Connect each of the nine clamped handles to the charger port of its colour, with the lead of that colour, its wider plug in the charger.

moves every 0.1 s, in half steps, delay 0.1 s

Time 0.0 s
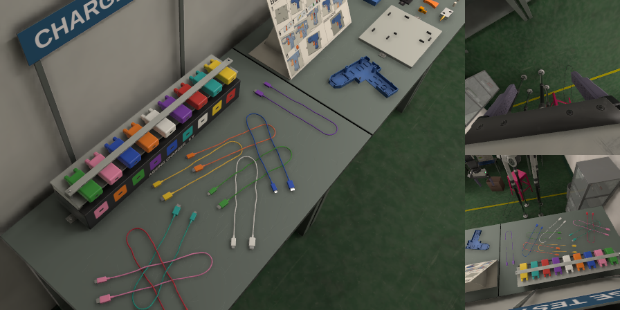C555 R704752452501600500575500567110e780710408

hold
B501501501
B505505502
B510511503
B514517505
B518522508
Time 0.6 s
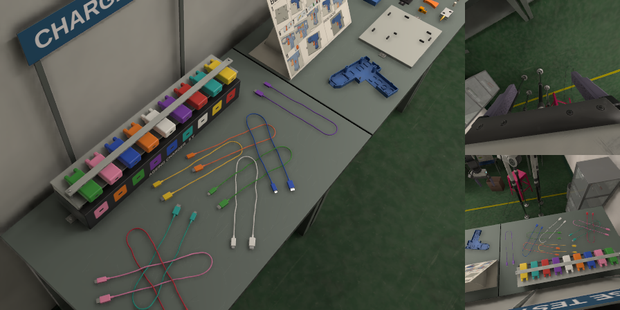C555 R701752452500600500574500567110e777711408

B523526509
B527530510
B529534512
B532537513
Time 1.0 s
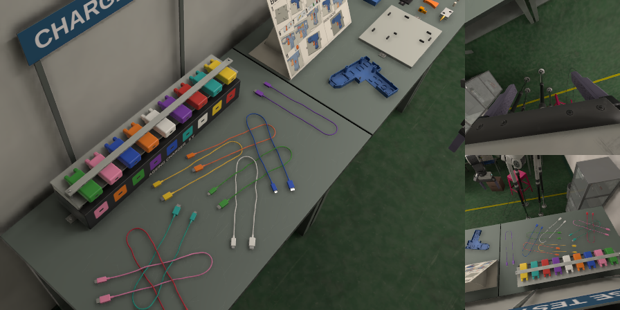C555 R683752451500600500572500569110e760711409

B534540514
B535542514
B536543514
B537543515
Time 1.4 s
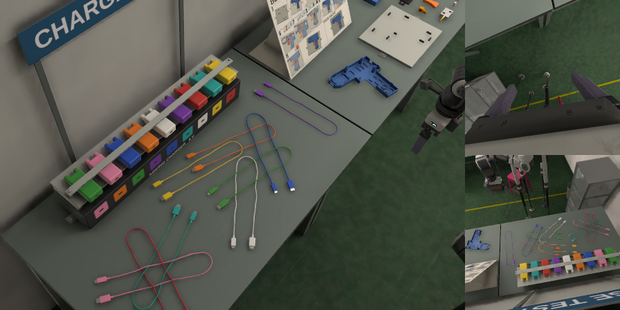C555 R655752447501600500570500572110e734710409

B537542515
B535541514
B534540513
B532537513
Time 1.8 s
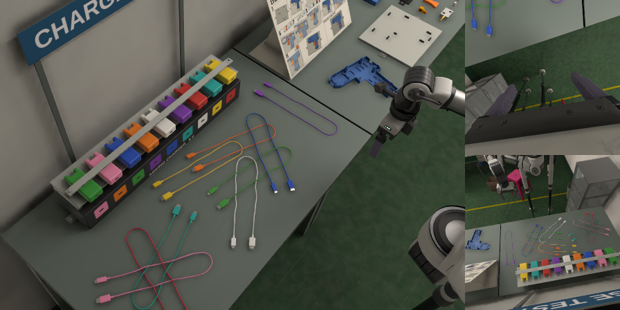C555 R625752443501600500566500575110e706710408

B529534512
B526531511
B523527509
B519521507
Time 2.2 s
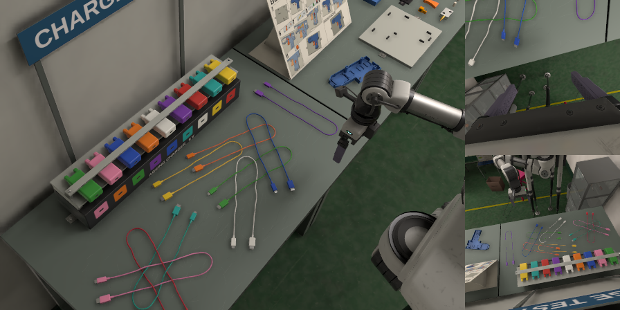C555 R600752438501600500564500577110e682710406

B515516506
B510511504
B505506502
hold
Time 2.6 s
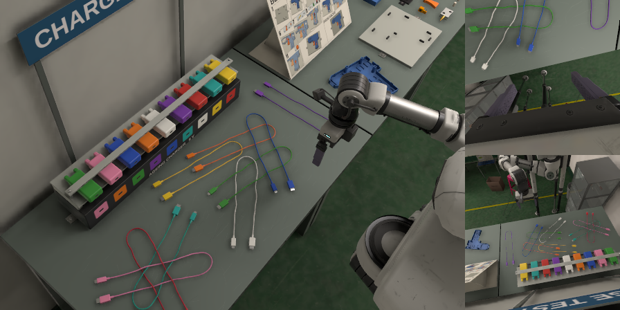C555 R588752435501600500562499578110e671710405

hold
hold
hold
hold
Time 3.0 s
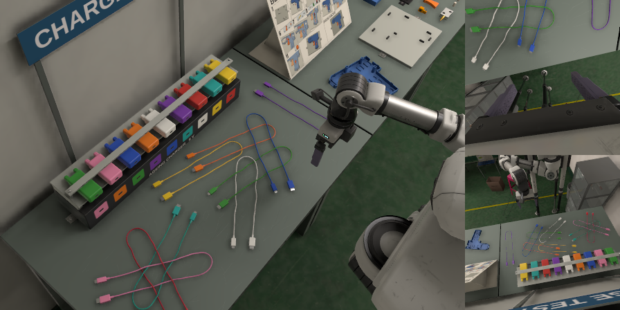C555 R588752435501600500562500578110e670710405

E495508
E481528
E466551
E459561
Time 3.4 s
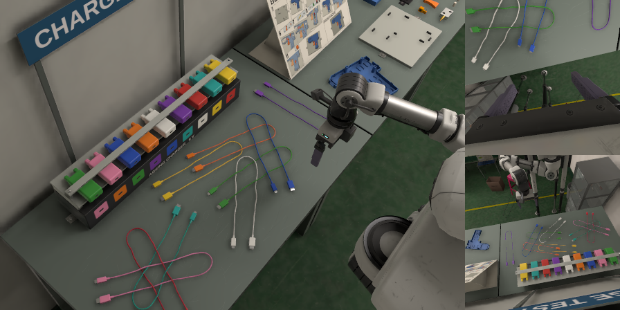C555 R587752435501600500562500578110e670710405

E467550
hold
hold
hold
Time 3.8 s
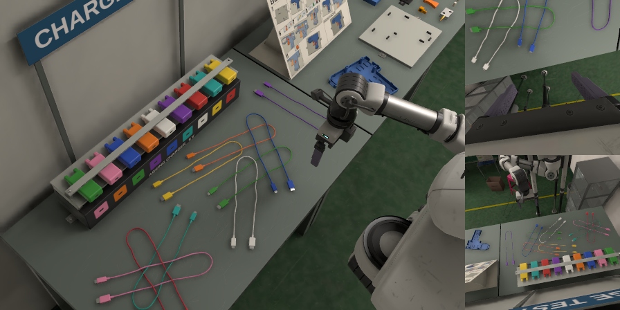C555 R587752435501600500562500578110e670710405

hold
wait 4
R496500498498502501500
R491500495497504503500
R485502491497506505500
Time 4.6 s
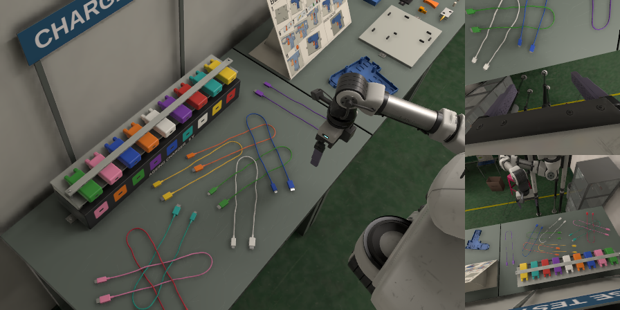C555 R587752435500600500562500578110e670710405

R480502488493510508500
R473500483492512509500e497496503
R468498479490516510500e495494504
R464498475486518511500e497498505
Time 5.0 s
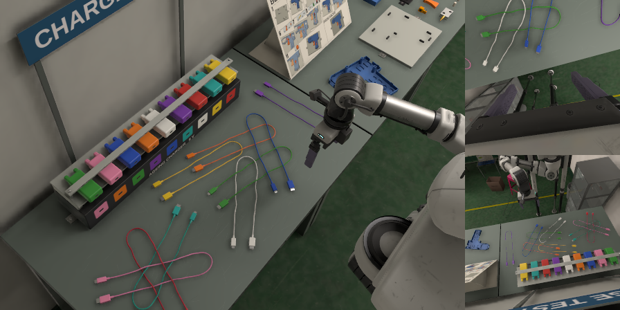C555 R583752432495600495567507573110e669711406

R459498471483522514500e493502508
R455494470481526515500e493502508
R451492465478528515500e492502509
R447488460473530514500e490500510
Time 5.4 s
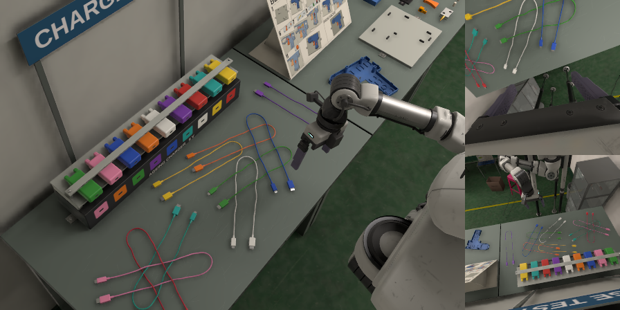C555 R574751426484598486577521560110e668710407

R444484456470532514500e489502512
R441478455466534512500e490502513
R438474452460538511500e492502512
R437468451456540509500
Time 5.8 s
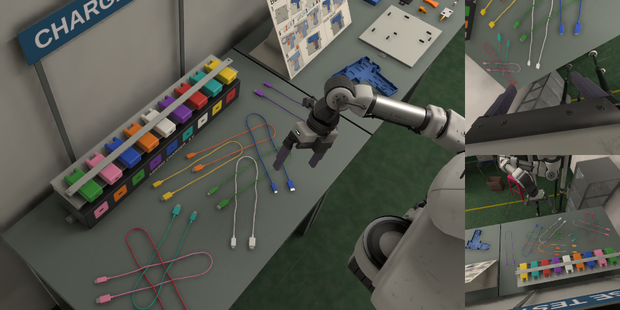C555 R562748417470591471586539533110e665710410

R436462449452542508500
R436454449445544505500
R436448452439546500500
R435444455435546496500
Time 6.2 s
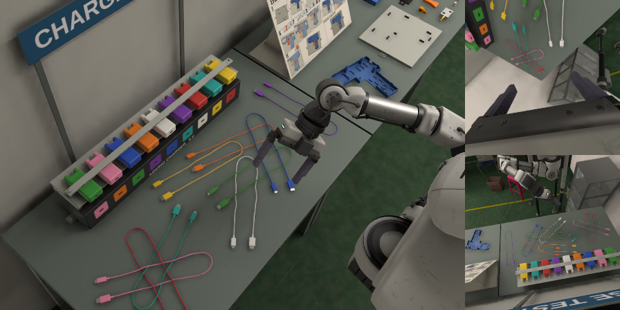C555 R548740406453575453587548489110e662710413

R436438459430544492500
R440434464424544489500e483506517
R439430469421542484500e483506517
R440426476415540481500e480504516
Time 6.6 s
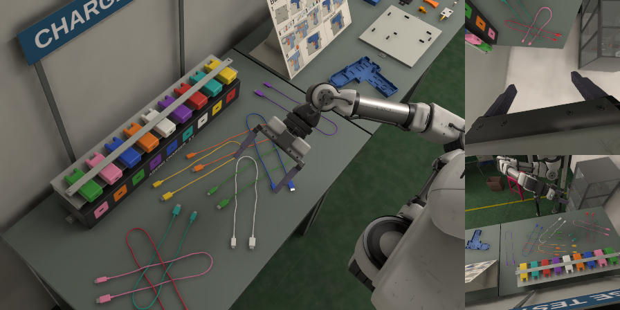C555 R534727397438550440577523440110e658710416

R440426486410538475500e481504518
R443428497405536471500e478504518
R444432504402534468500e480506516
R446436513398530466500e480506516
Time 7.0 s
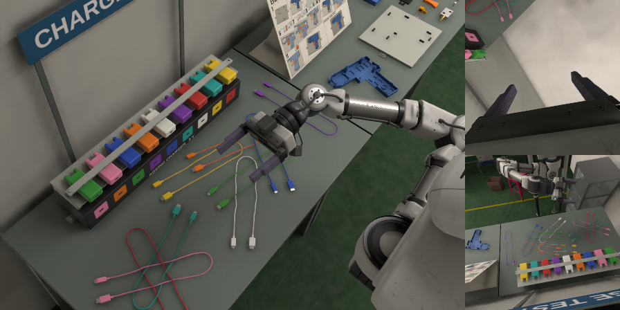C555 R521711394426520436555463425110e654710420

R445442521394526464500e475504517
R446452528392524461500e477504516
R448464534389522458500e476504514
R449476539386518458500e476502514
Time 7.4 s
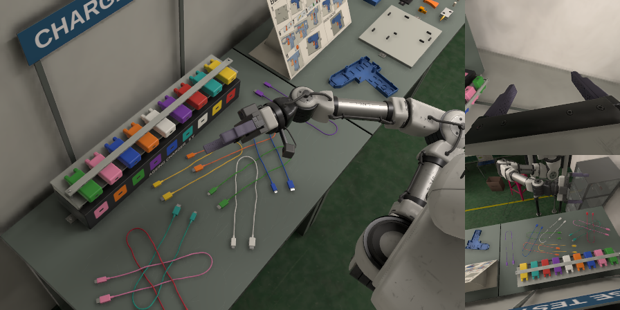C555 R509698398415496447523407470110e648710423

R450488543386516458500e474502516
R450500543386516458500
R454514542385514459500
R458528537384514458500
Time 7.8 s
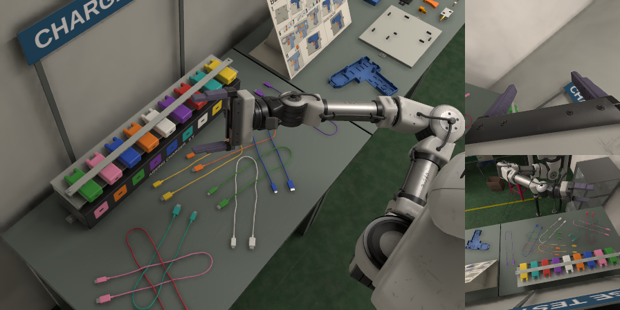C555 R498695407406488467493414551110e643710426

R461540534384516458500
R464550529386516458500e473508514
R469560519388516459500e472504513
R474568513389518458500
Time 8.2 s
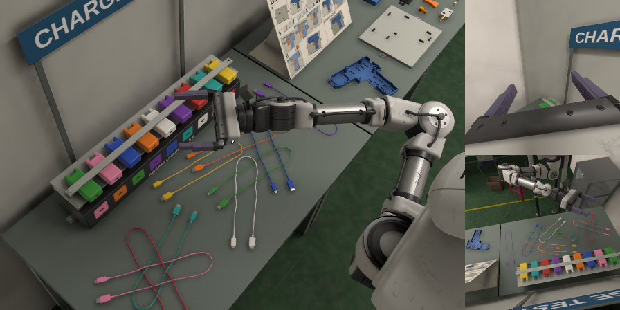C555 R489703414401498485486488598110e637711429

R481574502391522457500e472500510
R487580493395524456500e472500510
R490582485406528453500e466494509
R494580479419532447500e456486509
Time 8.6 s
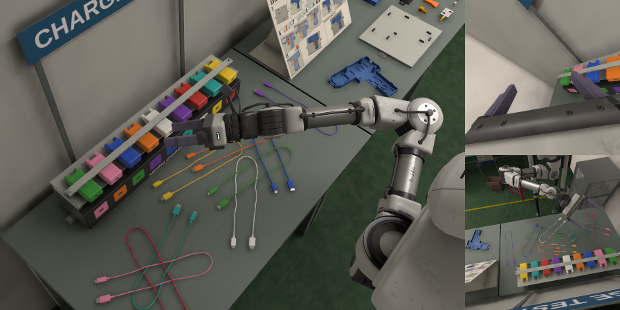C555 R485719415403522494510565575110e631711432

R504576479435532442500e451484509
R514566504470524447500e457488507
R522556534505510452500e465494505
R529548543520498455500e471500505
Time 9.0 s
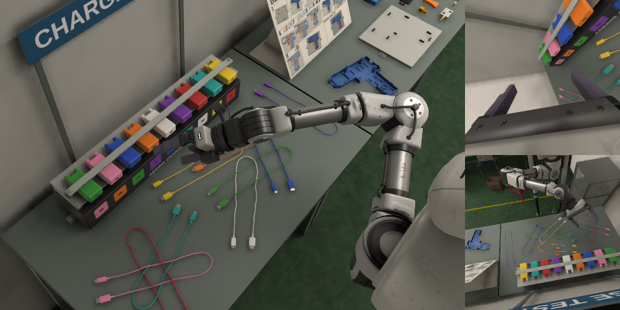C555 R486736413417556497552578534110e622709434

R536542538520492455500e471500505
R541536531519490457500e473500504
R543530525515486457500e473500504
R543524519510484458500e474498503
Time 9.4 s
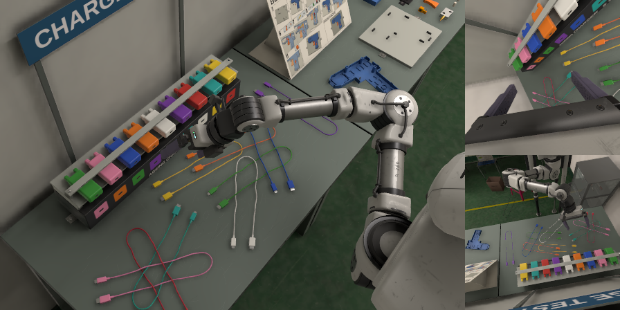C555 R493745421440580504572552546110e616709435

R544518513507484461500e474500503
R546512509507482464500e478500502
R545508508504482466500e478500502
R542504505501482469500e481502502
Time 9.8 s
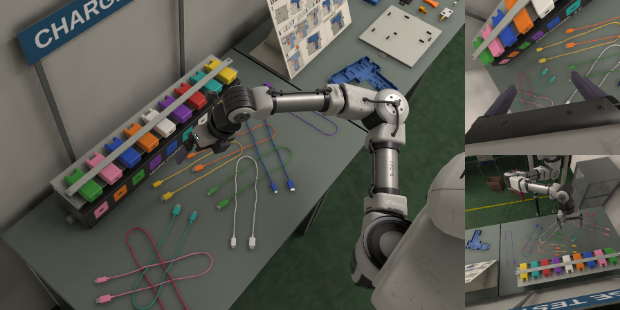C555 R503749424465594503577527558110e611709435

R540502501499482470500e481502502
R537498501499484473500e483500501
R533496499497484477500e486502501
R530496499497484480500e487500500
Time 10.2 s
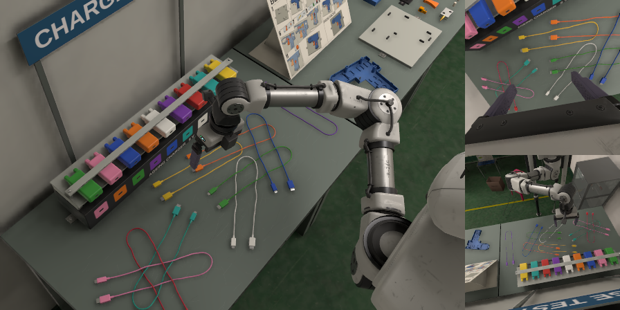C555 R512749425486599500573510568110e607710436

R526496500498486481500e490498500
R523494500497490484500e490500500
R519494498498492488500
R514496499498492491500
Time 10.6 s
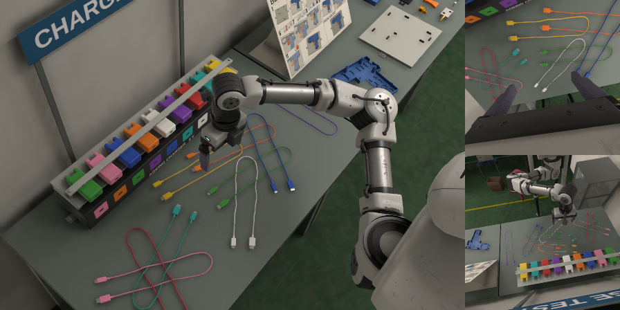C555 R517748425500600497566502575110e605710436

R510498500498494494500
R506498501499496496500
hold
hold
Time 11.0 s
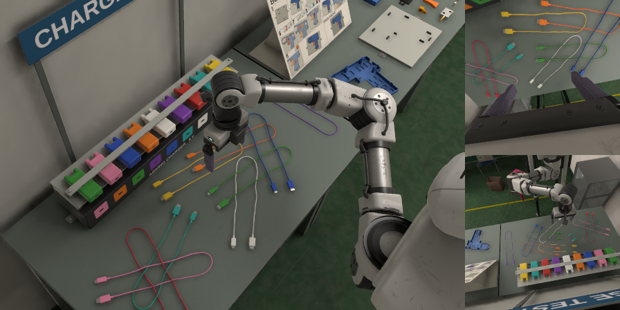C555 R520747425505600496562500578110e604709436

hold
R482520499501496502460
R463540499503490503460
R448556499505472509460
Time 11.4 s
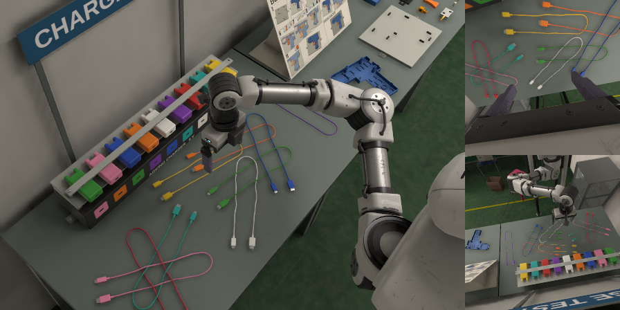C555 R517750424505600496560500580110e603710436

R439564498508456517460
R439564498509446521460
R442560498509442524460e491546508
R445558498507440525460
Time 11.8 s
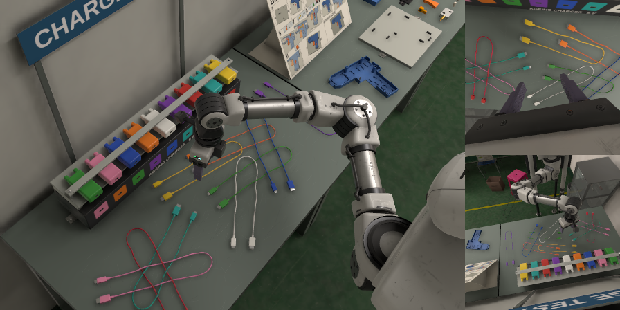C555 R505763424493600502531501595070e596720438

R448556499504440525500
R448556499500440526500
R448558499497440525500e501566502
R446562497494440525500
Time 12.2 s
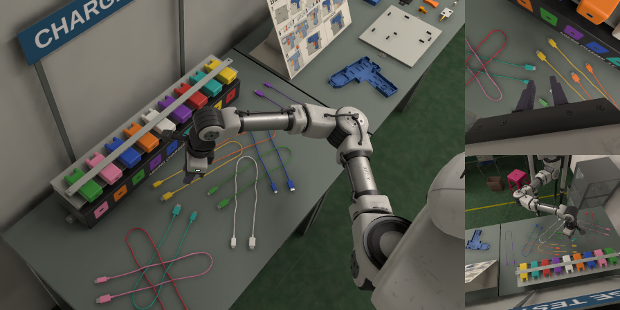C555 R493776424475597496486501599030e595732439

R449564497493444523500
R455566498494454518500
R463558499494466512500
R476542499496482508500
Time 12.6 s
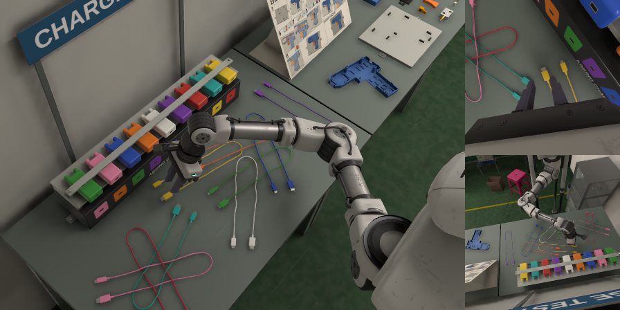C555 R483790423466592480450500586030e592747438

R486526498500494503500
R494512499
R497504500
hold
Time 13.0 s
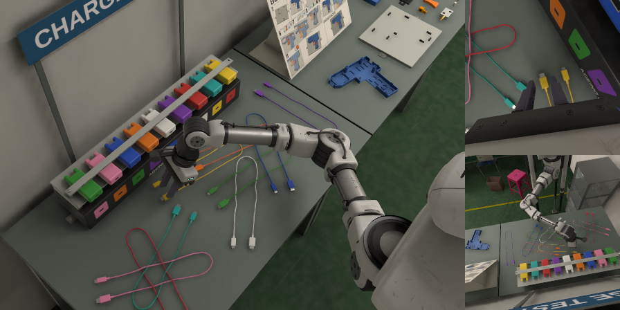C555 R480795423465591477445500584030e590752437

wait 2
R501500502500498500500
R505504503500496500500e504496502
R508506504500494500500
R509506505500494500500
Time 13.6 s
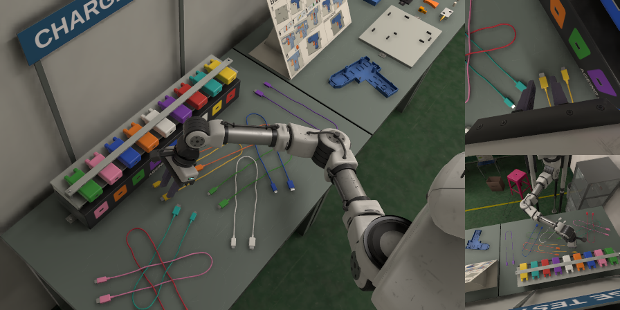C555 R480795423465591477444500583030e590752437

R508506504498494501500
R508506504500494500500
R507504505500494500500
R509506505500494500500
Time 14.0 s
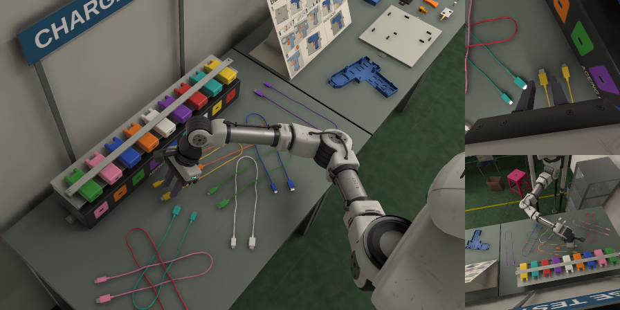C555 R482796424466591475440500580030e591753437

R508508504
R504508502500498500500
R500508500
R500510500
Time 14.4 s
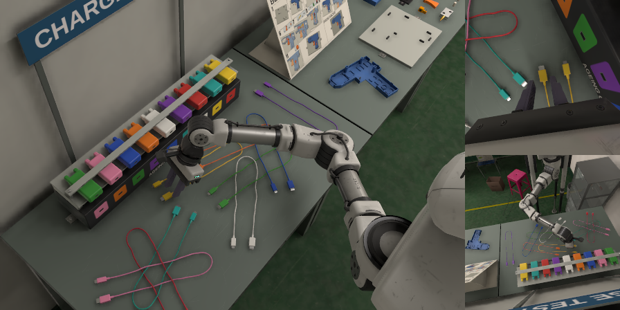C555 R483798425467591474438500578030e592754437

R500510500
R500510500
R497508500
R494506499
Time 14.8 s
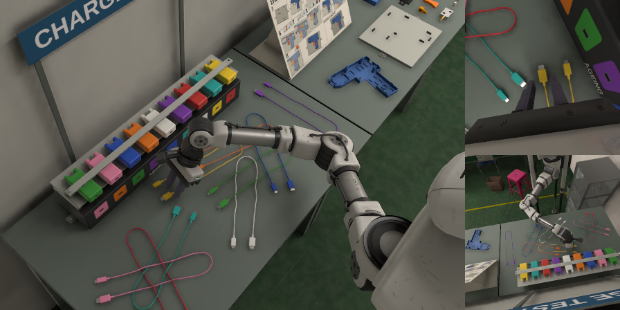C555 R483800425467591474438500578030e592755437

R493506498
R495508497
R495508497
R493508498
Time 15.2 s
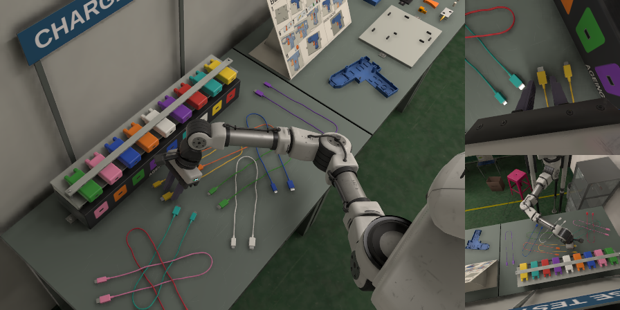C555 R482801425467591474438500578030e591756436

R492506496
R493506495
R495508497
R500500500
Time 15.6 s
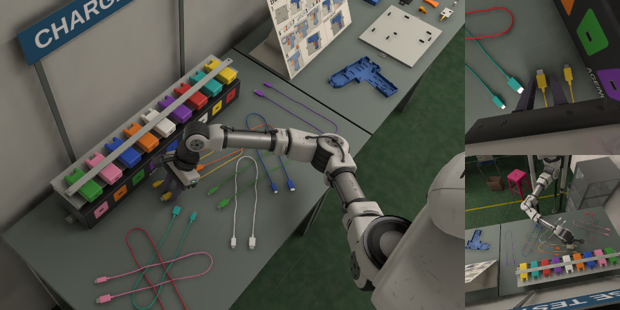C555 R481802424467591474438500578030e590757436

hold
hold
hold
hold
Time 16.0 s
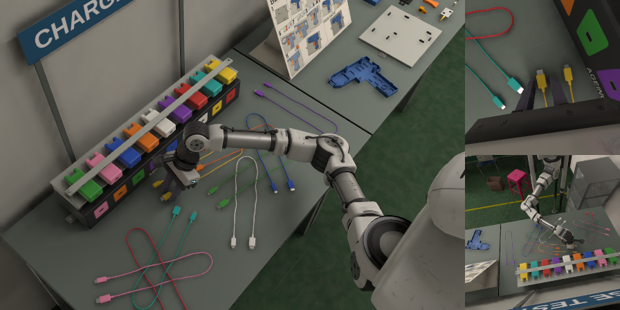C555 R481802424467591474438500578030e590757436

hold
R503504500
R503506500500500500470
hold
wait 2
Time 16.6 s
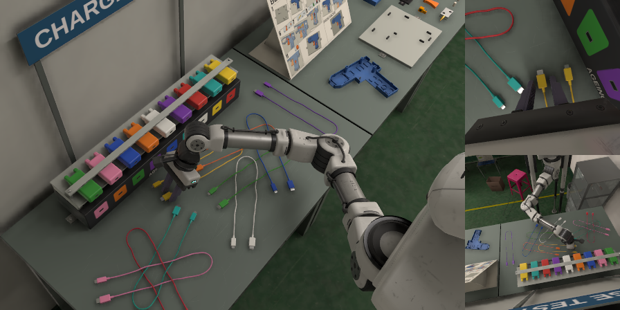C555 R481802424466590474438499578029e590757436

hold
hold
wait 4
R507484499499502498500
R517460505499506498500
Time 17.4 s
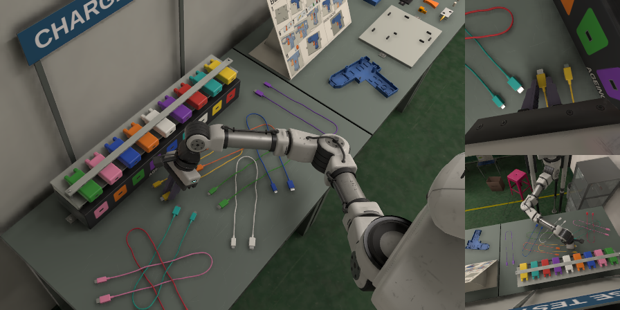C555 R481802424466590474438499578016e590757436

R536438520500516500500
R558436533502528499500e566470511
R569444547500536500500e579472509
R572458555500540500500e582478503
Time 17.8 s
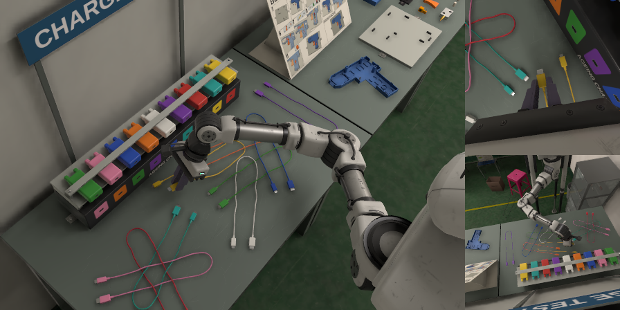C555 R489792428464591478448500585016e599753438

R570474562500544500500e583486498
R568486566499548498500e575492494
R565494571499550498500e565494491
R563498575502550499500e562498488
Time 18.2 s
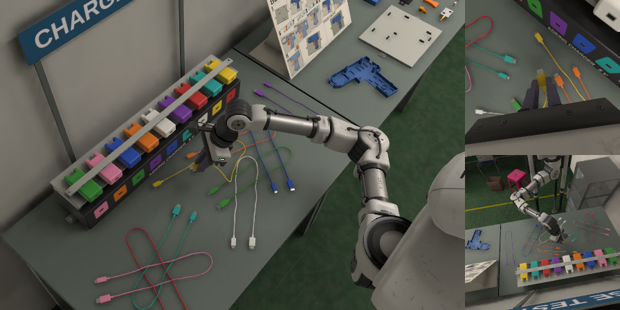C555 R504785441459591491479500598016e616749438

R563500575502550499500e557494488
R562500574502550499500e551496487
R557498577502550499500e542492489
R552498581500548500500e529492492
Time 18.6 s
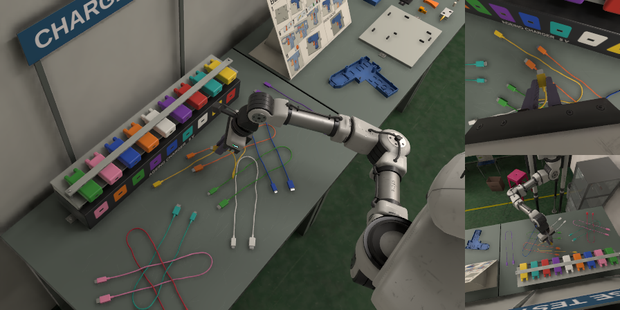C555 R518785457459591507516499599016e629748435

R546498586500546500500e519492495
R537500591500542500500e503490500
R522506585502536499500
R508514573502528499500
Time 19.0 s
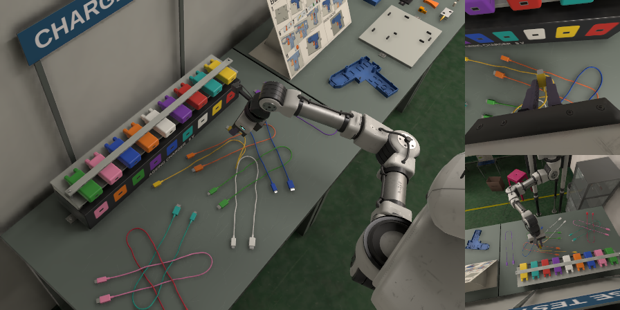C555 R528784476463591521549500587016e633747434

R490524554502518499500
R482532538500512500500
R480528523
R486520514
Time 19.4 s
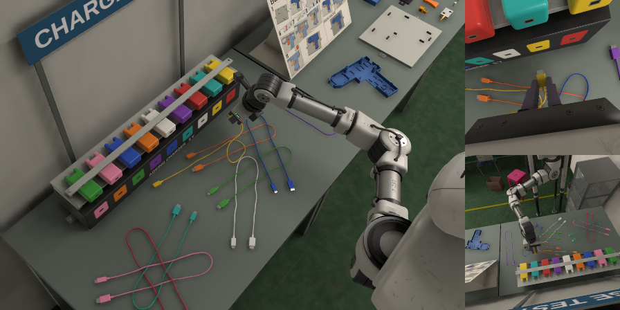C555 R527789488468591526562499578016e627748436

R491512508
R494508505
R496504501
R497502500
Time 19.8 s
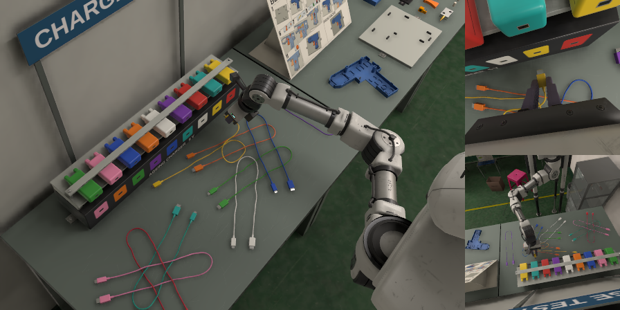C555 R525792491468591526562499578016e624749436

hold
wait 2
R498498501
R497496505
R493496508501500502500
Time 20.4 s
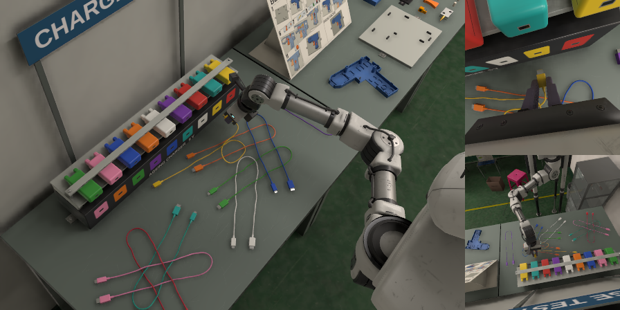C555 R524792491468591526562499578016e624749436

R493496508
R493496508
R495496509503498500500e491490505
R492496509
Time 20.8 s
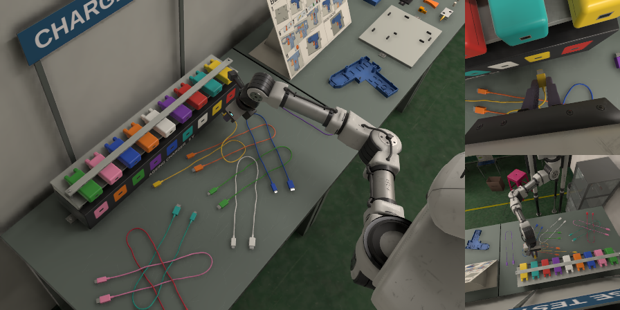C555 R523792492467590527562499578016e622749436

R492498506
R492500506
R491500508
R491500508
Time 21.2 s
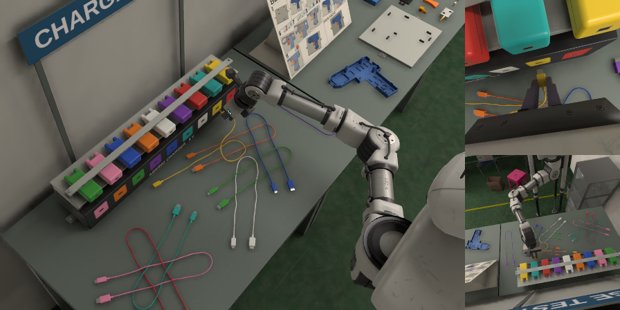C555 R521791494467590528562499579016e620748437

R492500506
R492500506
R492500506
R492500506
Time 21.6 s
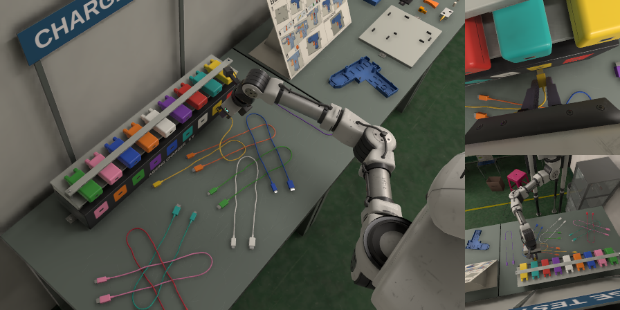C555 R519791495467590528562499579016e618748437

R491500508
R491498508
R488498507
R486500508
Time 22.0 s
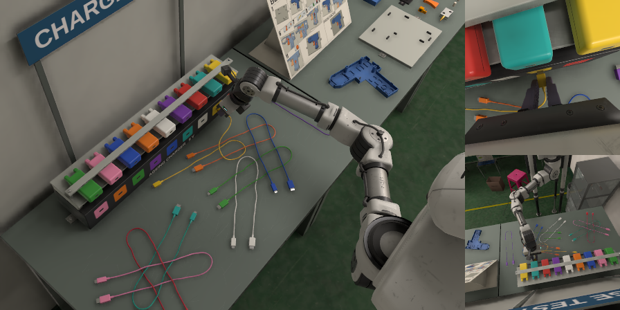C555 R518791497467591527562499579016e616748438

R485500510
R482500512
R483500511
R480500513
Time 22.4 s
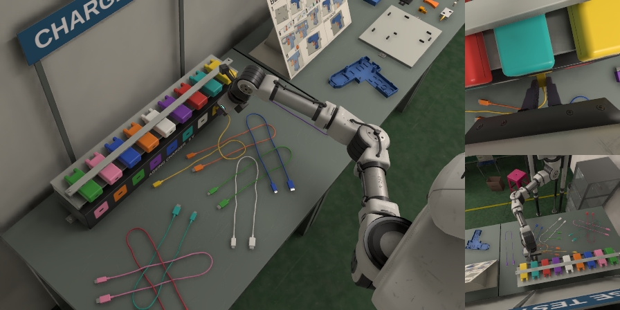C555 R517791498468591527562499578016e614747438

R498504501500500500500
R498502501503500503500
hold
R496500501
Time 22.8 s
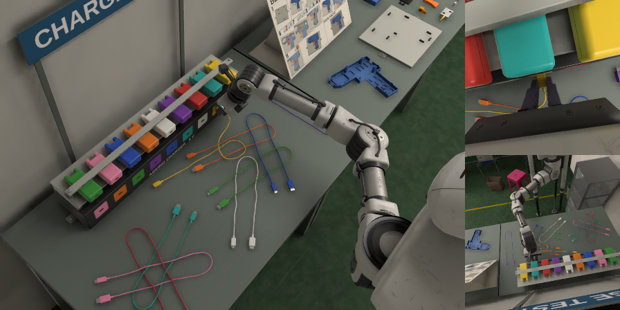C555 R517791498468591526562499579016e614747438

hold
hold
R499498498503500503500
R500498497
hold
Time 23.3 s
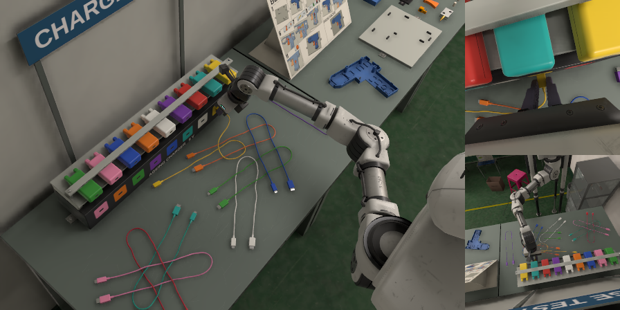C555 R517791498468591527562499578016e614748438

hold
hold
R500500500500500500500
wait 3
R502498499500500500514
hold
R502498496498498501500
hold
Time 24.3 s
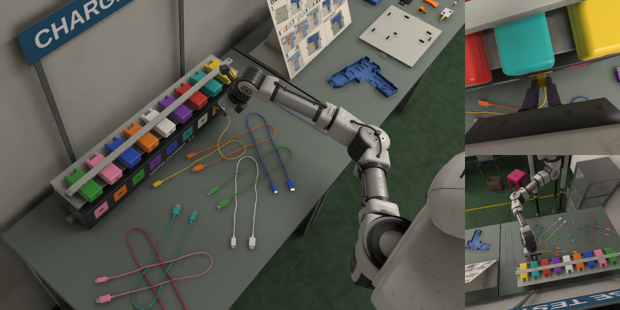C555 R517791498467590528562498578016e615748438

hold
hold
hold
hold
R511478488500500500508
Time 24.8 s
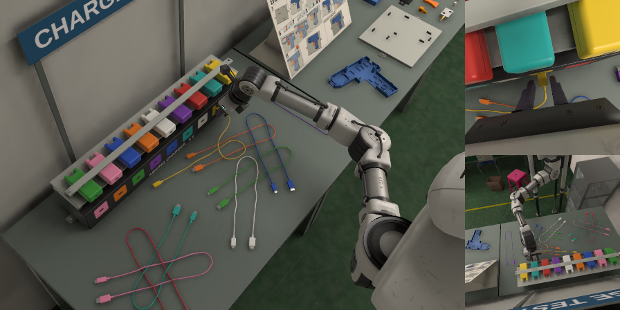C555 R517791497467590527561499579030e615748438

R520458471
R515458439503492503500
R500474410505484506500e548504490
R466488404506476511500e525512493
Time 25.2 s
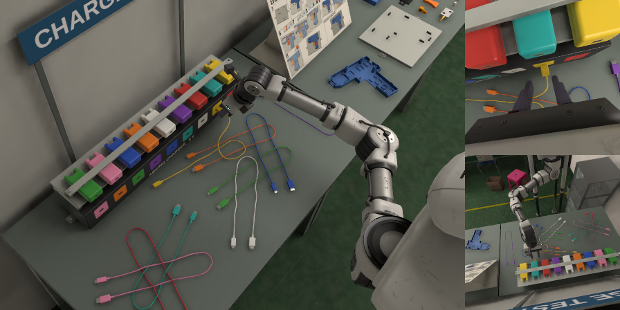C555 R520784490465590527560499580038e621747437

R436496411504472512500e496518498
R418500414506468513500e478520502
R415500417507466515500e471522503
R418498417505464516500e470526501
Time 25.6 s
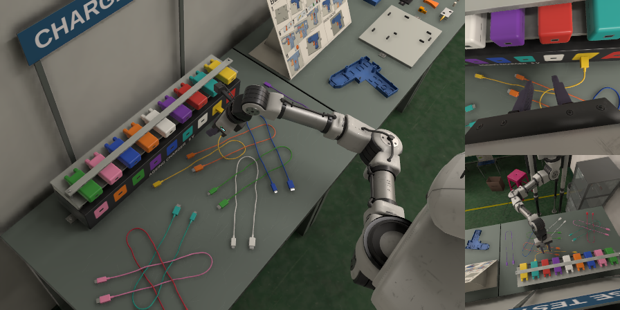C555 R509783470453585523543499590038e622750436

R418496417503464516500e464528500
R418496420503464516500e457524501
R418500417501466517500e456524500
R421508417500468516500e452526498
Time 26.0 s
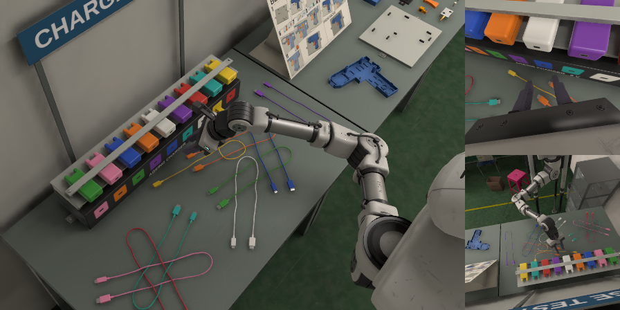C555 R491782453439578511517500598038e614755437

R424520422500472513500e449532495
R441538437500478510500e462536492
R462550456499486508500e478536489
R480542475
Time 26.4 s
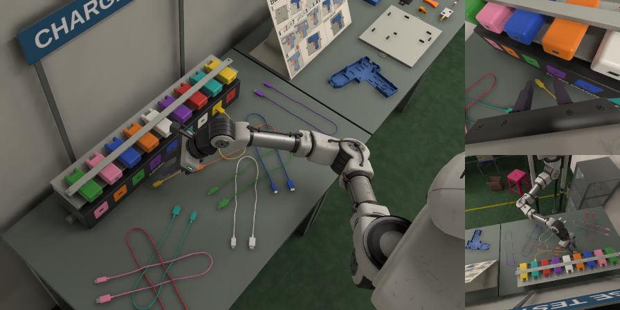C555 R475787436431572497496500600038e604762436

R490528488501498502500
R495514494500498500500
R499506498
hold
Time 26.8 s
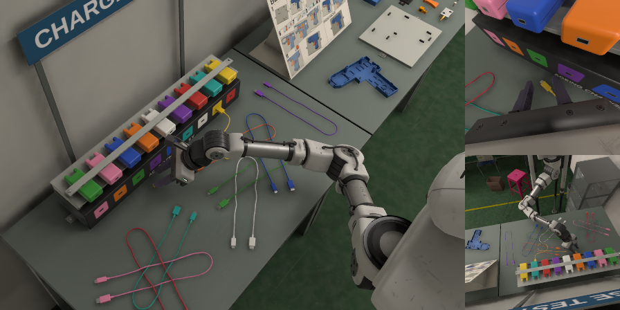C555 R472793433429570495493500600038e602766434

hold
hold
R501510502500496500500
R501520502500492500500
R500524503500490500500
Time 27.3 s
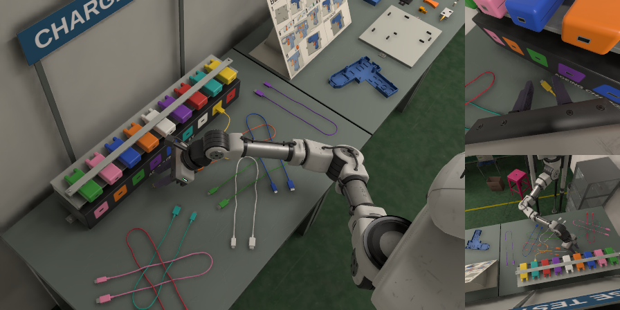C555 R472794433429570494492500600038e602766434

R500522503500492500500
R500520500
R501518502502498499500
R501514502
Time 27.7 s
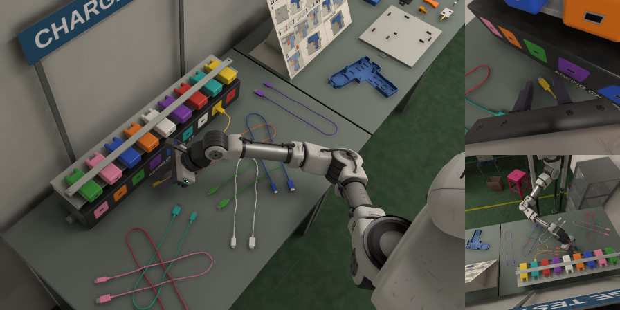C555 R472799433430570490486500599038e602769433

hold
hold
R500500500500500500462
hold
hold
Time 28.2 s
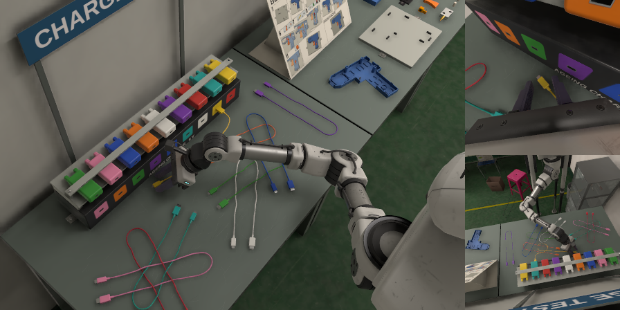C555 R472801433430571490486500599038e602770433

hold
hold
hold
hold
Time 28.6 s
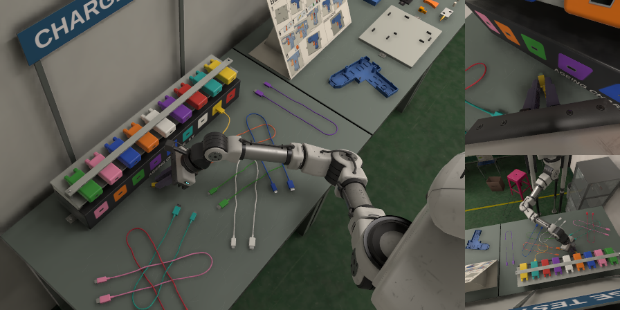C555 R472801433430571490486500599012e602770433

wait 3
R506488495
R515476490
R532472482e531490503
R542482476e541496500
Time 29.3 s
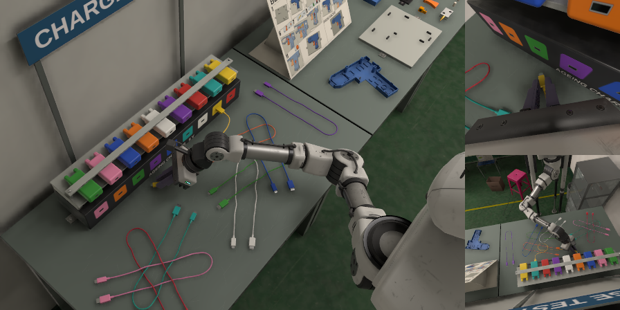C555 R474798432430571490486500599012e604769433

R535506480e535508495
R520528487e522516492
R508528494
R503520497
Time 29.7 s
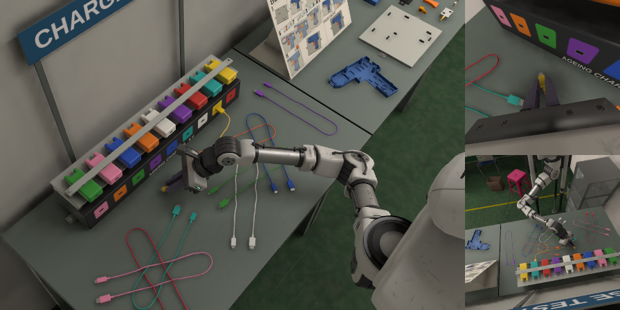C555 R481799428430571490486500599012e611770432

hold
R500504500500500500517
hold
hold
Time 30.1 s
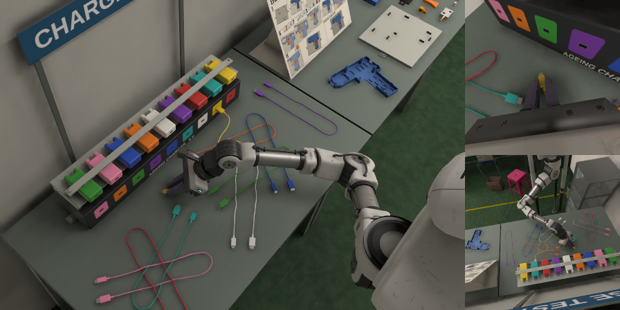C555 R481801428430570490486500599012e611771432

hold
hold
hold
hold
hold
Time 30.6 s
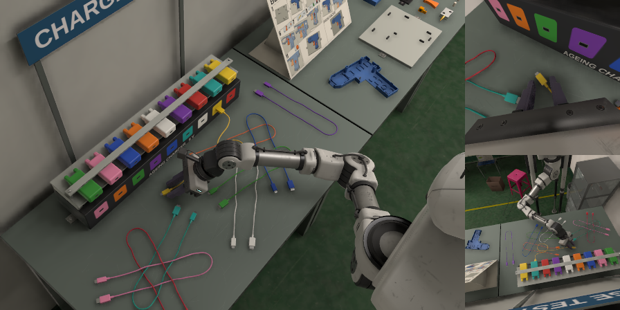C555 R481802428430571490486500599029e611771432

R500496500
R500488500
R500478500
R500470500
R502466499
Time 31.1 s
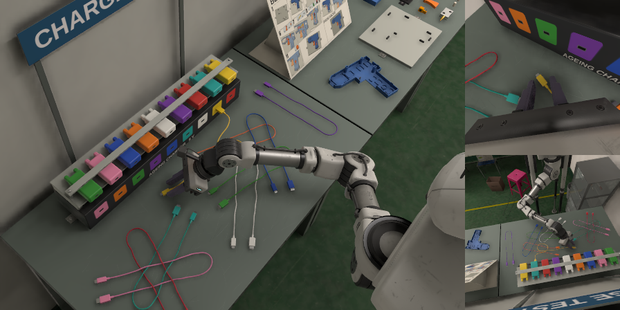C555 R481799428430571490486500599029e611770432

R500476500
hold
R500500500
hold
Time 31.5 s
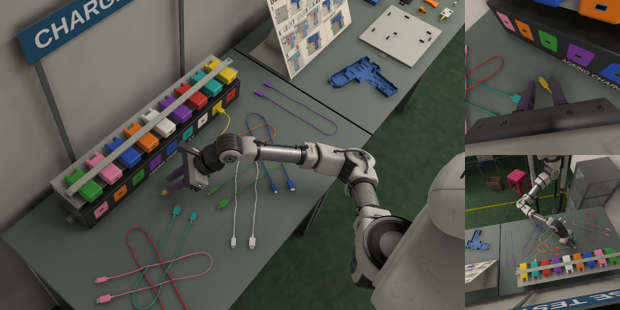C555 R481794428430571490486500599029e611768433

hold
hold
R507494502502488493497
R514490504503474485500
R511490504507458474500
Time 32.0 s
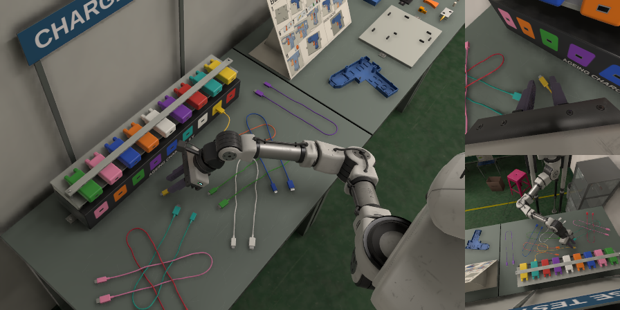C555 R482793428433573487480499598029e610767434

R507496502512446464500e431426522
R502500499515448467500
R497504497514458476500
R493508498510472484500
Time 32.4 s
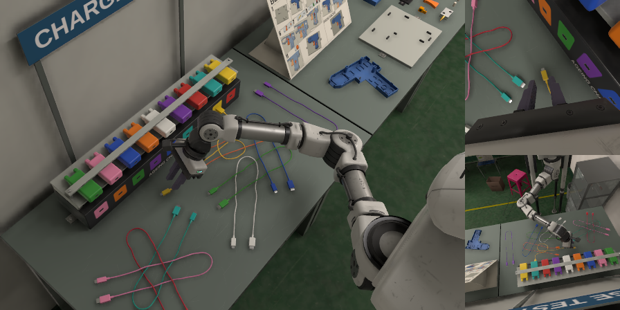C555 R483793428459587474446500584026e598754438

R492510499507486492500
R494510499
hold
R500502500500500500500
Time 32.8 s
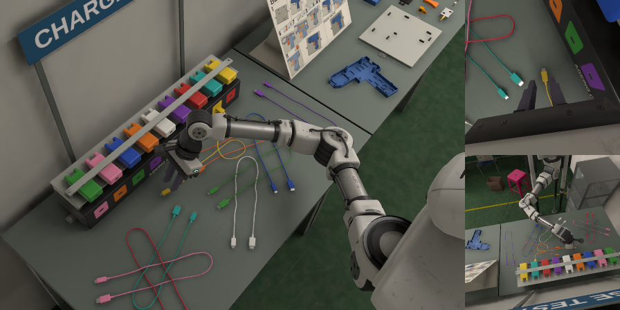C555 R482795428466590474438499579026e591751437

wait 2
R500502500
R498506501
R497508500500502500500
R497508500
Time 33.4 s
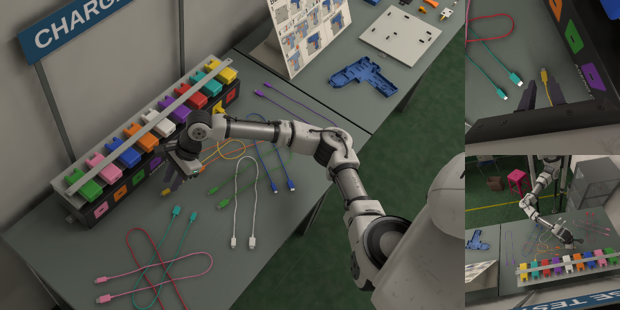C555 R482796428466590474438499579026e591751437

R497508500499502498500
R497508500
R497508500500502500500
R496508501
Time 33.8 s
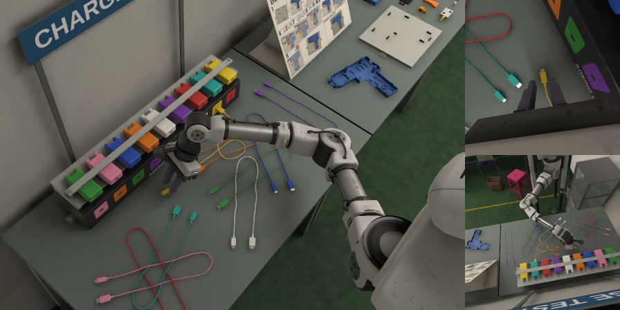C555 R481797428467591474439500580026e590752437

R497508500
R497510500
R500510500e500500500
R500510500e503498500
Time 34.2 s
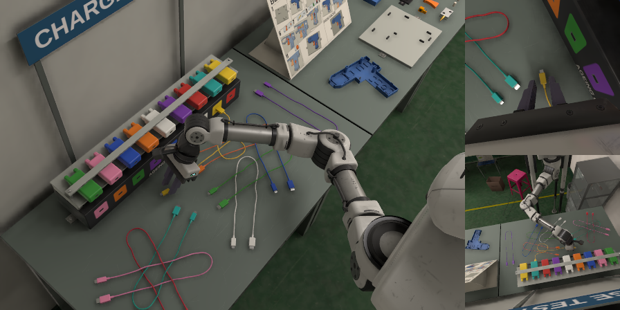C555 R481799428466591474440500580026e590753437

R501510502
R500510500
R499510498
R496508498
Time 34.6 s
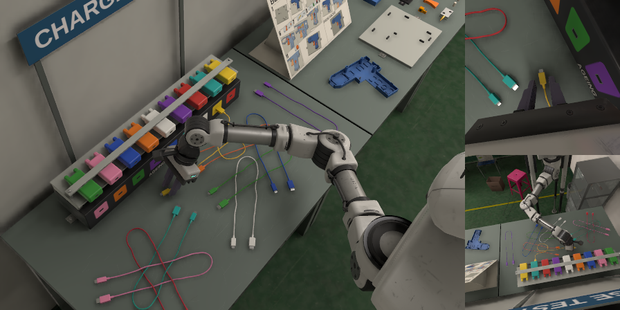C555 R481801428466591474440500580026e590754437

R493506498
R493506498
R495508497
R500500500
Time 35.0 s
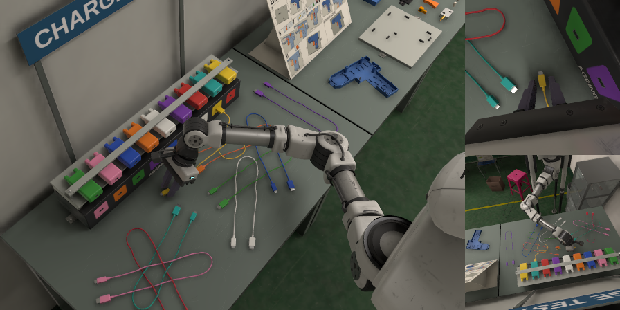C555 R480802428466591475440500580026e589754436

hold
hold
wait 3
R502502499
R502506499500502500474
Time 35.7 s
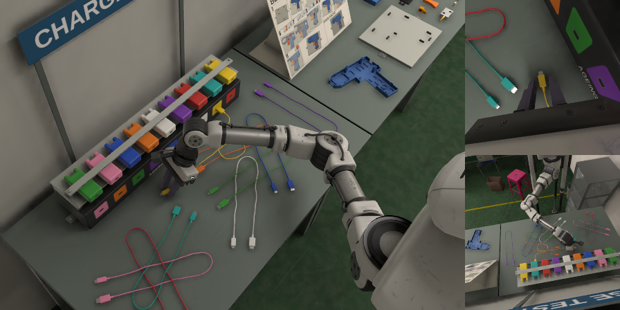C555 R480802428466591474440500580026e589754436

hold
hold
hold
hold
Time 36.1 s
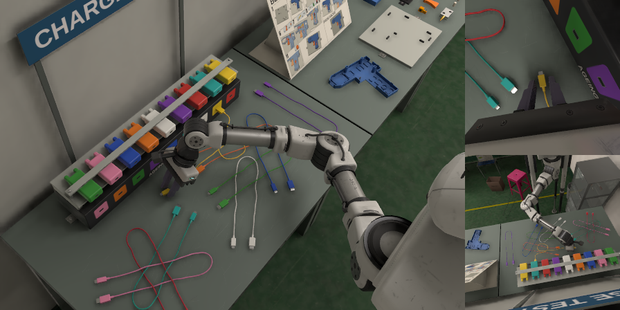C555 R480802428465590475441499580020e590755436

hold
hold
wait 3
R507482505
R513454513499504498500
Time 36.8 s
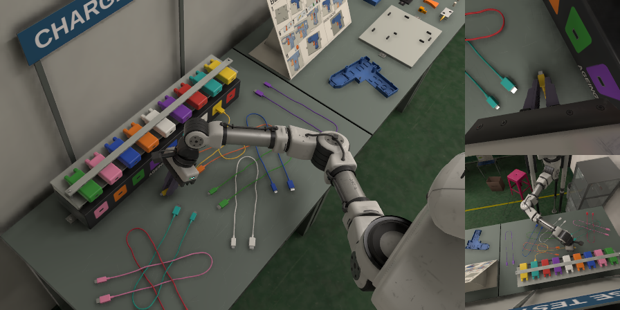C555 R480802428466590475441500580012e590755436

R527426524500514500500
R539416533500524500500e548454512
R551416544500530500500
R557424549500534500500
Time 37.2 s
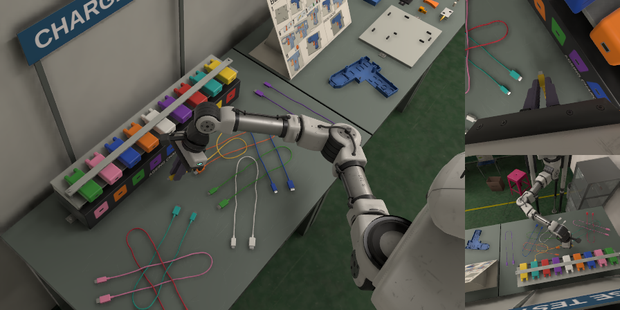C555 R487787434463590480452500587012e596748438

R565442555500536500500
R571458563500540500500e571474499
R575472568500542500500e573478495
R576480569500542500500e575484491
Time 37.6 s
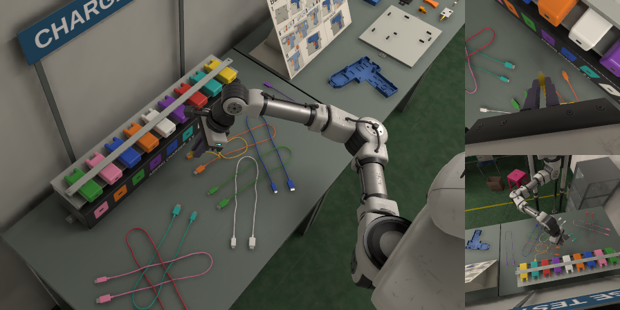C555 R501775446458591491478500598012e611742439

R575484571500544500500
R576484572500546497500
R575484573500544497500e557486485
R573486575500544500500e550484485
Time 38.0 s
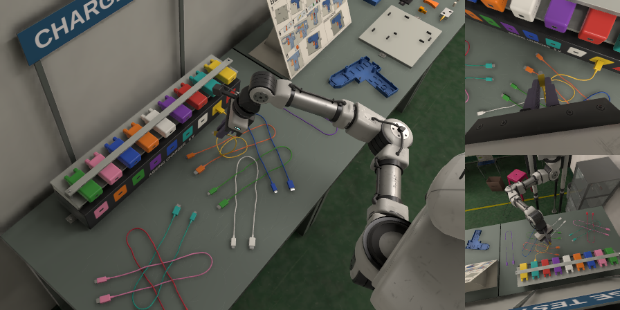C555 R518771461458591505512500599012e626739437

R567490580500542500500e541484487
R559496586502540499500e527490491
R550498591502538499500e510488497
R544502596500536500500e500492500
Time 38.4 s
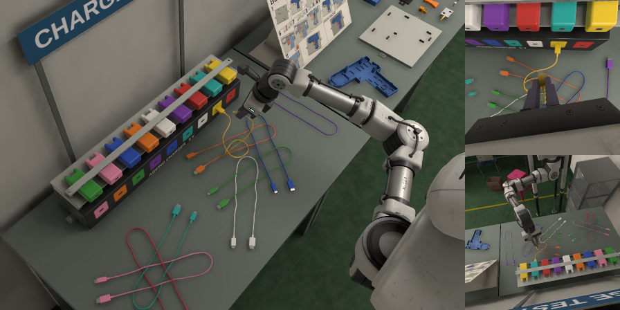C555 R532769479462591518541499591012e634736434

R534504590500530500500e488496504
R523506579502522499500e484500505
R504508566503516500500e475500510
R489508553503510500500e466498512
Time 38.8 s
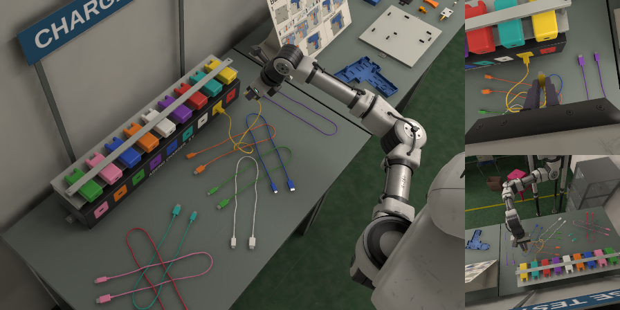C555 R538770498466591525559499581012e633735435

R483506537e468498511
R483504524500502500500e473500509
R486502514e481500505
R491502508e490500503
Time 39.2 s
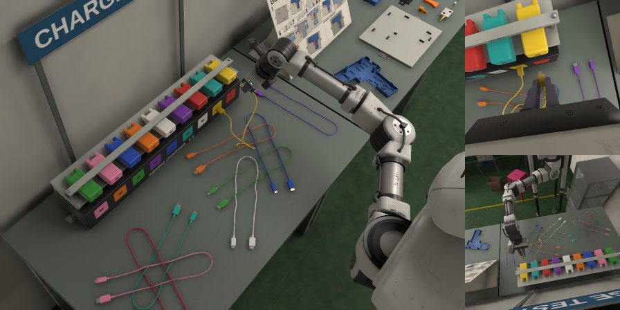C555 R535772505467591527562499578012e626735437

hold
R498500501
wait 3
R498500501
R495500504
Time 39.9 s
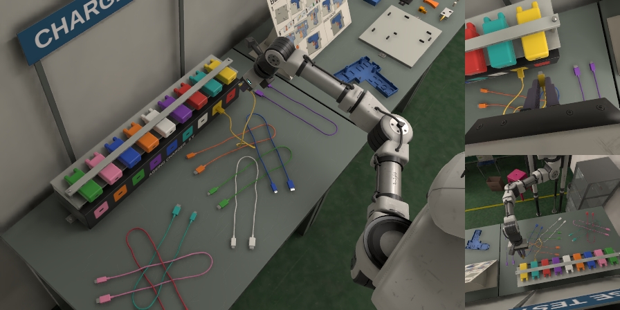C555 R534772506467591527562499578012e624735437

R492498506
R493498508
R493498508
R493498508
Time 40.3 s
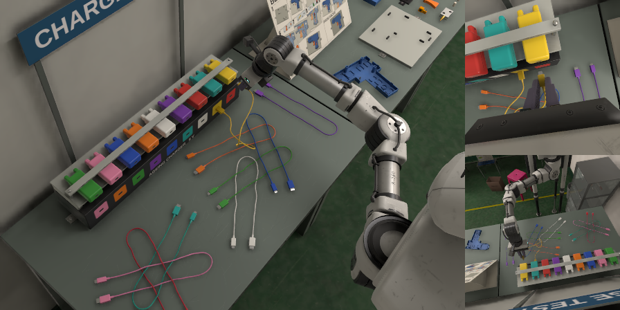C555 R533771507467591527562499579012e622735438

R491498508501498502500
R491498508
R492500506
R492500506
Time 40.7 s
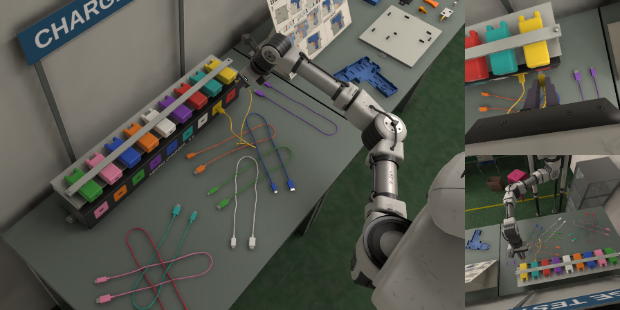C555 R531771509466590527561500579012e620735438

R492500506
R492500506
R492500506
R492498506
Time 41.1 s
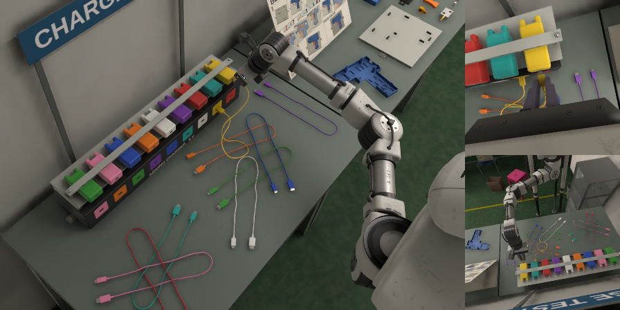C555 R529771510466590527561499579012e618735438

R491498508
R489498509
R488498510
R486500511
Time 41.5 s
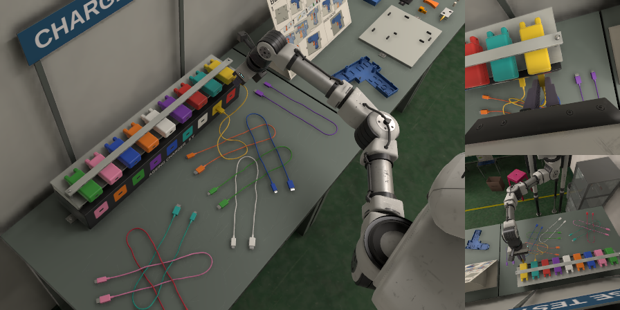C555 R529771511467591526561500579012e615734439

R482500512
R482498512
R480500516
R498502501504500502500
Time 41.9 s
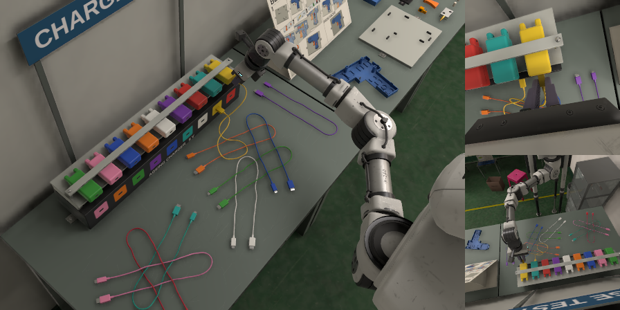C555 R528771511468592525561500579012e613734439

hold
hold
hold
hold
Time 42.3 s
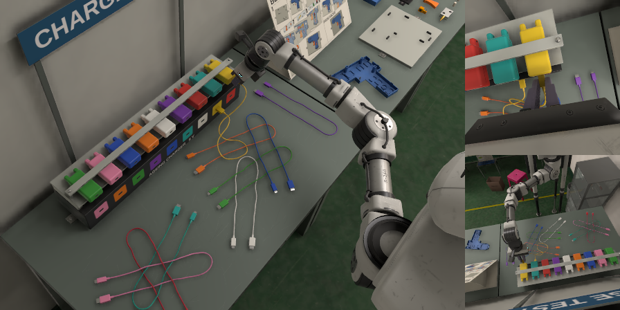C555 R528771512468591526562499579012e614734439

hold
R499498498503500503500
R500498497
R502498496
hold
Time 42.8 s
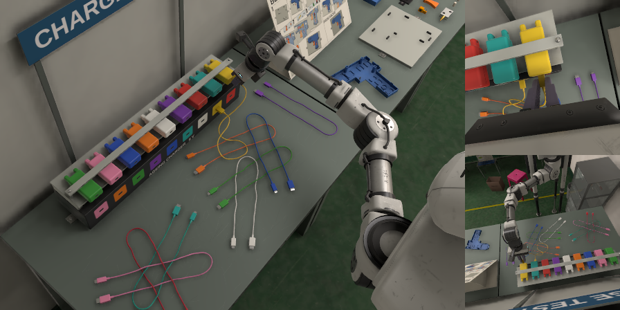C555 R528771512467590527562499579012e615735439

hold
R500498500500500500500
hold
hold
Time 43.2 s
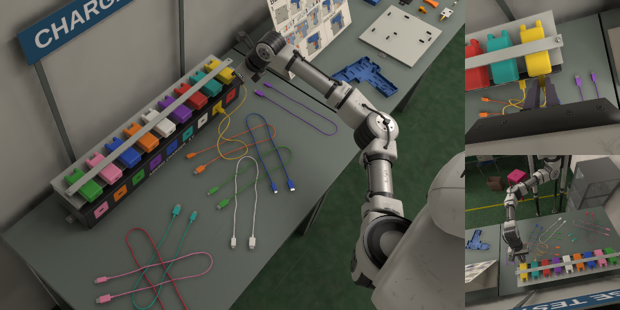C555 R528771512467590528562499579012e615735439

hold
R502498499500500500514
R503498497
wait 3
R502500499
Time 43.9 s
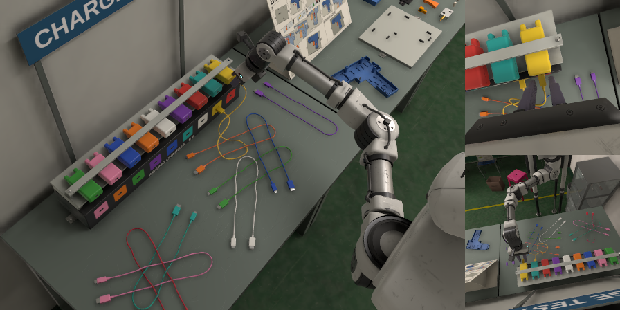C555 R528771511467590528562499579026e616735439

hold
hold
hold
R511478488500500500504
R523458471498496501500
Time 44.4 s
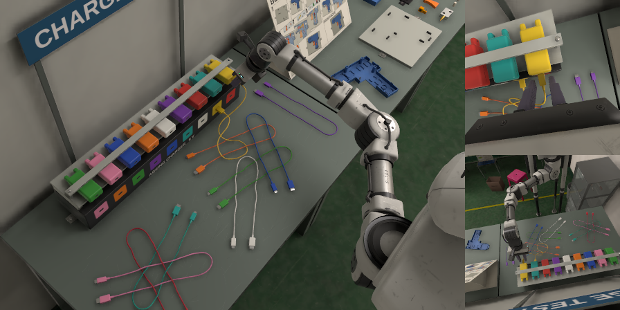C555 R528771511467590527562499579026e616735439

R539458443498486501500
R543474416500472500500e579502483
R510490404499462498500e556506486
R468496400497456500500e517508496
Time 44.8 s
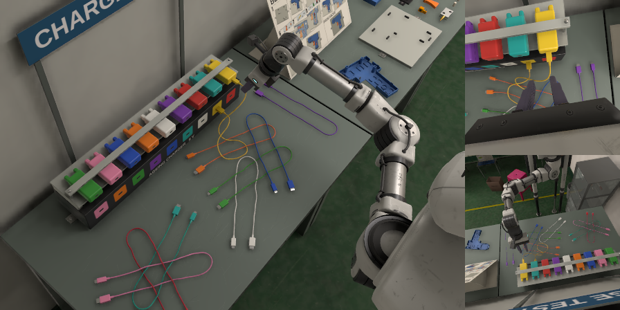C555 R536763497463590523550499586030e628734436

R442502403497450500500e490510503
R434502409499446498500e473508509
R434500412500444500500e460510511
R434500412498444501500e453512512
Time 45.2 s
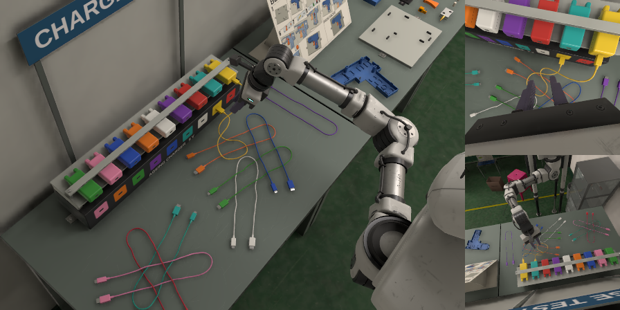C555 R524763477458591507515499599030e628735436

R435500413497444500500e448508511
R435508416497444500500e442510511
R444532424500446500500e449520507
R456560435500448500500
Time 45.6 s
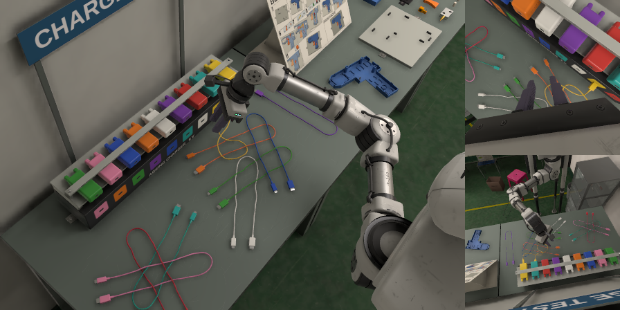C555 R510765458459591488473500596030e617737438

R472586453498452501500
R485602471498456501500e473558496
R492596481500466500500e482548494
R496580485500476500500e488536494
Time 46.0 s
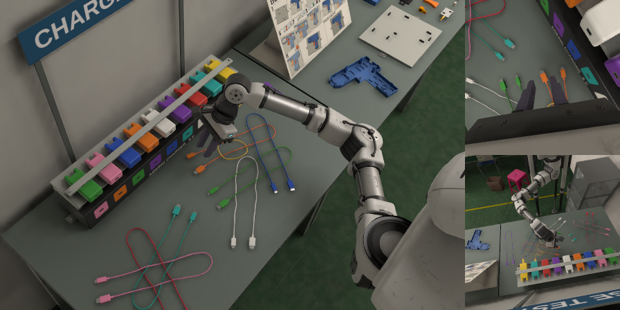C555 R504783449466590475442501581030e609748438

R497556490500488500500
R498532494500496500500
R497514497
R500504500
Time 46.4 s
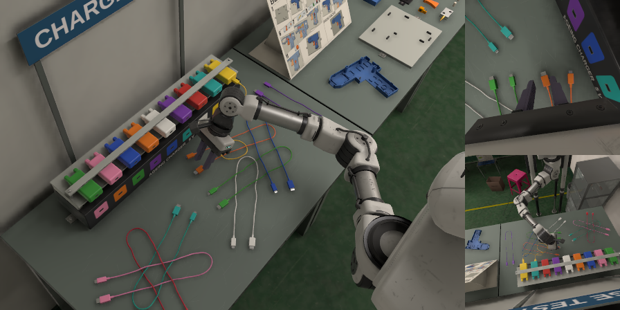C555 R504794447468590472435501576030e608754437

hold
hold
R500500500
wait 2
R501502502500498500500
R501506502500496500500
R500510503500494500500
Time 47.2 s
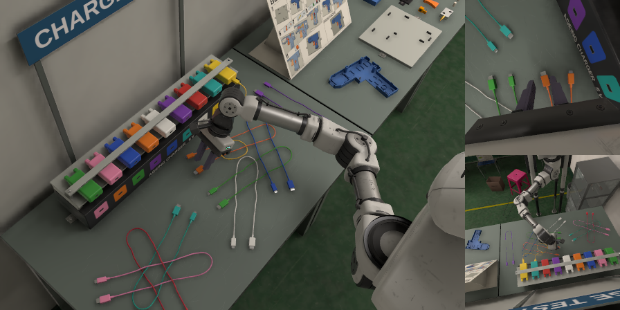C555 R504795447468590472434501576030e608754437

R500510503502494499500
R503510503502494499500
R503508503500494500500
R501510504500494500500
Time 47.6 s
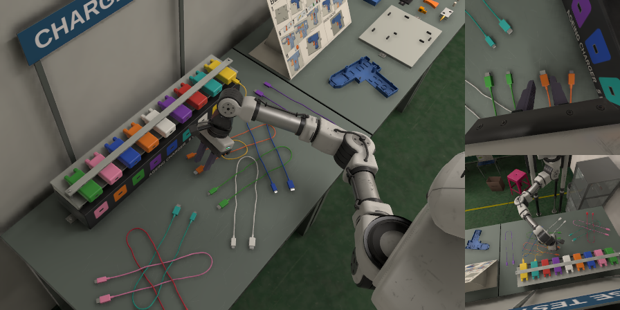C555 R504797448470591471431500572030e607755437

R500510503500492500500
R501510502
R501510502
R501510502
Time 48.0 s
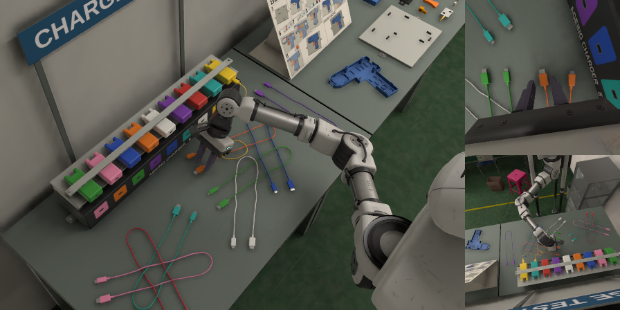C555 R504799448471591469428501570030e606756437

R500510500
R500510500
R500510500
R499508498
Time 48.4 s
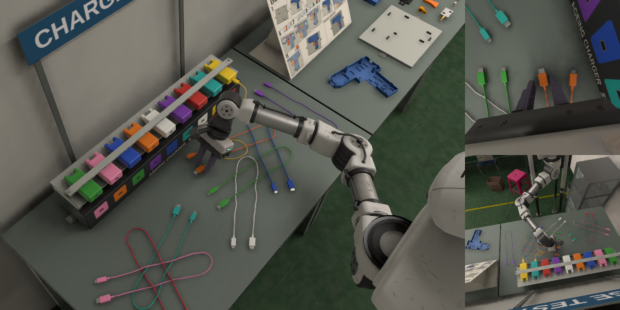C555 R504801449471591469428501570030e606757437

R496508498
R495506497
R495506497
R495506497
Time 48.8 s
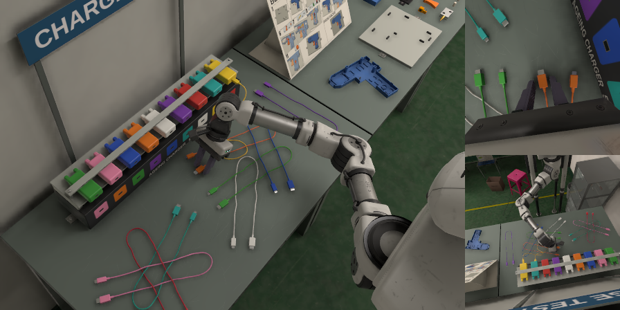C555 R504802448471591470428501570030e605758437

R500500500
hold
hold
hold
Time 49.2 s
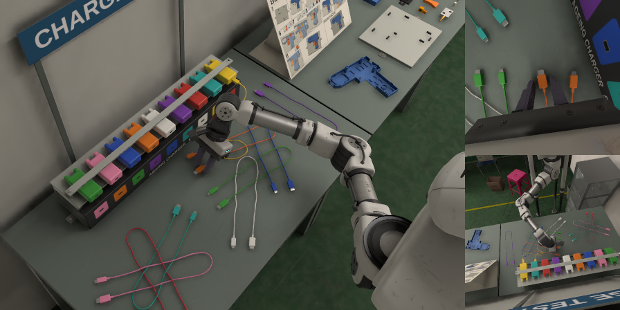C555 R504802448471591470428500570030e605758437

hold
hold
R500502500
R500504500500500500470
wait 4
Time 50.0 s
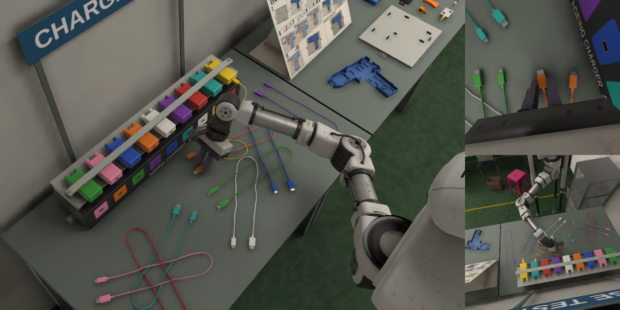C555 R503802448471591470428500570016e605758436

hold
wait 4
R493484485500502500500
R485462468500510500500
R471444449500528500500
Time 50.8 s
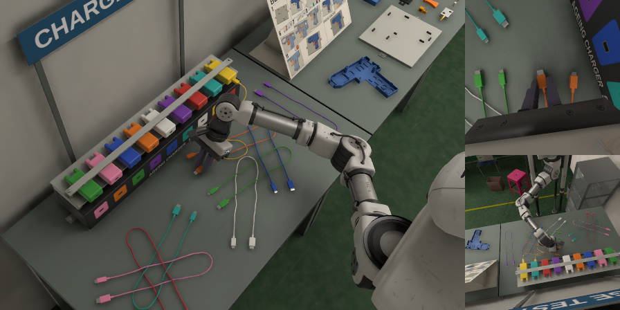C555 R503801447470591470429500570016e605758437

R460442435500546500500e502476506
R454452427500558500500
R451464424500564500500
R447476425498566501500
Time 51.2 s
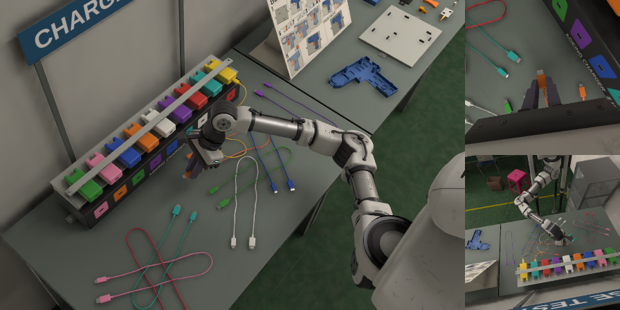C555 R495790434463591481453500588016e605753438

R444486430498568501500e447480501
R440492432500570500500e430476500
R440494432500568500500e413476493
R444492427498568501500e401480485
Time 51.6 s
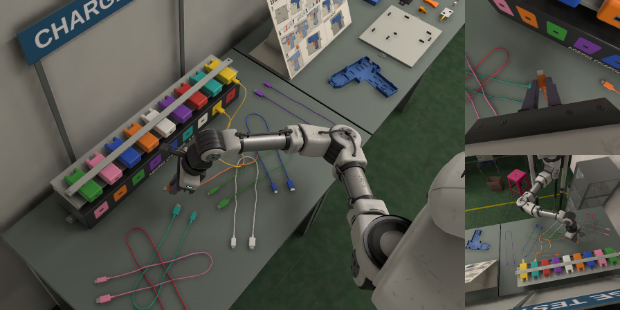C555 R483786419458591501502500600016e594749438

R448490426498566501500e394480477
R446500449500556500500
R442512480500546500500
R448524506500532500500
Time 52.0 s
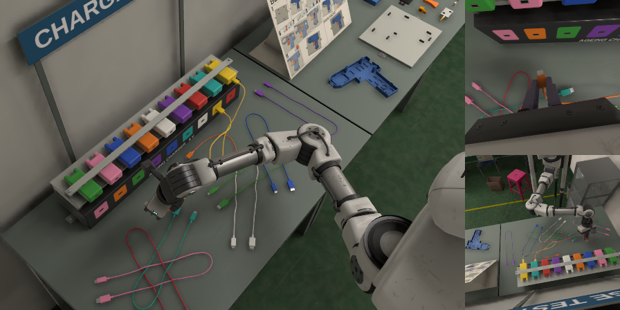C555 R471785405463591520546500589016e572745433

R458526521500522500500
R470520524
R478514518
R487510513e496498498
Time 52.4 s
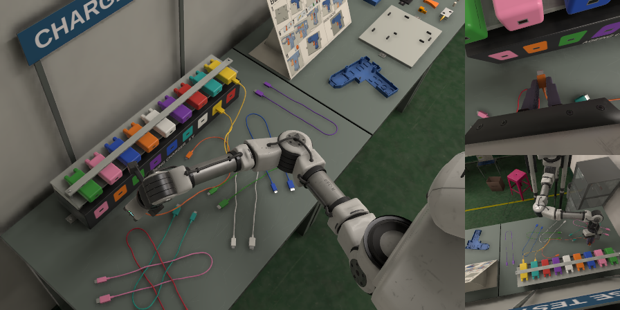C555 R462790407467591526562500579016e562747429

R491506508
R495502504
hold
R500500500500502500500
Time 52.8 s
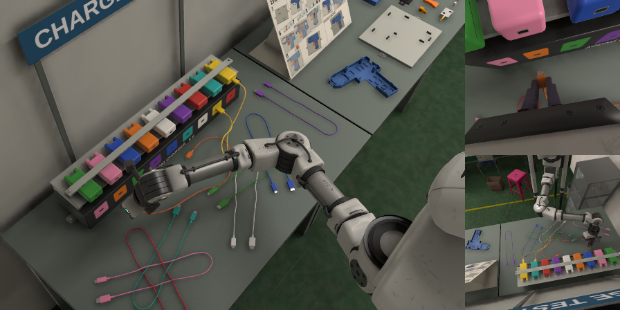C555 R459791409467591526561500579016e561747428

hold
hold
hold
R498500501
R495500504
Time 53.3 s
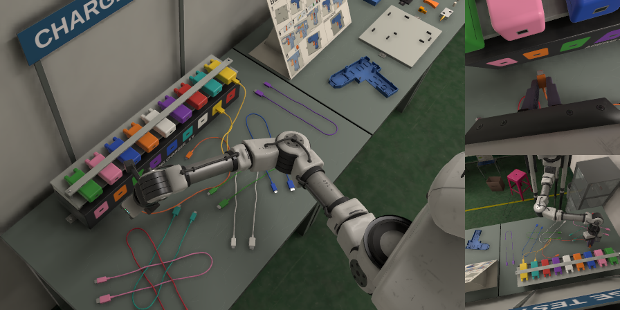C555 R459792409467591526562500578016e561747428

R492500506
R492498509
R492498509
R493498508
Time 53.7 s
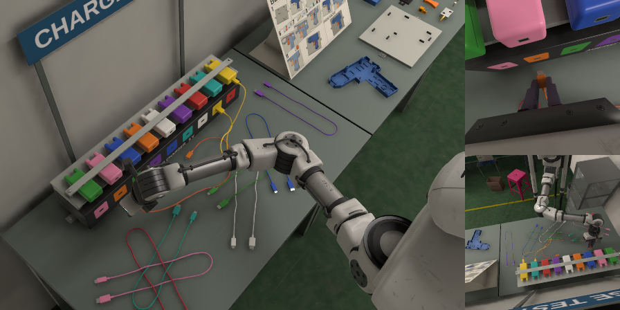C555 R458791411467591526562500578016e560747428

R492500506
R491500508
R491500508
R492500506
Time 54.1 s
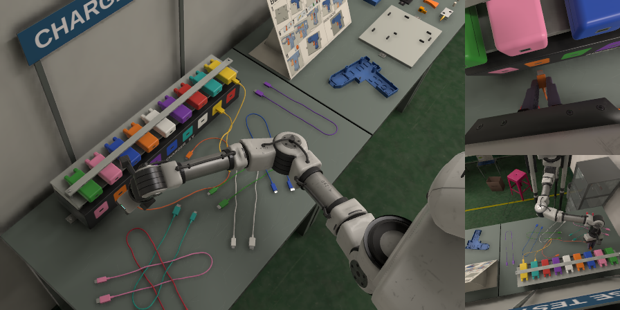C555 R456791413467591526562500578016e560747427

R492498506
R491498505
R489500506
R491500508
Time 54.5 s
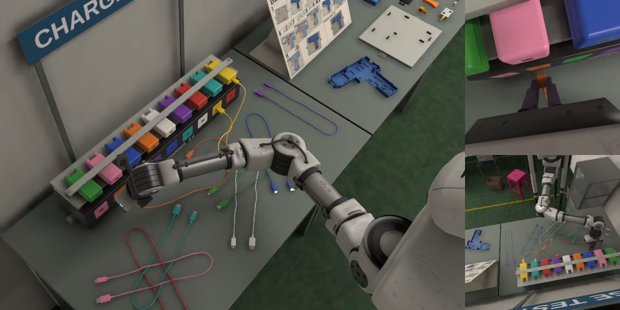C555 R454791414467591526562500578016e558747427

R492500506
R492500506
R492500509
R490500510
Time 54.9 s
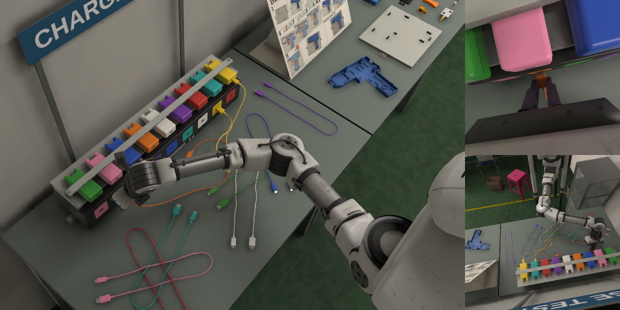C555 R453791415468591526562500578016e557747426

R488500510
R486500511
R486500511e496494498
R486500514e493492498
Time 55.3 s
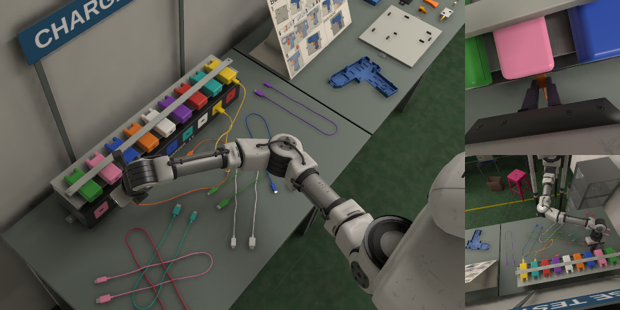C555 R451791416468591525562500579016e556746426

R481500518
R498502501501500502500
hold
R498502501503500503500
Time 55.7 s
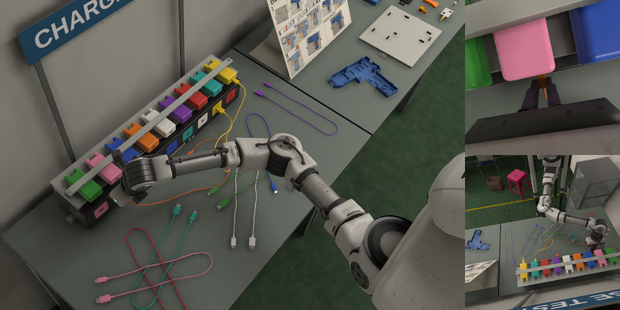C555 R451791416469592525562500579016e556746425

hold
hold
hold
R501500502501500504500
R503500500
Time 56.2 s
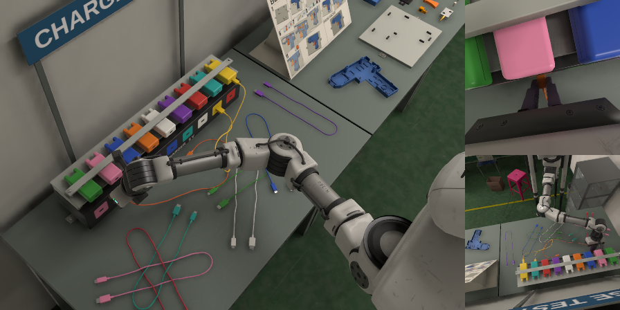C555 R451791416468591526562499579016e556746426

hold
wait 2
R503498497500500500514
hold
hold
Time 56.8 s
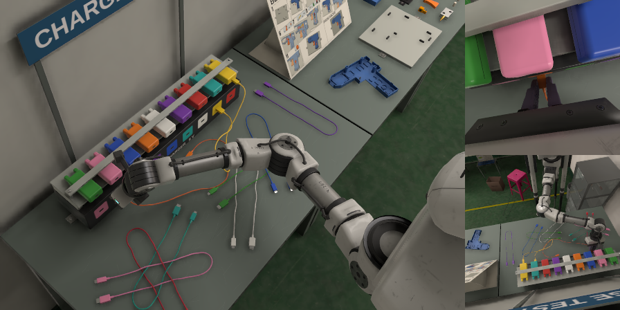C555 R451791416466590526562501579016e557746426

R503498500
hold
hold
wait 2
R513478494500500500515
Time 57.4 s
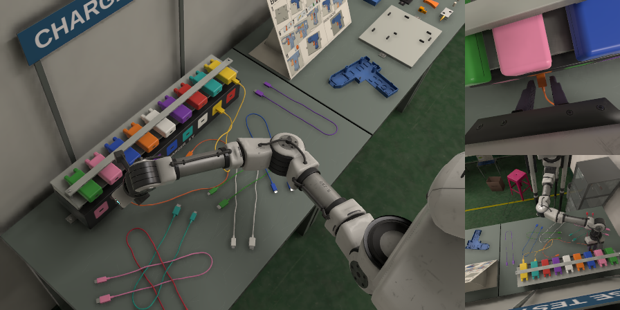C555 R452791416466591526562501579030e557746426

R531460491
R560460501503492503500
R583474520505482506500e595496544
R582488554508474509500e619506546
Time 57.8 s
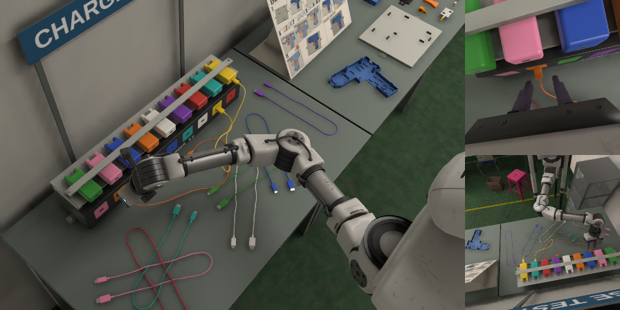C555 R459785415465590526560500580045e563745430

R568494581508468514500e627516536
R558498594508466517500e628524525
R557498596507464518500e624528513
R557498596507462518500e615532502
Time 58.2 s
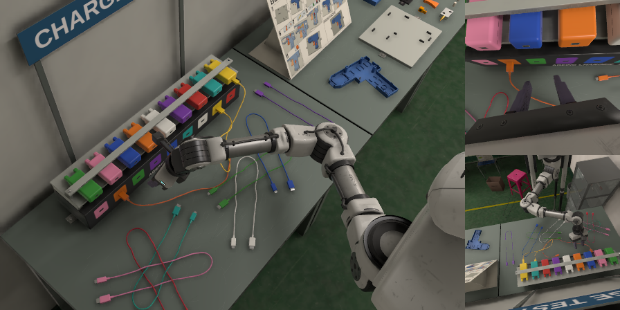C555 R474783430451584522541500591045e590747438

R555500597505464519500e605538493
R555510594504466517500e587540487
R554520590503468516500e570544482
R545538569502476512500e547542482
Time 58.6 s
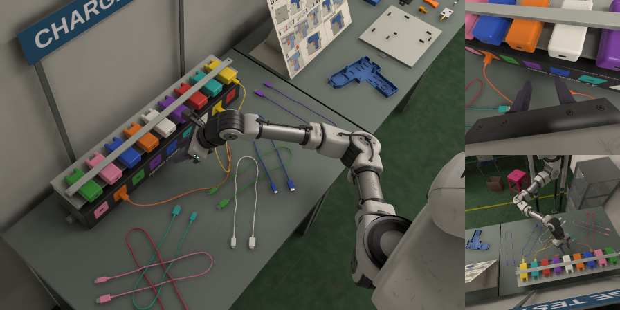C555 R486783451435576510515500599045e612755437

R531550545502484509500e527542483
R519544523501490504500e516532487
R510530512e507518492
R505514506
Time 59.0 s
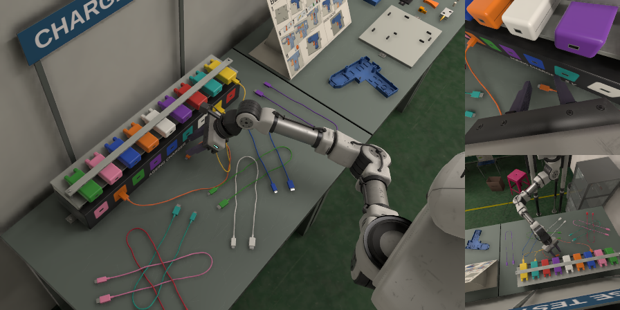C555 R494792462430571501501500600045e620764433

hold
hold
hold
hold
R499510496501494492500
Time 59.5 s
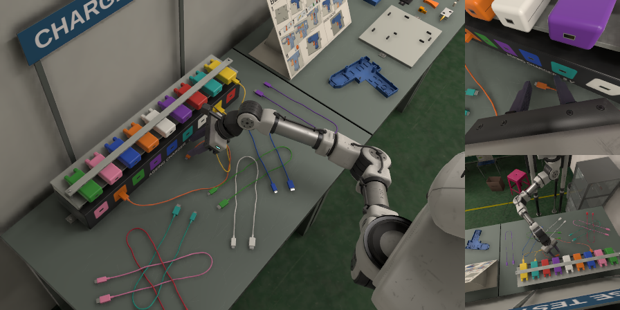C555 R495794462430571501501500600045e620765433

R499520493501486482500
R498524491501484476500
R499522493501484479500
R499522496500490487500
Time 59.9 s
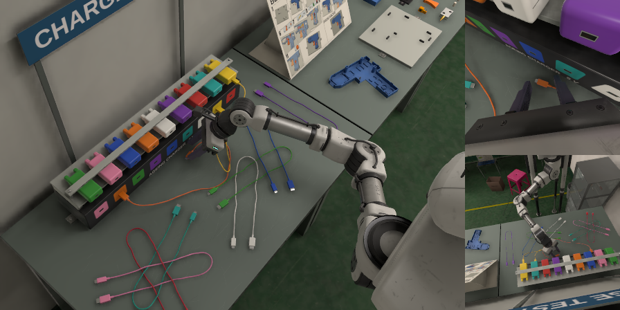C555 R494798461440580495492500600045e615761435

R499520498
R500514500
R500506500
hold
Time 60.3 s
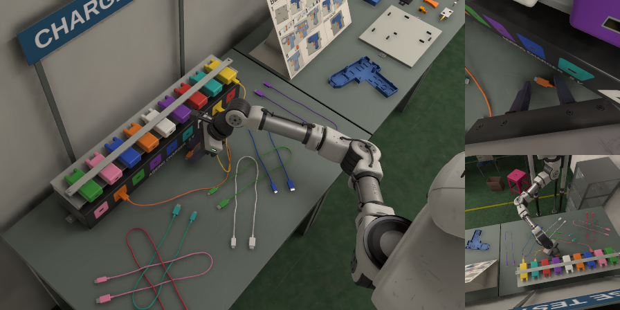C555 R494801461443582493489500599045e612761435

R500500500500500500460
R500500500500500500460
R500500500500500500460
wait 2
R500500500500500500466
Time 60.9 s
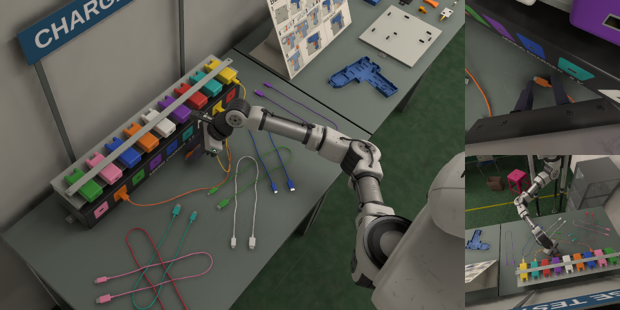C555 R494801461443582493489500599027e612761435

hold
hold
hold
R500502500
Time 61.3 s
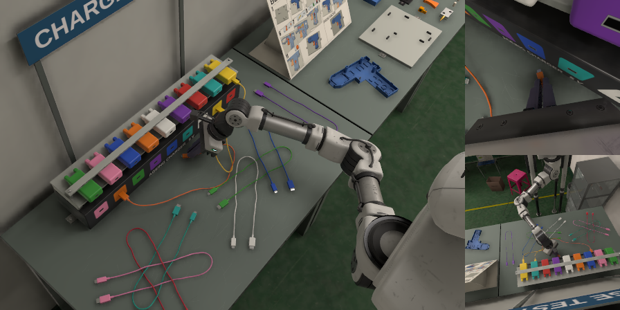C555 R494801461443582493489500599004e612761435

hold
hold
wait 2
R500500500
hold
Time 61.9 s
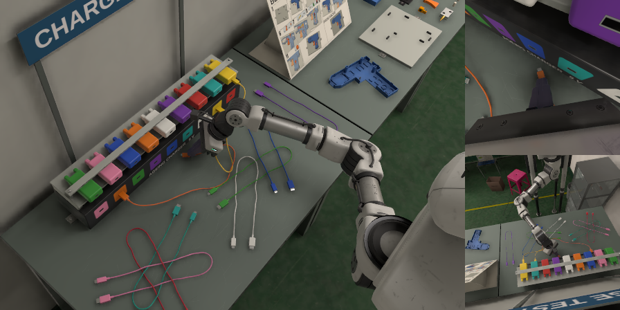C555 R494801461443582493489500599000e613761435

hold
hold
hold
R500502500500500500526
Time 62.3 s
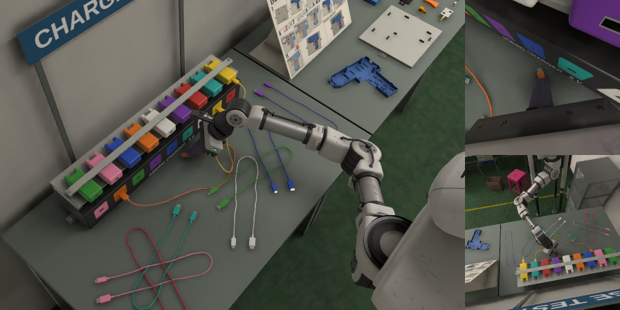C555 R494801461443582493489500599000e613761435

hold
hold
hold
hold
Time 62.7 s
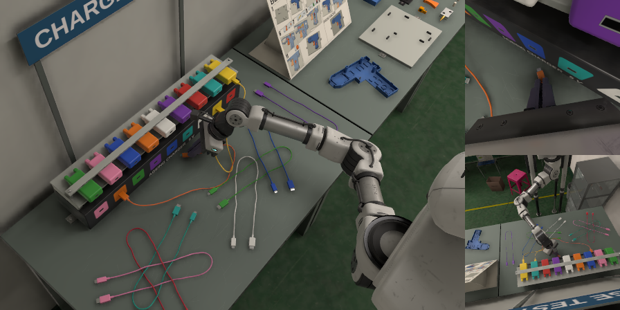C555 R495801461443582493489500599010e613761435

hold
hold
R500492500
R500482500500500497500
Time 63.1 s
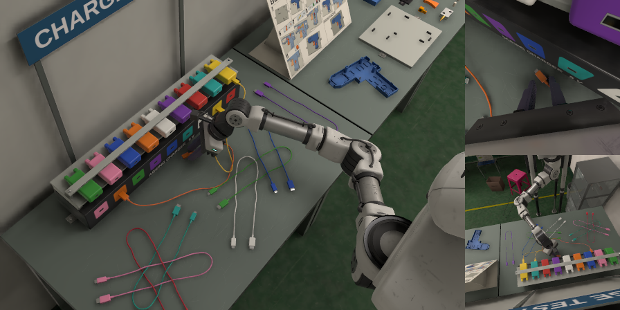C555 R495801461443582493489500599026e613761435

R500474500
R498470501502500496500
R498474501
R500480500500500497500
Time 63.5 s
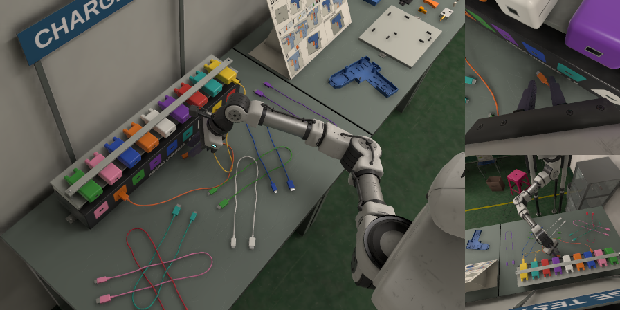C555 R494795461445583494489500599026e612758436

R500488500
hold
hold
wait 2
R496512498499502511515
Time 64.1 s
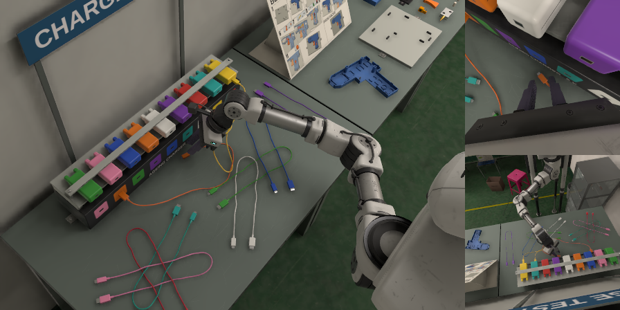C555 R494793461446584494489500599026e611756437

R493522498498504522500
R493526498496504527500e532554479
R493524498497504525500
R496522498498504517500
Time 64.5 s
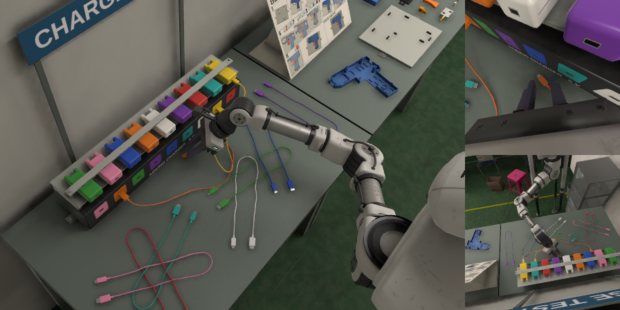C555 R493797460435576494491500600034e615764434

R499520498
R499512498
R500506500
hold
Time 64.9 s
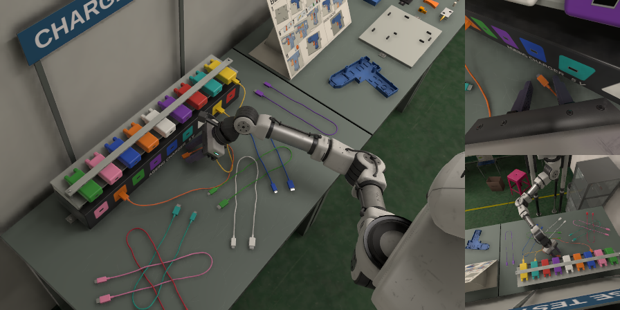C555 R493801460429571494493500600041e617770431

R500500500500500500460
R500500500
hold
hold
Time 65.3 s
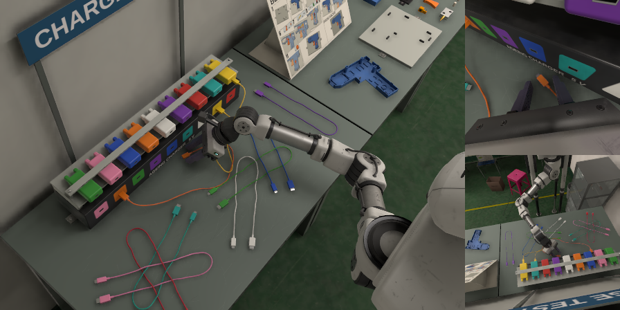C555 R493801460429571494492500600034e617770431

hold
hold
hold
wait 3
R502488490
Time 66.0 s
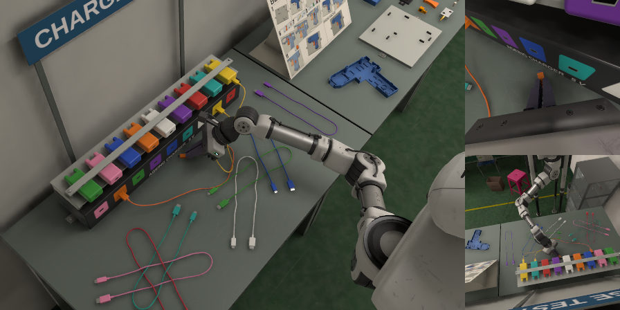C555 R493801460429571494492500600004e618770431

R506476479
R511472463
R515482452e527494496
R512506457
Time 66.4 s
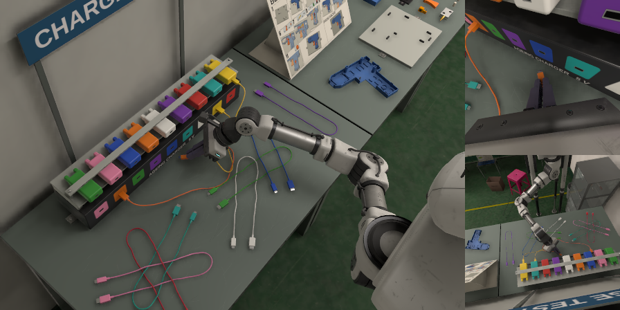C555 R494797456430571495493500600004e620769431

R509526472
R504528486500498500500
R503520495
R502510499
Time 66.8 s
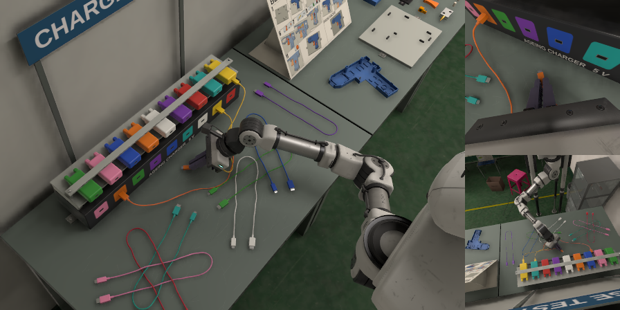C555 R496800449429571494492500600004e624771429

R500506500500500500524
hold
hold
hold
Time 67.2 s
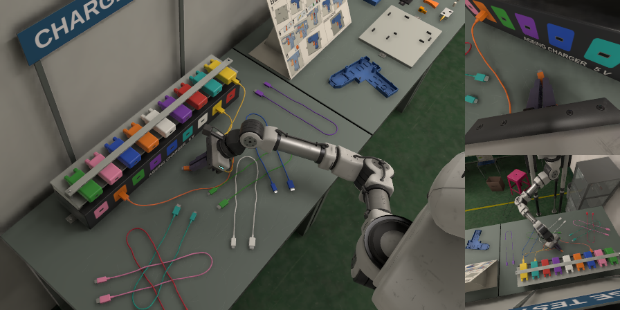C555 R496801449429570494492500600006e624772429

hold
hold
hold
R498500501
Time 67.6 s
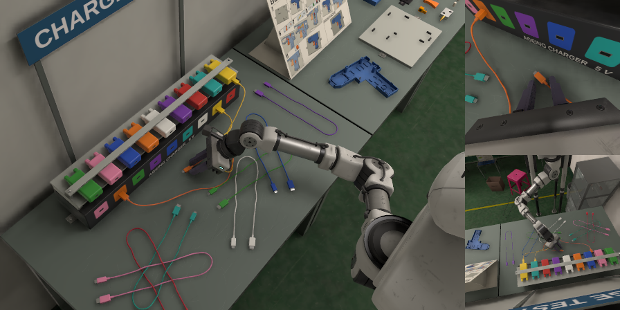C555 R496802449429570494492500600028e624772429

R498498501
R499488498
R499478498
R500468500
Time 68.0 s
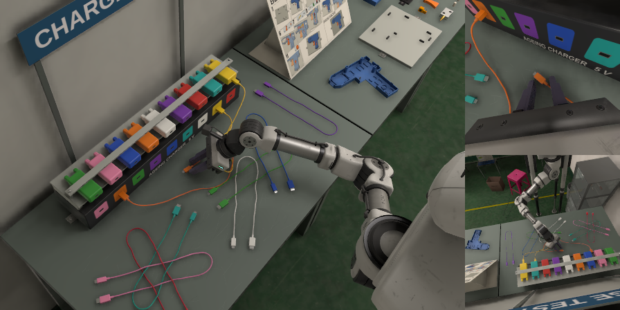C555 R496801449429571494492500600028e624771429

R500466500
R500476500
R500490500
hold
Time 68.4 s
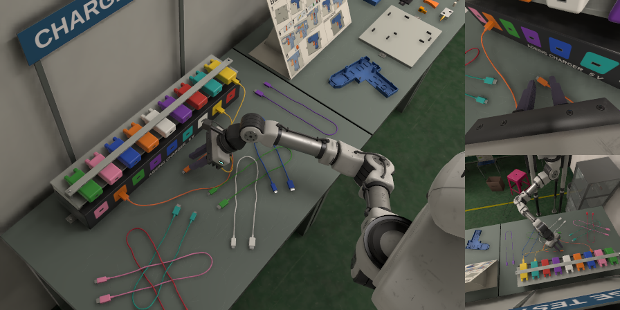C555 R496794449429571494492500600028e623769430

hold
hold
R507494502501492494497
R511490504501482489500
R511490504502470480500e473452524
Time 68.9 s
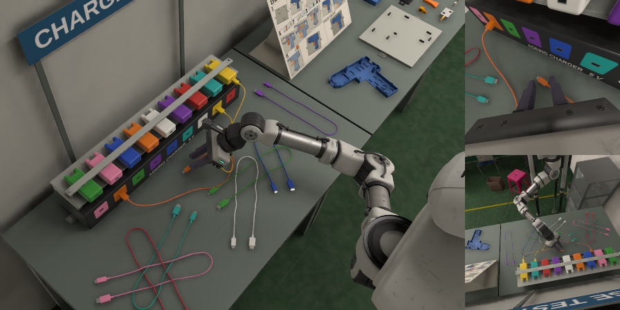C555 R497794449431572493490500599028e623768431

R508494501506460475500e454440529
R503498500509454472500
R499504498511454473500
R496506498512460477500
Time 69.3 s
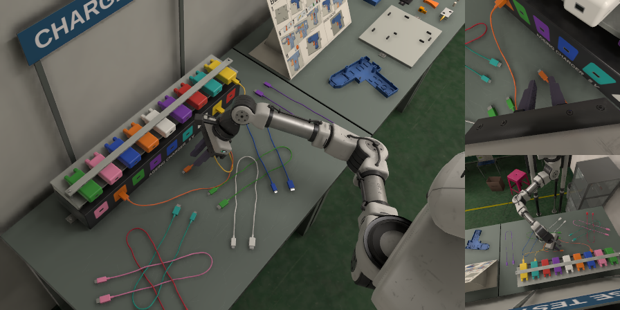C555 R498793449448583479463500593025e614757436

R496506498509468482500
R494508499507480489500
R493510498503490495500
hold
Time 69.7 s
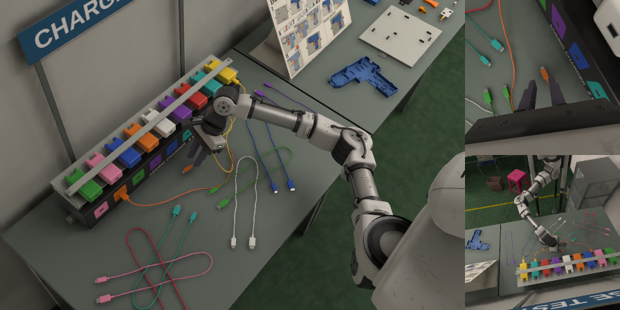C555 R497794449465590475442500581025e603751438

R497502500
hold
hold
hold
R500502500498498501500
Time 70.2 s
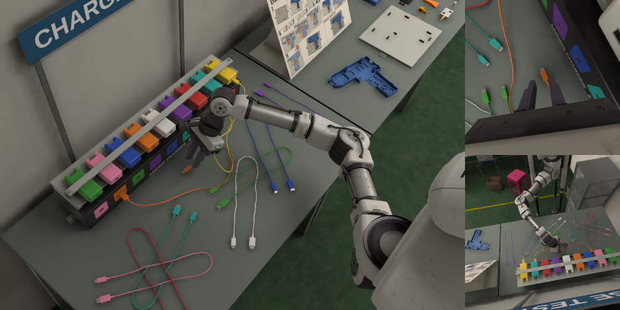C555 R497795449466591474440500580025e602751438

R497506500498492504500
R494508499497488505500
R493508498495486507500
R494508499495486507500
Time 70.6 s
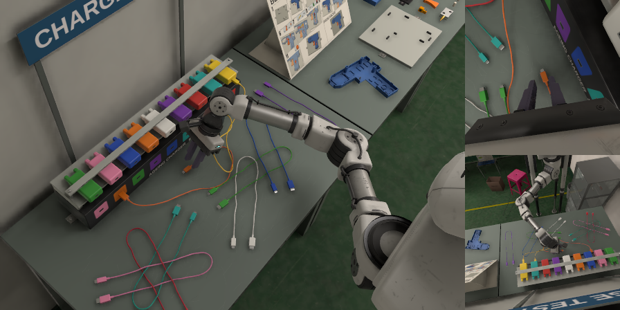C555 R496796449465589470435500576025e601753438

R494510499494486505500
R494508499494486505500
R496508498495486507500e490508498
R496508498497490505500e492504499
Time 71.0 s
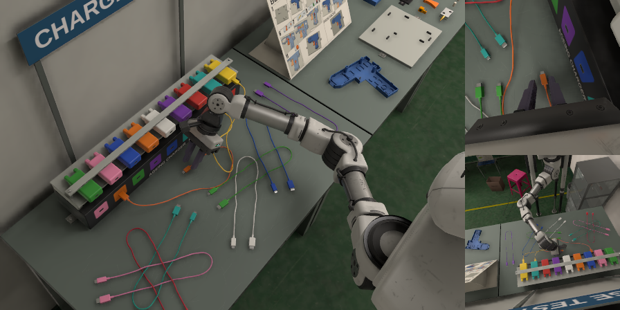C555 R495798449465586463427500569025e598755437

R497510500e497500500
R500510500e502504499
R501510502
R500510500
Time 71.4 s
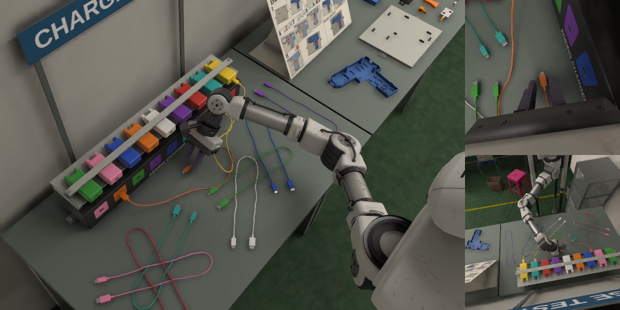C555 R494800448465585461425500567025e598756437

R500510500
R500508500
R496508498
R493508498
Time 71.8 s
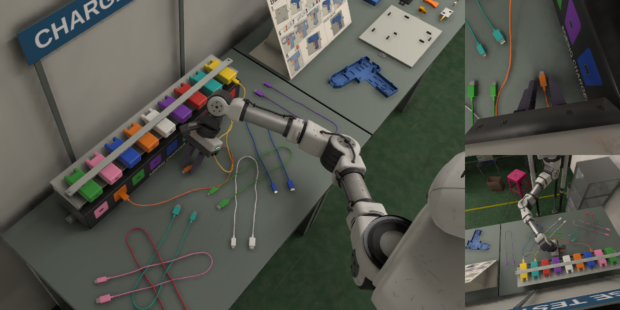C555 R494802448465585461426500567025e598757437

R492506496
R500500500
hold
hold
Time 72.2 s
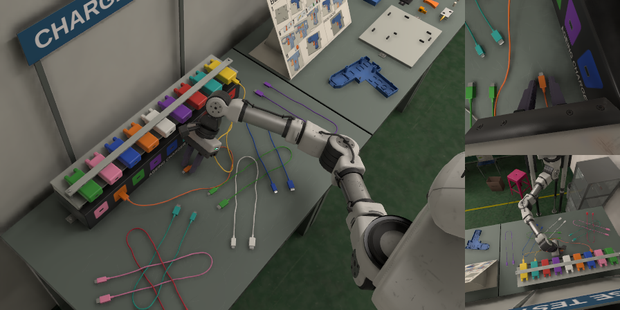C555 R494802448465585461426500567025e597758436

hold
hold
hold
R500502500
R500504500500500500475
R500506500
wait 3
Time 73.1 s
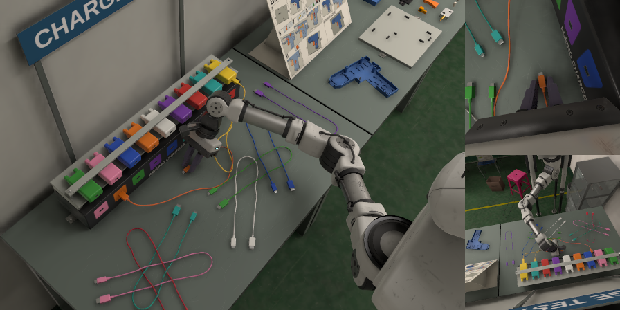C555 R493802448464585461426499567013e597758436

hold
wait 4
R506482495499506498500
R510458490499516498500
R507440484500540500500
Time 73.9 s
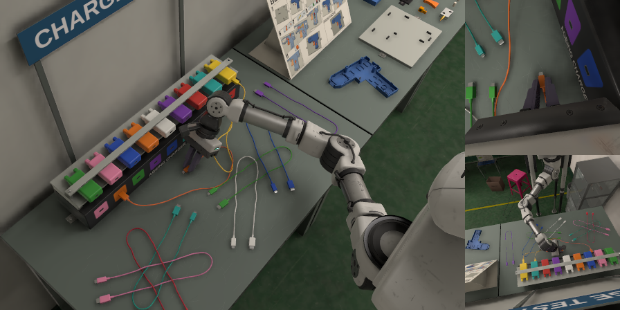C555 R494801448464585461427500568012e598758436

R502440478500562500500e565478504
R500446474500572500500e562470504
R496452473500574500500
R491456473500576500500
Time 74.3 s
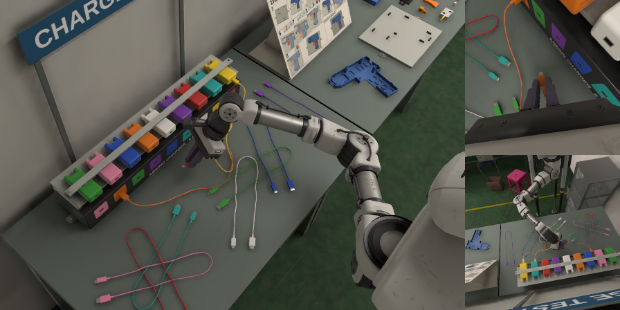C555 R495789444452585479459500591012e610753437

R489458473497576500500
R486458476497576500500e481452508
R479458481500574500500e461448509
R475460484500568500500e441452506
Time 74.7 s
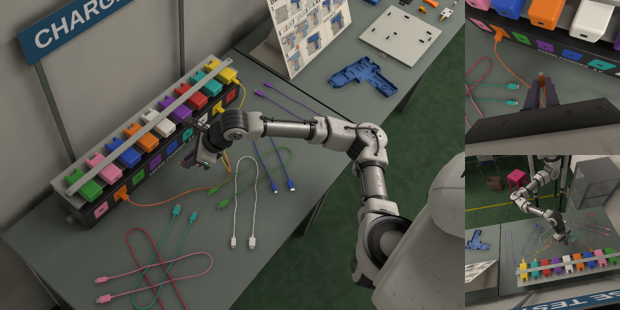C555 R493779438448585508515500599012e611745439

R470462488500560500500e434456504
R466472496500546500500
R464482503500532500500
R468494508500518500500
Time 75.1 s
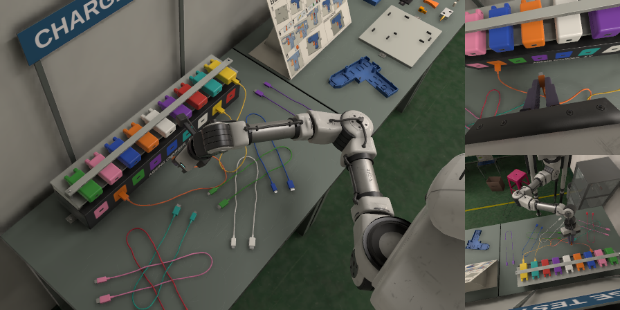C555 R486772435457585529555499583012e598736439

R475504510
R483506508
R491504508
R495502504
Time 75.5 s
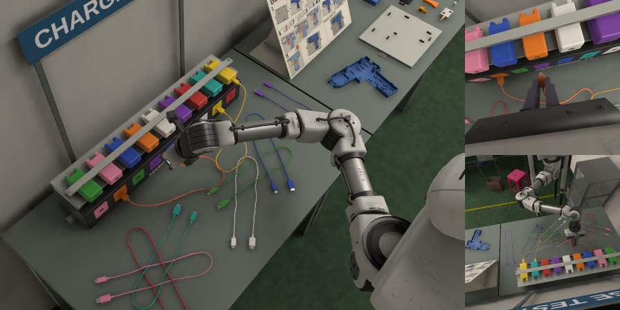C555 R481771437459585533562499579012e591735439

hold
hold
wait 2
R498500501
R495500504
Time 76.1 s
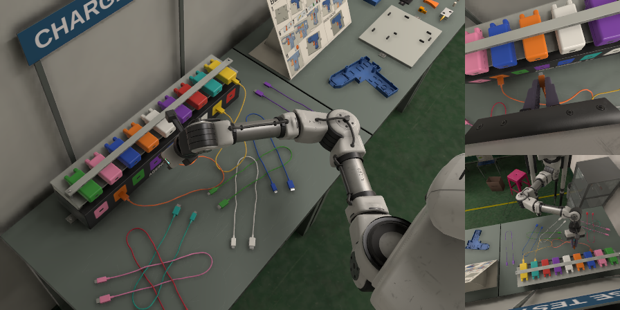C555 R480772438459585533562499579012e591735439

R492500506
R491498508
R491498508
R491498505
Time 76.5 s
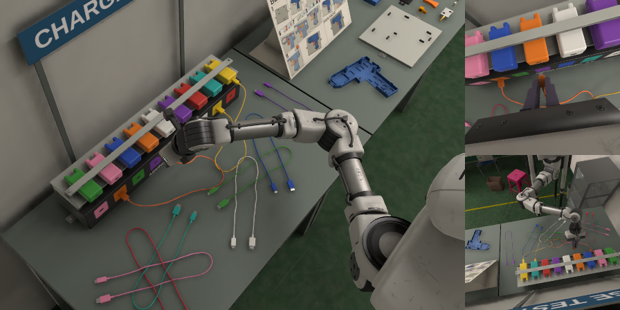C555 R478771439459585533562499579012e590735439

R492500506
R492500506
R492500506
R491500508
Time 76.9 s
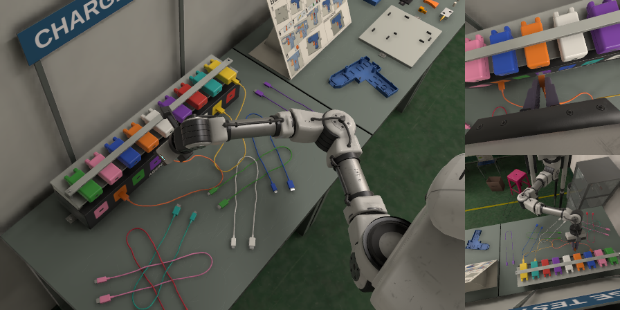C555 R477771440459585533561499579012e588735438

R491500508
R492500506
R492500506
R492500506
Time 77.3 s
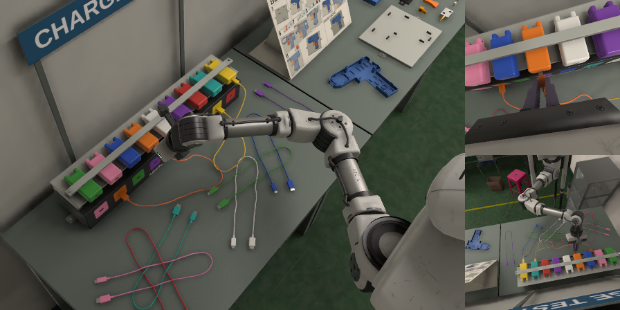C555 R475771442459585533562499579012e586735438

R491500508
R489500509501500502500
R488500510
R486502511
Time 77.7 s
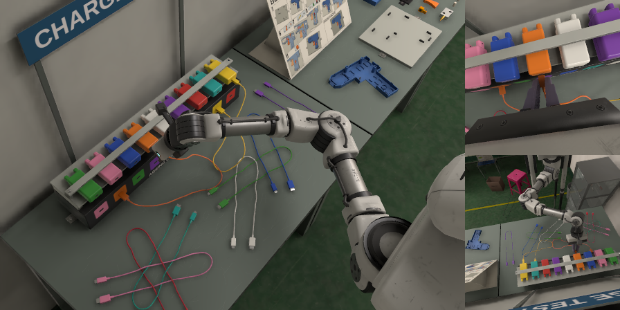C555 R474771443460586532561499579012e585735438

R486500511
R484500513
R481500515
R498502501501500502500
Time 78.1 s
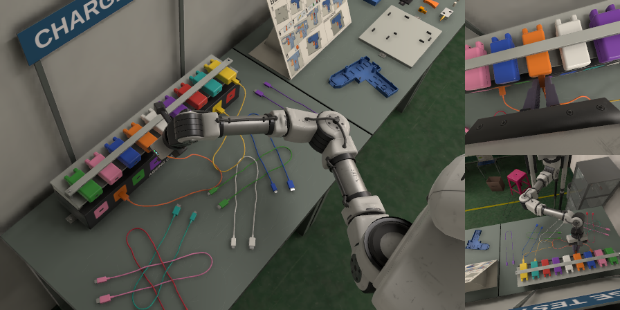C555 R473771443461586532561499579012e584735437

R498502501
hold
hold
hold
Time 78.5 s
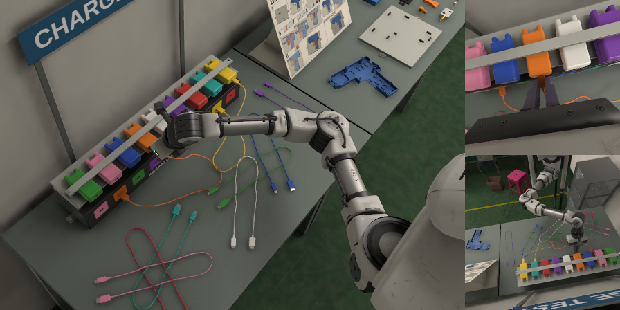C555 R473771443460586532561499579012e584736438

hold
R500500500501500504500
R502500499
hold
hold
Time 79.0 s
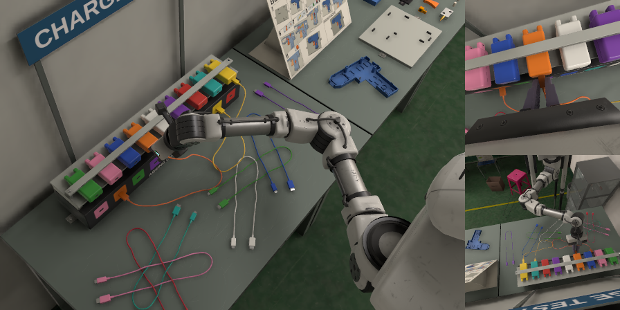C555 R473771443458585533561500579012e585736438

hold
R502500499500500500514
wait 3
R502498499
hold
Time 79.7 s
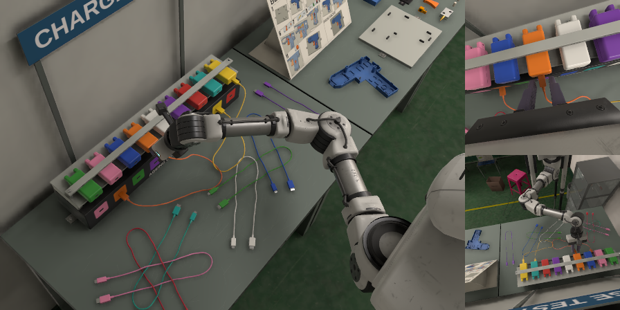C555 R473771443458585533561500579026e585736438

hold
hold
R513480487
R525460470
R532464438499492498500e521480504
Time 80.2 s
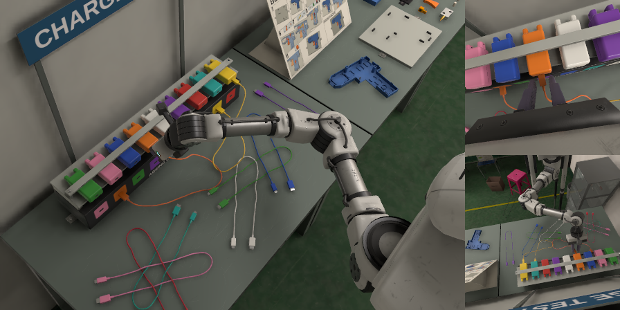C555 R474770442458585532561500579026e586736438

R528486411497482497500e511488501
R500506398497474497500e485502497
R466522397499470496500e451508490
R446528397499468496500e435508486
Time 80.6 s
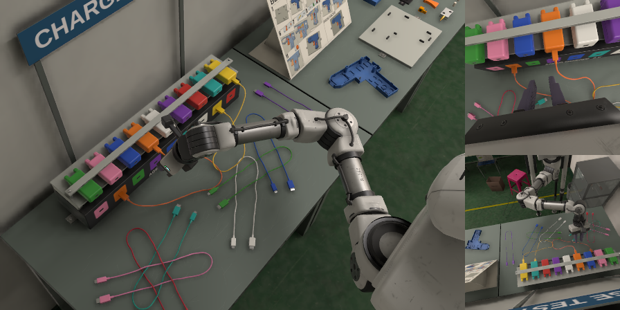C555 R479766425456586527552500585026e588734438

R443530400497464497500e431514484
R442528403496462495500e432516480
R442528403498462494500e433510477
R444528401499462496500e427510469
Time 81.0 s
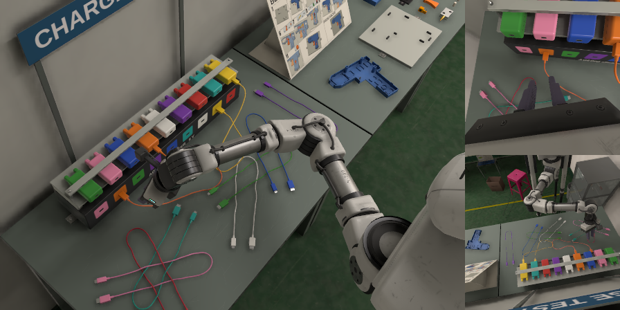C555 R466772403454588514528500596026e573736434

R442526403499462496500e430512467
R443528404499462496500e427516461
R443530404499464496500e429516457
R446538405499468496500e431518453
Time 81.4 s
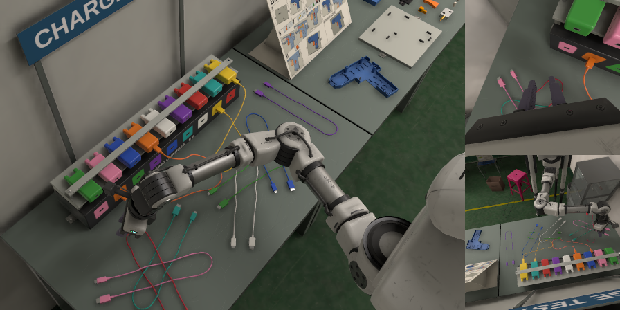C555 R454778382455589500500500600026e557738427

R450546409500472497500e433520449
R462556430500478497500e451526458
R477558452500484500500e469526471
R489544473500492500500
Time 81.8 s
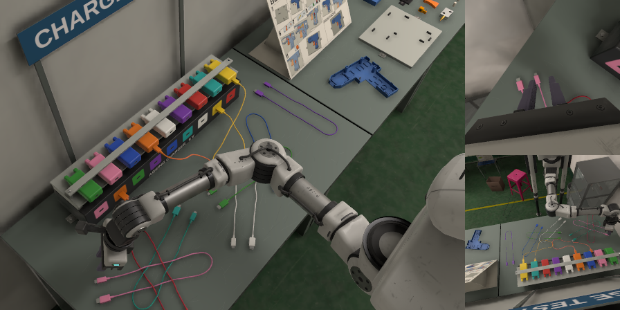C555 R443788364459591491479500598026e543743417

R494528487
R496514495
hold
hold
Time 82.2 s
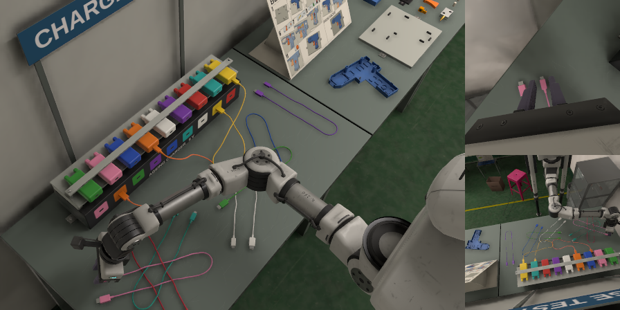C555 R442795360460591490475500597026e541746414

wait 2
R503502500500498500500
R504504499500496500500
R506506501500496500500
R506508501500496500500
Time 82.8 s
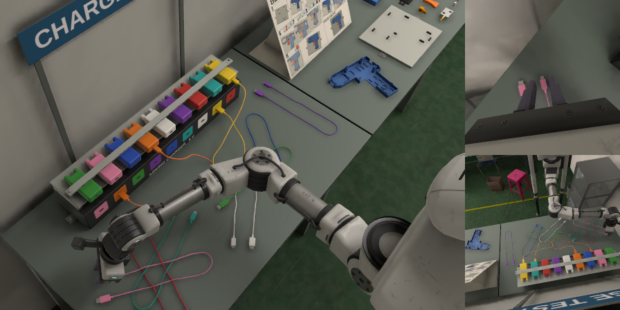C555 R442795359460591489474500596026e541746414

R506508501
R506508501500496500500
R507506502
R507506499500496500500
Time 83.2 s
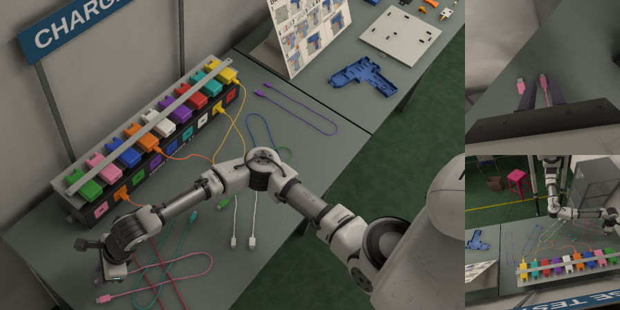C555 R443797360460591488471500596026e542748415

R507506499500496500500
R507508499500496500500
R506508501500496500500
R501508502
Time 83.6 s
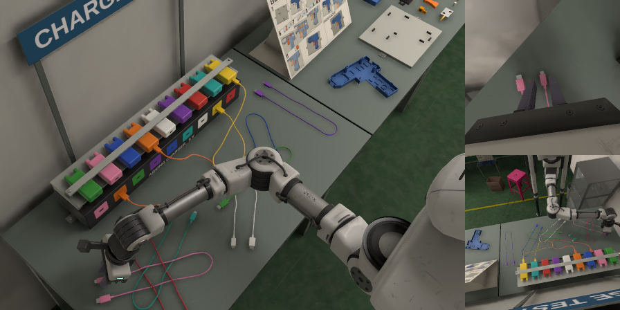C555 R445798360460591487468500595026e544749416

R498508501
R500510500
R500510500
R500510500
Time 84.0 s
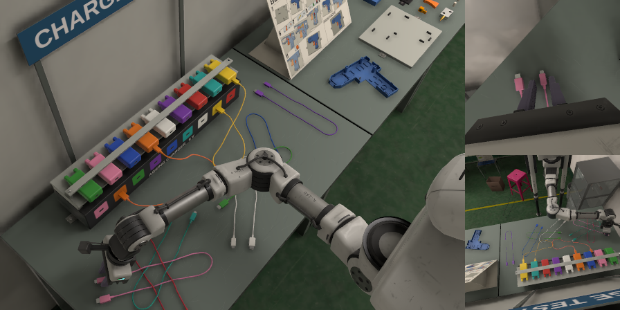C555 R445800360460591486467500594026e544750416

R498510501
R497510500
R494508499
R493506498
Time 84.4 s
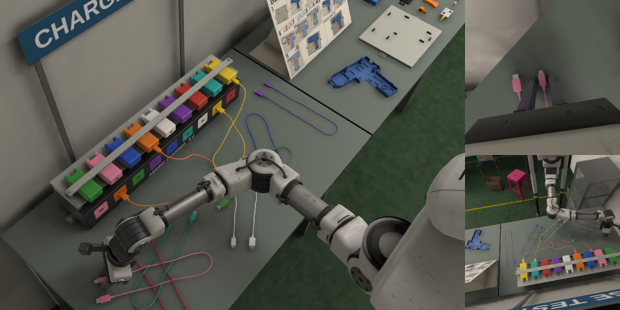C555 R445802360460591486467500595026e544751416

R502500499
hold
hold
hold
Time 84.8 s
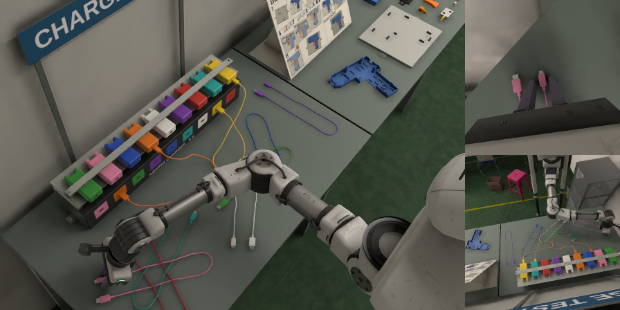C555 R445802360460591487467500595026e544751416

hold
hold
R500502500
R499504498500500500474
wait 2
R500504497
hold
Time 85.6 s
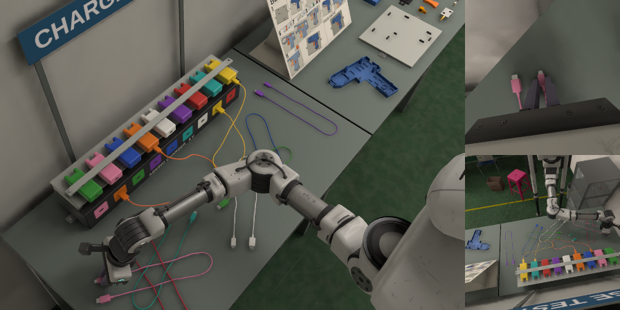C555 R444802360460591487468500595012e544751416

hold
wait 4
R504480502498502501500
R512456508498506501500
R526432526500518500500
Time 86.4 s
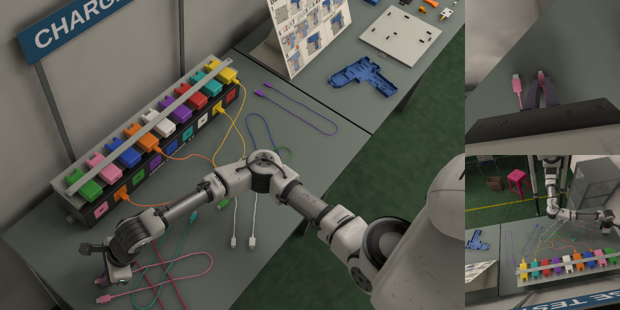C555 R445801360460591486468500595012e544751416

R540422537500528500500e531454532
R550424547500538500500
R555430553500544497500
R555438559500546497500
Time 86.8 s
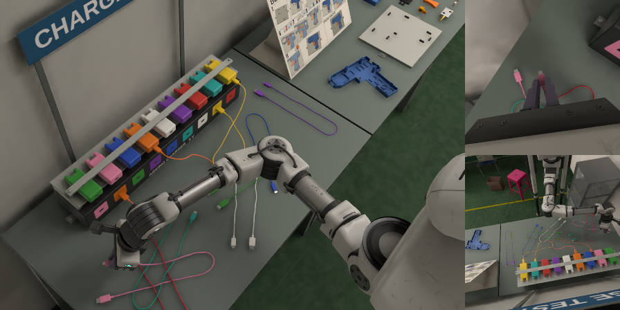C555 R453786367457590495487500599012e550743422

R553444563500548500500e540464527
R550450568500550500500e540466524
R547458575499550498500e540470521
R536470584499548498500e538474518
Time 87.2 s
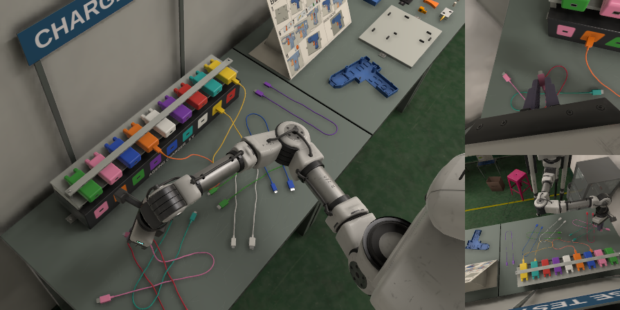C555 R465773381459591510523500597012e559735428

R520484589502544499500
R492496583502536499500
R472508571500528500500
R463514553500520500500
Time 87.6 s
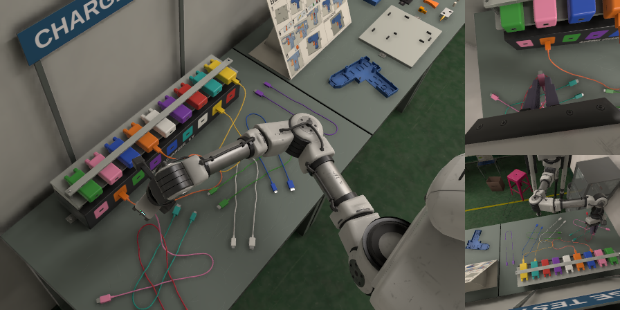C555 R469769399464591522553500585012e565732431

R462514539500514500500
R469510525e482498491
R475508517
R485504510
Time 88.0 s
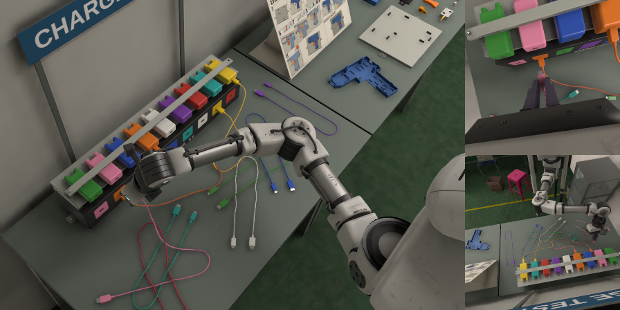C555 R461772408468591525562500578012e561733429

R492504506
R495500504
hold
hold
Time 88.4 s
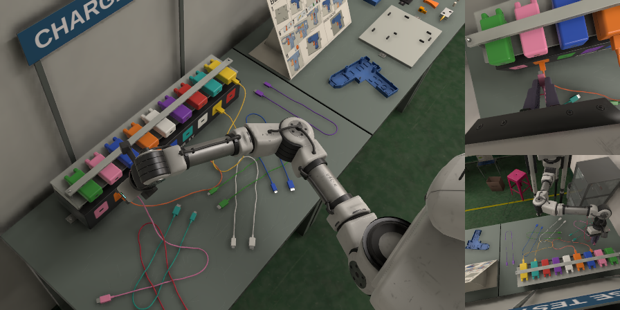C555 R459772410467591525562500579012e560733429

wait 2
R498500501
R497498505
R493498508
R491496508
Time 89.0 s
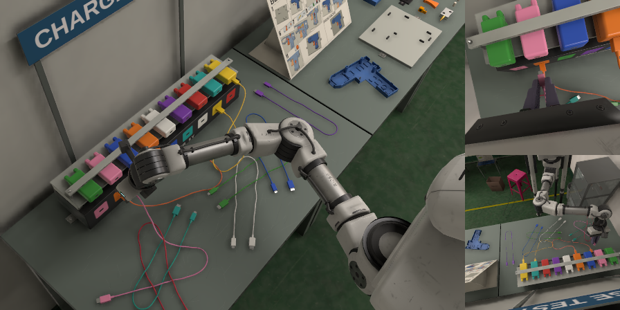C555 R458772410467591526562500579012e560733429

R491496508501498502500
R492496506
R493498508
R491498508
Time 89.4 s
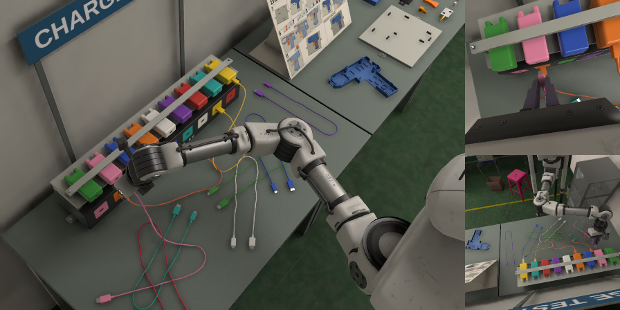C555 R456771412466591526561500579012e559733428

R491500508
R492500506
R492500506
R491500505
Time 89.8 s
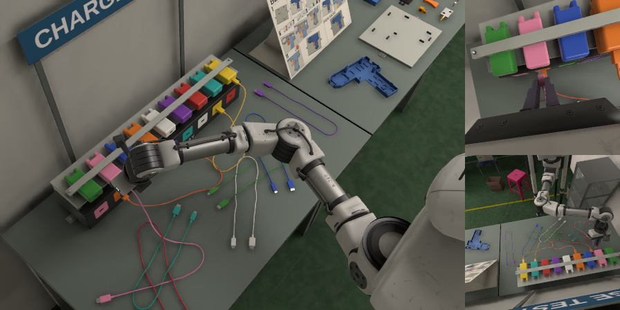C555 R454771414466591526561500579012e558733428

R491500508
R491500508
R491498508
R491500508
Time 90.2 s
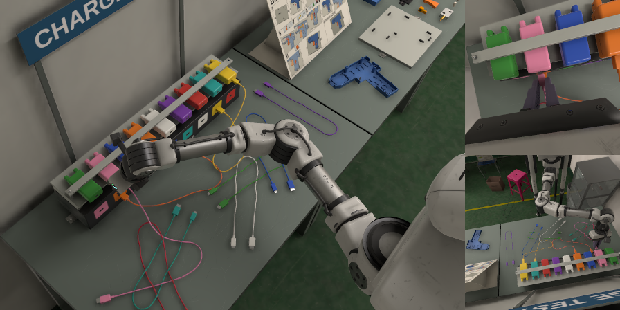C555 R453771415467591525561500579012e557733427

R489500509
R488500510
R486500511e495490497
R484500513e495490497
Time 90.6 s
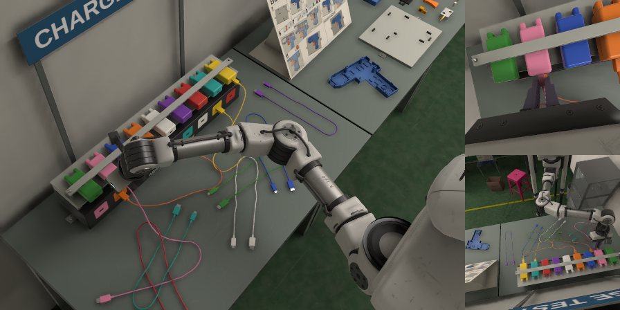C555 R452771416468591525561500579012e556733426

R481500515503500503500e491498495
R498502501501500502500e504500502
R498502501
hold
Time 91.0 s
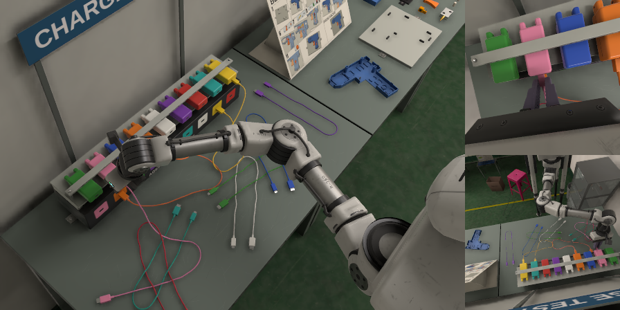C555 R452771416468592525561500579012e555732426

R497502503501500502500
hold
hold
R500500500503500503500
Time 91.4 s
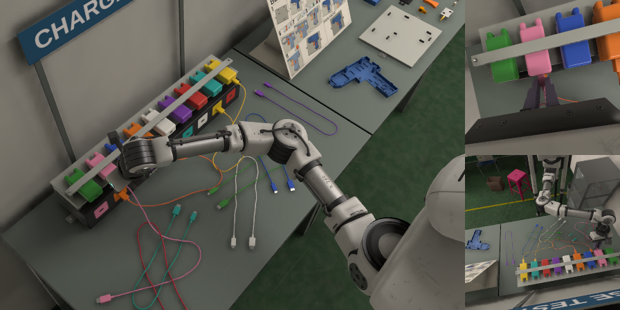C555 R452771416468591525561500579012e555732426

R502500499
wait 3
R502498499500500500514
hold
hold
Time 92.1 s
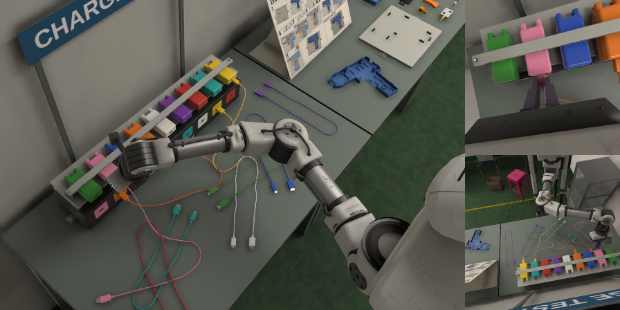C555 R452771416467591526561500579012e556732426

hold
hold
hold
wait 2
R511478488500500500504
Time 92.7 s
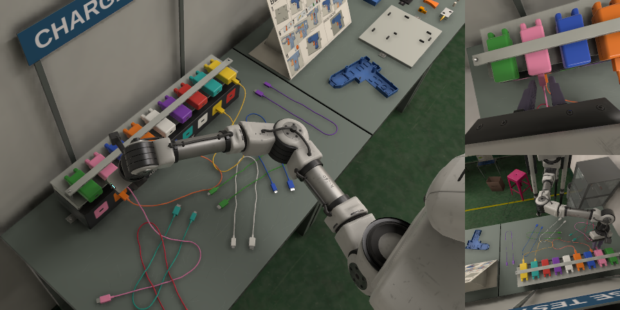C555 R452771415467591526561500579026e556732426

R524458473500498500500
R538462441501490502500
R542480415501478502500e519492511
R520498397501470504500e501500502
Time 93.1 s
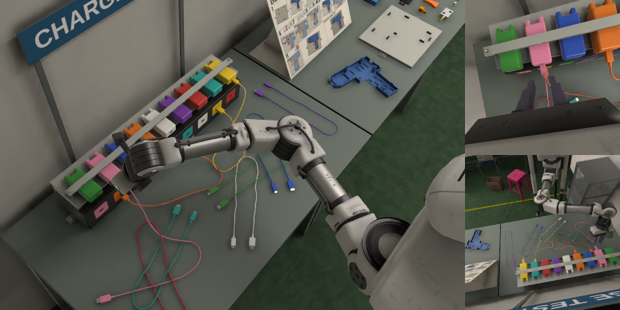C555 R457765409465590526559500581030e559730428

R491508389501464504500e477506488
R472516389501458504500e461510477
R466516391502456506500
R468514393501454507500
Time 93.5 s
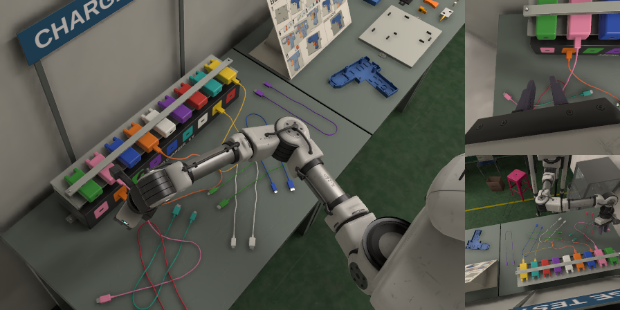C555 R457766386457589516536500593030e555730426

R468516393501454507500e460520473
R466522394499454506500e462516472
R468532400499456506500
R477560421498460507500
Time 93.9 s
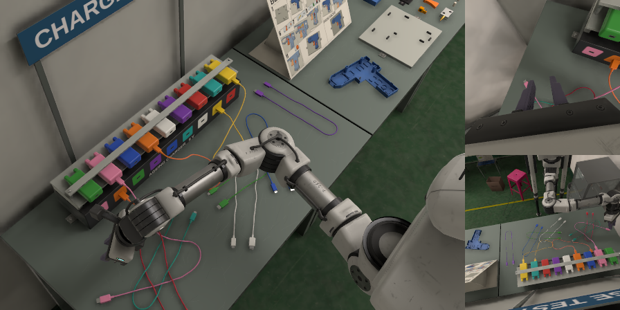C555 R449770363450586501502500600030e546734420

R486588444498464507500
R494592464499472506500e503556497
R497578477500482503500e503540497
R500554487498490501500e504530499
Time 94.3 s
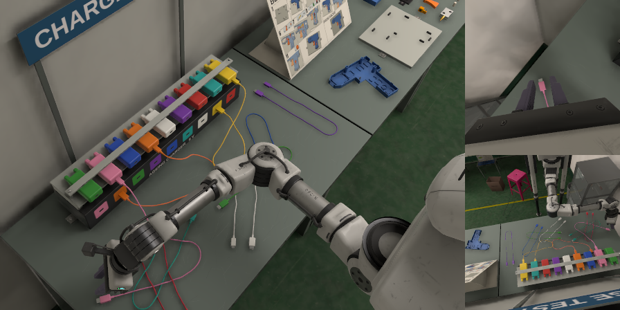C555 R446786349448584487476500597030e543745416

R499534493e502518499
R500514497e497504497
Re499502498
R500500500
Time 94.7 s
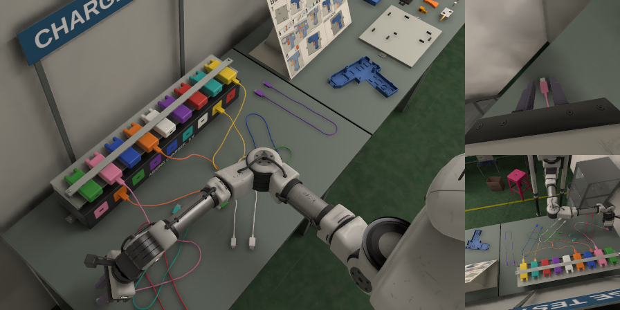C555 R445794347448584484471501596030e543749416

hold
hold
hold
R503502500
R506504501500498500500
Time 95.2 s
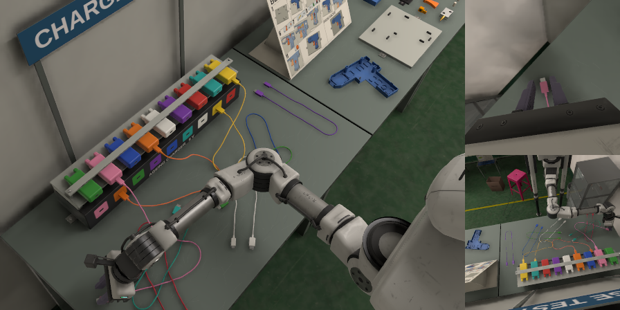C555 R445794347448584484471501596030e543750416

R506506501
R506508501500498500500
R507508502
R507508502502498499500
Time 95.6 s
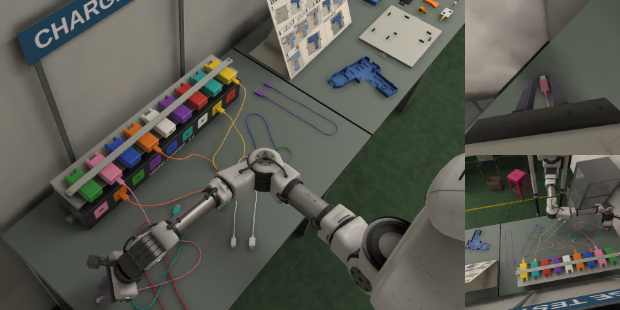C555 R447796347448584483470501595030e544750417

R507508499
R507508499501498502500
R507508502
R507506502500498500500
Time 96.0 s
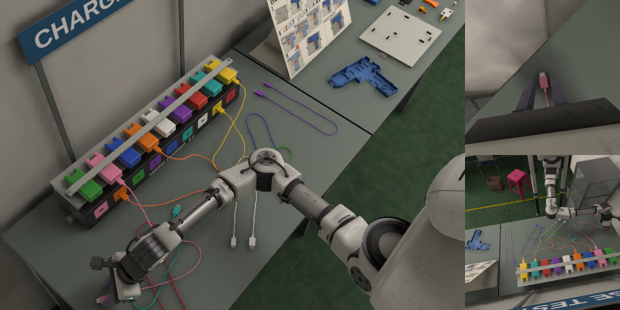C555 R448797347448584483469500595030e545751417

R506508501
R503510500
R500510500
R498510501
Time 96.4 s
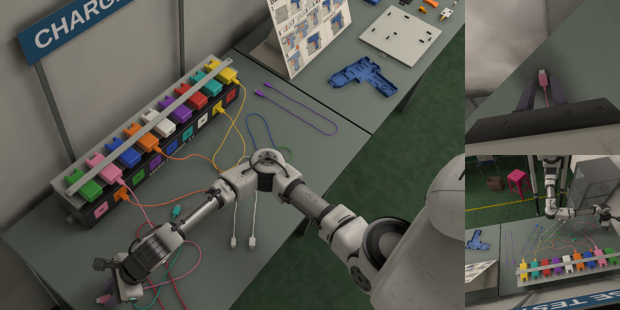C555 R449799347448584483468500595030e546753418

R500510500
R500510500
R497508500
R494508499
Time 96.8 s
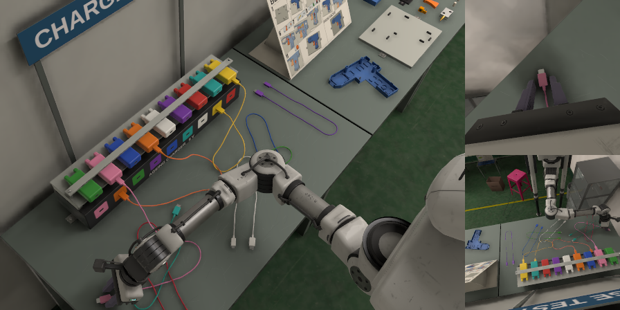C555 R449801348448584483468500595030e546754418

R494508499
R493506498
R492506499
R490508498
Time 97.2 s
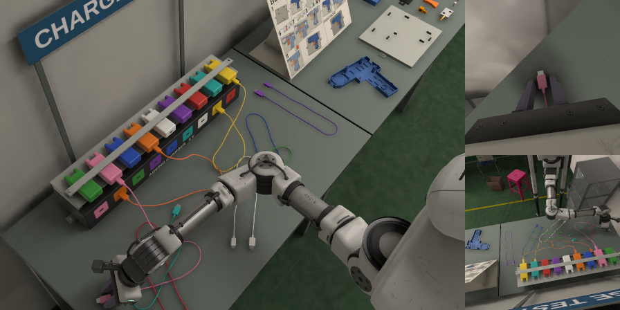C555 R448802347448584483468500595030e546755417

R500502500
hold
hold
hold
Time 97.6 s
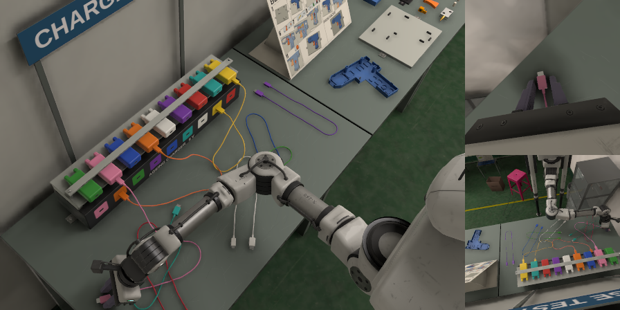C555 R448802347448584483468500595030e546755417

hold
hold
R502504499
R502506499500498500470
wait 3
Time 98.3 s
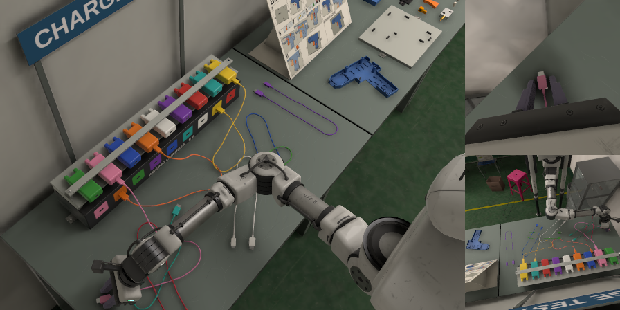C555 R448802347448583482467499595024e546755417

hold
hold
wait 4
R501482507500504497500
R501454514500508497500
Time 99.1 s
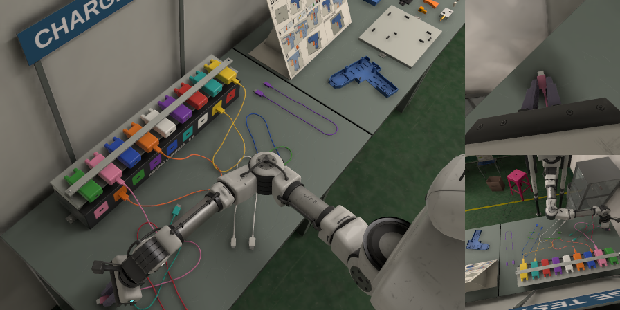C555 R448802347448583482467500594016e546755417

R507424528500518500500
R514410540500528500500e513452520
R516406551500538500500e513442520
R518412557500544500500e514446517
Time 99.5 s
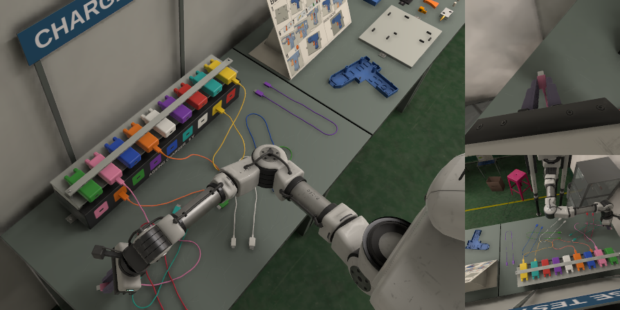C555 R450788353447584489480500598016e547748419

R527428568500546500500e519454518
R533446579502548499500
R535472588502550499500
R530498594500550500500
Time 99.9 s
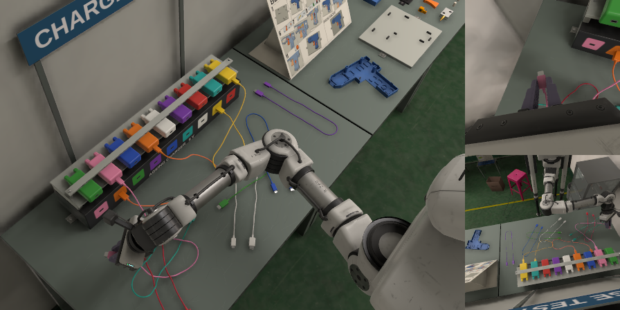C555 R455772367446584508514500599016e552738424

R510526592501548502500e520504512
R490548583502544499500e504512502
R472558561502536499500e483522488
R464560542500528500500e476526483
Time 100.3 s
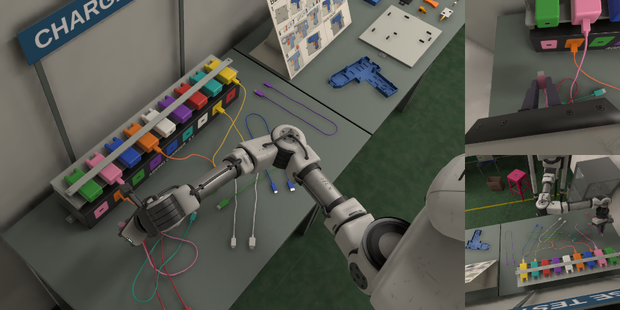C555 R458776387453584526548500588016e556739426

R465556530501520502500e476522483
R470544524501512502500
R478532518500506500500
R483524511
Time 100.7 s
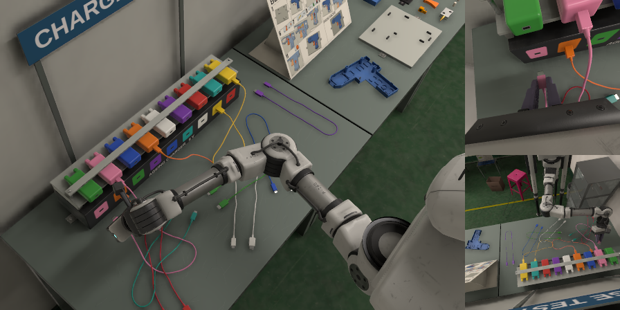C555 R451788395457584534561499579016e551744423

R489516506
R494508505
R497504503
hold
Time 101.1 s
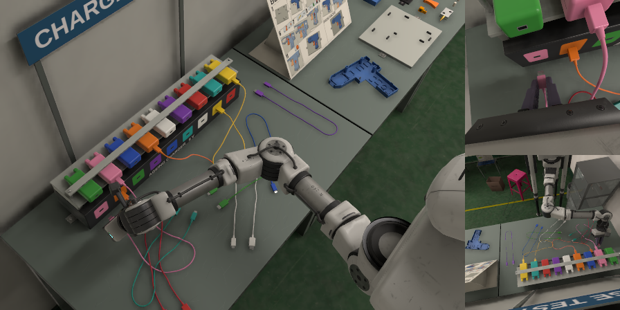C555 R448792396458584534562499578016e550746422

hold
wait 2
R498498501
R494498505
R492498506501498502500
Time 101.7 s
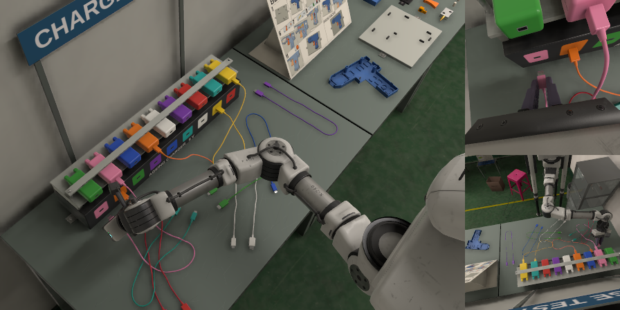C555 R448792397458584534562499578016e550746422

R491496508
R491496508
R491496508
R491498505
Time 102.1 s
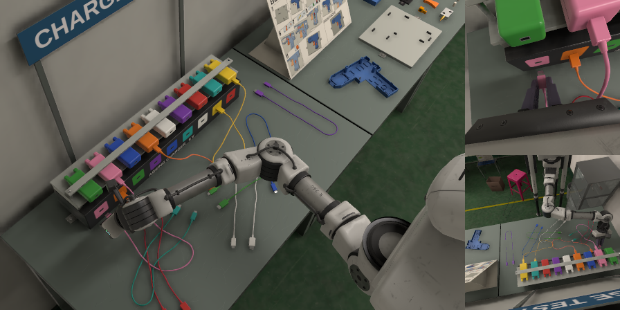C555 R446791398457584534561499579016e550746422

R491500505
R491500508
R491500508
R492500506
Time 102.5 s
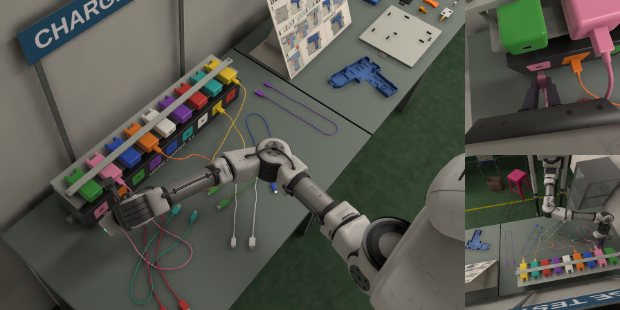C555 R444791400457584534561499579016e549746421

R492500506e496490498
R491500508e496490498
R491500508e495496497
R491500508e499500498
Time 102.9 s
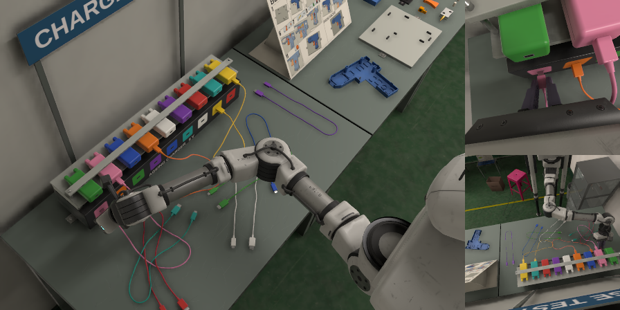C555 R442791401457584534561499579016e548744420

R491500508e499500498
R489500509e499500498
R488500510e499500498
R484500513e493502495
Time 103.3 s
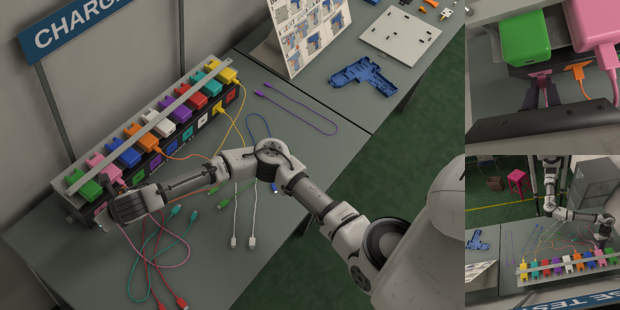C555 R441791402458584534561499579016e547744420

R484500513
R483500514
R480500516
R498502501501500502500
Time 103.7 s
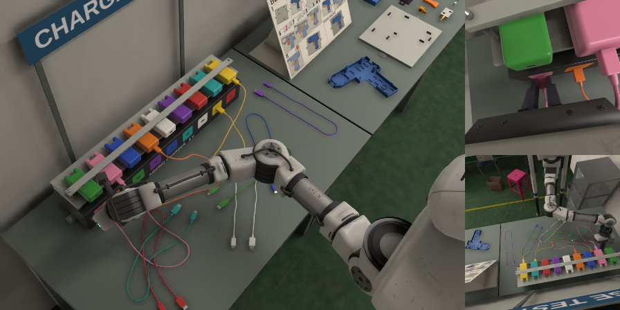C555 R440791402459585533561499579016e546744419

hold
R498502501503500503500
hold
hold
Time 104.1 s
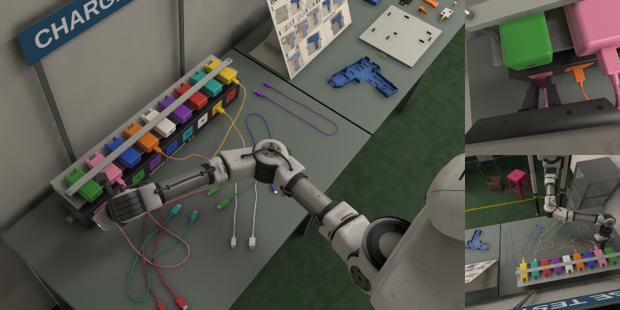C555 R440791402458584534561499579016e547745419

hold
R497500503501500504500
hold
hold
R500500500500500500500
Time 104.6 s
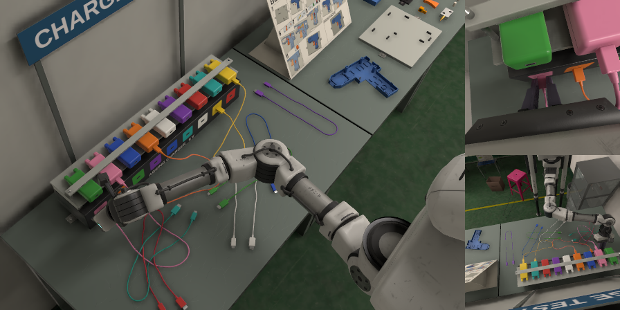C555 R440791402457584534561499579016e547745420

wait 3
R500500500500500500514
hold
R498500501
hold
hold
R500500500
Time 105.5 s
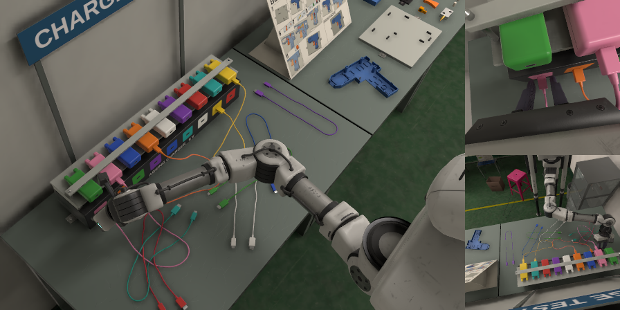C555 R440791403457584534561499579030e547745420

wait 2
R511474494500500500496
R523446484500502500500
R541420475500514500500e501458504
R553410470497530497500e496448501
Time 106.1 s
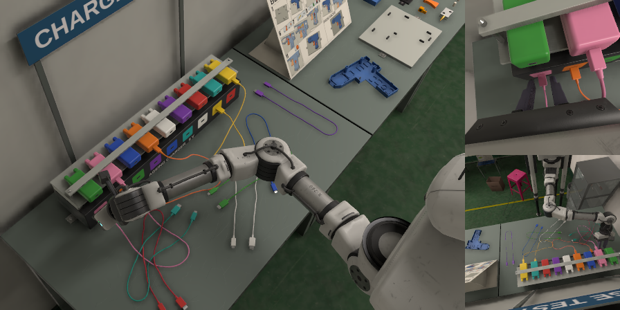C555 R442785401457583534562499579030e548743421

R564410471496542495500
R574422477495548497500e495440494
R587454499495554497500e515428506
R597490522495558497500e538426518
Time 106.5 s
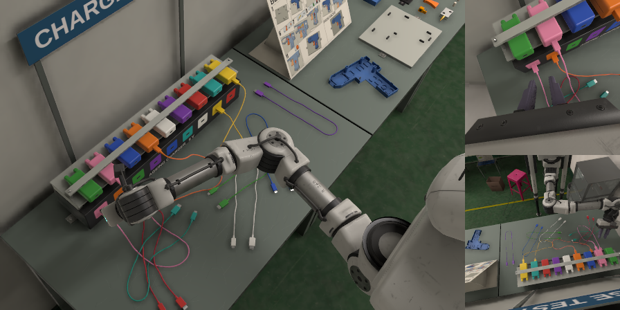C555 R456767395469585542581500559026e547731420

R601516537492560496500e548430521
R601528539492560496500e553430519
R599534541493558498500e555448520
R597540540493558498500e551486525
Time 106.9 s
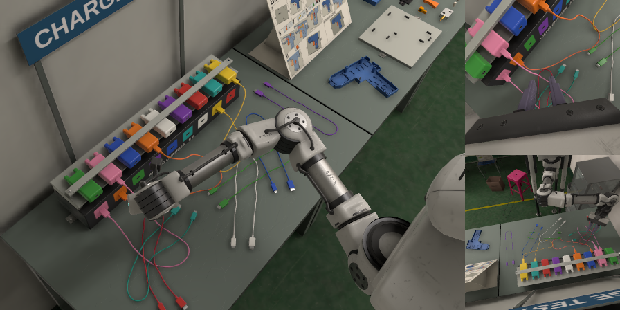C555 R477768401490588547598500520026e557716424

R581564530492554499500e538506521
R562586519493548501500e524510514
R543588512496538501500e512522511
R528576506497526500500e503534510
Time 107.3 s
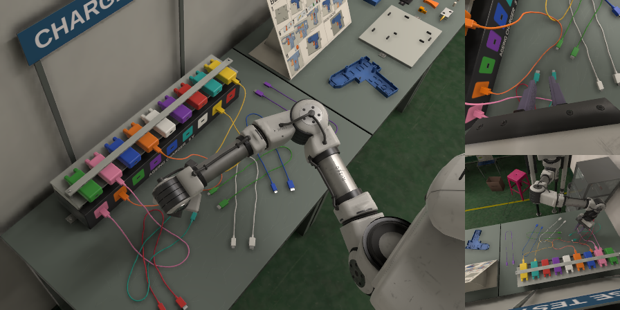C555 R495782408508590543598501480026e566715429

R517556502499514498500e501528507
R508534501
R503514500
R501504502
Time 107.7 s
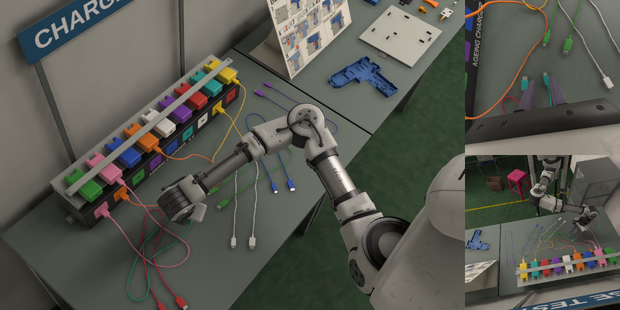C555 R499794409514590541595500468026e566721430

hold
hold
hold
R500502497
R500506497
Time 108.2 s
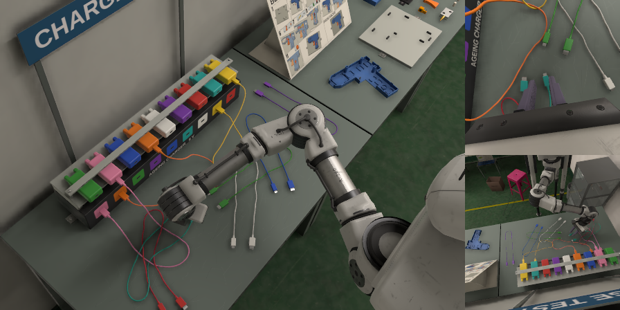C555 R499795409514590541595500468026e566721430

R500508497
R502508496498500501500
R502508496
R500508497
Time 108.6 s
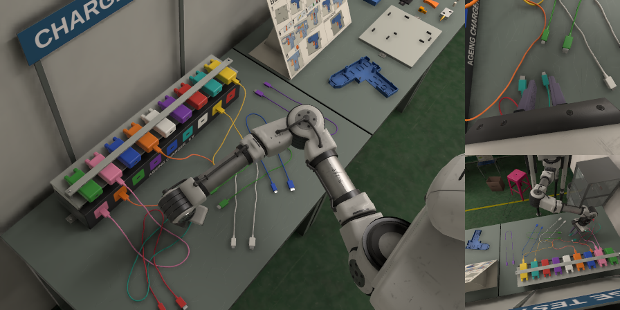C555 R499796408513591540595500468026e566722430

R500508497
R502508496
R502508496
R502510499
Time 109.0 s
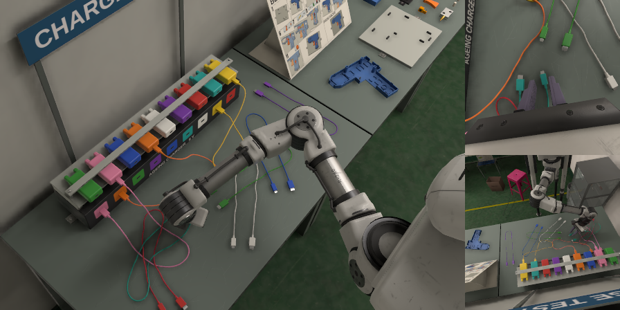C555 R500798407513591540595500468026e565723430

R500510500
R500510500
R500510500
R500510500
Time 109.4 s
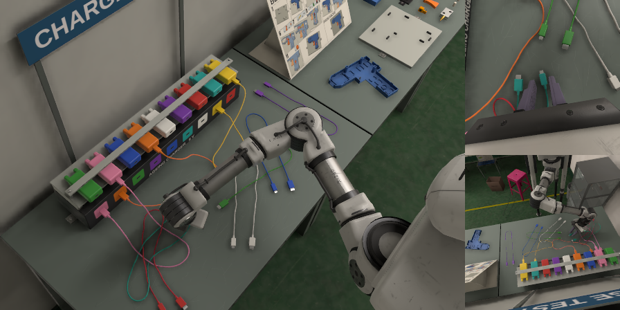C555 R500800407513591540595500468026e565724430

R500510503
R501508504
R504506505
R504506505
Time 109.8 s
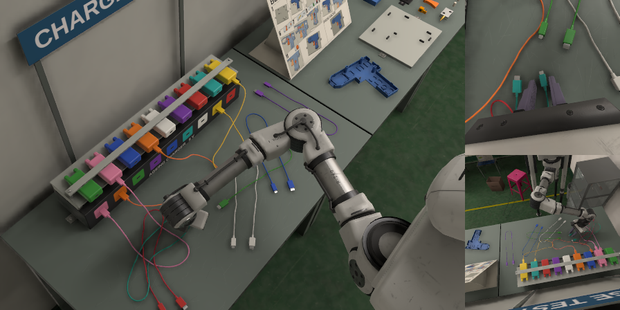C555 R500802408513591540595500468026e565726431

R503506507
R503508507
R499500498
R499500498
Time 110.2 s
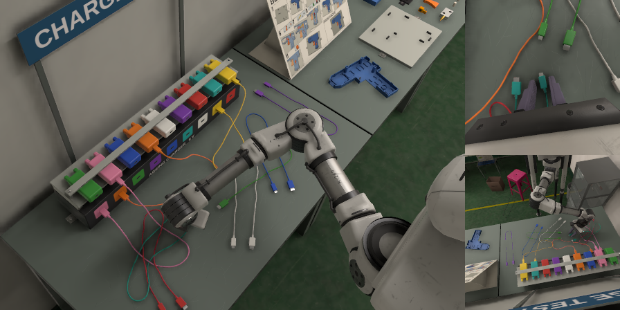C555 R500803408513591540595500468026e566726431

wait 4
R500502500
R500504500500500500474
hold
hold
hold
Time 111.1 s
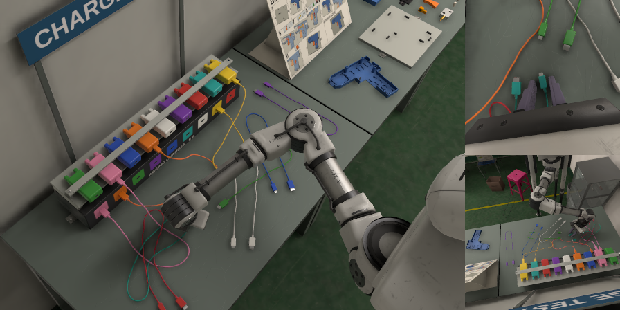C555 R500803408513591540595500468026e566726431

hold
hold
hold
hold
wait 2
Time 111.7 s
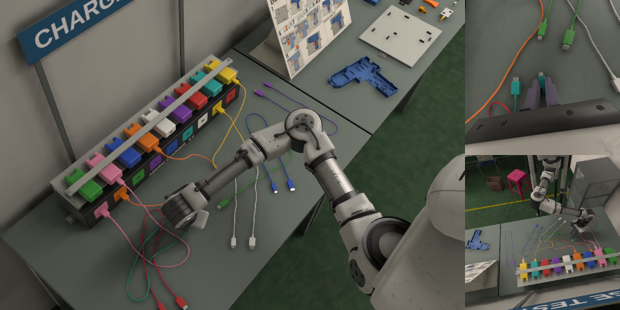C555 R500803408514591540595500468012e566726431

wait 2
R502488512
R506470526500498500500
R513450541500496500500
R517438553500496500500e548460512
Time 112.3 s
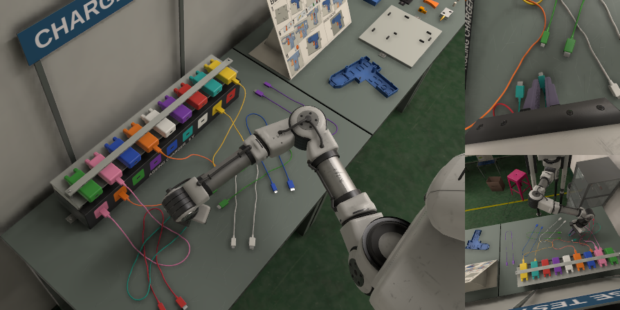C555 R501799412513591540595500469012e568725432

R520436561500494500500e554456510
R522440562500492500500e556462509
R525444562500492500500e557468508
R526444564500492500500e559470506
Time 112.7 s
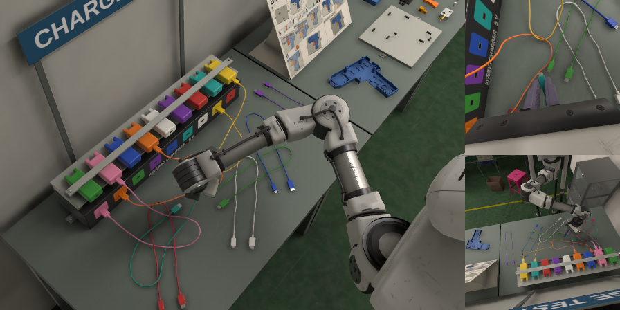C555 R506785424511591540597500474012e580716434

R531450567502490499500e563474505
R537456568502490499500e565478504
R541462567500490500500e568482502
R547464568500490500500e571484499
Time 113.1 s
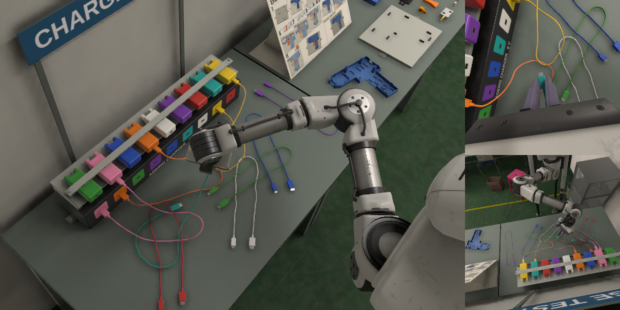C555 R513775439508591541598500481012e593711435

R548468569501490502500e570488498
R550470568500490500500e569490496
R550472568500490500500e565494494
R550474568502490499500e561496492
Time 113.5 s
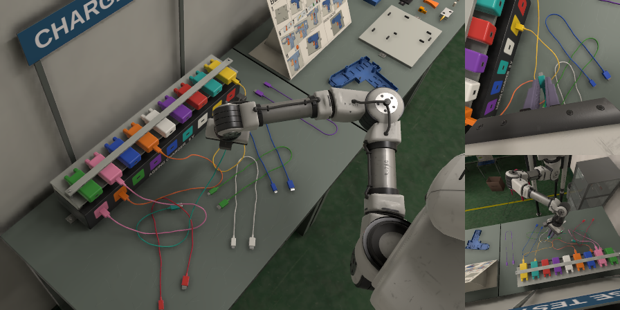C555 R524768453505591541599500489012e608708435

R551480570502490499500e559500491
R552486571500490500500e557504490
R554490570500492500500e554508490
R554492570501492502500e549512491
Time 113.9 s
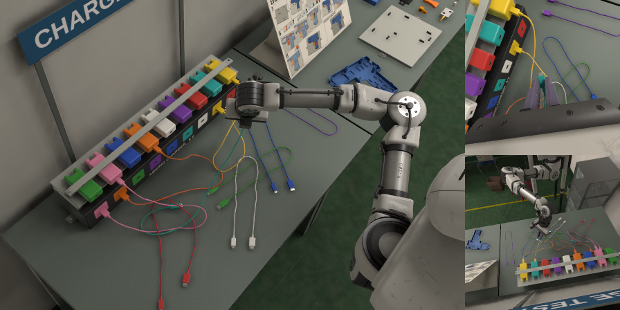C555 R535764469502591542600500496012e621708433

R554494570501492502500e544510490
R554496567500494500500e537508491
R548496559502496499500e528508493
R537496550502496499500e523508494
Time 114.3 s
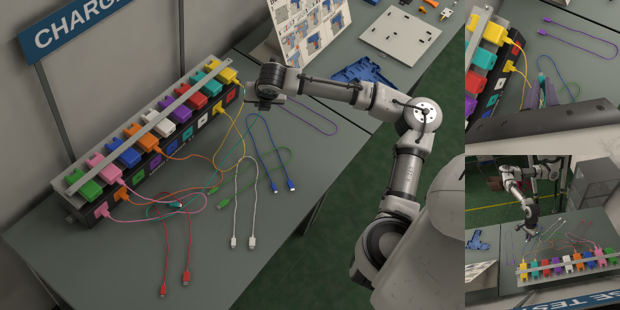C555 R546762483499591542600500501012e631710431

R525498534e513506497
R515498519e506502498
R508498509
hold
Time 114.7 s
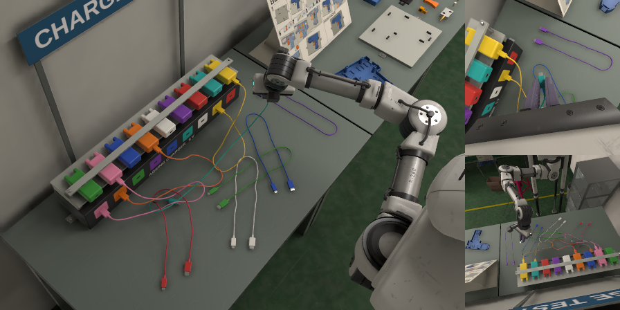C555 R551762490499590543600500503012e635711430

R500500500
hold
hold
hold
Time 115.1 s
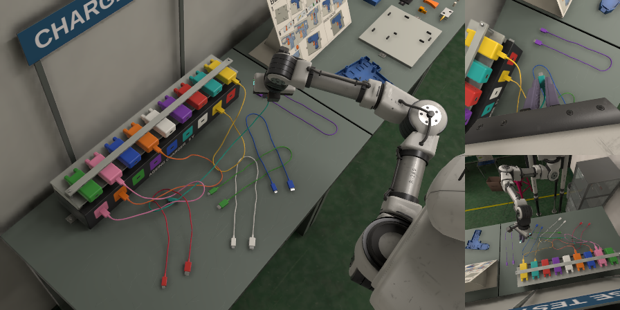C555 R551762490499590543600500503012e635711430

hold
hold
R501502502
R509510505
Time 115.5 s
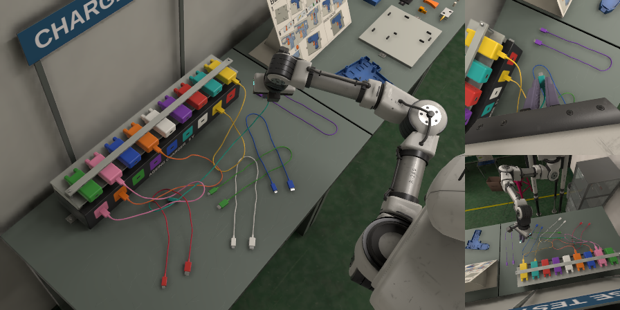C555 R551762490499590543600500503012e635711430

R518522509
R527534514
R532540521
R537544524
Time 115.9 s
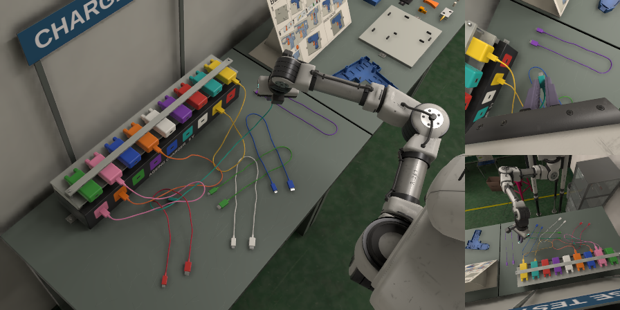C555 R556767492499590543600500503012e637714430

R540542527e522520495
R537538530e519516495
R539536533e519520495
R539534535e517524496
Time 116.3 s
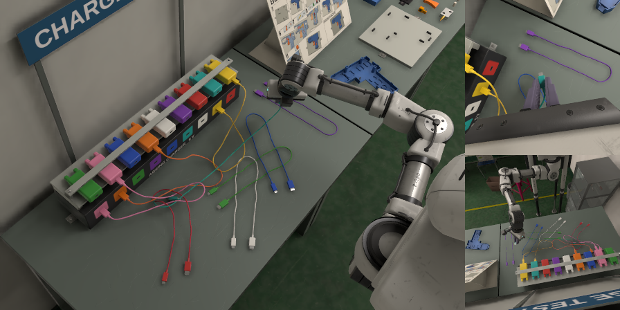C555 R564776498499590543600500503012e642719429

R539532535e513520497
R534526532e509514498
R526520526
R519514518
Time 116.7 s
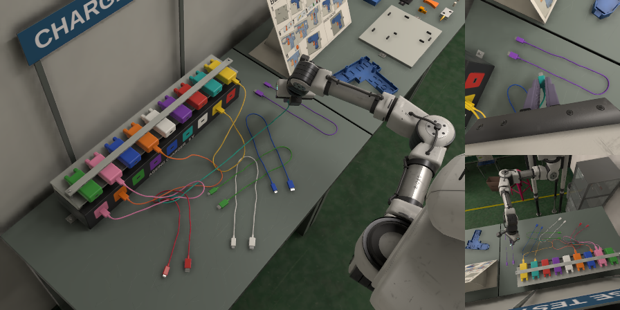C555 R571783505499591542600500503012e645723428

R512508511
hold
R501500502
hold
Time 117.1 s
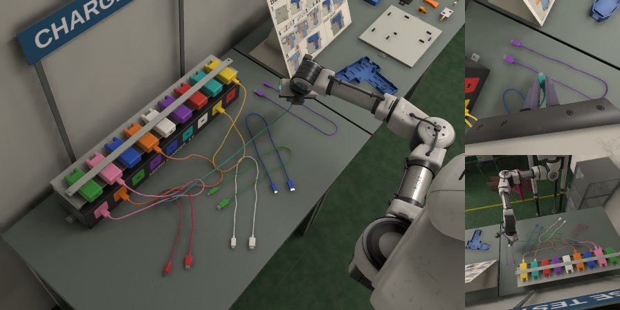C555 R573784507499590543600500503012e646725428

hold
hold
hold
hold
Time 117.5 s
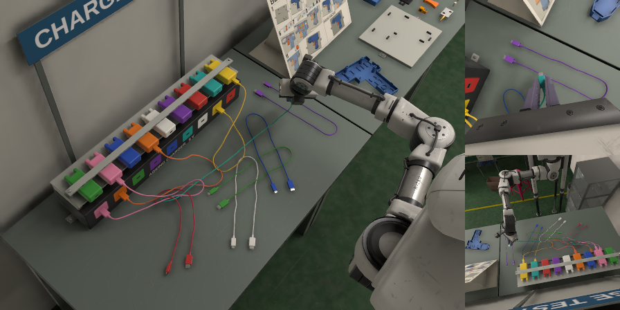C555 R573784507499590543600500503012e646725428

hold
hold
hold
hold
R503502503
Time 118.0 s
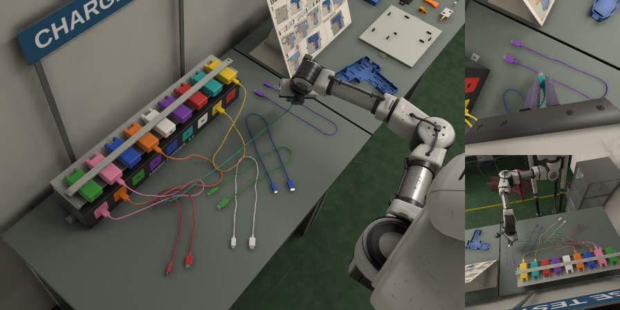C555 R573784507499590543600500503012e646725428

R507502505
R509500508
R509500508
R508502507
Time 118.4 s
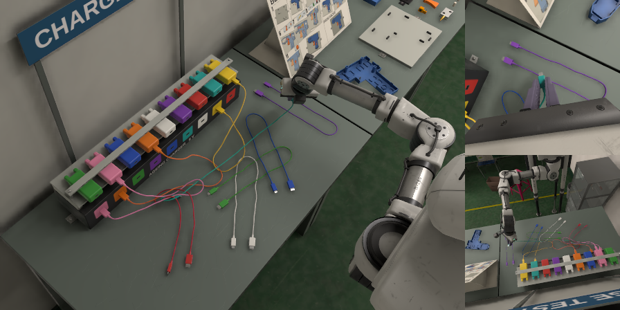C555 R575784509499590543600500503012e646725428

R508502507
R509500508
R509500508
R509500508
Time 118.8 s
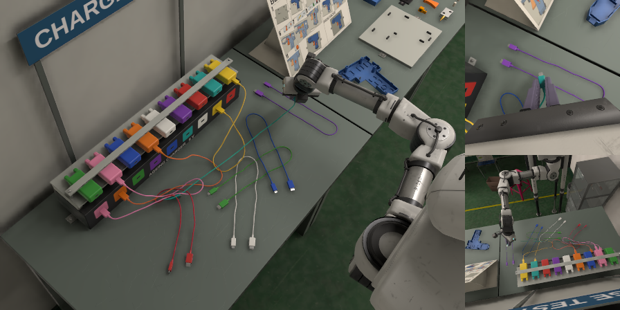C555 R576784510499590543600500503012e646726428

R509500508
R508502507
R508502507
R509500508
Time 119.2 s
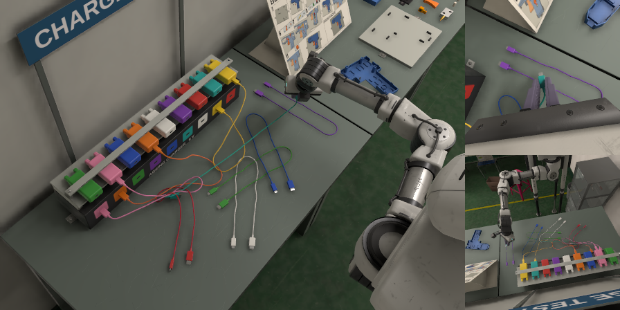C555 R578785512499590543600500503012e647726428

R509500508
R508500509
R508500509
R508500507
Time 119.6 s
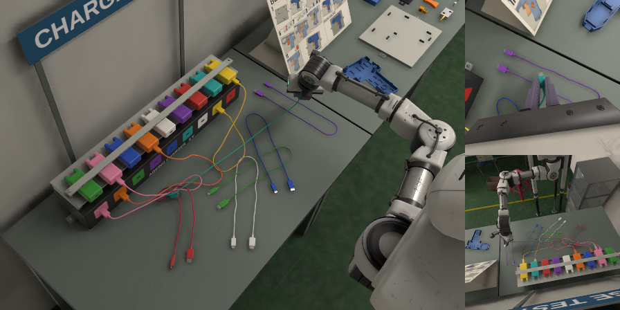C555 R580785514499590543600500503012e647727428

R508502507e500496500
R509502508e498496501
R509500508e500500500
R509500508
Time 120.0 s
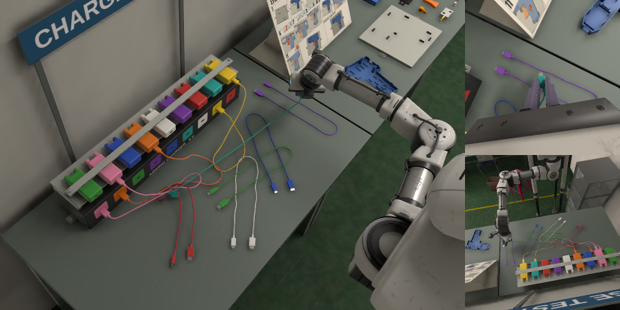C555 R582785515499591542600500503012e647727428

R506500508
R506500508
R509500508
R509500508
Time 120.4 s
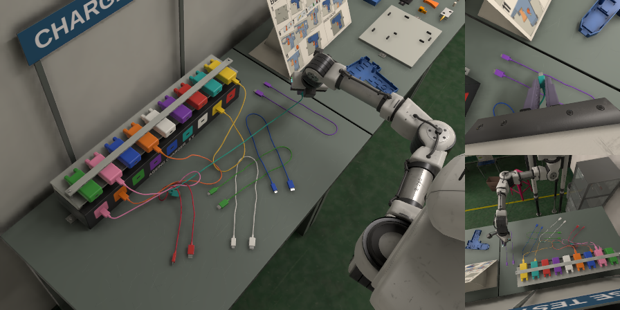C555 R583785517499590543600500503012e647727428

R509502508
R508502507
R508500507
R505500506
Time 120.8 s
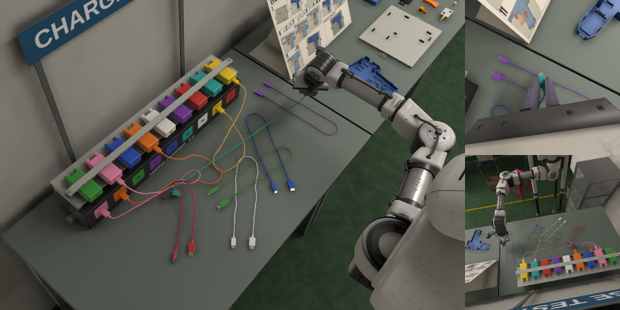C555 R585785518499590543600500503012e647728428

hold
hold
hold
R502500499
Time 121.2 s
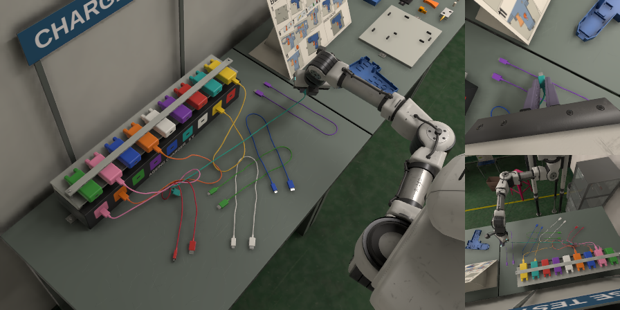C555 R585785519499590543600500503012e647728428

R503500500
R505502503
R508502504
R511502504
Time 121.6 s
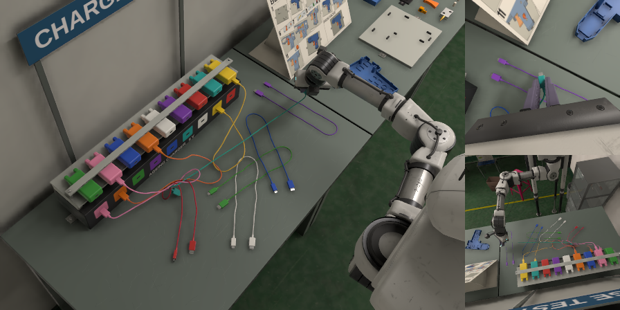C555 R586785519499590543600500503012e647728428

R511502504
R509502505
R509502505e500496500
R509504505e500496500
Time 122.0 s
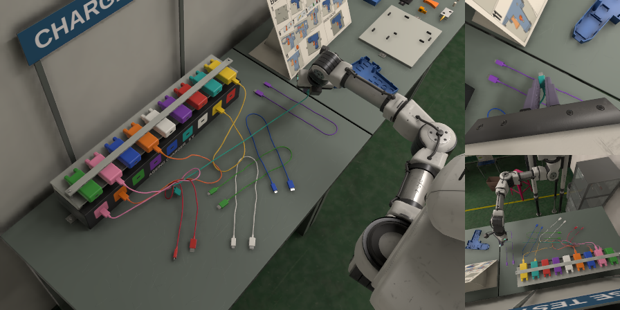C555 R588786520499590543600500503012e648729427

R509502505
R509502505
R509502505
R509502505
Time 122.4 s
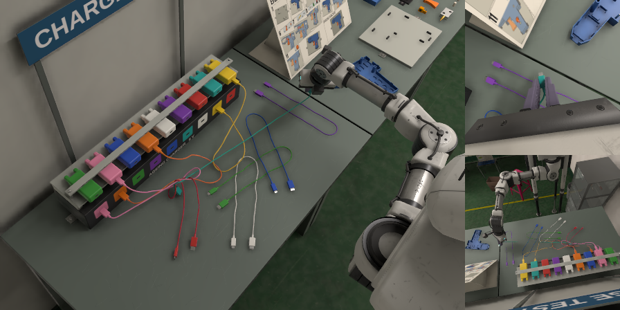C555 R590786521499590543600500503012e648729427

R511502504
R511502504
R509502505
R509502505
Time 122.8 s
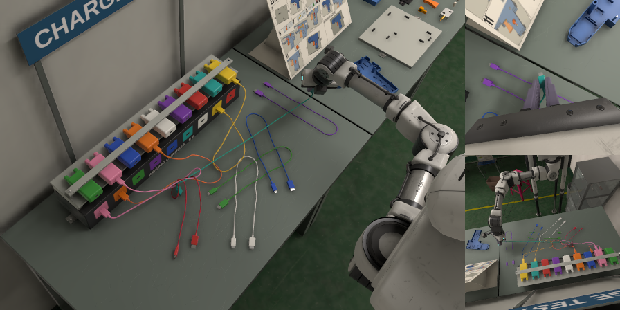C555 R592787522499590543600500503012e649729427

R509504505
R511502504
R511502504
R509502505
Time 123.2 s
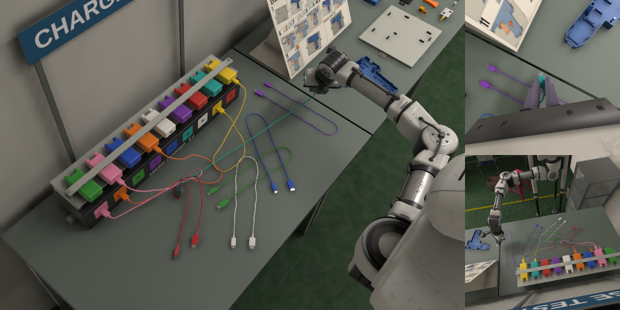C555 R594787523499590543600500503012e649730427

R507502505
hold
hold
hold
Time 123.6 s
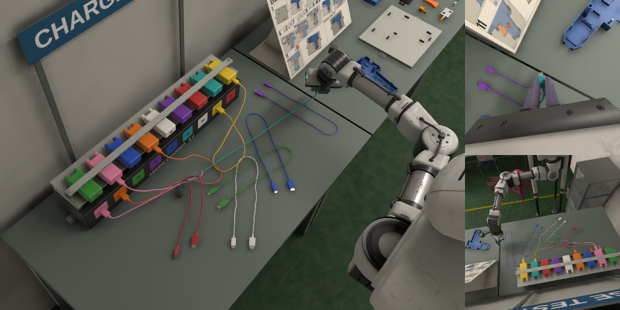C555 R595788523499590543600500503012e650730426

R503500500
R507500502
R511500504
R511500504
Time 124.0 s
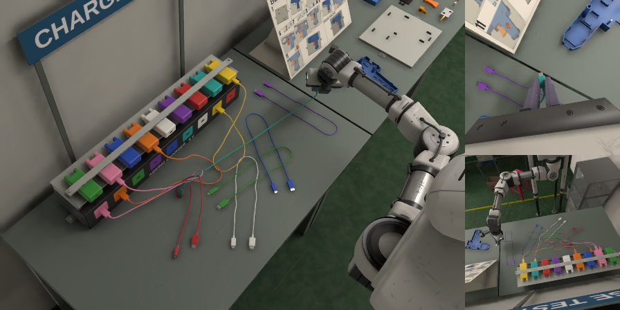C555 R596788524499590543600500503012e650730426

R509498505
R509498505
R511500504
R511500504
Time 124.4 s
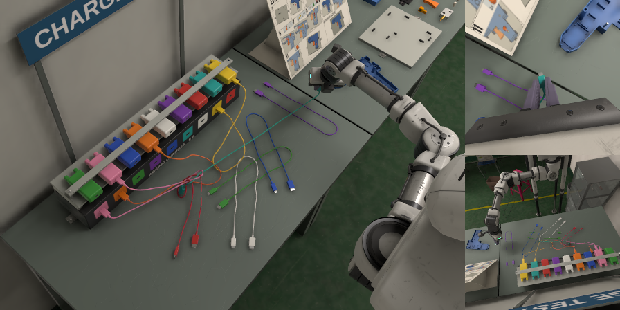C555 R598787525499590543600500503012e650731426

R511498504
R511498504
R511500504e502492499
R511500507
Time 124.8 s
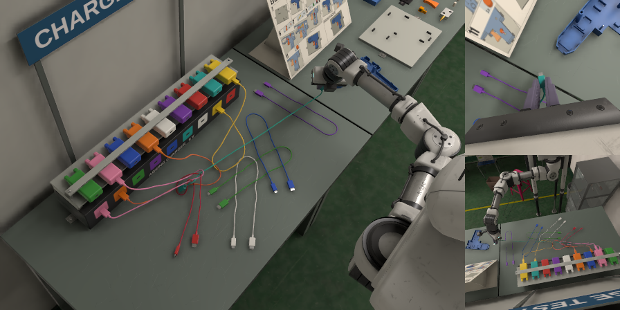C555 R601787525499590543600500503012e651731426

R511498507
R509498505
R511498504
R511500504
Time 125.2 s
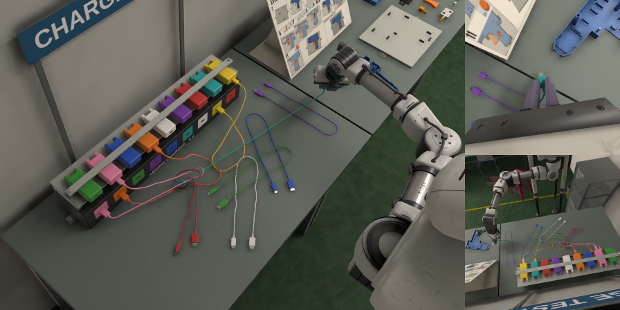C555 R603787527499590543600500503012e651730426

R511500504
R511498504
R511498504
R509500505
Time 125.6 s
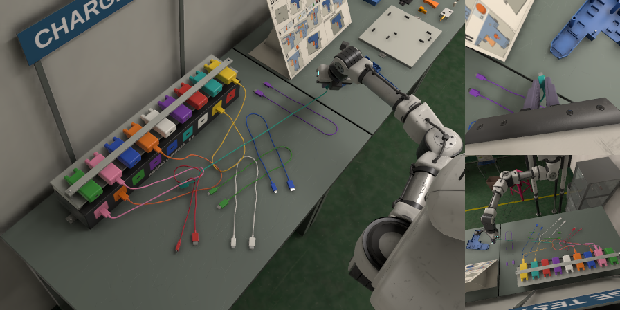C555 R605787527499590543600500503012e652730425

R509500505
R511498504
R511498504
hold
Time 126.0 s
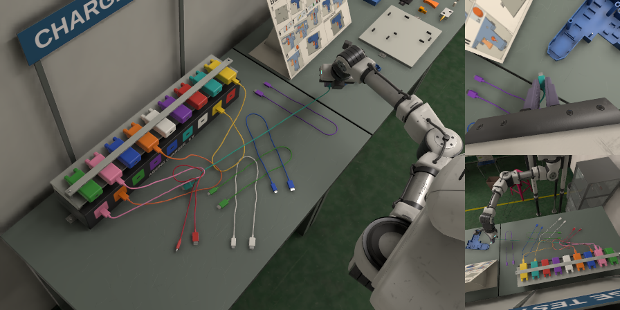C555 R607786528499590543600500503012e652731425

hold
hold
hold
hold
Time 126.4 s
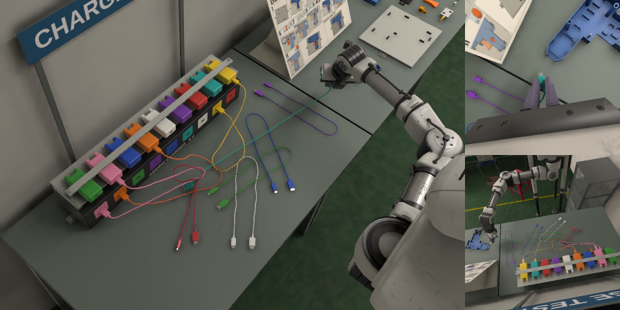C555 R607786528499590543600500503012e652731425

hold
hold
R504500502
R508500504
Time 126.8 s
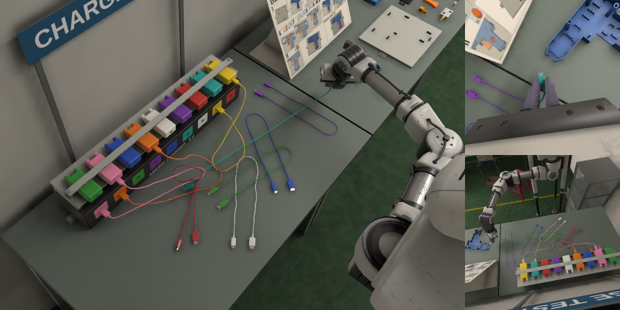C555 R607786528499590543600500503012e652731425

R509500505
R509500505
R509500505
R511500504
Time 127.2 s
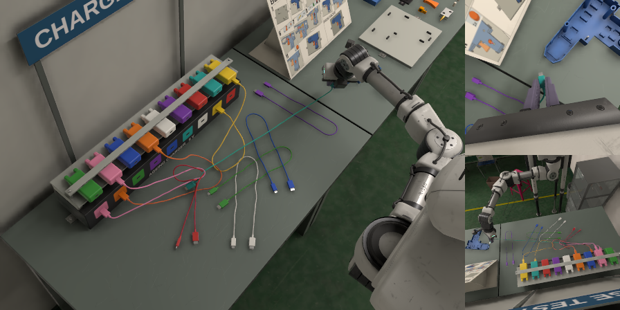C555 R609786529499590543600500503012e652731425

R511500504
R509500505
R509500505
R509500505
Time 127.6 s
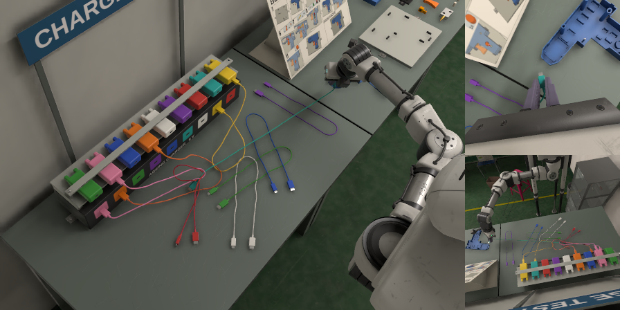C555 R612786530499590543600500503012e652731425

R512500506
R511500507
R509500505
R511500504
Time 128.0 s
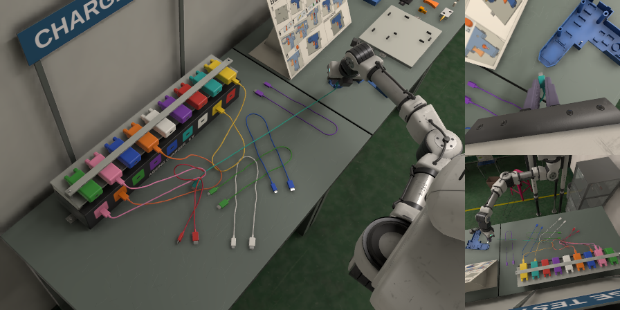C555 R614786532499590543600500503012e652732425

hold
R504500502
hold
hold
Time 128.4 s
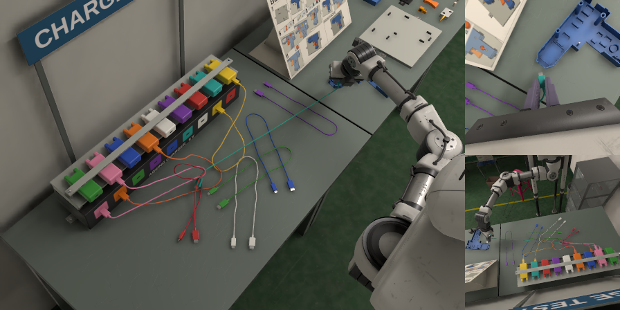C555 R615786532499590543600500503012e653732425

hold
R503500503
R507500505
R509500505
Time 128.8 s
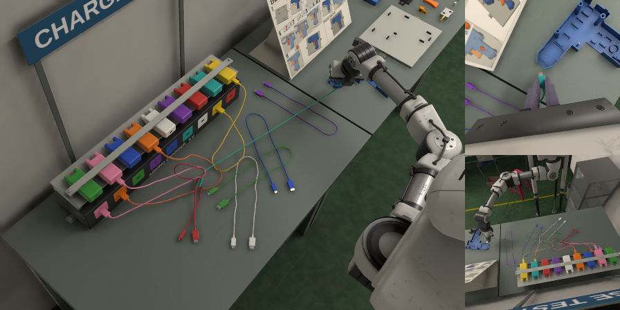C555 R615786532499590543600500503012e652732425

R511500507
R511498507
R509498508
R509498508
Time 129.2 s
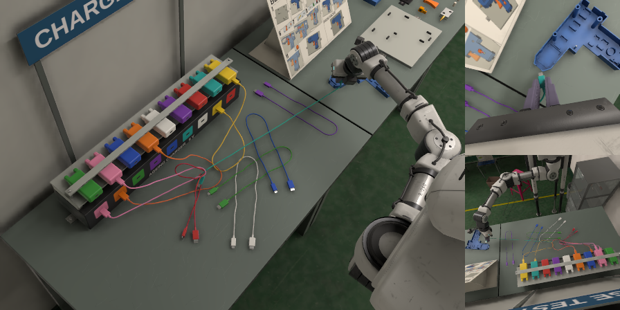C555 R617786534499590543600500503012e652733425

R511500507e497496503
R511500507e497494503
R509498505
R509498505
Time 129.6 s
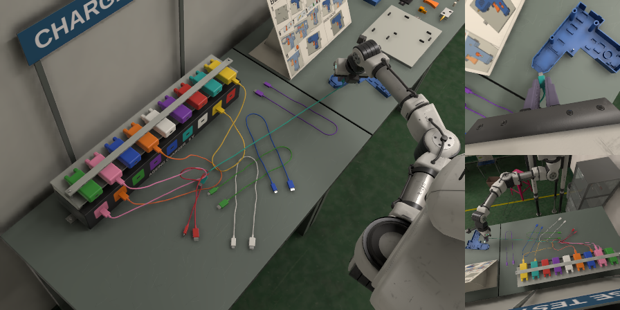C555 R619786535499590543600500503012e651732426

R509500505
R508500507
R508500507
R509498508
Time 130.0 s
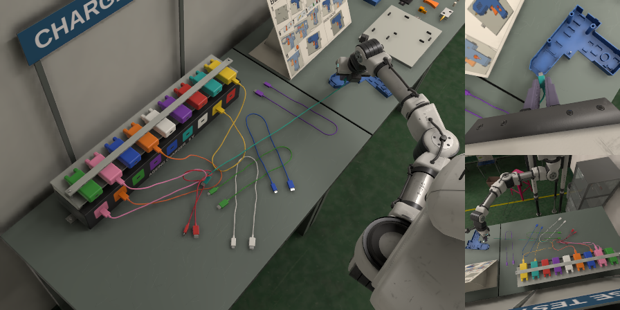C555 R621786536499590543600500503012e651732426

R509498508
R509500505
R509500505
R511498507
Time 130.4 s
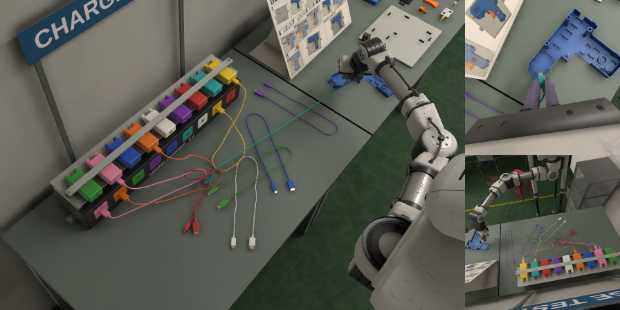C555 R623786538499590543600500503012e650733426

R509498508
R511500507
R509500505
R507498505
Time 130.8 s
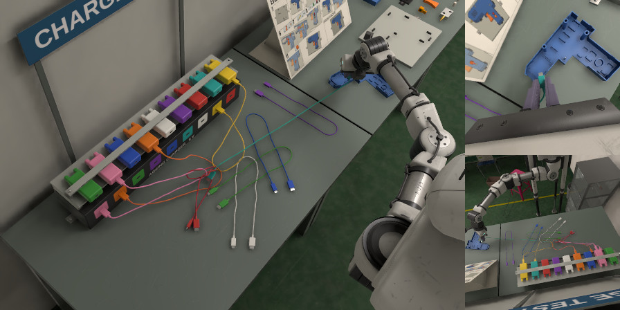C555 R625785539499590543600500503012e649733427

hold
hold
hold
hold
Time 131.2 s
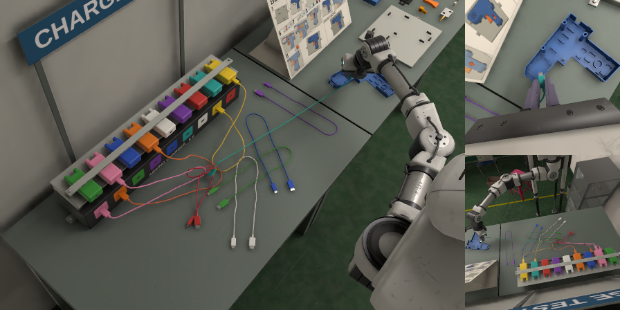C555 R626785540499590543600500503012e649733427

R486484488
R468466477500496500500
R450448466500492500500e516462487
R433442459498486501500
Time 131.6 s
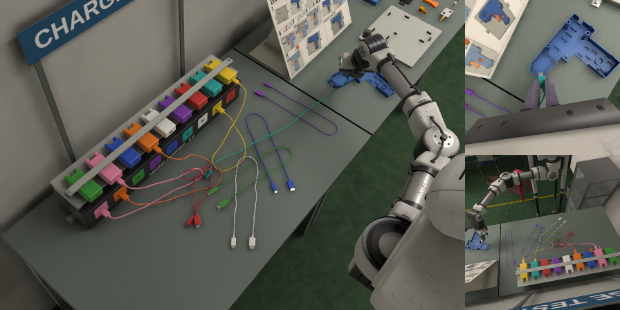C555 R621780536498590543600500504012e650731426

R424444453497482500500
R418448453500480500500
R412452455500478500500e499472496
R412456455498476501500e491472502
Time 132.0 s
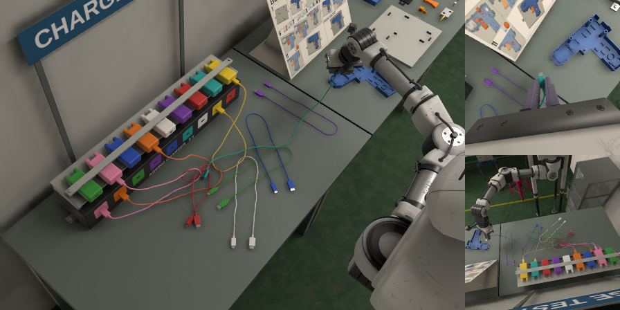C555 R604768526493590542598500518012e653724424

R412458455498474501500e488478504
R411464453500474500500e487484506
R409476450500472500500e487488506
R407486449500472500500e485492507
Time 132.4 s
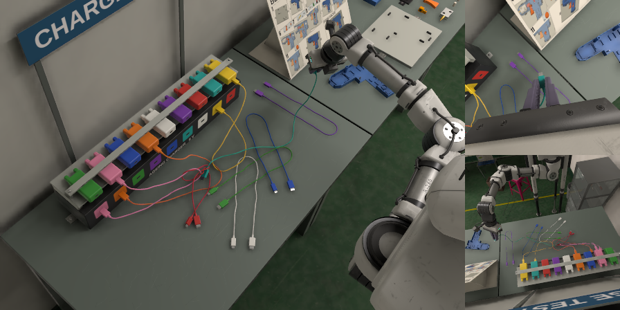C555 R585760516485590540593499536012e651719424

R409494447500472500500e482494509
R409498447498472501500e479498512
R408500446498472501500e476502514
R408504446500474500500e473504517
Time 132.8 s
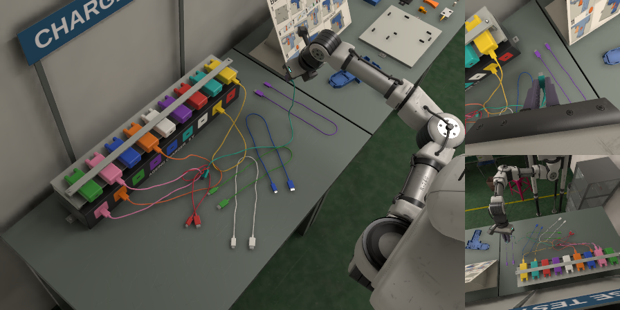C555 R565759505477591536584500555012e647717426

R411512443500476500500e474508516
R414520441500476500500e470508517
R417532441500476500500e471512515
R419538447500478500500e470516517
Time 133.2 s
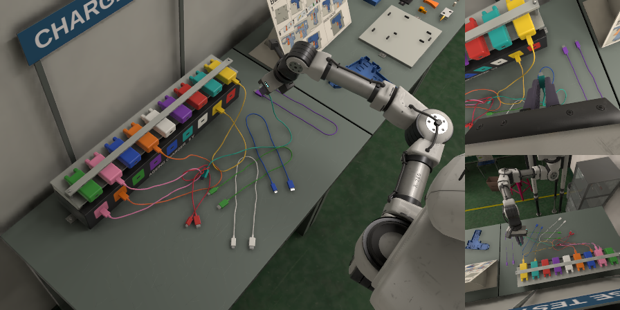C555 R546762492471591531572499570012e641719429

R425536471498484501500e458520521
R430530500498488501500e445518524
R441524519500490500500
R453516525
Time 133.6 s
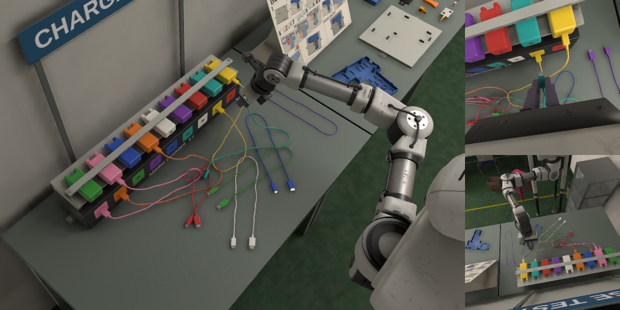C555 R530769488467591527563500578012e632722434

R468510524500498500500
R478506518
R486504511
R492502506
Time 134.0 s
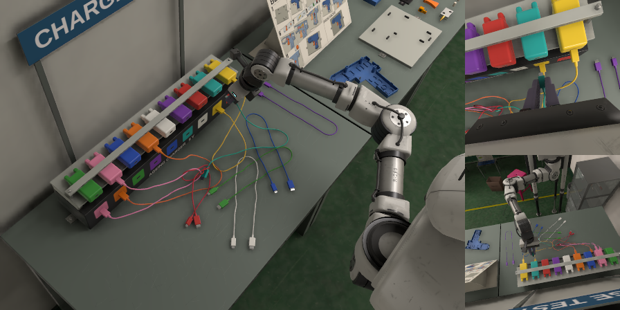C555 R523772493467591526562500579012e623725437

R495502504
hold
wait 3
R500500503
R497498505
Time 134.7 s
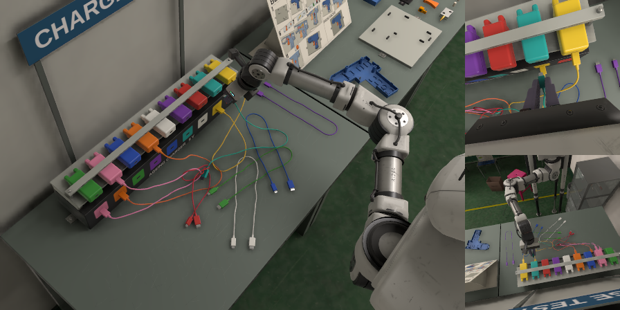C555 R522772493467591526562500579012e621725437

R492498506
R489498506
R491500508501500502500
R492500506
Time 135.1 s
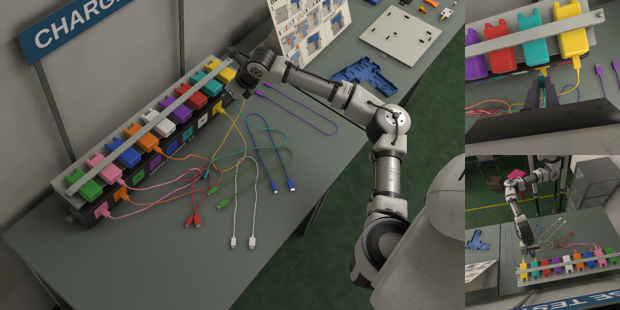C555 R521772495467591526562500579012e619725437

R492498506
R492498506e488492502
R491500508
R491500508
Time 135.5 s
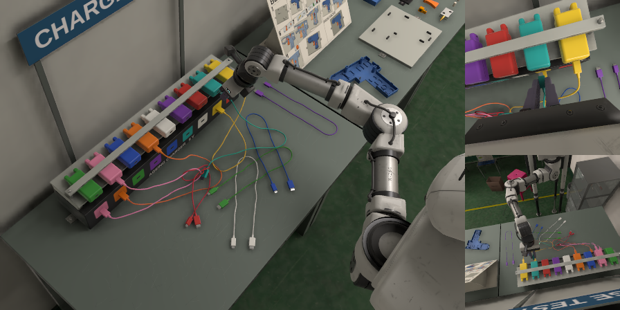C555 R519771496467590526562500579012e618725438

R492500506
R492500506
R491498508
R489498509
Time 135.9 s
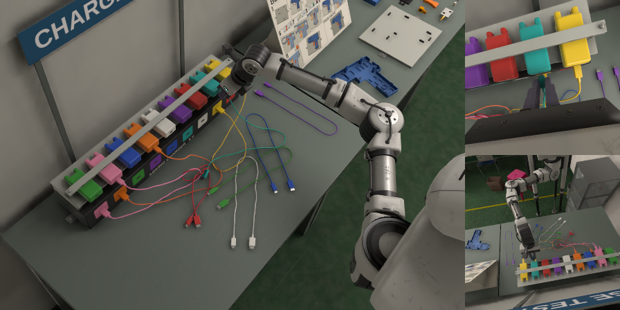C555 R518772497467591526562500579012e615725438

R484498513
R483498514
R481500515
R481500515
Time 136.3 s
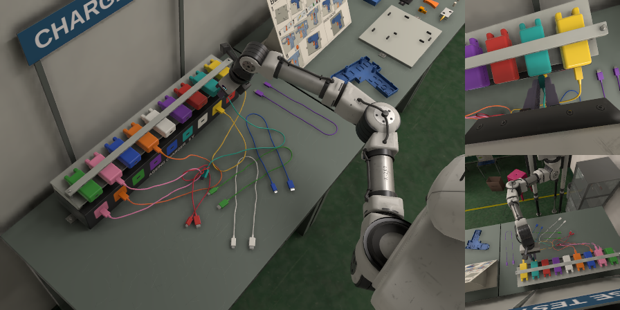C555 R517771498468591525562500579012e613725438

R498502501500500500500
R498500501503500503500
hold
hold
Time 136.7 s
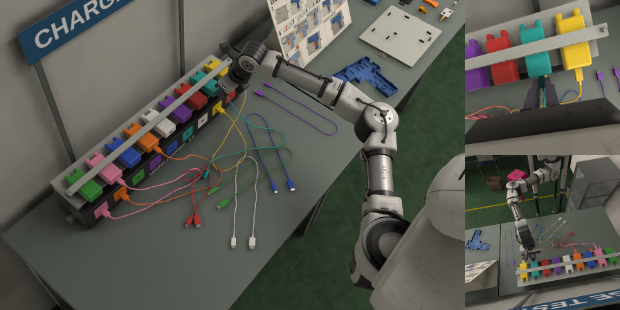C555 R517772498468591525562500579012e613726438

hold
hold
R500498500503500503500
R502498499
hold
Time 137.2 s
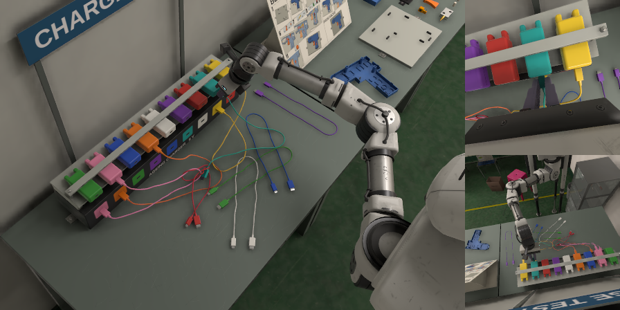C555 R517772498467591526562500579012e614726438

hold
hold
R502498499500500500514
hold
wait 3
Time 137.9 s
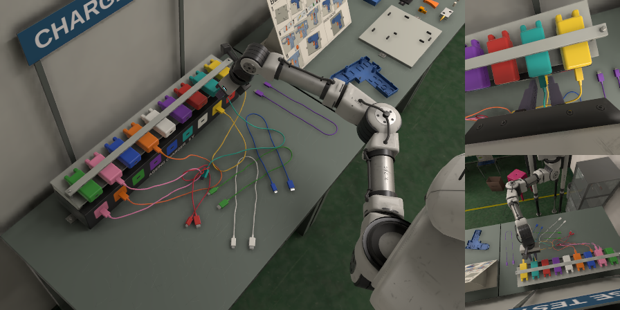C555 R517771498466590526562500579026e614726438

hold
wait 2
R505478483
R508460462500496500500
R501468435499474498500e526484494
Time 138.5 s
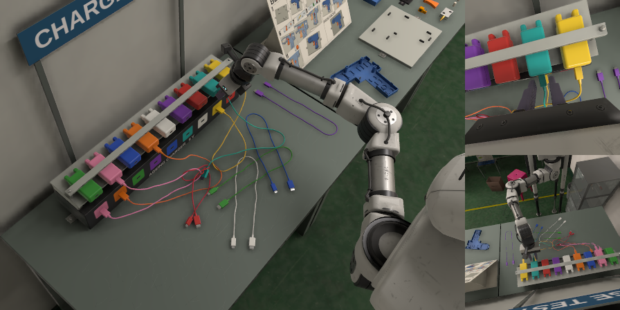C555 R517770497467591526562500579026e615725438

R491492412496450495500e520498497
R487508410497434493500e514516499
R486514416497428493500e500522503
R487514423498428494500e491522505
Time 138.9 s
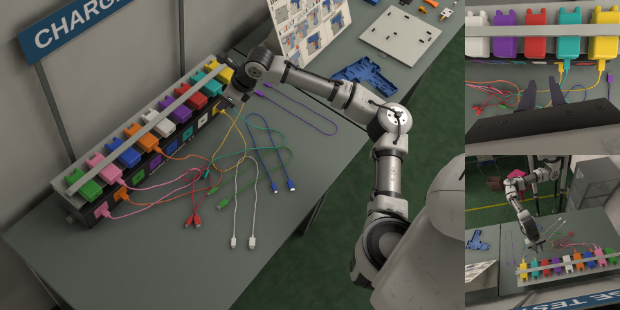C555 R516766480463592514534499594026e620724437

R487514426499428493500e484522505
R488512428499426493500e478514505
R489512429501426492500
R489512429502428493500
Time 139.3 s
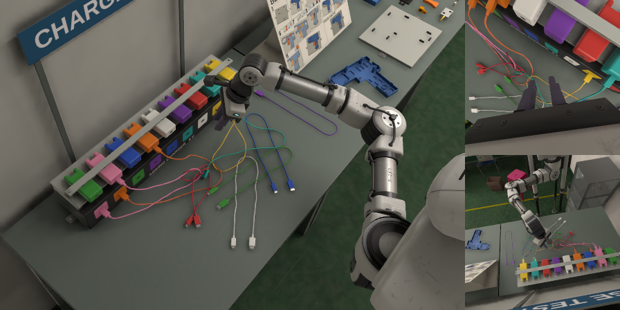C555 R513769464466594493480500598026e617728438

R487514426502428493500
R487514423505428493500e463508504
R487514420505430493500e466498502
R488514425505442496500e466500502
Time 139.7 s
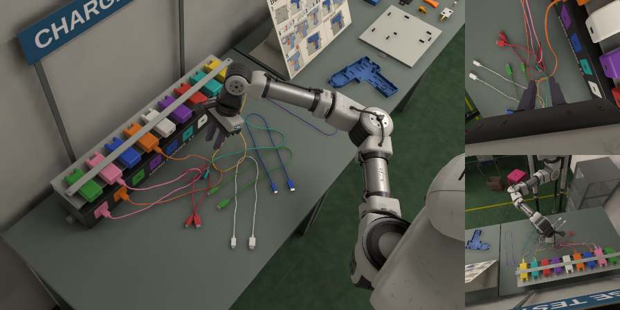C555 R511772448479596481432500573026e610731439

R490512433503458497500e473506501
R493508449502476499500e483504501
R496506467e490500500
R497502484
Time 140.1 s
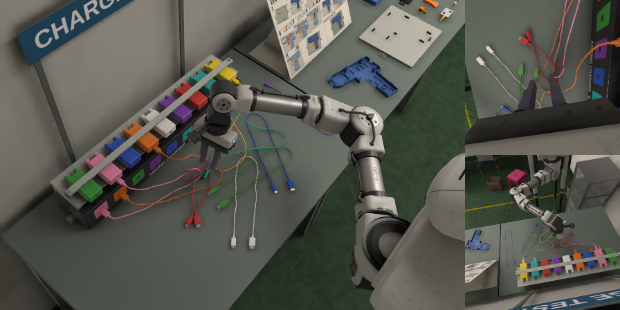C555 R509775434488597478412500547026e604732439

R498500494
hold
hold
hold
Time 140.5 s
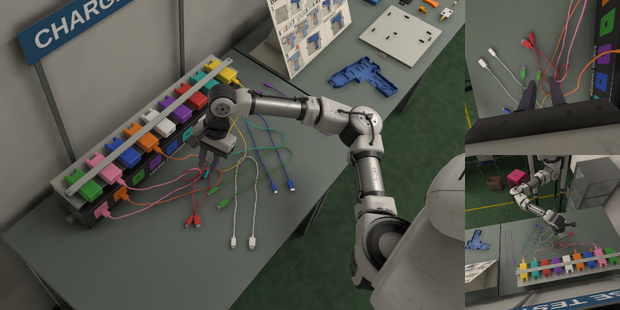C555 R508775431488597478412500547026e604731439

R496516514498502501487
R493530526497510503500
R489538532494528502500
R491536533492542506500e521522501
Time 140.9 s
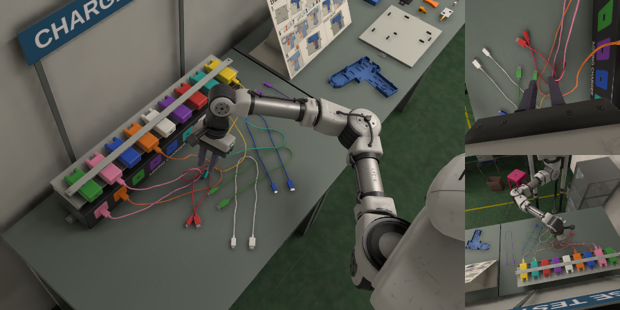C555 R507779435486596477415500552016e604734440

R491534530492542506500
R493530526494534505500
R494522521498520504500
R497516515
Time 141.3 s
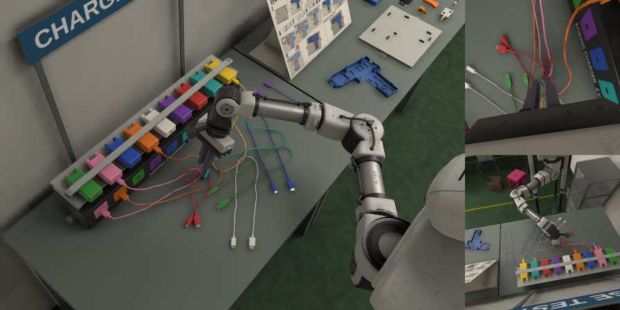C555 R505786441476594477432500574013e608739439

R499510508500500500500
hold
hold
hold
hold
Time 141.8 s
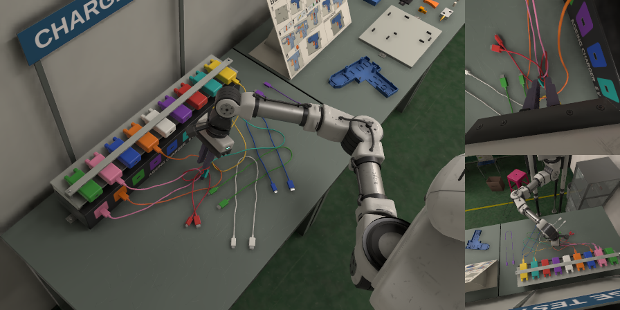C555 R505788443475594477433500574013e608741439

R502506499505506493497
R503514497508514488500
R503516497512516486500
R504516499512516486500
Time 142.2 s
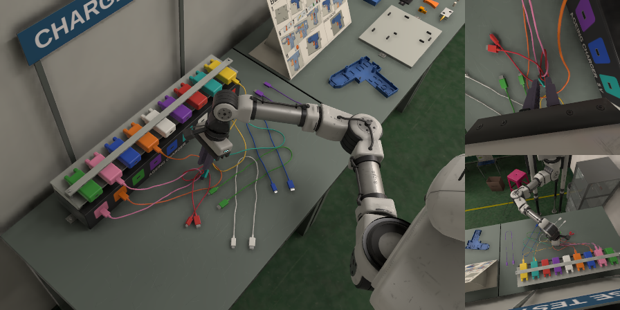C555 R505790442479596483438501578010e607739440

R506516498512516486500
R506514498510514487500
R504510499507508492500
R500506500e497490500
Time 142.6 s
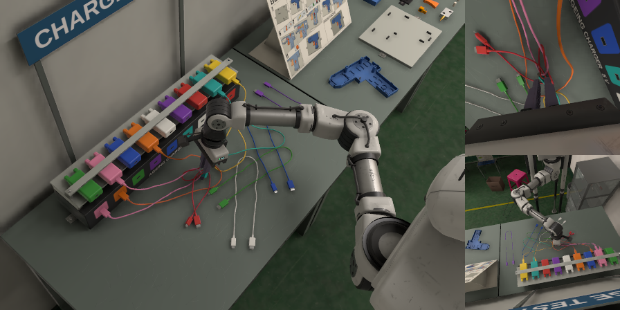C555 R507793442488599492447500585010e604736440

R500510500
R500514500
R500514500
R498510501
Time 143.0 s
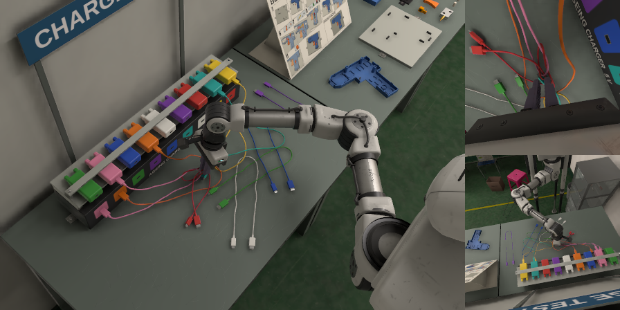C555 R507795442488599493447500585010e603735440

R498506504
R497504505
R497504505
R497502505
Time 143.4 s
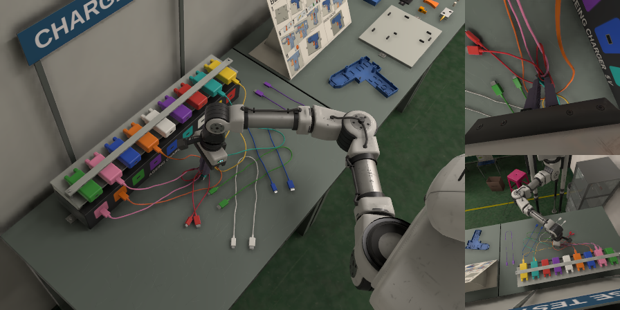C555 R506797443488599493447500585010e603736440

R498504504
R500506500
R500508500
R500506500
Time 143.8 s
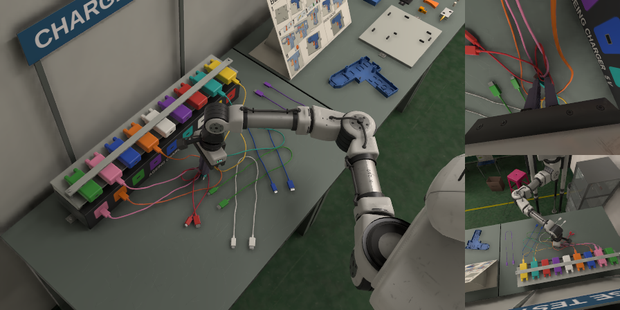C555 R506798443488599493447500585010e602737440

R500504500
hold
hold
hold
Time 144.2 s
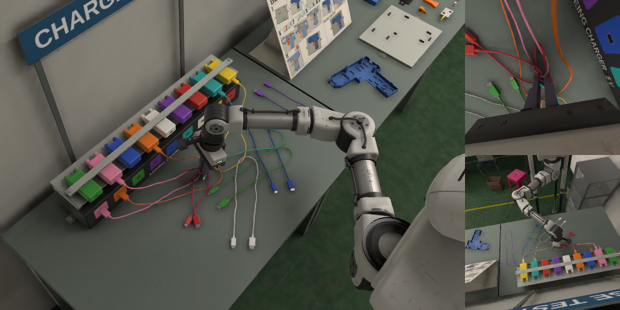C555 R506798444488599493447500585010e602737440

hold
hold
hold
hold
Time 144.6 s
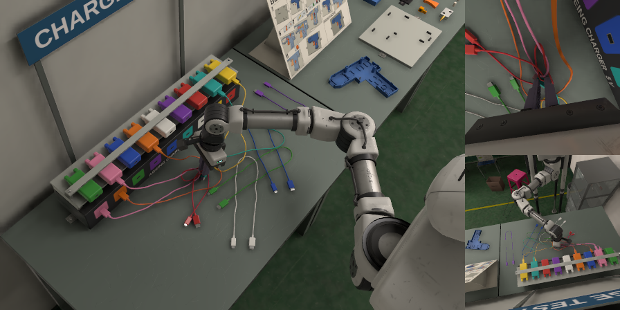C555 R506798443488599493447500585010e602737440

hold
hold
hold
hold
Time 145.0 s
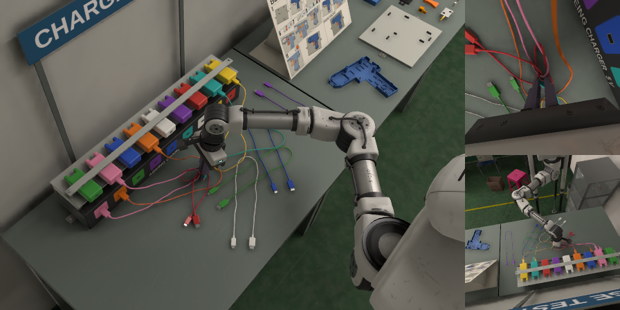C555 R506798443488599493447500585010e602737440

hold
hold
hold
R500496500498500501503
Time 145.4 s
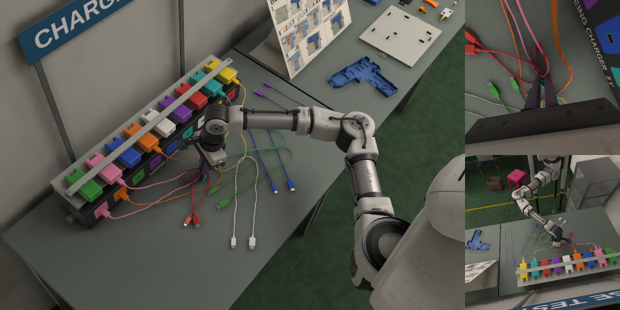C555 R506798443488599493447500585010e602737440

R500490500497500503500
R500484500495500509500
R500480500490500516500
R498482501485500523500
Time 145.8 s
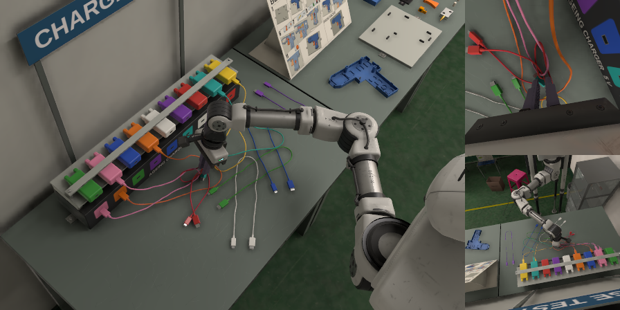C555 R506796443483598490447500585013e604738440

R496482501483500527500e540532496
R496486501484500525500e539530494
R497490503488500520500
R498498501493500511500
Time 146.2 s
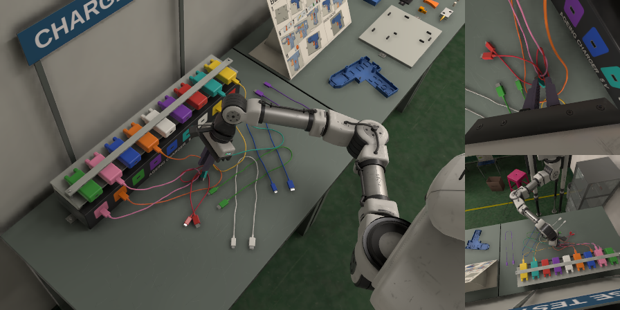C555 R505792444466592479447500585013e612744439

R498500501
hold
hold
hold
R498504501503502495500
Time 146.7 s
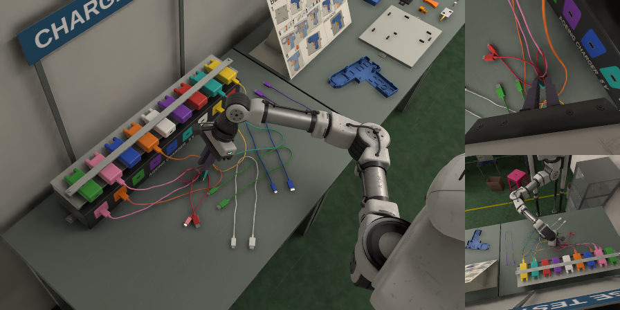C555 R505792444463590477447500585013e614746438

R496508501507504487500
R494510499510504484500
R494508499510504484500
R496508501510506484500
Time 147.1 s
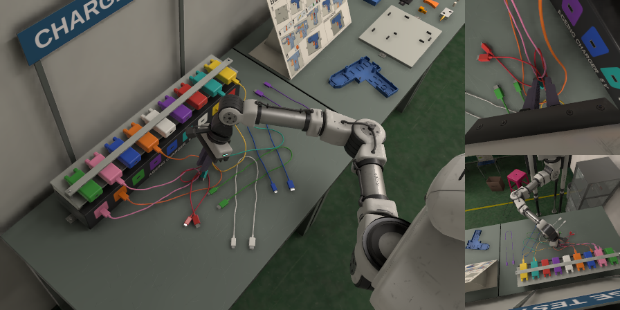C555 R504794444471594483449500586013e610743439

R496508501509506485500
R497510500505502491500
R500510500
R500510500
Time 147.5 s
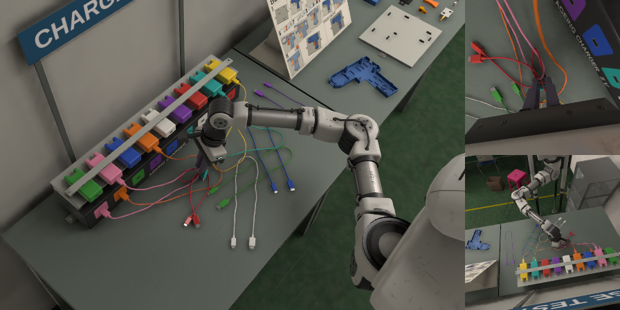C555 R503796444479597488451500587013e605740440

R500510500
R500510500
R500510500
R500510500e500500500
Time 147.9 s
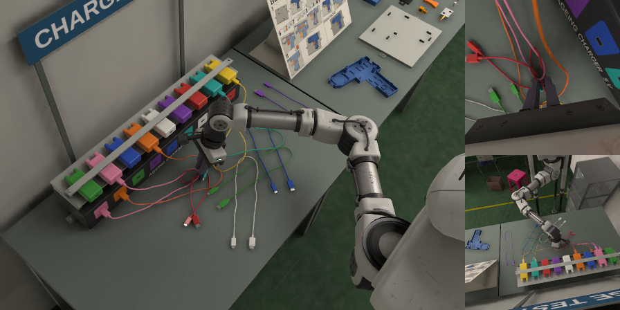C555 R503798444479597488451500587013e605741439

R500512500e500500500
R500500500
hold
hold
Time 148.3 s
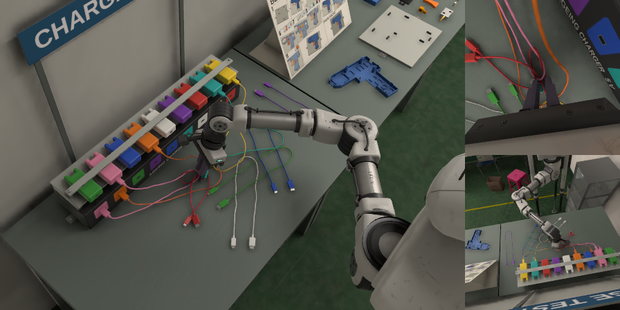C555 R503798444479597488451500587013e605741439

hold
hold
hold
R500500500500500500497
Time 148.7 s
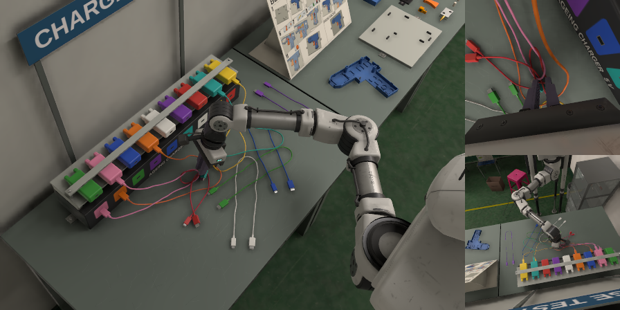C555 R503798444479597488451500587013e605741439

R500498500498498504500
R500494500493496511496
R500490500490492516500
R499492498488488517500
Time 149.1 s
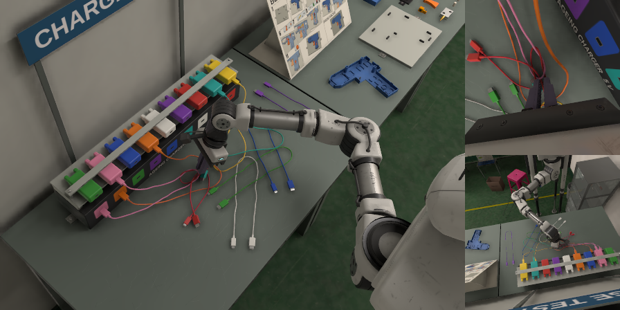C555 R503797444474595485449500586007e607742439

R495496497488488517500
R493498495491490515500
R495500497495492509500
R495502497
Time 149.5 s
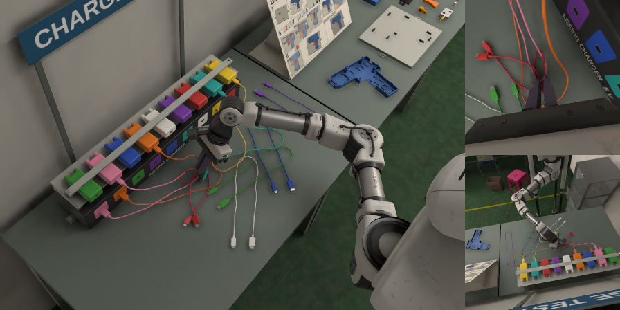C555 R502796443465590476442500582007e610748438

R496504498
hold
R500504500
R500506500
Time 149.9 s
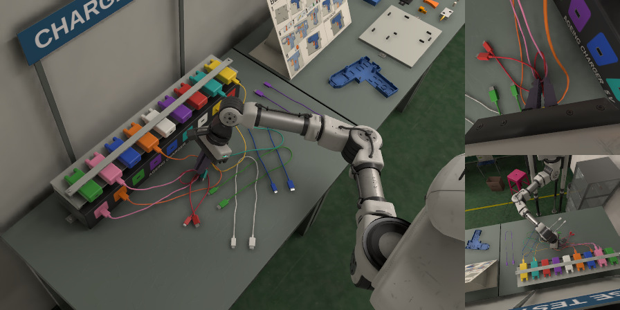C555 R502797443465590475442500581007e610750438

R500508500
R500510500
R500510500
R500508500
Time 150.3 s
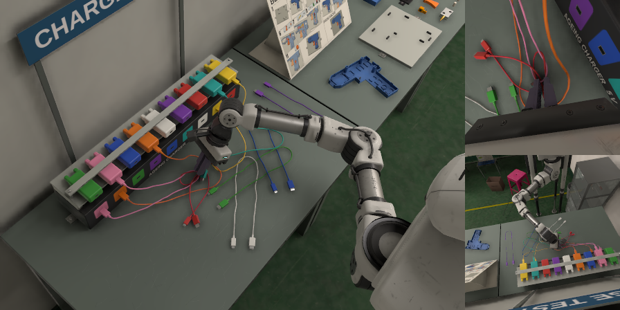C555 R502799443465590475442500581007e610751438

R500508500
R500508500
R500508500
hold
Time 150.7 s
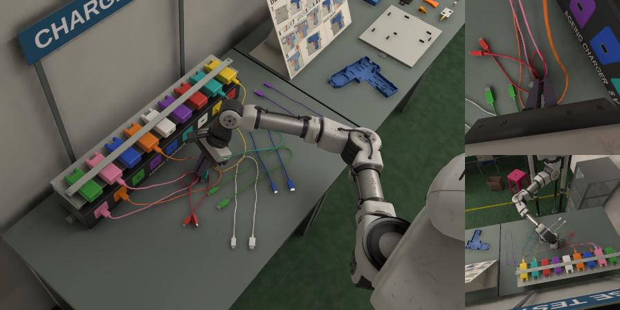C555 R502800443465590475442500581007e610751438

R500500500
hold
hold
hold
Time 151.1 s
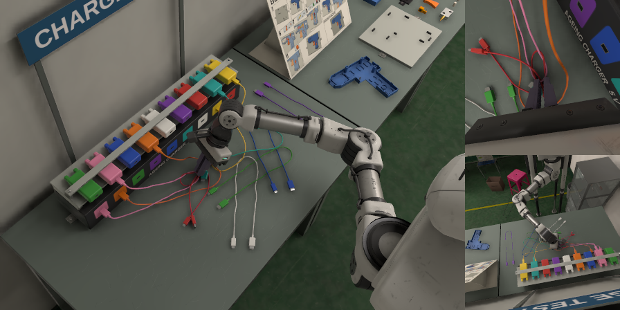C555 R502800443465590475442500581007e610751438

hold
hold
R500502500500500500505
R500500500500498500500
R499498498500494500500
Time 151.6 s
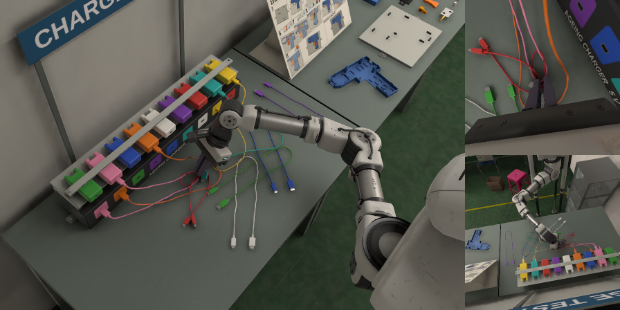C555 R502800443465590475442500581007e610752438

R498496494500486500500
R498498491502480499500
R498500494502484496500
R499502496502490496500
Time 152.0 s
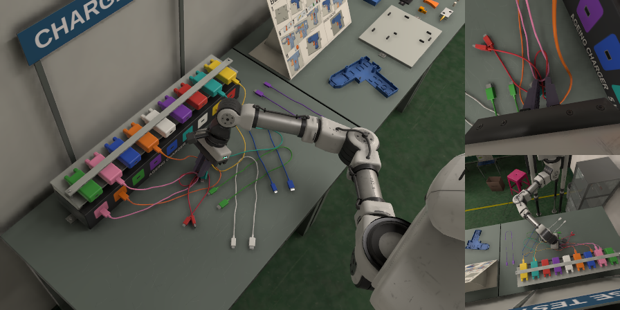C555 R502799442467590472434500575012e608751438

R499504498
R500508500502498499500
R500510500
R500510500
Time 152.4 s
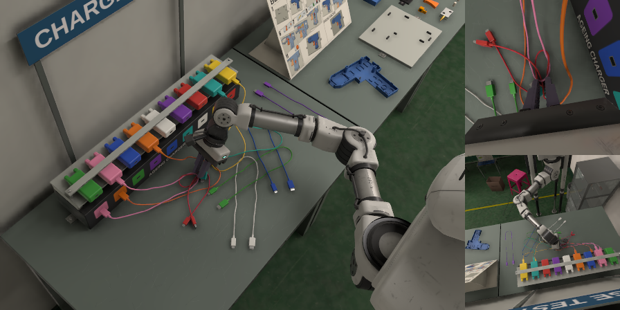C555 R502800442471591471431500572012e606751438

R501510502
R500502500
hold
hold
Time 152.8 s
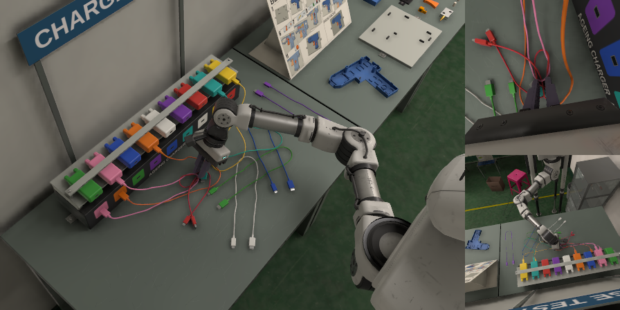C555 R502800442471591471430500572012e606751438

hold
hold
hold
R500496500502500499500
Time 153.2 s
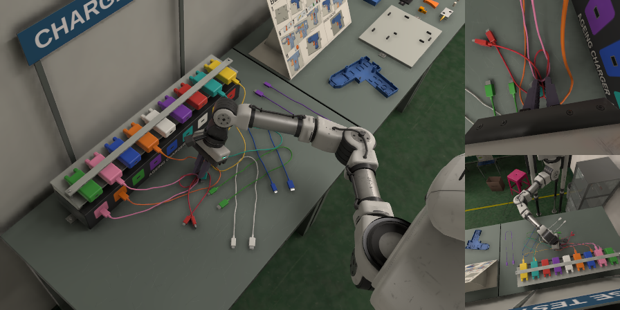C555 R502800442471591471430500572012e606751438

R501492502505500496500
R504490505509504492500
R506492508513508487500
R510494510516508482500
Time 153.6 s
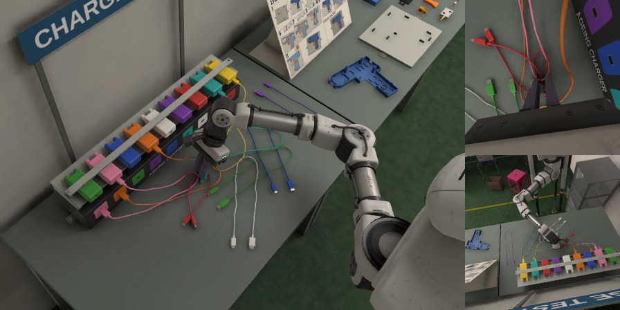C555 R502799443474594476432500573012e606749439

R513496510516508479500
R510498510515508483500
R508502507511506488500e488472502
Re496482501
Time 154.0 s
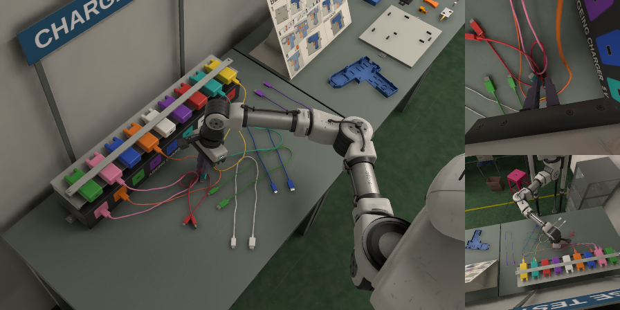C555 R505798445486598488436500577012e602742439

hold
R500502500500500497500
hold
R500500500500500500500
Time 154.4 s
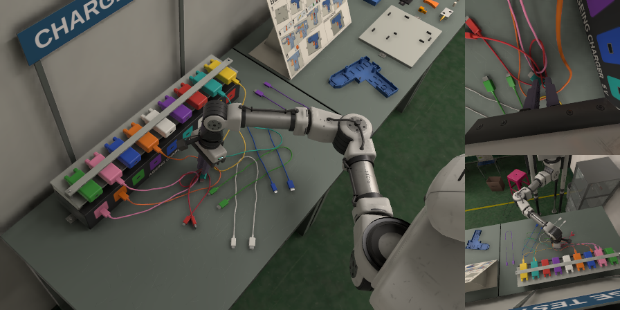C555 R505799445488599490437500578012e601740440

hold
hold
hold
R502504499500498500500
R500506497500496500500
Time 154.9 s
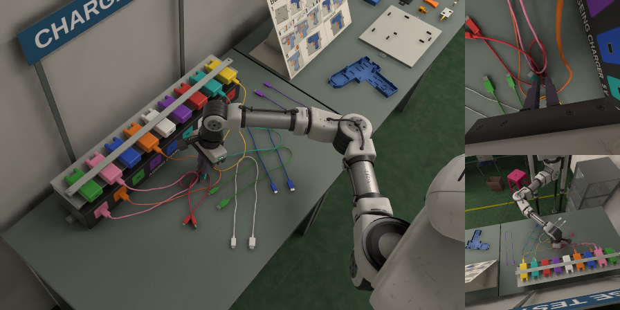C555 R505798445488599490437500578012e601740440

R500506497
R502506499
R502506499
R502506499
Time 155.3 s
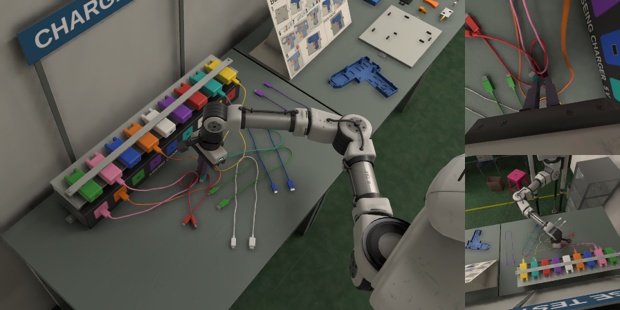C555 R505800444488599490436500576012e601740440

R502506499
R500506500
R500506500
R500506500
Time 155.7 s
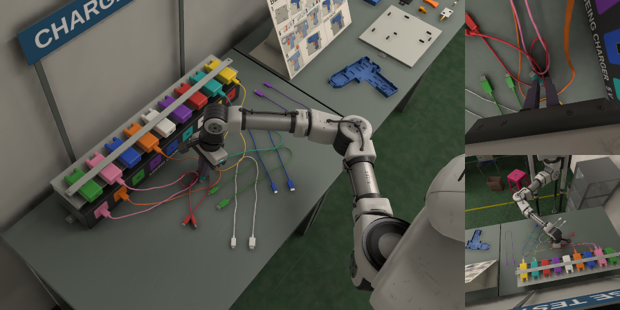C555 R505801444488599490436500577012e602741440

R500508500
R500500500
hold
hold
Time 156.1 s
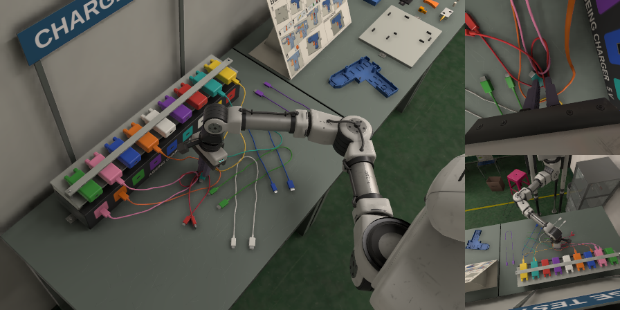C555 R505801444488599490436500576012e602741439

hold
hold
hold
R500502500500500500488
hold
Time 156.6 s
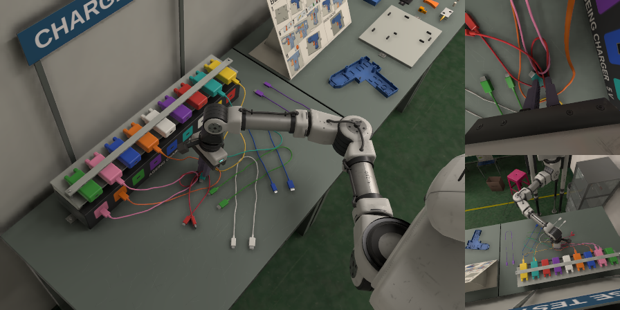C555 R505801444488599490436500576012e602741439

hold
hold
hold
hold
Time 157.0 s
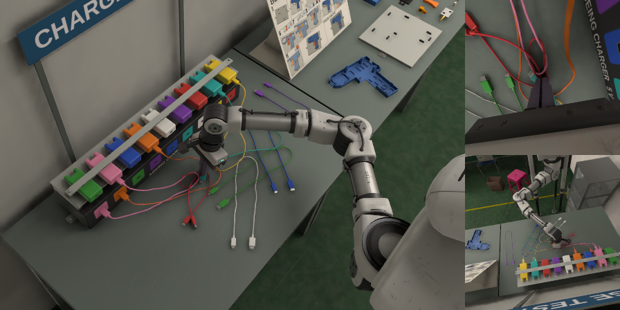C555 R506801444488599490436500577002e602741440

hold
hold
R500496500500496500500
R500490500500490500500
R503486500500480500500
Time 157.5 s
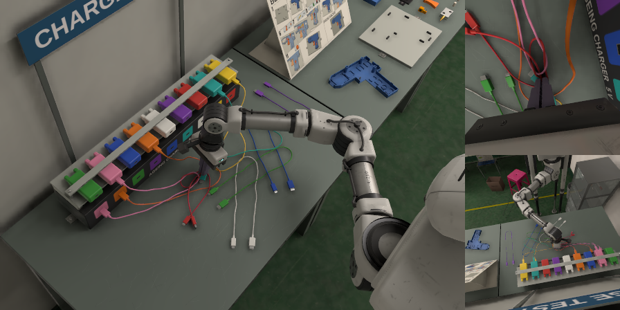C555 R506800444488599490434500575002e602741439

R506486498500470500500
R507490497500464500500
R507494497500462500500
R506496495500462500500e497496500
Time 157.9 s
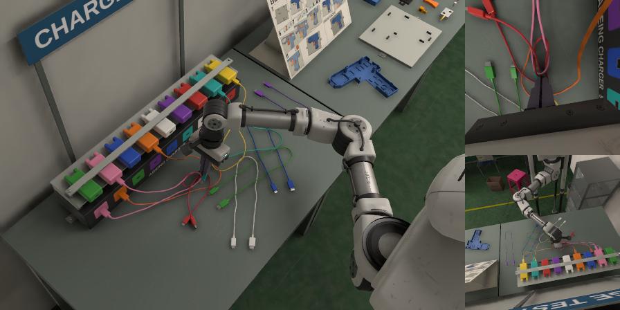C555 R507798444491599487419500558002e601741440

R506496495500462500500e497494500
R507498497500462500500e493494501
R507498497500462500500
R507498497500462500500
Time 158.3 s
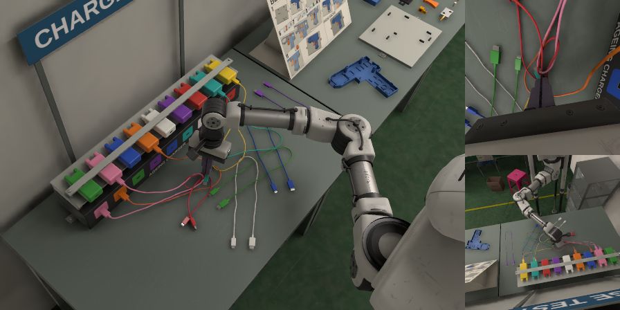C555 R508798443495599485405500532002e600740440

R509496495500462500500
R509498495500462500500
R507500497500462500500e497496500
R509502498500462500500e497494500
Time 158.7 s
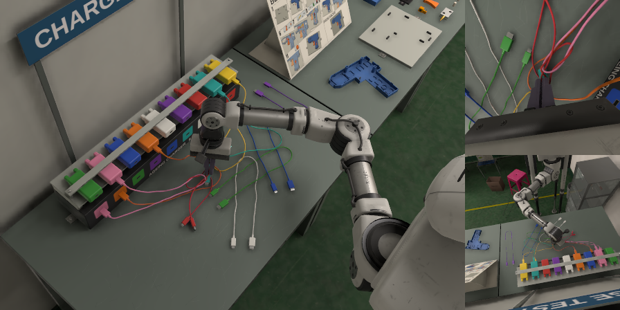C555 R510797442499599485400500504002e600740439

R509500498500462500500e497496500
R507500497500462500500e497498500
R506500498500462500500
R507500499500462500500
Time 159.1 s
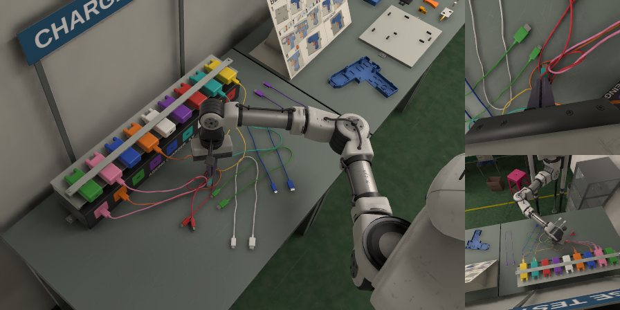C555 R512797441503599485403500475002e599739439

R507500499500466500500
R504500499500478500500
hold
hold
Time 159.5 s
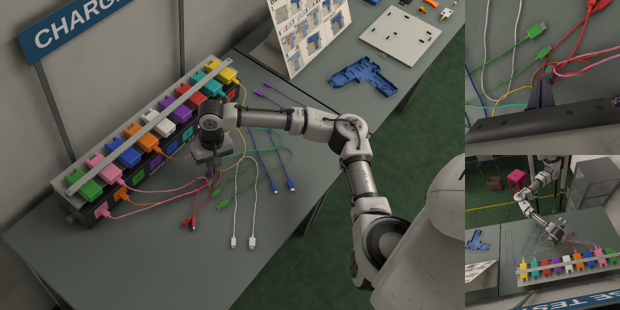C555 R513797441506599486410500456002e598740439

hold
hold
hold
hold
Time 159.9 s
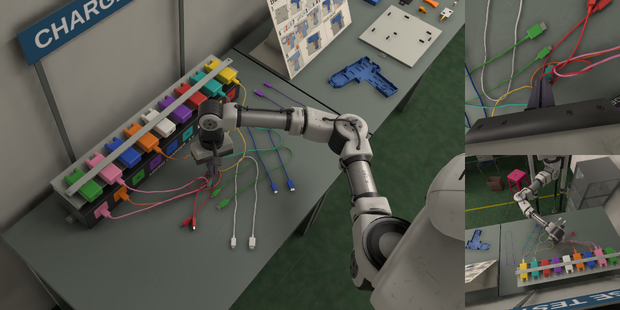C555 R513797441506599486410500456002e598740439

R505500503500484500500
R509500505500468500500
R512502506500464500500e503492500
R513504507500464500500
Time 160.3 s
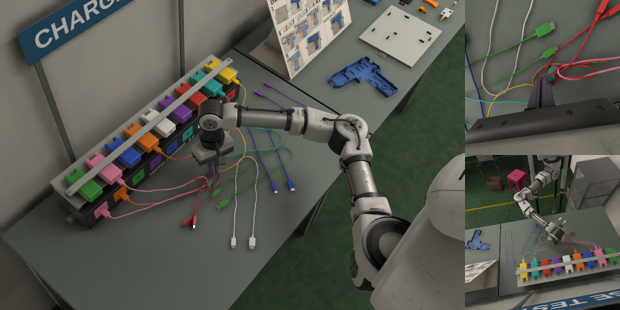C555 R514797442508599487418500443002e598740439

R512506508500464500500
R511510507500468500500
R509512505502472499500
R508512507502476499500
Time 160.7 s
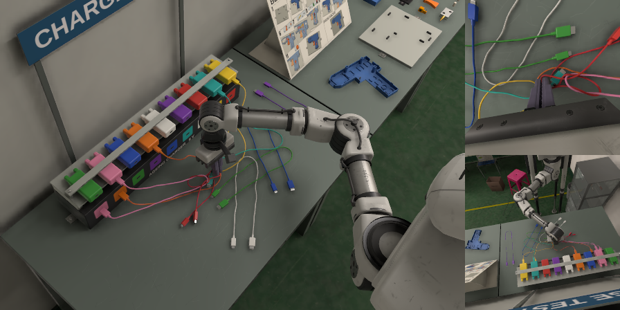C555 R517798444511599490434500425002e599739439

R505512503500482500500
R504512502500488500500
R502510499
R499508498
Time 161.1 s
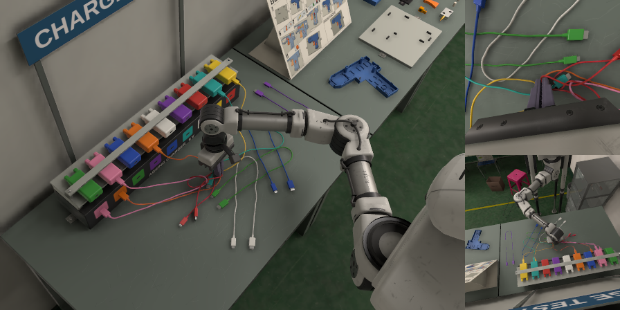C555 R518801444513599491444500417002e599741439

hold
hold
hold
R502500496500508500500
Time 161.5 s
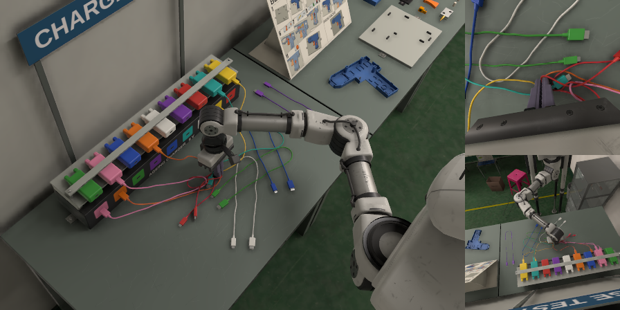C555 R517802444513599492444500417002e599741439

R504498492500516500500e508496501
R505498491500522500500e508496501
R504498489500526500500e513500500
R504500489499524498500e510504500
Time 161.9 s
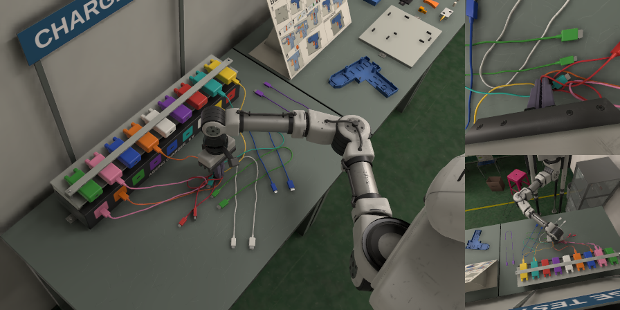C555 R518801442512599490434500425002e600741440

R502502490499518498511e503504500
R501502494500510500500e503498500
Re500500500
hold
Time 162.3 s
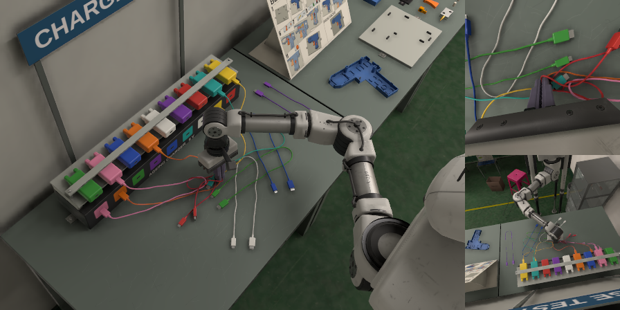C555 R519802441511599489426500433002e602741440

hold
hold
hold
hold
R500498500
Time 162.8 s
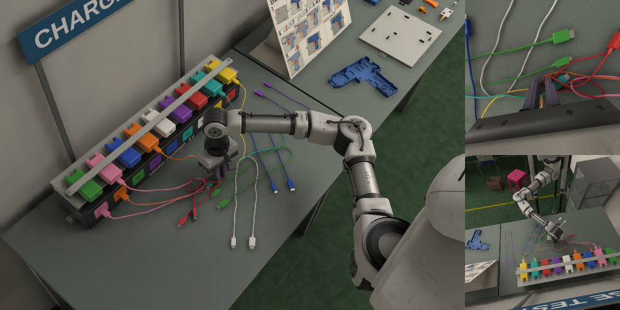C555 R519802441511599489426500433013e602741439

R500496500
R500492500500502500500
R500486500500504500500
R500480500500508500500
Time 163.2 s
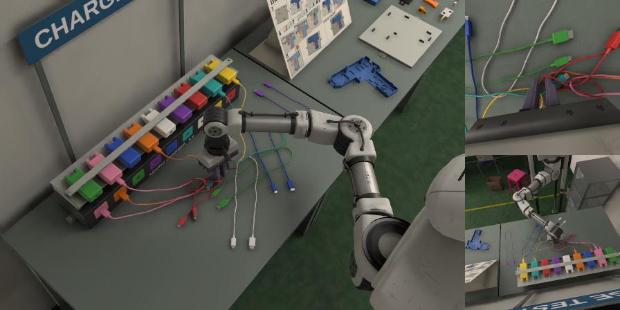C555 R519800441510599489425500434013e602741440

R498480501497520500500
R498482504496528498500
R497486505495532497500e500492500
R497486505496534498500
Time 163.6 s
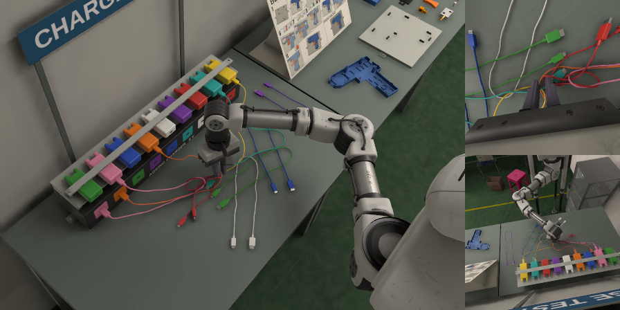C555 R518796441509598485416500446013e602740440

R497486505496534498500
R497484505496532498500
R497486505496532498500
R497486505496532498500
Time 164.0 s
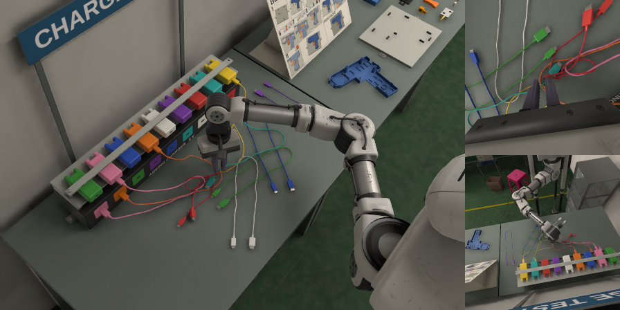C555 R517793442506598480405500469013e602739440

R498488507496532498500e506490501
R498492507494532499503
R496496508494534499500
R495498507494534499500
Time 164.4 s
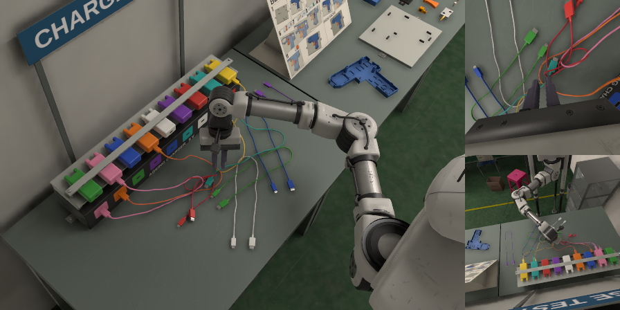C555 R517791444502597475400500493013e603738440

R497500505497532500500
R497500505496532501500
R496500508496532501500e514504499
R496500508496532501500e514502499
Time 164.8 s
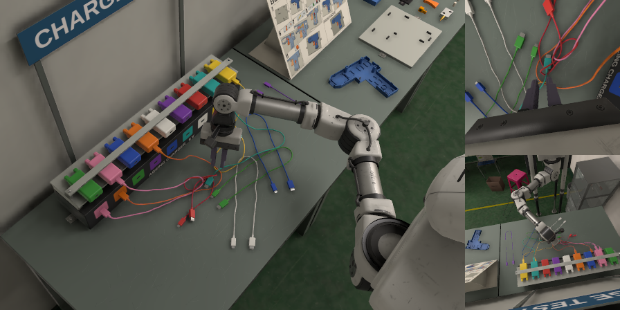C555 R516791445495596473402500518016e606740440

R498500507496532501500e517500499
R498502507496530501500
R498498504498520501500
R498498501
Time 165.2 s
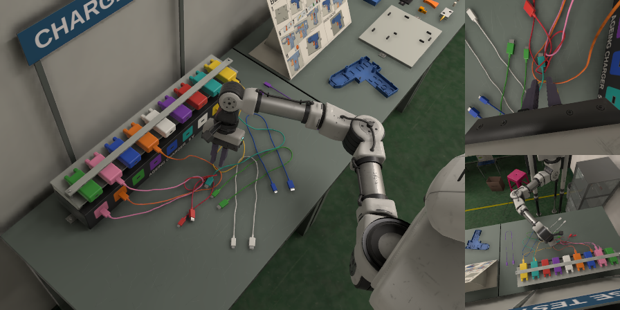C555 R515791447488595472408500540016e609740439

R500500500500500500500
hold
hold
hold
R502514499498508501496
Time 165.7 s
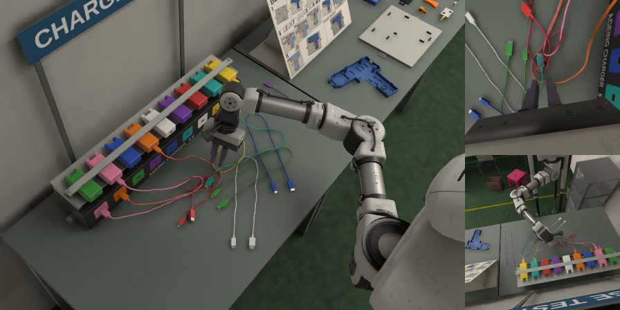C555 R515791447487595472409500541016e609740439

R500526497497516503500
R502532496496518501500
R501532494496518501500
R499532496498512501500e513514497
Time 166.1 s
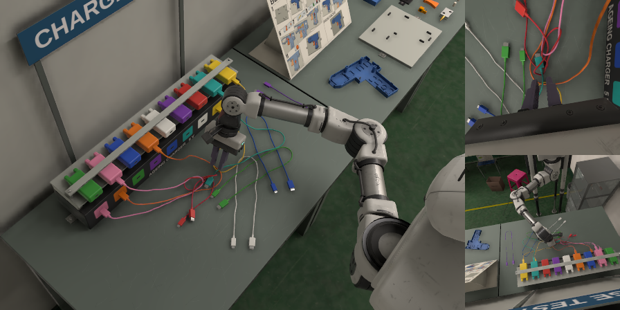C555 R516795446484594471413500549016e611744439

R499530496498506501500
R497522497
R499514498500502500500
hold
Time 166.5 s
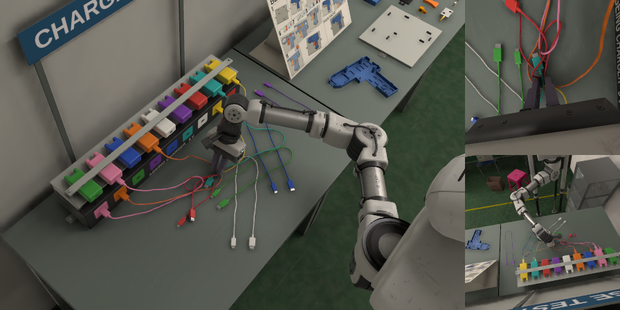C555 R515801445482594471416500554012e613747439

hold
R500502500500500500488
hold
hold
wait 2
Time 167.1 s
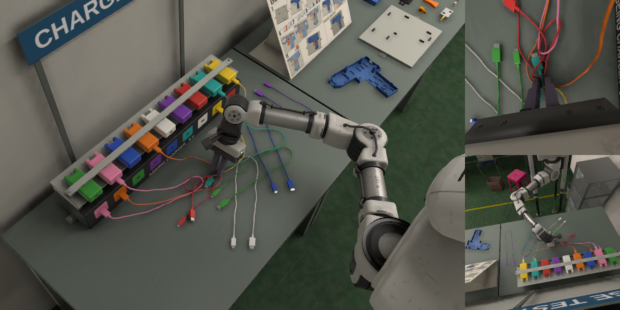C555 R515802445481594471416500555005e613747438

hold
hold
hold
hold
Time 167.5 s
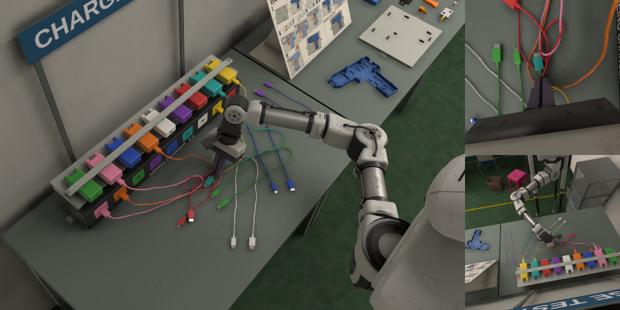C555 R515802445481594471416500555003e613747438

hold
hold
hold
hold
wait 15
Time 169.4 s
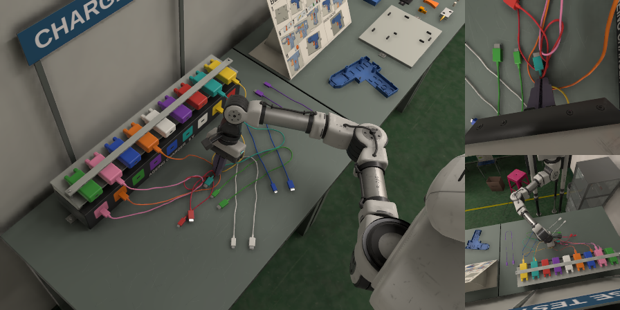C555 R515802445481594471416500555003e613747438

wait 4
R498500501
R498496504
R498492504
R498490504
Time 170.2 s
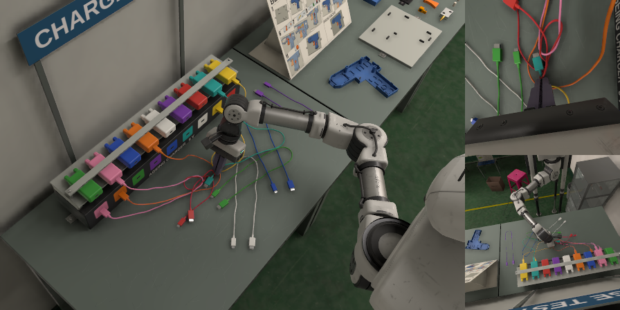C555 R515801446481594471416500555003e613747439

R500490503
R500490503
R501490504
R501490504
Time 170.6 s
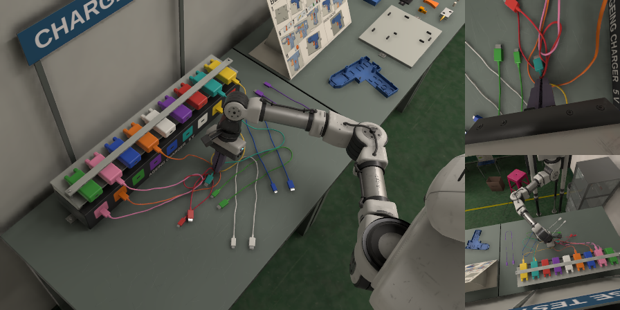C555 R515799446481594471416500555003e613746439

R500490503
R498490504
R498490504
R501490504
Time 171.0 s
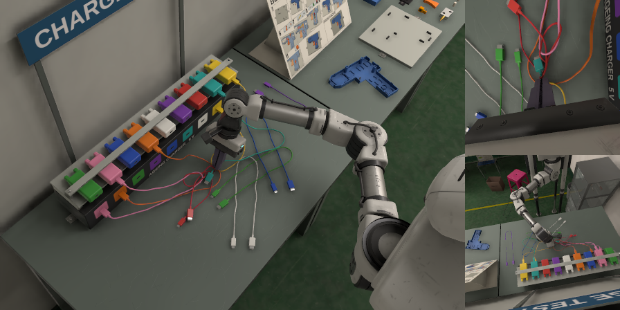C555 R515797447481594471416500555003e612745439

R500492503
hold
R500500500
hold
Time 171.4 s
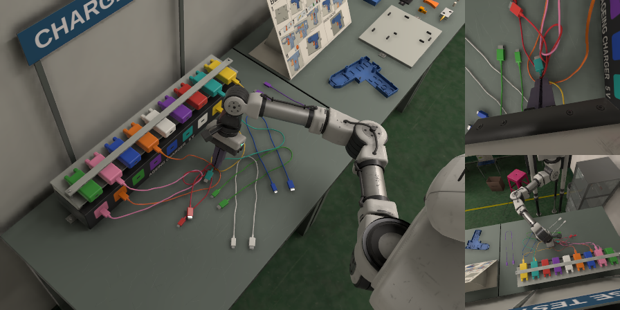C555 R515795447481594471416500555003e612745439

hold
R499504496498500501500
R494508487495500504500e500504500
R492514481495500504500
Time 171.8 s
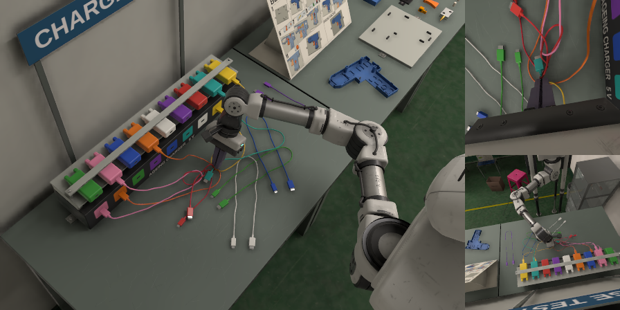C555 R515796447481594471416500555003e612745439

R494520479
R495522481
R494518487
R497514493
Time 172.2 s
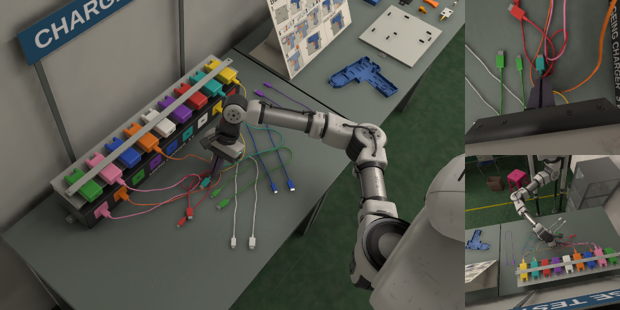C555 R513800443479593469416500555003e612747439

R499508498499500498510
R500504500
hold
hold
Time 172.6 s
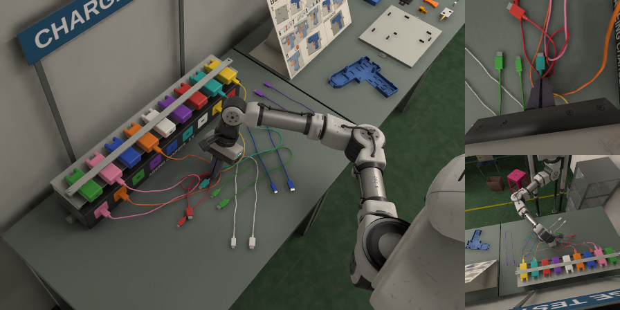C555 R513801442480593469416501555002e612748438

hold
hold
hold
hold
hold
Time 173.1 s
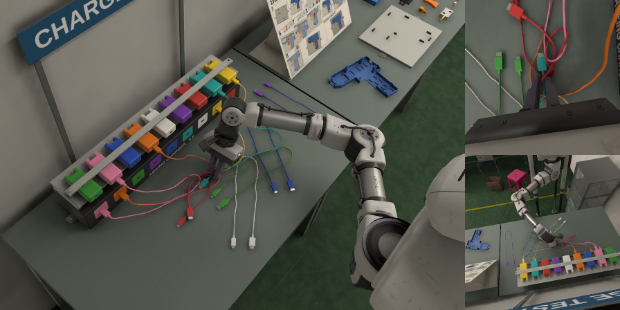C555 R513802442480593469416501555013e612748438

R501500502
R503500503
R505500506
R509500511
R510500512
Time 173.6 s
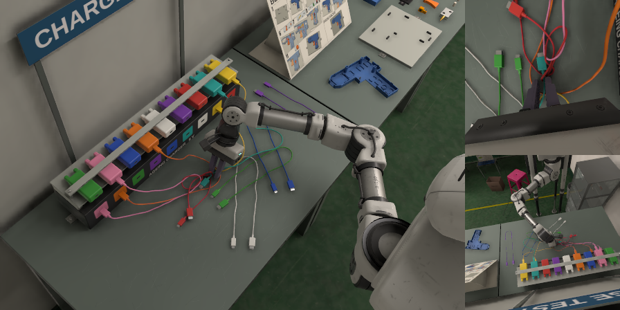C555 R514802443480593469416501555013e612748438

R509500511
R505500506
hold
hold
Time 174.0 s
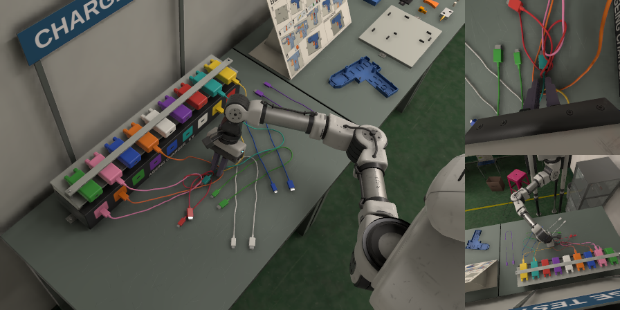C555 R515802445480593469416500555013e613749438

R504502505
R508502509
R510500510
R509500508
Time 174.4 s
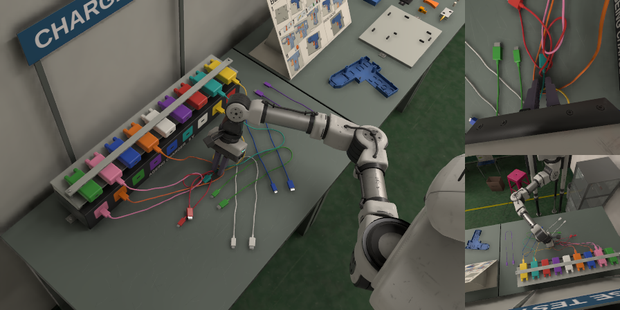C555 R516802446480593469416500555013e614749438

hold
R503500503500500500497
R501500502500500500494
R501500502500500500494
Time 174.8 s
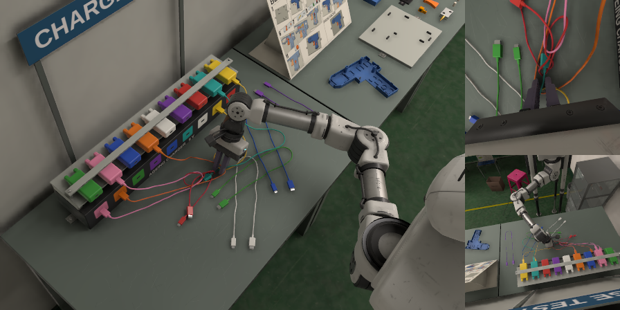C555 R517802447480593468416500555013e614749438

hold
hold
R500500500500500500495
hold
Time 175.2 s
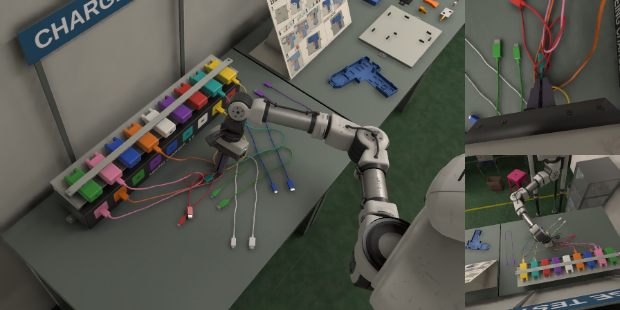C555 R517802447479593468416500555003e614749438

hold
hold
hold
hold
hold
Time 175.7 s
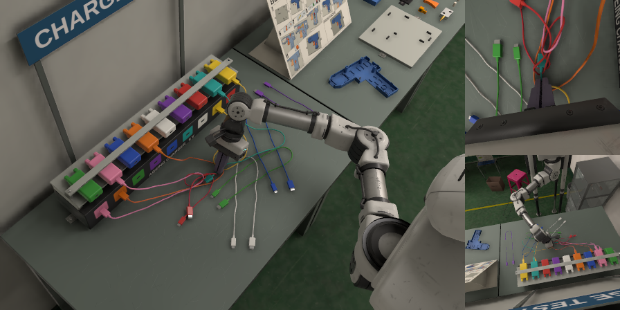C555 R517802447479593468416500555002e614749438

hold
R501498502
R500494503500502500500
R498492504500506500500e501488502
R498492504502506499500
R499492506502506499500
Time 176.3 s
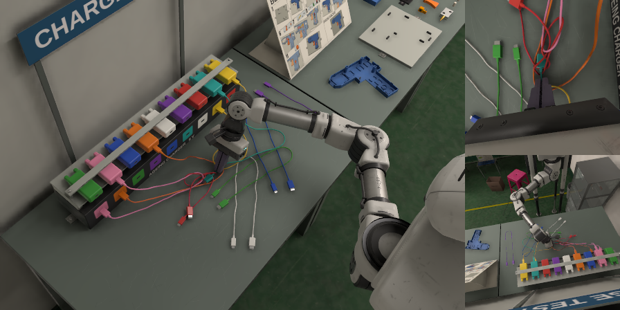C555 R517801447479593469418500557002e615748438

R498490504500506500500
R499490506500506500500
R498490504500506500500
R499492506500506500500
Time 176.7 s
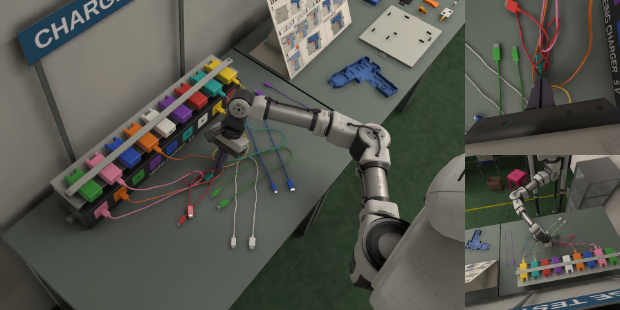C555 R516799448478593470420500560002e615747438

R501492507500506500500
R501492507500506500500
R501492507500508500500
R499492508500508500500
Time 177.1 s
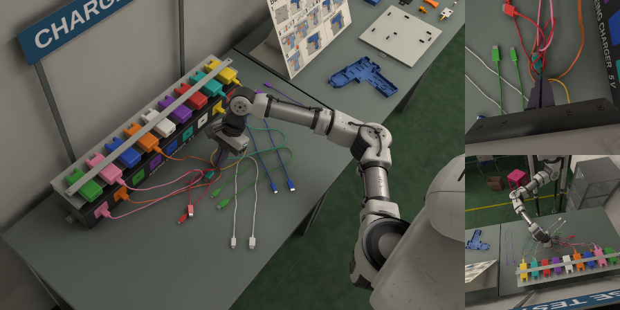C555 R516797450477593471423500564002e615746438

R500492510501506502500
R502494509500506500500
R502494506500508500500
R501492507500508500500
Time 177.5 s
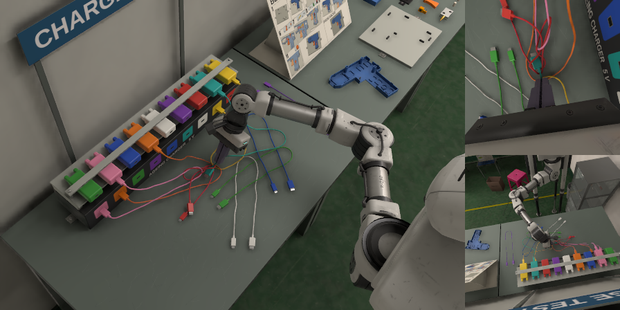C555 R517796452475593473427500568002e616745438

R502492509500508500500
R501494507500506500500
R501498504
hold
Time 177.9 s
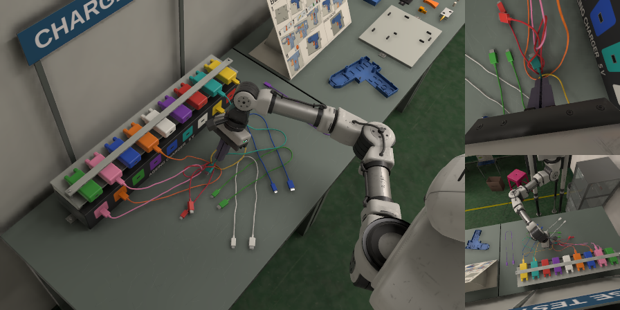C555 R517794453473593474430500572002e617745438

hold
hold
hold
hold
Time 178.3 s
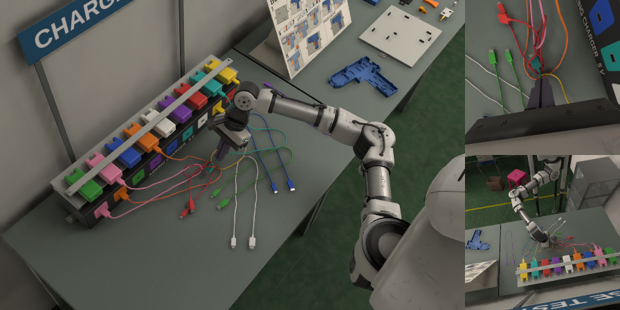C555 R517794453473593474431500572002e617745438

hold
hold
hold
R498504494500498500500
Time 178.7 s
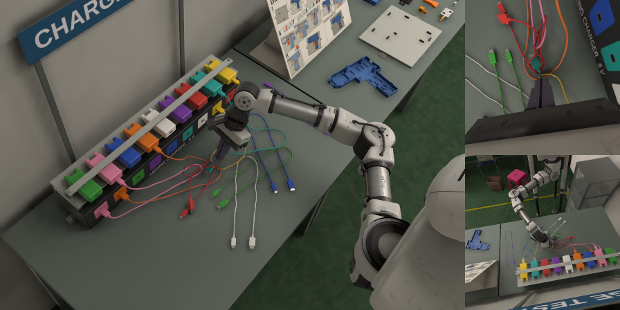C555 R517794453473593474431500572002e617745438

R497508487500496500500
R494516479500492500500e497504500
R493522475500488500500e493504501
R491524473500488500500
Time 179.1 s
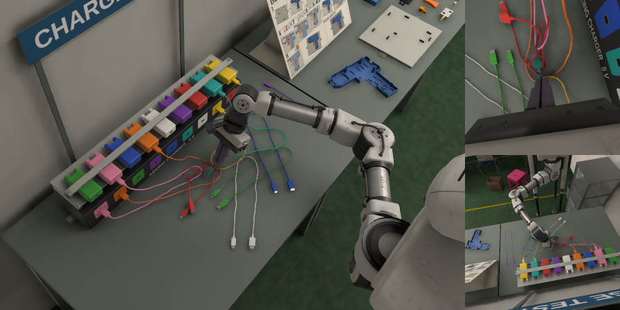C555 R516796451474593473428500570002e617746438

R492522478500490500500
R493518485
R495514491
hold
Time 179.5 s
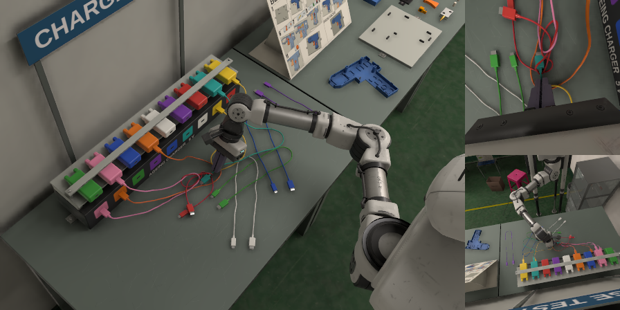C555 R514801446476593472424500564002e615748438

R502502499500500500511
R500500500
hold
hold
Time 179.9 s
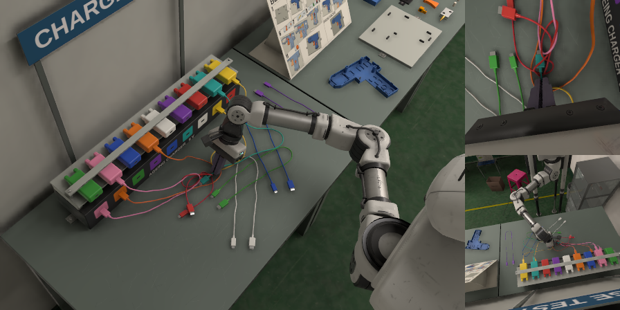C555 R514802446476593472424500565009e615748438

hold
hold
R501498502
R503492503
R504486505500500500503
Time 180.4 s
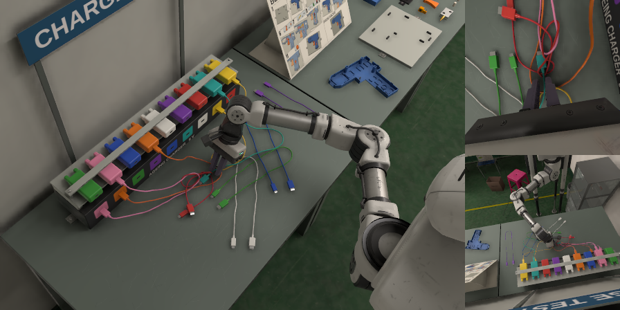C555 R514801446476593471424500564013e615748438

R504480505503498497500
R504474505506496495532
R501468502506494495500
R500468497506496495500e493468503
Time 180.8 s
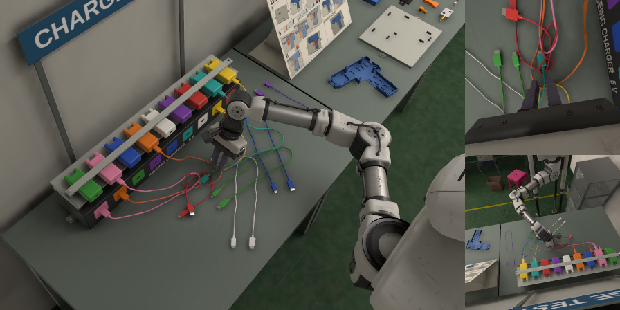C555 R515796447479594474422500563024e615745438

R495474494508498494500
R494480492508498494500
R495488494
R497494497
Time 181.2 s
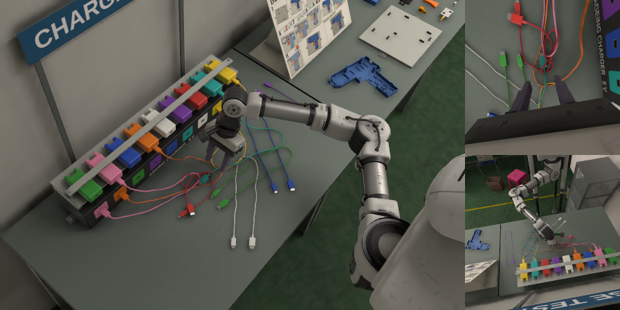C555 R514791445483596478421500561045e612739439

hold
hold
hold
R497500503503512497460
R494500505506524495460
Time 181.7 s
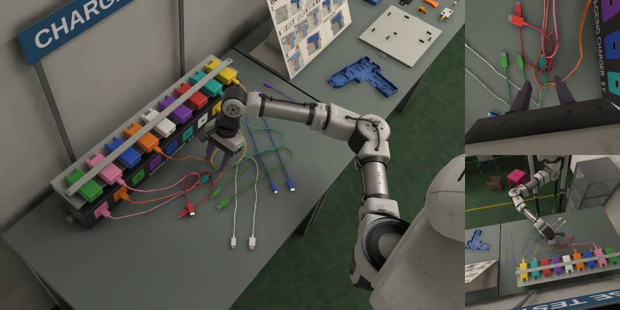C555 R514791445483596478421500561045e612739439

R488500504508530494460
R485502504507532492500e486482501
R483502504505532493500e483478501
R481504502505532493468
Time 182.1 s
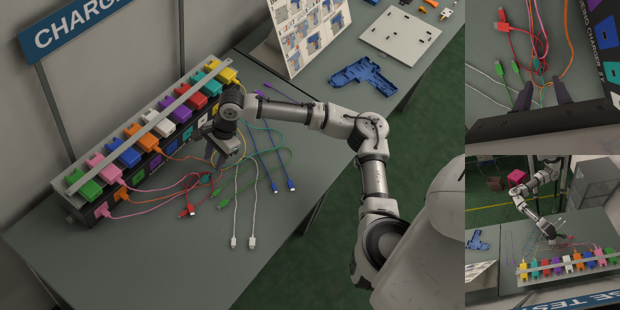C555 R512791446484598486435500576032e610736439

R484506500507532492500
R486508498505532491500
R490514498504530492500
R493520498504528492500
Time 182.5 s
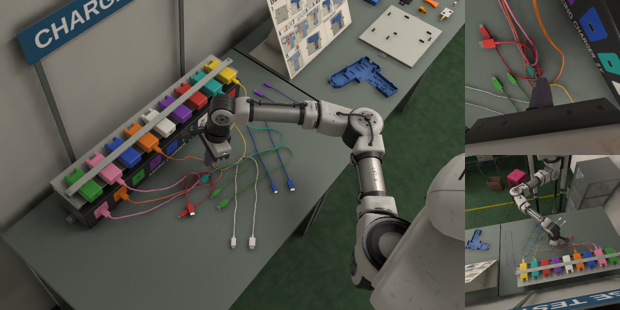C555 R508792446487599494456500590000e605733440

R496522495502520493500
R496522495502512496500e484498500
R497520497
R500514497500498500500
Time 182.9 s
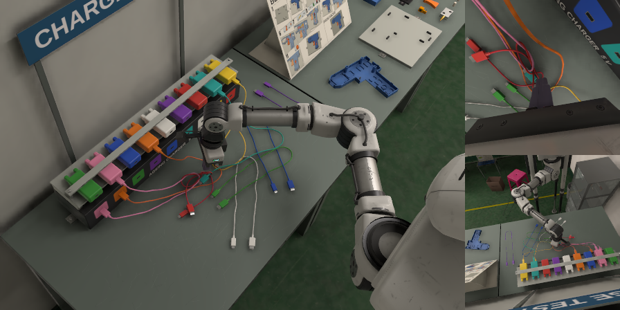C555 R507797446491600497470500596000e602733440

R502508493500488500500
R504504489500478500500
R504502486500472500500
R504500486500468500500
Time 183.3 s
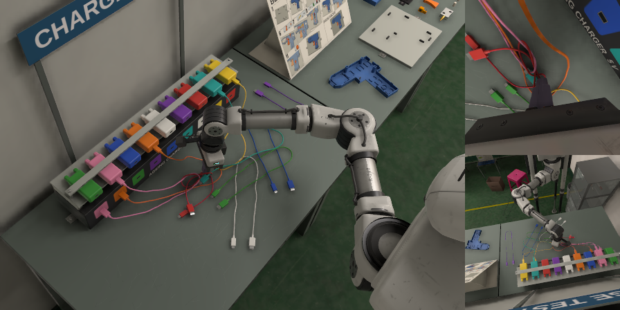C555 R507799444492600497463500593000e602734440

R504500486500466500500e500498500
R503502487500468500500e500496500
R502504490500472500500
R501504494500476500500
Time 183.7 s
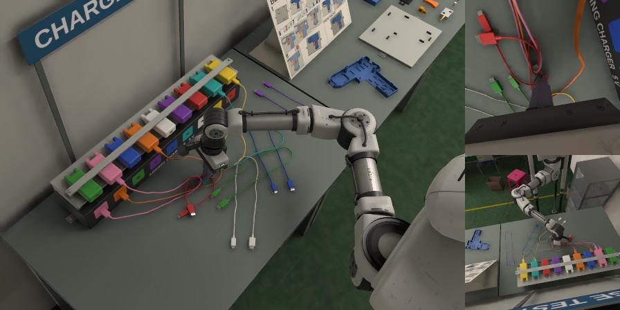C555 R508799441493600495442500581000e602734440

R502502499
R500500500500496500500
hold
hold
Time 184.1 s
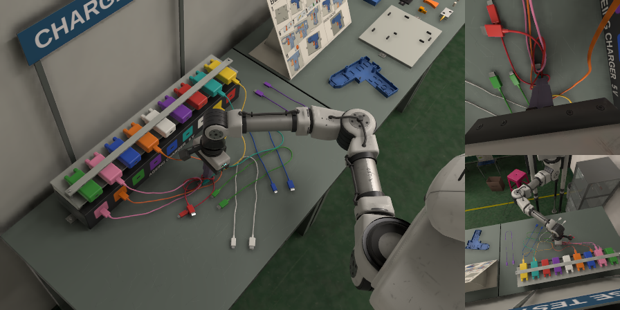C555 R509800441493600494433500574000e602735440

hold
R503500495
R507500492
R507502492
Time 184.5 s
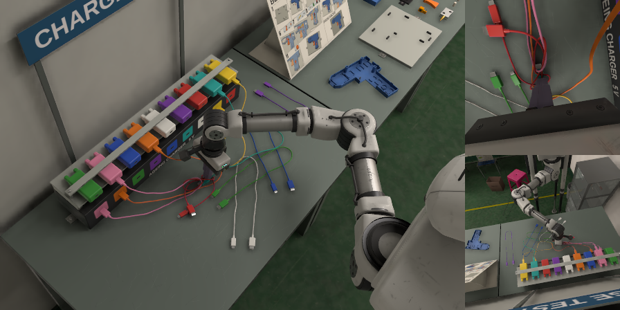C555 R509800440493600494433500574000e602735440

R505506493
R503508495
R502508496500500500527
hold
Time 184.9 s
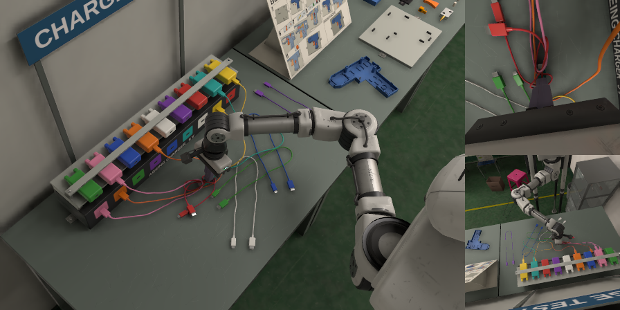C555 R510801439493600494433500574000e603735440

hold
hold
hold
R498502501
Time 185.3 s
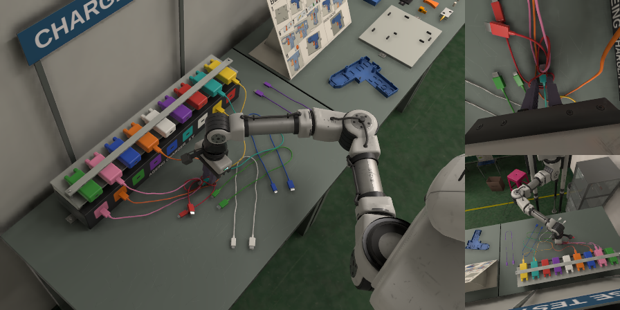C555 R510801438493600494433500574024e604735440

hold
hold
R497502500
hold
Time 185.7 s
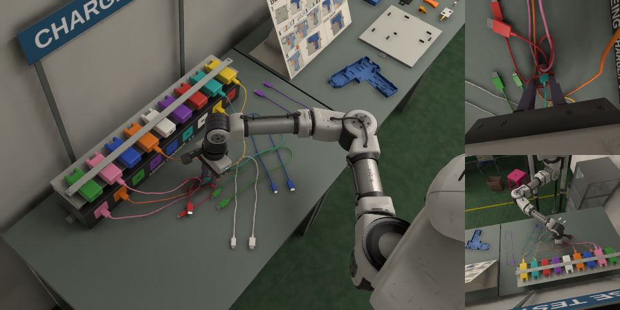C555 R510801439493600494433500574027e603735440

R497502503
R497502503
R497502503
hold
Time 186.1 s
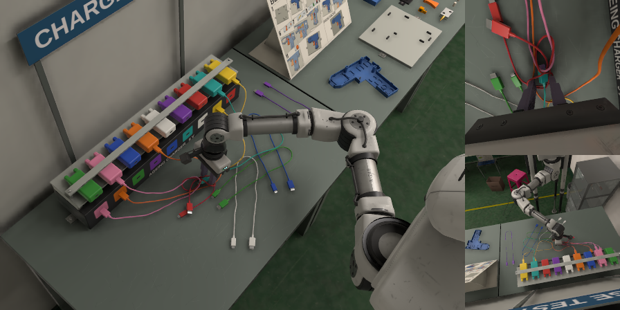C555 R509801439493600494433500574027e603736440

hold
hold
hold
R499502498
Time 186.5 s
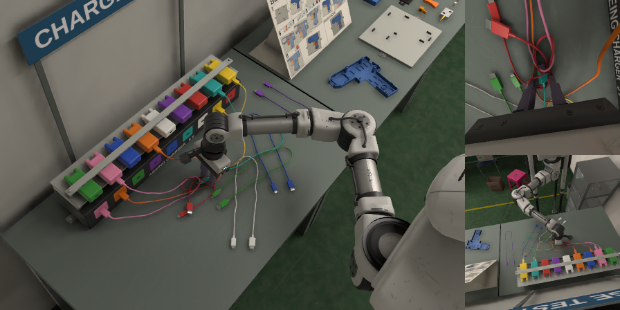C555 R509801439493600494433500574027e603736440

R497504500
R498506501
R498506501
R498506501
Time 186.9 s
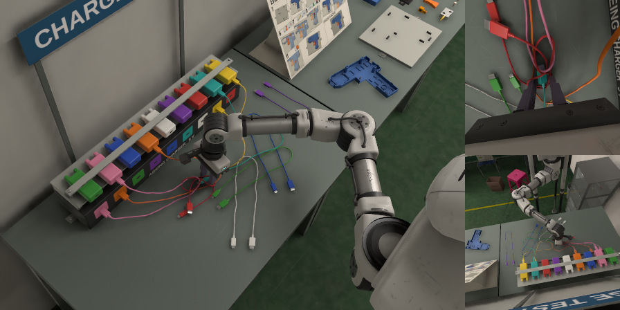C555 R509802439493600494433500574027e602736440

hold
hold
hold
R500504500
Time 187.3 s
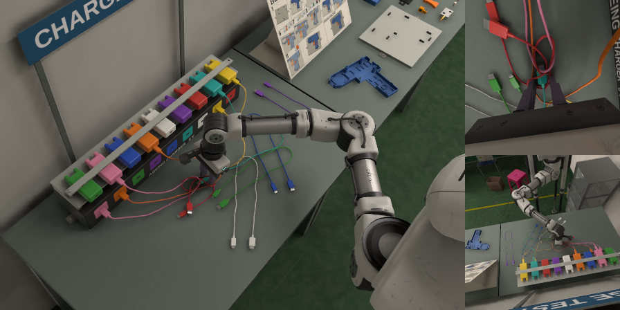C555 R509802439493600494433500574027e602736440

R500504500500500500490
R498504501500500500490
R498504501500500500490
R498504501500500500490
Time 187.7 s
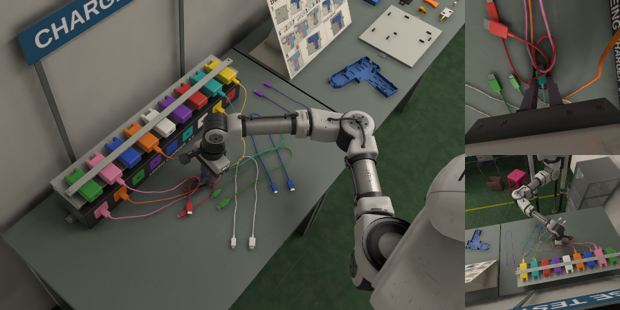C555 R509802439493600494433500574019e602736440

R500504500500500500491
R503508497499500498493
R503510497499500498494
R503510497499500498494
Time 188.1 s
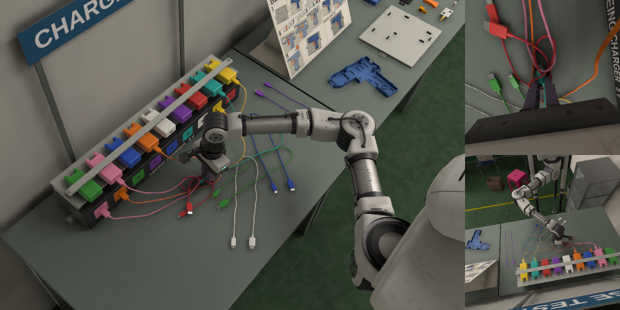C555 R508801440493600494433499574012e602736440

R503510497499500498494
hold
hold
hold
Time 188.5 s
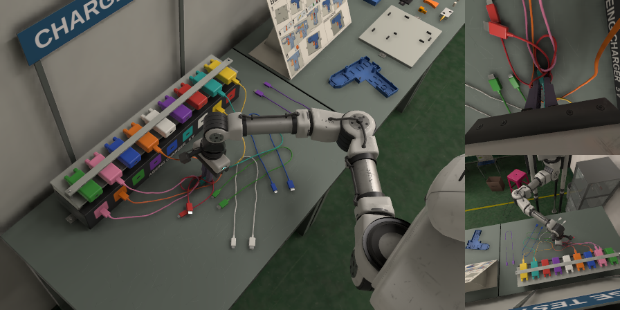C555 R508801440492600494433499574008e602736440

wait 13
R502510499
hold
hold
hold
hold
hold
R502506499507500489500
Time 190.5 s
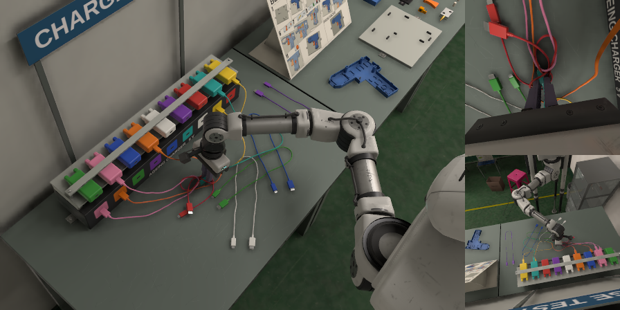C555 R509801440493600494433499574008e602736440

R503502500516500482500e465466498
R503496500520500477500
R504494502518500478500
R504492505516500482500
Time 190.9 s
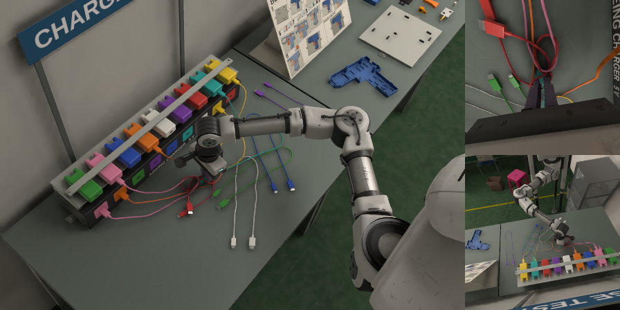C555 R509801439503600503433500574008e596731439

R504492505515500483500
R503492503513500484500
R503494503513500487500
R504494505513500487500
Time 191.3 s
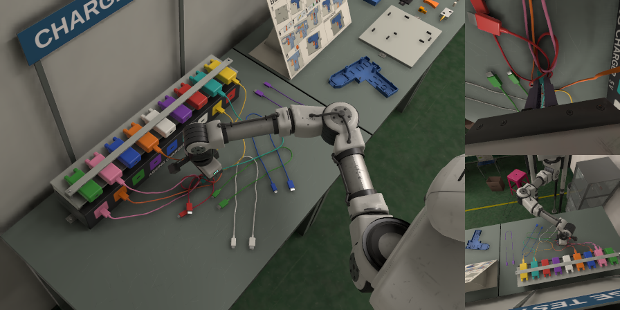C555 R510799440516598514433500574008e588727438

R504492505513500487500
R506490508513500484500
R508490509513500484500e471480490
R509490511514500486500
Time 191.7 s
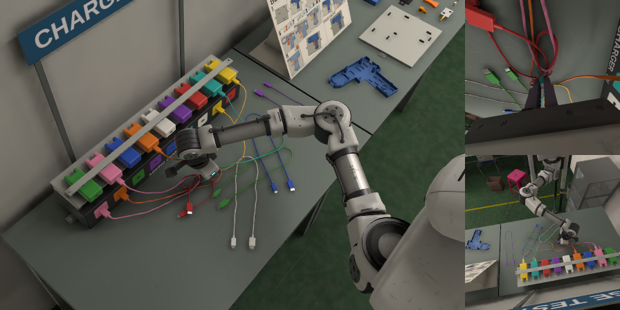C555 R511798442526594523433500574008e583724436

R509490511514500486500
R509492511508500491500
R509494511
R509494511
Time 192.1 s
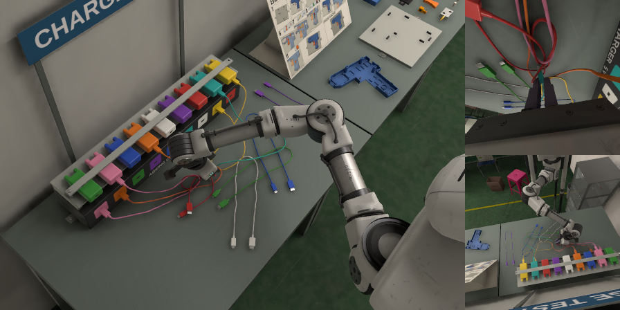C555 R512796444535588531433500574008e578721435

R509494511
R508494509
R509496508
R509496508
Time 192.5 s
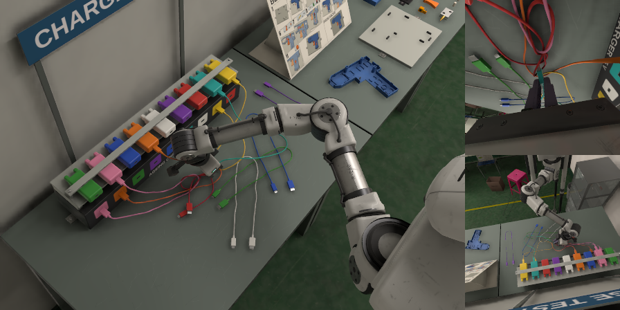C555 R514794446535588531433500574008e581720435

R508498509
R508498509
R508498509
R508498509
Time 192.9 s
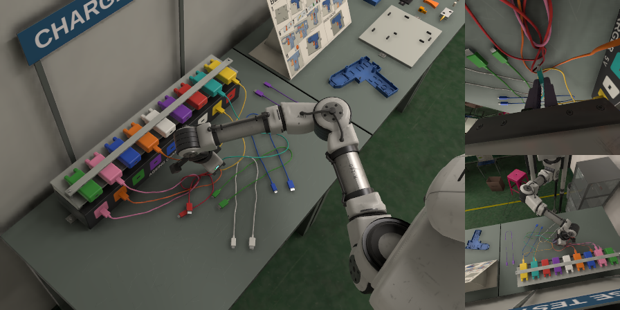C555 R516794448535588531433500574008e583719435

R506498508
R504498505
hold
hold
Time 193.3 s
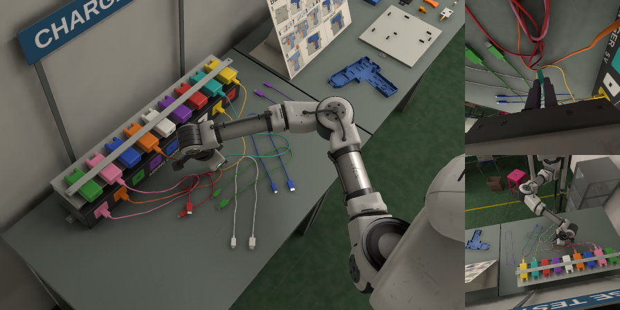C555 R517793450535588531433500574008e584719436

R508502514499506518500e539496507
R516504526499512537500e582498513
R521502532499514547500e602504513
R518502532500514548500
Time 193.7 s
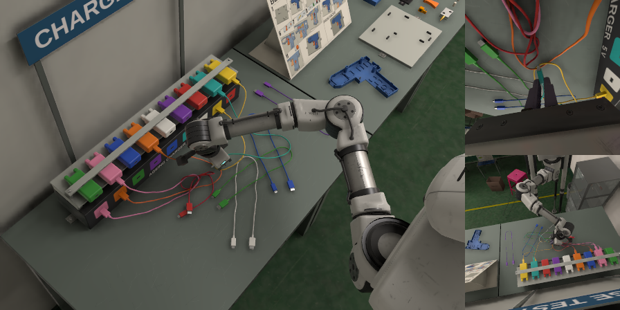C555 R519794452524592530437491577008e592719437

R515508531506512546500
R514514530514512543500
R514516530518512542500
R514516530518510542500
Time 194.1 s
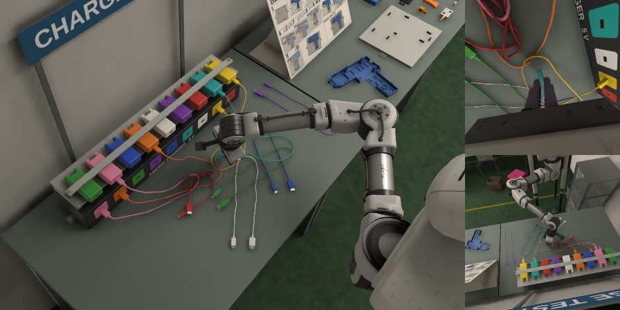C555 R523795459495594534451468581008e614723438

R510520525515506534500e568532489
R507522518512504524500
R502516509506502513500
R500510503
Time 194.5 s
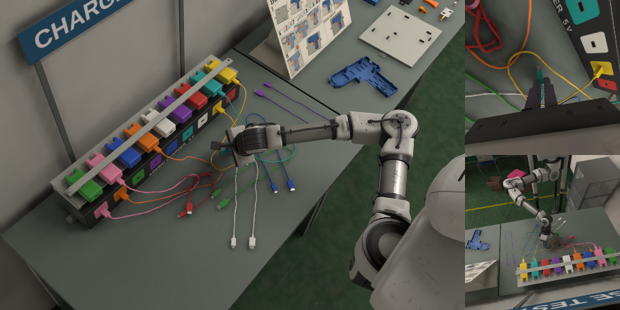C555 R525799464474585545467448579008e628730436

hold
R500502500500500500515
R500496500
R502494499
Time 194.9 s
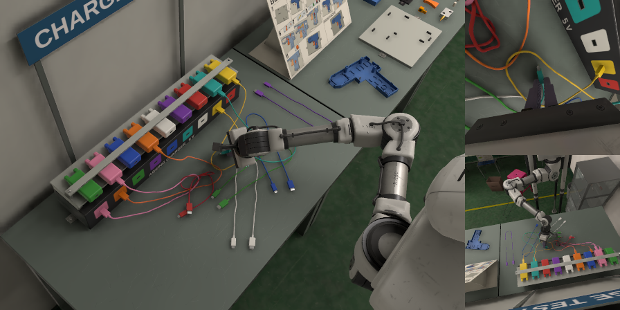C555 R525801465472584546468447579008e629732436

R502492499
R502494499499500498500
R502490499489498499500
R503486497479496499503
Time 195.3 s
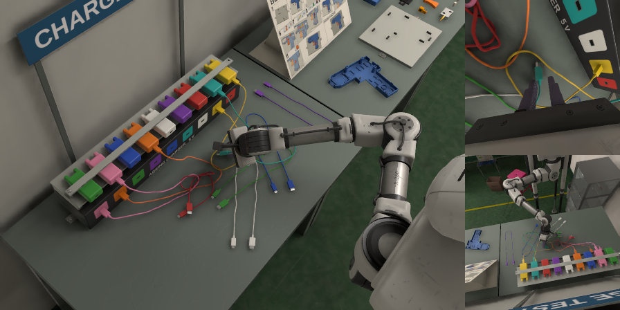C555 R525799464472585545468447579023e629731436

R504484499465496498500
R504484499452494498500
R504484502446494500500
R505486503446496503500
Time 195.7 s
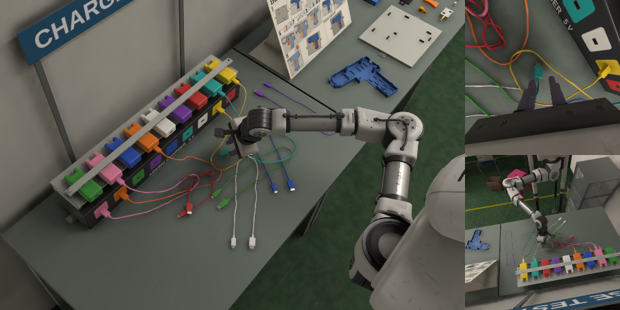C555 R526796464472594522465469588026e630730435

R504490505456496502500
R503496503470498501503
R503500500484500500500
hold
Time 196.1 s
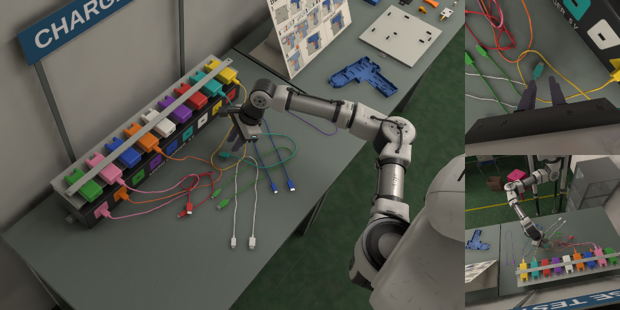C555 R527794465471595490462498593026e627736436

R500500500
hold
hold
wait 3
R495496497500510500500e500490500
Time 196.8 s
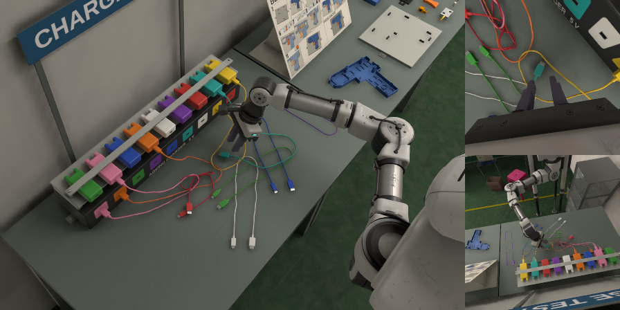C555 R527794465471595488463500593029e626737437

R487490493500522503500e504488499
R485490491498540507500e515490496
R489496493498554510500e525492493
R491500495500560510500e527486491
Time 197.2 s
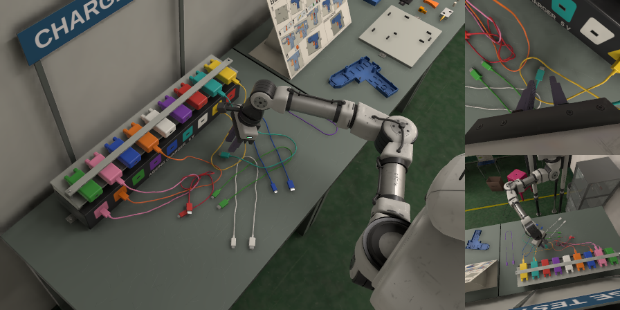C555 R524792464466594494484500599029e628735436

R491502495500560510500e522486492
R491506495500552510500e518488493
R493506498501542507500
R493510495501526504500
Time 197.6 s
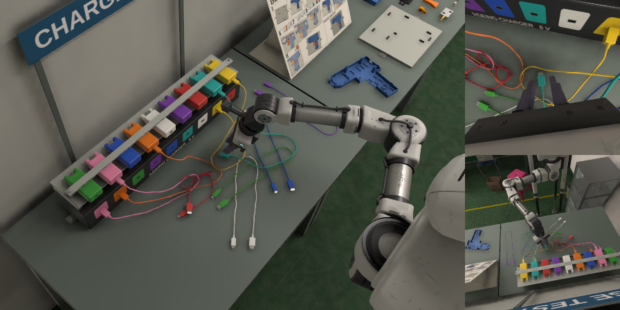C555 R523793463460591510525500597029e632732435

R492510493501512502500
R495508497
hold
hold
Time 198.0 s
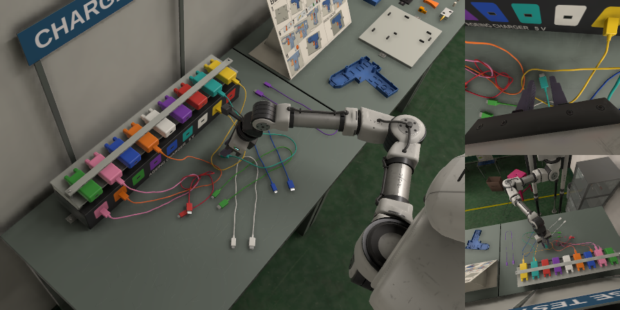C555 R521795462460591514533500594029e632732435

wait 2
R500502500499500498500
R502506499497498497500
R503508497498496494500
R504510499498496491500
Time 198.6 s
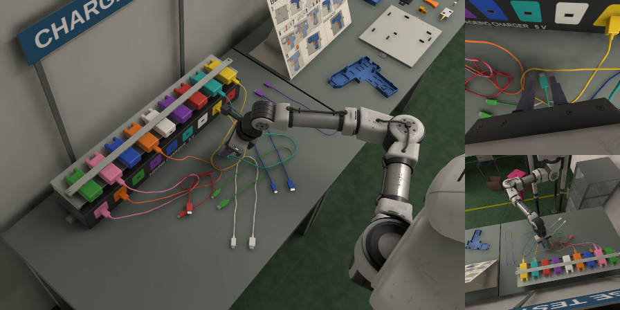C555 R522796462462591513532500595029e631732435

R504510499498498491500
R503510497497498493500
R503508497497496493500
R504508499497496493500
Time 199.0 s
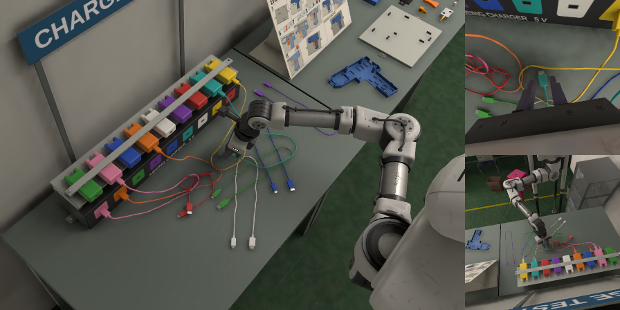C555 R522798461467594510530500595029e629732436

R503508500498498494500
R500510500
R500510500
R500510500
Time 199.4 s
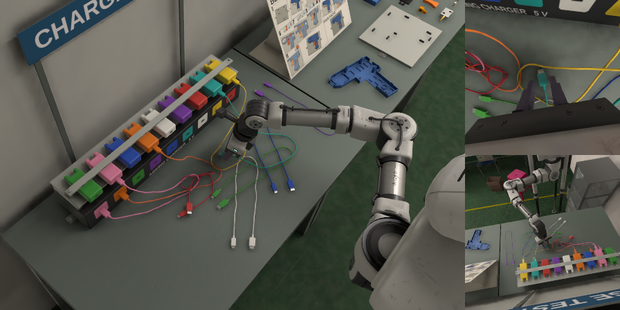C555 R523800461470595508529500596029e627732436

R500510500
R500510500
R498510501
R497508503
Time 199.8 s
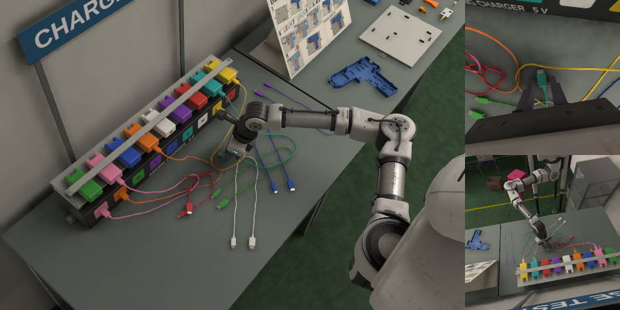C555 R523802461470595508529500596029e627733436

R494508502
R494506502
R493506503e491494502
R502500499e500502500
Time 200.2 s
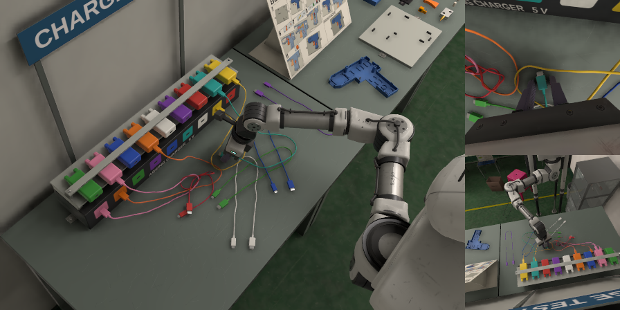C555 R522803462470595509529500596029e626734437

Re504506499
hold
hold
hold
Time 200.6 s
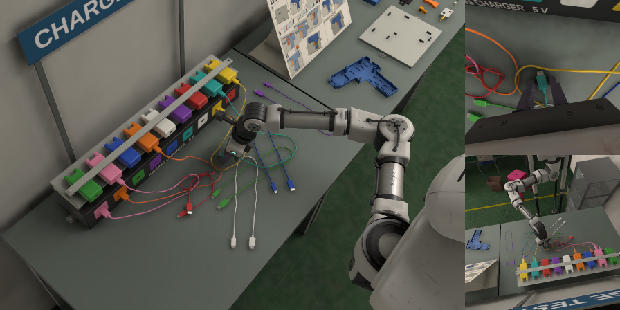C555 R522803461470595509529500596029e626734437

hold
R500502500
R500504500500500500471
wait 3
R500506500500500500500
hold
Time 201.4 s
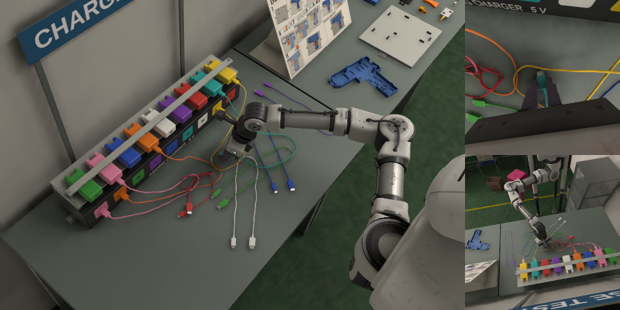C555 R522803462470595509529500596016e626734437

hold
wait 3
R497482497
R497456493500502503500
R498426488502510506500
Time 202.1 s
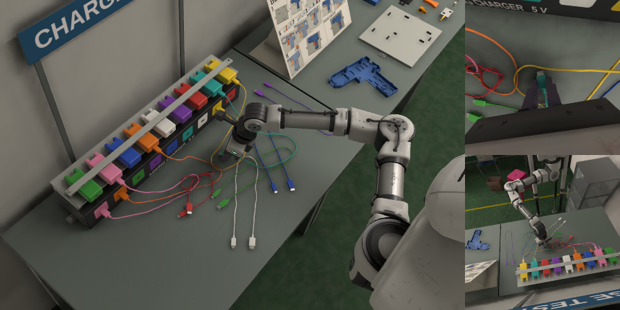C555 R522802462470595509529500596016e626734436

R497408484503518507500e518450491
R491404479503524510500e512444490
R480414478504526512500e504450492
R456460490506526513500e474474503
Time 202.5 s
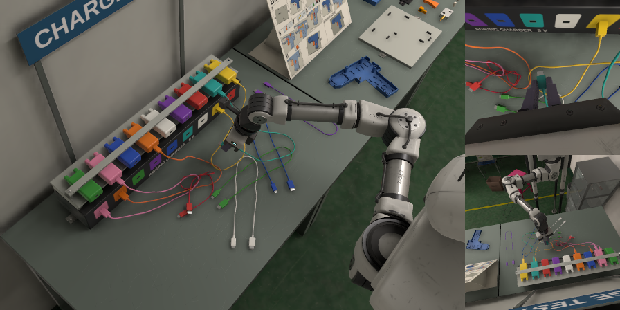C555 R521784458466593515540500592016e629724435

R434508504506526511500
R437540517505522509500
R452550523506516508500
R466548525505512506500
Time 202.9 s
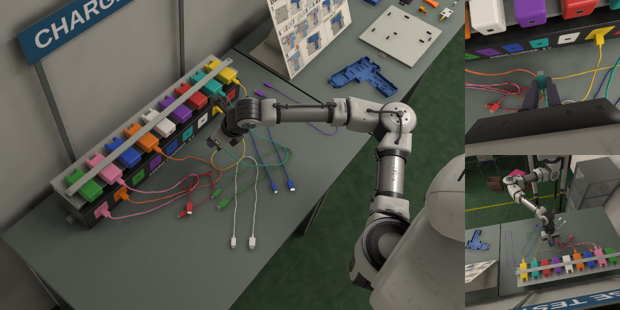C555 R510782458463589525556500583016e621723437

R474542521503508503500e472522507
R481532518e478516505
R484522513e487510503
R491514508
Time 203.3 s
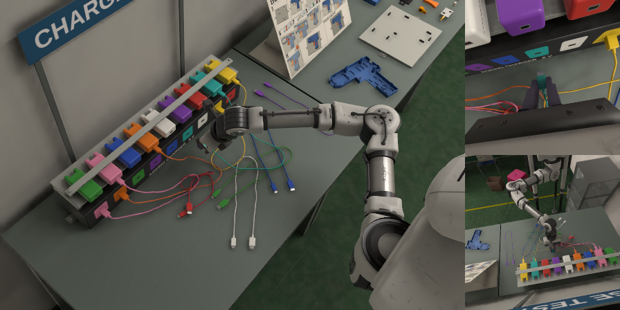C555 R503791463462588529561500579016e615728438

R495508504
hold
R498500501
hold
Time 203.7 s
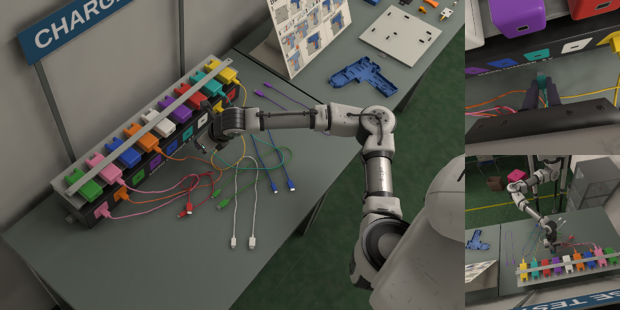C555 R502793464462588529561500579016e613729439

hold
hold
R498500501
R495500504
R492498506501500502500
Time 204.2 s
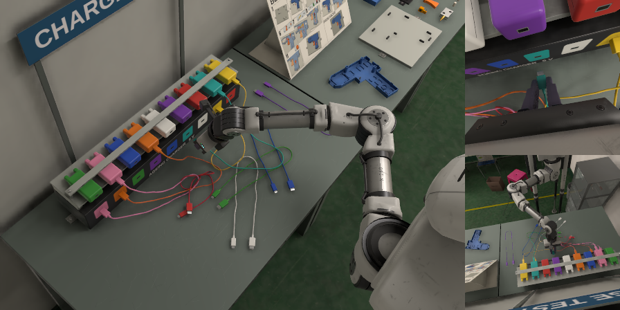C555 R502793465462588529561500579016e613729439

R493498508
R493498508
R493498508
R492498509
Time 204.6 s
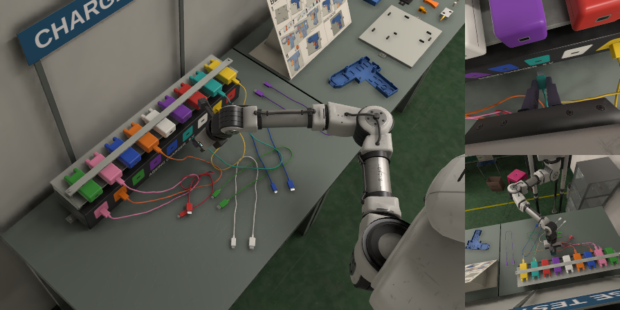C555 R500793466461587530561500579016e612730439

R491498508
R492500506
R491500505
R492500506
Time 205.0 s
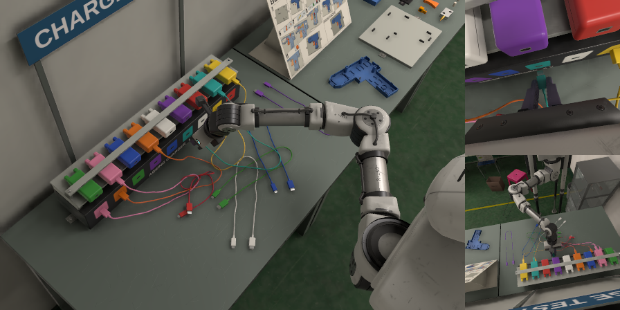C555 R498792468462587530561500579016e610730439

R492500506
R492500506
R492500506
R491500508
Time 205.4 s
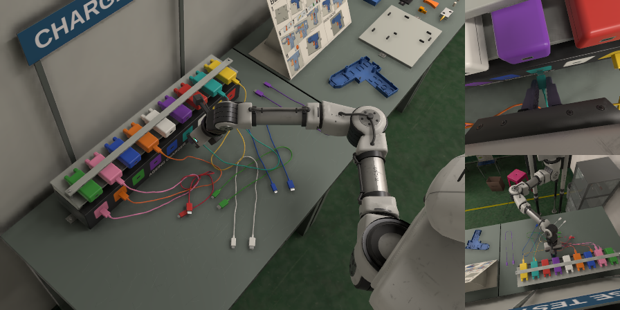C555 R497792469461587530561500579016e608731439

R491500508
R491500508
R489500509
R486500511
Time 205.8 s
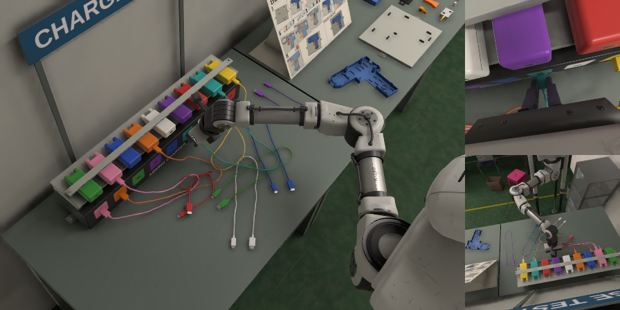C555 R496792470462588529561500579016e606731439

R484500513e487496500
R483500514
R483500514
R498502501500500500500
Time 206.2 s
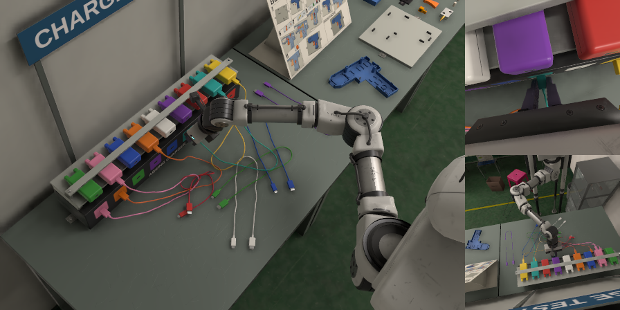C555 R495792471463588529561500579016e604730439

R498502501503500503500
hold
hold
hold
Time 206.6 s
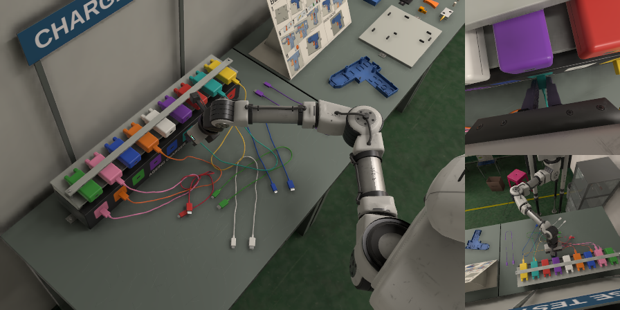C555 R495792471462588529561500579016e605731439

hold
R500500500501500502500
R502500499
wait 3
R503498497500500500514
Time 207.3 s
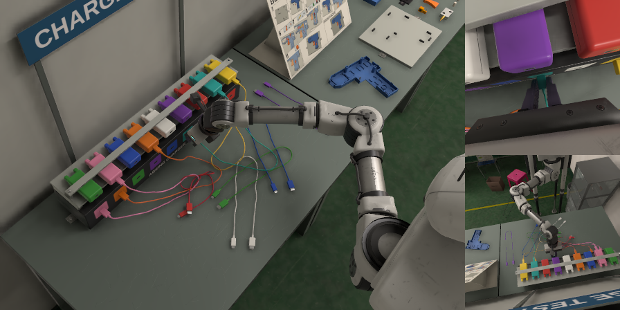C555 R495792471461587530561500579016e606731439

hold
hold
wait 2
R500500500
hold
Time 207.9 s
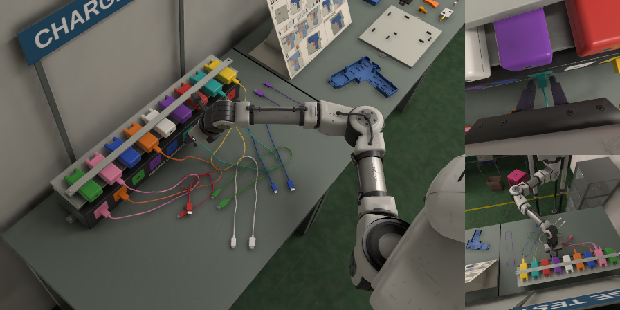C555 R495792470461587530561500579030e606731439

hold
hold
R508474494
R517446483500502500500
R527418473499508498500e527444491
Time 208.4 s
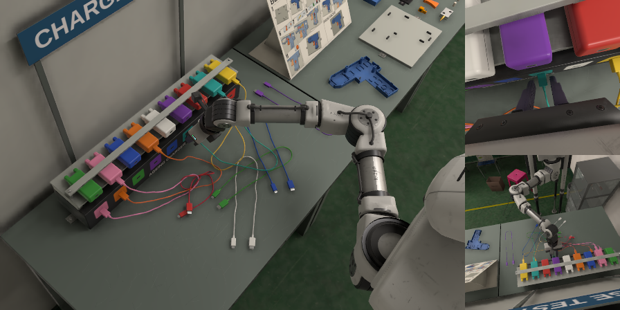C555 R496788469461587530561500579030e607730439

R530404463499516498500e521432488
R531402449499522498500e519430485
R525414436496526498500e507434484
R509448416496530498500e483444485
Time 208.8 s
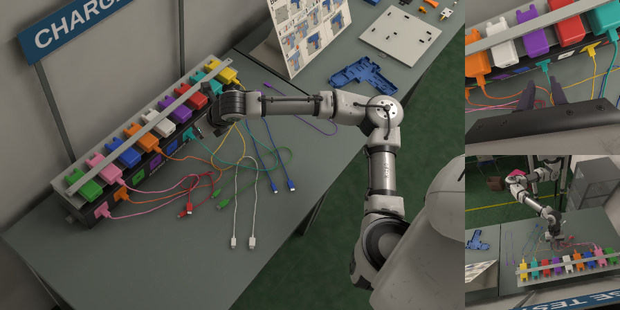C555 R503769460466588534571500571030e612717437

R493488395496534498500e456458490
R482512386496534495500e434496501
R478520387496534495500e420514506
R478530389496534498500e415510499
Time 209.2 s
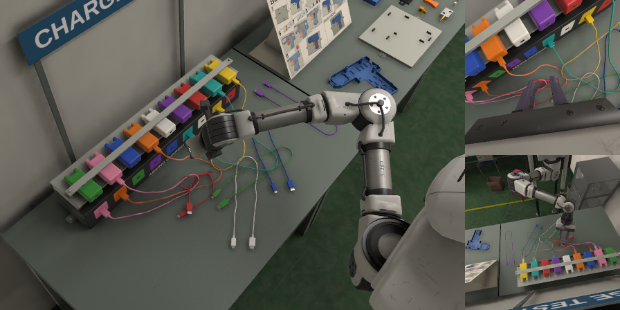C555 R501766438477589539586500551030e604709435

R481544397497532500500e414504492
R487570420497530500500e424520495
R495594445496528498500e435538499
R500594464496520498500e452544500
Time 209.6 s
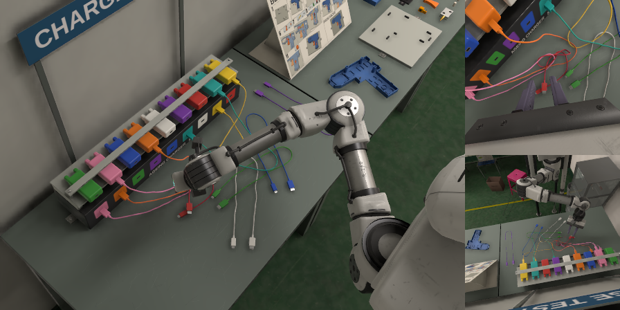C555 R498778418487590541596500530030e586712434

R500578477497514500500e467540501
R499554486e480528501
R500534490
hold
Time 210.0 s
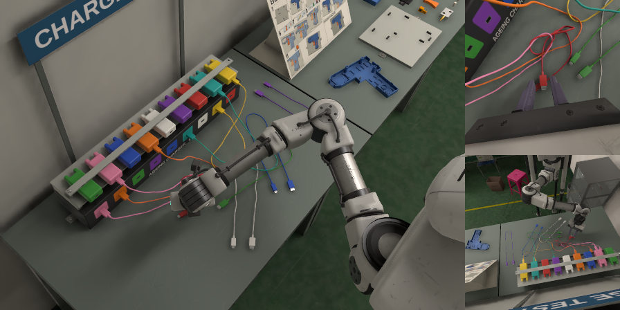C555 R497793414491591541598500521030e578720434

R502504499
hold
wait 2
R498508507489506499497
R496514511478512498500
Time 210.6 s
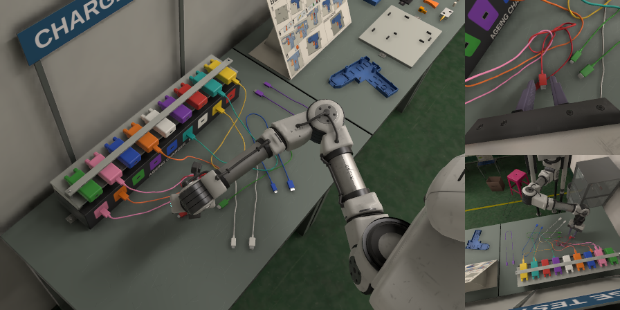C555 R498795413491591541598500521030e578721435

R496516514473516496500
R497516513475514497500
R499518508483510498500
R499518506492506499500
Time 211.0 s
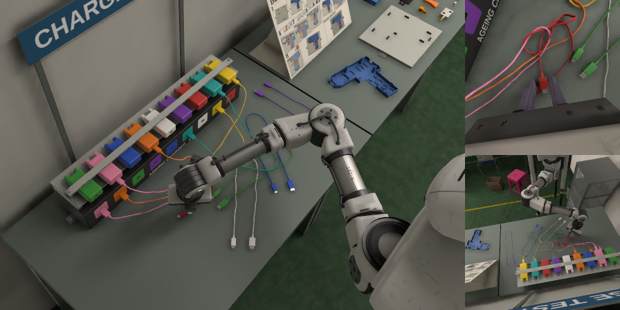C555 R497798416497597525599501511027e580727436

R498514501
R500508500
hold
hold
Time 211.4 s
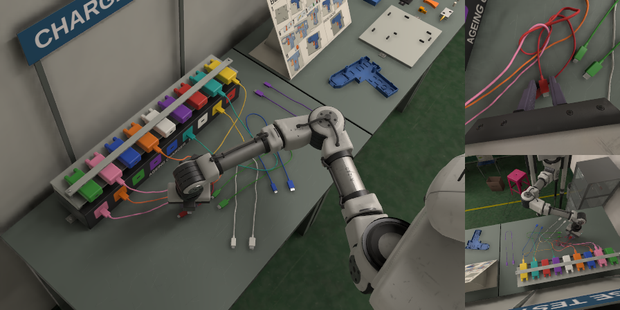C555 R497801416498598521600501509027e581730437

R500500500499500498473
hold
R500502500500500500500
hold
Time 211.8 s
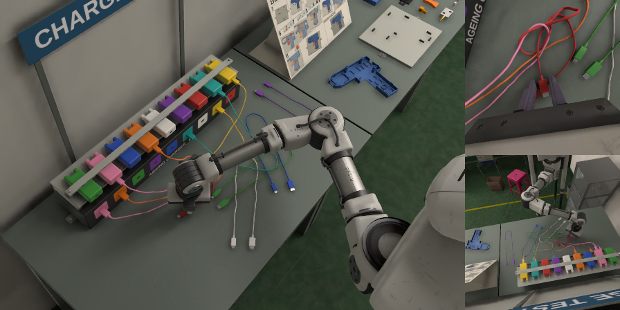C555 R497801416498598520600500508027e581730436

hold
hold
hold
hold
R505482503500498500500e508486501
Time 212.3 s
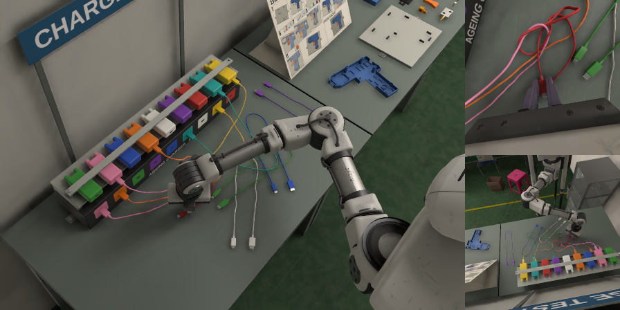C555 R497801416498598521600500509016e581730436

R512466506500492500500e520474502
R520460512500470500500e538474506
R525462516500448500500e552480507
R526468520500438500500e560486508
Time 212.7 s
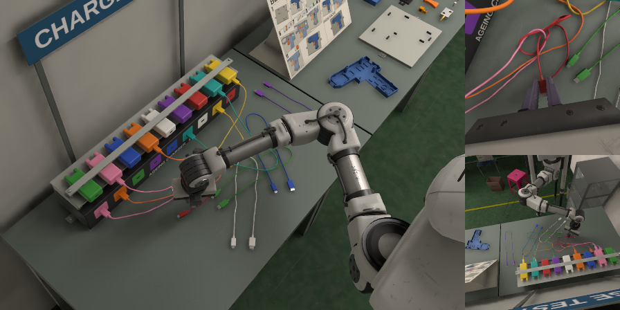C555 R500794418495598520597500524016e585726437

R526476520500436500500e562494507
R526482523500434500500e561500505
R524486524500434500500e559504504
R522490524500434500500e552508501
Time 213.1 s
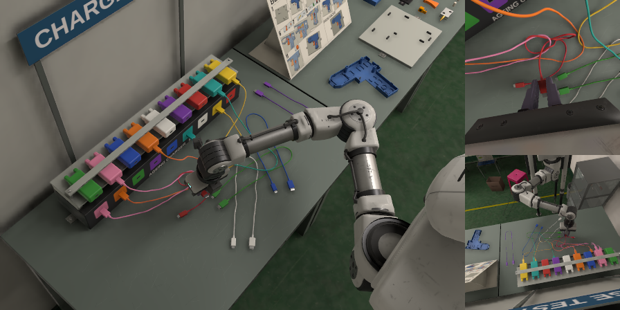C555 R506789423486598516575500567016e598724439

R520494525500434500500e550514501
R520494528500434500500e546512499
R520496528502434499500
R520498528502434499500
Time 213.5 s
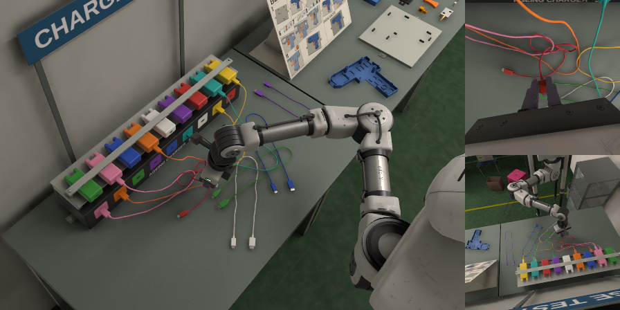C555 R510788428480598507534500594016e609727439

R520498528500432500500
R519498531500432500500e524518498
R518498532500434500500e514512499
R519500533500434500500e514514499
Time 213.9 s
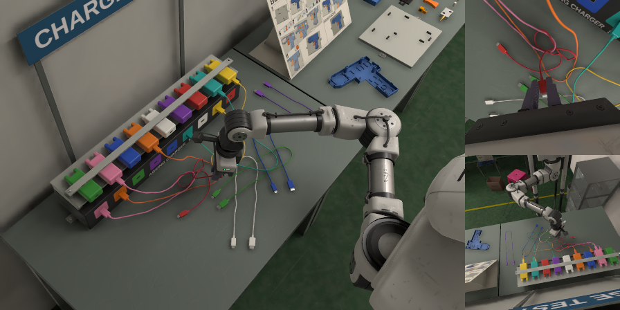C555 R514787435479598497485500599016e616731438

R520502538500436500500e507516499
R520502538500448500500
R518502535503462500500
R514502527503478500500
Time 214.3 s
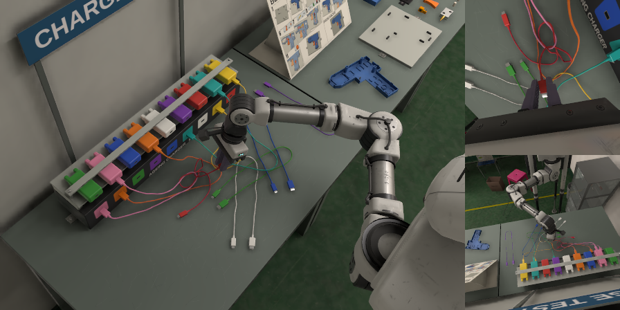C555 R519787442482598488446500584016e618734438

R509500518
R505500509
hold
hold
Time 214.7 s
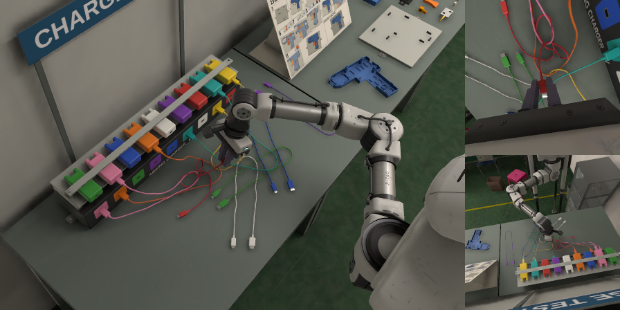C555 R520788446483598488440499580016e619735438

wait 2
R501500502
R505500506500498500500
R508500509
R508500509500498500500
R506500508500498500500
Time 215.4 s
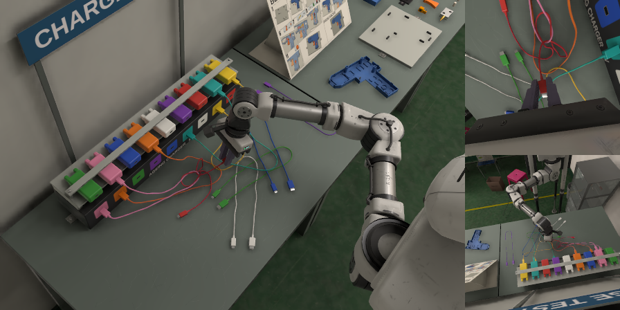C555 R521788447483598488440499580016e619736438

R506500508500498500500
R508500509500498500500
R508500509500498500500
R506500511500498500500
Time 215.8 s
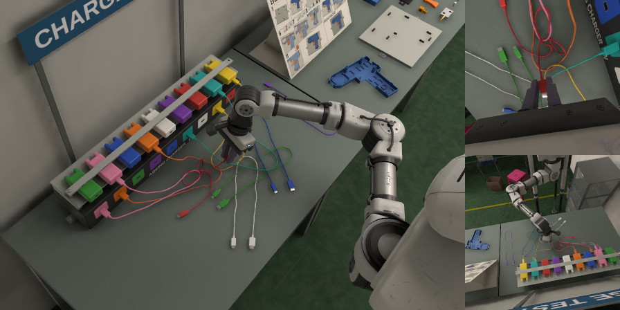C555 R523788449483598488438499579016e620736438

R506500511500498500500
R508500509500498500500e504494499
R506500508500498500500
R506500508500498500500
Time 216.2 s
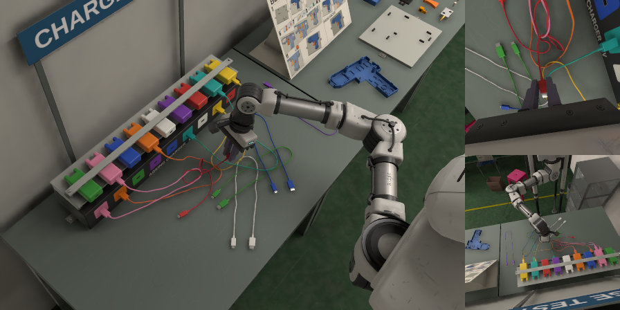C555 R524788451483598487437500578016e621736438

R506500508500496500500
R508500509
R508500509
R508500509500498500500
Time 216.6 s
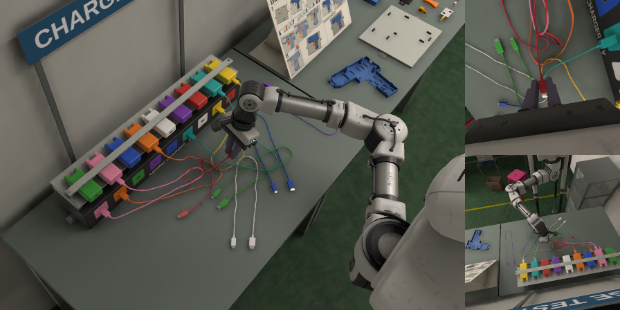C555 R525788453484598487436500576016e622736438

R508500509
R508500509500498500500
R506500508
R506500508500498500500
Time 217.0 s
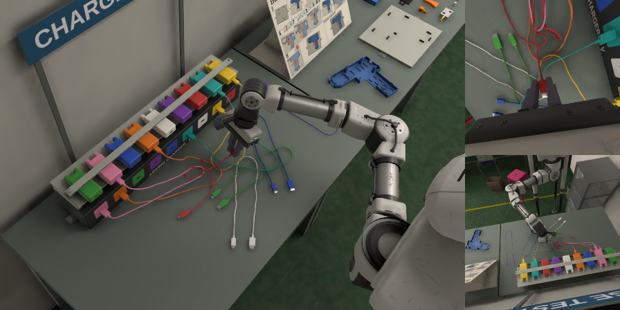C555 R527788455484598487435499576016e623736437

R508500509
R508500509500498500500
R508500509
R508500509499498498500
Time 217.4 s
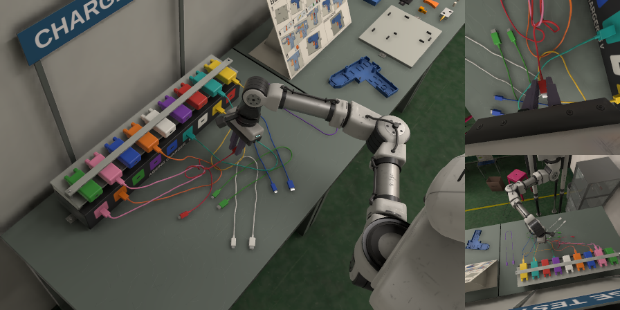C555 R528788456484598486434499575016e623737437

R508500509500496500500
R505500509
R506500508502498499500
R506500508
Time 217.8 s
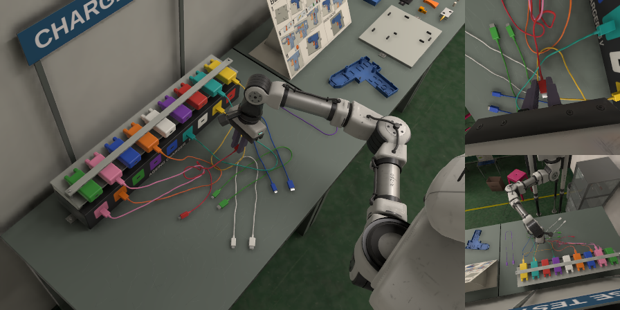C555 R530788458484598486432500573016e624737437

R508500509500498500500e500492500
R508500509
R508498509500498500500
R506500508500498500500
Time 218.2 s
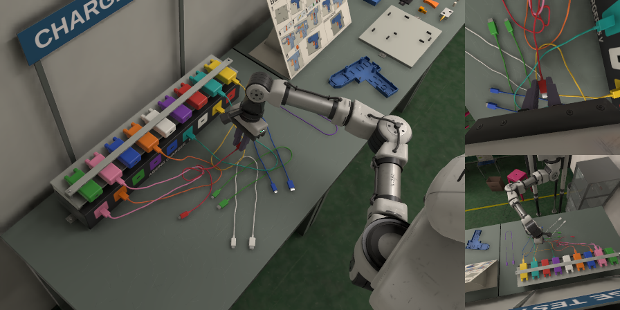C555 R531788460485598486431500573016e624736437

R506500508500498500500
R508500509500498500500
R508500509500498500500
R508500509500498500500
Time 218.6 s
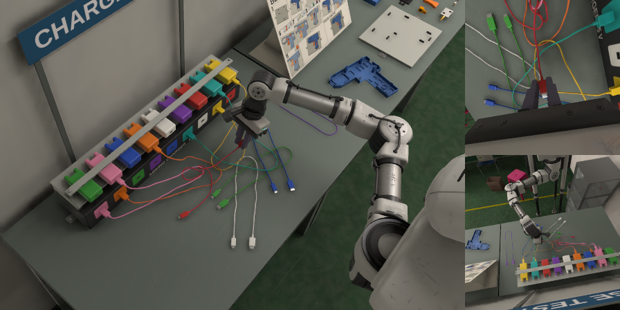C555 R533788462485598485430500571016e625736437

R508500509500498500500
R508500509500498500500
R506500508500498500500
R506500508500498500500
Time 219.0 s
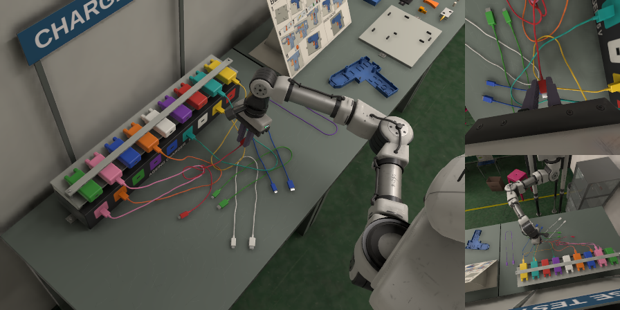C555 R534788464485598485429500570016e625737437

R508500509500498500500
R506500511500498500500
R506500511502498499500
R508500509502498499500
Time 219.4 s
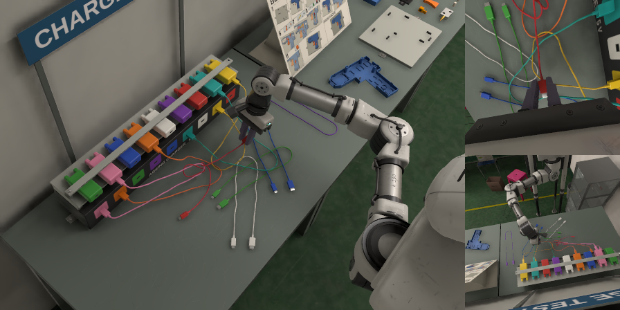C555 R536788466485598485428500569016e626737437

R509500508500498500500
R508500509500498500500
R508500509500498500500
R508500509500498500500
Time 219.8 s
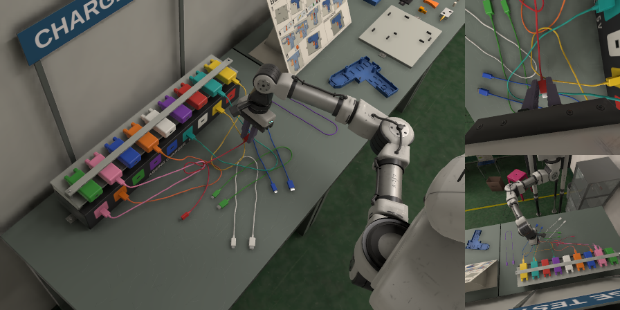C555 R537788468485598485427500568016e626737437

R508500509500498500500
R508500509502496499500e500492500
R497500497500500500500e498500501
R495500494500502500500
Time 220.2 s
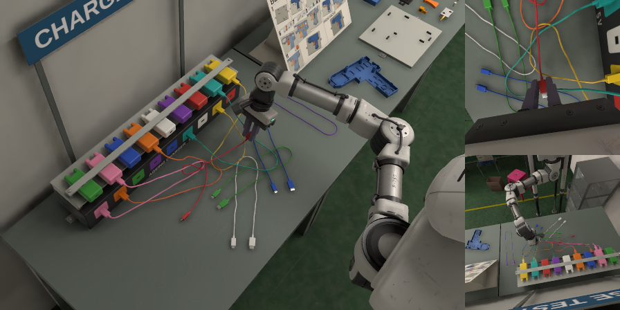C555 R539788470486598485425500567016e626737437

hold
R500498500
hold
hold
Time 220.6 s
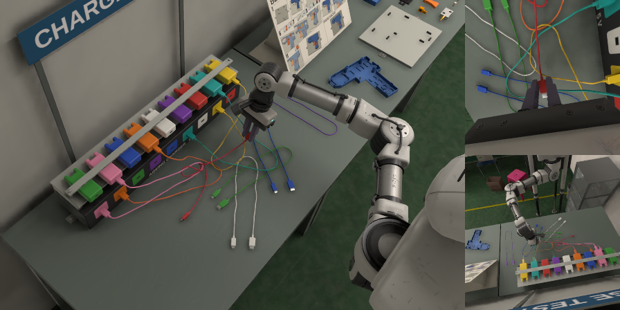C555 R538788469486598485426500567016e626737437

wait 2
R492496483500498500500
R481494467
R470492453502502499500
R462490440500506497500e487488503
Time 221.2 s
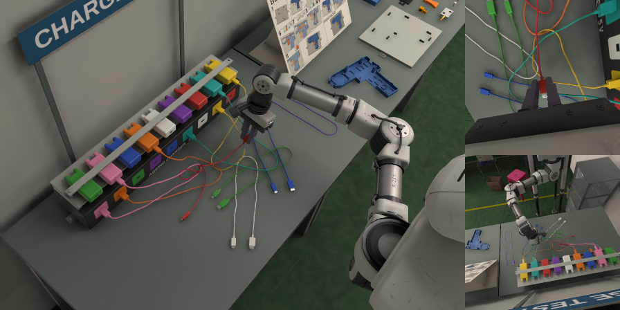C555 R536787465486598485425500567016e626737437

R460490435500508497500e483482504
R460490435502508499500
R459488436502508499500
R460488437500508497500
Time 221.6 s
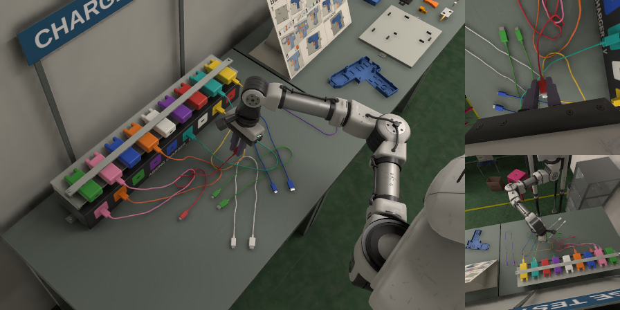C555 R528785452487598487429500571016e622735437

R465492444500506497500
R472494456e477486503
R481494469
R489496480
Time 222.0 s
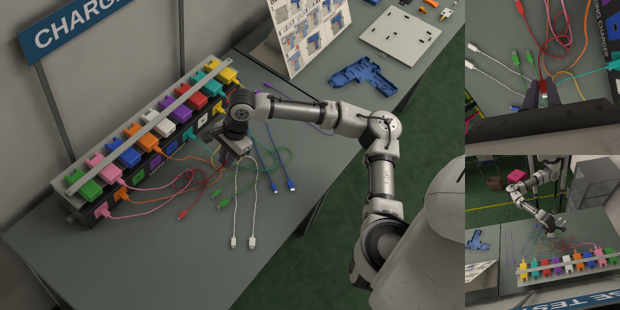C555 R520783440488598488432501574016e617733438

hold
R497500497
hold
hold
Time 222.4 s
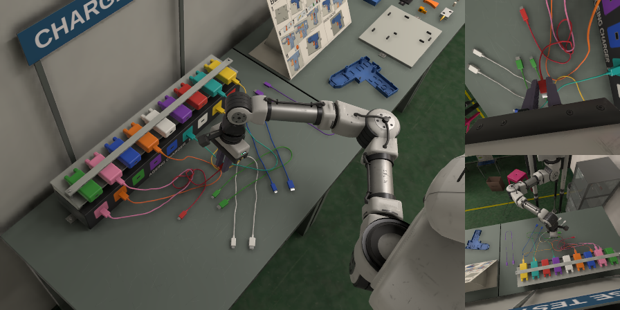C555 R519783437487598488432501574016e615732439

hold
R492494491
R484486480500502500500
R474478467502512499500
R469472461500524500500
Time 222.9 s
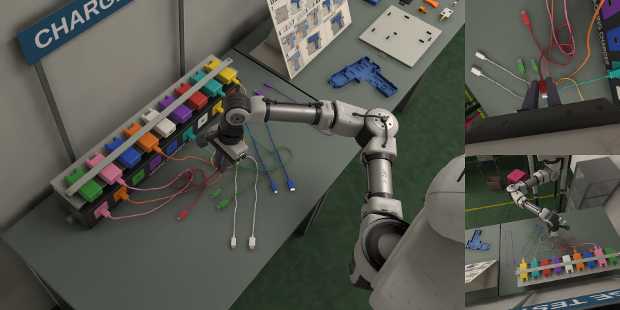C555 R517781435487598488433501574016e614731439

R466470458501532502500e472472500
R466470458500538500500e473466499
R466468458500542500500e469464497
R467468459500546500500e471464495
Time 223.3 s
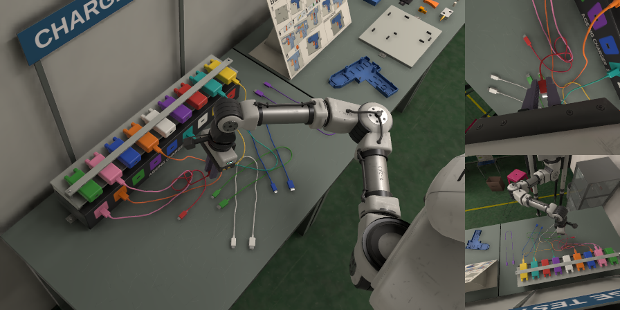C555 R510775427485599492451500587016e608726439

R469466461498548501500e469464494
R470464463498548501500e468464492
R471462461500546500500e466460489
R470462460500544500500e462458487
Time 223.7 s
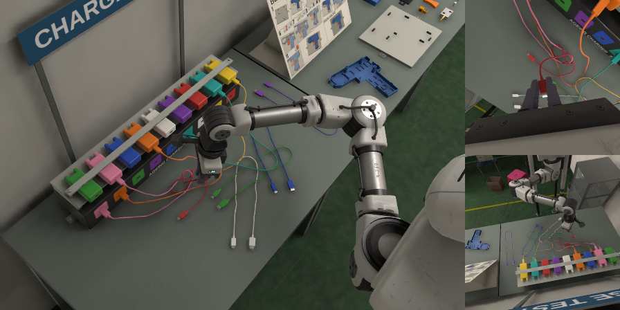C555 R503768418483598497484500599016e601718437

R470464463500540500500e460458486
R471464464500536500500
R475468466500526500500
R480474472500516500500e468492492
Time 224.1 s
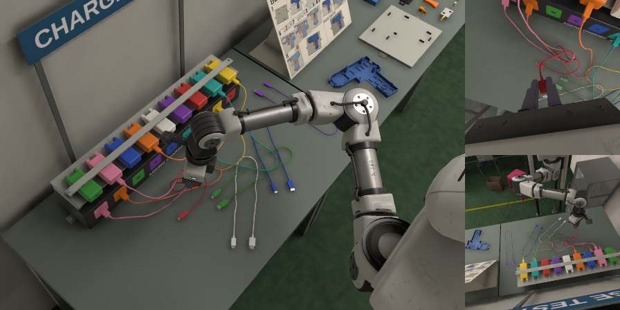C555 R497760410483599503515500599016e592709434

R485482481500508500500e476510499
R491488489e484516503
hold
R499498498
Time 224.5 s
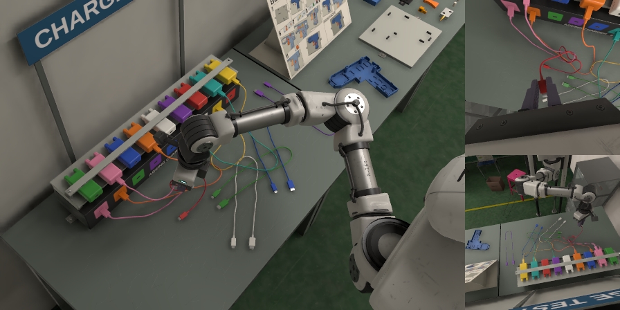C555 R493755405483599504522500597016e587709433

hold
hold
hold
hold
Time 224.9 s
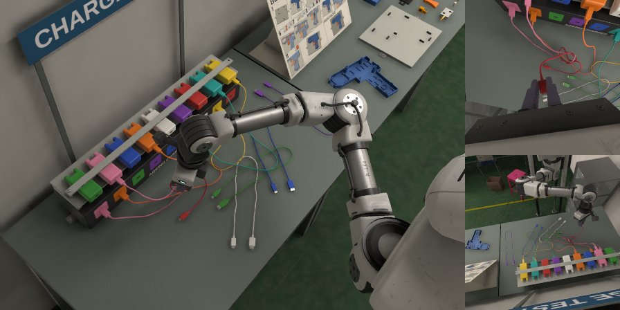C555 R493755405483599504522500598016e587709434

hold
hold
hold
hold
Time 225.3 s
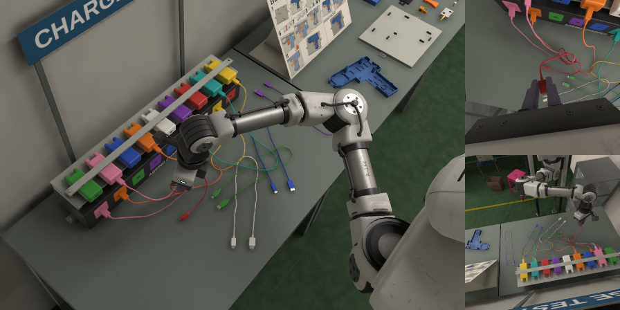C555 R493755405483599504522500598016e587709434

hold
hold
hold
R499492498
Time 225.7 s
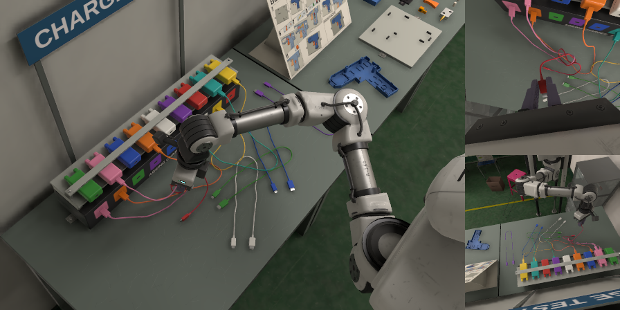C555 R493755405483599504522500598016e587709434

R499482496
R499478493
R499478493
R498478494
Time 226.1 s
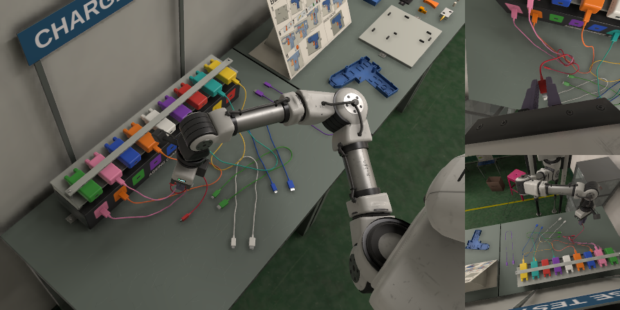C555 R493752404483599504522500598016e586708433

R498478494
R498478494
R499478493
R499478493
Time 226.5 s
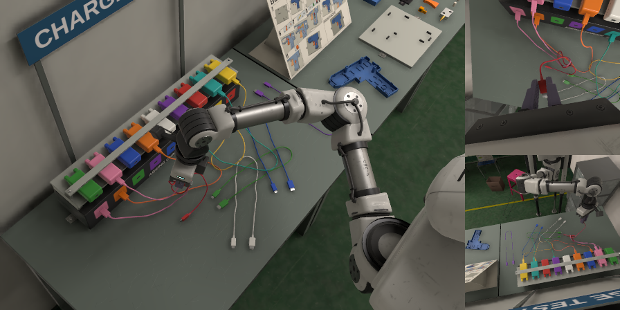C555 R493747403483599504522500598016e585706432

R498478494
R498478494
R498480494e499484493
R499478493
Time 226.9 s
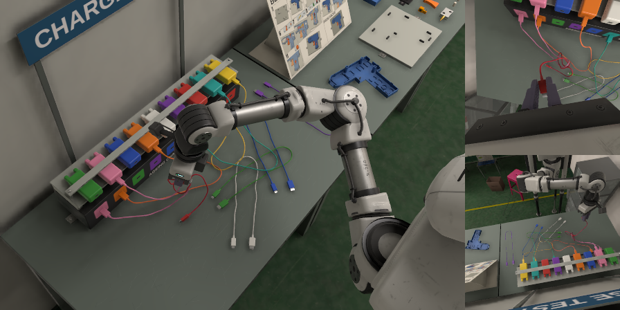C555 R492742401483599504522500598016e584704431

R499478493
R498478494
R499480496
R500488497
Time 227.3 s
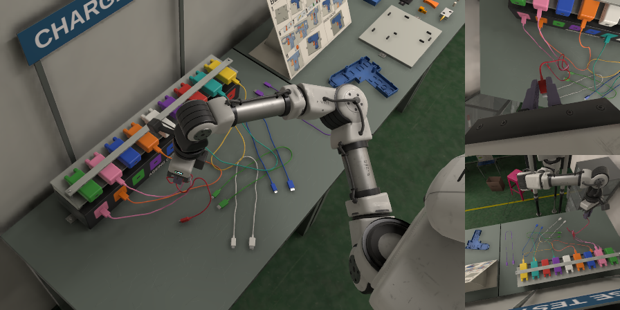C555 R492737400483599504522500598016e583701430

hold
hold
hold
hold
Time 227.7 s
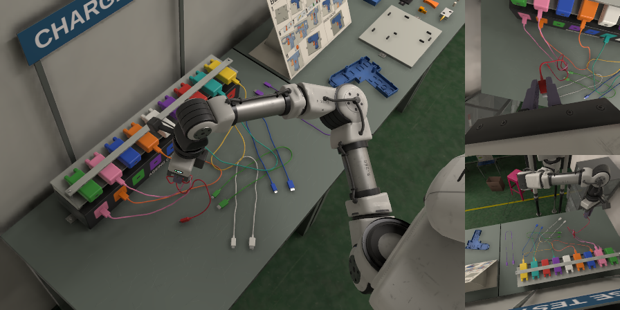C555 R492736400483599504522500598016e583700429

hold
R514496504
R529492507
R544488513499496498500
R555486517497490497500e549502510
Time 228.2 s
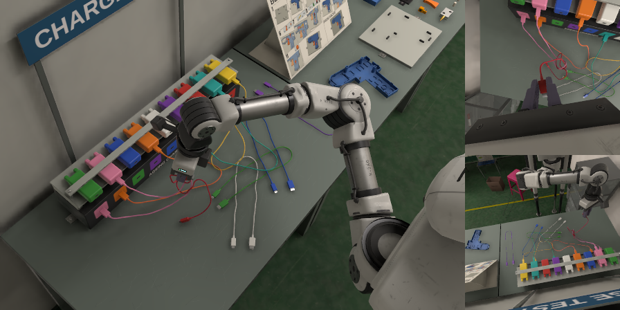C555 R495736401483598504522500598016e586701430

R558486518499486496500
R559486516501484494500
R559486516499482493500
R559484519499482493500
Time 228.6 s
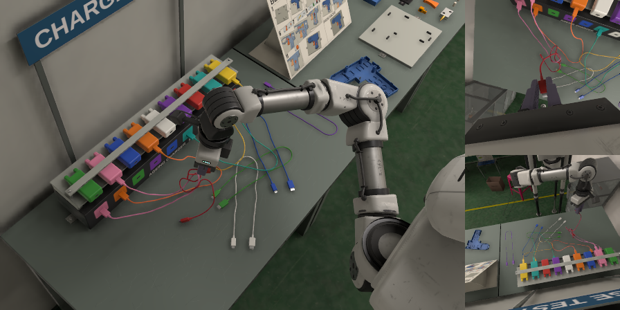C555 R507733404486599502513500599016e596702432

R559484519499482493500e544506503
R558486518499484493500e545506502
R550488514499488496500e538504500
R540490511e531506501
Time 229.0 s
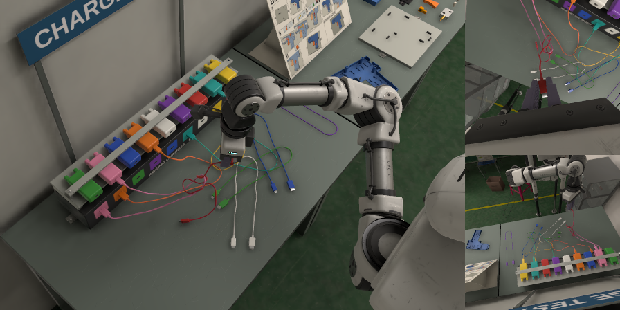C555 R520729408490600500500500600016e606704433

R528492509502498499500
R517496505
R508498501
hold
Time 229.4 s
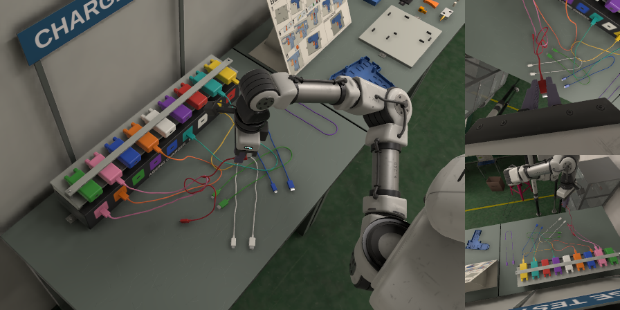C555 R526728410491600500497500600016e611705433

hold
hold
hold
hold
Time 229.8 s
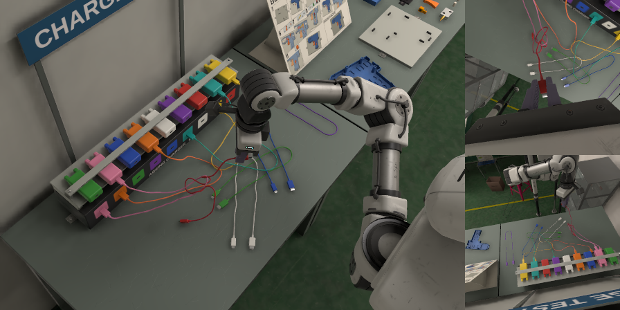C555 R527728410491600500497500600016e612705433

hold
hold
hold
R503498500
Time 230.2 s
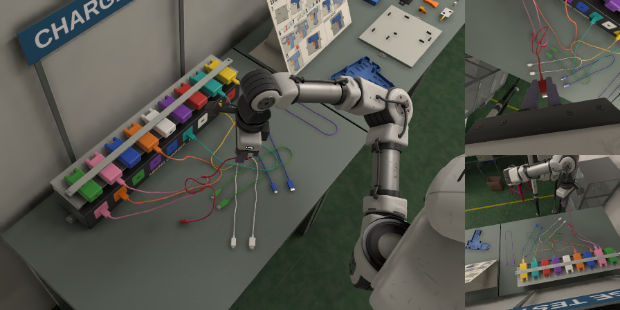C555 R527728410491600500497500600016e612705433

R506496501
R508494501
R510492502
R508492501
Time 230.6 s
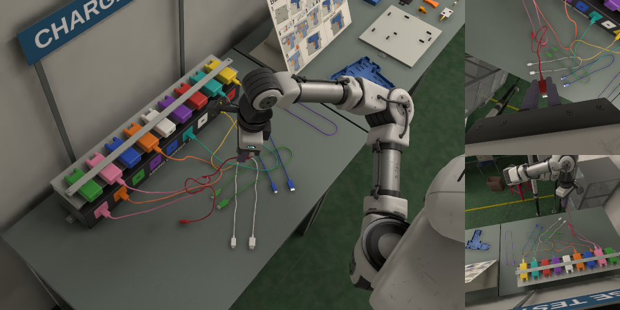C555 R528727410491600500497500600016e612705433

R508494501
R510494500
R510492500
R508492501
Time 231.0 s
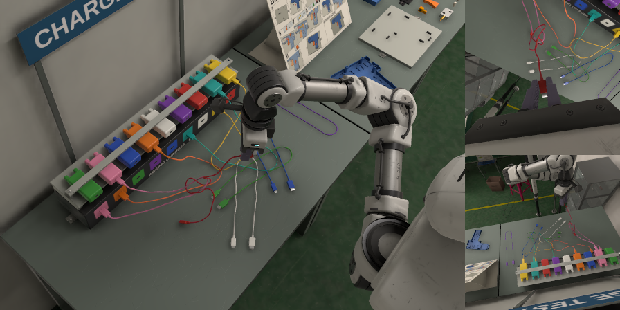C555 R530725410491600500497500600016e614704433

R508494501
R510494500
R510492500
R508492501
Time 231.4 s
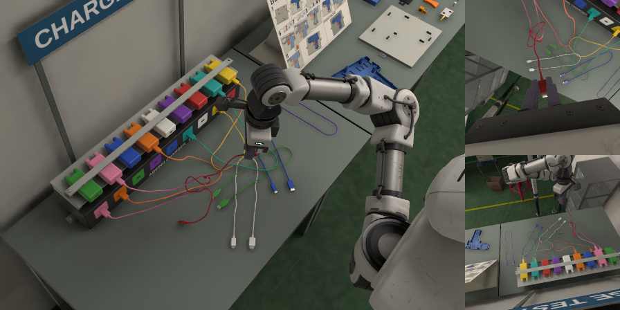C555 R532724410491600500497500600016e615704432

R508492501
R508494501
R510494500
R510494500
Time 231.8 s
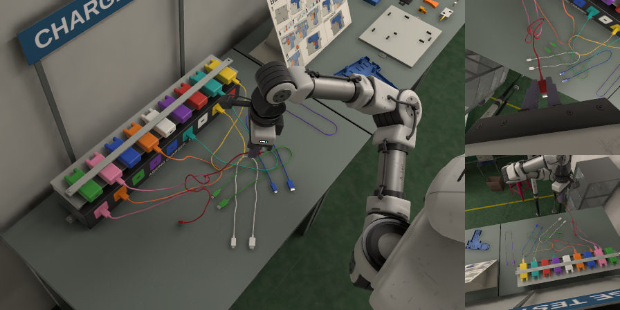C555 R534722410491600500497500600016e617704432

R510492502
R510492502
R510492500
R510494500e512490493
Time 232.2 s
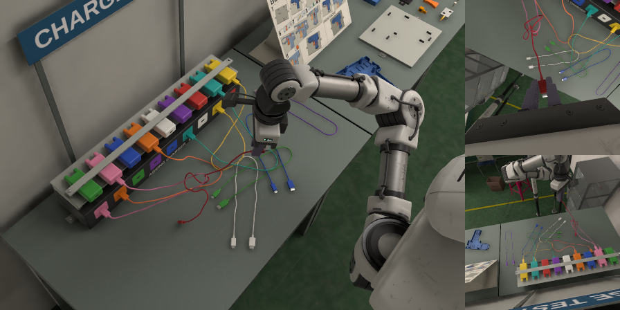C555 R536721411491600500497500600016e618704432

R508494501e517482489
R508492501e518480488
R508492501e520480487
R510494500e517486489
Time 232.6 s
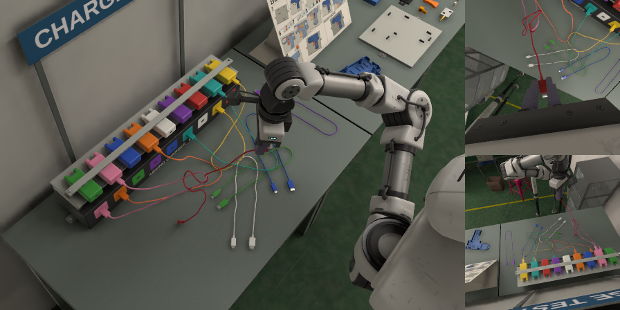C555 R538719411491600500497499600016e621701430

R510492500e511494494
R508492501e506498498
R508494501e506500498
R510494500e506500498
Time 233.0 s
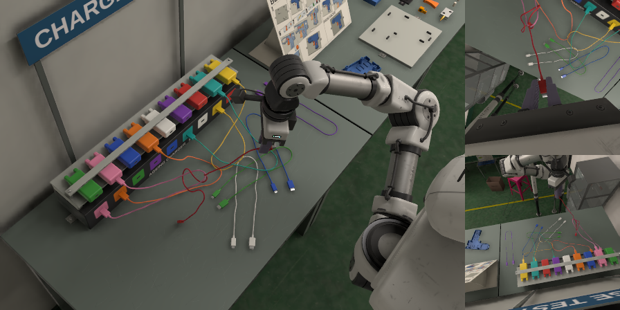C555 R540718411491600500497500600016e624699428

R510492500e506498498
R508492501e506498498
R508492501e506500498
R508494501e506500498
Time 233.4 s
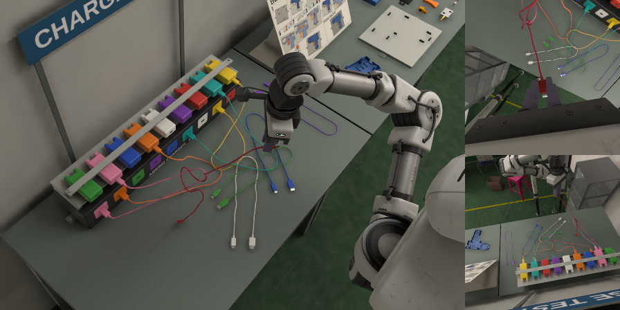C555 R542716411491600500497500600016e625699428

Re502498499
hold
hold
hold
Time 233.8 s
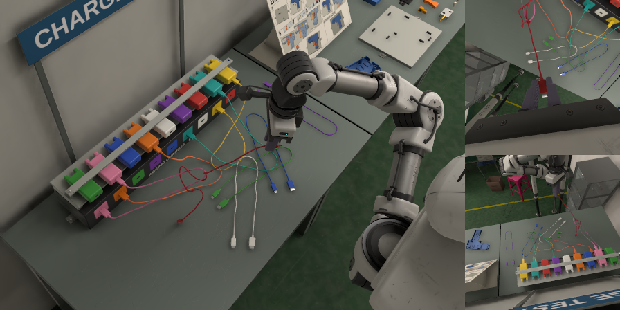C555 R543716411491600500497500600016e626699428

hold
R503498500
R506496501
R508492501
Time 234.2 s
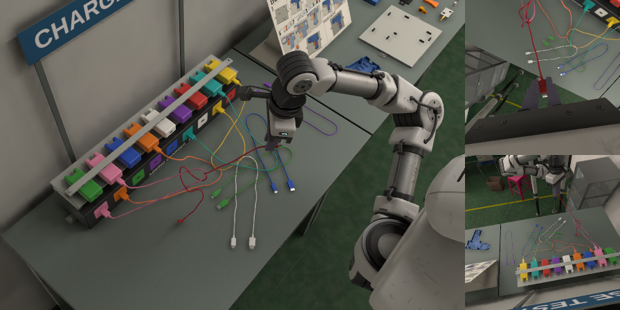C555 R543715411491600500497500600016e626699428

R510492500
R510492500
R511492501
R511492501
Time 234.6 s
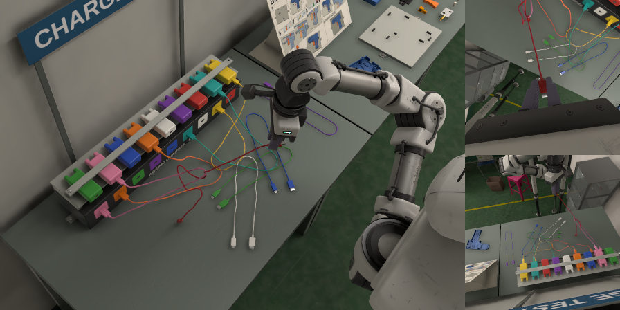C555 R545714411491600500497499600016e627699427

R511492501
R510492500
R510492500
R508492501
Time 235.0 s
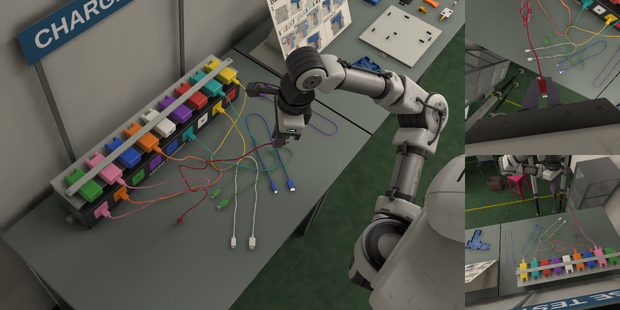C555 R547713411491600500497500600016e629699427

R508492501
R508494501
R508494501
R508494501
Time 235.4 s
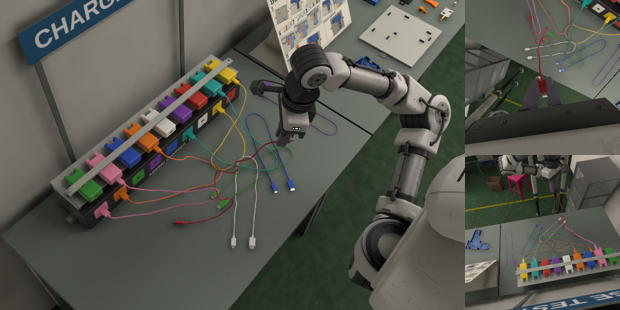C555 R549711411491600500497500600016e630699426

R511492501
hold
hold
hold
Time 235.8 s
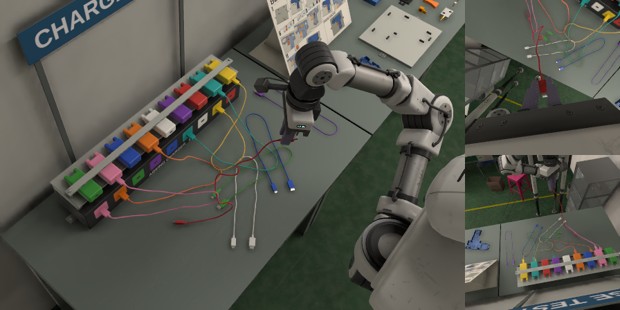C555 R551710411491600500497500600016e631699426

hold
hold
hold
hold
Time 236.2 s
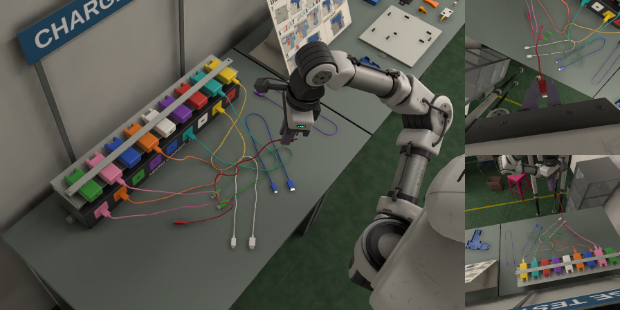C555 R551710411491600500497500600016e631699426

R505504516e510502497
R512508534500498500500e525500490
R518512555498496501500e534502488
R523514566498492501500e537502486
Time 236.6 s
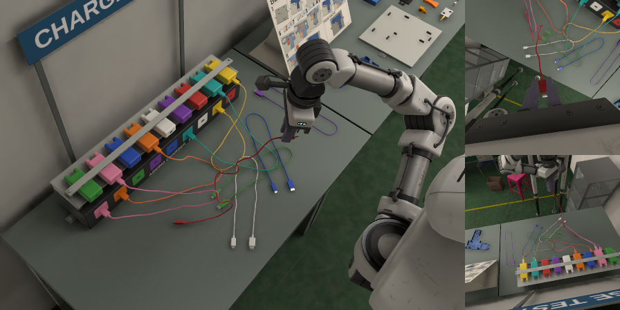C555 R552710415491600500496500600016e633699425

R524516571501490502500e534502485
R524516571501490502500e525512493
R524516571501490502500e524506491
R523518574501488502500e521506494
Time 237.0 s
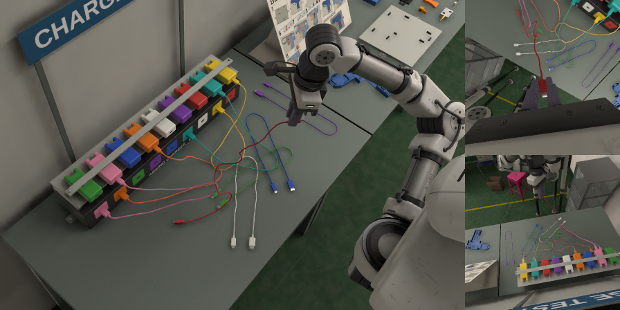C555 R557714430490600499490500599016e640700423

R524518571501486502500e514516502
R521520571500486503500e510514500
R518526570500486503500e510506497
R516530567501484504500e505514503
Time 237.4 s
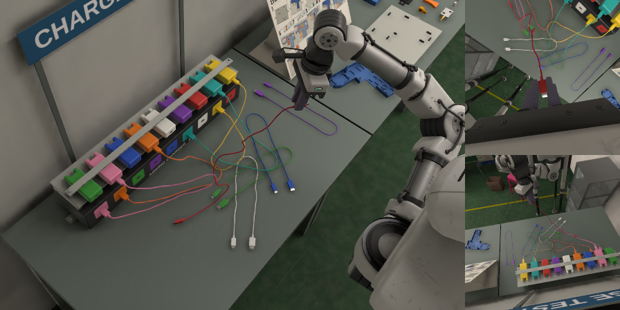C555 R562718445489599497480501598016e643702422

R513538561501484504500e500528513
R508548561500484503500e500524510
R504550559501484502500e498508504
R504550556501484502500e495516509
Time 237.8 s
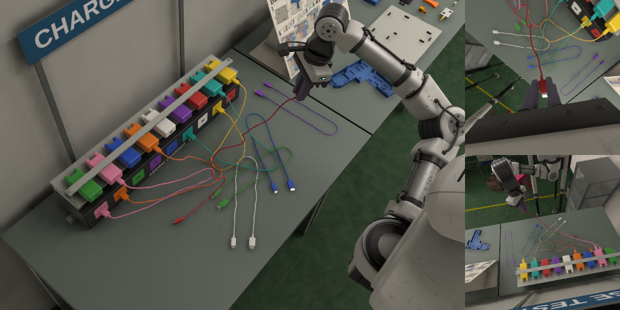C555 R564726459487599495468500595016e644707424

R505552555500484503500e493532516
R504554556500484503500e489536519
R503556554500484503500e487536518
R502556550500484503500e487522513
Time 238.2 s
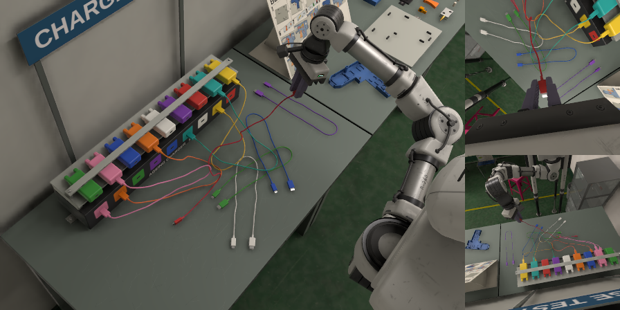C555 R565737471486599493456500590016e642712427

R502560544500484503500e491510508
R504564540500484503500e492518509
R503568536498486501500e490528510
R501570533498488501500
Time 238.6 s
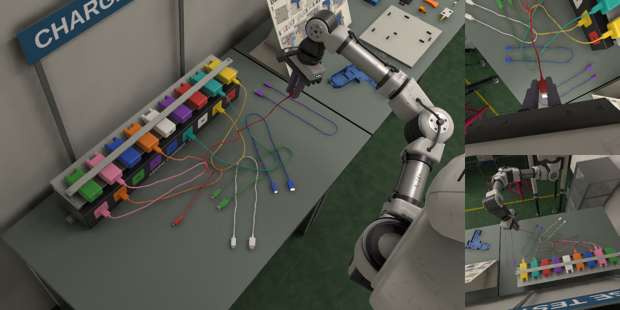C555 R566750481485598490446500584016e640717429

R499568531501488502500
R502570532501488502500
R501570530498488501500
R501568530498490501500e482534512
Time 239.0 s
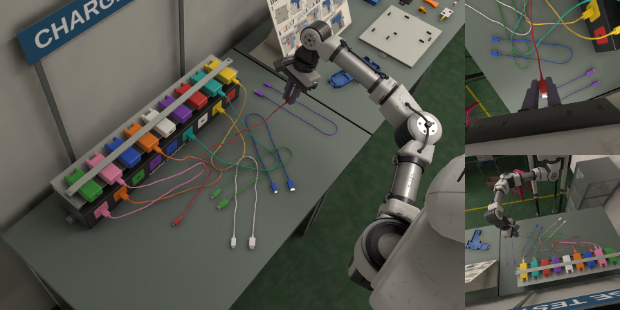C555 R566766488485598488438500578016e637725432

R501560527500494500500e487520506
R502546522501496502500e489518506
R501532514
R500520510
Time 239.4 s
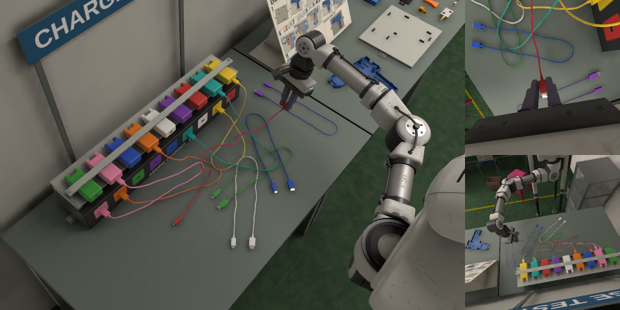C555 R567779494485598486433500575016e633731434

hold
hold
R500500500
R500500500
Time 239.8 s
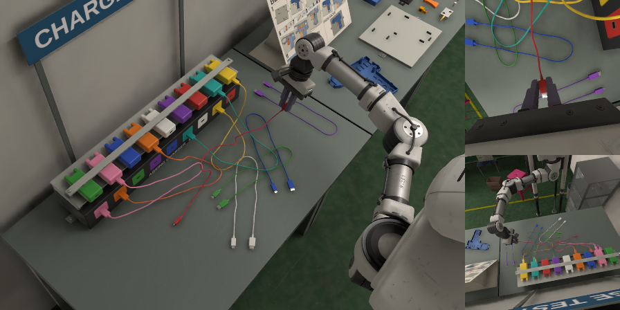C555 R567781495484598486433500575016e633733434

hold
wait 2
R501500502
R505502503
R508502507
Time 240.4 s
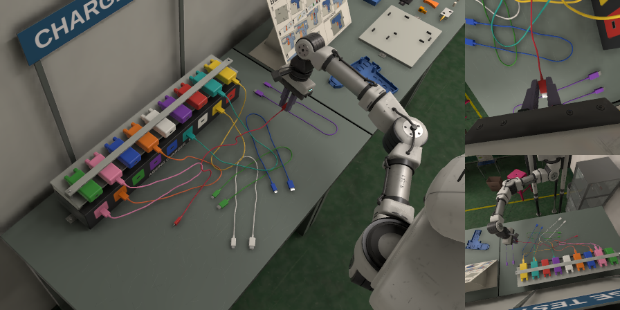C555 R567781496484598486433500575016e633733434

R509502508
R509502508
R508502507
R508502507
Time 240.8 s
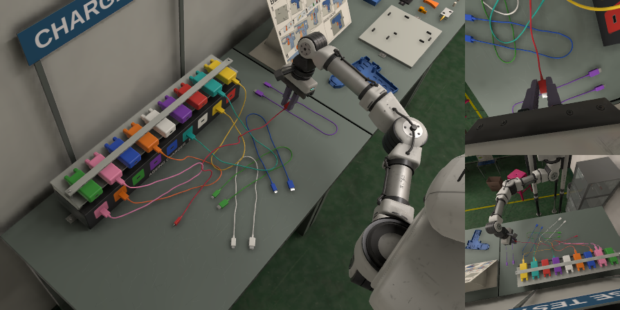C555 R569782497484598486433500575016e633733434

R509502505
R511502507
R509502508
R508502507
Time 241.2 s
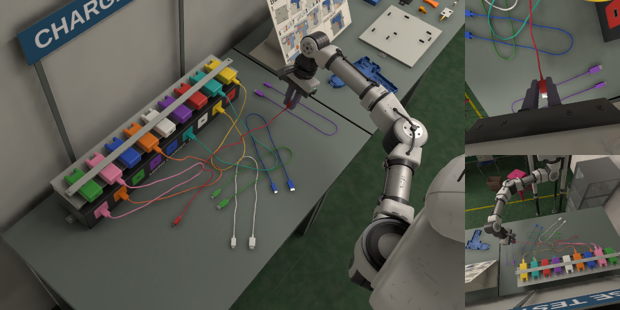C555 R571782499484598486433500575016e633734434

R508502507
R509502508
R509502508
R508502507
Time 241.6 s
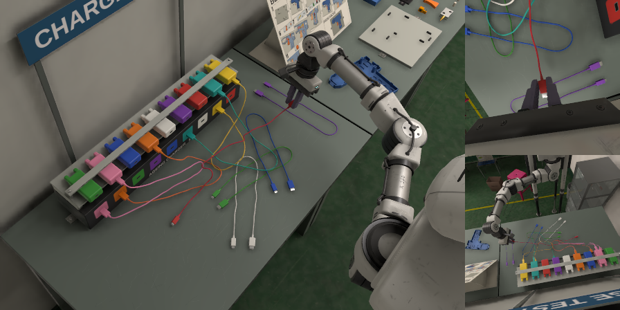C555 R573783500484598486433500575016e633734435

R508502507
R508502507
R508502507
R508502507
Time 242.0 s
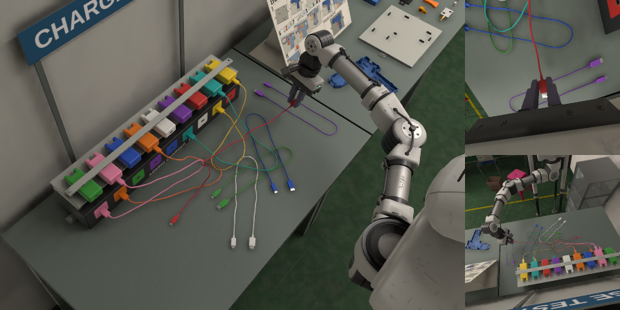C555 R574783502484598486433500575016e633734435

R509502508
R509502508
R508502507
R509502505
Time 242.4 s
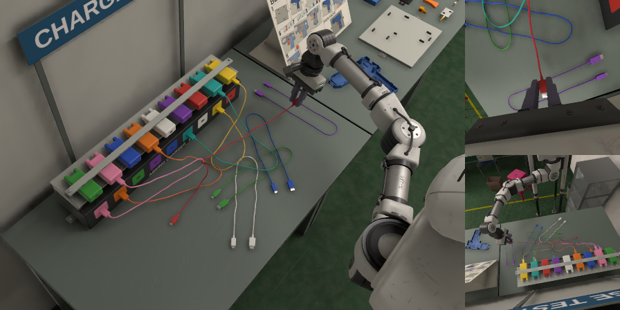C555 R576784503484598486433500575016e632735435

R511502507
R509502508e495492504
R508502507
R508502507
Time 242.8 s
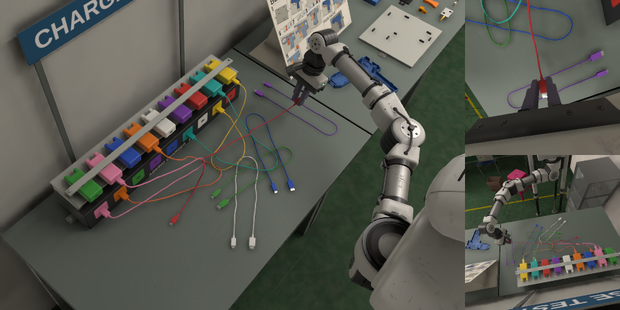C555 R578784505484598486433500575016e632734435

R511504507
R509502508
R509502508
R508502507
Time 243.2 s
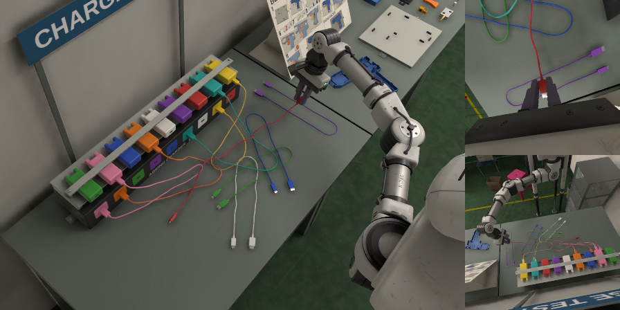C555 R580785506484598486433500575016e632734435

R508502507
R508502507
R508502507
R509502505
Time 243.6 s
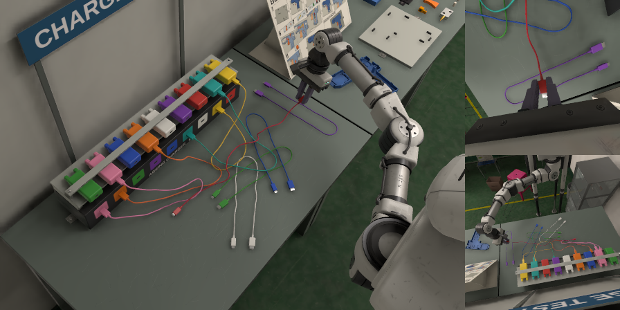C555 R582785508484598486433500575016e631735435

R511502507
R509502508
R508502507
R508502507
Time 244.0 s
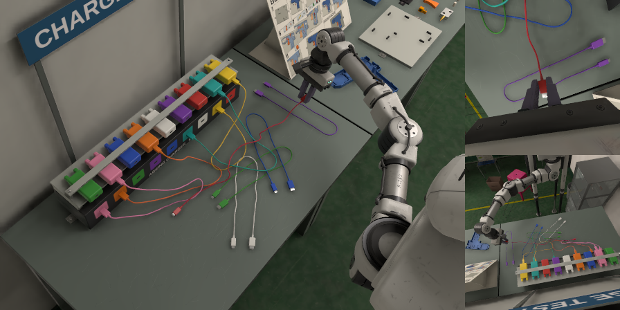C555 R584786509484598486433500575016e630735435

R509502508
R508502507
R508502507
R508502507
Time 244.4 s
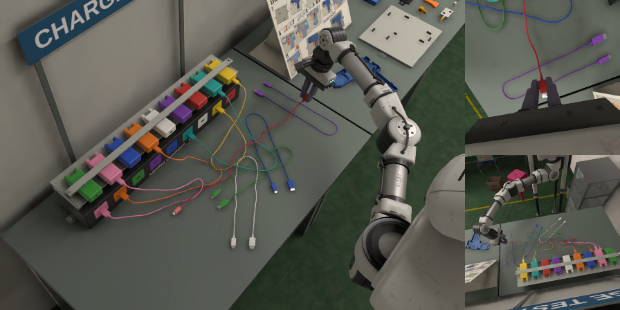C555 R585786511484598486433500575016e630735436

R508502507
R508502507
R511502507
R511502507
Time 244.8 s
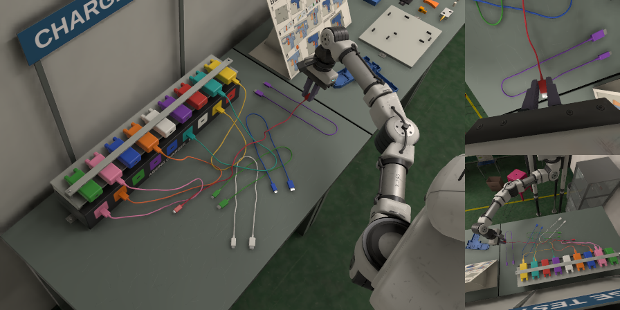C555 R587786512484598486433500575016e628735436

R508502507
R508502507
R508502507
R509502508
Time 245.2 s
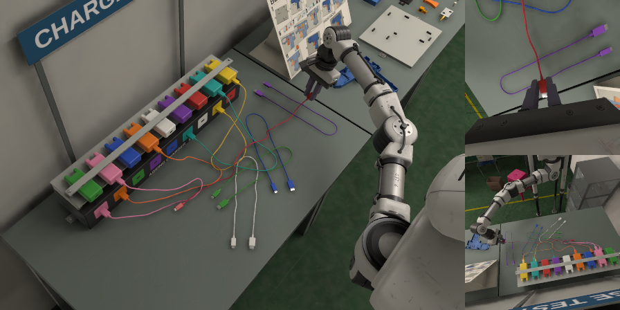C555 R589787513484598486433500575016e627735436

R508502507499498498500
R508502507
R509502508
R508502507
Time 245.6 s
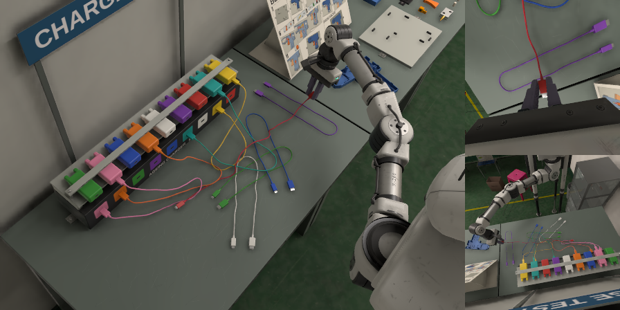C555 R591787515485598486433500574016e625735437

hold
hold
hold
hold
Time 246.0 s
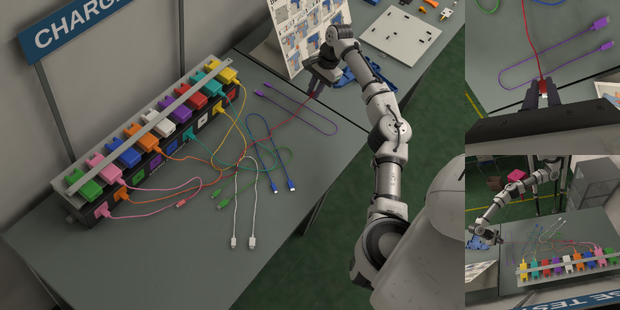C555 R592787516485598486433500574016e624735437

hold
hold
hold
R504500502502500499500
R508500507503500497500
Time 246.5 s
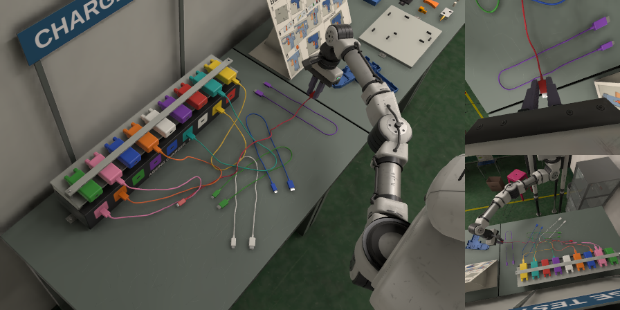C555 R592787516485598486433500574016e624735437

R509500508503500497500
R509498508503500497500
R509498508505500496500
R509500508
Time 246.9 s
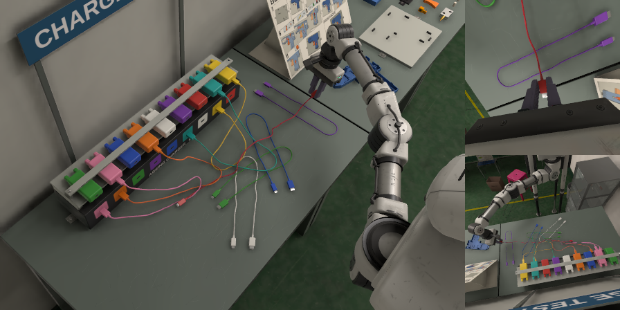C555 R593787517487598488433500574016e624735437

R509500508502500496500
R509500508503500495500
R509498508505500496500
R512498508503500497500
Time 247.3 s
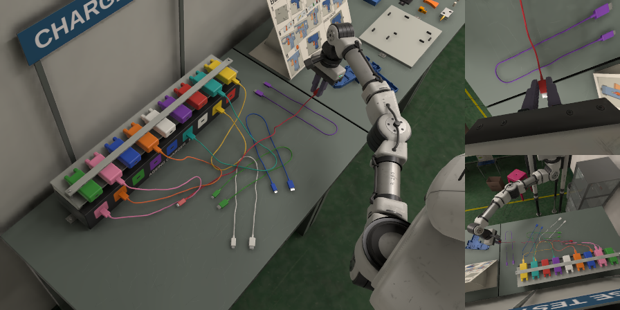C555 R595787519490599490433500574016e623734437

R512500508503500497500
R509500508503500495500
R509500508
R508500507503500497500
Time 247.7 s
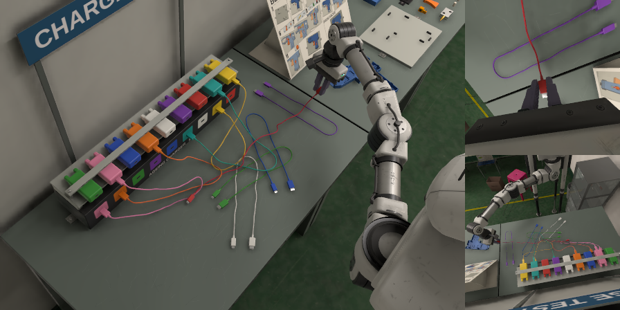C555 R598787521492599493433500574016e623734437

R509500508505500496500
R512500508
R509500508503500497500
R509500508502502496500
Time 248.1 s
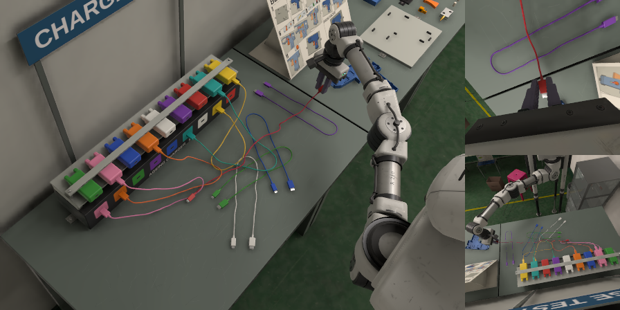C555 R600787522494600495433500574016e623734437

R509500508503500495500
R509500508505500496500
R511500507503500497500
R509498508503500497500
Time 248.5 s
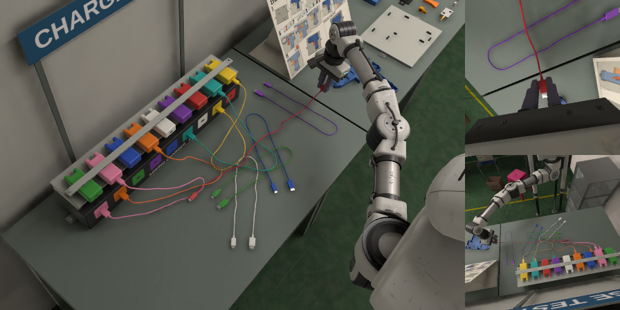C555 R602787524497600498433500574016e623733437

R509498508505500496500
R509500508
R509500508502500496500
R509500508502500496500
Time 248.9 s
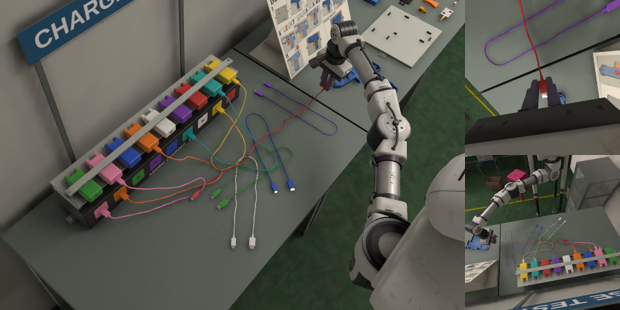C555 R604787526499600500433500574016e622733437

R509498508503500495500
R509498508505500496500
R509500508503500497500
R511500507503500497500
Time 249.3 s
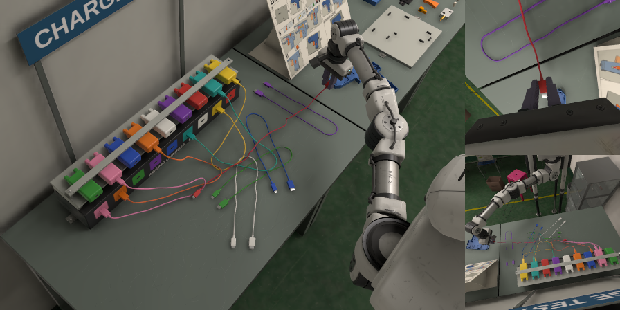C555 R606787527503600502433500574016e621733438

R509500508505500496500
R510498510503500495500
R509498508502500496500
R508500507503500497500
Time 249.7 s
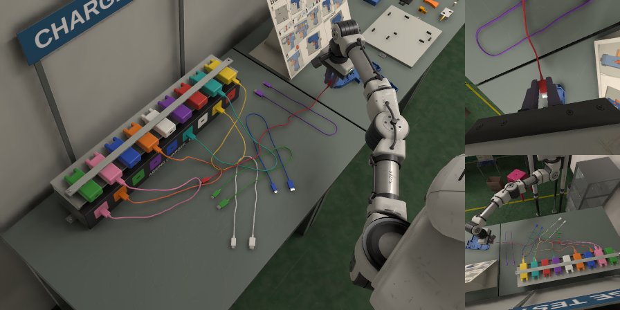C555 R608787529505600505433500574016e621733438

R511500507503500497500
R512498508503500497500
R508498509505500496500
R509500508503500495500
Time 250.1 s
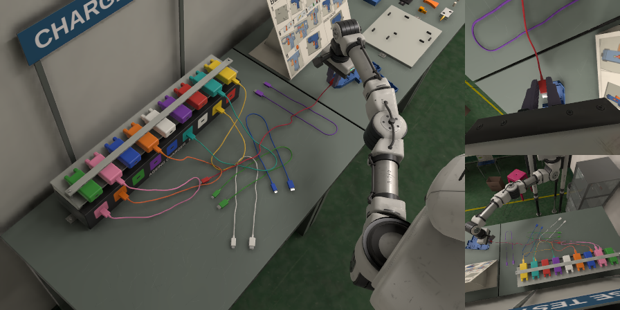C555 R610786531507600507433500574016e620733438

R511500507502500496500
R509498508503500497500
R509498508505500496500
R509500508
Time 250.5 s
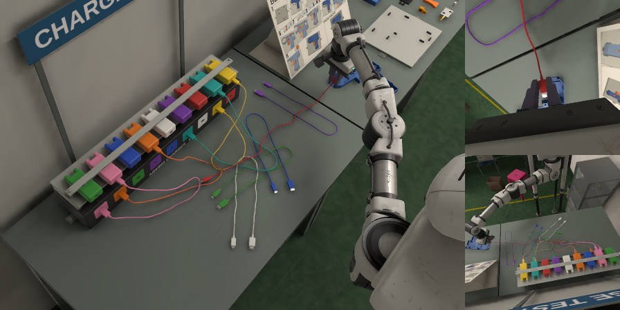C555 R612786532510599509433500574016e619733438

R509500508503500497500
R509500508503500495500
R507498505
hold
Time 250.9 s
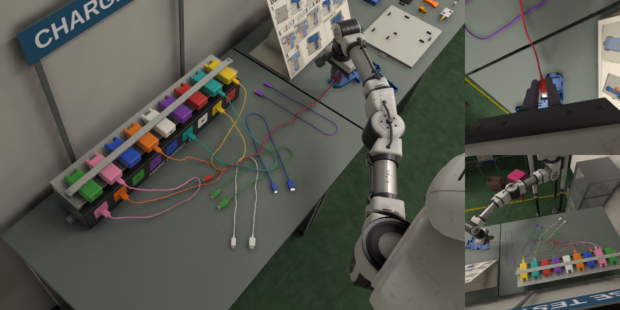C555 R614786534513599511433500574016e619733438

R500500500
hold
hold
R492488483e537484491
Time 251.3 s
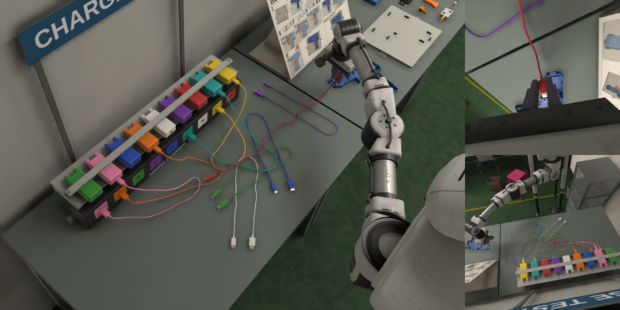C555 R614786534513598512433500574016e619732438

R484476464500498503500e570472485
R479464442498496504500
R474454429497496505500
R470450424494494505500
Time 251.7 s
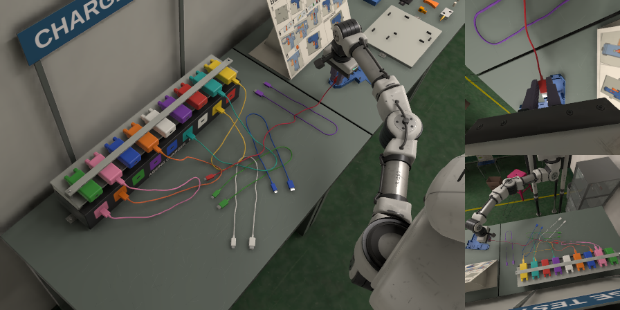C555 R611782527512599512432500573016e631728435

R469450423492492506500e553468473
R467452421491490508500e546470474
R469454420491490508500e541476475
R468466418491490508500e541484472
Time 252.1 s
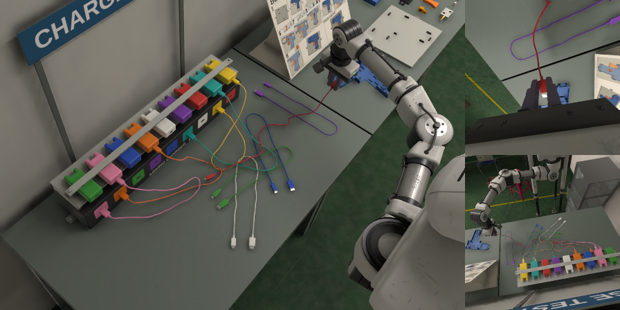C555 R605771511508599508428500569016e644721428

R467480414491490508500e541490472
R466488410489488509500e540496473
R466490410489488509500e535502477
R464492411489488509500e531502478
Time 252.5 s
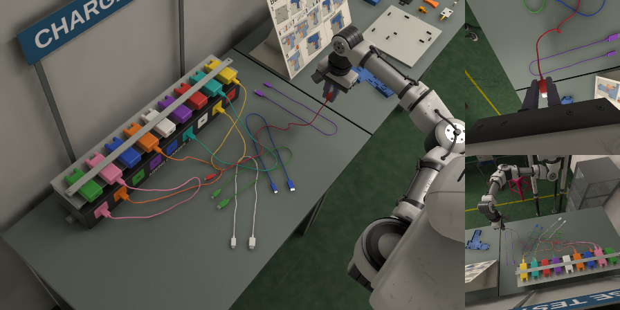C555 R597766492502600502423500563016e653719422

R464498416489488509500e525506483
R459522446491488508500e506518501
R455550482489490506500e484536521
R452570510489490506500e468542531
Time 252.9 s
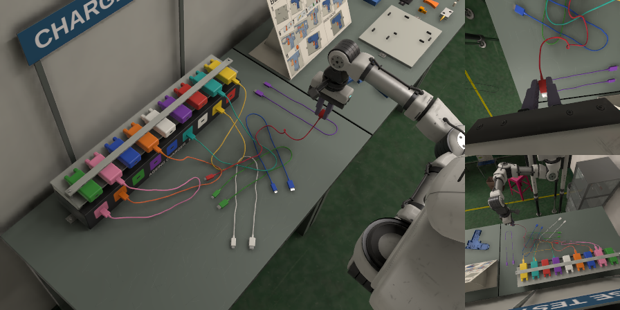C555 R590767476497600496417500556016e658720419

R454576529489490506500e456548538
R456572541492490506500e449546539
R456568548494490505500e442538536
R456566554494492505500
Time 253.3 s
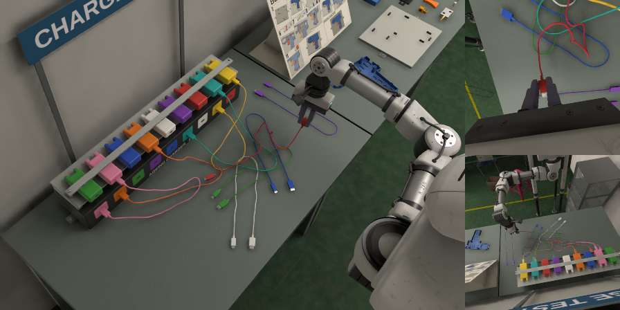C555 R580783481493599487413501550016e649730427

R457564555495492504500
R465558543497494503500
R473550530498496501500
R481536518
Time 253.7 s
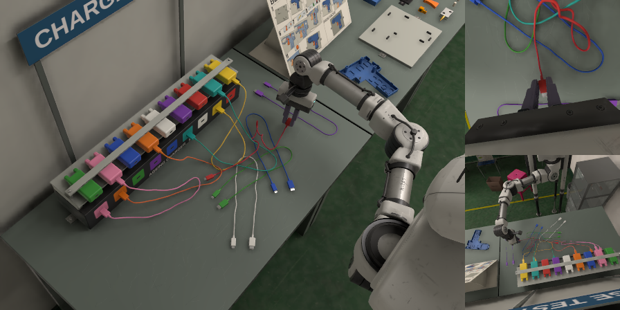C555 R571796492491598482411501545016e634739434

R488524510
hold
R497506503500500500513
Re499496498
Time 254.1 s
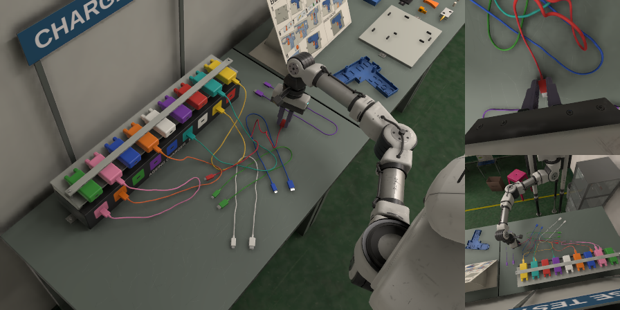C555 R568801494491598481410500544016e630742436

hold
hold
hold
hold
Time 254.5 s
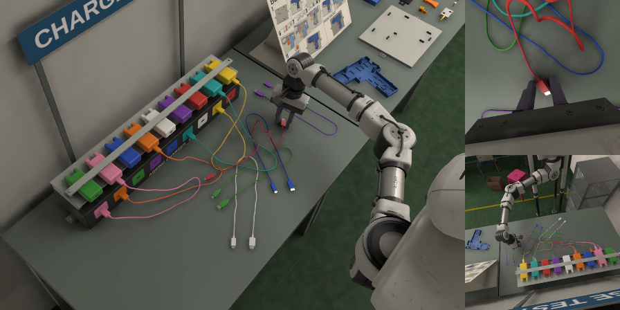C555 R568802495491598481410501544029e629741436

hold
R501498502
R500496500
R500486500
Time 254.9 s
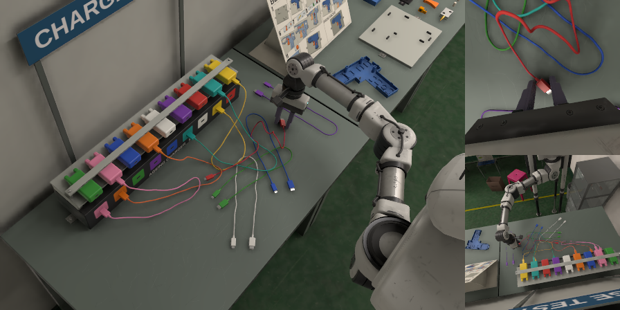C555 R568802495491598481410500544029e629741436

R500478500
R500468500
R500466500
R500476500
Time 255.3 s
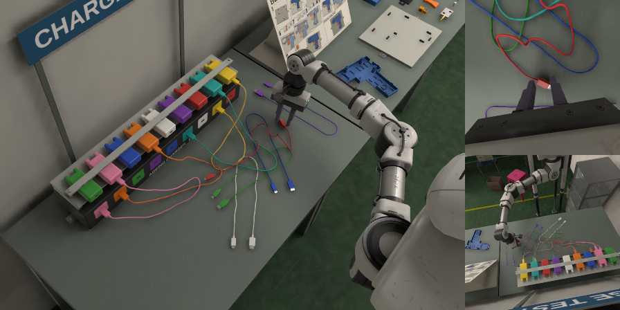C555 R568798495491598481410500544029e629739436

hold
hold
R500500500
hold
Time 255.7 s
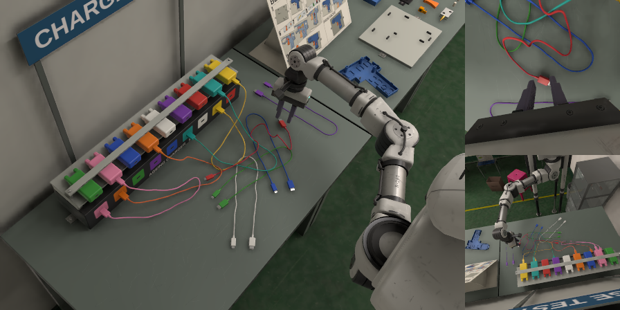C555 R568795495491598481410500544029e629738436

hold
R503496503498514501500
R506492508497530503500
R508492507494548505500
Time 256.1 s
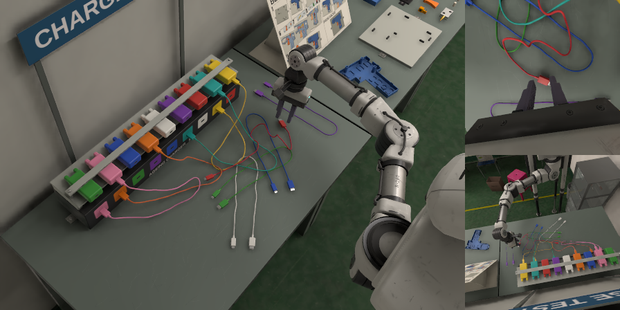C555 R568794495490598481412500547029e630738436

R505494503491560508500e528504490
R503496503492568509500
R501498502495570509500
R501498502495570509500
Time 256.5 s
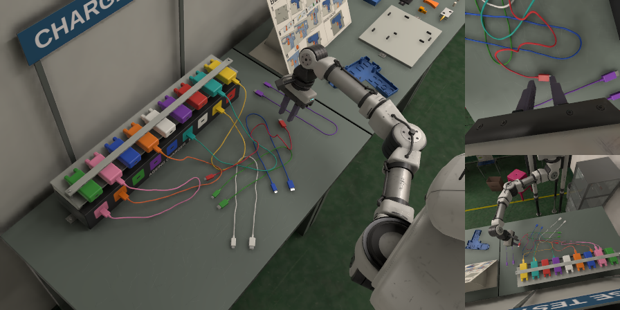C555 R569793496478596483439500579029e635739434

R503498503494570512500e551512474
R503496503497570513500
R503498503499570511500
R501500502500570513500e552508469
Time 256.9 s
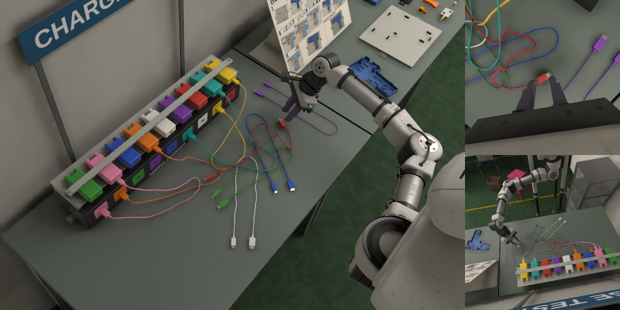C555 R570792496464593496487500599029e646742428

R500502500502570512500
R500500500503570510500
R499502498504570512500e537494473
R499504498507570512500
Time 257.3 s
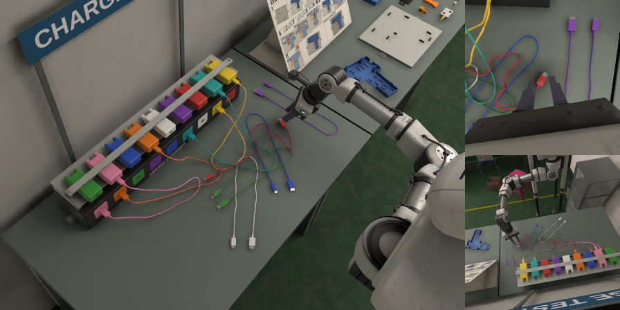C555 R570792497459590518539499592029e656743422

R499504498508568509500
R499504498506560508500e506492495
R499504498505548506500
R497504497504530505500
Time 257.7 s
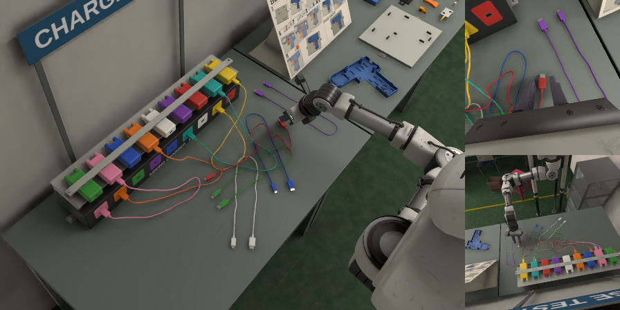C555 R569793496468585541578499563029e661742419

R495510494501516502500
hold
hold
R500500500
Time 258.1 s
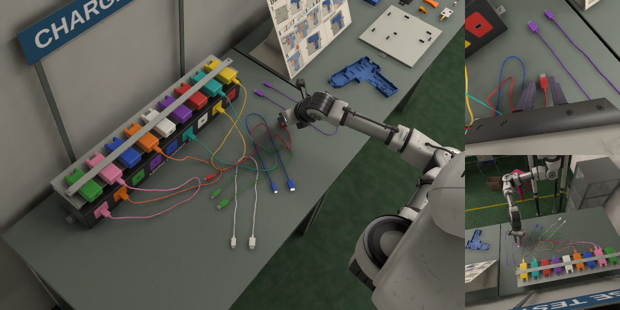C555 R569795495473584547586500550029e660742419

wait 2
R500502500500502500500
R500506500500504500500
R500508497500504500500
R500508497500504500500
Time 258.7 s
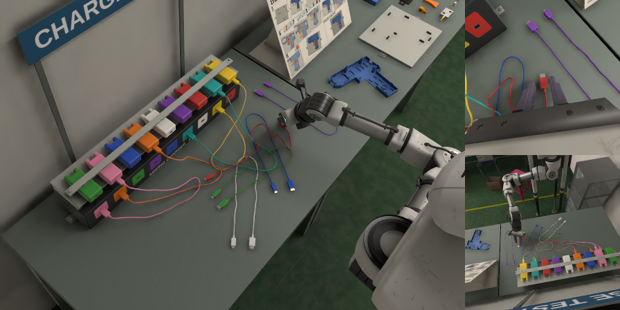C555 R569795495473584547587500549029e660743419

R502508499500504500500
R500510497500504500500
R500510497500506500500
R500510497500506500500
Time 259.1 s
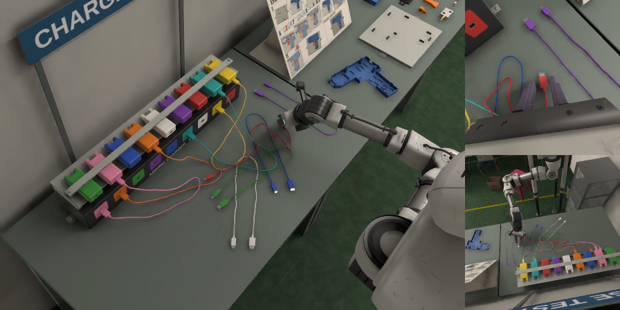C555 R569797495475584548589500547029e660744419

R500510497
R500510500
R500508500
R500508500
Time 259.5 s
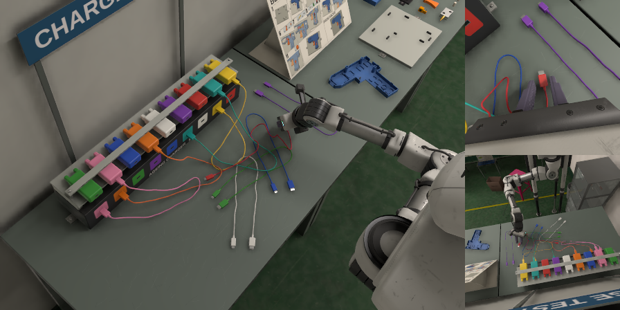C555 R569799494476584549590500544029e660745419

R500510500
R500510500
R498510501
R498508504
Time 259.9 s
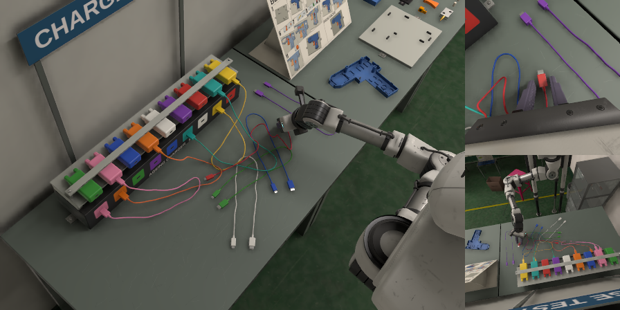C555 R569801494476584549590500544029e659747419

R498506507
R498504507
R498504507
R500500500
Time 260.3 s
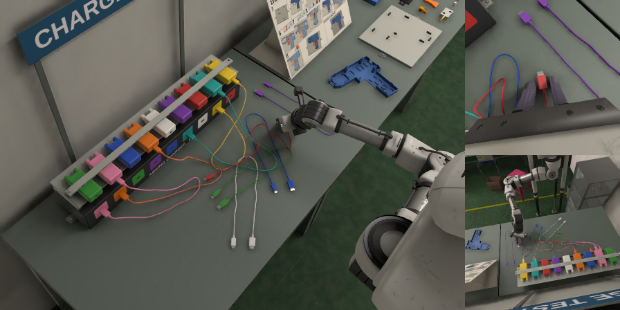C555 R568802495476584549590500544029e659747419

hold
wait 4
R500504500
R500506500500500500471
hold
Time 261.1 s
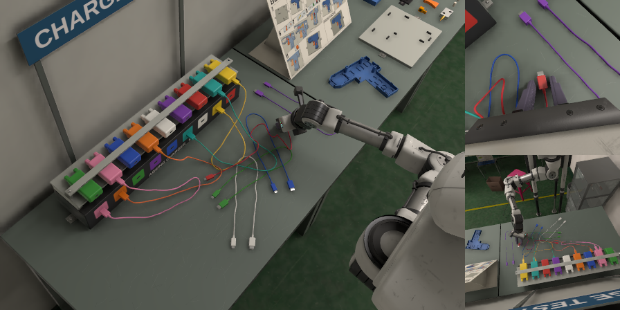C555 R568802495476584549590500544029e659748419

hold
hold
hold
hold
hold
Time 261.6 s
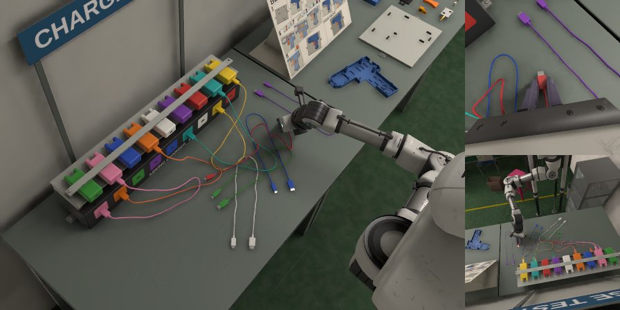C555 R569802496476584549590500544017e659748419

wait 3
R496504498498500501510
R496502498498500501503
R496500498
R499498498
R501494502
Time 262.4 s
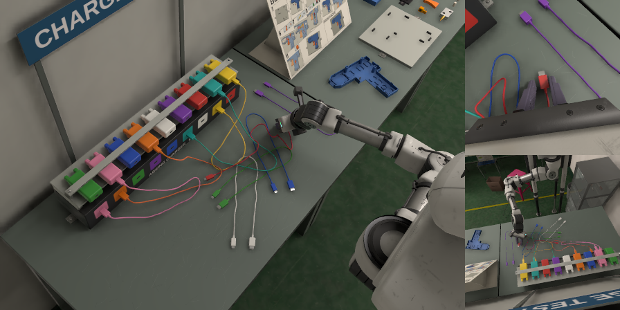C555 R568802495476584549590500544027e659748419

R501492502
R500494500
hold
hold
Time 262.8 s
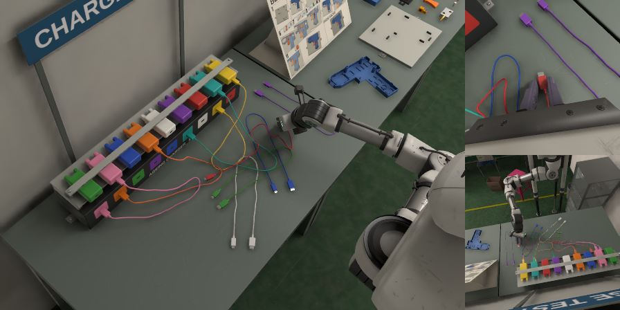C555 R568801495476584549590500544020e659747419

R500500500500500500496
hold
hold
hold
hold
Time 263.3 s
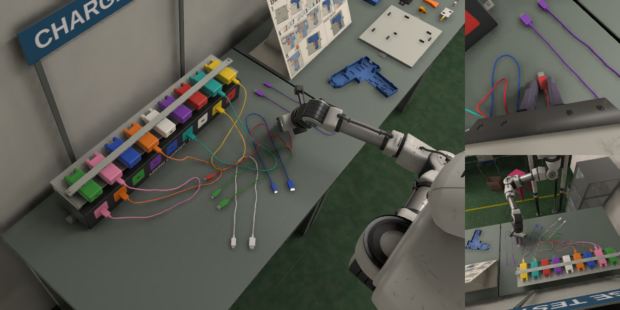C555 R569801495476584549590500544017e659747419

hold
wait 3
R500504500
R500508500
R500510500
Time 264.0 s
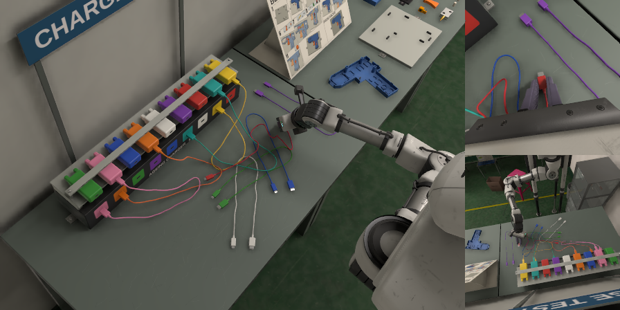C555 R568801495476584549590500544017e659747419

R500510500
hold
R500506500500500500492
R500506500500500500492
R500506500499500498492
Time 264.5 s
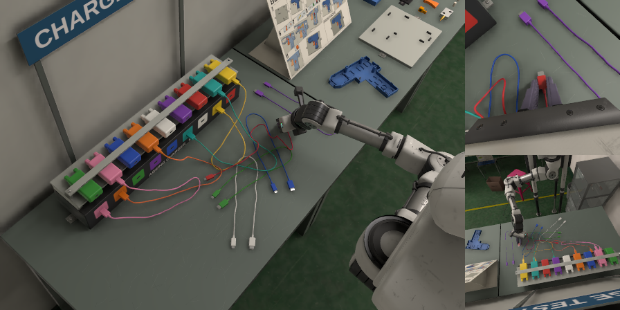C555 R568802495476584549590500544017e659748419

hold
hold
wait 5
R497482500
R493456498500496500500
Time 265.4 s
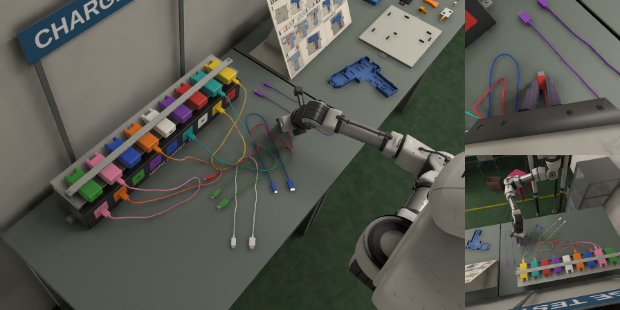C555 R569802495476584549590500544016e659748419

R486428498500490500500e498460507
R478412498500484500500e495450509
R468406495500478500500e493446511
R458414495498476501500e484456515
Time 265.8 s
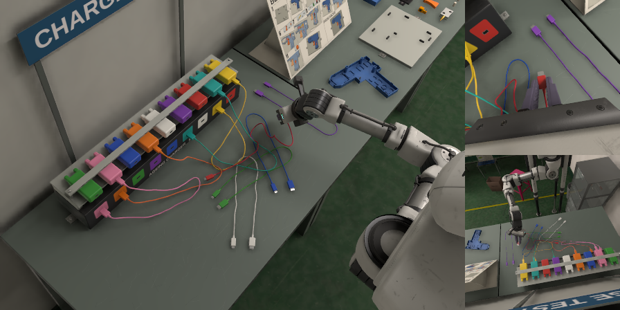C555 R566788495473584547587500550016e658741421

R437436505498474501500e463474527
R420464513501472502500e446488538
R415508522501474502500e439508539
R423536531500476500500
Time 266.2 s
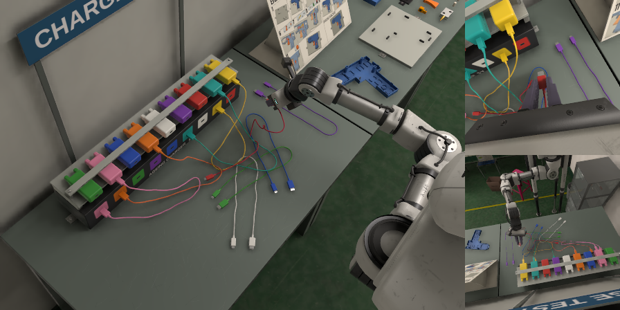C555 R553775496464584541575500566016e651734426

R440552533500478500500
R454554529501484502500
R468548524501490502500
R475540520502494499500
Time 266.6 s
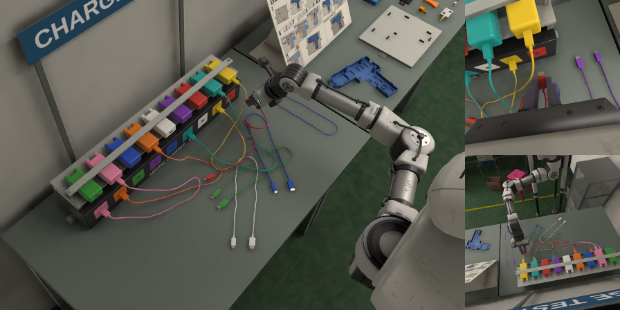C555 R539784502458584534564501577016e638741432

R480530516e473510509
R486522511500500500500e484502505
R492514506
R495508504
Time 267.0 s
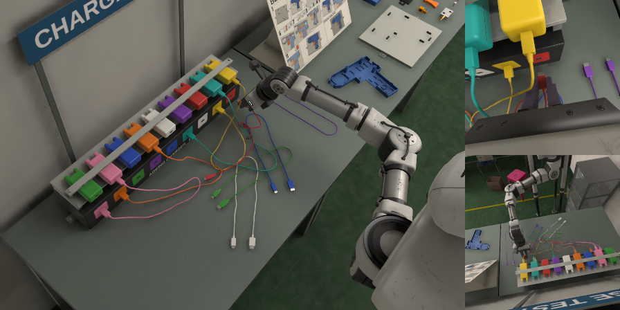C555 R534791506457584533562500579016e633743434

R497504503
R498502501
hold
hold
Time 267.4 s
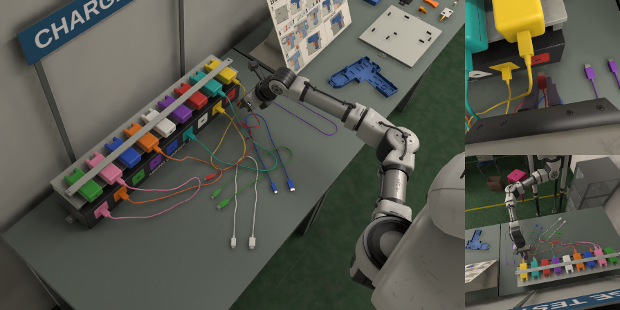C555 R534792507457584533562500579016e632744434

hold
R498500501
R495498504
R492498506
R493496508
R492496506
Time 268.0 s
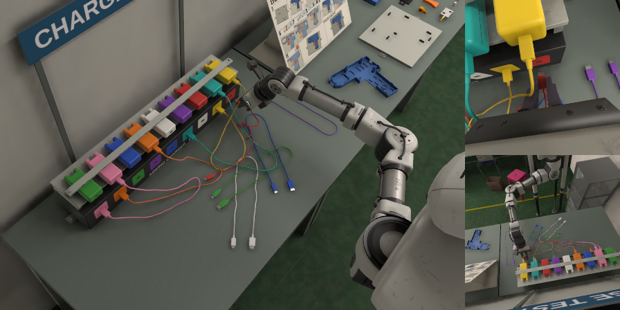C555 R533792507457584533562500579016e631744435

R491496508
R491498508
R492500506
R492500506
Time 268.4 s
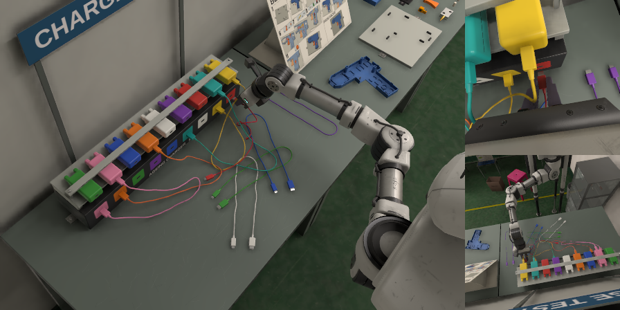C555 R531791509457584533562500579016e628744436

R492500506
R492500506
R491500508
R491498508
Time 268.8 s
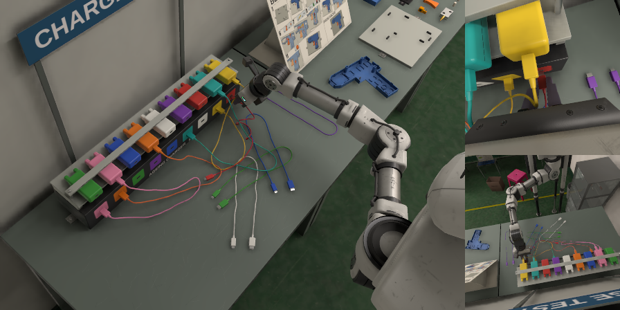C555 R529791510457584533562500579016e626744436

R491498508
R489498509
R488500510
R484500513
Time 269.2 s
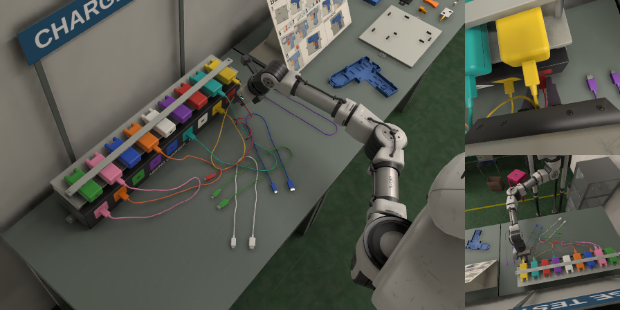C555 R528791511458585533562500579016e624744437

R483500511
R483500511
R480500513
R498504501500500500500
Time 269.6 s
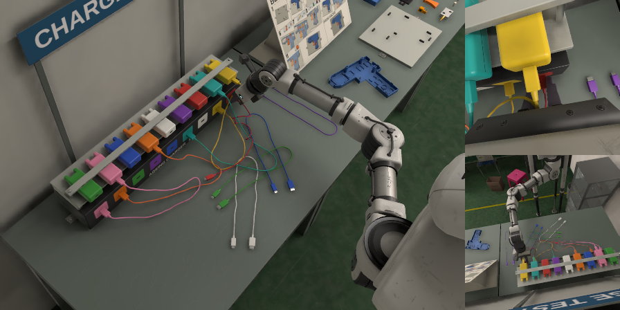C555 R527791512459585532562500579016e622744437

R500504500
hold
hold
hold
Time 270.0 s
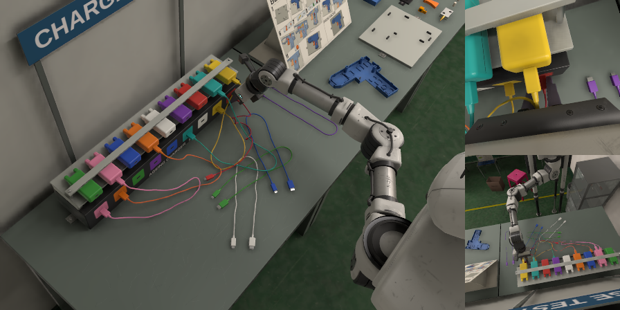C555 R527791512459585532562500579016e622744437

hold
R502504499
R503504497
hold
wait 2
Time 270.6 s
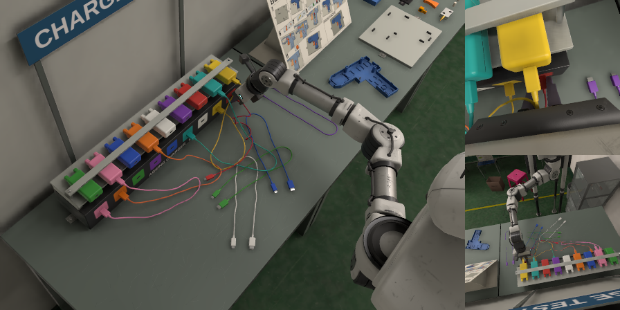C555 R527791512458585533562500579016e622744437

R500500500500500500500
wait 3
R502500499500500500514
R503502497499500498500
R505502496
hold
R505504496
hold
hold
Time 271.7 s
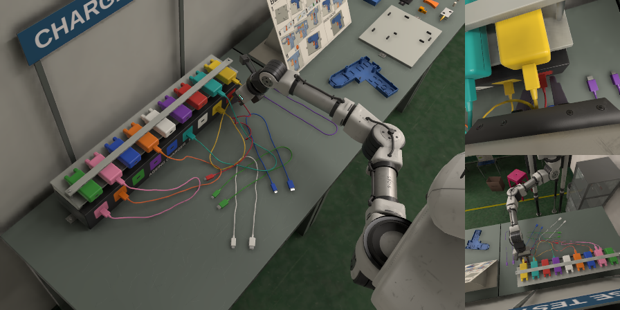C555 R528791511458585532562500579030e623744437

hold
hold
R509472492500500500496
R521442481500498500500
R532414466499488498500e544456491
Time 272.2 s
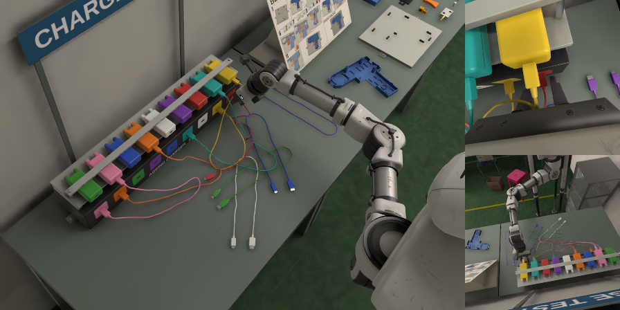C555 R529790511459585532562500579030e624743437

R538402454497478497500
R529400438497470497500
R514414422496464498500
R488452405496460498500e518480493
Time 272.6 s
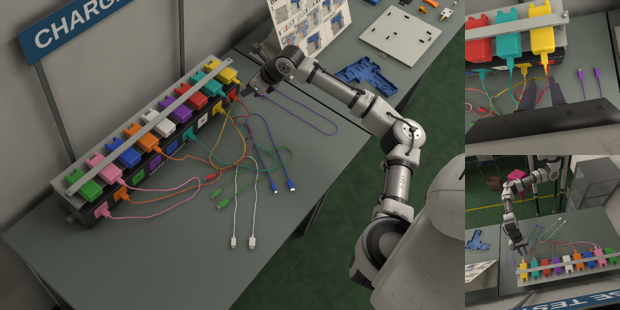C555 R536770501456586526550500586026e633735434

R460488393496456495500e500492500
R445506387498454494500e487508506
R443510387499452496500e481512508
R444510389499452496500
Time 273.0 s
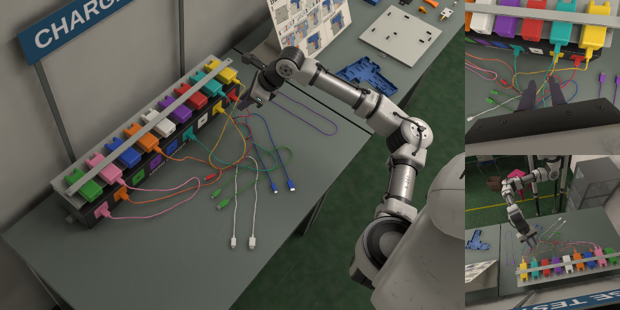C555 R529764479453588510521500598026e635733434

R445512390499454496500e464508513
R445520393499456496500e462510513
R451536401499458496500e460514511
R467570424499460496500e468532508
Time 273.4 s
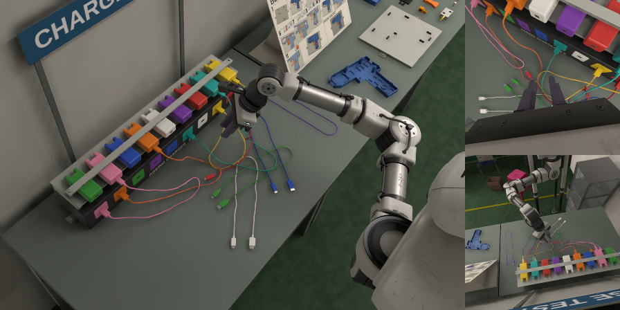C555 R517768455456589494487500599026e628735436

R481600451500466497500e477552503
R491602469500474497500e484554500
R495586478499482498500e490544498
R497558487500490500500
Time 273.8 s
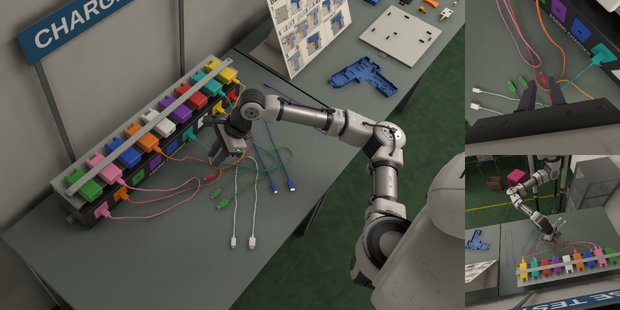C555 R512786443461591483462501592026e622744437

R498534491
R499516496
hold
hold
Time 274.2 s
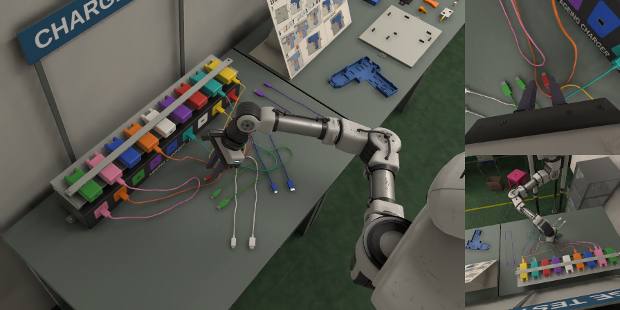C555 R511795441462591482458501591026e622749437

R501500502
hold
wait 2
R497502500500498500497
R497506500500494500500
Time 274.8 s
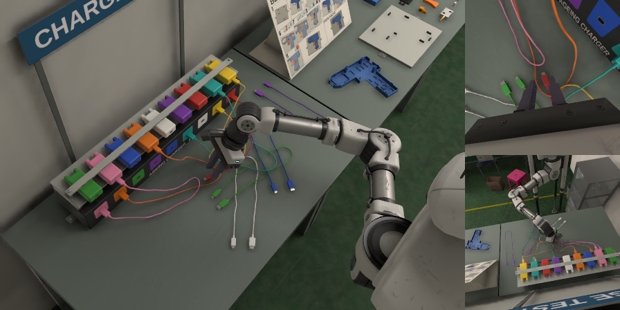C555 R512795441462591482458501591026e622749437

R497508500500494500500
R496508501500494500500
R494508499500492500500
R494510499500492500500
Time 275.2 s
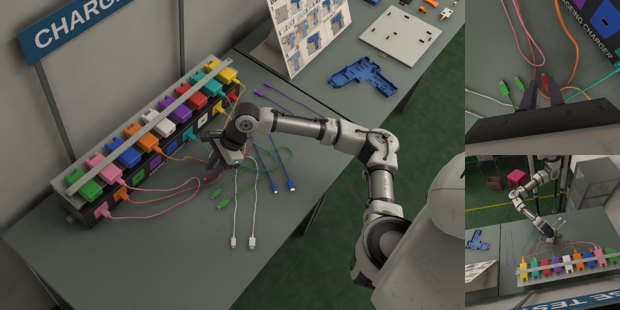C555 R511796441463591480454501589023e621750437

R496510501500494500500
R497508503500494500500
R497508500
R499510498500498500500
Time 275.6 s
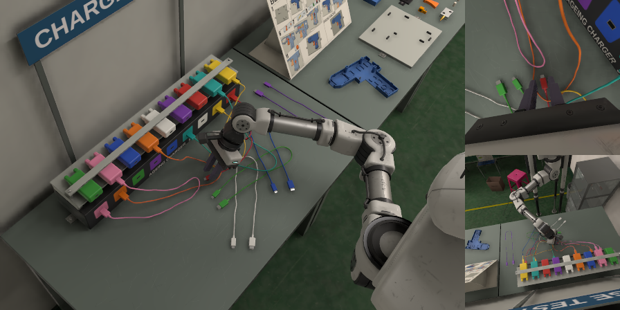C555 R510798441464591478449501586023e619751437

R500510500
R500510500
R500510500
R500510500
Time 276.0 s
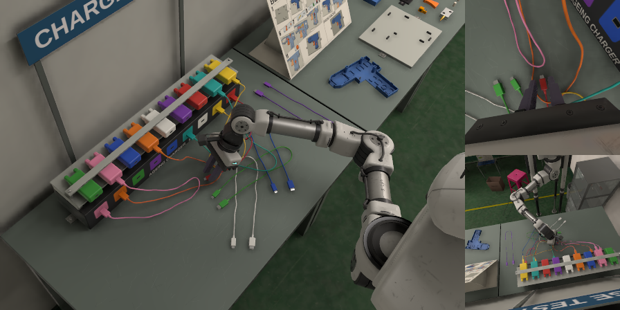C555 R510800441464591478449501586023e619752437

R498508501
R497508500
R493506498
R500500500
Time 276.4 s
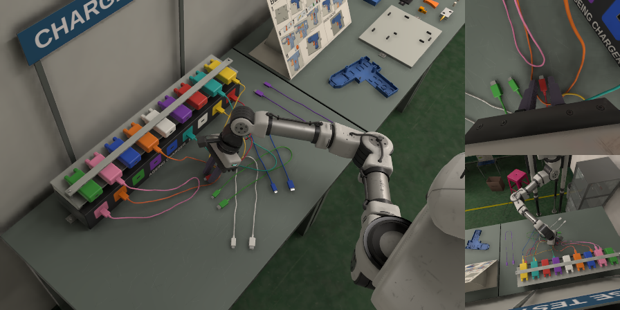C555 R509802441464591478449501586023e619753436

hold
hold
hold
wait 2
R505500503
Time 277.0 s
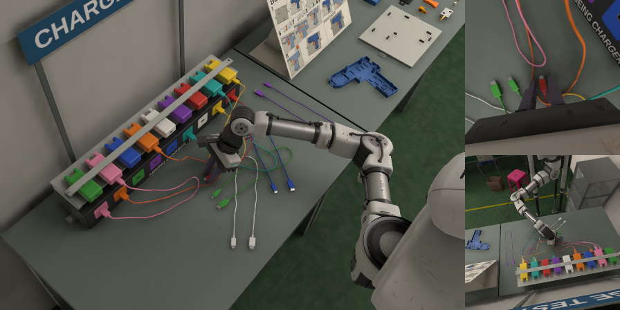C555 R509802441464591478449501586023e618753436

R511500507
R513500507
R513502507
R509504505
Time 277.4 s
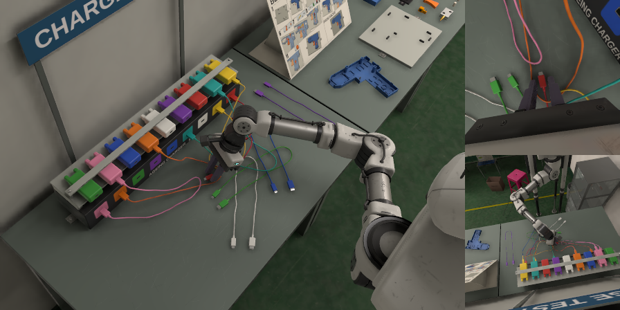C555 R511802442464591478449501586023e620754436

R503506503500500500477
hold
R501504502
hold
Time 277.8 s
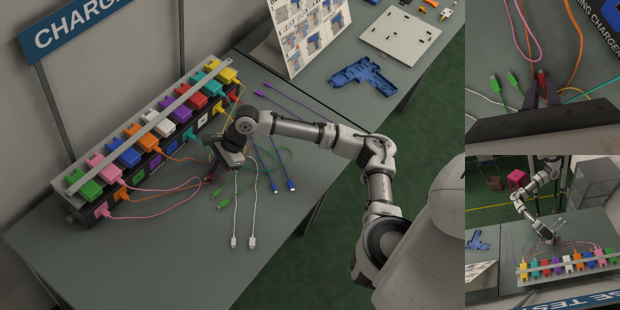C555 R512802442464590477449501586012e621754436

hold
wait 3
R502478506502504499500
R506450511502510499500
R511422514502526499500e521454504
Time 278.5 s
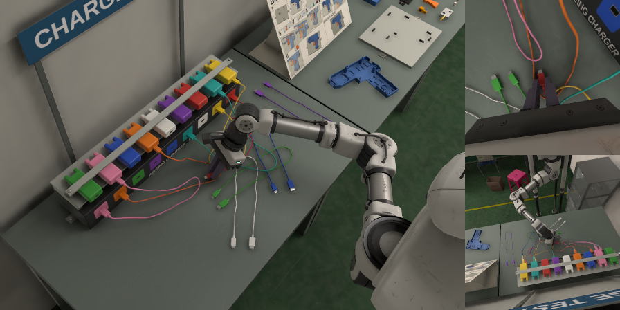C555 R513799443464591478451501587012e621753436

R518408522502546499500e534440501
R523404528500558500500e539436497
R525410531500562500500
R530424540500564500500
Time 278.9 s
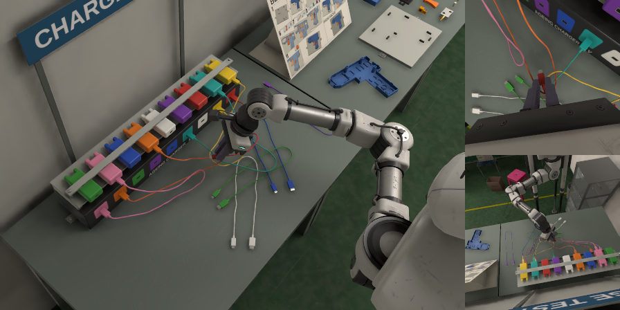C555 R517780448459591493484500599012e627742436

R534440555502566499500
R532462572500566497500e518456493
R525482585499564498500e503464497
R502498583502556499500
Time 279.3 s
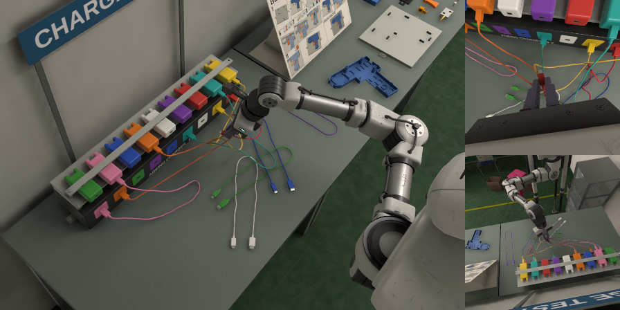C555 R522769460460591512532501595012e632732435

R482508576503546497500
R472510564502534496500
R469512548500522497500
R475510536503512497500e461496509
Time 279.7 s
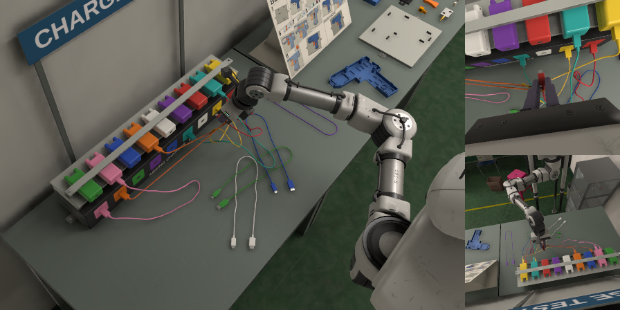C555 R517770474466591523559502581012e625729437

R482508525e471494505
R489506519e484498503
R494506512e488498502
R499504508
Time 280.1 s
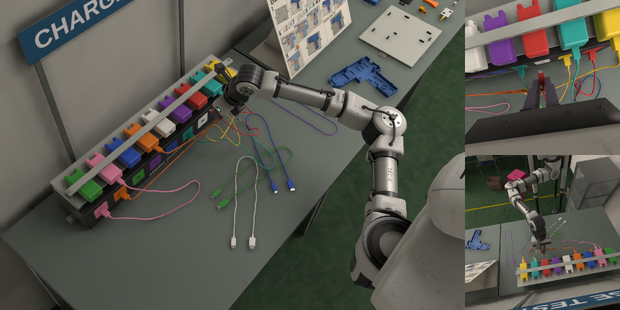C555 R513771478467591525562501579012e618728438

R501502504
hold
hold
hold
R501502507
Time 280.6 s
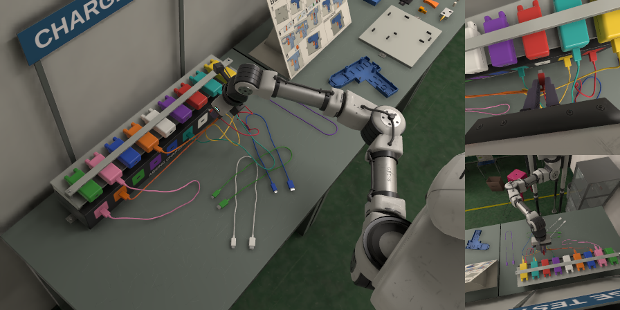C555 R512772478467591525562500579012e617728438

R498502510
R496502511
R494502512
R494502512
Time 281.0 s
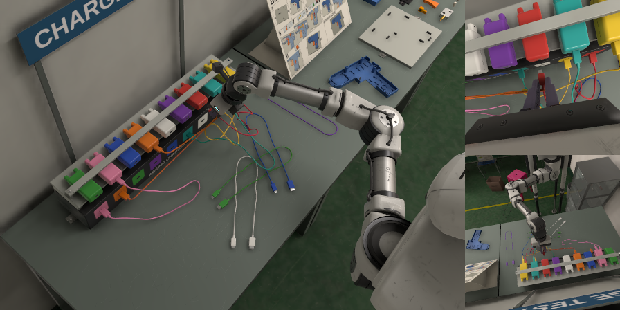C555 R512772479467591525561500579012e616728438

R494502512
R494502512
R494500512
R494500512
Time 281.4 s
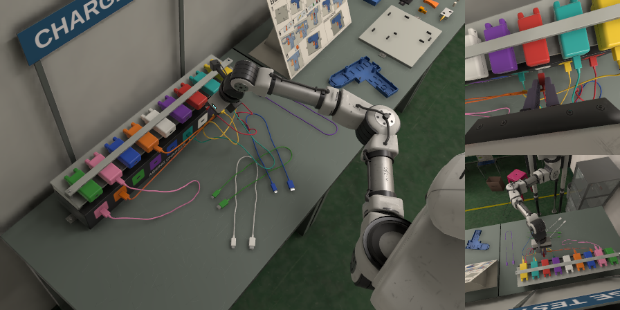C555 R510772481467591525561501579012e614729439

R496502511
R495502509
R493502511
R493502511
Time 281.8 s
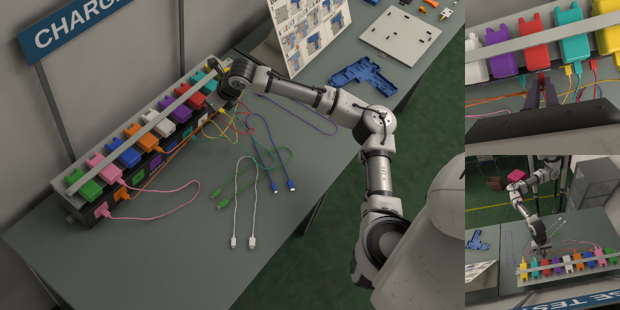C555 R508772482467591525561501579012e612729439

R492502512
R490502513
R488502514
R488502514
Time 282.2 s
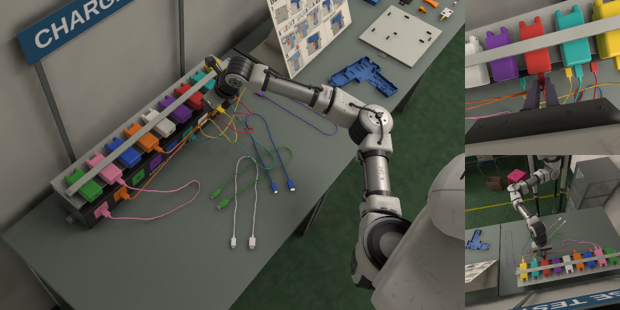C555 R507771483468592524562501579012e609729439

R485504517
R482504519503500503500
R482504519
R498504501500500500500
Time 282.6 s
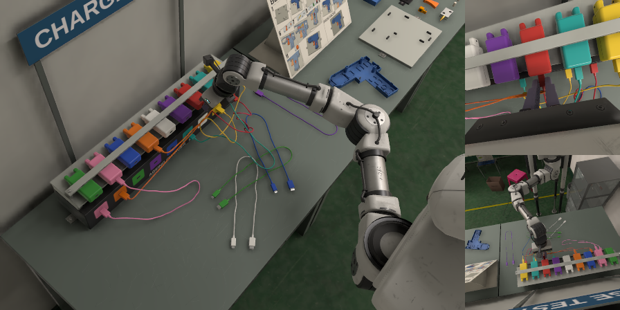C555 R506771484469592523561501579012e607729439

R501504502504500502500
hold
hold
hold
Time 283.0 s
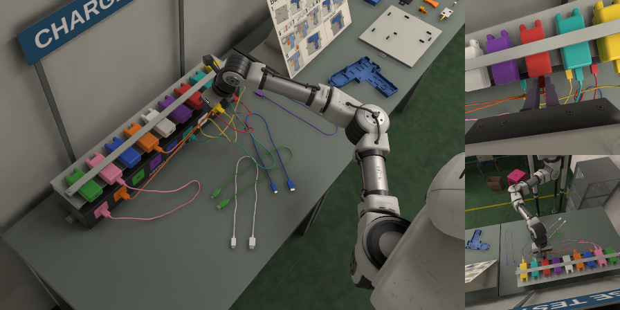C555 R506771484469592524562501579012e608729439

hold
R501504504501498502500
R504504502
R506504501
hold
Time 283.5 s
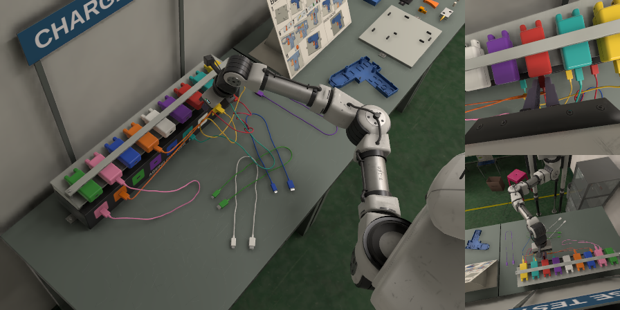C555 R506771484467591525562501579012e609730439

hold
hold
R500500500500500500500
hold
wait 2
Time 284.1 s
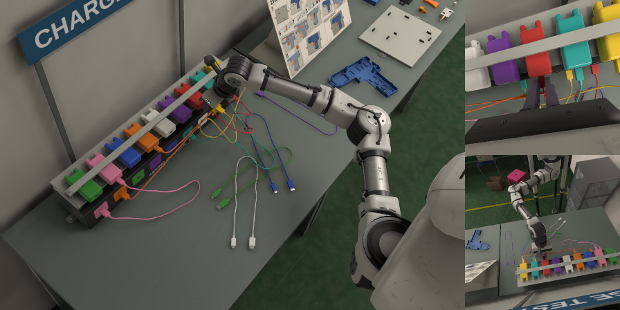C555 R506771484467591525562501578012e609730439

R500500500500500500500
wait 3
R500500500500498500514
R503502500502498499500
R506502501500498497500
R507502499500498497500
hold
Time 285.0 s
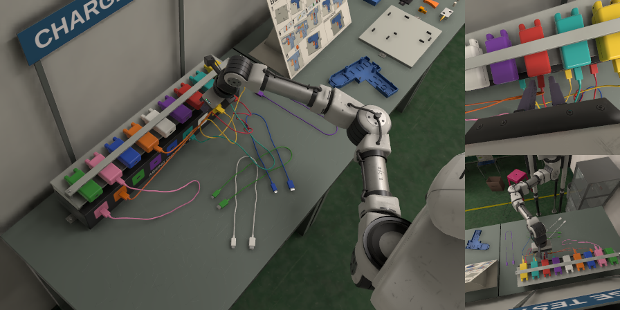C555 R506772484468591525562500579026e609730439

R500502500
hold
hold
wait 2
R502504499
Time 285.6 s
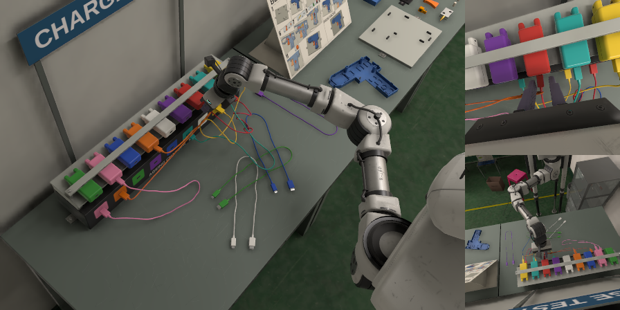C555 R507772484468591525561500579026e609730439

R503508497499500498500
R503510497
R503508497500500497500
R503508497
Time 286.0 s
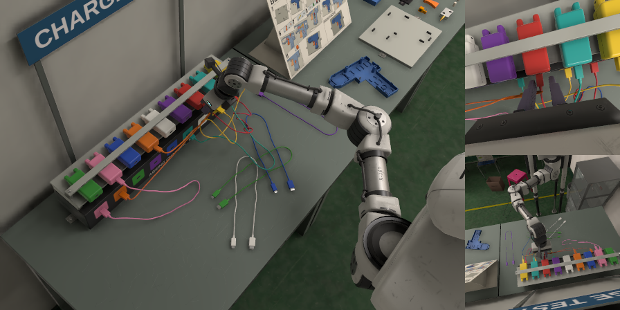C555 R507773484469592524561500579026e609730439

R502508499
R502508499499500498500
R503510497497500497500
R503510495496500495500
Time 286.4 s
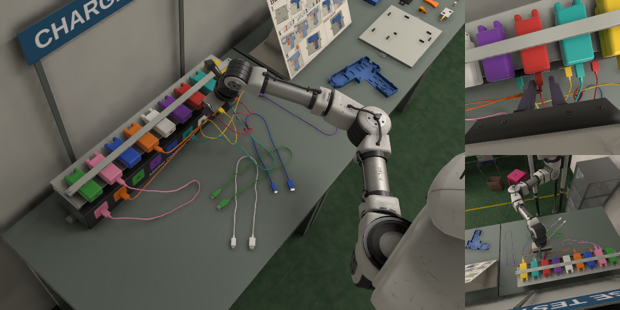C555 R508775484470592524561499579026e609731439

R505508493494500492500
R507508492494500489500
R507508492493500488500
R505506493491500489500
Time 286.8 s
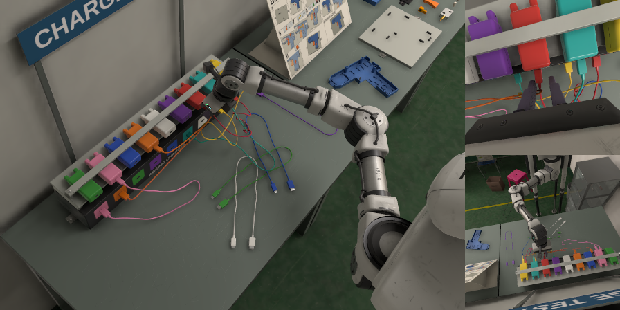C555 R509777482476595520561499579026e607731439

R504506492492500491500
R505506493494500492500
R507506492494500492500
R507506492494500492500
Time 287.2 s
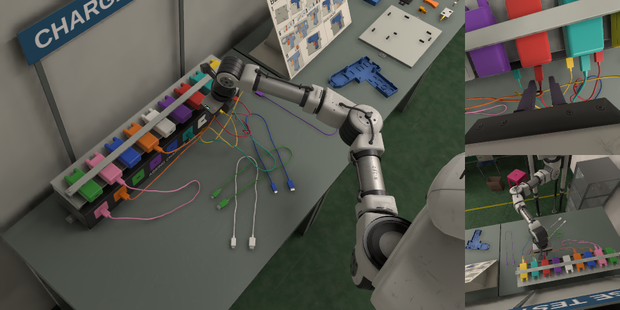C555 R510778481482597515561499579026e604730439

R507506492494500492500e492494499
R507506492495500494500e490490500
R507506489495500494500
R507506489494500492500
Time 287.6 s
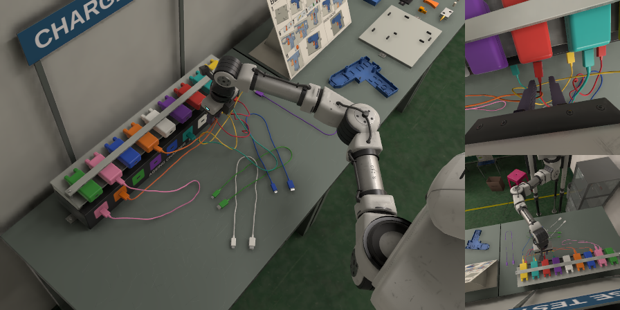C555 R511779479487599511561499579026e602729439

R507506492494500492500
R505506493497500493500
R507506492498500494500
R505506491497500497500
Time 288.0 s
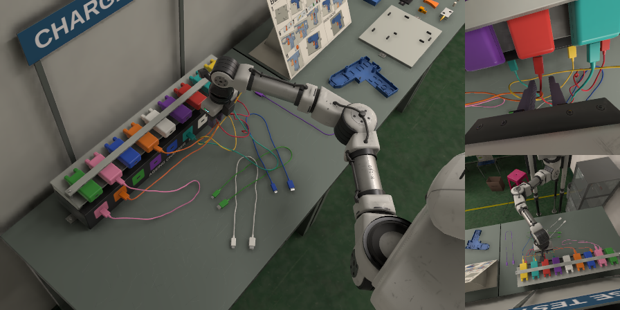C555 R513781477493600507561499579026e600729439

R505506491496500495500
R507506492496500495500
R507506492496500495500
R505506491496500495500
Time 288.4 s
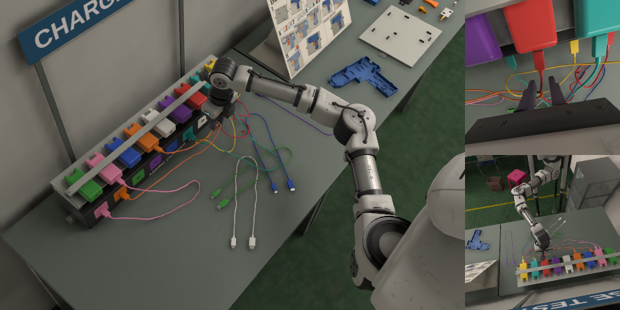C555 R514782475496600505561499579026e600729439

R505506491
R505506491497500497500
R505506491496500495500
R505506491496500495500
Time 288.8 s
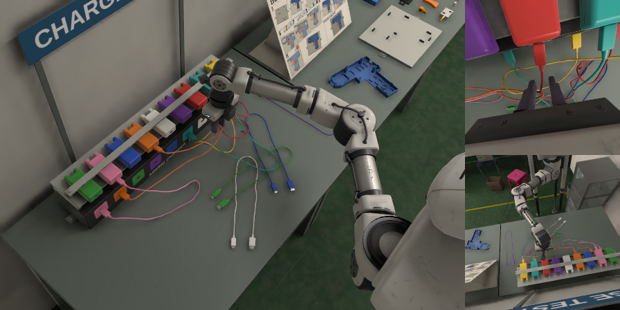C555 R515783473499600502561499579026e600730439

R505506493496500495500
hold
R500502497
hold
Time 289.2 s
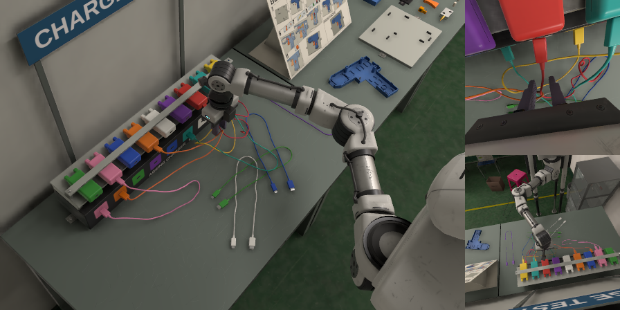C555 R516784472501600500561499579026e599730439

R500500500
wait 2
R500504500
R500510500499500498500
R500512497
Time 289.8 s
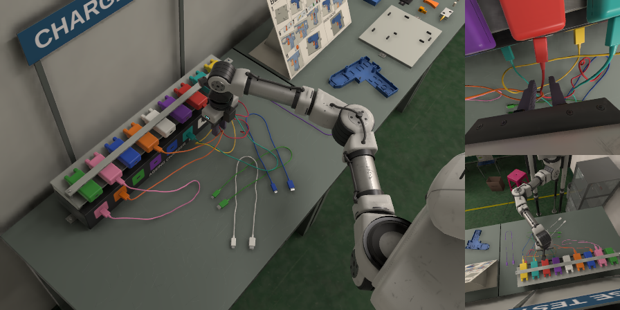C555 R516784472501600500561499579026e599730439

R500510497499500498500
R502510499499500498500
R502510499499500498500
R500510500499500498500
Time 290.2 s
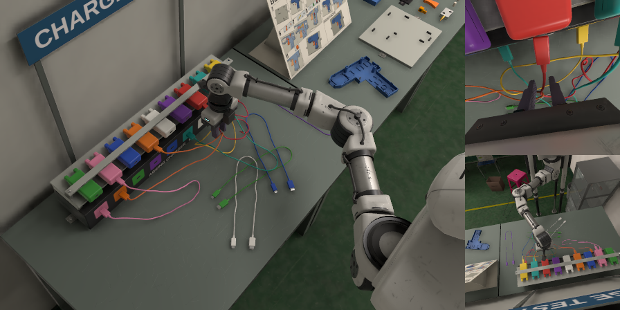C555 R516787471503600499561499579026e598731439

R500510497497500497500
R502510496
R502508496497500497500
R503506495
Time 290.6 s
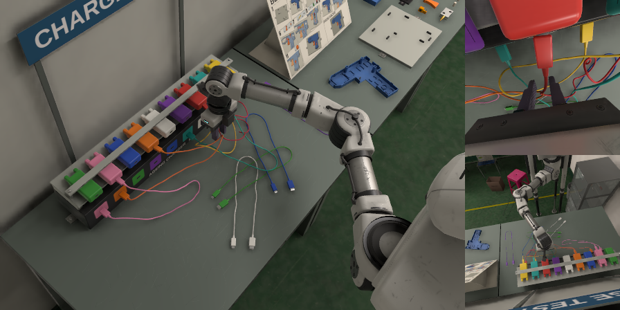C555 R516789471505600498561499579026e597733439

R503508495497500497500
R503508495497500497500e497498500
R503508495497500497500e497498500
R503506495497500497500e497500500
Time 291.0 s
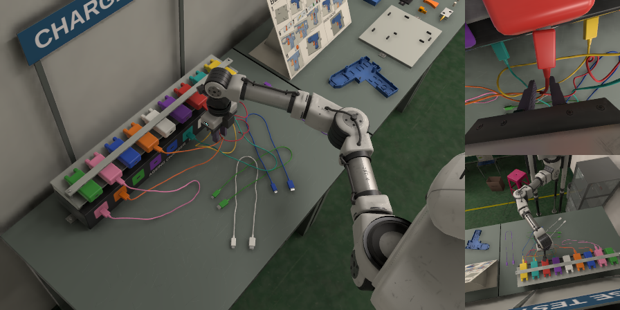C555 R517791470507600496561499579026e597733439

R503508495497500497500e497504500
R503508495497500497500
R505508493
R504506492499500498500
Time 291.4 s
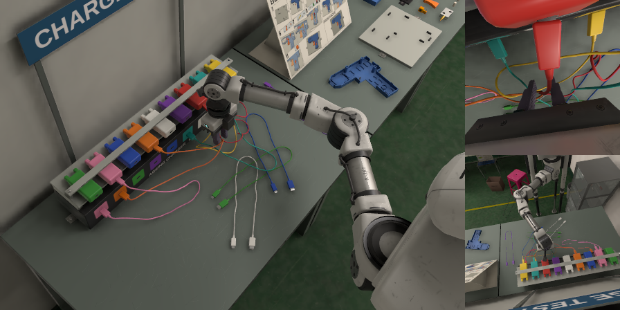C555 R518792469509599494561499579026e596733439

R504504492
R504504492499500498500
R505504493
R504504492
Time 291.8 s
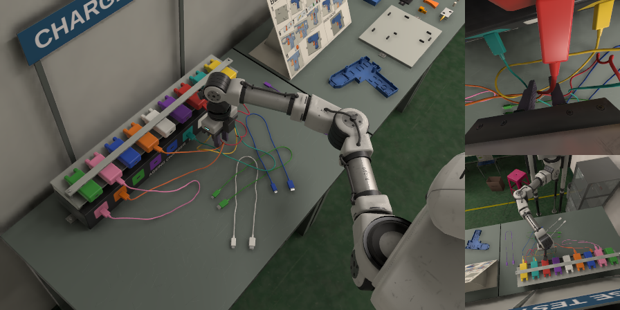C555 R519793467510599493561499579026e597734439

R505504491
R505504491499500498500
R505506493
R504506492
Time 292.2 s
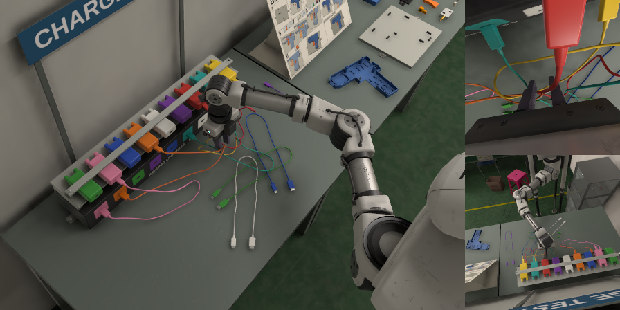C555 R520794465510599493561499579026e598735439

R505504491
R505504491499500498500
R504506492
R504506492
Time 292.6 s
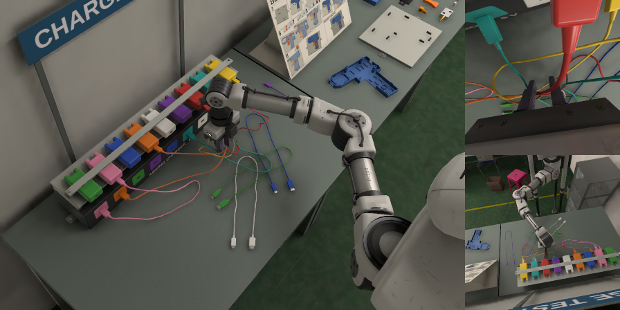C555 R521795463511599493561499579026e599735440

R504504492
R505504493499500498500
R507504492
R505504491e506496501
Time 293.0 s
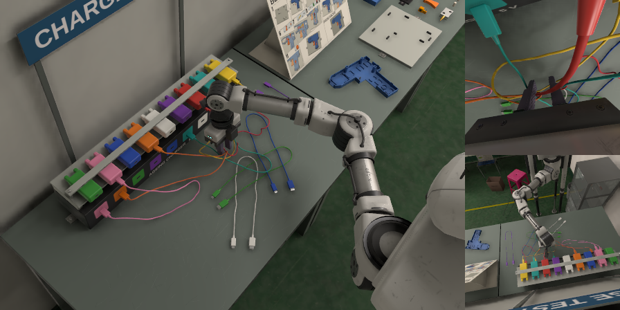C555 R521796461512599492561499579026e600736440

R505504491e507496502
R504504492e506498501
R504504492
R504502492
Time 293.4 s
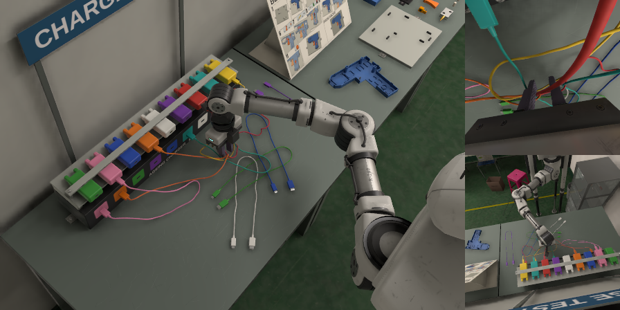C555 R522797459512599492561499579026e602736440

R505502491
R505502491
R504504492
R504504492
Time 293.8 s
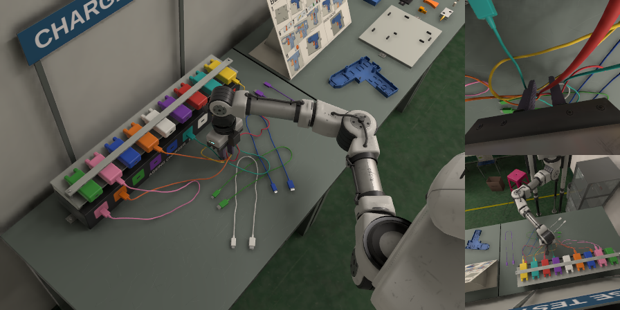C555 R523798458512599492561499579026e603736440

R505504491
R505504491
R504504489
R504504489
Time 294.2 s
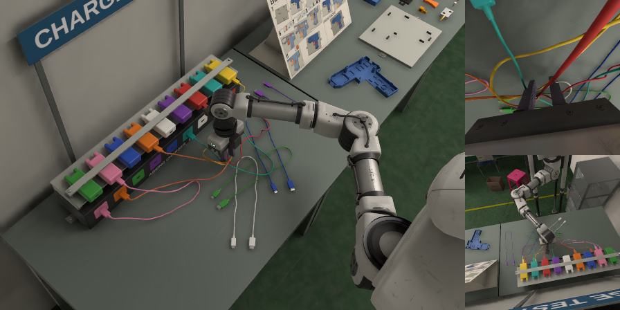C555 R524798456512599492561499579026e604736440

R498500504
hold
hold
hold
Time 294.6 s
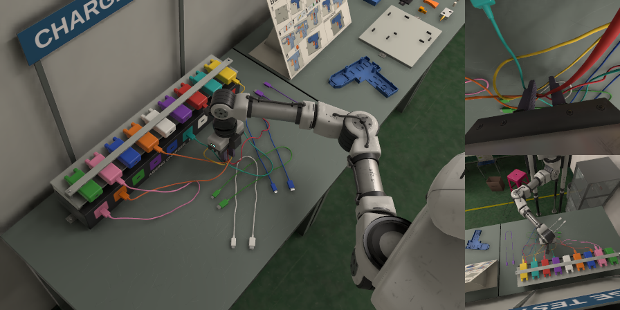C555 R524798456512599492561499579026e604736440

hold
hold
hold
R493472503
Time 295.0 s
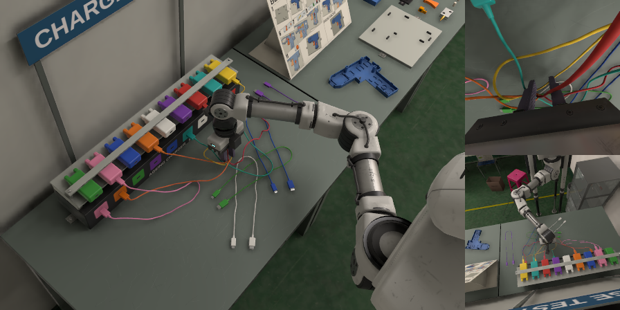C555 R524798456512599492561499579026e604736440

R484442503501496502504
R486426488506478511500
R491426469511458520500e534464498
R495446450513444526500e556478496
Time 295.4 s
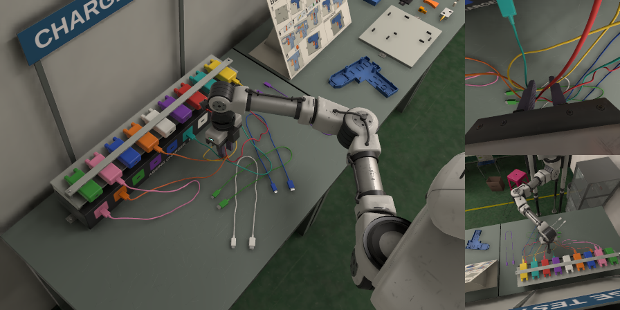C555 R522788455510599494556499583030e604732440

R498472437512436531500e567506494
R500494436508432535500e573534492
R501504438502432537500
R502512439496432537500
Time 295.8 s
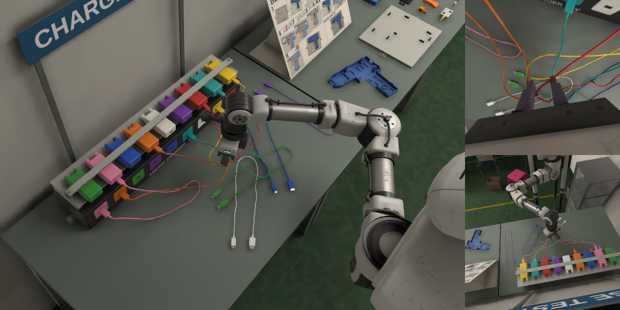C555 R521781443487599503513499599030e618732438

R502518439492430535500e559576481
R504526435488430533500e546578478
R505534429485432530500
R501542438483442524500
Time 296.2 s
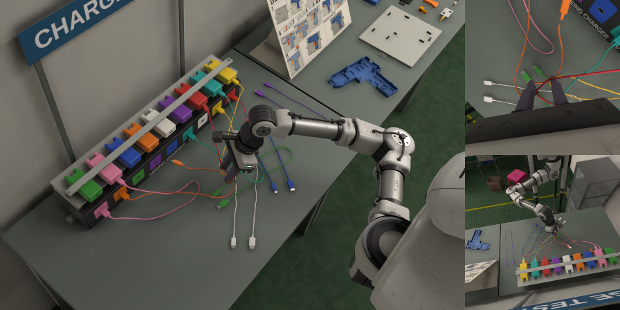C555 R521784431464592486463499593030e631748434

R498546456485456517500
R498540468490474510500
R499526480495490504500
R500514490
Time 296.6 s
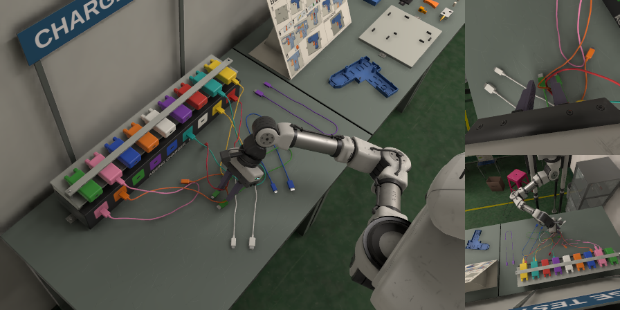C555 R521793420459584465434500576030e632763430

R500506497
hold
hold
hold
R497502505505498496470
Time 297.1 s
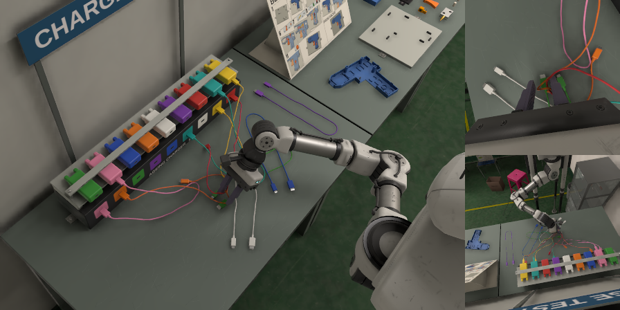C555 R521795419459584464434500575030e632764430

R495504509507498492500
R495502507505498493500
hold
hold
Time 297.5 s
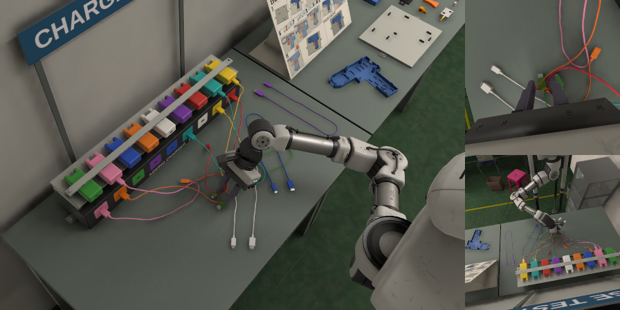C555 R520795420463587466433500574025e630762431

hold
hold
hold
hold
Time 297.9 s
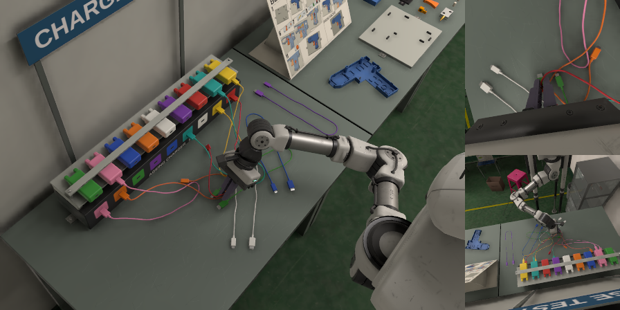C555 R520795420463587467433500574005e630762432

hold
hold
R499498508502500499500e498486504
R499494518505500496500
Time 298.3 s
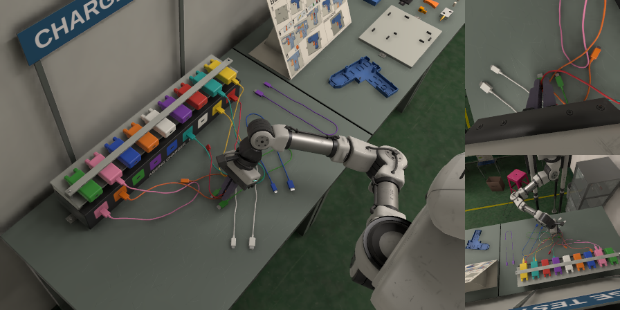C555 R520795420463587467433500574005e630762432

R500492523505500493500
R500492523503500495500
R500492523505500496500
R499492521506500495500
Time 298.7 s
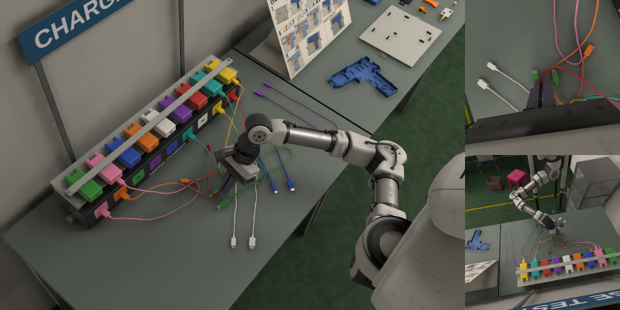C555 R520794425466589469433500574005e628757433

R500492523506502495500
R500494523503502495500
R500498523503500495500
R500500526506500495500
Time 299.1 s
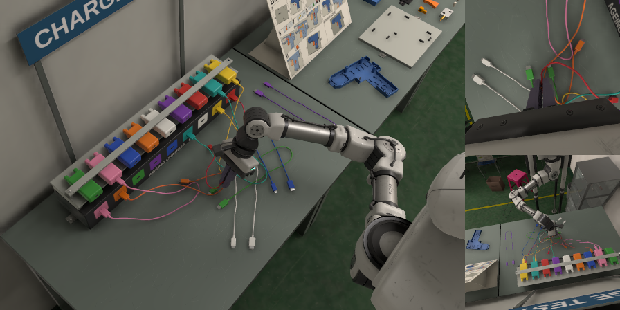C555 R521792429469591472433500574004e626754435

R500502526506500495500
R500502526505500493500
R503502526505500493500
R502502524506500495500
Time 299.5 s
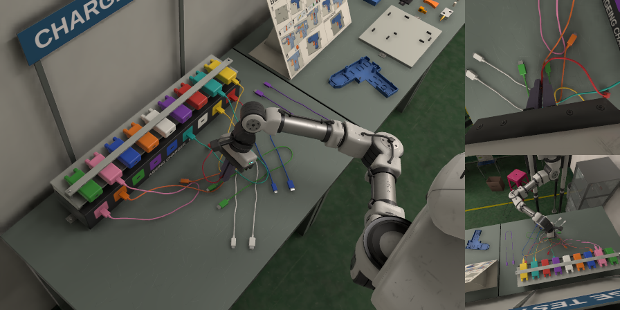C555 R521792435474593476433500574004e624752436

R500502526506500495500
R500500526505500493500
R503500526505500493500e491482505
R502502524505500496500e491480505
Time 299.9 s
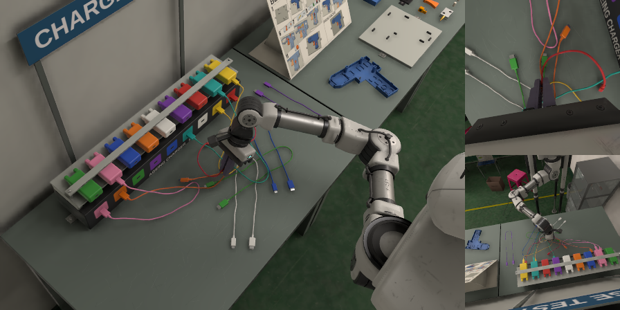C555 R521792440478595479433500574004e622749437

R500506523505500496500e493488503
R500510523505500496500
R502514522505500496500
R502514522505500496500
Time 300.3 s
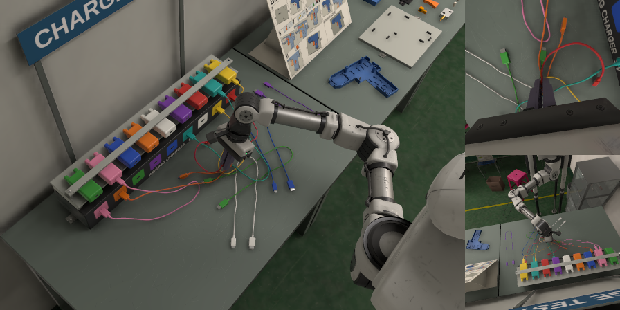C555 R521794446481597483433500574004e620746437

R502514522506500495500
R502512519503500495500
R502508512
R501502504502500499500
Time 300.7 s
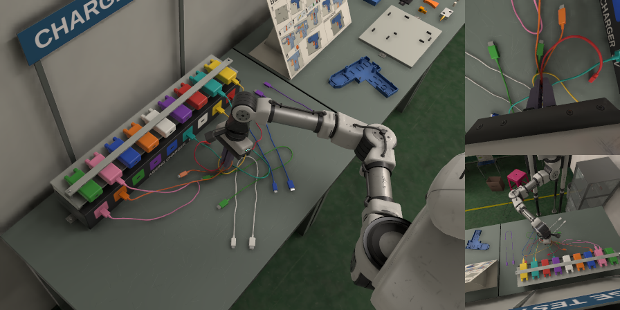C555 R522796450484598486433500574004e618746438

R500500500
hold
hold
hold
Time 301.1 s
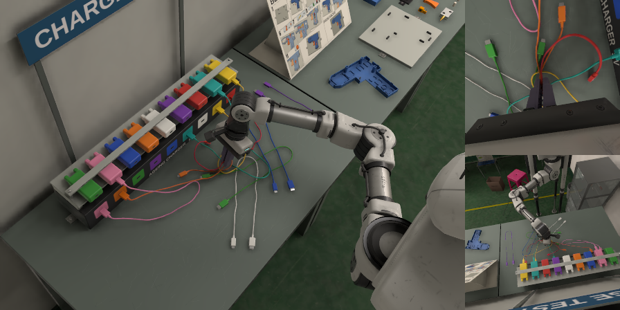C555 R522797451485598486433500574004e618746438

R500506500
R501512502
R501510502
R500506500500500500518
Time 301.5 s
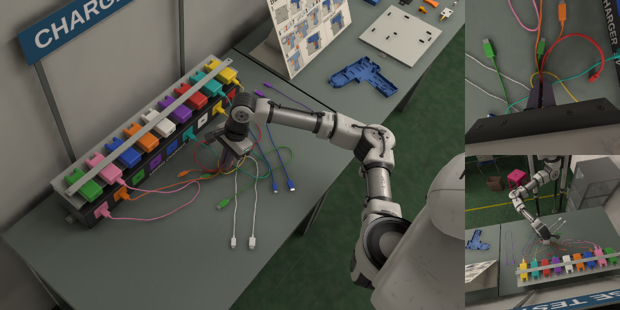C555 R522798451485598486433500574004e618747438

R500504500
hold
hold
hold
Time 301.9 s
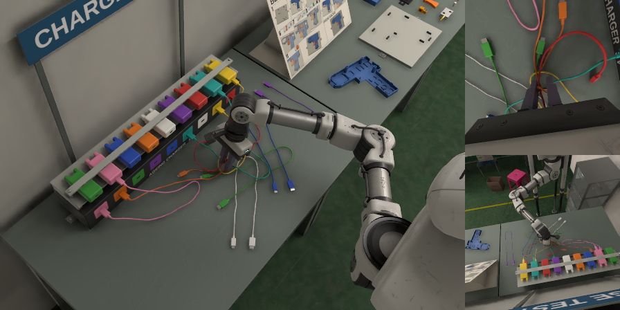C555 R522799451485598486433500574022e618747438

hold
hold
R498498501
R498496501
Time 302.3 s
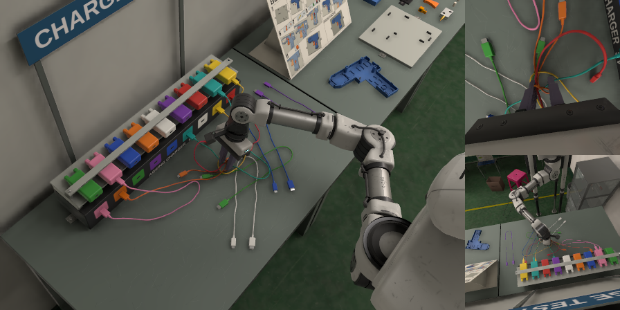C555 R522799451485598486433500574022e618747438

R498490501
R498482501
R498472501
R498466501
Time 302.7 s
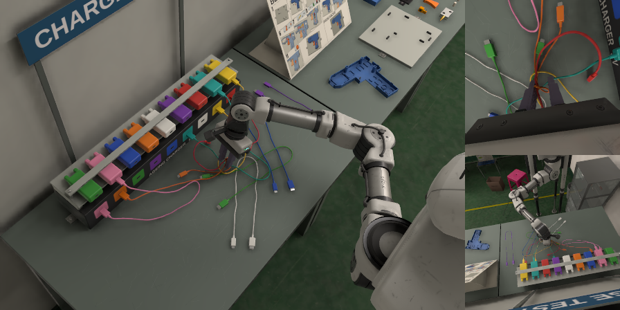C555 R521796451485598486433500574022e617746438

R498462501e501478502
R498460501e501474502
R500464500e498480501
R500472500e498484501
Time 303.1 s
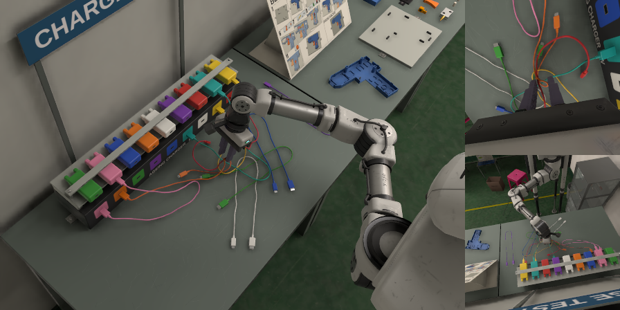C555 R521788451485598486433500574022e617742438

R500480500
R500488500
R500494500
R500498500
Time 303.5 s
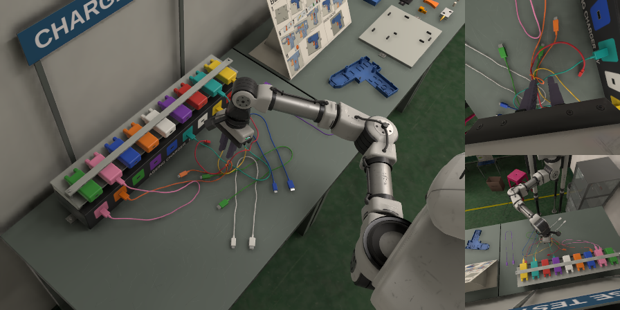C555 R521784451485598486433500574022e617739439

hold
hold
R477496493500500500503
R451492483498500501500
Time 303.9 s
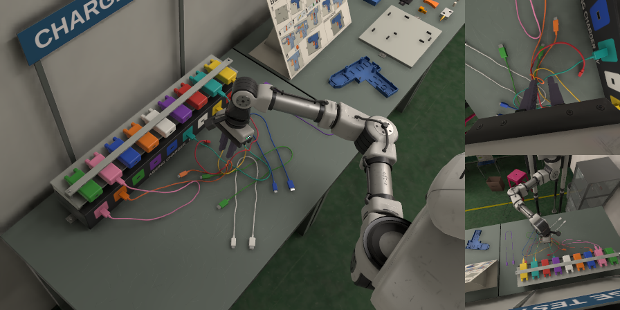C555 R521784451485598486433500574022e617739439

R426492478495502507500
R410498475489504512500e436510503
R405514474485504517500e436524500
R412530476485504520500e451540496
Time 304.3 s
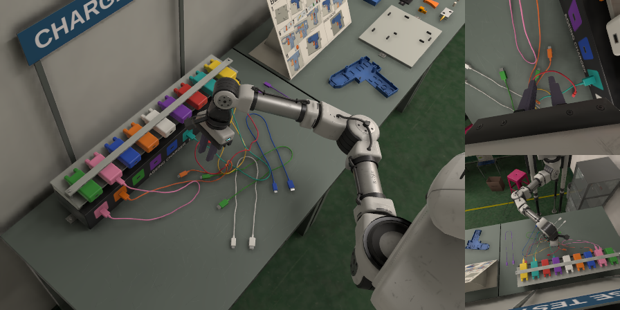C555 R504783446479596481434501575025e605740439

R435544480487504518500e472548494
R460552486490502513500
R480544491
R489528493
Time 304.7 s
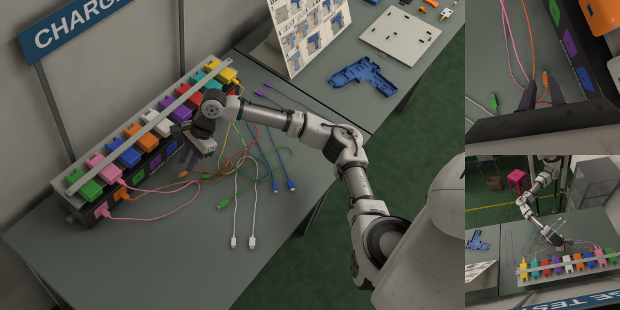C555 R491792442468591473435500576025e597749438

R495512497
R499504498
R500502500
hold
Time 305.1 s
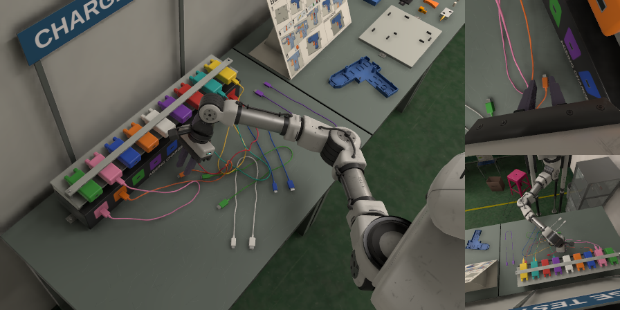C555 R490795442468591473435500576025e596752438

hold
hold
R504510505498514501500
R505522509498526501500
R502526506500520500500
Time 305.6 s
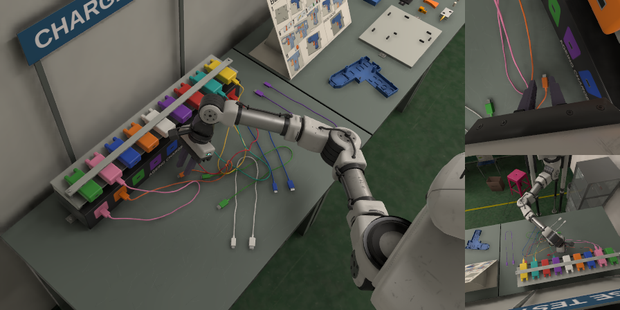C555 R491796442467591474438500579025e597752438

R500522503
R500516500500502500500e500502500
R500508500
R500502500
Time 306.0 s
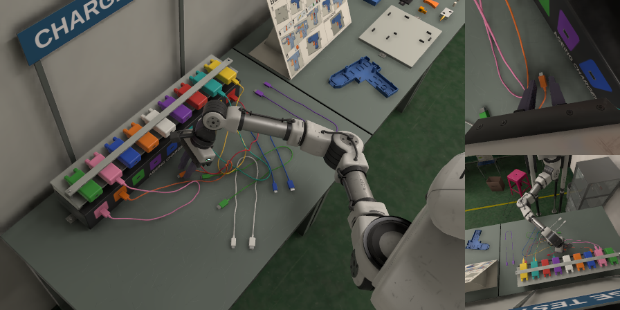C555 R491800443464591477446500584025e599755437

hold
R500500500500500500486
hold
hold
hold
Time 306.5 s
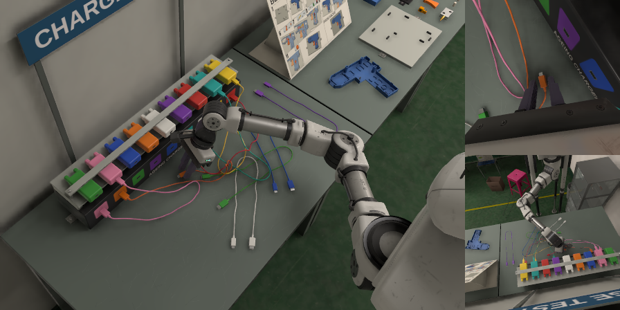C555 R491801443464591477446500584016e599755437

hold
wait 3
R500502500
R500506500
R500508500
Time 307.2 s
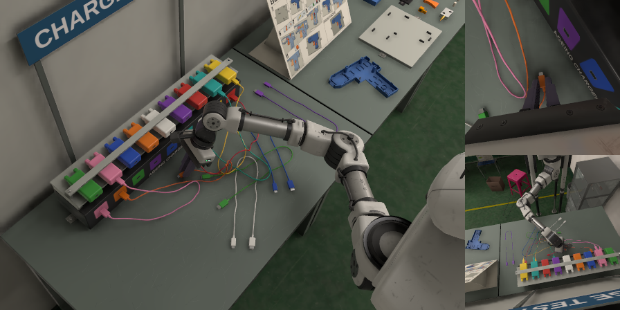C555 R491801443464591477446500584013e599755437

R500508500
R500508500
R500510500
R500510500500500500494
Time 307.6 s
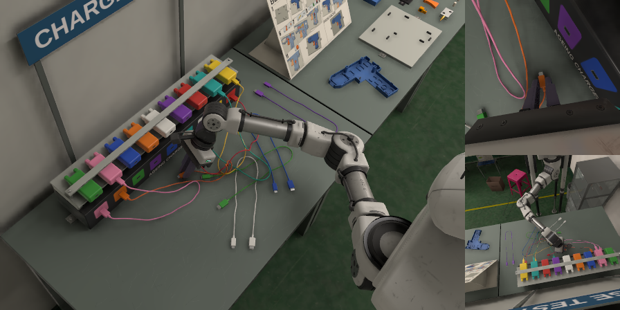C555 R491802443464590477446500584013e600755437

R500508500500500500487
hold
hold
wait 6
R500492497
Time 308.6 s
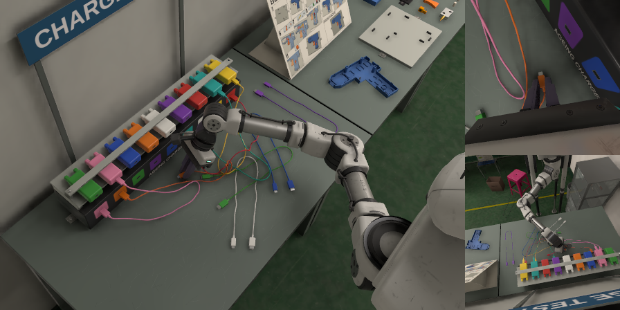C555 R491802443464590477446500584012e600756437

R501480494500502500500
R500464490500516500500
R502456486500532500500e518472506
R502454486500544500500
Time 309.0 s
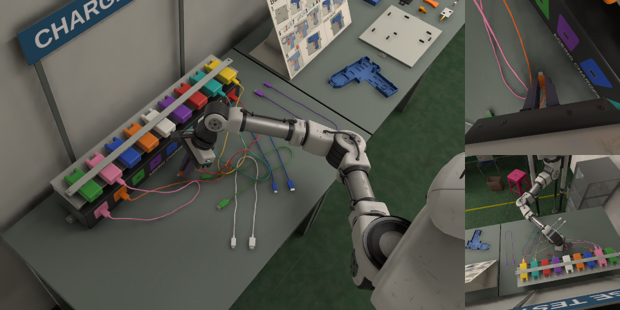C555 R491797441462591480453500588012e601754438

R500458487500550500500
R498460488500552500500
R497460487500550500500
R498462488499538498500e498468504
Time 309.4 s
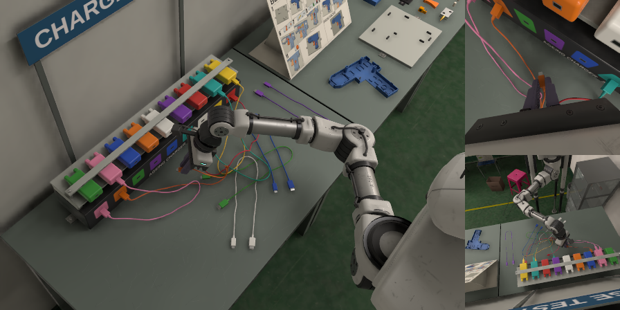C555 R491788439458591496488499599012e605748439

R500468490499524498500e495468504
R499476493
R498484494498502501500
hold
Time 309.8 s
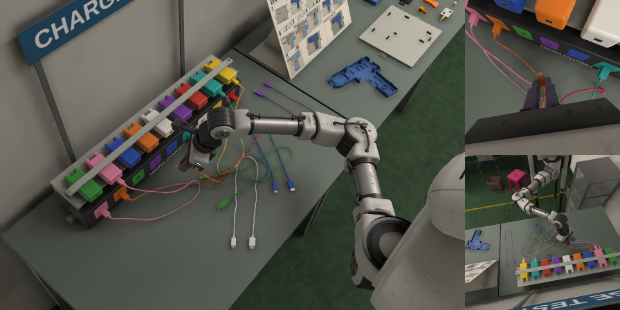C555 R491782436458591502504500600012e604743439

R500500500500500500500
hold
R500500500
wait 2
R498480494500506500500
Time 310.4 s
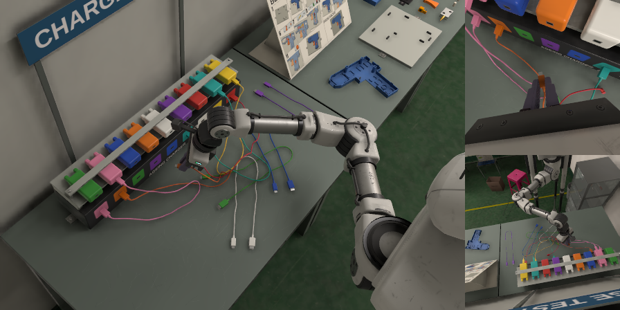C555 R491781436458591501504500600012e604742439

R494462487500516500500
R490454485500538500500
R486458488500556500500
R482468494502560499500e463454499
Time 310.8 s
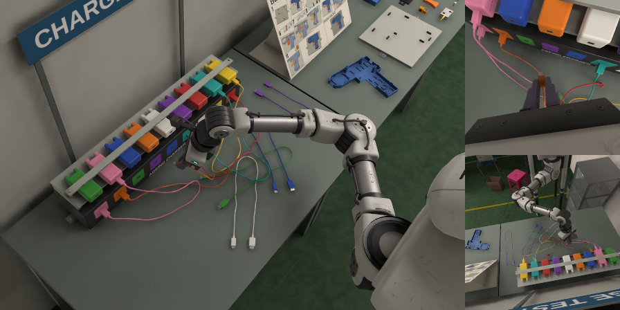C555 R490775434458591507518500598012e602738440

R478480502502554499500e456462497
R475490510500544500500e458476495
R473500514500534500500
R476506514500518500500
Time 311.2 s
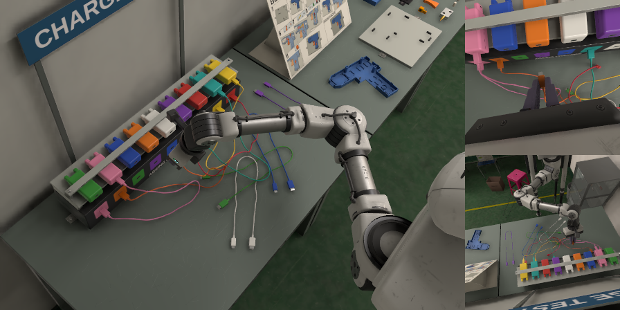C555 R485770434465591523555500584012e593731439

R480508513
R488506510
R492504506
R494502502
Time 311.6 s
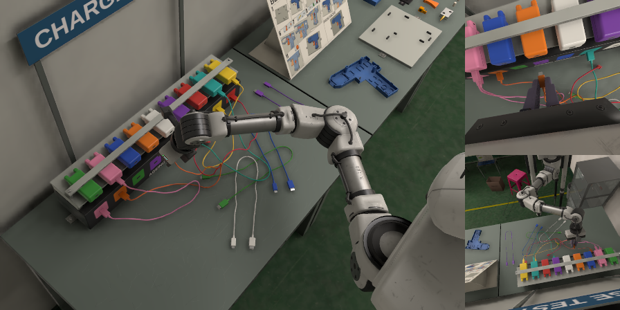C555 R481771437467591526561500579012e588731438

hold
R500500500
hold
hold
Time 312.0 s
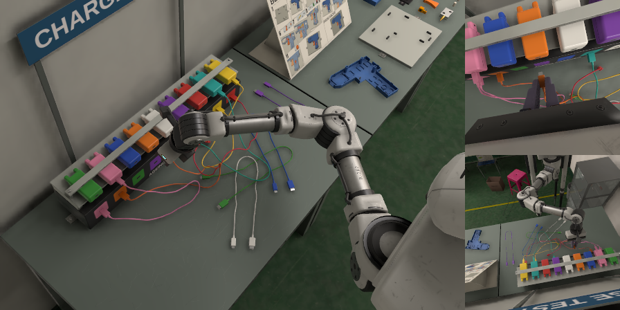C555 R480771438467591526561500579012e587731438

hold
R498500501
R494500505
R492500506500502500500
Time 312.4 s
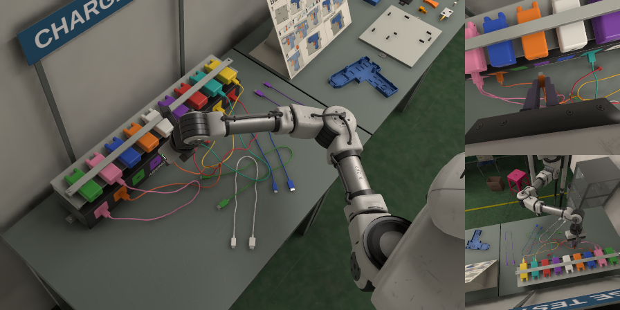C555 R480771438467591526561500579012e587731438

R492500509
R492500509
R492500506
R492500506
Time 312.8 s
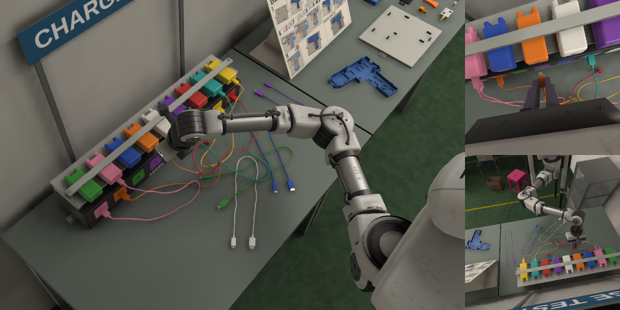C555 R478771439467591526562500579012e585731438

R491500508
R491500508
R491500508
R492500506
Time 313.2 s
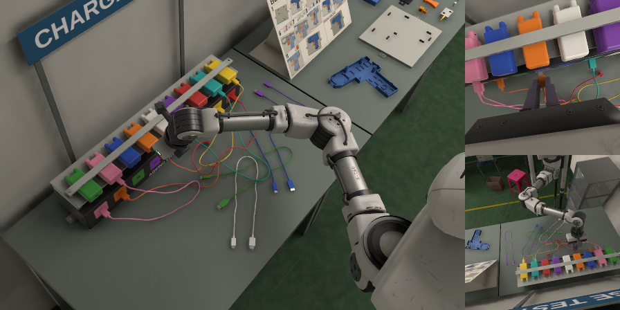C555 R476771441467591526562500579012e584731437

R492500506
R491500508e493492498
R491500508
R491500508
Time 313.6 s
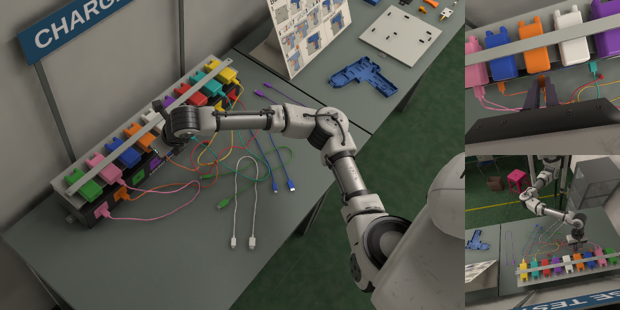C555 R475772442467591526562500579012e582731437

R489500509
R488500510
R487500513
R487500513
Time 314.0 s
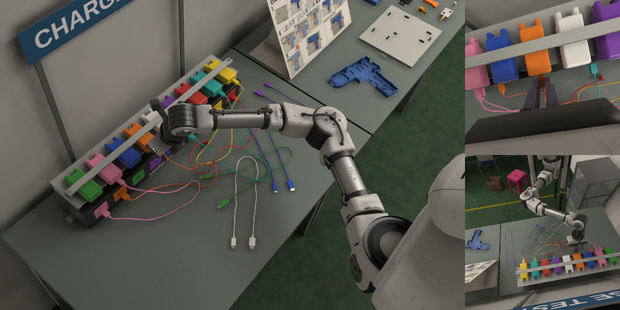C555 R473771443468591526562500579012e581730437

R484500515
R481500518
R498502501501500502500
R498502501504500505500
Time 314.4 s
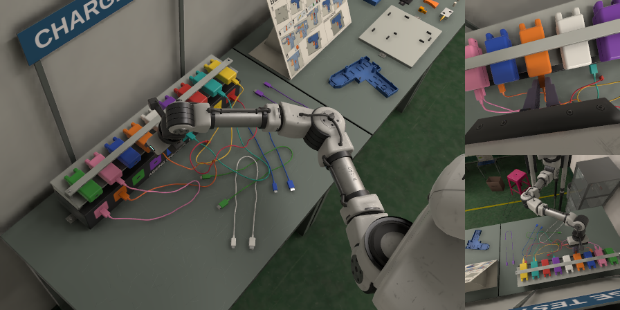C555 R473771443470592524562500579012e579731436

hold
hold
hold
hold
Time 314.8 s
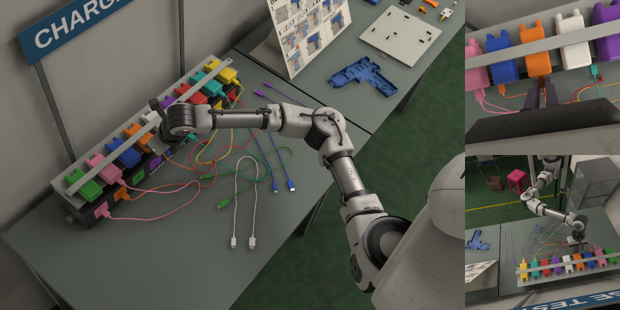C555 R473772443468591526562499579012e580731437

R501498502501500502500
R503498500
hold
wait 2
R504498499500500500514
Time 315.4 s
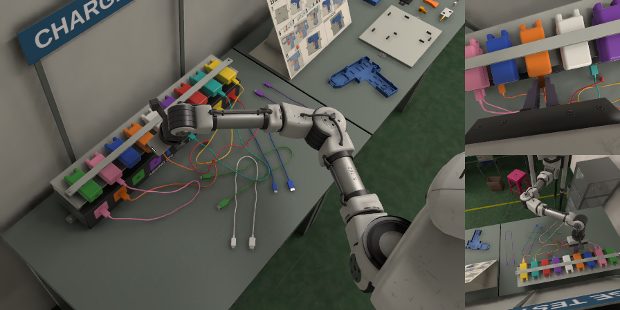C555 R473772443467591526561500579012e581731437

hold
hold
hold
hold
hold
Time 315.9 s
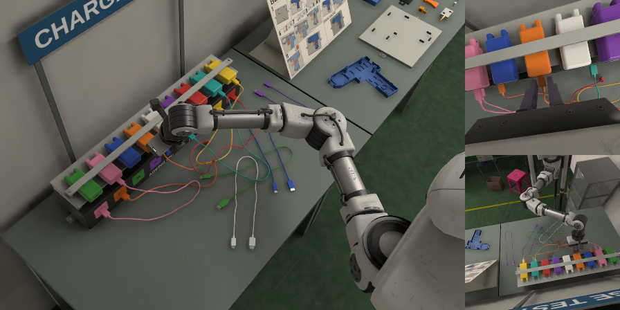C555 R474771443467591526561500579026e581731437

hold
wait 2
R513476494500500500497
R531456491498504501500
R559454491494524499500e538470506
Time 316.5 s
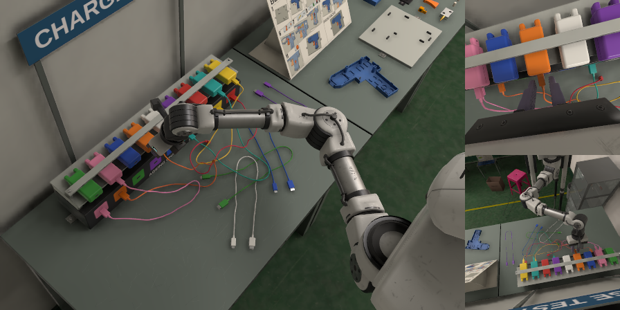C555 R475770443467591526561500579026e582730437

R580466494487546497500e543474506
R582484503483560495500e539482504
R575498517482566497500e534494504
R562510532482568499500e531504503
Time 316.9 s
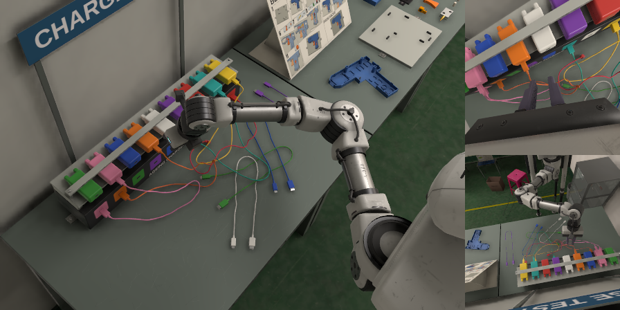C555 R490762442476593527582504558023e591725438

R551518544481568502500
R544522549481566505500
R540522550483566508500
R539524551485568510500e528518503
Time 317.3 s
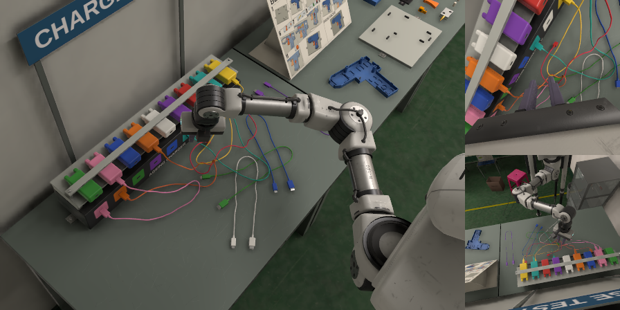C555 R502765450487596523599511510023e597728439

R535528554486568511500
R527540553489566512500
R517554550490562513500
R507558543493552511500e507538499
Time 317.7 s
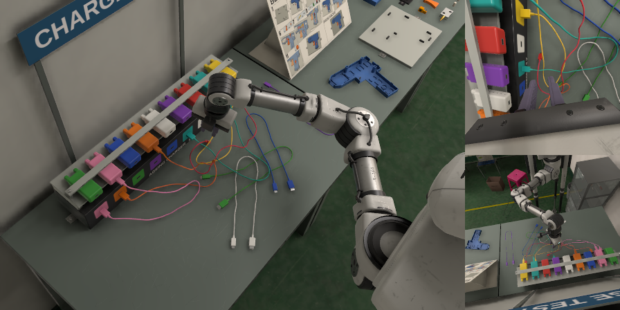C555 R509772462490598518590517459023e602734440

R500556536496540508500e502530499
R496542524499524506500e502520499
R497528515
R499512508
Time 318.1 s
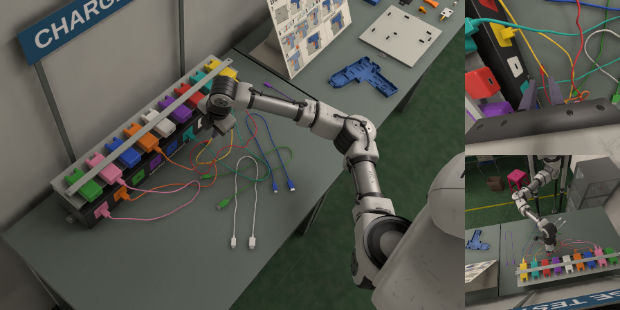C555 R510783469489598518572521434023e603741439

R500504503
hold
hold
hold
R500506503506490501477
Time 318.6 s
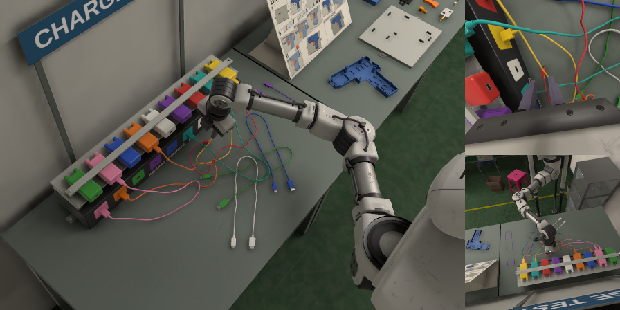C555 R509785471488598518571521433023e603742439

R501514507513480500500
R502518509516476497500
R501518507515480496500
R498518507510486497500
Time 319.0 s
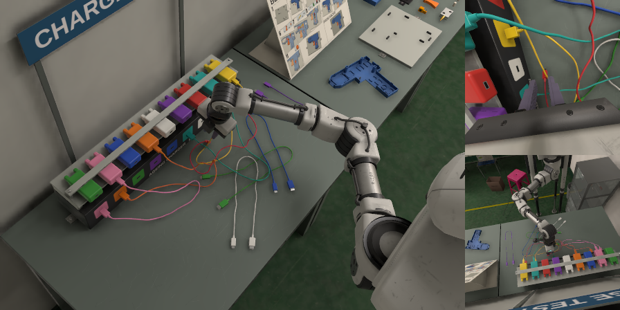C555 R510787472487596524579525444021e605743439

R498518504506490498500
R495522504502494499500
R494526505e494506499
R493526503
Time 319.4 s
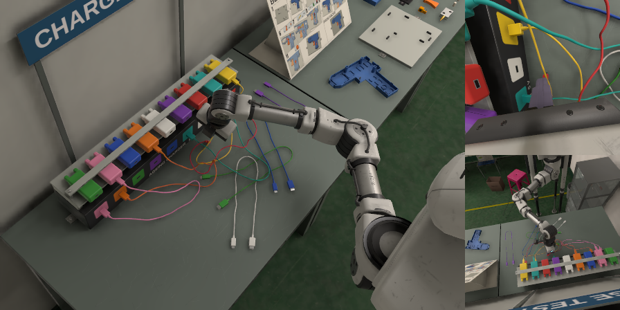C555 R509792473486595528584526452000e605744439

R495522504500500500523
R498514501
R500506500
hold
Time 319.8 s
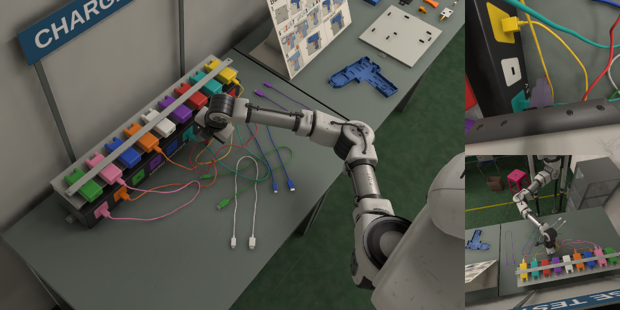C555 R508796473486595528584526452000e604746439

hold
hold
hold
hold
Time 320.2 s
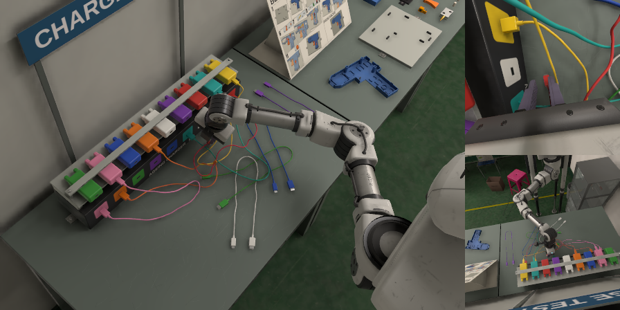C555 R508796473486595528584526452023e604746439

R502502499
R503502497499498498500
R503504497497496497500
R500510497497494497500
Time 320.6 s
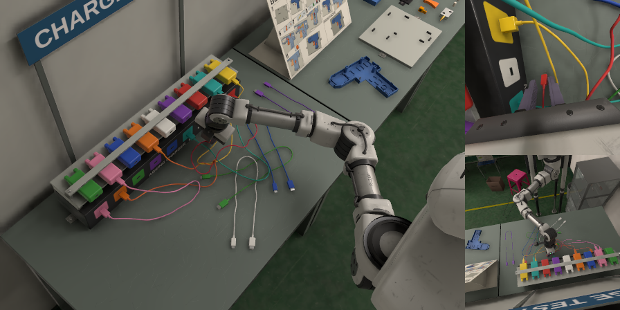C555 R508797473486595527584526452023e604746439

R499516498499492496500
R497518500499490496500
R497518500497492497500
R497512500497496497500
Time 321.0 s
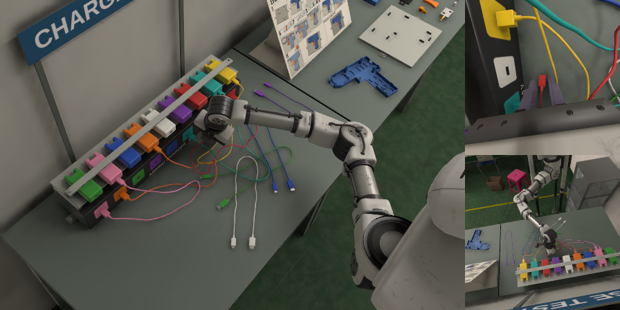C555 R508800473488596525587523457023e603747439

hold
hold
hold
R500500500500500500488
hold
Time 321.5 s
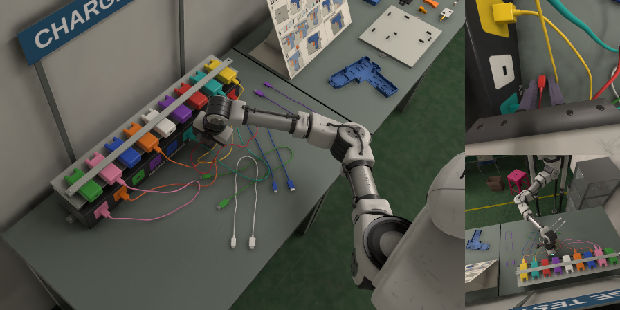C555 R508801473489596524589521458023e602747439

hold
hold
hold
hold
R499502498
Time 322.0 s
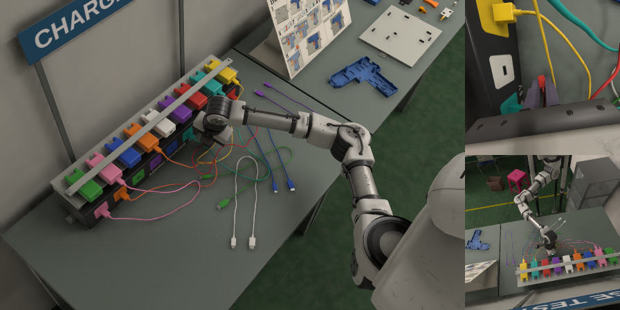C555 R508801473489596524589521458013e602747439

R498502494
R497506493
R497506493
R497506493500498500500
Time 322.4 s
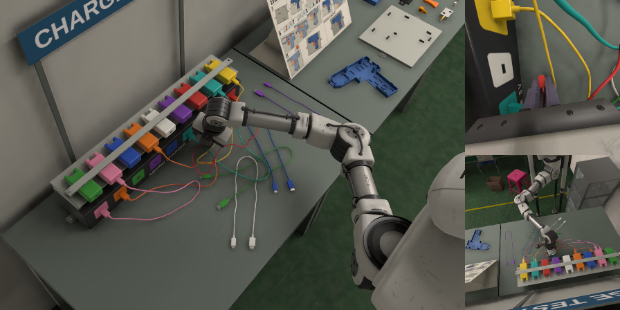C555 R507801472489596524588521458013e602748439

hold
hold
R499502498500500500494
R499502498500500500494
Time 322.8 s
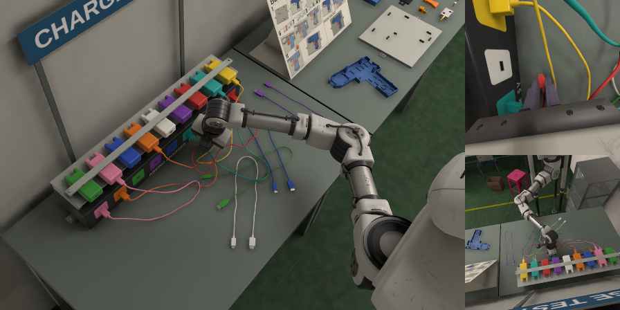C555 R507802471488596525589521459013e602748439

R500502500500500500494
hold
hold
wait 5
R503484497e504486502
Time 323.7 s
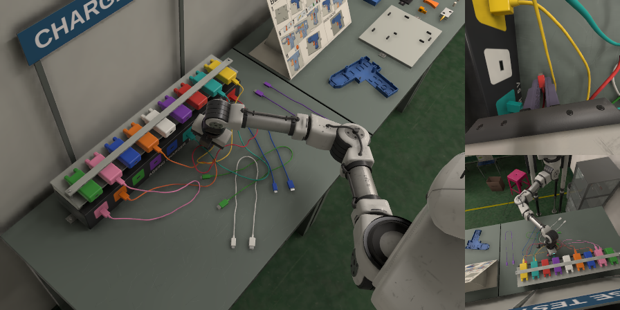C555 R507802471488596525589521459012e602748439

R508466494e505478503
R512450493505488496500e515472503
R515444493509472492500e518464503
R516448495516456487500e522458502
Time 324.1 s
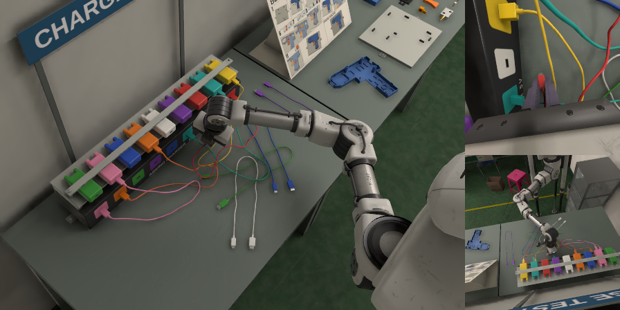C555 R508796470489596526590521463012e604744439

R513454494520446487500e527460504
R513462497524440488500e533466499
R514466502527438491500e546470496
R514466504529440495500
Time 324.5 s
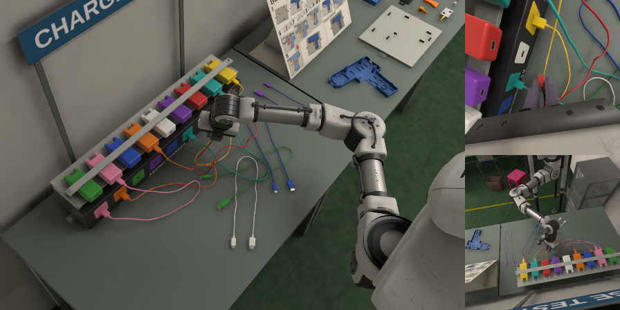C555 R512786469485593535599515502012e609736439

R512464506529440497500
R512466511527440501500
R511468517527440504500e567498484
R508474522525446506500e561500484
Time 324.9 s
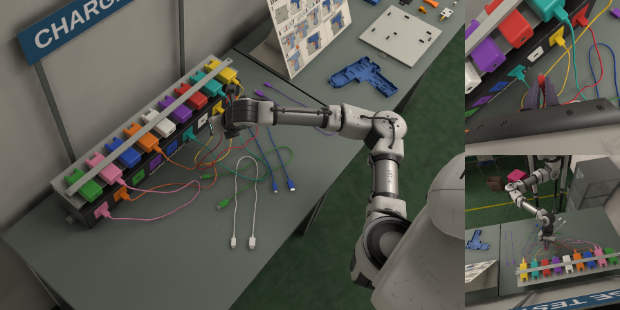C555 R514778470469585544588507548012e622733438

R500478526521454506500e548512487
R491486528513466507500
R489496527509476505500
R488500523505488503500
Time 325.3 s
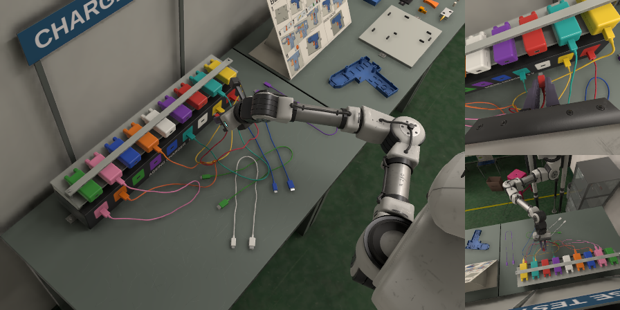C555 R515773475450576542566501575012e632734435

R489498519
R493500511500500500500
R495500507
hold
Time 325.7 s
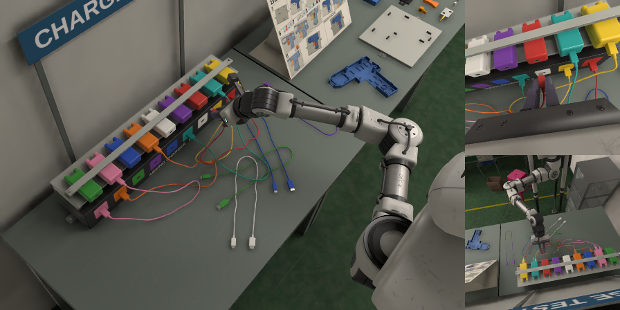C555 R512773479447574541562500579012e631736435

hold
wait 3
R498500501
R495500504501500502500e498496501
R491500505
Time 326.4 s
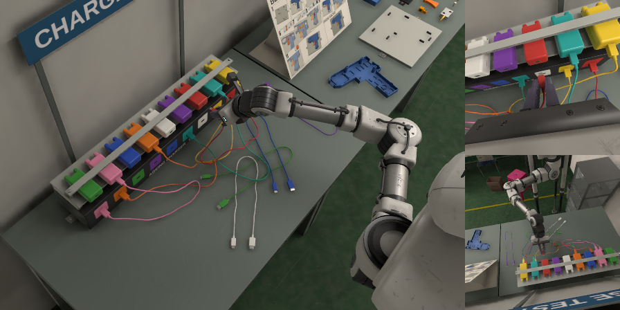C555 R512773480447574541562500579012e630736435

R489500506501500502500
R491498505501500502500
R491500505503500503500
R491500505
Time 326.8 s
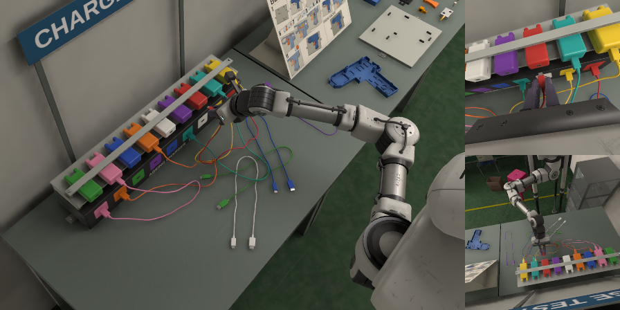C555 R510773481446573542562500579012e629736436

R492500506
R492500506
R492500506
R492500506
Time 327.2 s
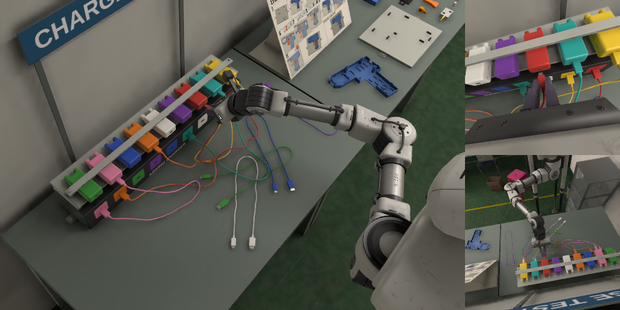C555 R508773482446572542562500579012e627736436

R491500508
R491500508
R492498506
R492498506
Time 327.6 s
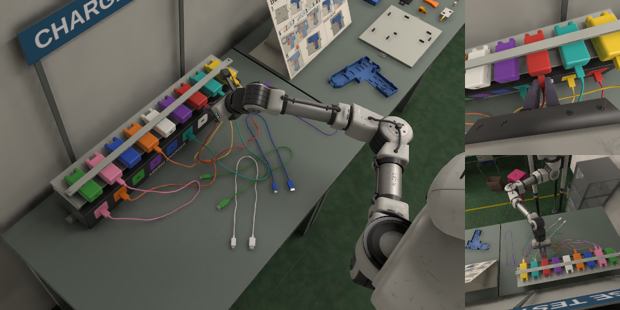C555 R506773484446573542562500579012e625737437

R489498509
R488498510
R488498510
R486498511
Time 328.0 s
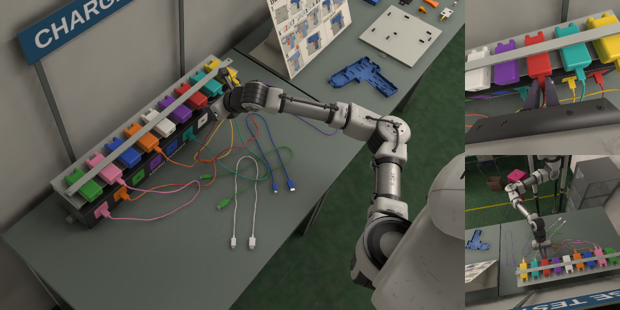C555 R505773484446573542562500579012e624737437

R483498514e487494506
R498502501500500500500
R498500501503500503500
hold
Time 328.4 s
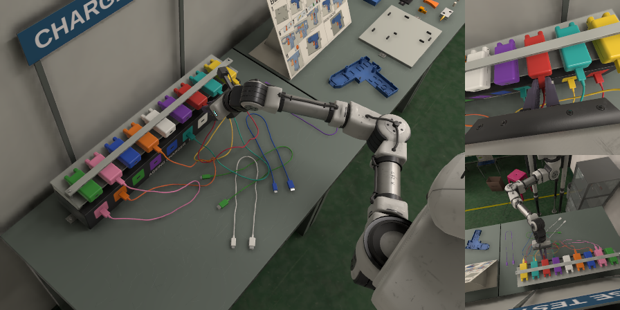C555 R505773485447574542562500579012e623735437

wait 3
R499498498
R502498496501498502500
hold
hold
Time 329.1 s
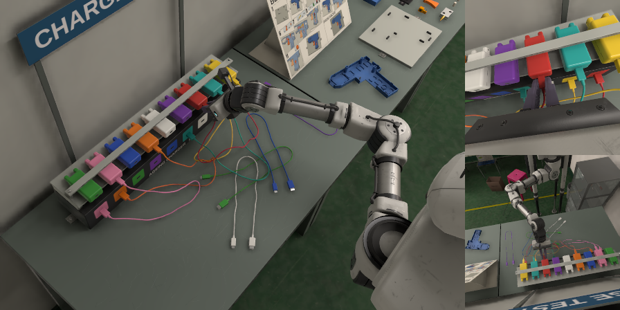C555 R505773485446573542562500579012e624736437

R502498496500500500500
hold
hold
R500498500
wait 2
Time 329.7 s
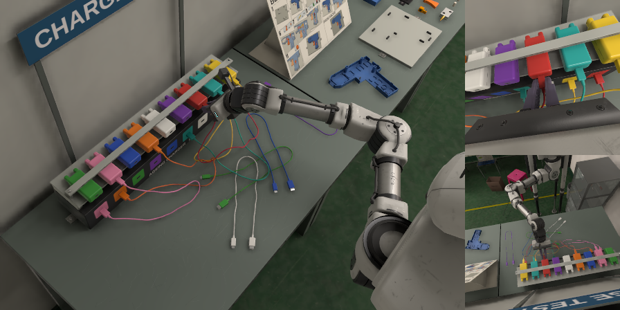C555 R505773485445572542562500579012e624736437

hold
R502498499500500500514
R503498497
R505498496
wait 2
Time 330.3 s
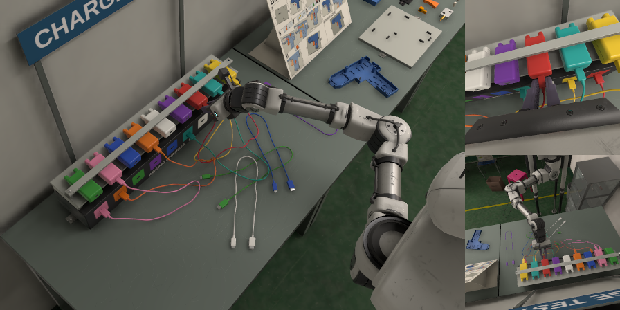C555 R505773484445573542561500579022e624736437

hold
hold
hold
R511480488
R526462474500498500500
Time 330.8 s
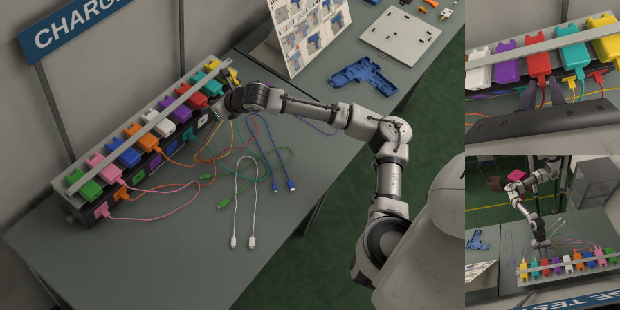C555 R506773484445573542561500579026e625736437

R542452453496484495500
R551458436494468489500e556468480
R551476426493456485500
R541496421491450482500
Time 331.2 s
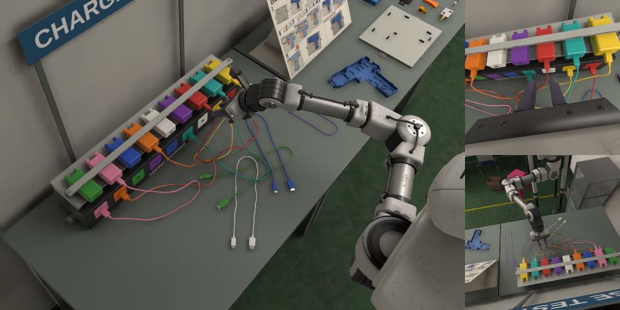C555 R515764473444576532548499587026e634731434

R530518419491446479500
R520532420494444479500
R514546422497444480500e493512503
R509554426498448478500e485510507
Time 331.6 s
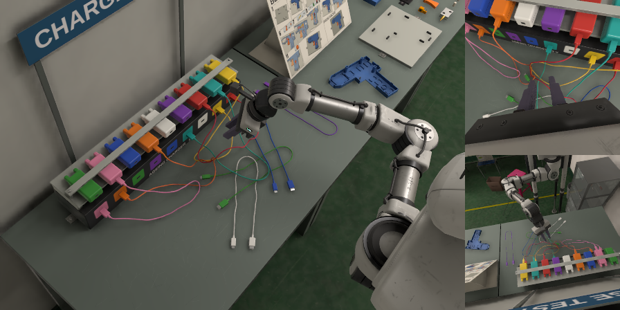C555 R521768456448585506511499599026e639733432

R504556441499460483500e481512508
R496556457500472487500e482514509
R494544474501484494500
R496528485
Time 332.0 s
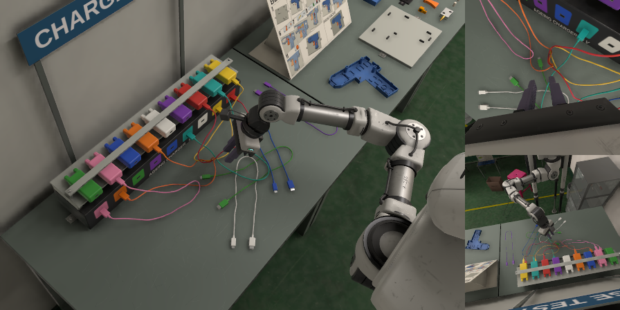C555 R522780444458591493483500599026e635735434

R499512493
hold
hold
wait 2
R498518504501498494484
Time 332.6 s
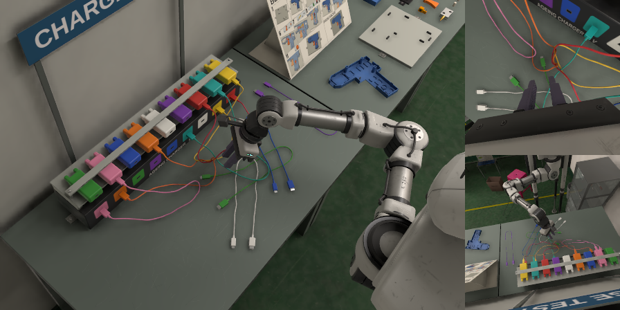C555 R521782443458591493482500598026e635737434

R496536508503496487500
R496548508503498485500
R497550503502500486500e473498509
R494548499503500487500e471500508
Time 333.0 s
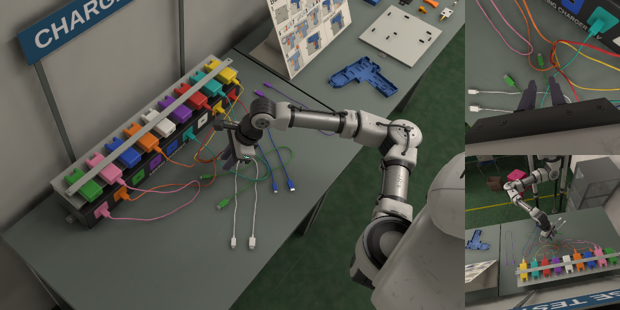C555 R521789444465593493481500598025e630737435

R490546498503500487503e466500509
R487542497502500490500
R487532497502500493514
R490522498
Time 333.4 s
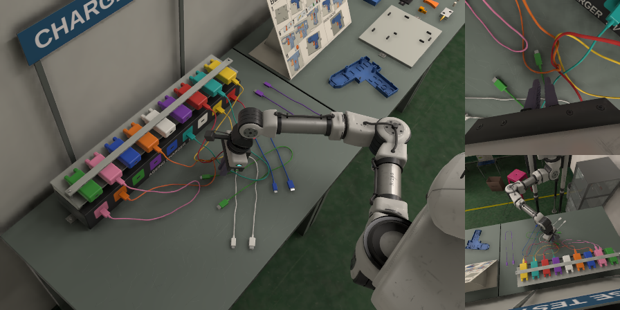C555 R519799444473596495481500598010e624738437

R490516498
R485510497
R481504495
R482500497
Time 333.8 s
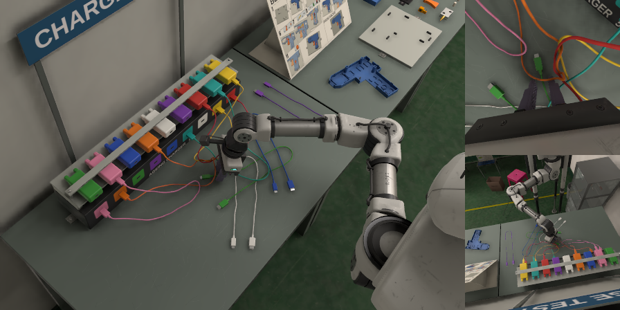C555 R516803443475597495481500598024e620740438

R486498498
hold
R497500500
hold
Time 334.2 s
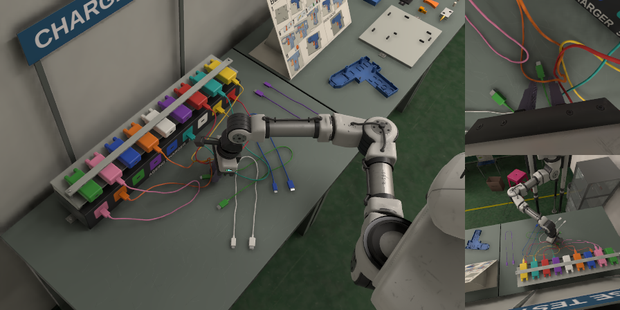C555 R513803442475597495481500598024e618740438

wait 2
R492500499500498500500
R482500497500494500500
R478500495500494500500
R478502495500494500500
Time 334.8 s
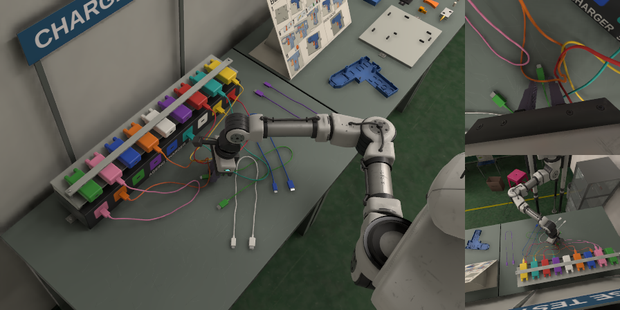C555 R511803442475597495479500598024e616740439

R487504497
R494506499
hold
hold
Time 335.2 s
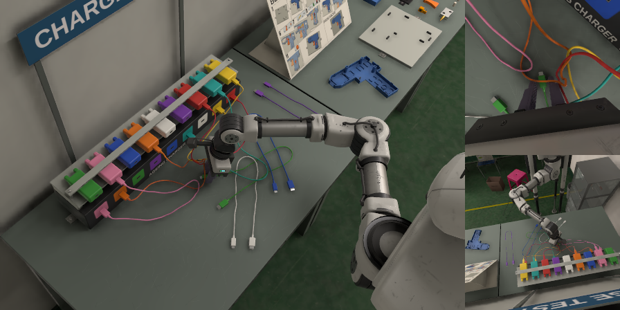C555 R509803442475597494477500597024e613741439

R500504500500500500490
R500504500500500500490
R500504500500500500490
hold
R498504501500500500493
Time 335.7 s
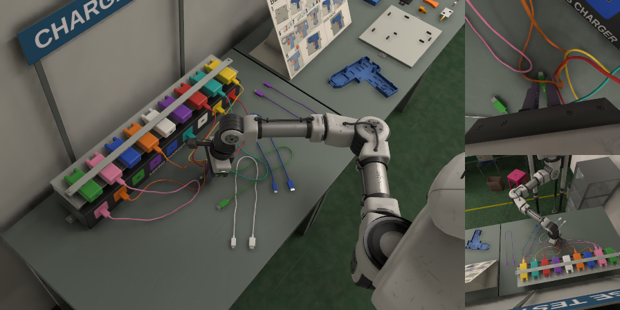C555 R509803441475597494477500597014e613741439

R498504501500500500493
R500504500500500500493
hold
hold
R500504500500500500494
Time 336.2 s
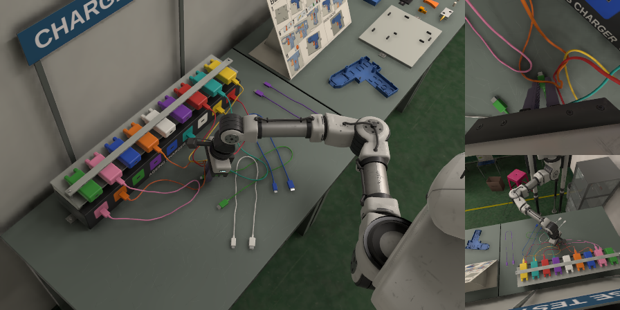C555 R509803442475597494477500597012e613741439

R500504500500500500494
R500504500500500500494
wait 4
R515500503e514492499
R532496505
R550494501
R558492492
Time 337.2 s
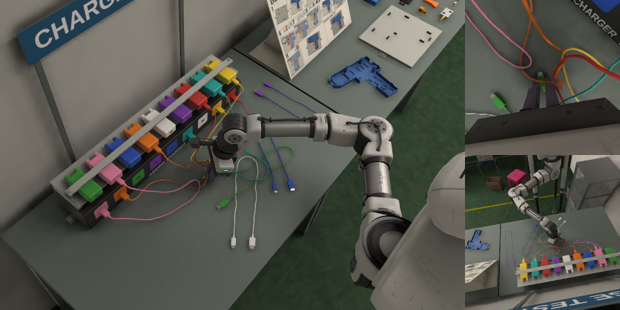C555 R512803442475597494477500597012e616740439

R552484476
R537476460e539480491
R511470450500502500500
R489468448499506498500
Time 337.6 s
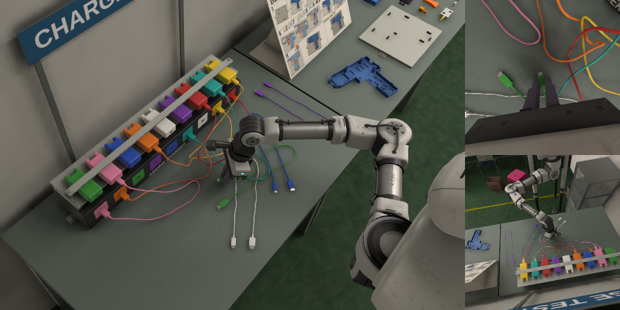C555 R522799437475597495477499597012e627738436

R470472447499506498500
R463478448498506501500
R460480447498506501500e458480508
R460480447500506500500e449476507
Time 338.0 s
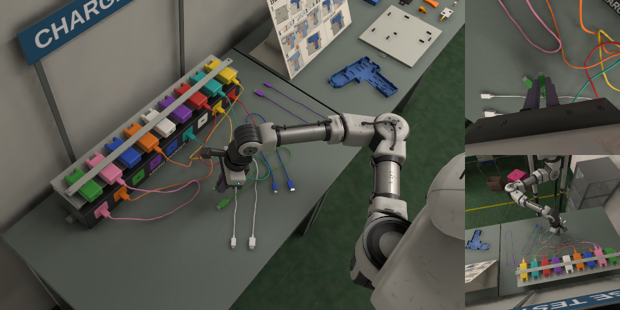C555 R517794426475597495481500598012e622734438

R459482449500506500500
R455484451500506500500
R454486452500508500500
R453486451498508501500
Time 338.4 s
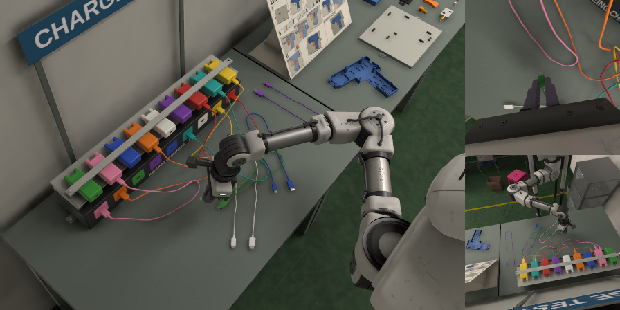C555 R508790415475597496485500599012e610731439

R453486451498506501500e438484499
R454488452500506500500
R454488452501506502500
R455488454
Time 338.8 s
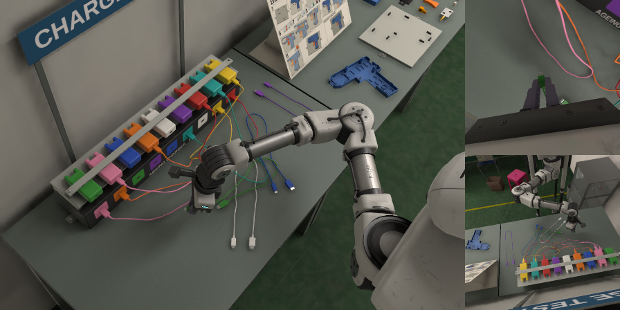C555 R498787404475597497491500600012e597728439

R460488460500502500500
R468490467500502500500
R478494476500502500500e468490492
R486496486
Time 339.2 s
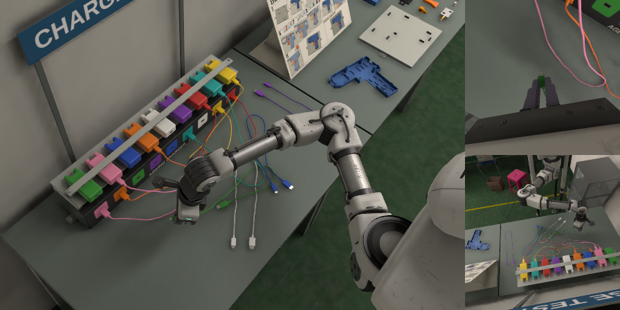C555 R490784395474597499493500600012e585727437

hold
R499500498
hold
hold
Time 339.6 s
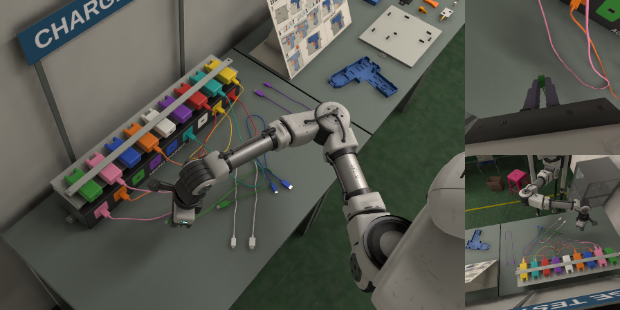C555 R488784394474597499494500600012e582726437

hold
R503516497
R506534495
R511554494
R513564494e504526502
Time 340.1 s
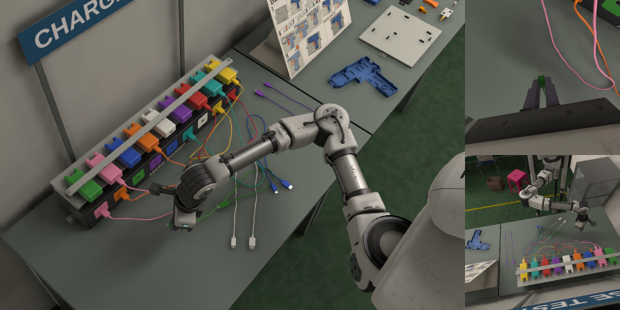C555 R489789393474597499494500600012e582728437

R512560496
R509548498
R504532499
R503520500
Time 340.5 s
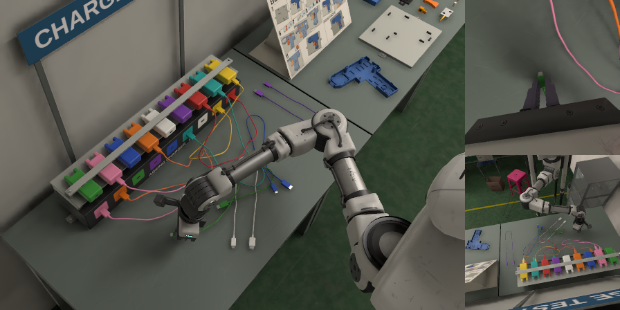C555 R491801392474597498494500600012e584733437

R501510502
R500504500500500500514
R500500500
hold
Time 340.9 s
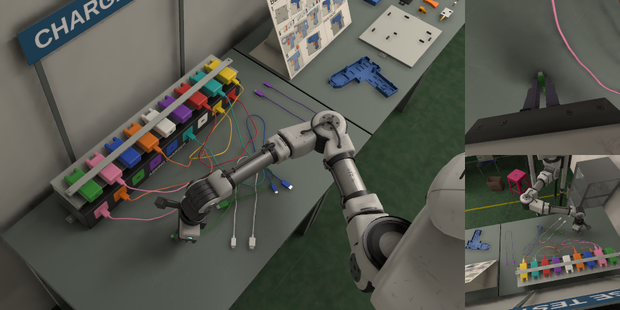C555 R491803392474597498494500600012e584735437

hold
hold
hold
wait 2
R500496500
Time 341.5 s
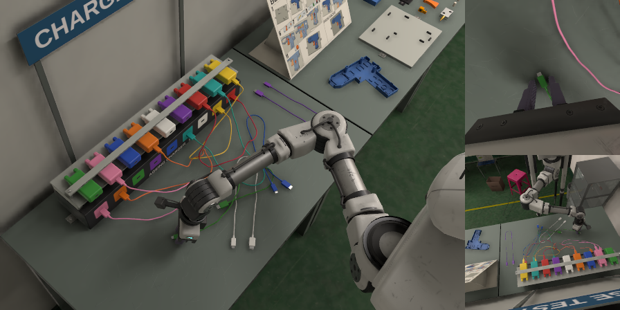C555 R491803392474597499494500600026e584735438

R500488500
R500478500
R500468500
R500466500e499478498
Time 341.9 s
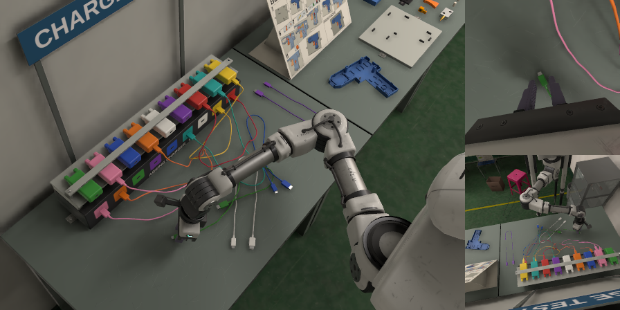C555 R491799392474597499494500600026e584734438

R500476500
hold
hold
hold
hold
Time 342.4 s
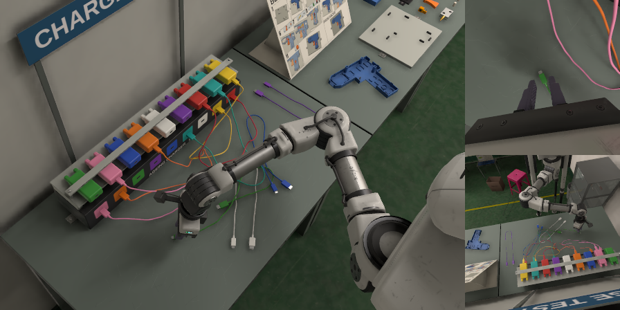C555 R491795392474597499494500600026e584731437

R504474502500496500500
R511444507500488500500
R524422514500472500500
R537420524500454500500e553472506
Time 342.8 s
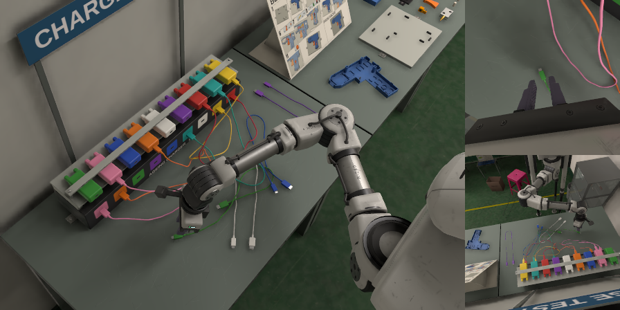C555 R493787393474597497487500599026e586729438

R556446535500444500500e573490508
R571478543500440500500e586516508
R577500548499436498500e586530505
R574506548499434498500
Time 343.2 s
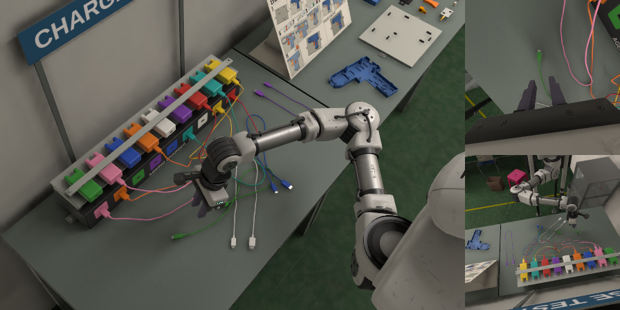C555 R506778401478597487448500585026e601727439

R572508545500432500500
R571508543500432500500
R569508544500432500500e549520494
R571508543502432499500e543510493
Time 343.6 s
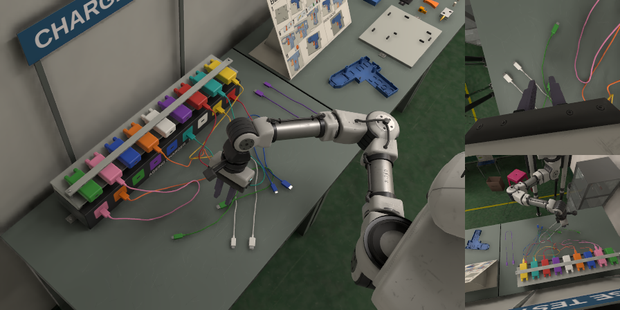C555 R522779411487596477413500550026e616735439

R571508543502432499500e542512492
R572508545500434500500e537514491
R575510545500434500500e535510490
R576512547502434499500e540490489
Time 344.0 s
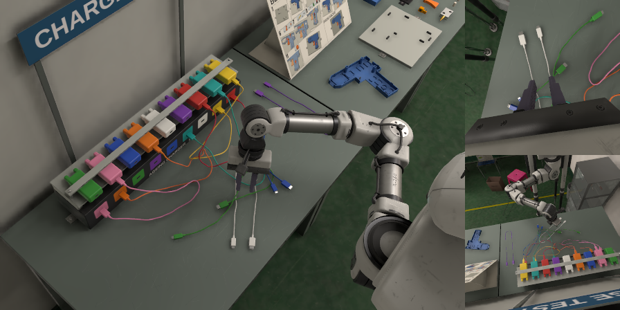C555 R537781420499596474400500502026e625737437

R576518549502436499500e545472489
R575534545500442500500e549474484
R557548536500454500500e536480487
R540554524500466500500e524498491
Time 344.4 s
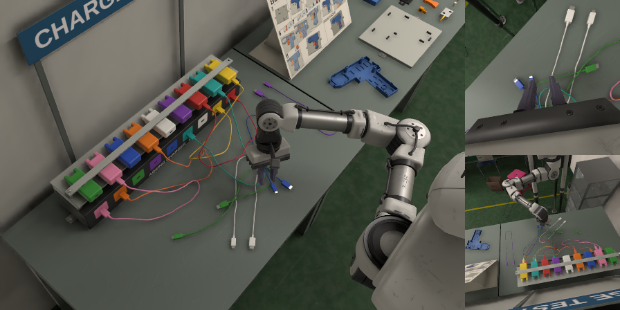C555 R553786430511597476409500458026e635734434

R524544514500480500500e512512496
R513528510e506510498
R505516503
hold
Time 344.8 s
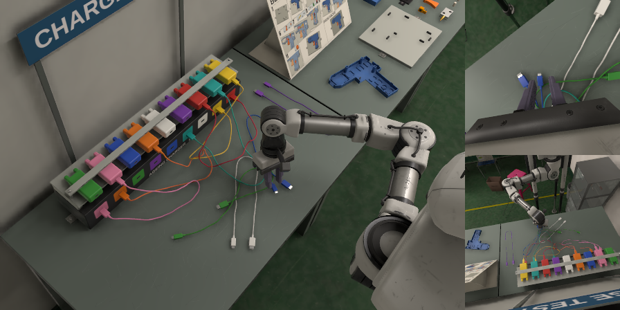C555 R558795433514596477415500447026e639735432

R500500500
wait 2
R492500506500510500486
R484502513500526500500
R483502514500546500500
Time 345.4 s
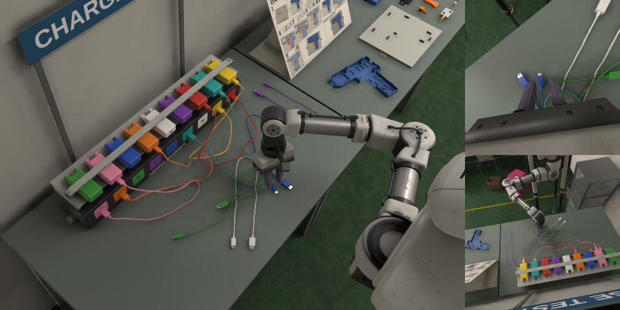C555 R557795434513597477413500450026e638736432

R486500511500564500500e513502494
R489500509500572500500e521498491
R491500508502572499500e527500489
R491502508500572500500e524502488
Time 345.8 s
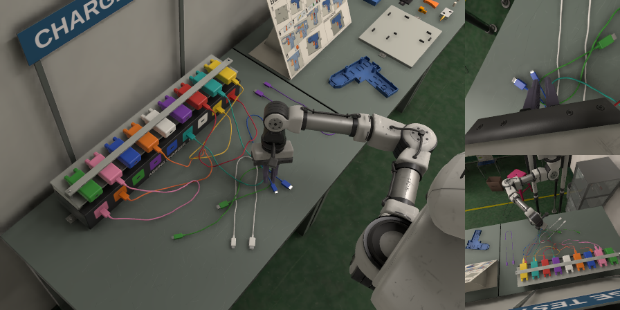C555 R554795436502597474400500491012e640736431

R491502508500570500500
R486506511500562500500
R483512514500548500500
R488520510500528500500
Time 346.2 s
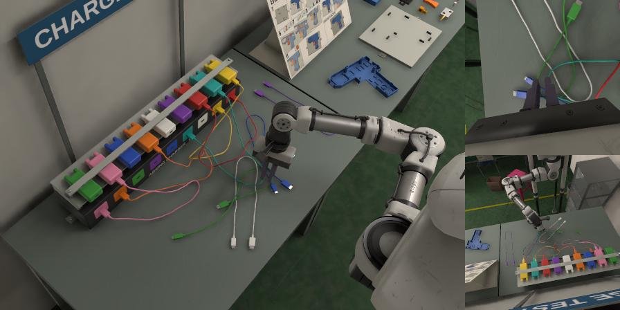C555 R552796438490597476409500541012e645737429

R497524503
R500522500e502508499
R500518500e500500500
R500514500e500502500
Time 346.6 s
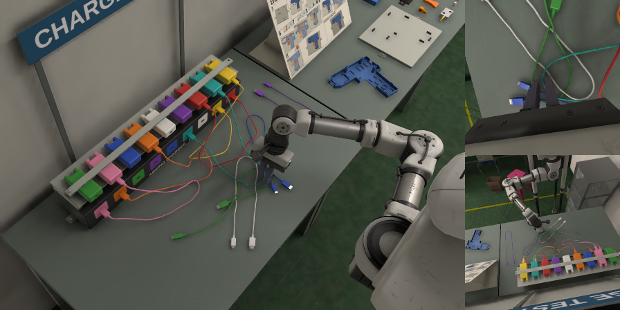C555 R550801439487597478414500552012e645740429

R500510500500500500488
hold
hold
hold
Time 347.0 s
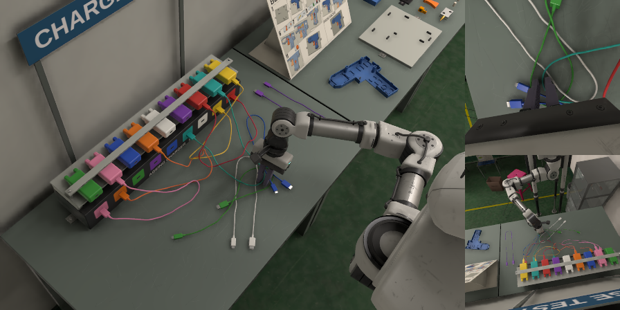C555 R550803439487597478414500552012e645740429

hold
hold
hold
hold
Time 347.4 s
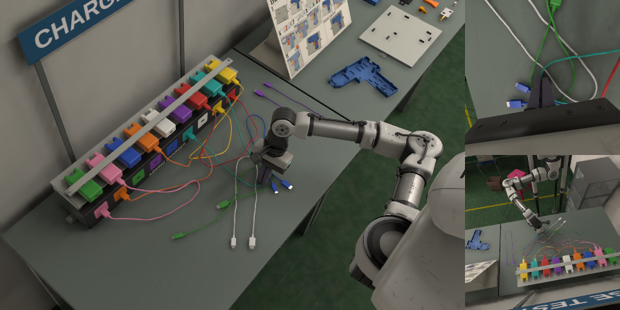C555 R550803439487597478414500552002e645740429

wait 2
R495488504
R489478509
R477470513500506500500
R467470516500514500500
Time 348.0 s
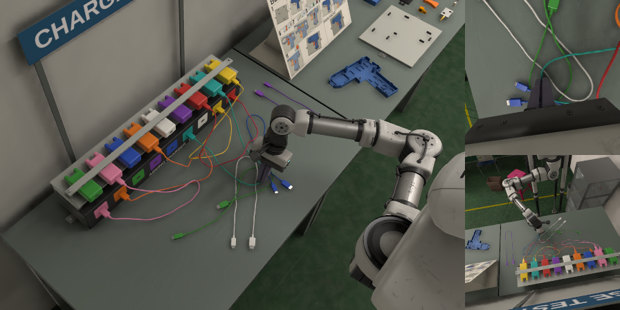C555 R549800440487597478414500552002e644739430

R456478515500518500500
R450490515500522500500e464488516
R444496514500524500500
R446500513500526500500
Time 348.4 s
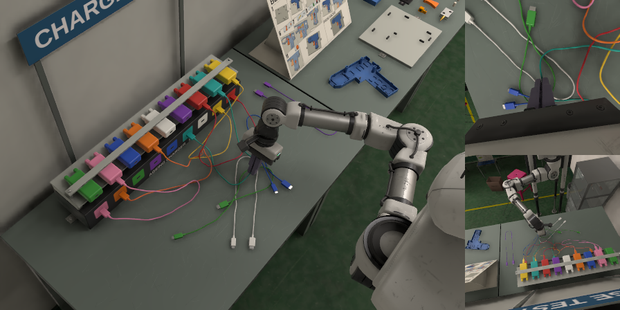C555 R540796443484597479422500562002e637737433

R448510511501524502500
R451518509501520502500
R458520505500516500500
R467518504502510499500e472504507
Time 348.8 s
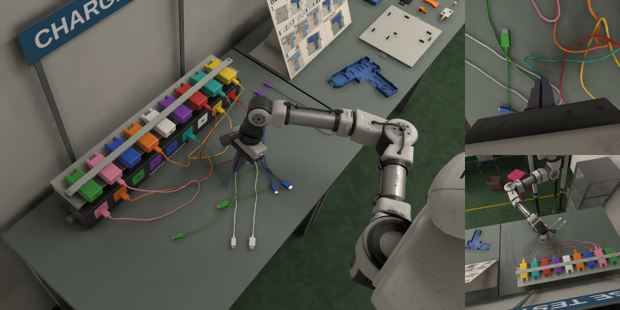C555 R529797446480597483434500575002e628738436

R477514503e477496506
R486508501e487502503
Re496506501
R498500501500500500513
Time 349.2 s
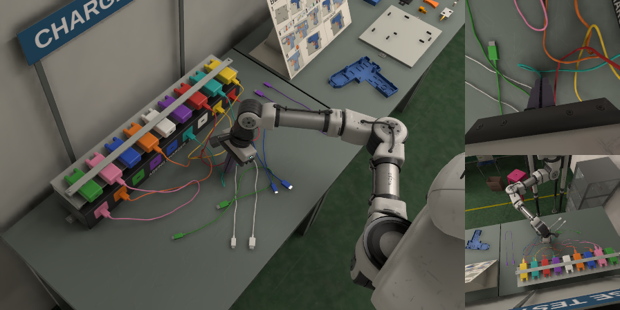C555 R524800447480597484437500578002e623739437

hold
hold
hold
hold
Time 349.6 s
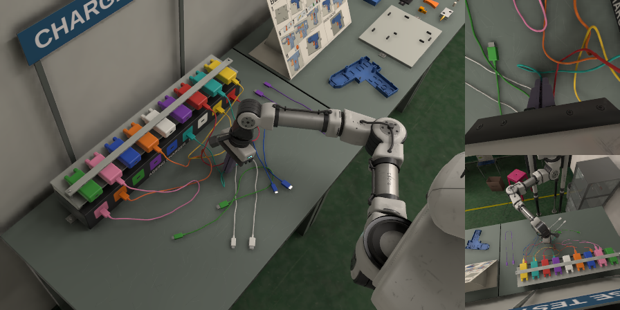C555 R523800447480597484437500578005e623739437

hold
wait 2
R500494500
R500478500
R500458500
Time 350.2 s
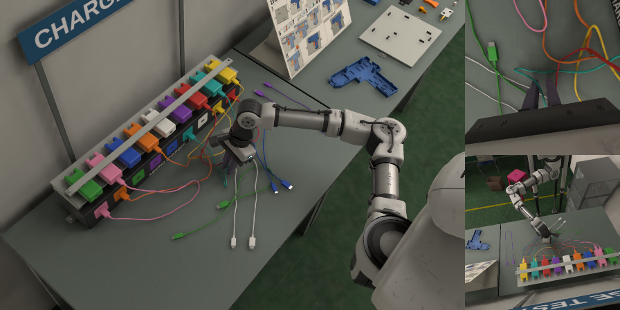C555 R523800447480597484437500578015e623739437

R500442500
R500436500
R500456500e502468499
hold
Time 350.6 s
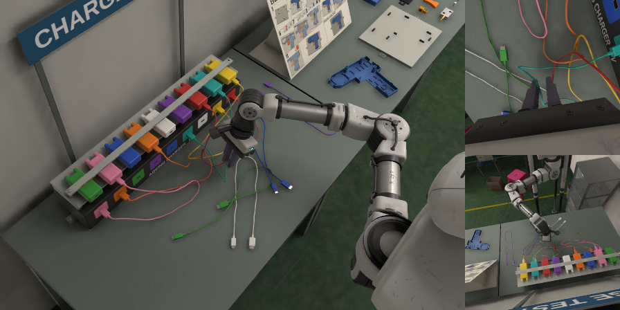C555 R523789447480597484437500578015e623734437

R500498500
hold
hold
hold
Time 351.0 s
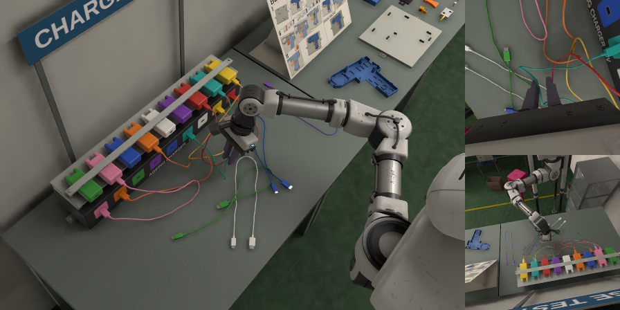C555 R523787447480597484437500578015e623731437

R500486500498500501507
R500470500498500501509
R500458500
R499452498500500500510
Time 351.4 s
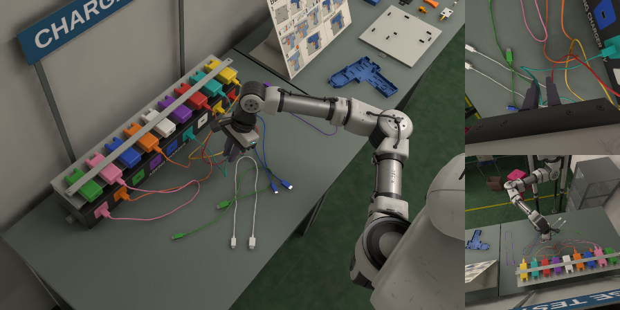C555 R523782447480597483437500578016e623731437

R500458500e499474498
R500468500
R500482500
R500494500
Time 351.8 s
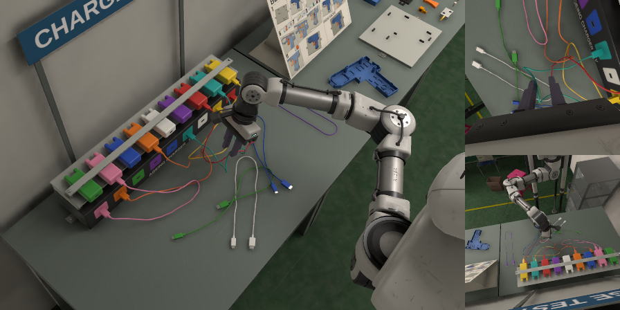C555 R523774447480597484437500578025e623726437

R500498500
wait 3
R502502499500500500475
R502506496
R503506495
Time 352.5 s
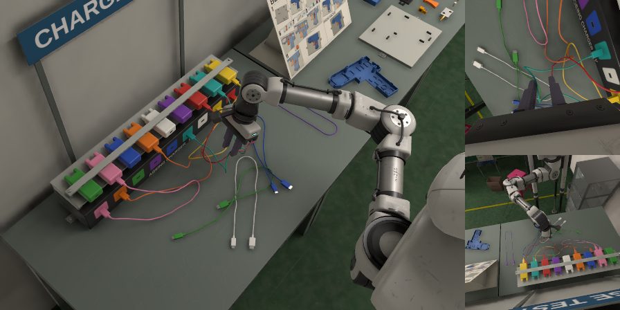C555 R524774446480597484437500578025e623726437

R503504495
hold
R502500499
hold
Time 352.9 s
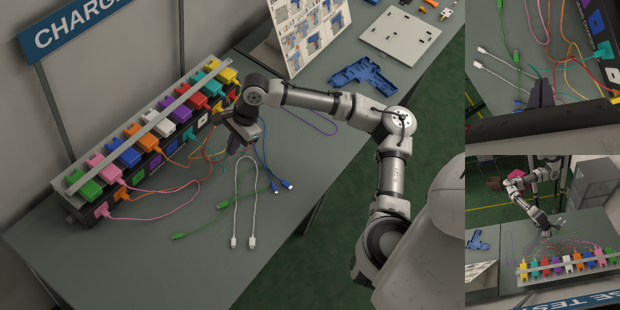C555 R524775445480597484437500578002e623726437

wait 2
R502508493
R505516483500502500500
R507526474500510500500
R511530468500520500500
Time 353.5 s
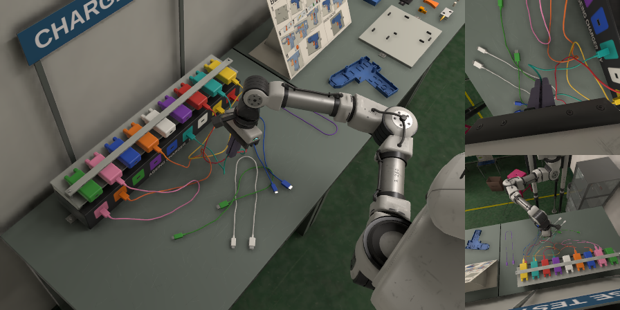C555 R525776444480597484438500578002e625727437

R509532467500526500500e528500493
R505530471500532500500
R500528474500534500500
R494528477500536500500
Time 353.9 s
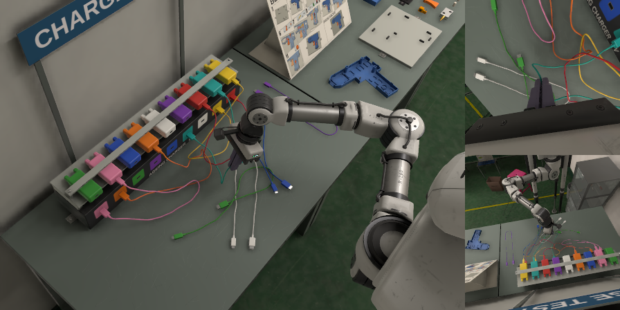C555 R526783437477597488453500588002e629728435

R487528477500536500500
R482528481500536500500e490494503
R479528484500536500500
R476528486500536500500
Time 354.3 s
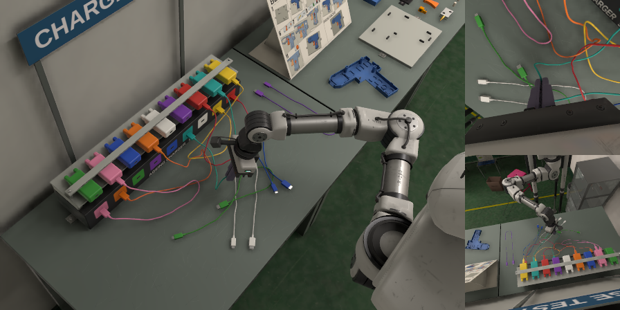C555 R524789432475597495479500598002e629728436

R472530491500534500500
R471532495500530500500
R474530500500522500500
R477524503500514500500
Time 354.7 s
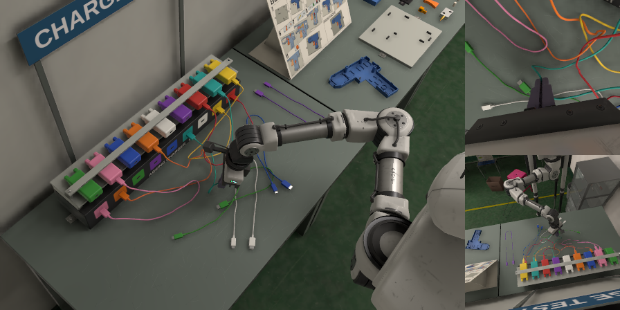C555 R518796430474597501504500600002e622729437

R484516505500508500500e483504504
R490510503e491498502
hold
R498502501
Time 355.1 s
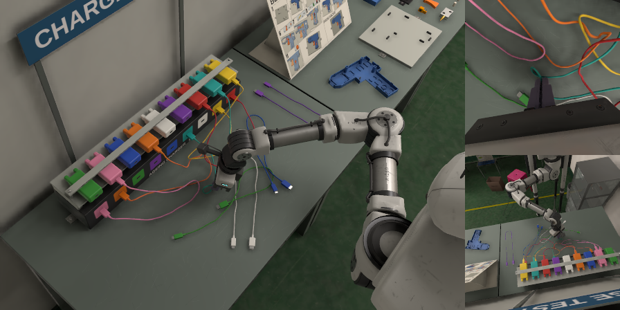C555 R515800431474597503511500599002e618730438

hold
R500500500
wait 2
R500506500
R500512500500500500524
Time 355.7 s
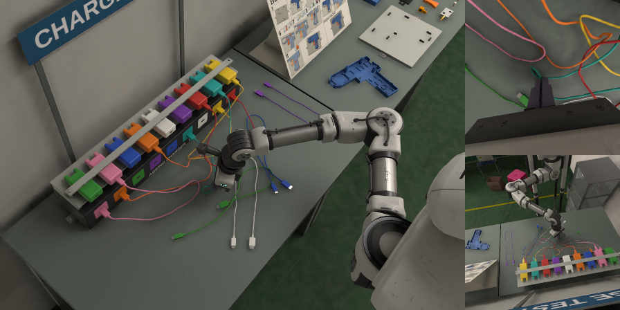C555 R514800431475597503511500599002e618730438

R500510500
R500504500
hold
hold
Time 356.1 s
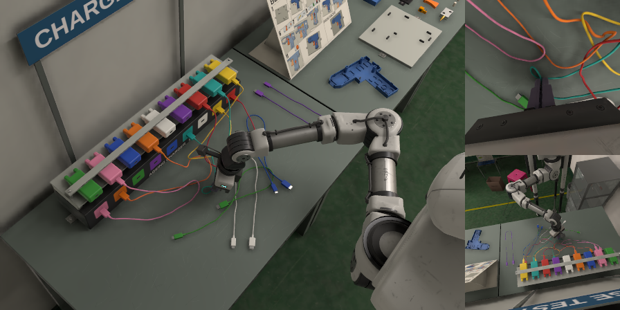C555 R514801431475597503511500599002e618731438

hold
R500500500500500500504
hold
hold
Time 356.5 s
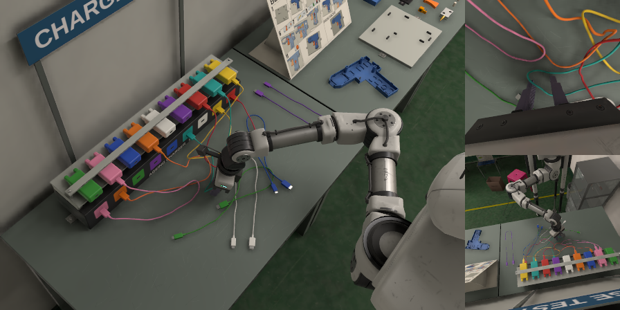C555 R514802431475597503511500599030e618731438

R500494500
R500486500
R500468500
R500452500
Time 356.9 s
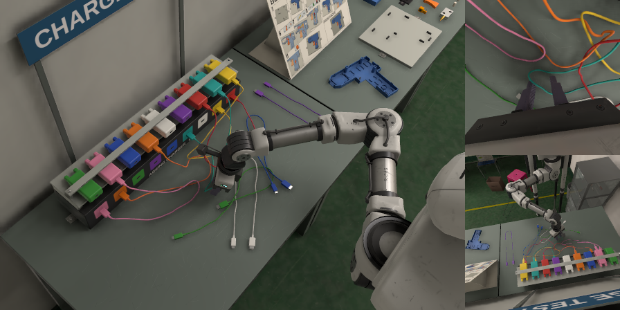C555 R514800431474597503511500599030e618730438

R500440500e505464496
R500436500
R500440500
R498452501
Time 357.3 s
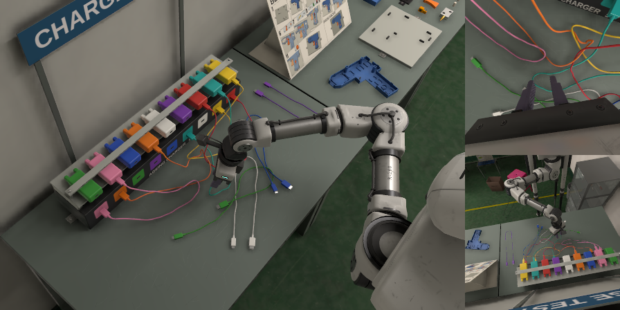C555 R514788431475597503511500599030e619724438

R498472501
R500488500
hold
R500500500
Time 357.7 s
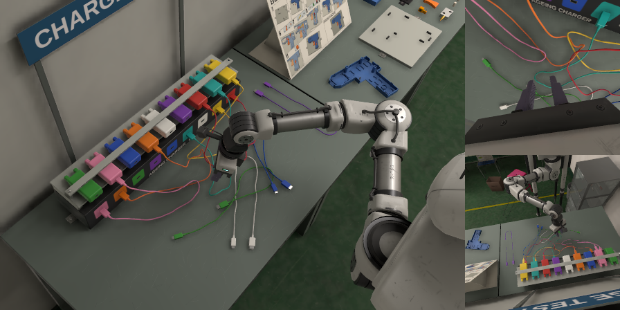C555 R514781431475597503511500599030e619721437

hold
hold
R528500503500500500495
R557500508500496500500e561496487
R573500508500474503500
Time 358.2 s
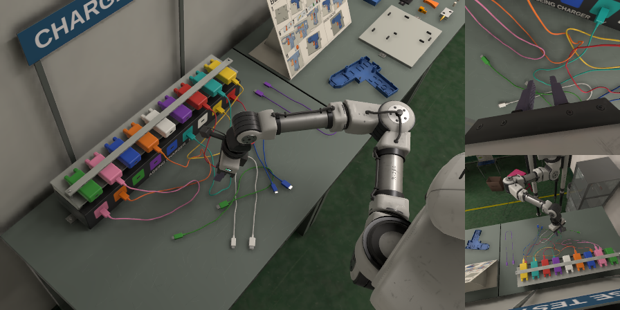C555 R518781432475597503510500599030e621721437

R573502508499452506500
R563502508499436506500
R552502507498428504500e549534484
R544504503498424504500
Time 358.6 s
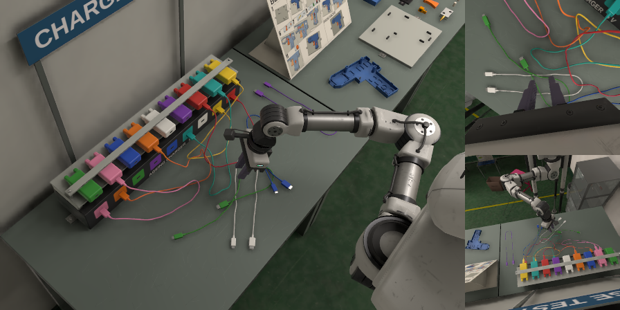C555 R533781433472596492473500596025e638727432

R541506503497424505500
R538508503497424505500e506534501
R537510504495424504500e498526501
R535512502495424504500e487522506
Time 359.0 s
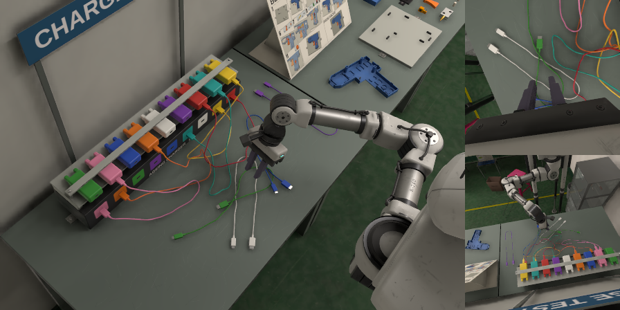C555 R542782434478594475425500567025e642735431

R535514502494424502500e485516507
R535512502496424501500
R538512503496426501500
R540520501494426499500e481500508
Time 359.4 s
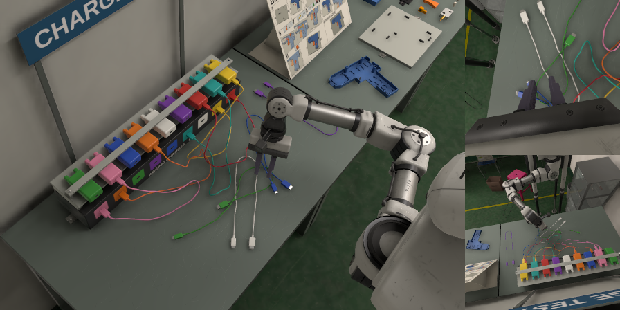C555 R549785434494593463401500516025e640739432

R538524503494426499500e482468509
R532528502494436499500e479454509
R527530501496450498500e482468507
R518528501499470498500e494488502
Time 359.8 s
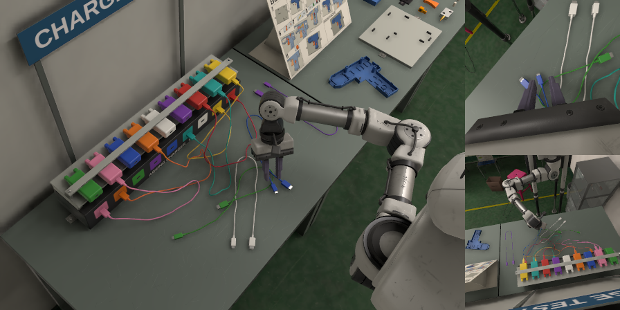C555 R557790435514591460406500467025e636735434

R513524500500488500500
R506514501
hold
R500502500500500500500
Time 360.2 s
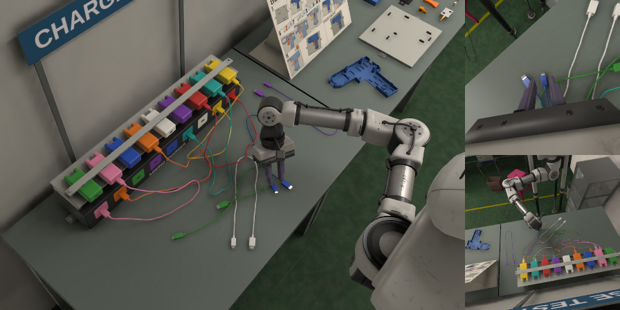C555 R559795435518591462409500458025e635734434

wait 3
R500500500500500500496
R500504500
R502508499
R502510499
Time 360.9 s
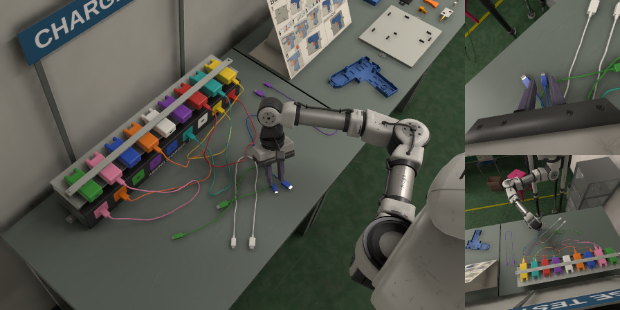C555 R559796435518591462409500458025e635735434

R502508499500502500500
R500508500
R500508500
R500508497
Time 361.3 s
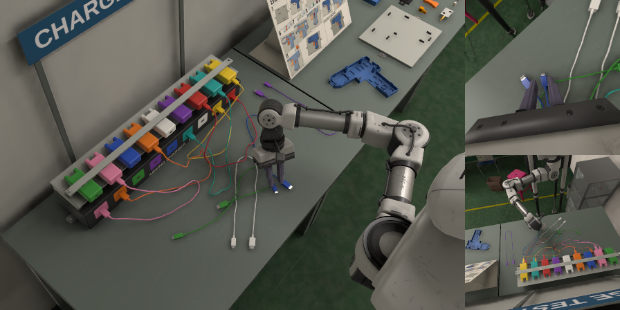C555 R560797435518591461409500459021e636736434

R500510497
R500510500
R501510502
R500510500
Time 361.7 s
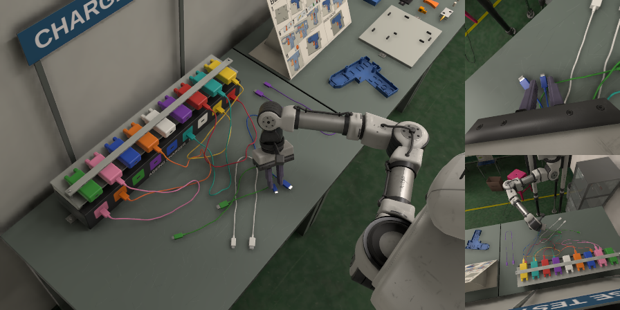C555 R560799435518591461409500459021e636737434

R500510500
R500510500
R502510499
R502508496
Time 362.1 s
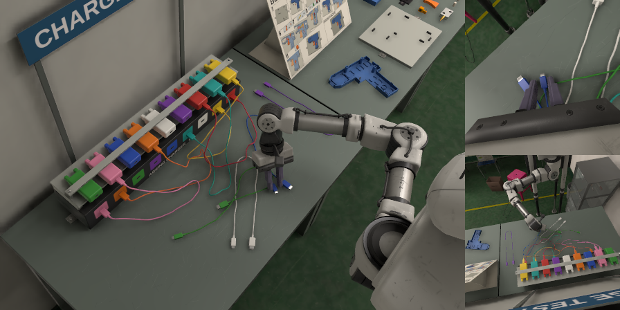C555 R560802435518591461409500459021e635738434

R502506493
R502506493
R502508493
R500500500
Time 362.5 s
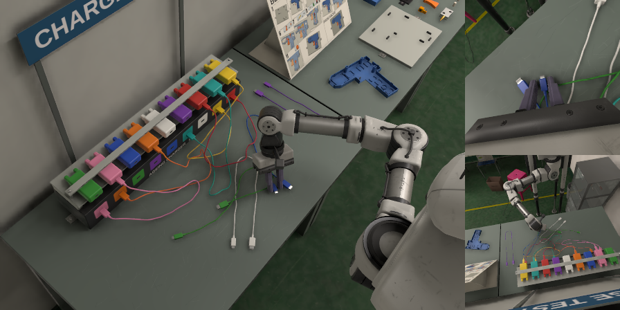C555 R560803434517591462409500459021e636739433

hold
hold
hold
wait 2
R496500508
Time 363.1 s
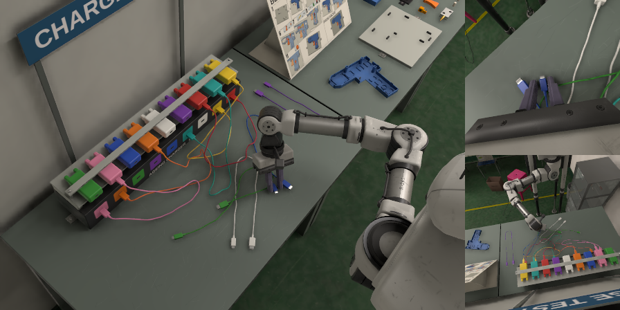C555 R560803433518591461409500459021e636739433

R494502512
R496504508
R498506504500502500479
hold
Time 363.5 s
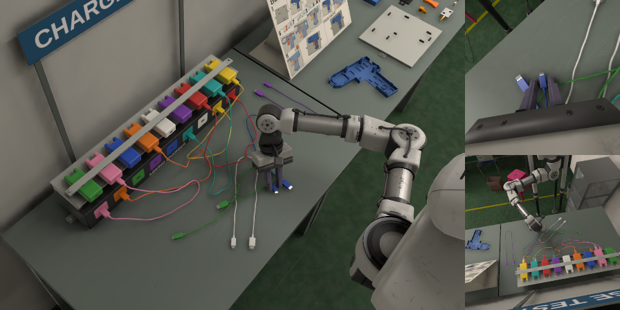C555 R560803435518590461409500459021e635740434

hold
R500506503503500500500
hold
hold
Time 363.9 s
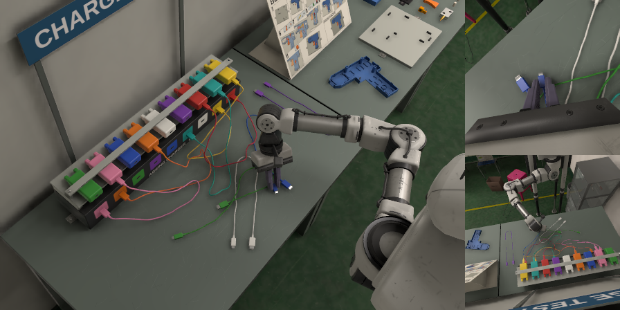C555 R559803435517591461409500459012e635740434

hold
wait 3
R503488487
R503472472
R497460446e510478497
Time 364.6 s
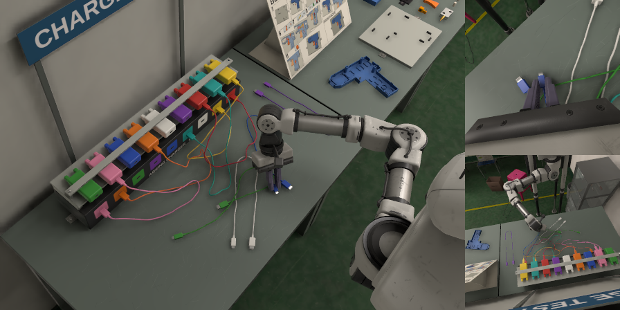C555 R559801433517591462409500459012e636739433

R489460426500504500500e504478499
R480468418498522501500e510488497
R472478420498544501500e518496493
R462486428497560500500e518502493
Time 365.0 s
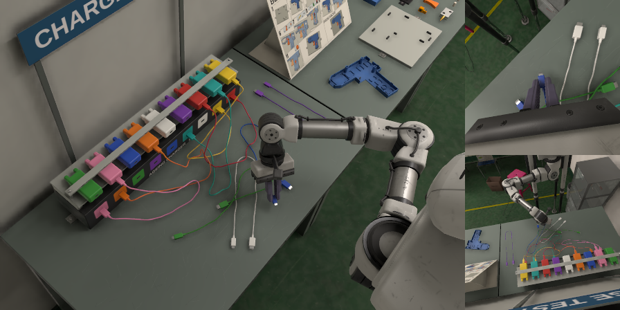C555 R556794418513591461405500470012e638735433

R455490438498566501500e515502493
R450492448498570501500e511498494
R448492455498572501500e509494495
R446494459498572501500e503486497
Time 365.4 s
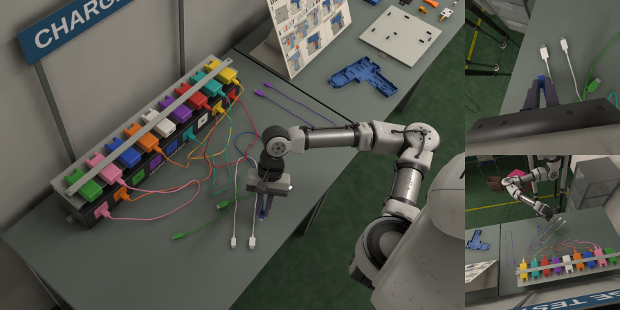C555 R547791405492591459402500519012e641735431

R446494461500574503500e500478497
R444494465500574500500
R441490471500574500500
R437488479498572501500
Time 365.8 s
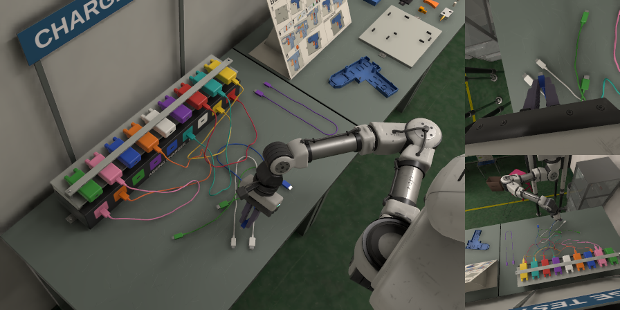C555 R535790397472591469426500567012e640730431

R433488487500572503500
R428486494500570503500
R423486497498566501500
R430486500500554500500
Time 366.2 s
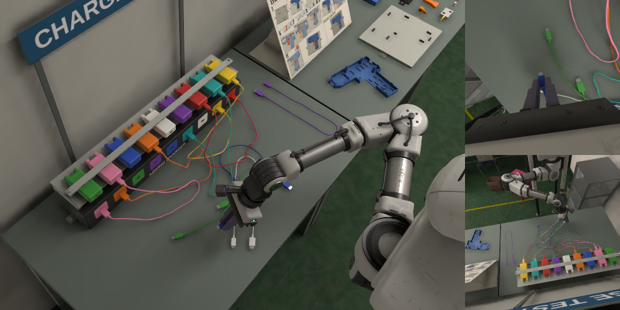C555 R520787394459590488469499595012e628721435

R440488499500538500500
R457490501500520500500
R473494501e471492505
Re490494503
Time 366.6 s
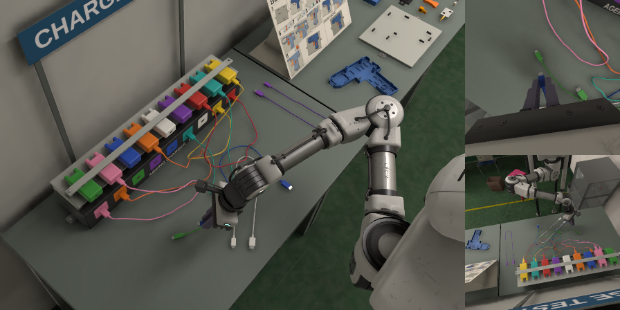C555 R508785394458591498492499600012e612717437

R497500500
hold
hold
hold
R487482506498504501500
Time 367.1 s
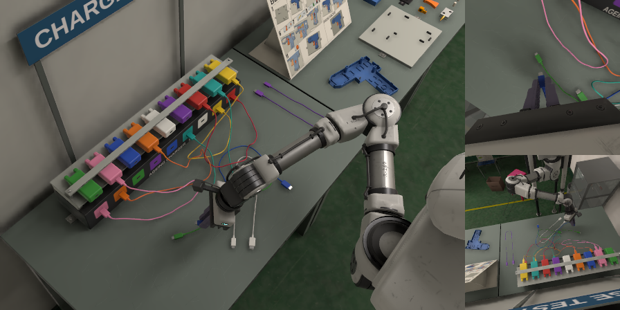C555 R507785394458591498492499600012e610716437

R469462512498508501500
R454444519501520502500e464466493
R443434528501534502500e453452489
R437442540500546503500e447458489
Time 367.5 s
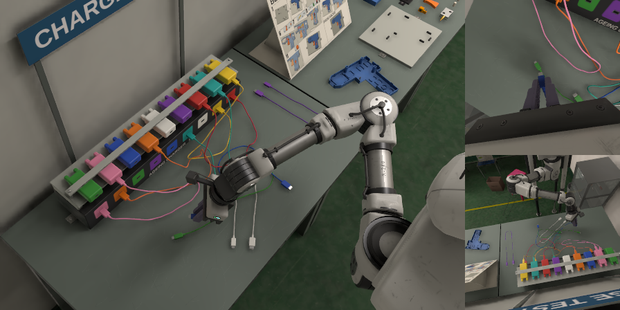C555 R501778397457590501500499600012e606713437

R435462553499550506500e441490494
R435482563501552504500e439516500
R436494567501552504500e436514497
R439504562503544503500e440504492
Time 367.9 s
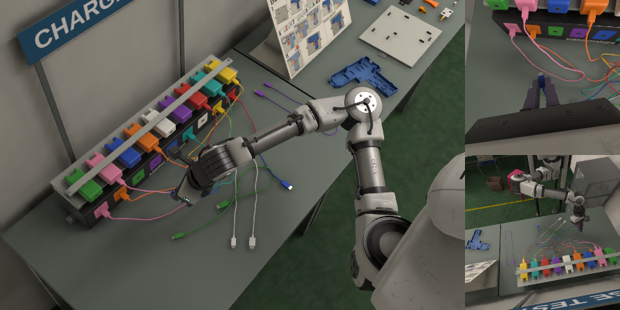C555 R488769408458589516535500594012e594709435

R445510552503534503500e443502490
R451512542501524502500e451506490
R459512533501516502500e464508493
R470510524
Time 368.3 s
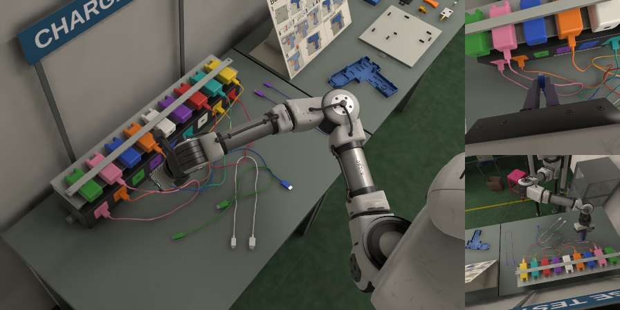C555 R475770419462588528559500581012e582710433

R478508518
R486504511
R491502508
hold
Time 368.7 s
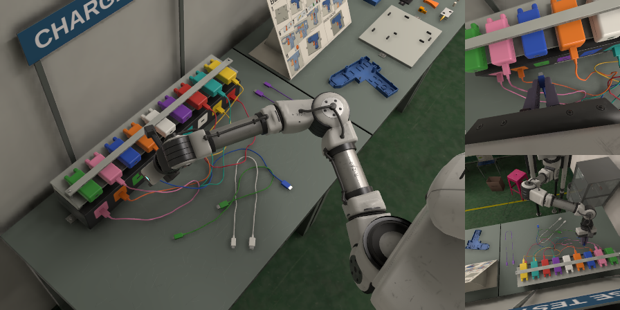C555 R470772424463588529562500579012e578713433

R498500501
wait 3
R498500501
R495500504
R492500506499500498500
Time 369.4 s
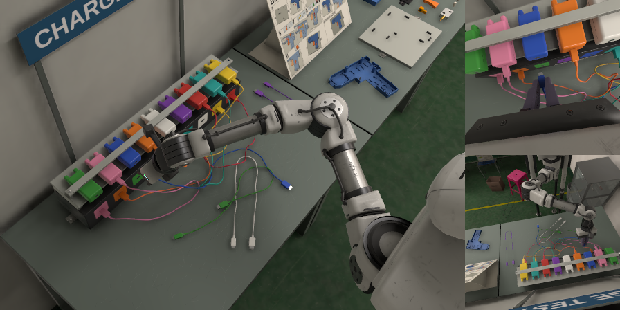C555 R469772424463588529562500579012e577713433

R492500506
R492500506
R493500508
R492500506
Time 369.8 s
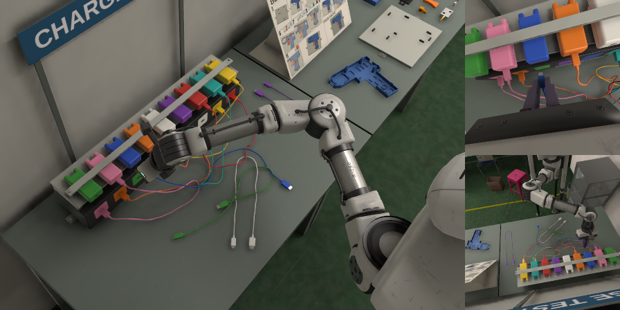C555 R468772425463588529561500579012e576714432

R492500506
R492500506
R492500506
R491500505
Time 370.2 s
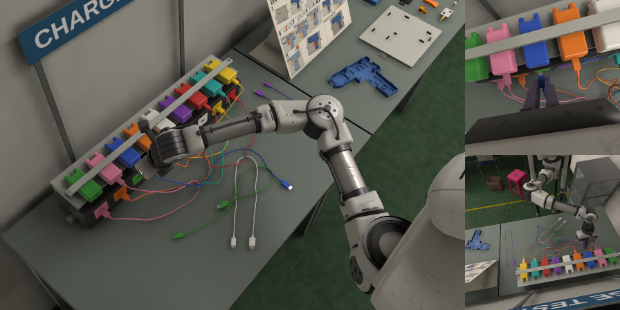C555 R466772427463588529562500579012e575714432

R491500508
R491500508
R492500506e495496497
R492500506e495494497
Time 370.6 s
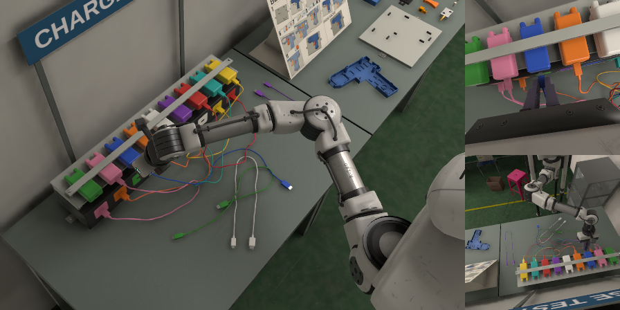C555 R464772428463588529561500579012e573715432

R492500506
R491500508
R489500509
R488500510
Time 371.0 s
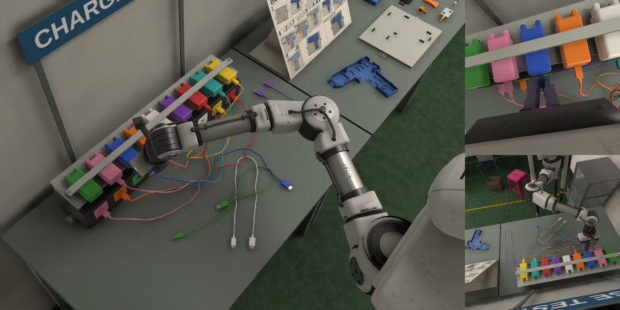C555 R463772429464589528561500579012e572714431

R486500511
R484500513
R481500515
R498504501500500500500
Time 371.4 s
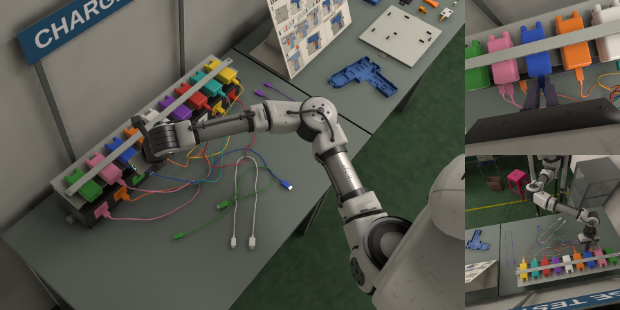C555 R462772430465589528561500579012e570715431

R498502501503500503500
hold
hold
hold
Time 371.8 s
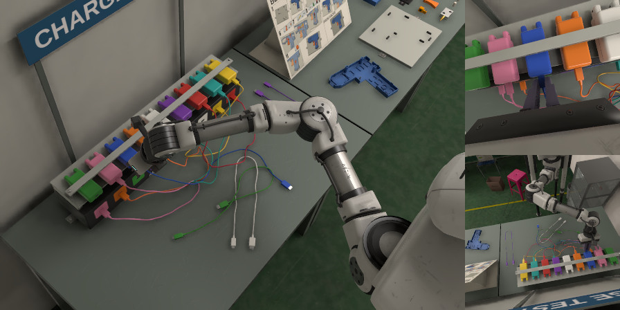C555 R462772430464589528561499579012e571715431

hold
R498500501501500504500
R502500499
hold
hold
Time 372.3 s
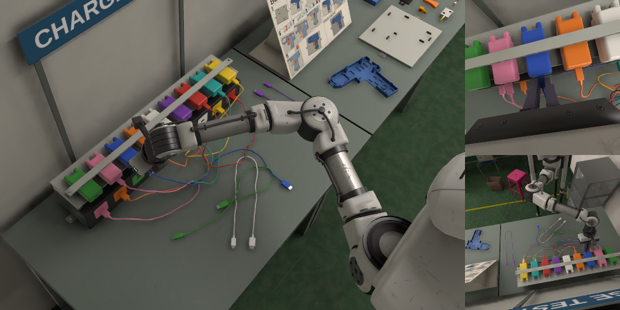C555 R462772430463588529561500579012e572715432

hold
R502500499499500498514
hold
hold
hold
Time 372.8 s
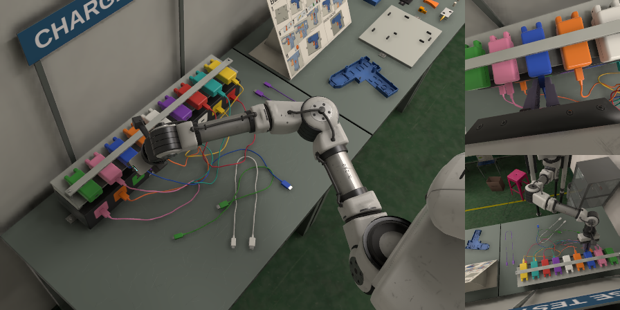C555 R462772430463588528561500579012e572715432

hold
R502498499
hold
hold
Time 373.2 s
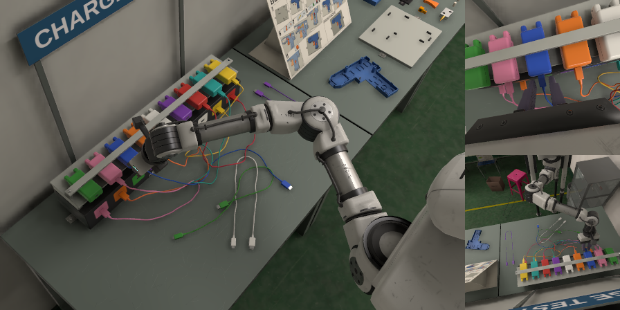C555 R463772429463589528561500579026e572715432

hold
R515478490500500500504
R535458480500496500500
R563460467501474502500e571474515
R584478458501452502500e603488522
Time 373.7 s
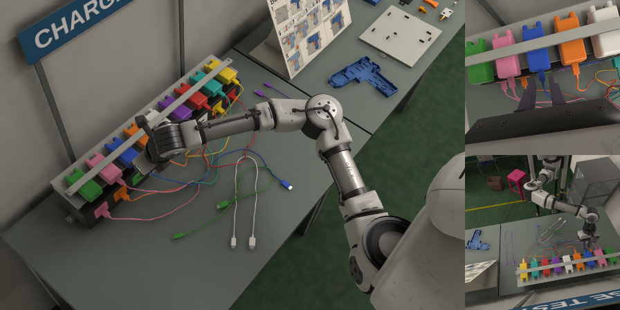C555 R466767427463589528561500580026e575713432

R594496470500438500500e618514526
R594508486498432501500
R589516503498428501500
R585518513498426501500
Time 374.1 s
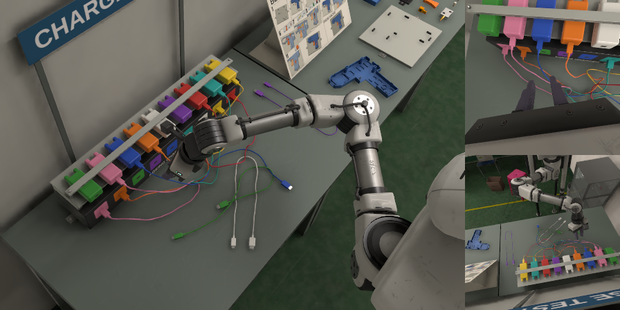C555 R485765421454588511523500597030e599715437

R581518517498426501500e587570502
R576518518498426501500e570566498
R573518518498426501500
R573520518498424501500
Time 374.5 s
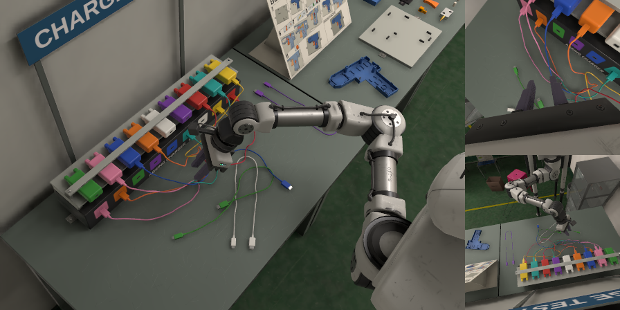C555 R503769424454587484469501595030e619730438

R572518516498424501500e522544495
R572516516498424501500e510530497
R571516518498424501500e497522500
R569516516497424500500e493516501
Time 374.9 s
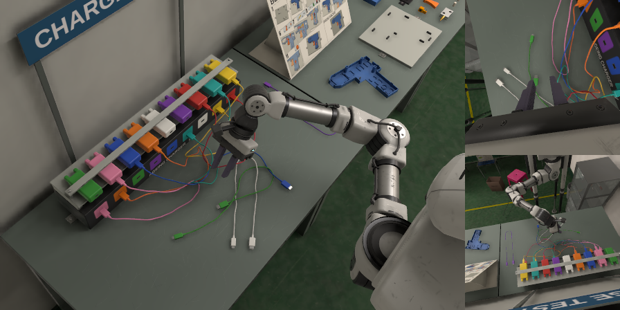C555 R519772428468586461423501564030e624740437

R571518515497426500500e488512502
R572516516497426500500e491494502
R575518517497424500500e495454504
R576518518499424498500e501430502
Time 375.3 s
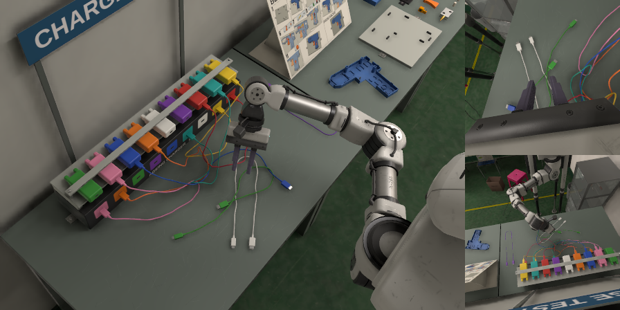C555 R534776431494585448401501513030e623742437

R580516520500428500500e507422497
R583518520498428501500e508422494
R586528521497430500500e510428490
R582536519499432498500e506430488
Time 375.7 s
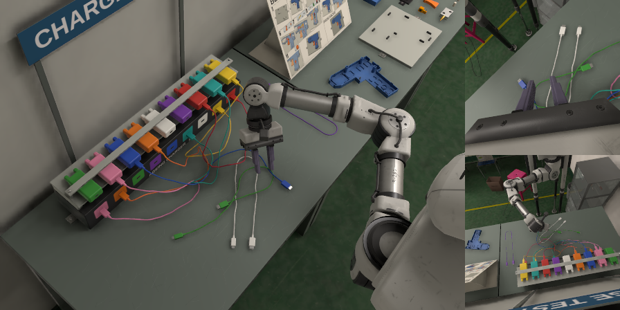C555 R552780435522584451409500459030e624727437

R568550514499444498500e505456491
R550554508500458500500e507492497
R532546505500476500500e510510500
R517530502e506512501
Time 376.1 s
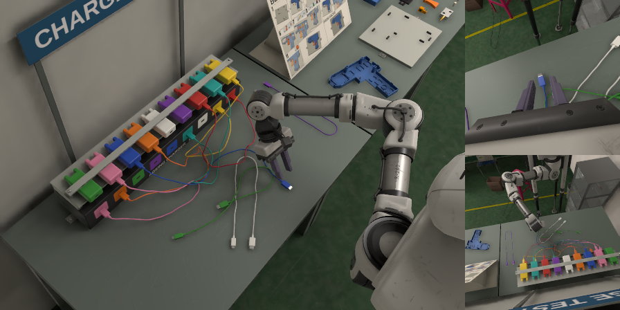C555 R566790438541584463433500426030e626718435

R506514501500498500500
hold
hold
R500500500
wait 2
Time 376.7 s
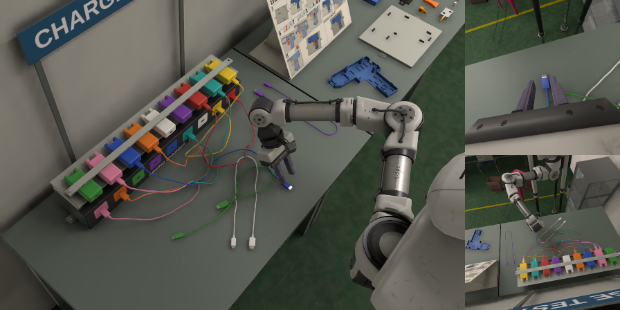C555 R569794438543583465436500423030e627720435

R500502500
R498508501
R497510503
R497510503500498500500
R498510501
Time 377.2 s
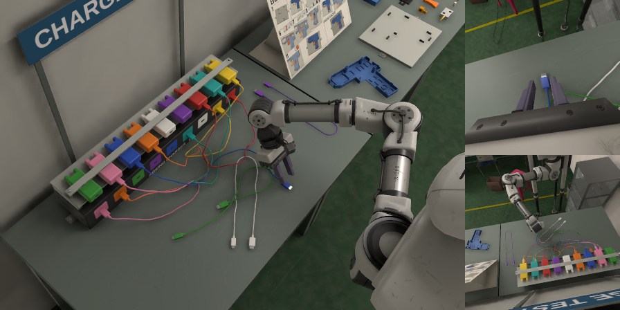C555 R568795439543583465436500423030e626720435

R498512501501498502500
R498512501
R498510501
R498510501
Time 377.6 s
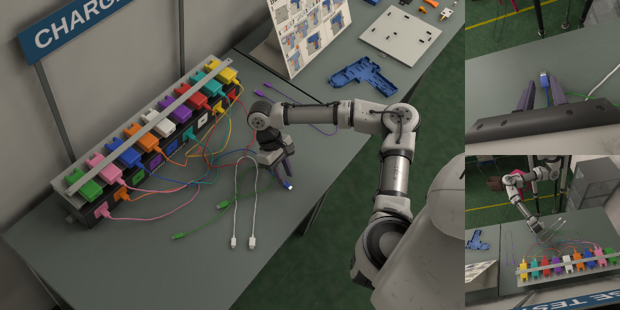C555 R568798439543584466437500422030e626722436

R500510500
R500510500
R500510500
R500510500
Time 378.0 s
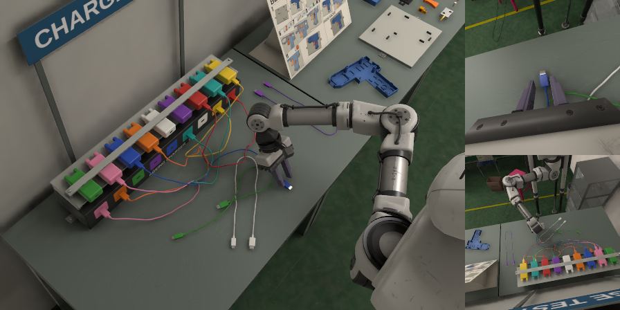C555 R568800439543584466437500422030e626723436

R500510500
R500510497
R502508496e500498500
R505504496500498500500e502494499
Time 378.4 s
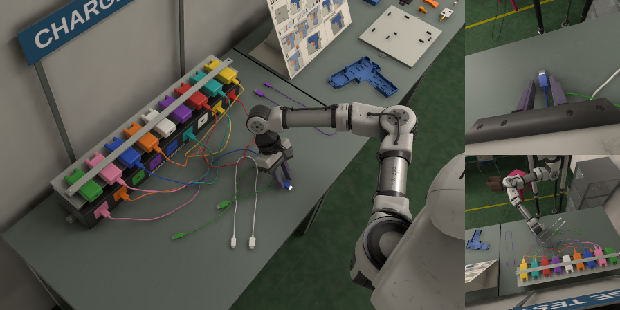C555 R568802438542584466437500422030e625725436

R505504496
R503506495
R500500500
hold
hold
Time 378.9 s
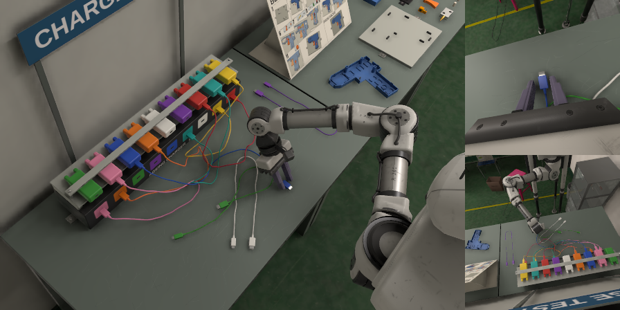C555 R569802438543584466438500422030e626724436

hold
hold
hold
R500502500
R500504500500500500470
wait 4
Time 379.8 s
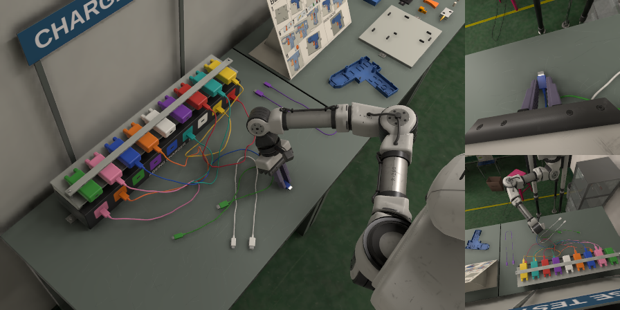C555 R568802438543584466438500422016e625725436

hold
hold
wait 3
R500490490
R494474477500504500500
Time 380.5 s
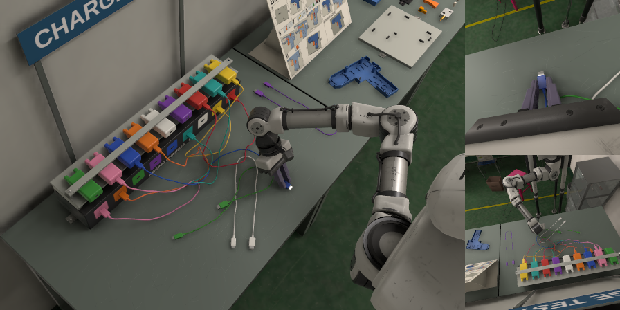C555 R568802438543584466438500422016e626725436

R481462467500526500500
R467460459500548500500e511482494
R459466461500562500500e515484493
R456474464500568500500e519488492
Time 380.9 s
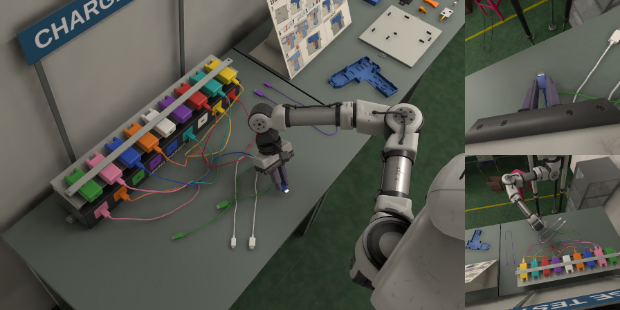C555 R563795430533584458421500439016e627722435

R454480468498572501500e528494490
R453482474498572501500e530494489
R454482481500574500500e533490486
R453482486501574502500e537486483
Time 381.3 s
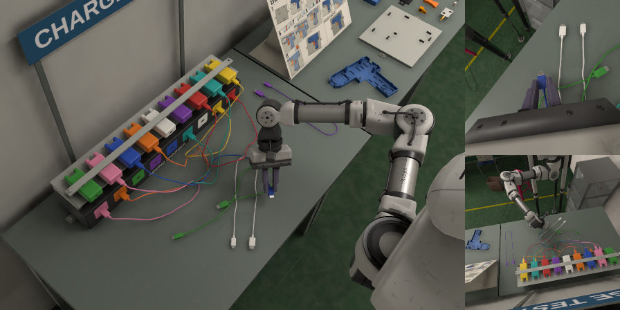C555 R553790424507584446401500488016e633719433

R454482494501576502500e538482480
R454482501498576501500e536476478
R455480505498576501500e531468478
R457480507500574500500e532480479
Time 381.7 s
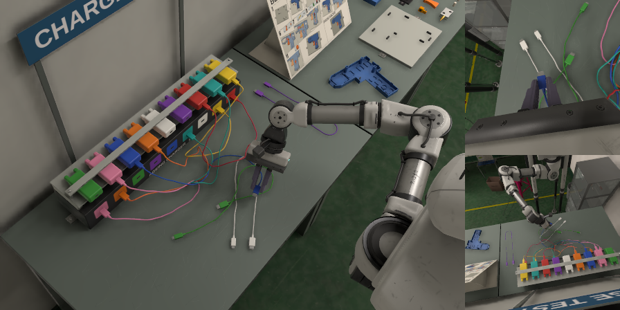C555 R543786423477584451410500543016e640715429

R457482507501574502500e529480479
R455482508501576502500e522474480
R455482511500576500500e513482487
R456482512500574500500e506494495
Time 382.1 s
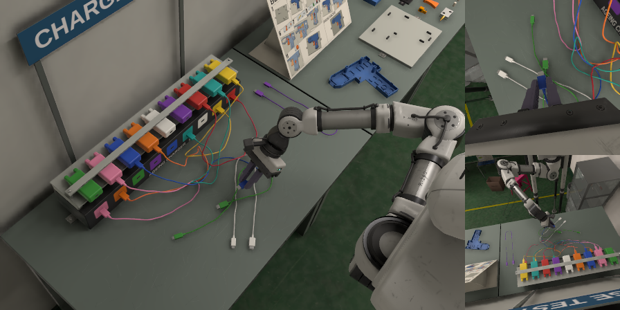C555 R534782424454584472447499585016e645710425

R457482514498572501500e493482498
R458482518498570501500e472454497
R456482522500570500500e460456504
R456482525500570500500e453480515
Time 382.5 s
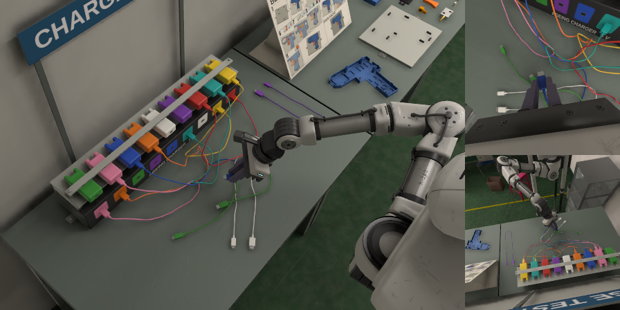C555 R524779428446584499497499600016e643704424

R453482530500570500500e447512530
R451480535501568502500e437540540
R454482535501560502500e435548540
R458484531501546502500e437526527
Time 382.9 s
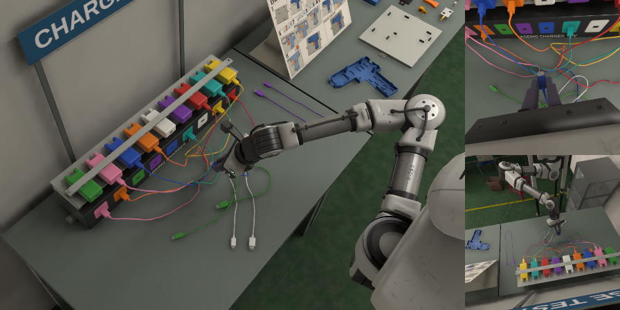C555 R514774434452584525545499589016e631706430

R469488522500528500500
R480490513
R489496509
hold
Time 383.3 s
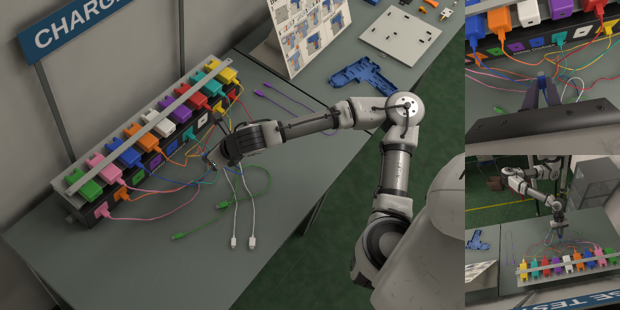C555 R508772439457584533560499580016e621709434

hold
hold
hold
R482504512
R461510529
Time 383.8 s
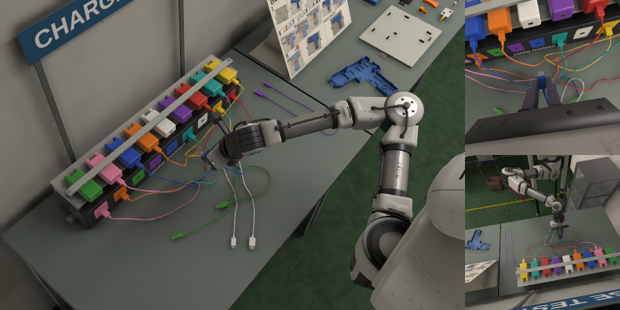C555 R507772439457584533560499580016e621709434

R449522536498502501500e453516512
R447528540500504503500
R454528535501504502500
R460526530
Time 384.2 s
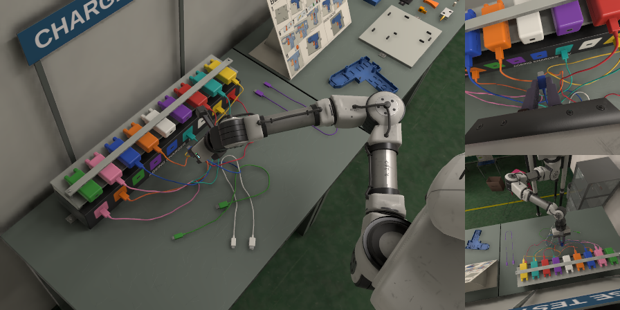C555 R497777447457584534561500579016e612713436

R466520528
R469518525
R478520518e477514503
R485528510e484512503
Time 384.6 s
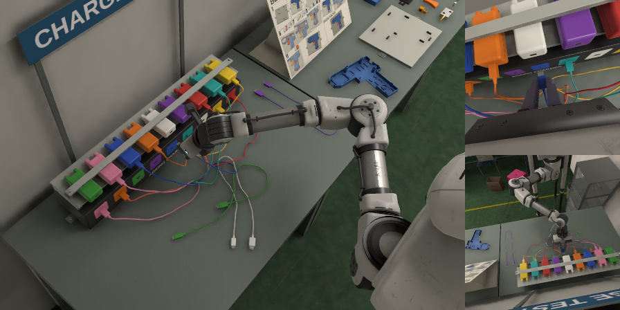C555 R489782453457584534561499579016e604718438

R494534505e491512502
R498536501
R500530500
R500522500
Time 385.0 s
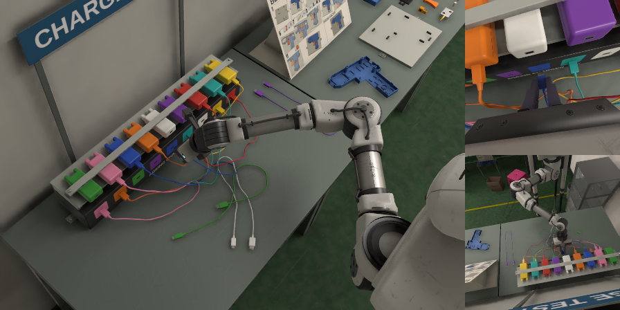C555 R488789454457584534561499579016e601721438

R500514500
hold
R500502500
hold
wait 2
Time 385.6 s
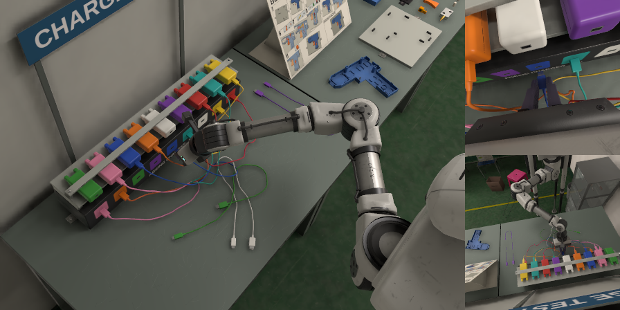C555 R488791454457584534561499579016e601723439

R502500499
R500500500
R497500503
R491500505
R491500505
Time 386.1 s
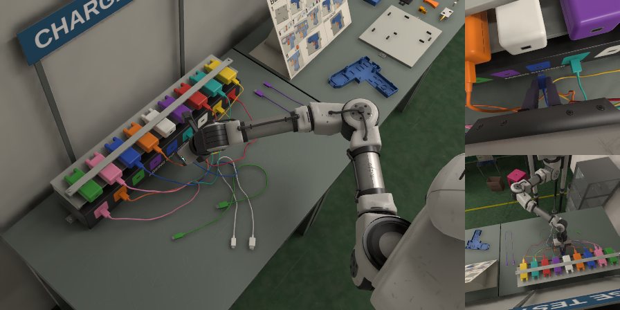C555 R488791454457584534561499579016e601723439

R492500506
R492500506
R491500505
R492500506
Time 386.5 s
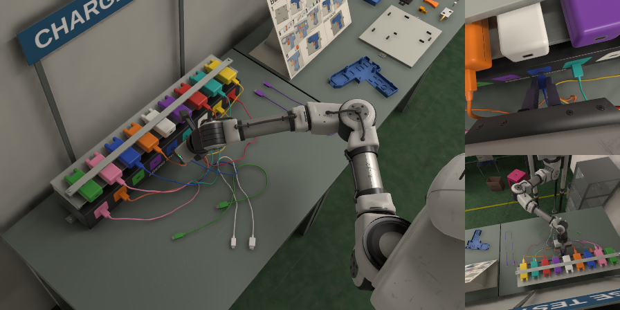C555 R486791456457584534561499579016e599724439

R491502508
R489502509
R488502510500500500500
R486502511
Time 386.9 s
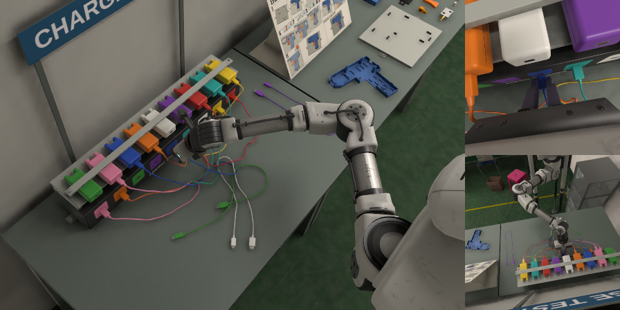C555 R485791456458584534561499579016e598724439

R483502514
R481502515
R481502515
R480502516e489498499
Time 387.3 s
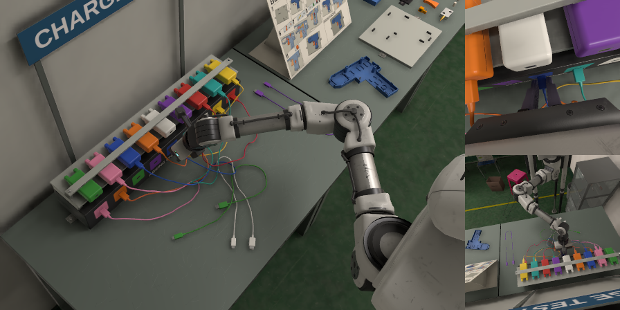C555 R484791457459585533562499579016e596725439

R498502501501500502500e503500500
hold
hold
hold
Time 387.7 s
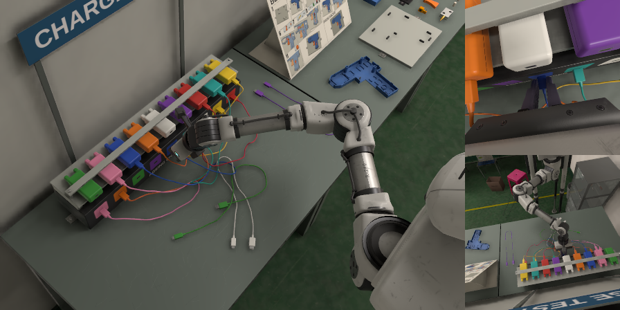C555 R484791457458585533562499579016e596725439

hold
hold
R498500501501500504500
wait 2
R498500501500500500514
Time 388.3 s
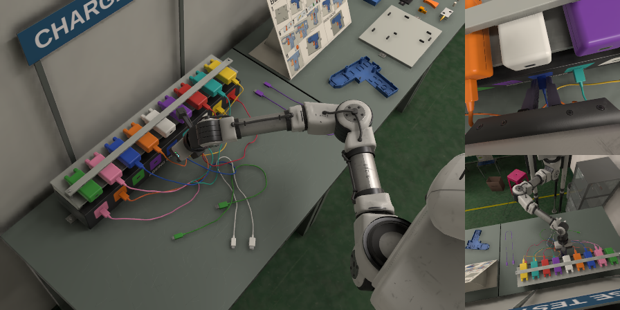C555 R484791457457584533562500579016e597725439

hold
hold
hold
hold
hold
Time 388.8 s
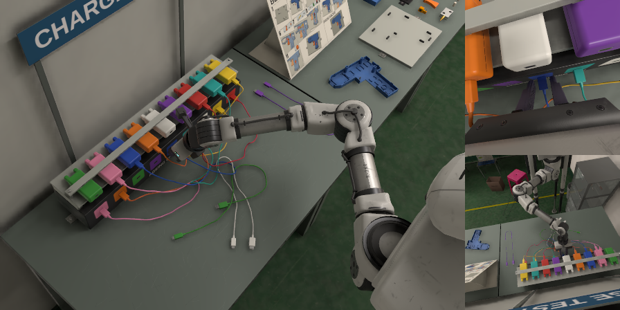C555 R484791457457584533562500579030e597725439

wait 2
R509474492500500500496
R521446481500498500500
R533418468500488497500e543452493
R539406456497476497500e552444489
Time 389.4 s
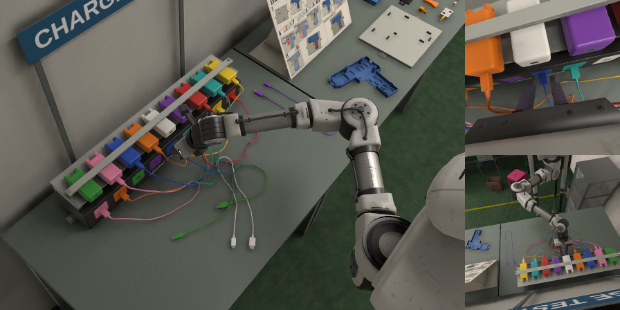C555 R487784454456584533560500580029e600722439

R539406440496466495500e557452488
R534422424496460495500e547464488
R514462406498454494500
R497500392497452493500
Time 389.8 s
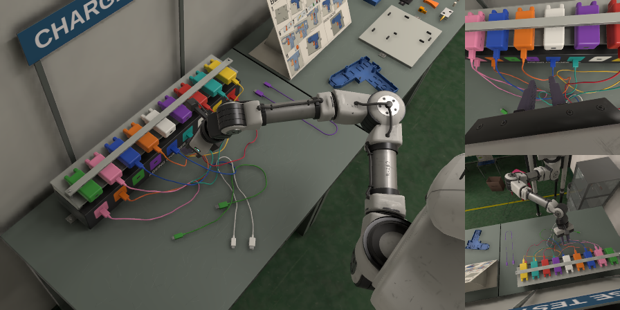C555 R494766440452586520538500593026e611712436

R487522385497450493500e477518506
R484528384499450493500e467516506
R484532384499450493500e457518507
R486538390499454493500e451522506
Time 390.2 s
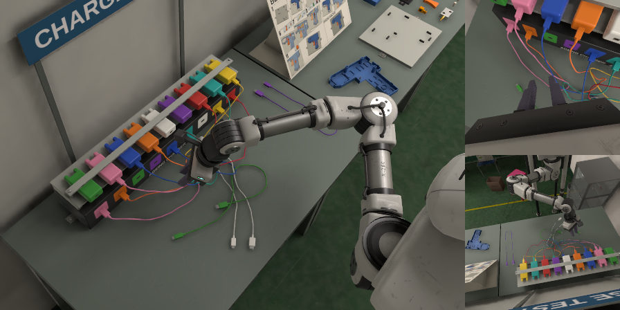C555 R492770416453588502502499600026e607714437

R490560405501456494500e454534506
R494580423501460494500e457546507
R499586447499470496500e468546505
R501578469500480497500e477540503
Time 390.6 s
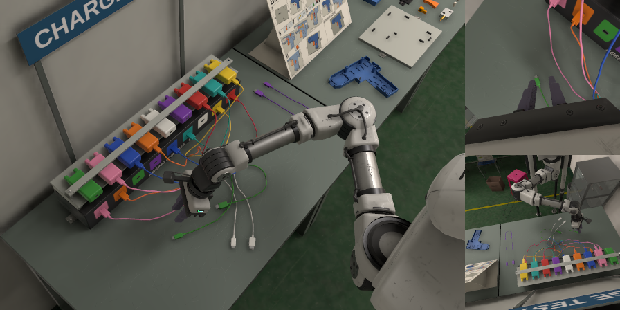C555 R490784396459591488470500596026e597721438

R502556483502490499500e490528503
R501532492500496500500e493516501
R502516496
hold
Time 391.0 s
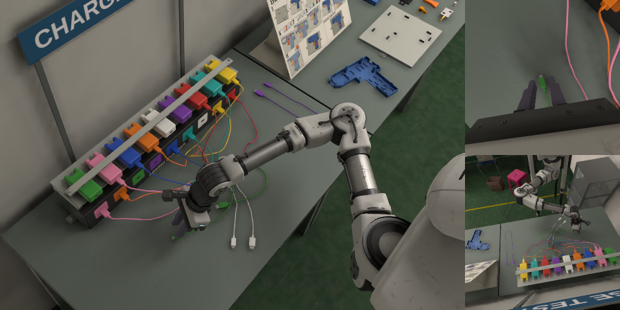C555 R490795393461591485464500593026e594728439

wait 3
R500502500
R503506500500498500500
R506508501500496500500
R506508501500496500500
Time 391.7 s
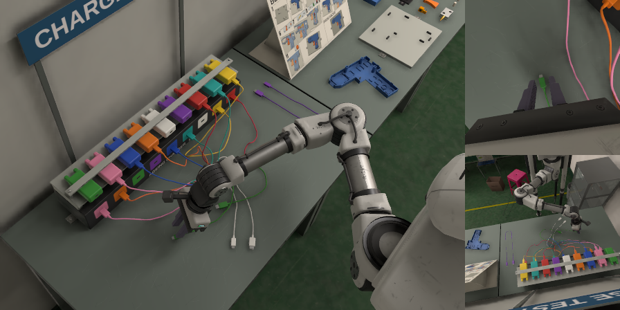C555 R490796393461591485463500593026e594729439

R506508501500496500500
R507508499
R507508499500496500500
R506508501
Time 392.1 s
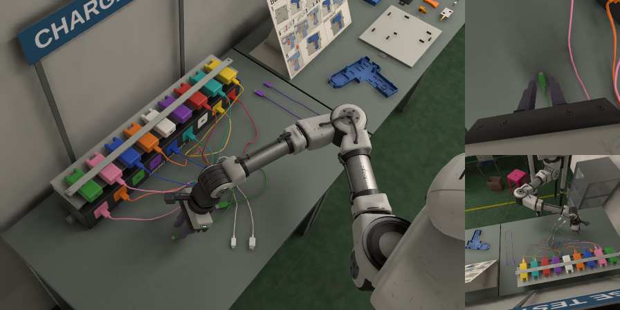C555 R492797393461591484461500592026e595730439

R503510500500498500500
R502510499
R502510499
R500510500
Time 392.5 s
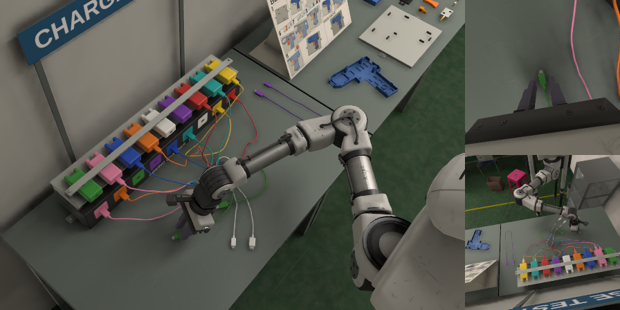C555 R492799393462591483459500591026e596731439

R500510500
R500510500
R500510500
R497508500
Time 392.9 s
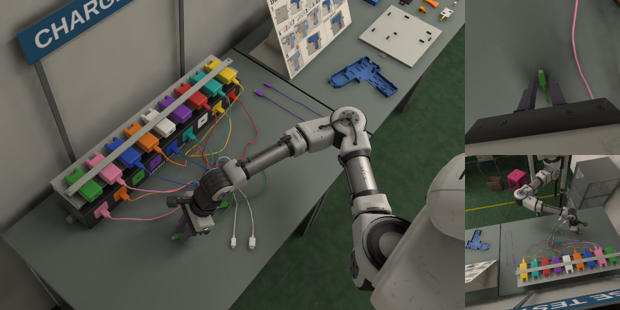C555 R492802393462591483459500591026e596732439

R493506498
R492506499
R492506499
R500500500
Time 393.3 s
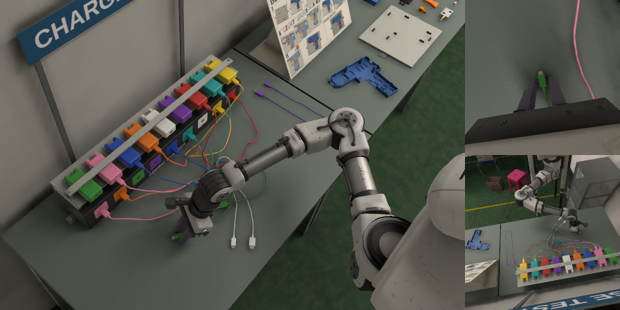C555 R492803393462591483459500591026e595733439

hold
hold
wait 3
R501504502
R501506502500500500474
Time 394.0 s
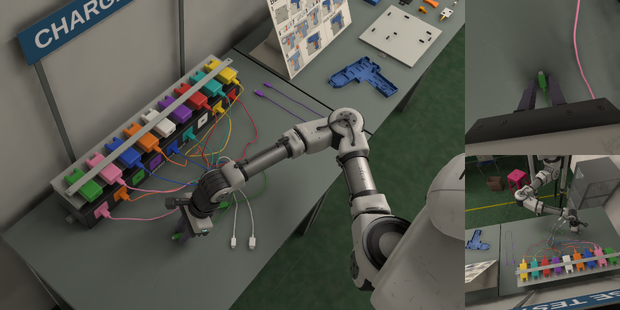C555 R492803393462591483459500591026e595733439

hold
hold
hold
R498506501
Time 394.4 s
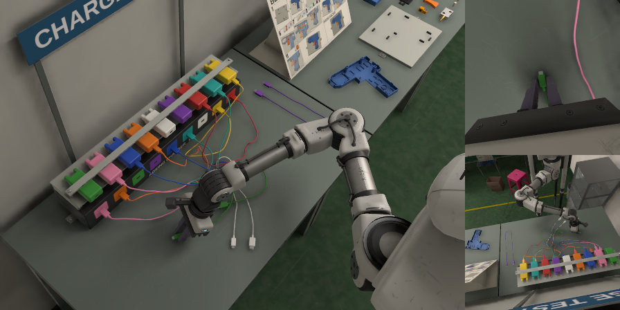C555 R492803393461591483459500591012e595734439

hold
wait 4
R495484497500502500500
R488460492500506500500
R482432484500518500500e478456495
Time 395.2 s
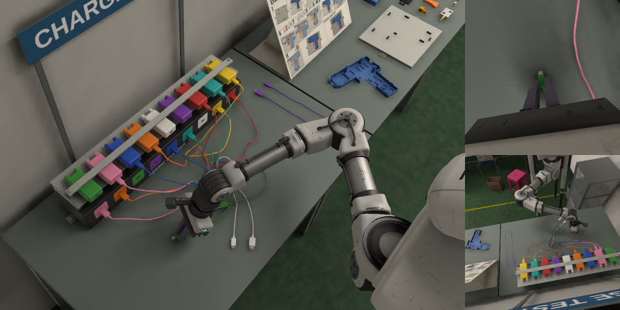C555 R491802392461591483460500591012e595733439

R480414478500532500500e472440491
R474412474500542500500e464436488
R471416474500548500500e454436481
R464422475500550500500e444436475
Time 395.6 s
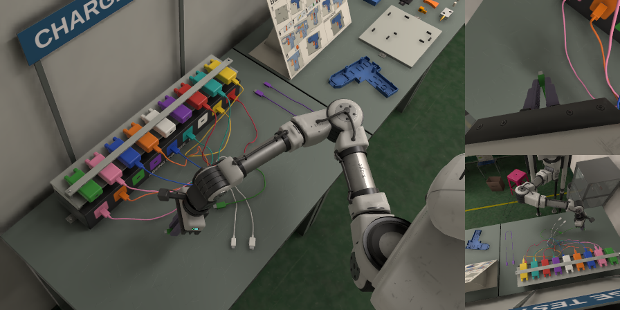C555 R487785388459591492480500598012e589722437

R456430477500552500500e434440469
R437450489500554500500e421452463
R423472500500554500500e413468459
R415490512498552501500e414482457
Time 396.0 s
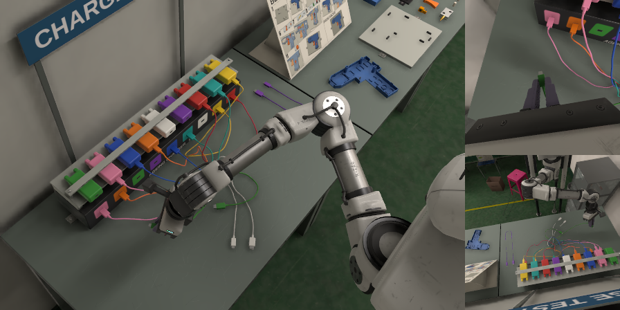C555 R477770384459591508519499598012e574709431

R415500522498548501500
R424508530500540500500
R436512536501532502500
R449514533501522502500
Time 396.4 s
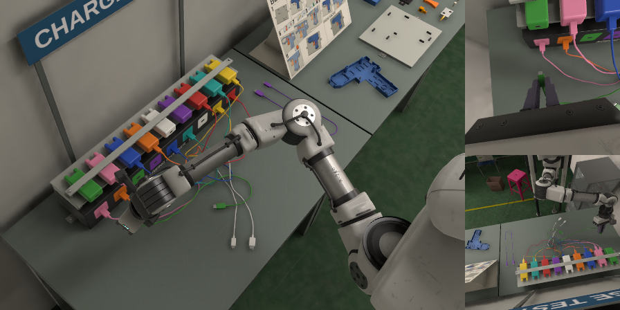C555 R459770388465591521552500586012e557708422

R461514531500512500500e472510484
R470510524500506500500
R478506518
R486504511
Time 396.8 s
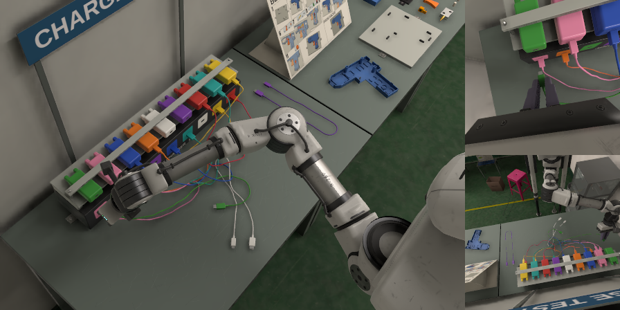C555 R450772395467591526561500579012e550711418

R492504506
R497502503
hold
hold
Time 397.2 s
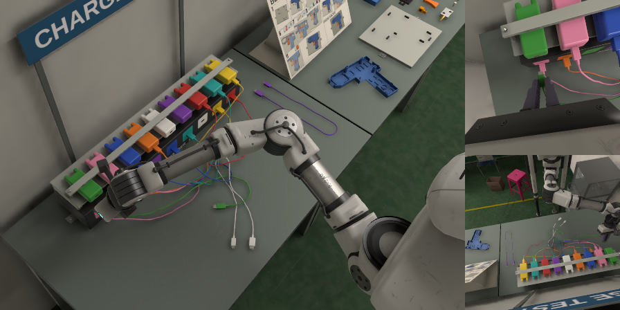C555 R448773396467591526561500579012e549712418

R500500500
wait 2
R498500501
R495498504
R492496506
R492494506
R492494506
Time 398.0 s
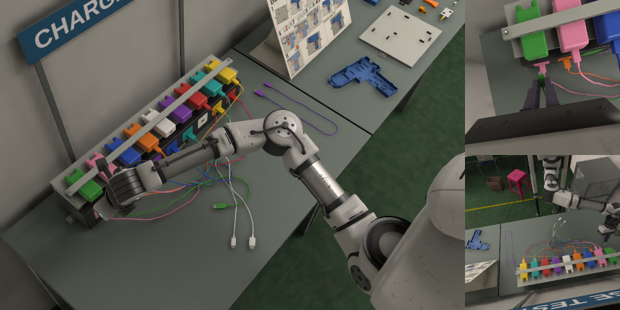C555 R447772397467591526561500579012e549712417

R491496508
R491498508
R492498506
R492498506501500502500
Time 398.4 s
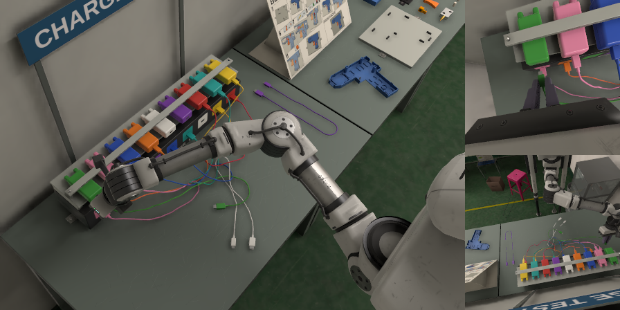C555 R445772399467591526561500579012e548713417

R491500508
R491500508
R491500508
R492500506
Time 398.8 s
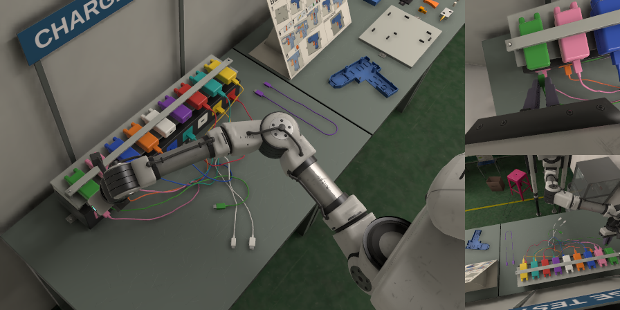C555 R443771400467591526561500579012e547713416

R492500506
R491500508
R491498508
R489500509e495494494
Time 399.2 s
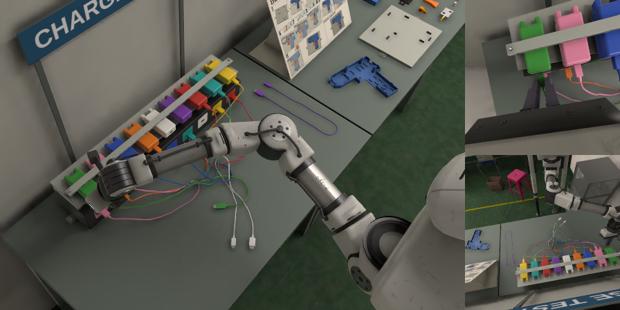C555 R442772401467591526561500579012e546714416

R486500511e495496494
R483500514
R483500514
R481500515
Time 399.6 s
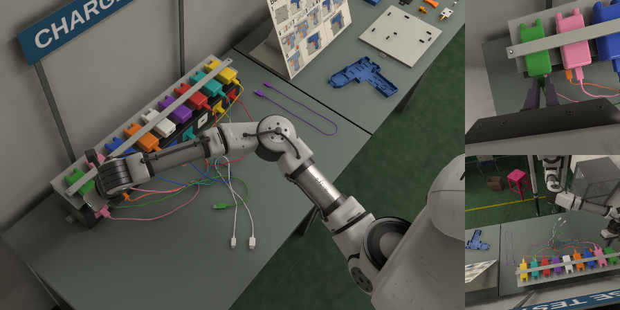C555 R441772402468591525561499579012e545714415

R498504501500500500500
R498502501501500504500
hold
hold
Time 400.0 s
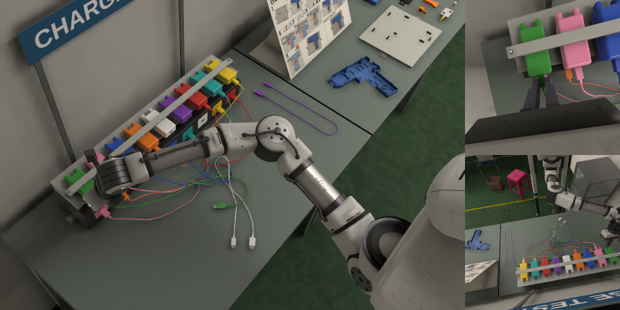C555 R441772402468591525561500579012e545714415

hold
hold
R498500501503500503500
R502500499
hold
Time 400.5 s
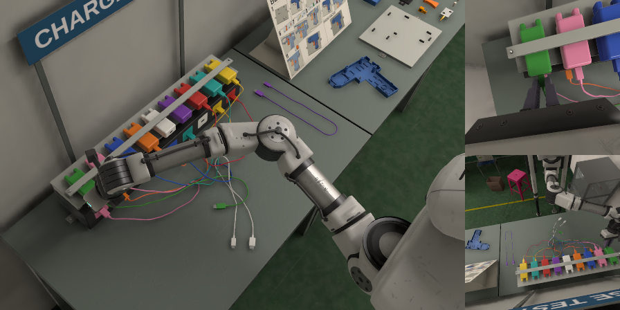C555 R441772402467591526561500579012e545714415

hold
hold
R502498499499500498514
hold
hold
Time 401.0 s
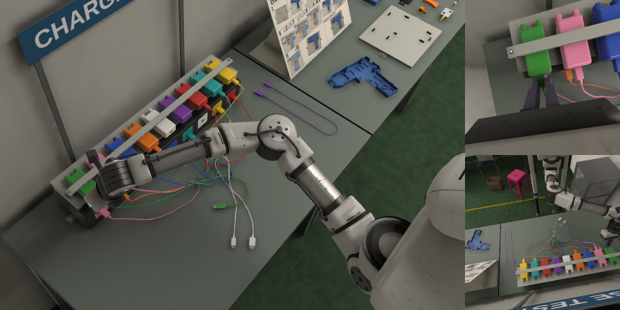C555 R441772402467591526561500579012e546714415

hold
hold
hold
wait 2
R515478493500500500504
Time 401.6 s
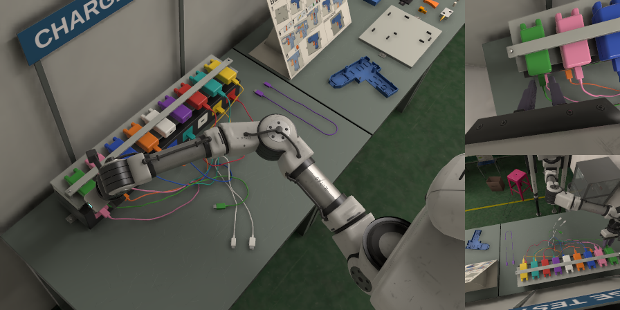C555 R441771402467591526561500579026e546714415

R533458484501498502500
R568462479501490502500e558462530
R597484481501482502500e587466548
R611504501503476503500e606482558
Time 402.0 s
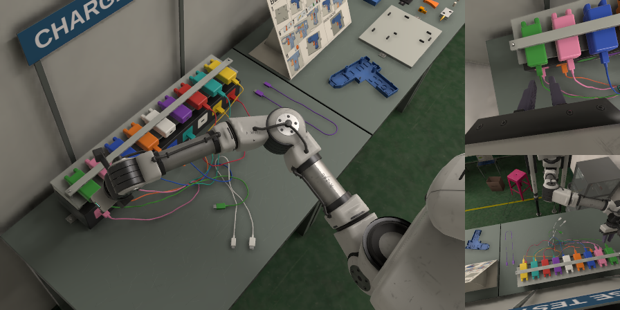C555 R449765399465590525559500581026e552709419

R614518524503472503500e621500561
R613526538501470504500e633512557
R612528541501466504500e641520548
R611528542501464504500e647532539
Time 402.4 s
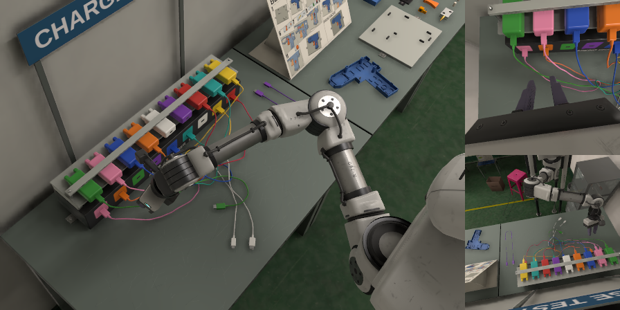C555 R473768402458589520542500591030e577708431

R609526540501464507500e651538525
R609528540501464507500e655540511
R609532540501466504500e652548498
R600548538501470504500e636558488
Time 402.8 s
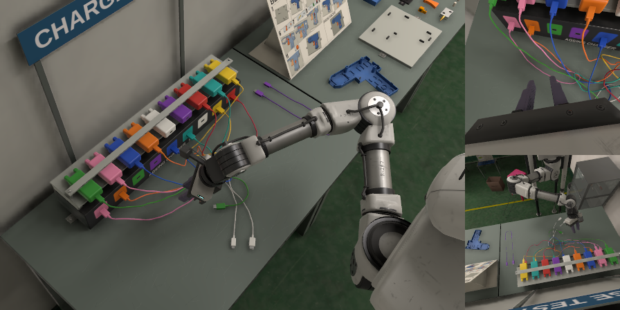C555 R497774411450586508516500599030e610715437

R586564531498472504500e615558480
R562572519500478503500
R540570511501486502500
R522554505500492500500
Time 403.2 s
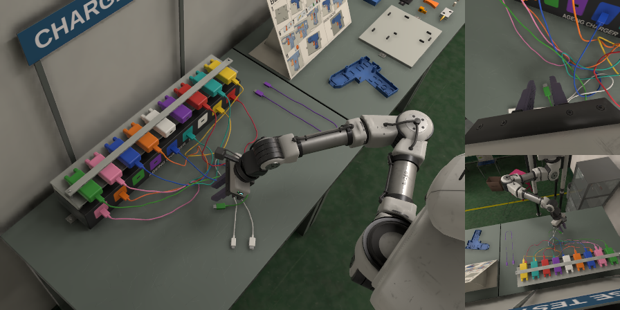C555 R515786417446584498496500600030e635727433

R513534503
R506516501
hold
hold
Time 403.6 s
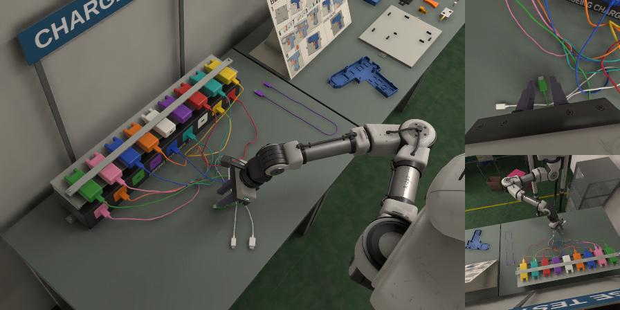C555 R518794418446584496492500600030e639733432

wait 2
R500502500
R503506500500498500500
R504508499
R506508498500498500500
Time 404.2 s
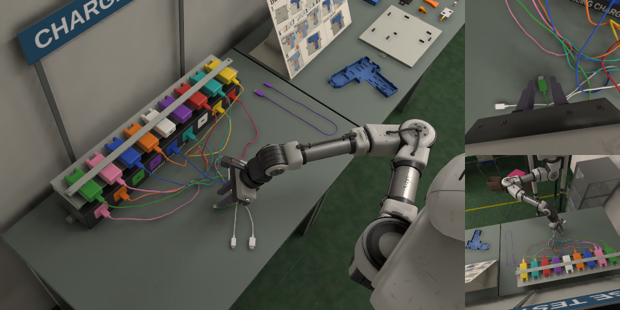C555 R519795418446584495492500600030e639733432

R505508496
R503508497500498500500
R504508499
R504508499501498502500
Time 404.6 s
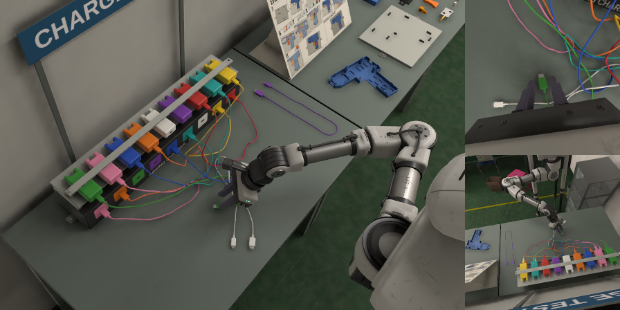C555 R520797417446584495490500600030e639734432

R506506498
R506508498500498500500e506500498
R503508497e500496500
R500508500500498500500
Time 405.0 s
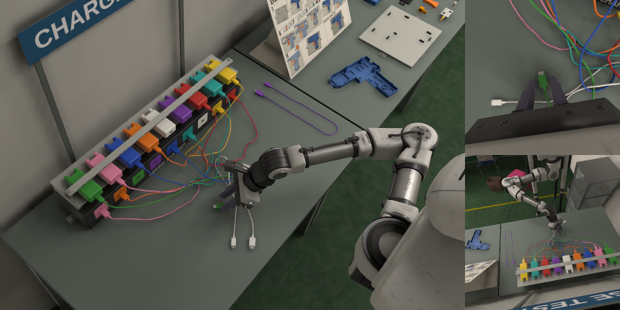C555 R521798417446584494489500599030e641735431

R500510500
R500512500
R500510500
R500510500
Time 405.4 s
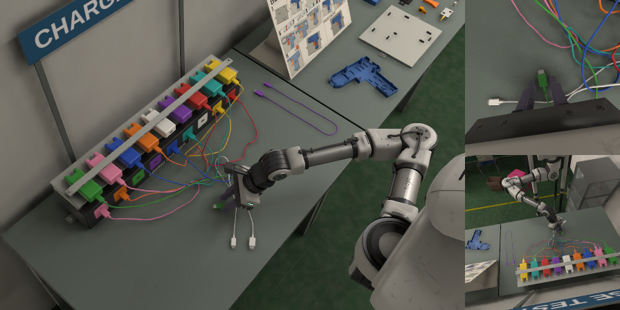C555 R521800417446584494488500599030e641736431

R500508500
R496506501
R493506501
R494506499
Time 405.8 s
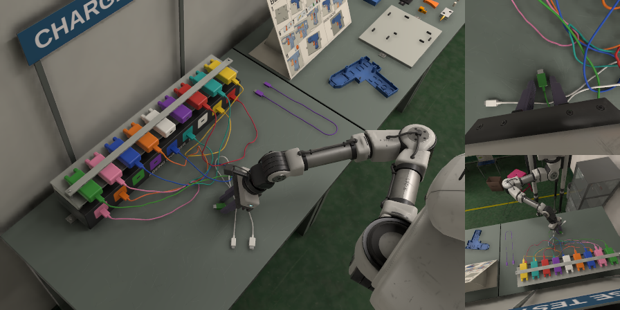C555 R521802417446584494488500599030e640737432

R500500500
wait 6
R500504500
R500506500500500500470
hold
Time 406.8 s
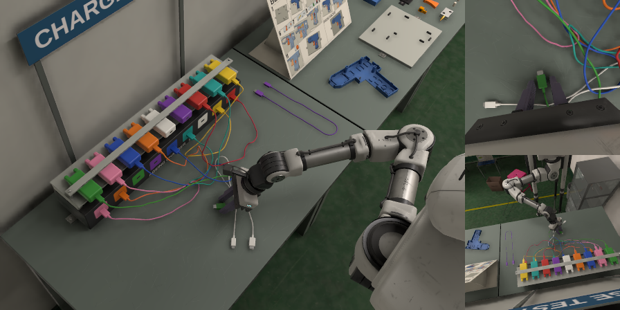C555 R520802417446584494488500599030e640737432

hold
hold
hold
hold
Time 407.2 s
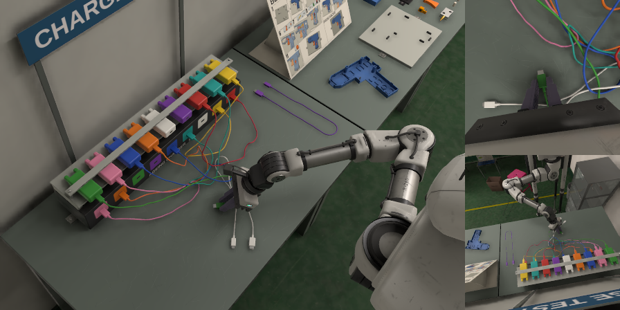C555 R520802417445584494488500599016e640738432

hold
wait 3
R492486499
R482466499499502498500
R470444501500516500500
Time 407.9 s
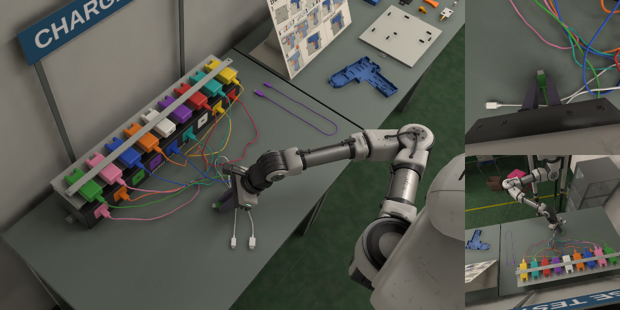C555 R519800417446584494489500599016e639737432

R460430501500530500500
R453430499500542500500e443456518
R448436499500548500500e428456519
R442442498500550500500e411456517
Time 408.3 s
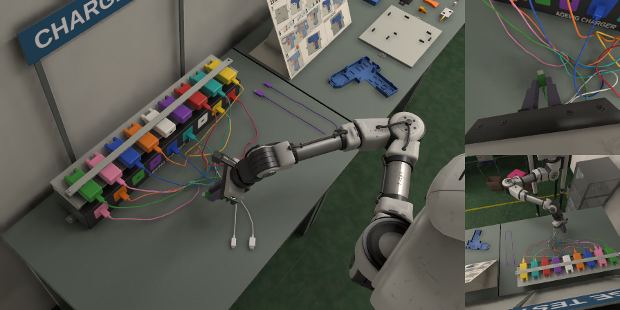C555 R510786417446584507513500599016e630730435

R438448496500552500500e399460515
R431458494501552502500e383462507
R425468496501548502500e380470501
R429480495500536500500e397478496
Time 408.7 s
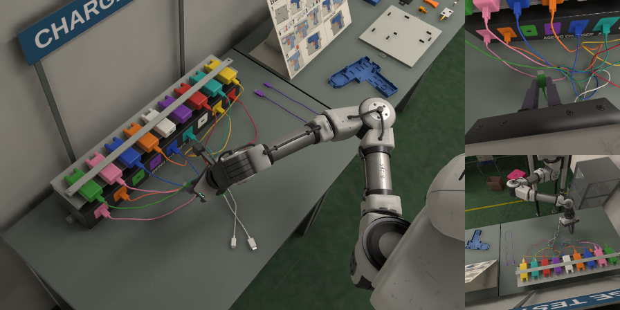C555 R496776416453584527549500587016e609721438

R442488495500524500500
R461494496
R476496499
R489498499
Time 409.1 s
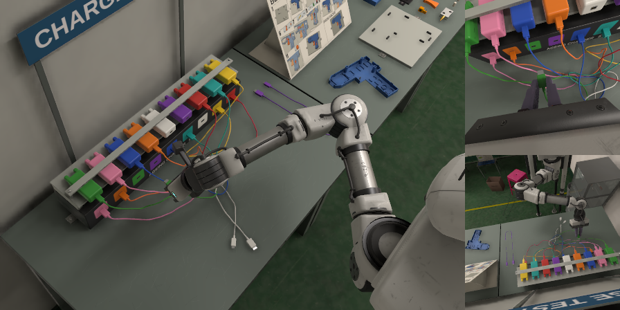C555 R485774416457584534561499579016e590718437

R497500500
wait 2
R500500500
hold
R500500500500502500500
hold
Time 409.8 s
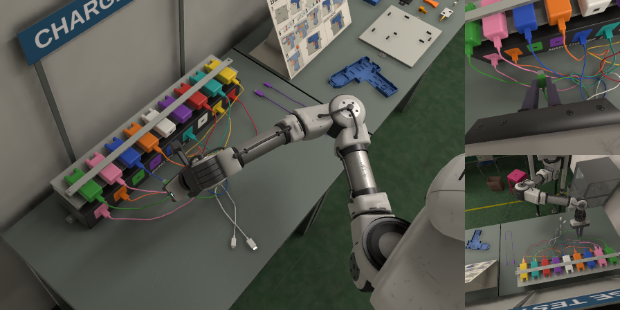C555 R484773416457584533561500579016e589718437

R500500500500500500500
R497500500
R489506499
R478510498
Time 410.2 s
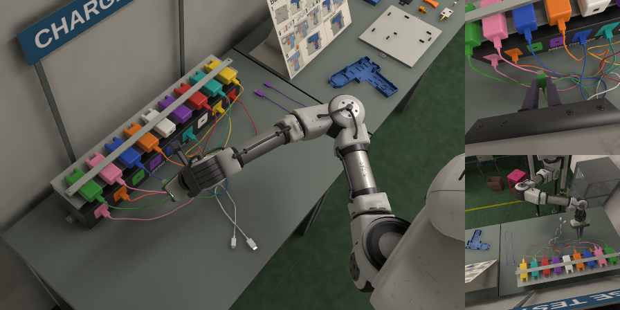C555 R484774416457584534561500579016e589718437

R464514500
R457518507
R459516513501500502500e471508495
R465510518e478502495
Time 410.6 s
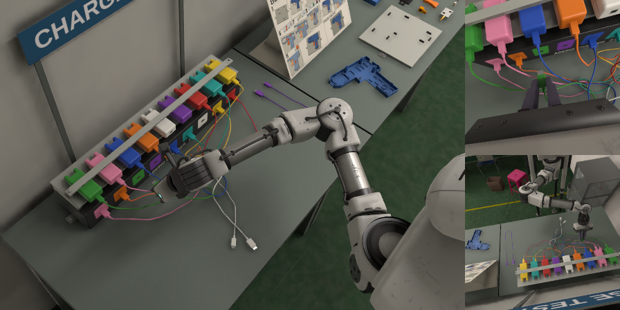C555 R476777416458584534561500579016e582721436

R473506517
R477508516
R475512520
R476516524
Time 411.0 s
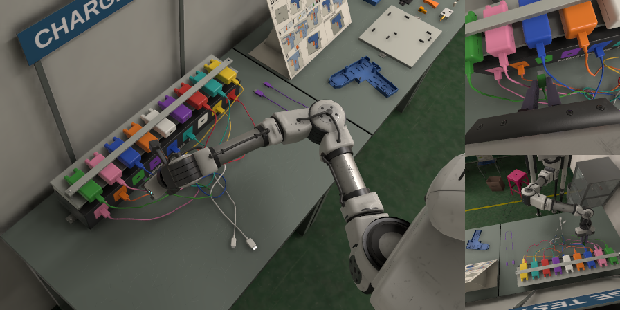C555 R470779420457584534561500579016e578722435

R480524523
R487534518
R494538515e496518501
R499538511e498514501
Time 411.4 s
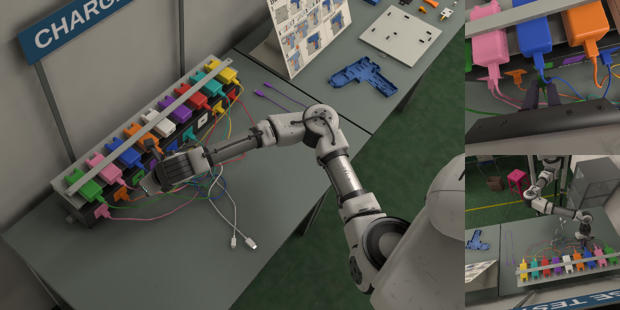C555 R466785425457584534561500579016e576726435

R502530509
R502524506
R501514502
R500508500
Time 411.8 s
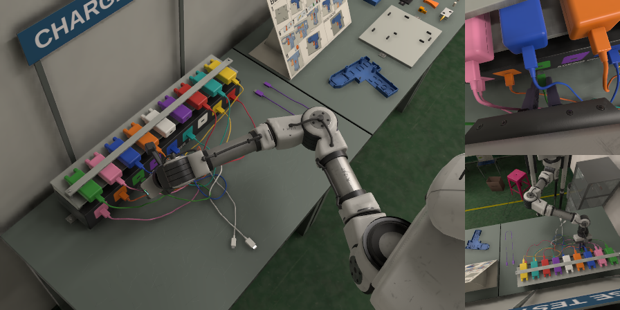C555 R466791426457584534561500579016e576729435

hold
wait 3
R502500499
R500500500
R495500504
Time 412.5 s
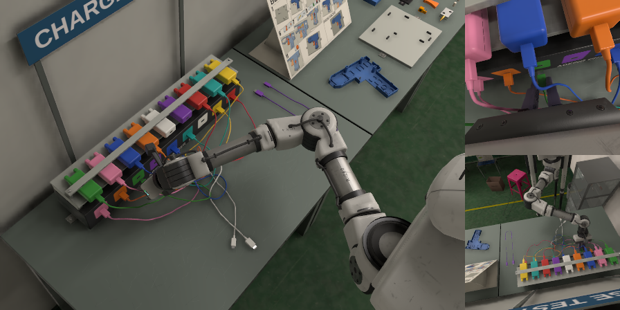C555 R466791426457584534561500579016e576730435

R492502506
R492502506
R492500506
R491498508
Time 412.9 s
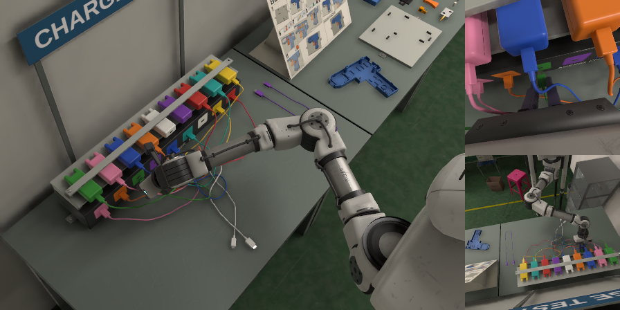C555 R465792427457584534561500579016e575730435

R491500508
R492500506
R491500508
R488500510
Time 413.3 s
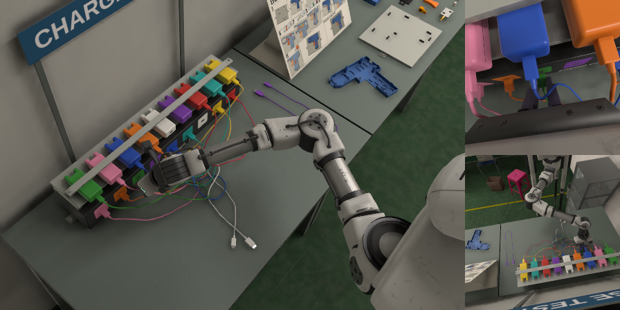C555 R464791428457584534561500579016e574731435

R488500510
R486500511
R484500513e496496498
R484500513
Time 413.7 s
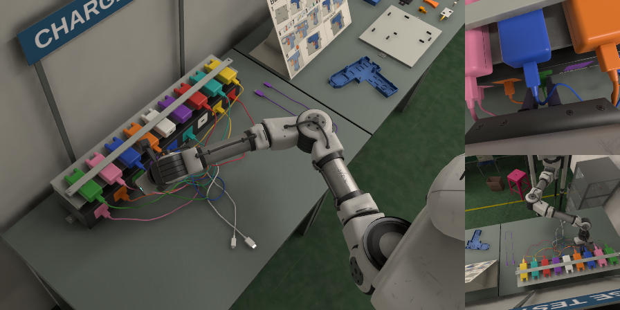C555 R463791429458584533562499579016e573731434

R480500516
R498504501500500500500
R498502501503500503500
hold
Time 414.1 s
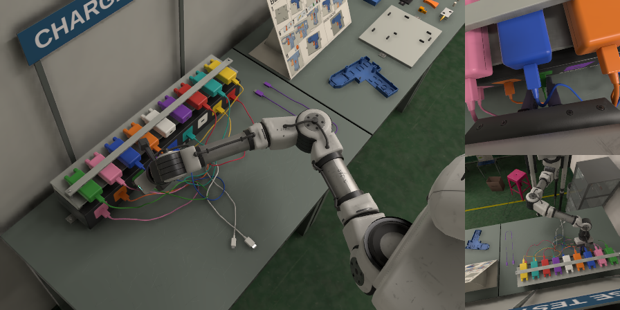C555 R463791429459585533562499579016e572730434

hold
hold
hold
R500500500500500503500
R502500499
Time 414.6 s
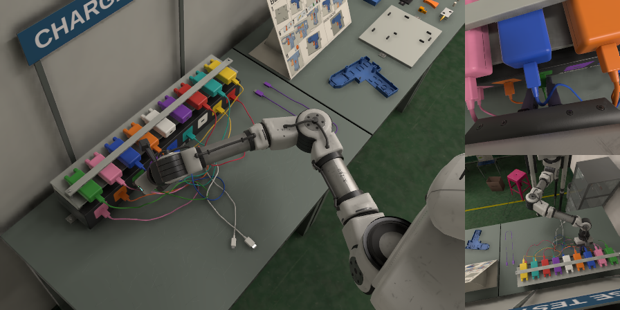C555 R463792429458584534562499579016e573730434

hold
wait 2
R503500497500498500514
hold
R503498497500500500500
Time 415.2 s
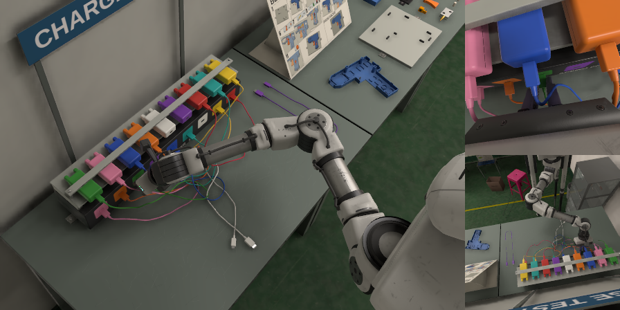C555 R463792429457584533561500579016e574731435

hold
hold
hold
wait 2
R510476490
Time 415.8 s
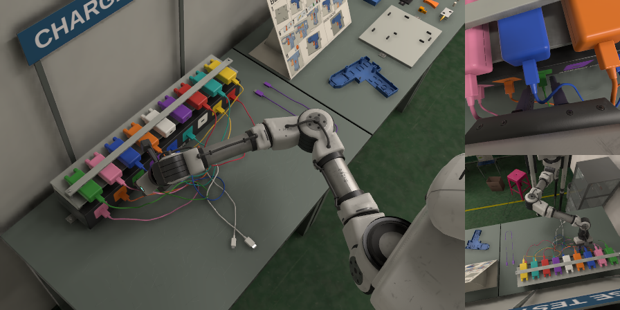C555 R463791429457584533561500579030e574731435

R522450480500496500500e521466504
R535428470500480500500e546456509
R542418463500460500500e567460513
R548424461500444500500e584472515
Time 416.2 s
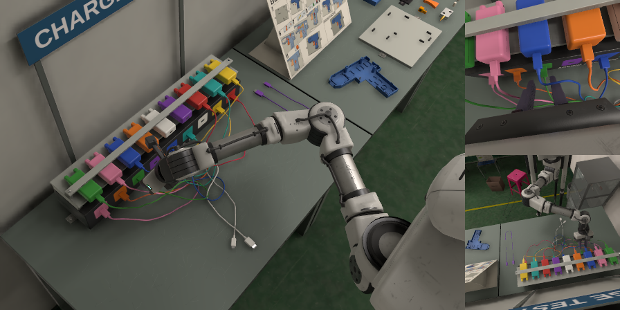C555 R469780424453584529553500585030e579725436

R552438463500434500500e584488512
R558456466499430498500e587510512
R560470467499428498500e580526510
R562480468500426500500e566534506
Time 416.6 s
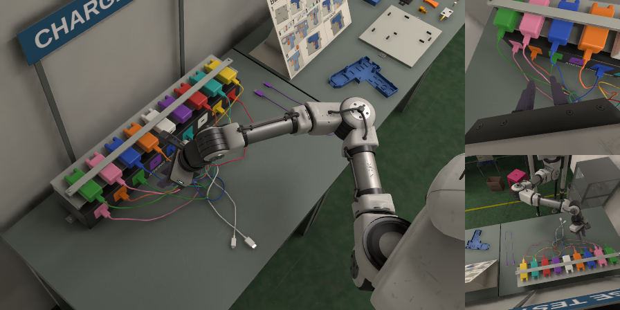C555 R480768416446584504507500600030e597722438

R560486470500426500500e552544504
R560496472499426498500e538550503
R560506475499424498500e525554506
R558516476497424500500e514554502
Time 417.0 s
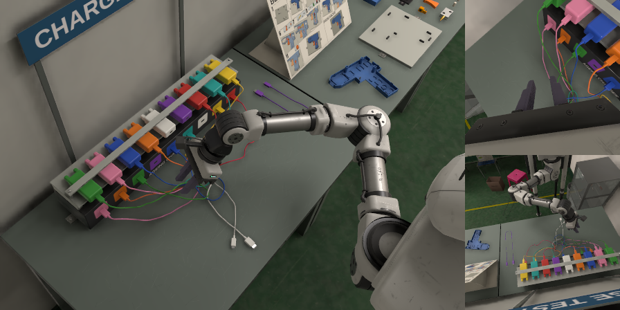C555 R494766410452584476454499589030e609730439

R556520478498424501500e500548500
R556524478500426500500e494540499
R556522478499426498500e484534500
R556522478499426498500e482526499
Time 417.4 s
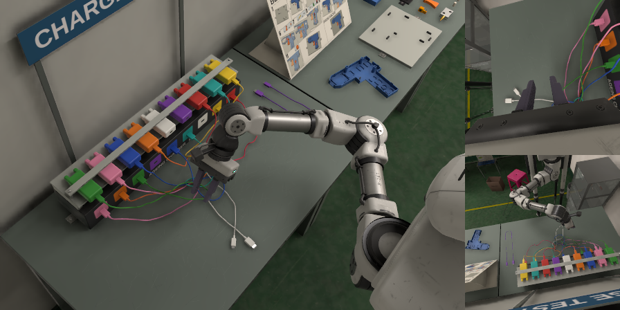C555 R506769405472584454414499551030e610741439

R559524478500426500500e479522499
R559524478502426499500e479516499
R561526477502426499500e479514499
R560528475500428500500e483494501
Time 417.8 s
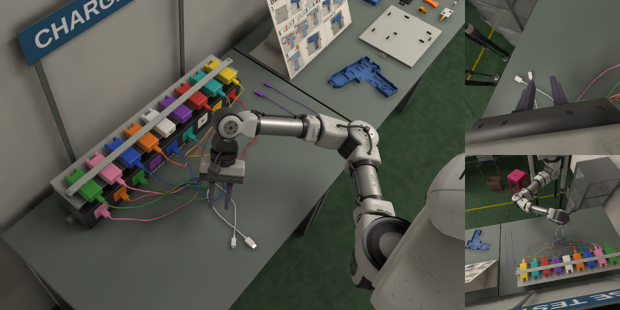C555 R519774400501584446400500498030e606746439

R560536475500428500500e490464503
R557548475502430499500e485456504
R554558475502432499500e484458503
R546560478500444500500e482482499
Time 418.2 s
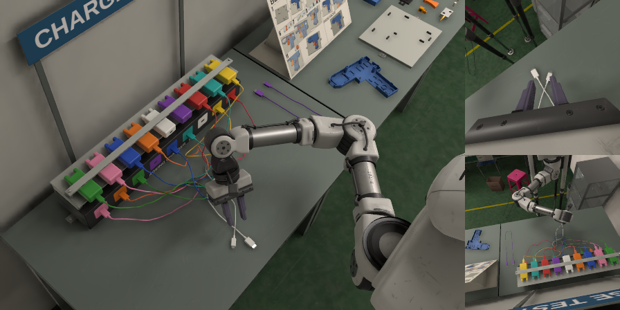C555 R532784394529584454415500447030e603741440

R537552483500458500500e490486500
R528542487500476500500e494490499
R518526491500490500500e503484500
R509512495
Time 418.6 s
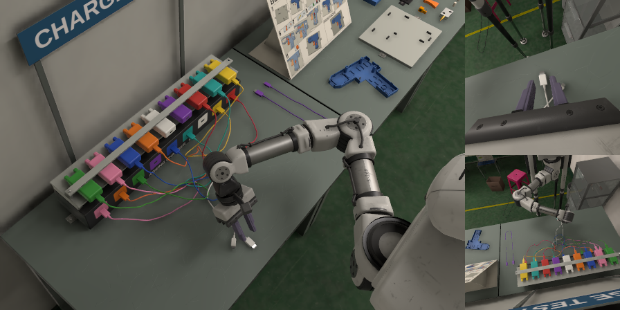C555 R539794391540584463432500427030e601737440

R504504499
hold
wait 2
R498502501
R498506501
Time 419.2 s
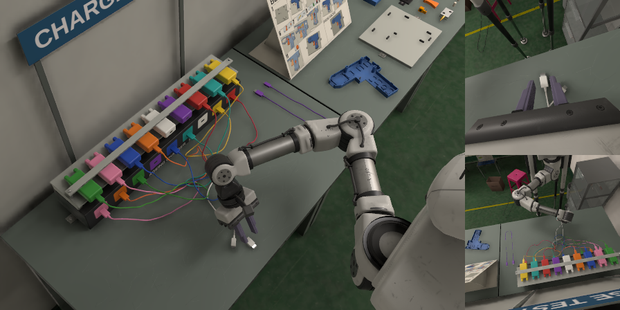C555 R540795390540584463432500426030e601736440

R501510502
R501512502
R501512502
R500512503
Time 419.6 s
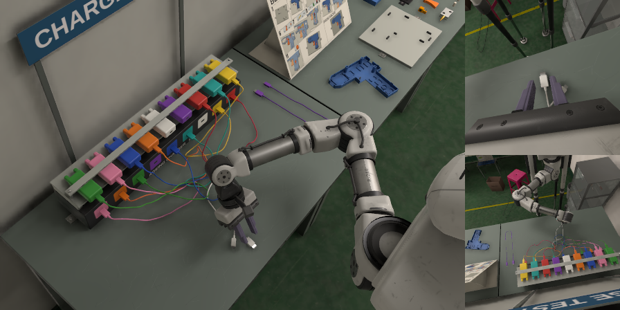C555 R540797391540584463432500426030e601737440

R500510503
R500510500
R500510500
R500510500
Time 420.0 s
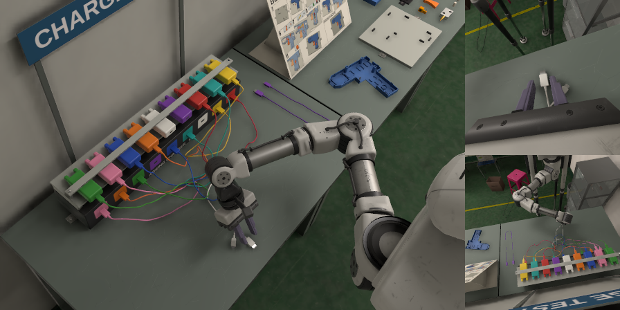C555 R540799391540584463432500426030e601739440

R500510500
R500510500
R502508499
R503506497
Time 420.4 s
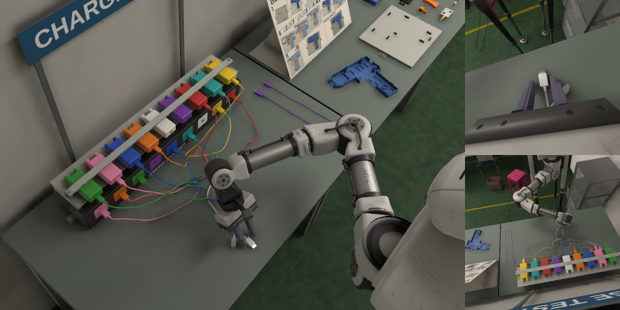C555 R540801391540584463432500426030e601740440

R503506495
R505506493e500496500
R500500500
Re503506500
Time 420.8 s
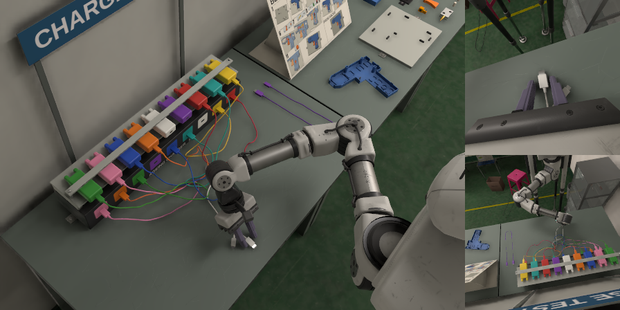C555 R540802391540584463432500427030e602740440

hold
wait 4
R500502500
R500504500500498500470
hold
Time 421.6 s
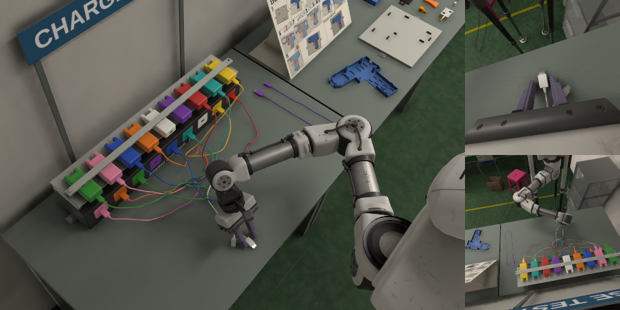C555 R540802391540584463432500426030e602741439

hold
hold
R503504500
hold
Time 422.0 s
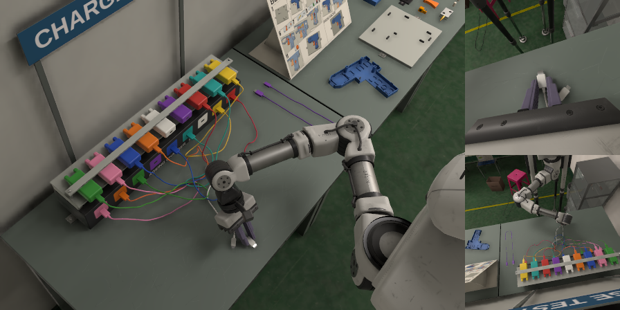C555 R540802391540584463433500426016e602741439

hold
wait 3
R490484503500506500500
R474464506500512500500
R456446510500526500500
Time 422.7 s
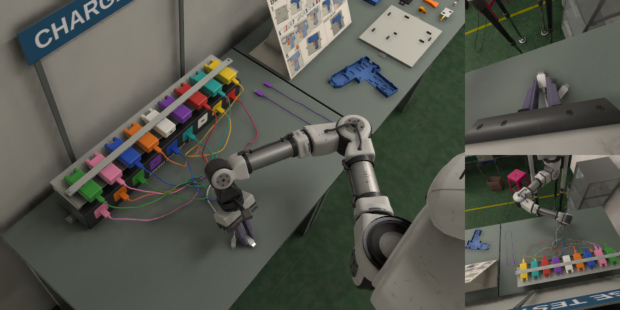C555 R539800391539584462430500428016e602741439

R446438510500542500500e493470501
R443440510500554500500
R444446507500560500500e510474500
R447452507500562500500e517472499
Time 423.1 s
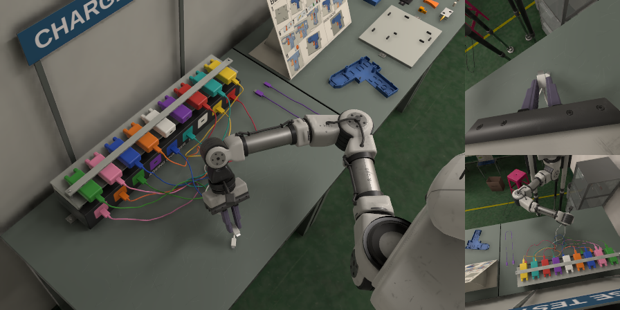C555 R527788393525584452411500454016e600735440

R450456512500564500500e524472498
R454462514500566500500e530482499
R458468518500566500500e537480498
R461476521500566503500e540472496
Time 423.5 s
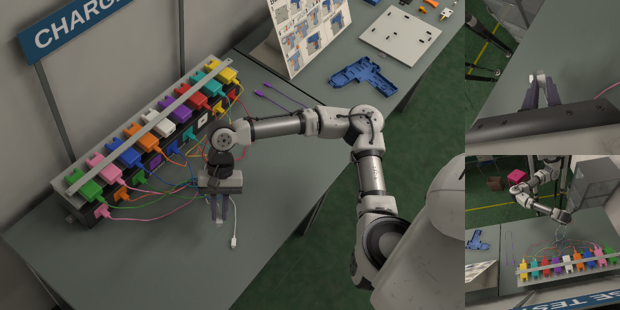C555 R517778396500584446400501501016e605730439

R465478523501566502500
R466478525500566500500
R467480526500568500500e534462491
R470482529500568500500e531452488
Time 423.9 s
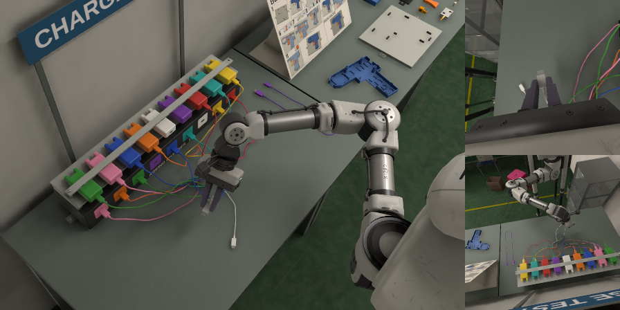C555 R509774401474584453413500549016e613724438

R475484536500566500500e529444485
R481486541501566502500e528438480
R486488547501566502500
R490492552500566500500e520462484
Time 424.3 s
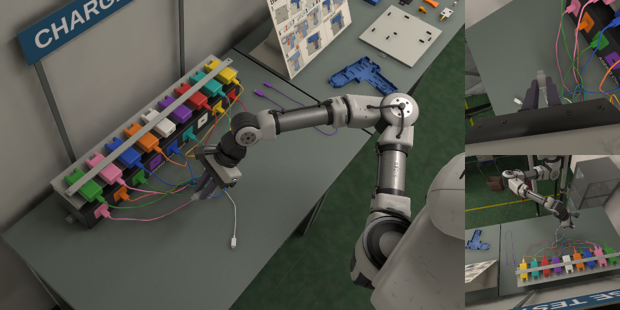C555 R504770409454584472447499585016e619712435

R494494556500566500500e518492493
R495494558500566500500e514504499
R499494560500566500500e508506501
R505496563500566500500e503504500
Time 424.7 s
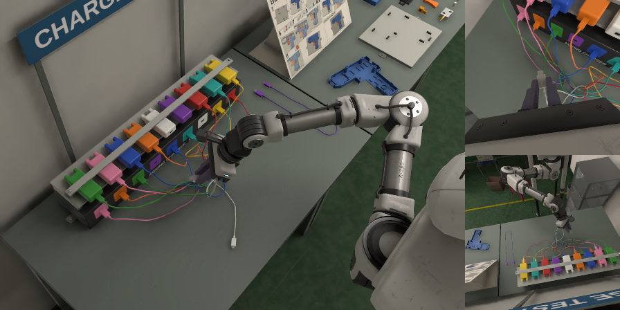C555 R503769421447584497494499600016e623708433

R512498570500564500500e505514503
R526500577500558500500e513510500
R535502582500552500500e519496495
R542504584500546500500e521488491
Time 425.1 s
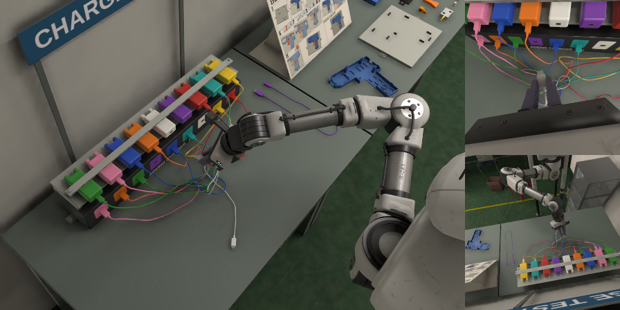C555 R507769437450584521538499593016e624710433

R546506586500542500500e524492491
R551510585500530500500e531502491
R552512581502516499500e539512491
R546512570e538516493
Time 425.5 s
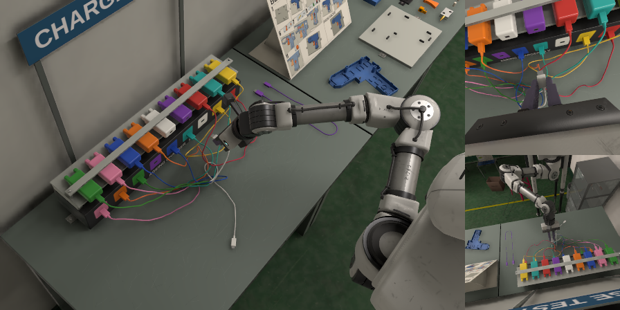C555 R517770455458584533561499580016e630709431

R538510557e531514493
R527508540500500500500e523510494
R517504525
hold
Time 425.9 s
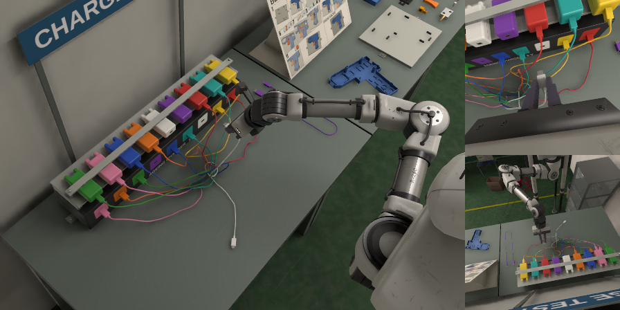C555 R524772466458584534562499579016e636712430

R503500503
hold
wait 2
R496508508
R493518516
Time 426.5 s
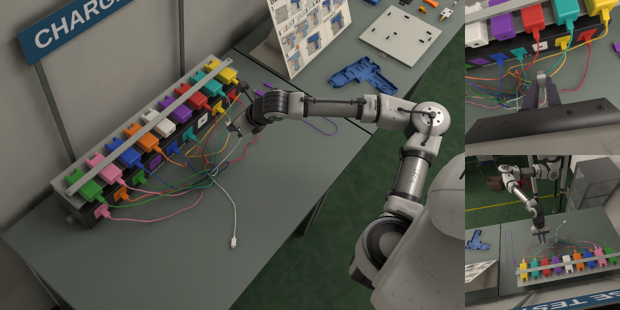C555 R525772467458584534562499579016e637712430

R486526524
R480530529
R477526529
R476520524501500502500e473510511
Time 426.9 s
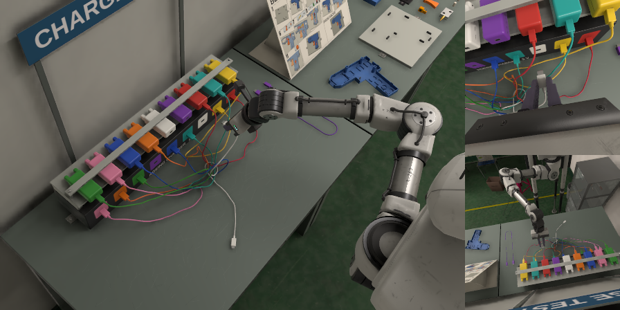C555 R522777472458584534562499579016e634716432

R479514519
R480514516
R474524519
R469532522
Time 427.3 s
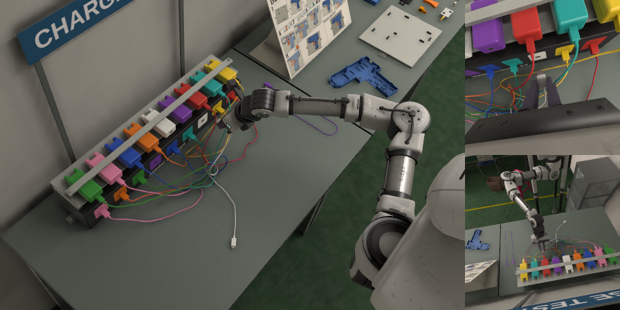C555 R517781476458584534562499579016e628719434

R469538519
R475536517
R483528511
R492520506
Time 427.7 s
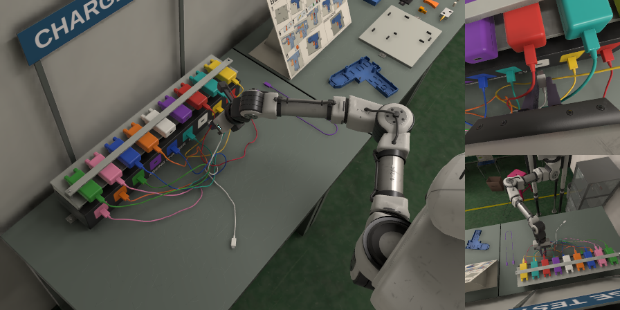C555 R511789481458584534562499579016e621725437

R497512503e491500502
R500508500
hold
hold
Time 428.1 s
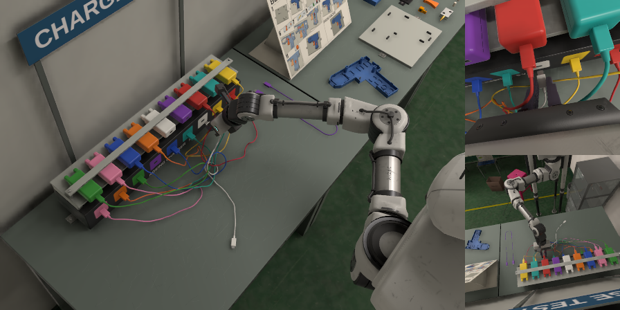C555 R510792481458584534562499579016e620726437

hold
R502500499
R503500497
R502498499
R496496501499500498500
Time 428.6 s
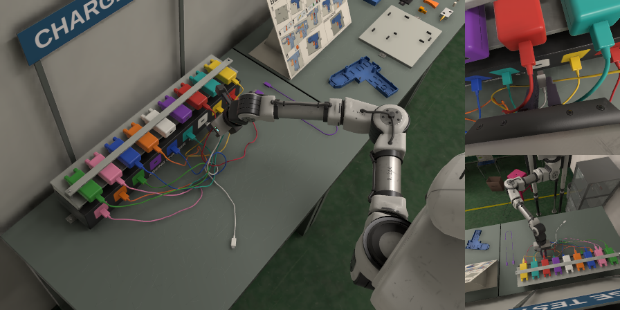C555 R510792481457584534562499579016e620726437

R491498505
R489500506
R492500506
R492498506
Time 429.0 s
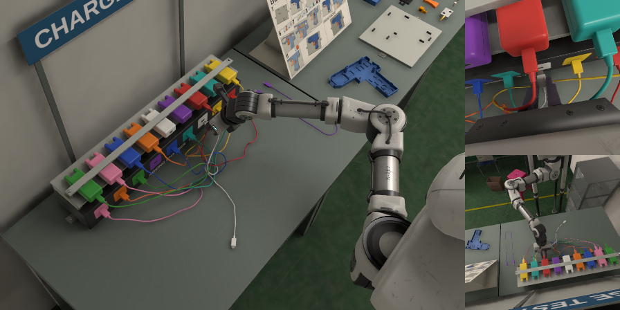C555 R509792482458584534562499579016e619726438

R492500506
R492500506
R492502506
R489502509
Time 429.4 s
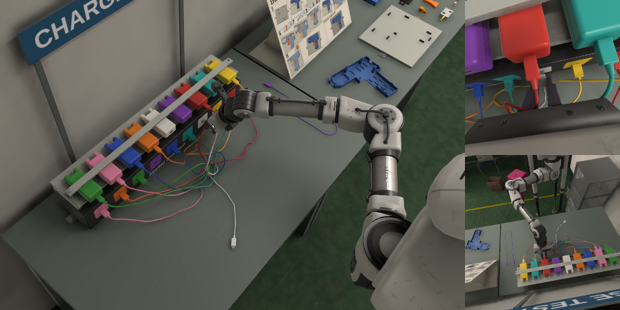C555 R507791483458584534562499579016e617726438

R488502510
R488502510
R484502513
R483502514
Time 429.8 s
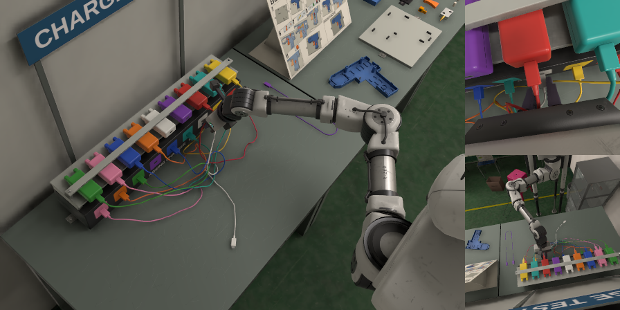C555 R506791484459585533562499579016e615727438

R484502513
R481502515
R498504501500500500500
R498502501503500503500
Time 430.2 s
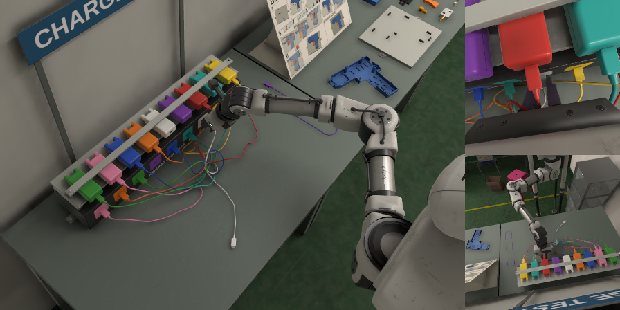C555 R506791484460586532562499579016e614727439

hold
hold
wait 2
R497500503501498502500
hold
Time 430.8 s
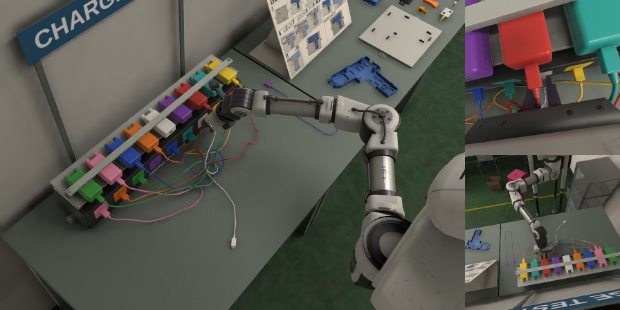C555 R506791484459585533562499579016e615727438

hold
R500500500500500500500
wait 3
R500500500500500500514
R498500501
R498500501500500503500
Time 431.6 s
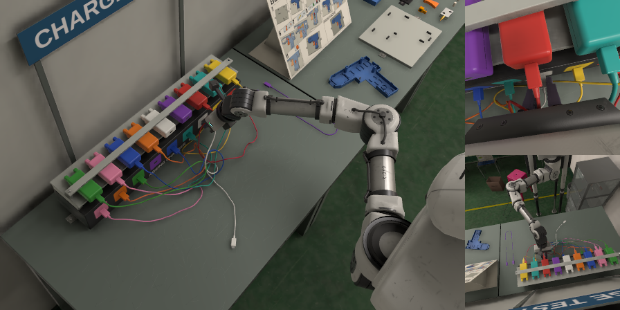C555 R506791484459585534561499579016e615727438

hold
R500500500500500500500
hold
hold
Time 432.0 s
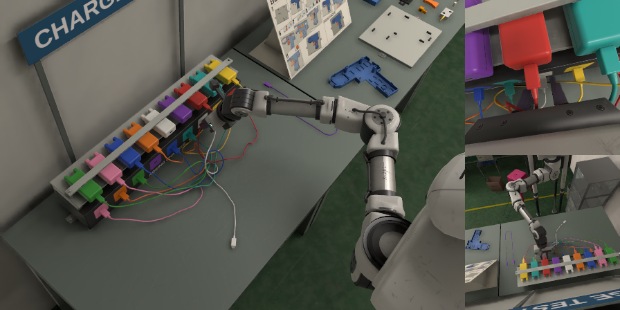C555 R506791484458584534561499579030e616728438

hold
R512478490500500500496
R528452477500498500500
R545428461500486500500e559460484
R555418448499470498500e574462477
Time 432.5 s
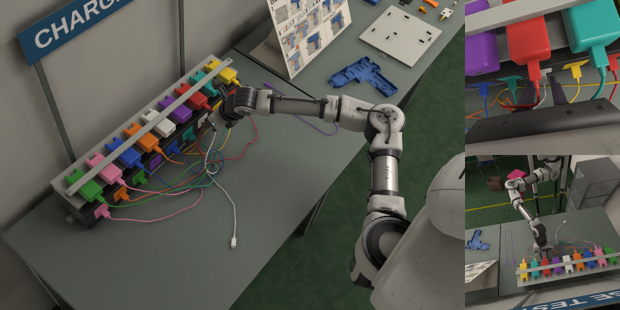C555 R509786482458584533561499579030e619725438

R558420438499456498500e578474473
R554434430497446497500e571490474
R542454418497440497500e553506480
R524474406499436496500e537520488
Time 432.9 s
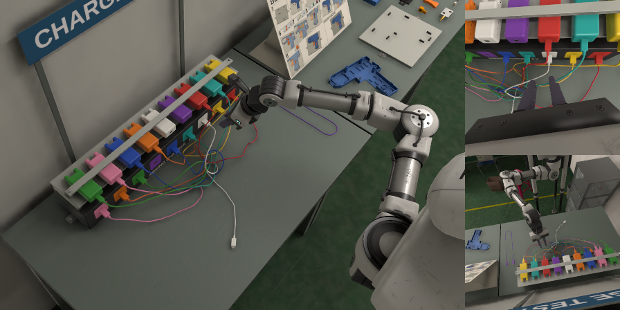C555 R521770469451585520535499594026e635719432

R515490401499434496500e522528495
R509498400499432496500e508530501
R505502401499432496500e495530507
R505506401499432496500e488530510
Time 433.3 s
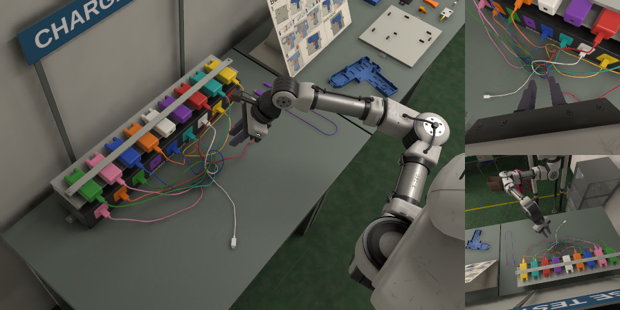C555 R525767448450587496488498599026e641724430

R505514404500432497500e479528512
R504524407502430496500e473526514
R503532408502432496500e464526516
R503536405502434496500e457526517
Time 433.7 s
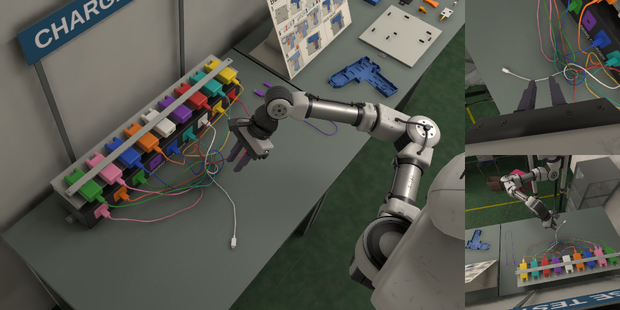C555 R526769428461588473441498581026e637730433

R504538407503436497500e459524515
R506542405503438497500e451524516
R506552408503440497500
R505564414503446497500
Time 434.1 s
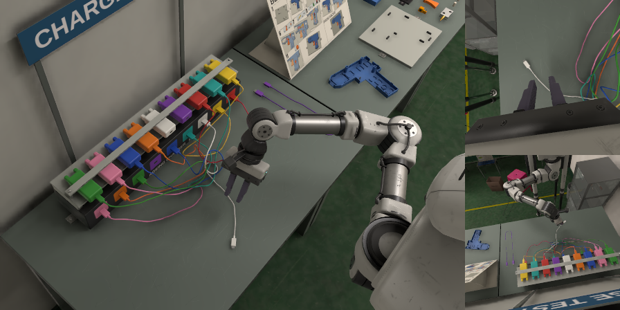C555 R527778407479590461410498544026e628735436

R506568431503456497500e459526510
R508562450502468499500
R505546468500484500500
R502528480500494500500
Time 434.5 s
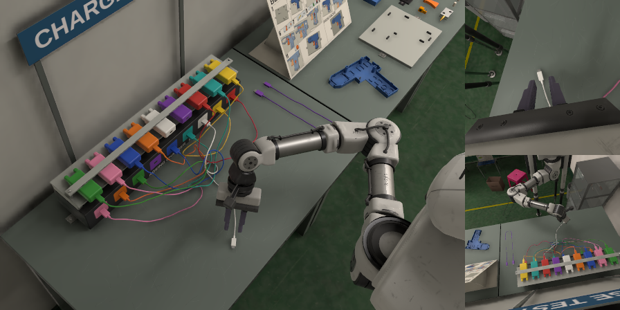C555 R528792392495591458401499511026e619741438

R501514492
hold
hold
hold
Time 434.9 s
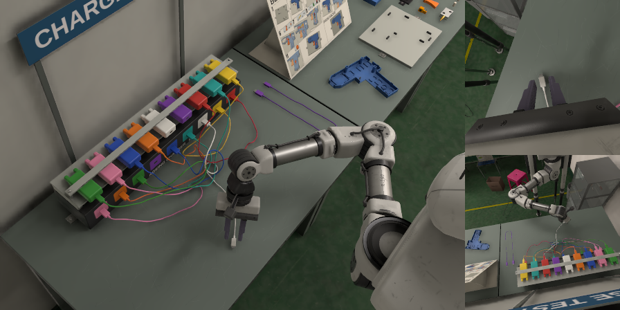C555 R529796389496591458400499508026e617744438

hold
R501502502
R503506503
R503508503
R503508503500498500500
R503508503
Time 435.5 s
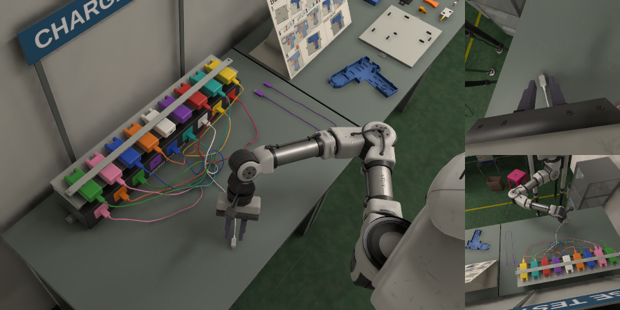C555 R529797390496591458400499508026e618744438

R503506503500498500500
R501506504
R501508504
R501508502500498500500
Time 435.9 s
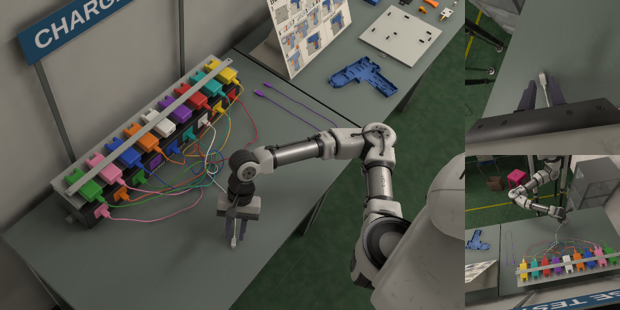C555 R529798391497591458400499507026e618745438

R500508500
R500510500
R500512500
R500510500e500500500
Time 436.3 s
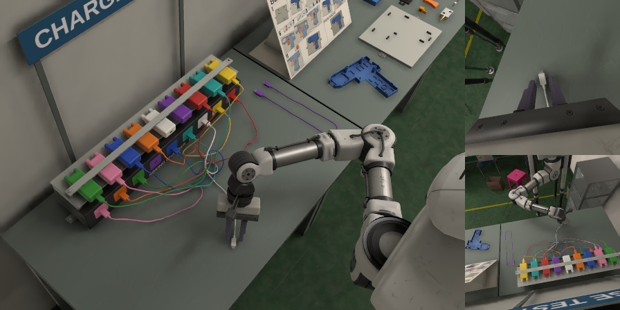C555 R529800391497591458400499506026e618746438

R500510500e500498500
R500508500
R499508496
R499506493
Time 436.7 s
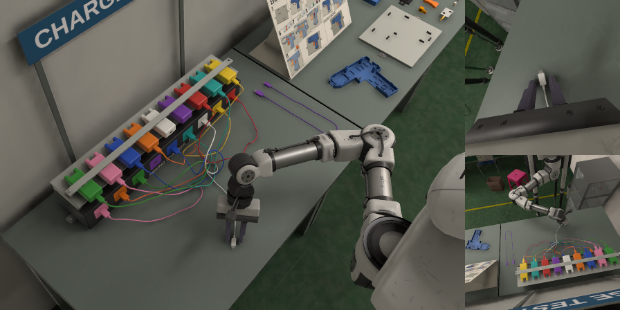C555 R529802391497591458400499506026e618747438

R499506493
R500500500
hold
hold
hold
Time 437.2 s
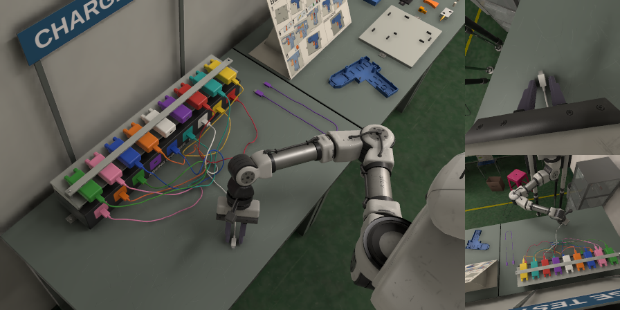C555 R529803390497591458400499506026e618747438

hold
hold
R500502500
R500504500500500500474
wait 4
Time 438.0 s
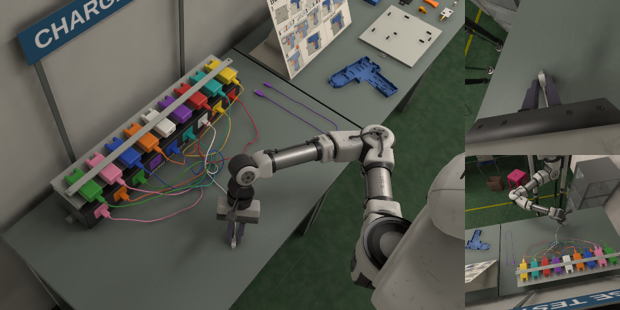C555 R530803390497591458400500506012e618747438

hold
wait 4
R489480506500506500500
R480454513500514500500
R469434525500532500500
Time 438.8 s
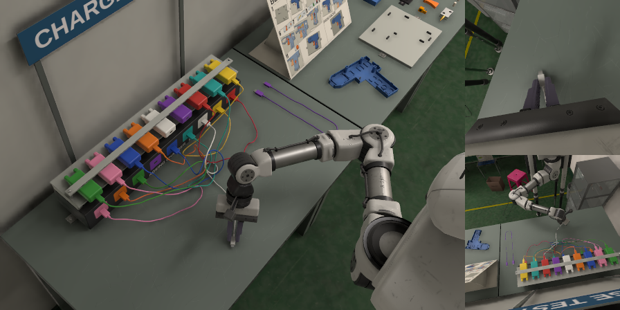C555 R528800391496591458400500509012e618747438

R461424534500552500500e510454502
R457426542500564500500e516452500
R460434545500568500500e517456499
R460444550498572501500e517454496
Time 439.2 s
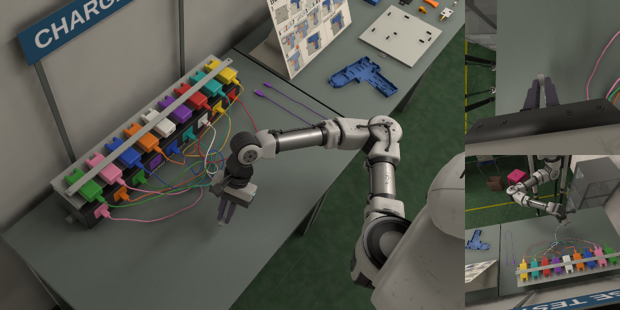C555 R520784399480591463412500547012e619738438

R465454552498572501500e516452495
R467458558500572500500
R469466561500574500500
R472470564500576500500
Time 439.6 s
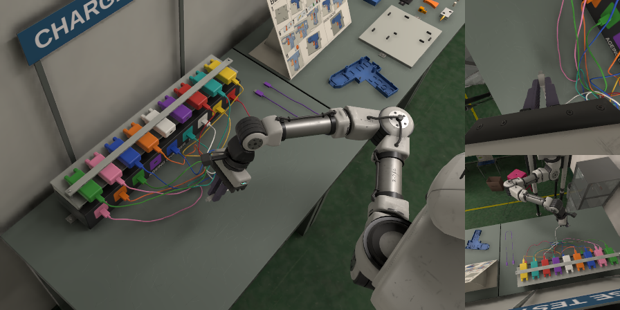C555 R512774411464591478449500586012e622728437

R474474567500574500500e498442491
R477476570500574500500
R479482573500574500500
R479492579500572500500
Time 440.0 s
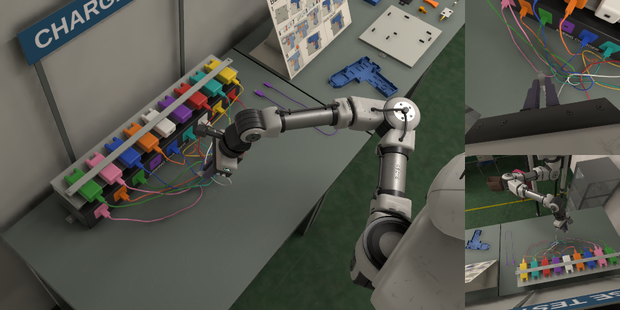C555 R507769425458591501502500600012e622716436

R477502580500568500500e463462496
R472508574503560500500
R463512563503550500500
R459514548500538500500
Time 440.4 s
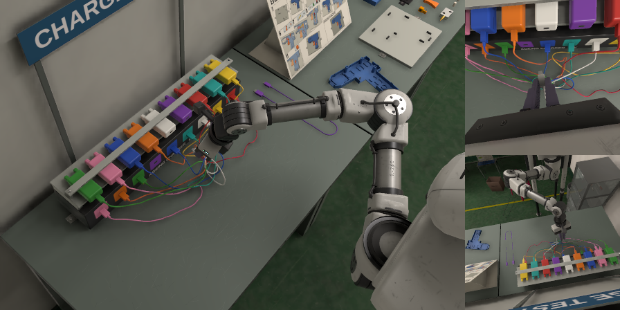C555 R501769442463591521548500588012e614709435

R460514537500526500500
R467512526500514500500
R477508519e473504501
R486504511e484500500
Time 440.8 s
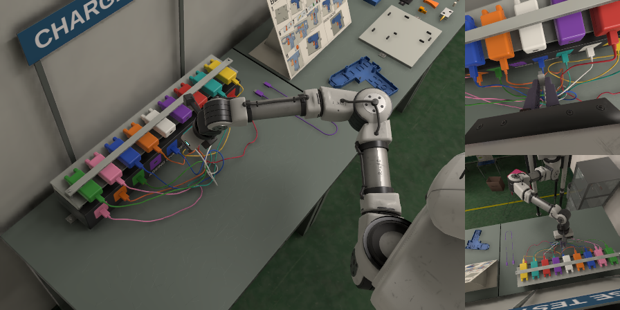C555 R493772449467591526562500579012e603710436

R492502506
R495502504
hold
hold
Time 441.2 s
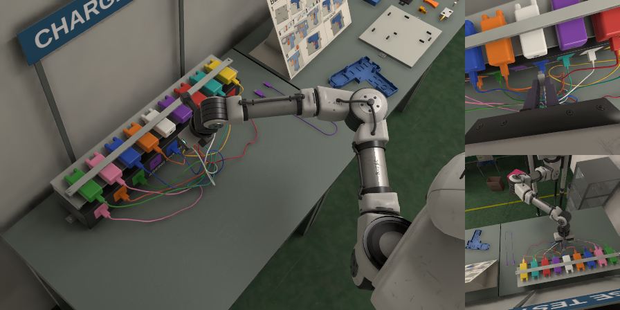C555 R492773451467591526562500579012e601711436

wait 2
R498500501
R494498502
R491498505
R492498506
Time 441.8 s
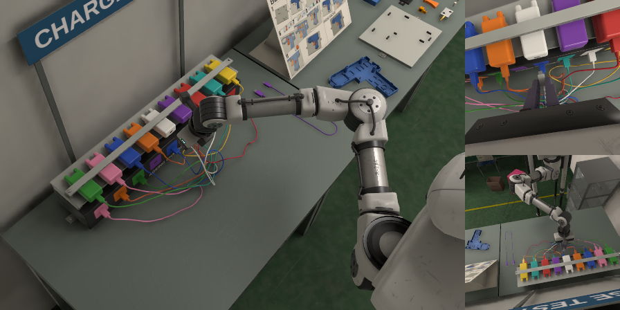C555 R491772451467591526562500579012e600711436

R492498506
R492498506
R491498508
R491498508
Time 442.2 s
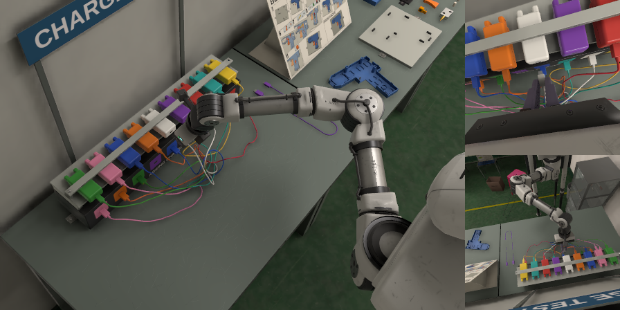C555 R489772453467591526562500579012e598711436

R492500506
R492500506
R492500506
R492500506
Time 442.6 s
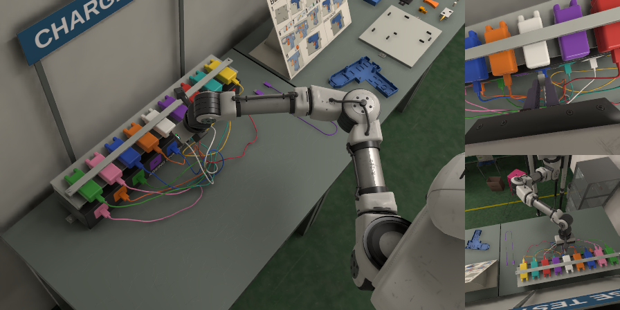C555 R487772454467591526562500579012e597712436

R492500506
R492500506
R492500506
R491500508
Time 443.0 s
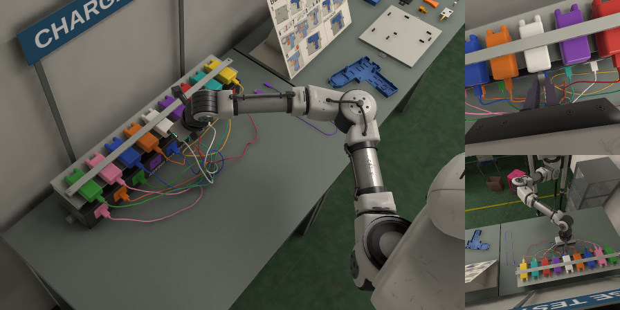C555 R486772455467591526562500579012e595713436

R489500509
R488500510e493496498
R484500513503498503500
R483500514
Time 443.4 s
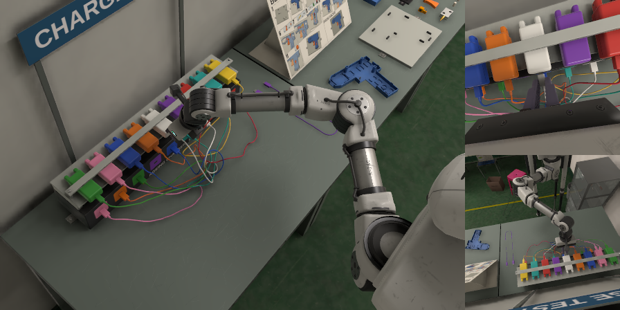C555 R485772456468591525562500579012e593713436

R481500515504500505500
R480500513
R478500518
R498502501501500502500
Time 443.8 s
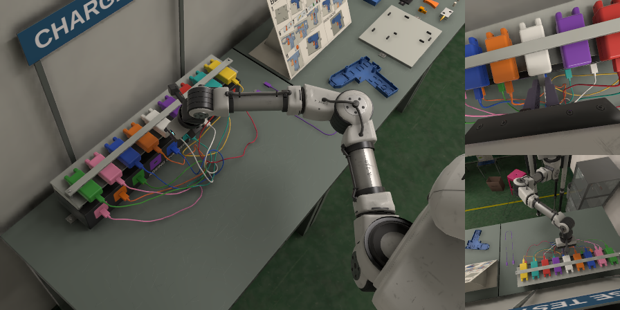C555 R484772457469592525561499579012e592713436

R500502500504500505500
hold
hold
hold
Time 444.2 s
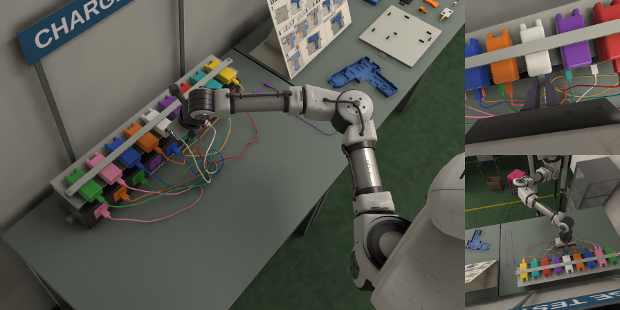C555 R484772457467591526561499579012e593713436

hold
R499500498501500502500
R503500497
hold
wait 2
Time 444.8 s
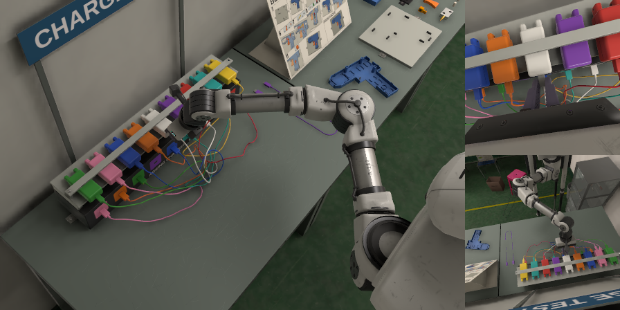C555 R484772457466590527561499579012e594713436

R500500500500500500500
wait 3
R502498499500500500514
R503498497
R505498496499500498500
hold
hold
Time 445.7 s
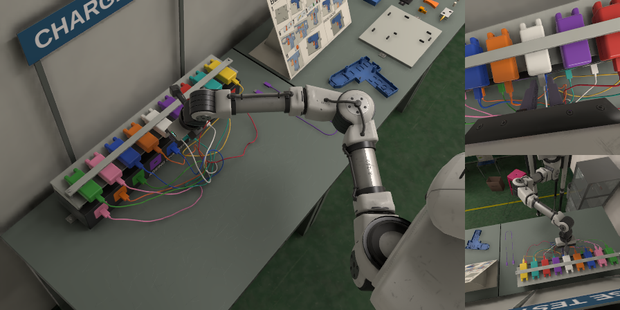C555 R485772456467591526561499579026e594713436

hold
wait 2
R511476494500500500504
R530454489
R562444491501500502500e566466493
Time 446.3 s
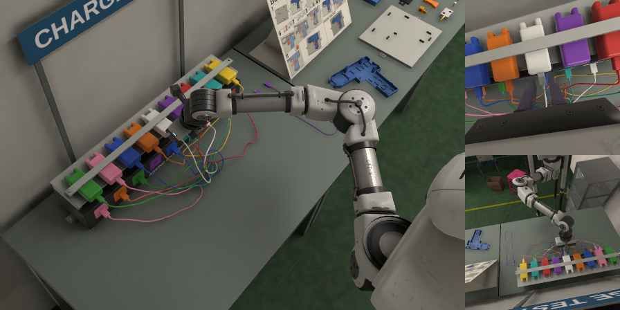C555 R486770456467591526561499579026e595712436

R590450500e592468490
R603466522500500503500e606484489
R606484543500500503500e605500487
R602496559501498502500e600514487
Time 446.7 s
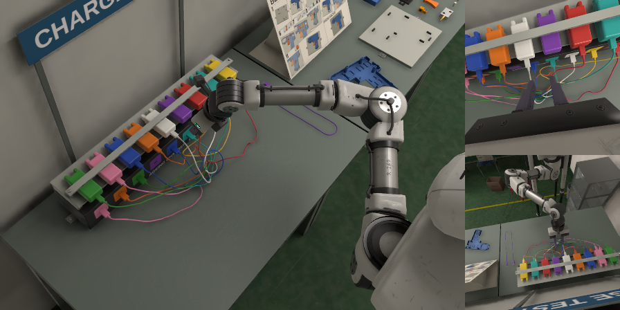C555 R503760456466590527561500579030e613706434

R598502567501498502500e590520484
R596504572503500503500e583524482
R595504573503500503500e576526480
R593508574503500503500e571530479
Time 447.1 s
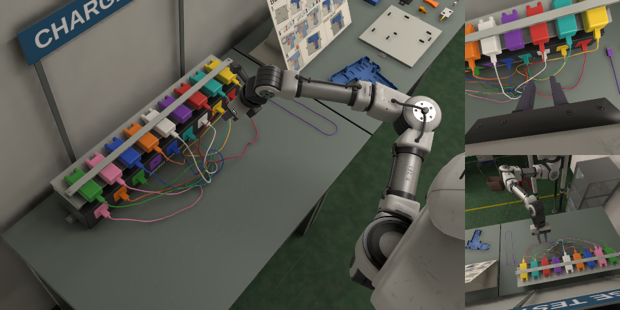C555 R524759470463589528561500579030e633710431

R590512577503500503500e559530481
R579524583503500503500e544538488
R567536590503500503500e527546496
R561544595503500503500e514546502
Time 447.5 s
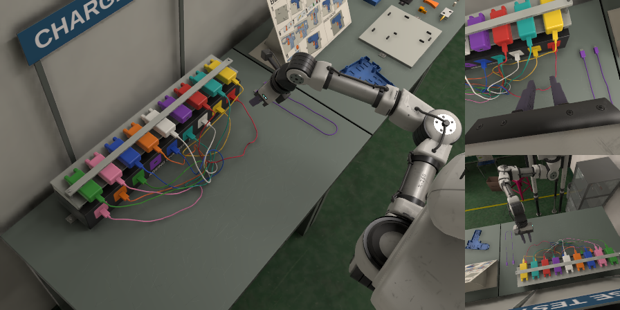C555 R543762487461587529560500580030e645717427

R558544594503500503500e504544505
R552548594503500503500e492542509
R540556591503500503500
R506570580
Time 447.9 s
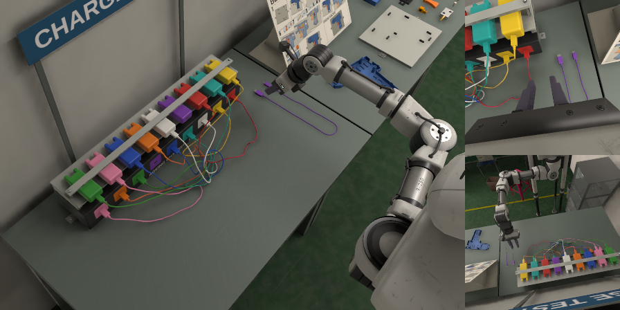C555 R556772507458586530560501580030e646727428

R474582567504500502500
R463580553e442546524
R469566541e445532521
R477542529e460520511
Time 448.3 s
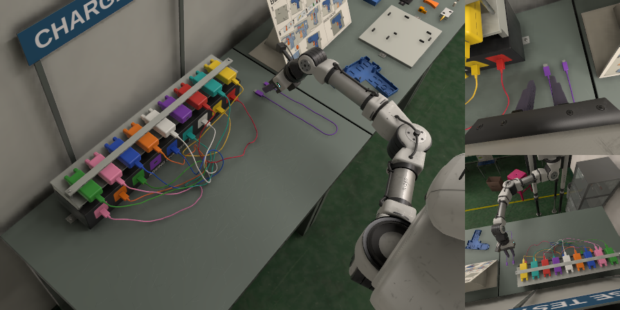C555 R554788522457585531560501580030e636739434

R484526518e473512509
R491510508e490506500
Re499504498
hold
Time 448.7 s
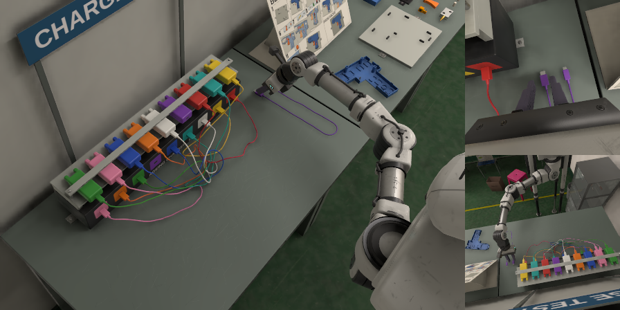C555 R551795527457584532560500580030e629742436

hold
hold
R500500500
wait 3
R500504500
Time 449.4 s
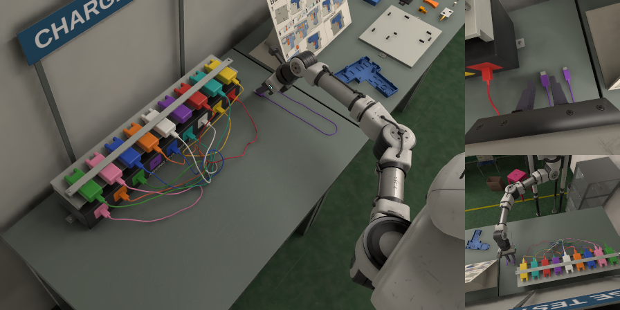C555 R551795527457584532560500580030e629742436

R500508503501498502500
R500508503
R501508502500496500500
R501508502
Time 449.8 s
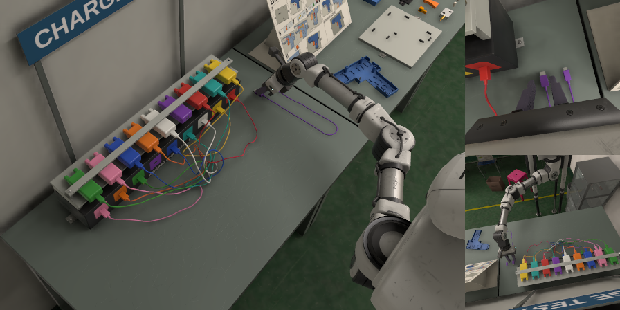C555 R551796527456584532559500581030e629743435

R500508503498498501500
R498508501500498500500
R500508500500498500500
R500510500
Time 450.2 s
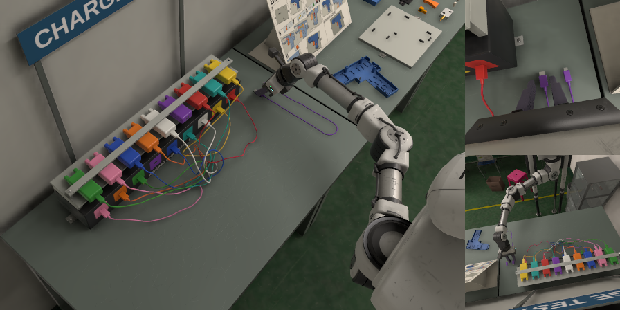C555 R551798528456584531557500582030e628744436

R501510502
R501510502
R500510500
R499510498
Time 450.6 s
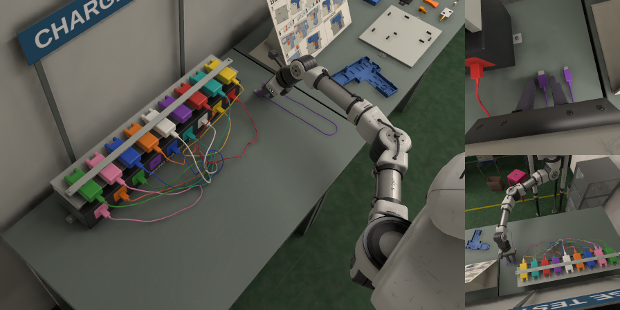C555 R551800528455584531557501582030e628746436

R500510500
R498508501
R495506504
R494504505
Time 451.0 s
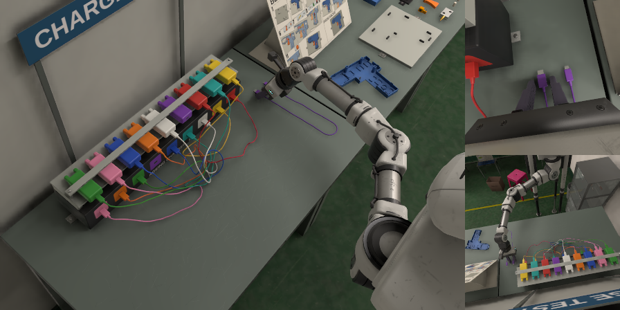C555 R551802528455584531557500582030e627747436

R494504505
R494508505
R494510505
R500502500
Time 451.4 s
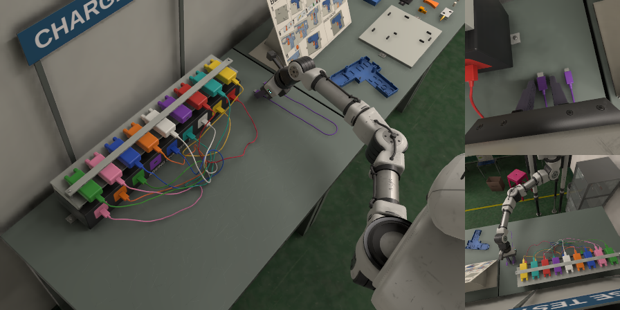C555 R550802529455584531557500582029e626747436

hold
hold
hold
hold
hold
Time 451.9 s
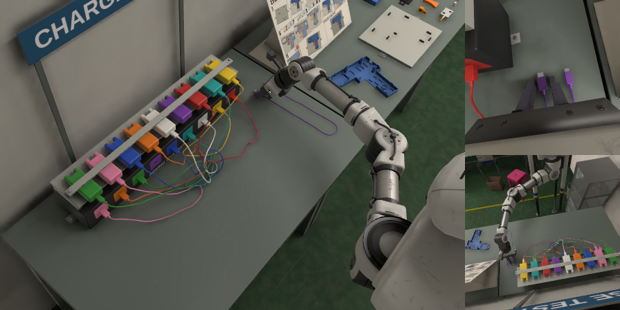C555 R550802529455584531557500582030e626747436

R499506498500498500500
R499508498500498500470
hold
hold
hold
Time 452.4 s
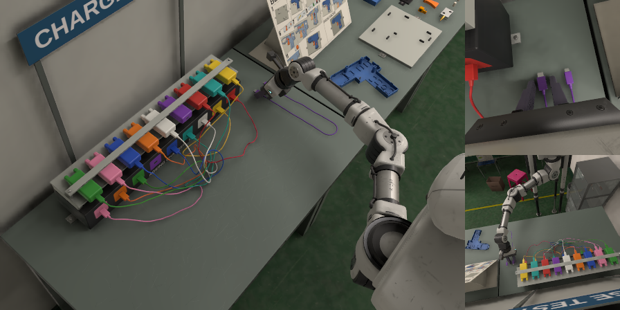C555 R550802529455584531557500582022e626748436

hold
hold
hold
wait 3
R506490482
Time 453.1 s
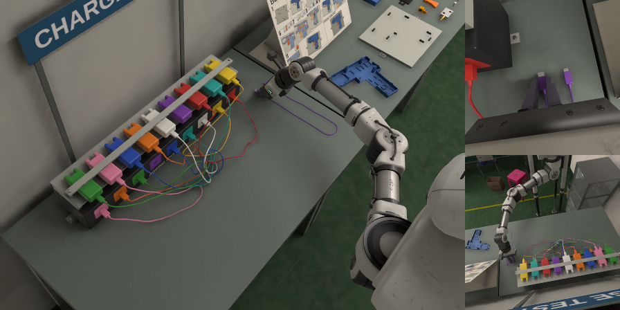C555 R550802529455584531557500582016e626748436

R520470464
R530450442
R534444421e592466464
R533450407500502500500e594466458
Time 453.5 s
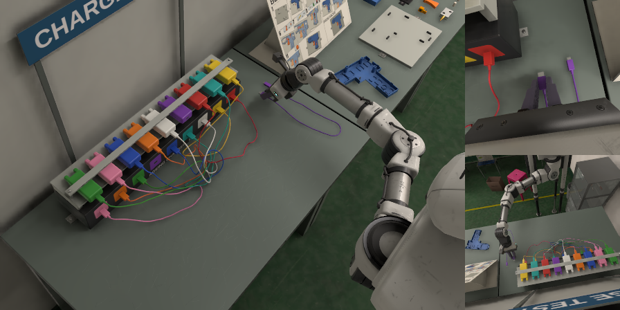C555 R554795519455584531557500582016e636745433

R529460399e586472454
R521466396e575470455
R514470393
R502482391
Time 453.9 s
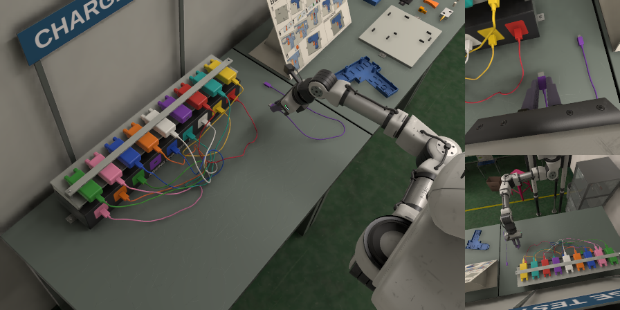C555 R560787497456584532558499582016e654738424

R486486390498500501500e541482467
R478494389498502501500e527478476
R476496391
R476496391
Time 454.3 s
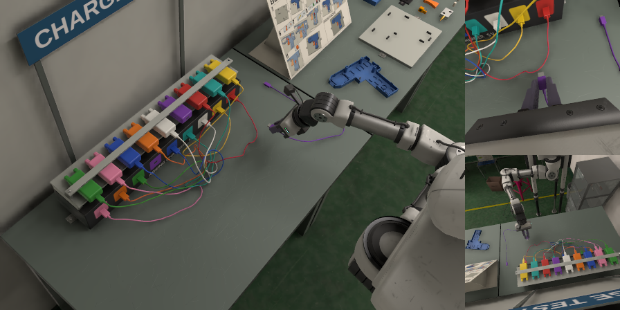C555 R557784474456584532558500581016e664734416

R473494390
R469496391500502500500e500486500
R462498395e483486514
R450500399e465494530
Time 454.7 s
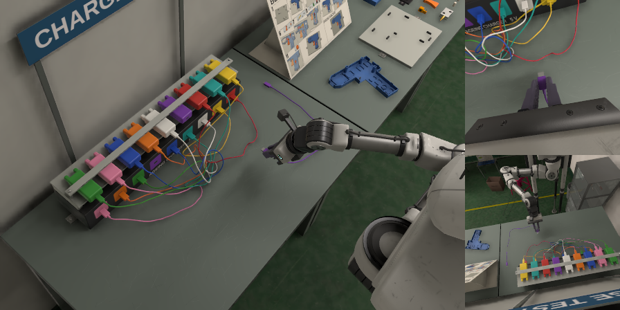C555 R551783450456584533559500580016e666731414

R443500404e451498542
R438498406e433492551
R436498408500502500500
R427496415
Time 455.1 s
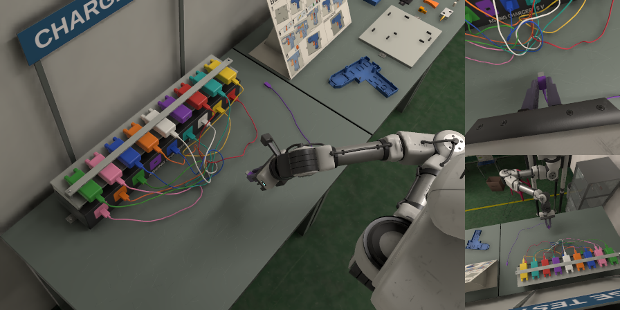C555 R539783429456584533559500580016e656730423

R417492426e378494562
R408488440497500500500e365488552
R401484457e362484539
R397482483500502500500e375486526
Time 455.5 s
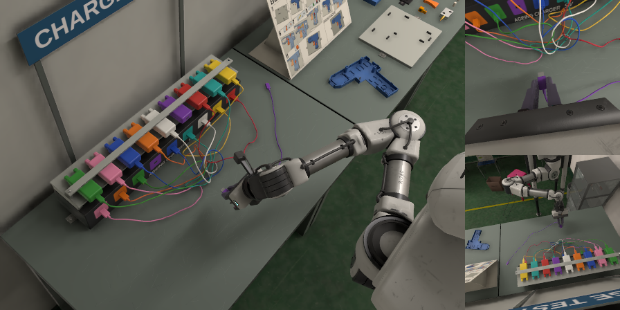C555 R520781414457584532560500580016e630728435

R397484509e390492514
R398488533e413498506
R405492551e429500501
R417500556e446506500
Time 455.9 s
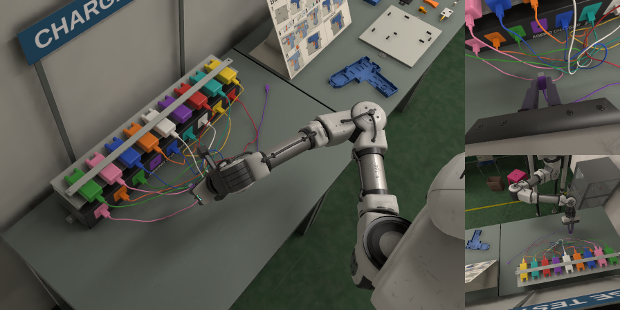C555 R498778418457584533561500579016e605726439

R432508552e459512500
R446514548e465510498
R457518542
R459526541
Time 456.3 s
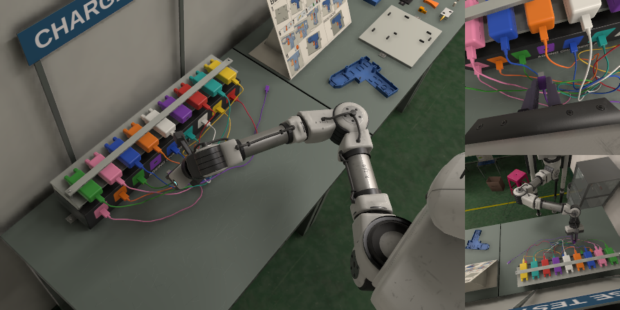C555 R484780429457584533561500579016e595728439

R459538538
R469544535
R483540529
R496530524e497512500
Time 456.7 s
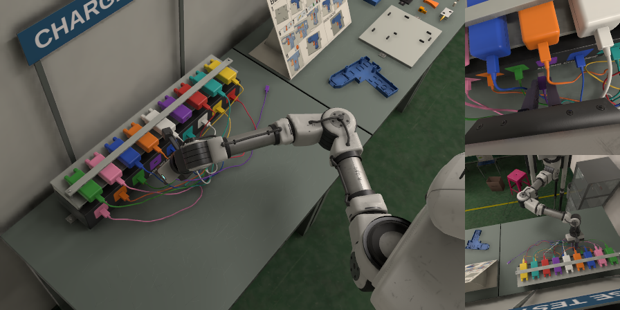C555 R476788436457584533561500579016e589733438

R501518517500502500500
R504510512
R503508507
hold
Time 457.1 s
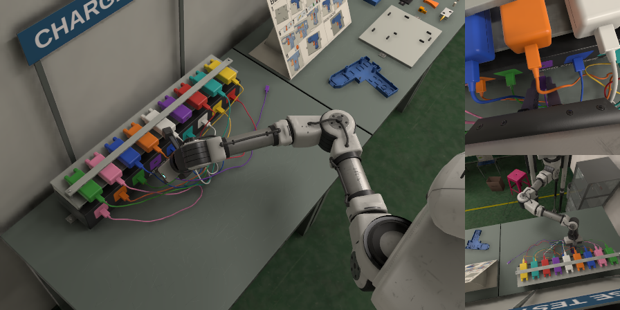C555 R476791440457584533561500579016e589735438

R501500502
hold
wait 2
R498500501
R497498505
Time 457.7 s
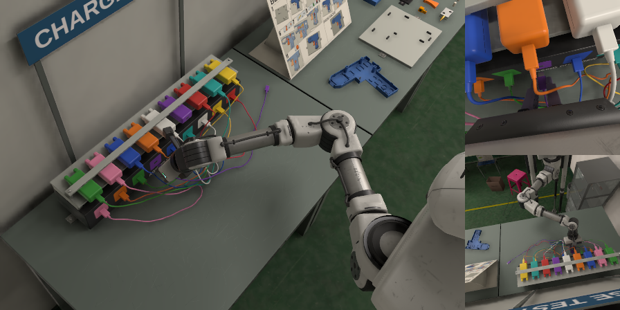C555 R476792440457584533562500579016e589736439

R495496509
R493496508501500502500
R492498506
R492500506
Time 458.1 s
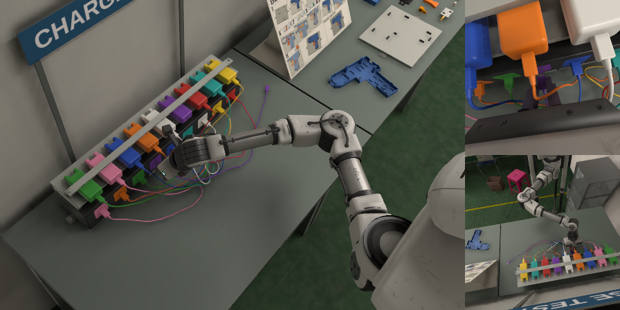C555 R475791441457584534562500579016e589735438

R491500508
R491500508
R491498508
R489500509
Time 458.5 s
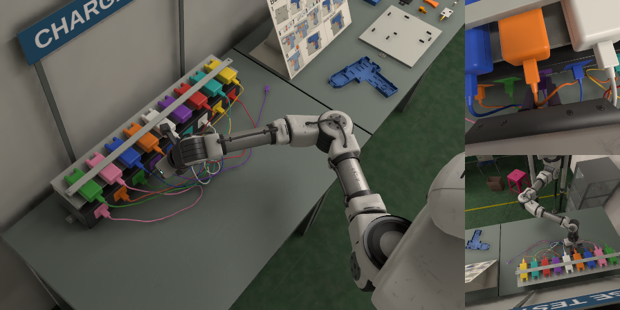C555 R474791443457584533561500579016e588736438

R486500511
R484500513
R481500515
R478500518
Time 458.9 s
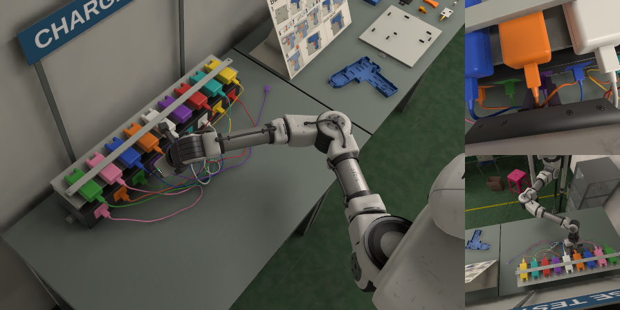C555 R473791443458585533562500579016e586736438

R481500515
R498502501501500502500
hold
hold
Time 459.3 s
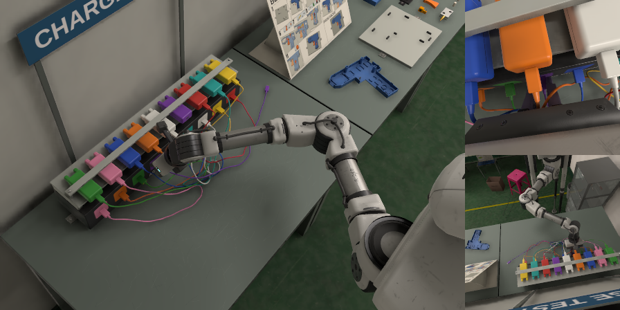C555 R473791444458585533561500579016e586736438

R498500501500500503500
hold
hold
R500500500501500502500
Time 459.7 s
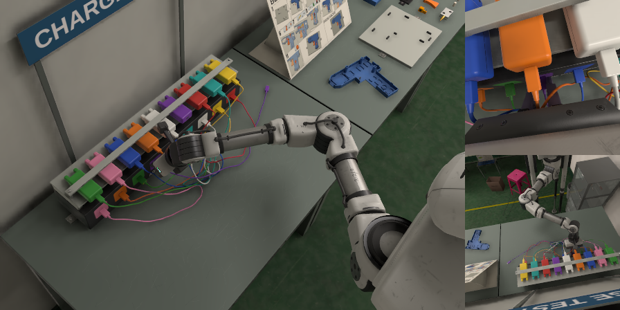C555 R473791444457584533562500579016e586737438

R502500499
R503500497
hold
hold
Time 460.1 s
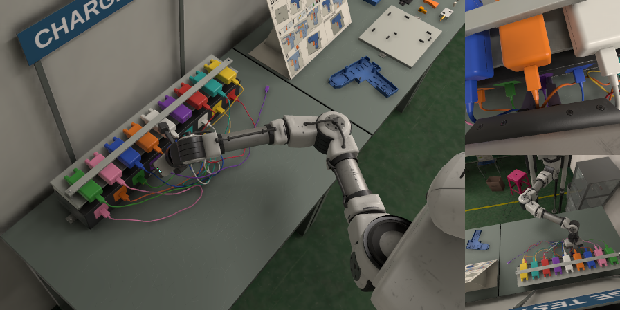C555 R473791444456583534562500579016e587737438

R500500500500500500500
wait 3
R502500499500500500514
R503498497
hold
R505498496499500498500
hold
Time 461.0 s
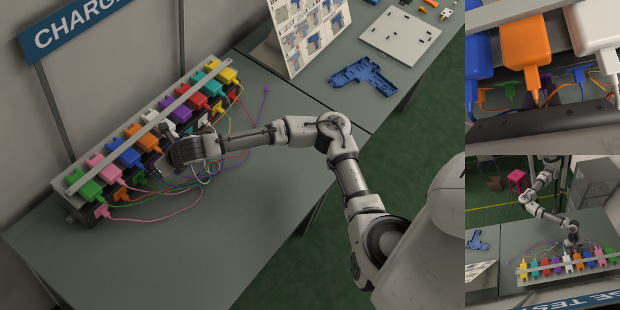C555 R473791443456583534562500579021e587737438

hold
hold
hold
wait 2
R510476490500500500496
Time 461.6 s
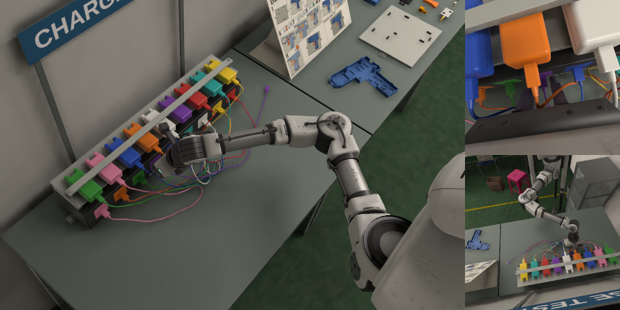C555 R473791443457584534562500579030e587737438

R524450476
R538422461e528454503
R550408454499504498500e538442503
R567404459497508497500e544444500
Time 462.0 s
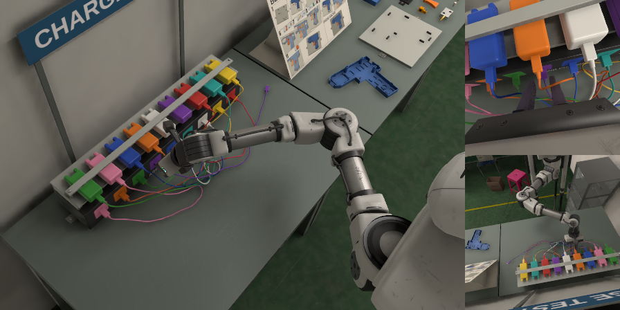C555 R478781438456583534562500579026e591732439

R581412473496512495500e556450499
R593434504495514494500e572458496
R601456537495518494500e586474495
R603474561493518495500e593490492
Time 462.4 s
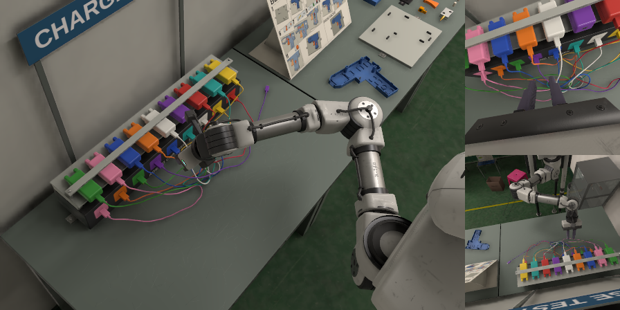C555 R495763433461585535568500574026e603721438

R600486573492518493500e589502490
R596496582492518493500e584506486
R593500587495518494500e574506484
R590506592496518495500e570510482
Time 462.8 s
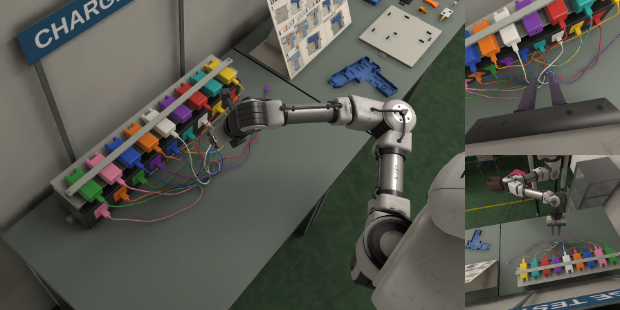C555 R516759448470588536577501564026e623720436

R584508592495516497500e556512483
R571508582495512497500e547512485
R557506564497508497500e534508488
R539506543e524506491
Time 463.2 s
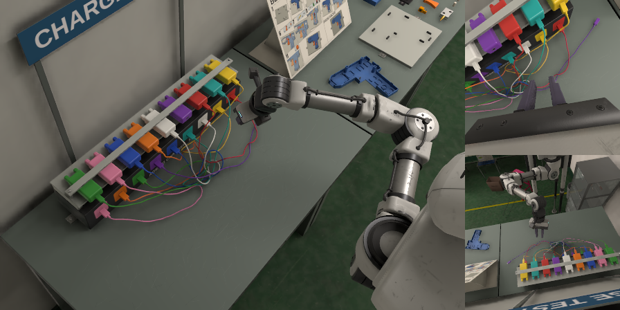C555 R534760467476590535584501555026e636723433

R524504527
R511502514
hold
hold
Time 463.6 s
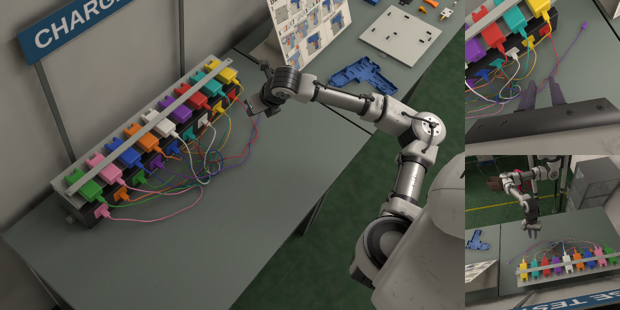C555 R540761474477591535584500554026e639724431

hold
hold
R512502521
R528508547500502500500
R544514570500508500500e512508496
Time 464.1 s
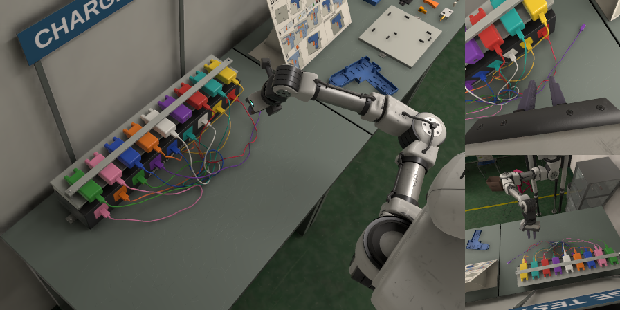C555 R542762477478591536585500553026e640724431

R552516584500516500500e512510496
R554516590500524500500e504510499
R551522592500532500500e491506505
R540530591502538499500e476508512
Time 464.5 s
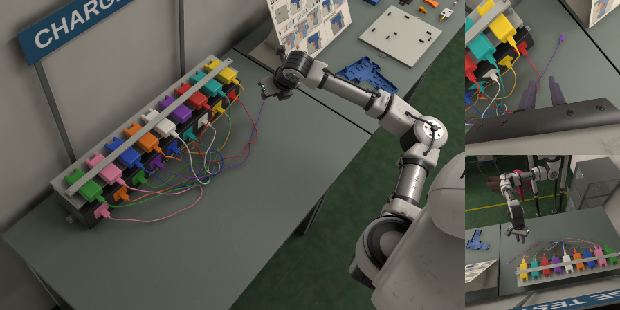C555 R553765495483591538591500541026e642727431

R527540591502542499500e458510518
R516552590500542500500e448516521
R512558588500542500500e435520524
R504566582502540499500
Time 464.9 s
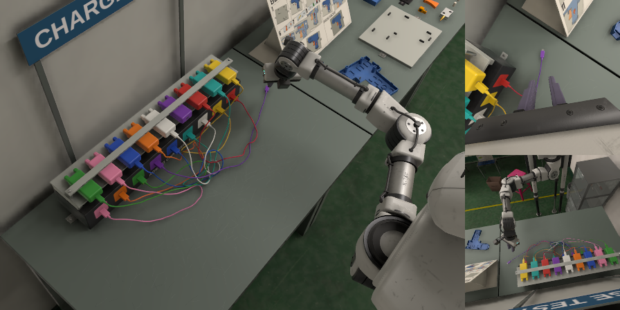C555 R559774515495591541599500512026e633729434

R496574572502536499500
R491570556503528500500
R490562542503520500500
R490544526502510499500
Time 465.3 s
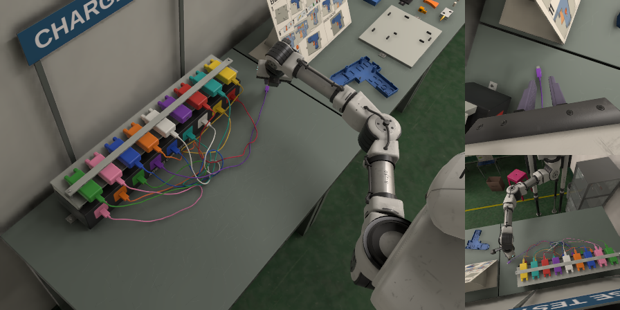C555 R559789529505591541599500488026e618736438

R491526515
R495512507
R497504503501500502500
hold
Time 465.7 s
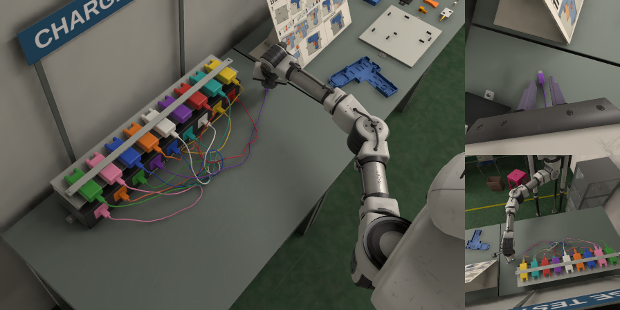C555 R557795532507591541599499485026e611740439

R500500500
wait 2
R500502500
R498506501
R498508501500502500500
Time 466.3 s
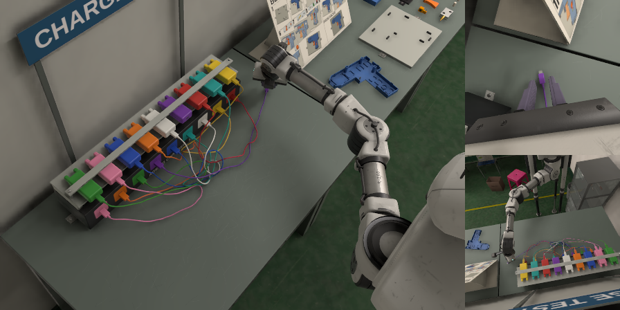C555 R557795532506591542599500485026e612740439

R498508501
R497508503e491498502
R497510503500502500500e494494499
R497508503e494500499
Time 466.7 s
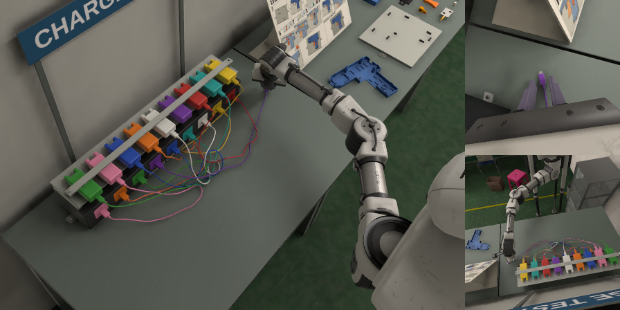C555 R557797533507591542599500484026e611740439

R498508501
R498508501
R500512500
R500510500
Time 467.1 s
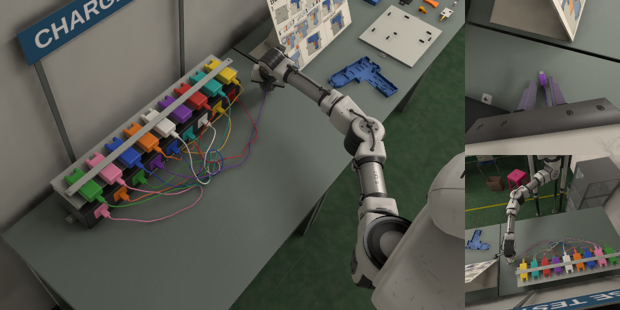C555 R556799533507591542599500483026e609741439

R500510500
R500510500
R500510500
R501508502
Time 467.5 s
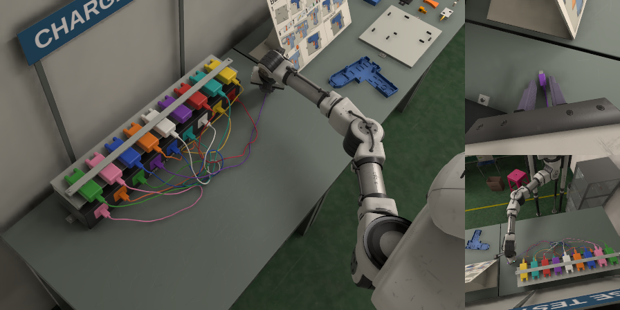C555 R556801533507591541599500483026e609742439

R501506504
R501506507
R501506507
R502506506
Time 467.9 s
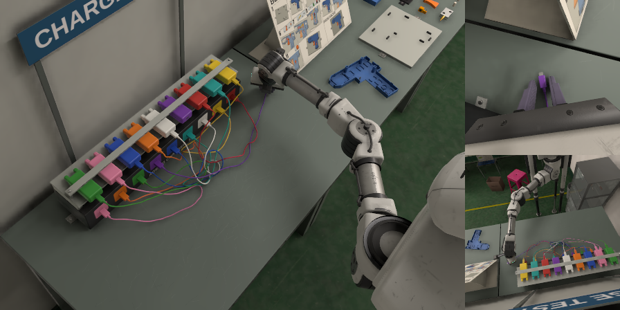C555 R557802534507591541599500483026e608743439

R499500498
hold
hold
hold
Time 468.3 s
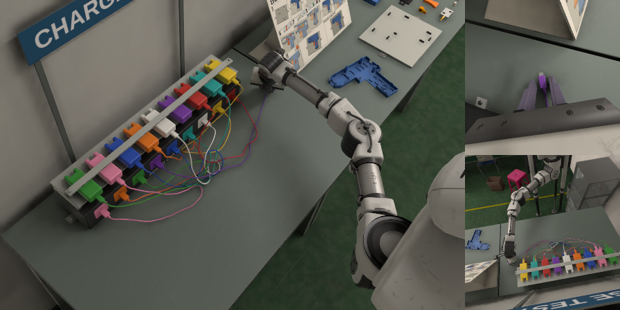C555 R557802534507591541599500483026e608743439

hold
hold
R500502500
R500504500500500500474
hold
R500506500
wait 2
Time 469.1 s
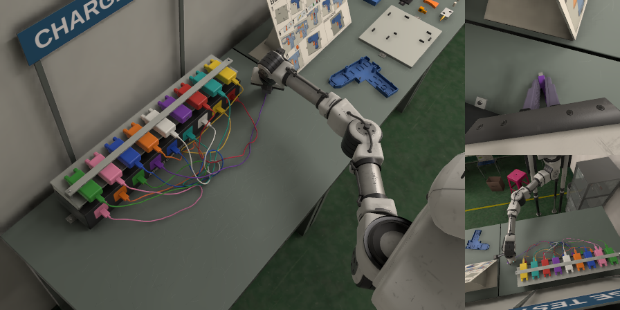C555 R557802534507591542599500483012e608743439

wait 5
R512494483
R528482462500498500500
R552472443500494500500
R565474427500488500500e624484472
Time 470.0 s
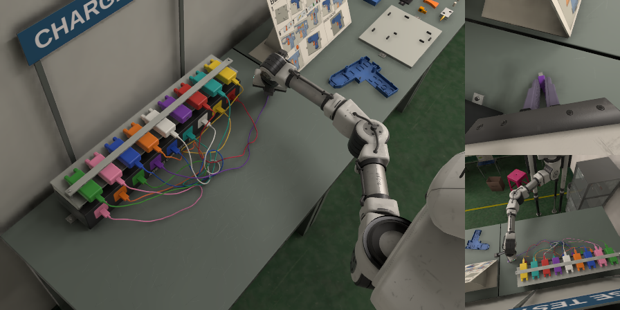C555 R559801530507591542599500484012e615743438

R574482420498484501500e625488464
R574490417497482500500e617496454
R566490413497480500500e611494447
R553490406500480500500e597496445
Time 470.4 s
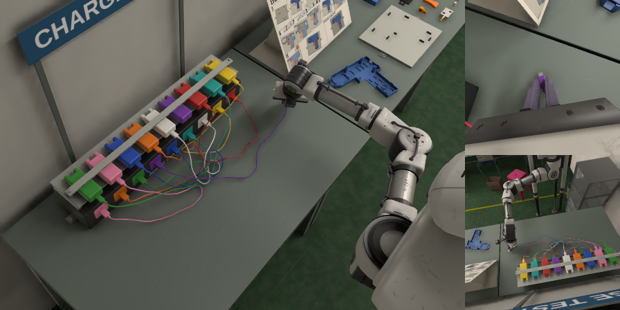C555 R574797513502590543600500495012e642741431

R535486397500478500500e587494443
R519484392497476500500e573488447
R507484391497476500500
R497476394499476498500
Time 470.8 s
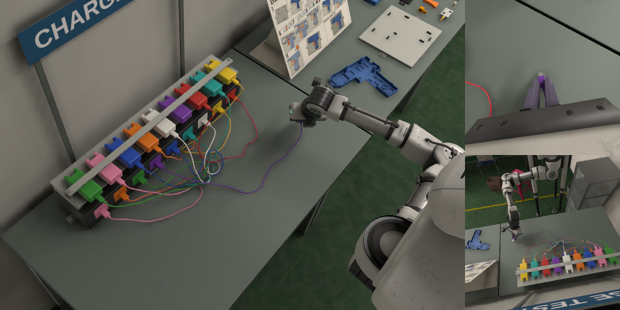C555 R582794492495590543599500511012e661739419

R475470402500474500500
R453464410498472501500e507478492
R438462416497472500500e492474509
R432458421499474498500
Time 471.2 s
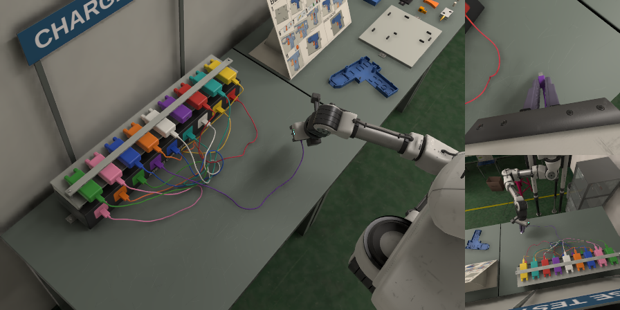C555 R577788471487590541596500530012e668737412

R430458426500474500500e473480524
R425460429498474501500e467474529
R416460444498474501500e450476540
R407462464500474500500e432478550
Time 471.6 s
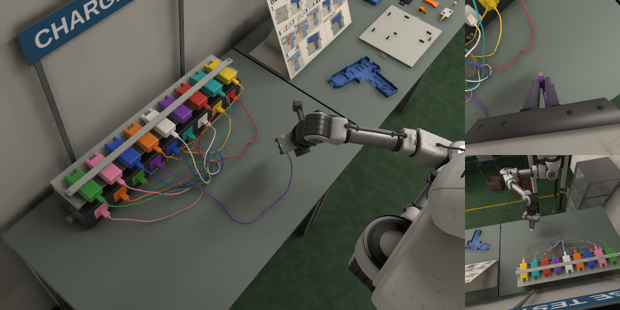C555 R562779454480591537588500548012e662731418

R399466483500474500500e423476551
R395468494500476500500
R395470500500478500500
R395474507501480502500
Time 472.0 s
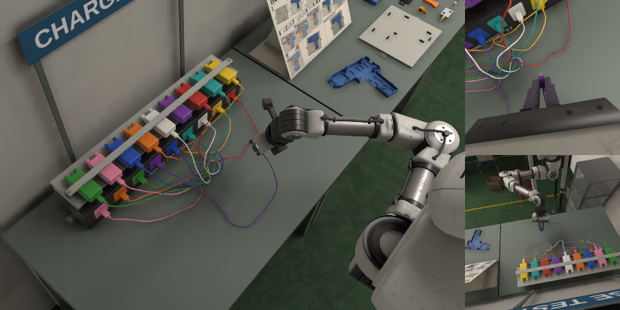C555 R541771449474591533577500563012e646726429

R396484524500480503500e408494533
R402496538501482502500e416498526
R414508543501486502500e424504520
R428514545500488500500
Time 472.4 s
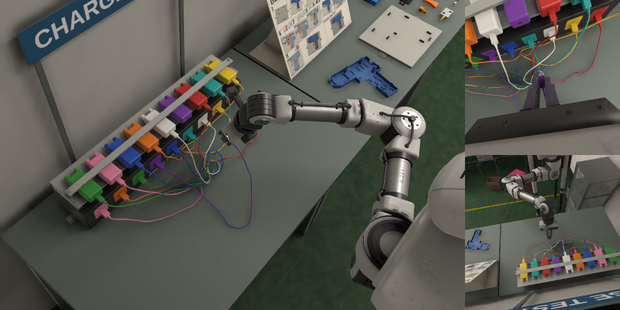C555 R518768454469591528567500574012e626725436

R443516541500492500500
R456514535501494502500
R469512528
R478508520
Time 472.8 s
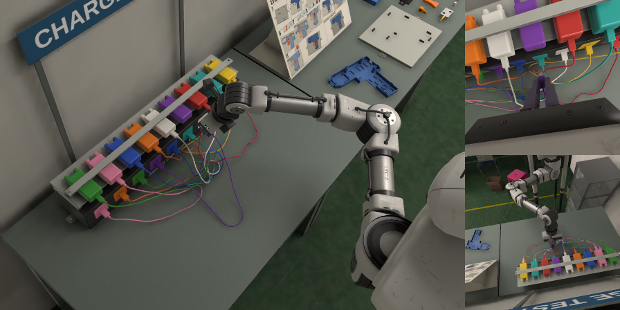C555 R505771463467591526562500579012e613728439

R484506513
R491504508
hold
hold
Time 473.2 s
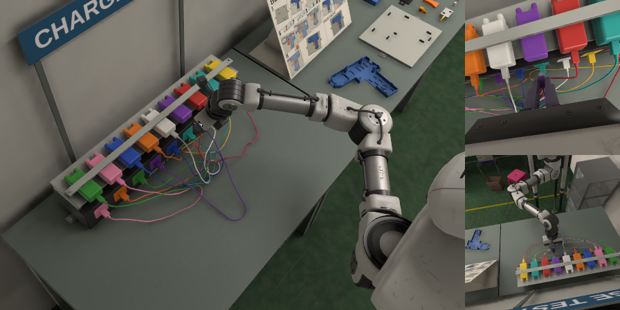C555 R501772466467591526562500579012e609729439

R500500500
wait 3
R498500501
R495500504
R492498506
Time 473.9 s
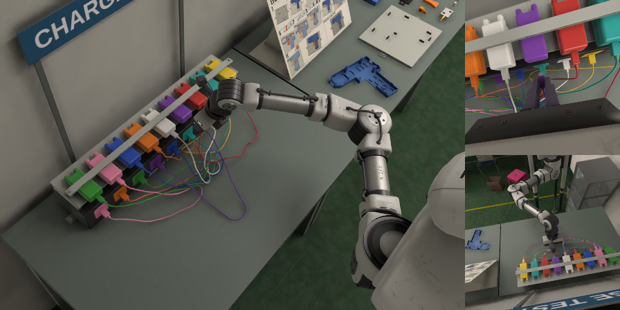C555 R501772466467591526562500579012e609729439

R492498506
R492498506e490494500
R491498505e494492499
R491498505500498500500
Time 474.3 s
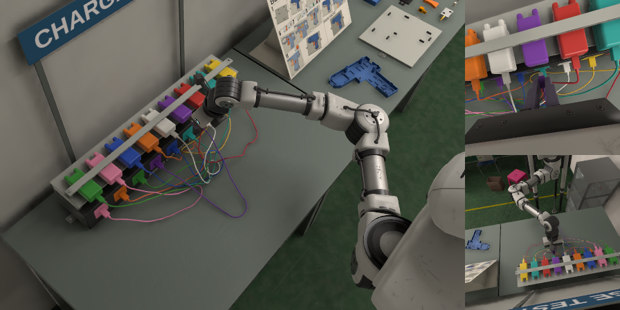C555 R499772468467591526562500579012e607729439

R492500506
R492500506
R492500506
R492500506
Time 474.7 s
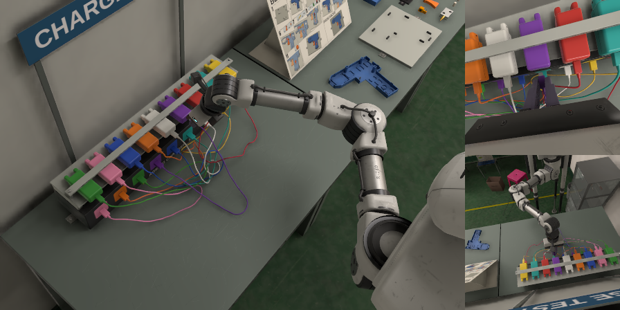C555 R497772469467591526561500579012e605728439

R492500506
R492500506
R491500508
R491500508
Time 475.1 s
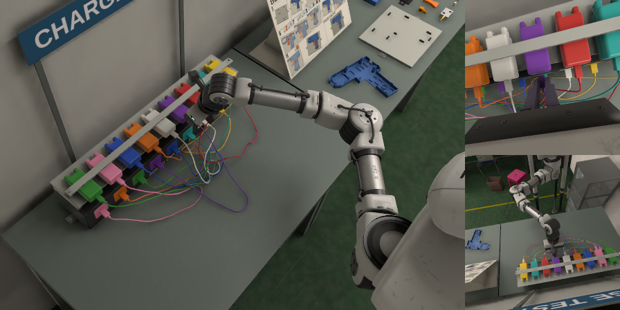C555 R496772470467591526561500579012e603728439

R489500509
R488500510
R486500511
R486500511
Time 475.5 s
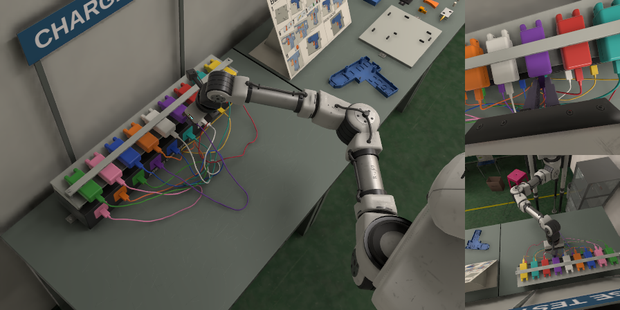C555 R495772471468591525561500579012e602729439

R483500514
R480500516
R498502501503500503500
hold
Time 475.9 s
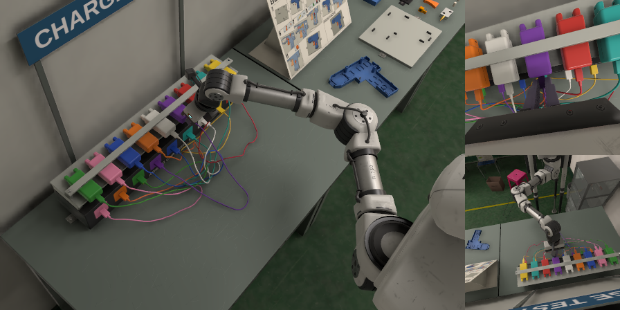C555 R495772471469592524561500579012e600729439

hold
hold
hold
hold
R500498500503500503500
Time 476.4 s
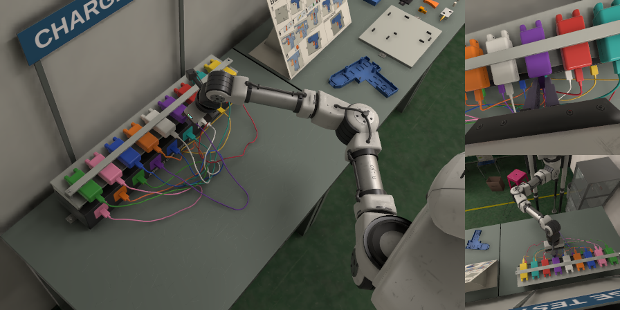C555 R495772471468591525561500579012e601729439

R502498499
hold
R502498496
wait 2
R500498500
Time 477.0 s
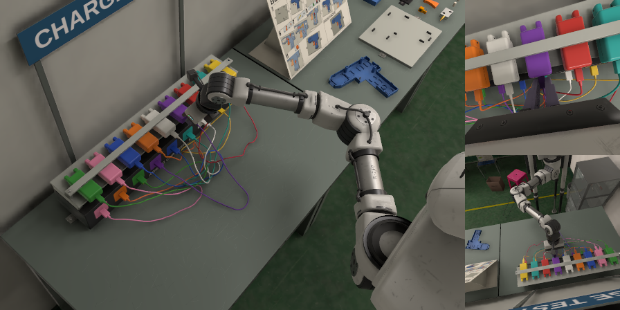C555 R495772471466590526561500579012e602729439

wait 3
R502498499500500500514
R503498497
hold
hold
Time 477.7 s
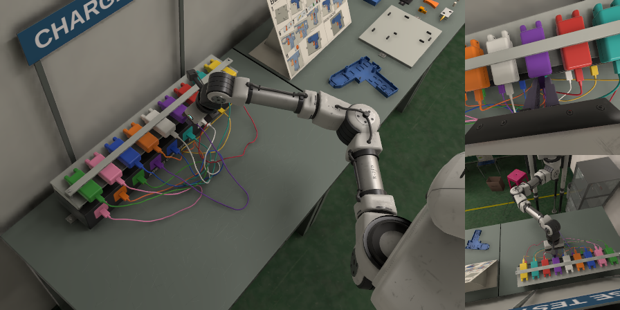C555 R495772471467591526561500579012e602729439

hold
hold
hold
hold
R511476491
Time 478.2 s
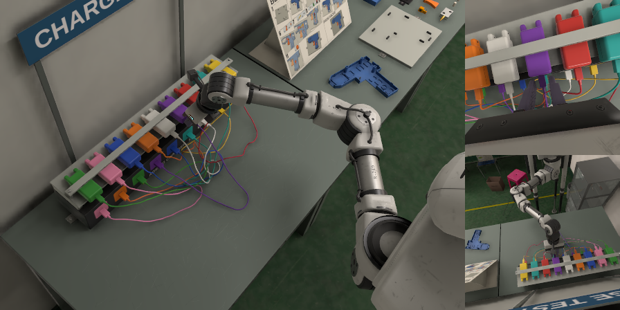C555 R495771471467591526561500579026e602729439

R525452480503500503500
R548438464508500509500
R568438448510500515500e596482489
R578440437512500518500e606482482
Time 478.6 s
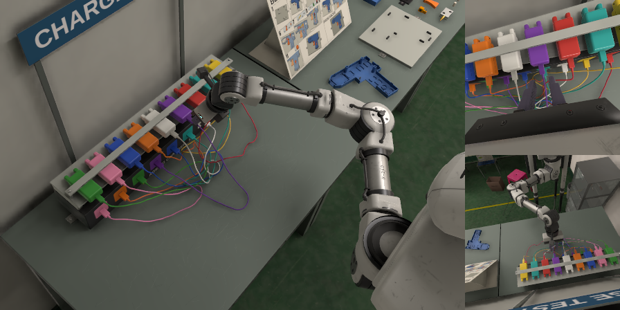C555 R502761465462588529561500579026e610726439

R574444433512500518500e604486476
R557450436511500514500
R537456444508500509500
R521468460
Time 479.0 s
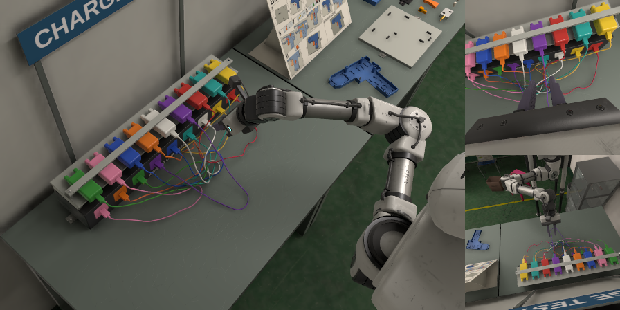C555 R516750451453580537561500579026e631723434

R513480474
R506490488
hold
R499500498
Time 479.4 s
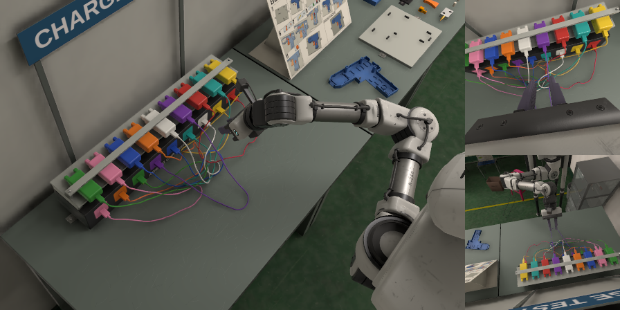C555 R519746446452579538561500579026e634721433

hold
hold
hold
hold
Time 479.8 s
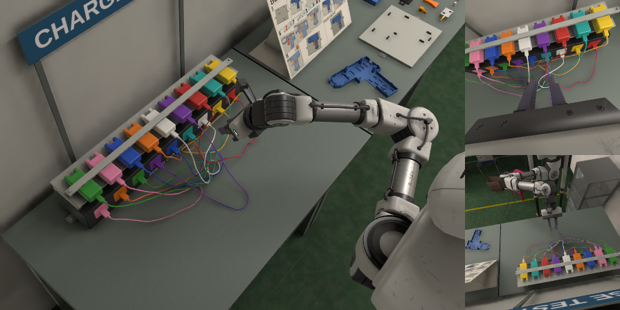C555 R519746446452579537561500579026e634721433

hold
hold
hold
hold
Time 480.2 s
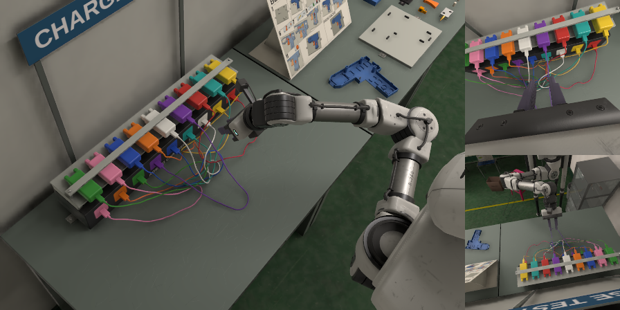C555 R519746446452579537561500579026e634721433

done
